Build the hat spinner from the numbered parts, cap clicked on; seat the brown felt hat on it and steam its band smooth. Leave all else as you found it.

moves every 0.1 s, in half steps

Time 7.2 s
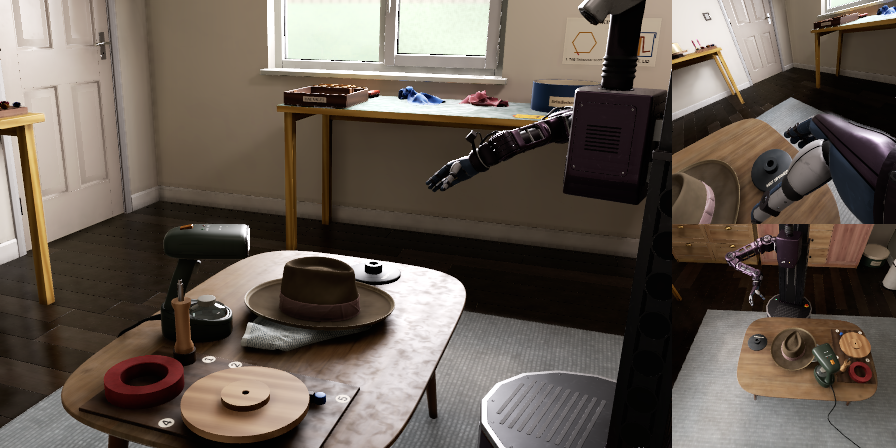C518 R570607684428565474477512596081t513490603i518589604m503590605r489590602l476588586e660571710

R497504499
B502501503
B504502508
B507504517
B510506526
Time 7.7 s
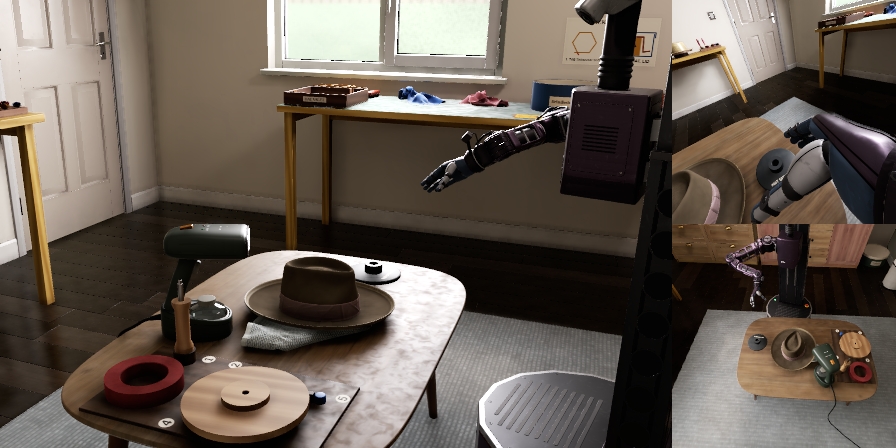C518 R567608682429565473474512596081t513490603i518589604m503590605r489590602l476588586e656571710

B513508534
R504502503 B516510542
B518512549
B519514556
B521516562
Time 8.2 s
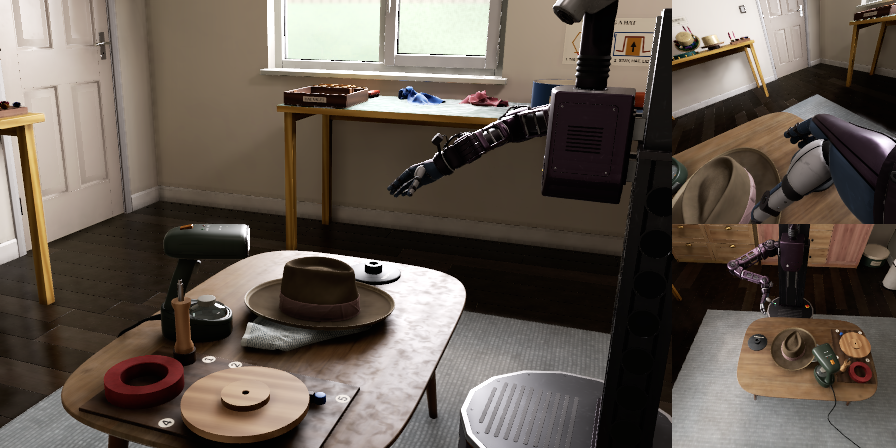C518 R541607666435565461458512590081t513490603i518589604m503590605r489590602l476588586e630571710

B523517568
B525518573
B527519578
B529520582
B530521585
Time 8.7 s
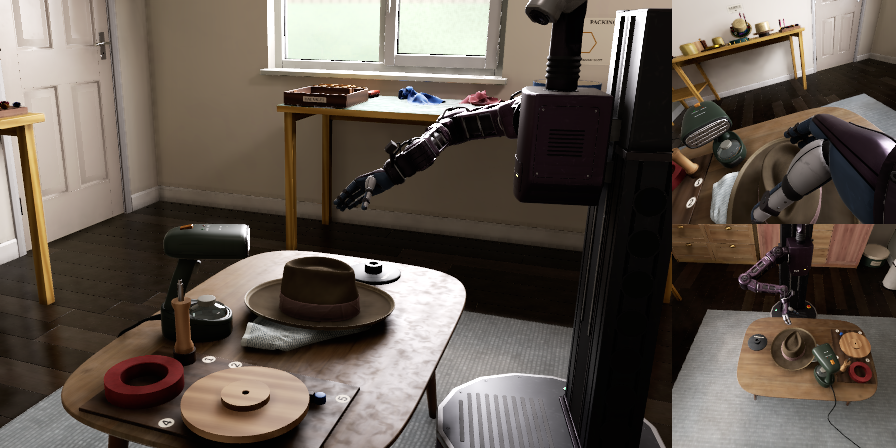C518 R509608631448565445435512575081t513490603i518589604m503590605r489590602l476588586e584571698

B530522587
B530523588
B531522587
B531522588
B530521585
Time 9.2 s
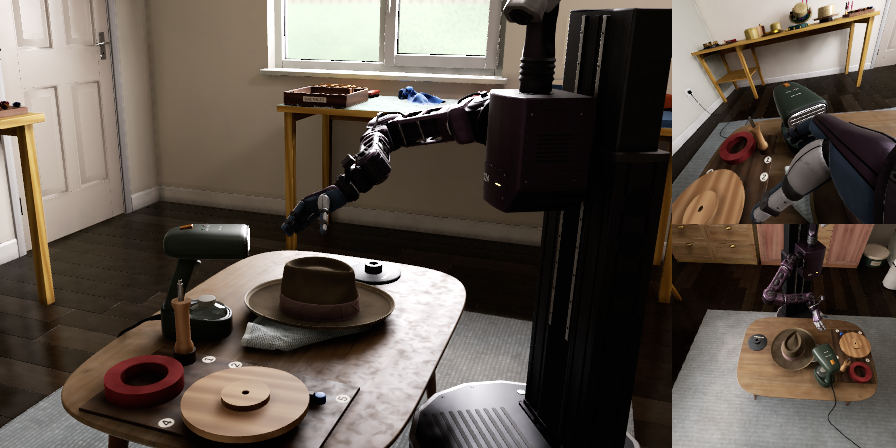C518 R484608582468565431415512552081t513490603i518589604m503590605r489590602l476588586e535571669

B530522585
B529521581
B527520578
B525518573
B524516568
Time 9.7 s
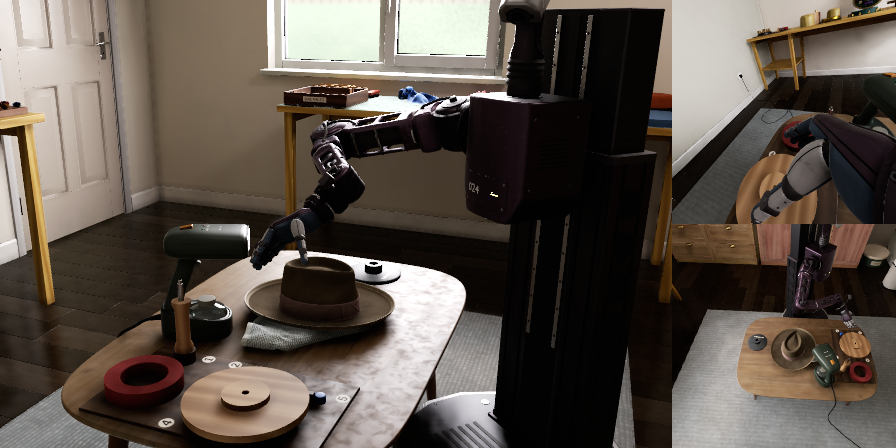C518 R476608534488565425404512526081t513490603i518589604m503590605r489590602l476588586e501571631

B522514561
B519513554
B517512548
B514510539
B512507531
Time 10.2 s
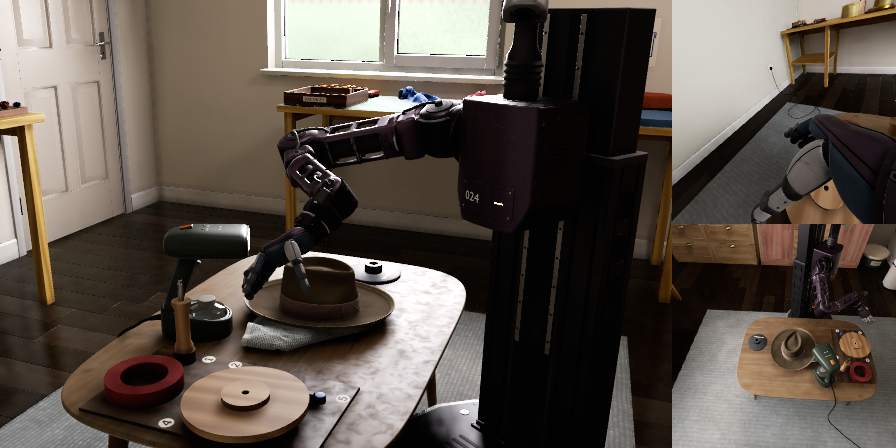C518 R479608503501565424401512509081t513490603i518589604m503590605r489590602l476588586e485571601

B509505523
B505503515
hold
hold
hold
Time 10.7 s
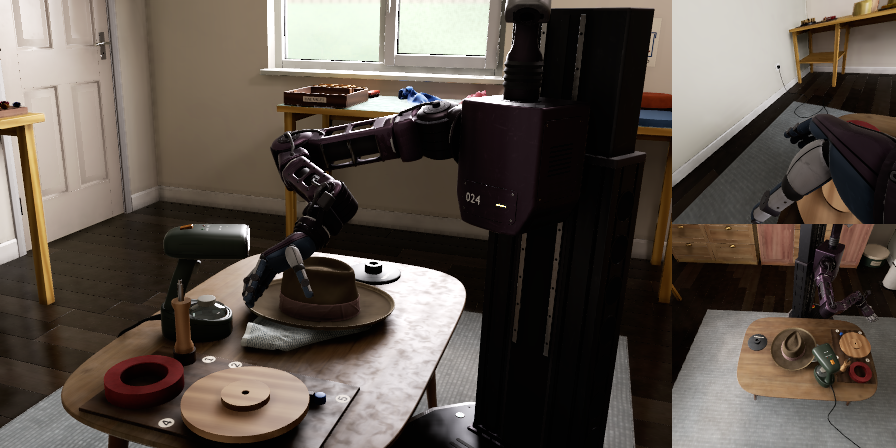C518 R480608498504565424401512506081t513490603i518589604m503590605r489590602l476588586e482571593

hold
hold
R490522493495506504500
R479544488492514511500
R470564483487520515500
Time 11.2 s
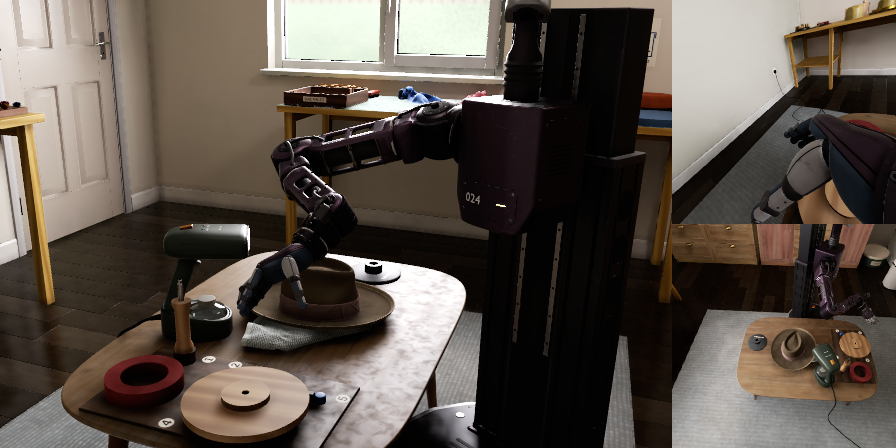C518 R477612496498563422401509510081t513490603i518589604m503590605r489590602l476588586e482575591

R467574482484524518500e520576473
R465586487484528518500e536596477
R463594497485530516500e550604484
R465596519489532514500e561600498
R471590542492534512500e567586515
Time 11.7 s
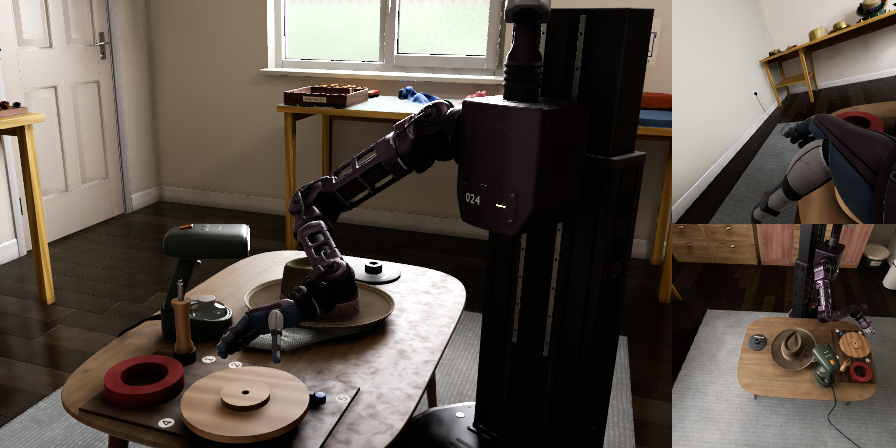C518 R467635496469550419406498535081t513490603i518589604m503590605r489590602l476588586e492597587

R475576569495536509500e568570532
R479558587496534506500e565554545
R479544598499536503500e564542552
R479534598501536502500e561532546
R477528597502536499500e560526543
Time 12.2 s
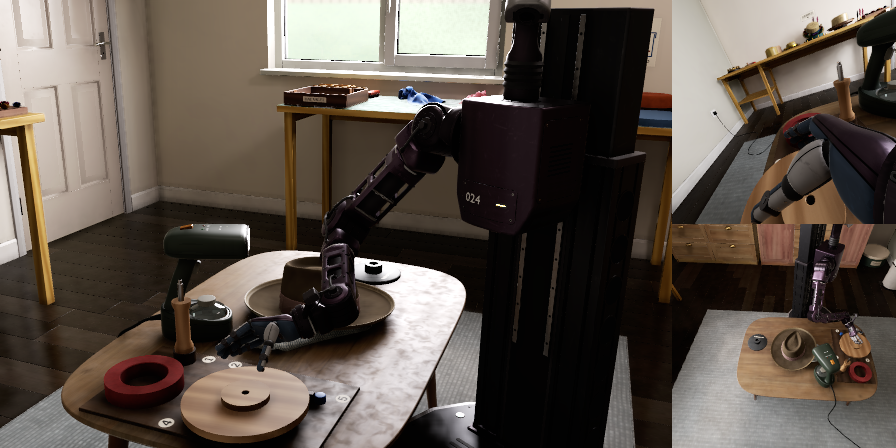C518 R460647519444548432421495561081t513490603i518589604m503590605r489590602l476588586e509611597

R473524599504534498500e556522540
R469520600505536496500e555520534
R467518599506536495500e554520526
R467516595506534493500e552520518
R464516594505534491500e548520509
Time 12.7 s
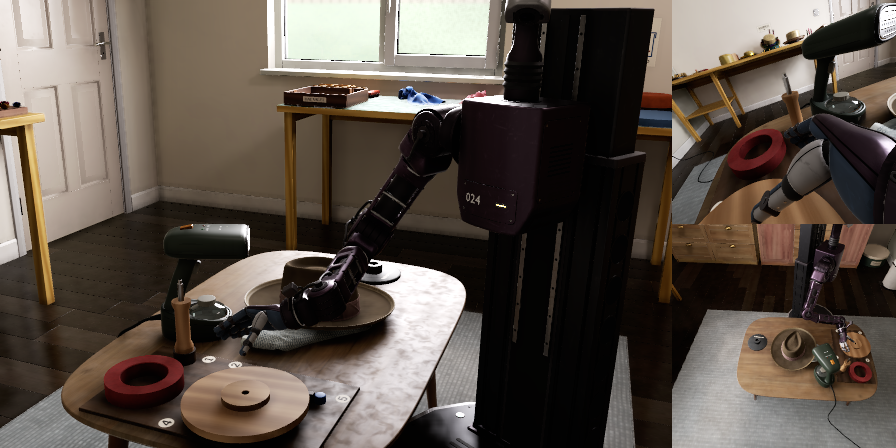C518 R452652546430554453443496582081t513490603i518589604m503590605r489590602l476588586e523617605

R462514593503536488500e545520497
R458514590502536486500e539522484
R457512588502534486500e532524474
R459512583502532486500e522524466
R466510569501526488500e511518466
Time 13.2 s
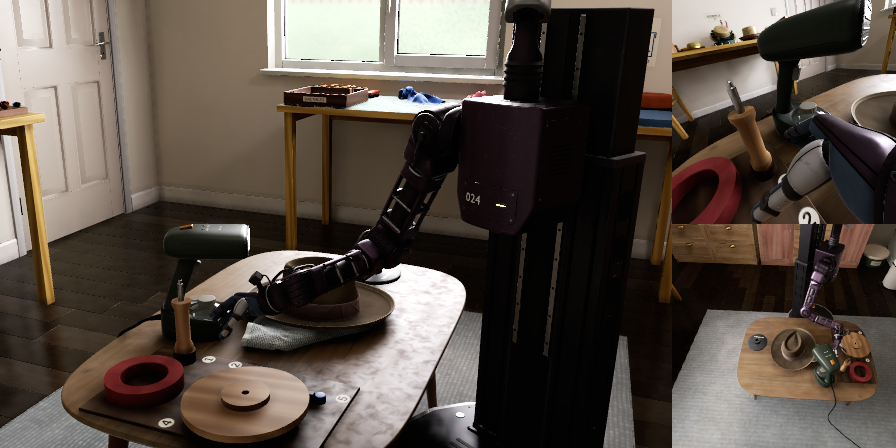C518 R441655569427564476468500595081t513490603i518589604m503590605r489590602l476588586e532622601

R473508552502520490500e504512470
R486504526502512495500
R494502507
R499502498
hold
hold
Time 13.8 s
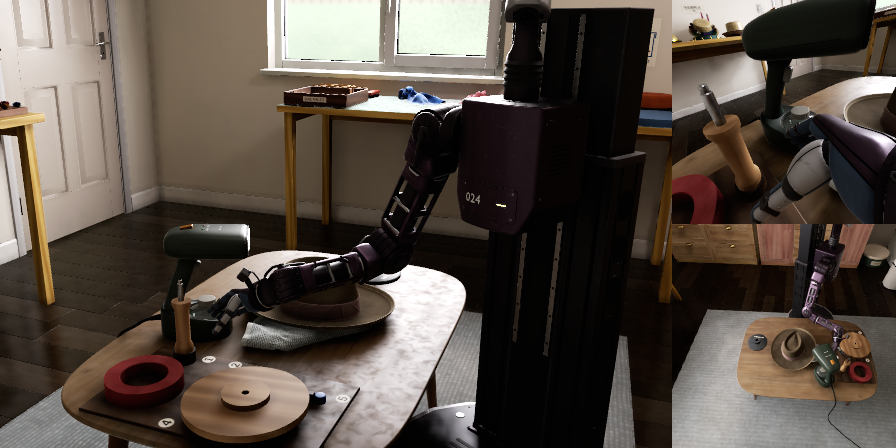C518 R439656575427566481475500597081t513490603i518589604m503590605r489590602l476588586e533624596

hold
hold
hold
R501502497
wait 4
Ri501500500r500493501l500499501
Rm501500500r500468497l501483506
Ri502500500m502500500r501447475l505457499
Rr502456458l506448476
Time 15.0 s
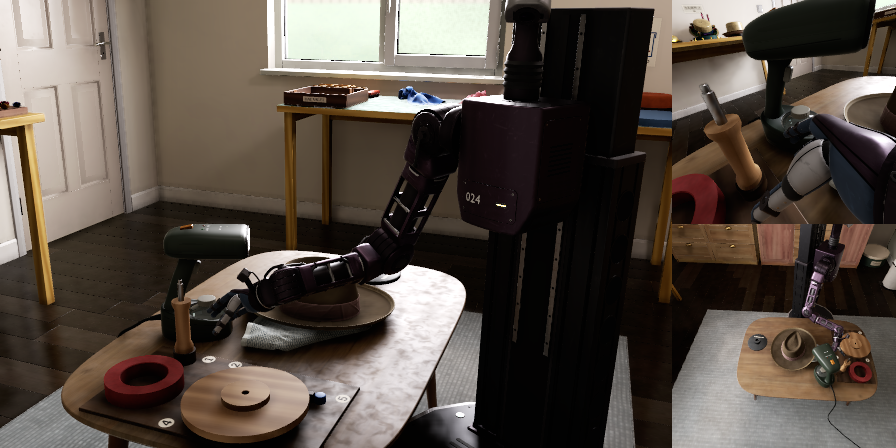C518 R439656574427566481475500597081t513490603i519589604m504590605r490554597l478566592e533624596

Rr501479463l504466460
Rr500498480
Rr500500492l500501485
Rr501500496l500501496
R490506498t500511501i500486501m500488500r501499497l500500498
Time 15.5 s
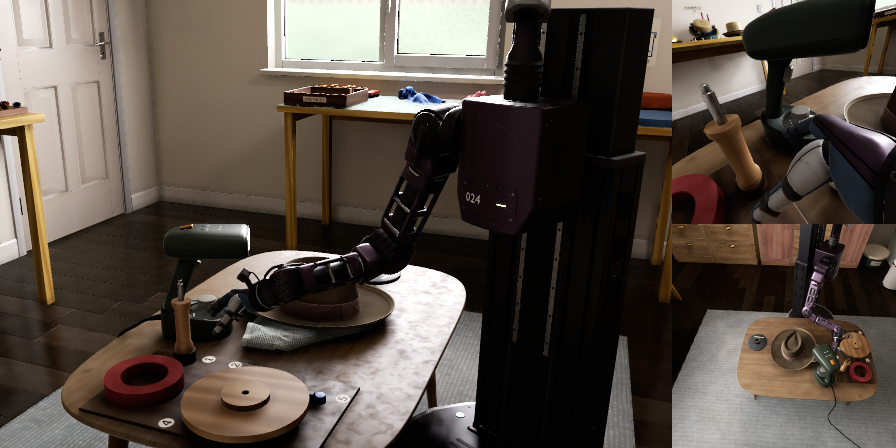C518 R439656575427566481475500597081t513489603i520589604m505590605r491534557l482533551e533624596

R473514495499500503500t500512501e488506470
R453520489t500514501i500488500m500488500r500500499e474506455
R438526485i500500499m500493500e455498450
R435522484t500510500i500495500m500494499r500500499l500500499e443488458
R443516487t500504500m500496500r499500500l501500500e449484466
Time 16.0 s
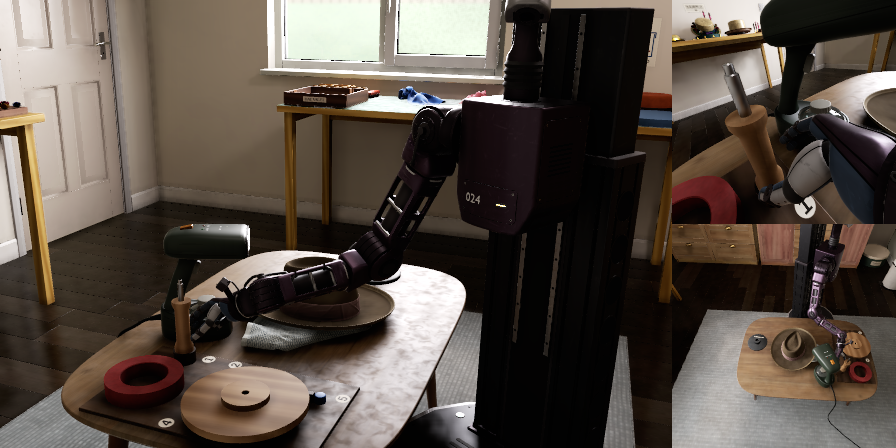C518 R427661572427565481475500597055t513507605i520574605m505573605r492534555l482533550e525624586

R457508489t500509499i500494500m500495499r500500499l501500500e460486475
R468504493t501523496i499487499m500488498r500500498l500501498e469488481
R480502494t500506500i500496500m500496500r500501500l500501500e480492490
Rt500491500i500503500m500503501r500500501l500500501
R499502498
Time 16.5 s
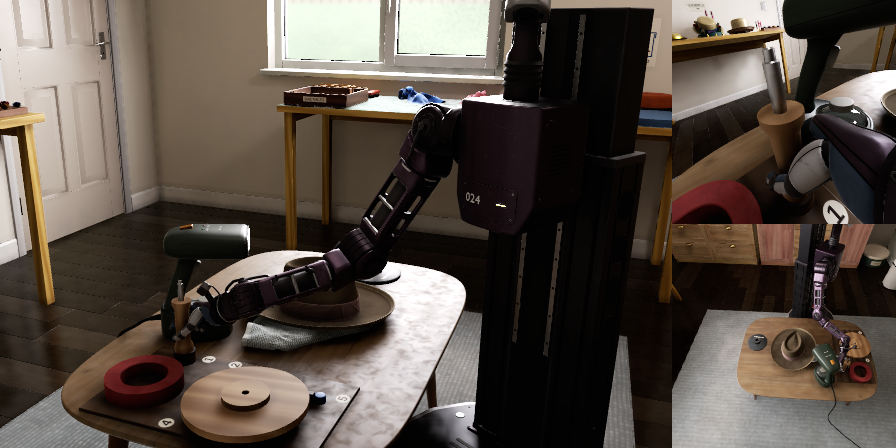C518 R419662570427565481475500597036t513518604i520565605m505567605r492534555l482533550e518621582

Rt500491500
hold
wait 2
Rt500506500i500495500m500495500
hold
Rt500506500i500495500m500495500
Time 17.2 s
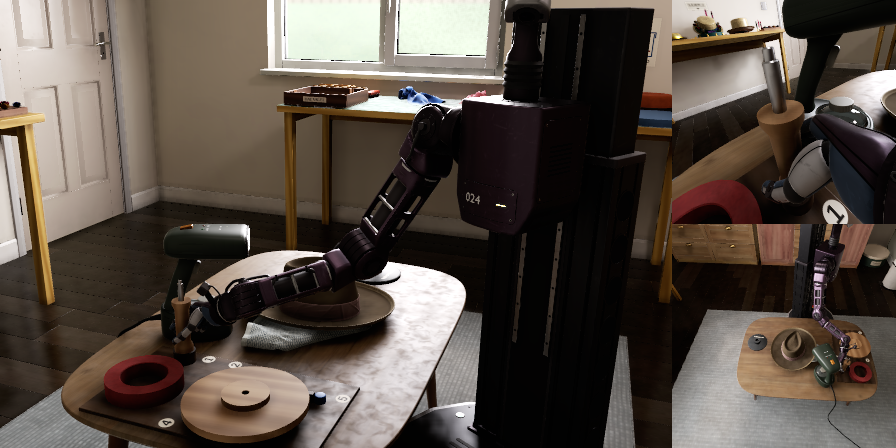C518 R419662570427565481475500597041t513513604i520566605m505566605r492534555l482533550e518621582

Rt500504500i500495500m500495500
Rt500504500m500495500
Ri500496500m500495500
Rt500503500i500496500m500495500
Rt500503500i500496500m500495500
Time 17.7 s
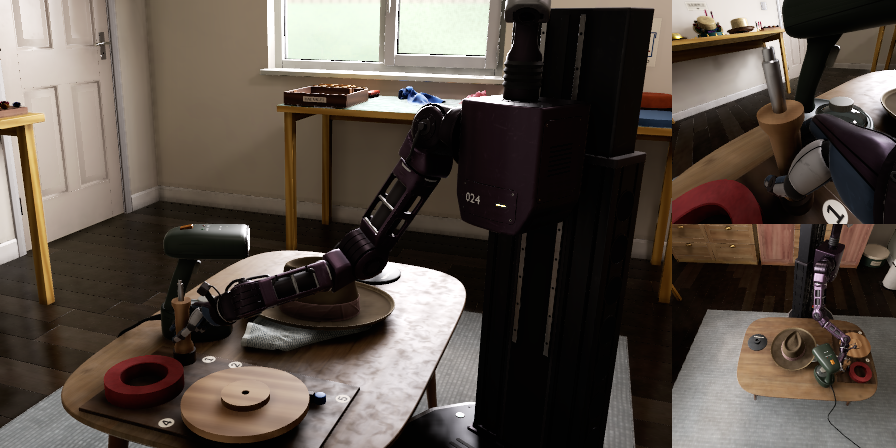C518 R419662570427565481475500597028t513518604i520559605m505559605r492534555l482533550e518621582

Rt500504500i500496500m500495500
Ri500496500m500495500
Rt500504500i500496500m500495500
Rt500504500i500496500m500495500
Rt500504500i500496500m500495500
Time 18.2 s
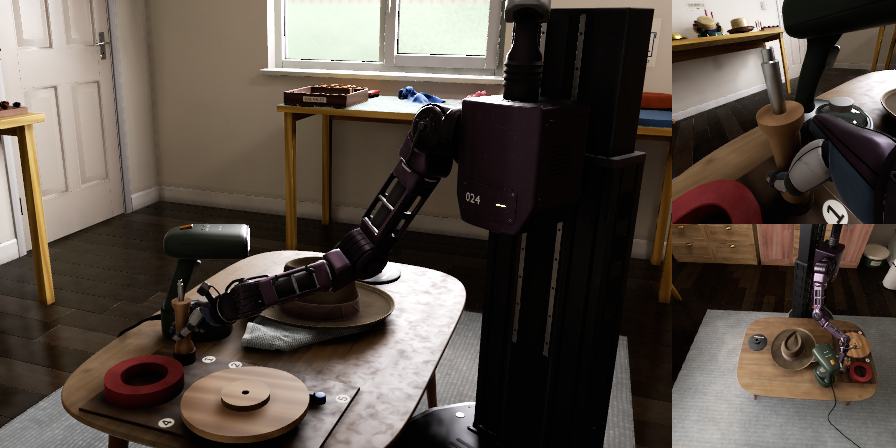C518 R419662570427565481475500597017t513523604i520553605m505552606r492534555l482533550e518621582

Rt499499500i500496500m500500499
Ri500495500m500501499
Ri500495500
Ri500495500
Ri500495500
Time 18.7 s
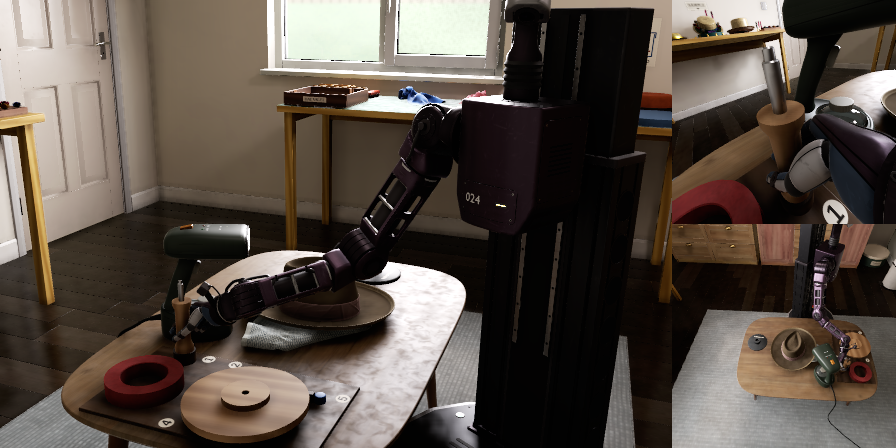C518 R419662570427565481475500597015t512522604i520546605m505553605r492534555l482533550e518621582

Rt501508499i500497499m500497499
Rt502519494i498493496m500492496r500500498l500500498
Rt502522492i498491495m499491496l501500498
Rt502521492i498490495m499489495r500500497l501500498
R502496499t502519493i498491496m499488495l501500498
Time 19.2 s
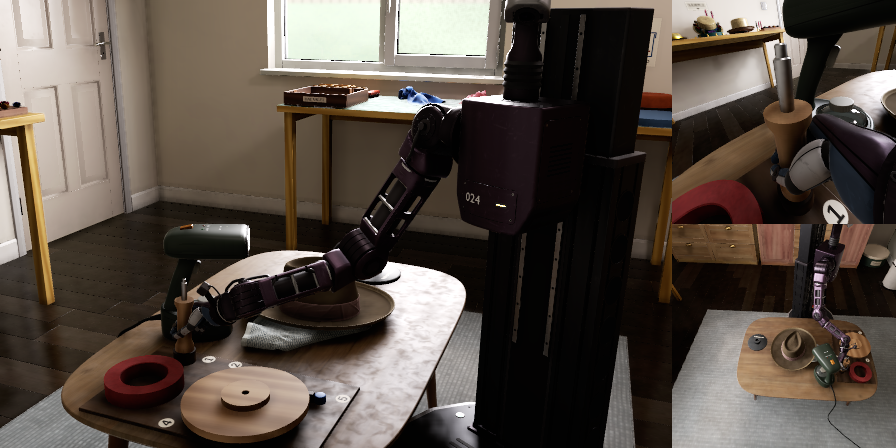C518 R419662570427565481475500597003t513530602i520541603m505550604r492534553l483533548e518621582

R502486499m499488494r500500498
R500476500t502520492m499487494r500500498l500500498
R500468500t502521491r500500498l500500498
R502460499t502522491i498492497r500500498
R502450499t503525489i497490496m500485492r500500498l500501498
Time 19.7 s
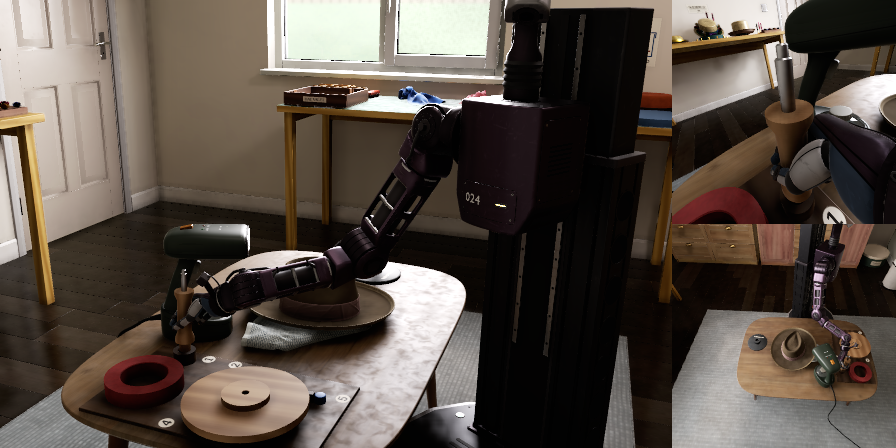C518 R419655570427565481475500597001t512531602i520541603m504548604r492534550l482533545e518621583

R500448500t504527486i496488494m500485491r500501498
R500452500t504527486
R500468500r500501499l500501499
R500484500r500501499
hold
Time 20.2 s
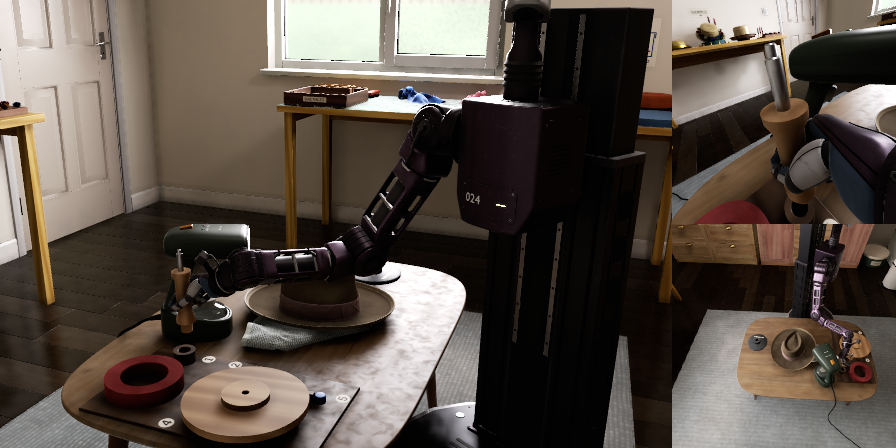C518 R419646570427565481475500597000t513532602i519540603m505545603r492536547l482534543e518621585

hold
hold
R505478502500504509500e501498511
R509452505499506516500e508502512
R513424505498508525500e521512493
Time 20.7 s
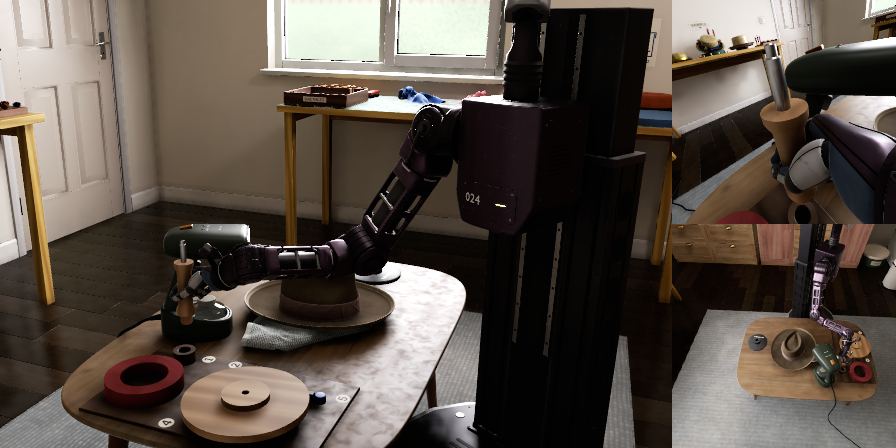C518 R420639571422560483478499597000t513532602i519540603m505545603r492537547l482535543e519621586

R514410507499508531500e530522470
R517400512501510535500t502526486m500489493e532522461
R519398518499512536500e526516466
R522400523498512534500e516508477
R522404529496514530500e512506474
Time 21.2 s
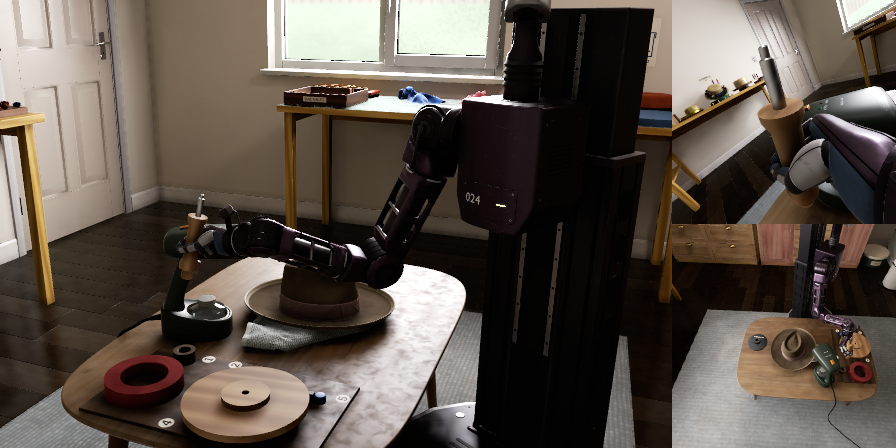C518 R424613576407535490488495599000t513531602i519540603m501544603r492537546l482535543e526625579

R527410543494516525500e507504481
R532414554492516521500t500527487e503502483
R538424568493518519500e504504485
R542438575492520517500t500527486m503489492
R546454585491520513500
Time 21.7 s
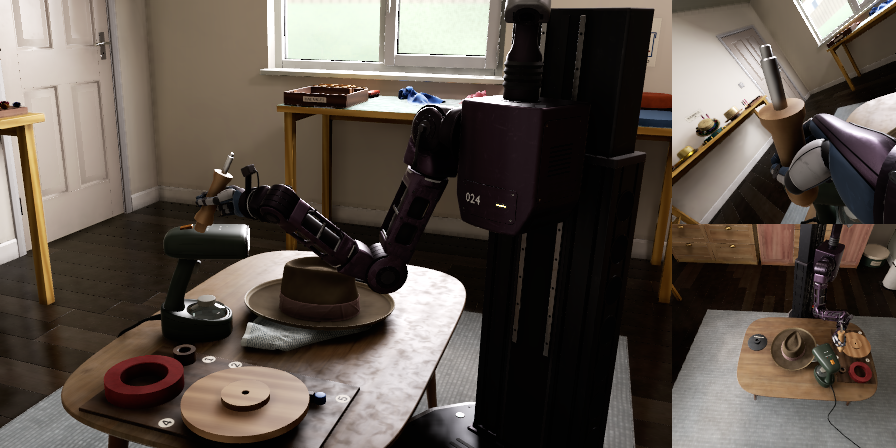C518 R433593592402518503503501600000t513531602i519540603m503544602r492537546l482535543e528627576

R548468590490520511500
R553480595489522510500t499527487i497490495m500490494e513502529
R555492594490522507500e516502530
R556502593488522503500e518502529
R556510593487522500500t500527486i496492496m497493496e520502524
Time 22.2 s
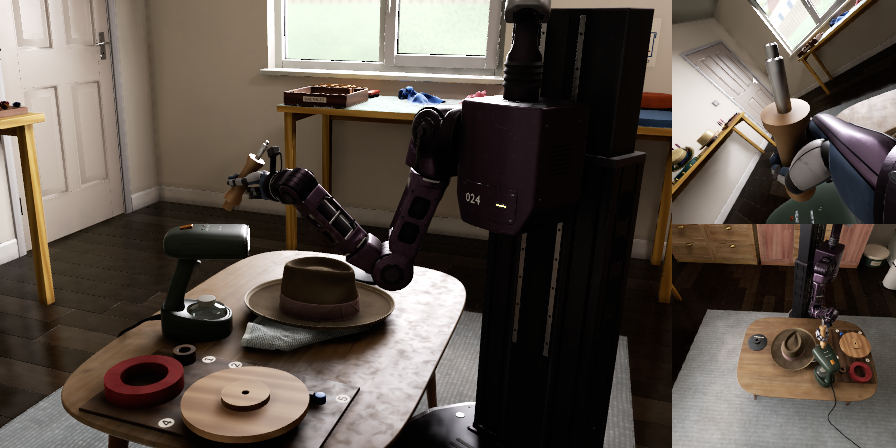C518 R446590617403514519521511597000t512531602i520539602m507543602r492537547l482535543e533628582

R557518590488522499500e522500523
R559524589488522499500i496493497m498492494e524502522
R560530587489522496500i496494497m500489492e524502522
R559532585488522492500
R560536582489522490500i496490495e510502498
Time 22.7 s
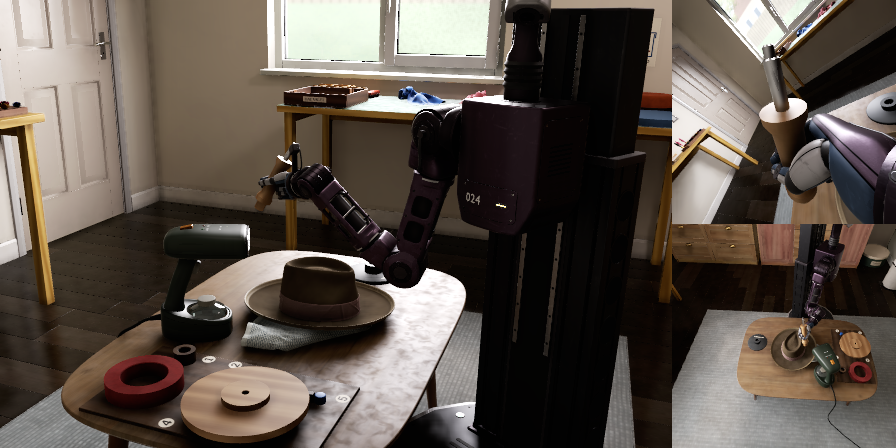C518 R462596640409520535539520590000t512532602i520540603m504544603r492537547l482535543e541629587

R563540579489522490500
R564544576489522490500
R564544576490522489500i496493496e510500507
R565548573490520489500e504500500
R566548571491518486500e511500508
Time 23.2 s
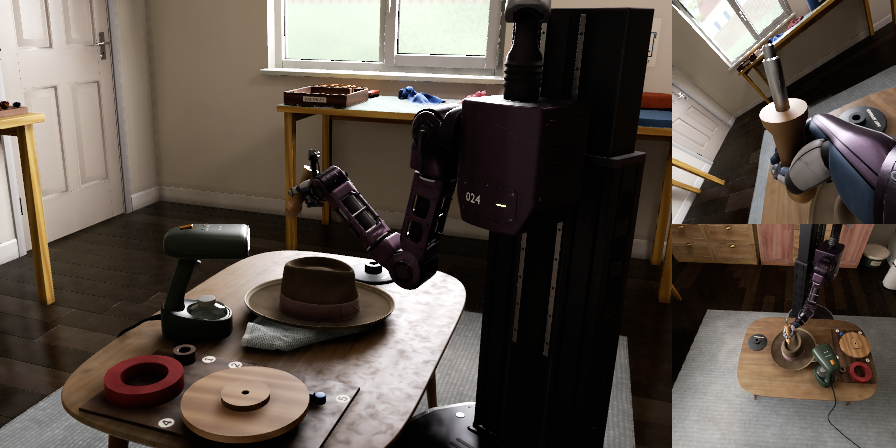C518 R478608660418532548556524579000t512532602i519540602m504544603r492537547l482535543e545629587

R570552569492518484500i497491496e521498521
R571552566494518483500e529496529
R572554564494516483500t500526487i498489495e531496528
R571552562492514484500i499486493e530494526
R574554560494514483500e532494525
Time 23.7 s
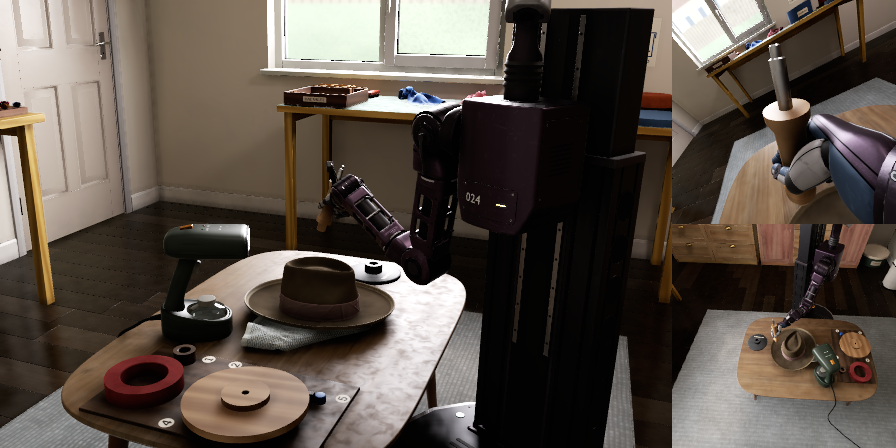C518 R497622677431546556569519570000t513532602i518540603m504544603r492537547l482535543e553629592

R574554556495514485500e535492523
R577558552497510484500t499526487i498489495
R577558552499504483500
R580558549501502482500
R581558546501502482500e546488518
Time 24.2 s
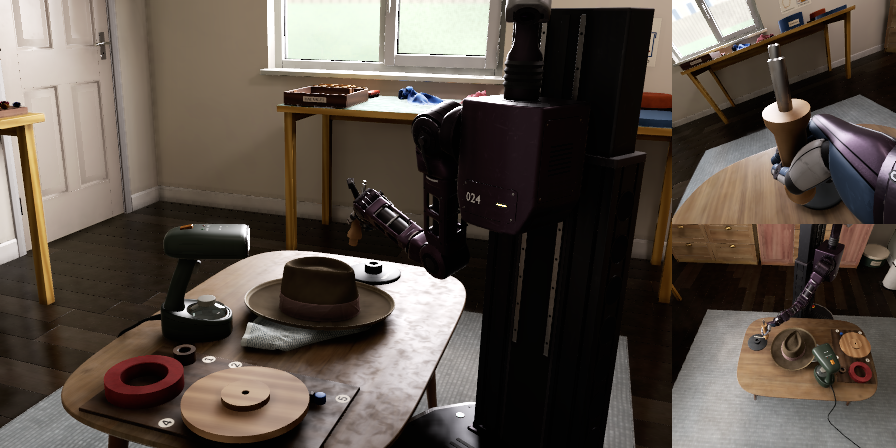C518 R517637691442556559575510565000t512532602i518540603m504544603r492537547l482535543e563627596

R580556544501504482500e544486519
R576554540501502482500e538486520
R562544533500502487500e527488516
R547532525502502490500
R524516513
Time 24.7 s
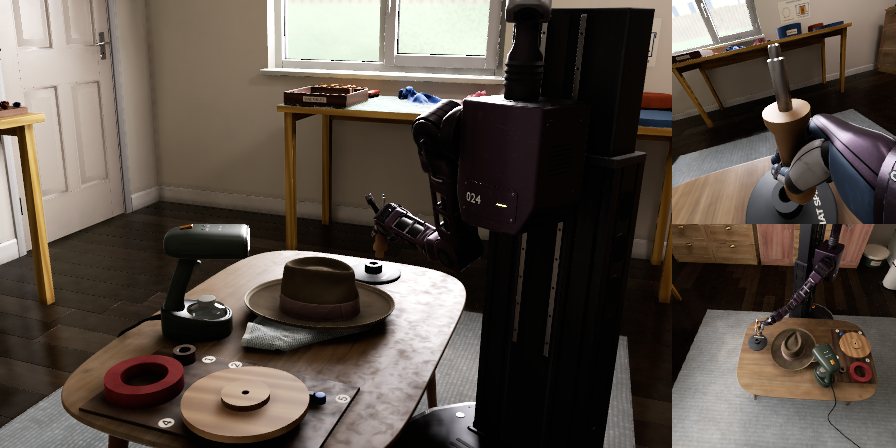C518 R533648700450562560577500564000t512532602i518540603m504544603r492537547l482535543e571624600

hold
R501500497499500498500
hold
Rt498526487i498490495
R492506506
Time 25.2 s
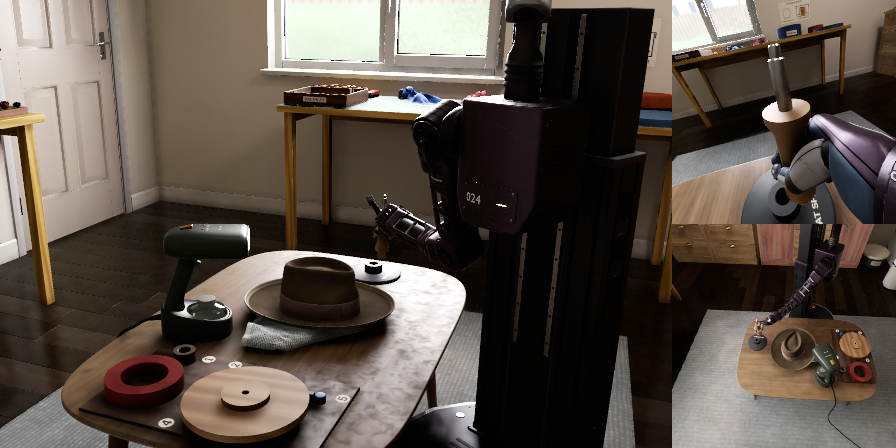C518 R534648700450562560577500564000t512532602i518541603m504544603r492537547l482535543e572624600

R483516521
R477526531499500498500i499488494
R477532531
R481534522501500497500
R491530509
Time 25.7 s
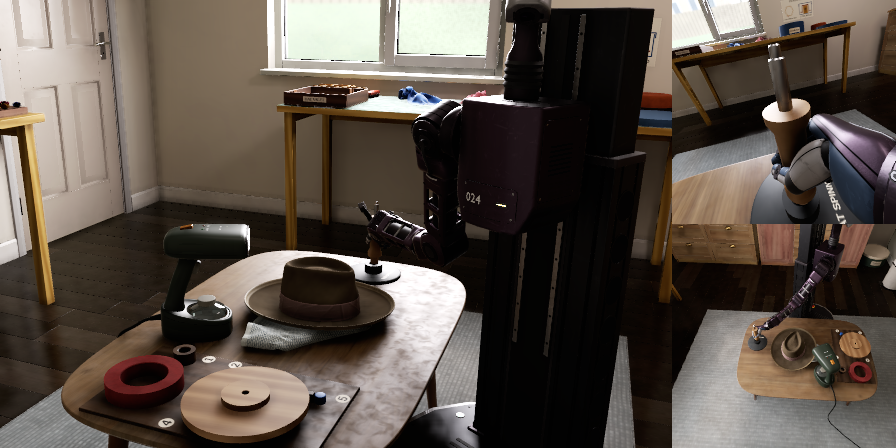C518 R529655707451563560577499564000t512532602i518540603m504544603r492537547l482535543e564623606

R496526502t497526487i498490495
R500526500
R501526497i498492496
R503522496i497496498
hold
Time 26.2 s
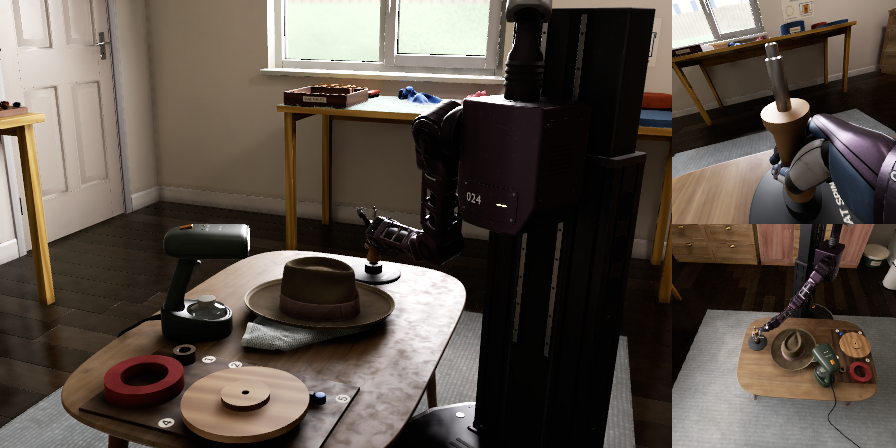C518 R528659707451563560577499564000t512532602i520540603m504544603r492537546l482535543e562623606

hold
Ri497492497
Ri497491496
R503516496i498489495
R503520496i499487493
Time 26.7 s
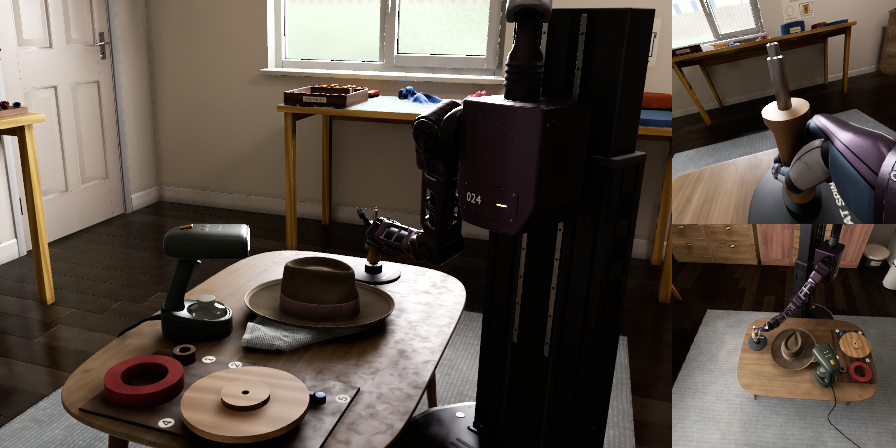C518 R528659707451563560577498564000t512532602i515542603m504544603r492537546l482535543e562623606

R503524496i500485492
R503524496
R503524496t496526487i499490496m500489492
R503524496i498494498
R503526496i499491496
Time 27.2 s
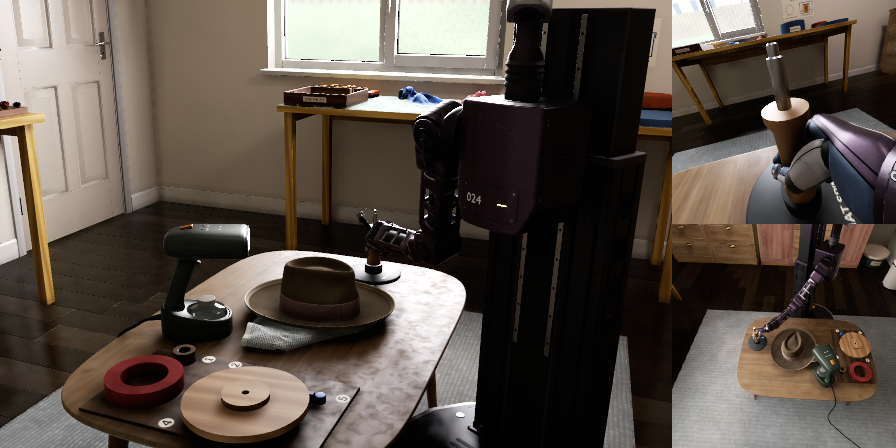C518 R528661707451562560576498564000t512532602i517542604m504544603r492537546l482535543e560623606

R503530496i500486493
R503534496t505528485m500491494
R503538496
R502542495
R502548495
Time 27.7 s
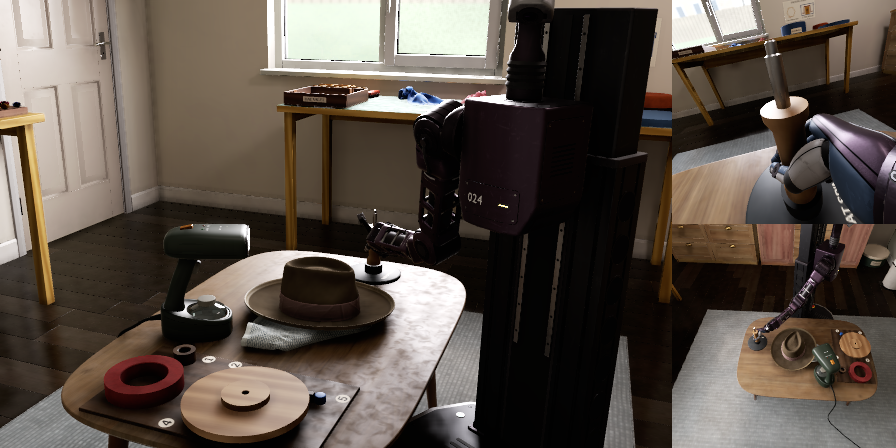C518 R528662708450562561576497565000t516532602i518540603m501544603r492536545l482535543e560623607

R502552495
R503552496
R503554496
R497510504499500498500
R498510505
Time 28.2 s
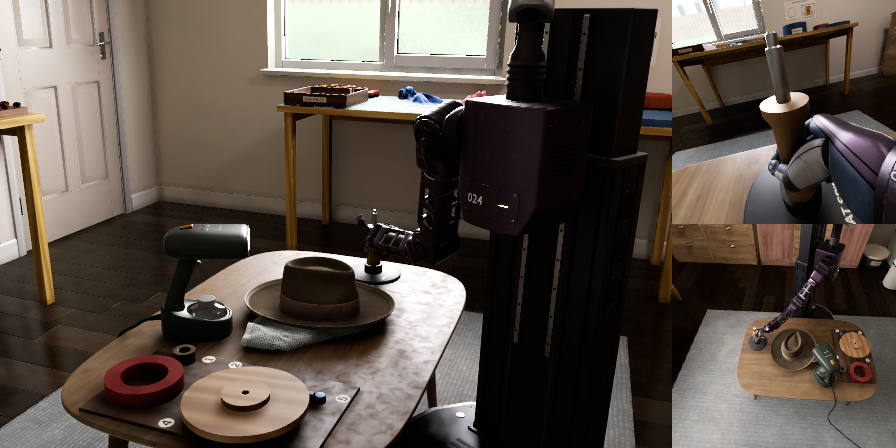C518 R528663708451563560576496565000t518533601i518541603m502544603r492536545l482535543e559623607

hold
hold
R501512497
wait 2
R501516497
R503522496499502503500
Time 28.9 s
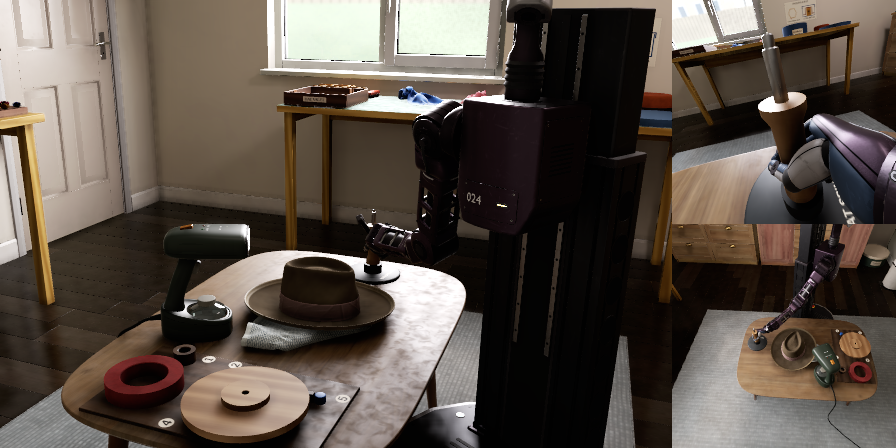C518 R528663708451562561576496565000t518533601i518541603m502544603r492536545l482535543e559623607

R502526495
R502530495496502502500
R502536495
R504540494496502502500
R504544494
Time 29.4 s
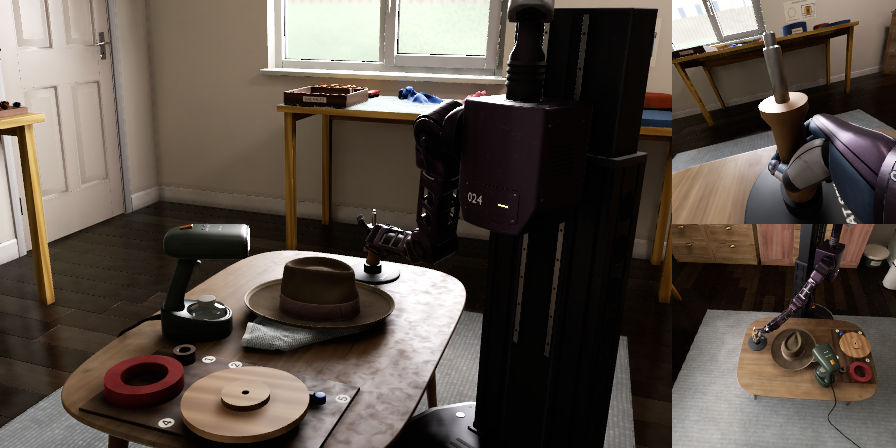C518 R528663708450562561576497565000t518533601i518541603m502545603r492536545l482535543e558623607

R506548493495504503500
R506554493
R507558492
R507560492
R498510505499500498500
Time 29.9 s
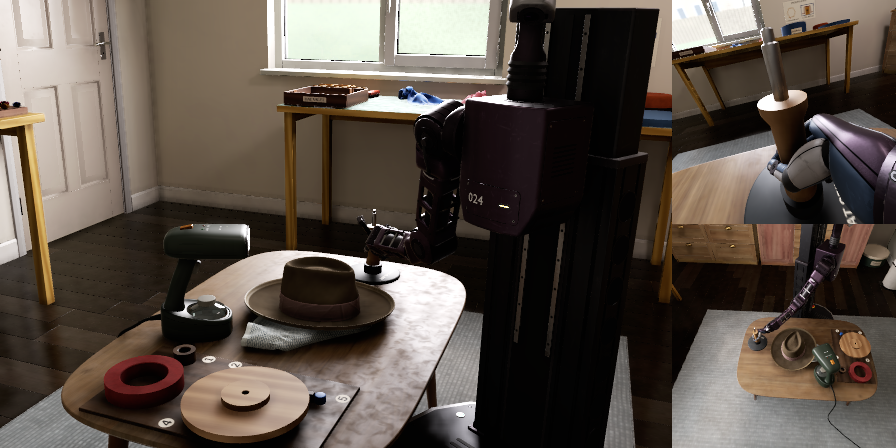C518 R528663708450562561576497565000t519533601i518540603m502544602r492536545l482535543e558623607

hold
hold
hold
hold
Rt499519491i498491495m502493496r500500501
R501512497t499506498i500497499m501498499
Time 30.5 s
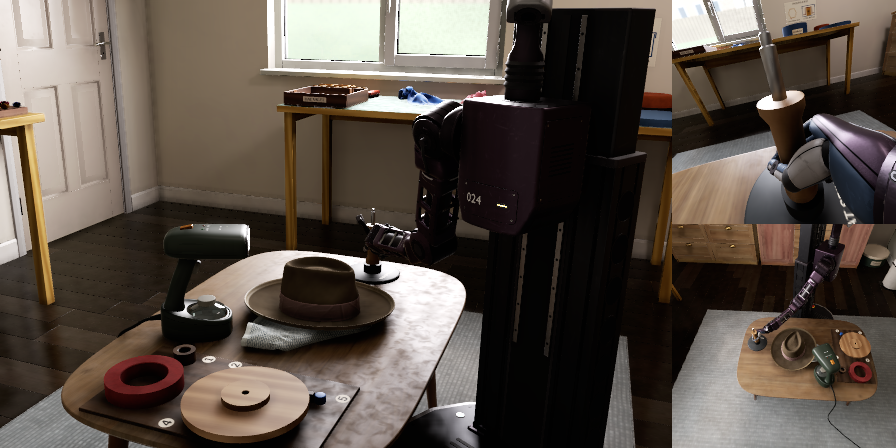C518 R528663709451562561576496565000t519533601i518541603m502544602r492536545l482535543e558623607

R502512495t500499500i501501500m499501500r500500501
Rt499497500i502503500m498503500r500500501
R502510495t498495500i501506500m498506500
R504510494t495479502i501525501m498522502r500497503l501498502
Rt494468502i501530502m501534502r500498506l500498504
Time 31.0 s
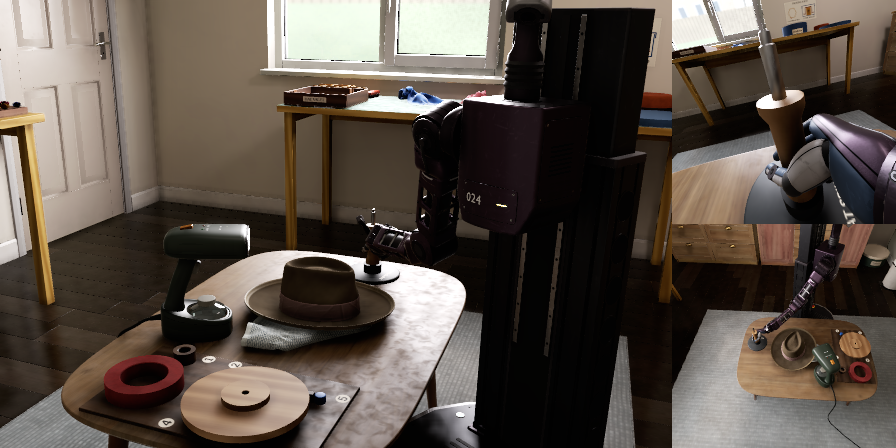C518 R528664708450562561576497565016t518524603i519552604m500553604r492535546l482534543e558623606

R503504496t495478502i501524501m502532500r500498507
Rm505513500l500500502
Ri501504500m504500500r500500502l501500501
Rt499500500m502495501r500500502l501500501
Ri500501500r500500503l500500501
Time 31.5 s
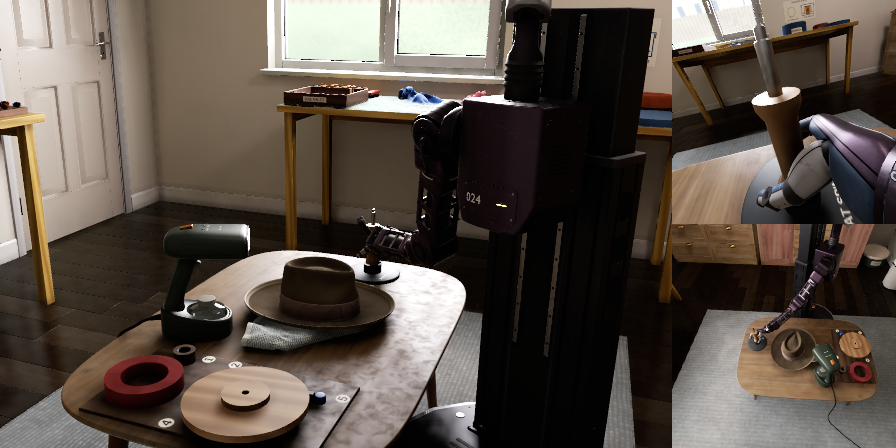C518 R528664708451562561576497565062t513502604i520576606m505578605r492534553l482533547e559623606

Rl500500501
R504498494r500500503l500500501
R512492483r500501503l500500501
R522484472l500500502
R529478462r500500499
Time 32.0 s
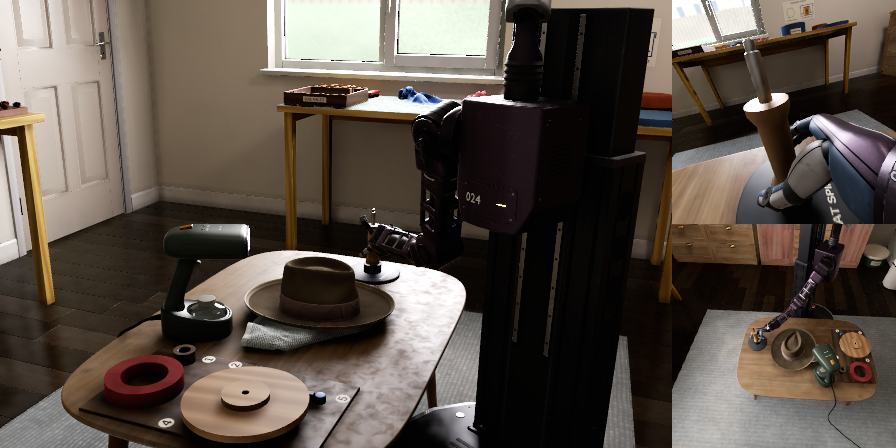C518 R531662705451562561576497565062t513502604i520576605m505576605r492534557l482533549e562624603

R530480460
R526484466
R519488478
hold
hold
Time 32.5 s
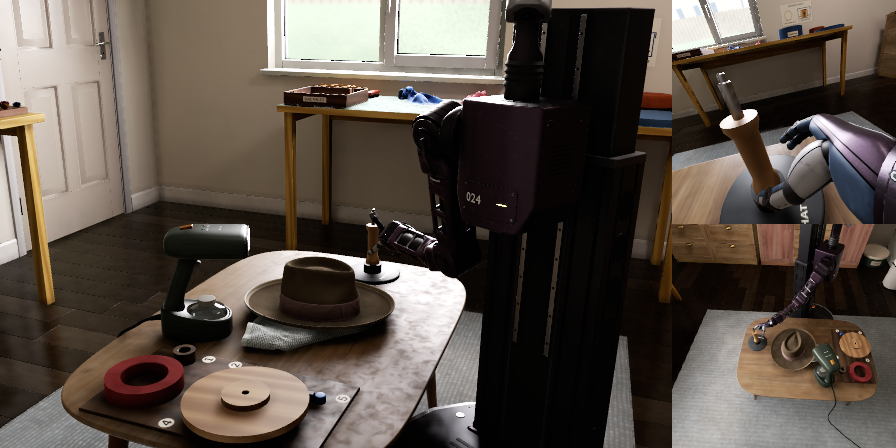C518 R536658698451562561576497565062t513502604i520576605m505576605r492534555l482533550e570626596

R499502498
hold
R496500497500498500500t500494500i500506500m500506500
R482490489502494499500t500487499i500511500m500513500
R460478477501490497500e508498494
R437466463503484496500i500507499e505500491
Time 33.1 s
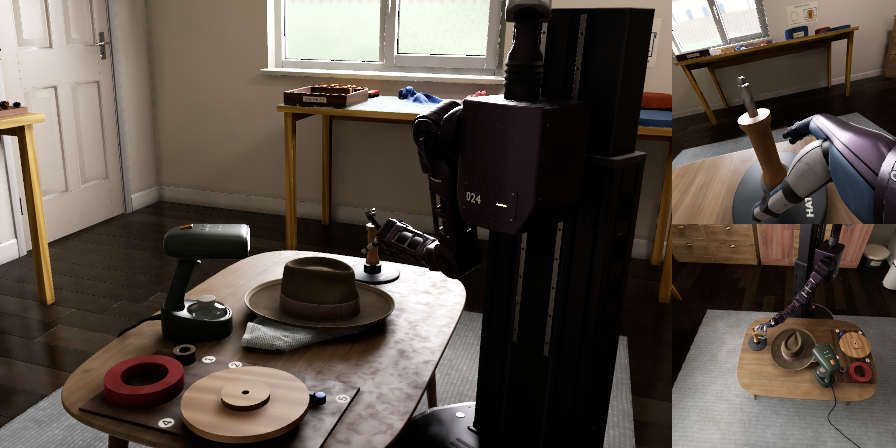C518 R532656696449562559573496568081t513491604i520586605m505587606r492534555l482533550e570626595

R423456458505480496500i500503499e500502491
R414452452505478496500e494504492
R407446451505476496500e490504498
R408448448505476496500e488502503
R410448449505476496500
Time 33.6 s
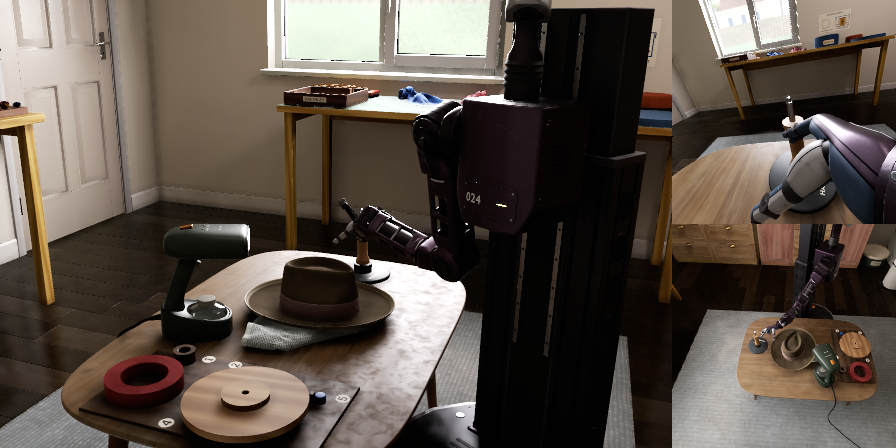C518 R511643684441563551560491580081t513489603i520587605m505589605r492534555l482533550e568627593

R413448450504476494500
R411448451504476494500
R412450448505476496500e471498518
R411448446506476495500e468496521
R415450445506472495500e469494523
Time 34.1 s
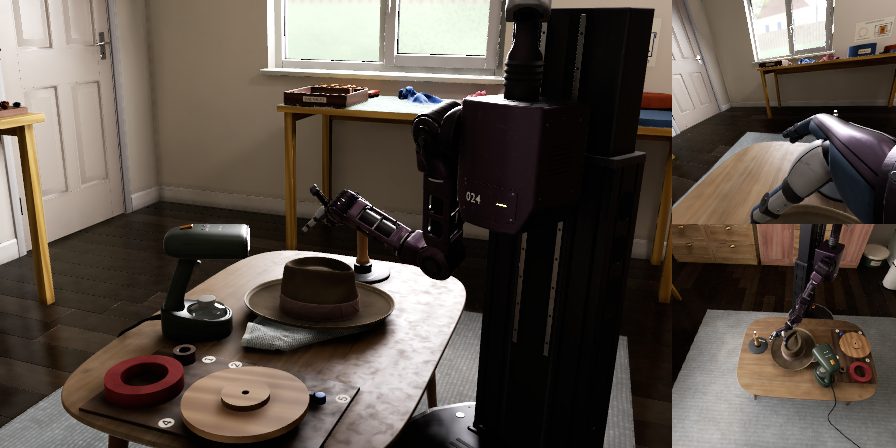C518 R486629670435564540540484590081t513489603i520587605m505589605r492534555l482533550e561627596

R414448443506468495500e471492527
R417448439507464497500e473490532
R421448440509464496500e475488536
R420450438511462495500e472484539
R422452437509462496500e468482541
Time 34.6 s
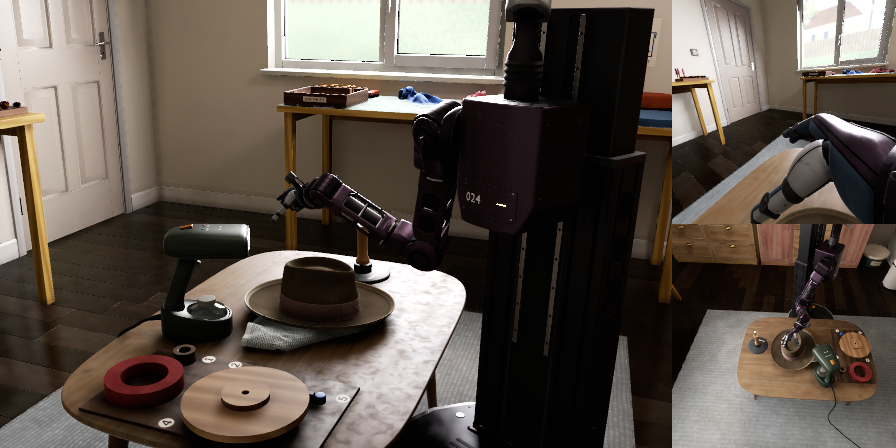C518 R465615654428565523509476597081t513489603i520588605m505589605r492534555l482533550e554625603

R428454434509460496500
R432454435509460496500
R435456431511462495500
R437458426511462495500e458472537
R441462420511462495500e460470536
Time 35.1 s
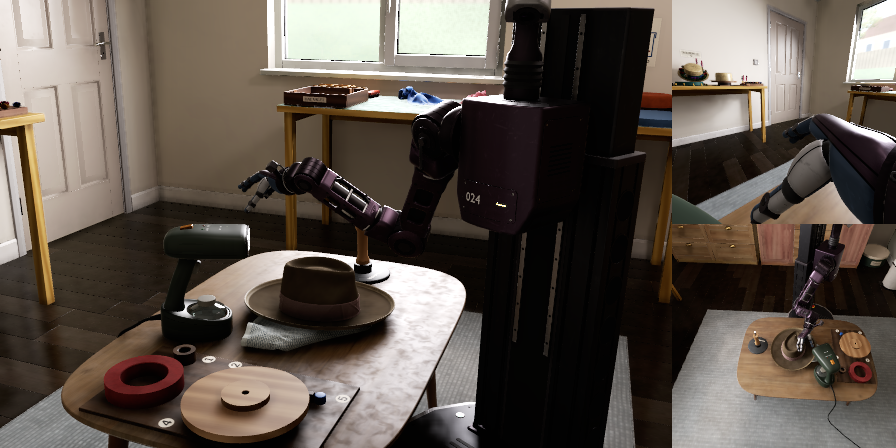C518 R447604636426567504476468591081t513489603i520588605m505589605r492534555l482533550e545620611

R449466418511462495500e462470533
R458470414512462497500e465474529
R466478412514462496500
R478488409513462494500
R488494402513462494500
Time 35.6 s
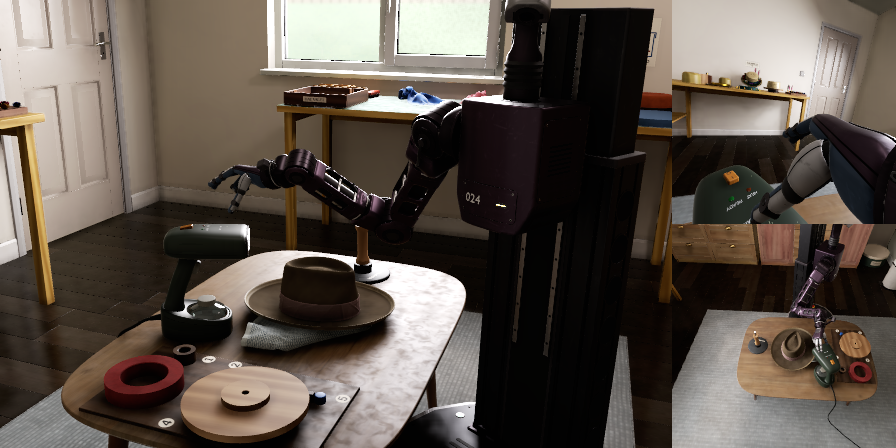C518 R438598614431572488446461574081t513489603i520588605m505589605r492534555l482533550e537614618

R499506399513462494500
R509514401514464491500e493484514
R516524406514464491500e497484517
R522532410514464491500e500486515
R528540410514462491500e503492512
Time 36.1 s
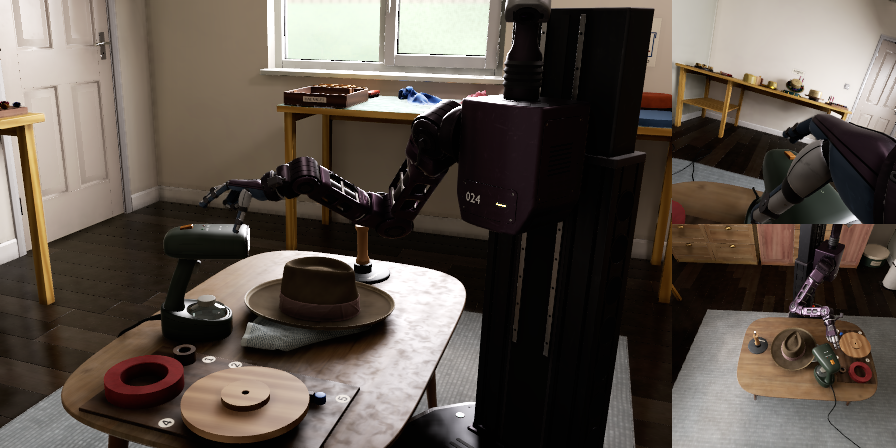C518 R442603589442578477423458548081t513489603i520588605m505589605r492534555l482533550e536611620

R530544409515464489500e500492509
R531550411515464489500e493492508
R531552415514466487500e488490508
R533556419516466486500
R533558419515466484500
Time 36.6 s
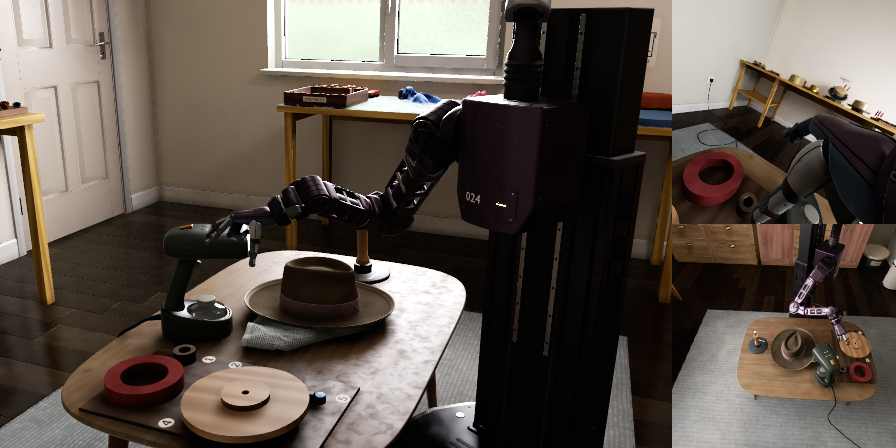C518 R450616567459587473409462517081t513489603i520588605m505589605r492534555l482533550e535610621

R531564415515464484500
R530566413515466484500
R527566415514468482500
R527568415514470478500
R525570416513470476500
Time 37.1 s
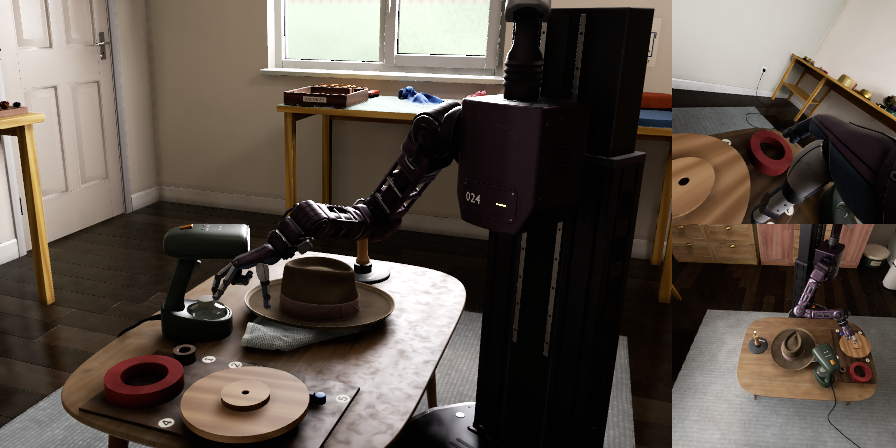C518 R458633545482595476403478486081t513489603i520588605m505589605r492534555l482533550e527612616

R522572415512472474500
R520572416511472475500
R520570420511474477500
R518556434509480482500
R512542450507484486500
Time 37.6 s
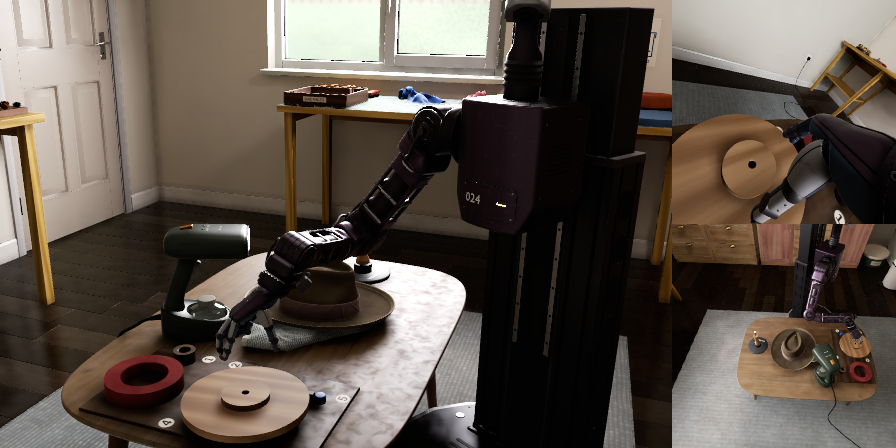C518 R464650526505599484407499464081t513489603i520588605m505589605r492534555l482533550e518615601

R507524472
hold
R501500497500500500500
hold
hold
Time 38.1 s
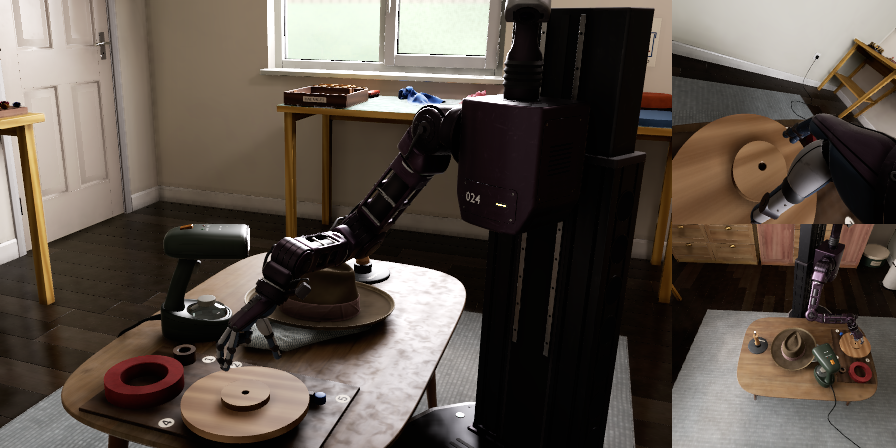C518 R464652524507599485408501462081t513489603i520588605m505589605r492534555l482533550e517616598

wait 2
Rt500497499i500506498m500503499r500500502
Rt500489495i499513493m500509495r499502515l501498506
Rt498485491i498517490m499513492r497527538l498511529
Rt498485489i498516489m499517488r496560536l494544536
Rt498490491i499512490m499512491r498571514l490567516
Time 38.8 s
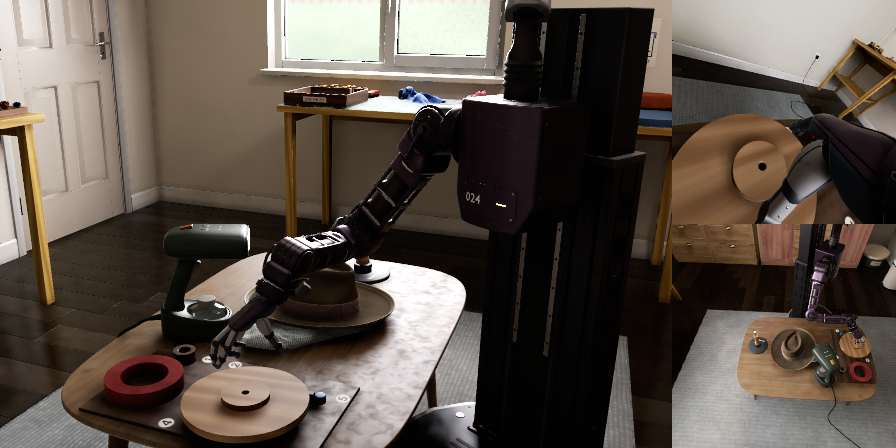C518 R464652524507599485408501462081t511472593i518604596m504606595r488574598l478558588e517616598

Ri500509492m499508494r501550495l493558492
Ri500506493r502518493l499529484
Rt501499499i500502498r501508495
R501510497t502501501i500498501m500499501r500503499l501504495
R501530493501500502500t500501501m500498501
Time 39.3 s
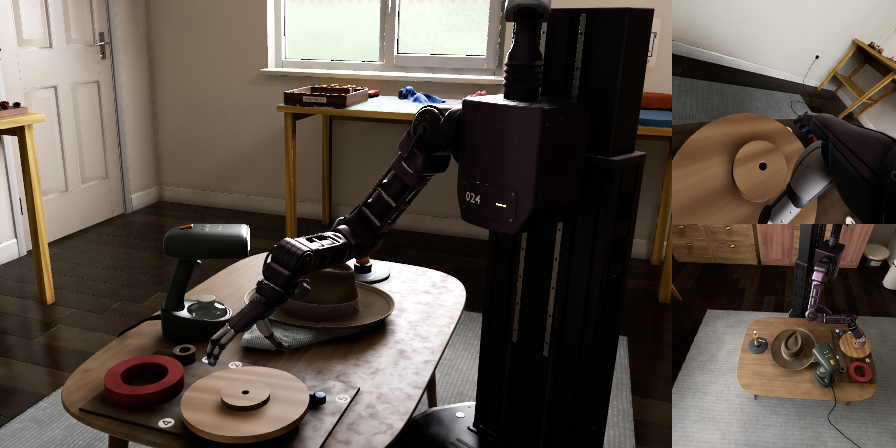C518 R464653524507599485408501462081t512470591i518610591m503610592r490610589l475603572e517616598

R501548488t500501501l500501499
R500562487t501500500l500501500
R500562487
R502550490
R504534494
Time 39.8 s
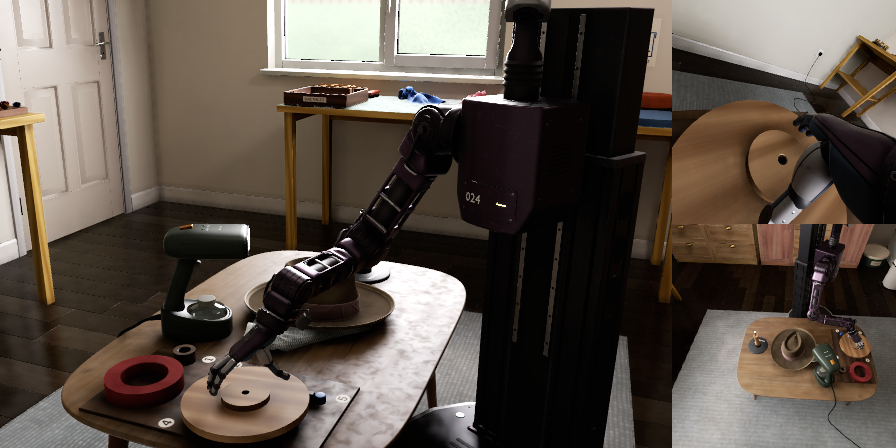C518 R464666521507599485408501462081t512470591i518609591m503609592r490610590l475603572e520620593

hold
R502506499
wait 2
Rt501501501i501497503m500498504r499498503l497501499
Rt502508508i504504498m500495506r499494506l496496504
Rt501516511m500492506r499485507
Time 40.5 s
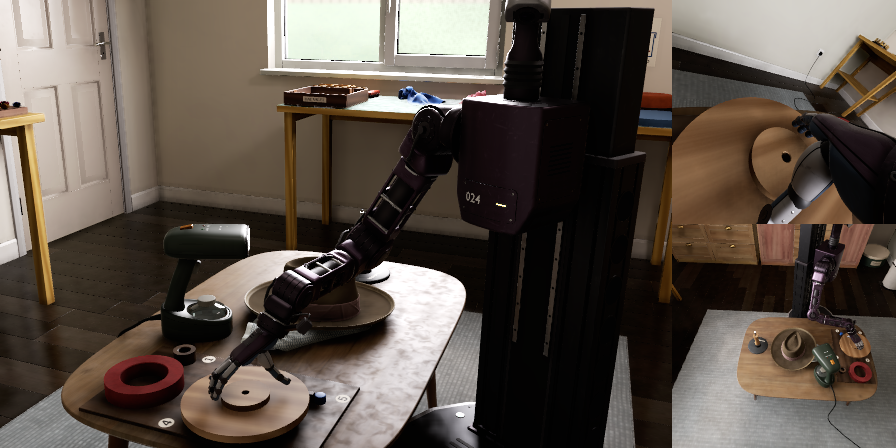C518 R465667521507599485408501462081t513471592i518608592m503608594r489609591l473603572e521620593

Rt498520510i502506496m500489506r500485507
Rt497523506i501505496m500489505r501485506
Rt498531504m500489504r501488504
Rt500538502m500499503r500500502
Rt505538499m500494503r500495502
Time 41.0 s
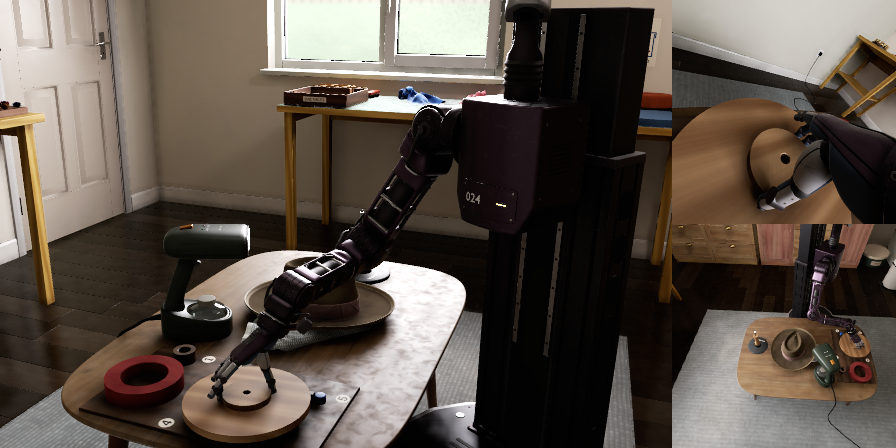C518 R465667521507599485408500462081t511500605i522616587m503596602r489592600l471599576e521620593

Rt508536499m500485504r501485503
Rt506536497
Rt505534497r502484504
Rt496533497
Rt489531497m503482504r503486503
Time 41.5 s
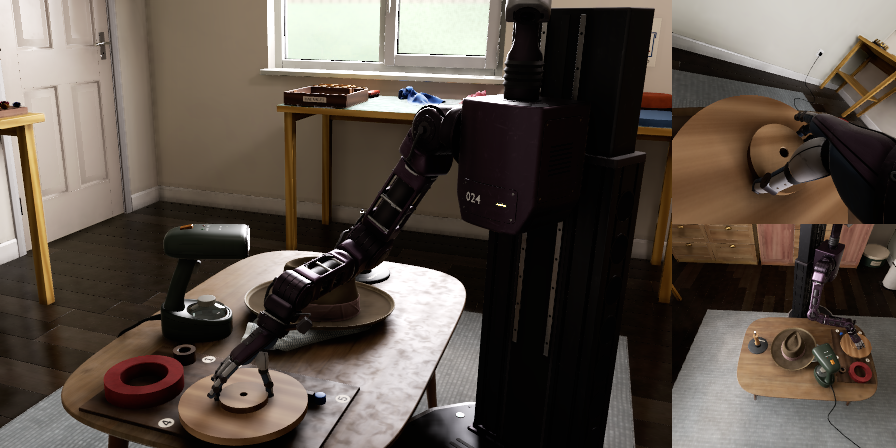C518 R465667521506599485408500462081t522509607i522616586m501602602r487595599l471599576e521620593

R499494498t483531496e492494506
R500480500500500500500e487490510
R497458499
R499440498
R499436498
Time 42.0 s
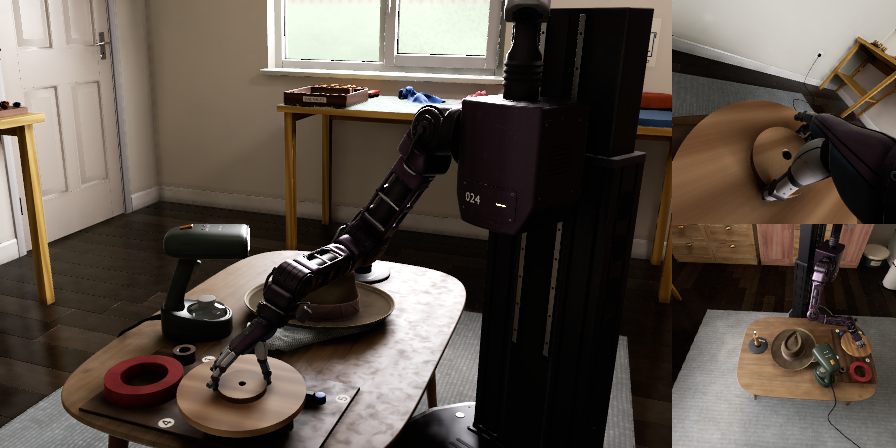C518 R464660521507599485408501462081t509508606i522616586m503603601r487598598l471599576e518618595

R500444500
R502464499
R502484499
hold
hold
hold
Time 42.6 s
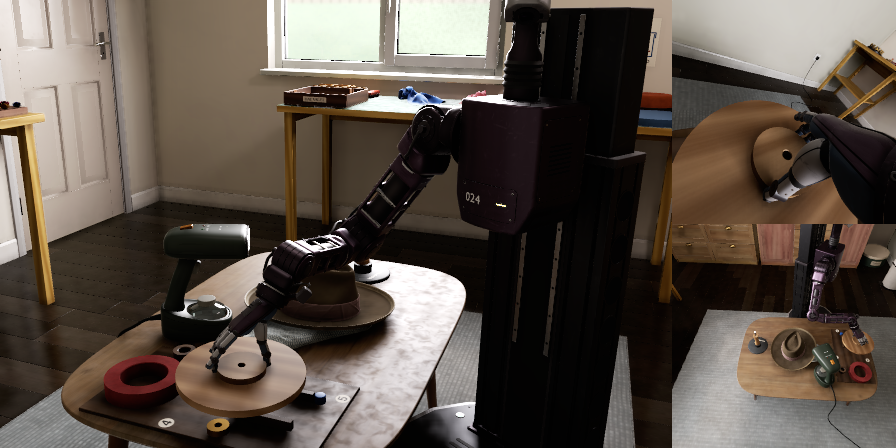C518 R464652521507599485408501462081t508508606i522616586m503603601r488598598l471599576e516617596

hold
R481498507498508501500
R456498514498514501500
R431500523496522502500
R416500528496526502500
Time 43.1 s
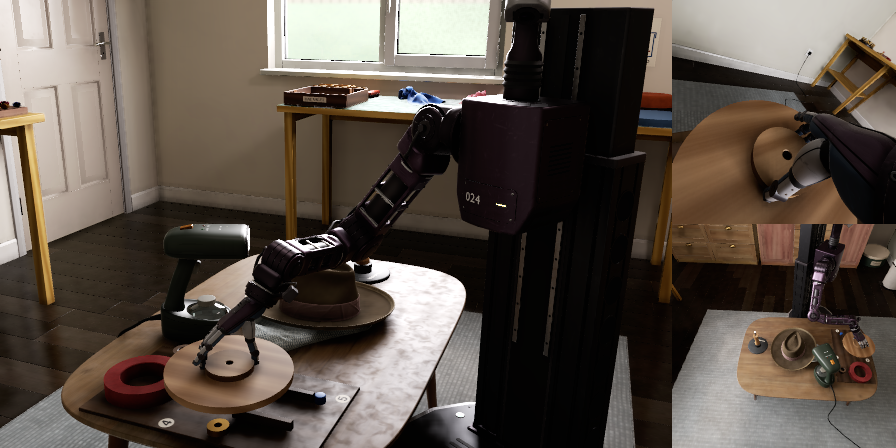C518 R457652524505598483405500470081t508508606i522616586m503603601r488598598l471599576e515616594

R407500532496530500500
R402498532496532500500
R401500533494534501500
R401498533495534503500
R402500532496534502500
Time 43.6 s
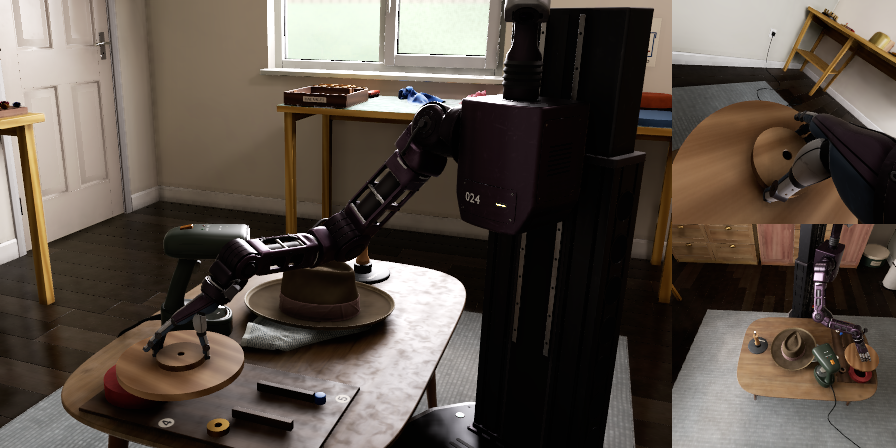C518 R432653532501597478400500497081t508508606i522616586m503603601r488598598l471599576e507613586

R405502533496532502500
R414510529496528502500
R430520524496524502500
R457530516
R481536507501506502500
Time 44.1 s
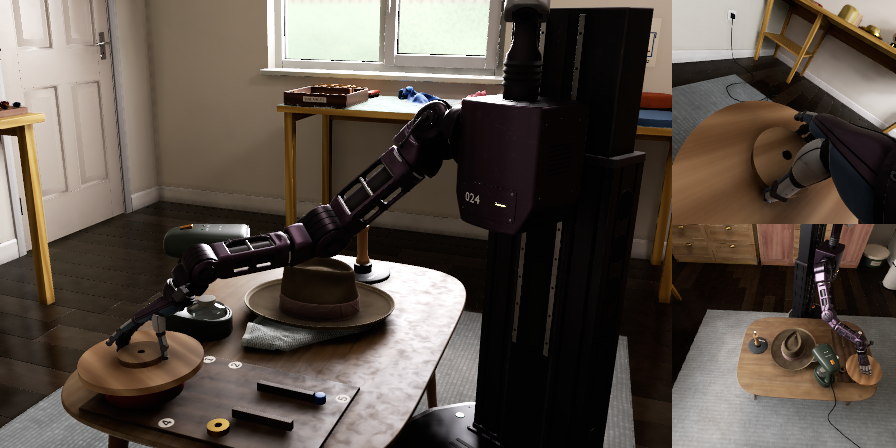C518 R413656538497597475402501519081t508508606i522616586m503603601r488598598l471599576e498607575

R495534503
R500526500
R502514499
R502504499
hold
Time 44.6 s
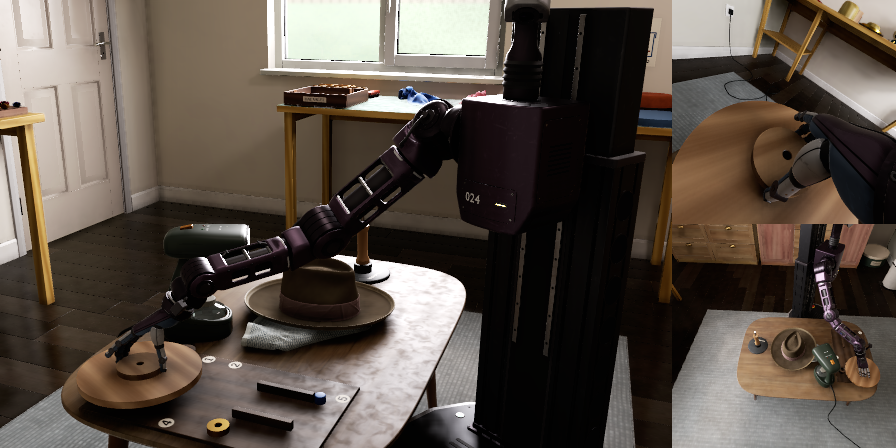C518 R412663539496597475402501520081t508508606i522616586m503603601r488598598l471599576e497606572

hold
R500502500
R500506500
R502510499
R502498499
Rt510529498
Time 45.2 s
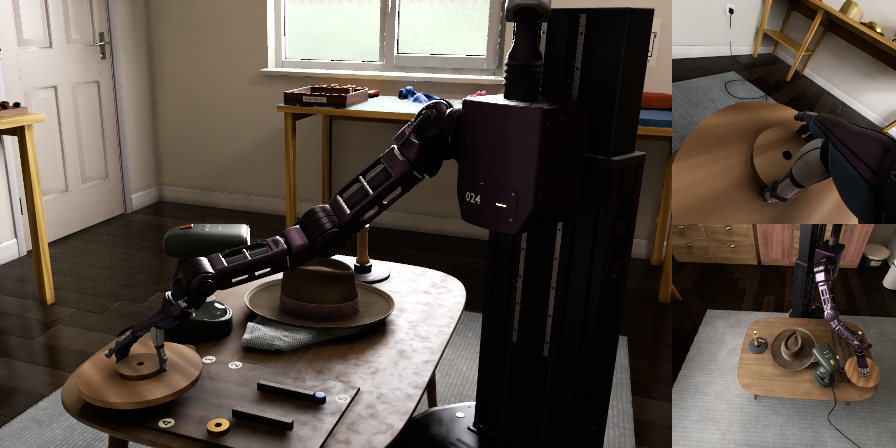C518 R412663539496597475402501519081t508508606i522616586m503603601r488598598l471599576e497606571

Rt515529498
Rt514529498
Rt506527498r502485504
Rt494525499m503481504r503488503
R500502500t497512501m502491503r501494502
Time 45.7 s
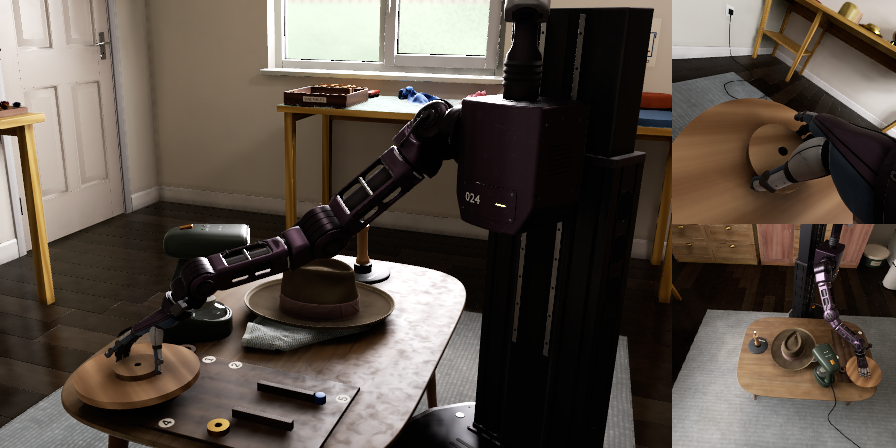C518 R412663539496597476402500520081t524509607i522616586m503602601r488595599l471599576e497606571

R500500500t499500500m501500500r500501500
R500498500t503498499i500502498m500502499r500502499l499502498
R500496500t500497499m500503498r500503498
Rt501498499i500499501l500499501
R502498499t498498500i500497503m500502498r500503498l502496504
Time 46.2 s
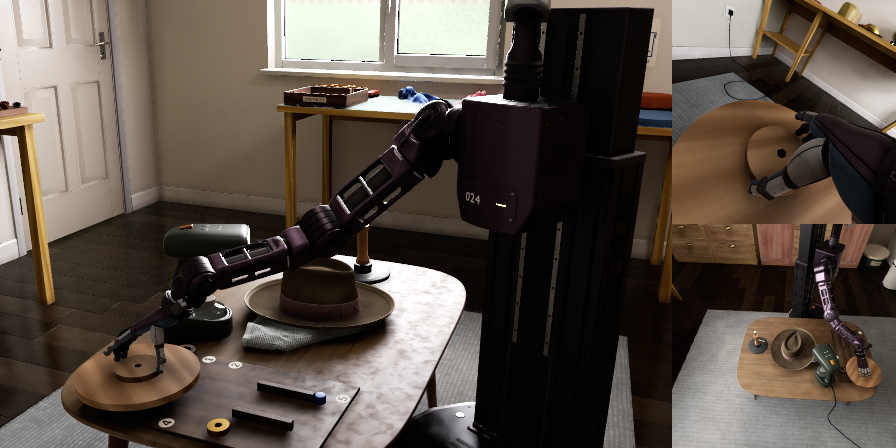C518 R411662539495597476402500520081t525505606i522617586m503605599r488599597l470600576e497606571

Rt492486497i498492507m500502496r501504497l504498502
Rt493478494i497490508m500500498l504500500
R500500500t492478492i497491506m500498498
Rt495485493i498493504m500497500r501501499l502501499
Rt496491495
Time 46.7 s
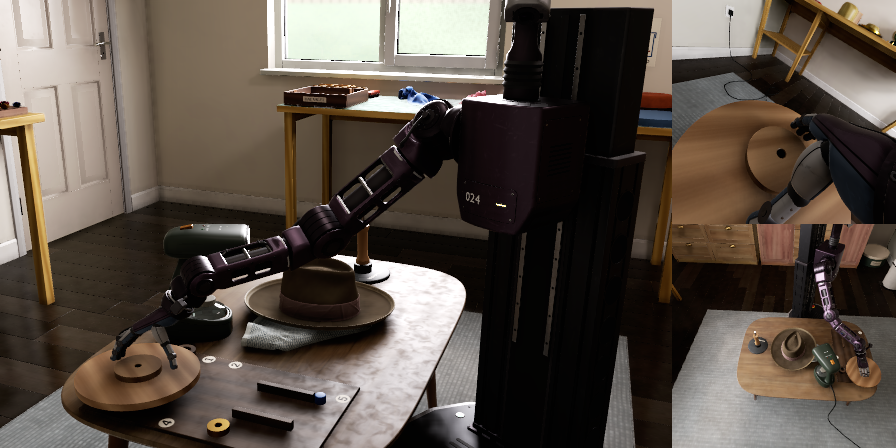C518 R412662539496597476402500520081t515480598i518604595m503604597r489603594l475599577e497606572

R500498500
R502480499t499497498
R505460497i500499500
R522446490496502502500
R541446479495506503500
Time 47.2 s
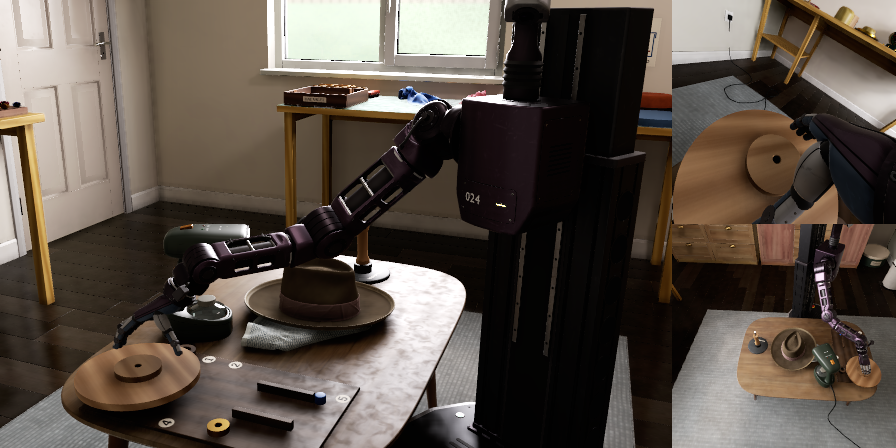C518 R414654537495596474402500521081t512477596i518602596m503603597r490603594l476599577e499607575

R568464466492508506500
R585484456488510508500
R595496453486512509500
R599500452485514511500
R599504452483516510500
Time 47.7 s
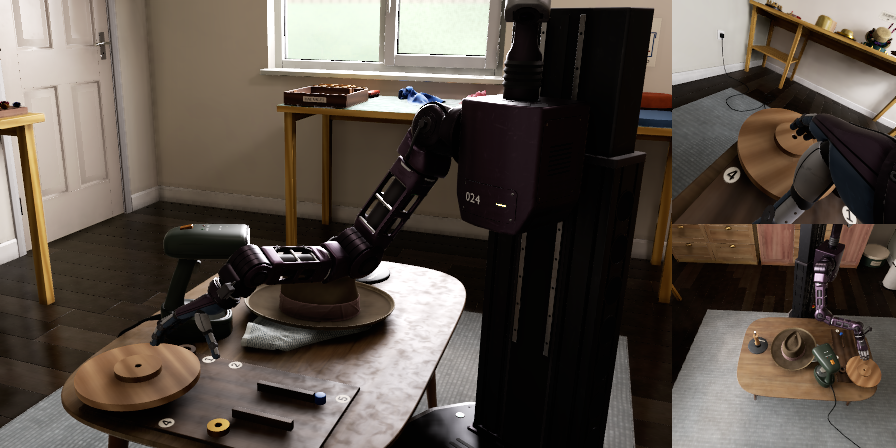C518 R436650526483592466405495531081t512477596i518602596m503603597r490603594l476599577e514620579

R594512452484514508500e575540490
R587526455484514503500e570532485
R575540458482512499500
R553548467486510498500
R530544479489506496500e521508493
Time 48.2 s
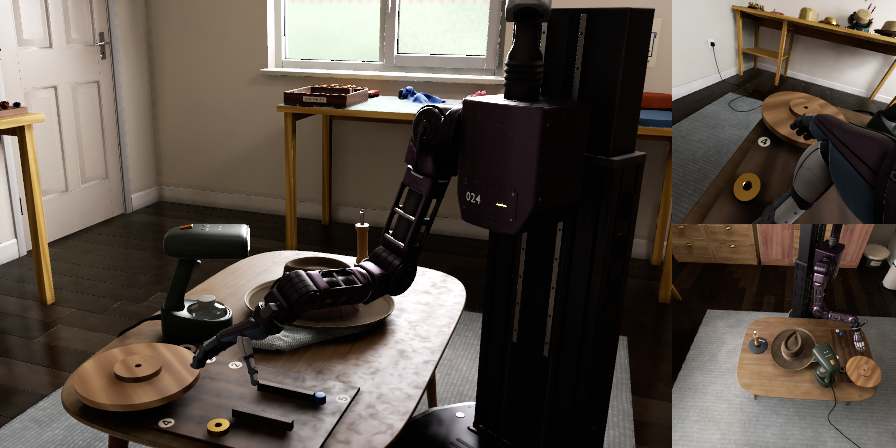C518 R454657516478587456409498542081t512477596i518602596m503603597r490603594l476599577e532628575

R513528490e503500501
R505512497e495498504
R501504497500500500500
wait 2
Ri499499501m500498501
Rt501502502i498496503m500487503r500493503l500499501
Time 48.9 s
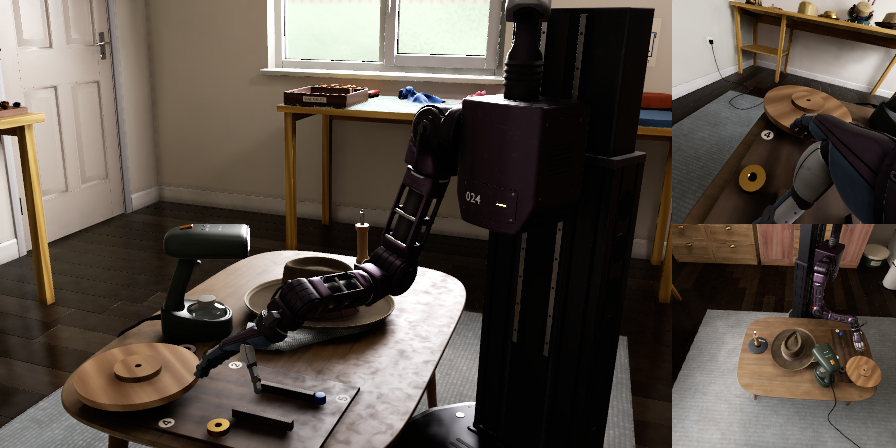C518 R454660516478586454410500543081t512477596i518602596m503603597r490603594l476599577e532628575

Rt501506505i496492506m501453496r500463504l501484510
Rt500510507i496489507m502442478r501437484l504451508
Rt500510505i497490505m502454466r501444462l506438484
Rt500507503r502471464l505455464
Rr501493478l503483468
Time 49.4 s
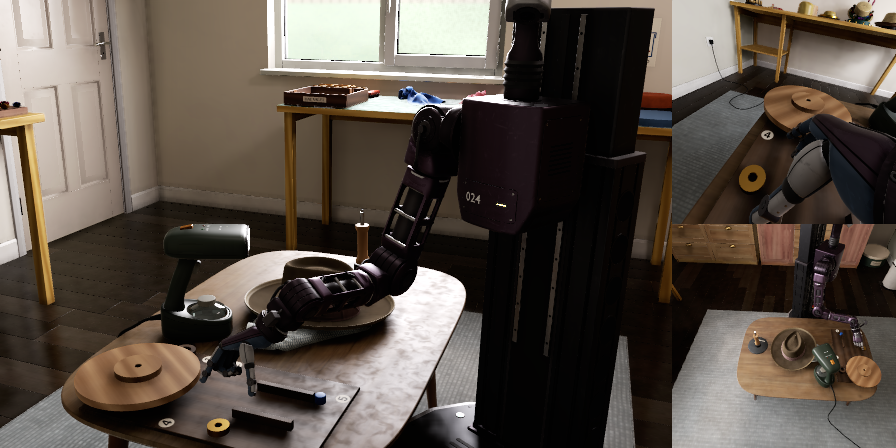C518 R454660516478586454410500543064t513488603i513589604m505538569r491534565l481534566e532628575

Rm500498494l501498487
Rm500499496r501500496
R500510496t500512502i500483502r500500498l500500497
R496526486
R494544477t500514501e487496482
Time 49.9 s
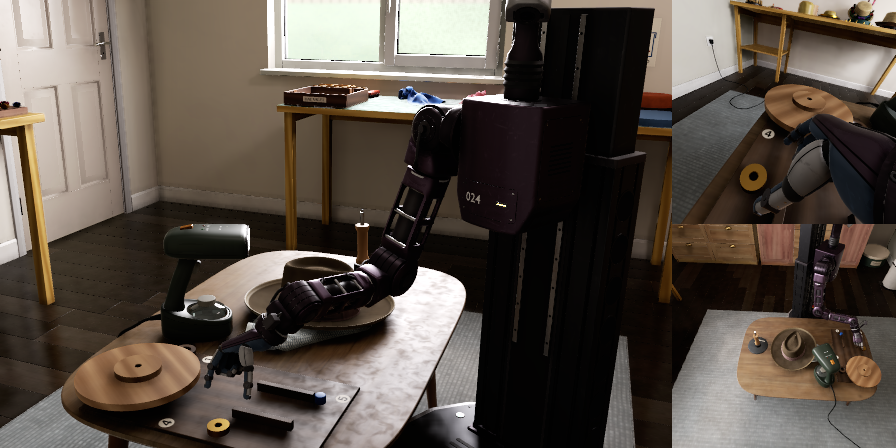C518 R454662515478586454410500543045t513498605i513575606m505536563r492533556l482532551e532628574

R491554471t500509500e475492483
R491550476t500501500i500497500m500500499r500501499e476492482
R491538480t500501500i499500500e484496481
R495530485t500502500i500497500e490498483
R497526488502500499500t500509500i501492500m500500498r500500498l500501498e488496488
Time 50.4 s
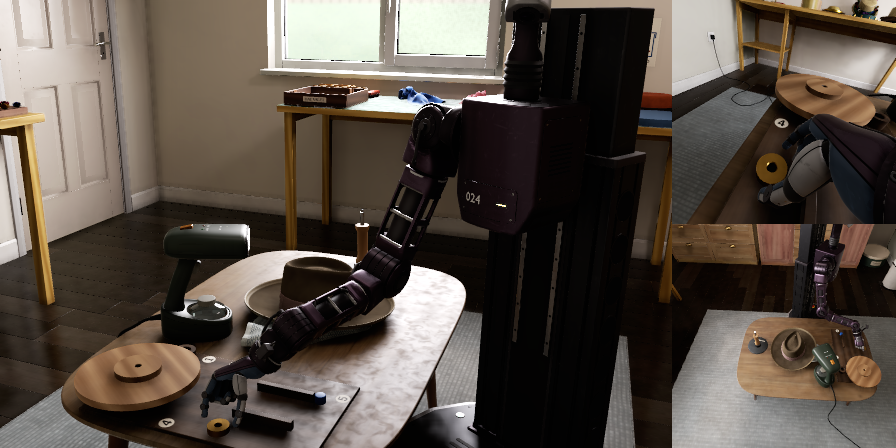C518 R452672509478586454410500543036t513505605i512571606m505536562r491534555l482532550e528627569

R498518490t500498500i500501500m500500501r500500501l501500500e488494492
Rt500499499m500500501r500500501
R500504500l500500501
hold
hold
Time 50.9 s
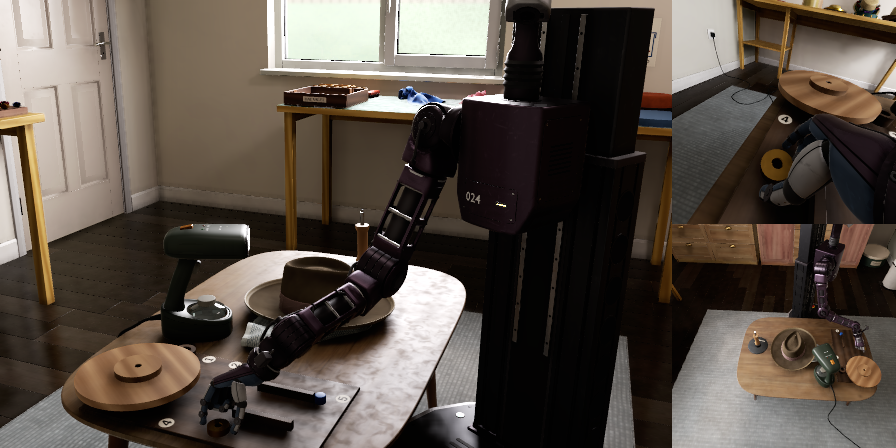C518 R451675508479587455410500543035t513507604i513572606m505536562r492534555l482533550e527626568

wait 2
Rt500507500i500497499
hold
Ri500495500
Rt500504500i500495500
Rt500503500i500495500
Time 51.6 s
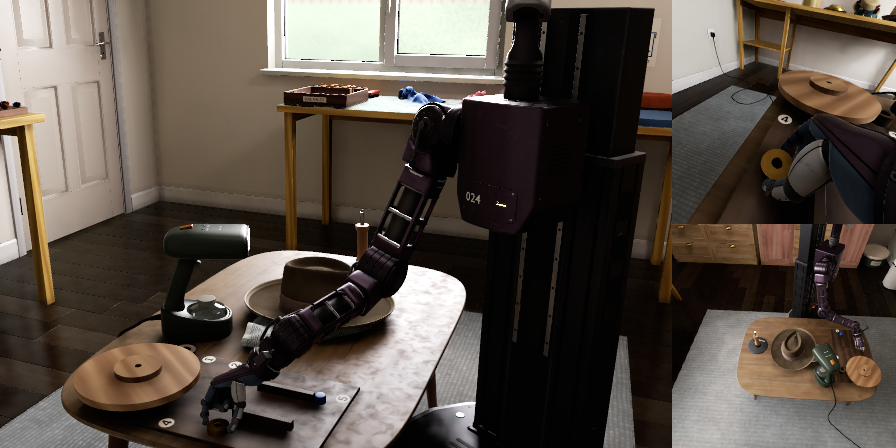C518 R451675508479587455410500543024t513514604i513565605m505536562r492534556l482533550e527626568

Rt499503500i500495500
Rt499504500i500496500
Rt500501500i500499500
Rt501507499i501493499m500500499r500500499l501500499
Rt501512498i501488498m500500497r500500497l501500498
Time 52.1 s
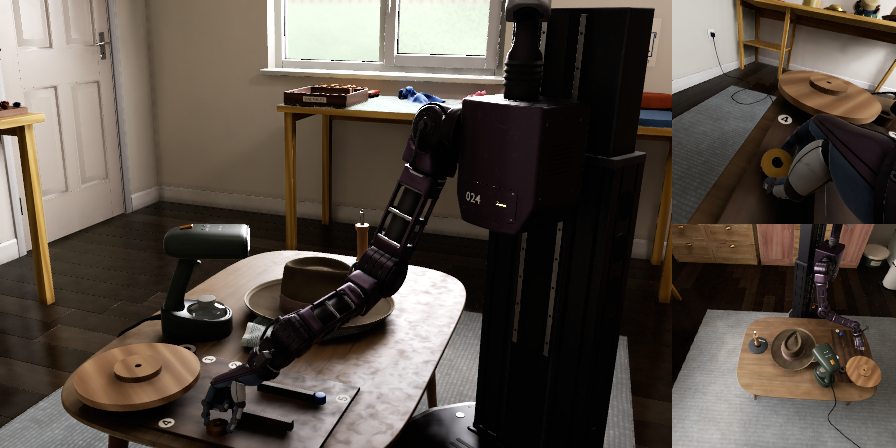C518 R451675508479587455410500543021t513516604i513563605m505536562r492534555l482533549e527626568

R499488498t501514497i501486497
R499464498t501515497i501485497m500500497l501500498
R500446500t502515497i502485497m500500497r500500498l500500498
R502440499r500500498
R502452499m500500497r500500498l500500498
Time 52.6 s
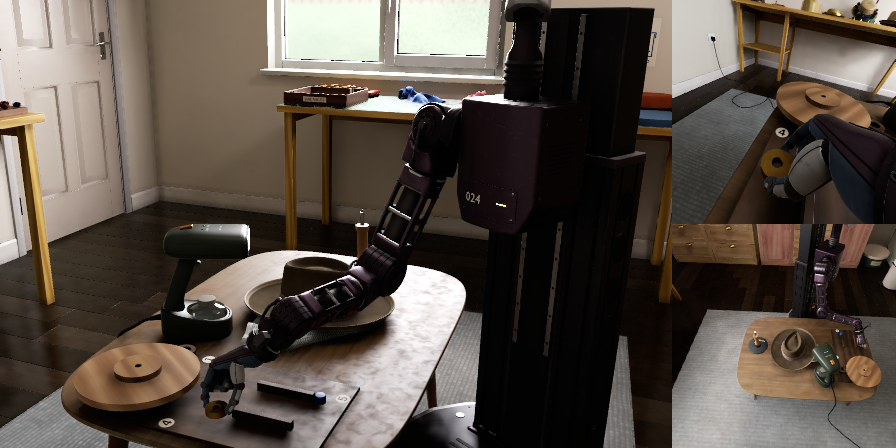C518 R451664508479587455410500543020t513516604i513562605m505537557r492534551l482533546e526626569

R502476499
Rm500500498r500500498l500501498
Rm500500498r500500498
hold
R501500502
R507494521498502501500m500501499r500501499l500501499
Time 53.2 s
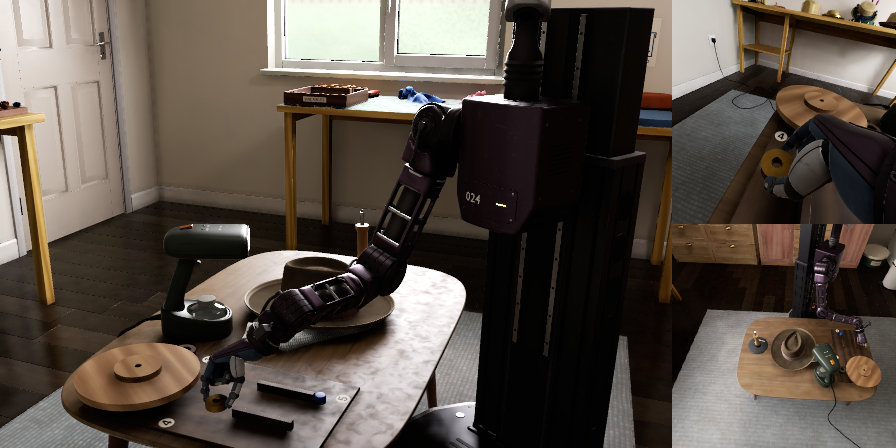C518 R451662508479587455410500543020t513516604i513562605m505537554r492534549l482534544e526626570

R515486546
R525478572498504501500e519504573
R531474589
R533472599497504499500r500501499
R533470604497504499500
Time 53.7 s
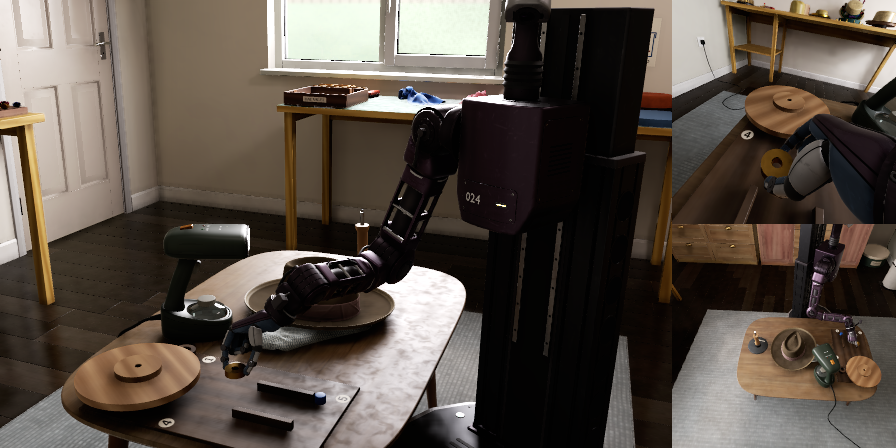C518 R458656529477586454411501545021t513516604i513562605m505538553r492535548l482535543e532626588

R531470605499508498500
R529470606499512498500e533474590
R526468607499514498500
R524468608499514498500
R521468607499516498500
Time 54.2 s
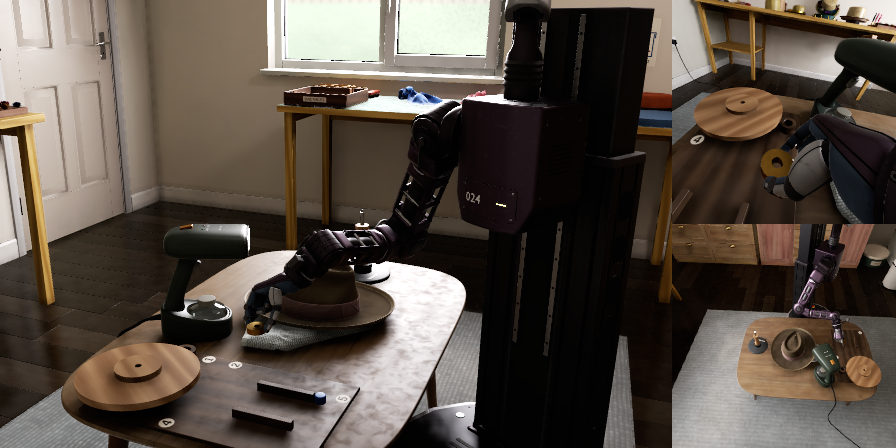C518 R465647557474586455416503554021t513516604i513562605m505538553r492536547l482535543e542620610

R521468607500516500500
R518468606500518500500e542456567
R518470606499520498500e543454559
R518470606499522498500e546456551
R519470608501524497500e549456543
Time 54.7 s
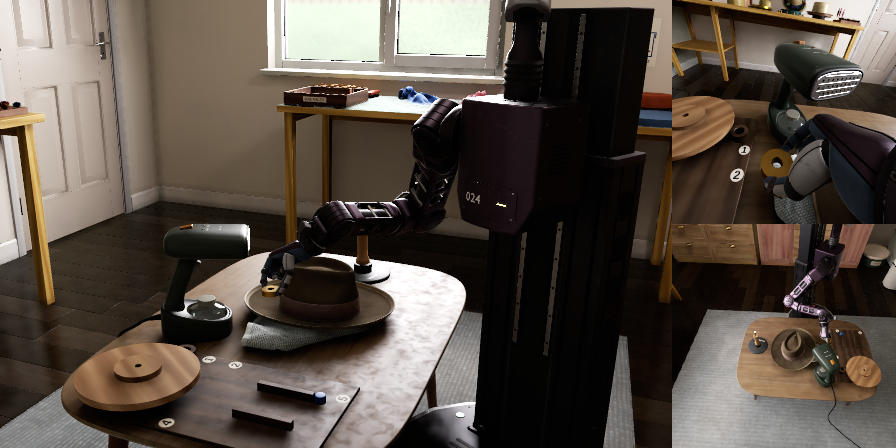C518 R469639581468585459425504566021t513516604i513562605m505538553r492536547l482535543e554609626

R519470608501524497500e549456539
R521470607501524497500e548456533
R523472606502526499500e548460528
R522472604502526499500e546462523
R526474607502528499500e546462518
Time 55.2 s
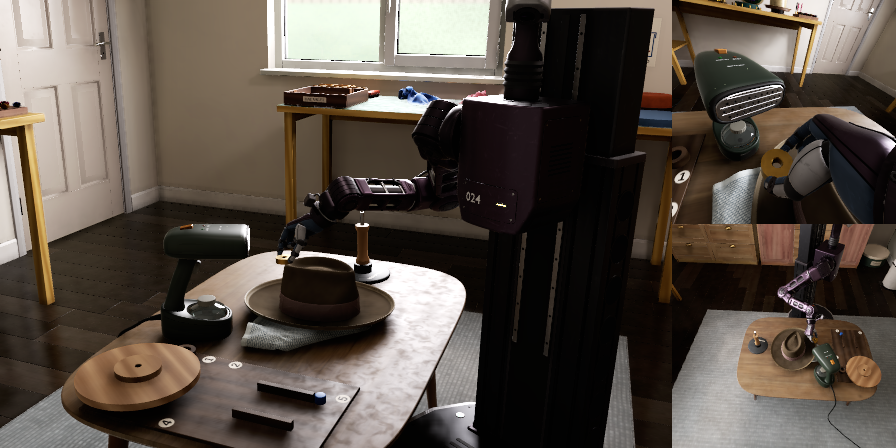C518 R475630612461586467443505582021t513516604i513562605m505538553r492536547l482535543e567599633

R525474605502526499500e546478503
R529476606502528499500e545492492
R531478605502528499500e540492492
R536480605502528499500e534500488
R539482603502528499500e531498490
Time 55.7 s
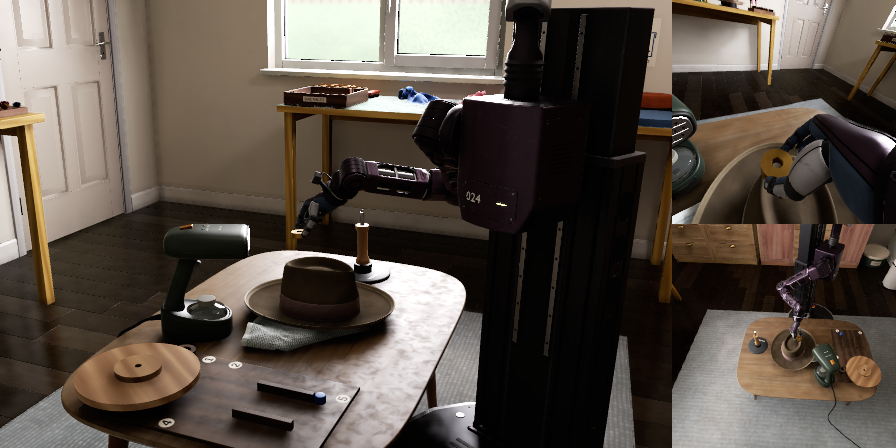C518 R483624640455587478464505593021t513516604i513562605m505538553r492536547l482535543e578596632

R545484601502528499500
R546484600502528499500e525494493
R551488600503528501500e522504485
R555492596504526500500
R561494593504526500500e521502488
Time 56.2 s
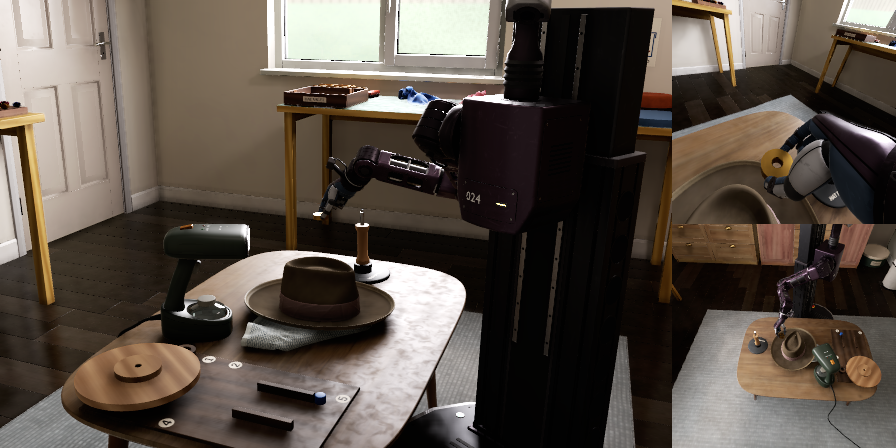C518 R496621665452587490486504599021t513516604i513562605m505538553r492536547l482535543e585596629

R565496591504526500500e515510484
R570500589503526501500
R573502585503524501500e516506486
R577506581505522502500e511514482
R579508576505522502500e502526477
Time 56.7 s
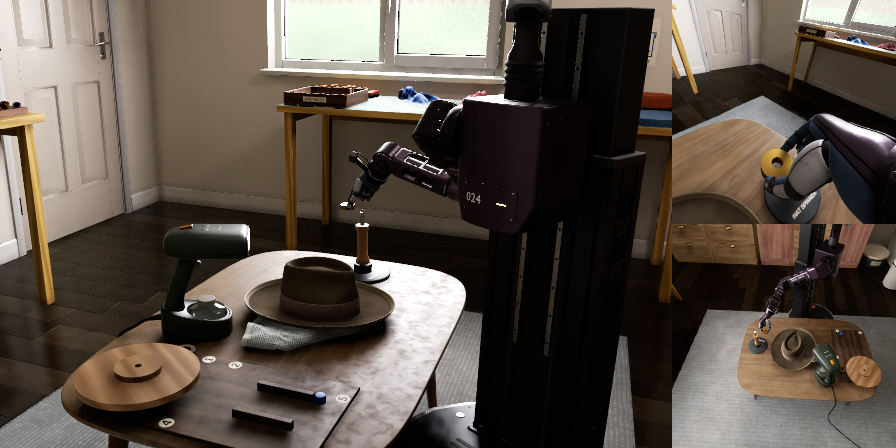C518 R515621688450586503507501600021t513516604i513562605m505538553r492536547l482535543e589599625

R582510572505522502500e501520482
R577510566504520503500e493518485
R563508555504516503500e495510494
R548506542503512501500e498502501
R527504520
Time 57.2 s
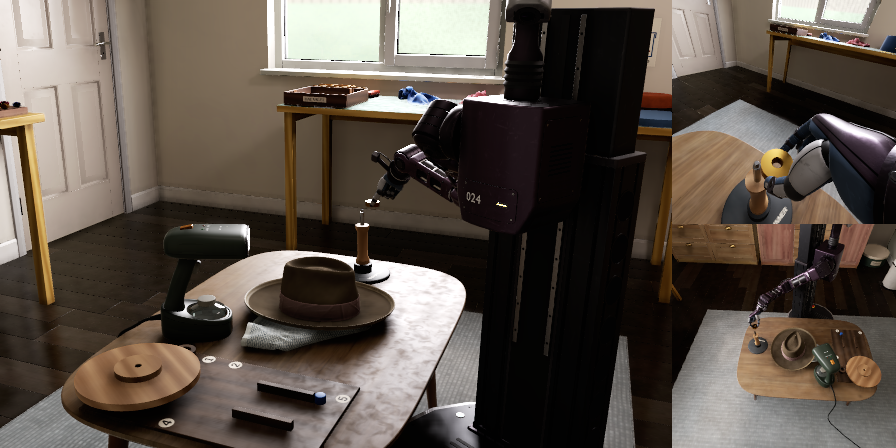C518 R531623703449585511521500598021t513516604i513562605m505538553r492536547l482535543e589603621

R510500507
hold
hold
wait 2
R479504499501500497500
R462508500502500495500
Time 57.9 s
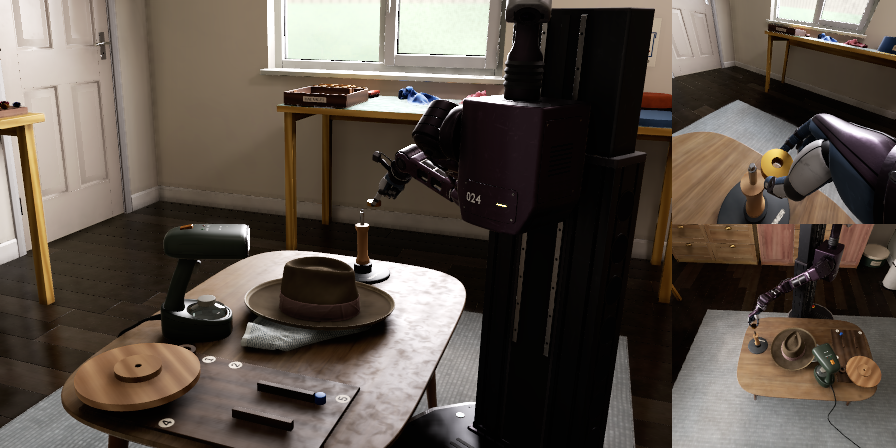C518 R530623703450586512521499598021t513516604i513562605m505538553r492536547l482535543e588603622

R454514501502500495500
R461518502500500496500
R476524500500500496500
R493528499
R501530497
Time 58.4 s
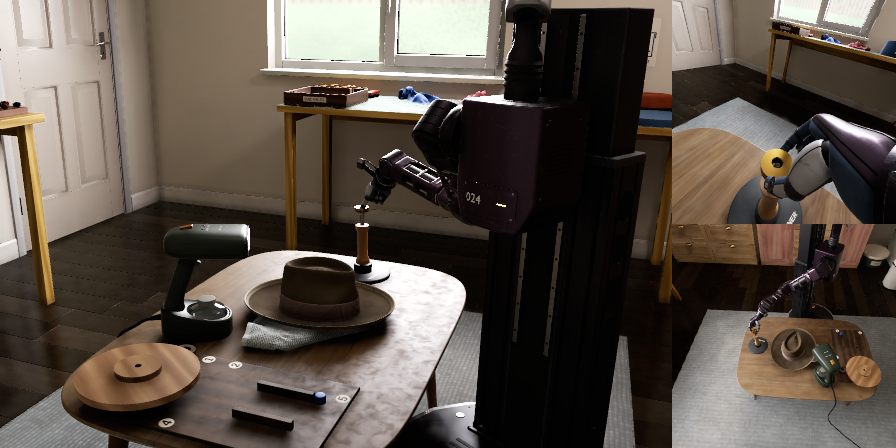C518 R523628704453588512521498598021t513516604i513562605m505538553r492536547l482535543e582605624

R503532496
R501530497
R501530497
R502530499
R502528499501500502500t503515497
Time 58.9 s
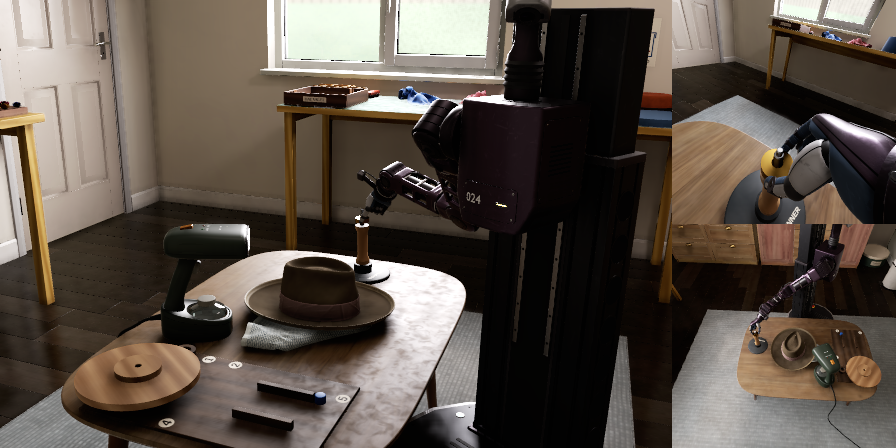C518 R523636704453588512521498598021t513516604i513562605m505538553r492536547l482535543e580607621

R504518498
R504508498499500503500
R505502497500500504500
R506504499500500504500
R506504499500502504500
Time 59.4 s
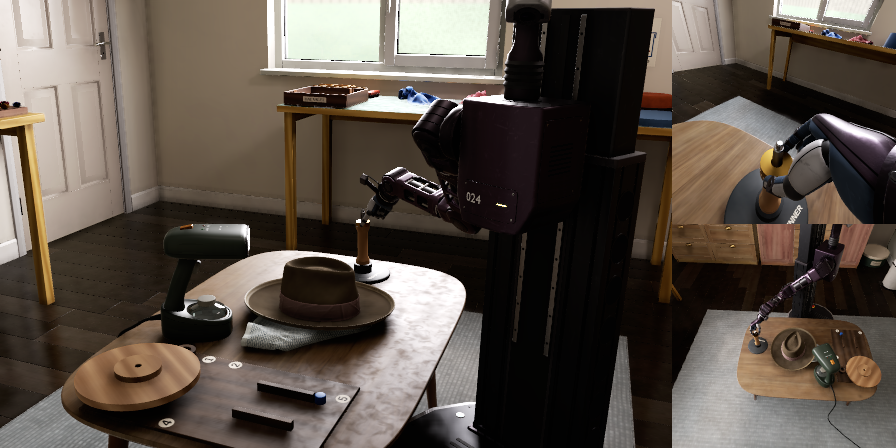C518 R524639704451586512521498598021t514516604i513562605m505538553r492536547l482535543e581608620

R506504499
R504504498499500503500
hold
R501502497
Rt500515497
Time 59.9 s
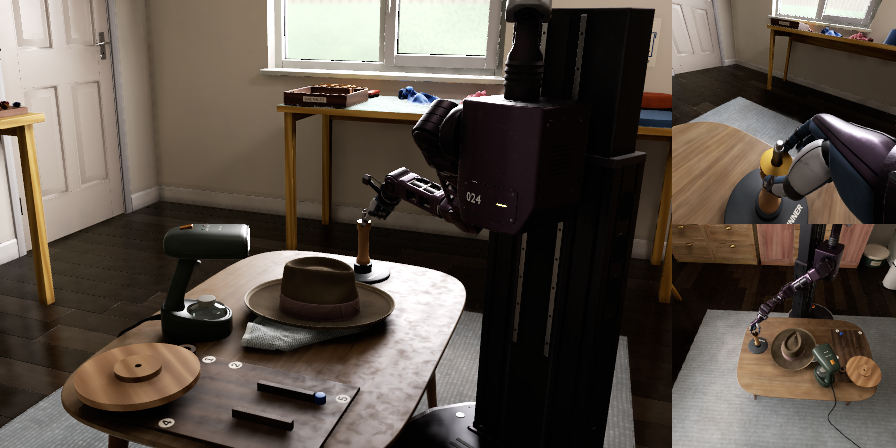C518 R525639704449585512521499598021t515516604i513562605m505538553r492536547l482535543e581608620

hold
Rt500508499i501492499
Rt501500500i500499500
Rt500498500i500502500
R499500498t500496500i500504500
R499498498t500492500i500508500m500499502r500500501l500500501
Rt499493500m500500505r500499504l500499503
Rm500500505r500499503
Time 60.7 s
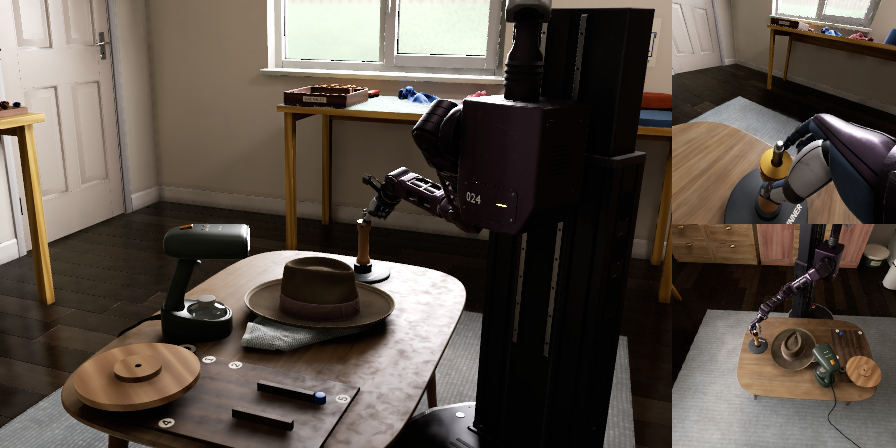C518 R525638704449585512521499598033t514508604i513570605m505537556r492535550l482534545e582608620

R499498498t499499500m500500505r500499505l501499504
Rt499500500m500500504
Rm500499504r500499504l501499503
Rm500500502r500500502l500499502
R500496500t500494500i500506500m500500501
R504478498t500483499i500517499
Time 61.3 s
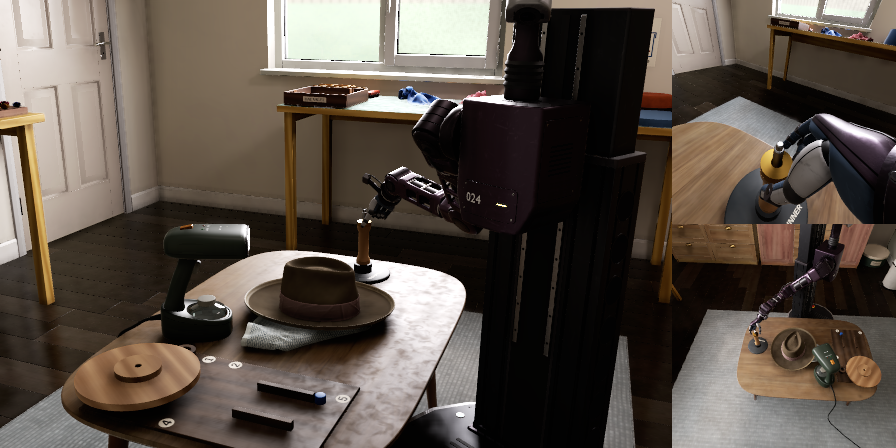C518 R525638704449585512521499598036t513506605i513573606m505537562r492534555l482533550e582608620

R506454495t500483499
R499430487500496500500i500510498
R482416480503490501500
R461412472504480503500
R445416466504472505500e498476523
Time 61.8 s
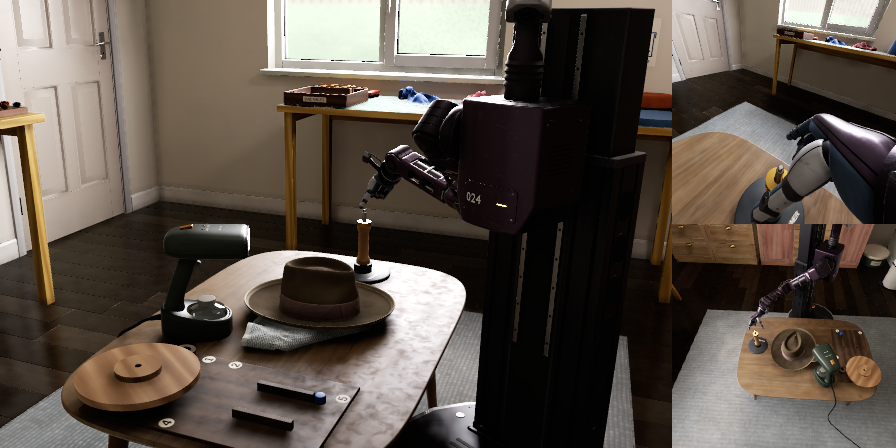C518 R522621700448585510515498599060t513490603i513589604m505537562r492534555l482533550e585603623

R434422458507468506500e482488519
R431428451507468506500
R429434443508468507500
R431442437508470507500
R431448428508470507500
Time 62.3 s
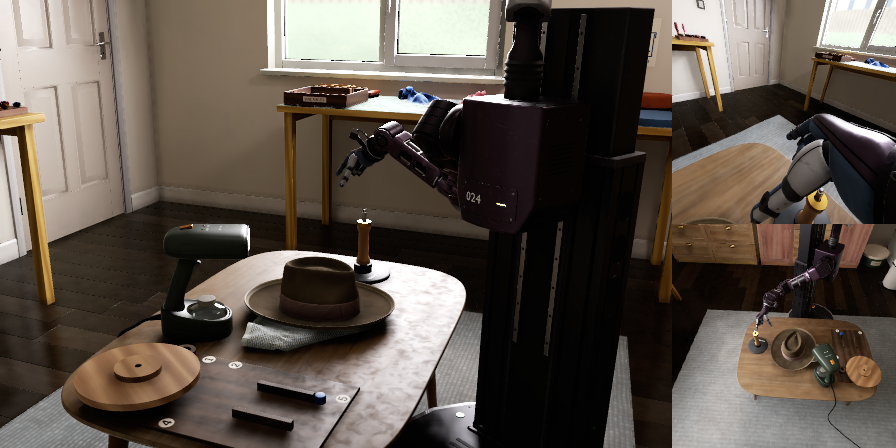C518 R505602688442582500488492599061t513489603i513589604m505537562r492534555l482533550e582600627

R431456422509468505500e491484518
R433464418510468507500e490486516
R435472413508470507500e484492514
R436478411510470507500
R436482406511470506500
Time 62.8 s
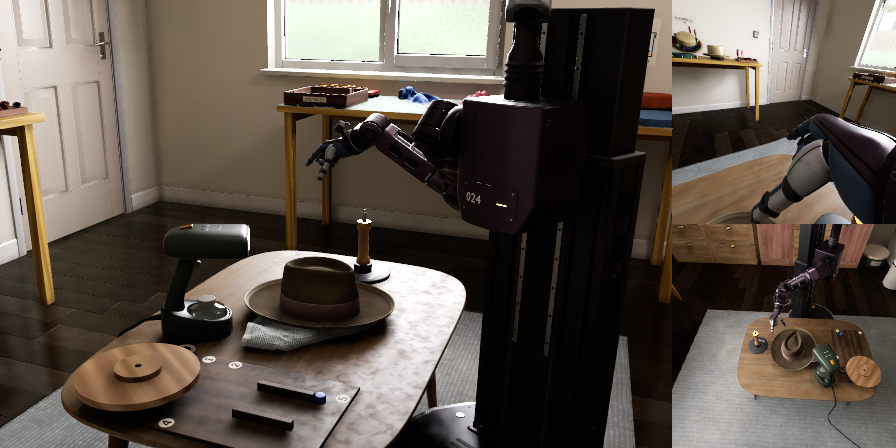C518 R487593667440579490463483591061t513489603i513589604m505537562r492534555l482533550e578599630

R438488405511470506500
R439494403509472505500
R442500404511472504500
R443504401511472504500
R445506400512474503500
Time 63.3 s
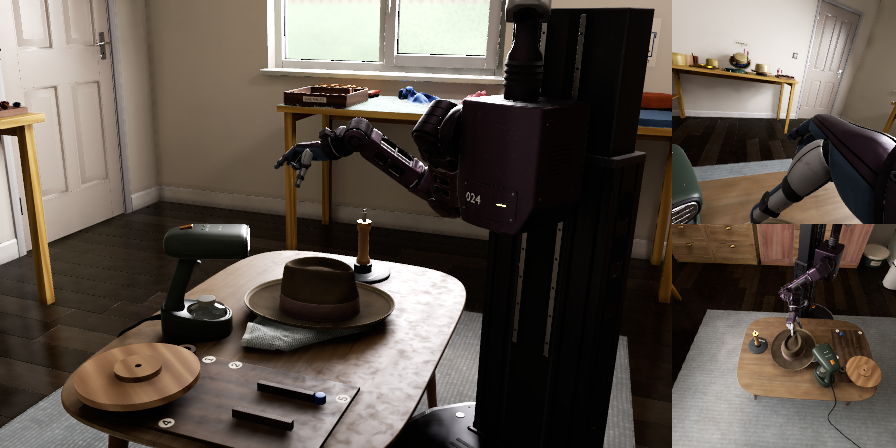C518 R472592643440578483443473577061t513489603i513589604m505537562r492534555l482533550e569602630

R445510400512474503500
R445516402512476501500e451504503
R448520403512476501500e446502503
R446522399512476501500e441504501
R447524401512476501500e437506496
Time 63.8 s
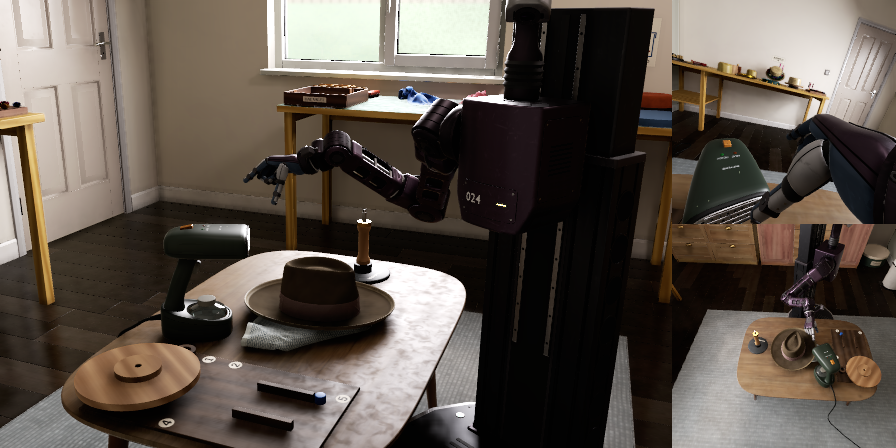C518 R458596617443579479428464560061t513489603i513589604m505537562r492534555l482533550e556605630

R448528403512480497500e429502495
R448532403511482495500e423500492
R449536405511482495500e424498489
R450538406511482495500e423496485
R450542406512482492500
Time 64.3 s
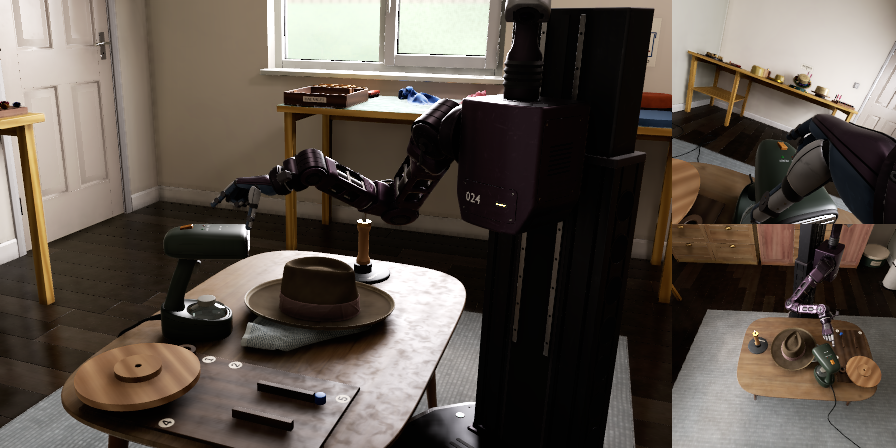C518 R446603596449583478419462545061t513489603i513589604m505537562r492534555l482533550e538606627

R448544407512482492500
R449548409508484489500
R450552411507486486500
R450556415508488483500
R448558416508490483500
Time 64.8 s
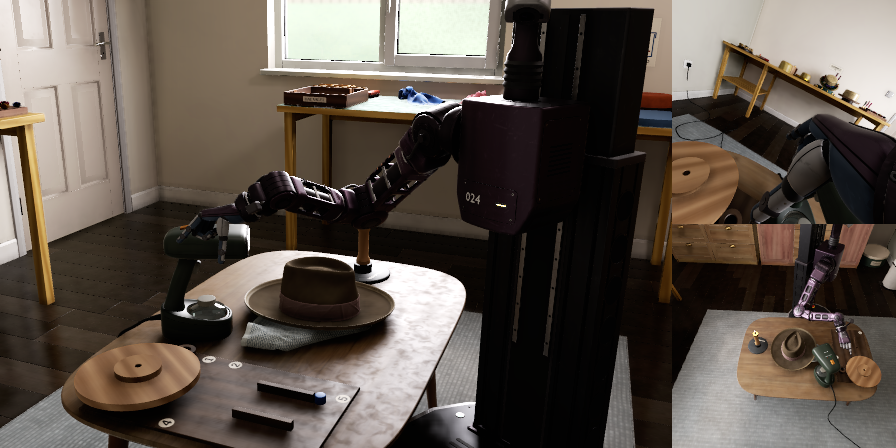C518 R432616571461590480410468529061t513489603i513589604m505537562r492534555l482533550e519606617

R448562421508490483500
R448568421505490482500
R448572427502492477500
R448576431501496473500
R447576439501496473500
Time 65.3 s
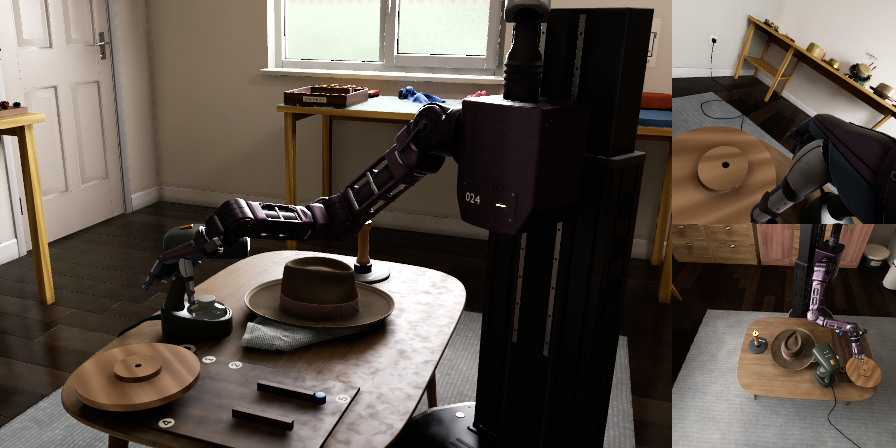C518 R420632554477596482404481522061t513489603i513589604m505537562r492534555l482533550e504607597

R451574441500496476500
R459564451500498480500
R472548463500500485500
R486528480500500491500
hold
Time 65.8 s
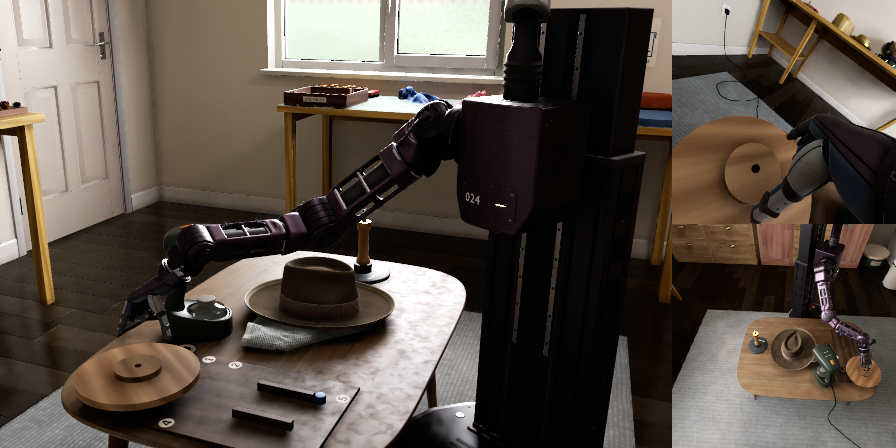C518 R410647542496598483402499520061t513489603i513589604m505537562r492534555l482533550e495603578

hold
hold
hold
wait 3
Rt500499500i500502500m500500501
Rt500494498i501507497m499503511r500499504l500500501
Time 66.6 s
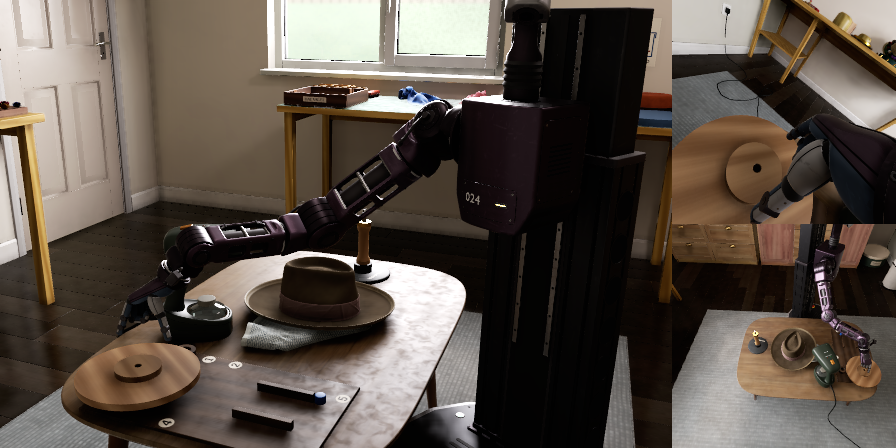C518 R411648542496598483402499520062t513489603i513589604m505537563r492534555l482533550e495603578

Rt499487493i503514493m498521529r498507525l501500512
Rt498484489i504518488m498555531r495536541l497518534
Rt499486489i504512491m499567516r495569529l492552533
Rt499492492i502508492m500548500r498563509l491571505
Rt500496496i501504496m500521494r502537493l493552487
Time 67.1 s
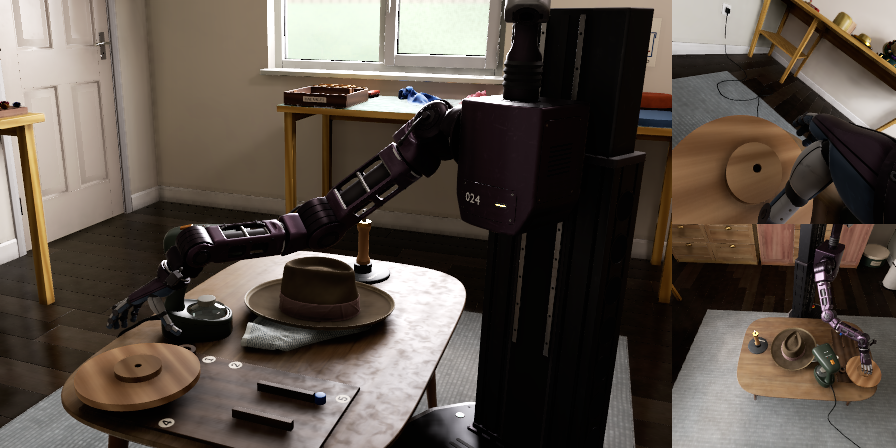C518 R411648542496598483402499520081t511470590i517609591m503604594r487599594l474593582e495603578

Rt501498498m500509496r503514493l500520487
Rr502509495l501507492
R502512495t501501501i500499501m500501500r501504498l502503497
R503532488501500497500t501506504i500497502m500497501
R502554481t500502501i500499501m500499500
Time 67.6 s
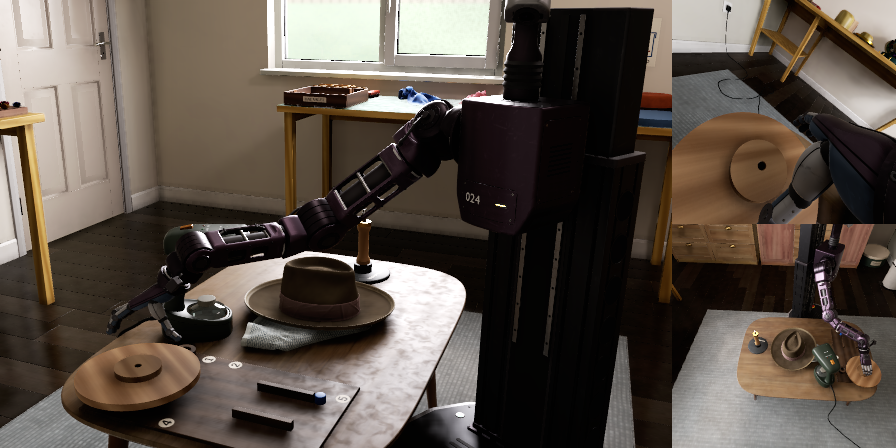C518 R411652540497599483402500520081t513472591i518608591m503608592r490609589l475604571e495604576

R500564480t500507505i500496503m500498502
R499562483t500498499i500500501m500501500
R499548489i500501500
R501528493
R501512497i500500499
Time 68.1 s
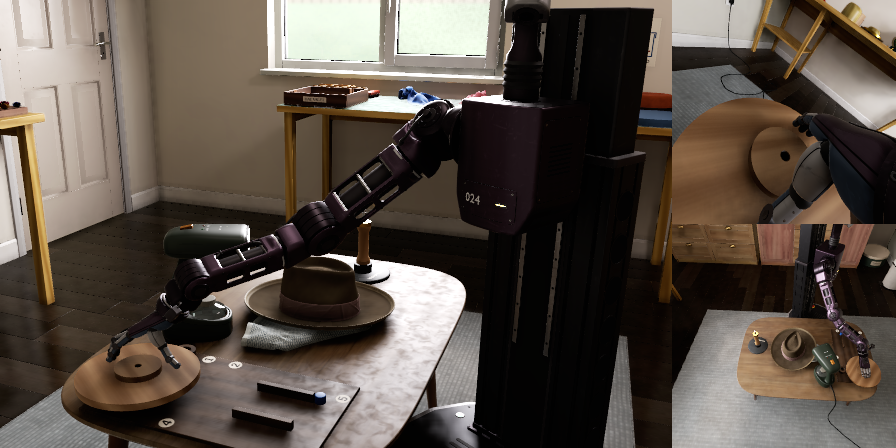C518 R411663537497599484402501520081t513471591i518608592m503609592r490609589l475604572e494603567

hold
hold
R500500500
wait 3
R498500501
hold
hold
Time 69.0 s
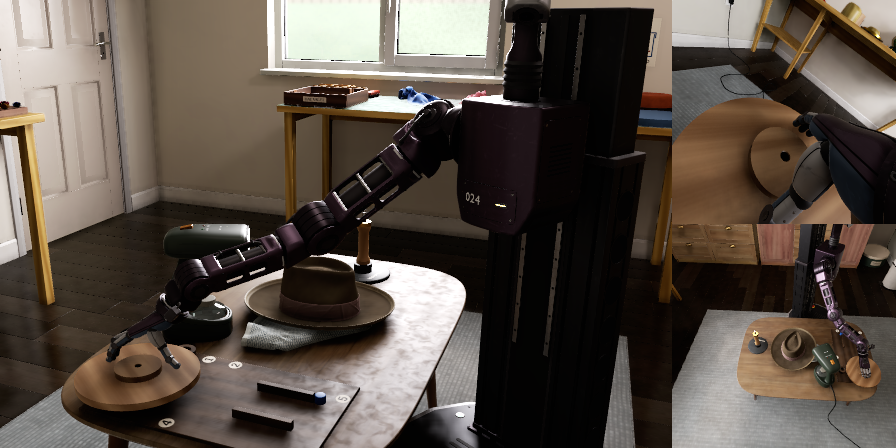C518 R410663537497599483402501520081t513471591i518608591m503609592r490609589l475604572e494603567

hold
Rt504506507i503503499m500495506r499495506l496496505
Rt504514511m500493506r499489507
Rt498521511i503503499m500492506r499487507
Rt495522507i501503498m500490505r500486506
Rt496530505i501504497m500489505r501489505
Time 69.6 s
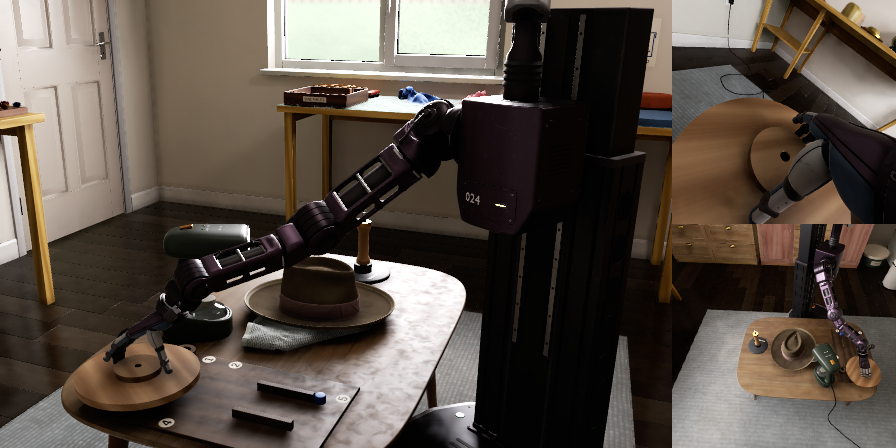C518 R410663537497599484402501520081t513490603i521612589m503600600r489595597l471600577e494603567

Rt499538503i501504497m500497504r501497504
Rt504540499m500498503r501498503
Rt508539497m500485503r501484504
Rt506537495r501481505
Rt505536495m501480505
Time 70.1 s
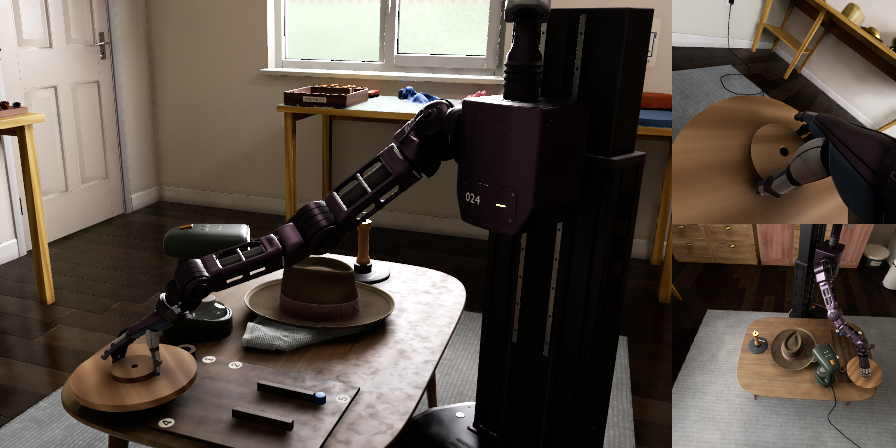C518 R410663537497599484402500520081t519510607i522616586m502603600r487597599l471599577e494603567

Rt499535495m502482505r502485504
Rt495533495r503485504
Rt490531495m504480505
hold
R500500500
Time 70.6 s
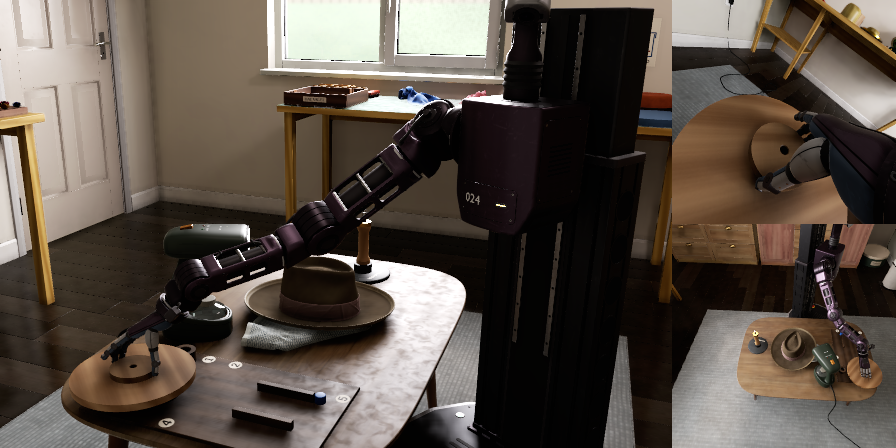C518 R410663537497599484402500520081t520512607i522616586m502605600r487598598l471599577e494603567

R502486499
R502468499
R499446498
R498432501
R500438500
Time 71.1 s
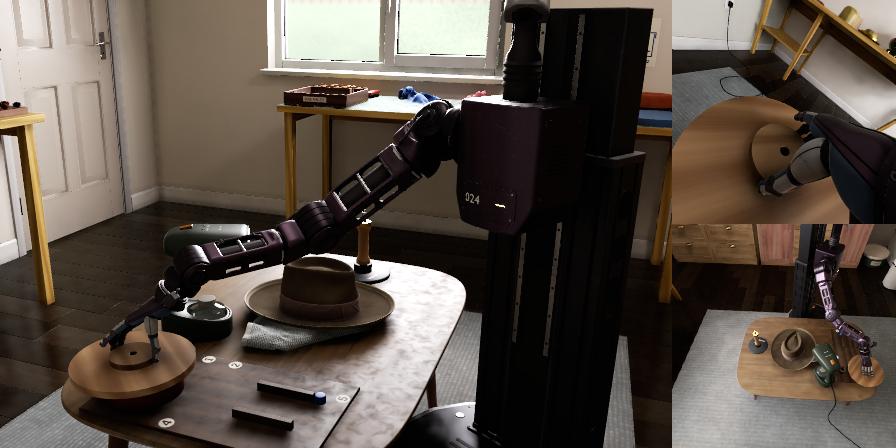C518 R410654537497599484402501520081t516511607i522616586m502605600r487598598l471599577e495603571

R500454500e491488519
R502474499
hold
hold
hold
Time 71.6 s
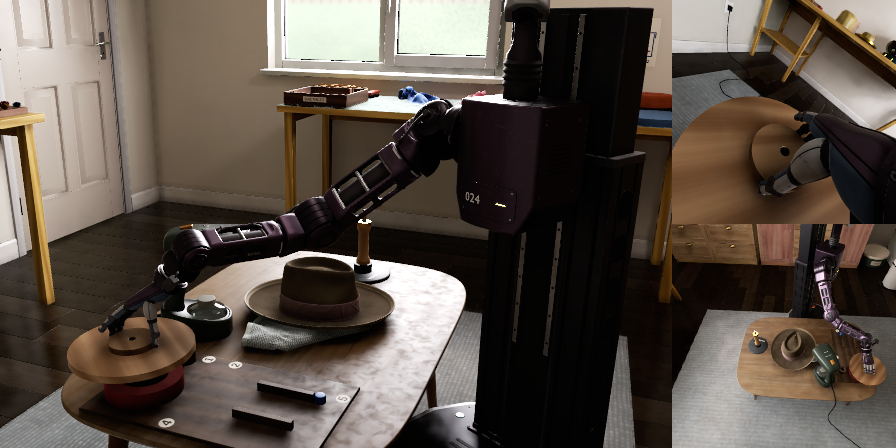C518 R410649537497599484402501520081t516511607i522616586m502605600r487598598l471599577e494602574

R503474505500498504500
R506448513498496510500
R510418522497494517500
R513404527497492521500
R515394533497492521500
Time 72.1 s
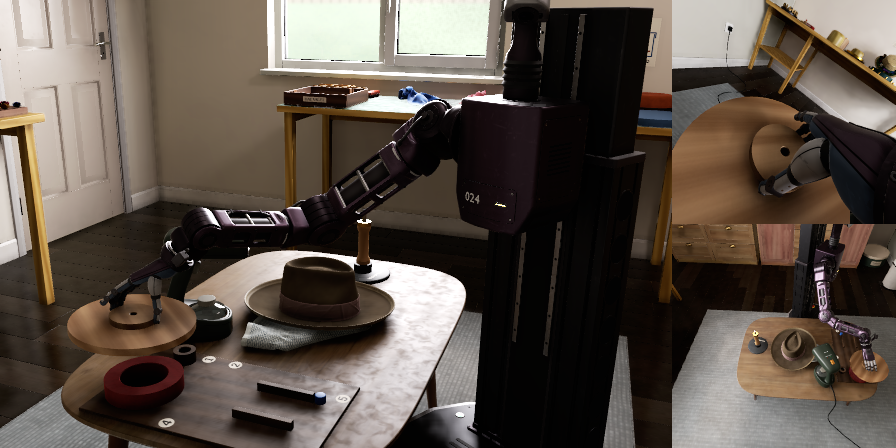C518 R411637540490598482402493517081t516511607i522616586m502605600r487598598l471599577e496603584

R518392538497492521500
R522394547497496521500
R525400554496498520500
R530408563496498515500e514468582
R533414575496500515500
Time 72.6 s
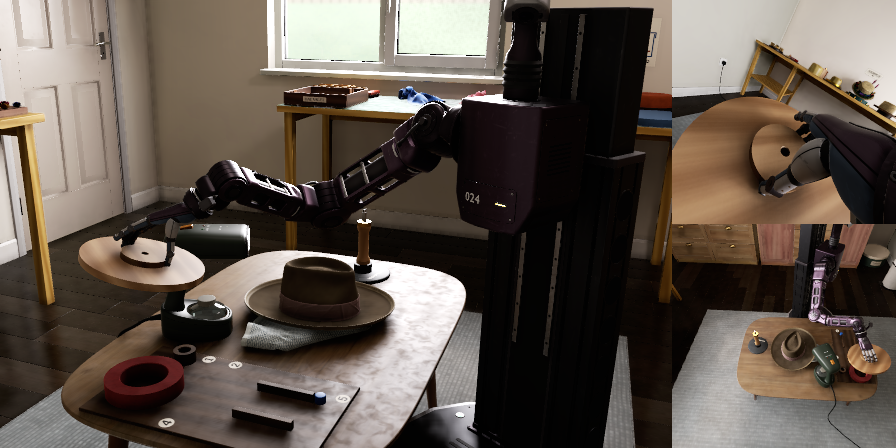C518 R416609553473594478404475513081t515511607i522616586m502605600r487598598l471599577e499599602

R538426582497502512500
R543432588497504512500
R548444593496504511500e552466588
R550454594496506511500e560478576
R554462596497506508500e567490564
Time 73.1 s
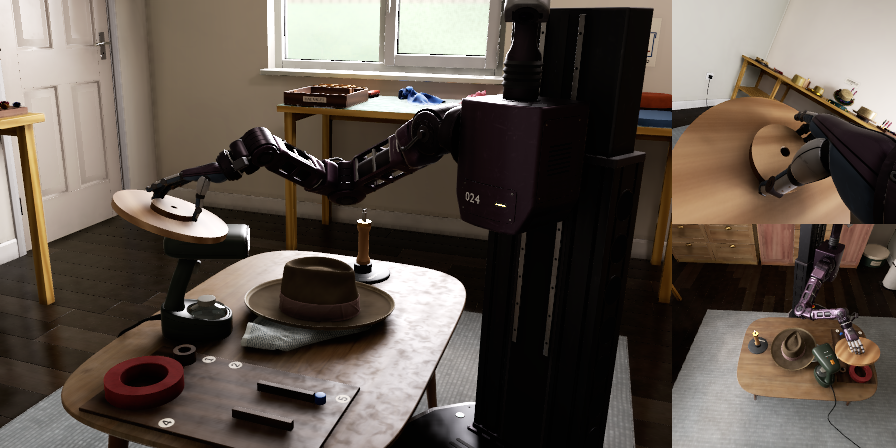C518 R427593575463590476407466517081t515511607i522616586m502605600r487598598l471599577e511592623

R555470598497508508500e574504550
R555478600498510505500e575512538
R558486601497514504500e581508537
R561494602497514504500e584512529
R562496599497514504500e584518518
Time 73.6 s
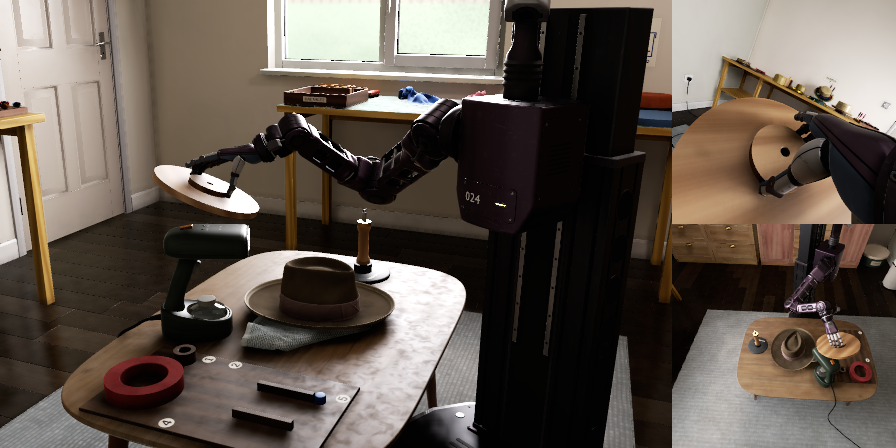C518 R441588600457587477411463525081t515511607i522616586m502605600r487598598l471599577e531595633

R564502600498516501500e585510518
R564506600497518499500e587496521
R566510599496520497500e585496516
R567512597496520497500e577504504
R566514590496518497500e572506498
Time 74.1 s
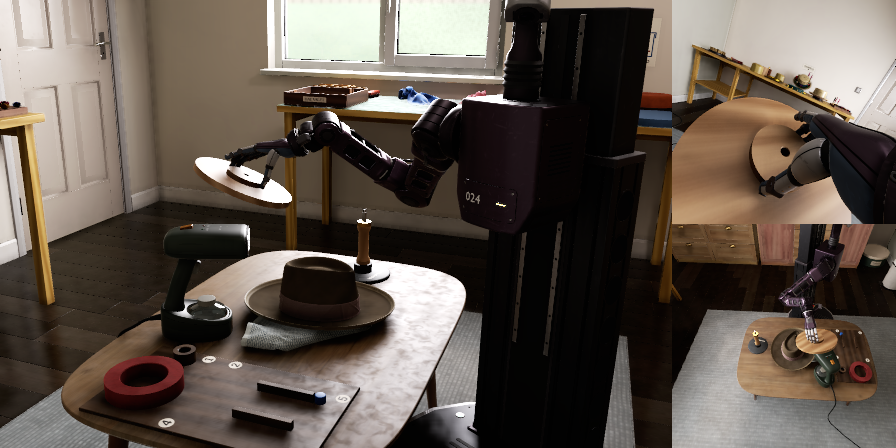C518 R457589625454587480415464539081t515510607i522616586m502605600r487598598l471599577e553598636

R567518592496520497500e572504493
R568518590497522495500
R570520589497524493500
R571522586496524491500
R573524585496526491500
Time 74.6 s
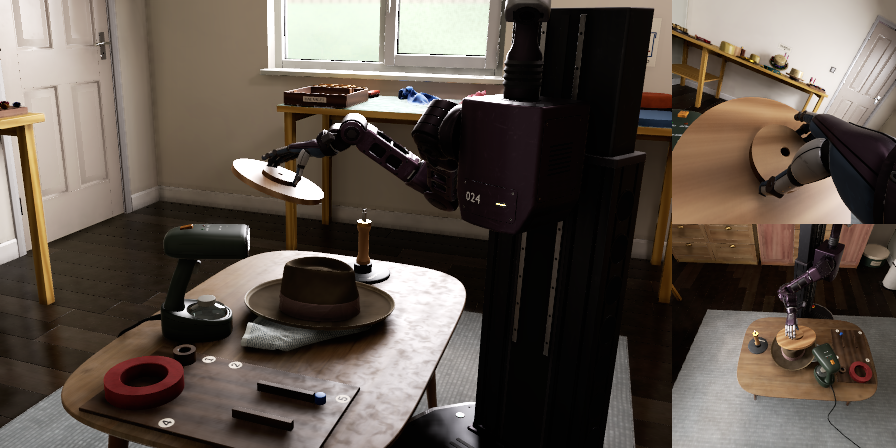C518 R475594648456588486423470556081t515511607i522616586m503605600r487598598l471599577e570598633

R572524583495526489500
R573526581495526489500
R572526579497526488500
R575528580497528488500
R576528577496528486500
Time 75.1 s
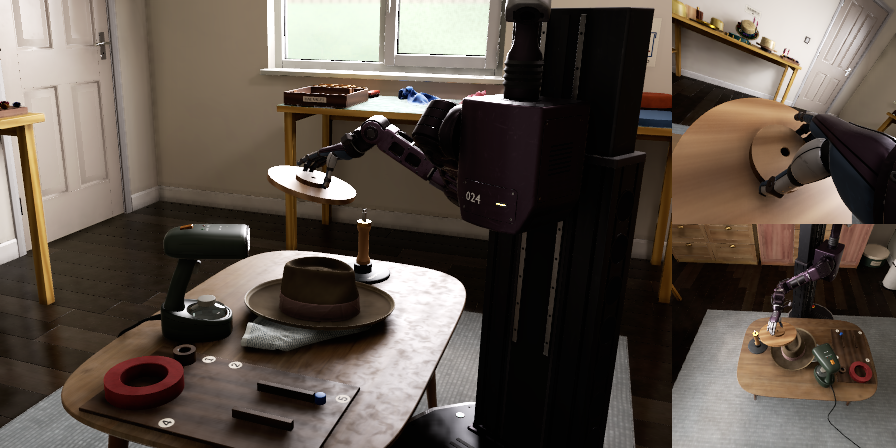C518 R494601669462592491435480574081t515511607i522616586m503605600r487598598l471599577e581596631

R577528575494530483500
R577528575493532481500
R577530575494532483500
R575530571494532483500
R570530565493532481500
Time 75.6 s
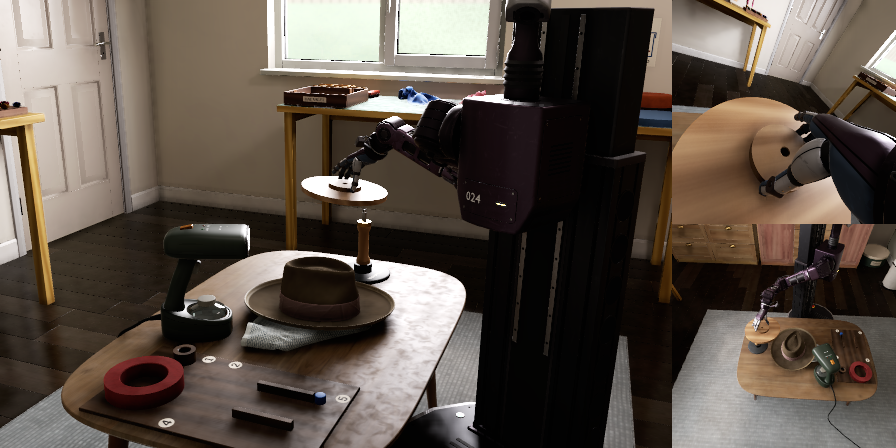C518 R514609689474596493456494589081t515511607i522616586m503605600r487598598l471599577e586592631

R563534559494528483500e495490509
R552538551499520487500e491502504
R532544531499512494500
R515544513501504497500
R504532500
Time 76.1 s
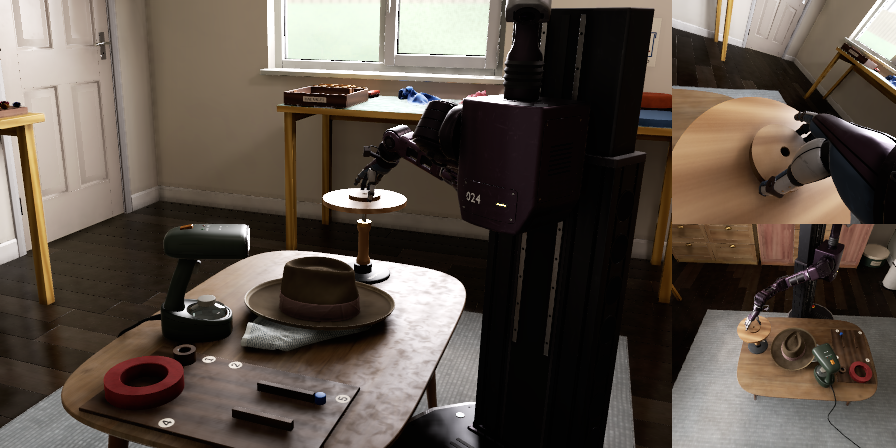C518 R525619700482598493470501595081t515511607i522616586m503605600r487598598l471599577e585593631

R501512497
hold
hold
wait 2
R498496496
hold
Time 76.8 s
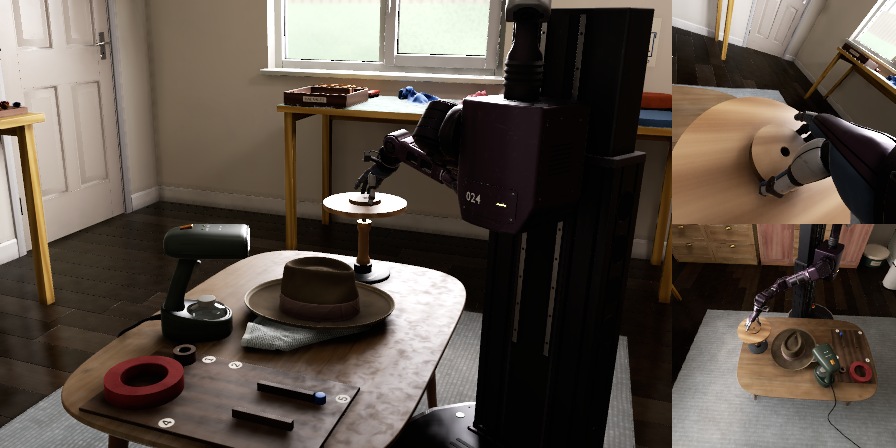C518 R525621700482598494470501595081t515511607i522616586m503605600r487598598l471599577e585594631

hold
hold
R501504497501500502500
R501510497502500504500
R501514497
R501514497
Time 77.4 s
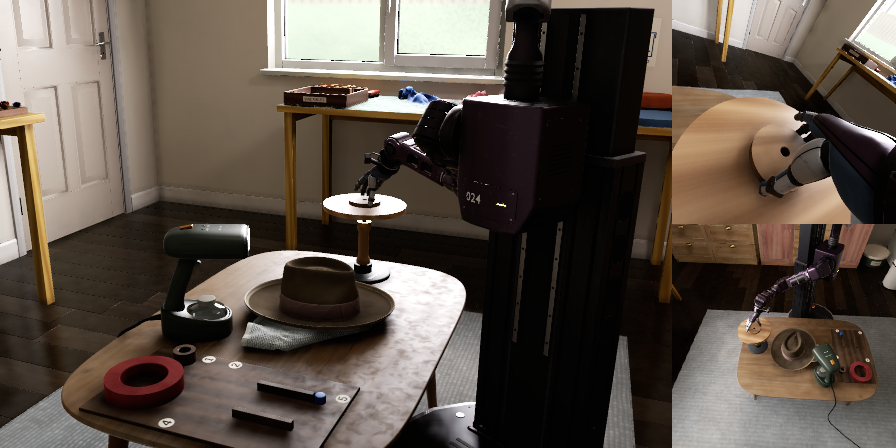C518 R525623700480598494470500595081t515511607i522616586m503605600r487598598l471599577e585595630

R501514497
R500512500
R500512500
R499512498
hold
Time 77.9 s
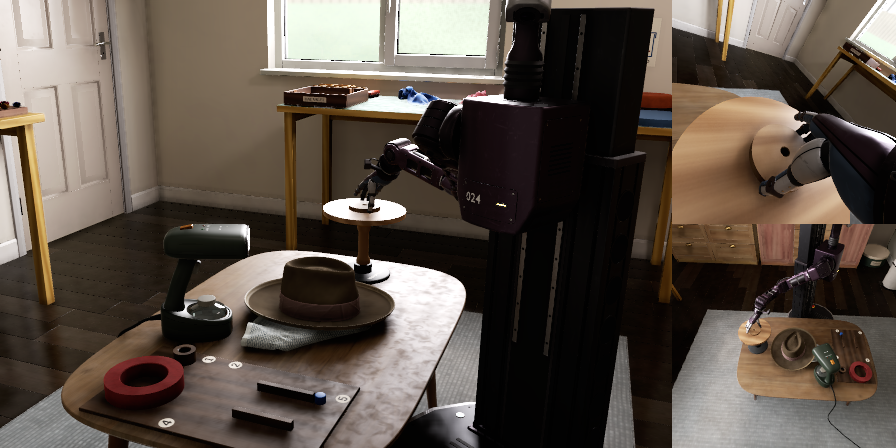C518 R525627700480598494469500595081t515511607i522616586m503605600r487598598l471599577e584597629

hold
R501498497
hold
hold
R499508498
R499518498
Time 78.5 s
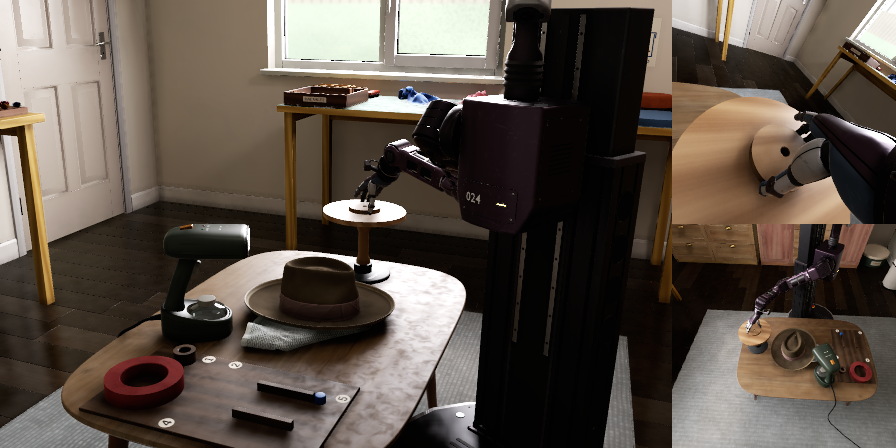C518 R525628700480598494469500595081t515511607i522616586m503605600r487598598l471599577e584597629

R501526497
R501524497
R501514497
hold
hold
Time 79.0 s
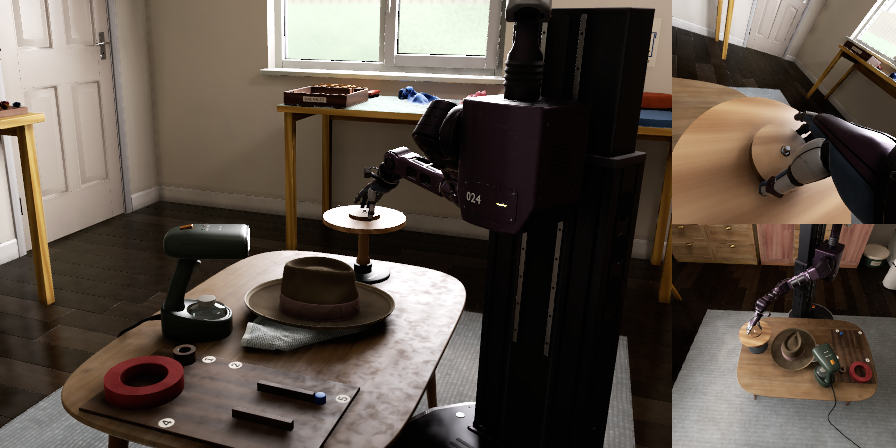C518 R525632700480598494470499595081t515511607i522616586m503605600r487598598l471599577e583599628

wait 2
R499504498t503521499m502487504r502491503
Rt501505500m500497501r500498501
R499502498t499498500i500501499m500501499r500501499l500501499
Rt501495499i500502498m500503498r500503498l499502498
R499500498i500500501l500500501
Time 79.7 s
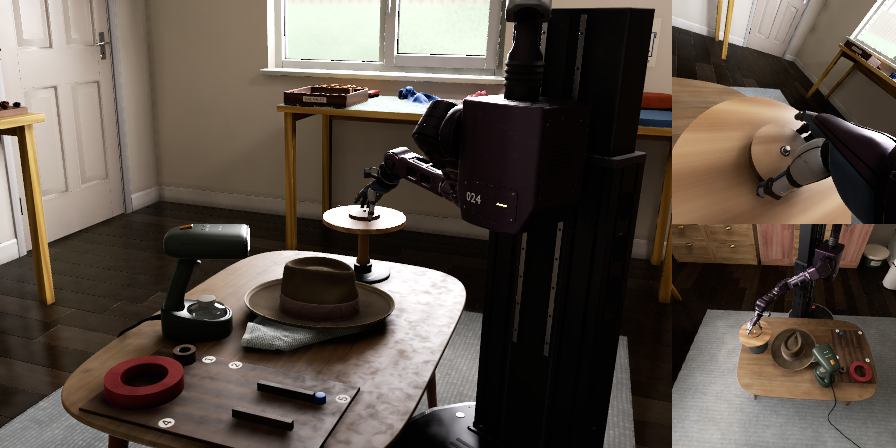C518 R525632700480598494470500595081t516507606i522617585m503607599r487600597l470600576e583599628

R499498498t499498499i500498502l500499501
Rt495488497i498493506m500501497r501504497l502499501
Rt495480494i497494505m501498498r501503498l504500500
Rt497478493i497493504m501497499r501501498
Rt499483493i498497501m500497500l503500500
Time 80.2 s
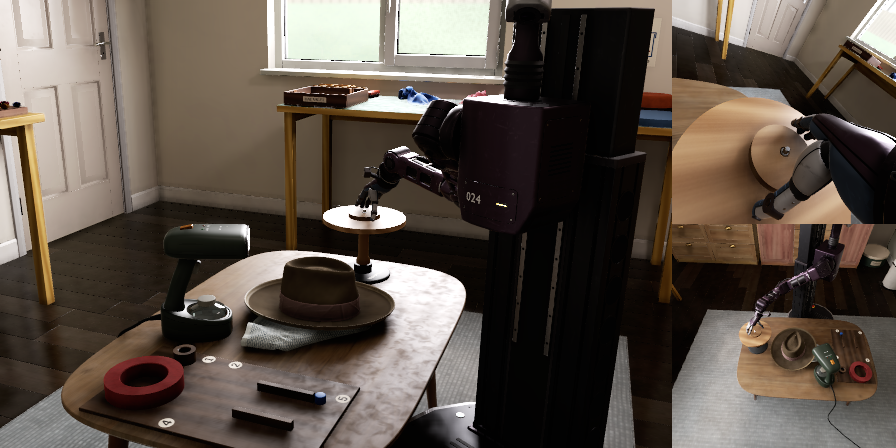C518 R525632700480598494470500595081t513488601i519607595m503606596r489604594l474599577e583599628

Rt500489495i499499500m500497501r501499500
Ri500501498m500498501
Ri500502498
R501502497
Ri500503497m500498501
Ri500503497
Ri500503497
Ri500503497
Ri500503497
Ri500503497
Ri500502497
Rm500498500
Rm500497501
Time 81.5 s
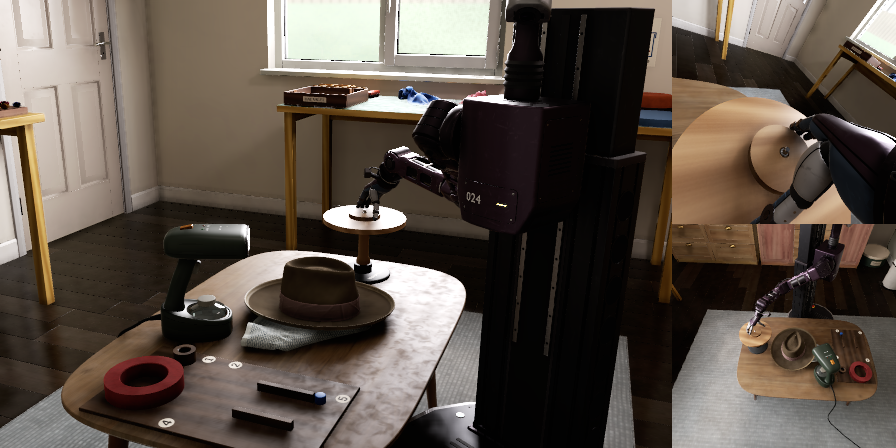C518 R525632700480598494470499595081t513477596i518603597m503604597r489603594l475599577e583599628

hold
hold
hold
hold
hold
hold
Rm500499501
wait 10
Rm500499500
hold
hold
hold
hold
hold
hold
hold
hold
hold
R499478498
R499452498
R499424498500500500500
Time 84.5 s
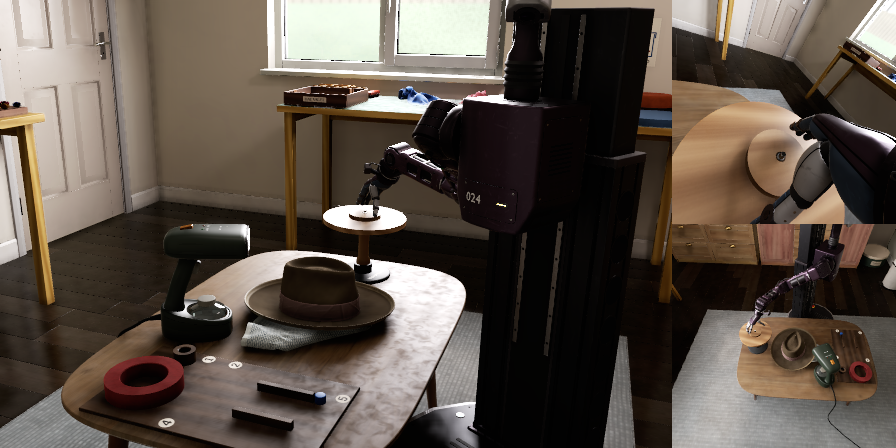C518 R525628700480598494470499595081t513478596i517603597m503603597r489603594l475599577e584597629

R502408499t500499499
R502398499i500500499
R499400498i500500499
R498418496i500500498
R499440498
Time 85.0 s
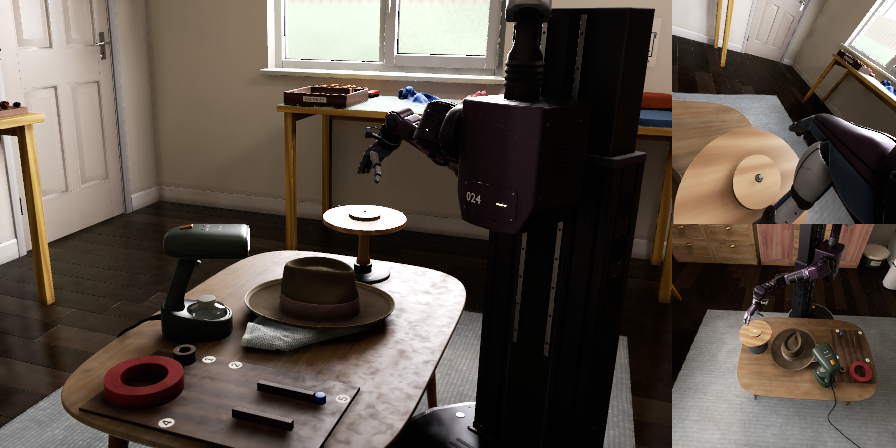C518 R525604700480598494470500595081t512477596i517601598m503603597r489603594l475599577e586586635

R499468498t501499500l501500500
hold
hold
hold
R501506497
R501518497e496516502
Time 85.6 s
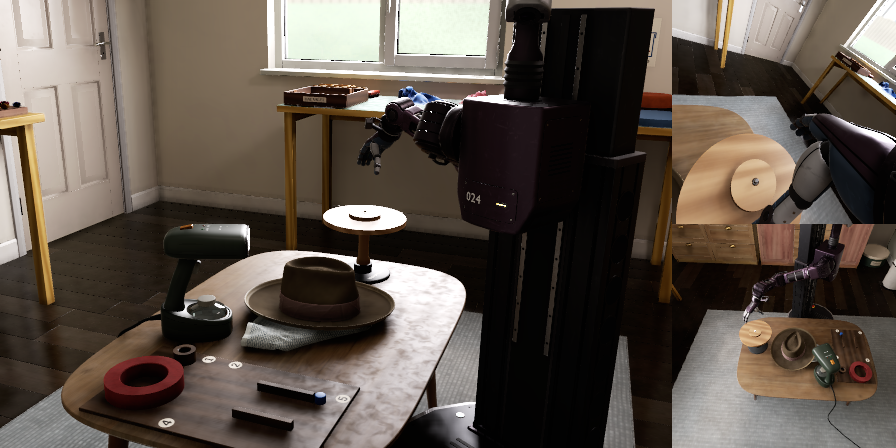C518 R525600700480598494470500595081t513476596i517602596m503603597r489603594l476599577e586584636

R499536498e496532502
R499550498e496542502
R499550498e498540501
R501542497e499536503
R501540497e499536503
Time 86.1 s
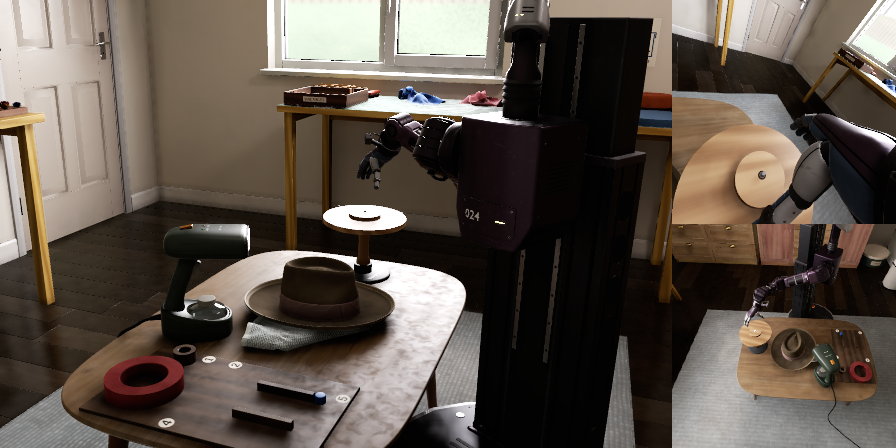C518 R525611700480598494470500595081t513476596i517602596m503603597r489603594l476599577e586594635

R499534498e498532505
R499522498e499522507
R499506498e499506507
hold
hold
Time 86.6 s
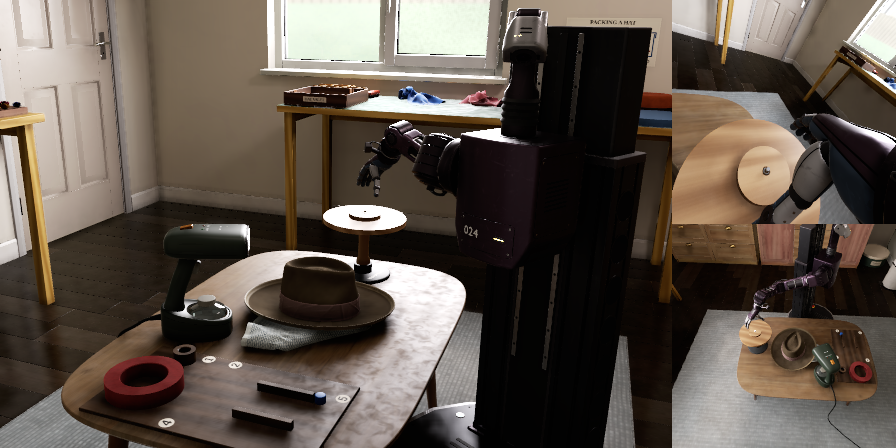C518 R525615700480598494470500595081t513476596i517602596m503603597r489603594l476599577e586599636

hold
hold
R484502481501492502500
R466502461502482504500
R446500441502472508500
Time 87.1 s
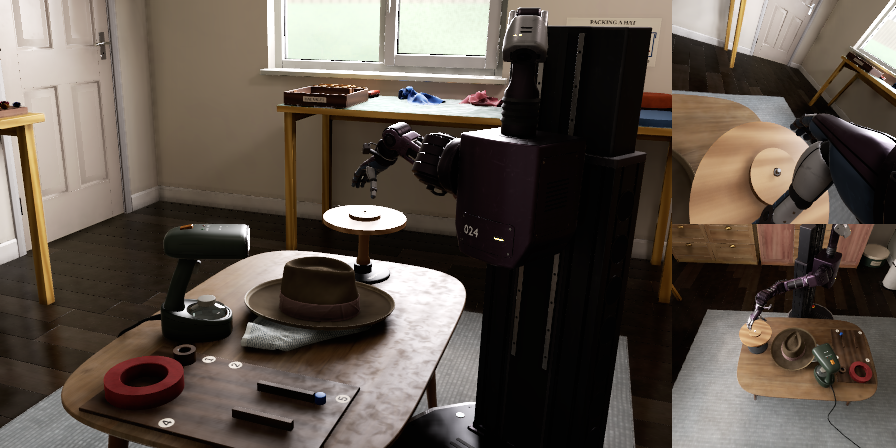C518 R521615695479598493462499593081t513476596i517602596m503603597r489603594l476599577e586600635

R435500431502468510500
R430502425502464510500
R430504420502462510500
R434506416502464510500
R440510413500468509500
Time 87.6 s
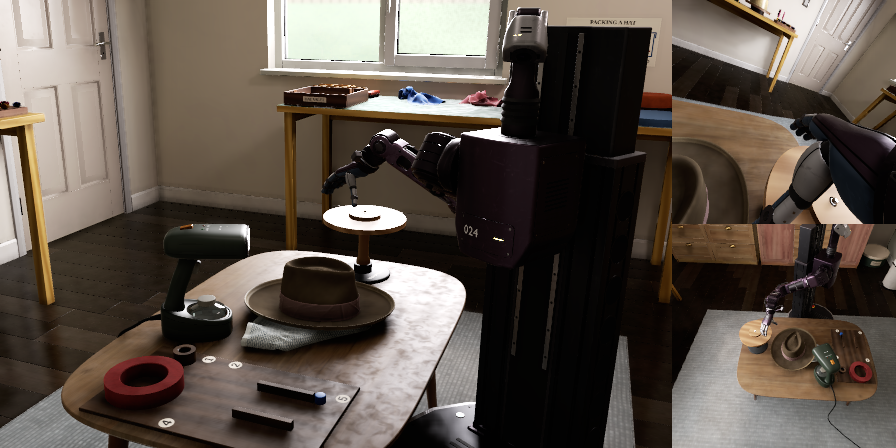C518 R505616678474596489438493578081t513476596i517602596m503603597r489603594l476599577e583606633

R444514407497472508500e496506497
R446520404497474508500e496504497
R454524400497476508500e494514492
R457526399496476506500
R461530397495480504500
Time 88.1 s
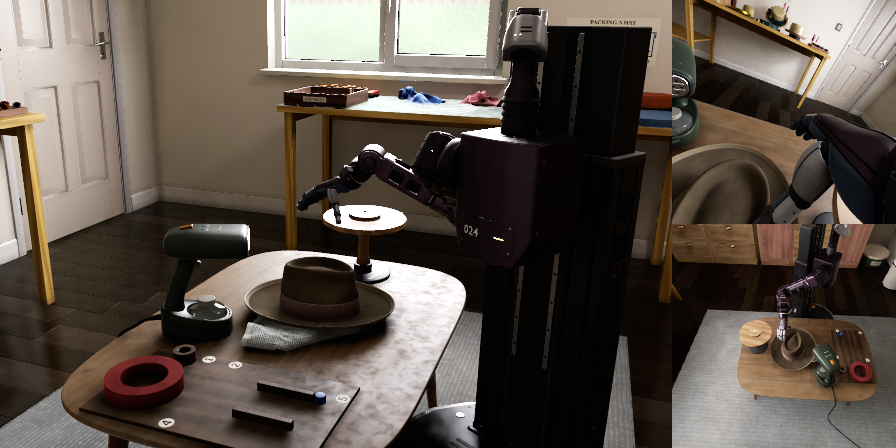C518 R491621651472594480421490561081t513476596i517602596m503603597r489603594l476599577e582611631

R464532395494484505500
R469534395494488505500
R472536396494488505500
R472540396494490505500e487526482
R472542396493492503500e485520487
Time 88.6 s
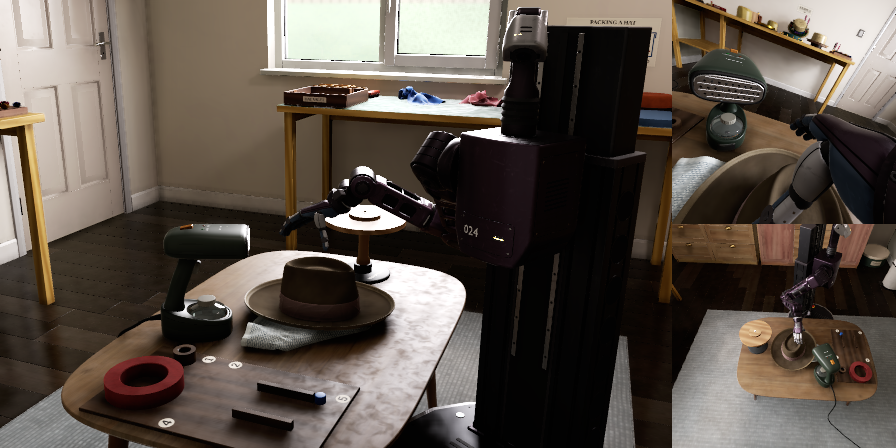C518 R484629627471592473416489554081t513476596i517602596m503603597r489603594l476599577e578620625

R474542397492494502500e479530479
R472542398492498502500e471534476
R472544398493500503500e469532477
R469546400493500503500e464538466
R465546401490502502500
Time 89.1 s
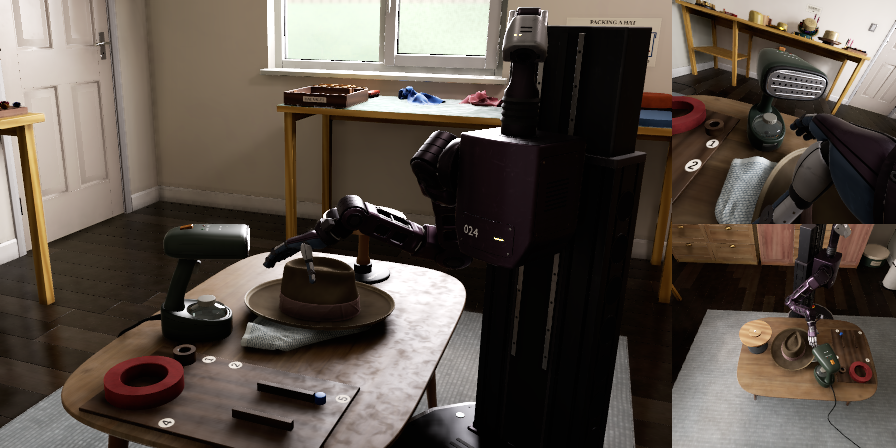C518 R476641599469589466416491553081t513476596i517602596m503603597r489603594l476599577e572629617

R460546404490506502500
R454544407492508502500e443542449
R447544410492510502500e437534450
R437542417492512502500e431534437
R426538422492514502500e425530429
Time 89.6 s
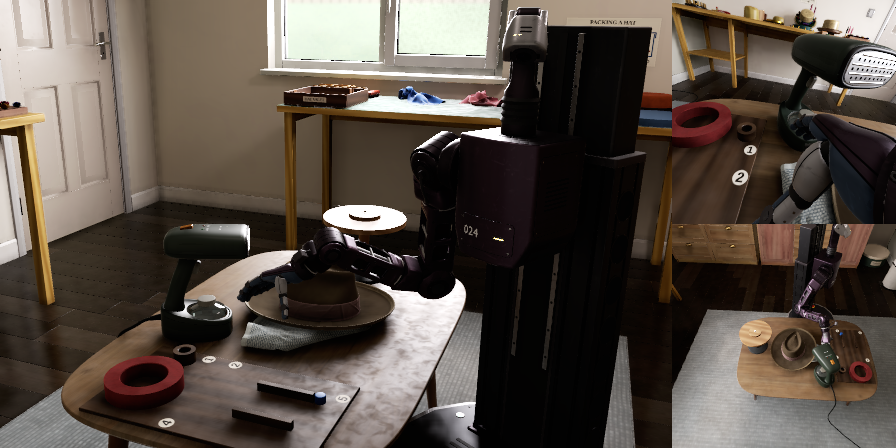C518 R462652576464585462421494561081t513476596i517602596m503603597r489603594l476599577e558641601

R418532432492516502500e420522433
R411528442492516502500e417514431
R403522453492518502500e413508426
R396516462495522503500e409498428
R392512473495524503500
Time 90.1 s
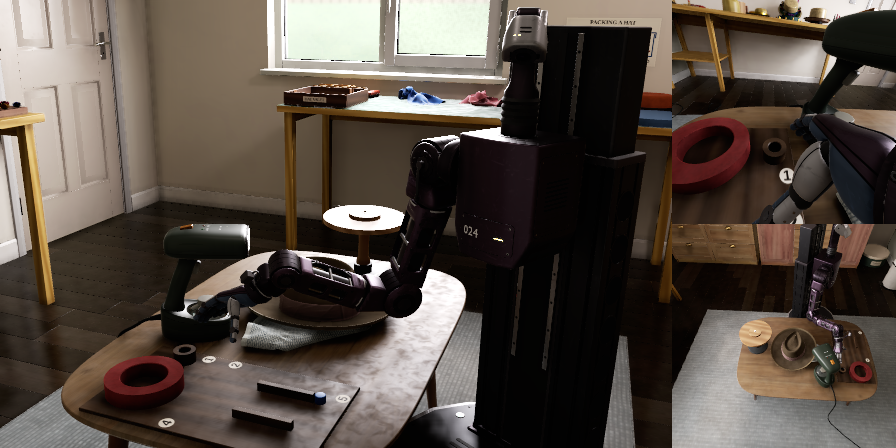C518 R440657564458583462430497572081t513476596i517602596m503603597r489603594l476599577e537644583

R391508480495526503500
R392504486495526503500
R400502489495524503500
R418502494496520502500
R437502496496514502500
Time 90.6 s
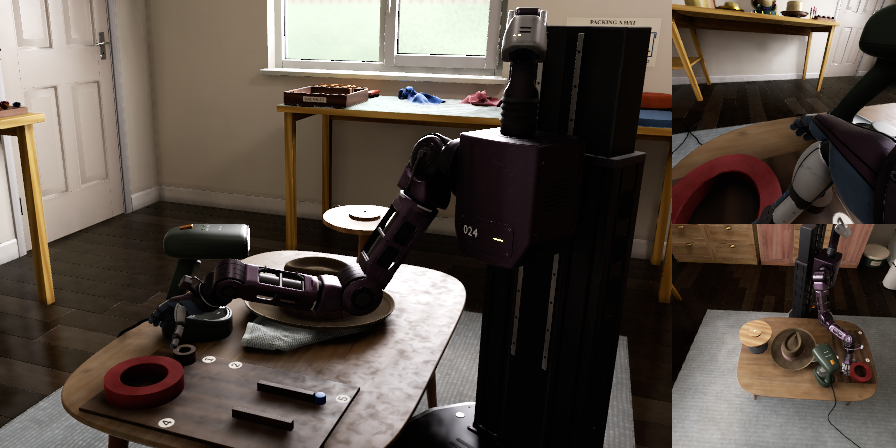C518 R414658560450580468446500584081t513476596i517602596m503603597r489603594l476599577e515636568

R466500498498508501500
R489500501
hold
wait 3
R501502502
hold
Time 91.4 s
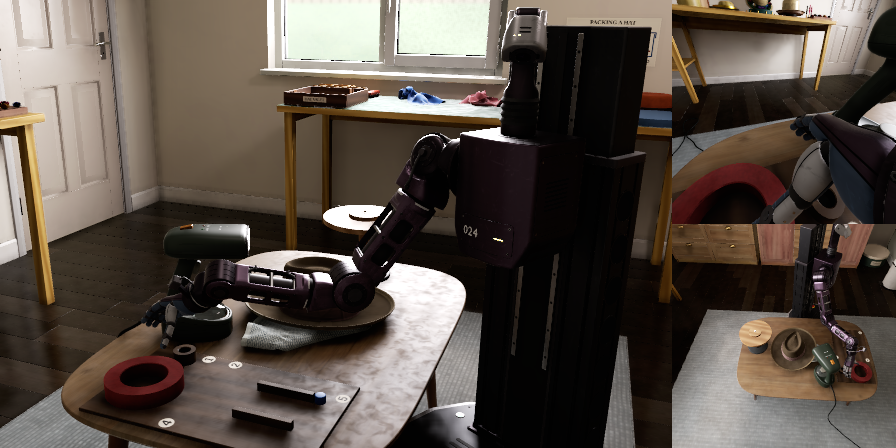C518 R410658560449580469449500586081t513476596i517602596m503603597r489603594l476599577e511633566

R501502502
hold
hold
R495514494t500507504i500489507m500489507r500488507l500489509
R489528490t500512507
R484536485i500488507m500488506r500488506l500490508
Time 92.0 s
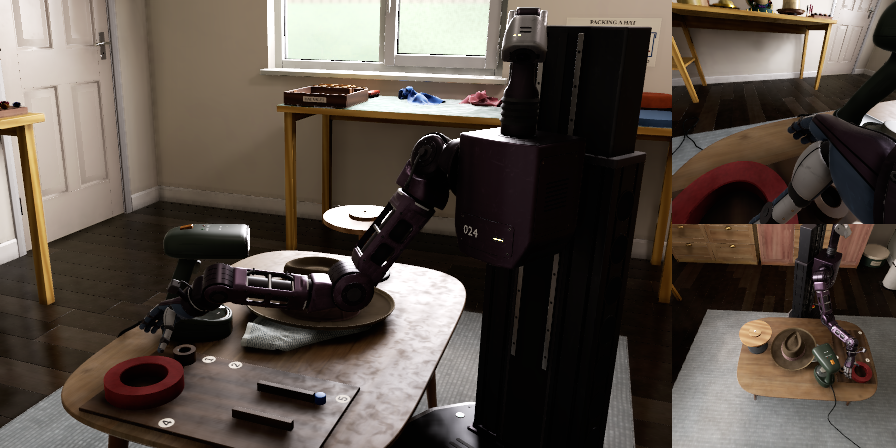C518 R408661559449580469449500586081t513482599i517595601m503595603r490594599l476591584e510633565

R484534485i500489504m500488502r500489503l501488506
R485530487499502498500t500510503i500489503m500489501r500490501l501491505
R486526489t500513502i500492501m500487500r500487500l500495502
R485524492502500499500t500510501i500487500m500488500r500488500l500496502
R488522492t500505500i500490500m500495500r500494500l500494502
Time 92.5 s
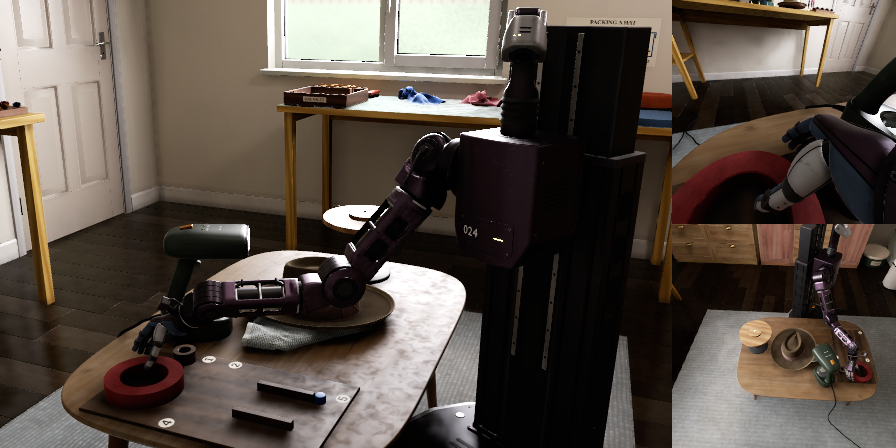C518 R404668556449581470450501586065t513499605i517578605m504576605r490576602l477580590e505629563

R488520492t500505500i500495500m500496501r500496500
R489520492t500505500i500498500
R493514494t500505500m500498500l500499500
Rt500501500
Rt500508500i500496500m500497499
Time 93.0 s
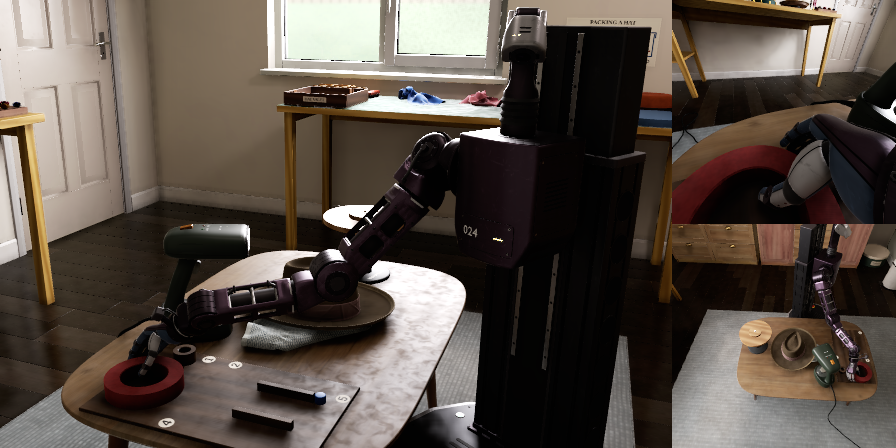C518 R402672555449581470449500586054t513504604i517571605m504572605r490572602l477574592e502626561

Rt500501500i501500500m499500500
Rt500501500i500501500m500501500
Rt500505500i500495500m500495500r500495500l500494500
Rt500505500i500495500m500495500
Rt500505500i500495500m500495500r500495500l500495500
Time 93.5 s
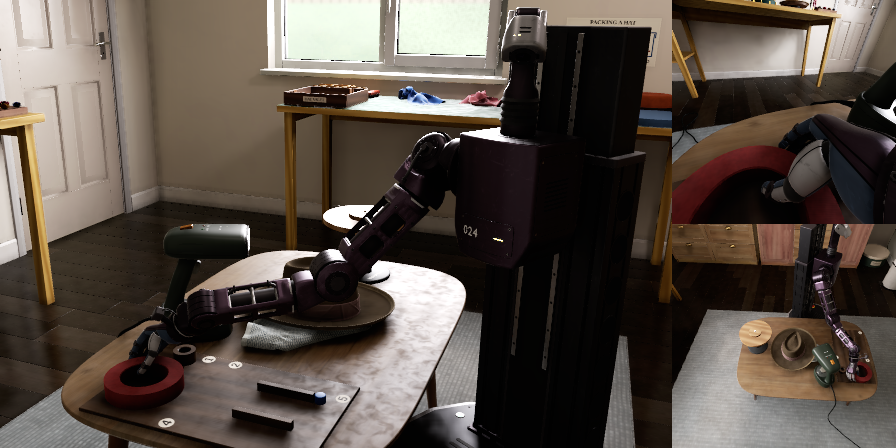C518 R402672555449581470449500586042t513511605i518566605m503567605r490568602l477568592e502626561

Rt500504500i500495500m500495500r500495500l500495500
Rt500504500i500495500m500495500r500495500l500494500
Rt500504500i500495500m500495500r500495500l500495500
Rt500504500i500495500m500495500r500495500l500495500
Rt500504500i500495500m500495500r500495500l500495500
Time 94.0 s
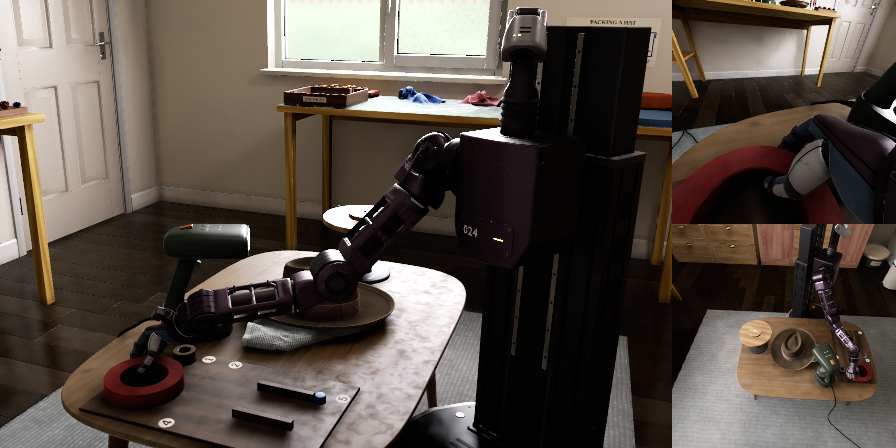C518 R402672555449581470449500586029t513517605i518559605m503559605r490560602l477560592e502626561

Rt500504500i500495500m500495500r500496500l500495500
Rt500505500i500499500m500495500r500496500l500495500
Rt499500500m500495500r500496500l500495500
Rt500508498i500495498m500499499r500494500
Rt502523493i500487496m500496498
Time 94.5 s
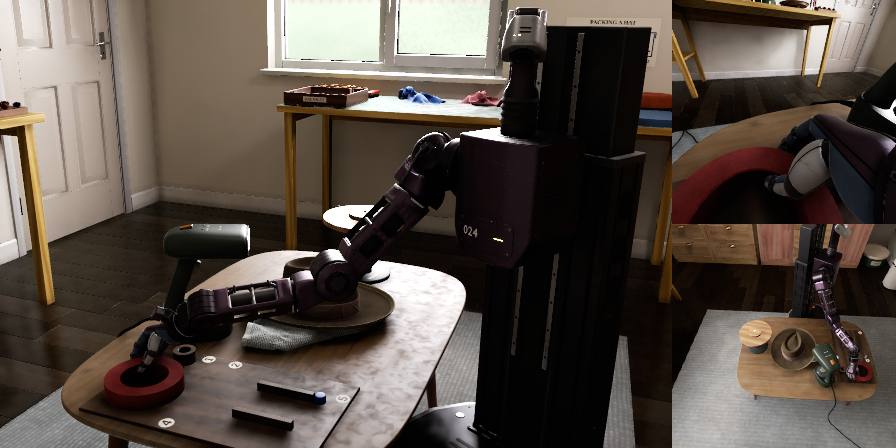C518 R402672555449581470449500586025t513518605i518556605m503556605r490554602l476553592e502626561

Rt504535486i499482494m500493496r500495499
R500486500t504536484i499481493m501491496r500495498
R500462500i499480493m501490496r501494498l500499500
R502444499i500479493r501494498
R502440499
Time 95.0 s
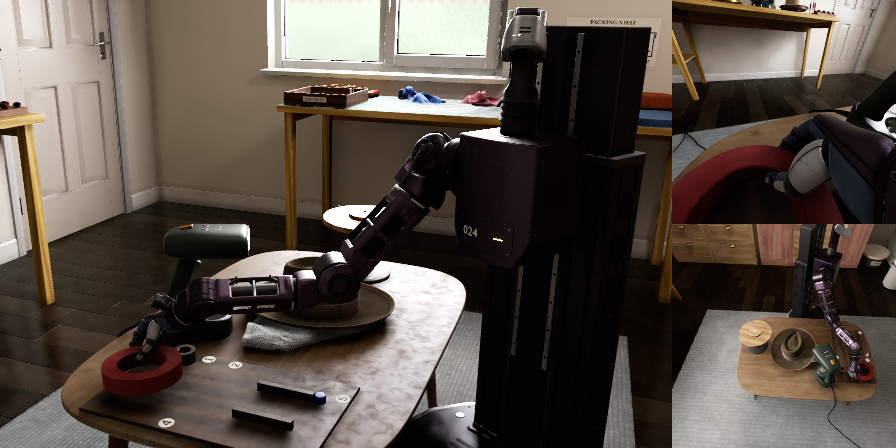C518 R402664555449581470449500586023t514521604i518557605m504555605r490554602l476552592e503627561

R502454499t502534485
R500476500
Re497498508
hold
hold
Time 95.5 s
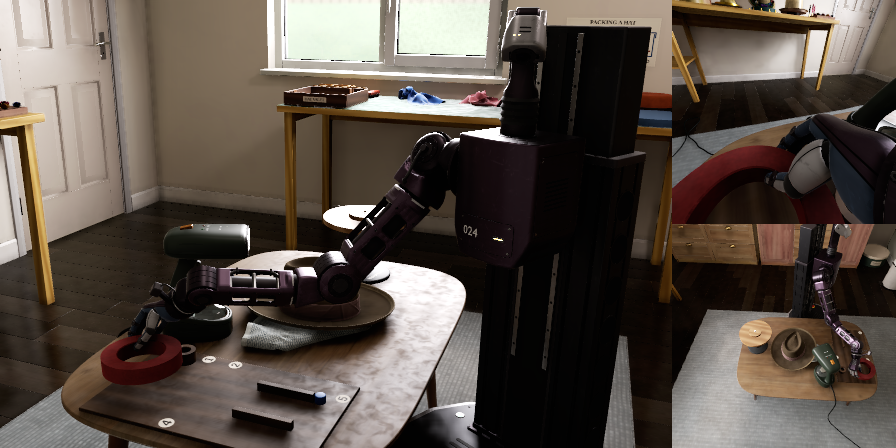C518 R402660555449581470449500586023t514520604i519556606m504555605r490554602l476552592e503627562

R523500498496498502500
R550498499495494503500
R581498500491490504500
R599496505492488506500e592560546
R611494510490488507500e597554567
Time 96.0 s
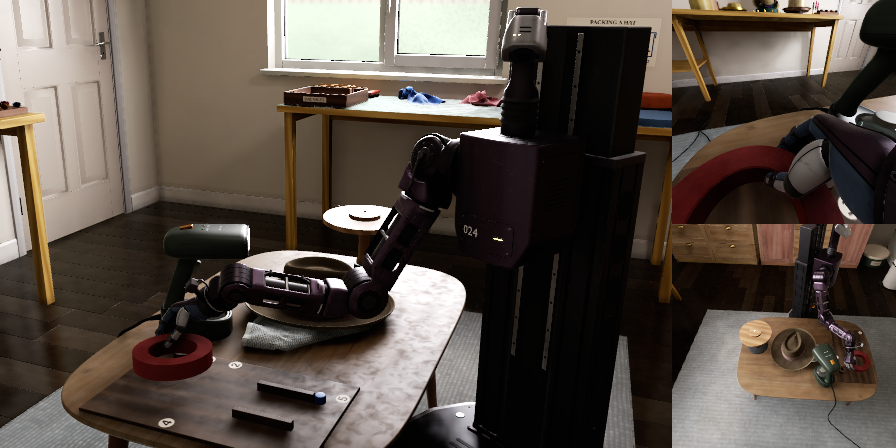C518 R419658556449577462444503583023t514520604i519556606m504555605r490554602l476552592e518637567

R609488516489486505500e595542571
R608482529488488503500e592530570
R601476541492492502500e584516576
R594472555495492503500t501535485i498479492e577506581
R585468564495492503500e575498580
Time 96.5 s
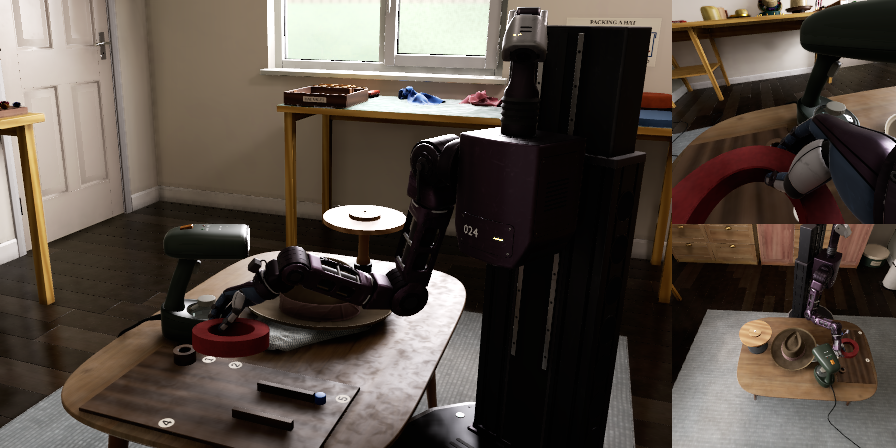C518 R445652565450572452437507577023t514520604i518556606m504555605r490554602l476552592e541644586

R580464573494494501500e567486588
R573462576e562476590
R567462582496500500500e559470585
R559460585
R556460587
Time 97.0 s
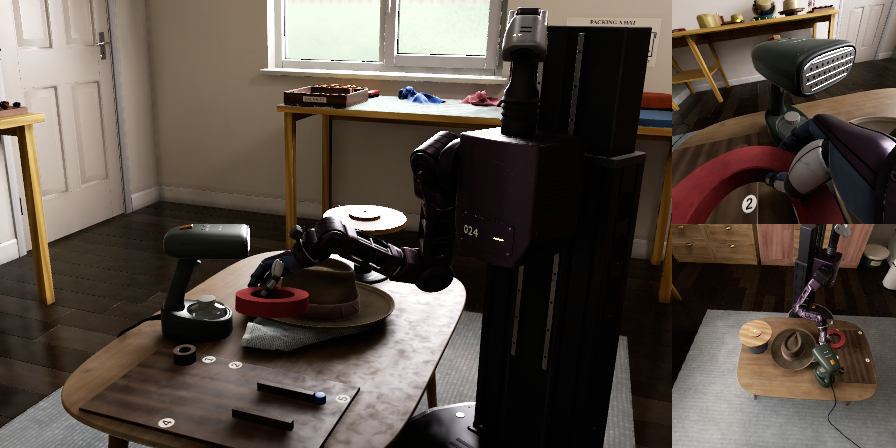C518 R462642586450570449435509576023t514520604i517556605m504555605r490554602l476552592e558639606

R553460590
R551462591499504498500
R548462593499506498500e556446558
R546462593502508499500e553444552
R544462594502508499500e552444546
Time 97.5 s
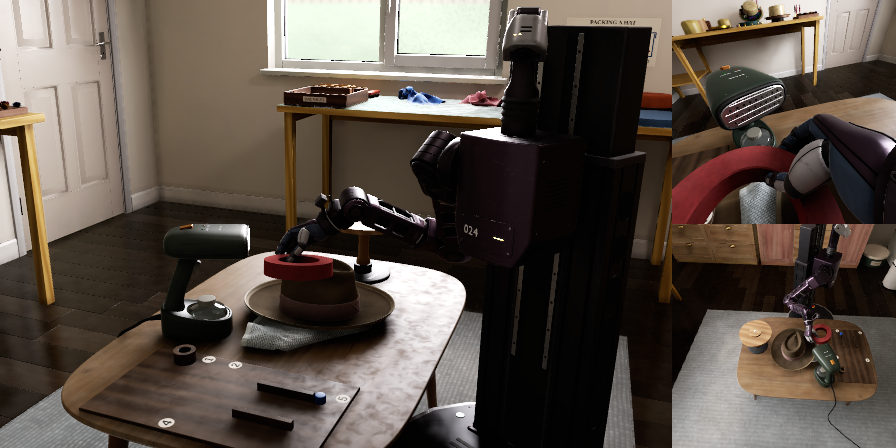C518 R475631610449571451439510578023t514520604i517556605m504555605r490554602l476552592e573626620

R542464595501510497500e545456530
R542466595501512497500e540458523
R541466598503512496500e539456522
R541468598504514498500e536454521
R541468598504516498500t501534485m500491497e530458517
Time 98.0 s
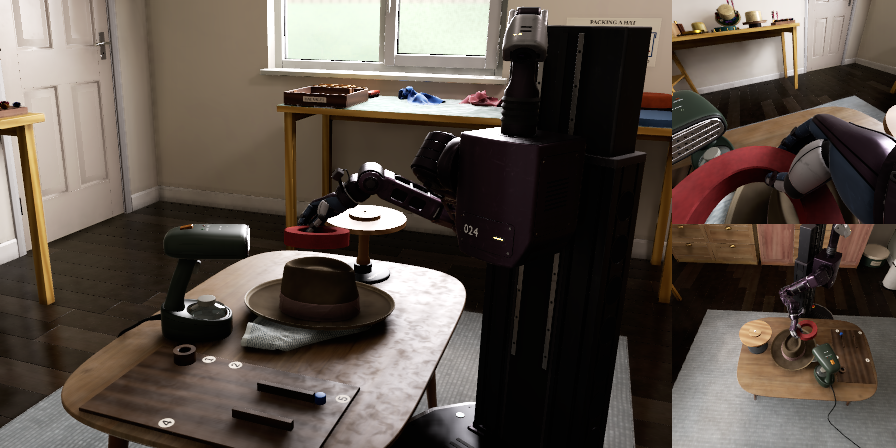C518 R486622635446572458447510584023t514520604i517556605m504555605r490554602l476552592e584615626

R541470598504520498500e516482506
R539472599505520496500e508486507
R539476599505520496500
R542478600505520497500
R541478598505522497500e506478513
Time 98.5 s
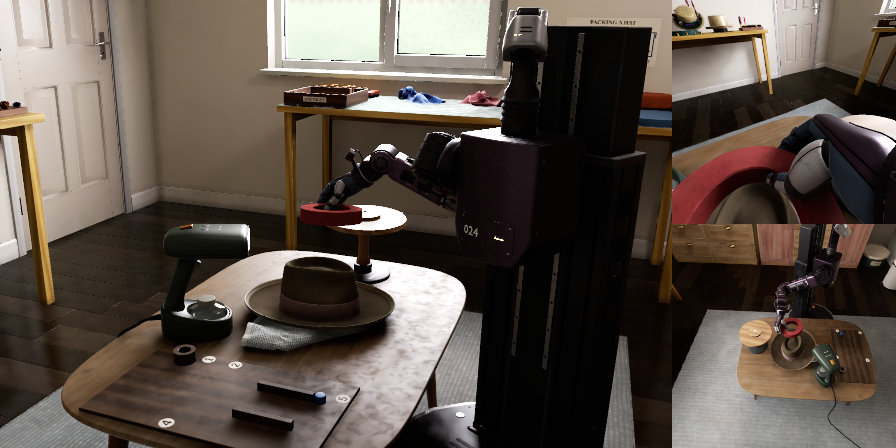C518 R496615661441575470463508592023t513521604i517556605m503556605r490554602l476552592e589610628

R544482599505526497500e501484511
R544486599505528497500
R547492597507530497500
R549494596507530497500
R551500595507532497500e482502508
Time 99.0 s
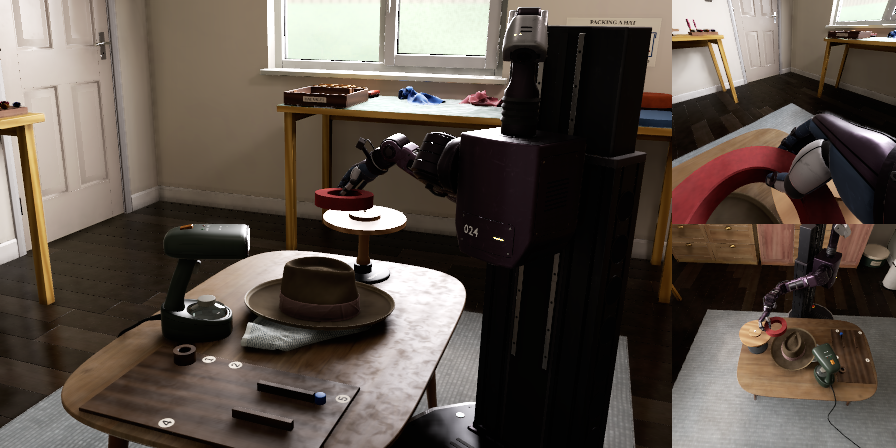C518 R508612687438578488486504599023t513521604i517556605m503556605r490554602l476552592e589606630

R552506593505532496500e477510506
R555514589505536497500e483506506
R560520587505538497500e487500506
R560526582507538497500e477514502
R558528577505536497500e471516505
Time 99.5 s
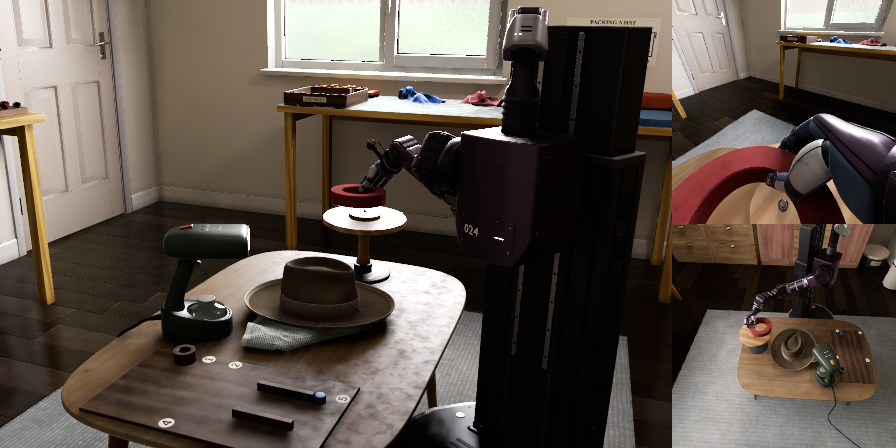C518 R522615708439579509514500599023t513521604i517556605m503556605r490554602l476552592e584608631

R548526561505530497500t501534485r501493497
R536520545504522498500
R520510524504514498500
hold
R499502498
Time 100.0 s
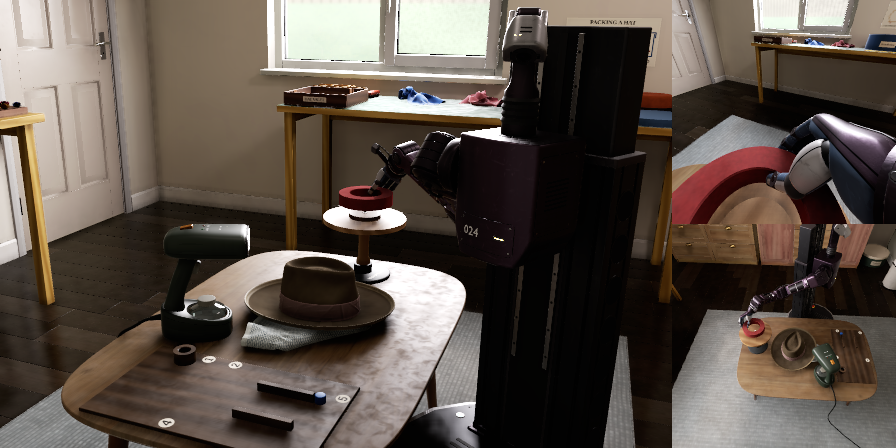C518 R530619719443579521530497595023t512521604i517556605m503556605r490554602l476552592e581610632

hold
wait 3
R498498496
hold
R498498496
hold
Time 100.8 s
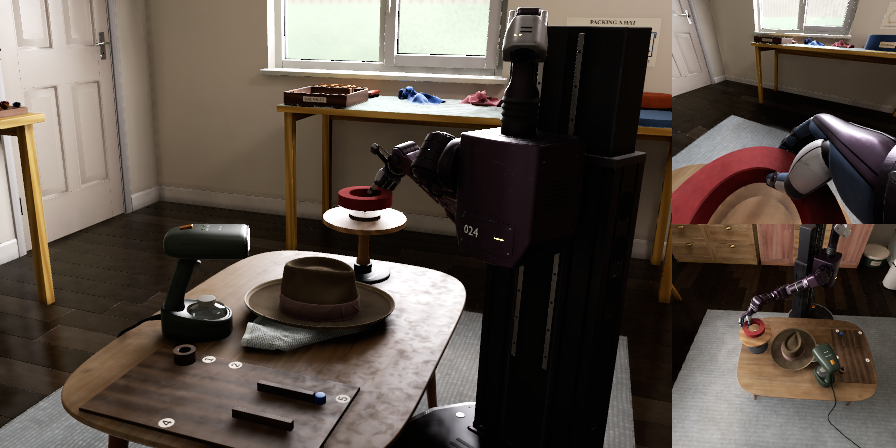C518 R529619718443579521530497595023t512521604i517556605m503556605r490554602l476552592e581610632

hold
hold
R500508491503500501500
R498516486506500499500
R499520487508500498500
R498518492507500497500
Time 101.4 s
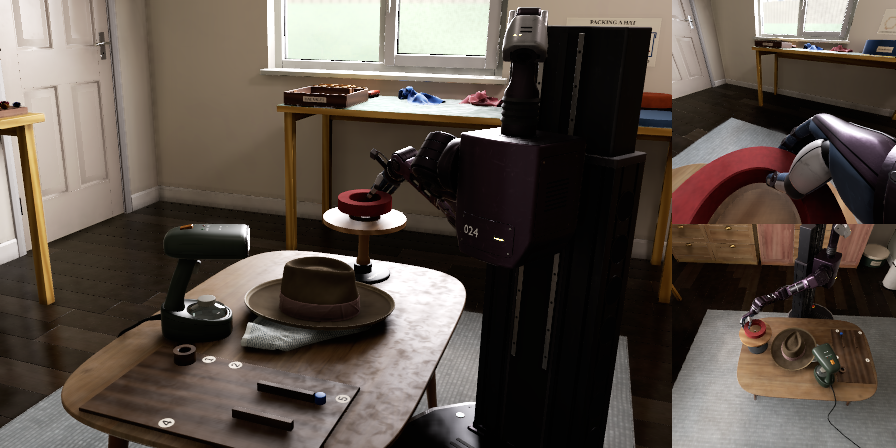C518 R529622717443579524530493595023t512521604i517556605m503556605r490554602l476552592e582613630

R500518496
R499516498
R501512502
R502512504
R502512504496500502500
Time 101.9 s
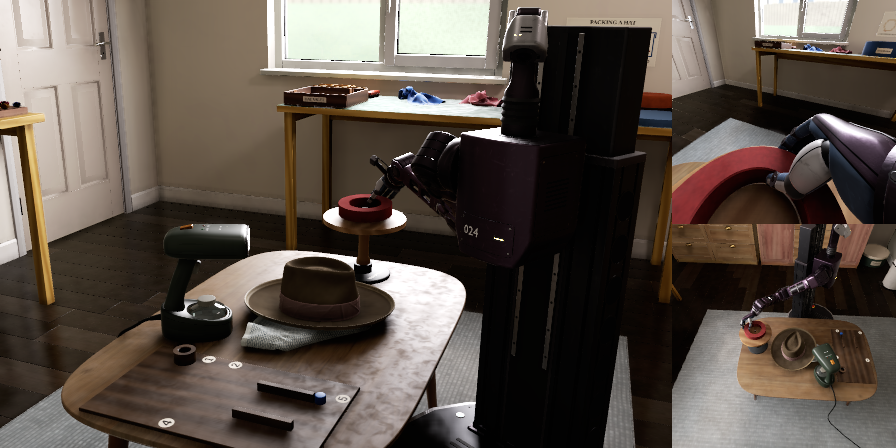C518 R530626717444579525530492595023t512521604i517556605m503556605r490554602l476552592e581615628

R500514500491500504500
R500516500491500504500
R502516499495500503500
R501512497
hold
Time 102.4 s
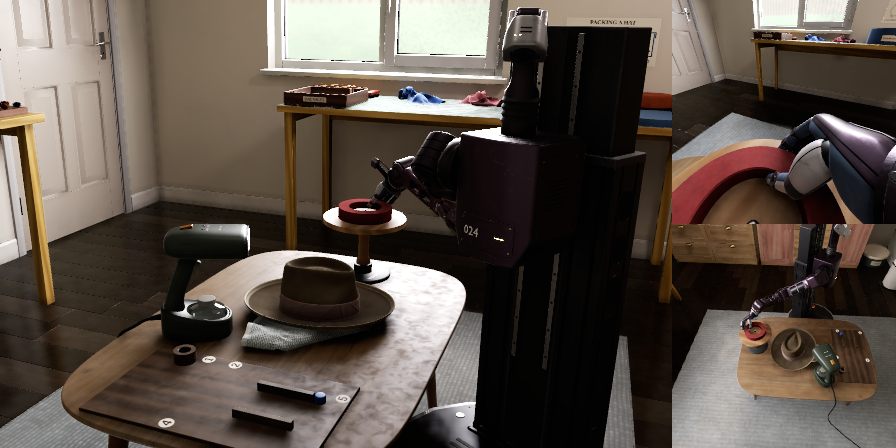C518 R530629718442579521530497595023t512521604i517556605m503556605r490554602l476552592e581615629

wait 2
R499500498t500518495i500489497m500495498r500497499
Rt499500500i500499500m500499500r500499500
R499498498t500498500i500502500m500502500r500502500l500502500
Rt500497500i500504500m500504500r500504500l500505500
R499498498t500491500i500510500m500511500r500511500l499514500
R499498498t500486500i500515500m500515500r500516500l498518500
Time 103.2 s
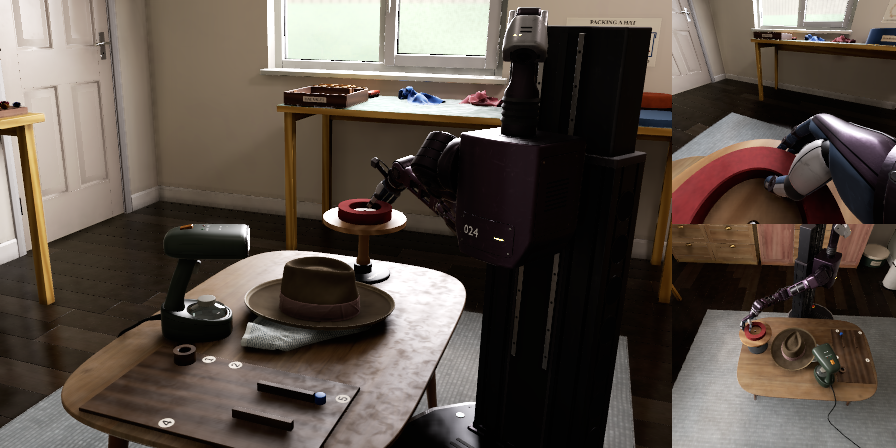C518 R529629718442579521530498595034t512515605i517562606m503561605r490560602l476558592e581615629

Rt500490500i500510500m500511500r500512500l500514500
Rt500496500l502506500
Rr500502500l502502500
Rt500501500l501502500
hold
R501486497
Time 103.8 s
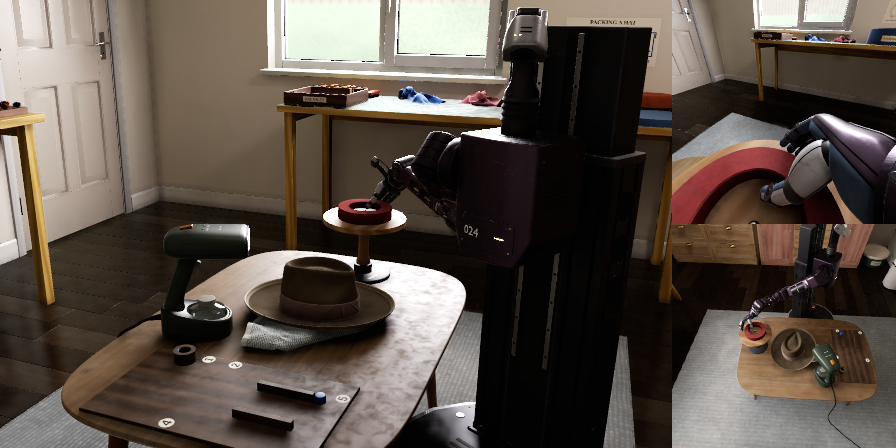C518 R529628718442579520530498595053t512506605i517572606m503572605r490572602l477574592e581615629

R499462498
R490446487502496499500
R470444468508488498500
R448454445513480499500
R432466430516474497500
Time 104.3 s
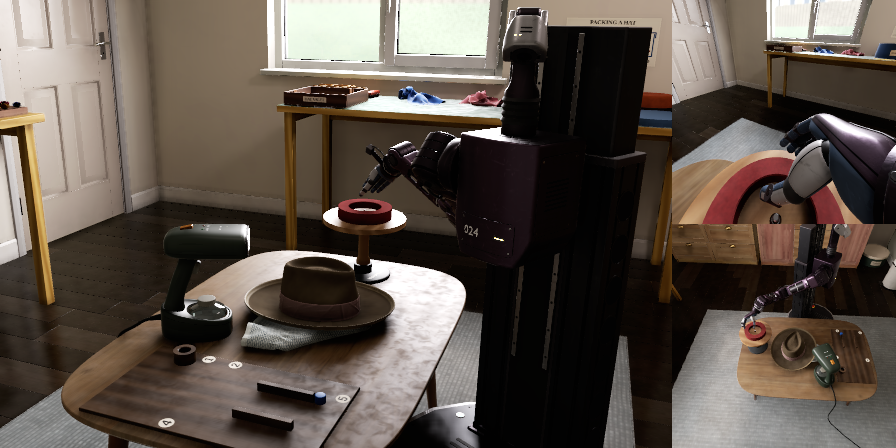C518 R524617712441578520523493597053t512507605i517572606m503572605r490572602l477574592e582613630

R423476419518468496500
R421480415521466497500
R421480415521468497500
R419480416521468497500
R420480418518468496500
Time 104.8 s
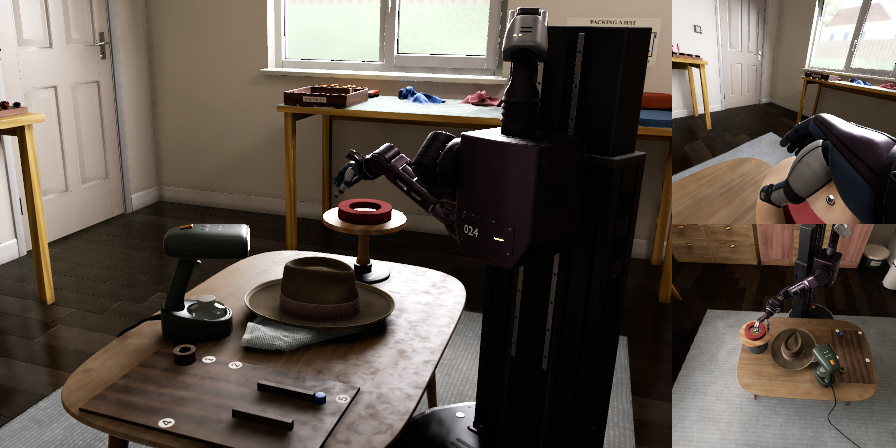C518 R502611690439577517494474596053t512507605i517572606m503572605r490572602l477574592e581617627

R419480416518468496500e483498510
R421480415518470496500e477494513
R422480417518470496500e472494515
R421480415516470497500e465494519
R420482418516472497500e457492522
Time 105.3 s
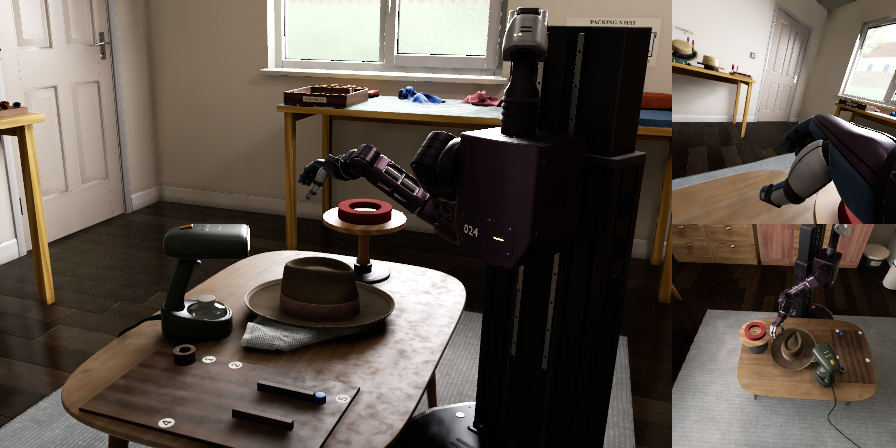C518 R482606669438577513468460586053t512507605i517572606m503572605r490572602l477574592e575617629

R420482418516472497500
R419482416516472497500
R420484414516474497500
R421486415516476497500e435482521
R419486416514476496500e430476524
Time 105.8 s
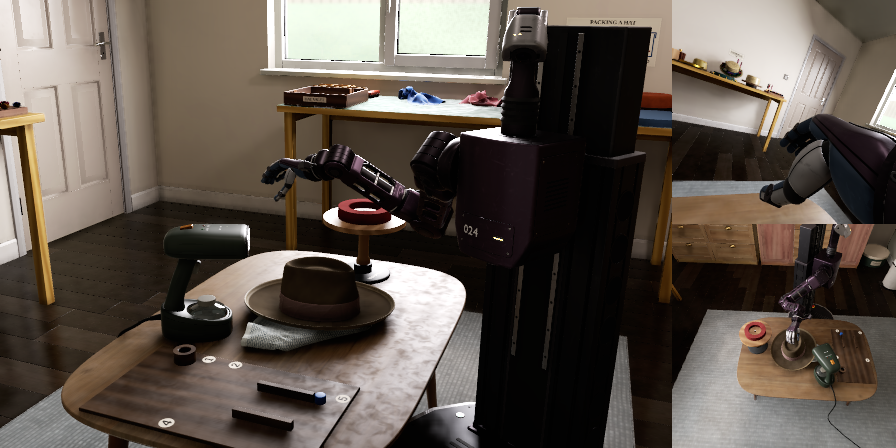C518 R461601648438578510449450570053t512507605i517572606m503572605r490572602l477574592e560616633

R419488416514476496500e423474520
R421492415512476497500e421476515
R421492415513478499500e418472509
R419494416513480499500e417470506
R419496416513482499500e412464501
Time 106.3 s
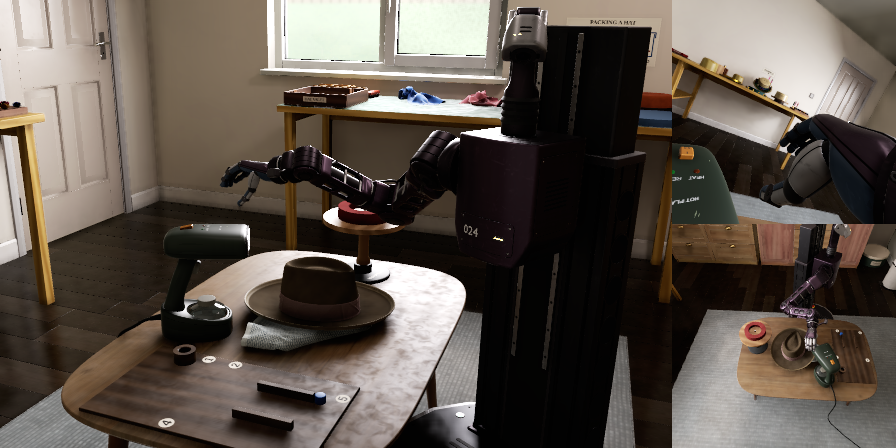C518 R440599627439579507436445553053t512507605i517572606m503572605r490572602l477574592e541609637

R422500417510484498500e415462498
R425502420508484498500e417458492
R432502430508486498500e428458492
R445504444506490499500e441462492
R465502463504494500500
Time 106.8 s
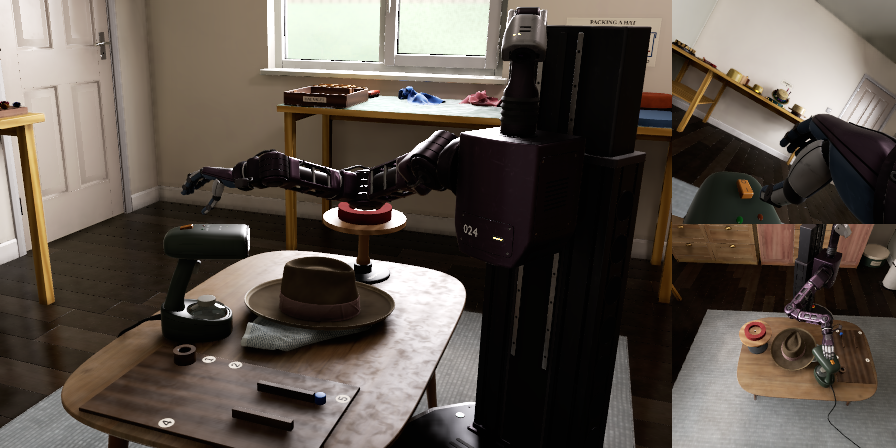C518 R424599611439579506430443542053t512507605i517572606m503572605r490572602l477574592e521600635

R485502483
hold
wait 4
R501502497
R501504497
hold
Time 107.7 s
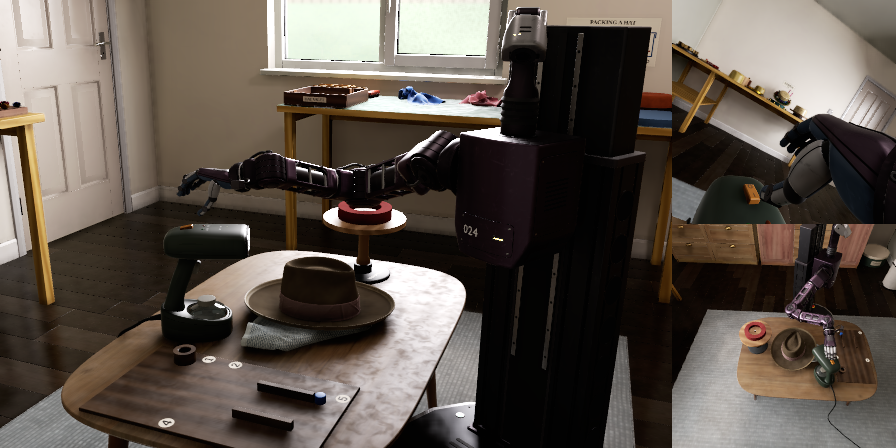C518 R422599608439579506429442541053t512507605i517572606m503572605r490572602l477574592e519598635

hold
hold
Rt504502500i501503499
Rt526516499i501515497m500508501r499504500
Rt543536489i502527493m500528499r499512499l498504499
Rt541554473i504536484m500545489r498529494l494517492
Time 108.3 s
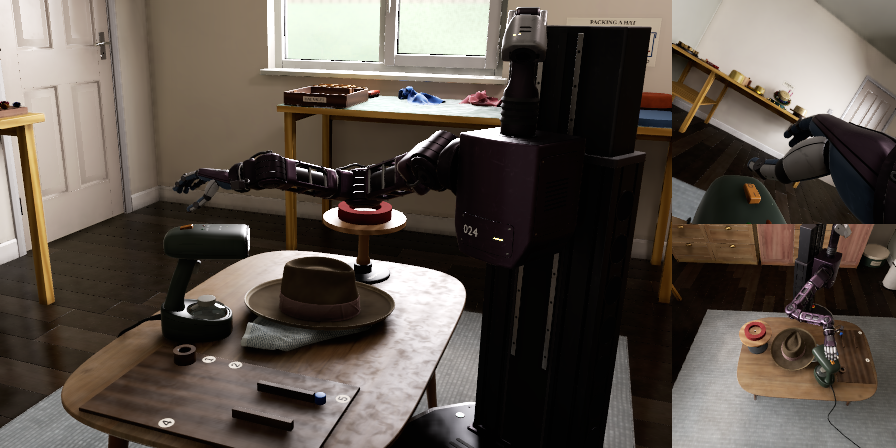C518 R422600608439579506429442541050t548530600i519593601m503592606r489581602l475577591e519599634

Rt515560462i504532480m501541484r496542482l492523486
Rt493547468i503519485m501524486r497534482l493522483
Ri501509491r498516490l496513488
Rt494508494i499500500m500501498l497507492
Rt496495505i494481516m499482511r500491507l499500500
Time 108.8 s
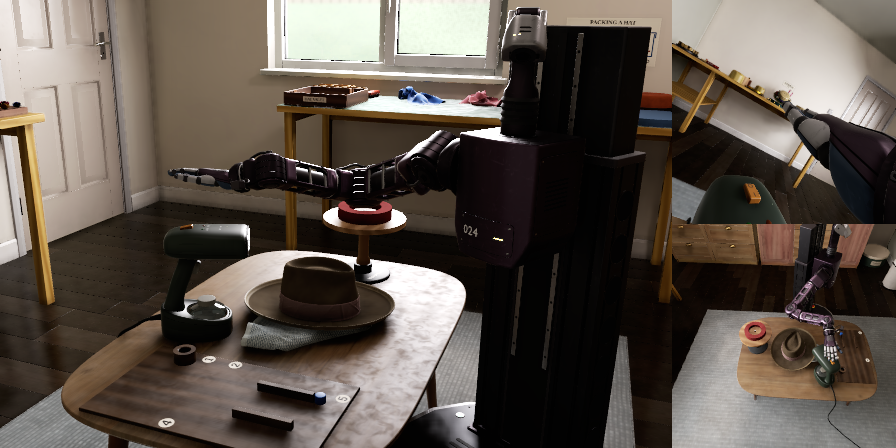C518 R422600608439579506429442541023t551585563i522617585m504623592r485619586l467601575e519599634

Rt493482511i491454525m499443513r502460517l501483511
Rt484471510i494433518m501420485r505427499l508449509
Rt475464500i498445506m502437463r505429467l513436483
Rt477469496i500470498m502472464r503459455l510455465
Rt484482495i500493499
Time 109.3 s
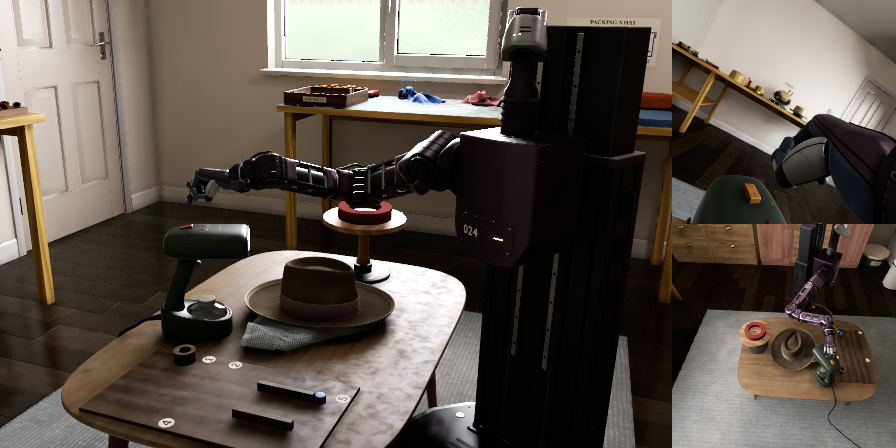C518 R422600608439579506429442541000t525543571i514543605m505537568r491534562l480533559e519599634

Rt493492497i500497499m500498494l503498487
Rt496497496m500500496r501500497l501500495
R503512496t498498498i501496499
R505532496r500500499
R505548496i500499500
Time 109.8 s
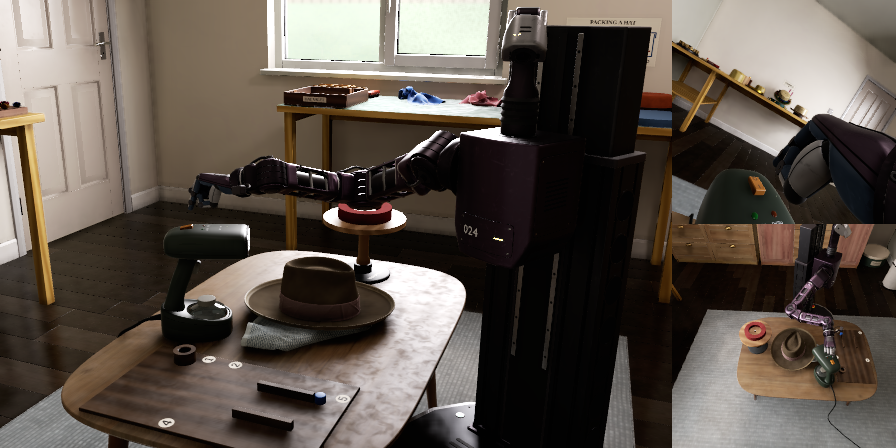C518 R423602608439579506429442541000t518538568i515540605m505537563r492534556l481533551e520600634

R503552496
R501544497
R501532497e504504500
R502522499
R502518499
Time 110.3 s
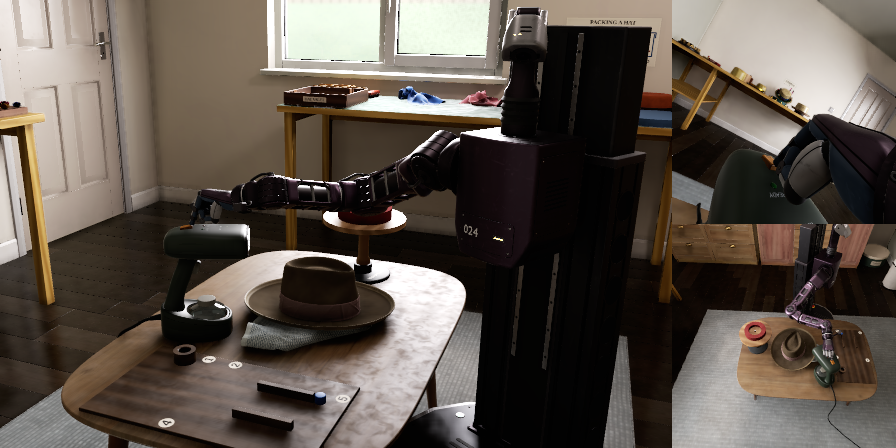C518 R423611608438579506430442541000t518537568i514541605m505537563r491534555l481533551e522603634

R500518500
hold
R498516501i501497499
hold
hold
R499486498i500499500
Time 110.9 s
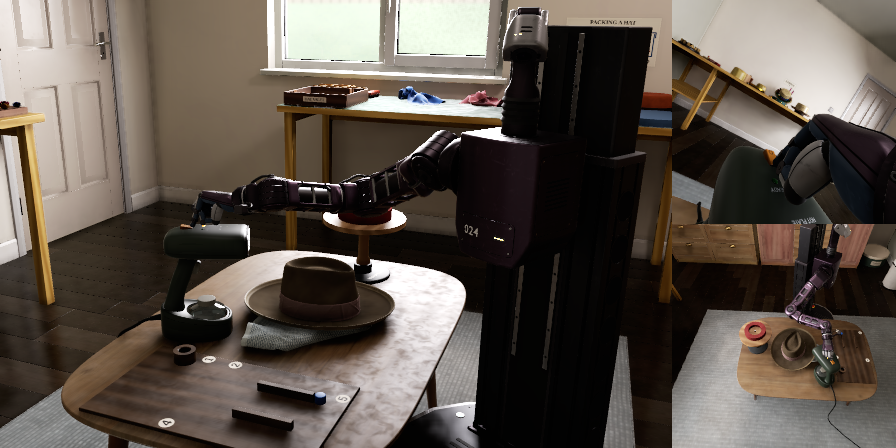C518 R423612608438578506430442541000t518537568i515540605m505537563r491534555l481533551e523604633

R502462495499498498500
R509452482503488496500
R521460470504478494500
R531478461504470489500i500501500
R533490458503464488500e515476517
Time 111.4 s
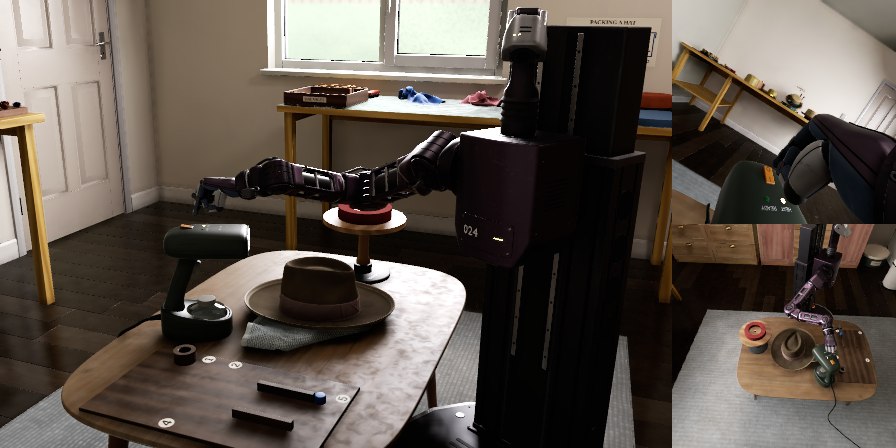C518 R427604603442581499423445531000t518537568i515539604m505537563r491534555l481533551e523600636

R534498455505462487500
R535502453505462487500i500499500
R537508452505462487500
R539512451505462487500i500499500
R541518450505462487500i500501500
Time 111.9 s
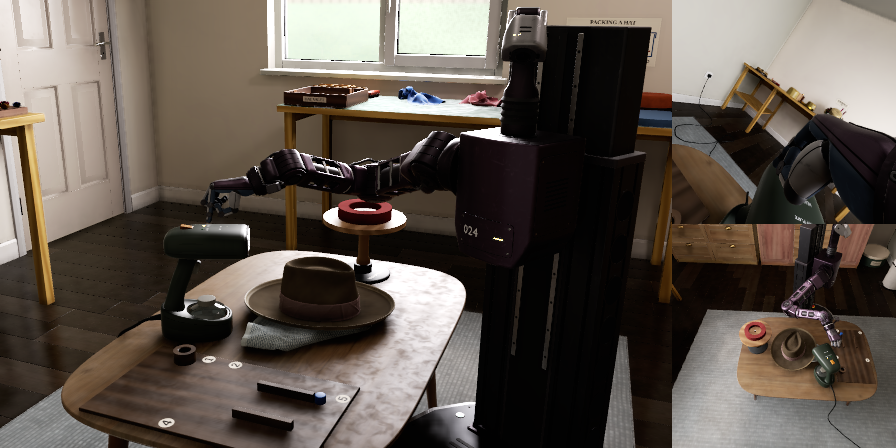C518 R436604591454588485411454501000t518537568i515539604m505537563r491534555l481533551e527596639

R541522450504462485500
R540528453504464485500e504496503
R542530452504462485500e503500501
R542536452502462486500i499500500e502504499
R542540452502462486500e499504498
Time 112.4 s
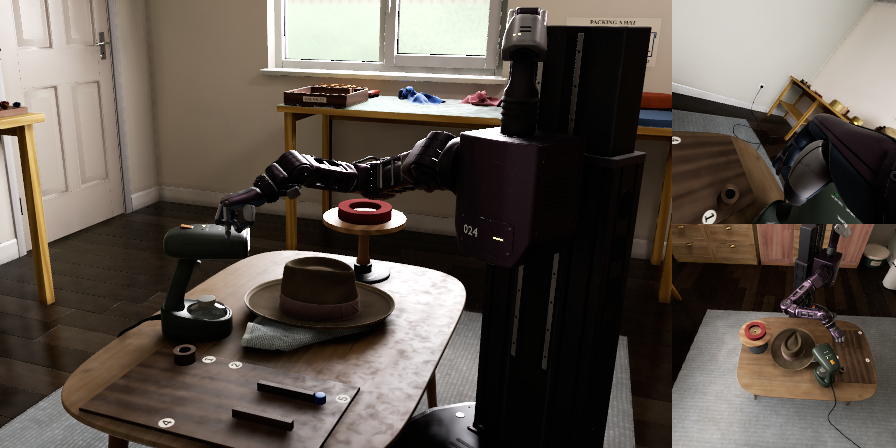C518 R447611579472593476411466469000t518537568i515538604m505537563r491534555l481533551e529595640

R542542452505464487500i500501500e495500498
R543544451505464487500i500502501
R545550450504462485500i500501500
R545554450504462485500e482494495
R545556450504462485500i500501500e478502490
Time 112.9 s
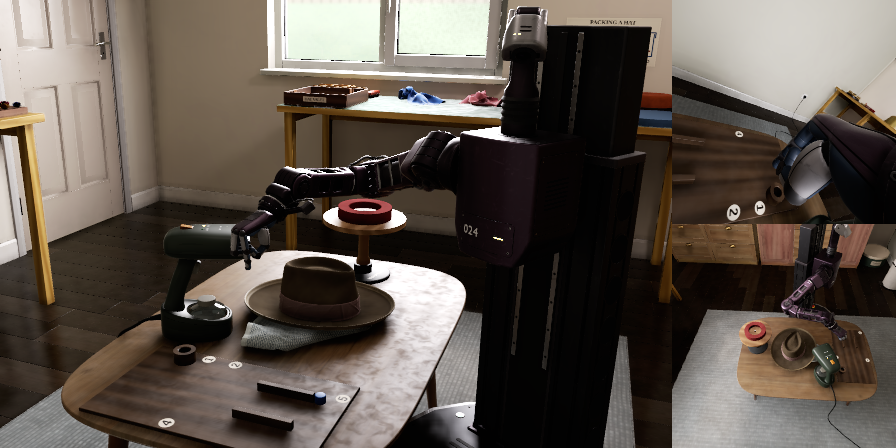C518 R459623567492596474423478441000t518537568i515538604m505537563r491534555l481533551e526594640

R544558448504464485500
R546560448504464485500
R546560448502464486500
R549564444502462486500
R548564442505462487500
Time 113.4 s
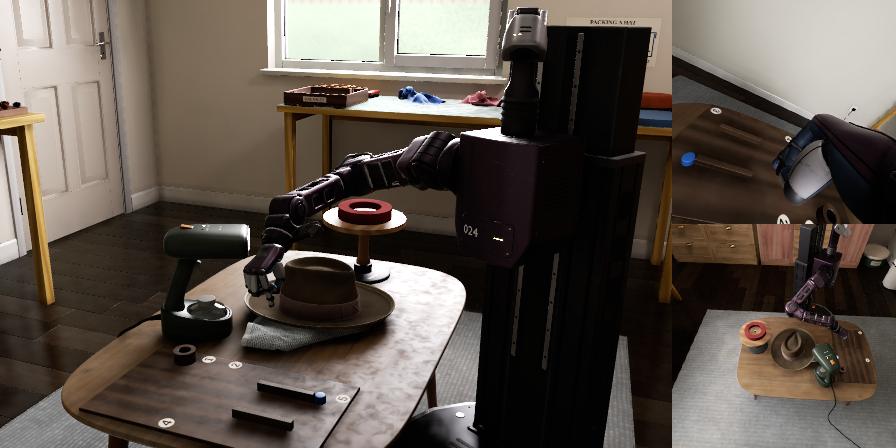C518 R472638553513597478444488418000t518537568i515538604m505537563r491534555l481533551e516590636

R543556449504468489500
R534546460504476489500e458496471
R531544461502478490500e485550472
R536548450502474490500e498592461
R546556439504468489500
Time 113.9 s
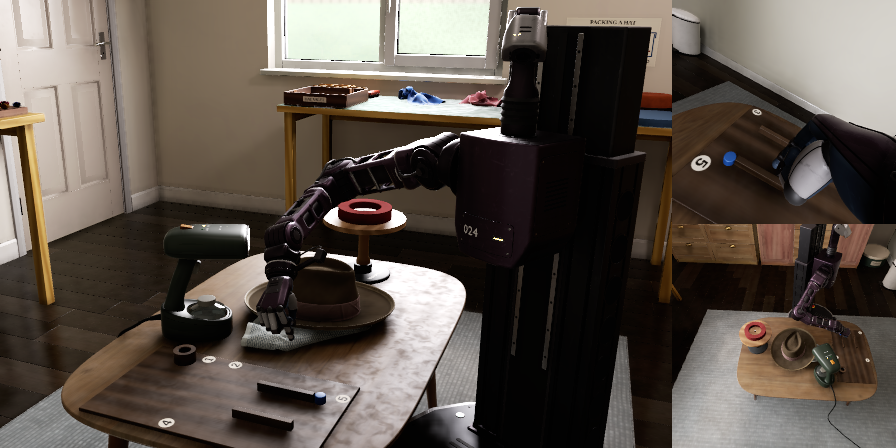C518 R482651542526595485465495407000t518537568i515538604m505537563r491534555l481533551e507595628

R545552440506470489500
R536540450505476491500
R521524470503484496500
hold
hold
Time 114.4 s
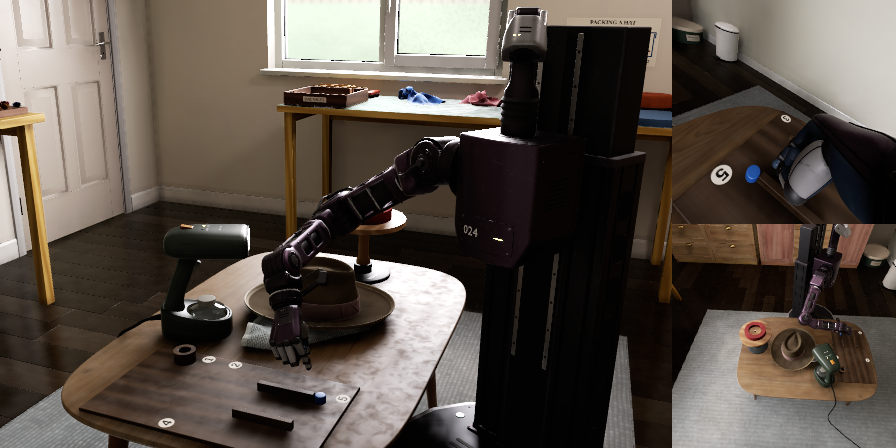C518 R489659532534594494482500402000t518537568i515538604m505537563r491534555l481533551e506610617

R502502499
R502502499
Ri499503501
Rt499501508i498513503
Rt497490528i497530504
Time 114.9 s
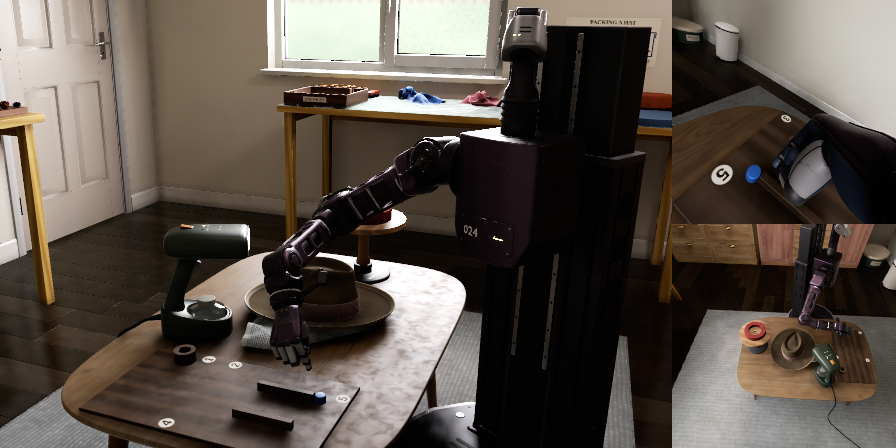C518 R490659532534594494482500402000t518537569i514541605m505537563r491534555l481533551e506610617

Rt496467536i497540501l501500500
Rt496453525i500539497
Rt498465509
Rt499481498
hold
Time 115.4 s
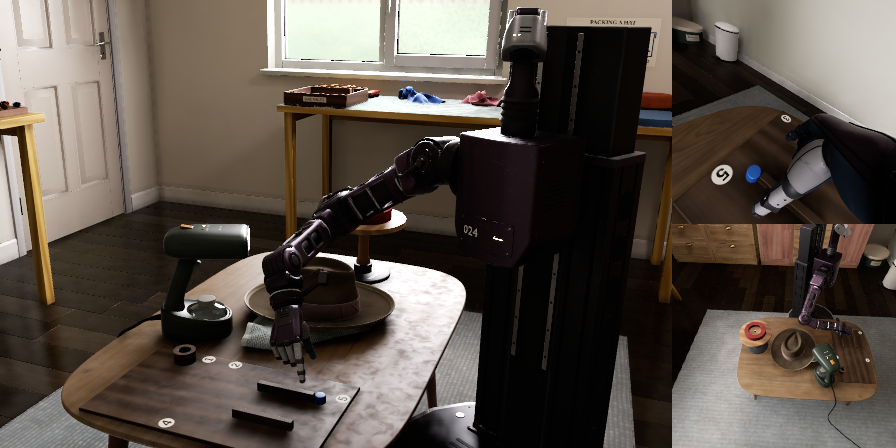C518 R490659532534594494482500402057t513493604i513588604m505537563r491534555l482533551e506610617

hold
R507516497t500512501i500490501
R513530494t500516501i500488501
R516538492t500515501i500487501
R515538493t499512500i499488500
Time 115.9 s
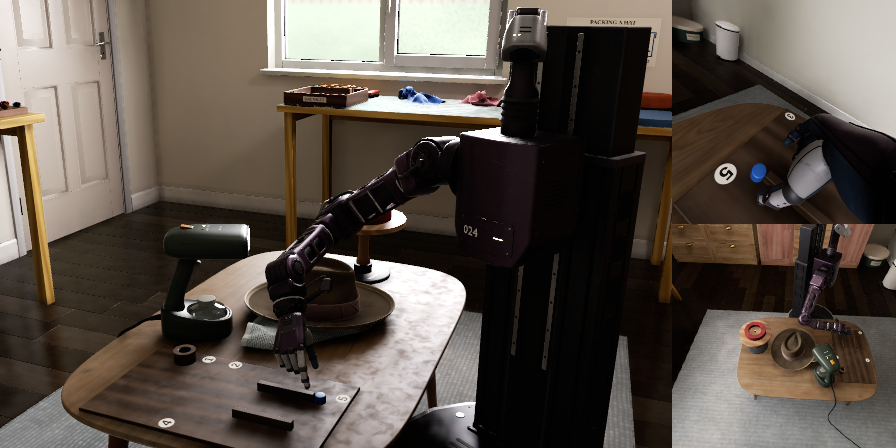C518 R492663532534594494482500402039t513505605i513576605m505537563r491534555l482533551e508612616

R514536496t499506500i499488500
R514532496t500505500i500495500
R512528497t500503500i500496500
R510526498
R508526498t500499500
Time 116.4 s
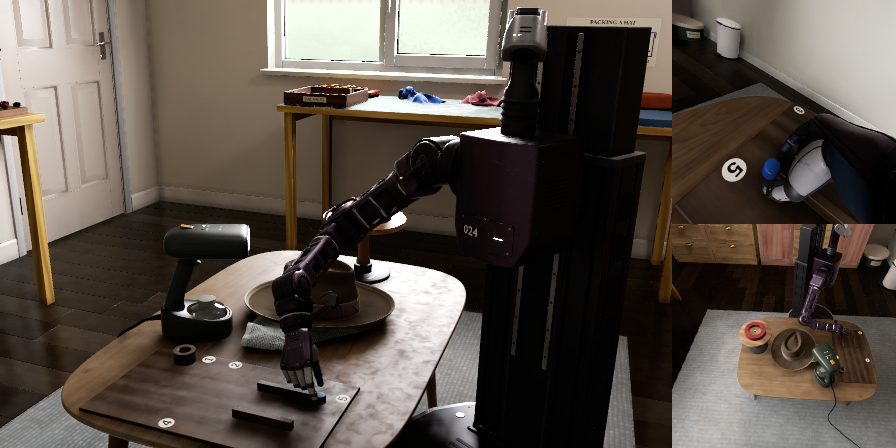C518 R495671531534594494482500402026t512513605i513565606m505537563r491534555l482533551e510616615

R508524498t501505499i501493499m500500499r500500499l500500499
R505516497t501500500i500499500r500500501
Rt500501500r500500501
Rm500500501
hold
hold
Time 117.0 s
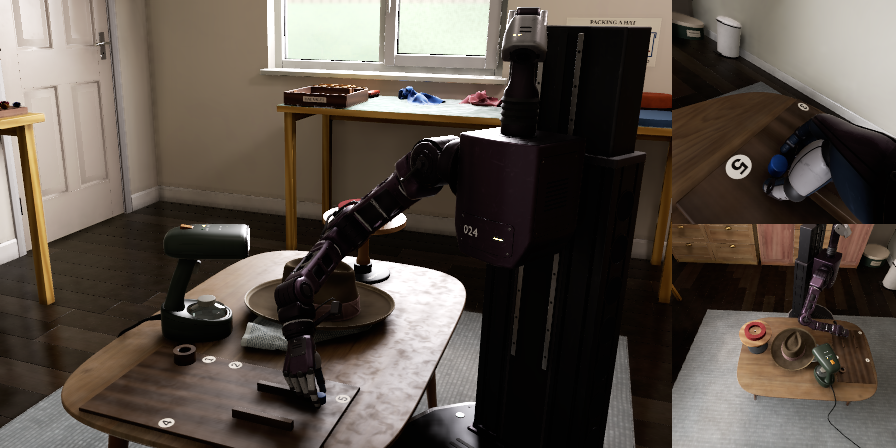C518 R496674531534594494482500402024t513514604i513564606m505537563r492534556l482533550e511618614

hold
Rt500505500i500494500
hold
Rt500505500i500494500
Rt500505500i500494500
Rt500504500i500494500
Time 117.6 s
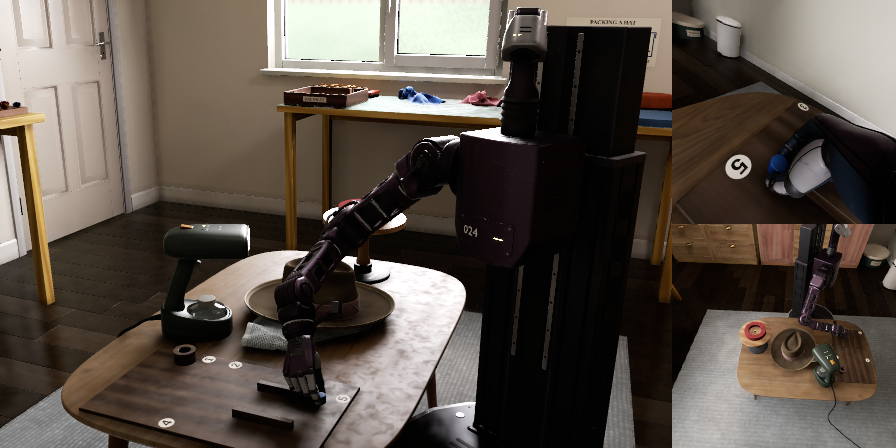C518 R496674531534594494482500402013t513521605i513556606m505537563r492534556l482533550e511618614

Rt500504500i500494500
Rt500505500i501493500
Rt500504499i500495498m500500499r500500499
Rt501510497i502490496m500500497r500500498l501500499
Rt501516495i502485494r500500497l501500498
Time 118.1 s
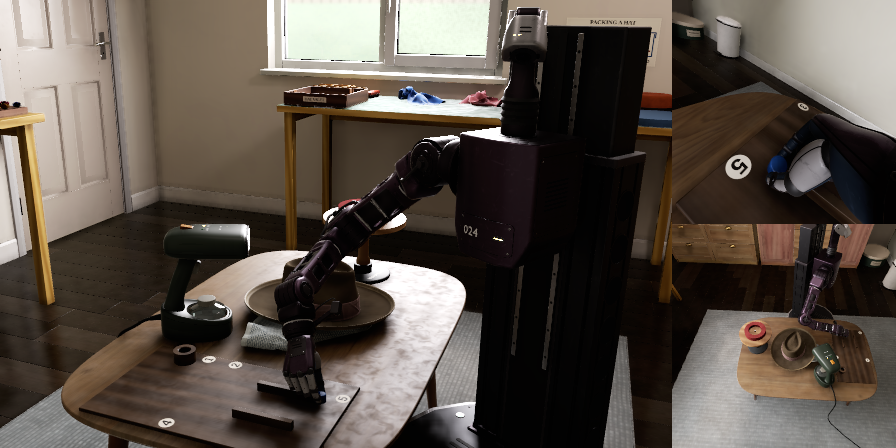C518 R496674531534594494482500402010t513522605i513551605m505537561r492534555l482533549e511618614

R500498500m500500497
R500476500t501516495i502486495m500500497r500500498l501500498
R500454500r500500498l501500498
R501442497m500500497r500500498
R502446499t501515496r500500498l500500498
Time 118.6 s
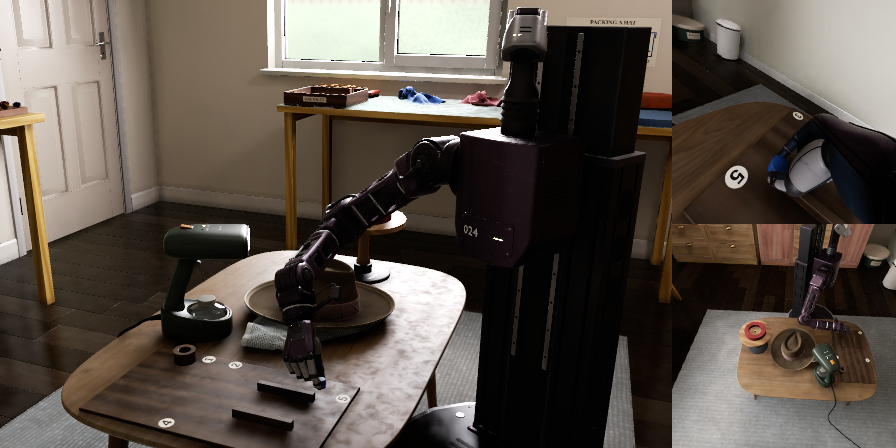C518 R496666531533594494482500402009t513523604i513551605m505537557r492533552l483533546e509614616

R502466499
Rm500500498r500500498l500500498
R499500498
hold
Rm500500498r500501498l500501499
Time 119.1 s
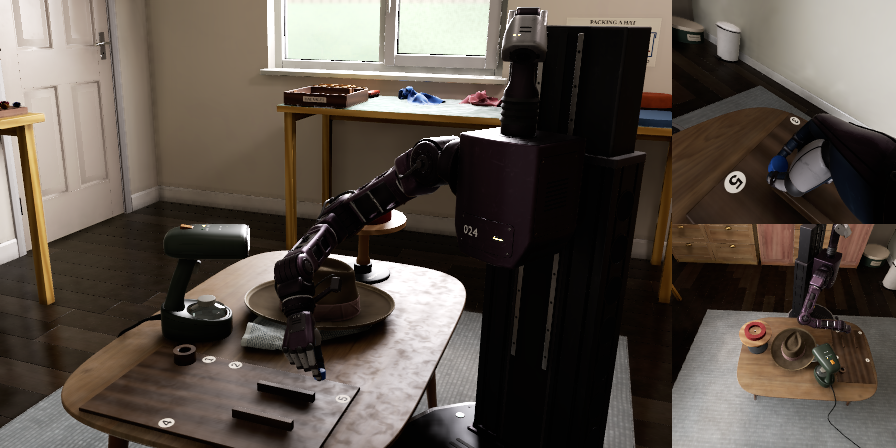C518 R495661531534594494482500402009t513523604i513551605m505537555r492533549l482533544e508612617

R511494506
R527480516
R538468524
R540466525
R532474521
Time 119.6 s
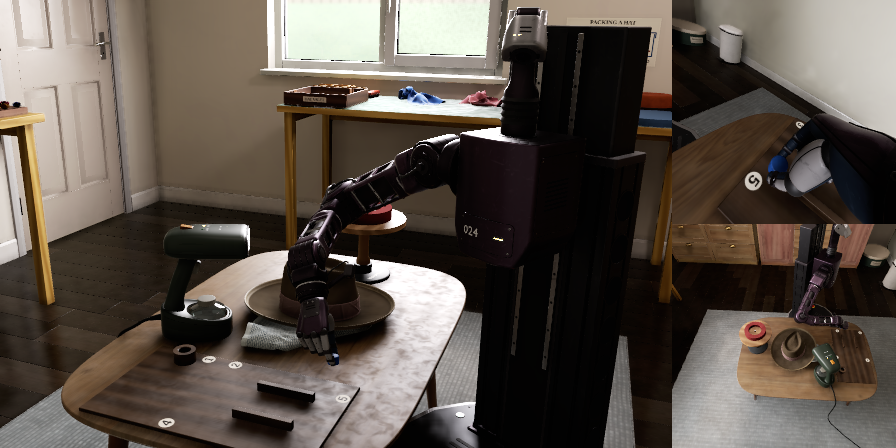C518 R503655536533594494482500402009t513523604i513551605m505537553r492534548l482534543e509605623

R518488509501500497500
hold
hold
hold
hold
B499501495
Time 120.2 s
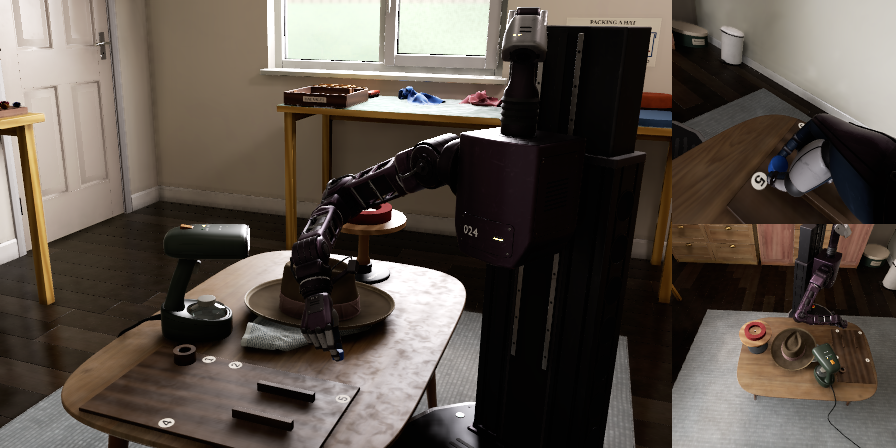C518 R504654536534594494482500402009t513523604i513551605m505537553r492534548l482534543e508602625

B498502487
B497503476
B496505466
B495506457
B494508448
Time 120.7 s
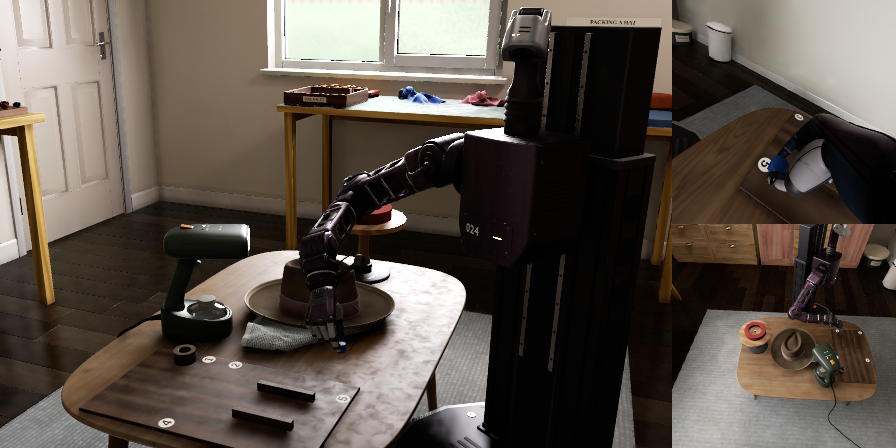C518 R505654544534594491473500404009t513523604i513551605m505537553r492534548l482534543e518602632

B493509441
B492510434
B491511427
B491512423
B490513417
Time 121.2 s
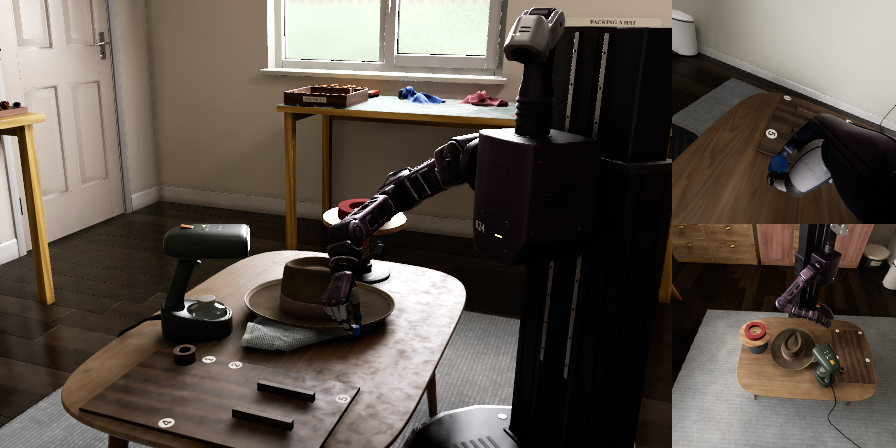C518 R514654565530594482448500414009t513523604i513551605m505537553r492534548l482534543e546602645

B490512416
B490513414
B490513415
B490513415
B490512417
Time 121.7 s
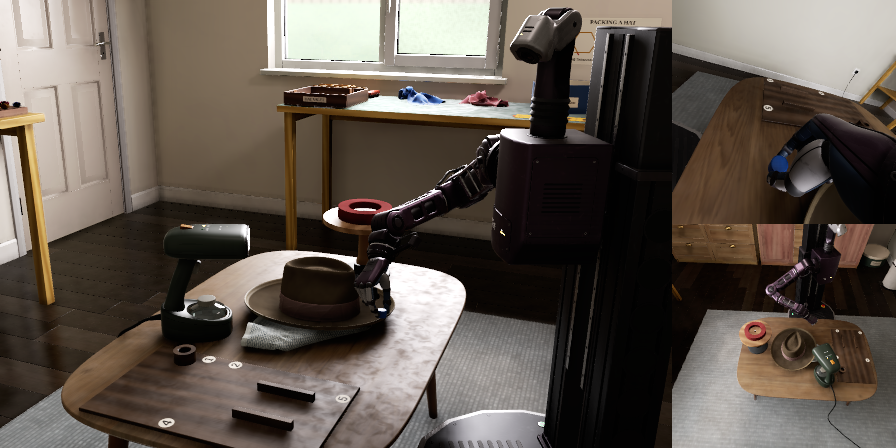C518 R528654584524594475427500432009t513523604i513551605m505537553r492534548l482534543e584602653

B490512420
B491512424
B492511430
Rt502516495m500501500r500501499l500501500 B492509436
R496504502500500500500 B493507445
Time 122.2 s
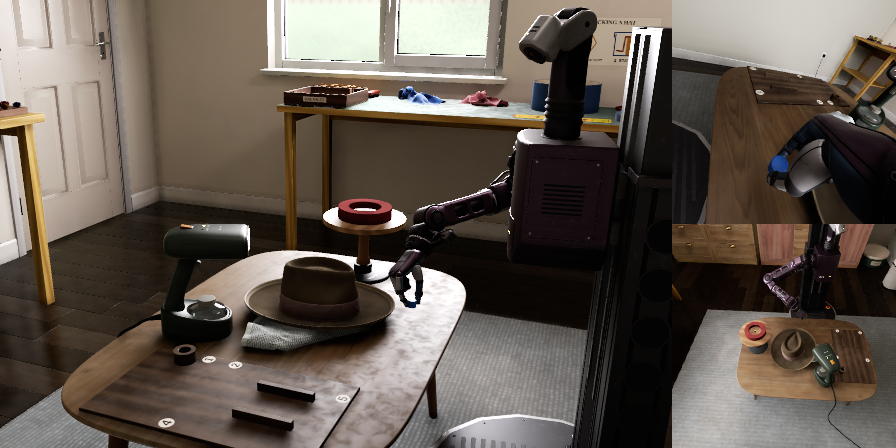C518 R547654598516594469411500455009t513523604i513551605m505538553r492535547l482534543e618603649

B494506453
B496506462
R498504501r499501500 B497505471
B498503482
B499502492
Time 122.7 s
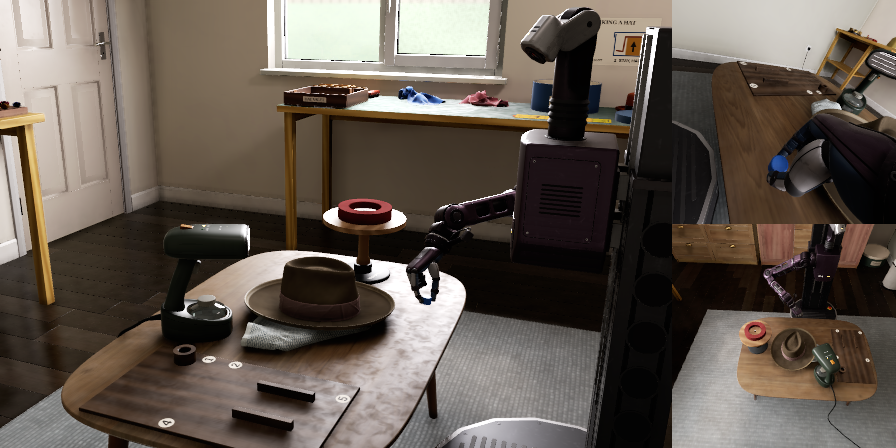C518 R555654603512594468407500465009t513523604i513552605m505538553r491536547l482535543e633603645

hold
hold
hold
hold
R488492521496508497500
R475478540495518494500
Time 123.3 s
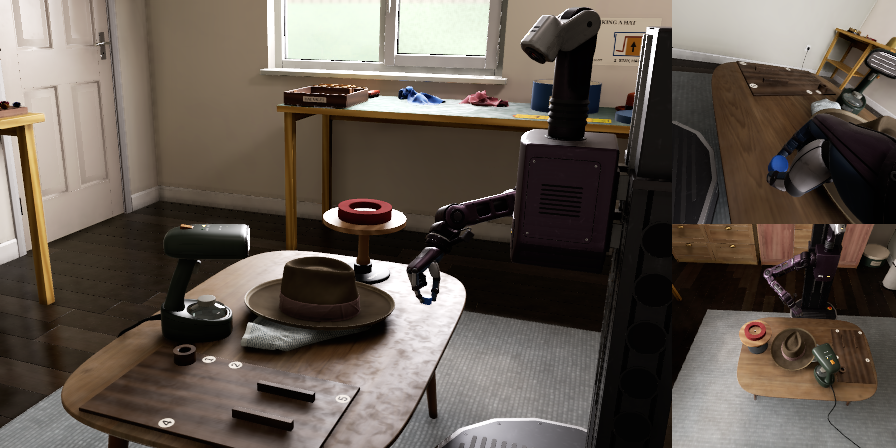C518 R555653604512594467406500466009t513523604i513552605m505538553r491536547l482535543e633602645

R462466562491528491500
R455458574490534489500
R451454580490536489500
R452452582490538489500
R451450585491538491500
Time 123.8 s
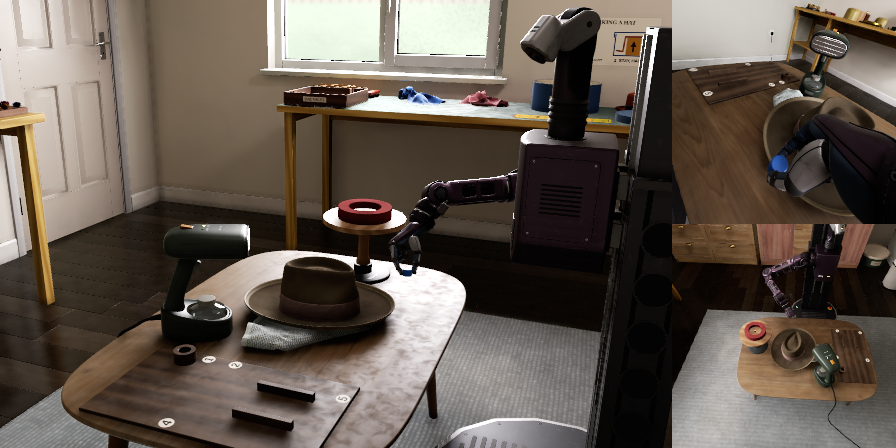C518 R544642621510589456401508494009t513523604i513552605m505538553r491536547l482535543e629598648

R450448587494538492500
R452446591497538493500
R457448588497538495500
R460448589498540496500
R461450587500542496500
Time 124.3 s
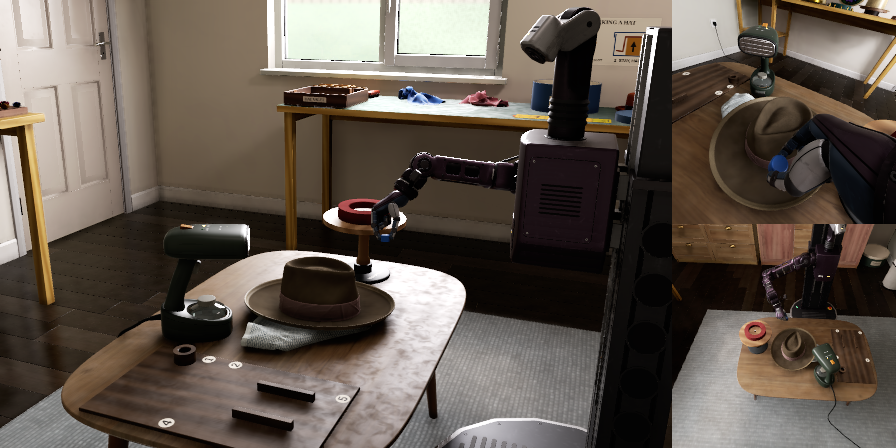C518 R532628643499587451405514526009t513523604i513552605m505538553r491536547l482535543e621596650

R465454587501540497500
R470460582503540496500
R476464582503540496500
R480468580504540498500e476474509
R486476579505540497500e480472509
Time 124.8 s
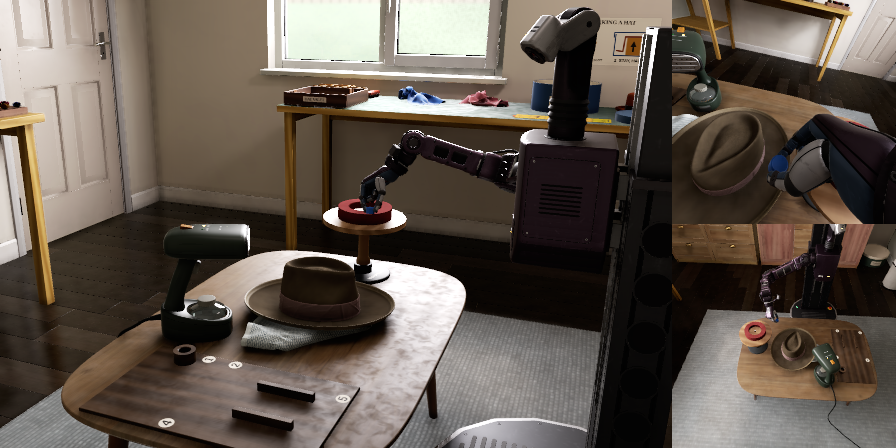C518 R524617664485588455420516558009t513523604i513552605m505538553r491536547l482535543e613592652

R490480578507540497500
R494490573505540497500
R497494570506540499500e486484504
R503500567508540498500e491482504
R504504566510540498500e490486502
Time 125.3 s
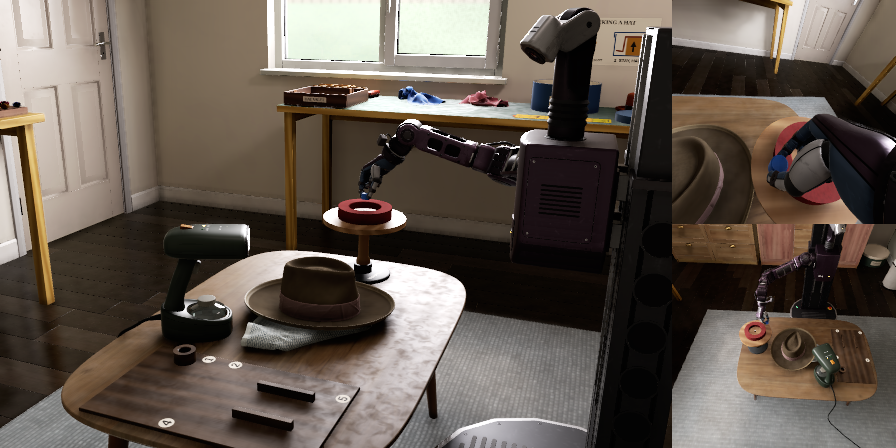C518 R523613683473590467445514583009t513523604i513552605m505538553r491536547l482535543e609588653

R507510563507540497500e487490501
R509514558507538497500e487498500
R509516553510538498500
R509518547510538498500
R509520544510540498500
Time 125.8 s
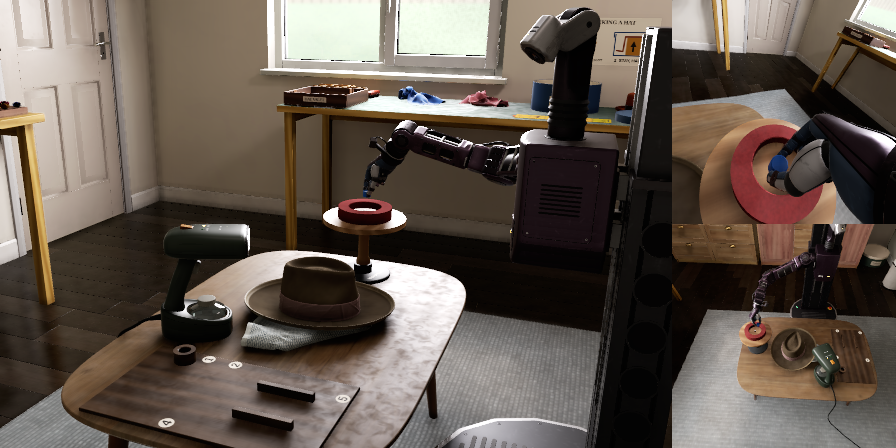C518 R525616697467593484477508597009t513523604i513552605m505538553r491536547l482535543e605589653

R511522543510540498500
R512522545510538498500
R510518540508534498500
R507514525505522497500
R502508510502508499500
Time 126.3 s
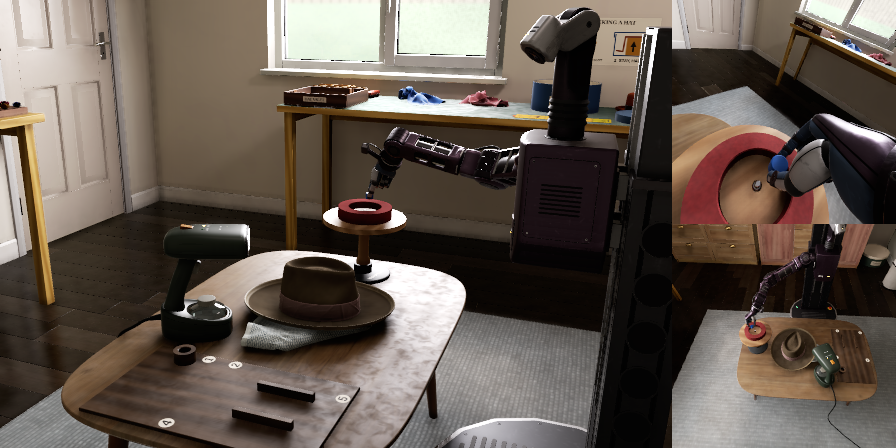C518 R527620707466594501507502600009t513523604i513552605m505538553r491536547l482535543e600591652

hold
hold
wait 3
R502506504
hold
R502504504
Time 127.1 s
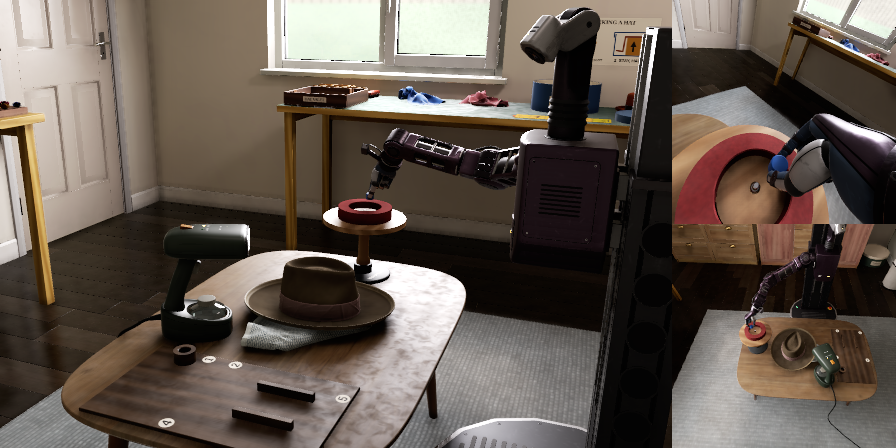C518 R527620708466594501507502600009t513523604i513552605m505538553r491536547l482535543e600591652

hold
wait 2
R491510491497500499500
R484518481496500500500
R482524475494500501500
R486526480
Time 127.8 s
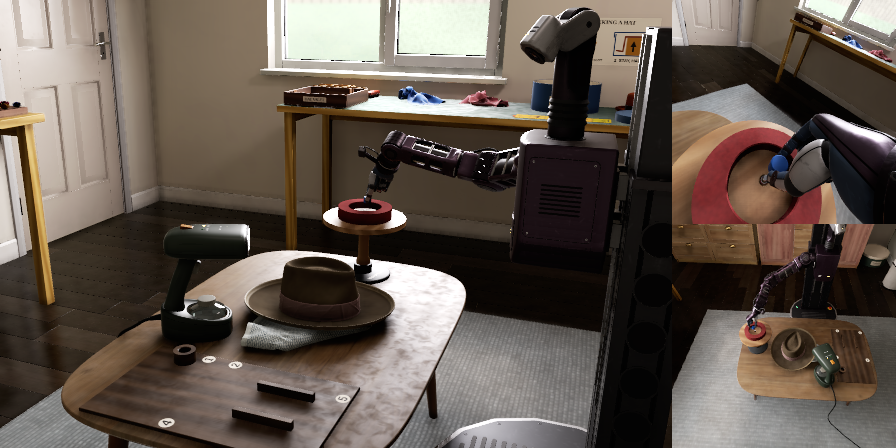C518 R525622705466594499507504600009t513523604i513552605m505538553r491536547l482535543e599592651

R490526489
R496524497
R501522502
R501520502
R501514502
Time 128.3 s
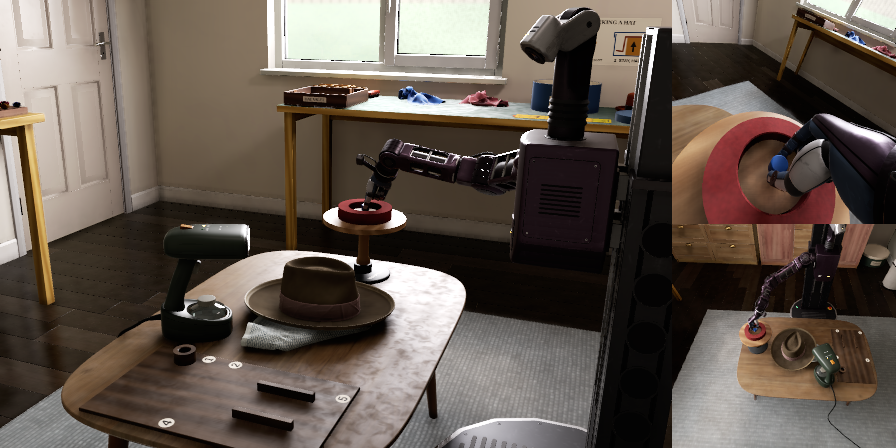C518 R524628703466594498507505600009t513523604i513551605m505538553r491536547l482535543e598594650

hold
hold
hold
Rt500508498i501493498
R498506501t499500500i500499500
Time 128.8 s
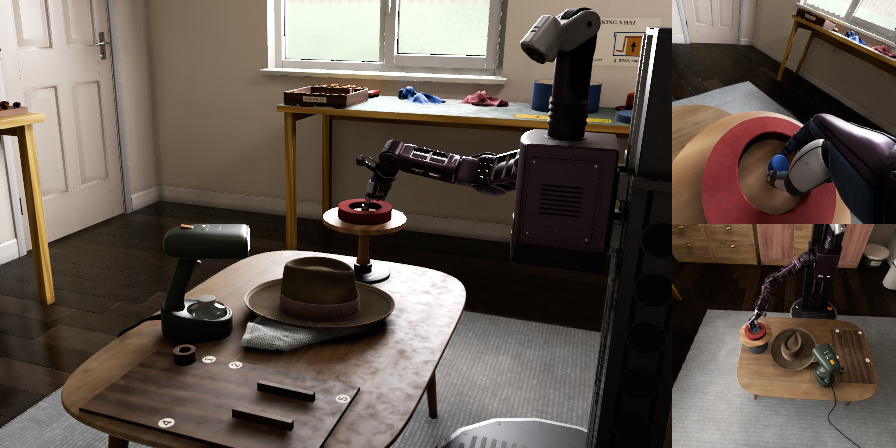C518 R524628703466594498507505600009t513523604i513552605m505538553r491536547l482535543e599594650

R498504501t500498500i500502500
Rt500496500i500503500
R500500500t500494500i500507500m500500502r500500501l500500501
R501500502t500496500i500507500m500497504r500499504l500499503
Rt500499500i500504500m500500505r500499503
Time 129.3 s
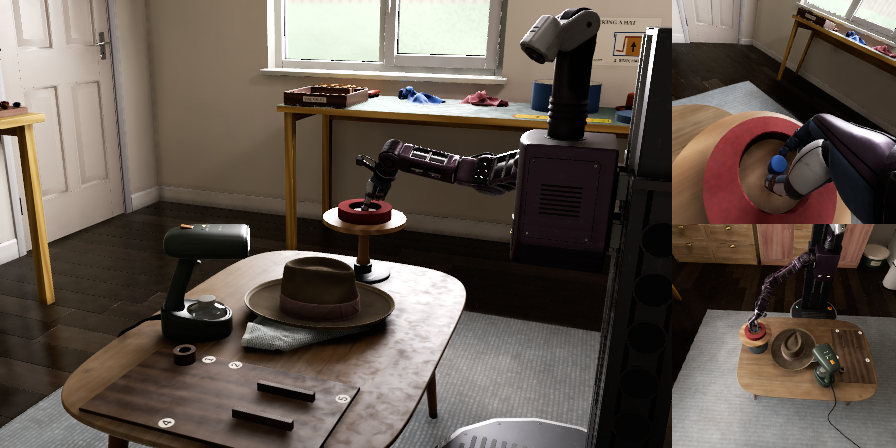C518 R524628703466594498507505600018t513517604i513559605m505537555r491535549l481534544e598594650

R501502502m500500505r500499505l501498503
Rm500500505r500499504l501499503
Rr500499504l501499502
Rm500500502r500500502
R500494500m500500501l500500501
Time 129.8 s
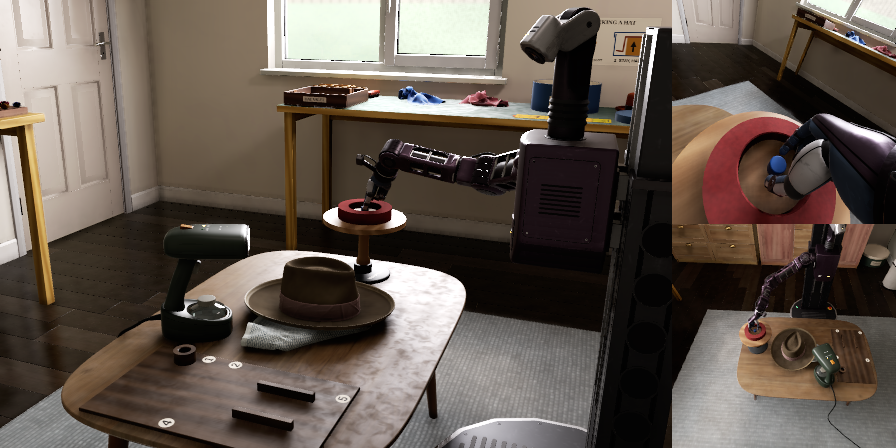C518 R524627703466594498507505600018t513518604i513561605m505536561r491534555l482532549e598594650

R500476500503500496500r500500501
R499468498511500490500l500500501
R501474497523500483500
R499484494530500479500e492490502
R497488495532500479500e493470508
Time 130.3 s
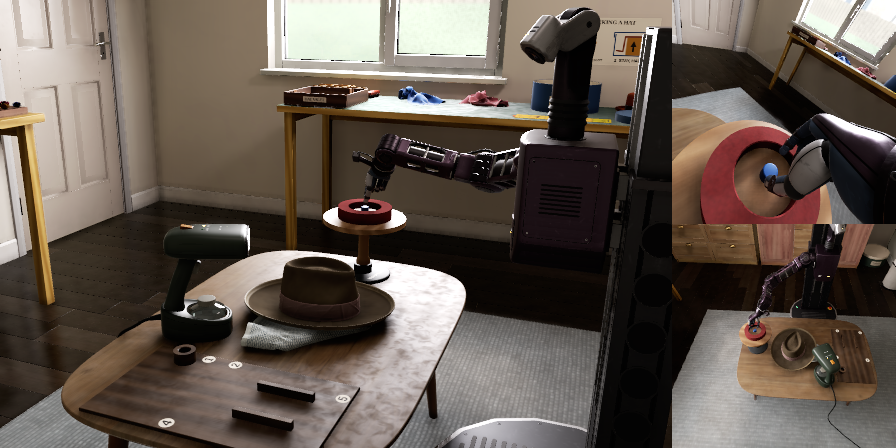C518 R524621703476596511507491599018t513518604i513561605m505536562r491534556l482532550e597592651

R497488495532500479500e493444514
R500490496530500479500e490428516
R502492495525500482500e490428511
R504498500514500487500e492452506
hold
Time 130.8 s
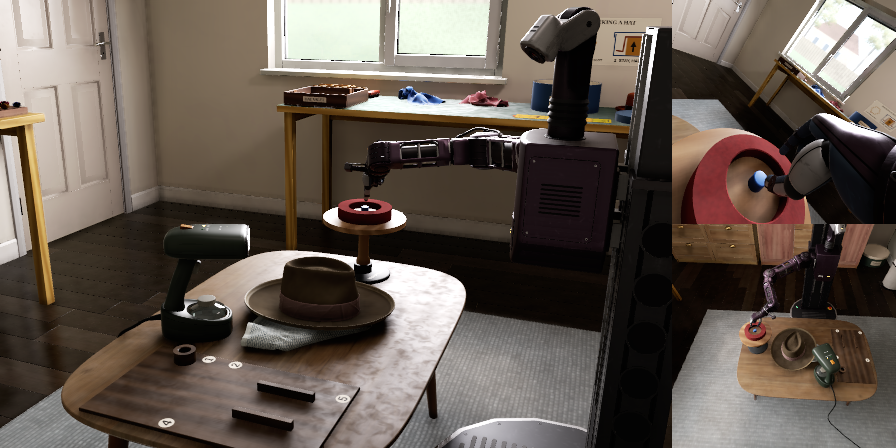C518 R524617702491594533503467594018t513518604i513561605m505536562r491534556l482532550e595578653

hold
R501504502500500500500
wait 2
Rt505502501i500503500m500500502
Rt526515497i500517500m499502515r500499507l500500502
Rt541532486i503539492m498528540r499510532l500501515
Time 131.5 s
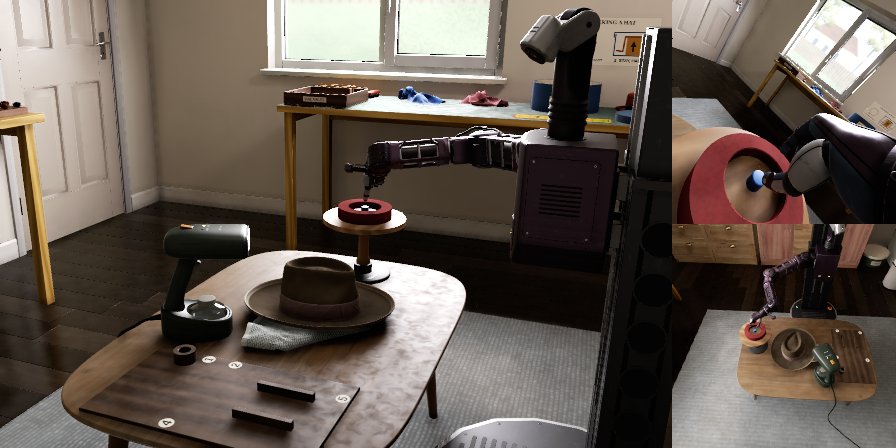C518 R525618702492594533503467594017t522521605i513566606m505536567r491533557l482532550e595578653

Rt537547472i506547483m497573534r495548544l493523535
Rt513552463i507538480m499587505r494584519l485559527
Rt490541470i507519486m500563482r495575493l485564507
Rt489521484i504507493m501517490r499533488l489543489
Rt493506496i501500500m501500499r500508494
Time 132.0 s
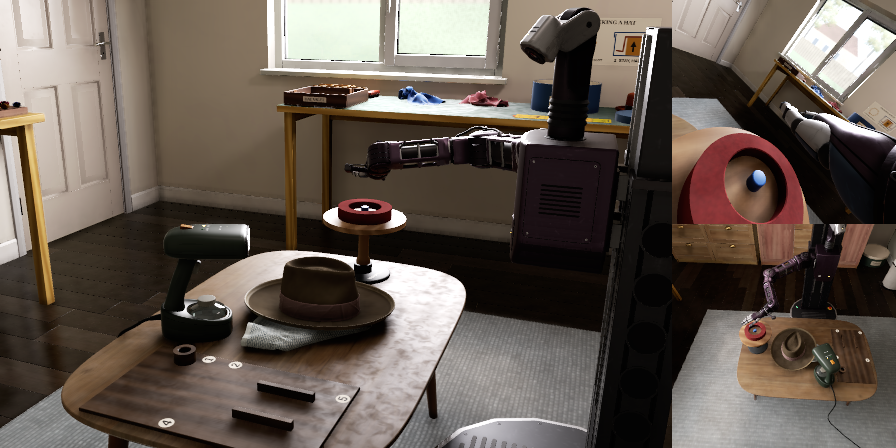C518 R525618702492594533503467594025t553583565i521616586m503625590r485614589l467592582e595578653

Rt499493506i495481515m500478513r501491506
Rt494481511i492452523m500441510r502457513l502482510
Rt485470509i494434516m501421481r505426492l511447506
Rt474463500i498448505m502440459r505433466l515439483
Rt478470495m502475463r501465457l511457464
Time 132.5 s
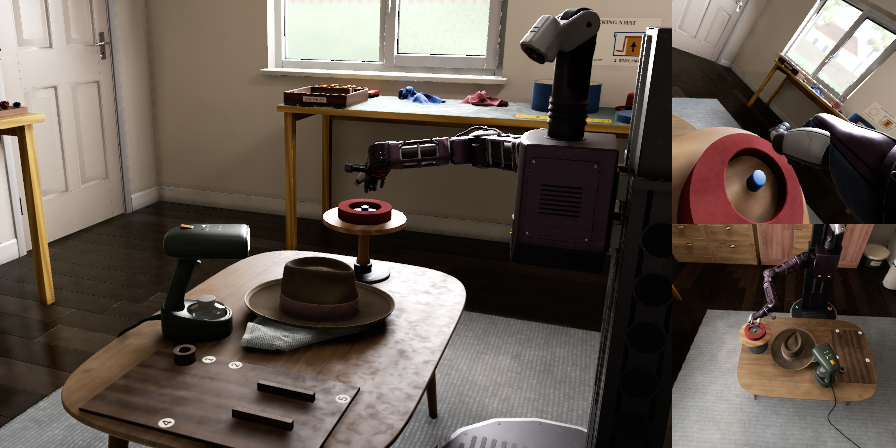C518 R525618702492594533503467594000t534557574i514554607m504541580r491542583l474546581e595578653

Rt485481496i500490498m501496483r500493475l507486470
Rt493492497r501499490
Rt496497498i500496499r501500496l501500496
R499512503i500496499
R499524503t499499499r500500499
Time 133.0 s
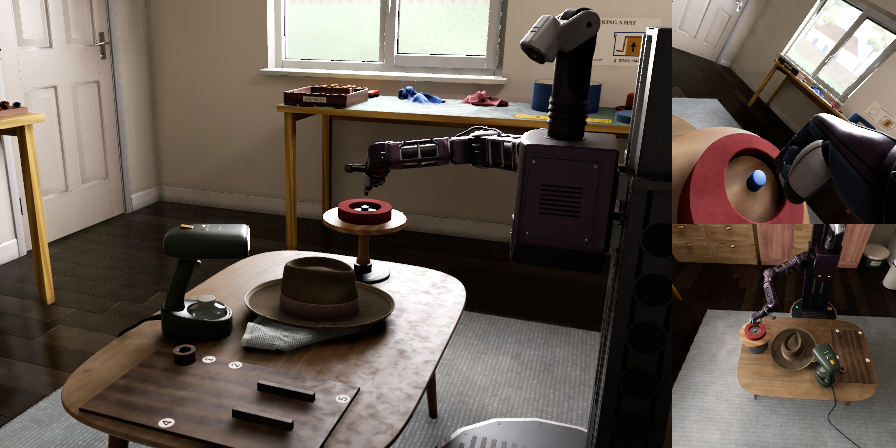C518 R525618702492594533503467594000t518538568i514542605m505537563r492534556l481532550e595578653

R497534504
R497538504i500499500
R499530503
hold
hold
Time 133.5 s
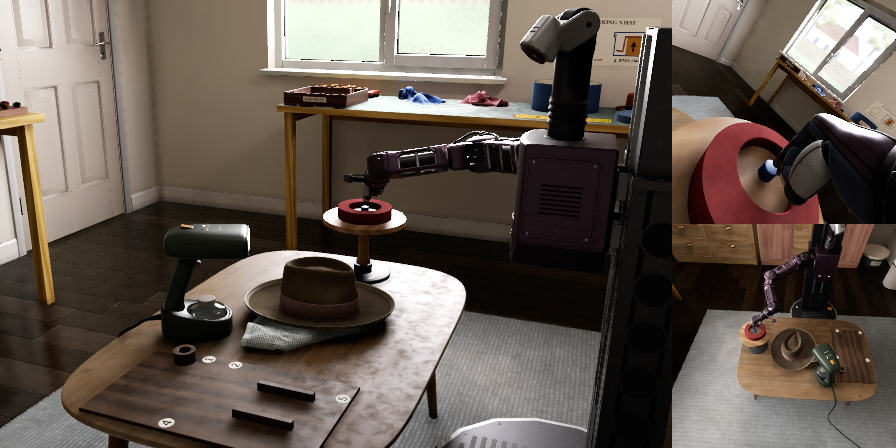C518 R524625703492594533503467594000t518537568i514540605m505537563r492534555l482532550e594581653

hold
R501506502
R501510502
R500514500
R500514496
R500514496
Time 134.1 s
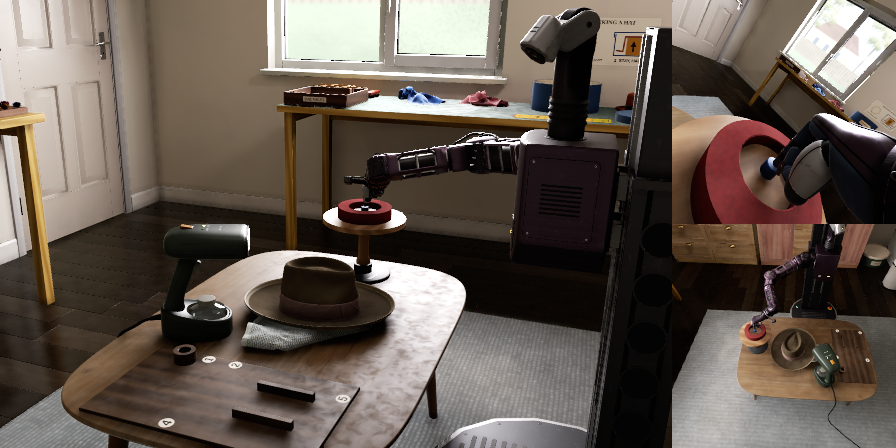C518 R524626702491594534503467594000t518537568i514541605m505537563r492534555l482532550e594582653

R499520498
R500524500
R500526500
hold
hold
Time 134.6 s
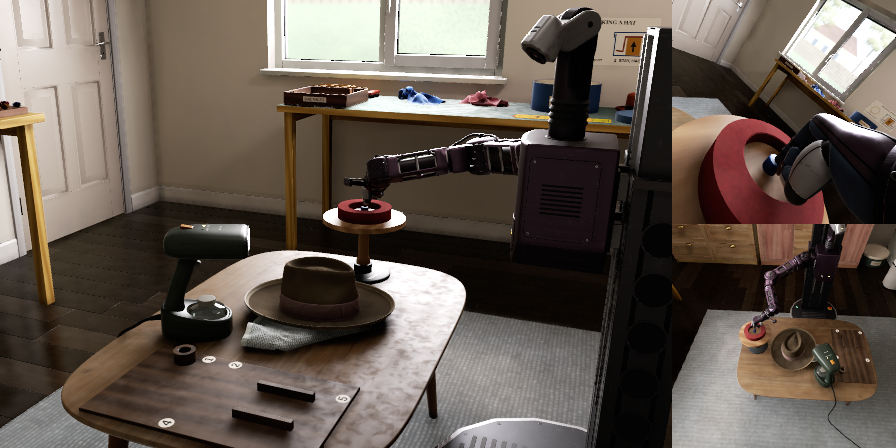C518 R524627702491593535503466594000t518537568i513546606m505537563r492534555l482532550e593582652

Ri501492497
Ri502491497
Ri502490497
R502514504i502488496
R502496504
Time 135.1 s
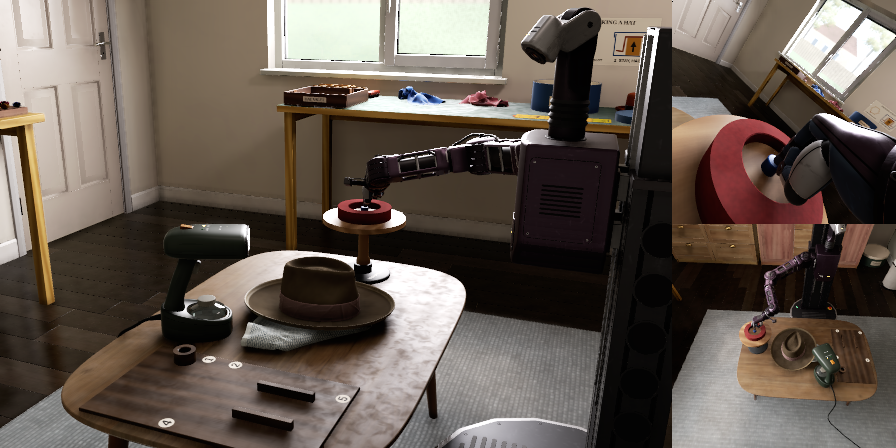C518 R524626702491594534503466594000t518537568i515542605m505537563r492534555l482532550e594582652

R502472504
R500446504
R500436504i500502501e507460506
R500446504i499503501e503452505
R502464504i499503501e502462504
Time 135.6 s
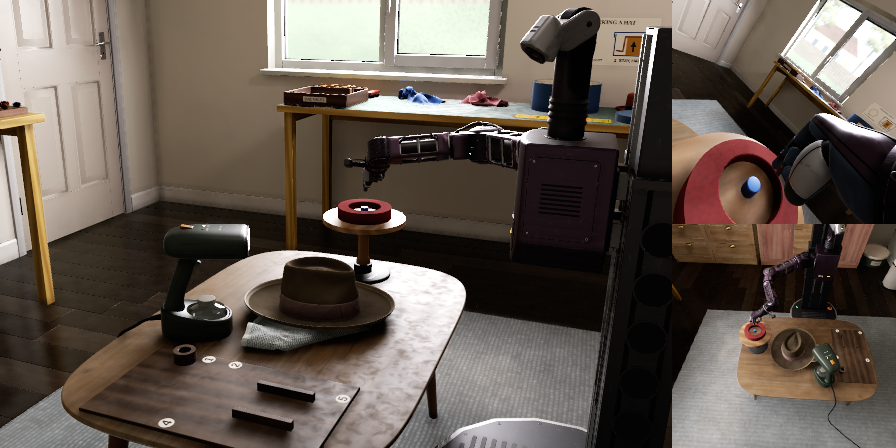C518 R524613703491594533503467594000t518537568i515538604m505537563r492534555l482532550e595576654

Re501480502
hold
hold
hold
hold
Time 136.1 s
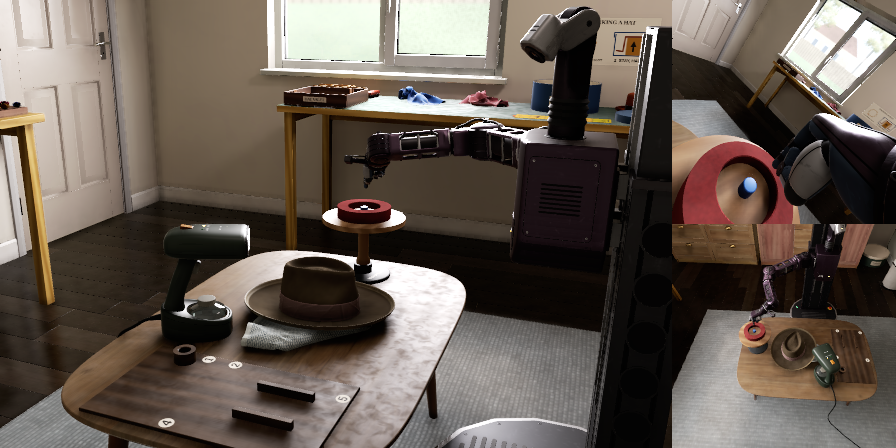C518 R524612703492594533503467594000t518537568i515538604m505537563r492534555l482532550e595573654

hold
Rt500501502i499505501
Rt499499514i498517504m499501511r500499505l500500501
Rt497484532i498534504m499511529r499502524l500499514
Rt496460533i500540501m498536539r498526543l498511534
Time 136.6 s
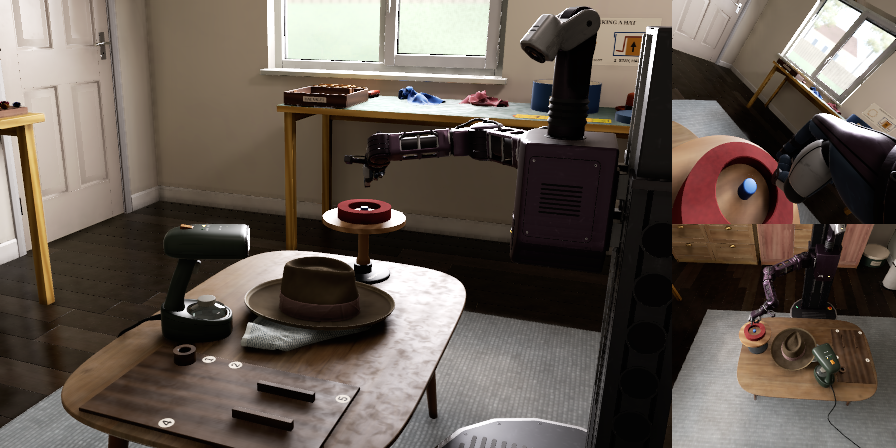C518 R524612703492594533503467594009t516530592i513561608m504541585r491533572l482530560e595573654

Rt497457520i503531498m499545529r498550539l495539538
R501502502i502520496m499536512r499548520l495555519
Rt499486499i503510497m500520501r500532503l497539502
Rt499494499m500511500r500514498l500519494
Rm500506500r500506499l500507496
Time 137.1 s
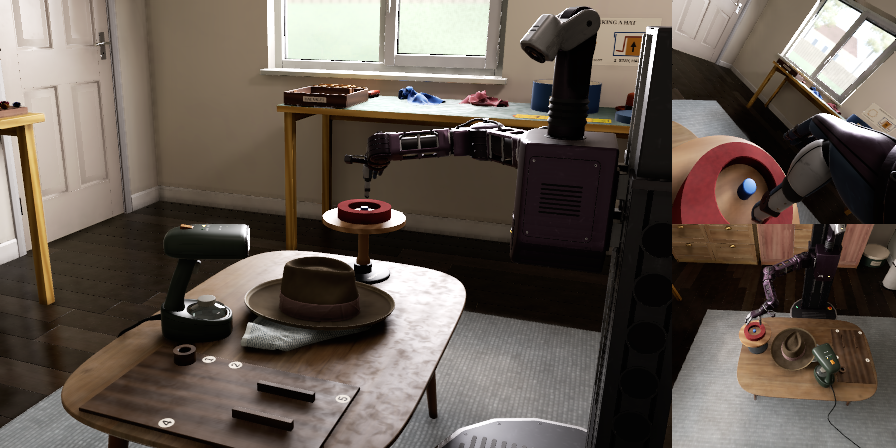C518 R524612703492594533503467594081t513491604i517586605m503587605r490588603l476584588e595573654

Ri501503499
Rt500501501i501501500m500499500r500499500l500502499
R501504497502492495500t500516501i500490500m500488500r500488500l500492504
R502504490506480489500t500512501i500489500
R505504482509470482500t501510500i500490499m500489499r500489500
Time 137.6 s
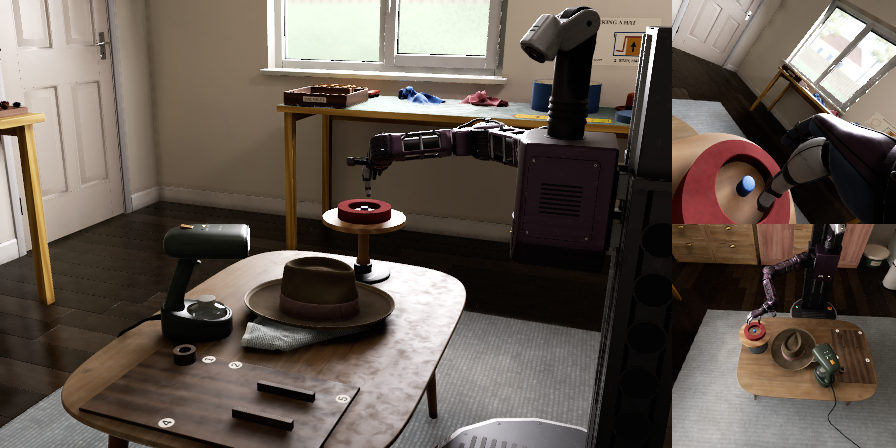C518 R525612701493593535493464593064t512501605i517576606m503578606r490579602l476580590e596573654

R504506480511468482500t501506500i500490499m500489499r500488500l501492503
R507506481511468482500i500488500m500488500r500488500l501490502
R505506482509466482500t500503498i500494500m500489500r500490500
R507504481509466481500t499510499i500496500m500495500
R505504482509468481500t500502500m501500500l500495500
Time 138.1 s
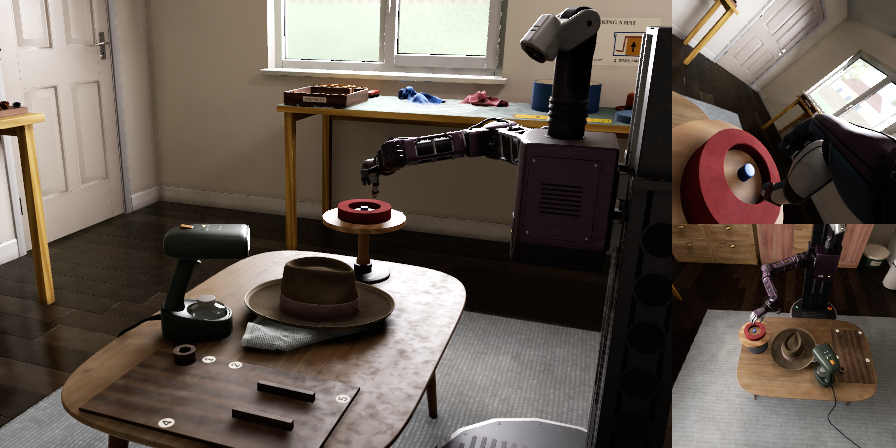C518 R526612697497591542464460584043t513509604i517565605m503564605r490565602l477569592e604573655

R505506482509468482500t500506500i500494500m500499500
R507506481509468482500t500501500i501500500m500499500
R508506483511468482500t500508500i500498500m500498500
R506506484511466482500t500501500i500501500m500501500
R506506484510466480500t500505500i500498500m500499500
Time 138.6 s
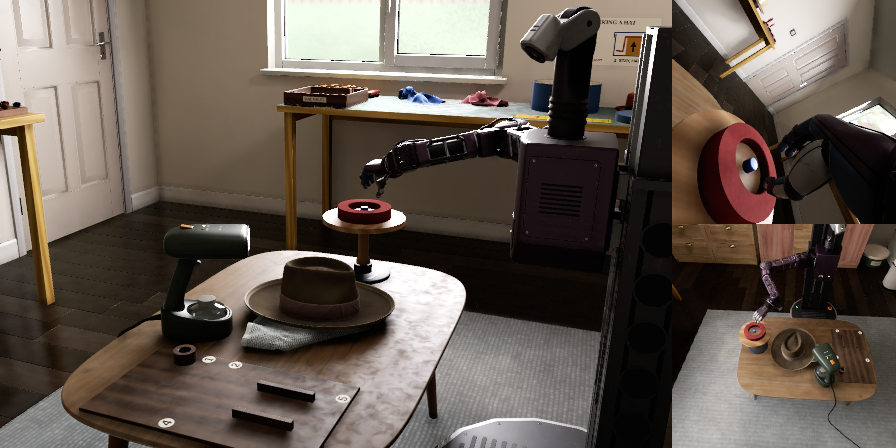C518 R528613692499586551432462563035t513516604i518562605m504564605r490564602l477565592e611572656

R505506482509468481500t500499500i500501500
R507506481509468482500m500499500
R509508481509468482500t500499500
R509510481509466482500i500501500
R508510479510466484500
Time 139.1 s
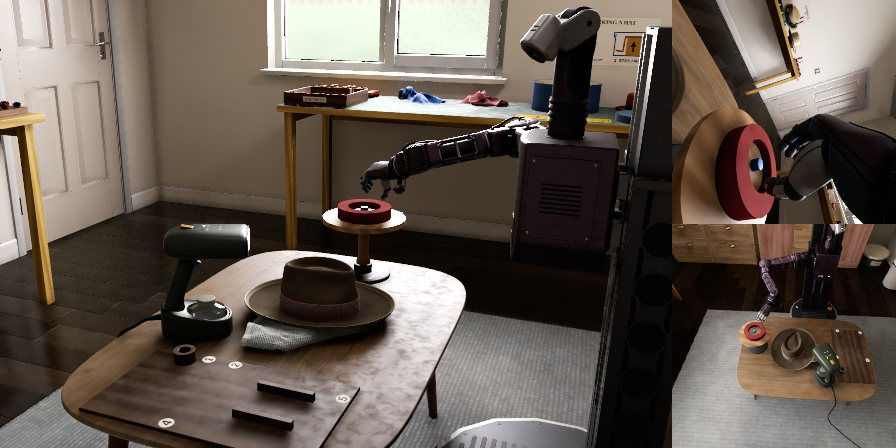C518 R530613687496581558412470537035t513515604i518563605m504563605r490564602l477565592e618572656

R510510478512466483500
R511512477512468483500
R510512480512468483500
R509512482510468484500
R509512481509466482500
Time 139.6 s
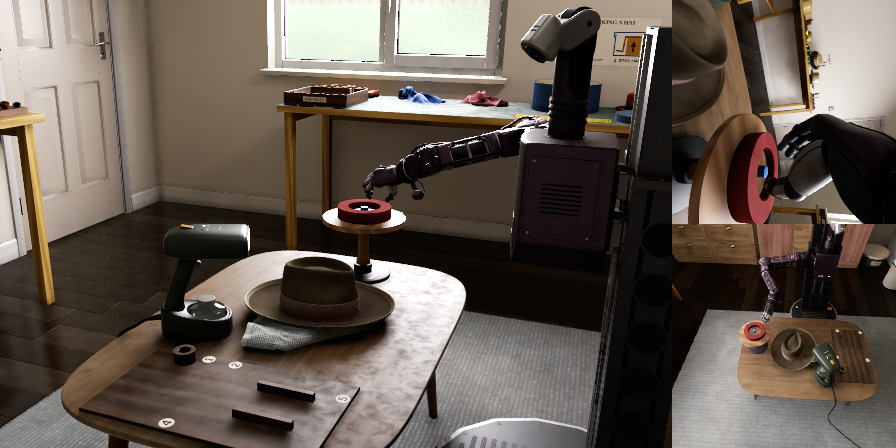C518 R532615681490576565402481507035t513515604i518563605m504563605r490564602l477565592e624571655

R511514482511466482500
R511514482512466483500
R511516482512468483500
R510516480512468483500
R510518480512466483500
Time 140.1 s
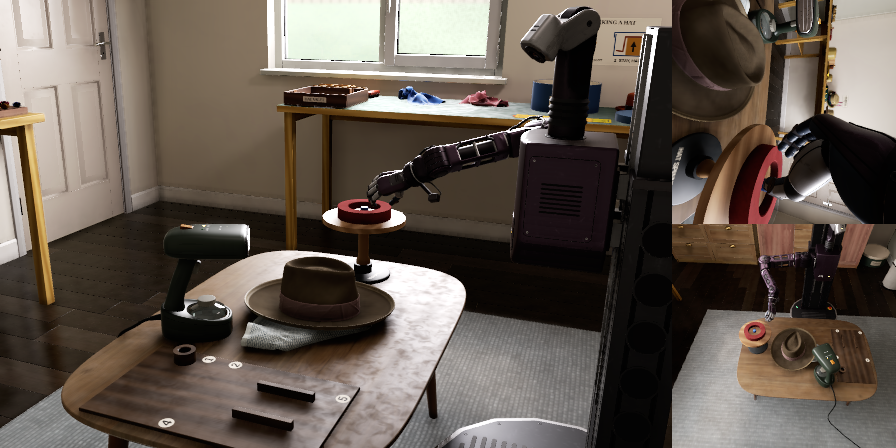C518 R535618676482570569403497477035t513515604i518563605m504563605r490564602l477565592e629571654

R512518479510466484500
R512520479510466484500
R513520481512468483500
R512522483512468483500
R508518488509474487500
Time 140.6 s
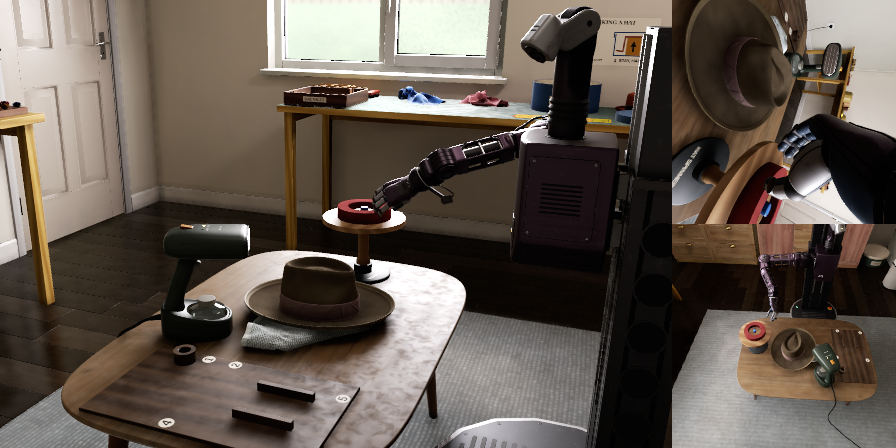C518 R537622671471567569414514450035t513515604i518563605m504563605r490564602l477565592e632571653

R504510494
hold
hold
R500506500502498499500
R504512494506488493500
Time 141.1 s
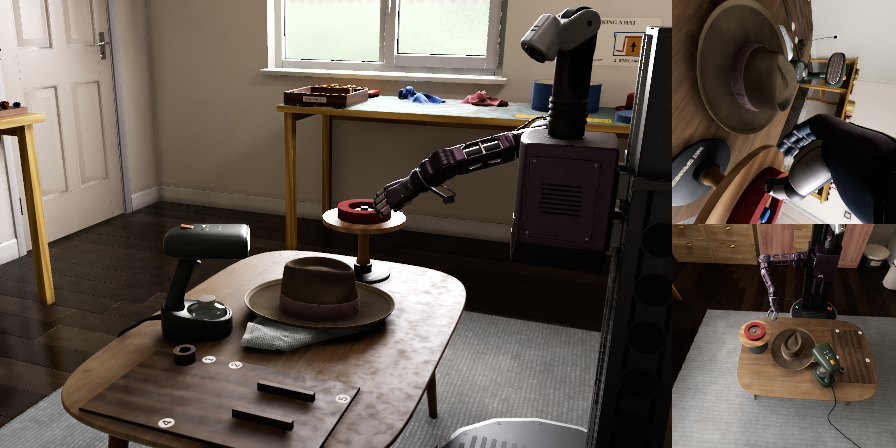C518 R538622670470566569417517447035t513515604i518563605m504563605r490564602l477565592e633571653

R509520487509474487500
R512524483512468483500
R512526483512466483500
R512526483512468483500
R513528485512466483500
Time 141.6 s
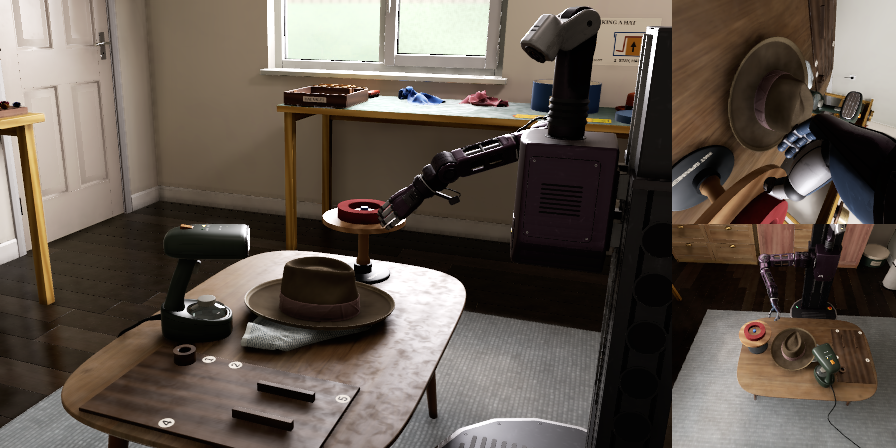C518 R540627666461564566435532431035t513515604i518563605m504563605r490564602l477565592e633571653

R513528485512466483500
R512530483512466483500
R510530484514466482500
R511530486514466482500
R512532488512466483500
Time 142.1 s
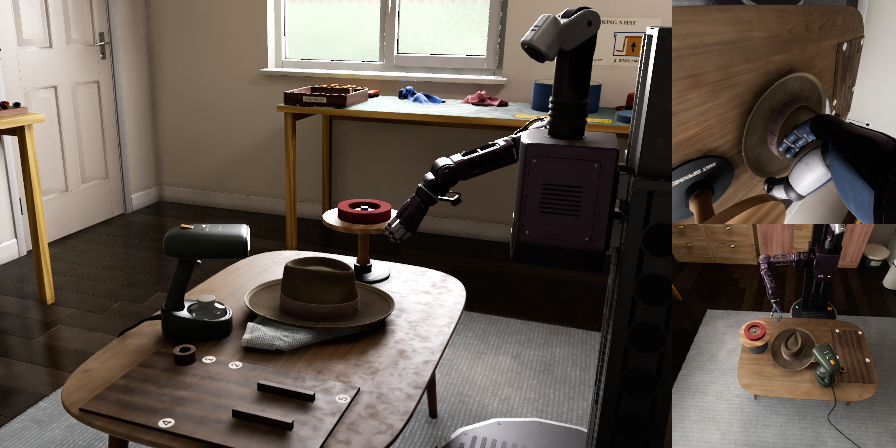C518 R543634662451563560467550420035t513515604i518563605m504563605r490564602l477565592e632571653

R512532488513468485500
R509532487513466485500
R508532489512466483500
R509534491512466483500
R509534491513466485500
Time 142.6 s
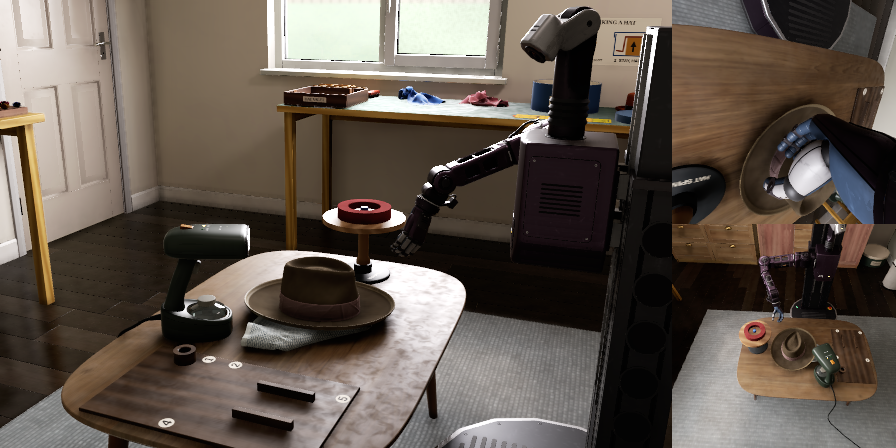C518 R546642658443564551499562421035t513515604i518563605m504563605r490564602l477565592e629573654

R508534489513466485500
R507536490514466487500
R507536492514466487500
R506534495514466487500
R506534495514466487500
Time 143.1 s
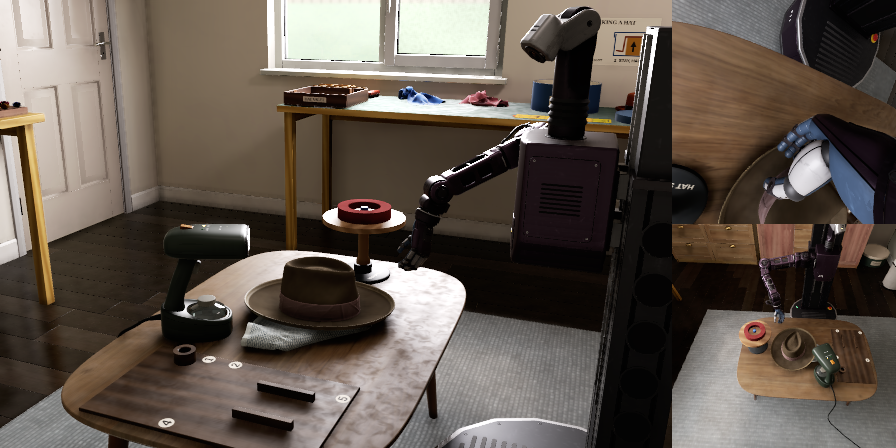C518 R547650655436566540529569434035t513515604i518563605m504563605r490564602l477565592e625575654

R504536494514466487500
R504536494514466487500
R504534494513466490500
R505534496514466491500
R503534496516466492500e481502502
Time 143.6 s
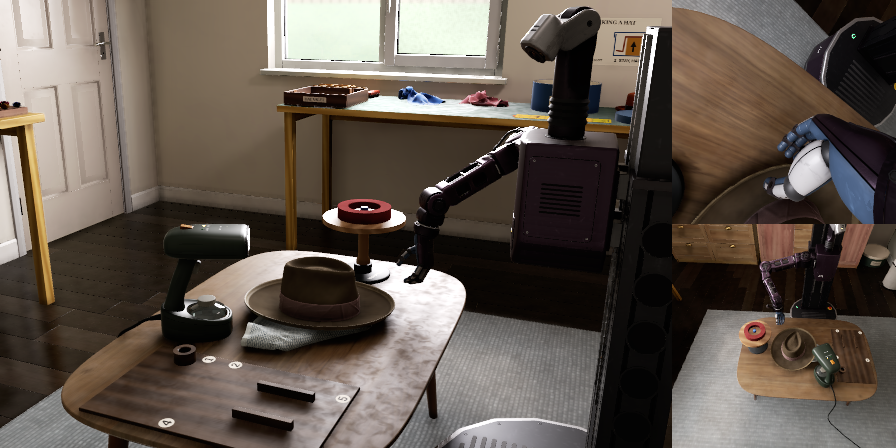C518 R548657653432567530551572452035t513515604i518563605m504563605r490564602l477565592e620577655

R501534497516466492500
R500532496515466493500
R503534496515464491500
R501532497514466491500
R501522497509480496500
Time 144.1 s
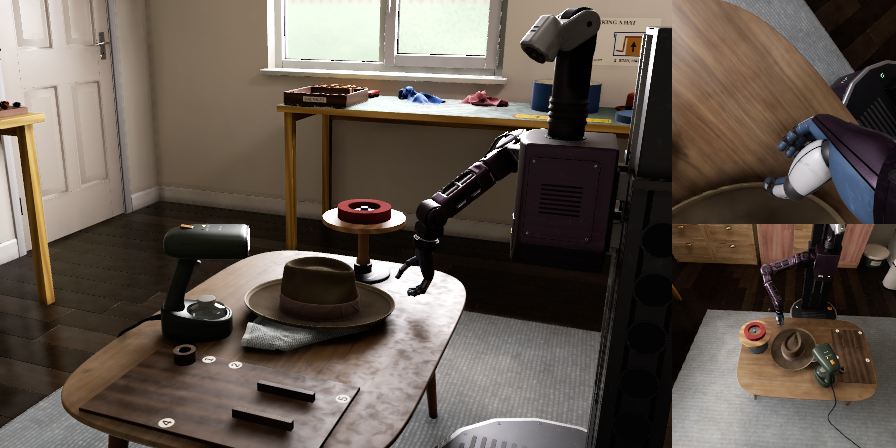C518 R548665652430569517567572483035t513515604i518563605m504563605r490564602l477565592e615580655

R499510498504492498500
R500504500
hold
hold
R487512500
R473522495
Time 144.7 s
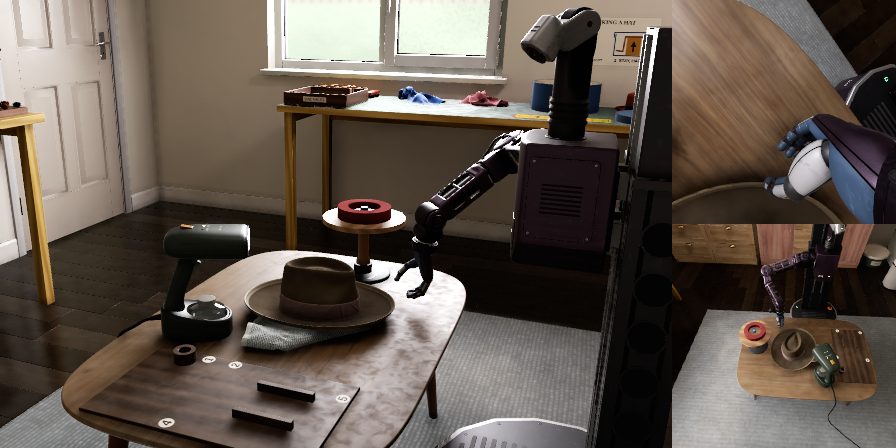C518 R547667651430569516568572484035t513515604i518563605m504563605r490564602l477565592e613580655

R465526492
R464526490
R463522491
R461518492
R460510494
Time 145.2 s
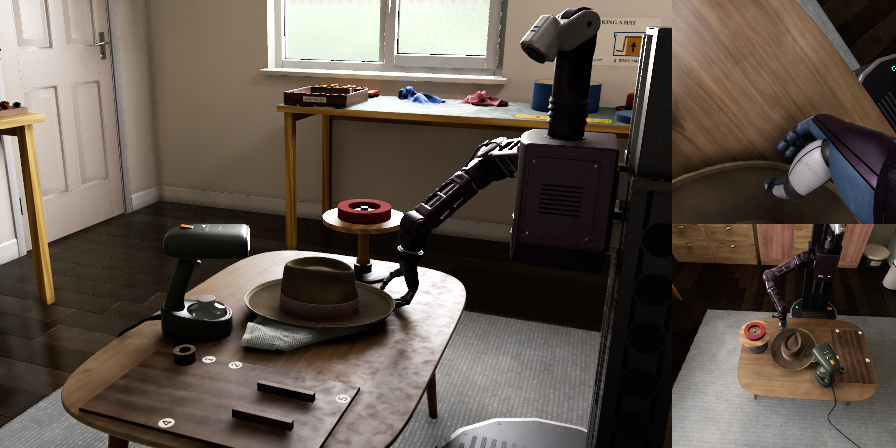C518 R538671649430569516568572484035t513515604i518563605m504563605r490564602l477565592e603585654

R460506494
R457502493
R462502494
R474502497
Rl499500500
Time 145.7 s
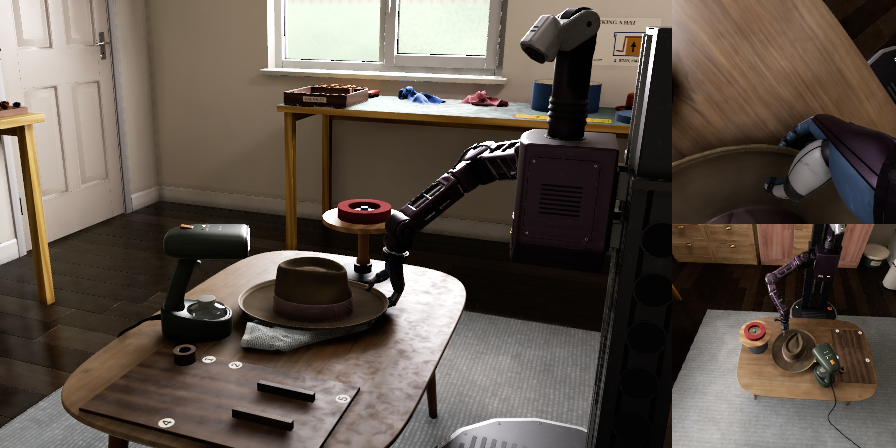C518 R529672647430569516568572484035t513515604i518563605m504563605r490564602l477565592e595587652

hold
hold
Rt500505500i500495500m500496500r500495500l500496500
hold
Ri500495500m500495500r500495500l500501500
Rt500504500i500495500m500496500r500495500
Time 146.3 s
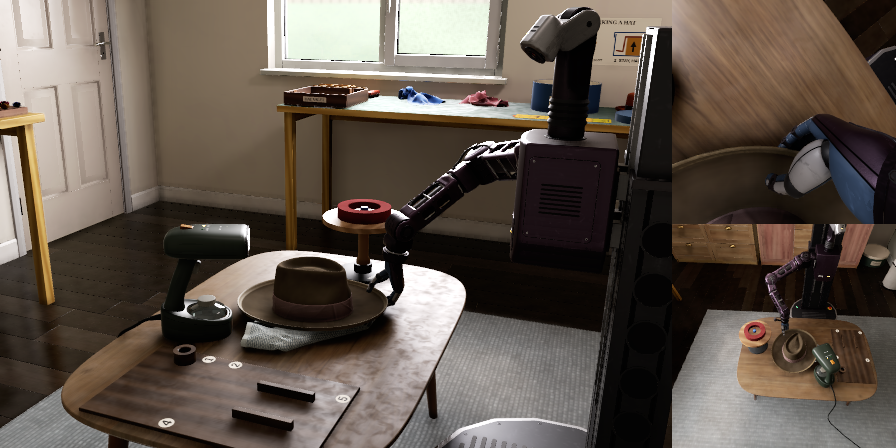C518 R529672647430569516568572484025t513520604i518558605m504558605r490559602l477564592e595587652

Rt500504500i500496500m500496500r500495500
Rt500504500i500495500m500495500r500494500
Rt500504500i500495500m500496500r500494500
Rt500504500i500495500m500495500r500494500
Rt500504500i500495500m500495500r500494499
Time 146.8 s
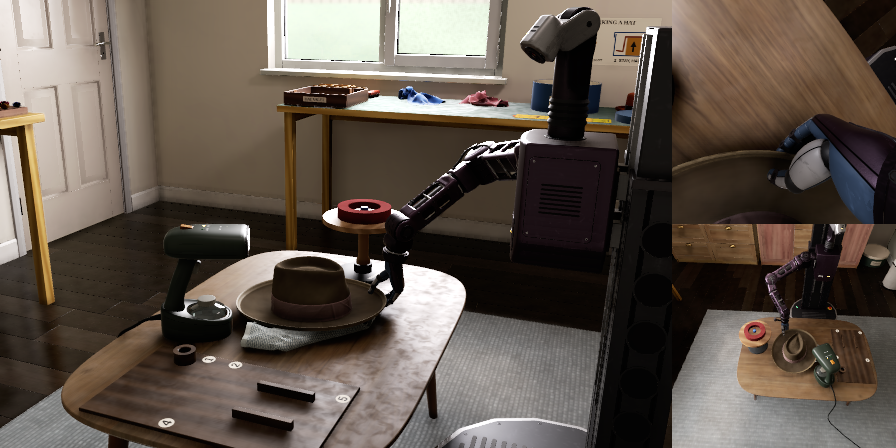C518 R529672647430569516568572484012t513526604i518550605m504551605r490551603l477566592e595587652

Rt500504500i500495500m500495500r500499499
Rt500504500i500495500m500495500
Rt500504500i500495500m500495500
Rt500504500i500495500m500495500
Rt500501500i500497500m500499500r500501500l500501500
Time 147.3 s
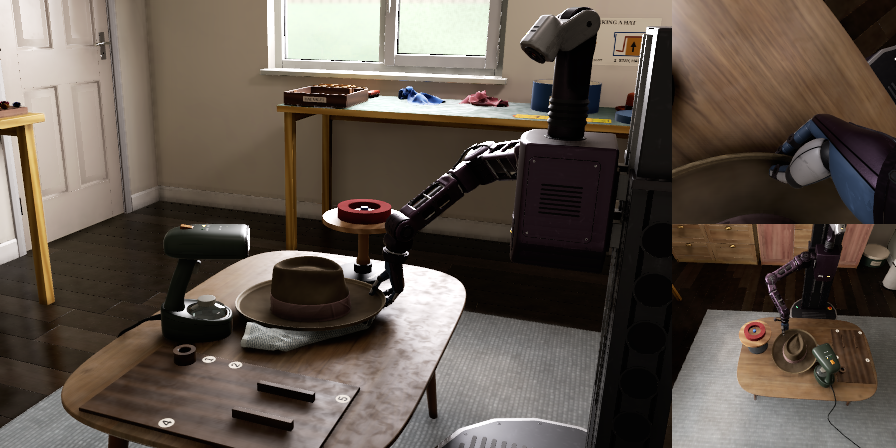C518 R529672647430569516568572484002t513530605i518544606m504546606r490550602l477566592e595587652

Rt501511496i499494497m500497498r500499500
Rt502522490i499489494m500494496l500499500
Rt503528485i499486492m500492495r500497499l500499500
Rt504526486r500497499
R501500502503500505500t504524488i499484493m501490495l500499500
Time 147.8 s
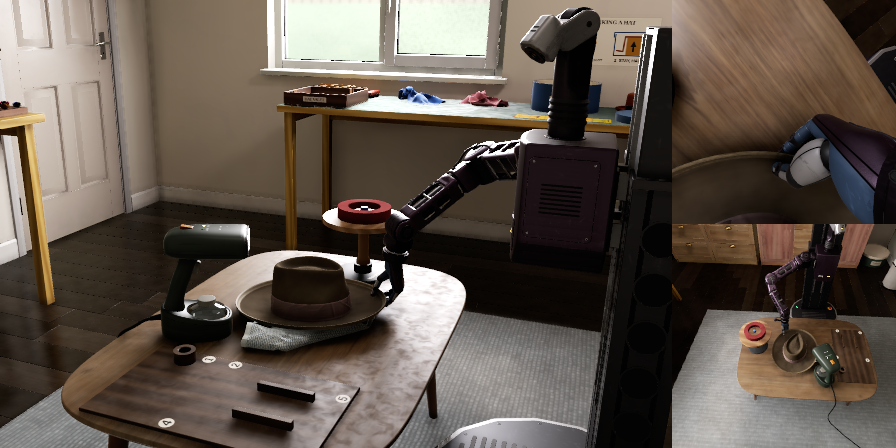C518 R529672647430569516567572485000t512535603i516544605m502546605r489549602l477566592e595587652

R503494501506500517500i500483492
R504488500508498527500
R504484500510496531500
R503482501513496532500
R503478501513498532500
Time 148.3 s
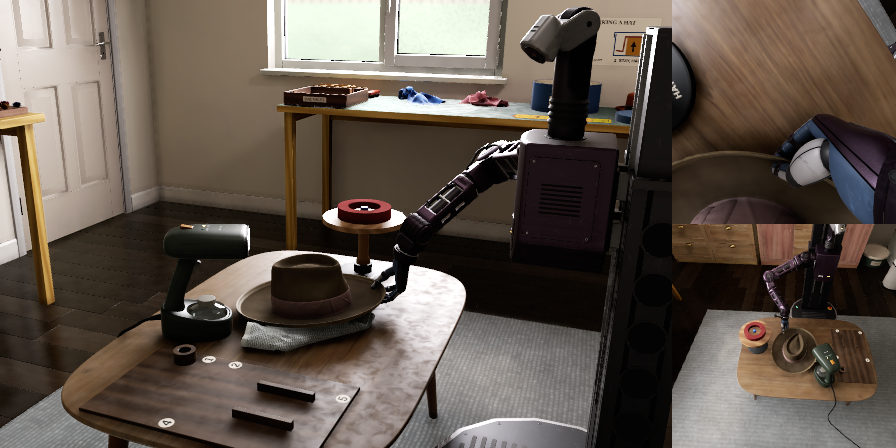C518 R529667647415549520549587493000t513534604i518543605m503544605r490547601l477565592e603586653

R503474501513498532500
R502468499512498530500
R502464499512498530500
R501464502512498530500
R501472502508498523500
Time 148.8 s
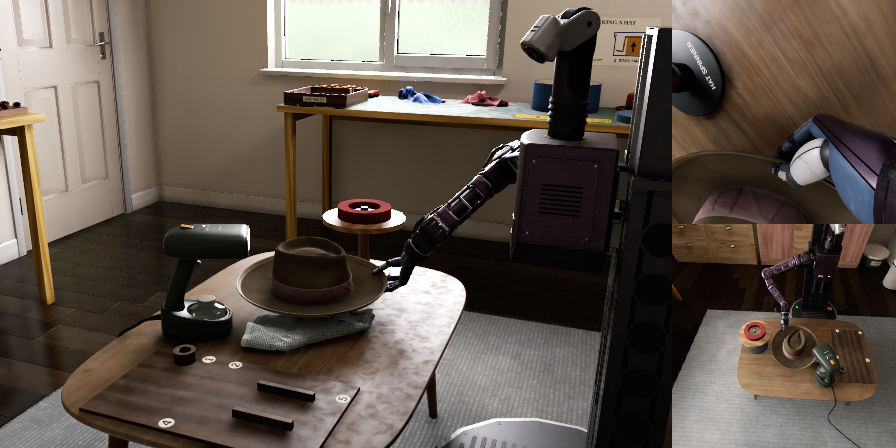C518 R529657648406524523526597504000t513533604i518543605m503545605r490547601l477565592e613586654

R500488500506498513500
hold
hold
R499502503
R503502501499498503500
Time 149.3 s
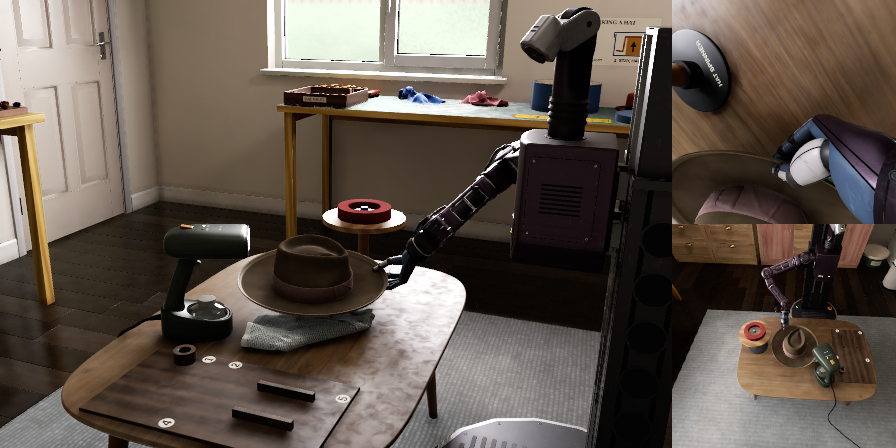C518 R529656647405521522523597506000t513533604i518543605m503545605r490547601l477565592e614587654

R522496494502492508500i499485493m501492496r500498500l500499500
R543490484507484515500
R560484477511476519500
R570482476512472521500r500497499l500499500
R577476482512474521500
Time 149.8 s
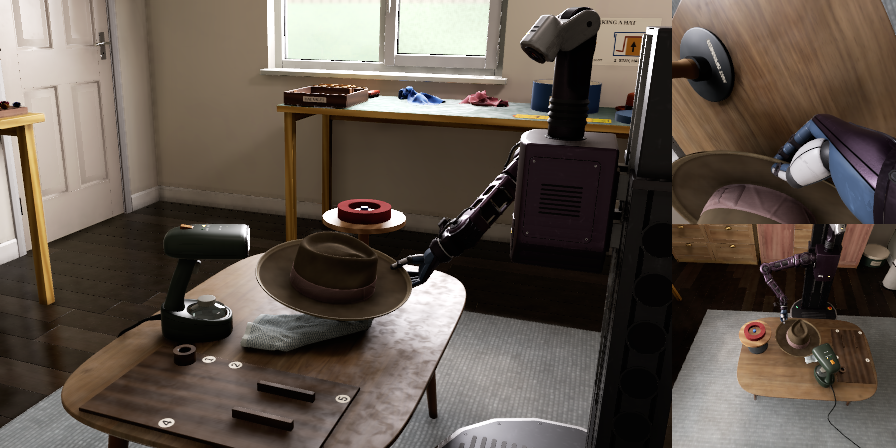C518 R540652643401509509511598514000t512534604i516543605m504545605r489547601l477564592e626583653

R577470491509478520500
R576460507506482517500
R573456524502488514500
R566452542499494512500
R556452553495498509500e558436473
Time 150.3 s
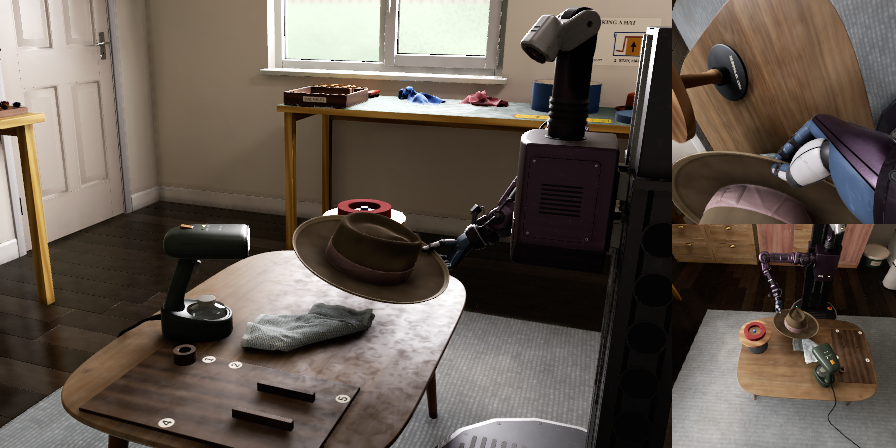C518 R561640647400496496495598519000t512533604i516543605m504544605r489546601l477563592e641568650

R544452566494504505500e555444470
R536454572492508502500e550448470
R527456578491510500500
R521460583488512499500
R515464584488514497500
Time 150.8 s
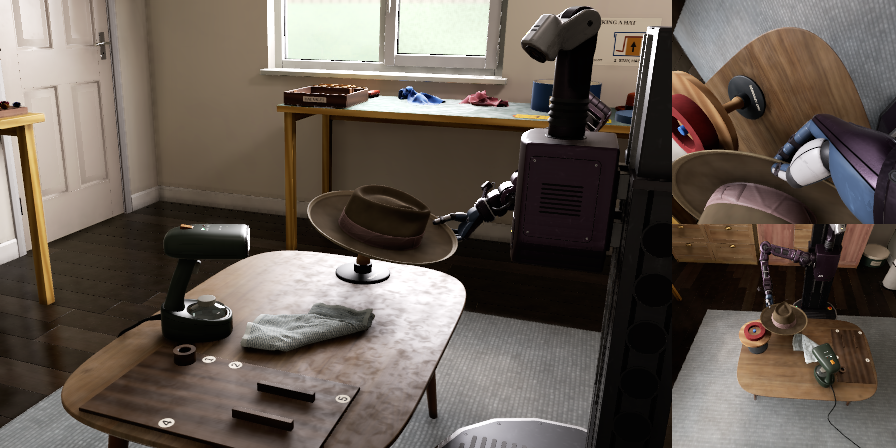C518 R569628666400497504497599513000t512533604i516542605m504544604r489546601l477563592e650556644

R510466588486516493500
R506468588487518491500
R502472590487520491500
R498476591487520491500
R494478596488518488500m500493497r501497498l500499500
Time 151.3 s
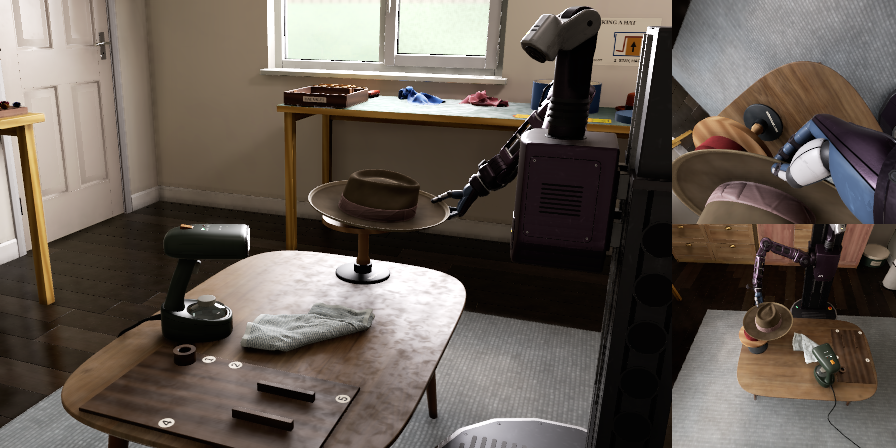C518 R570620689402507519508600502000t512534604i516543605m503544604r489546601l477563592e640544646

R488486594489516485500
R485490591491516485500
R485496577493514485500
R488500561494510487500
R492502535
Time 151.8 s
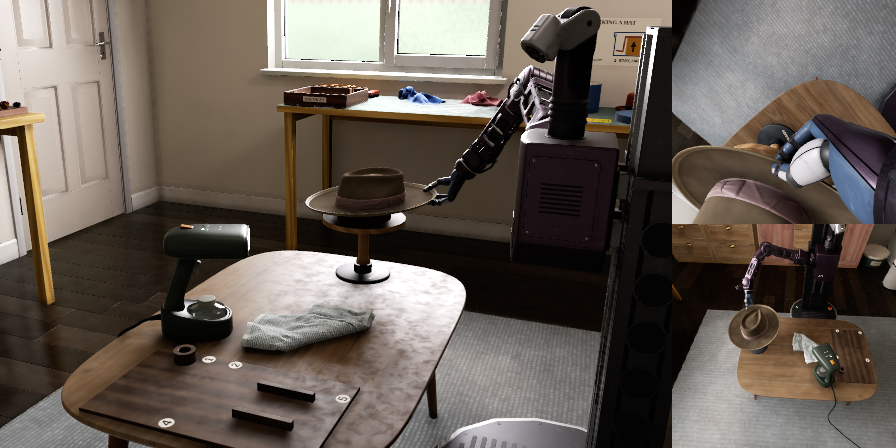C518 R567618708406522528521598494000t512534604i516543605m503544605r490546600l477563592e621541650

hold
hold
R501504502
hold
R501504502
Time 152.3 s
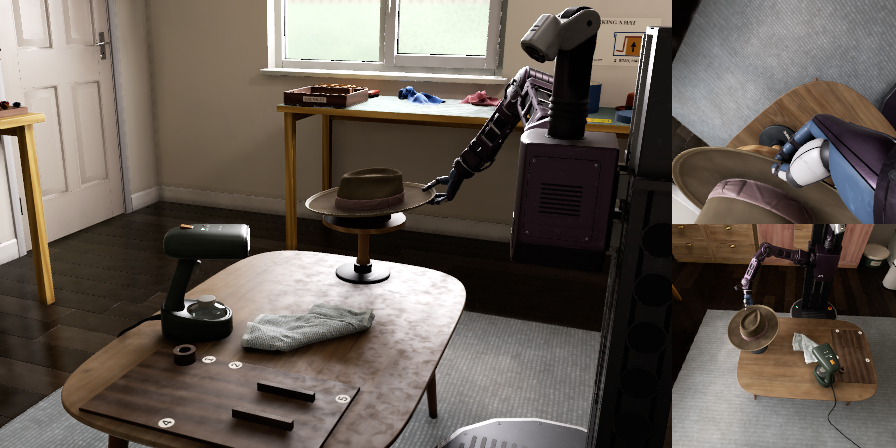C518 R567618709407522528521598494000t512534604i516543605m503544605r490546600l477563592e619541650

R498512501501502506500
R495530503501502517500
R495542503503500521500
R495546504503500516500
R497540504
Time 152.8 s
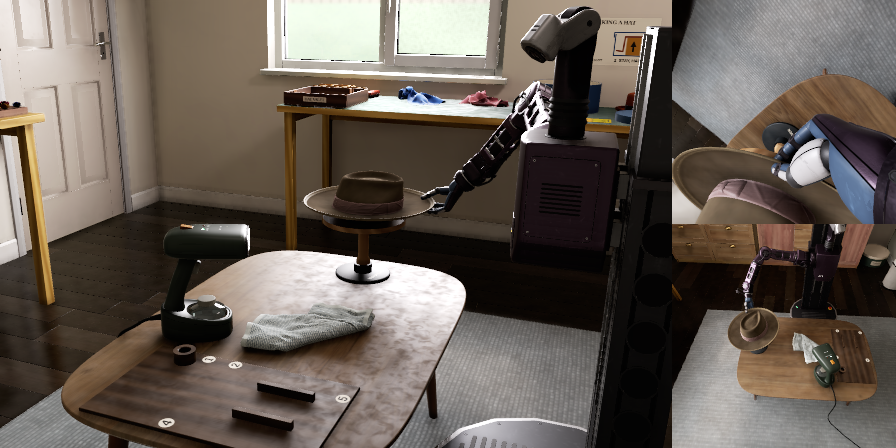C518 R566625709405511529511599496000t512533604i516543605m503544605r490546600l477563592e625551653

R499534503501500502500
R501530502501500497500
R501530502500500496500
R501524502
Rm501494498r500499500l500499500
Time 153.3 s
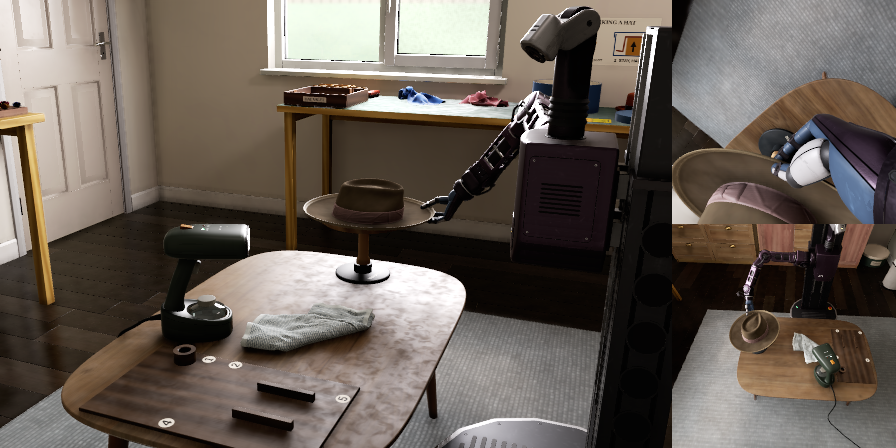C518 R566632709405513529513599496000t512533604i516543605m503544605r490546600l477562592e625556654

R498506501500500500500
hold
hold
hold
hold
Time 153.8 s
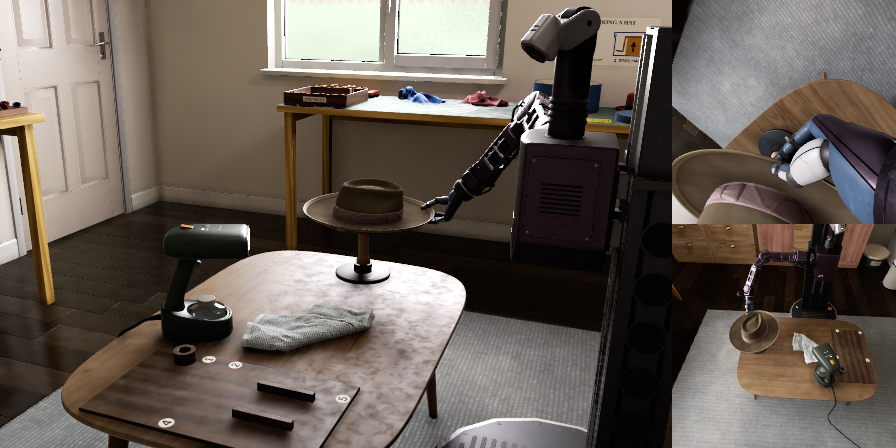C518 R566632709405514529514599497000t512534604i516543605m503544605r490546601l477562592e625556654

hold
hold
Ri500485492m501493497r500497499l500499500
hold
Ri500486493l500498500
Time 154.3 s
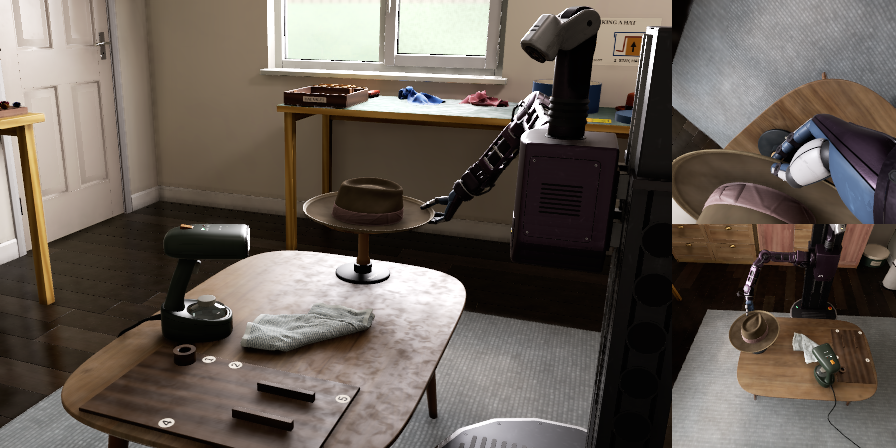C518 R566632709405514529514599497000t513533604i519542605m504544605r489546601l477561592e625556654

Ri498489495
hold
R497504504500500500500t503519492i500489496m500495498r500498499
R497502504t501506498i499496498m500498499r500499500
Rt500499500i498501500m500501500r500501500l500502500
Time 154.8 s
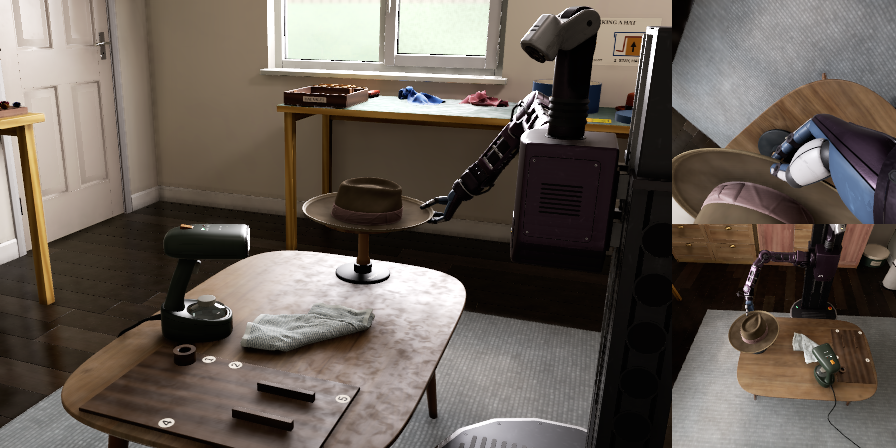C518 R566632710405514529514599497000t513532604i518543605m503545605r489546601l476560592e625556654

R498500501t500497500i498503500m500503500r500503500l500504500
Rt500496500i500505500m500505500r500504500l500506500
Rt500483500i500518500m500515500r500517501l500514499
R501502502t500485500i500519499m500514500l500511500
Rt500490500m500511500r500510500l501504500
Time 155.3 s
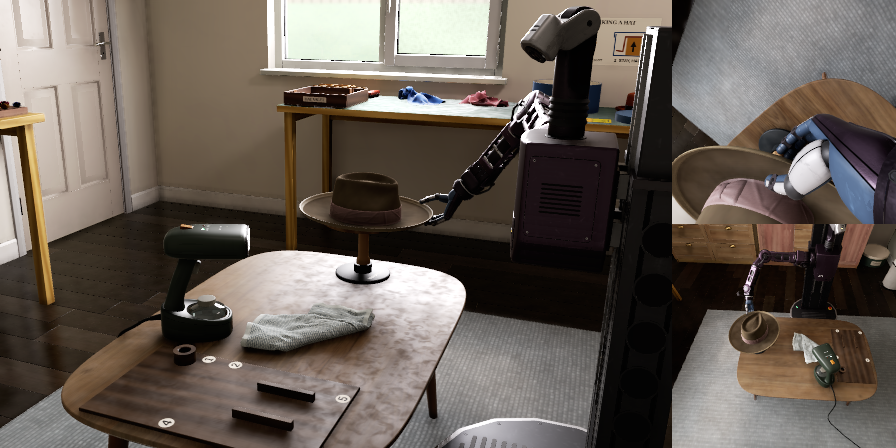C518 R566631709405514529514599497031t513517604i517561605m503560605r489562602l476575592e625556654

Ri500505500m500506500r500503500l500497500
Rm500502500l500494500
Ri500499501l500496500
Rl500496500
R511504504l500497500
R531506505
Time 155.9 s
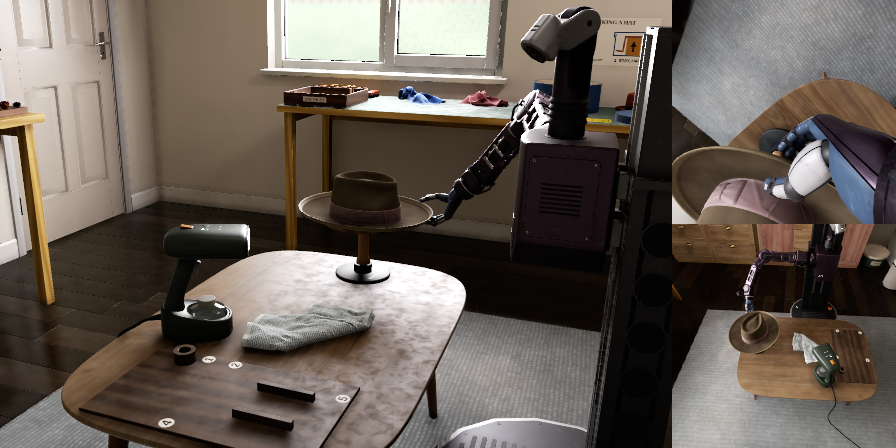C518 R567631710405514529514599497035t513515604i517563606m503563605r489563602l476566592e625556654

R557496509
R575478514
R579454514
R574436512
R560436510
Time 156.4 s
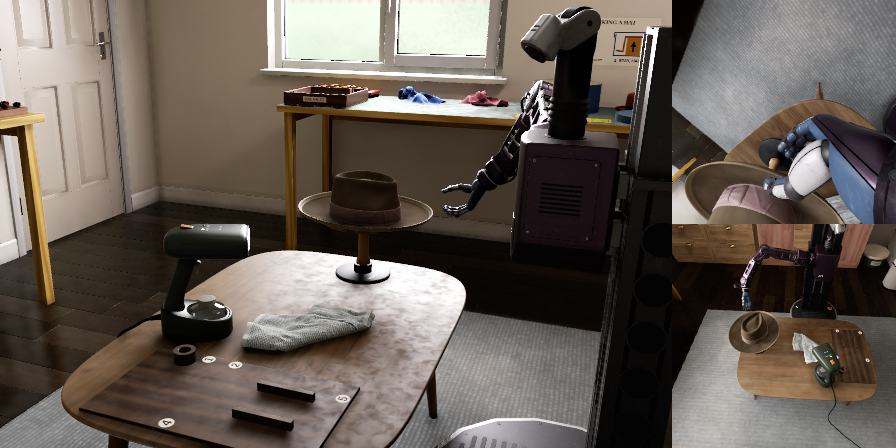C518 R584623712405514529514599497035t513515604i517563606m503563605r489563602l476566592e629548651

R545446508
R527466505
R511486504
hold
hold
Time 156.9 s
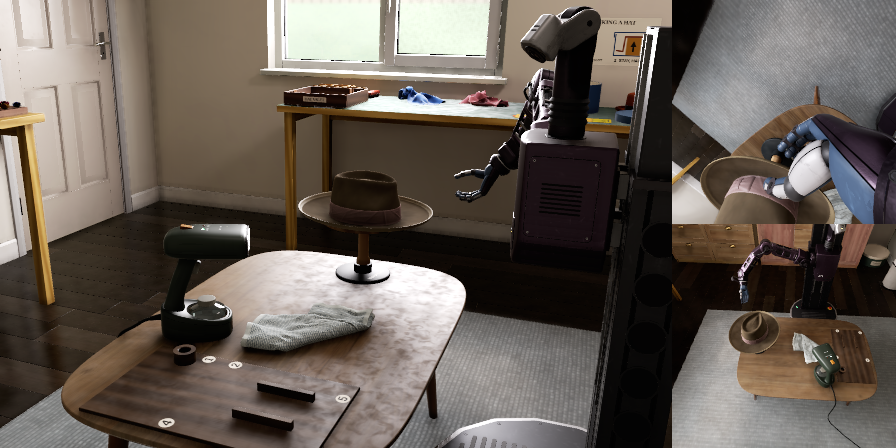C518 R591614713405514529514599497035t513515604i517563606m503563605r489563602l476566592e629542649

hold
B500499500
B499496500
B498490501
B497482502
B495473503
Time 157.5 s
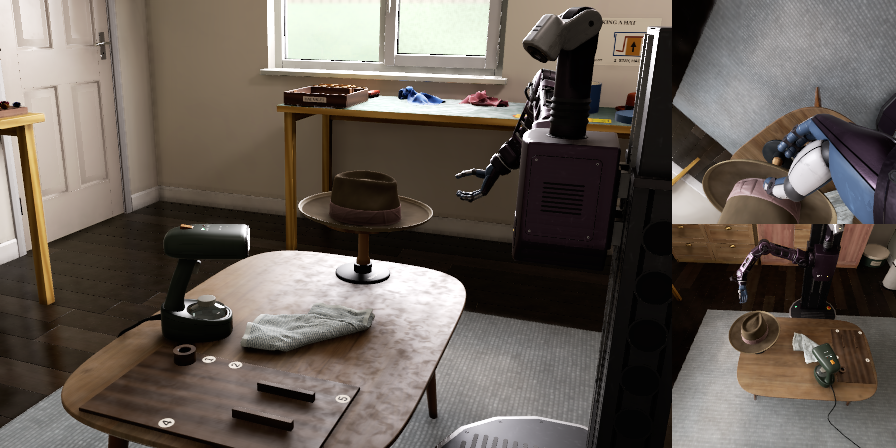C518 R592614715405514529514599497035t513515604i517563606m503563605r489563602l476566592e630542652

B494466504
B492460505
B491454505
B490448505
B489444506
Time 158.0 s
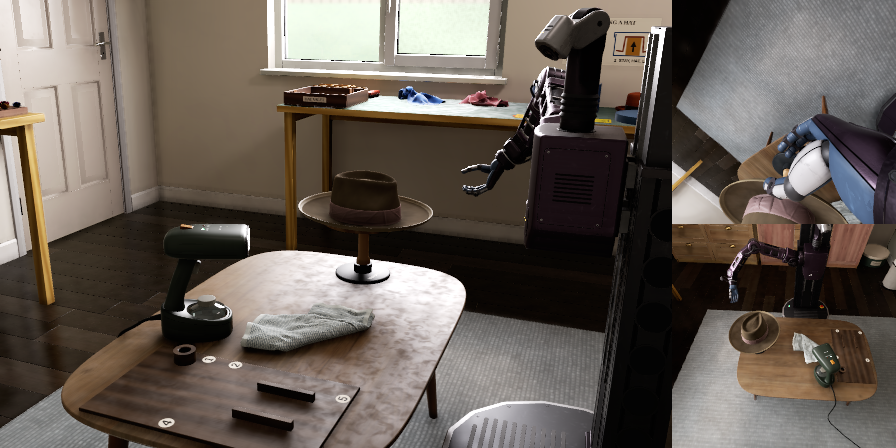C518 R599615732405514527514599497035t513515604i517563606m503563605r489563602l476566592e639542671

B488440507
B488438507
B488435507
B488434507
B488434508
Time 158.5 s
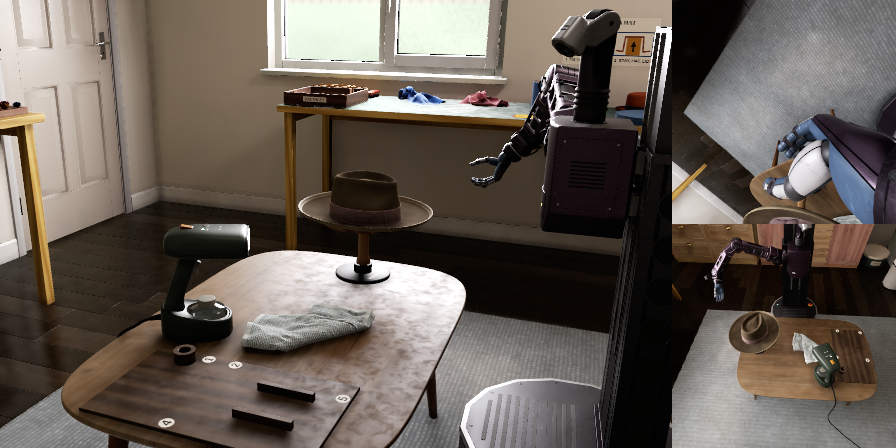C518 R612615762404514525514599497035t513515604i517563606m503563605r489563602l476566592e652541699

B487434508
B488436508
B488438506
B489443506
B490448506
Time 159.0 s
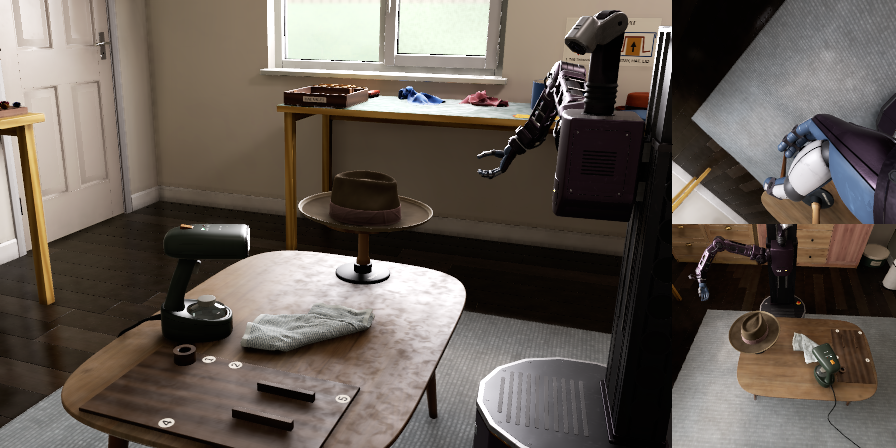C518 R623615789404514522514599498035t513515604i517563606m503563605r489563602l476566592e665541728

B491453505
B492459504
B493465504
B495472503
B496479502
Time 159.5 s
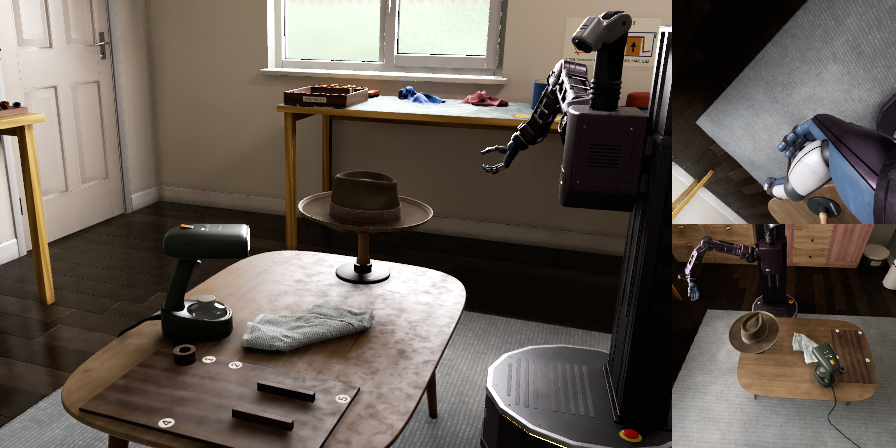C518 R629615807403514521514599498035t513515604i517563606m503563605r489563602l476566592e672541746

B498488501
hold
hold
hold
hold
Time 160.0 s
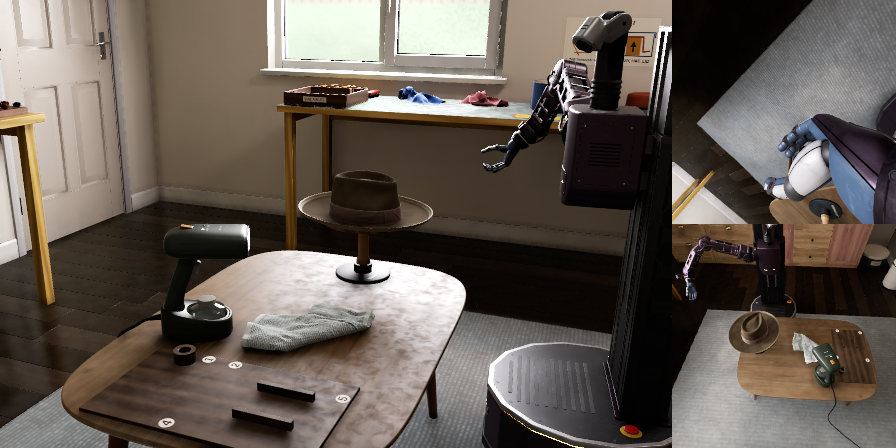C518 R630614810403514521514599498035t513515604i517563606m503563605r489563602l476566592e674541749

hold
hold
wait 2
R494502496499500503500
R482502495497502508500
R464502493492506515500
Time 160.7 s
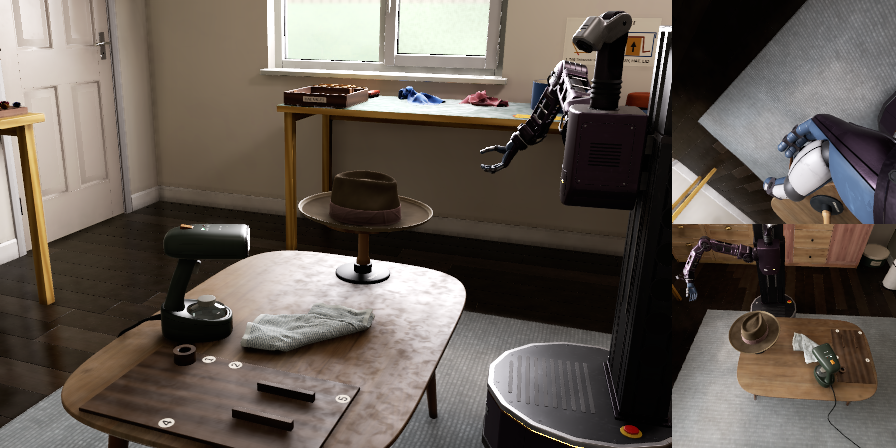C518 R628615809403511521510599496035t513515604i517563606m503563605r489563602l476566592e674542749

R447502490487510524500e491510504
R433504485483514530500e488516508
R421502482477518537500e492518506
R413496479472520544500e493524508
R408494477466524551500e493532510
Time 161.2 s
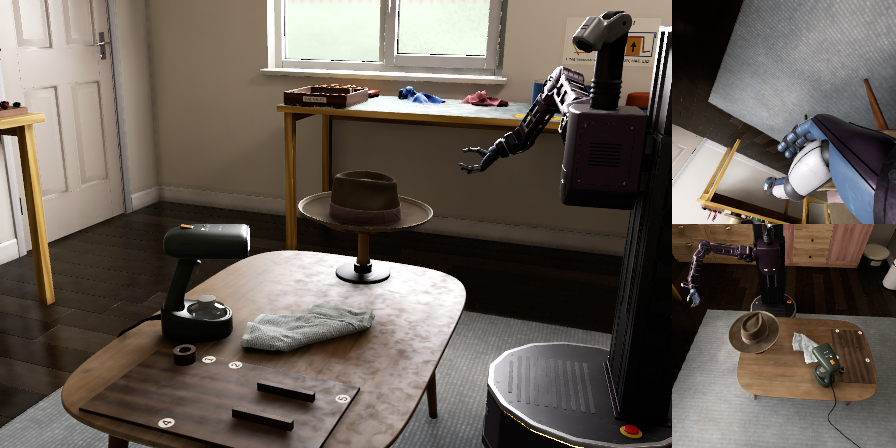C518 R609613806408486536477595478035t513515604i517563606m503563605r489563602l476566592e672547751

R407488475457528555500e492534511
R412486477451532556500e493536510
R417482479442536560500e495538509
R428482483436538561500e499540507
R438482485429538562500e504540505
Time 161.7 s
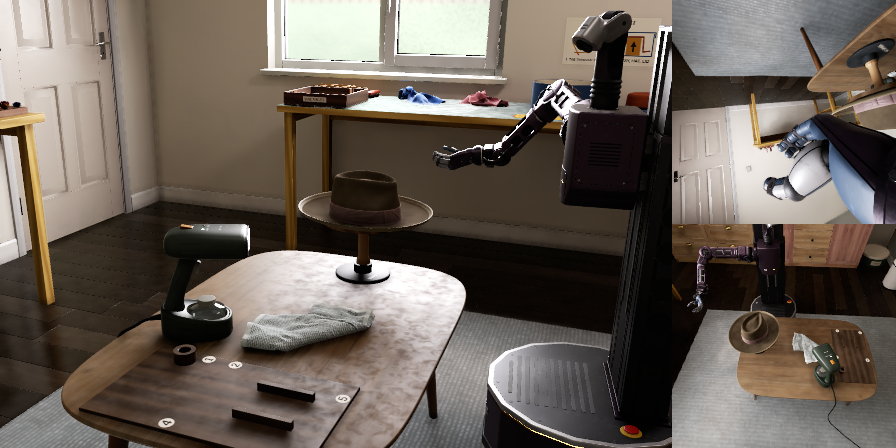C518 R590608803437472572427552456035t513515604i517563606m503563605r489563602l476566592e671557753

R449484486424538560500e506540504
R461486487417538559500e508538503
R472490487412536557500e514538502
R482492484409534556500e520536500
R487490482411530555500e524536495
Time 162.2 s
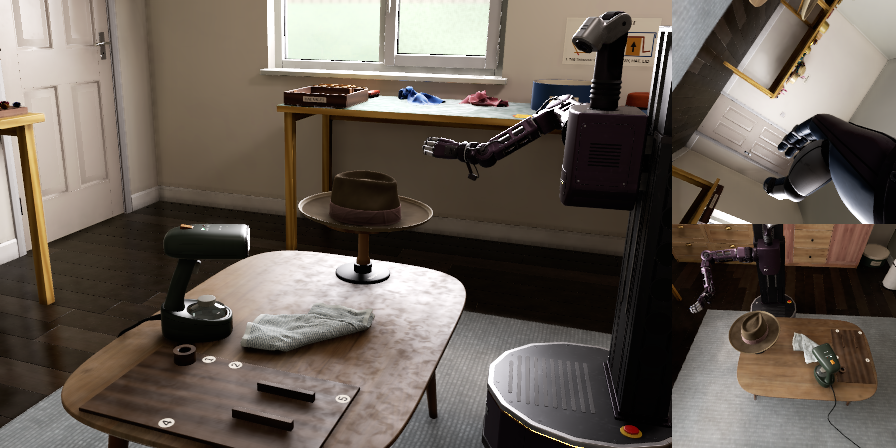C518 R584606800471515594406478474035t513515604i517563606m503563605r489563602l476566592e674568754

R494486478412526552500e529540495
R499482474413522549500e534542493
R504474470415516549500e538530491
R508470465418512547500e537526489
R512456464424508546500e541518488
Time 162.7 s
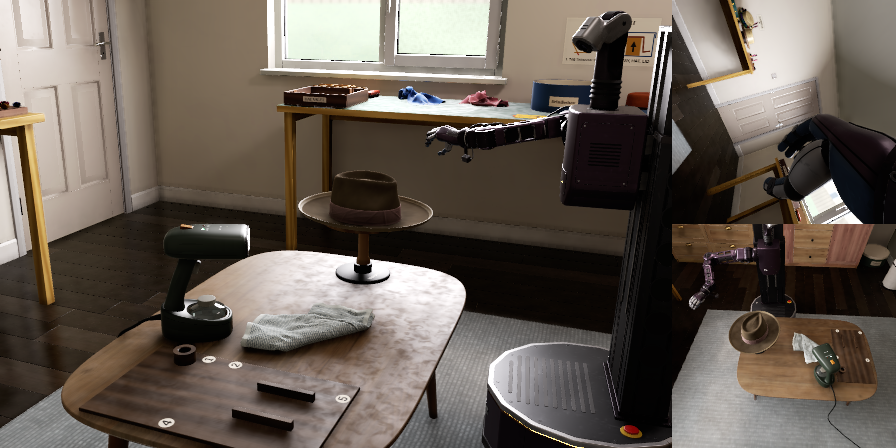C518 R584602793468563571422440518035t513515604i517563606m503563605r489563602l476566592e683576752

R515448460430504544500e542520485
R518442458437500540500e537514485
R520438458444498537500e539510484
R523440459452496534500e539506484
R522442461459496530500e531506486
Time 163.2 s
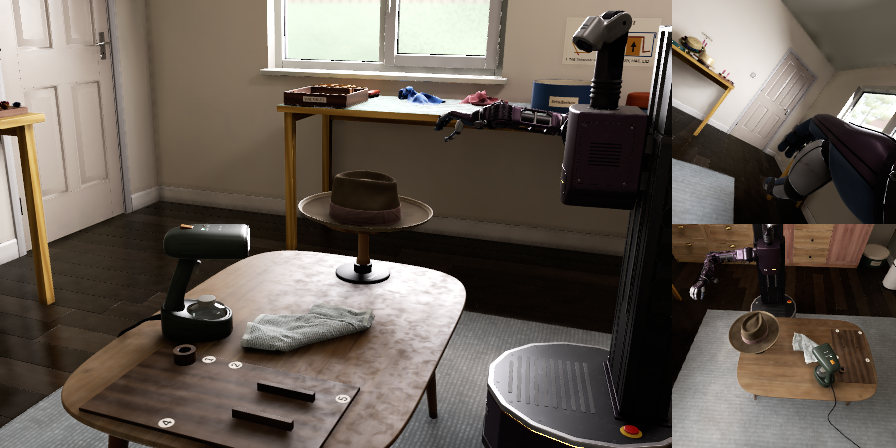C518 R589587781442576530445436555035t513515604i517563606m503563605r489563602l476566592e693580748

R523444463465494525500e529502487
R522448466471494522500e527498487
R519458469477494517500e522498490
R514466474483494515500e518496492
R511476482487496510500
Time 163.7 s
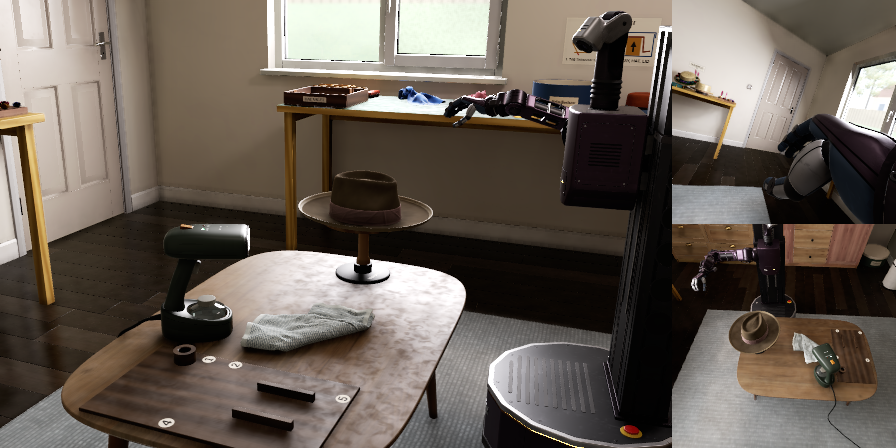C518 R594574773428569511453441566035t513515604i517563606m503563605r489563602l476566592e699580745

R508484488492498506500
hold
hold
hold
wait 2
R497502495
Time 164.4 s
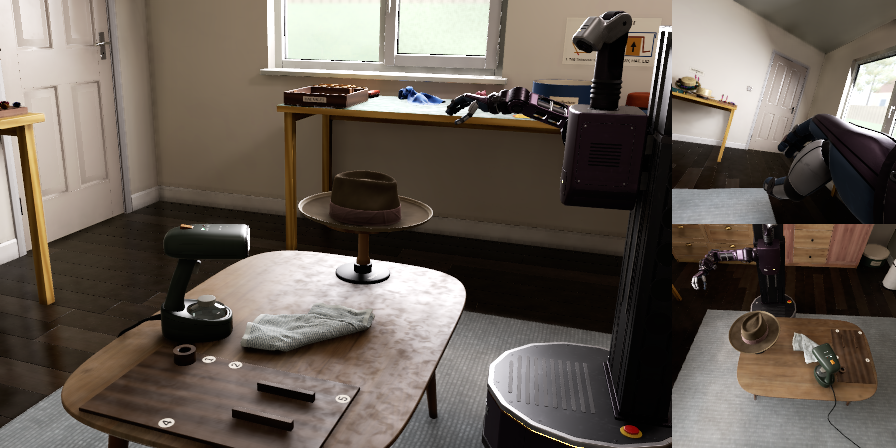C518 R595573772427568508453442567035t513515604i517563606m503563605r489563602l476566592e700580744

hold
R497500495
hold
hold
hold
B500499501
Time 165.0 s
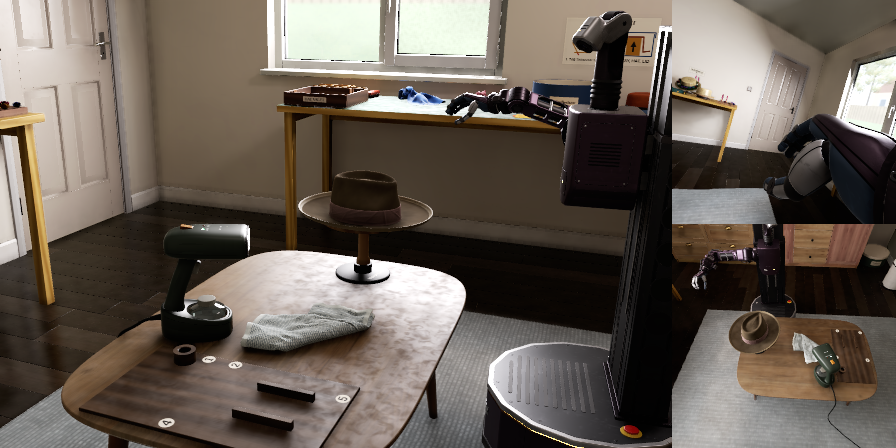C518 R594573771427568508453442567035t513515604i517563606m503563605r489563602l476566592e700580744

B500496505
B500491510
B499485516
B499479521
B499474526
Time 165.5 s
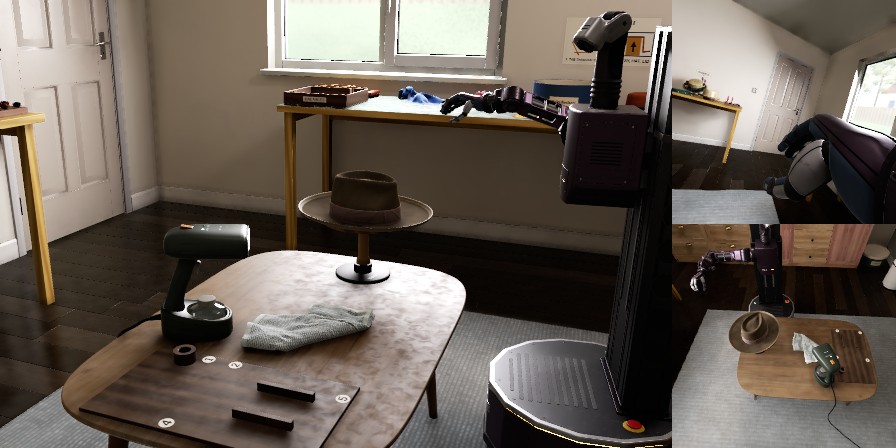C518 R590573774427568505450442564035t513515604i517563606m503563605r489563602l476566592e697580751

B499469532
B500465537
B500460542
R496506502 B500456545
B500451550
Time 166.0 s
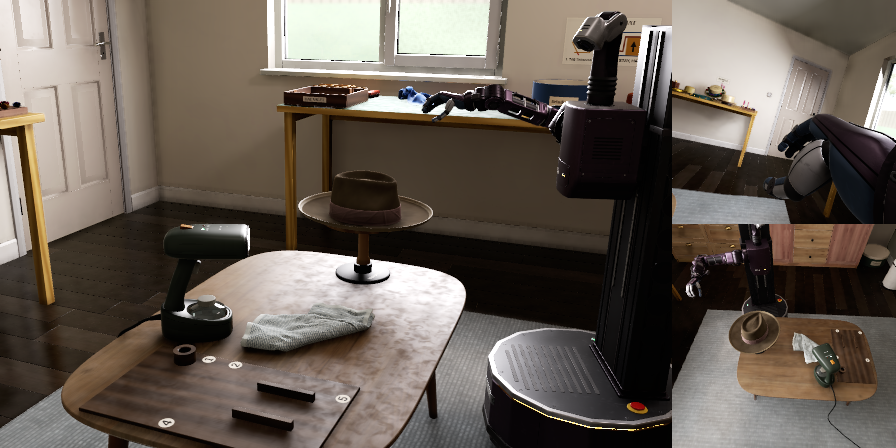C518 R575573780427568494441442557035t513515604i517563606m503563605r489563602l476566592e686580771

B500448554
B500444558
B500442561
B500439564
B500436568
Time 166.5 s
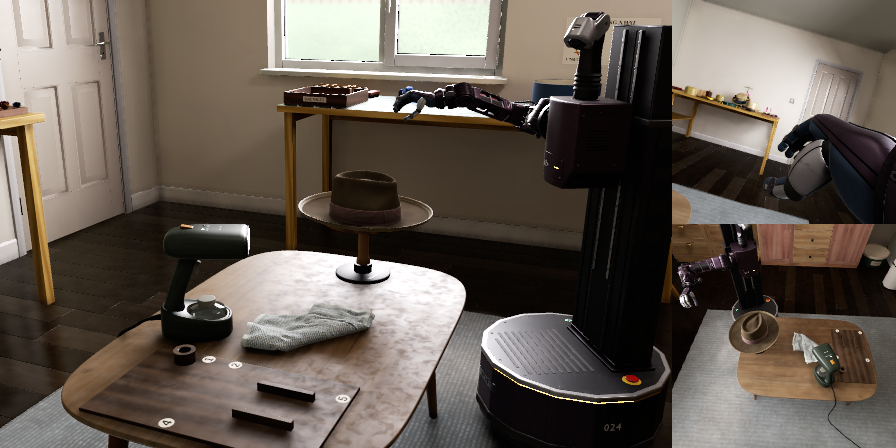C518 R552573785430568479431442543035t513515604i517563606m503563605r489563602l476566592e663581800

B500433570
B500433571
B500431573
B501430574
B501429574
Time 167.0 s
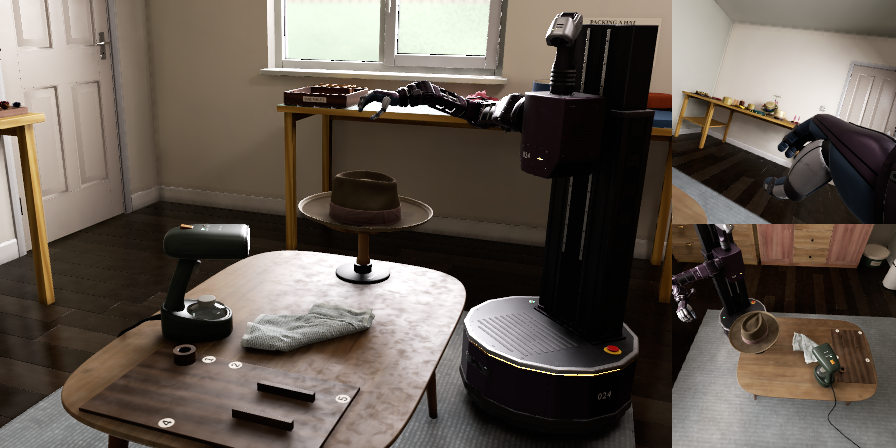C518 R524573785438568462422442524035t513515604i517563606m503563605r489563602l476566592e628581827

B501429574
B500430574
B501431572
B501431572
B501433570
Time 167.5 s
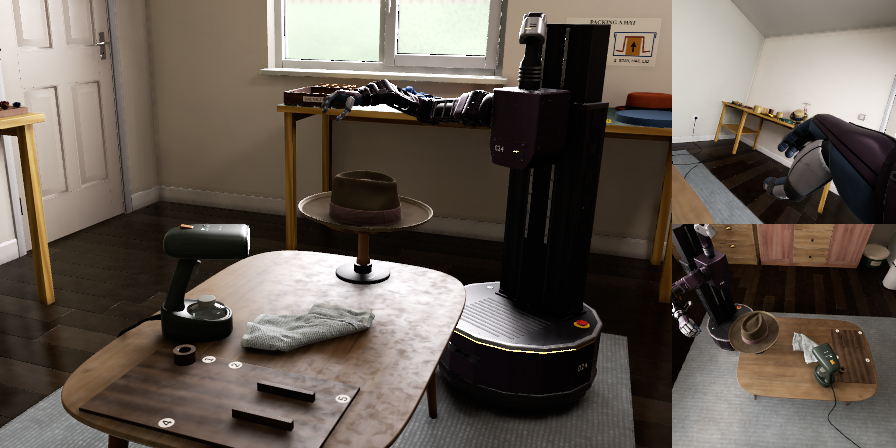C518 R497573778450568447419442503035t513515604i517563606m503563605r489563602l476566592e586580845

B500435568
B500437566
B500440563
B500443560
B500446556
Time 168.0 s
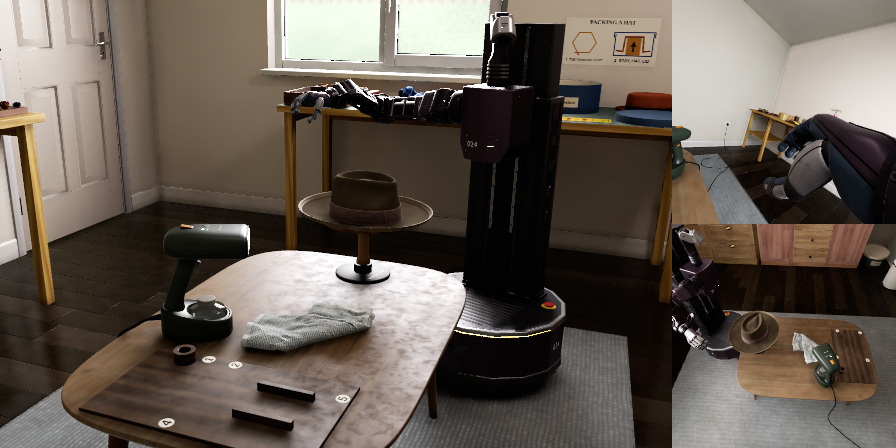C518 R475573766463568437420442484035t513515604i517563606m503563605r489563602l476566592e547580851

B499449553
B499454547
B499458544
B500463539
B499468534
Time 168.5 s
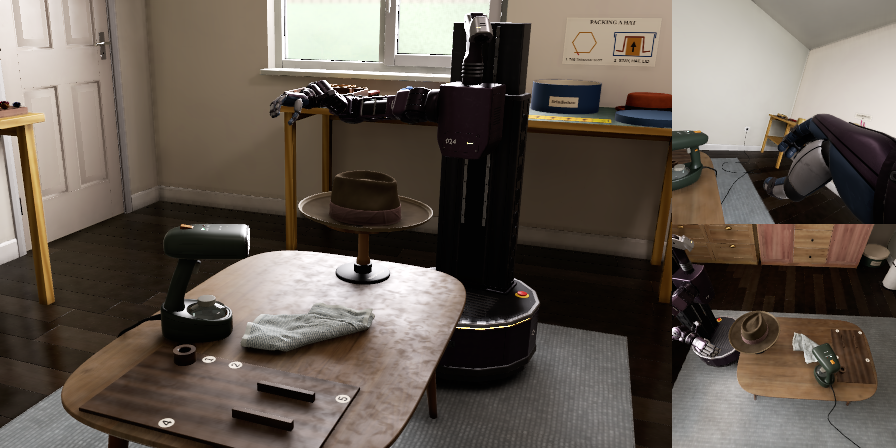C518 R463573756473568432423442473035t513515604i517563606m503563605r489563602l476566592e517580850

B499472529
B499477524
B500483518
B500488513
B500493508
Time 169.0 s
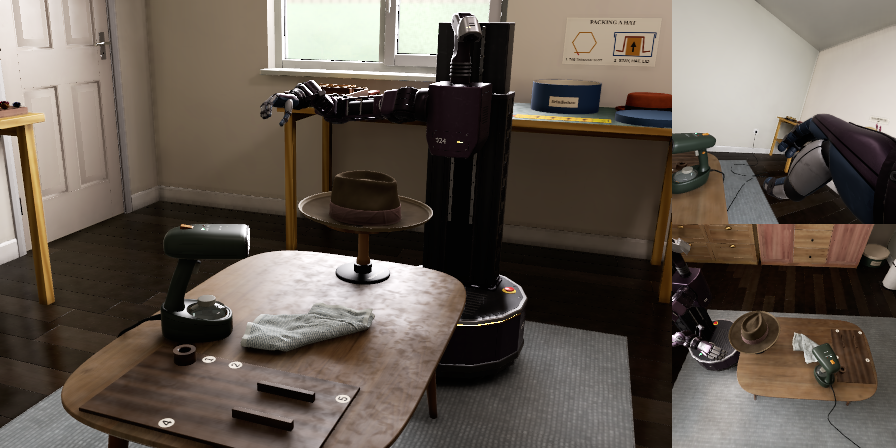C518 R457573749478568430426442467035t513515604i517563606m503563605r489563602l476566592e504580848

B499496503
B499494501
B500487502
B500479504
B500471506
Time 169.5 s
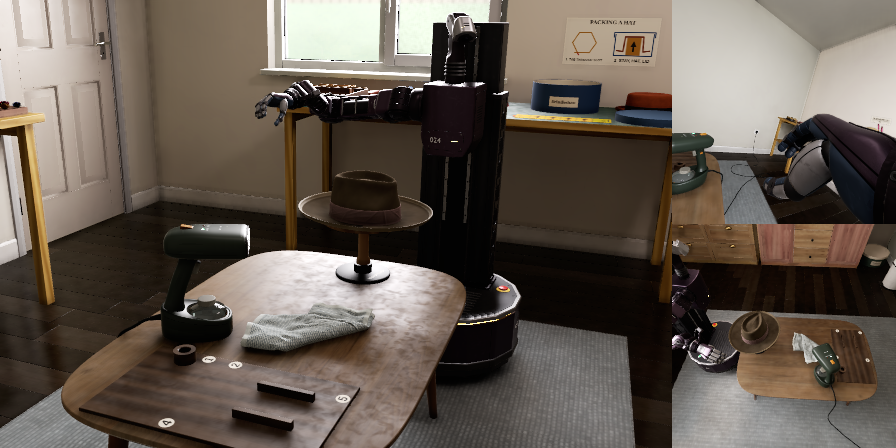C518 R452573750479568430426442466035t513515604i517563606m503563605r489563602l476566592e499581849

B500464508
B501457509
B501452510
B501447511
B500442512
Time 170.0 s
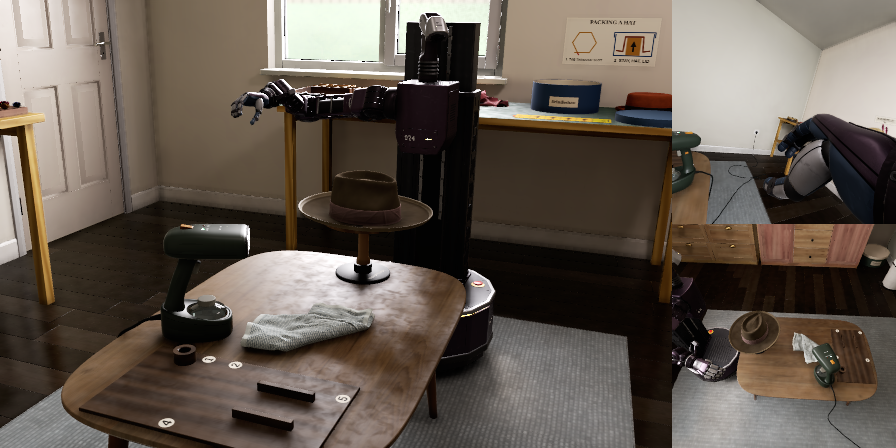C518 R432573755481568429427442463035t513515604i517563606m503563605r489563602l476566592e477581855

B500438512
B501436513
B501435513
B501434514
B501432514
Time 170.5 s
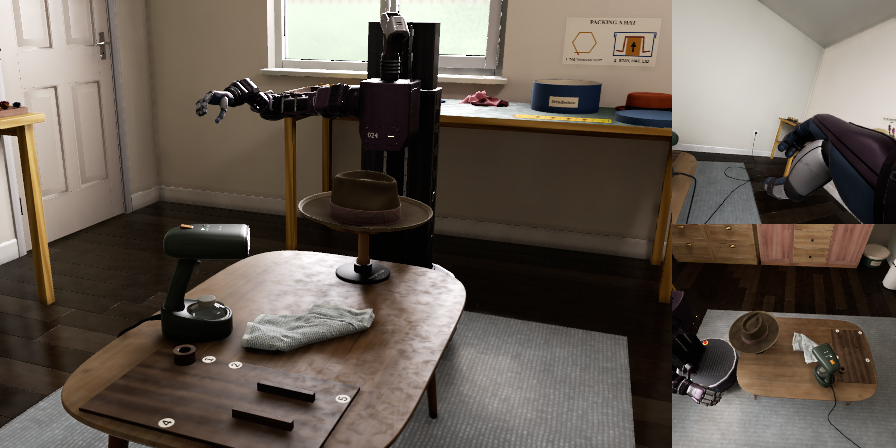C518 R404573761485568428429442460035t513515604i517563606m503563605r489563602l476566592e444581863

B501434514
B501435513
B500439512
B500442512
B500447511
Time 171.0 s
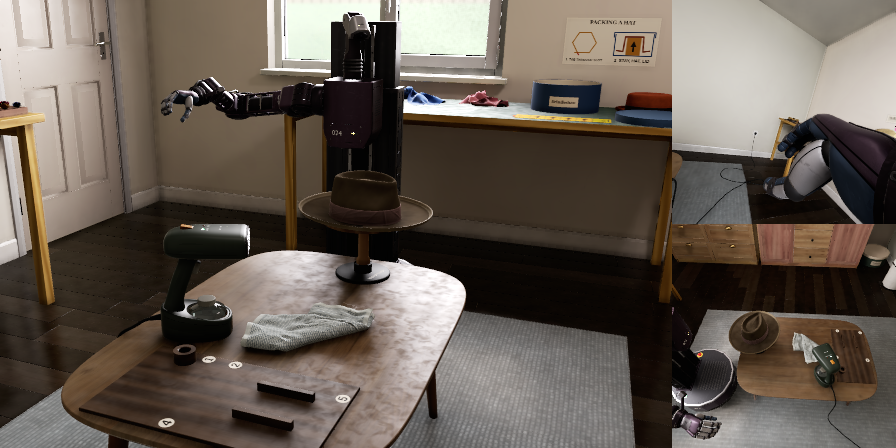C518 R379573765488568428431442457035t513515604i517563606m503563605r489563602l476566592e412581869

B501452510
B501458508
B501464507
B500472506
B500480505
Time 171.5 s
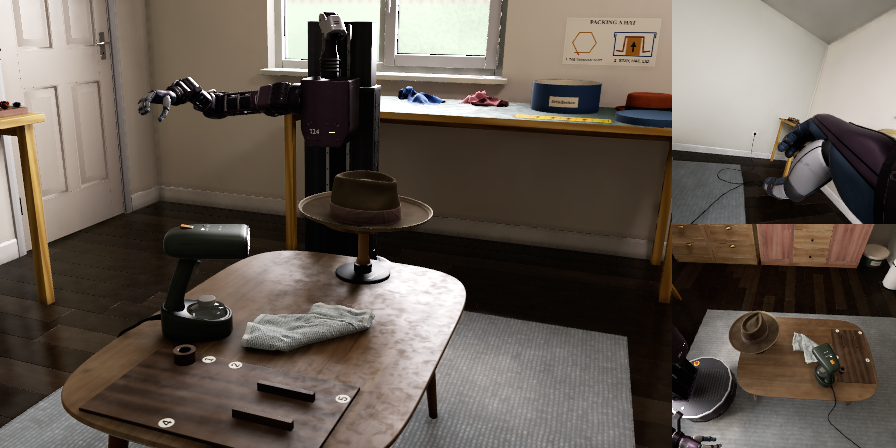C518 R361573767490568428432442455035t513515604i517563606m503563605r489563602l476566592e391580872

B500487503
hold
B499497502
B498496506
B497492512
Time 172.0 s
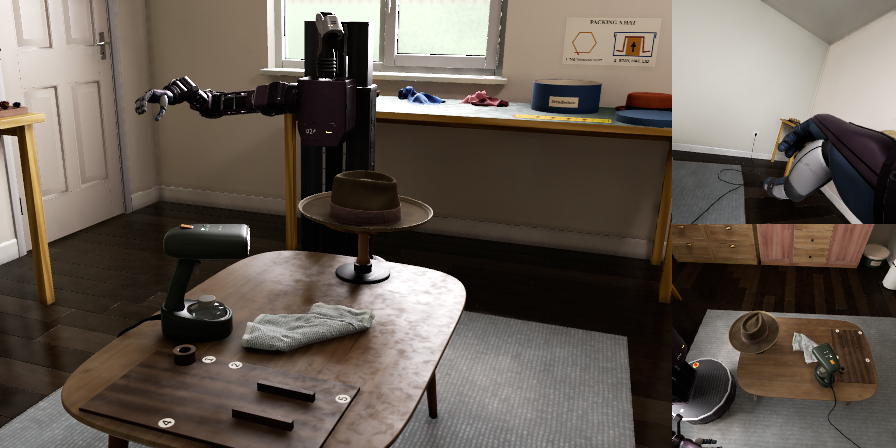C518 R359573766491568427433442454035t513515604i517563606m503563605r489563602l476566592e387580872

B495487518
B494483523
B493480527
B492477532
B491474537
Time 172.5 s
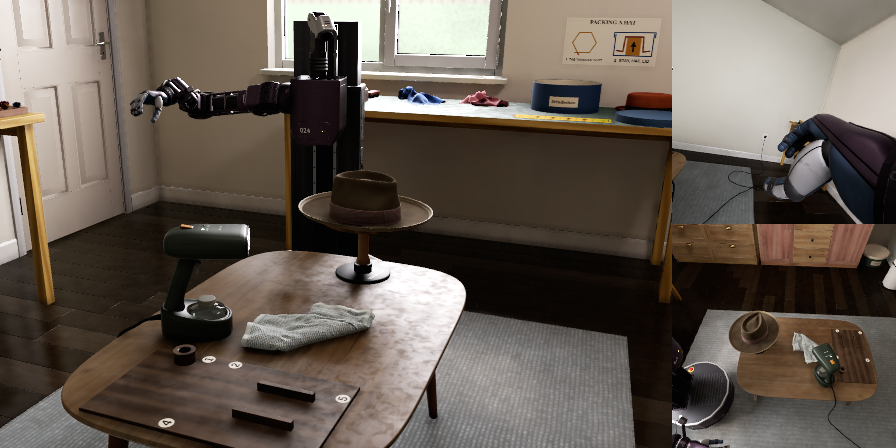C518 R358573759498568427437442448035t513515604i517563606m503563605r489563602l476566592e377581868

B490470542
B489467546
B488463550
B487461554
B486457559
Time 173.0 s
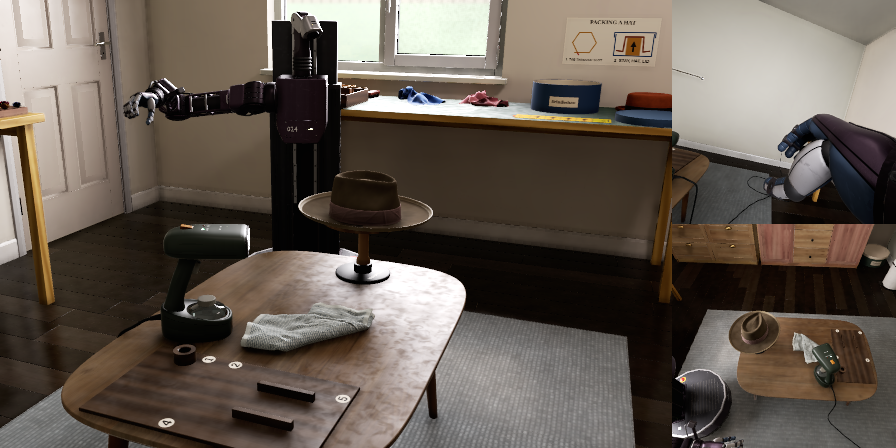C518 R358573746511568428447442438035t513515604i517563606m503563605r489563602l476566592e359581857

B485454564
B485452567
B485449570
B484447573
B483445576
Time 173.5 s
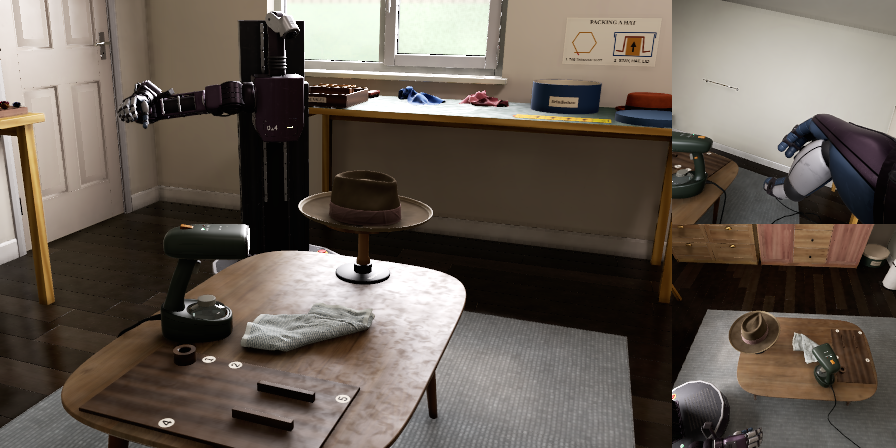C518 R361573728528568432464442427035t513515604i517563606m503563605r489563602l476566592e336581836

B482443579
B482441581
B482439583
B482438585
B482435589
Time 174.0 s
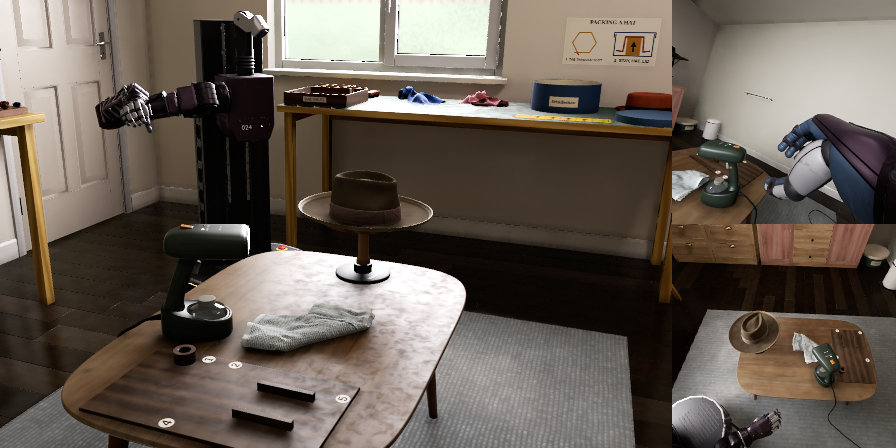C518 R371573709547568444487442420035t513515604i517563606m503563605r489563602l476566592e316581805

B481435590
B481434591
B480433592
B481433591
B481432592
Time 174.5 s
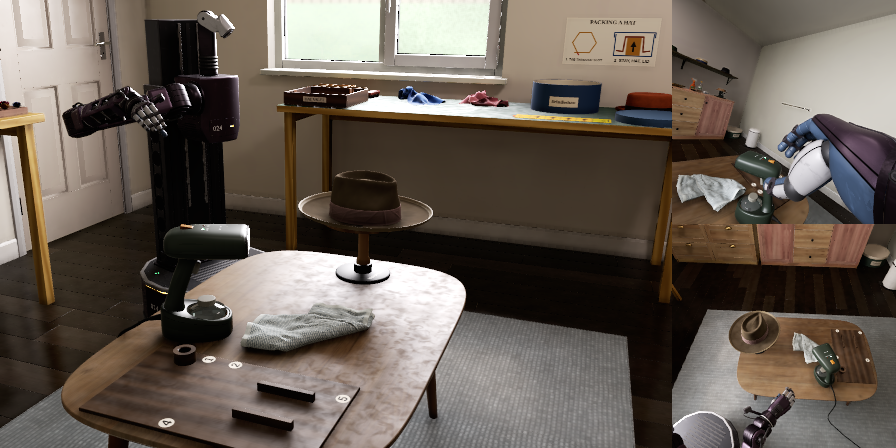C518 R388573692562568461513442420035t513515604i517563606m503563605r489563602l476566592e305581766

B481432594
B480432594
B480434591
B480433592
B481434590
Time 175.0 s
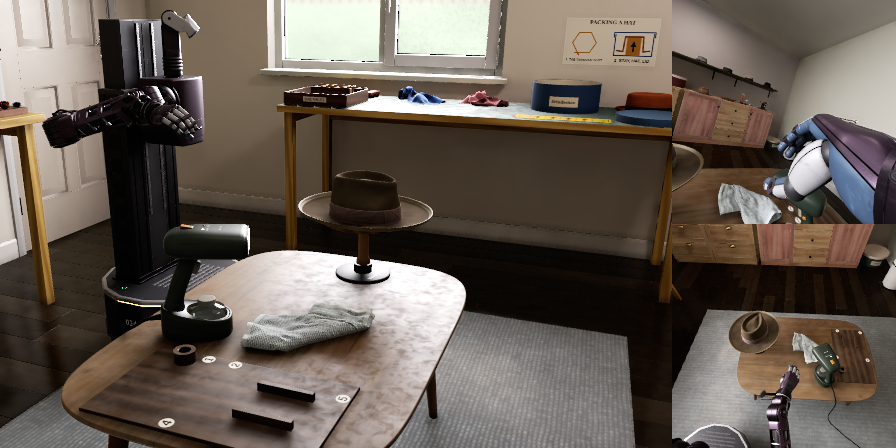C518 R410573681571568484539442428035t513515604i517563606m503563605r489563602l476566592e307580724

B482436588
B483437586
B483438586
B484439584
B483441581
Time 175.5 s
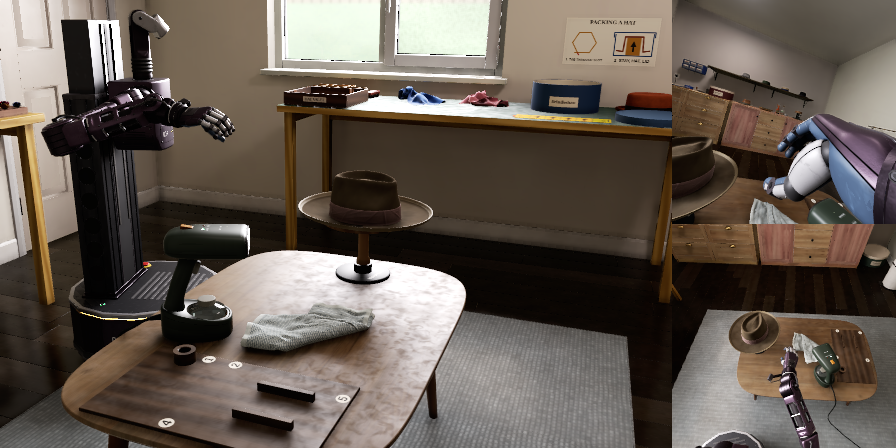C518 R433573678573568506559442443035t513515604i517563606m503563605r489563602l476566592e323580687

B482443578
B482446575
B483449572
B485452568
B485453565
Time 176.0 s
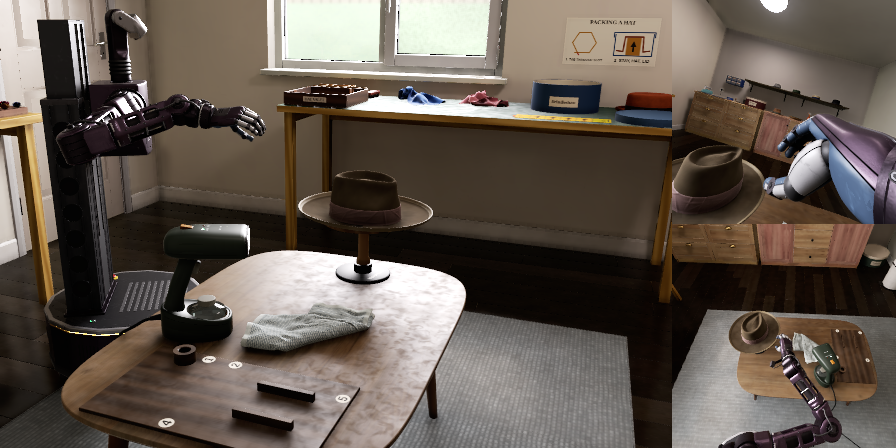C518 R452572681569568524571442460035t513515604i517563606m503563605r489563602l476566592e344580661

B486455561
B486459556
B488462553
B488465549
B490468544
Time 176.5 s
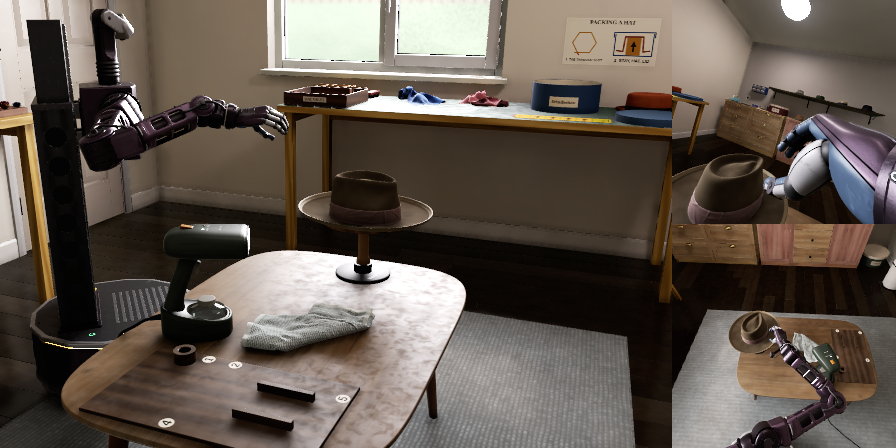C518 R465573686563568537577442475035t513515604i517563606m503563605r489563602l476566592e364580645

B490472539
B492476534
B492480529
B494483524
B495486520
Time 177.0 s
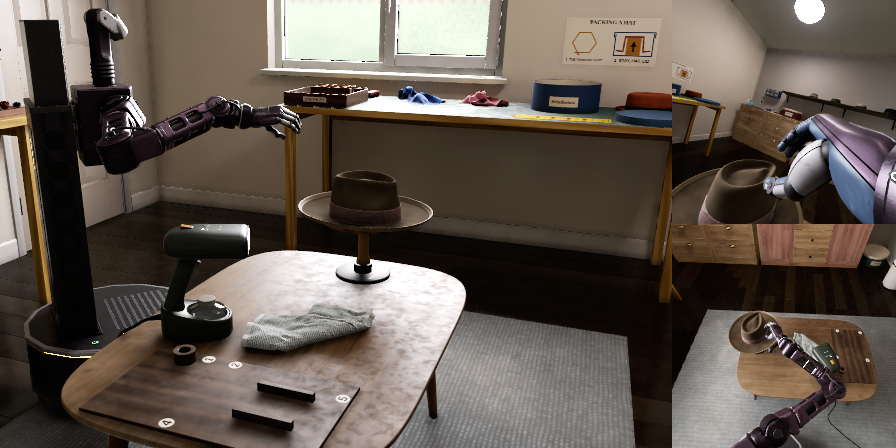C518 R472573690559568543580442483035t513515604i517563606m503563605r489563602l476566592e377580638

B496489515
B497493509
hold
hold
hold
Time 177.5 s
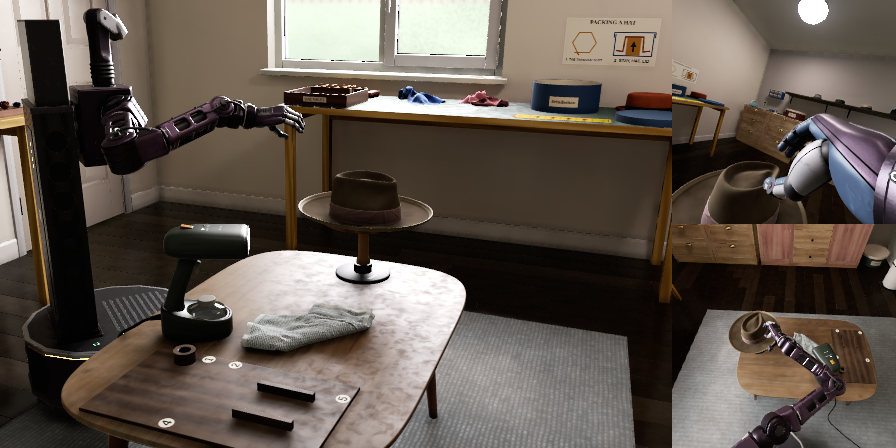C518 R473572691558568545580442485035t513515604i517563606m503563605r489563602l476566592e380580636

hold
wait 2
B498497502
B492489509
B483475519
B475462528
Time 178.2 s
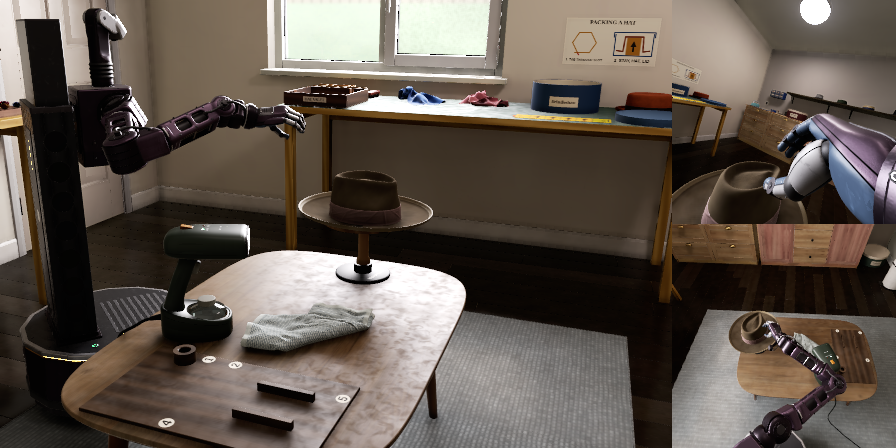C518 R474573690557569546580442487035t513515604i517563606m503563605r489563602l476566592e381580632

B469453534
B468451536
R498500510 B471454534
B477463528
B484476519
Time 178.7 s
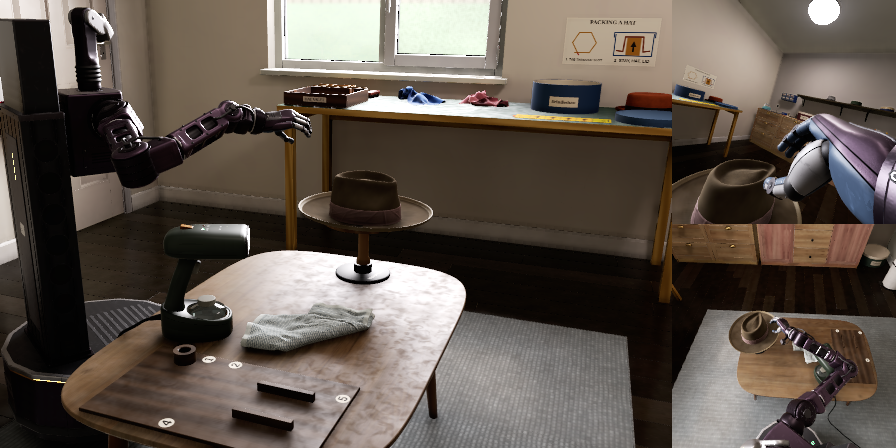C518 R478573679551568553581442496035t513515604i517563606m503563605r489563602l476566592e392580612

B493490508
hold
hold
hold
hold
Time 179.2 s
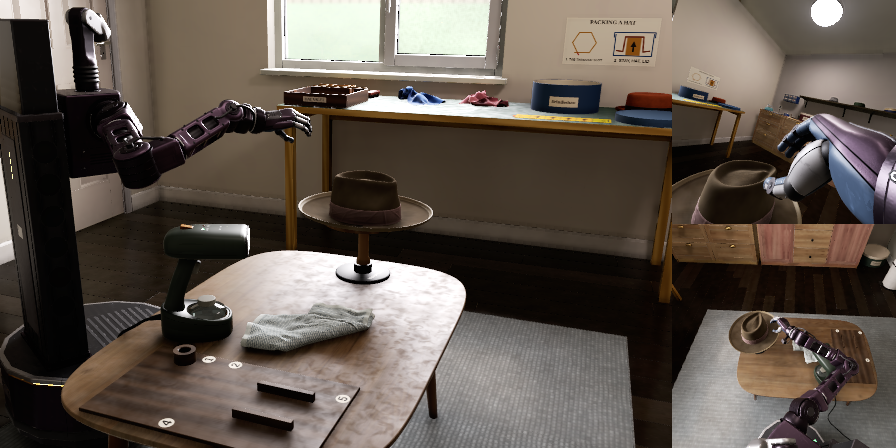C518 R478573679550568553581442497035t513515604i517563606m503563605r489563602l476566592e393581610

hold
hold
hold
R485506483506502504500t500488500i500512500m500512500r500512500l500511499
R471512461514506507500t500478500i500520500m500520501r500519500l500517496e458540491
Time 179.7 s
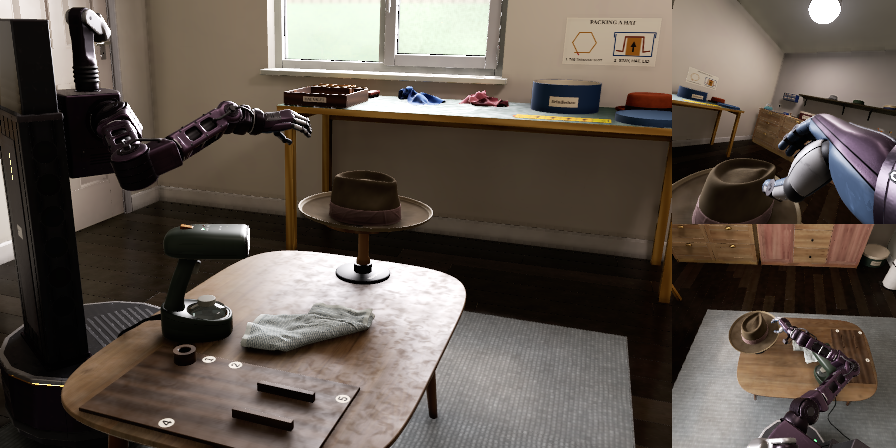C518 R477574676550568555582444495048t513509605i517570606m503570606r489570602l476573592e392581609

R453518436522510510500m500519500e436572495
R445522424526512512500i500510499r500511500l501507497e427592505
R441522415528512513500e421598515
R438522410529514511500e415582517
R440522409529514511500m500501500
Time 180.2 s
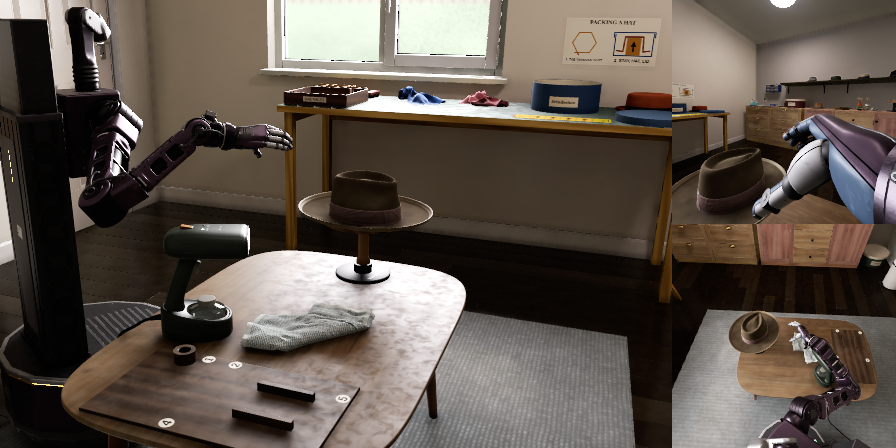C518 R462578655551558564585455473079t513493604i517584605m503585605r489585603l477583588e372603611

R441522406529516511500
R441520406528516509500
R441520406527516505500
R441520406526514503500
R441522406526514503500
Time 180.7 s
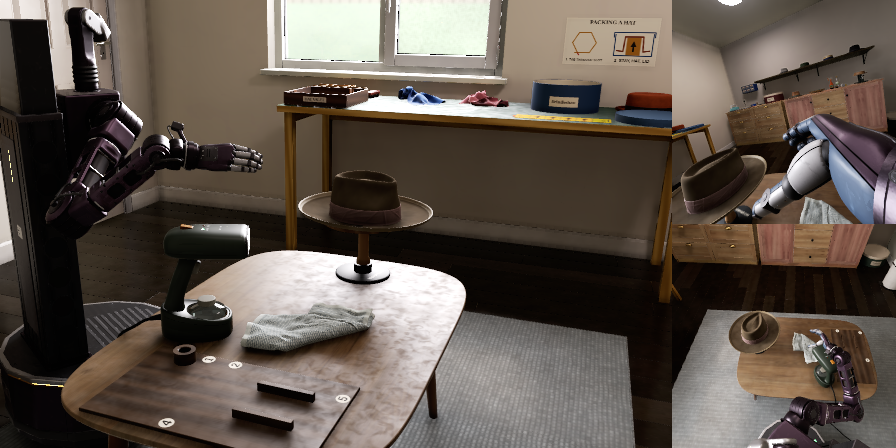C518 R447582631557544570582469452079t513493604i517585605m503585605r489585603l477583588e351612617

R443524410524514504500
R441528411523514502500
R437532412522514501500
R435534413522514501500
R435538418520512500500
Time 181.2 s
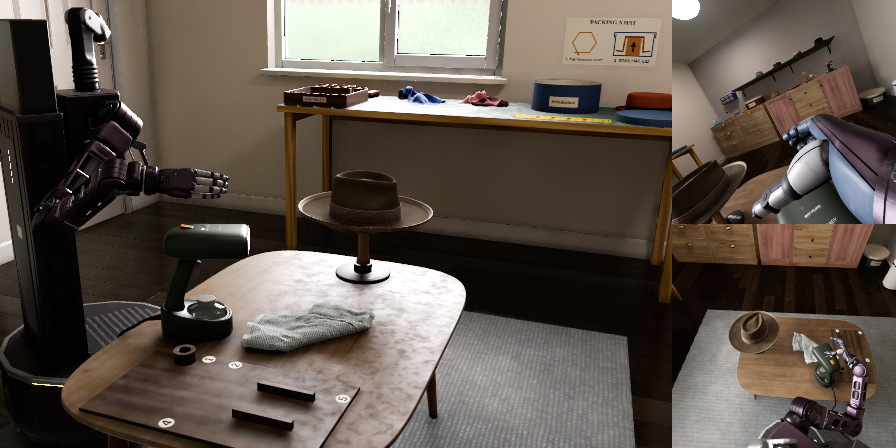C518 R431589608565530570576482438079t513493604i517585605m503585605r489585603l477583588e339618624

R433544423517510499500
R430554431517508499500
R427560439514508498500
R427568452514506498500e474510525
R428578468513504499500e475510527
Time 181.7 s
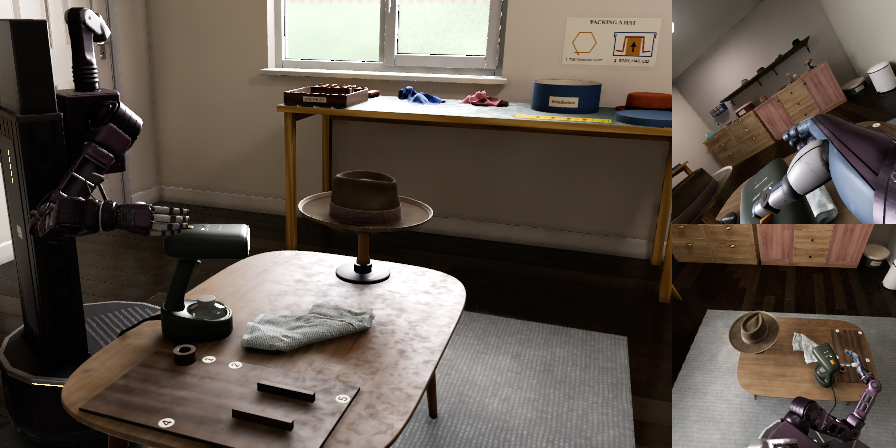C518 R415601593570520569572489431079t513493604i517585605m503585605r489585603l477583588e333622631

R429588485510500498500e478516532
R435592504507498497500e476514533
R449596519508496498500e468504530
R464596528506496499500e473504528
R502592528e503516521
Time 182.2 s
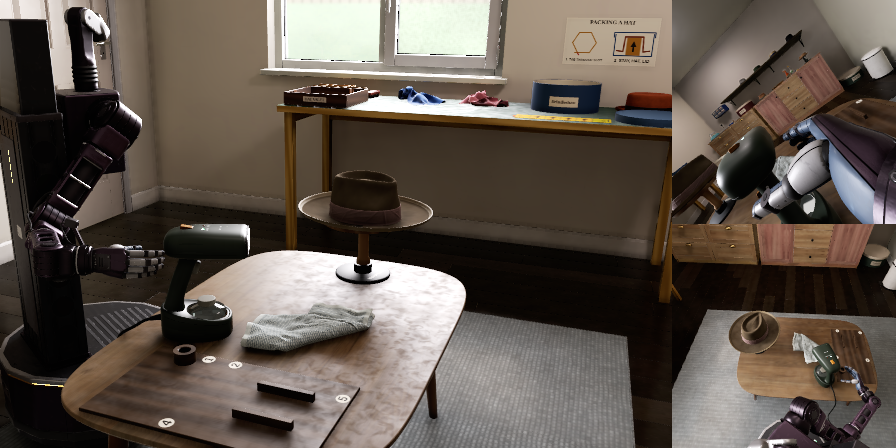C518 R399627595569512571572493431079t513493604i517585605m503585605r489585603l477583588e327625640

R540580525e528526513
R555560519500500500500
R549542515
R528520509
R511508504
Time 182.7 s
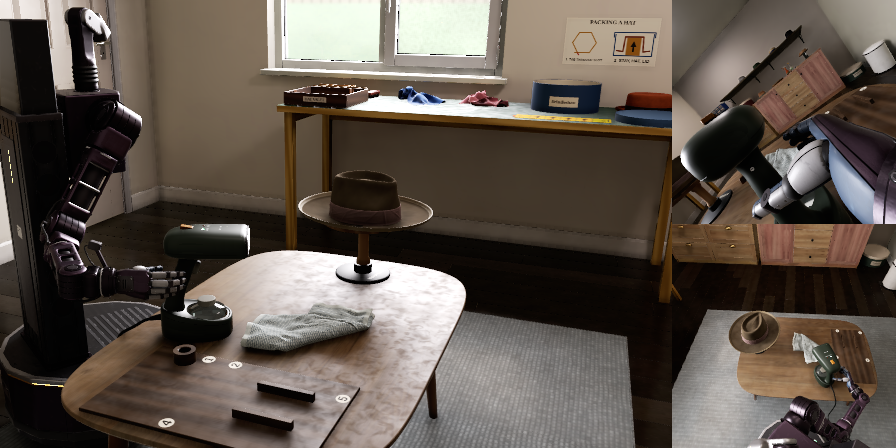C518 R410638598569511571572493431079t513493604i517585605m503585605r489585603l477583588e334630642

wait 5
R500500500
hold
hold
hold
R514502520
R529506539
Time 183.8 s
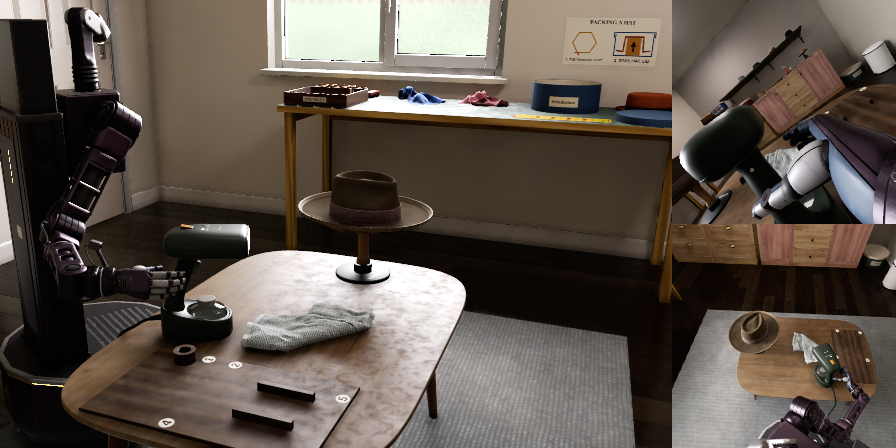C518 R410638599569512571572493431079t513493604i517585605m503585605r489585603l477583588e334631643

R546508556
R553510561
R549510554
R540508543
R530506530
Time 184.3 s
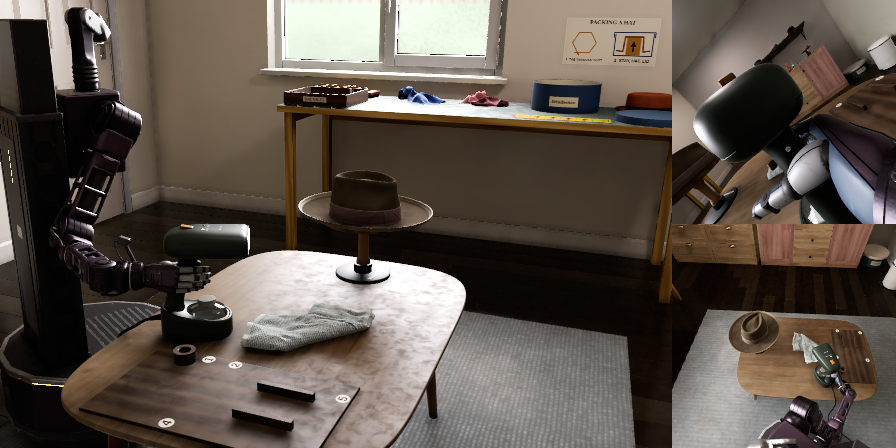C518 R422640612569512571572493431079t513493604i517585605m503585605r489585603l477583588e336636650

R520504524
R510504513
hold
hold
hold
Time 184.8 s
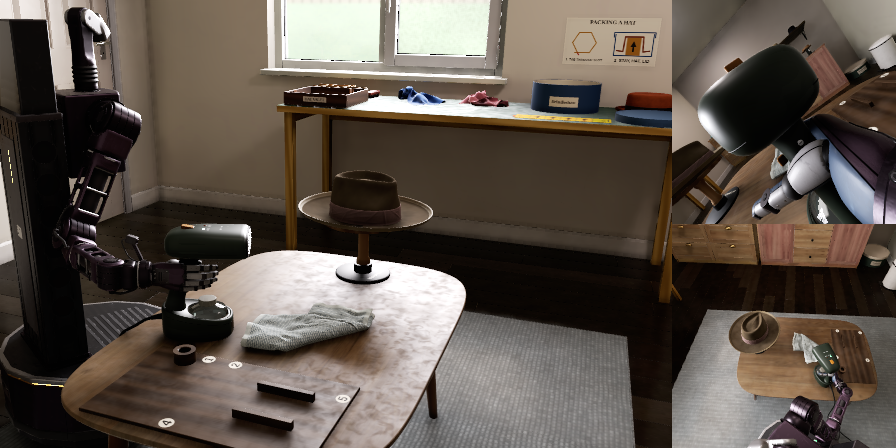C518 R424640615569512571572493431079t513493604i517585605m503585605r489585603l477583588e337637652

hold
Rt500499500i501494501m500487500r500490501l499489504
Ri501484502m500485500r500484501l497486505
Ri502485502m499491503r497485501l497485504
Rt500499500i502484500m500485497r498484499l499485502
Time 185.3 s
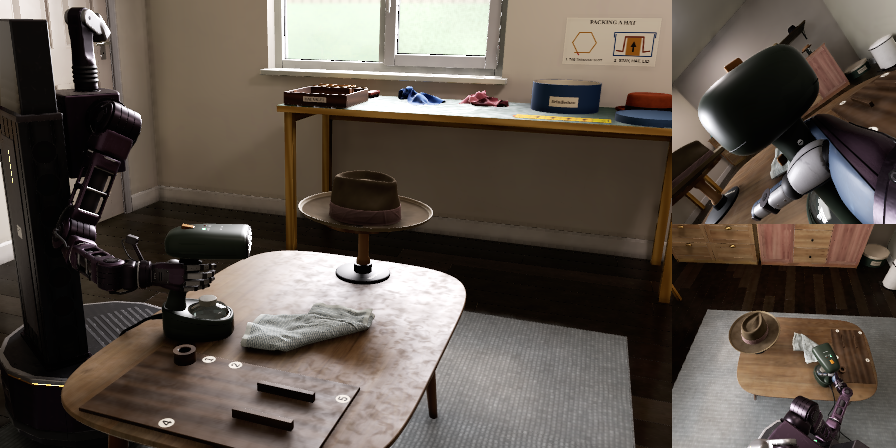C518 R424640615569512571572493431067t513492604i519572607m503572606r488571604l474569593e337637652

Rt499507500i501484499m501485497r500485498l500485501
Rt496516501i501484498m501485496r502485497l502486499
Rt490517500i501484497m501486494r502486496l504487498
Rt486512498i501484496m500486493r502486494l505488497
R499502503t486507498i500485496m500487493r502487493l504490496
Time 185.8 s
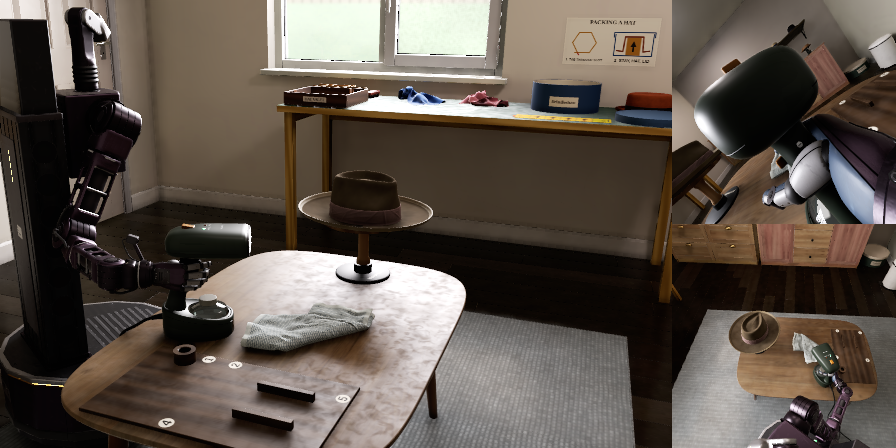C518 R425640614569512571572493431033t506507604i521556605m504549599r489547599l478547592e337636651

Ri498485495m500488492r502488492l503493497
Rt497502500i497486494m501489491r501489492l502495497
Rt504501501i496486494m500490490r501489491l502496497
hold
hold
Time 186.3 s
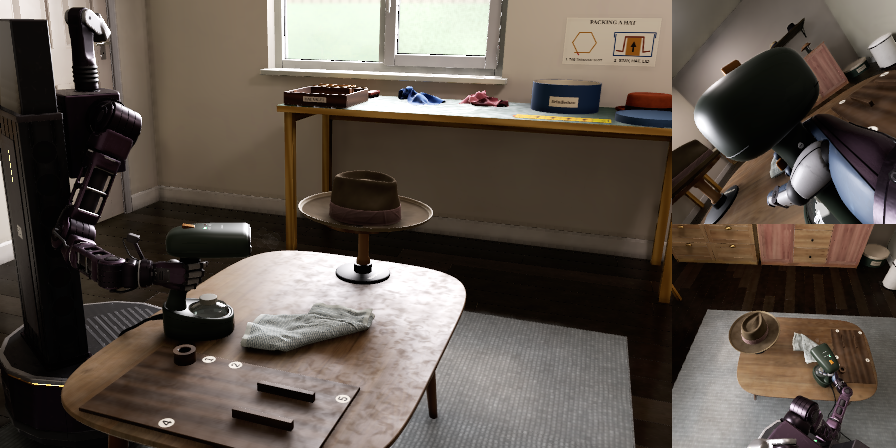C518 R425640615569513571572494431020t504507604i518547601m504532586r492530586l481538586e337636651

R498486501
R498470501
R498456501
R499454503
R499468503
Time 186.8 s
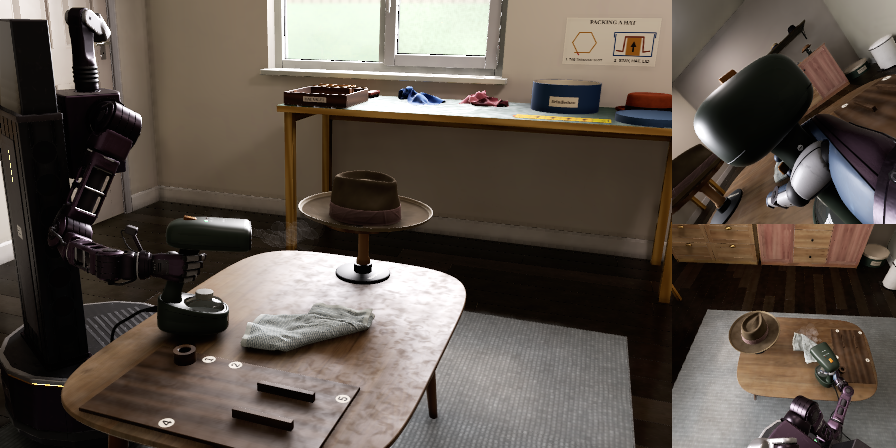C518 R425634615569512571572494431020t503506604i517545601m504531585r492529585l481537586e334635650

R501484502
R500490500
hold
hold
hold
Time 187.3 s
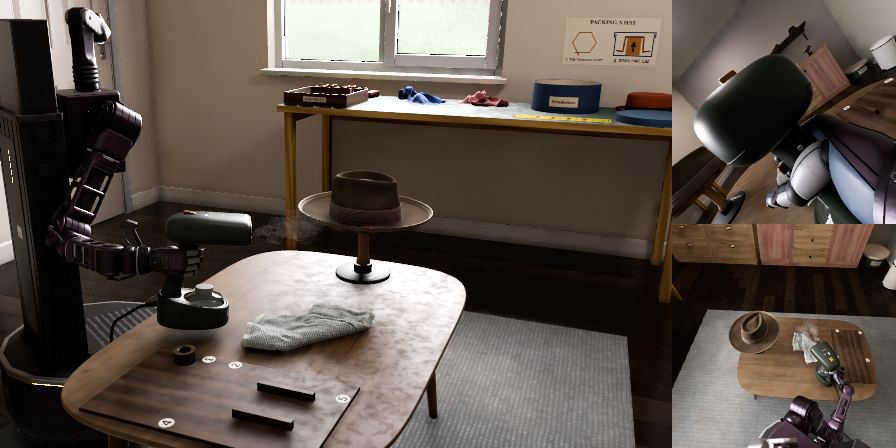C518 R425632614569511571572494431020t503506604i517545601m504531585r492529585l481537586e334634650

hold
hold
hold
hold
hold
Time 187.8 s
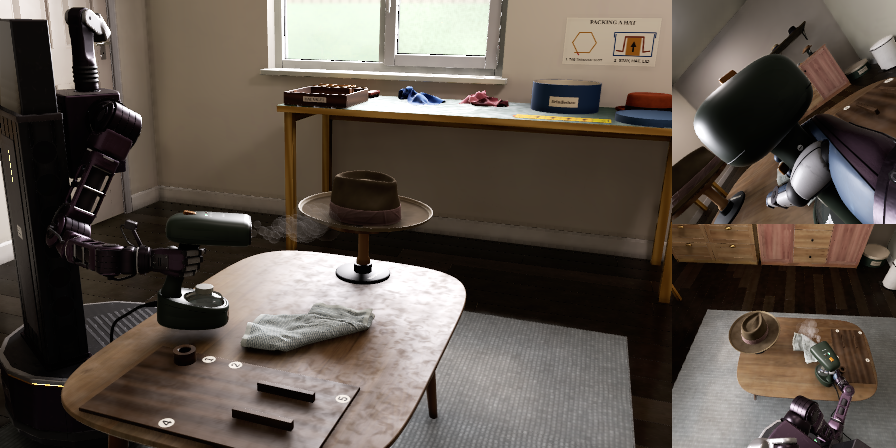C518 R425632614569511571572494431020t503506604i517545601m504531585r492529585l481537586e334635650

hold
R524494509496494502500
R550490518495488504500
R582486528495480509500
R595482533496474511500
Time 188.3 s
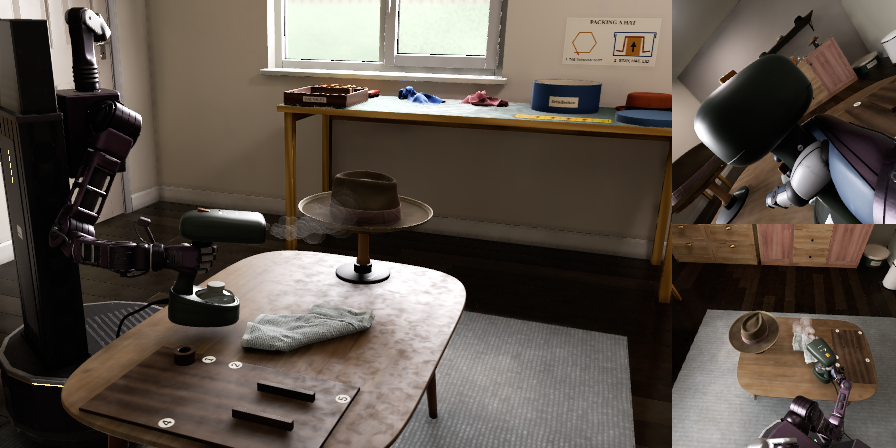C518 R434631618563514576578496437020t504505604i517545601m504531585r492529585l481537586e339634644

R607480536496470511500
R610480537494470511500
R611480539494472511500
R613478538494472511500t505503501m500498497r500498494l501499497
R613478538495470509500t508502501m500496495
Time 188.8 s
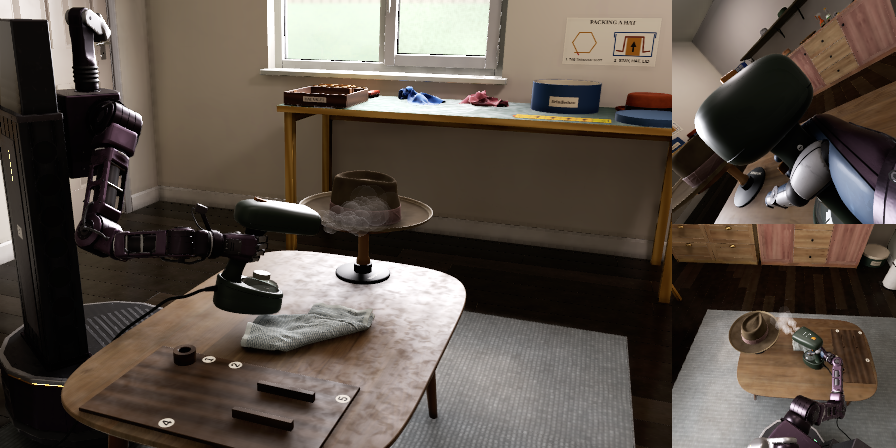C518 R461627627539522590591505459020t505505604i517545601m504531584r492528583l482537585e364627629

R613478538495470509500t508502501m500496495r500498495l501498497
R612480543494468511500t503502501m500498497r500499495
R608482542494470511500t496503500i500493497
R598488545494478507500t490504499
R585498544t495504500i500494498r501500498
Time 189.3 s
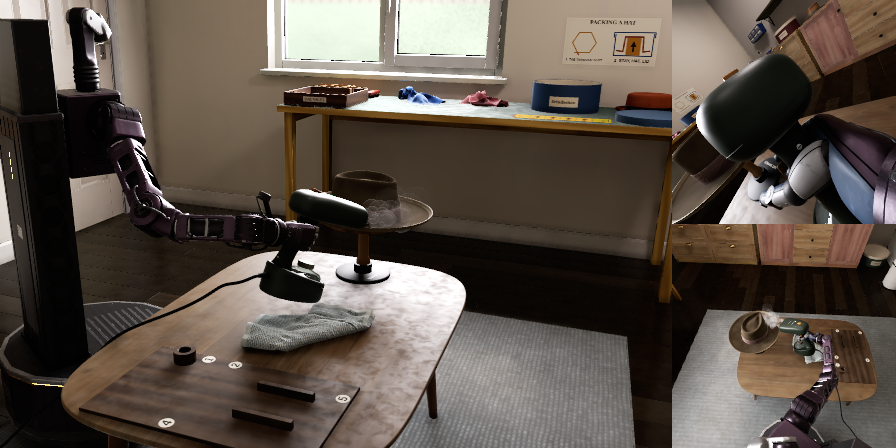C518 R488624638513526596598514483021t508503604i517545601m504529582r492527577l482535582e398612627

R561504542i500494497r501499497
R542506533t503504501i500493497m500498497r501499496
R528504527t503505501r501499495
R518502520r501498494
R509498514t500504500r500498494
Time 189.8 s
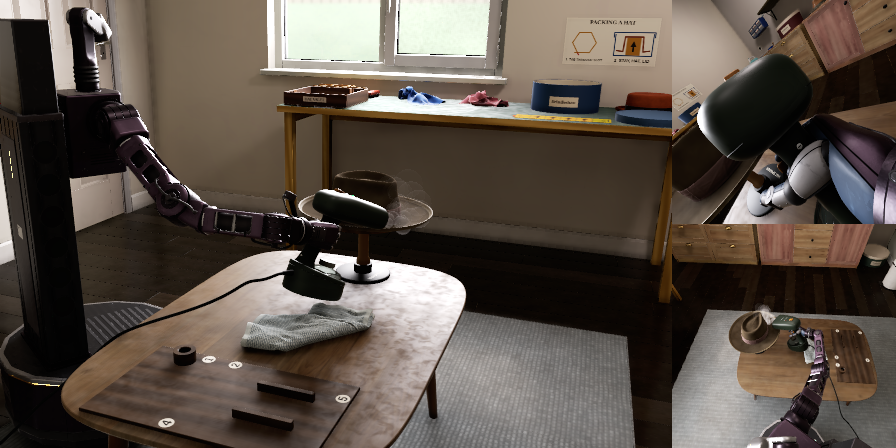C518 R499627646512527596598514484021t510504605i517545600m504529582r493527576l482535582e409609633

R499498507
R493494503
R490496502498500496500
R488494503
R486496504501502497500
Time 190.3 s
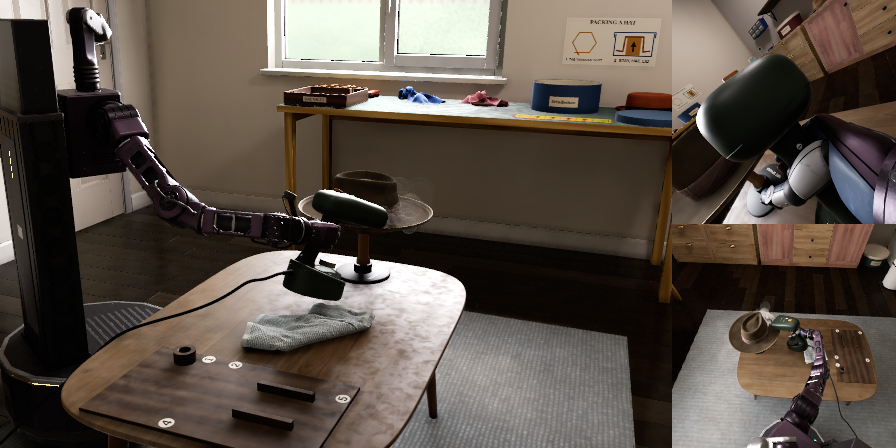C518 R498627647513527595598514483020t510505604i517545600m504529582r492527575l482535582e407611633

R486494504501504497500
R485494505e476508487
R484496508498504496500e475508485
R480496509
R477496508499504498500
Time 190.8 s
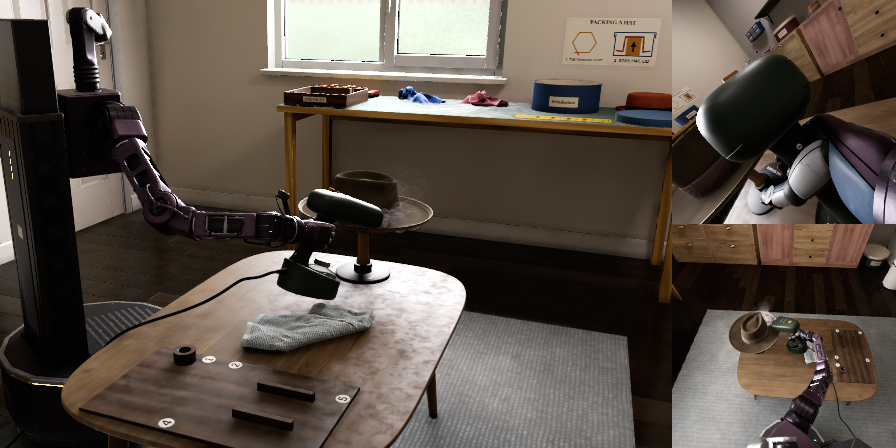C518 R496627648516527595597514480020t510505604i517545600m504529582r492527575l482535582e401614631

R476494509499506498500
R474496510499506498500
R475494512500506496500
R471494513500508496500
R468494517499508498500
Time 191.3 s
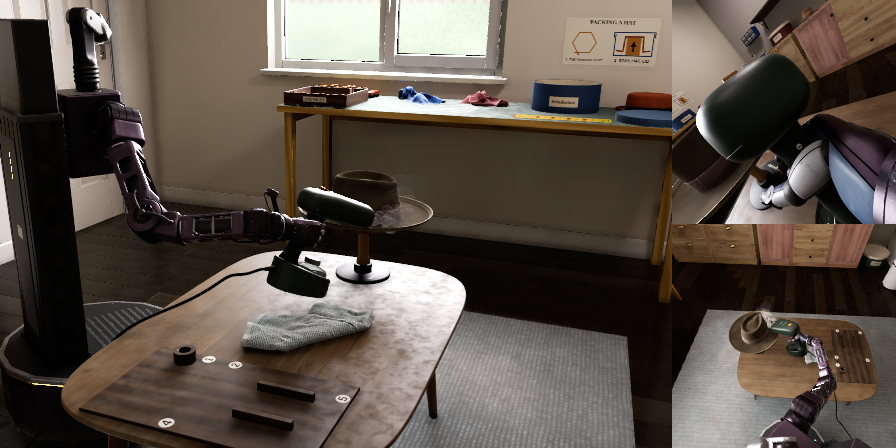C518 R490627651521527594596514475020t510505604i517545600m504529582r492527575l482535582e391619628

R466496518499508498500
R465498521499508498500
R464496521499508498500
R463494524499510498500
R460496528501510497500
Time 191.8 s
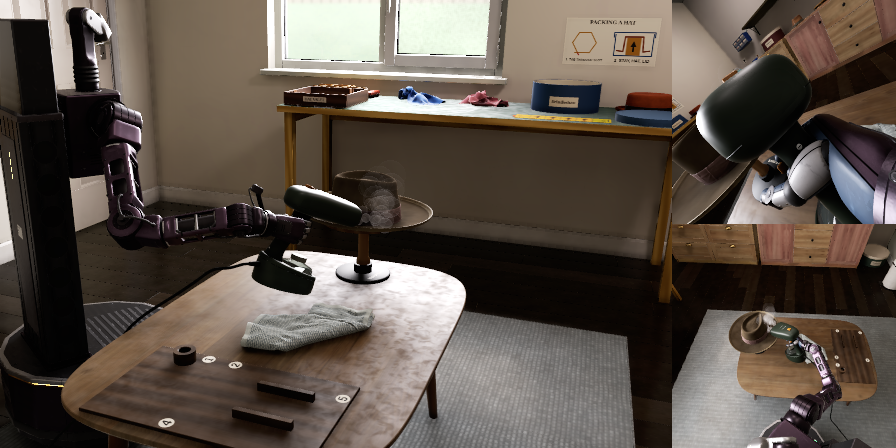C518 R481627656529528592593515466020t510505604i517545600m504529582r492527575l482535582e379622626

R457496531500510496500
R457496535498510496500
R456494538499510498500e455506499
R456496543499512498500
R455496545499512498500
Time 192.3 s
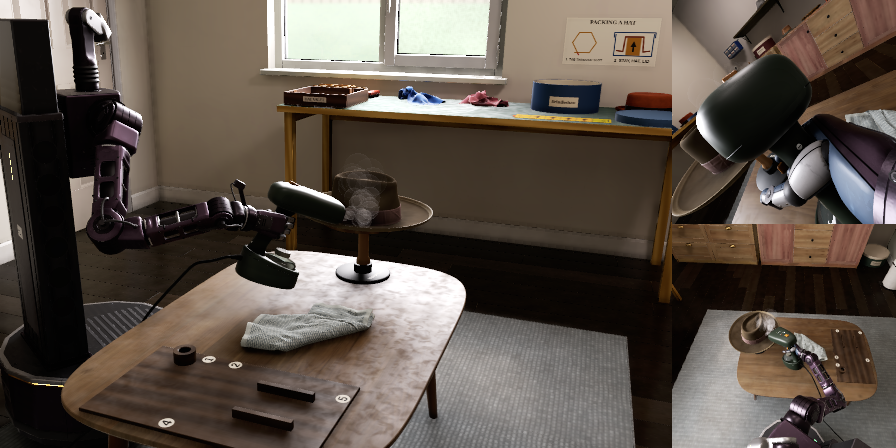C518 R470627665539527588589514456020t510505604i517545600m504529582r492527575l482535582e367625627

R456496552499512498500
R455496554499512498500
R458496557499512498500
R463494557499512498500
R476494538499508498500
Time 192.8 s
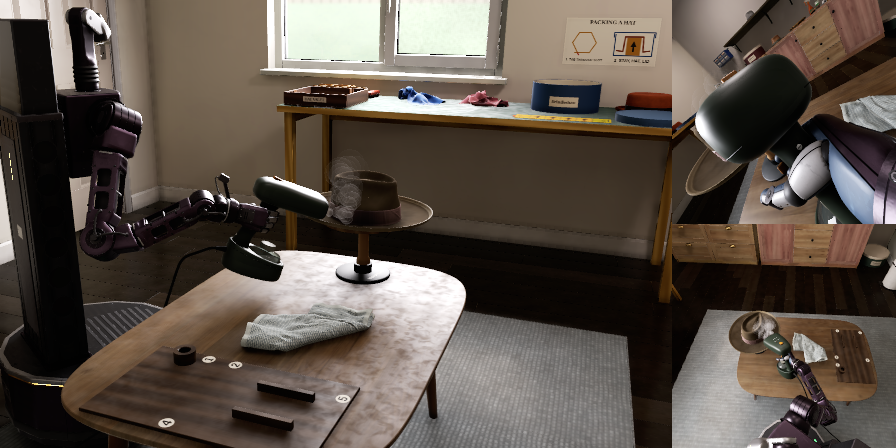C518 R460626678549527583583514446020t510505604i517544600m504529582r492527575l482535582e357637643

hold
R498498501
hold
hold
hold
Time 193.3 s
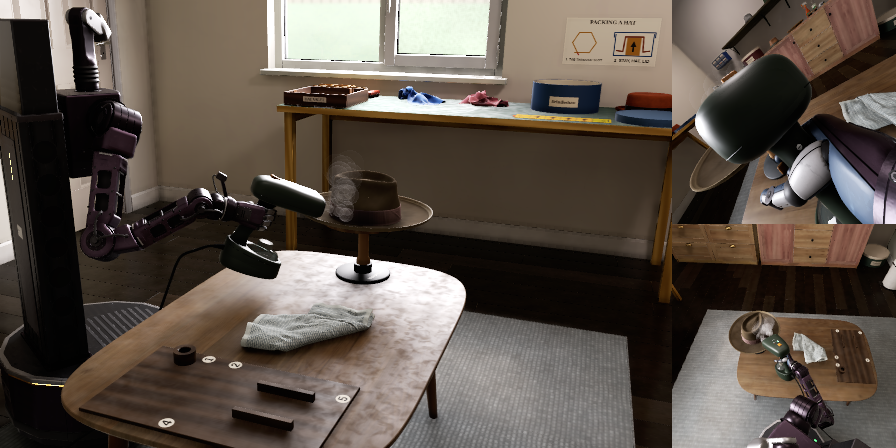C518 R459626680550527582582514445020t510504604i517544600m504529582r492527575l482535582e356638646

R486498526497506499500e494514529
R472498553497512499500e485522553
R467496571497516499500e482522561
R473496570500516500500e488518559
R479496569500516500500e493516561
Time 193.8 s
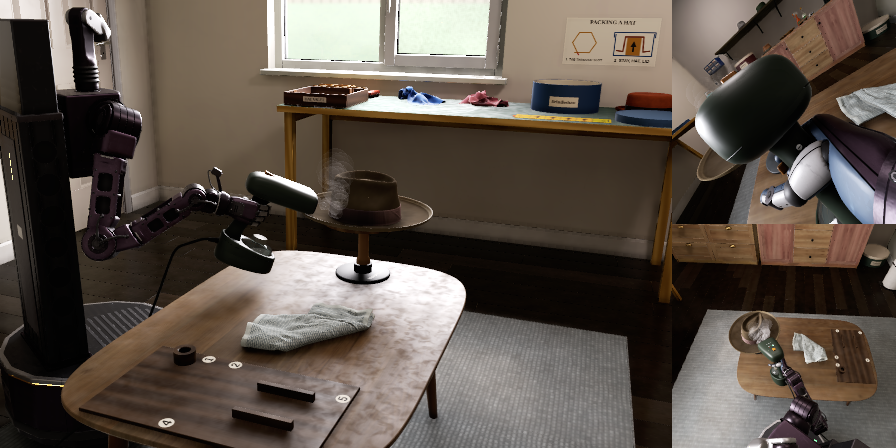C518 R454626691558528577577514437020t510504604i517544600m504529582r492527575l482535582e352642658

R481496568499516498500e497514561
R486496568497516499500e502514561
R490496569497516499500e508512560
R494498567498516501500e514508558
R495498566498516501500e517506556
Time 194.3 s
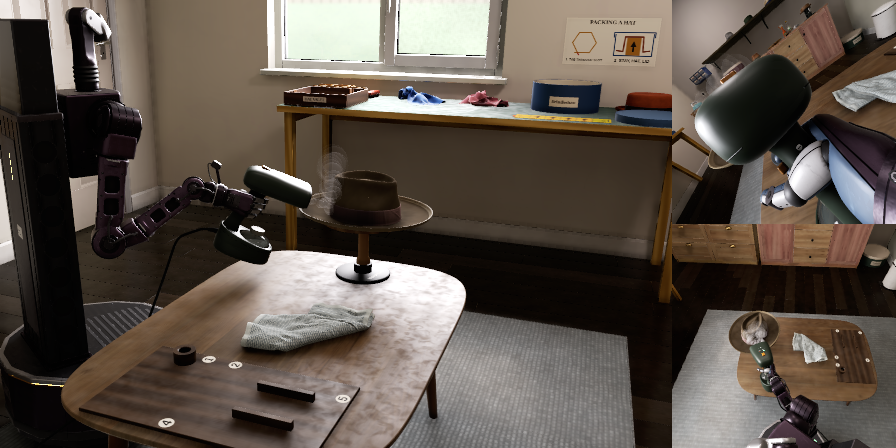C518 R452626708568528568567515427020t510504604i517544600m504529582r492527575l482535582e351645673

R501498564497518499500e521506559
R504496560499518498500e522504562
R508496560500518500500e527502562
R510496559498516501500e530498559
R514498558497516499500e535496552
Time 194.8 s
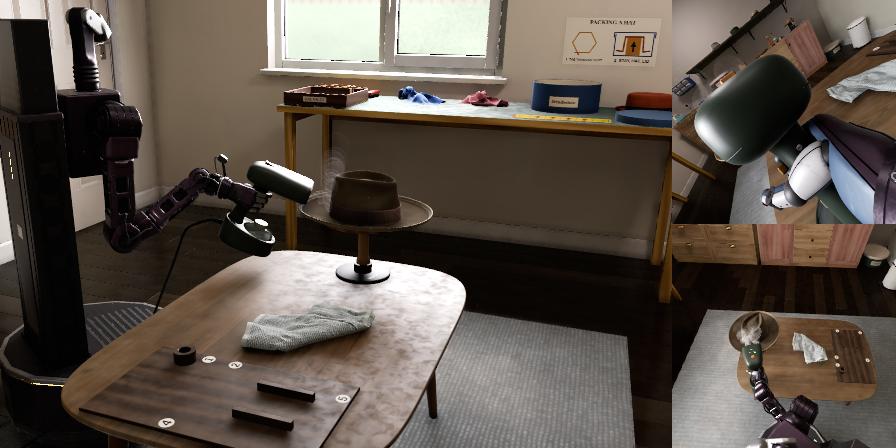C518 R454626722576527559557515419020t510504604i517544600m504529582r492527575l482535582e356646688

R514498558497516499500e539496550
R516498554500518500500e545494545
R517496551500516500500e549492543
R520496548498516501500e552488540
R522496547498516501500e553486539
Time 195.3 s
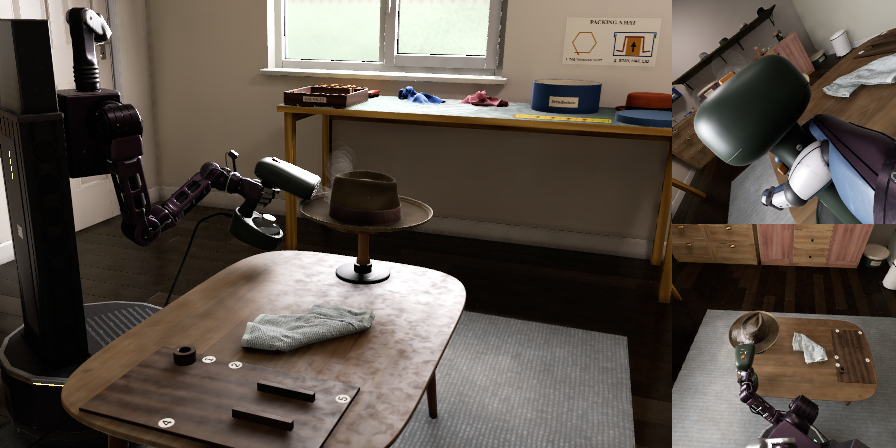C518 R459626736583527548546515412020t510504604i517544600m504529582r492527575l482535582e367644698

R525496544500516500500e556484536
R525496544499516498500e558482535
R525496539497514499500e555478534
R527496538498514501500e546474542
R527496534500514500500e532472549
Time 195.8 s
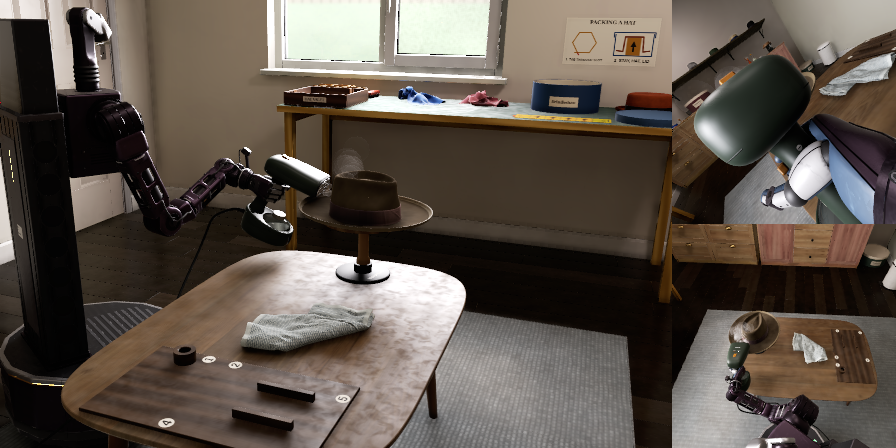C518 R467627747589527536534513407020t510504604i517544600m504529582r492527575l482535582e380639706

R527496534500514500500e525470554
R528496531500512500500e524470551
R529496529500512500500e525468548
R529496524498512501500e527466543
R526496523498512501500e527466538
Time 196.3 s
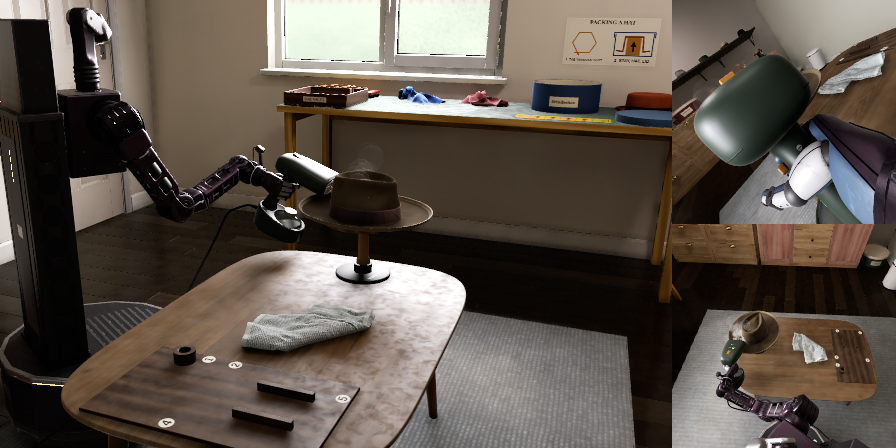C518 R475627754593527527524514404020t510504604i517544600m504529582r492527575l482535582e387632717

R525496519500510500500e526466537
R525496519500510500500e524466533
R523494516500510500500e525464530
R522496514500508500500e526466528
R518494511500508500500e522466523
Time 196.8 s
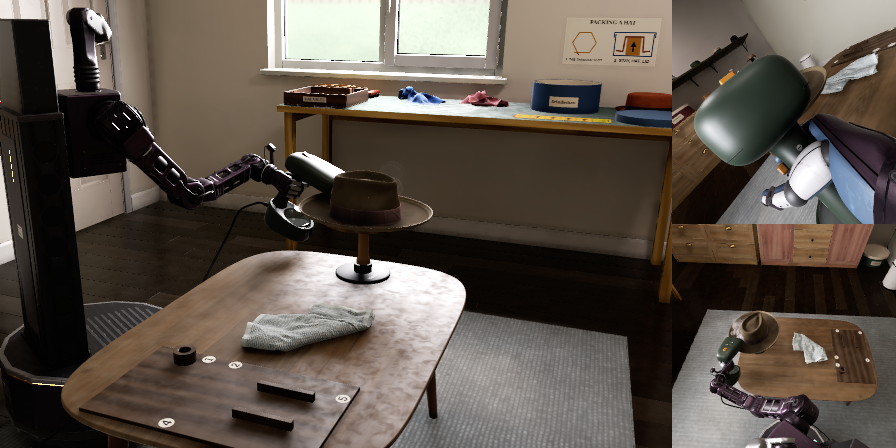C518 R482627759594526520517514402020t510504604i517544600m504529582r492527575l482535582e393625724

R518496509498508501500e521468521
R515494508e520470519
R512496508498506501500e516474515
R509494505
R506496504500504500500
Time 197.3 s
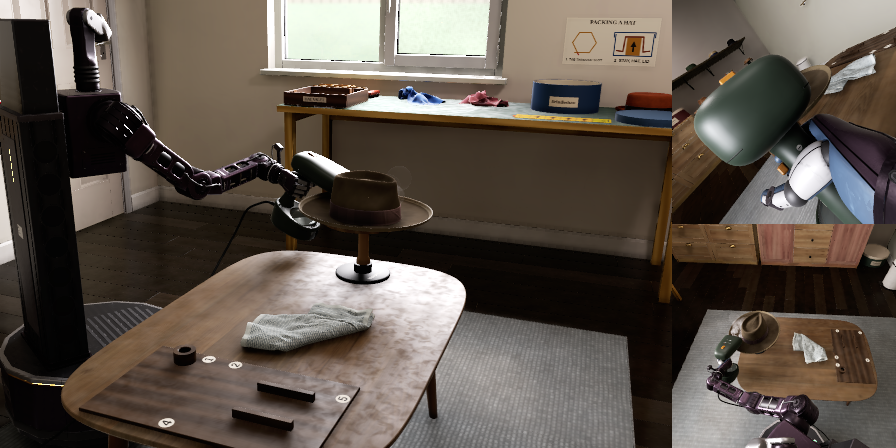C518 R486627761595527516513513402020t510504604i517544600m504529582r492527575l482535582e397619728

hold
hold
hold
hold
hold
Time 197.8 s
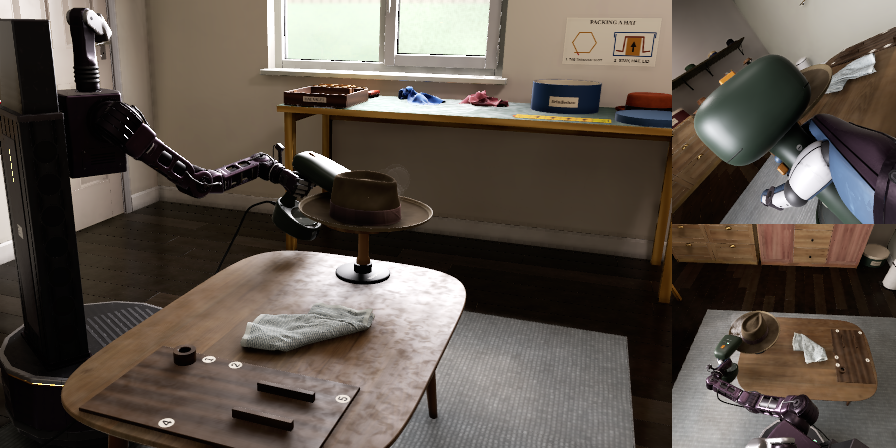C518 R487627761595527516513513402020t510504604i517544600m504529582r492527575l482535582e398618728

R496492500
hold
hold
hold
R475500489498496496500
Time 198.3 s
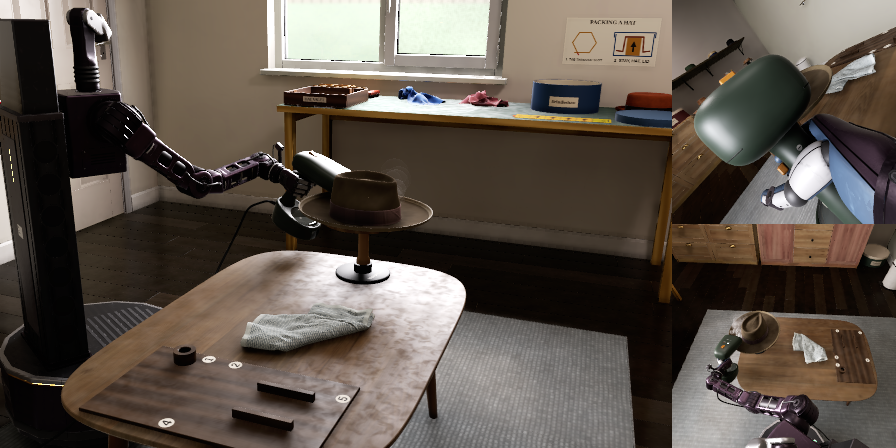C518 R487627761595527516513513402020t510504604i517544600m504529582r492527575l482535582e398618728

R450504479497490493500
R424510465494484492500e440582433
R412508457493480490500e441584411
R402510442493476490500e442582386
R406508431496472491500e441570373
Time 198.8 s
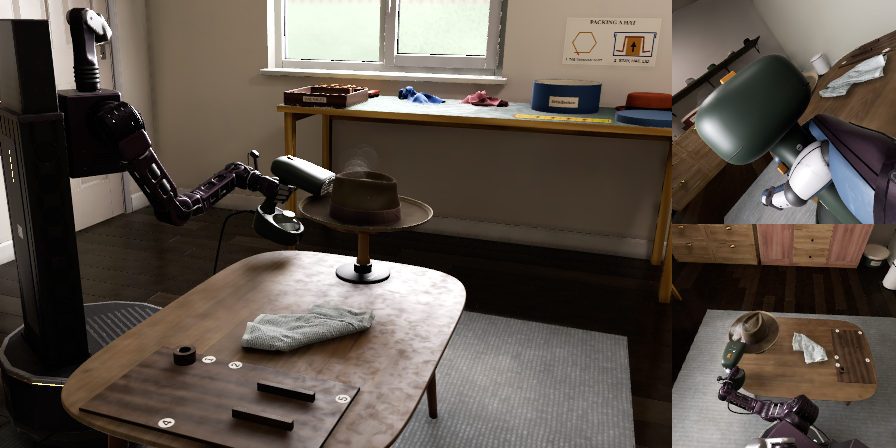C518 R471629753594522528526509404020t510504604i517544600m504529582r492527575l482535582e383637710

R417506422497470495500e425554381
R427504408498470496500e412540382
R439500398498472496500
R451498390499470498500
R464496389497470499500
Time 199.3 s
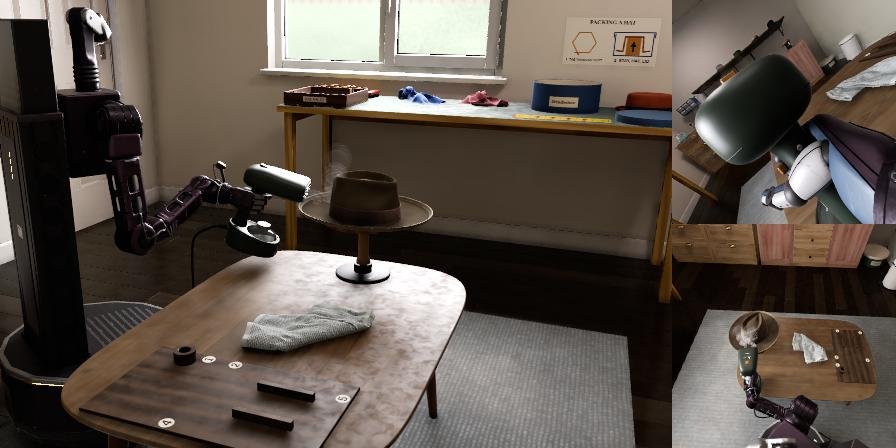C518 R452630729583519553553508415020t510504604i517544600m504529582r492527575l482535582e365646676

R472496387499472498500e480468329
R482494385497472495500e487446325
R493492384498472490500e473430338
R505490387496474482500e449432380
R512488388496476478500e430446426
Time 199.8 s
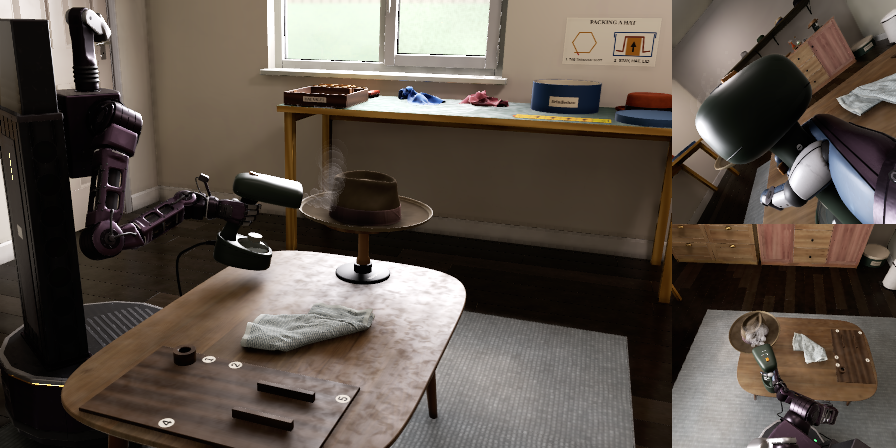C518 R448629701568515572573503431020t510504604i517544600m504529582r492527575l482535582e357633637

R513490386496478478500e426462464
R512490384497482479500e436476486
R509488386497486479500
R504488386498488481500
R496490387500492485500
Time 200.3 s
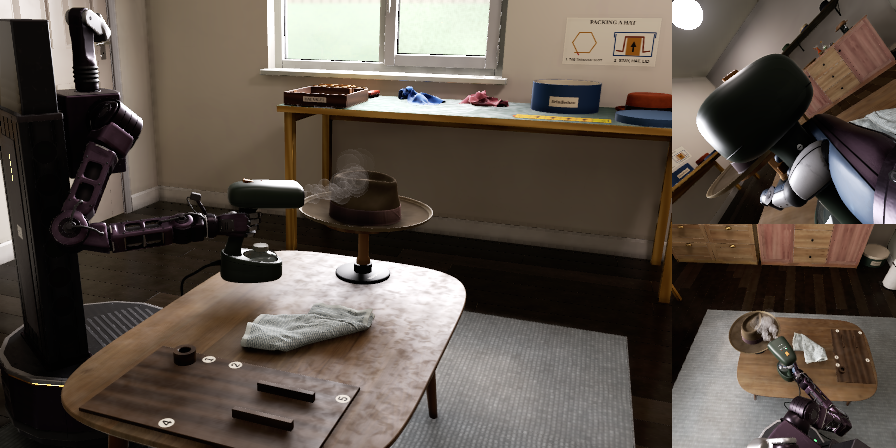C518 R450627675558506581581490443020t510504604i517544600m504529581r492527575l482535582e342627632

R490492388501494488500
R482494389500498491500
R474496393498500492500
R464500395499502494500
R456500397501506497500
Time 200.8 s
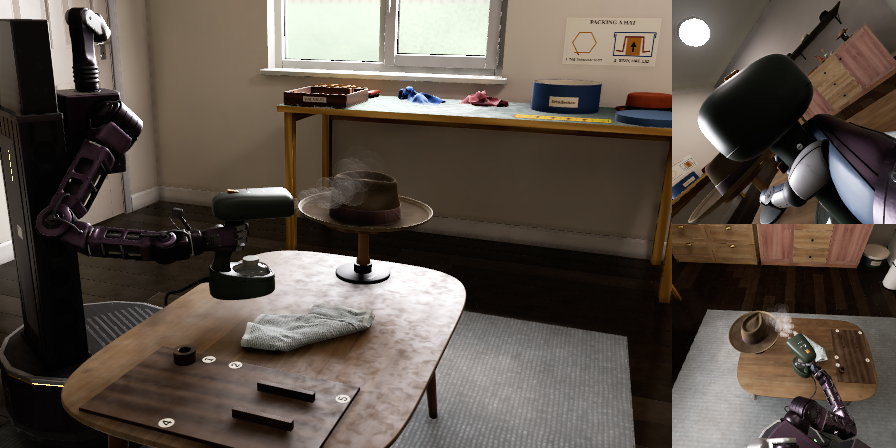C518 R445626643557501582582485444020t511504604i517545600m504529581r492527575l482535582e336623630

R450504402500510500500e469482499
R443506405501512502500
R434510411501516506500
R431512418502520510500
R439526436502520508500
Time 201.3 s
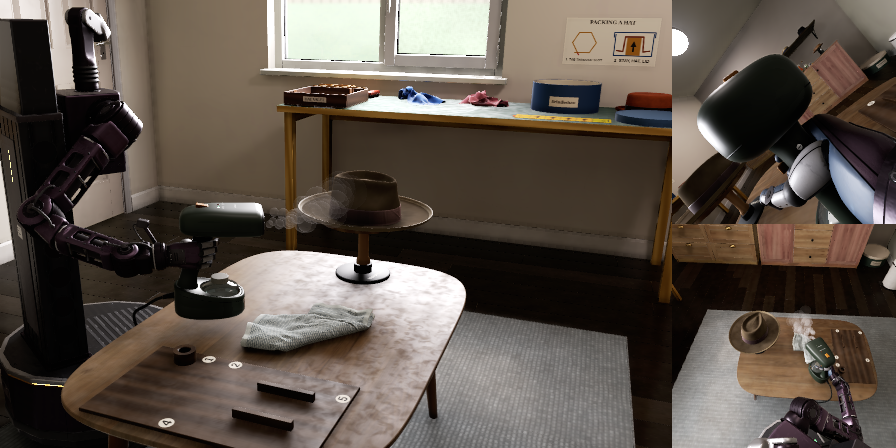C518 R430628619567502574574491434020t511504604i517545600m504529581r492527575l482535582e326617631

R455542455501514506500
R477544480
R493536494498502501500
R502526504
R502520504
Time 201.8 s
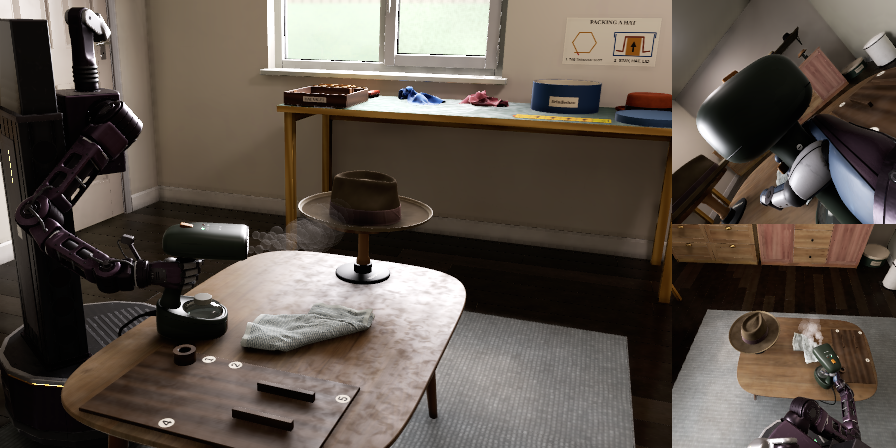C518 R424637612572503570570494429020t510504604i517544600m504529581r492527575l482535582e325619634

R501512502
Rt498504500r500499500
Rt497505500
Rt496505500r500499500
Rt496504500r500499498
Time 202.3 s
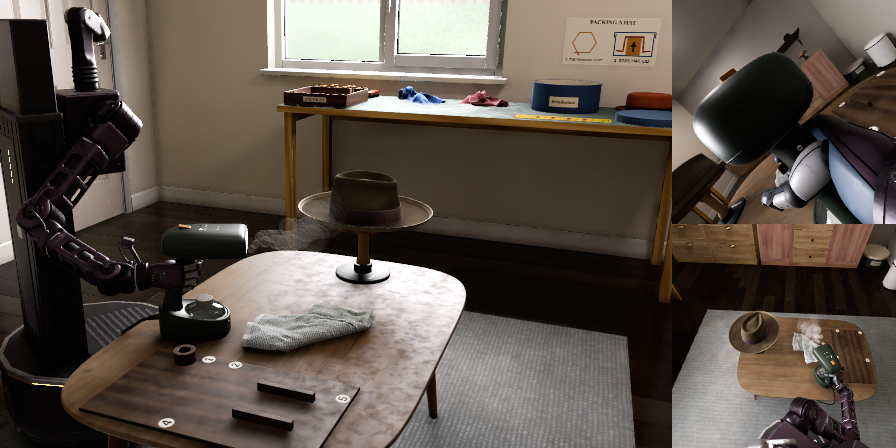C518 R424638613572503570570493429020t508504604i517544600m504529582r492527577l482535582e325620634

Rr500498497
Rt501494500i500509502m500504507r500503507l498507505
Rt507483499i499507500m500509510r499508510l497511506
Rt514483498i499511502m500510510r499509510l498511505
Rt513484496i498515503m500511509r499510509l499512504
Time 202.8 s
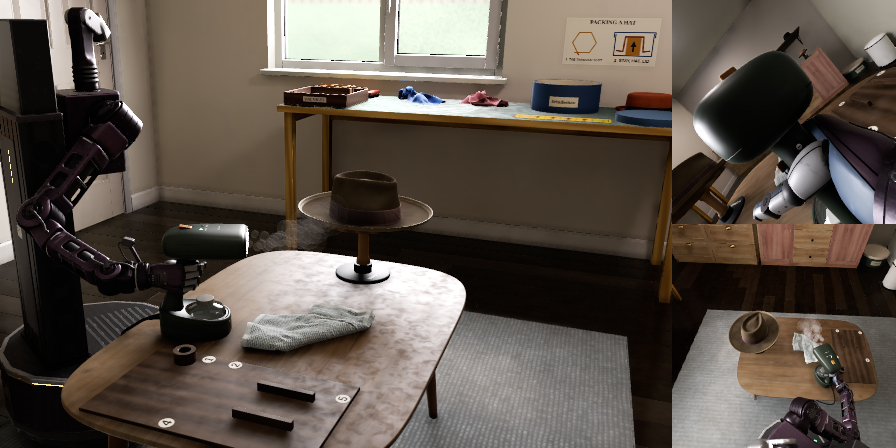C518 R424639613571504570570494429044t514489603i516554602m504537591r491533586l479544588e325619634

Rt510486493i498515502m500512508r500511508l500513503
Rt501491495i499515501m500513507r500512508l501513502
R501504502t494497497i500516499m500514506r500513507l502514500
Rt497502500i500513499m500514505r500513506l501514499
Ri500509499m500515504r500514505l500513499
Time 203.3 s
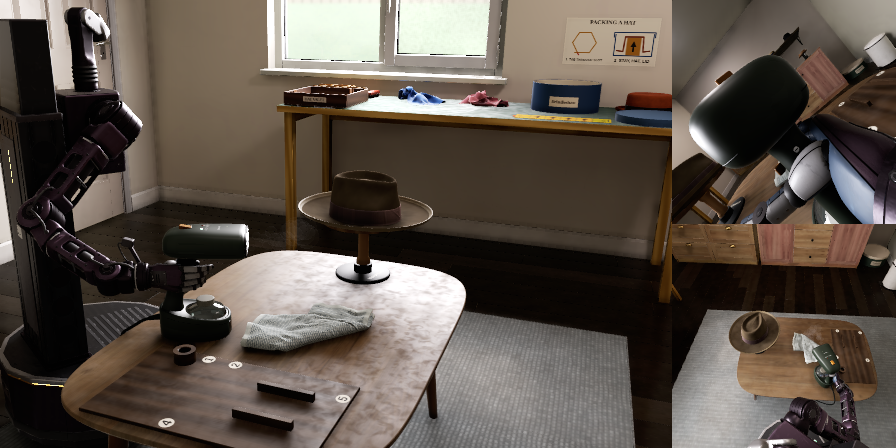C518 R424639612572503570570493429078t519477597i515579604m504558603r491552598l480566591e325620634

Ri500505500m500515503r499515503l499510499
R501504502i500503500m500516502r499515502l499507499
Ri500503500m500516500r499515501l499506499
Ri500503500m501516499r500514500l499505499
Ri500503500r500511500l499504499
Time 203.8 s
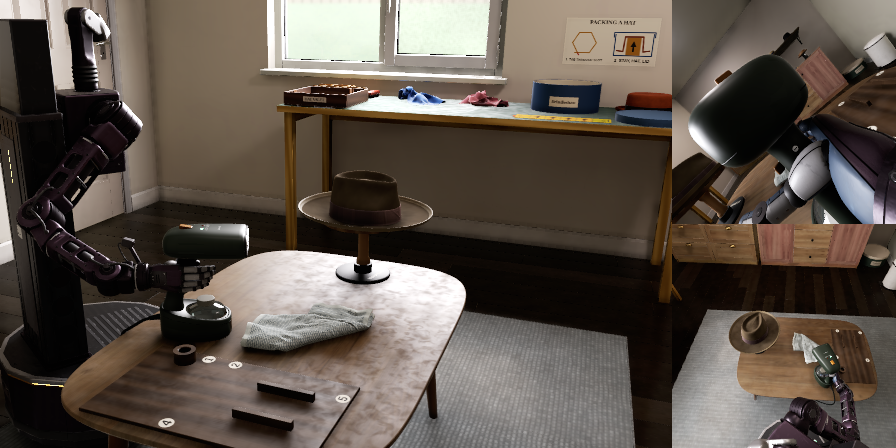C518 R424639613572504570570494429081t521479597i515587603m504583606r490576602l478579589e325620634

Ri500503499r500508500l499504499
Ri500502500m500502500r500506500l500504499e499486487
Rm500501500r500505500l500503499e498476477
Rt496505504i501500501m499501500r499506500l499504498e497470470
R491502491t491514507i502499501m499501500r499505500l499504498
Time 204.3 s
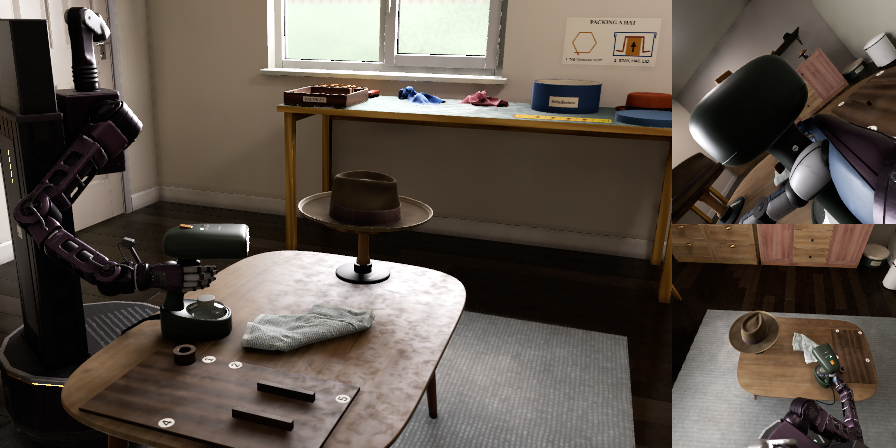C518 R424639613572504570570494429081t520479598i516590603m504589605r490587602l477585587e325616631

R476502476t492516507
R456498459t495513504
R440496446t498504501
R426486446t500498499
R418476452t501495499
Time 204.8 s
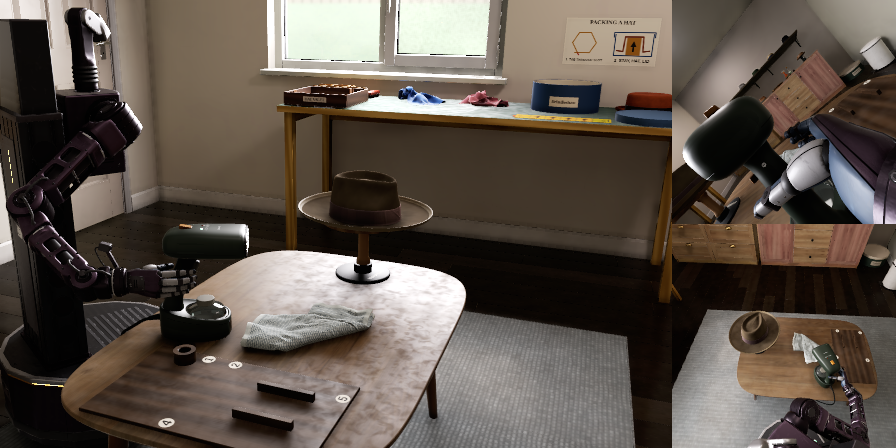C518 R412638602572503570570493429081t512493604i517589604m504589605r489590602l476588586e322610628

R420468465
R428468474
R457480487
hold
hold
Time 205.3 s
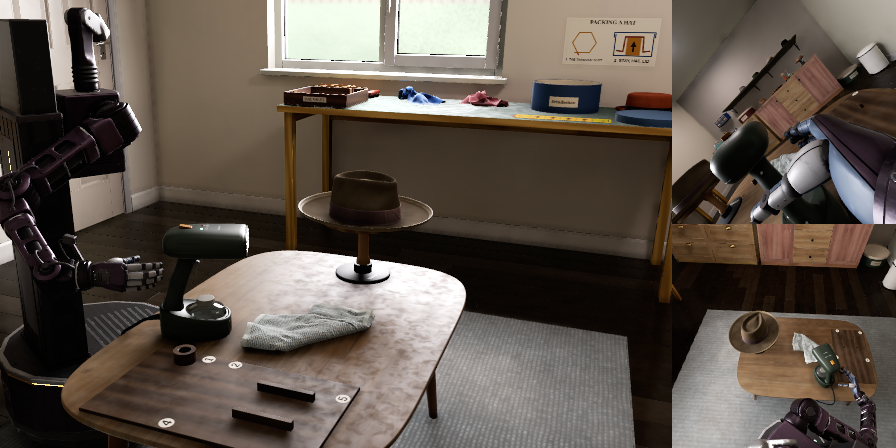C518 R398632596572503570570493429081t513490603i517589604m504589605r489590602l476588586e315603628

hold
hold
hold
hold
R501502502
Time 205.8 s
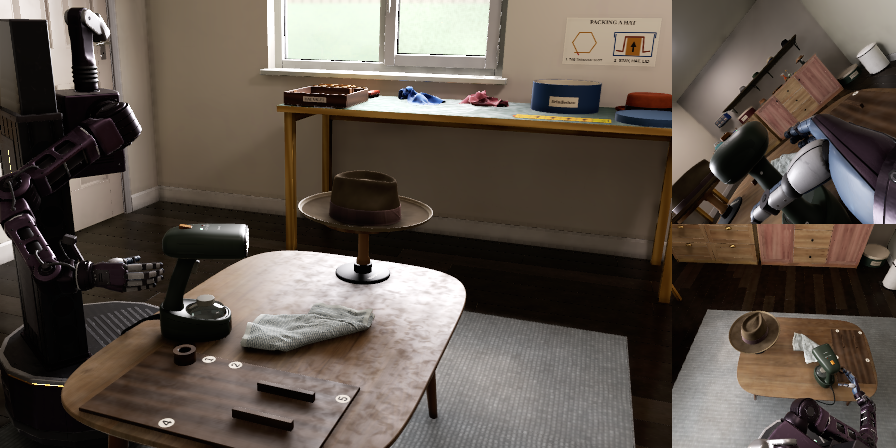C518 R398632596571503570570493429081t513490603i517589604m504589605r489590602l476588586e316603628

R504504503
hold
R501502502
hold
hold
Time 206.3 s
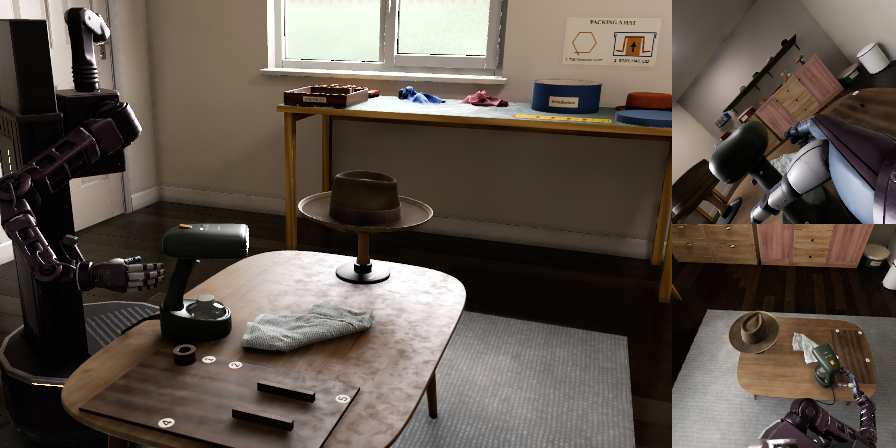C518 R398632596571503570570493429081t513490603i517589604m504589605r489590602l476588586e316604628

R506478495500500491500t500506501i500492501m500495500r500495500l500497502
R512452488501500482500
R521426479501498473500i500493501m500495500r500495500l500497502
R524410476503498468500i500495500m500495500r500495500l500496502
R527400477503498463500i500495500m500495500r500495500e523506487
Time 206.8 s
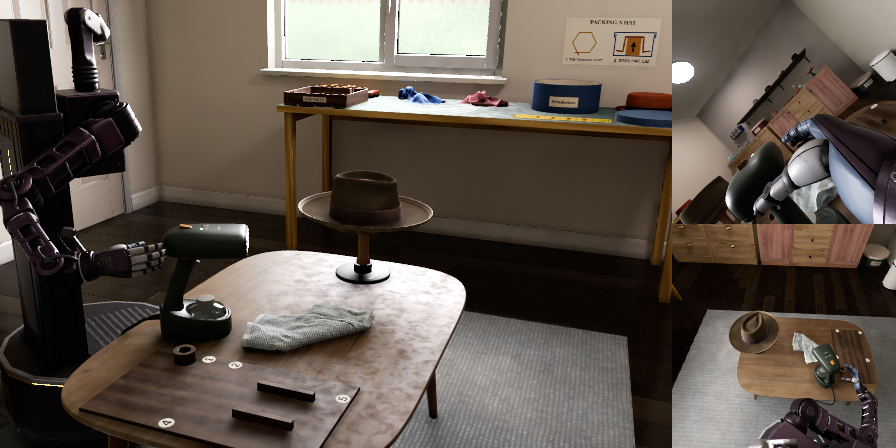C518 R402618592570491571569483429073t513495604i517579605m504583605r489584602l476584588e318603626

R528396480502498462500i500496500m500495500r500495500l500497502
R529394487499498461500t500496500i500495500m500495500r500495500
R529396495499496461500i500495500m500495500r500495500l501497501
R530396504499496461500i500495500m500495500r500495500l501495502
R532398512499496461500i500495500m500495500r500495500l500494501
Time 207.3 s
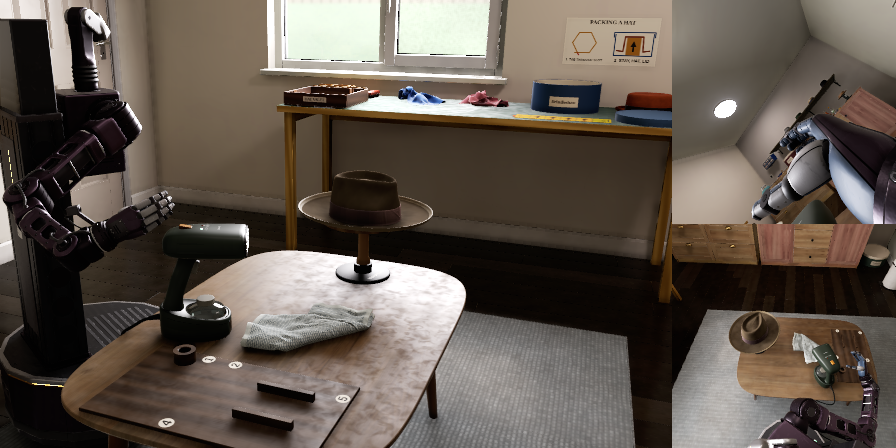C518 R409591589561469573561460432068t513492604i517571605m504575605r489575602l477577591e326605622

R535398523499496461500i500495500m500495500r500495500l500495501
R538402535500494462500i500495500m500495500r500495500l500495500e544524491
R544408548500494467500i500495500m500495500r500495500l500495500
R549414559501496469500i500495500m500495500r500495500
R553424572502496475500i500495500m500495500r500495500l500496500
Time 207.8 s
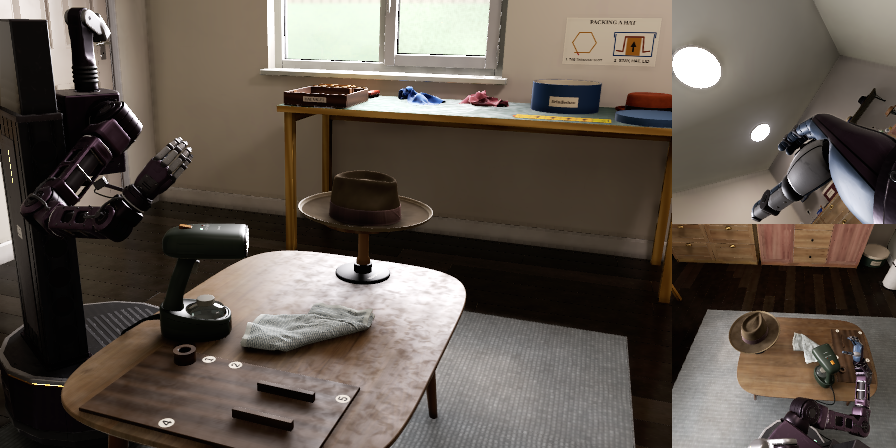C518 R419565599545452575549443434061t513492604i517564605m504567605r490568602l477568592e337611620

R553436581501496479500i500495500m500495500r500495500l500496500
R556450591502496486500i500495500m500495500r500495500l500496500
R556462597501496493500i500495500m500495500r500495500l500496500
R554478601502496499500i500495500m500495500r500495500l500496500
R551492604500498504500i500495500m500495500r500495500l500496500
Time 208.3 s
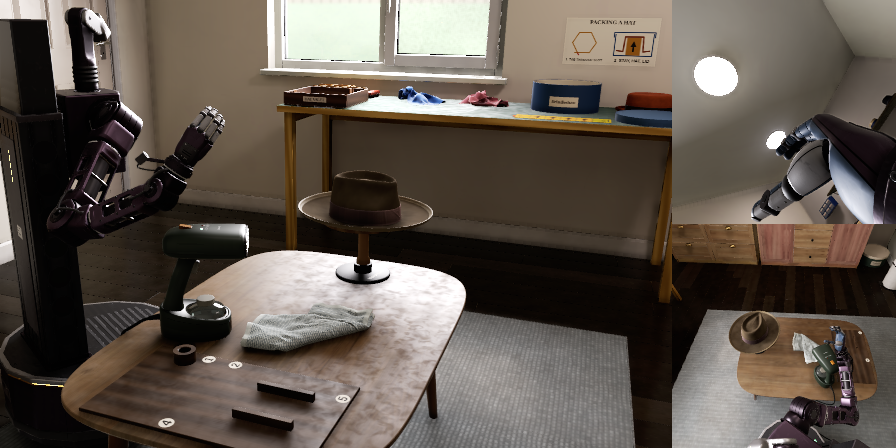C518 R432553621537446576545439435053t513492604i517556605m504559605r490560602l477562592e350619622

R550510607500498509500i500494500m500495500r500495500l500496500
R548524603498498514500i500494500m500495500r500495500l500495500
R548540599498498519500i500494500m500495500r500495500l500495500
R546554589499500522500i500494500m500495500r500495500l500495500
R547572577500502524500i500494500m499494500r500495500l500495500
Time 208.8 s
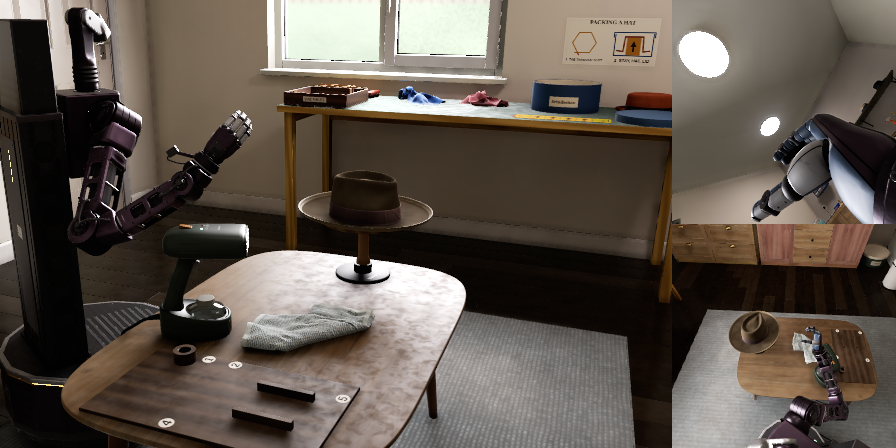C518 R445559646542451576553445435045t513491604i517547606m504551606r490552602l477554592e358627629

R549584563499504527500i500495500m499494500r500495500l500495500
R554596545503506530500m500494499r500495500l500495500
R553600528505508531500m500494499r500495500l500494500
R553604515507510530500t500508502i500497499m500499499r500495500l500494500
R552606507506510528500t500507501i501500500m500498500
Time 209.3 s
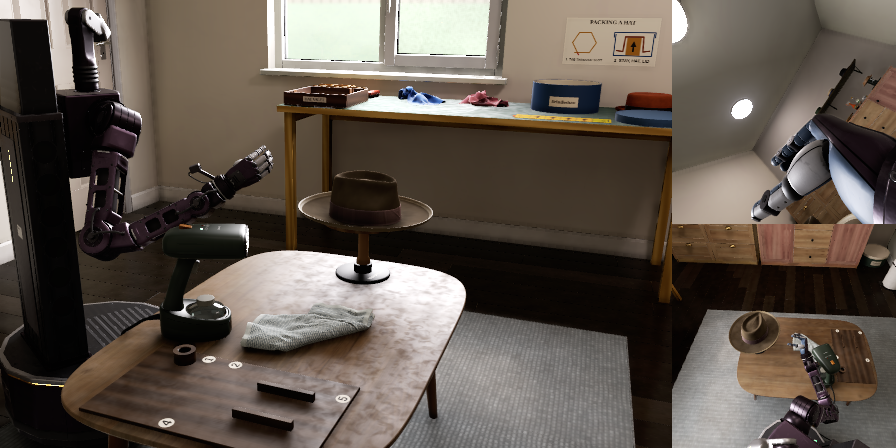C518 R459583656557460572560461430036t513493604i517540605m503543605r489544602l477546592e359635640

R551606501506510528500
R549606497506512528500t500502500i500502501
R547606496506512528500t500502499
R544608495506512528500
R540608492506510528500t500502499
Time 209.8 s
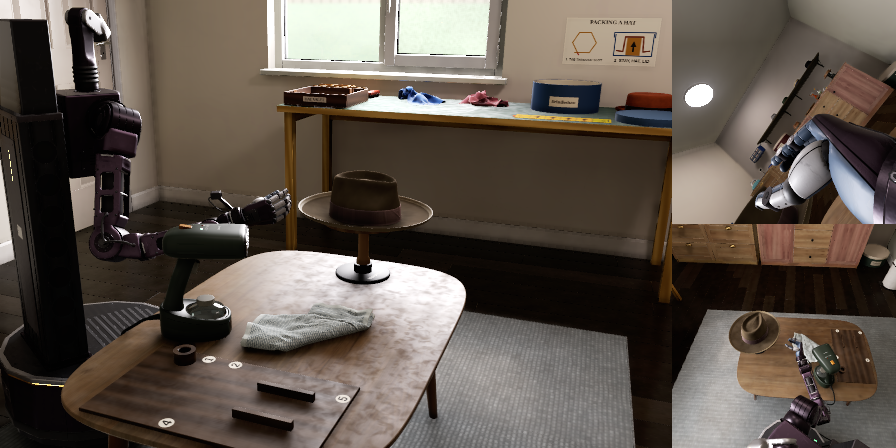C518 R471610655572471563560481422029t513500605i517541605m503542605r490542602l477544592e361640649

R538608491506510528500t500505500
R538608491506510528500t500507500
R543602498506510528500t500508500
R558586515506508522500t500512500
R568562532503502512500t500513500
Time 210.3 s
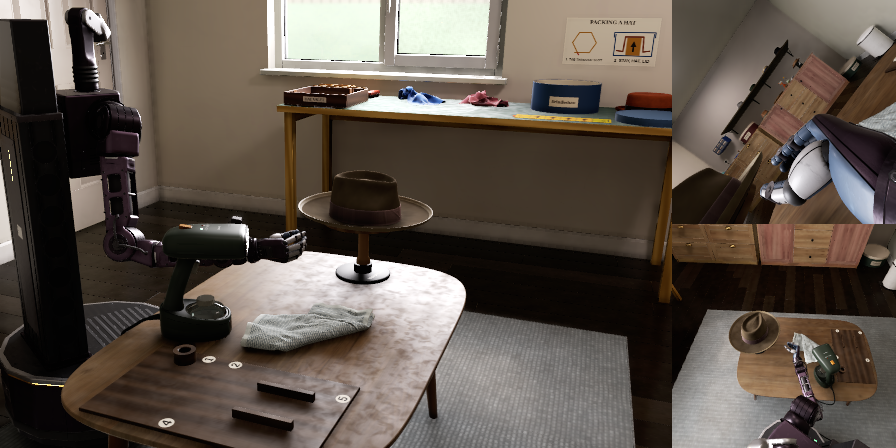C518 R481634654581484556556498417021t513508604i517542605m503542605r490542602l477544592e369643657

R565536540t500512500
R549518534t500510500
R528508522t500509500
R511502508498500501500t500507500
Rt500507500
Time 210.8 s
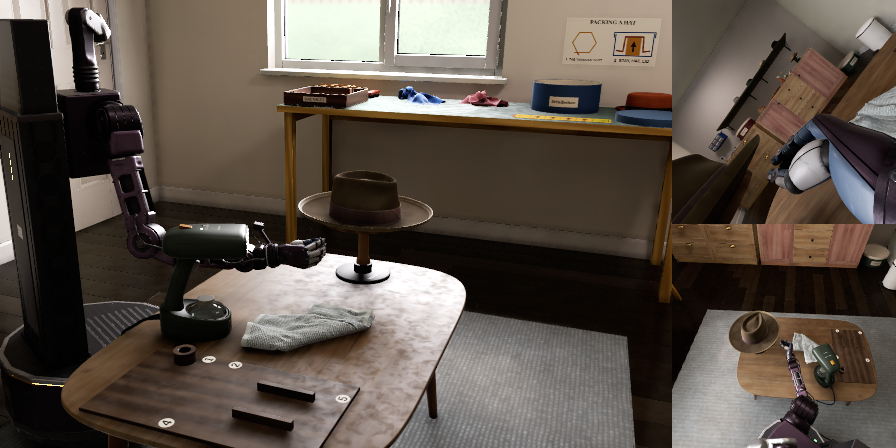C518 R494641661582485556556500417003t513526604i517542605m503542605r490542602l477544592e380642662

Rt500506500
R498502501t500506500
Rt500506500
Rt500506500
R497502499t500506498i500496499m500498500
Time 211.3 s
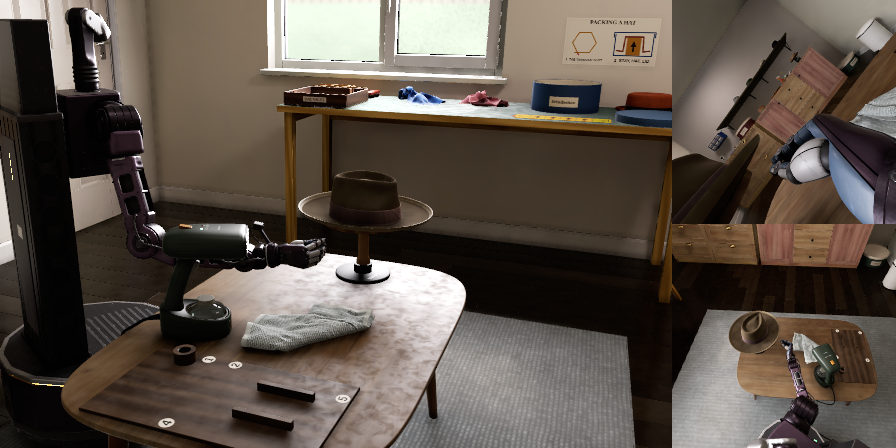C518 R493641661582486556556500417000t513534605i517543606m503542605r490542602l477544592e380642662

Rt501510496i500493498m500497499
Rt500503499i500497499m500499500
Rt500503499
R501502502t500504499i499497499
hold
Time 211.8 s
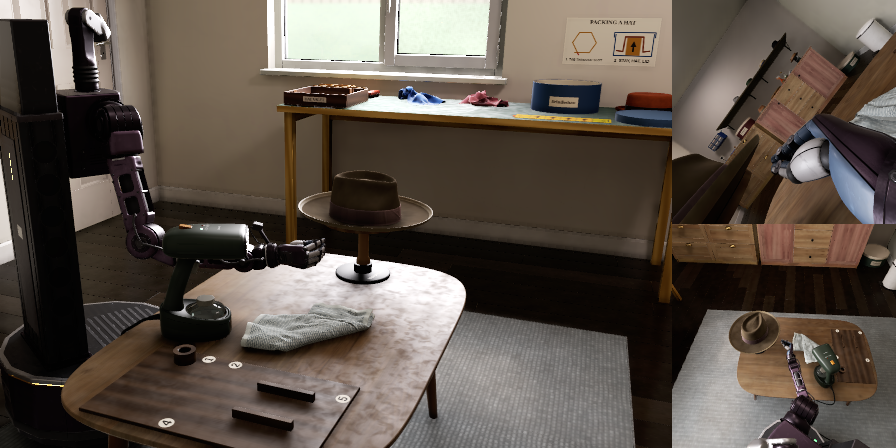C518 R493641661582486556556500417000t512535605i518543606m503541605r490542602l477544592e379642662

Rt501504499
Rt501503499i500497499
hold
hold
hold
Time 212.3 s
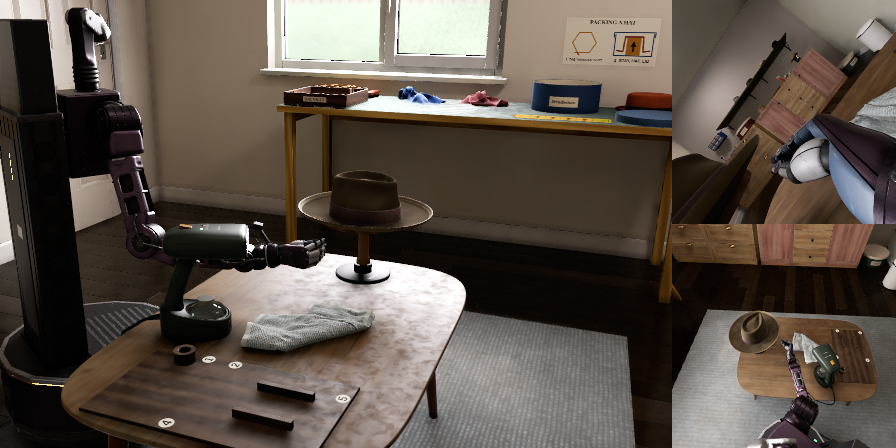C518 R493641661582486556556500417000t512534605i518542606m503541605r490542602l477544592e379642662

hold
hold
hold
hold
hold
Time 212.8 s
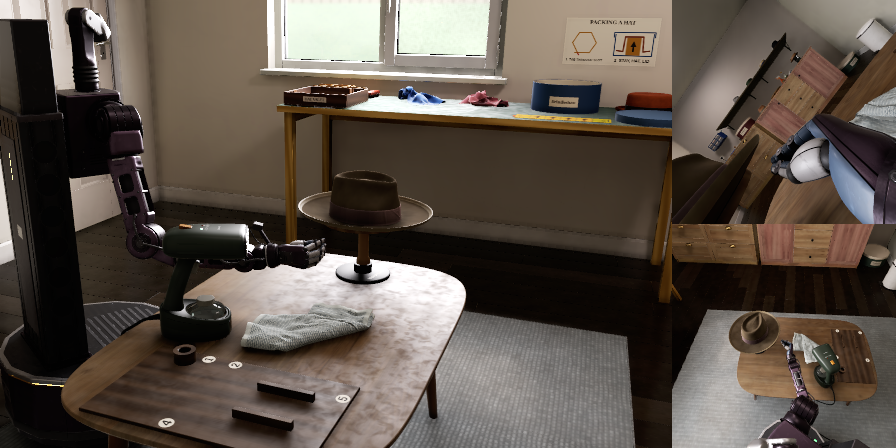C518 R493641661582486556556500417000t512534605i518542606m503541605r490542602l477544592e379642662

hold
hold
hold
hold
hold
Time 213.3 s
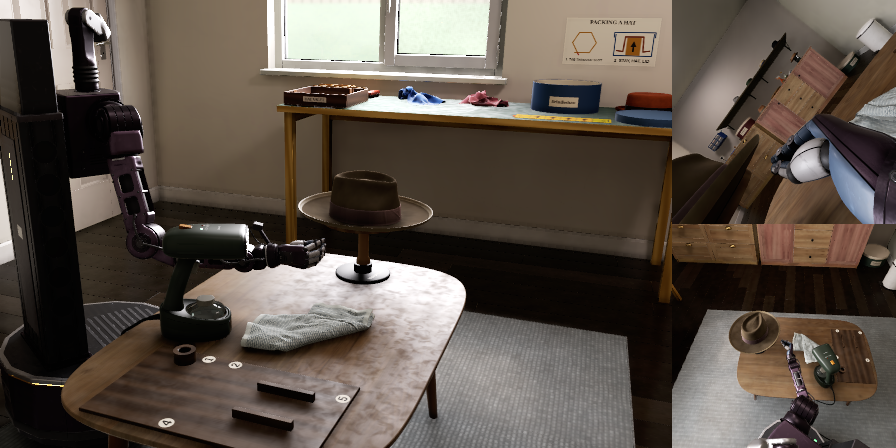C518 R493641661582486556556500417000t512534605i518542606m503541605r490542602l477544592e379642662

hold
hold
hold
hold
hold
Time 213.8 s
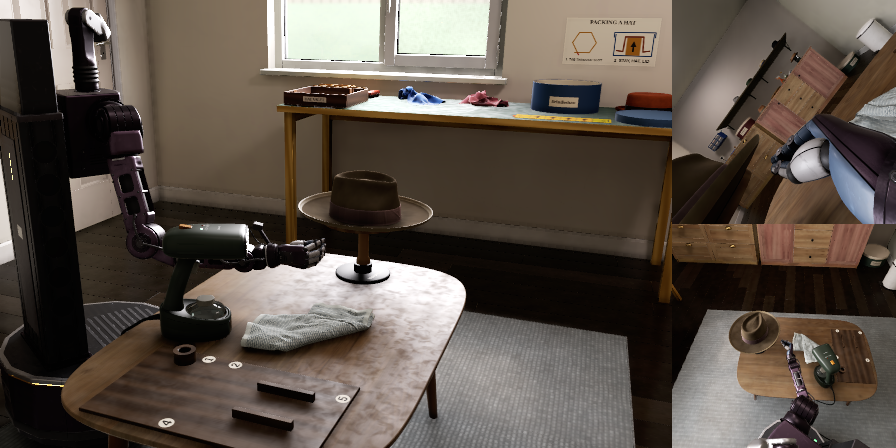C518 R493641661582486556556500417000t512534605i518542606m503541605r490542602l477544592e379642662

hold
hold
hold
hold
Re499496487
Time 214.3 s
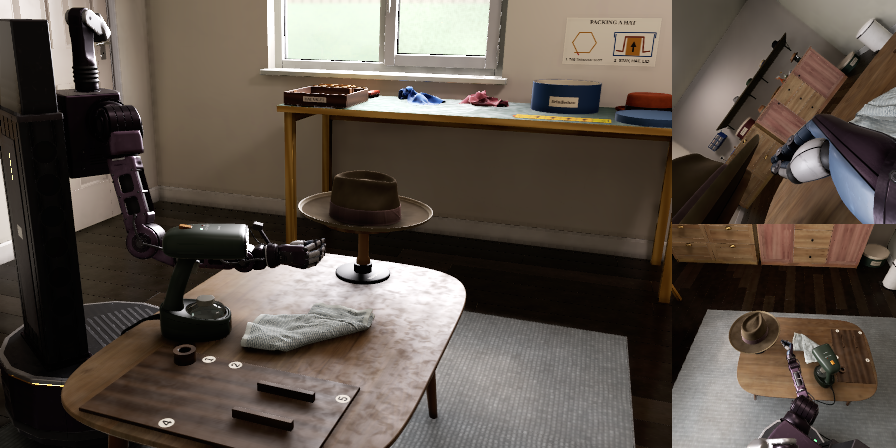C518 R493641661582486556556500417000t512534605i518542606m503541605r490542602l477544592e379642662

hold
Re499494478
hold
Re500494476
Re500492476
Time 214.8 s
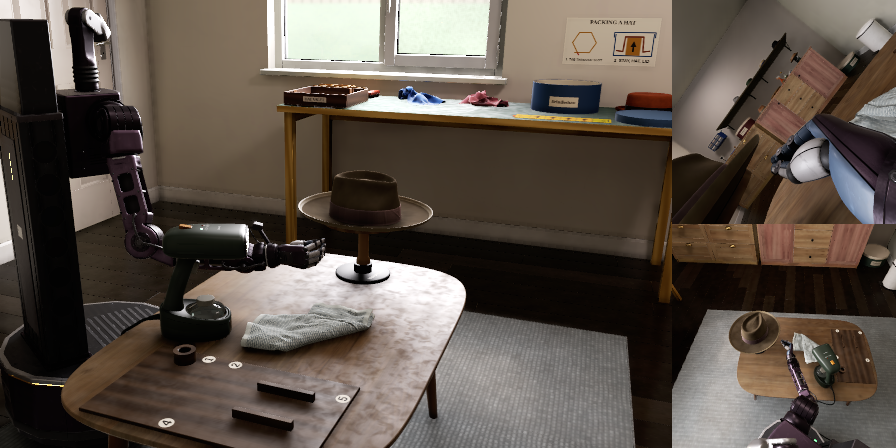C518 R493641661582486556556500417000t512534605i518542606m503541605r490542602l477544592e379641658

Re502490471
Re503488468
Re505484464
Re504486471
R500504500
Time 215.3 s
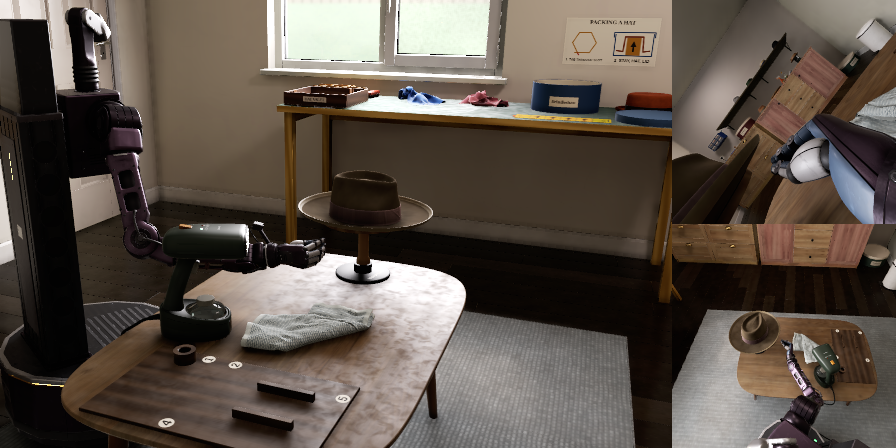C518 R493641661582486556557500417000t512534605i518542606m503541605r490542602l477544592e380638649

hold
hold
hold
hold
hold
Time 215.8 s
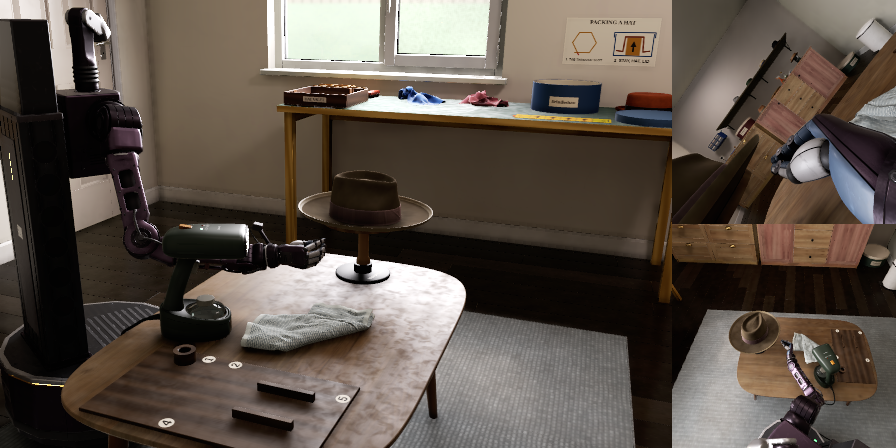C518 R493641661582486556557500418000t512534605i518542606m503541605r490542602l477544592e381637649

hold
hold
hold
hold
hold
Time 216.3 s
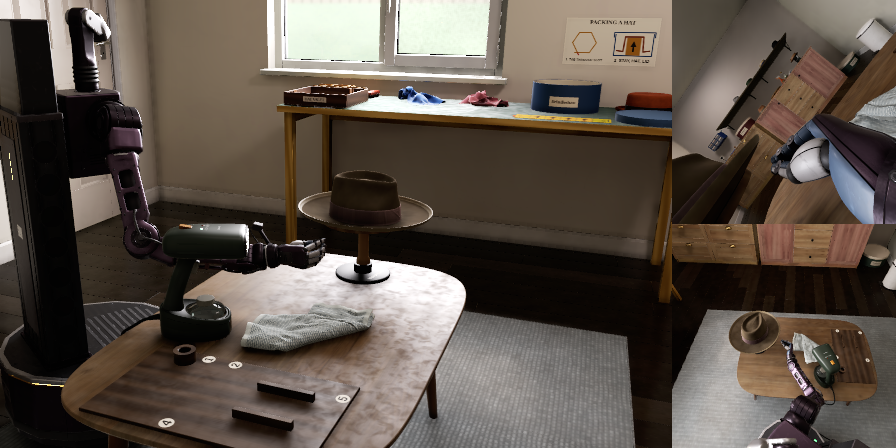C518 R493641661582486556557500418000t512534605i518542606m503541605r490542602l477544592e381637649

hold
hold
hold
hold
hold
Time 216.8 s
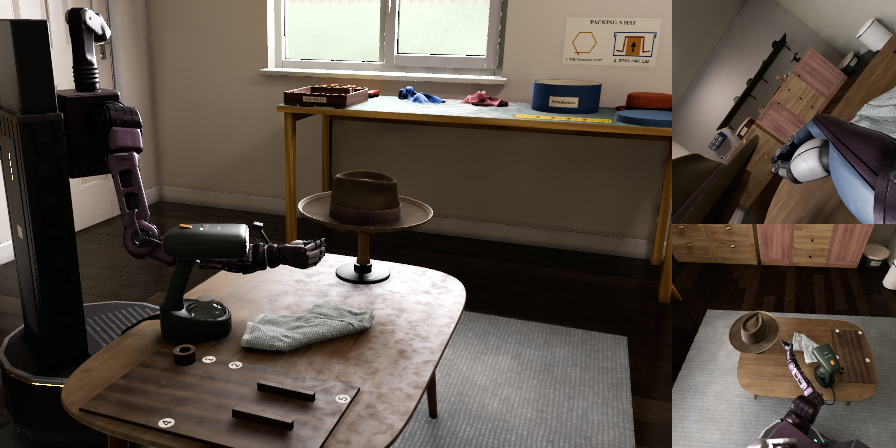C518 R493641661582486556557500418000t512534605i518542606m503541605r490542602l477544592e381637649

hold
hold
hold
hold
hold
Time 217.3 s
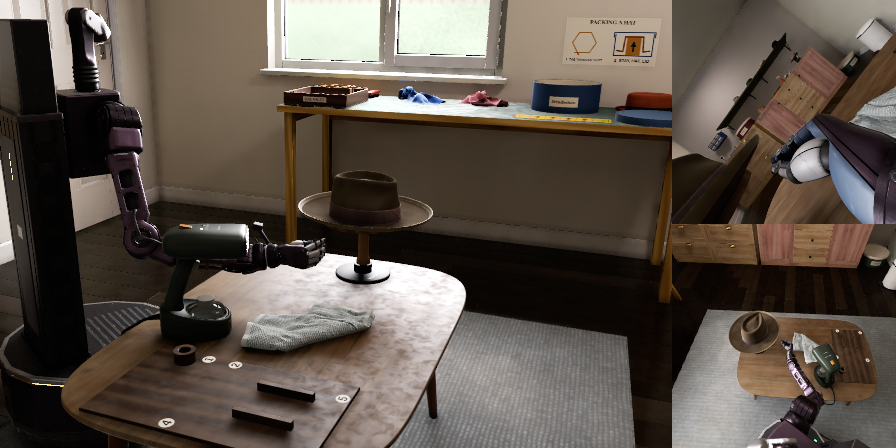C518 R493641661582486556557500418000t512534605i518542606m503541605r490542602l477544592e381637649

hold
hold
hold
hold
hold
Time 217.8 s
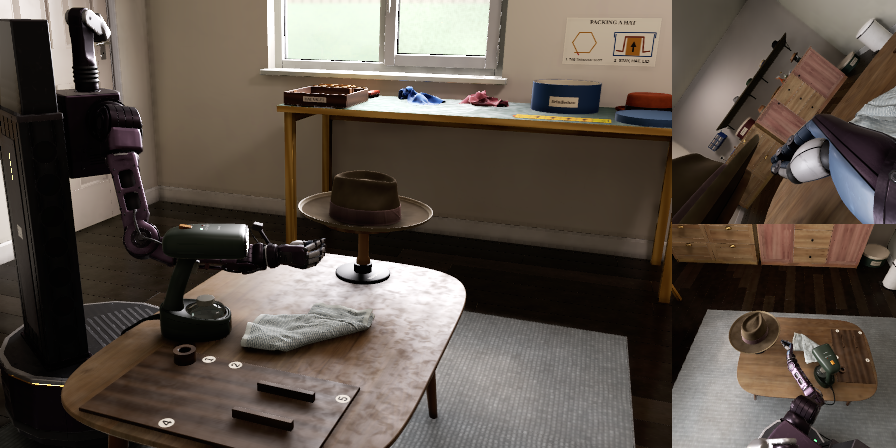C518 R493641661582486556557500418000t512534605i518542606m503541605r490542602l477544592e381637649

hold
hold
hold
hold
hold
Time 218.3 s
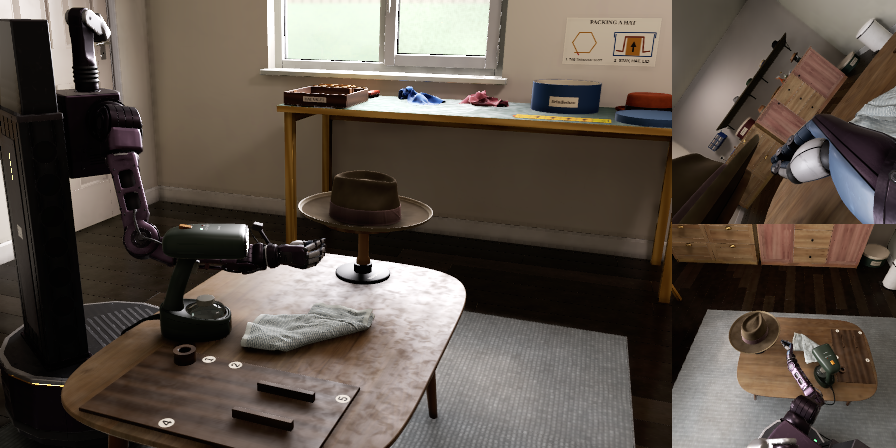C518 R493641661582486556557500418000t512534605i518542606m503541605r490542602l477544592e381637649

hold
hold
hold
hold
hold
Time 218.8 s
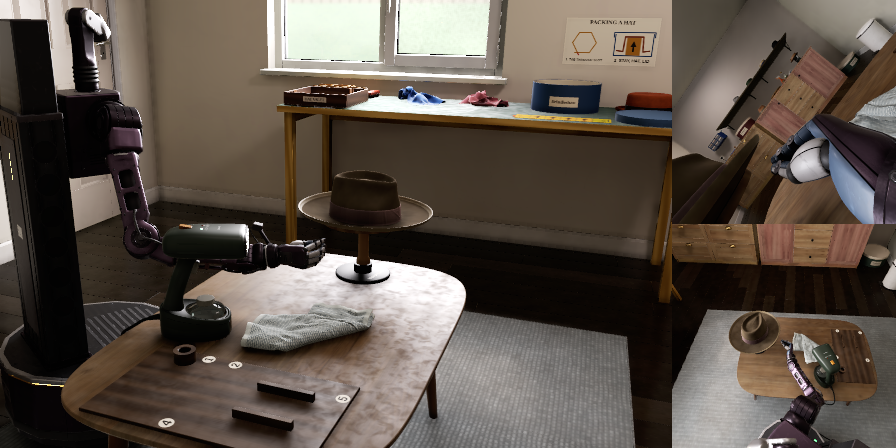C518 R493641661582486556557500418000t512534605i518542606m503541605r490542602l477544592e381637649

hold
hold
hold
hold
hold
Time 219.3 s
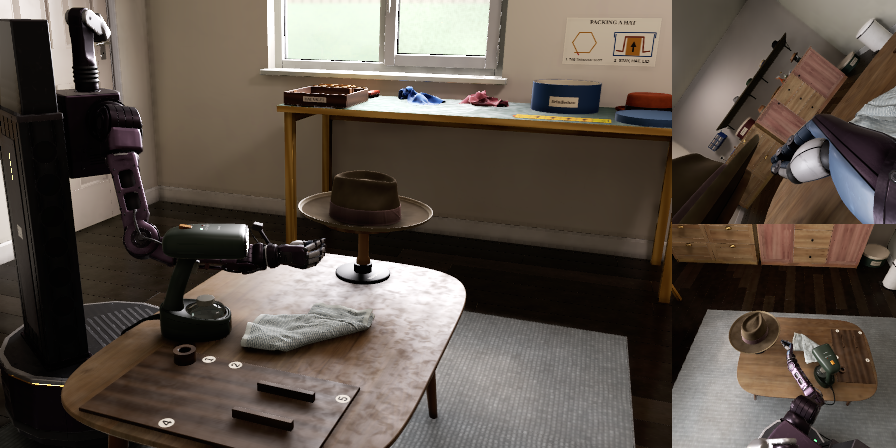C518 R493641661582486556557500418000t512534605i518542606m503541605r490542602l477544592e381637649

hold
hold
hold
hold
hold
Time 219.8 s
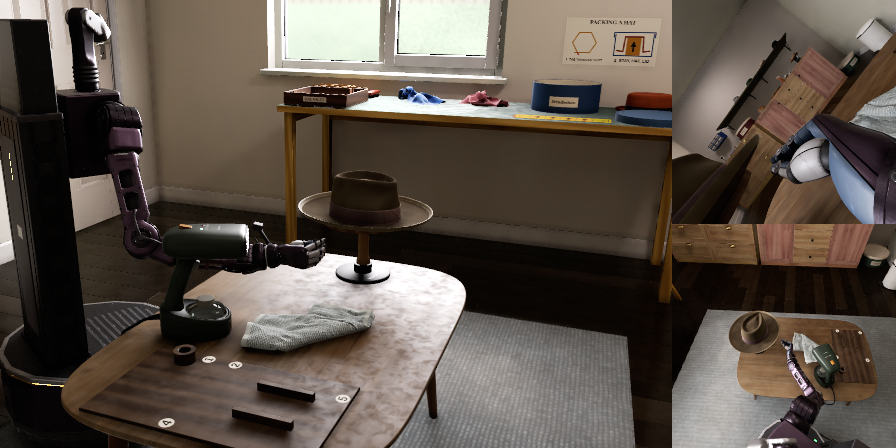C518 R493641661582486556557500418000t512534605i518542606m503541605r490542602l477544592e381637649

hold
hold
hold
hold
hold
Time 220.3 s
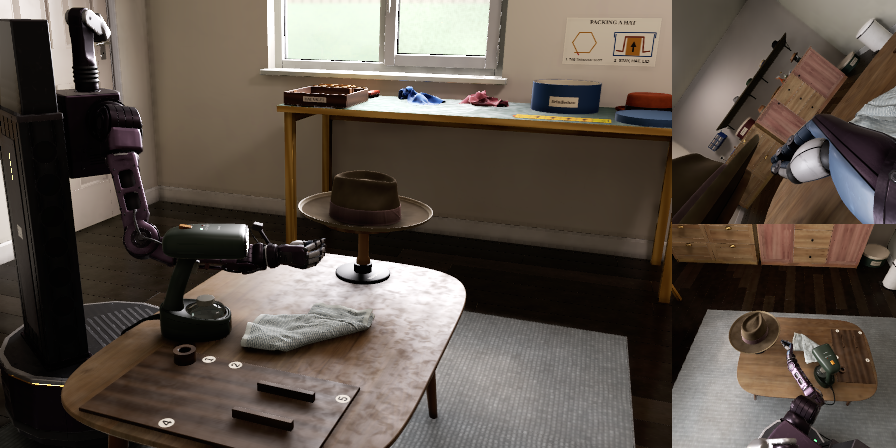C518 R493641661582486556557500418000t512534605i518542606m503541605r490542602l477544592e381637649

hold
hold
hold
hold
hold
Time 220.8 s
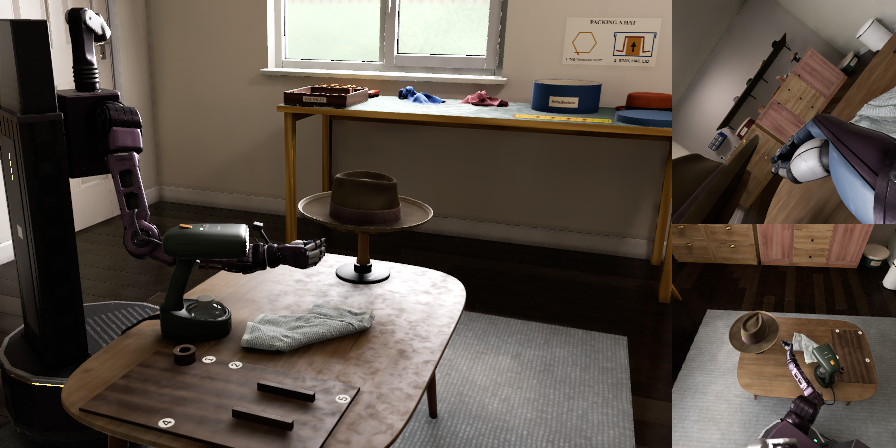C518 R493641661582486556557500418000t512534605i518542606m503541605r490542602l477544592e381637649

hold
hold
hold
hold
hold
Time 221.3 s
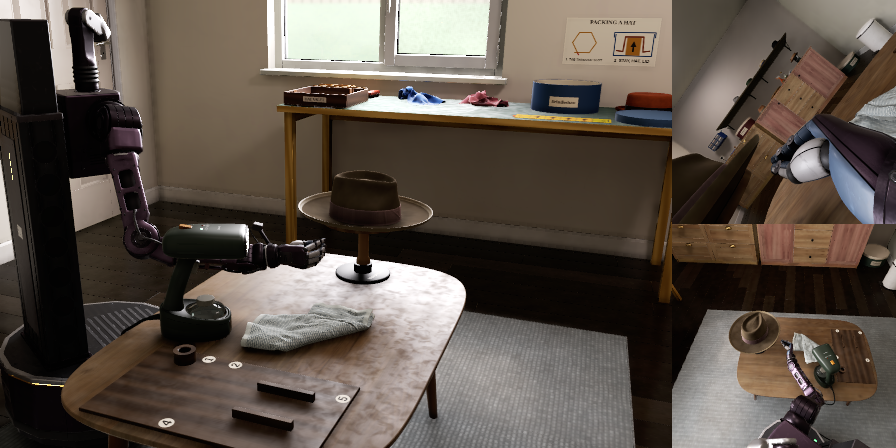C518 R493641661582486556557500418000t512534605i518542606m503541605r490542602l477544592e381637649

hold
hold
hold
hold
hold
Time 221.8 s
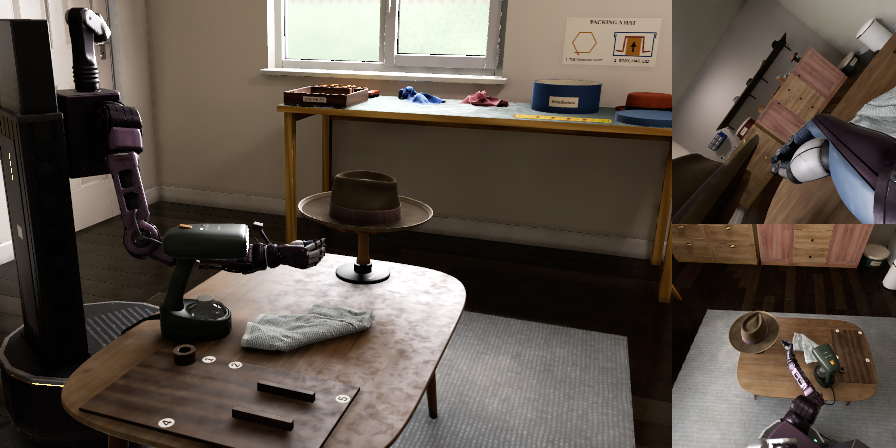C518 R493641661582486556557500418000t512534605i518542606m503541605r490542602l477544592e381637649

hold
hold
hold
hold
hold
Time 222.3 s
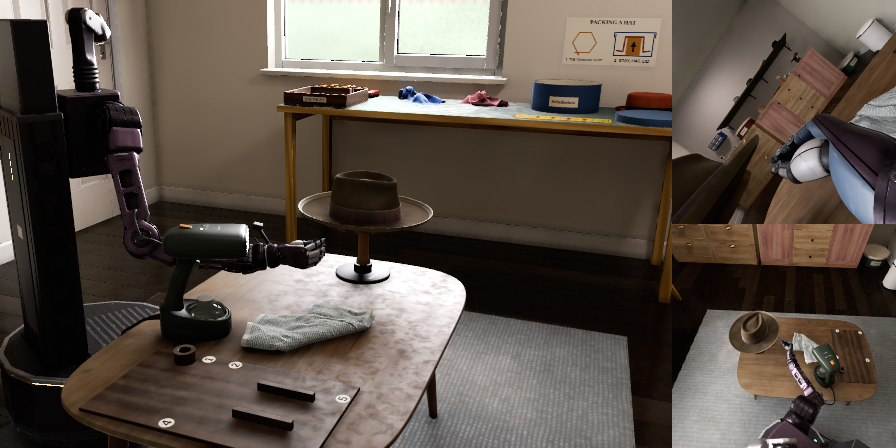C518 R493641661582486556557500418000t512534605i518542606m503541605r490542602l477544592e381637649

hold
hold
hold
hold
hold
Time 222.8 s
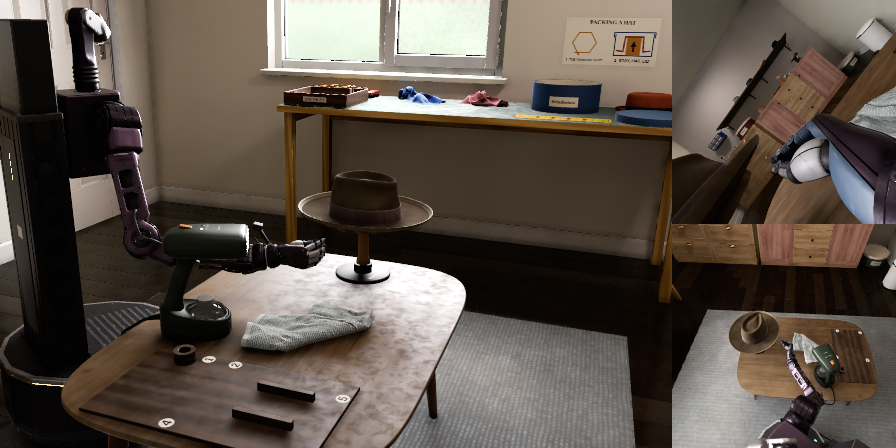C518 R493641661582486556557500418000t512534605i518542606m503541605r490542602l477544592e381637649

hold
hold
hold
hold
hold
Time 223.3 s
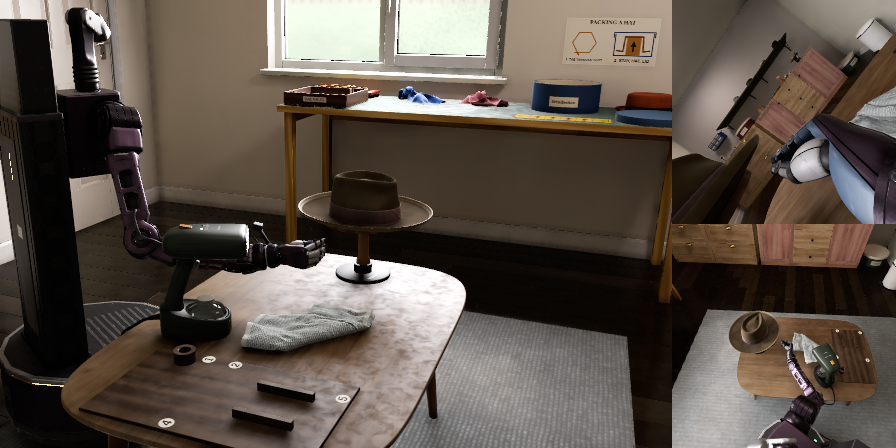C518 R493641661582486556557500418000t512534605i518542606m503541605r490542602l477544592e381637649

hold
R509500515
R520498533
R533498551
R539498559
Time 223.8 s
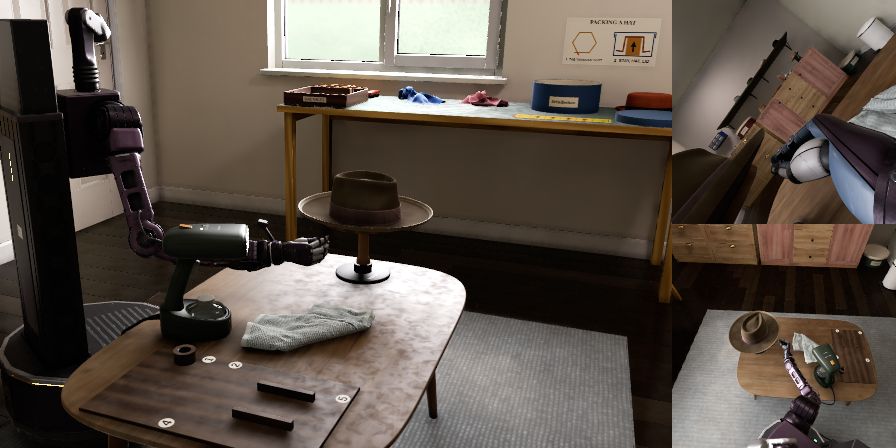C518 R496641665582486556557500418000t512534605i518542606m503541605r490542602l477544592e384639654

R539496559
R533494551
R526494537
R516496526
R498498523500504500500
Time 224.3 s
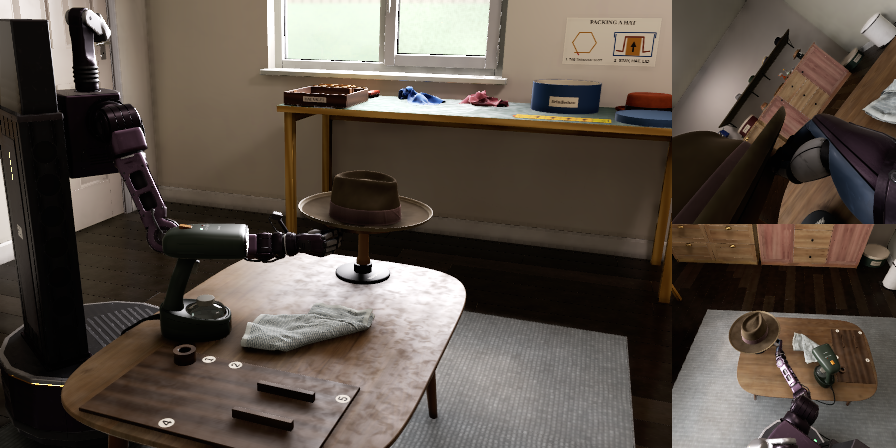C518 R505639678582486556557500418000t513535604i518542606m503541605r490542602l477544592e391639664

R479502525500508500500
R465502538500512500500
R456502553500516500500
R457502569500518500500
R464502574500520500500e468502592
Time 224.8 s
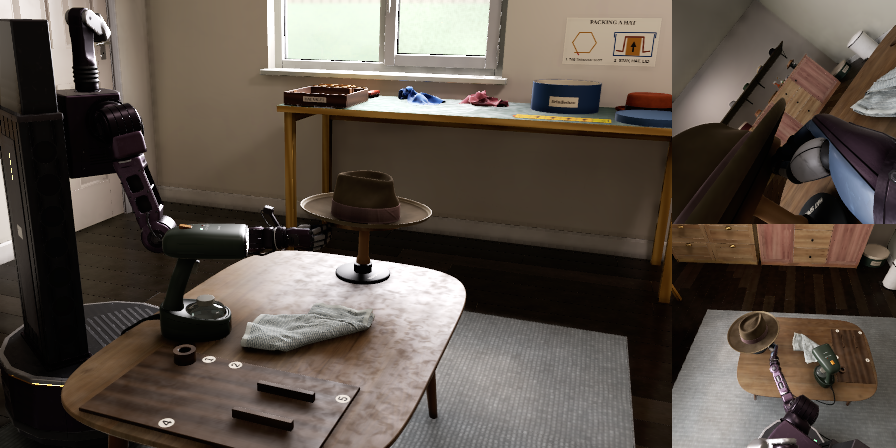C518 R496639689587486547547500412000t513535604i518542606m503541605r490542602l477544592e382644684

R476500577500520500500e485496567
R485502577500520500500e500492548
R496504581500518500500e519488540
R505504582500518500500e536482534
R517504580500518500500e554476535
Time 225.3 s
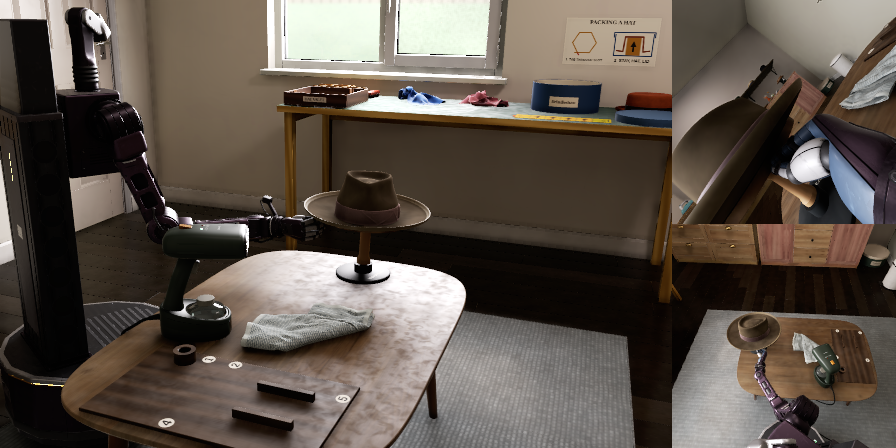C518 R493639708594486531531500405000t512534605i518541605m503541605r490542602l477544592e383642696

R527504578500520500500t500503499i500499500e566464547
R539504570500520500500
R542502562500518500500
R529500544499512498500t501504498
R509500524
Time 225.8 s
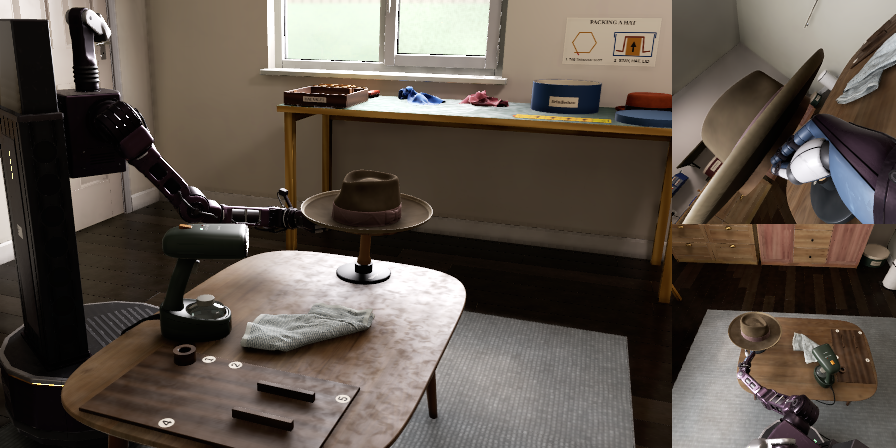C518 R501639724598486516516500401000t512534604i518542605m503541605r490542602l477544592e400629709

R485506520500500500500i499498499
R473512523t501504499e485510500
R477512517
hold
hold
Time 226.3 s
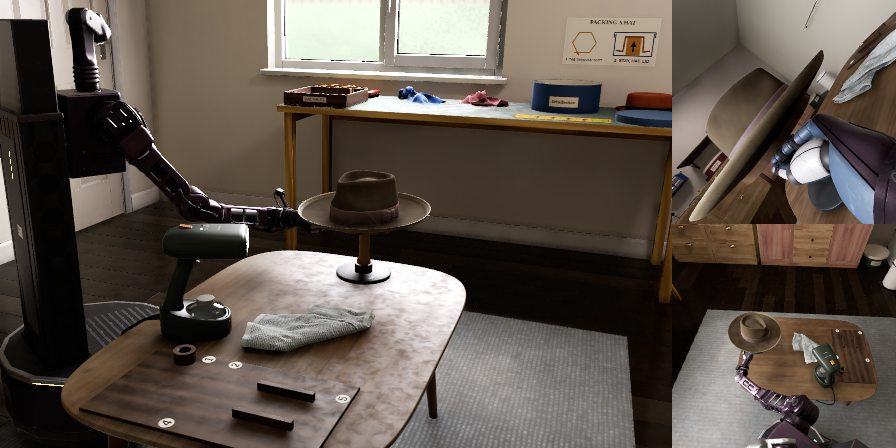C518 R497640727598486516516500401000t512535604i518542605m503541605r490542602l477544592e399630710

hold
hold
hold
R501502502
hold
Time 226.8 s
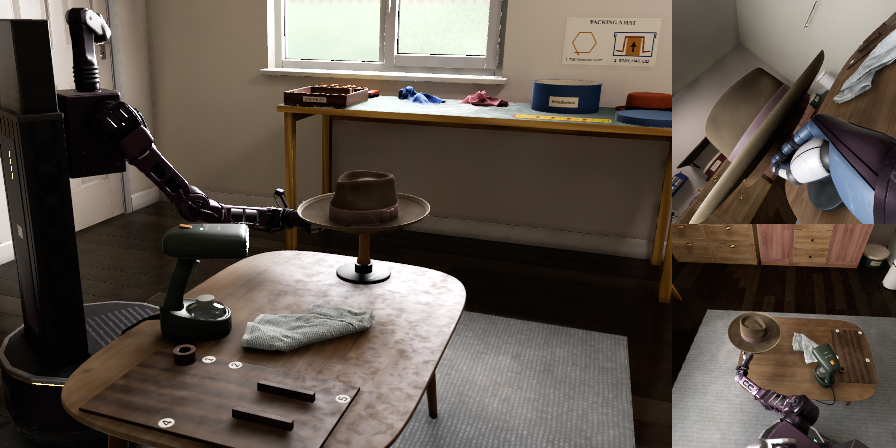C518 R497640727598486516516500401000t512535604i518542605m503541605r490542602l477544592e399630710

hold
hold
hold
hold
R486502484500496500500
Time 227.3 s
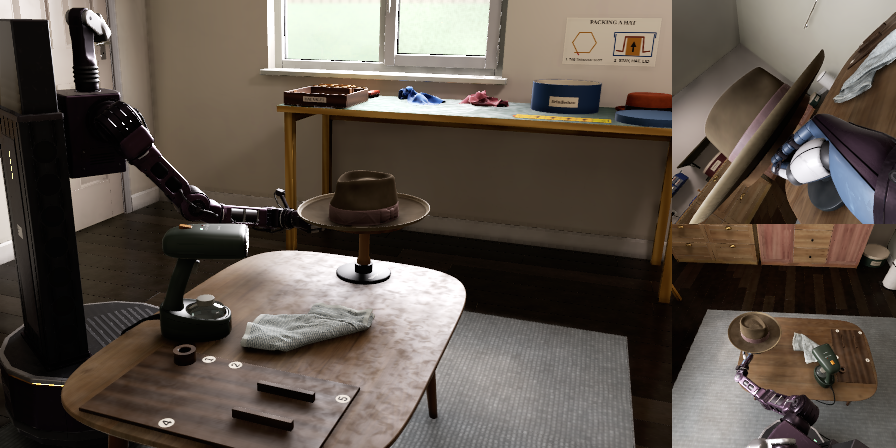C518 R498640728598486516516500401000t512535604i518542605m503541605r490542602l477544592e399630710

R472502463500490500500
R455504437500484500500
R450502422500482500500e420558409
R459502407499480498500e441546378
R472500398499478498500e466528355
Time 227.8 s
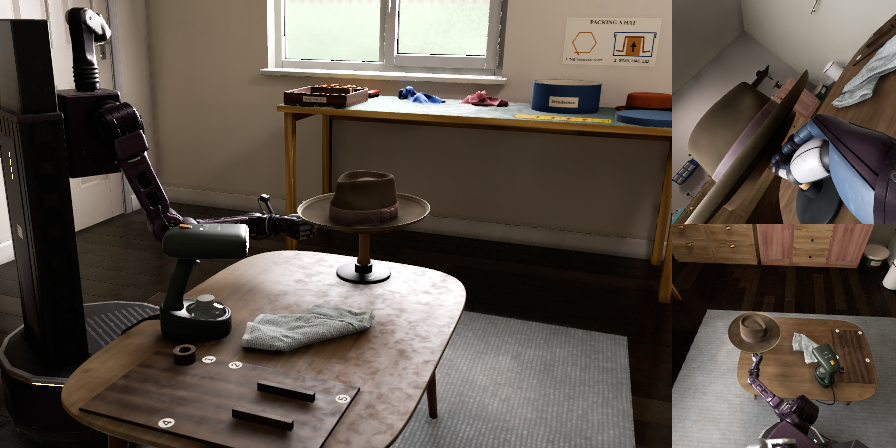C518 R488641712595487529529500404000t512535604i518542605m503541605r490542602l477544592e383643691

R489500397499478498500e482510363
R505500396500478500500e492494378
R528500399500478500500
R545500406500480500500
R554498426500482500500
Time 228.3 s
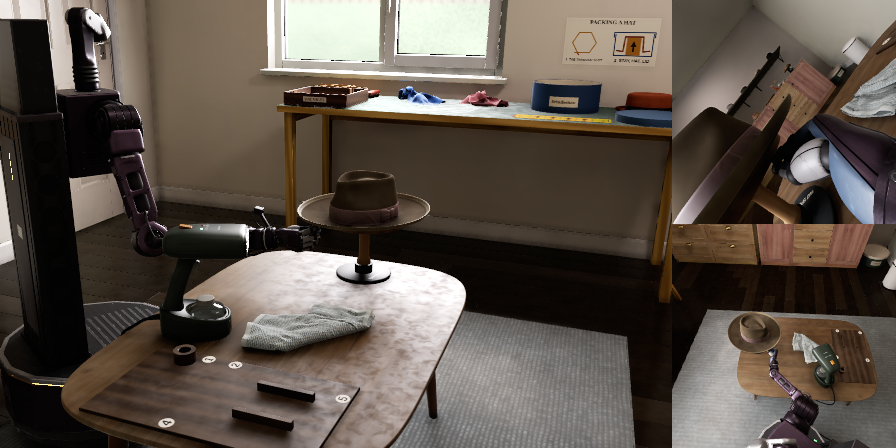C518 R491640687587486547547500412000t512535604i518542605m503541605r490542602l477544592e383641661

R553496453500486500500
R542494485
R528494507
R506496523500504500500
R486502531500508500500
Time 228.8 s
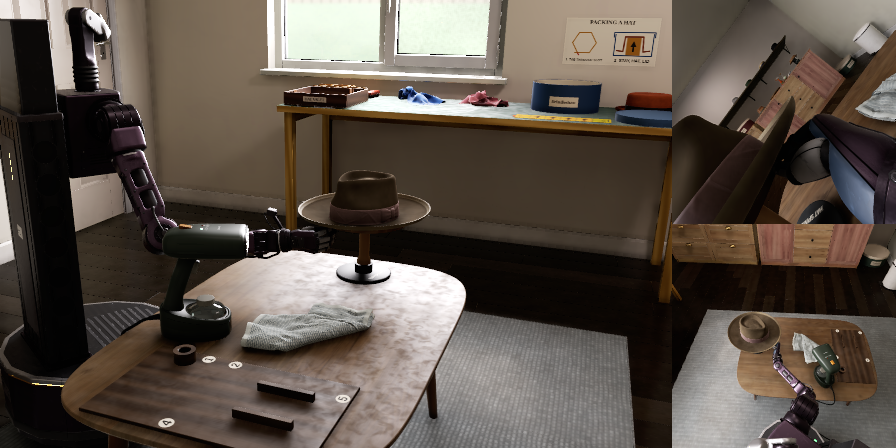C518 R500638683585486551552500414000t512535604i518543605m503541605r490542602l477544592e390638658

R472504548500514500500t500503499m500499499
R465502567500518500500
R469502581500520500500
R480502584500520500500e501510577
R492502583499520498500t501505498i500496499e523498569
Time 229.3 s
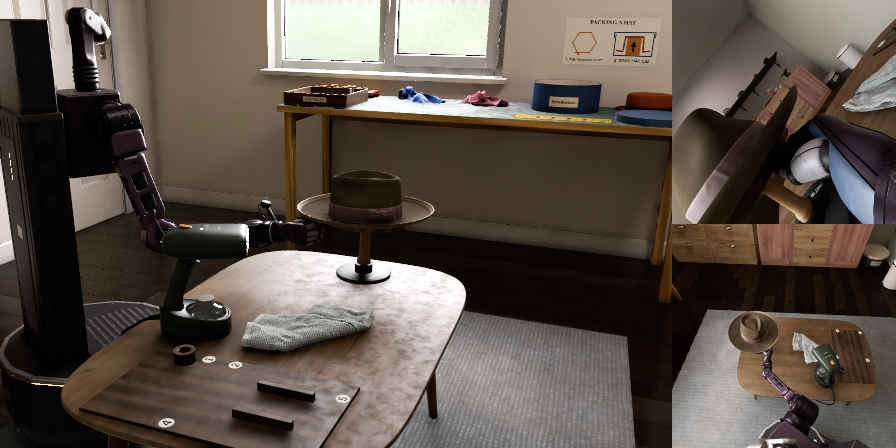C518 R493639699591486538539501408000t512535604i518543605m503541605r490542602l477544592e386642674

R504502584499520498500t502511496i499493498m501497499e539486566
R515502584500520500500t502514494i499492496m501497498e548478579
R526502580500520500500t502514495i499492497
R539502574500520500500
R544502566500518500500
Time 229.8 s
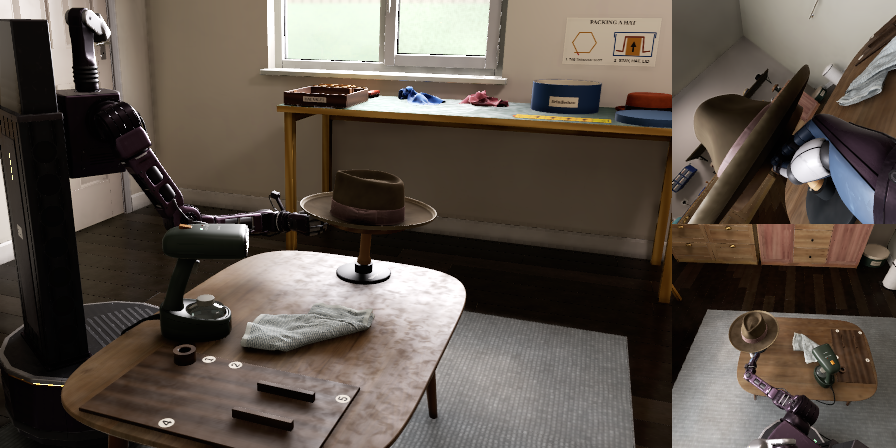C518 R497639718597486522522500402000t511537604i518541605m504541605r490542602l477544592e398636695

R530500546500512500500t502509496i499495498m500497499
R508502527t501501499i499500500m499500500
R485508520i500499500
R473512523i500499500m500499500
R478512519
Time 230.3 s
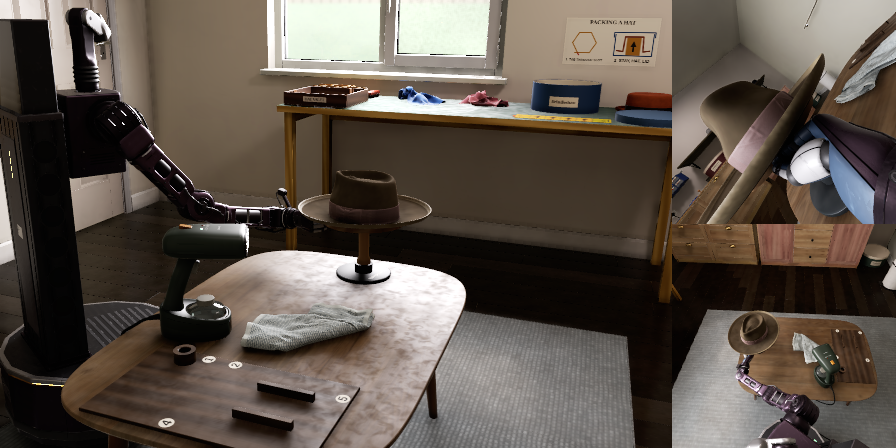C518 R499640727598486516517500401000t511535604i518542605m503542605r490542602l477544592e403630706

R491506509
hold
hold
hold
hold
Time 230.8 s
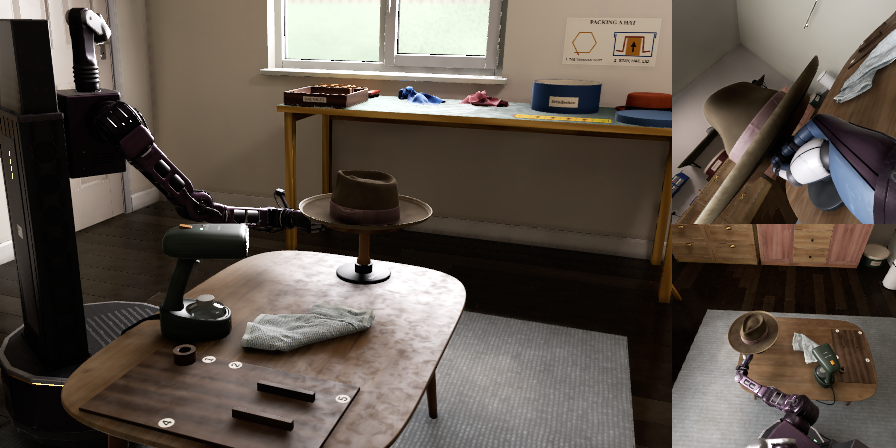C518 R498640728598486516517500401000t511535604i518542605m503541605r490542602l477544592e402630706

hold
hold
hold
hold
hold
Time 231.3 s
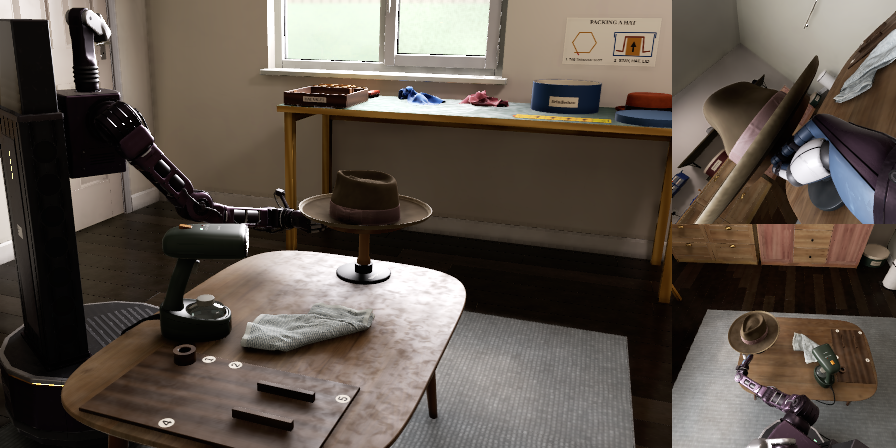C518 R498640728598486516517500401000t511535604i518542605m503541605r490542602l477544592e402630706

hold
Re494502505
Re487502515
Re484500518
R496502502e482502517
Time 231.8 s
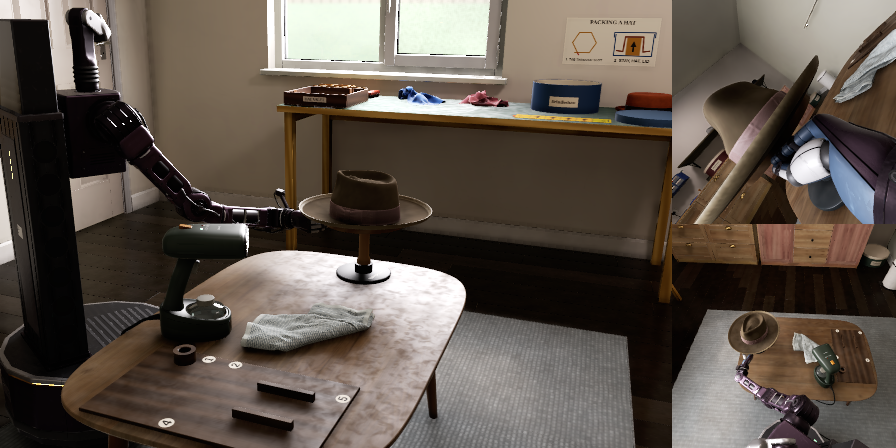C518 R498640728598486516517500401000t511535604i518542605m503541605r490542602l477544592e400630708

R477502498500498500500t500494502i501508502m500508502r499509502l498508502e467520495
R451502494500496500500t500474503i502527503m499527503r499523503l497526501e447542472
R421502491500492500500t500460501i502537502m500536501r500538500l499535497e424556450
R400502489500490500500t501466498i500535498m500533498e410558438
R392496482500490500500i498522497m501519497r501517498l502513496e406550427
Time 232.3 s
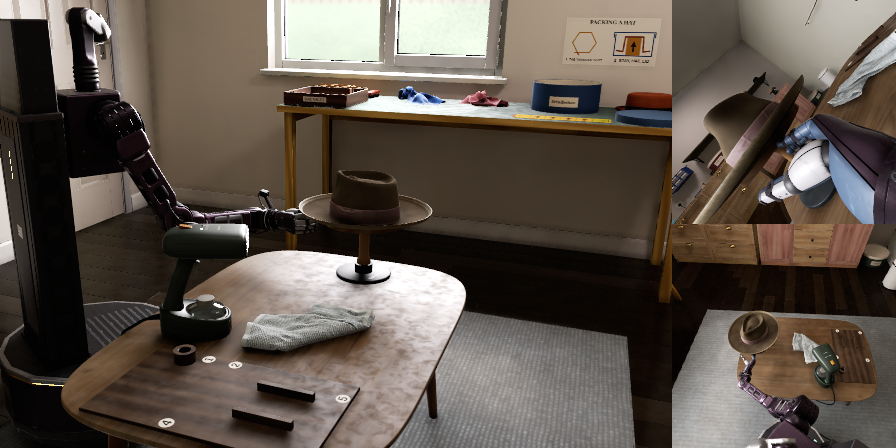C518 R486641726597486520520500402053t511505607i520569609m503571608r489572605l474573592e385640701

R390490472499488498500i498512497m500509498r501509498l502508496e410540416
R403474453497488495500t501498500i499505498m500503499e424528399
R417462435497486493500r500503499l501503499e442516384
R442450423494486492500l500501500e450506389
R460442415493486490500e455496398
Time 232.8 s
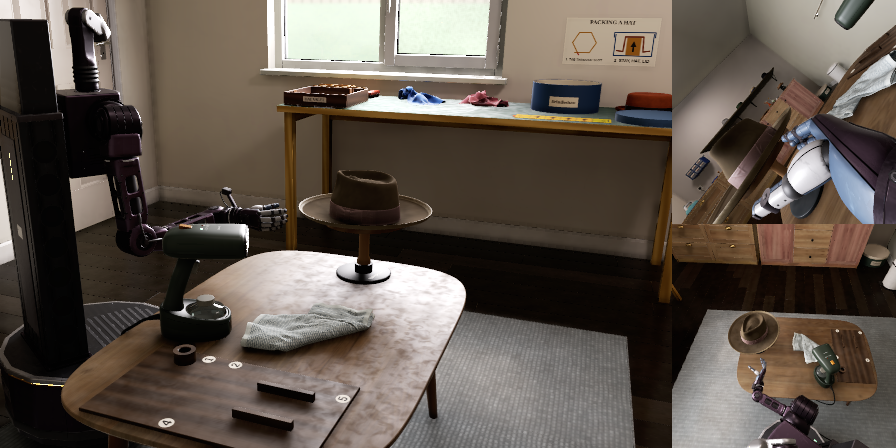C518 R461633713593485532532497405077t513493604i518581607m503585605r490586602l476585588e367646675

R472436407493488490500e464486400
R476436405494490492500e473476394
R477436403492490493500e475468390
R478440405493490494500e475458388
R479442402493490494500e474446387
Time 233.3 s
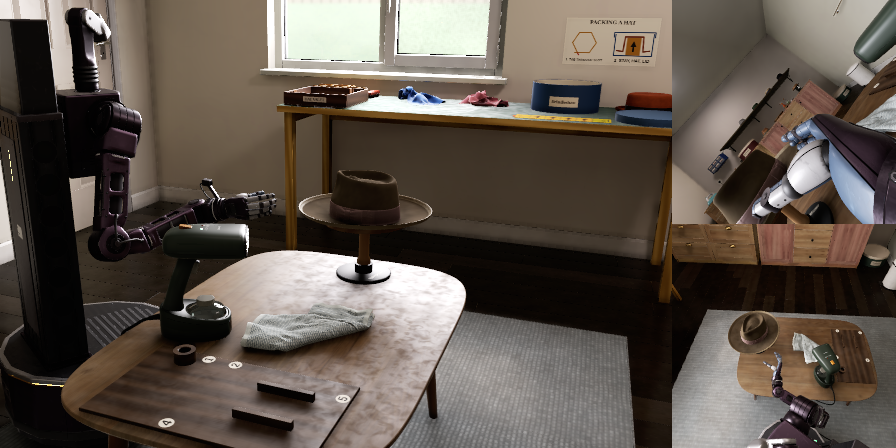C518 R454616689589482543541489410077t513494605i518581607m503585605r489586602l476585588e358639648

R479444402493490494500
R479448402492490497500
R479450402492490497500
R478450400493490499500
R477452398493492499500e434414443
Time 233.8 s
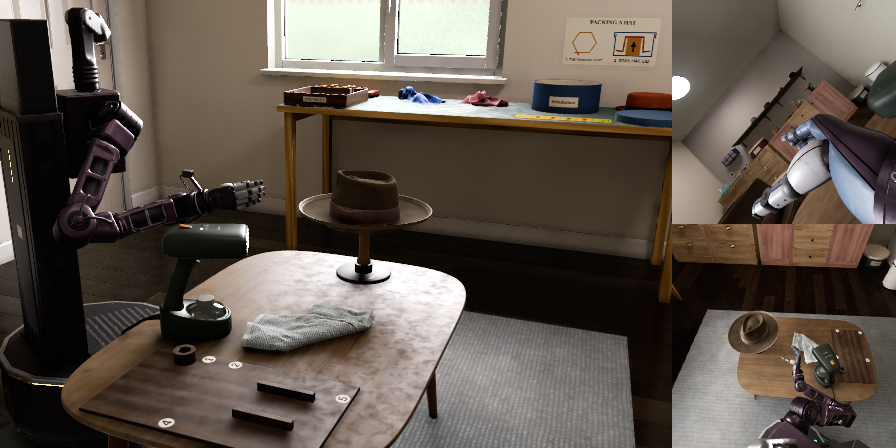C518 R448602663583483553550482415077t513494605i518581607m503585605r489586602l476585588e348618622

R477456398493492499500e429422465
R476458396493494499500e427430481
R475460395494492501500e432446496
R474462397494492501500e438482518
R478472415495494503500e458524537
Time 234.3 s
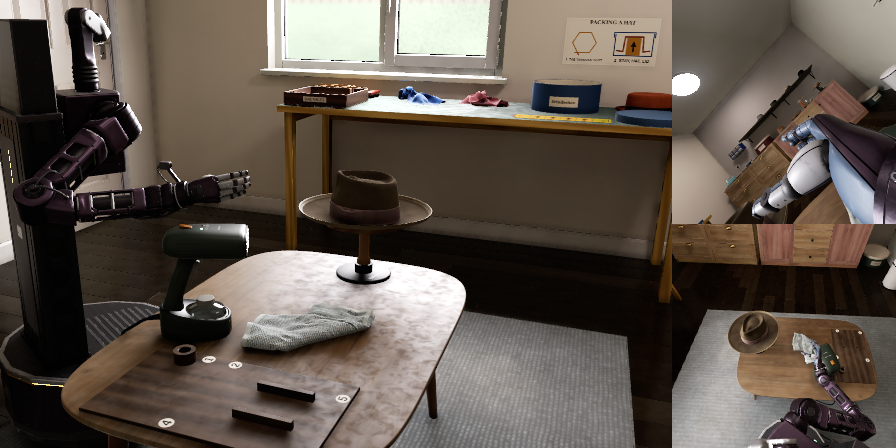C518 R442591637579487561557477421077t513494605i518582606m503585605r489586602l476585588e330605619

R484482437496498502500e491594575
R486492447499500503500e517612585
R484496448499498503500e525578559
R478494438495496504500
R468492418494494505500
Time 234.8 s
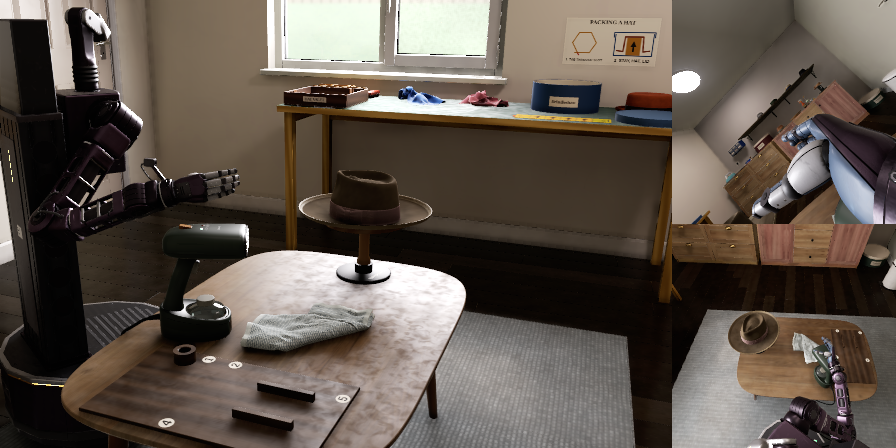C518 R438588624578490562559477423077t513494605i518582606m503585605r489586602l476585588e332624634

R461494401494494505500
R453500398496494506500
R445514404496494506500
R438530414497494508500
R434548429498496510500
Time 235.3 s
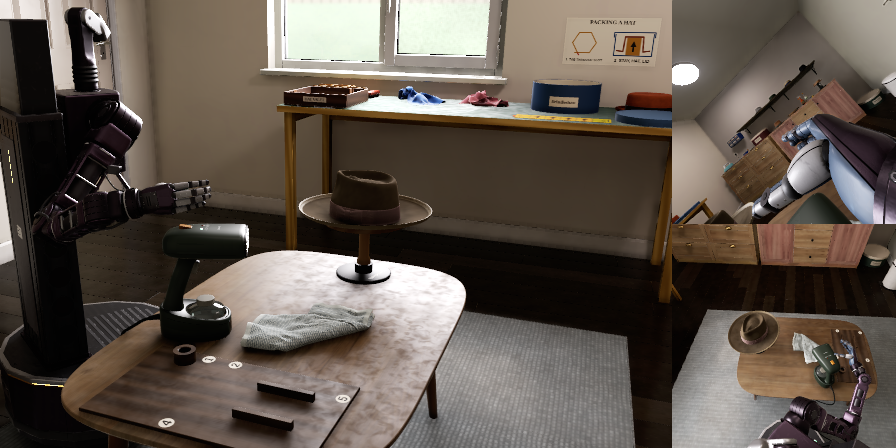C518 R424589597574498567565478427077t513494605i518582606m503585605r489586602l476585588e335622631

R429562447496496511500
R428576468498496510500
R428586483499496512500
R432590501501498513500
R435592512502498514500
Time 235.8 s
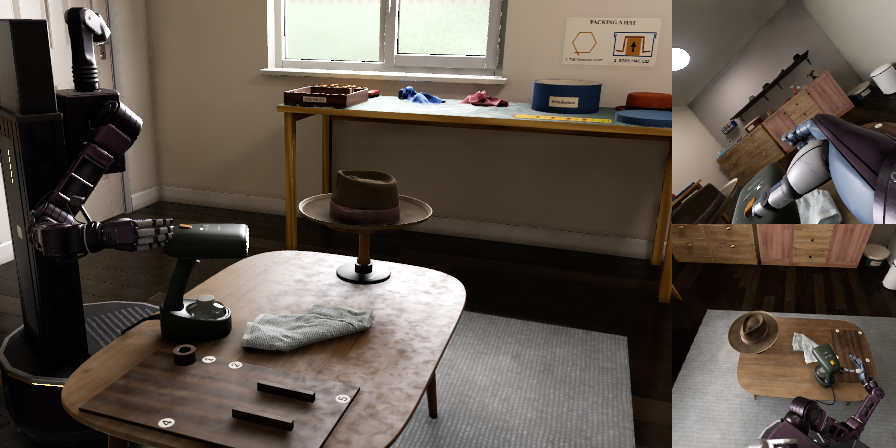C518 R406608589572505569569484429077t513494605i518582606m503585605r489586602l476585588e330623634

R442598523503498516500
R454602528501498517500
R487596533501498513500e502524532
R528584537e514526525
R556562536e520522515
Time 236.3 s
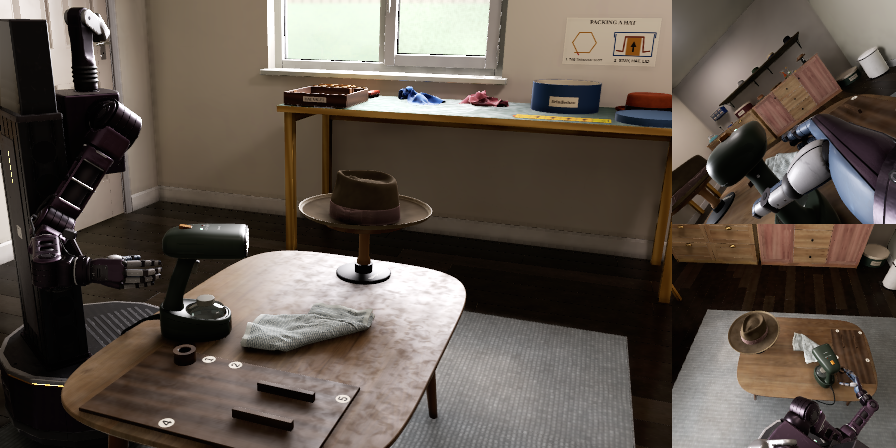C518 R399632596570511570571493430077t513494605i518582606m503585605r489586602l476585588e328628643

R557542528
R542524520
R522512510
hold
hold
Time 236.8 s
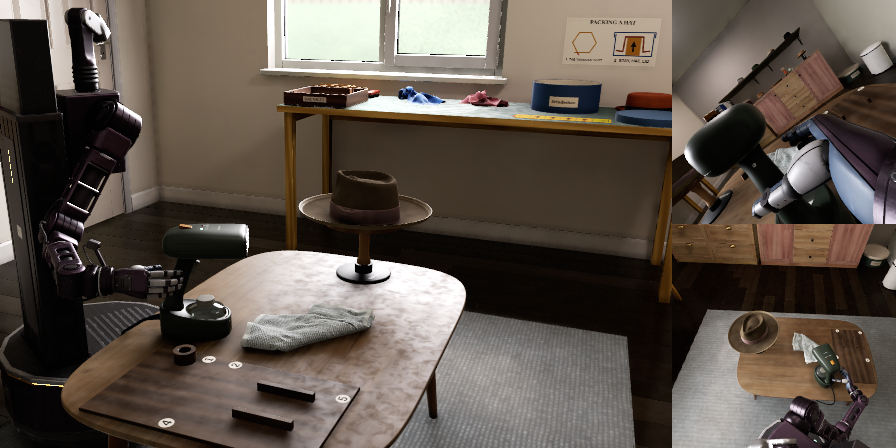C518 R408638600570511570571493430077t513494605i518582606m503585605r489586602l476585588e332631644

hold
R517502517500494500500
R535504532500486500500
R551508549498486501500
R556510558498490501500
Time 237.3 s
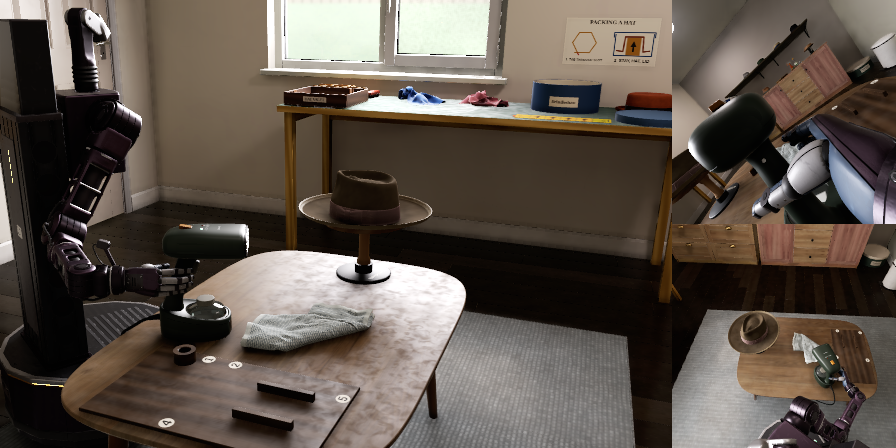C518 R414639605565511575576493435077t513494605i518582606m503585605r489586602l476585588e334632644

R548508555500496500500
R536506545
R525506530
R518506525i500503499
R511504515i500503499
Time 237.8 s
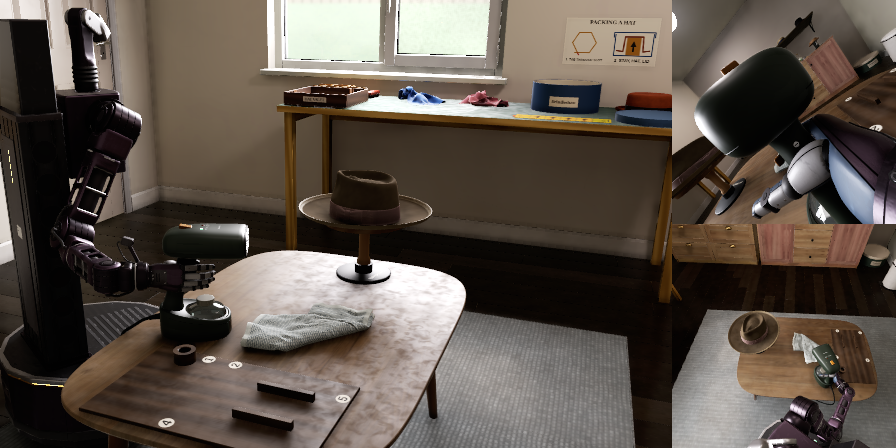C518 R423641615564511576577493436078t513493604i518583606m503585605r489586602l476585588e337636649

Ri500504498
Rt499500500
R502502504i500504498
Rt499501500i500504498
Ri501503497
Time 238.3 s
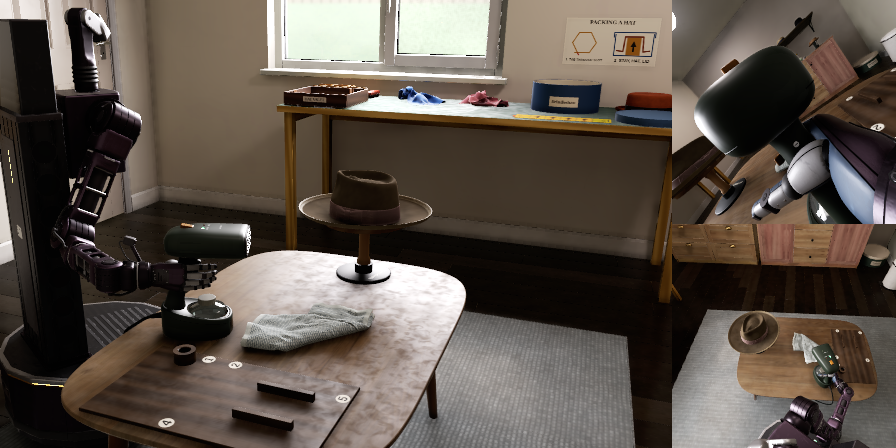C518 R423641616564511576577493436079t513493604i517584606m503585605r489586602l476585588e337636650

Rt499508500i501506498m500491500r500492500l501494503
Rt498503501i501492502m500485500r500484501l498492504
Rt498498500i501484503m499489502r498484501l497486505
Ri502484503m500485498r498484499l498485504
Rt500502500i502483501m501485497r499485498l499485503
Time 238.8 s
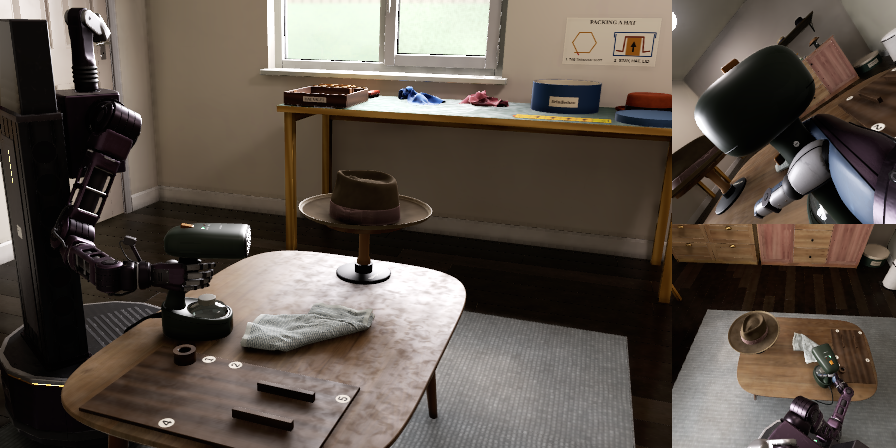C518 R423641616564511576577493436067t511494605i519576607m503572606r488569603l474573593e337636650

Rt499513500i502483500m501485496r501485497l500485501
Rt495513499i502483499m501486494r502486496l502486500
Rt491510499i502483498m500487494r502486495l504488499
Rt489505498i500484497m500487493r502487494l504491498
Rt490504498i498484496m500488492r501488493l503494498
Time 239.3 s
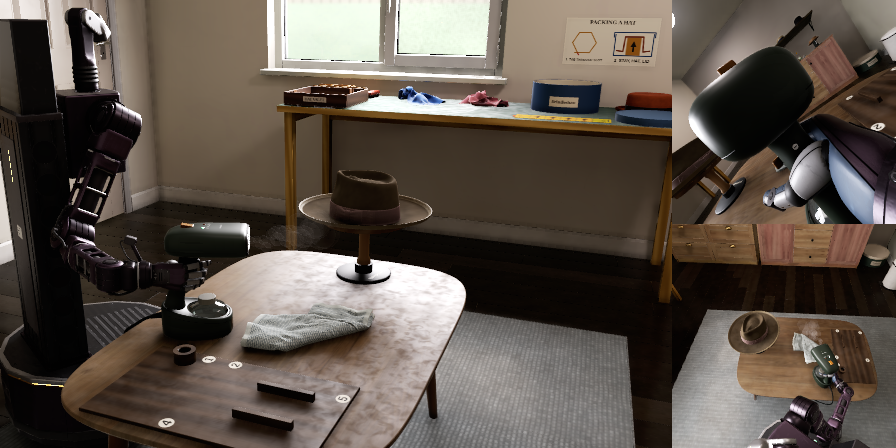C518 R423641616564512576577494436034t506505604i522558607m504546597r490544596l477549593e337636650

Rt493503499i496485496m501489491r501488492l502496498
hold
hold
hold
hold
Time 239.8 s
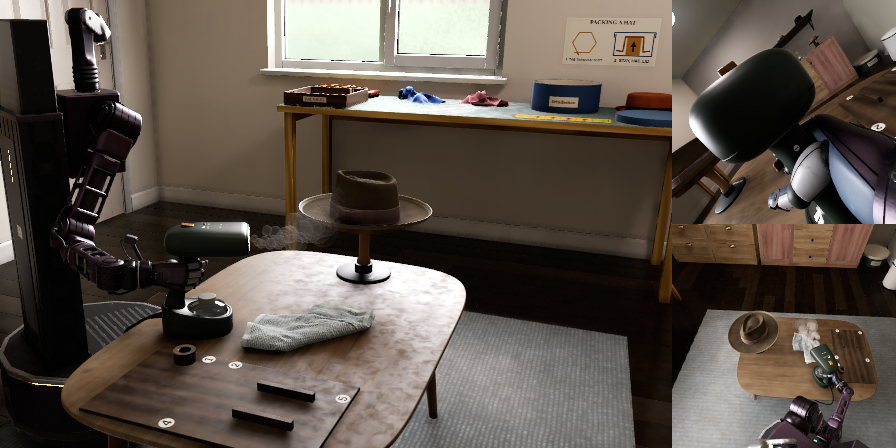C518 R424640616564512576577494436025t501505603i519551605m505535588r491532588l479545591e336636649

R497486499
R497470499
R498456501
R499454503
R499468503
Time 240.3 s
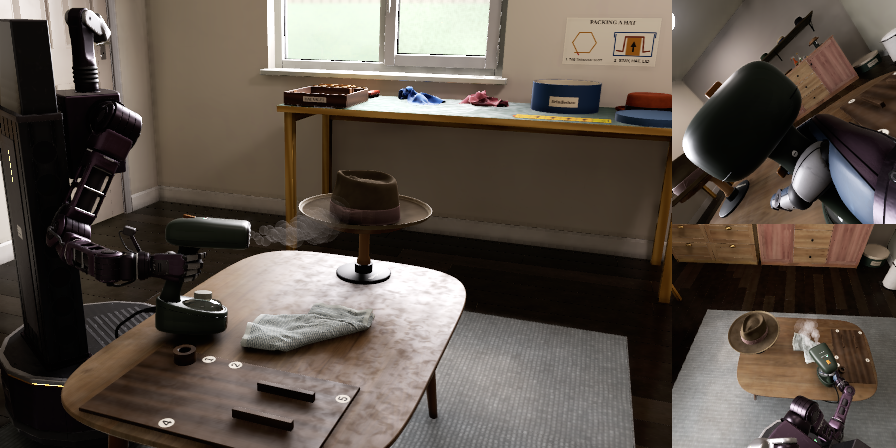C518 R423634616564512576577494436023t499506603i518549604m505535588r491532588l479545591e334634648

R500482500
hold
hold
hold
hold
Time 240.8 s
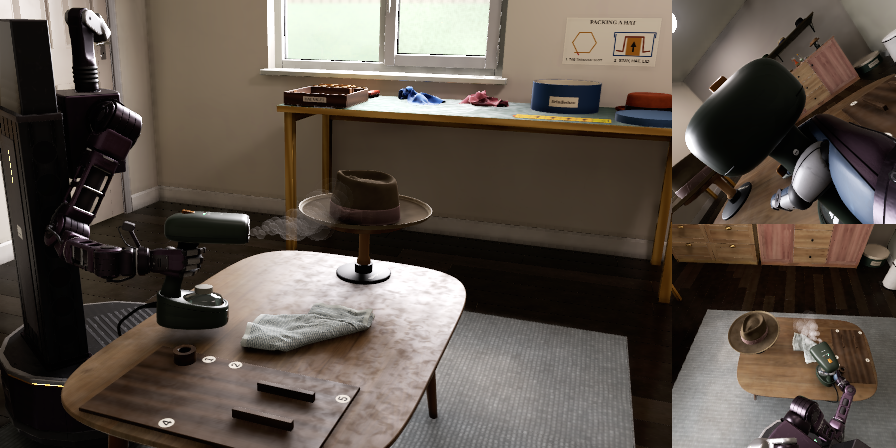C518 R423632616564511576577494436023t499506603i518548604m505535588r491532588l479545591e334634648

hold
hold
hold
hold
hold
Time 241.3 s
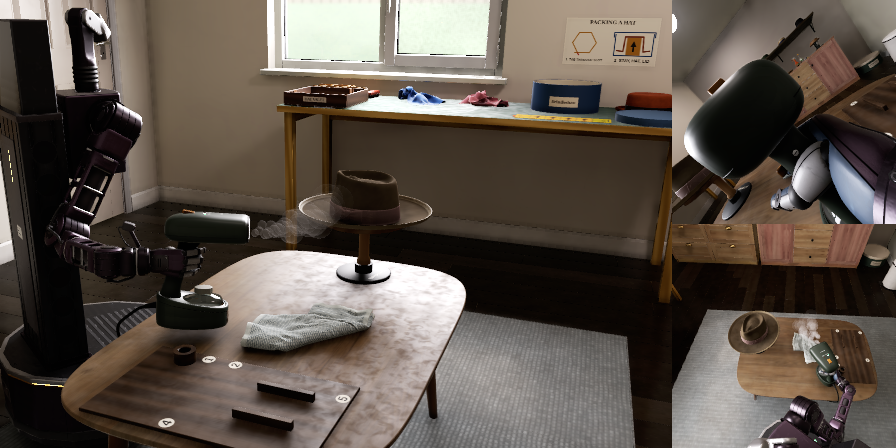C518 R423632616564511576577494436023t499506603i518548604m505535588r491532588l479545591e334634648

hold
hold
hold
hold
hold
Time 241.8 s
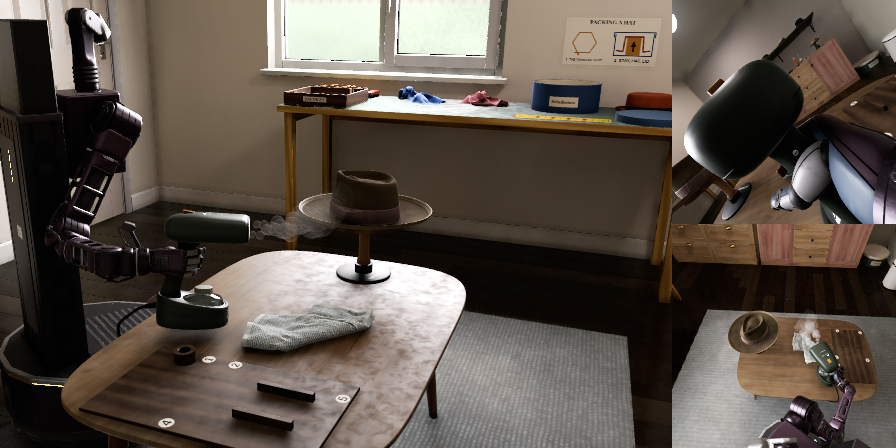C518 R423632616564511576577494436023t499506603i518548604m505535588r491532588l479545591e334634648

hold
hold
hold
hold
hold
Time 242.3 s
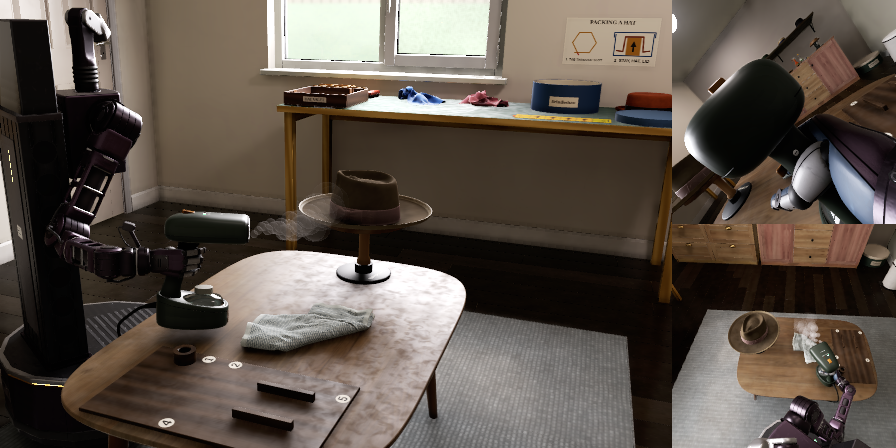C518 R423632616564511576577494436023t499506603i518548604m505535588r491532588l479545591e334634648

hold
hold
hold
R519494509499494503500
R543490516498488505500
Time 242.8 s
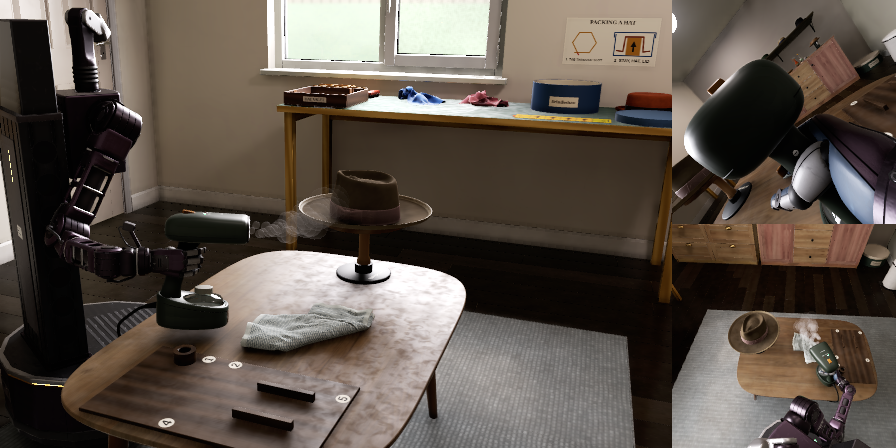C518 R424632616563511577578494437023t499506603i518548604m505535588r491532588l479545591e335634647

R569484525500482509500
R584482529498478510500
R595480533499474512500
R599478533499472512500
R602476534499472512500t507501501m500492489r501495493l501496498
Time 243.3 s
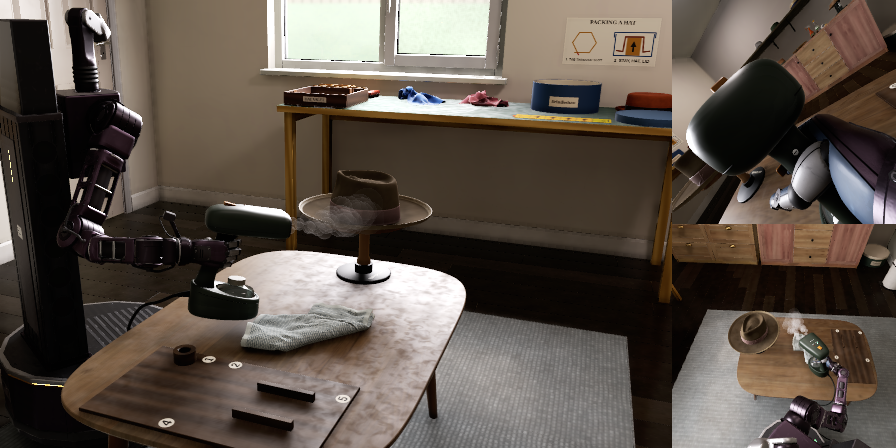C518 R445628623545515588589504454023t500506603i518549604m505535588r491532588l479545591e350630634

R602478534499472512500t512500502
R600478535501474511500t514499502m500493489r501496493l501496498
R600478535501474511500t508498501i500495499m499494489r501498495l501497498
R600478535499472512500t498500500i501496499m498494489r500499495l501498498
R600478535499472512500t490502499i501497500m498494489r500500496l501498498
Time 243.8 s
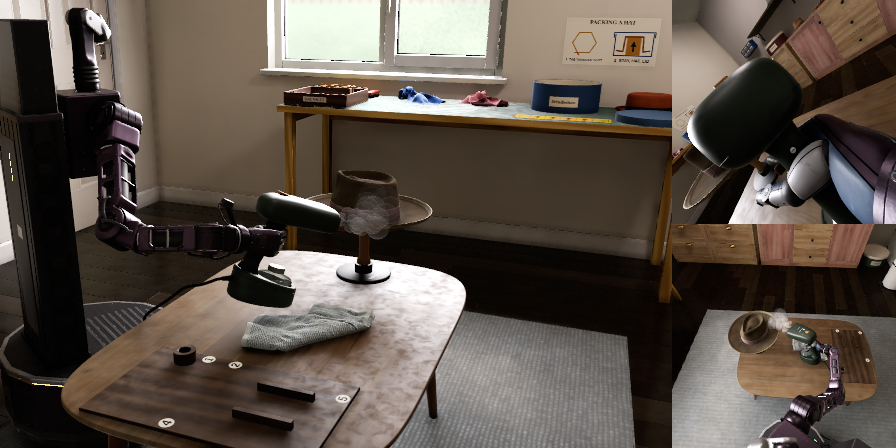C518 R470624632521516596596516477025t514502604i518549605m504530581r492526578l480539588e378621624

R589478531500476509500
R574480525499480507500e605432502
R543484513497488504500t500501500r500499497l501498497e564450501
R515490504r500499495e526474499
Rt502501500i500494498r501498494l502498497e504492498
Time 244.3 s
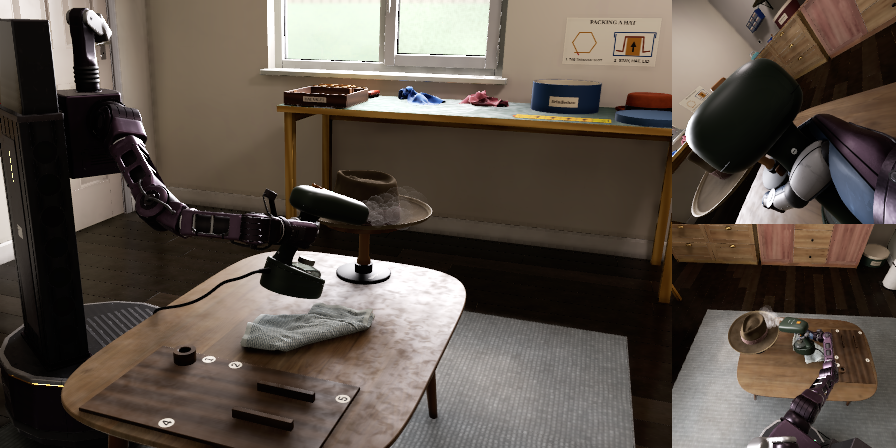C518 R485621638506517598597523491025t508503604i519551606m503530581r492527577l481537585e399609625

Rt500501500r501498493l502499497
Rt499501500i500495499r501498493
Rt497501500r501497492
R499496503
R510502513497498493500
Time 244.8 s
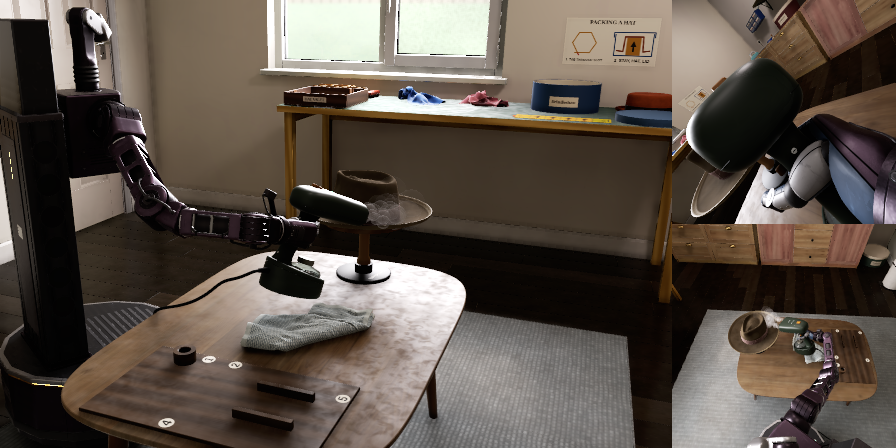C518 R485621638506517598597523490024t508503604i518551606m503530581r492527576l482535582e399609625

R523508527496496491500
R535512537
R537512538497498495500
R532508531
R524504524498500496500
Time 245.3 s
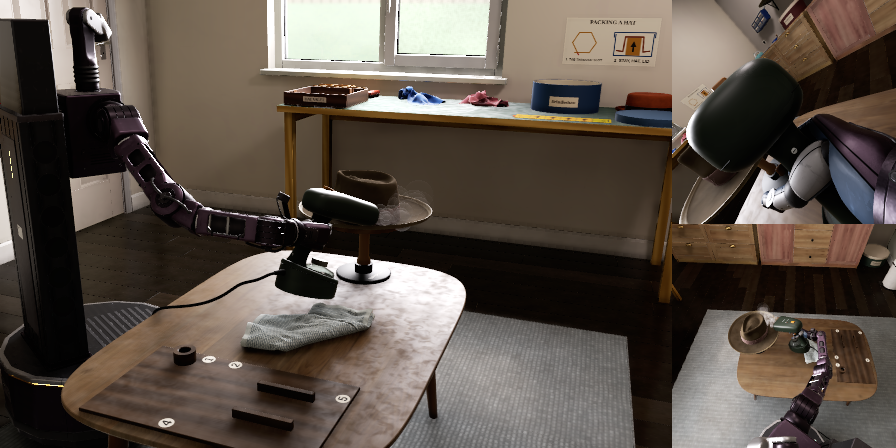C518 R493625645505518598598520492025t508503604i518551606m503530581r492527576l482535582e407608631

R519502518
R514502516
hold
R498498505
R492496502498502496500
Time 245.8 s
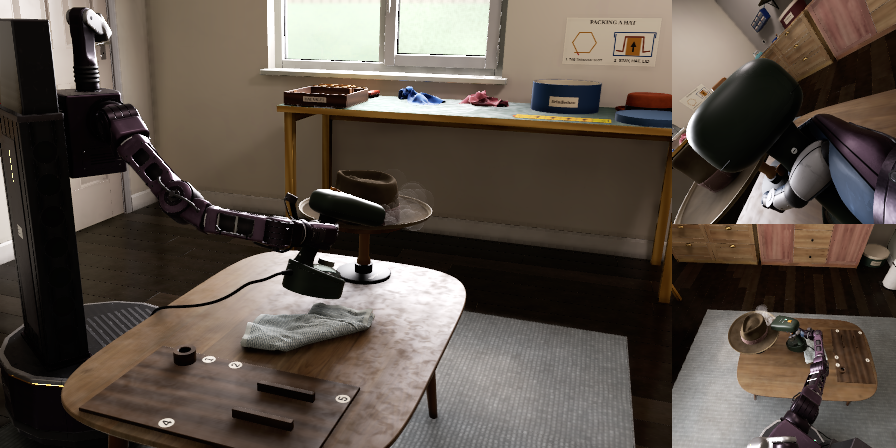C518 R497626648505518598598520491025t508503604i518551606m503530581r492527576l482535582e410608634

R490496502
R488496503498502496500
R489494505
R487496506500502496500
R485496507500504496500
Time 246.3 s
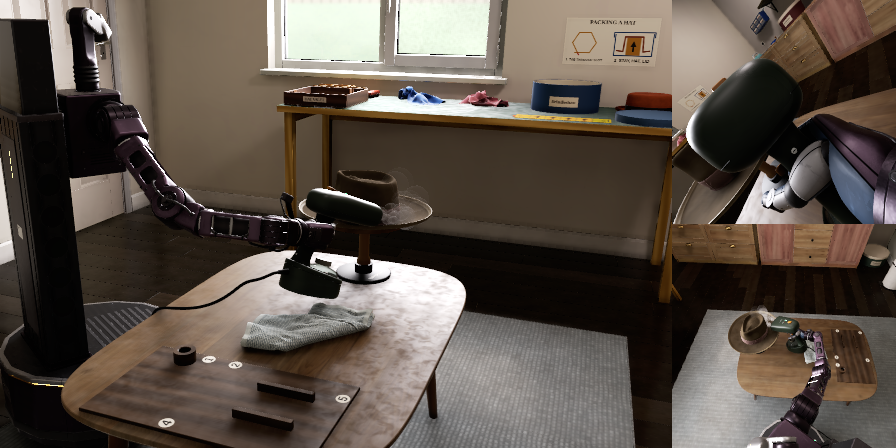C518 R495626649507518598598519489025t508503604i518551606m503530581r492527576l482535582e406611632

R481496507
R479494507499504498500
R478496510499506498500
R476496511499506498500e463512482
R475496512498506496500
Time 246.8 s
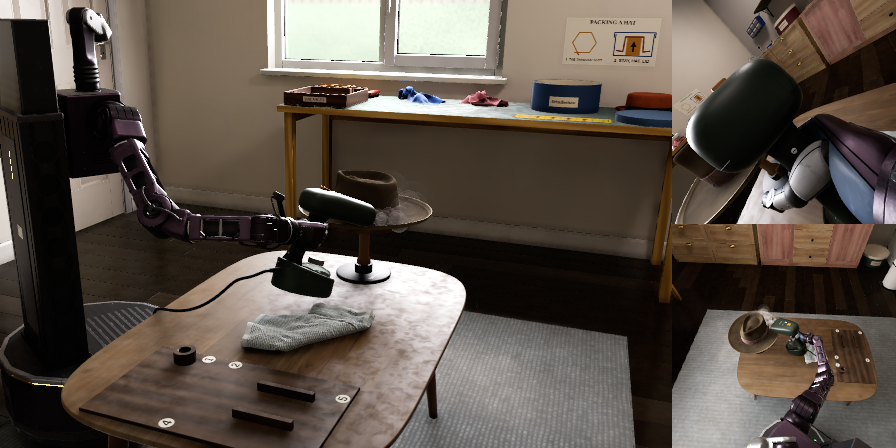C518 R490626651512519598597519485025t508503604i518551606m503530581r492527576l482535582e397616629

R473494513500506496500
R471494513501508497500
R469494514501508497500
R466496518499508498500
R465496521499510498500
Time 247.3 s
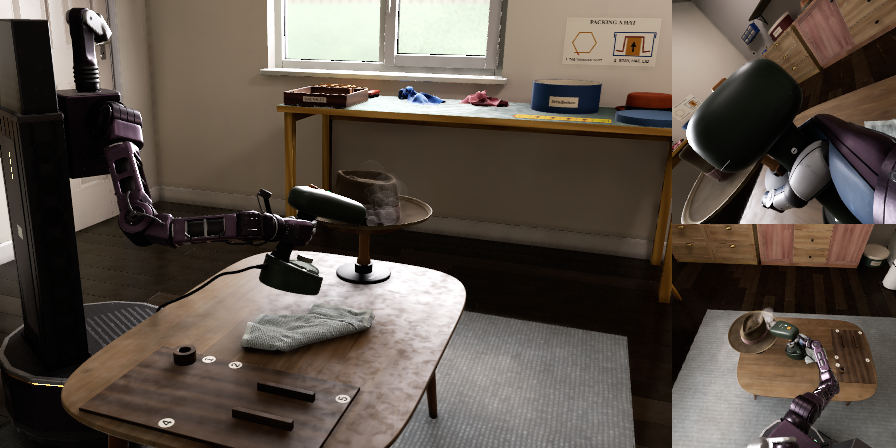C518 R483626655518518597596519478025t508503604i518551606m503530581r492527576l482535582e386620626

R463498524499510498500
R462498527498510496500
R461496529498510496500
R460494532501510497500
R457496535501510497500
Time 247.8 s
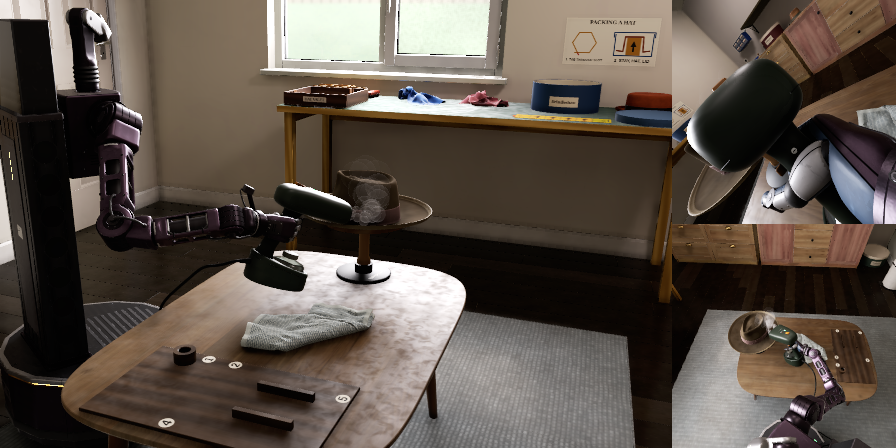C518 R474626661528519594593520469025t508503604i518551606m503530581r492527576l482535582e373622624

R455496541499510498500
R454496543498512496500
R456494547498512496500
R456496552499512498500
R457494555499512498500
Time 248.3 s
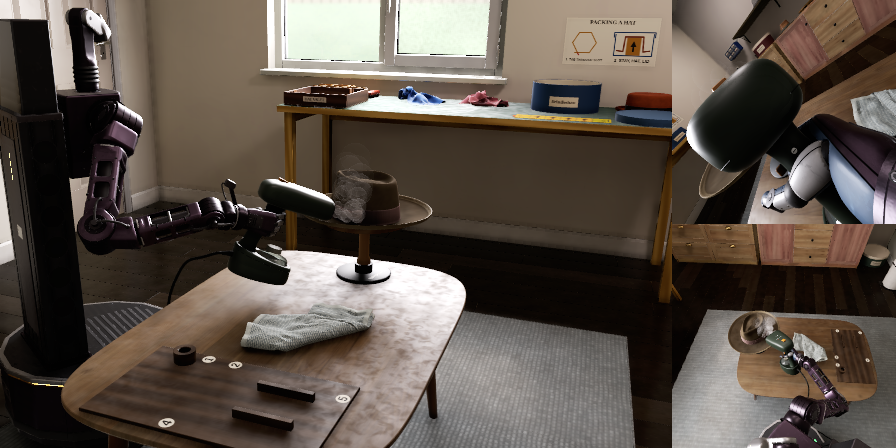C518 R464626672538519591589520459025t508503604i518551606m503530581r492527576l482535582e361626627

R459496559499512498500
R463496559498512496500
R478496539498508496500
R492496515
R498498501499500498500
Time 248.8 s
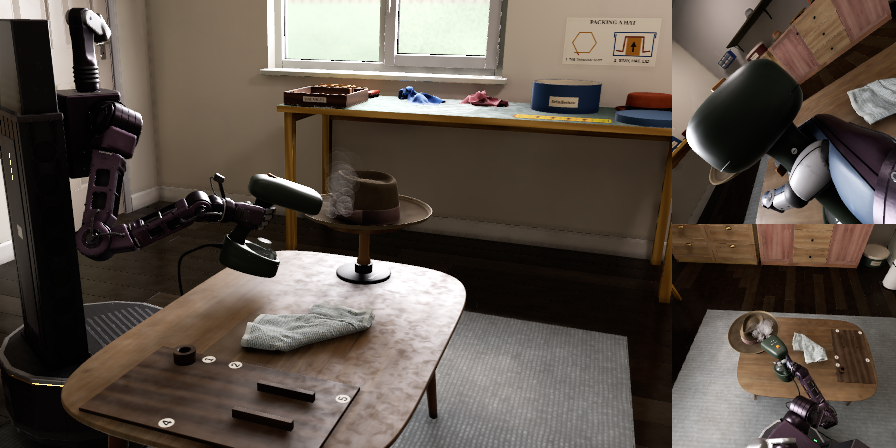C518 R457626683546519587585519451025t508503604i519551606m503530581r492527576l482535582e354636642

hold
hold
R498496501
R498496501497500499500
Re506494489
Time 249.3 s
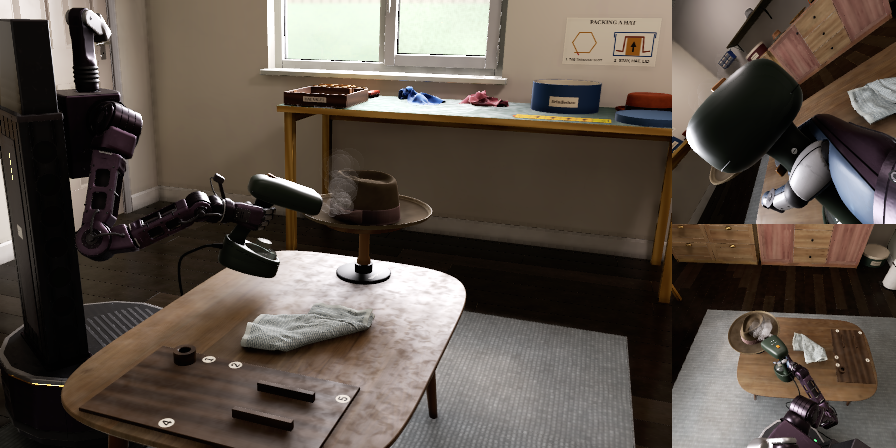C518 R457626683546519587585519451025t508503604i519551606m503530581r492527576l482535582e354636642

Re507476459
R497498499498500501500e513456432
Re517444424
Re521444431
Re522446439
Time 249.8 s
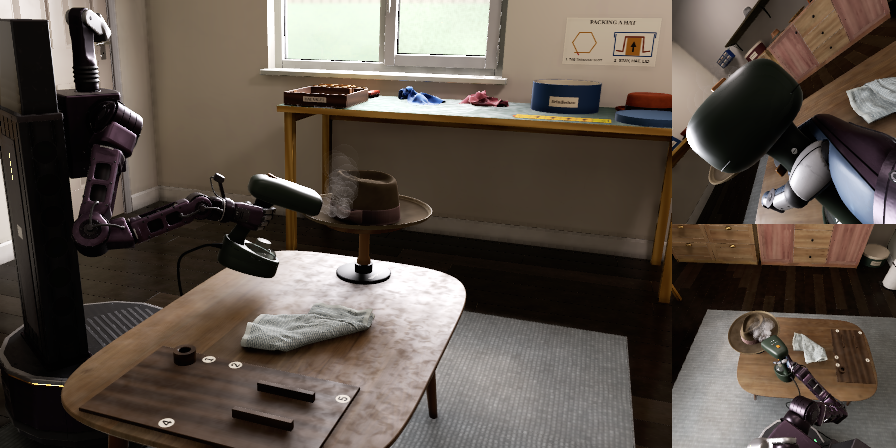C518 R457626682546519587585520451025t508503604i519551606m503530581r492527576l482535582e357627629

Re526446446
R497498504e524454456
R488498526497504499500e509494496
R476498549497510499500e492540539
R471496566499516498500e485566571
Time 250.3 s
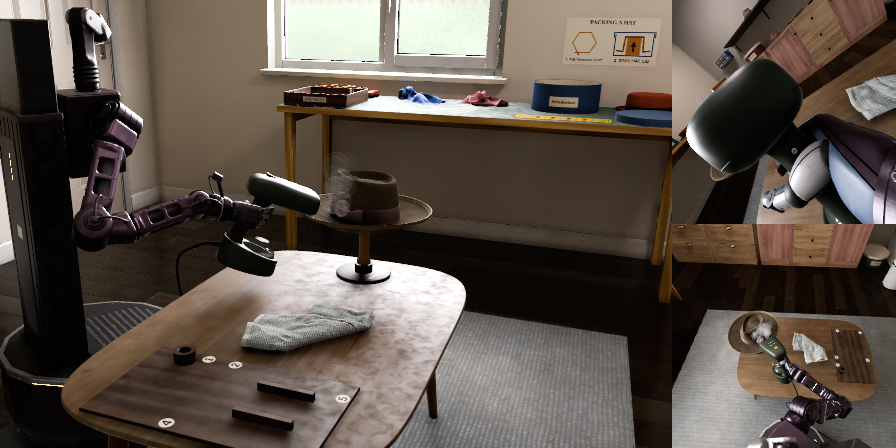C518 R456626685547519586584520450025t508503604i519551606m503530581r492527576l482535582e359623625

R473496570499516498500
R479496569497516499500
R484496569497516499500
R488498569497514499500e502550594
R490498569497514499500e515536579
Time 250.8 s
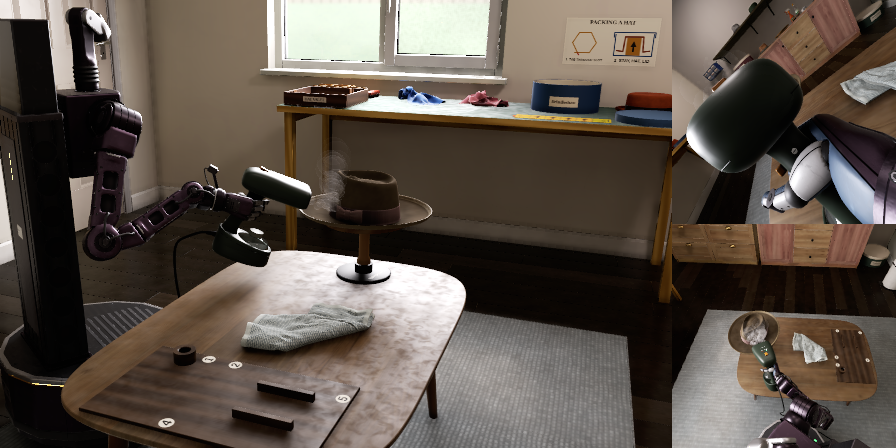C518 R451626704560519577575519437025t508503604i519551606m503530581r492527576l482535582e356640649

R494498567498516501500e528526564
R497496565500516500500e537520556
R503496563499516498500e540516558
R505498562497516499500e540514563
R508498560497516499500e540510563
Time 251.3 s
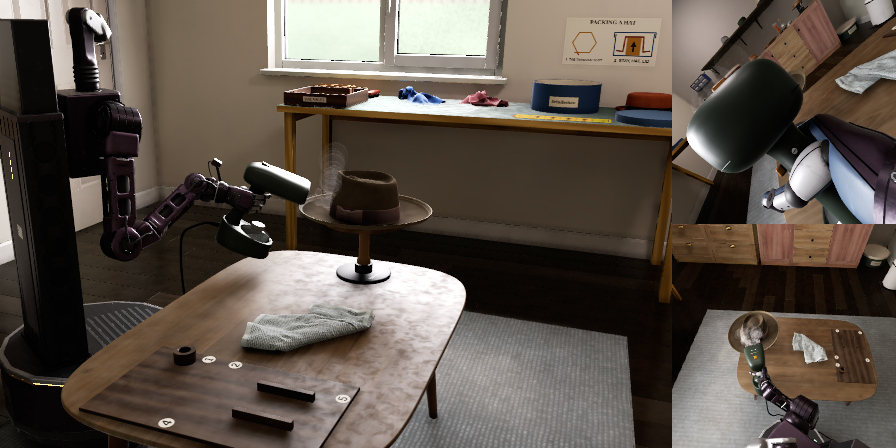C518 R451626720571519568565520427025t508503604i519551606m503530581r492527576l482535582e363645666

R510498559497516499500e541508565
R514496558497516499500e536504572
R515498555497516499500e525502577
R517496551499514498500e521498578
R519496551499514498500e520494577
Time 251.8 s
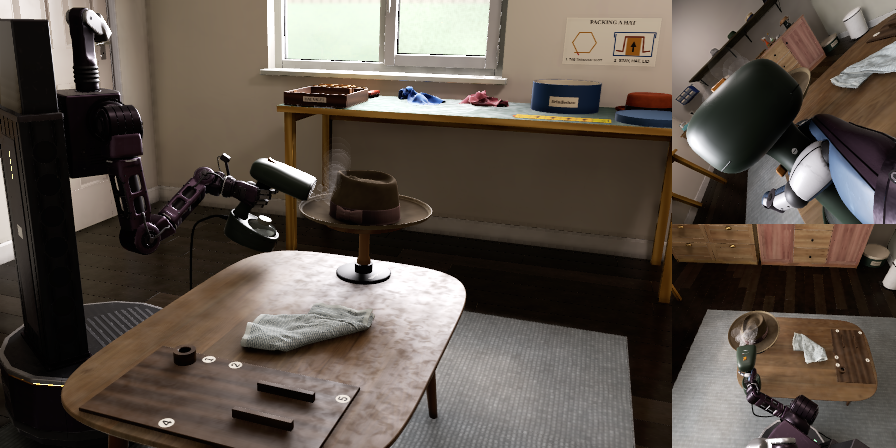C518 R456626735579519558555519419025t508503604i519551606m503530581r492527576l481535582e370646683

R521496550498516501500e523488573
R523498549498516501500e536484563
R524498546498514501500e547484549
R526498541499514498500e554482541
R525496539499514498500e553478539
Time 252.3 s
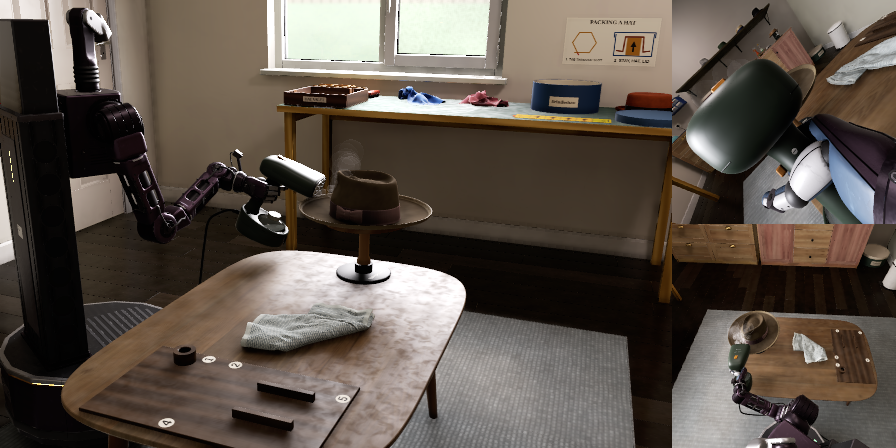C518 R462626745585519548545519413025t508503604i519551606m503530581r492527576l481535582e379643697

R528494537498514501500e545474545
R529496535498512501500
R529496533498512501500
R528496531500512500500
R529494529500512500500
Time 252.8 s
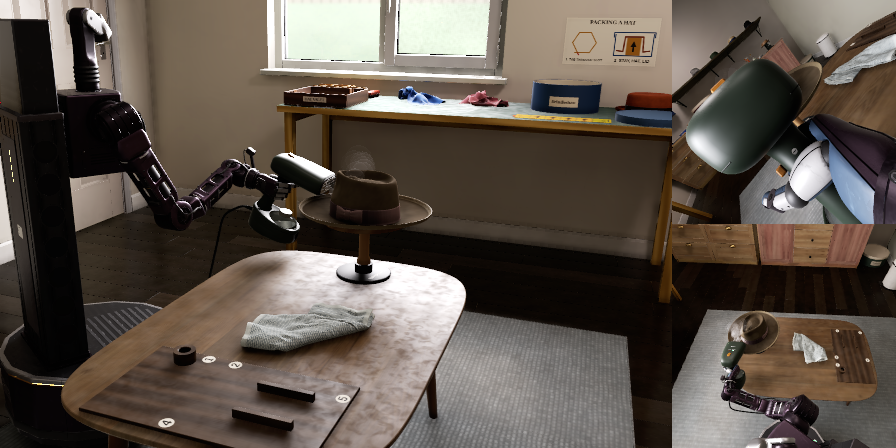C518 R471626755591518538534518408025t508503604i519551606m503530581r492527576l481535582e387637708

R529496524498512501500
R528496522498512501500
R527496520498510501500
R525496519500510500500
R523496516500508500500
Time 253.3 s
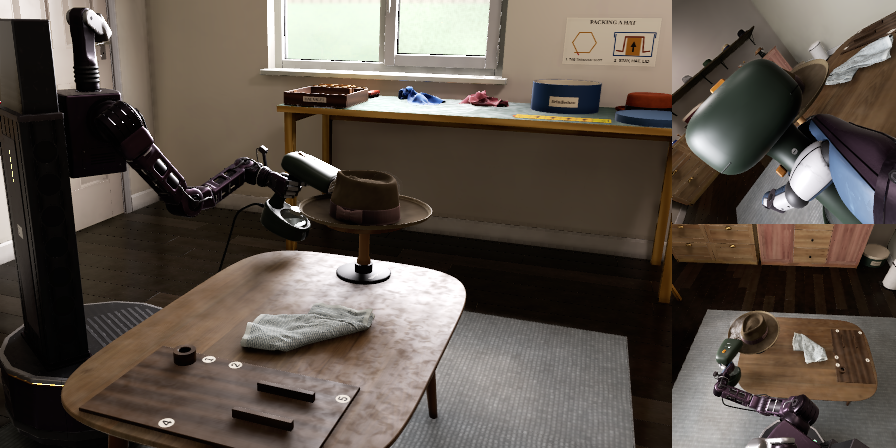C518 R479626760594518530527518405025t507503604i519551606m503530581r492527576l481535582e393629717

R522496514500508500500
R520496510498508501500
R518494511498508501500
R515494508500506500500
R512494508501506502500
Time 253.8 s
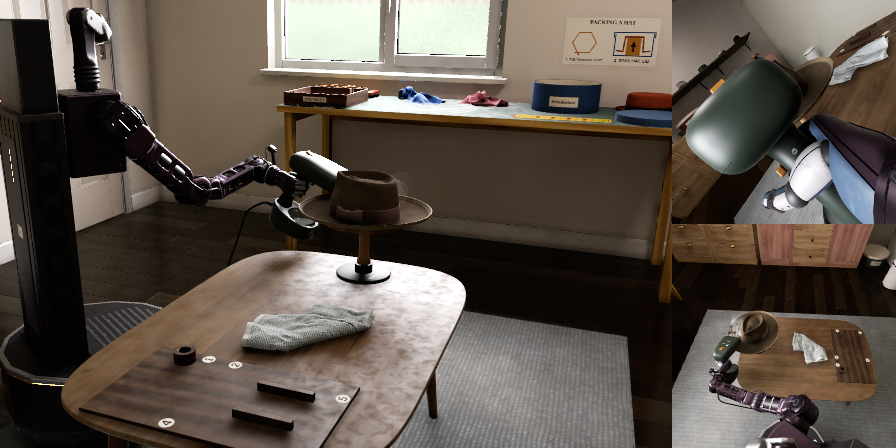C518 R484626763595518525522517404025t507503604i519551606m503530581r492527576l481535582e398623723

R509496505
R507494506
hold
hold
hold
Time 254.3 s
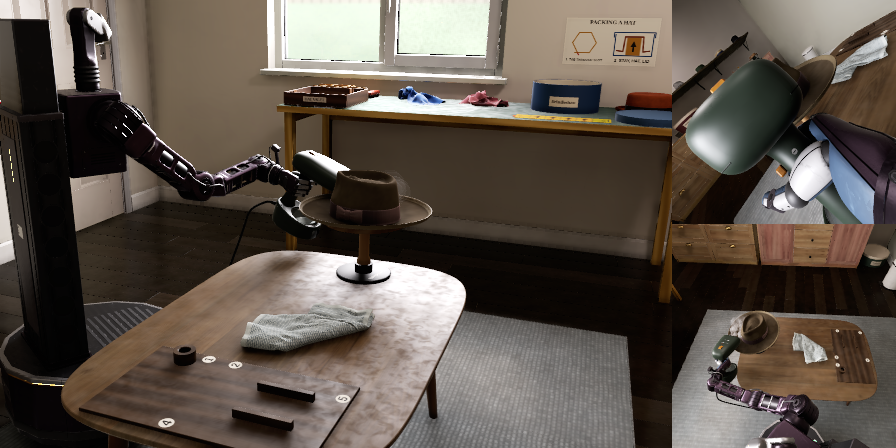C518 R487626764595518524520518404025t507503604i519551606m503530581r492527576l481535582e400620724

hold
hold
hold
R497494499500504500500
hold
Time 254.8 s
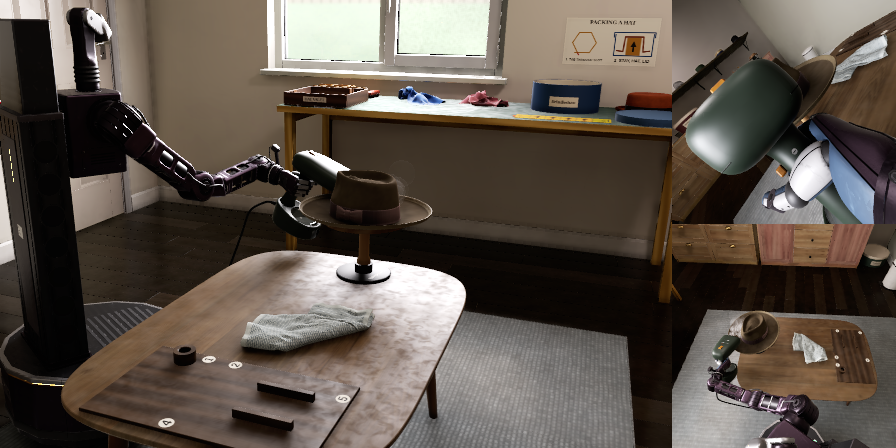C518 R487626764596518523520518404025t507503604i519551606m503530581r492527576l481535582e400620724

hold
R496494500
hold
hold
R476500491496496497500
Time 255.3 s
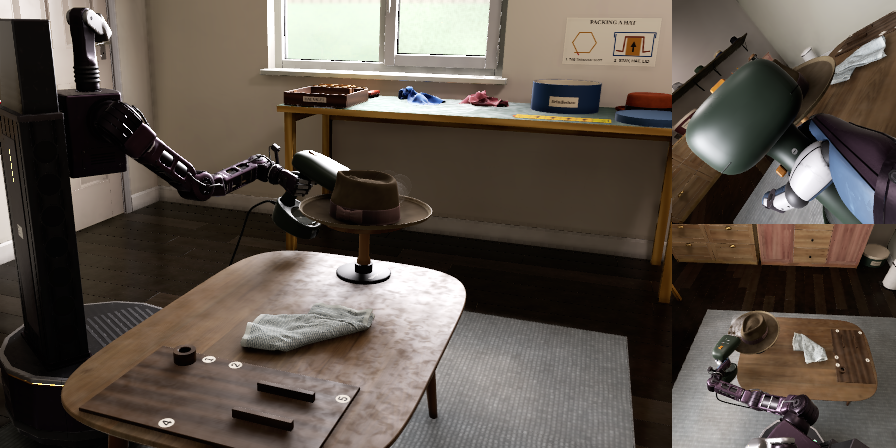C518 R486626763596518523519518404025t507503604i519551606m503530581r492527576l481535582e400620724

R450504479495490494500
R422510466494484492500
R409510456495478489500e439580411
R403510444495474489500e439574392
R405508434496472491500e419566392
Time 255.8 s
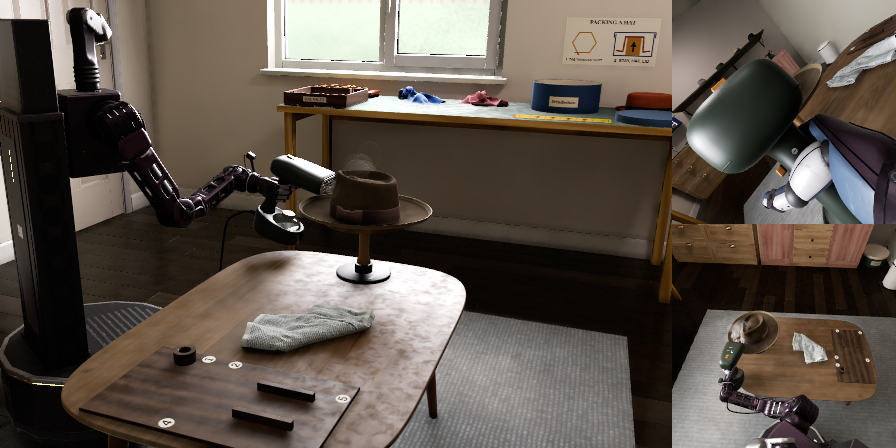C518 R468628755592513538536513408025t508503604i519551606m503530581r492527575l481535582e386638706

R414504419496472495500e409552390
R426500407496472497500
R441498397498470496500
R449500391499470498500
R459498384499470498500e473480327
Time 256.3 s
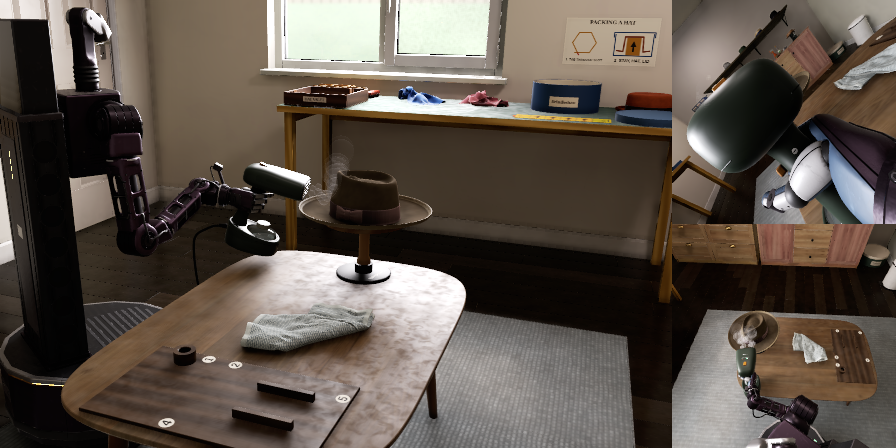C518 R451629732579511560559512420025t508503604i519551606m503530581r492527575l481535582e368646672

R468496385499470498500
R481496383495470494500e464442338
R490494383492472488500e438436372
R501492385492476482500e425442409
R509488386489478476500e424452441
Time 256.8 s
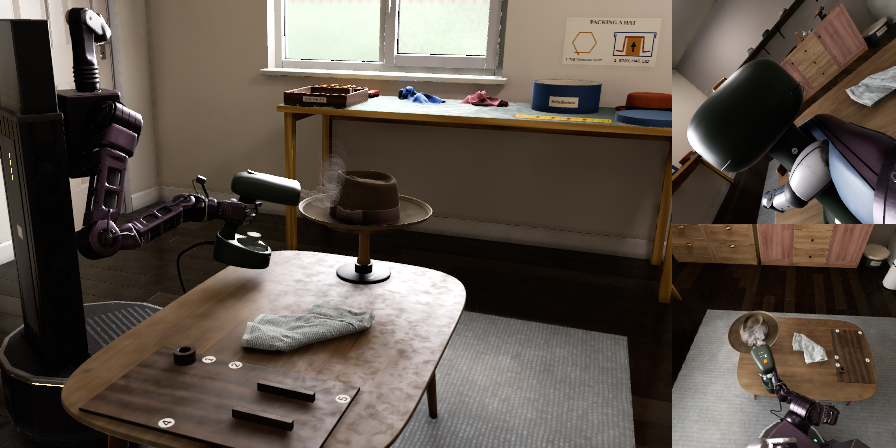C518 R446628703562509578578505437025t508503604i519552606m503530581r492527575l481535582e355633636

R512490384488480475500e427466472
R510490383491482476500e438478494
R505490383493486481500
R501488383496490482500
R497490384498492486500
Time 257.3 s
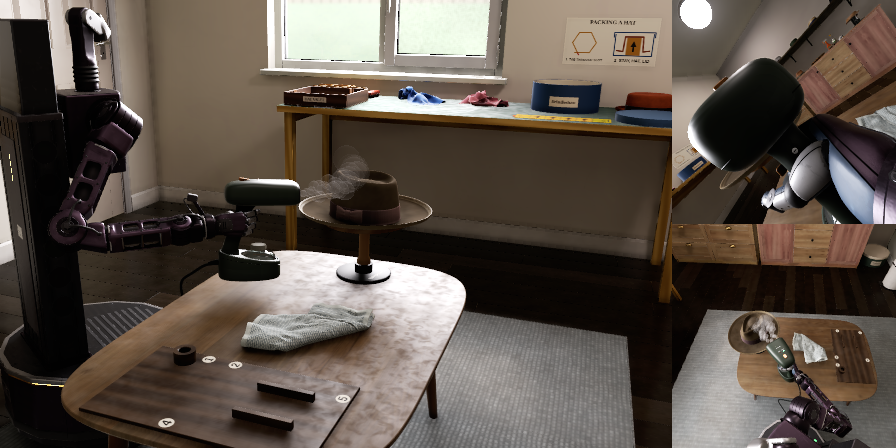C518 R448626674552504585585487449025t508503604i519552606m503530581r492527575l481535582e341627633

R493492384499494487500
R487494387498498490500
R481496388500500491500t499501500r499500500
R473498389502502495500
R465500393504506498500t498502500r500499499
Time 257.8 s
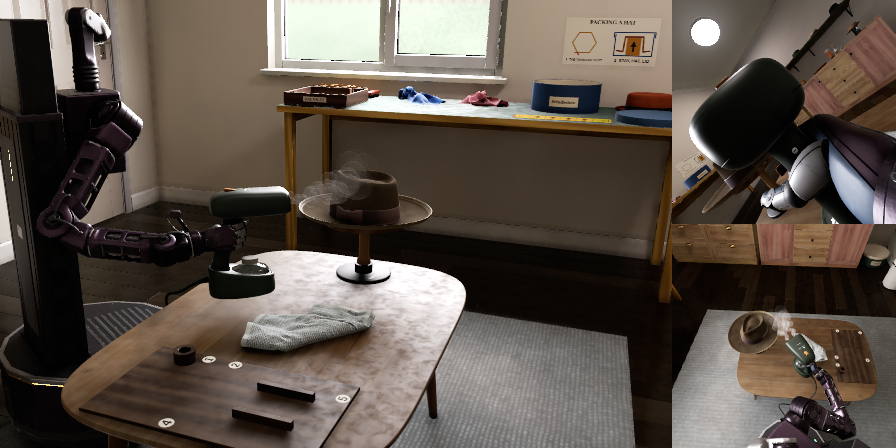C518 R443625644551499586585483450025t509503604i519552606m503529581r492527577l482535582e337623630

R458502396505510502500t496502500r501499497
R450504402507514506500t495502500r501499496
R439508407509518509500t495502500r501499495
R432514415510522511500e454482510
R439528431509520509500e464494517
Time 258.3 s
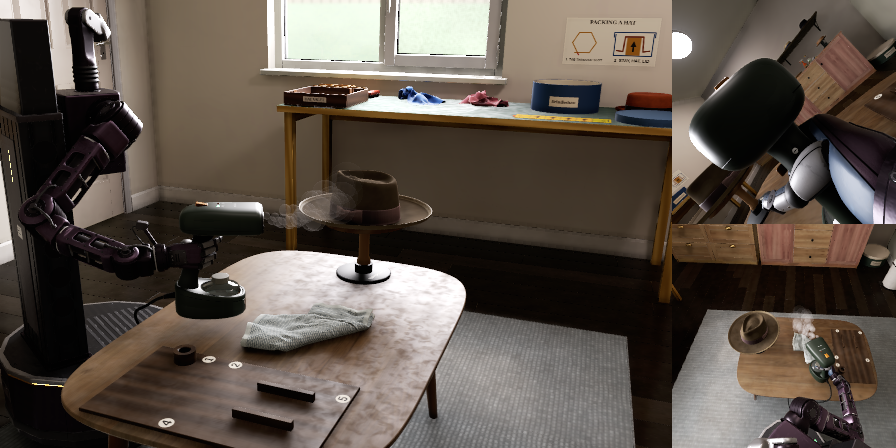C518 R432627621561497579579492439026t507502604i519552606m503530581r492527576l482535582e327617630

R456540452505514506500t501503501r500499499
R478544477502508504500t502503501
R493536494t503503501r500498498
R500526504t501504501r500498496
R500520504t499504500r500498495
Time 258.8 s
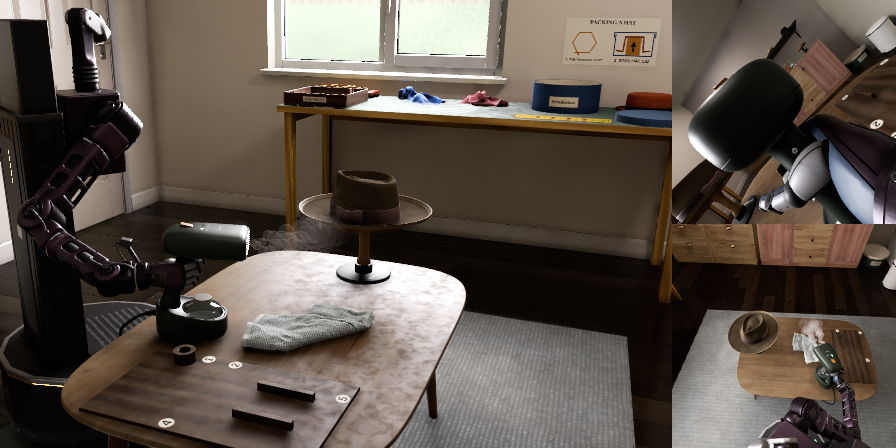C518 R424637612569496573573499431028t509500604i519552606m503529581r492526576l482535582e326619633

R502512504t496505500r500499494
R501508502
hold
hold
hold
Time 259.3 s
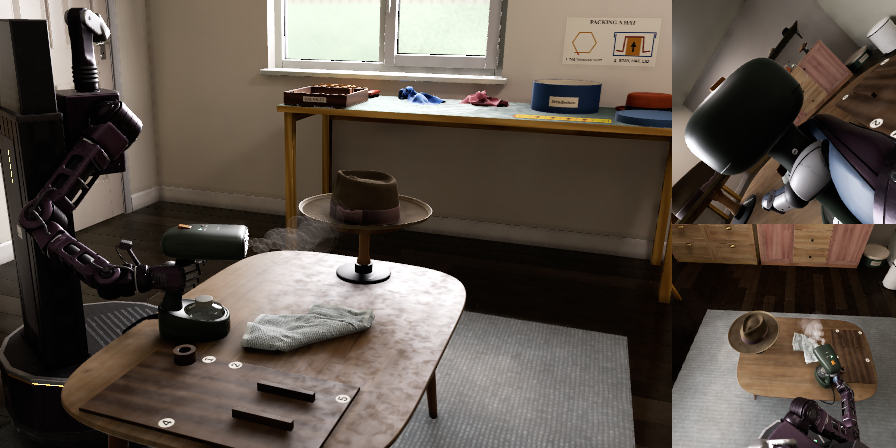C518 R424638612568496573573497431026t507502604i519551606m503530581r492527576l482535582e327620633

hold
hold
hold
hold
hold
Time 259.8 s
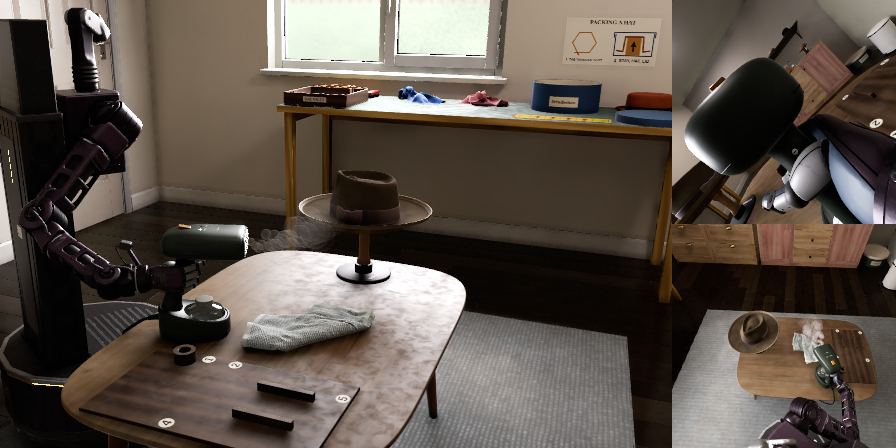C518 R424638612569496573573497431026t507502604i519551606m503530581r492527576l482535582e327620633

hold
hold
hold
hold
hold
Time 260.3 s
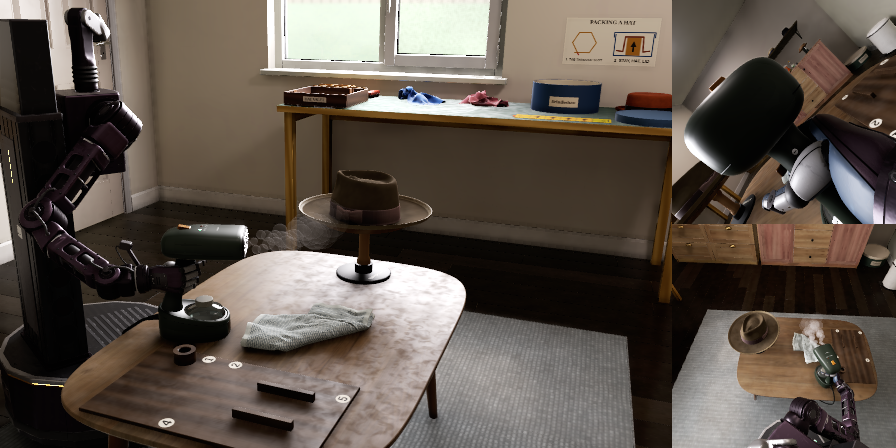C518 R424638612569496573573498431026t507502604i519551606m503530581r492527576l482535582e327620633

hold
hold
Rt507489500i501509500m501504507r500505508l499508505
Rt514485499i500511501m501508510r499508510l499511506
Rt514488499i501516502m501509510r499508510l500512505
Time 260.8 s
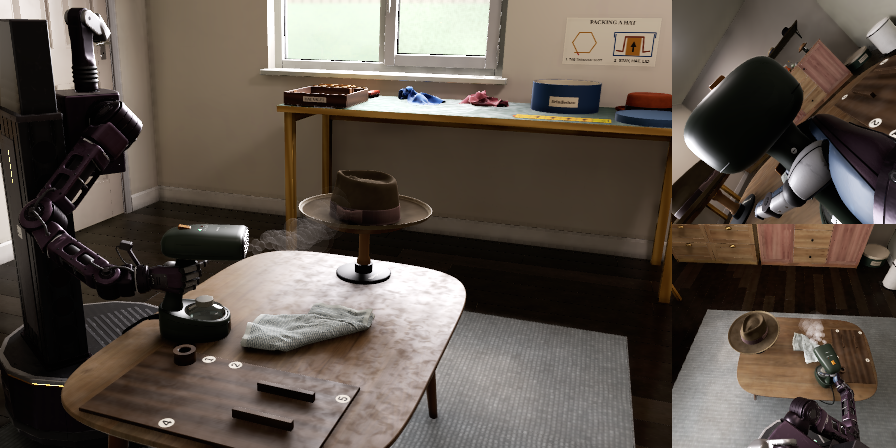C518 R424638612569497573573498431044t513490603i520559606m504535588r491531582l480541586e327620633

Rt512490496i500516501m501511509r500510509l501513504
Rt503492495i500516499m501512508r500511508l501513503
Rt499493495i500516497m501513507r500512507l500513502
R503504501502500499500t496496496i501511498m501513506r500513506l499513501
Rt496498498i501503500m502514505r500513505l499513500
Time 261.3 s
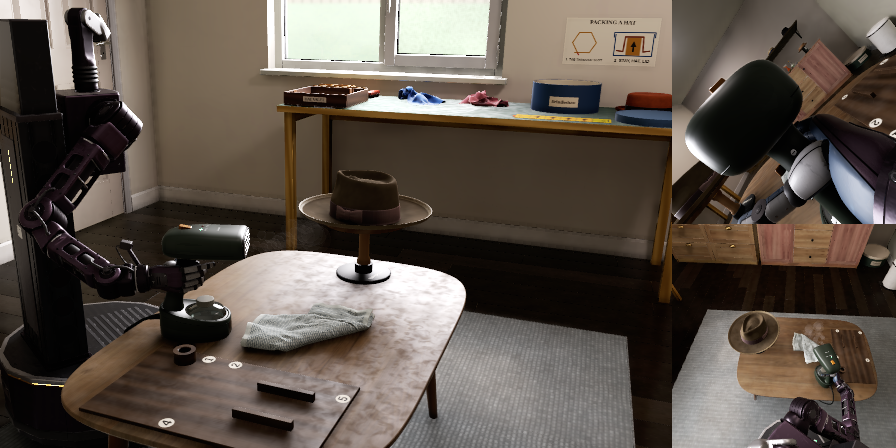C518 R424638612569496573573498431079t521477596i520585605m506553601r491549595l480562591e327620633

Rt496500499i501500500m502515504r500514504l499513499
Rt496500500i501502499m502515503r500514503l499510498
Rm501516502r500515502l499508498
Rm501516500r500515501l499506499
Rm501515499r500511501
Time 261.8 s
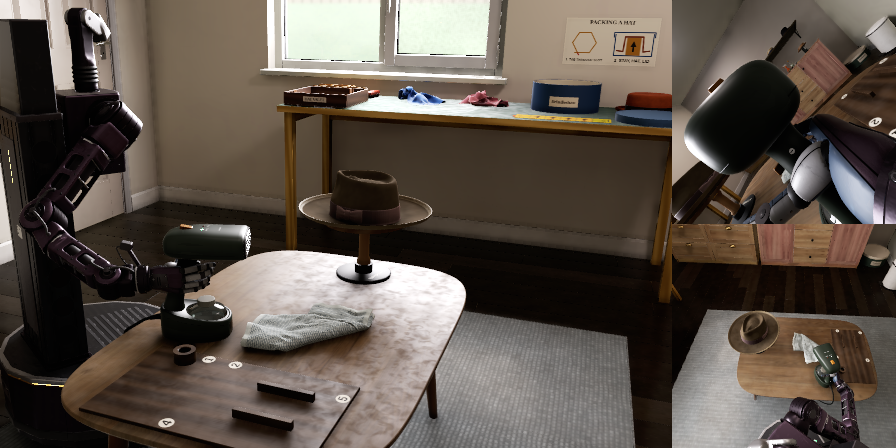C518 R424638612569496573573498431081t518477596i521584606m508578606r491572600l478578589e327620633

Rr500508501l500503500
R488504492496500502500r500506501l499504499
R468504479489500505500r500506501l499505498
R447502461482500508500t501500500r500505501l499506497
R431498446477502508500i499505498m498501500r499505500
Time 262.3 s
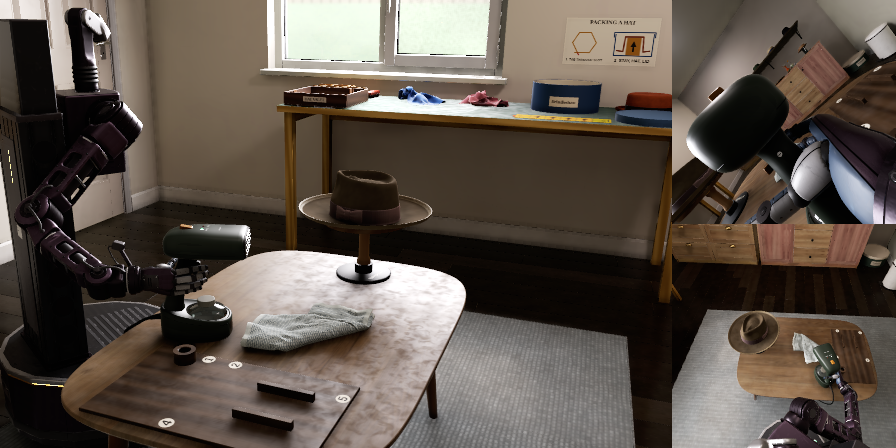C518 R418639608569503572572496431081t517476596i521584606m509587605r491584602l477585587e324617632

R422492432481502507500i498505498m496502500r499505500
R422484426i497505498r499505500e486464480
R438468423492496502500m497501501r499503500e503462468
R466448421483488501500e523452450
R493430424475482503500m499500500e540440435
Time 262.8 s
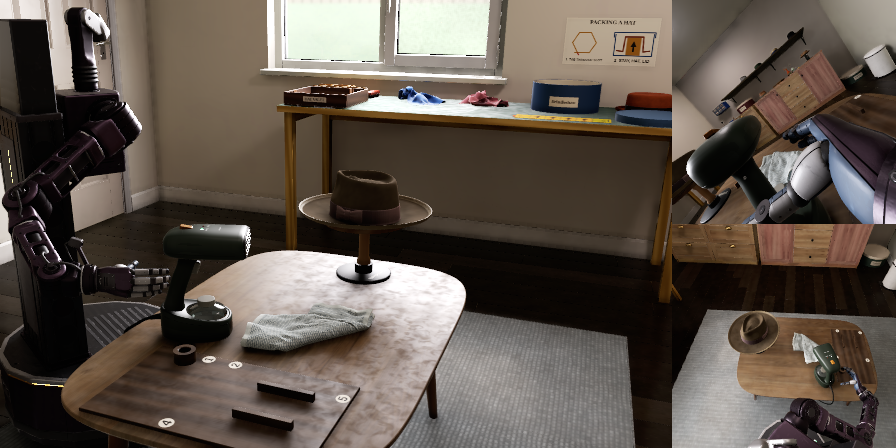C518 R402633589567515573574490434081t519476596i518586605m504589605r490590602l477588586e323607625

R508420428470480503500m499500500e553440433
R515416447468480502500e547454449
R515420475466482498500e529474471
R512424503464486495500e501486493
R511428524463488491500e483492506
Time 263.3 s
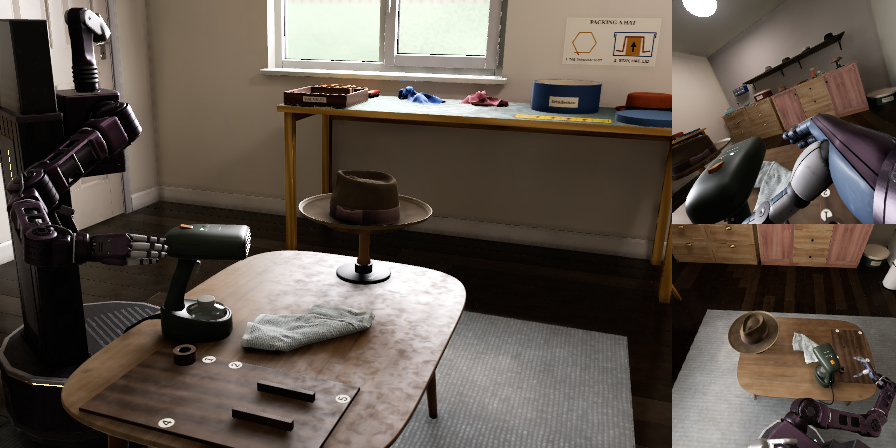C518 R404613579555536575584474452081t519476596i518586605m503589605r490590602l477588586e331598615

R510434540463490491500e475498512
R511438548464490488500e473498513
R510446550464490488500e475496512
R512458550464490488500e482498508
R513472547464488488500
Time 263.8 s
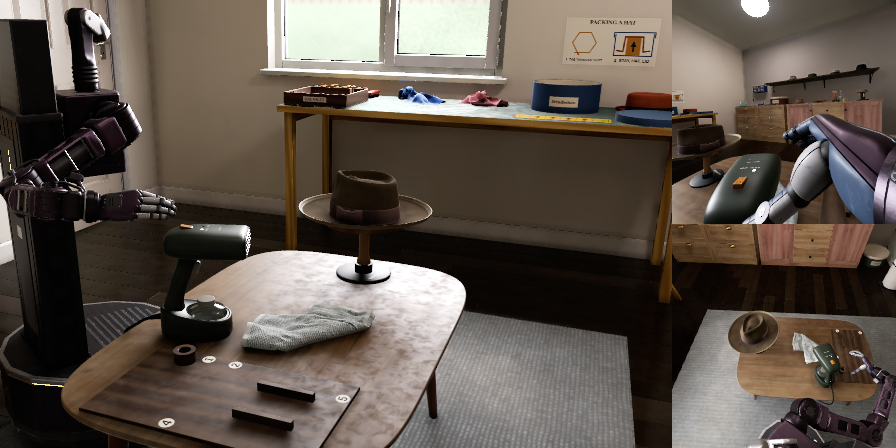C518 R407599589553555565584453472081t519476596i518586605m503589605r490590602l477588586e325597618

R511486543465488487500
R512498541467486487500
R514508540466486485500
R516514539465486486500
R513516538465488487500
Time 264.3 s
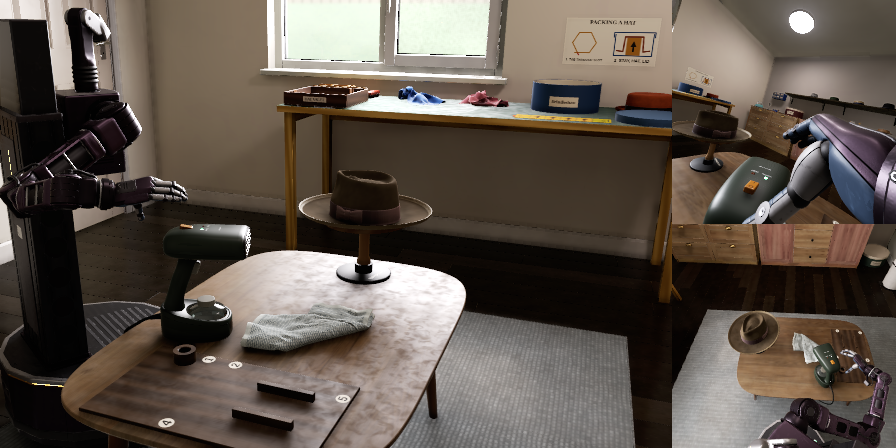C518 R410599599553567552579439498081t519476596i518586605m503589605r490590602l477588586e324601620

R510512531473490490500
hold
hold
R501502502500500500500
hold
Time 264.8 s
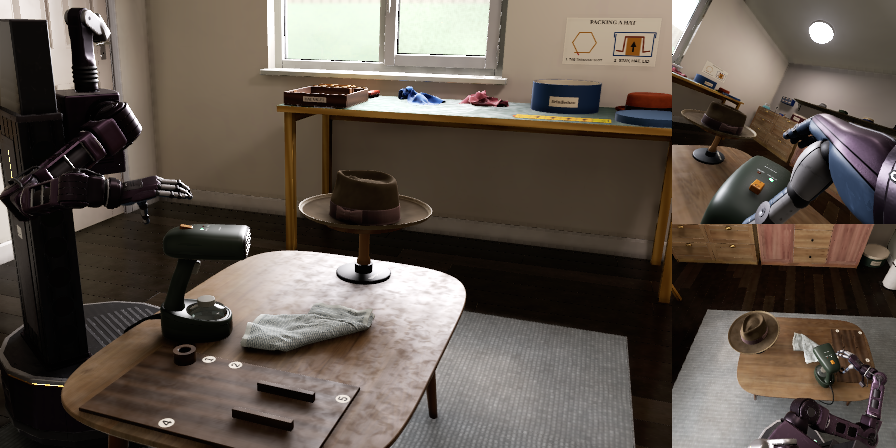C518 R411600602554571546576436509081t519476596i518587605m503589605r490590602l477588586e324603621

Rt499501501
Rt511506503i500505498m500503500r500501500
Rt534529504i502519491m500513497r499506498l499502499
Rt549560491i503528483m500522493r498517492l496506496
Rt533584471i504527480m500529486r497521489l493511491
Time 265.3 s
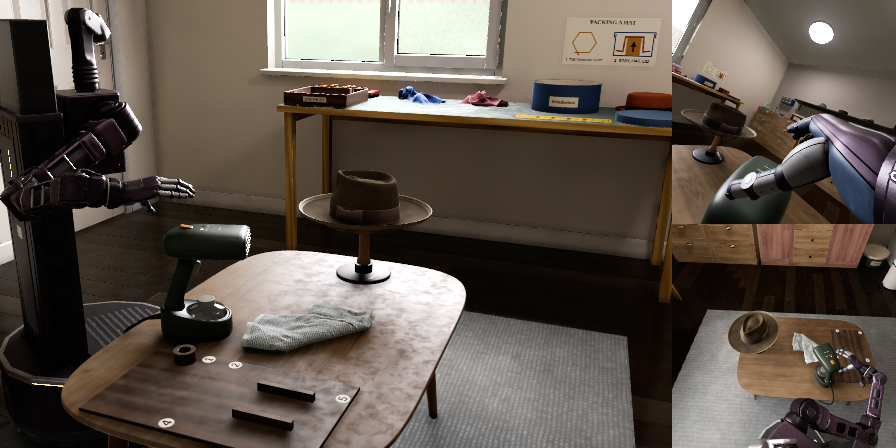C518 R412600602554571546576436509081t543493600i519597601m503598604r489594601l476589585e324603621

Rt497583462i503517485m500524485r497522485l492511489
Rt480552475r498512491
Rt479523490i500503497r499507493
Rt490503502i497492507m500495504
Rt494490508i492466522m500464517r500483511l499496502
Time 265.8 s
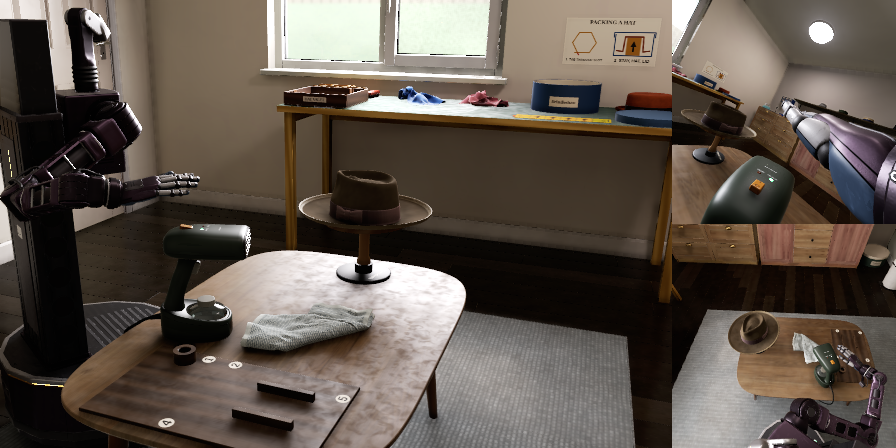C518 R411600602554571546576436509026t552585563i522619584m503626588r486619585l468600576e324603621

Rt490477511i492440523m500425504r503439513l504467512
Rt481467507i496435511m502422471r506419484l511439497
Rt474465497i500457501m503452462r505439460l512443473
Rt480474494i501482497m502485474r503476461l503469465
Rt489486496i500496499l504492476
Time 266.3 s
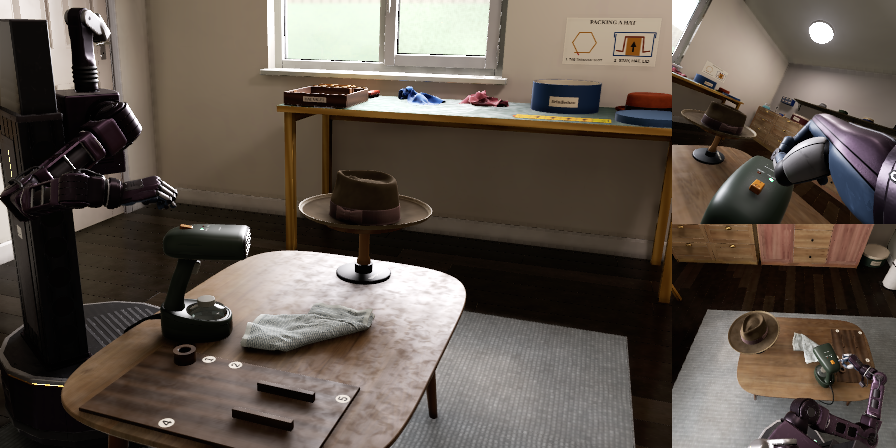C518 R411600602554571546576436509000t525544571i514542605m505537568r491534562l478533560e324603621

Ri500499500m500499495r500500493l503499491
R502504504t498499499m500500496l502500496
R509520509t499499499m500500497r500500499
R517540517t499499499e511524508
R519550518e512530512
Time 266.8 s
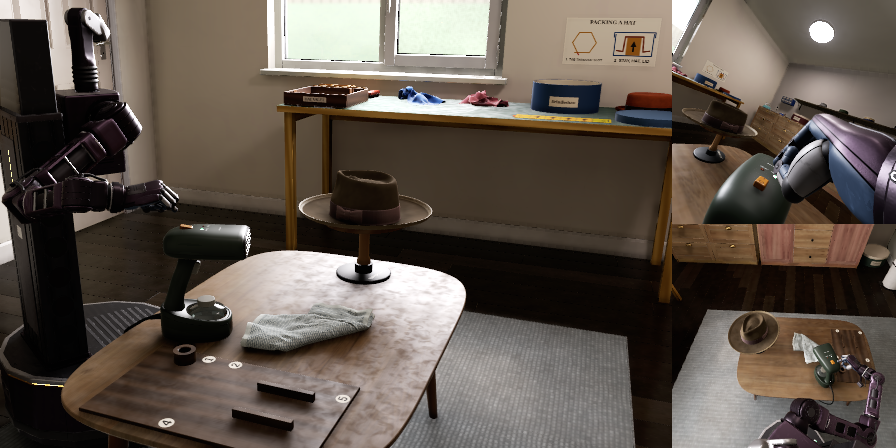C518 R413604603554571546576436509000t519537569i514541605m505536563r491534555l482533550e325606622

R516550515t498500498i500499500e510528513
R507538510
R503526505t499500499
R501518502
R501520502498500501500
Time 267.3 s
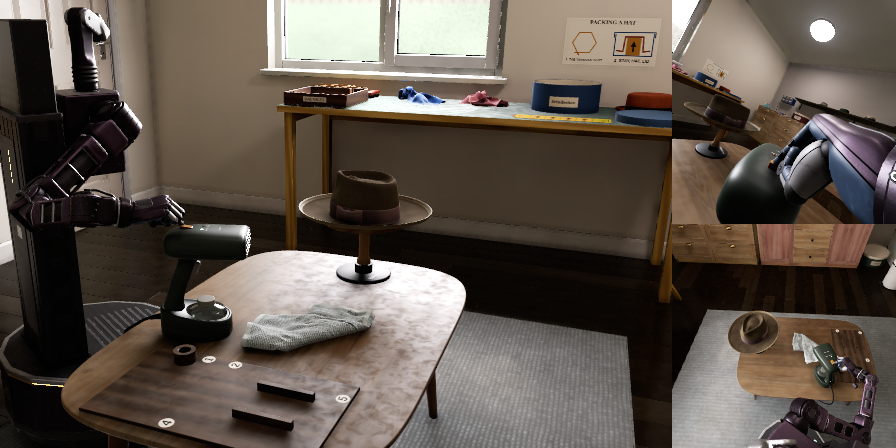C518 R415611605554570546576436509000t518537567i514542605m505536563r491534555l482533550e327610625

R502520504
hold
R505514502
hold
hold
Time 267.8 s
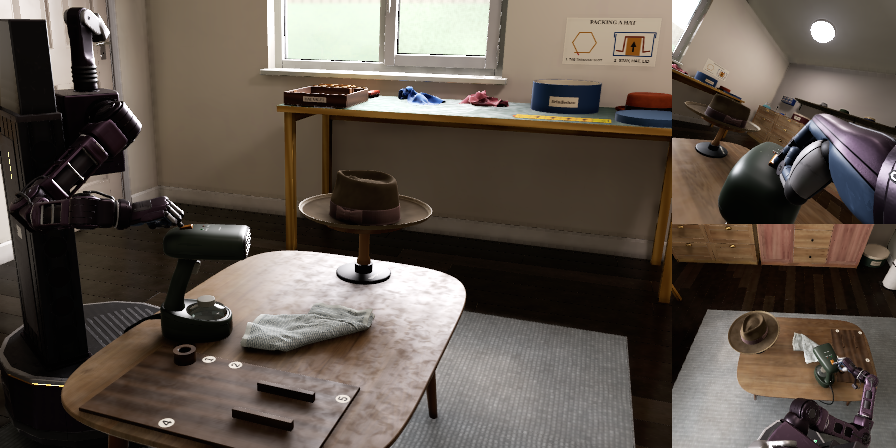C518 R414612605555570545576435509000t518537567i514542605m505536563r491534555l482533550e327611625

R505490502i500497499
R503466496
R494436477
R481422454i500501500
R474424435
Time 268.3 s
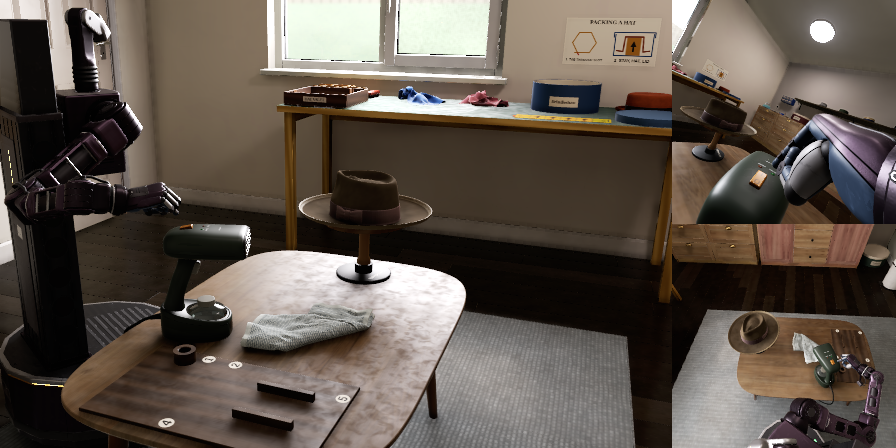C518 R413602600554571545576436509000t518537567i515538604m505536563r491534555l482533550e326603620

R474436430e523450463
R478450439e525460468
R483462455e525474477
R491480476
hold
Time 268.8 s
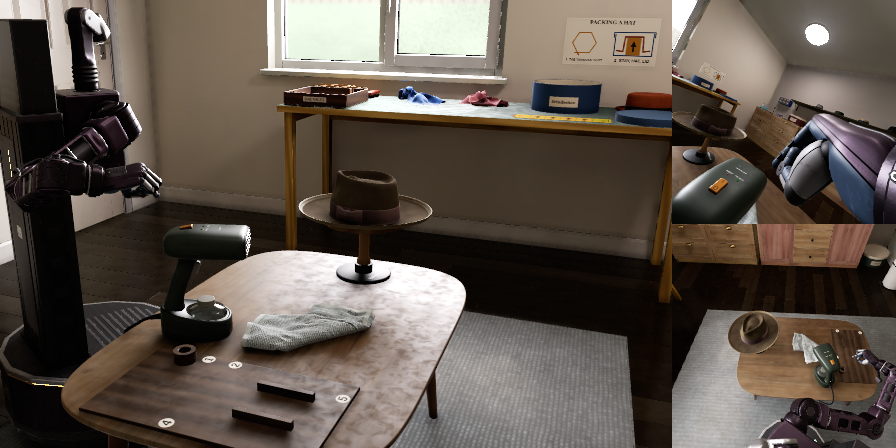C518 R408589586554571546576436509000t518537567i515538604m505536563r491534555l482533550e331595614

hold
hold
hold
hold
R502502504
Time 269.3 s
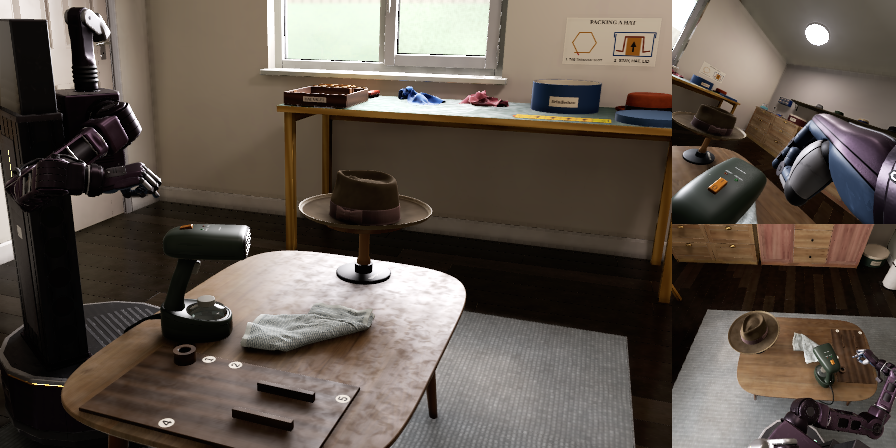C518 R408590586554571545576436509000t518537567i515538604m505536563r491534555l482533550e332595614

R503504505
hold
hold
hold
Rt500500501
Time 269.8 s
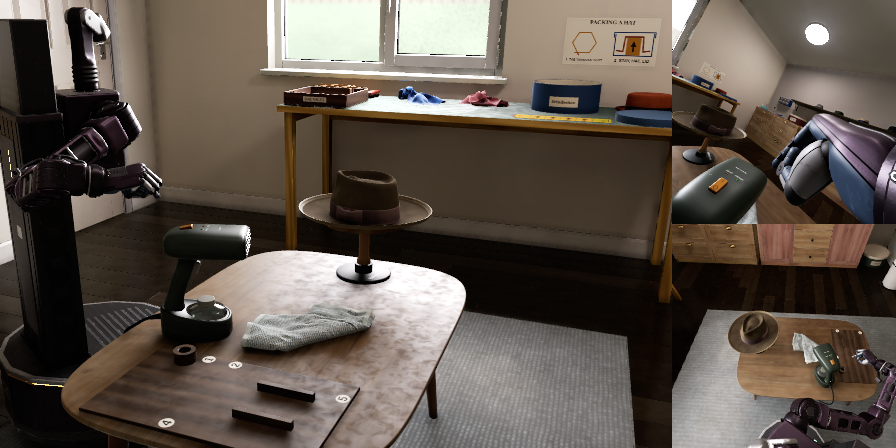C518 R409590587554571545576436509000t518537567i515538604m505536563r491534555l482533550e331596614

Rt500500512i499514503m500501507r500499503l500500501
Rt498487531i498527505m499510527r500499518l500498510
Rt496463535i501540502m498535539r498519540l499507531
Rt496455522i503539498m499546532r498548542l495533539
Rt498468506i502525496m499538514r498555525l494551525
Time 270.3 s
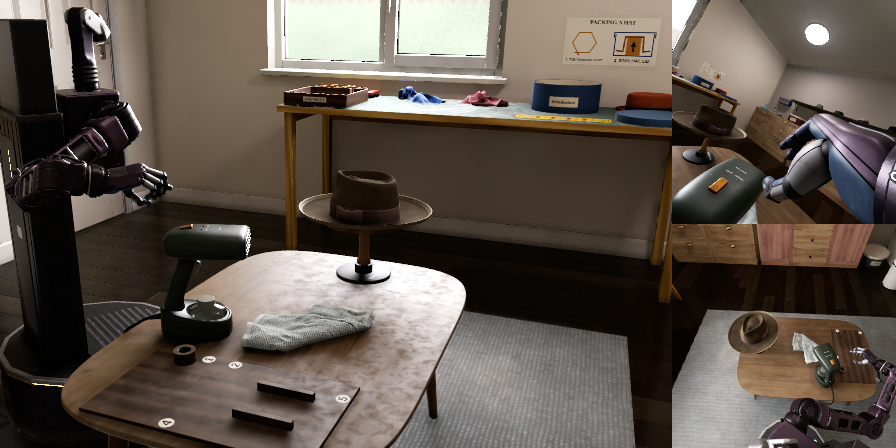C518 R409590587554571545576436509036t515515603i514570608m504557599r490541588l481533573e331596614

Rt499484498i503514497m500523502r500533506l497545504
Rr500514498l500521496
Rr500506499l501508497
Rr500505499l500503499
Rm500501500l499503498
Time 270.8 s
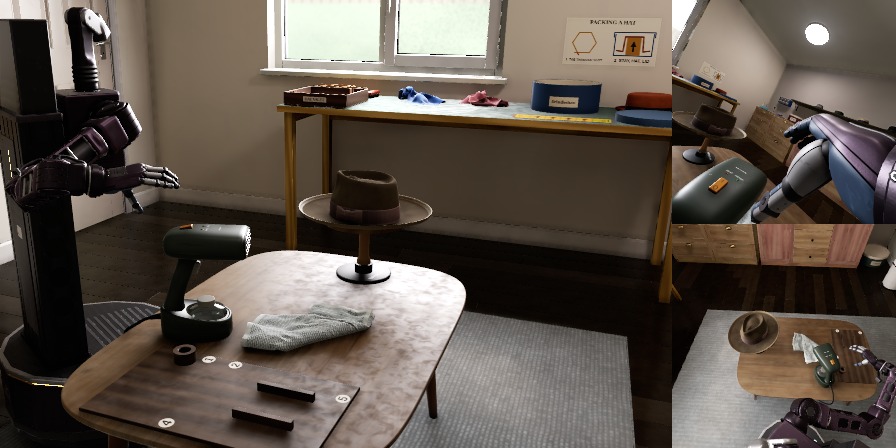C518 R409590587554571545576436509081t513490603i518589604m504589605r489589602l477585587e331596614

Rl499503498
hold
hold
hold
hold
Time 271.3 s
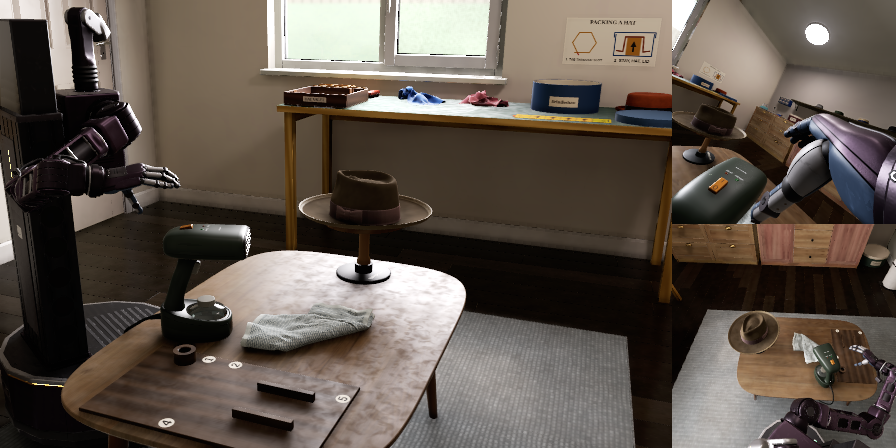C518 R409590587554571545576436509081t513490603i518589604m503590605r489590602l477585587e331596614

hold
hold
hold
hold
hold
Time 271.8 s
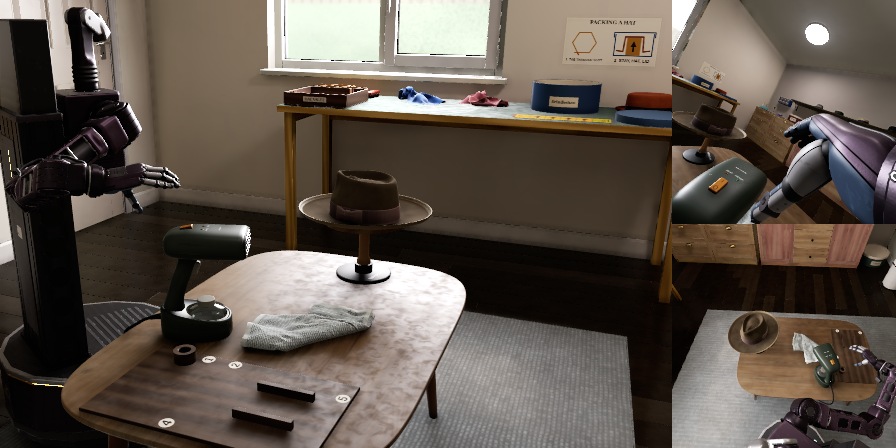C518 R409590587554571545576436509081t513490603i518589604m503590605r489590602l477585587e331596614

hold
hold
hold
hold
hold
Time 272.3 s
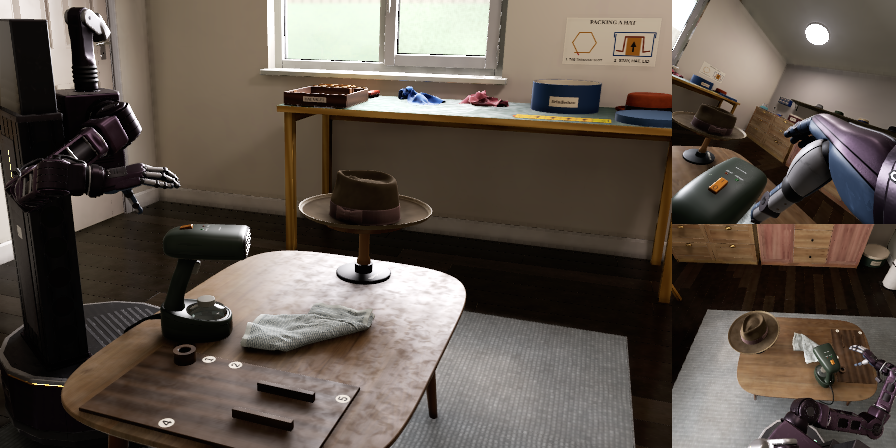C518 R409590587554571545576436509081t513490603i518589604m503590605r489590602l477585587e331596614

hold
hold
hold
hold
hold
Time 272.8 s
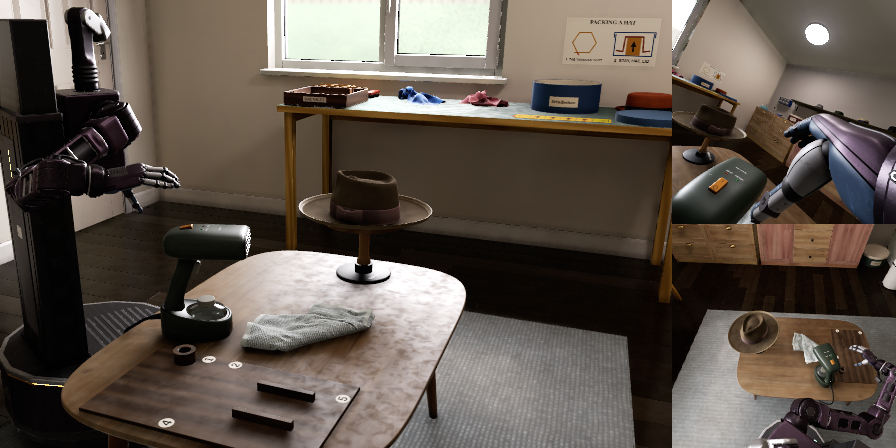C518 R409590587554571545576436509081t513490603i518589604m503590605r489590602l477585587e331596614

done
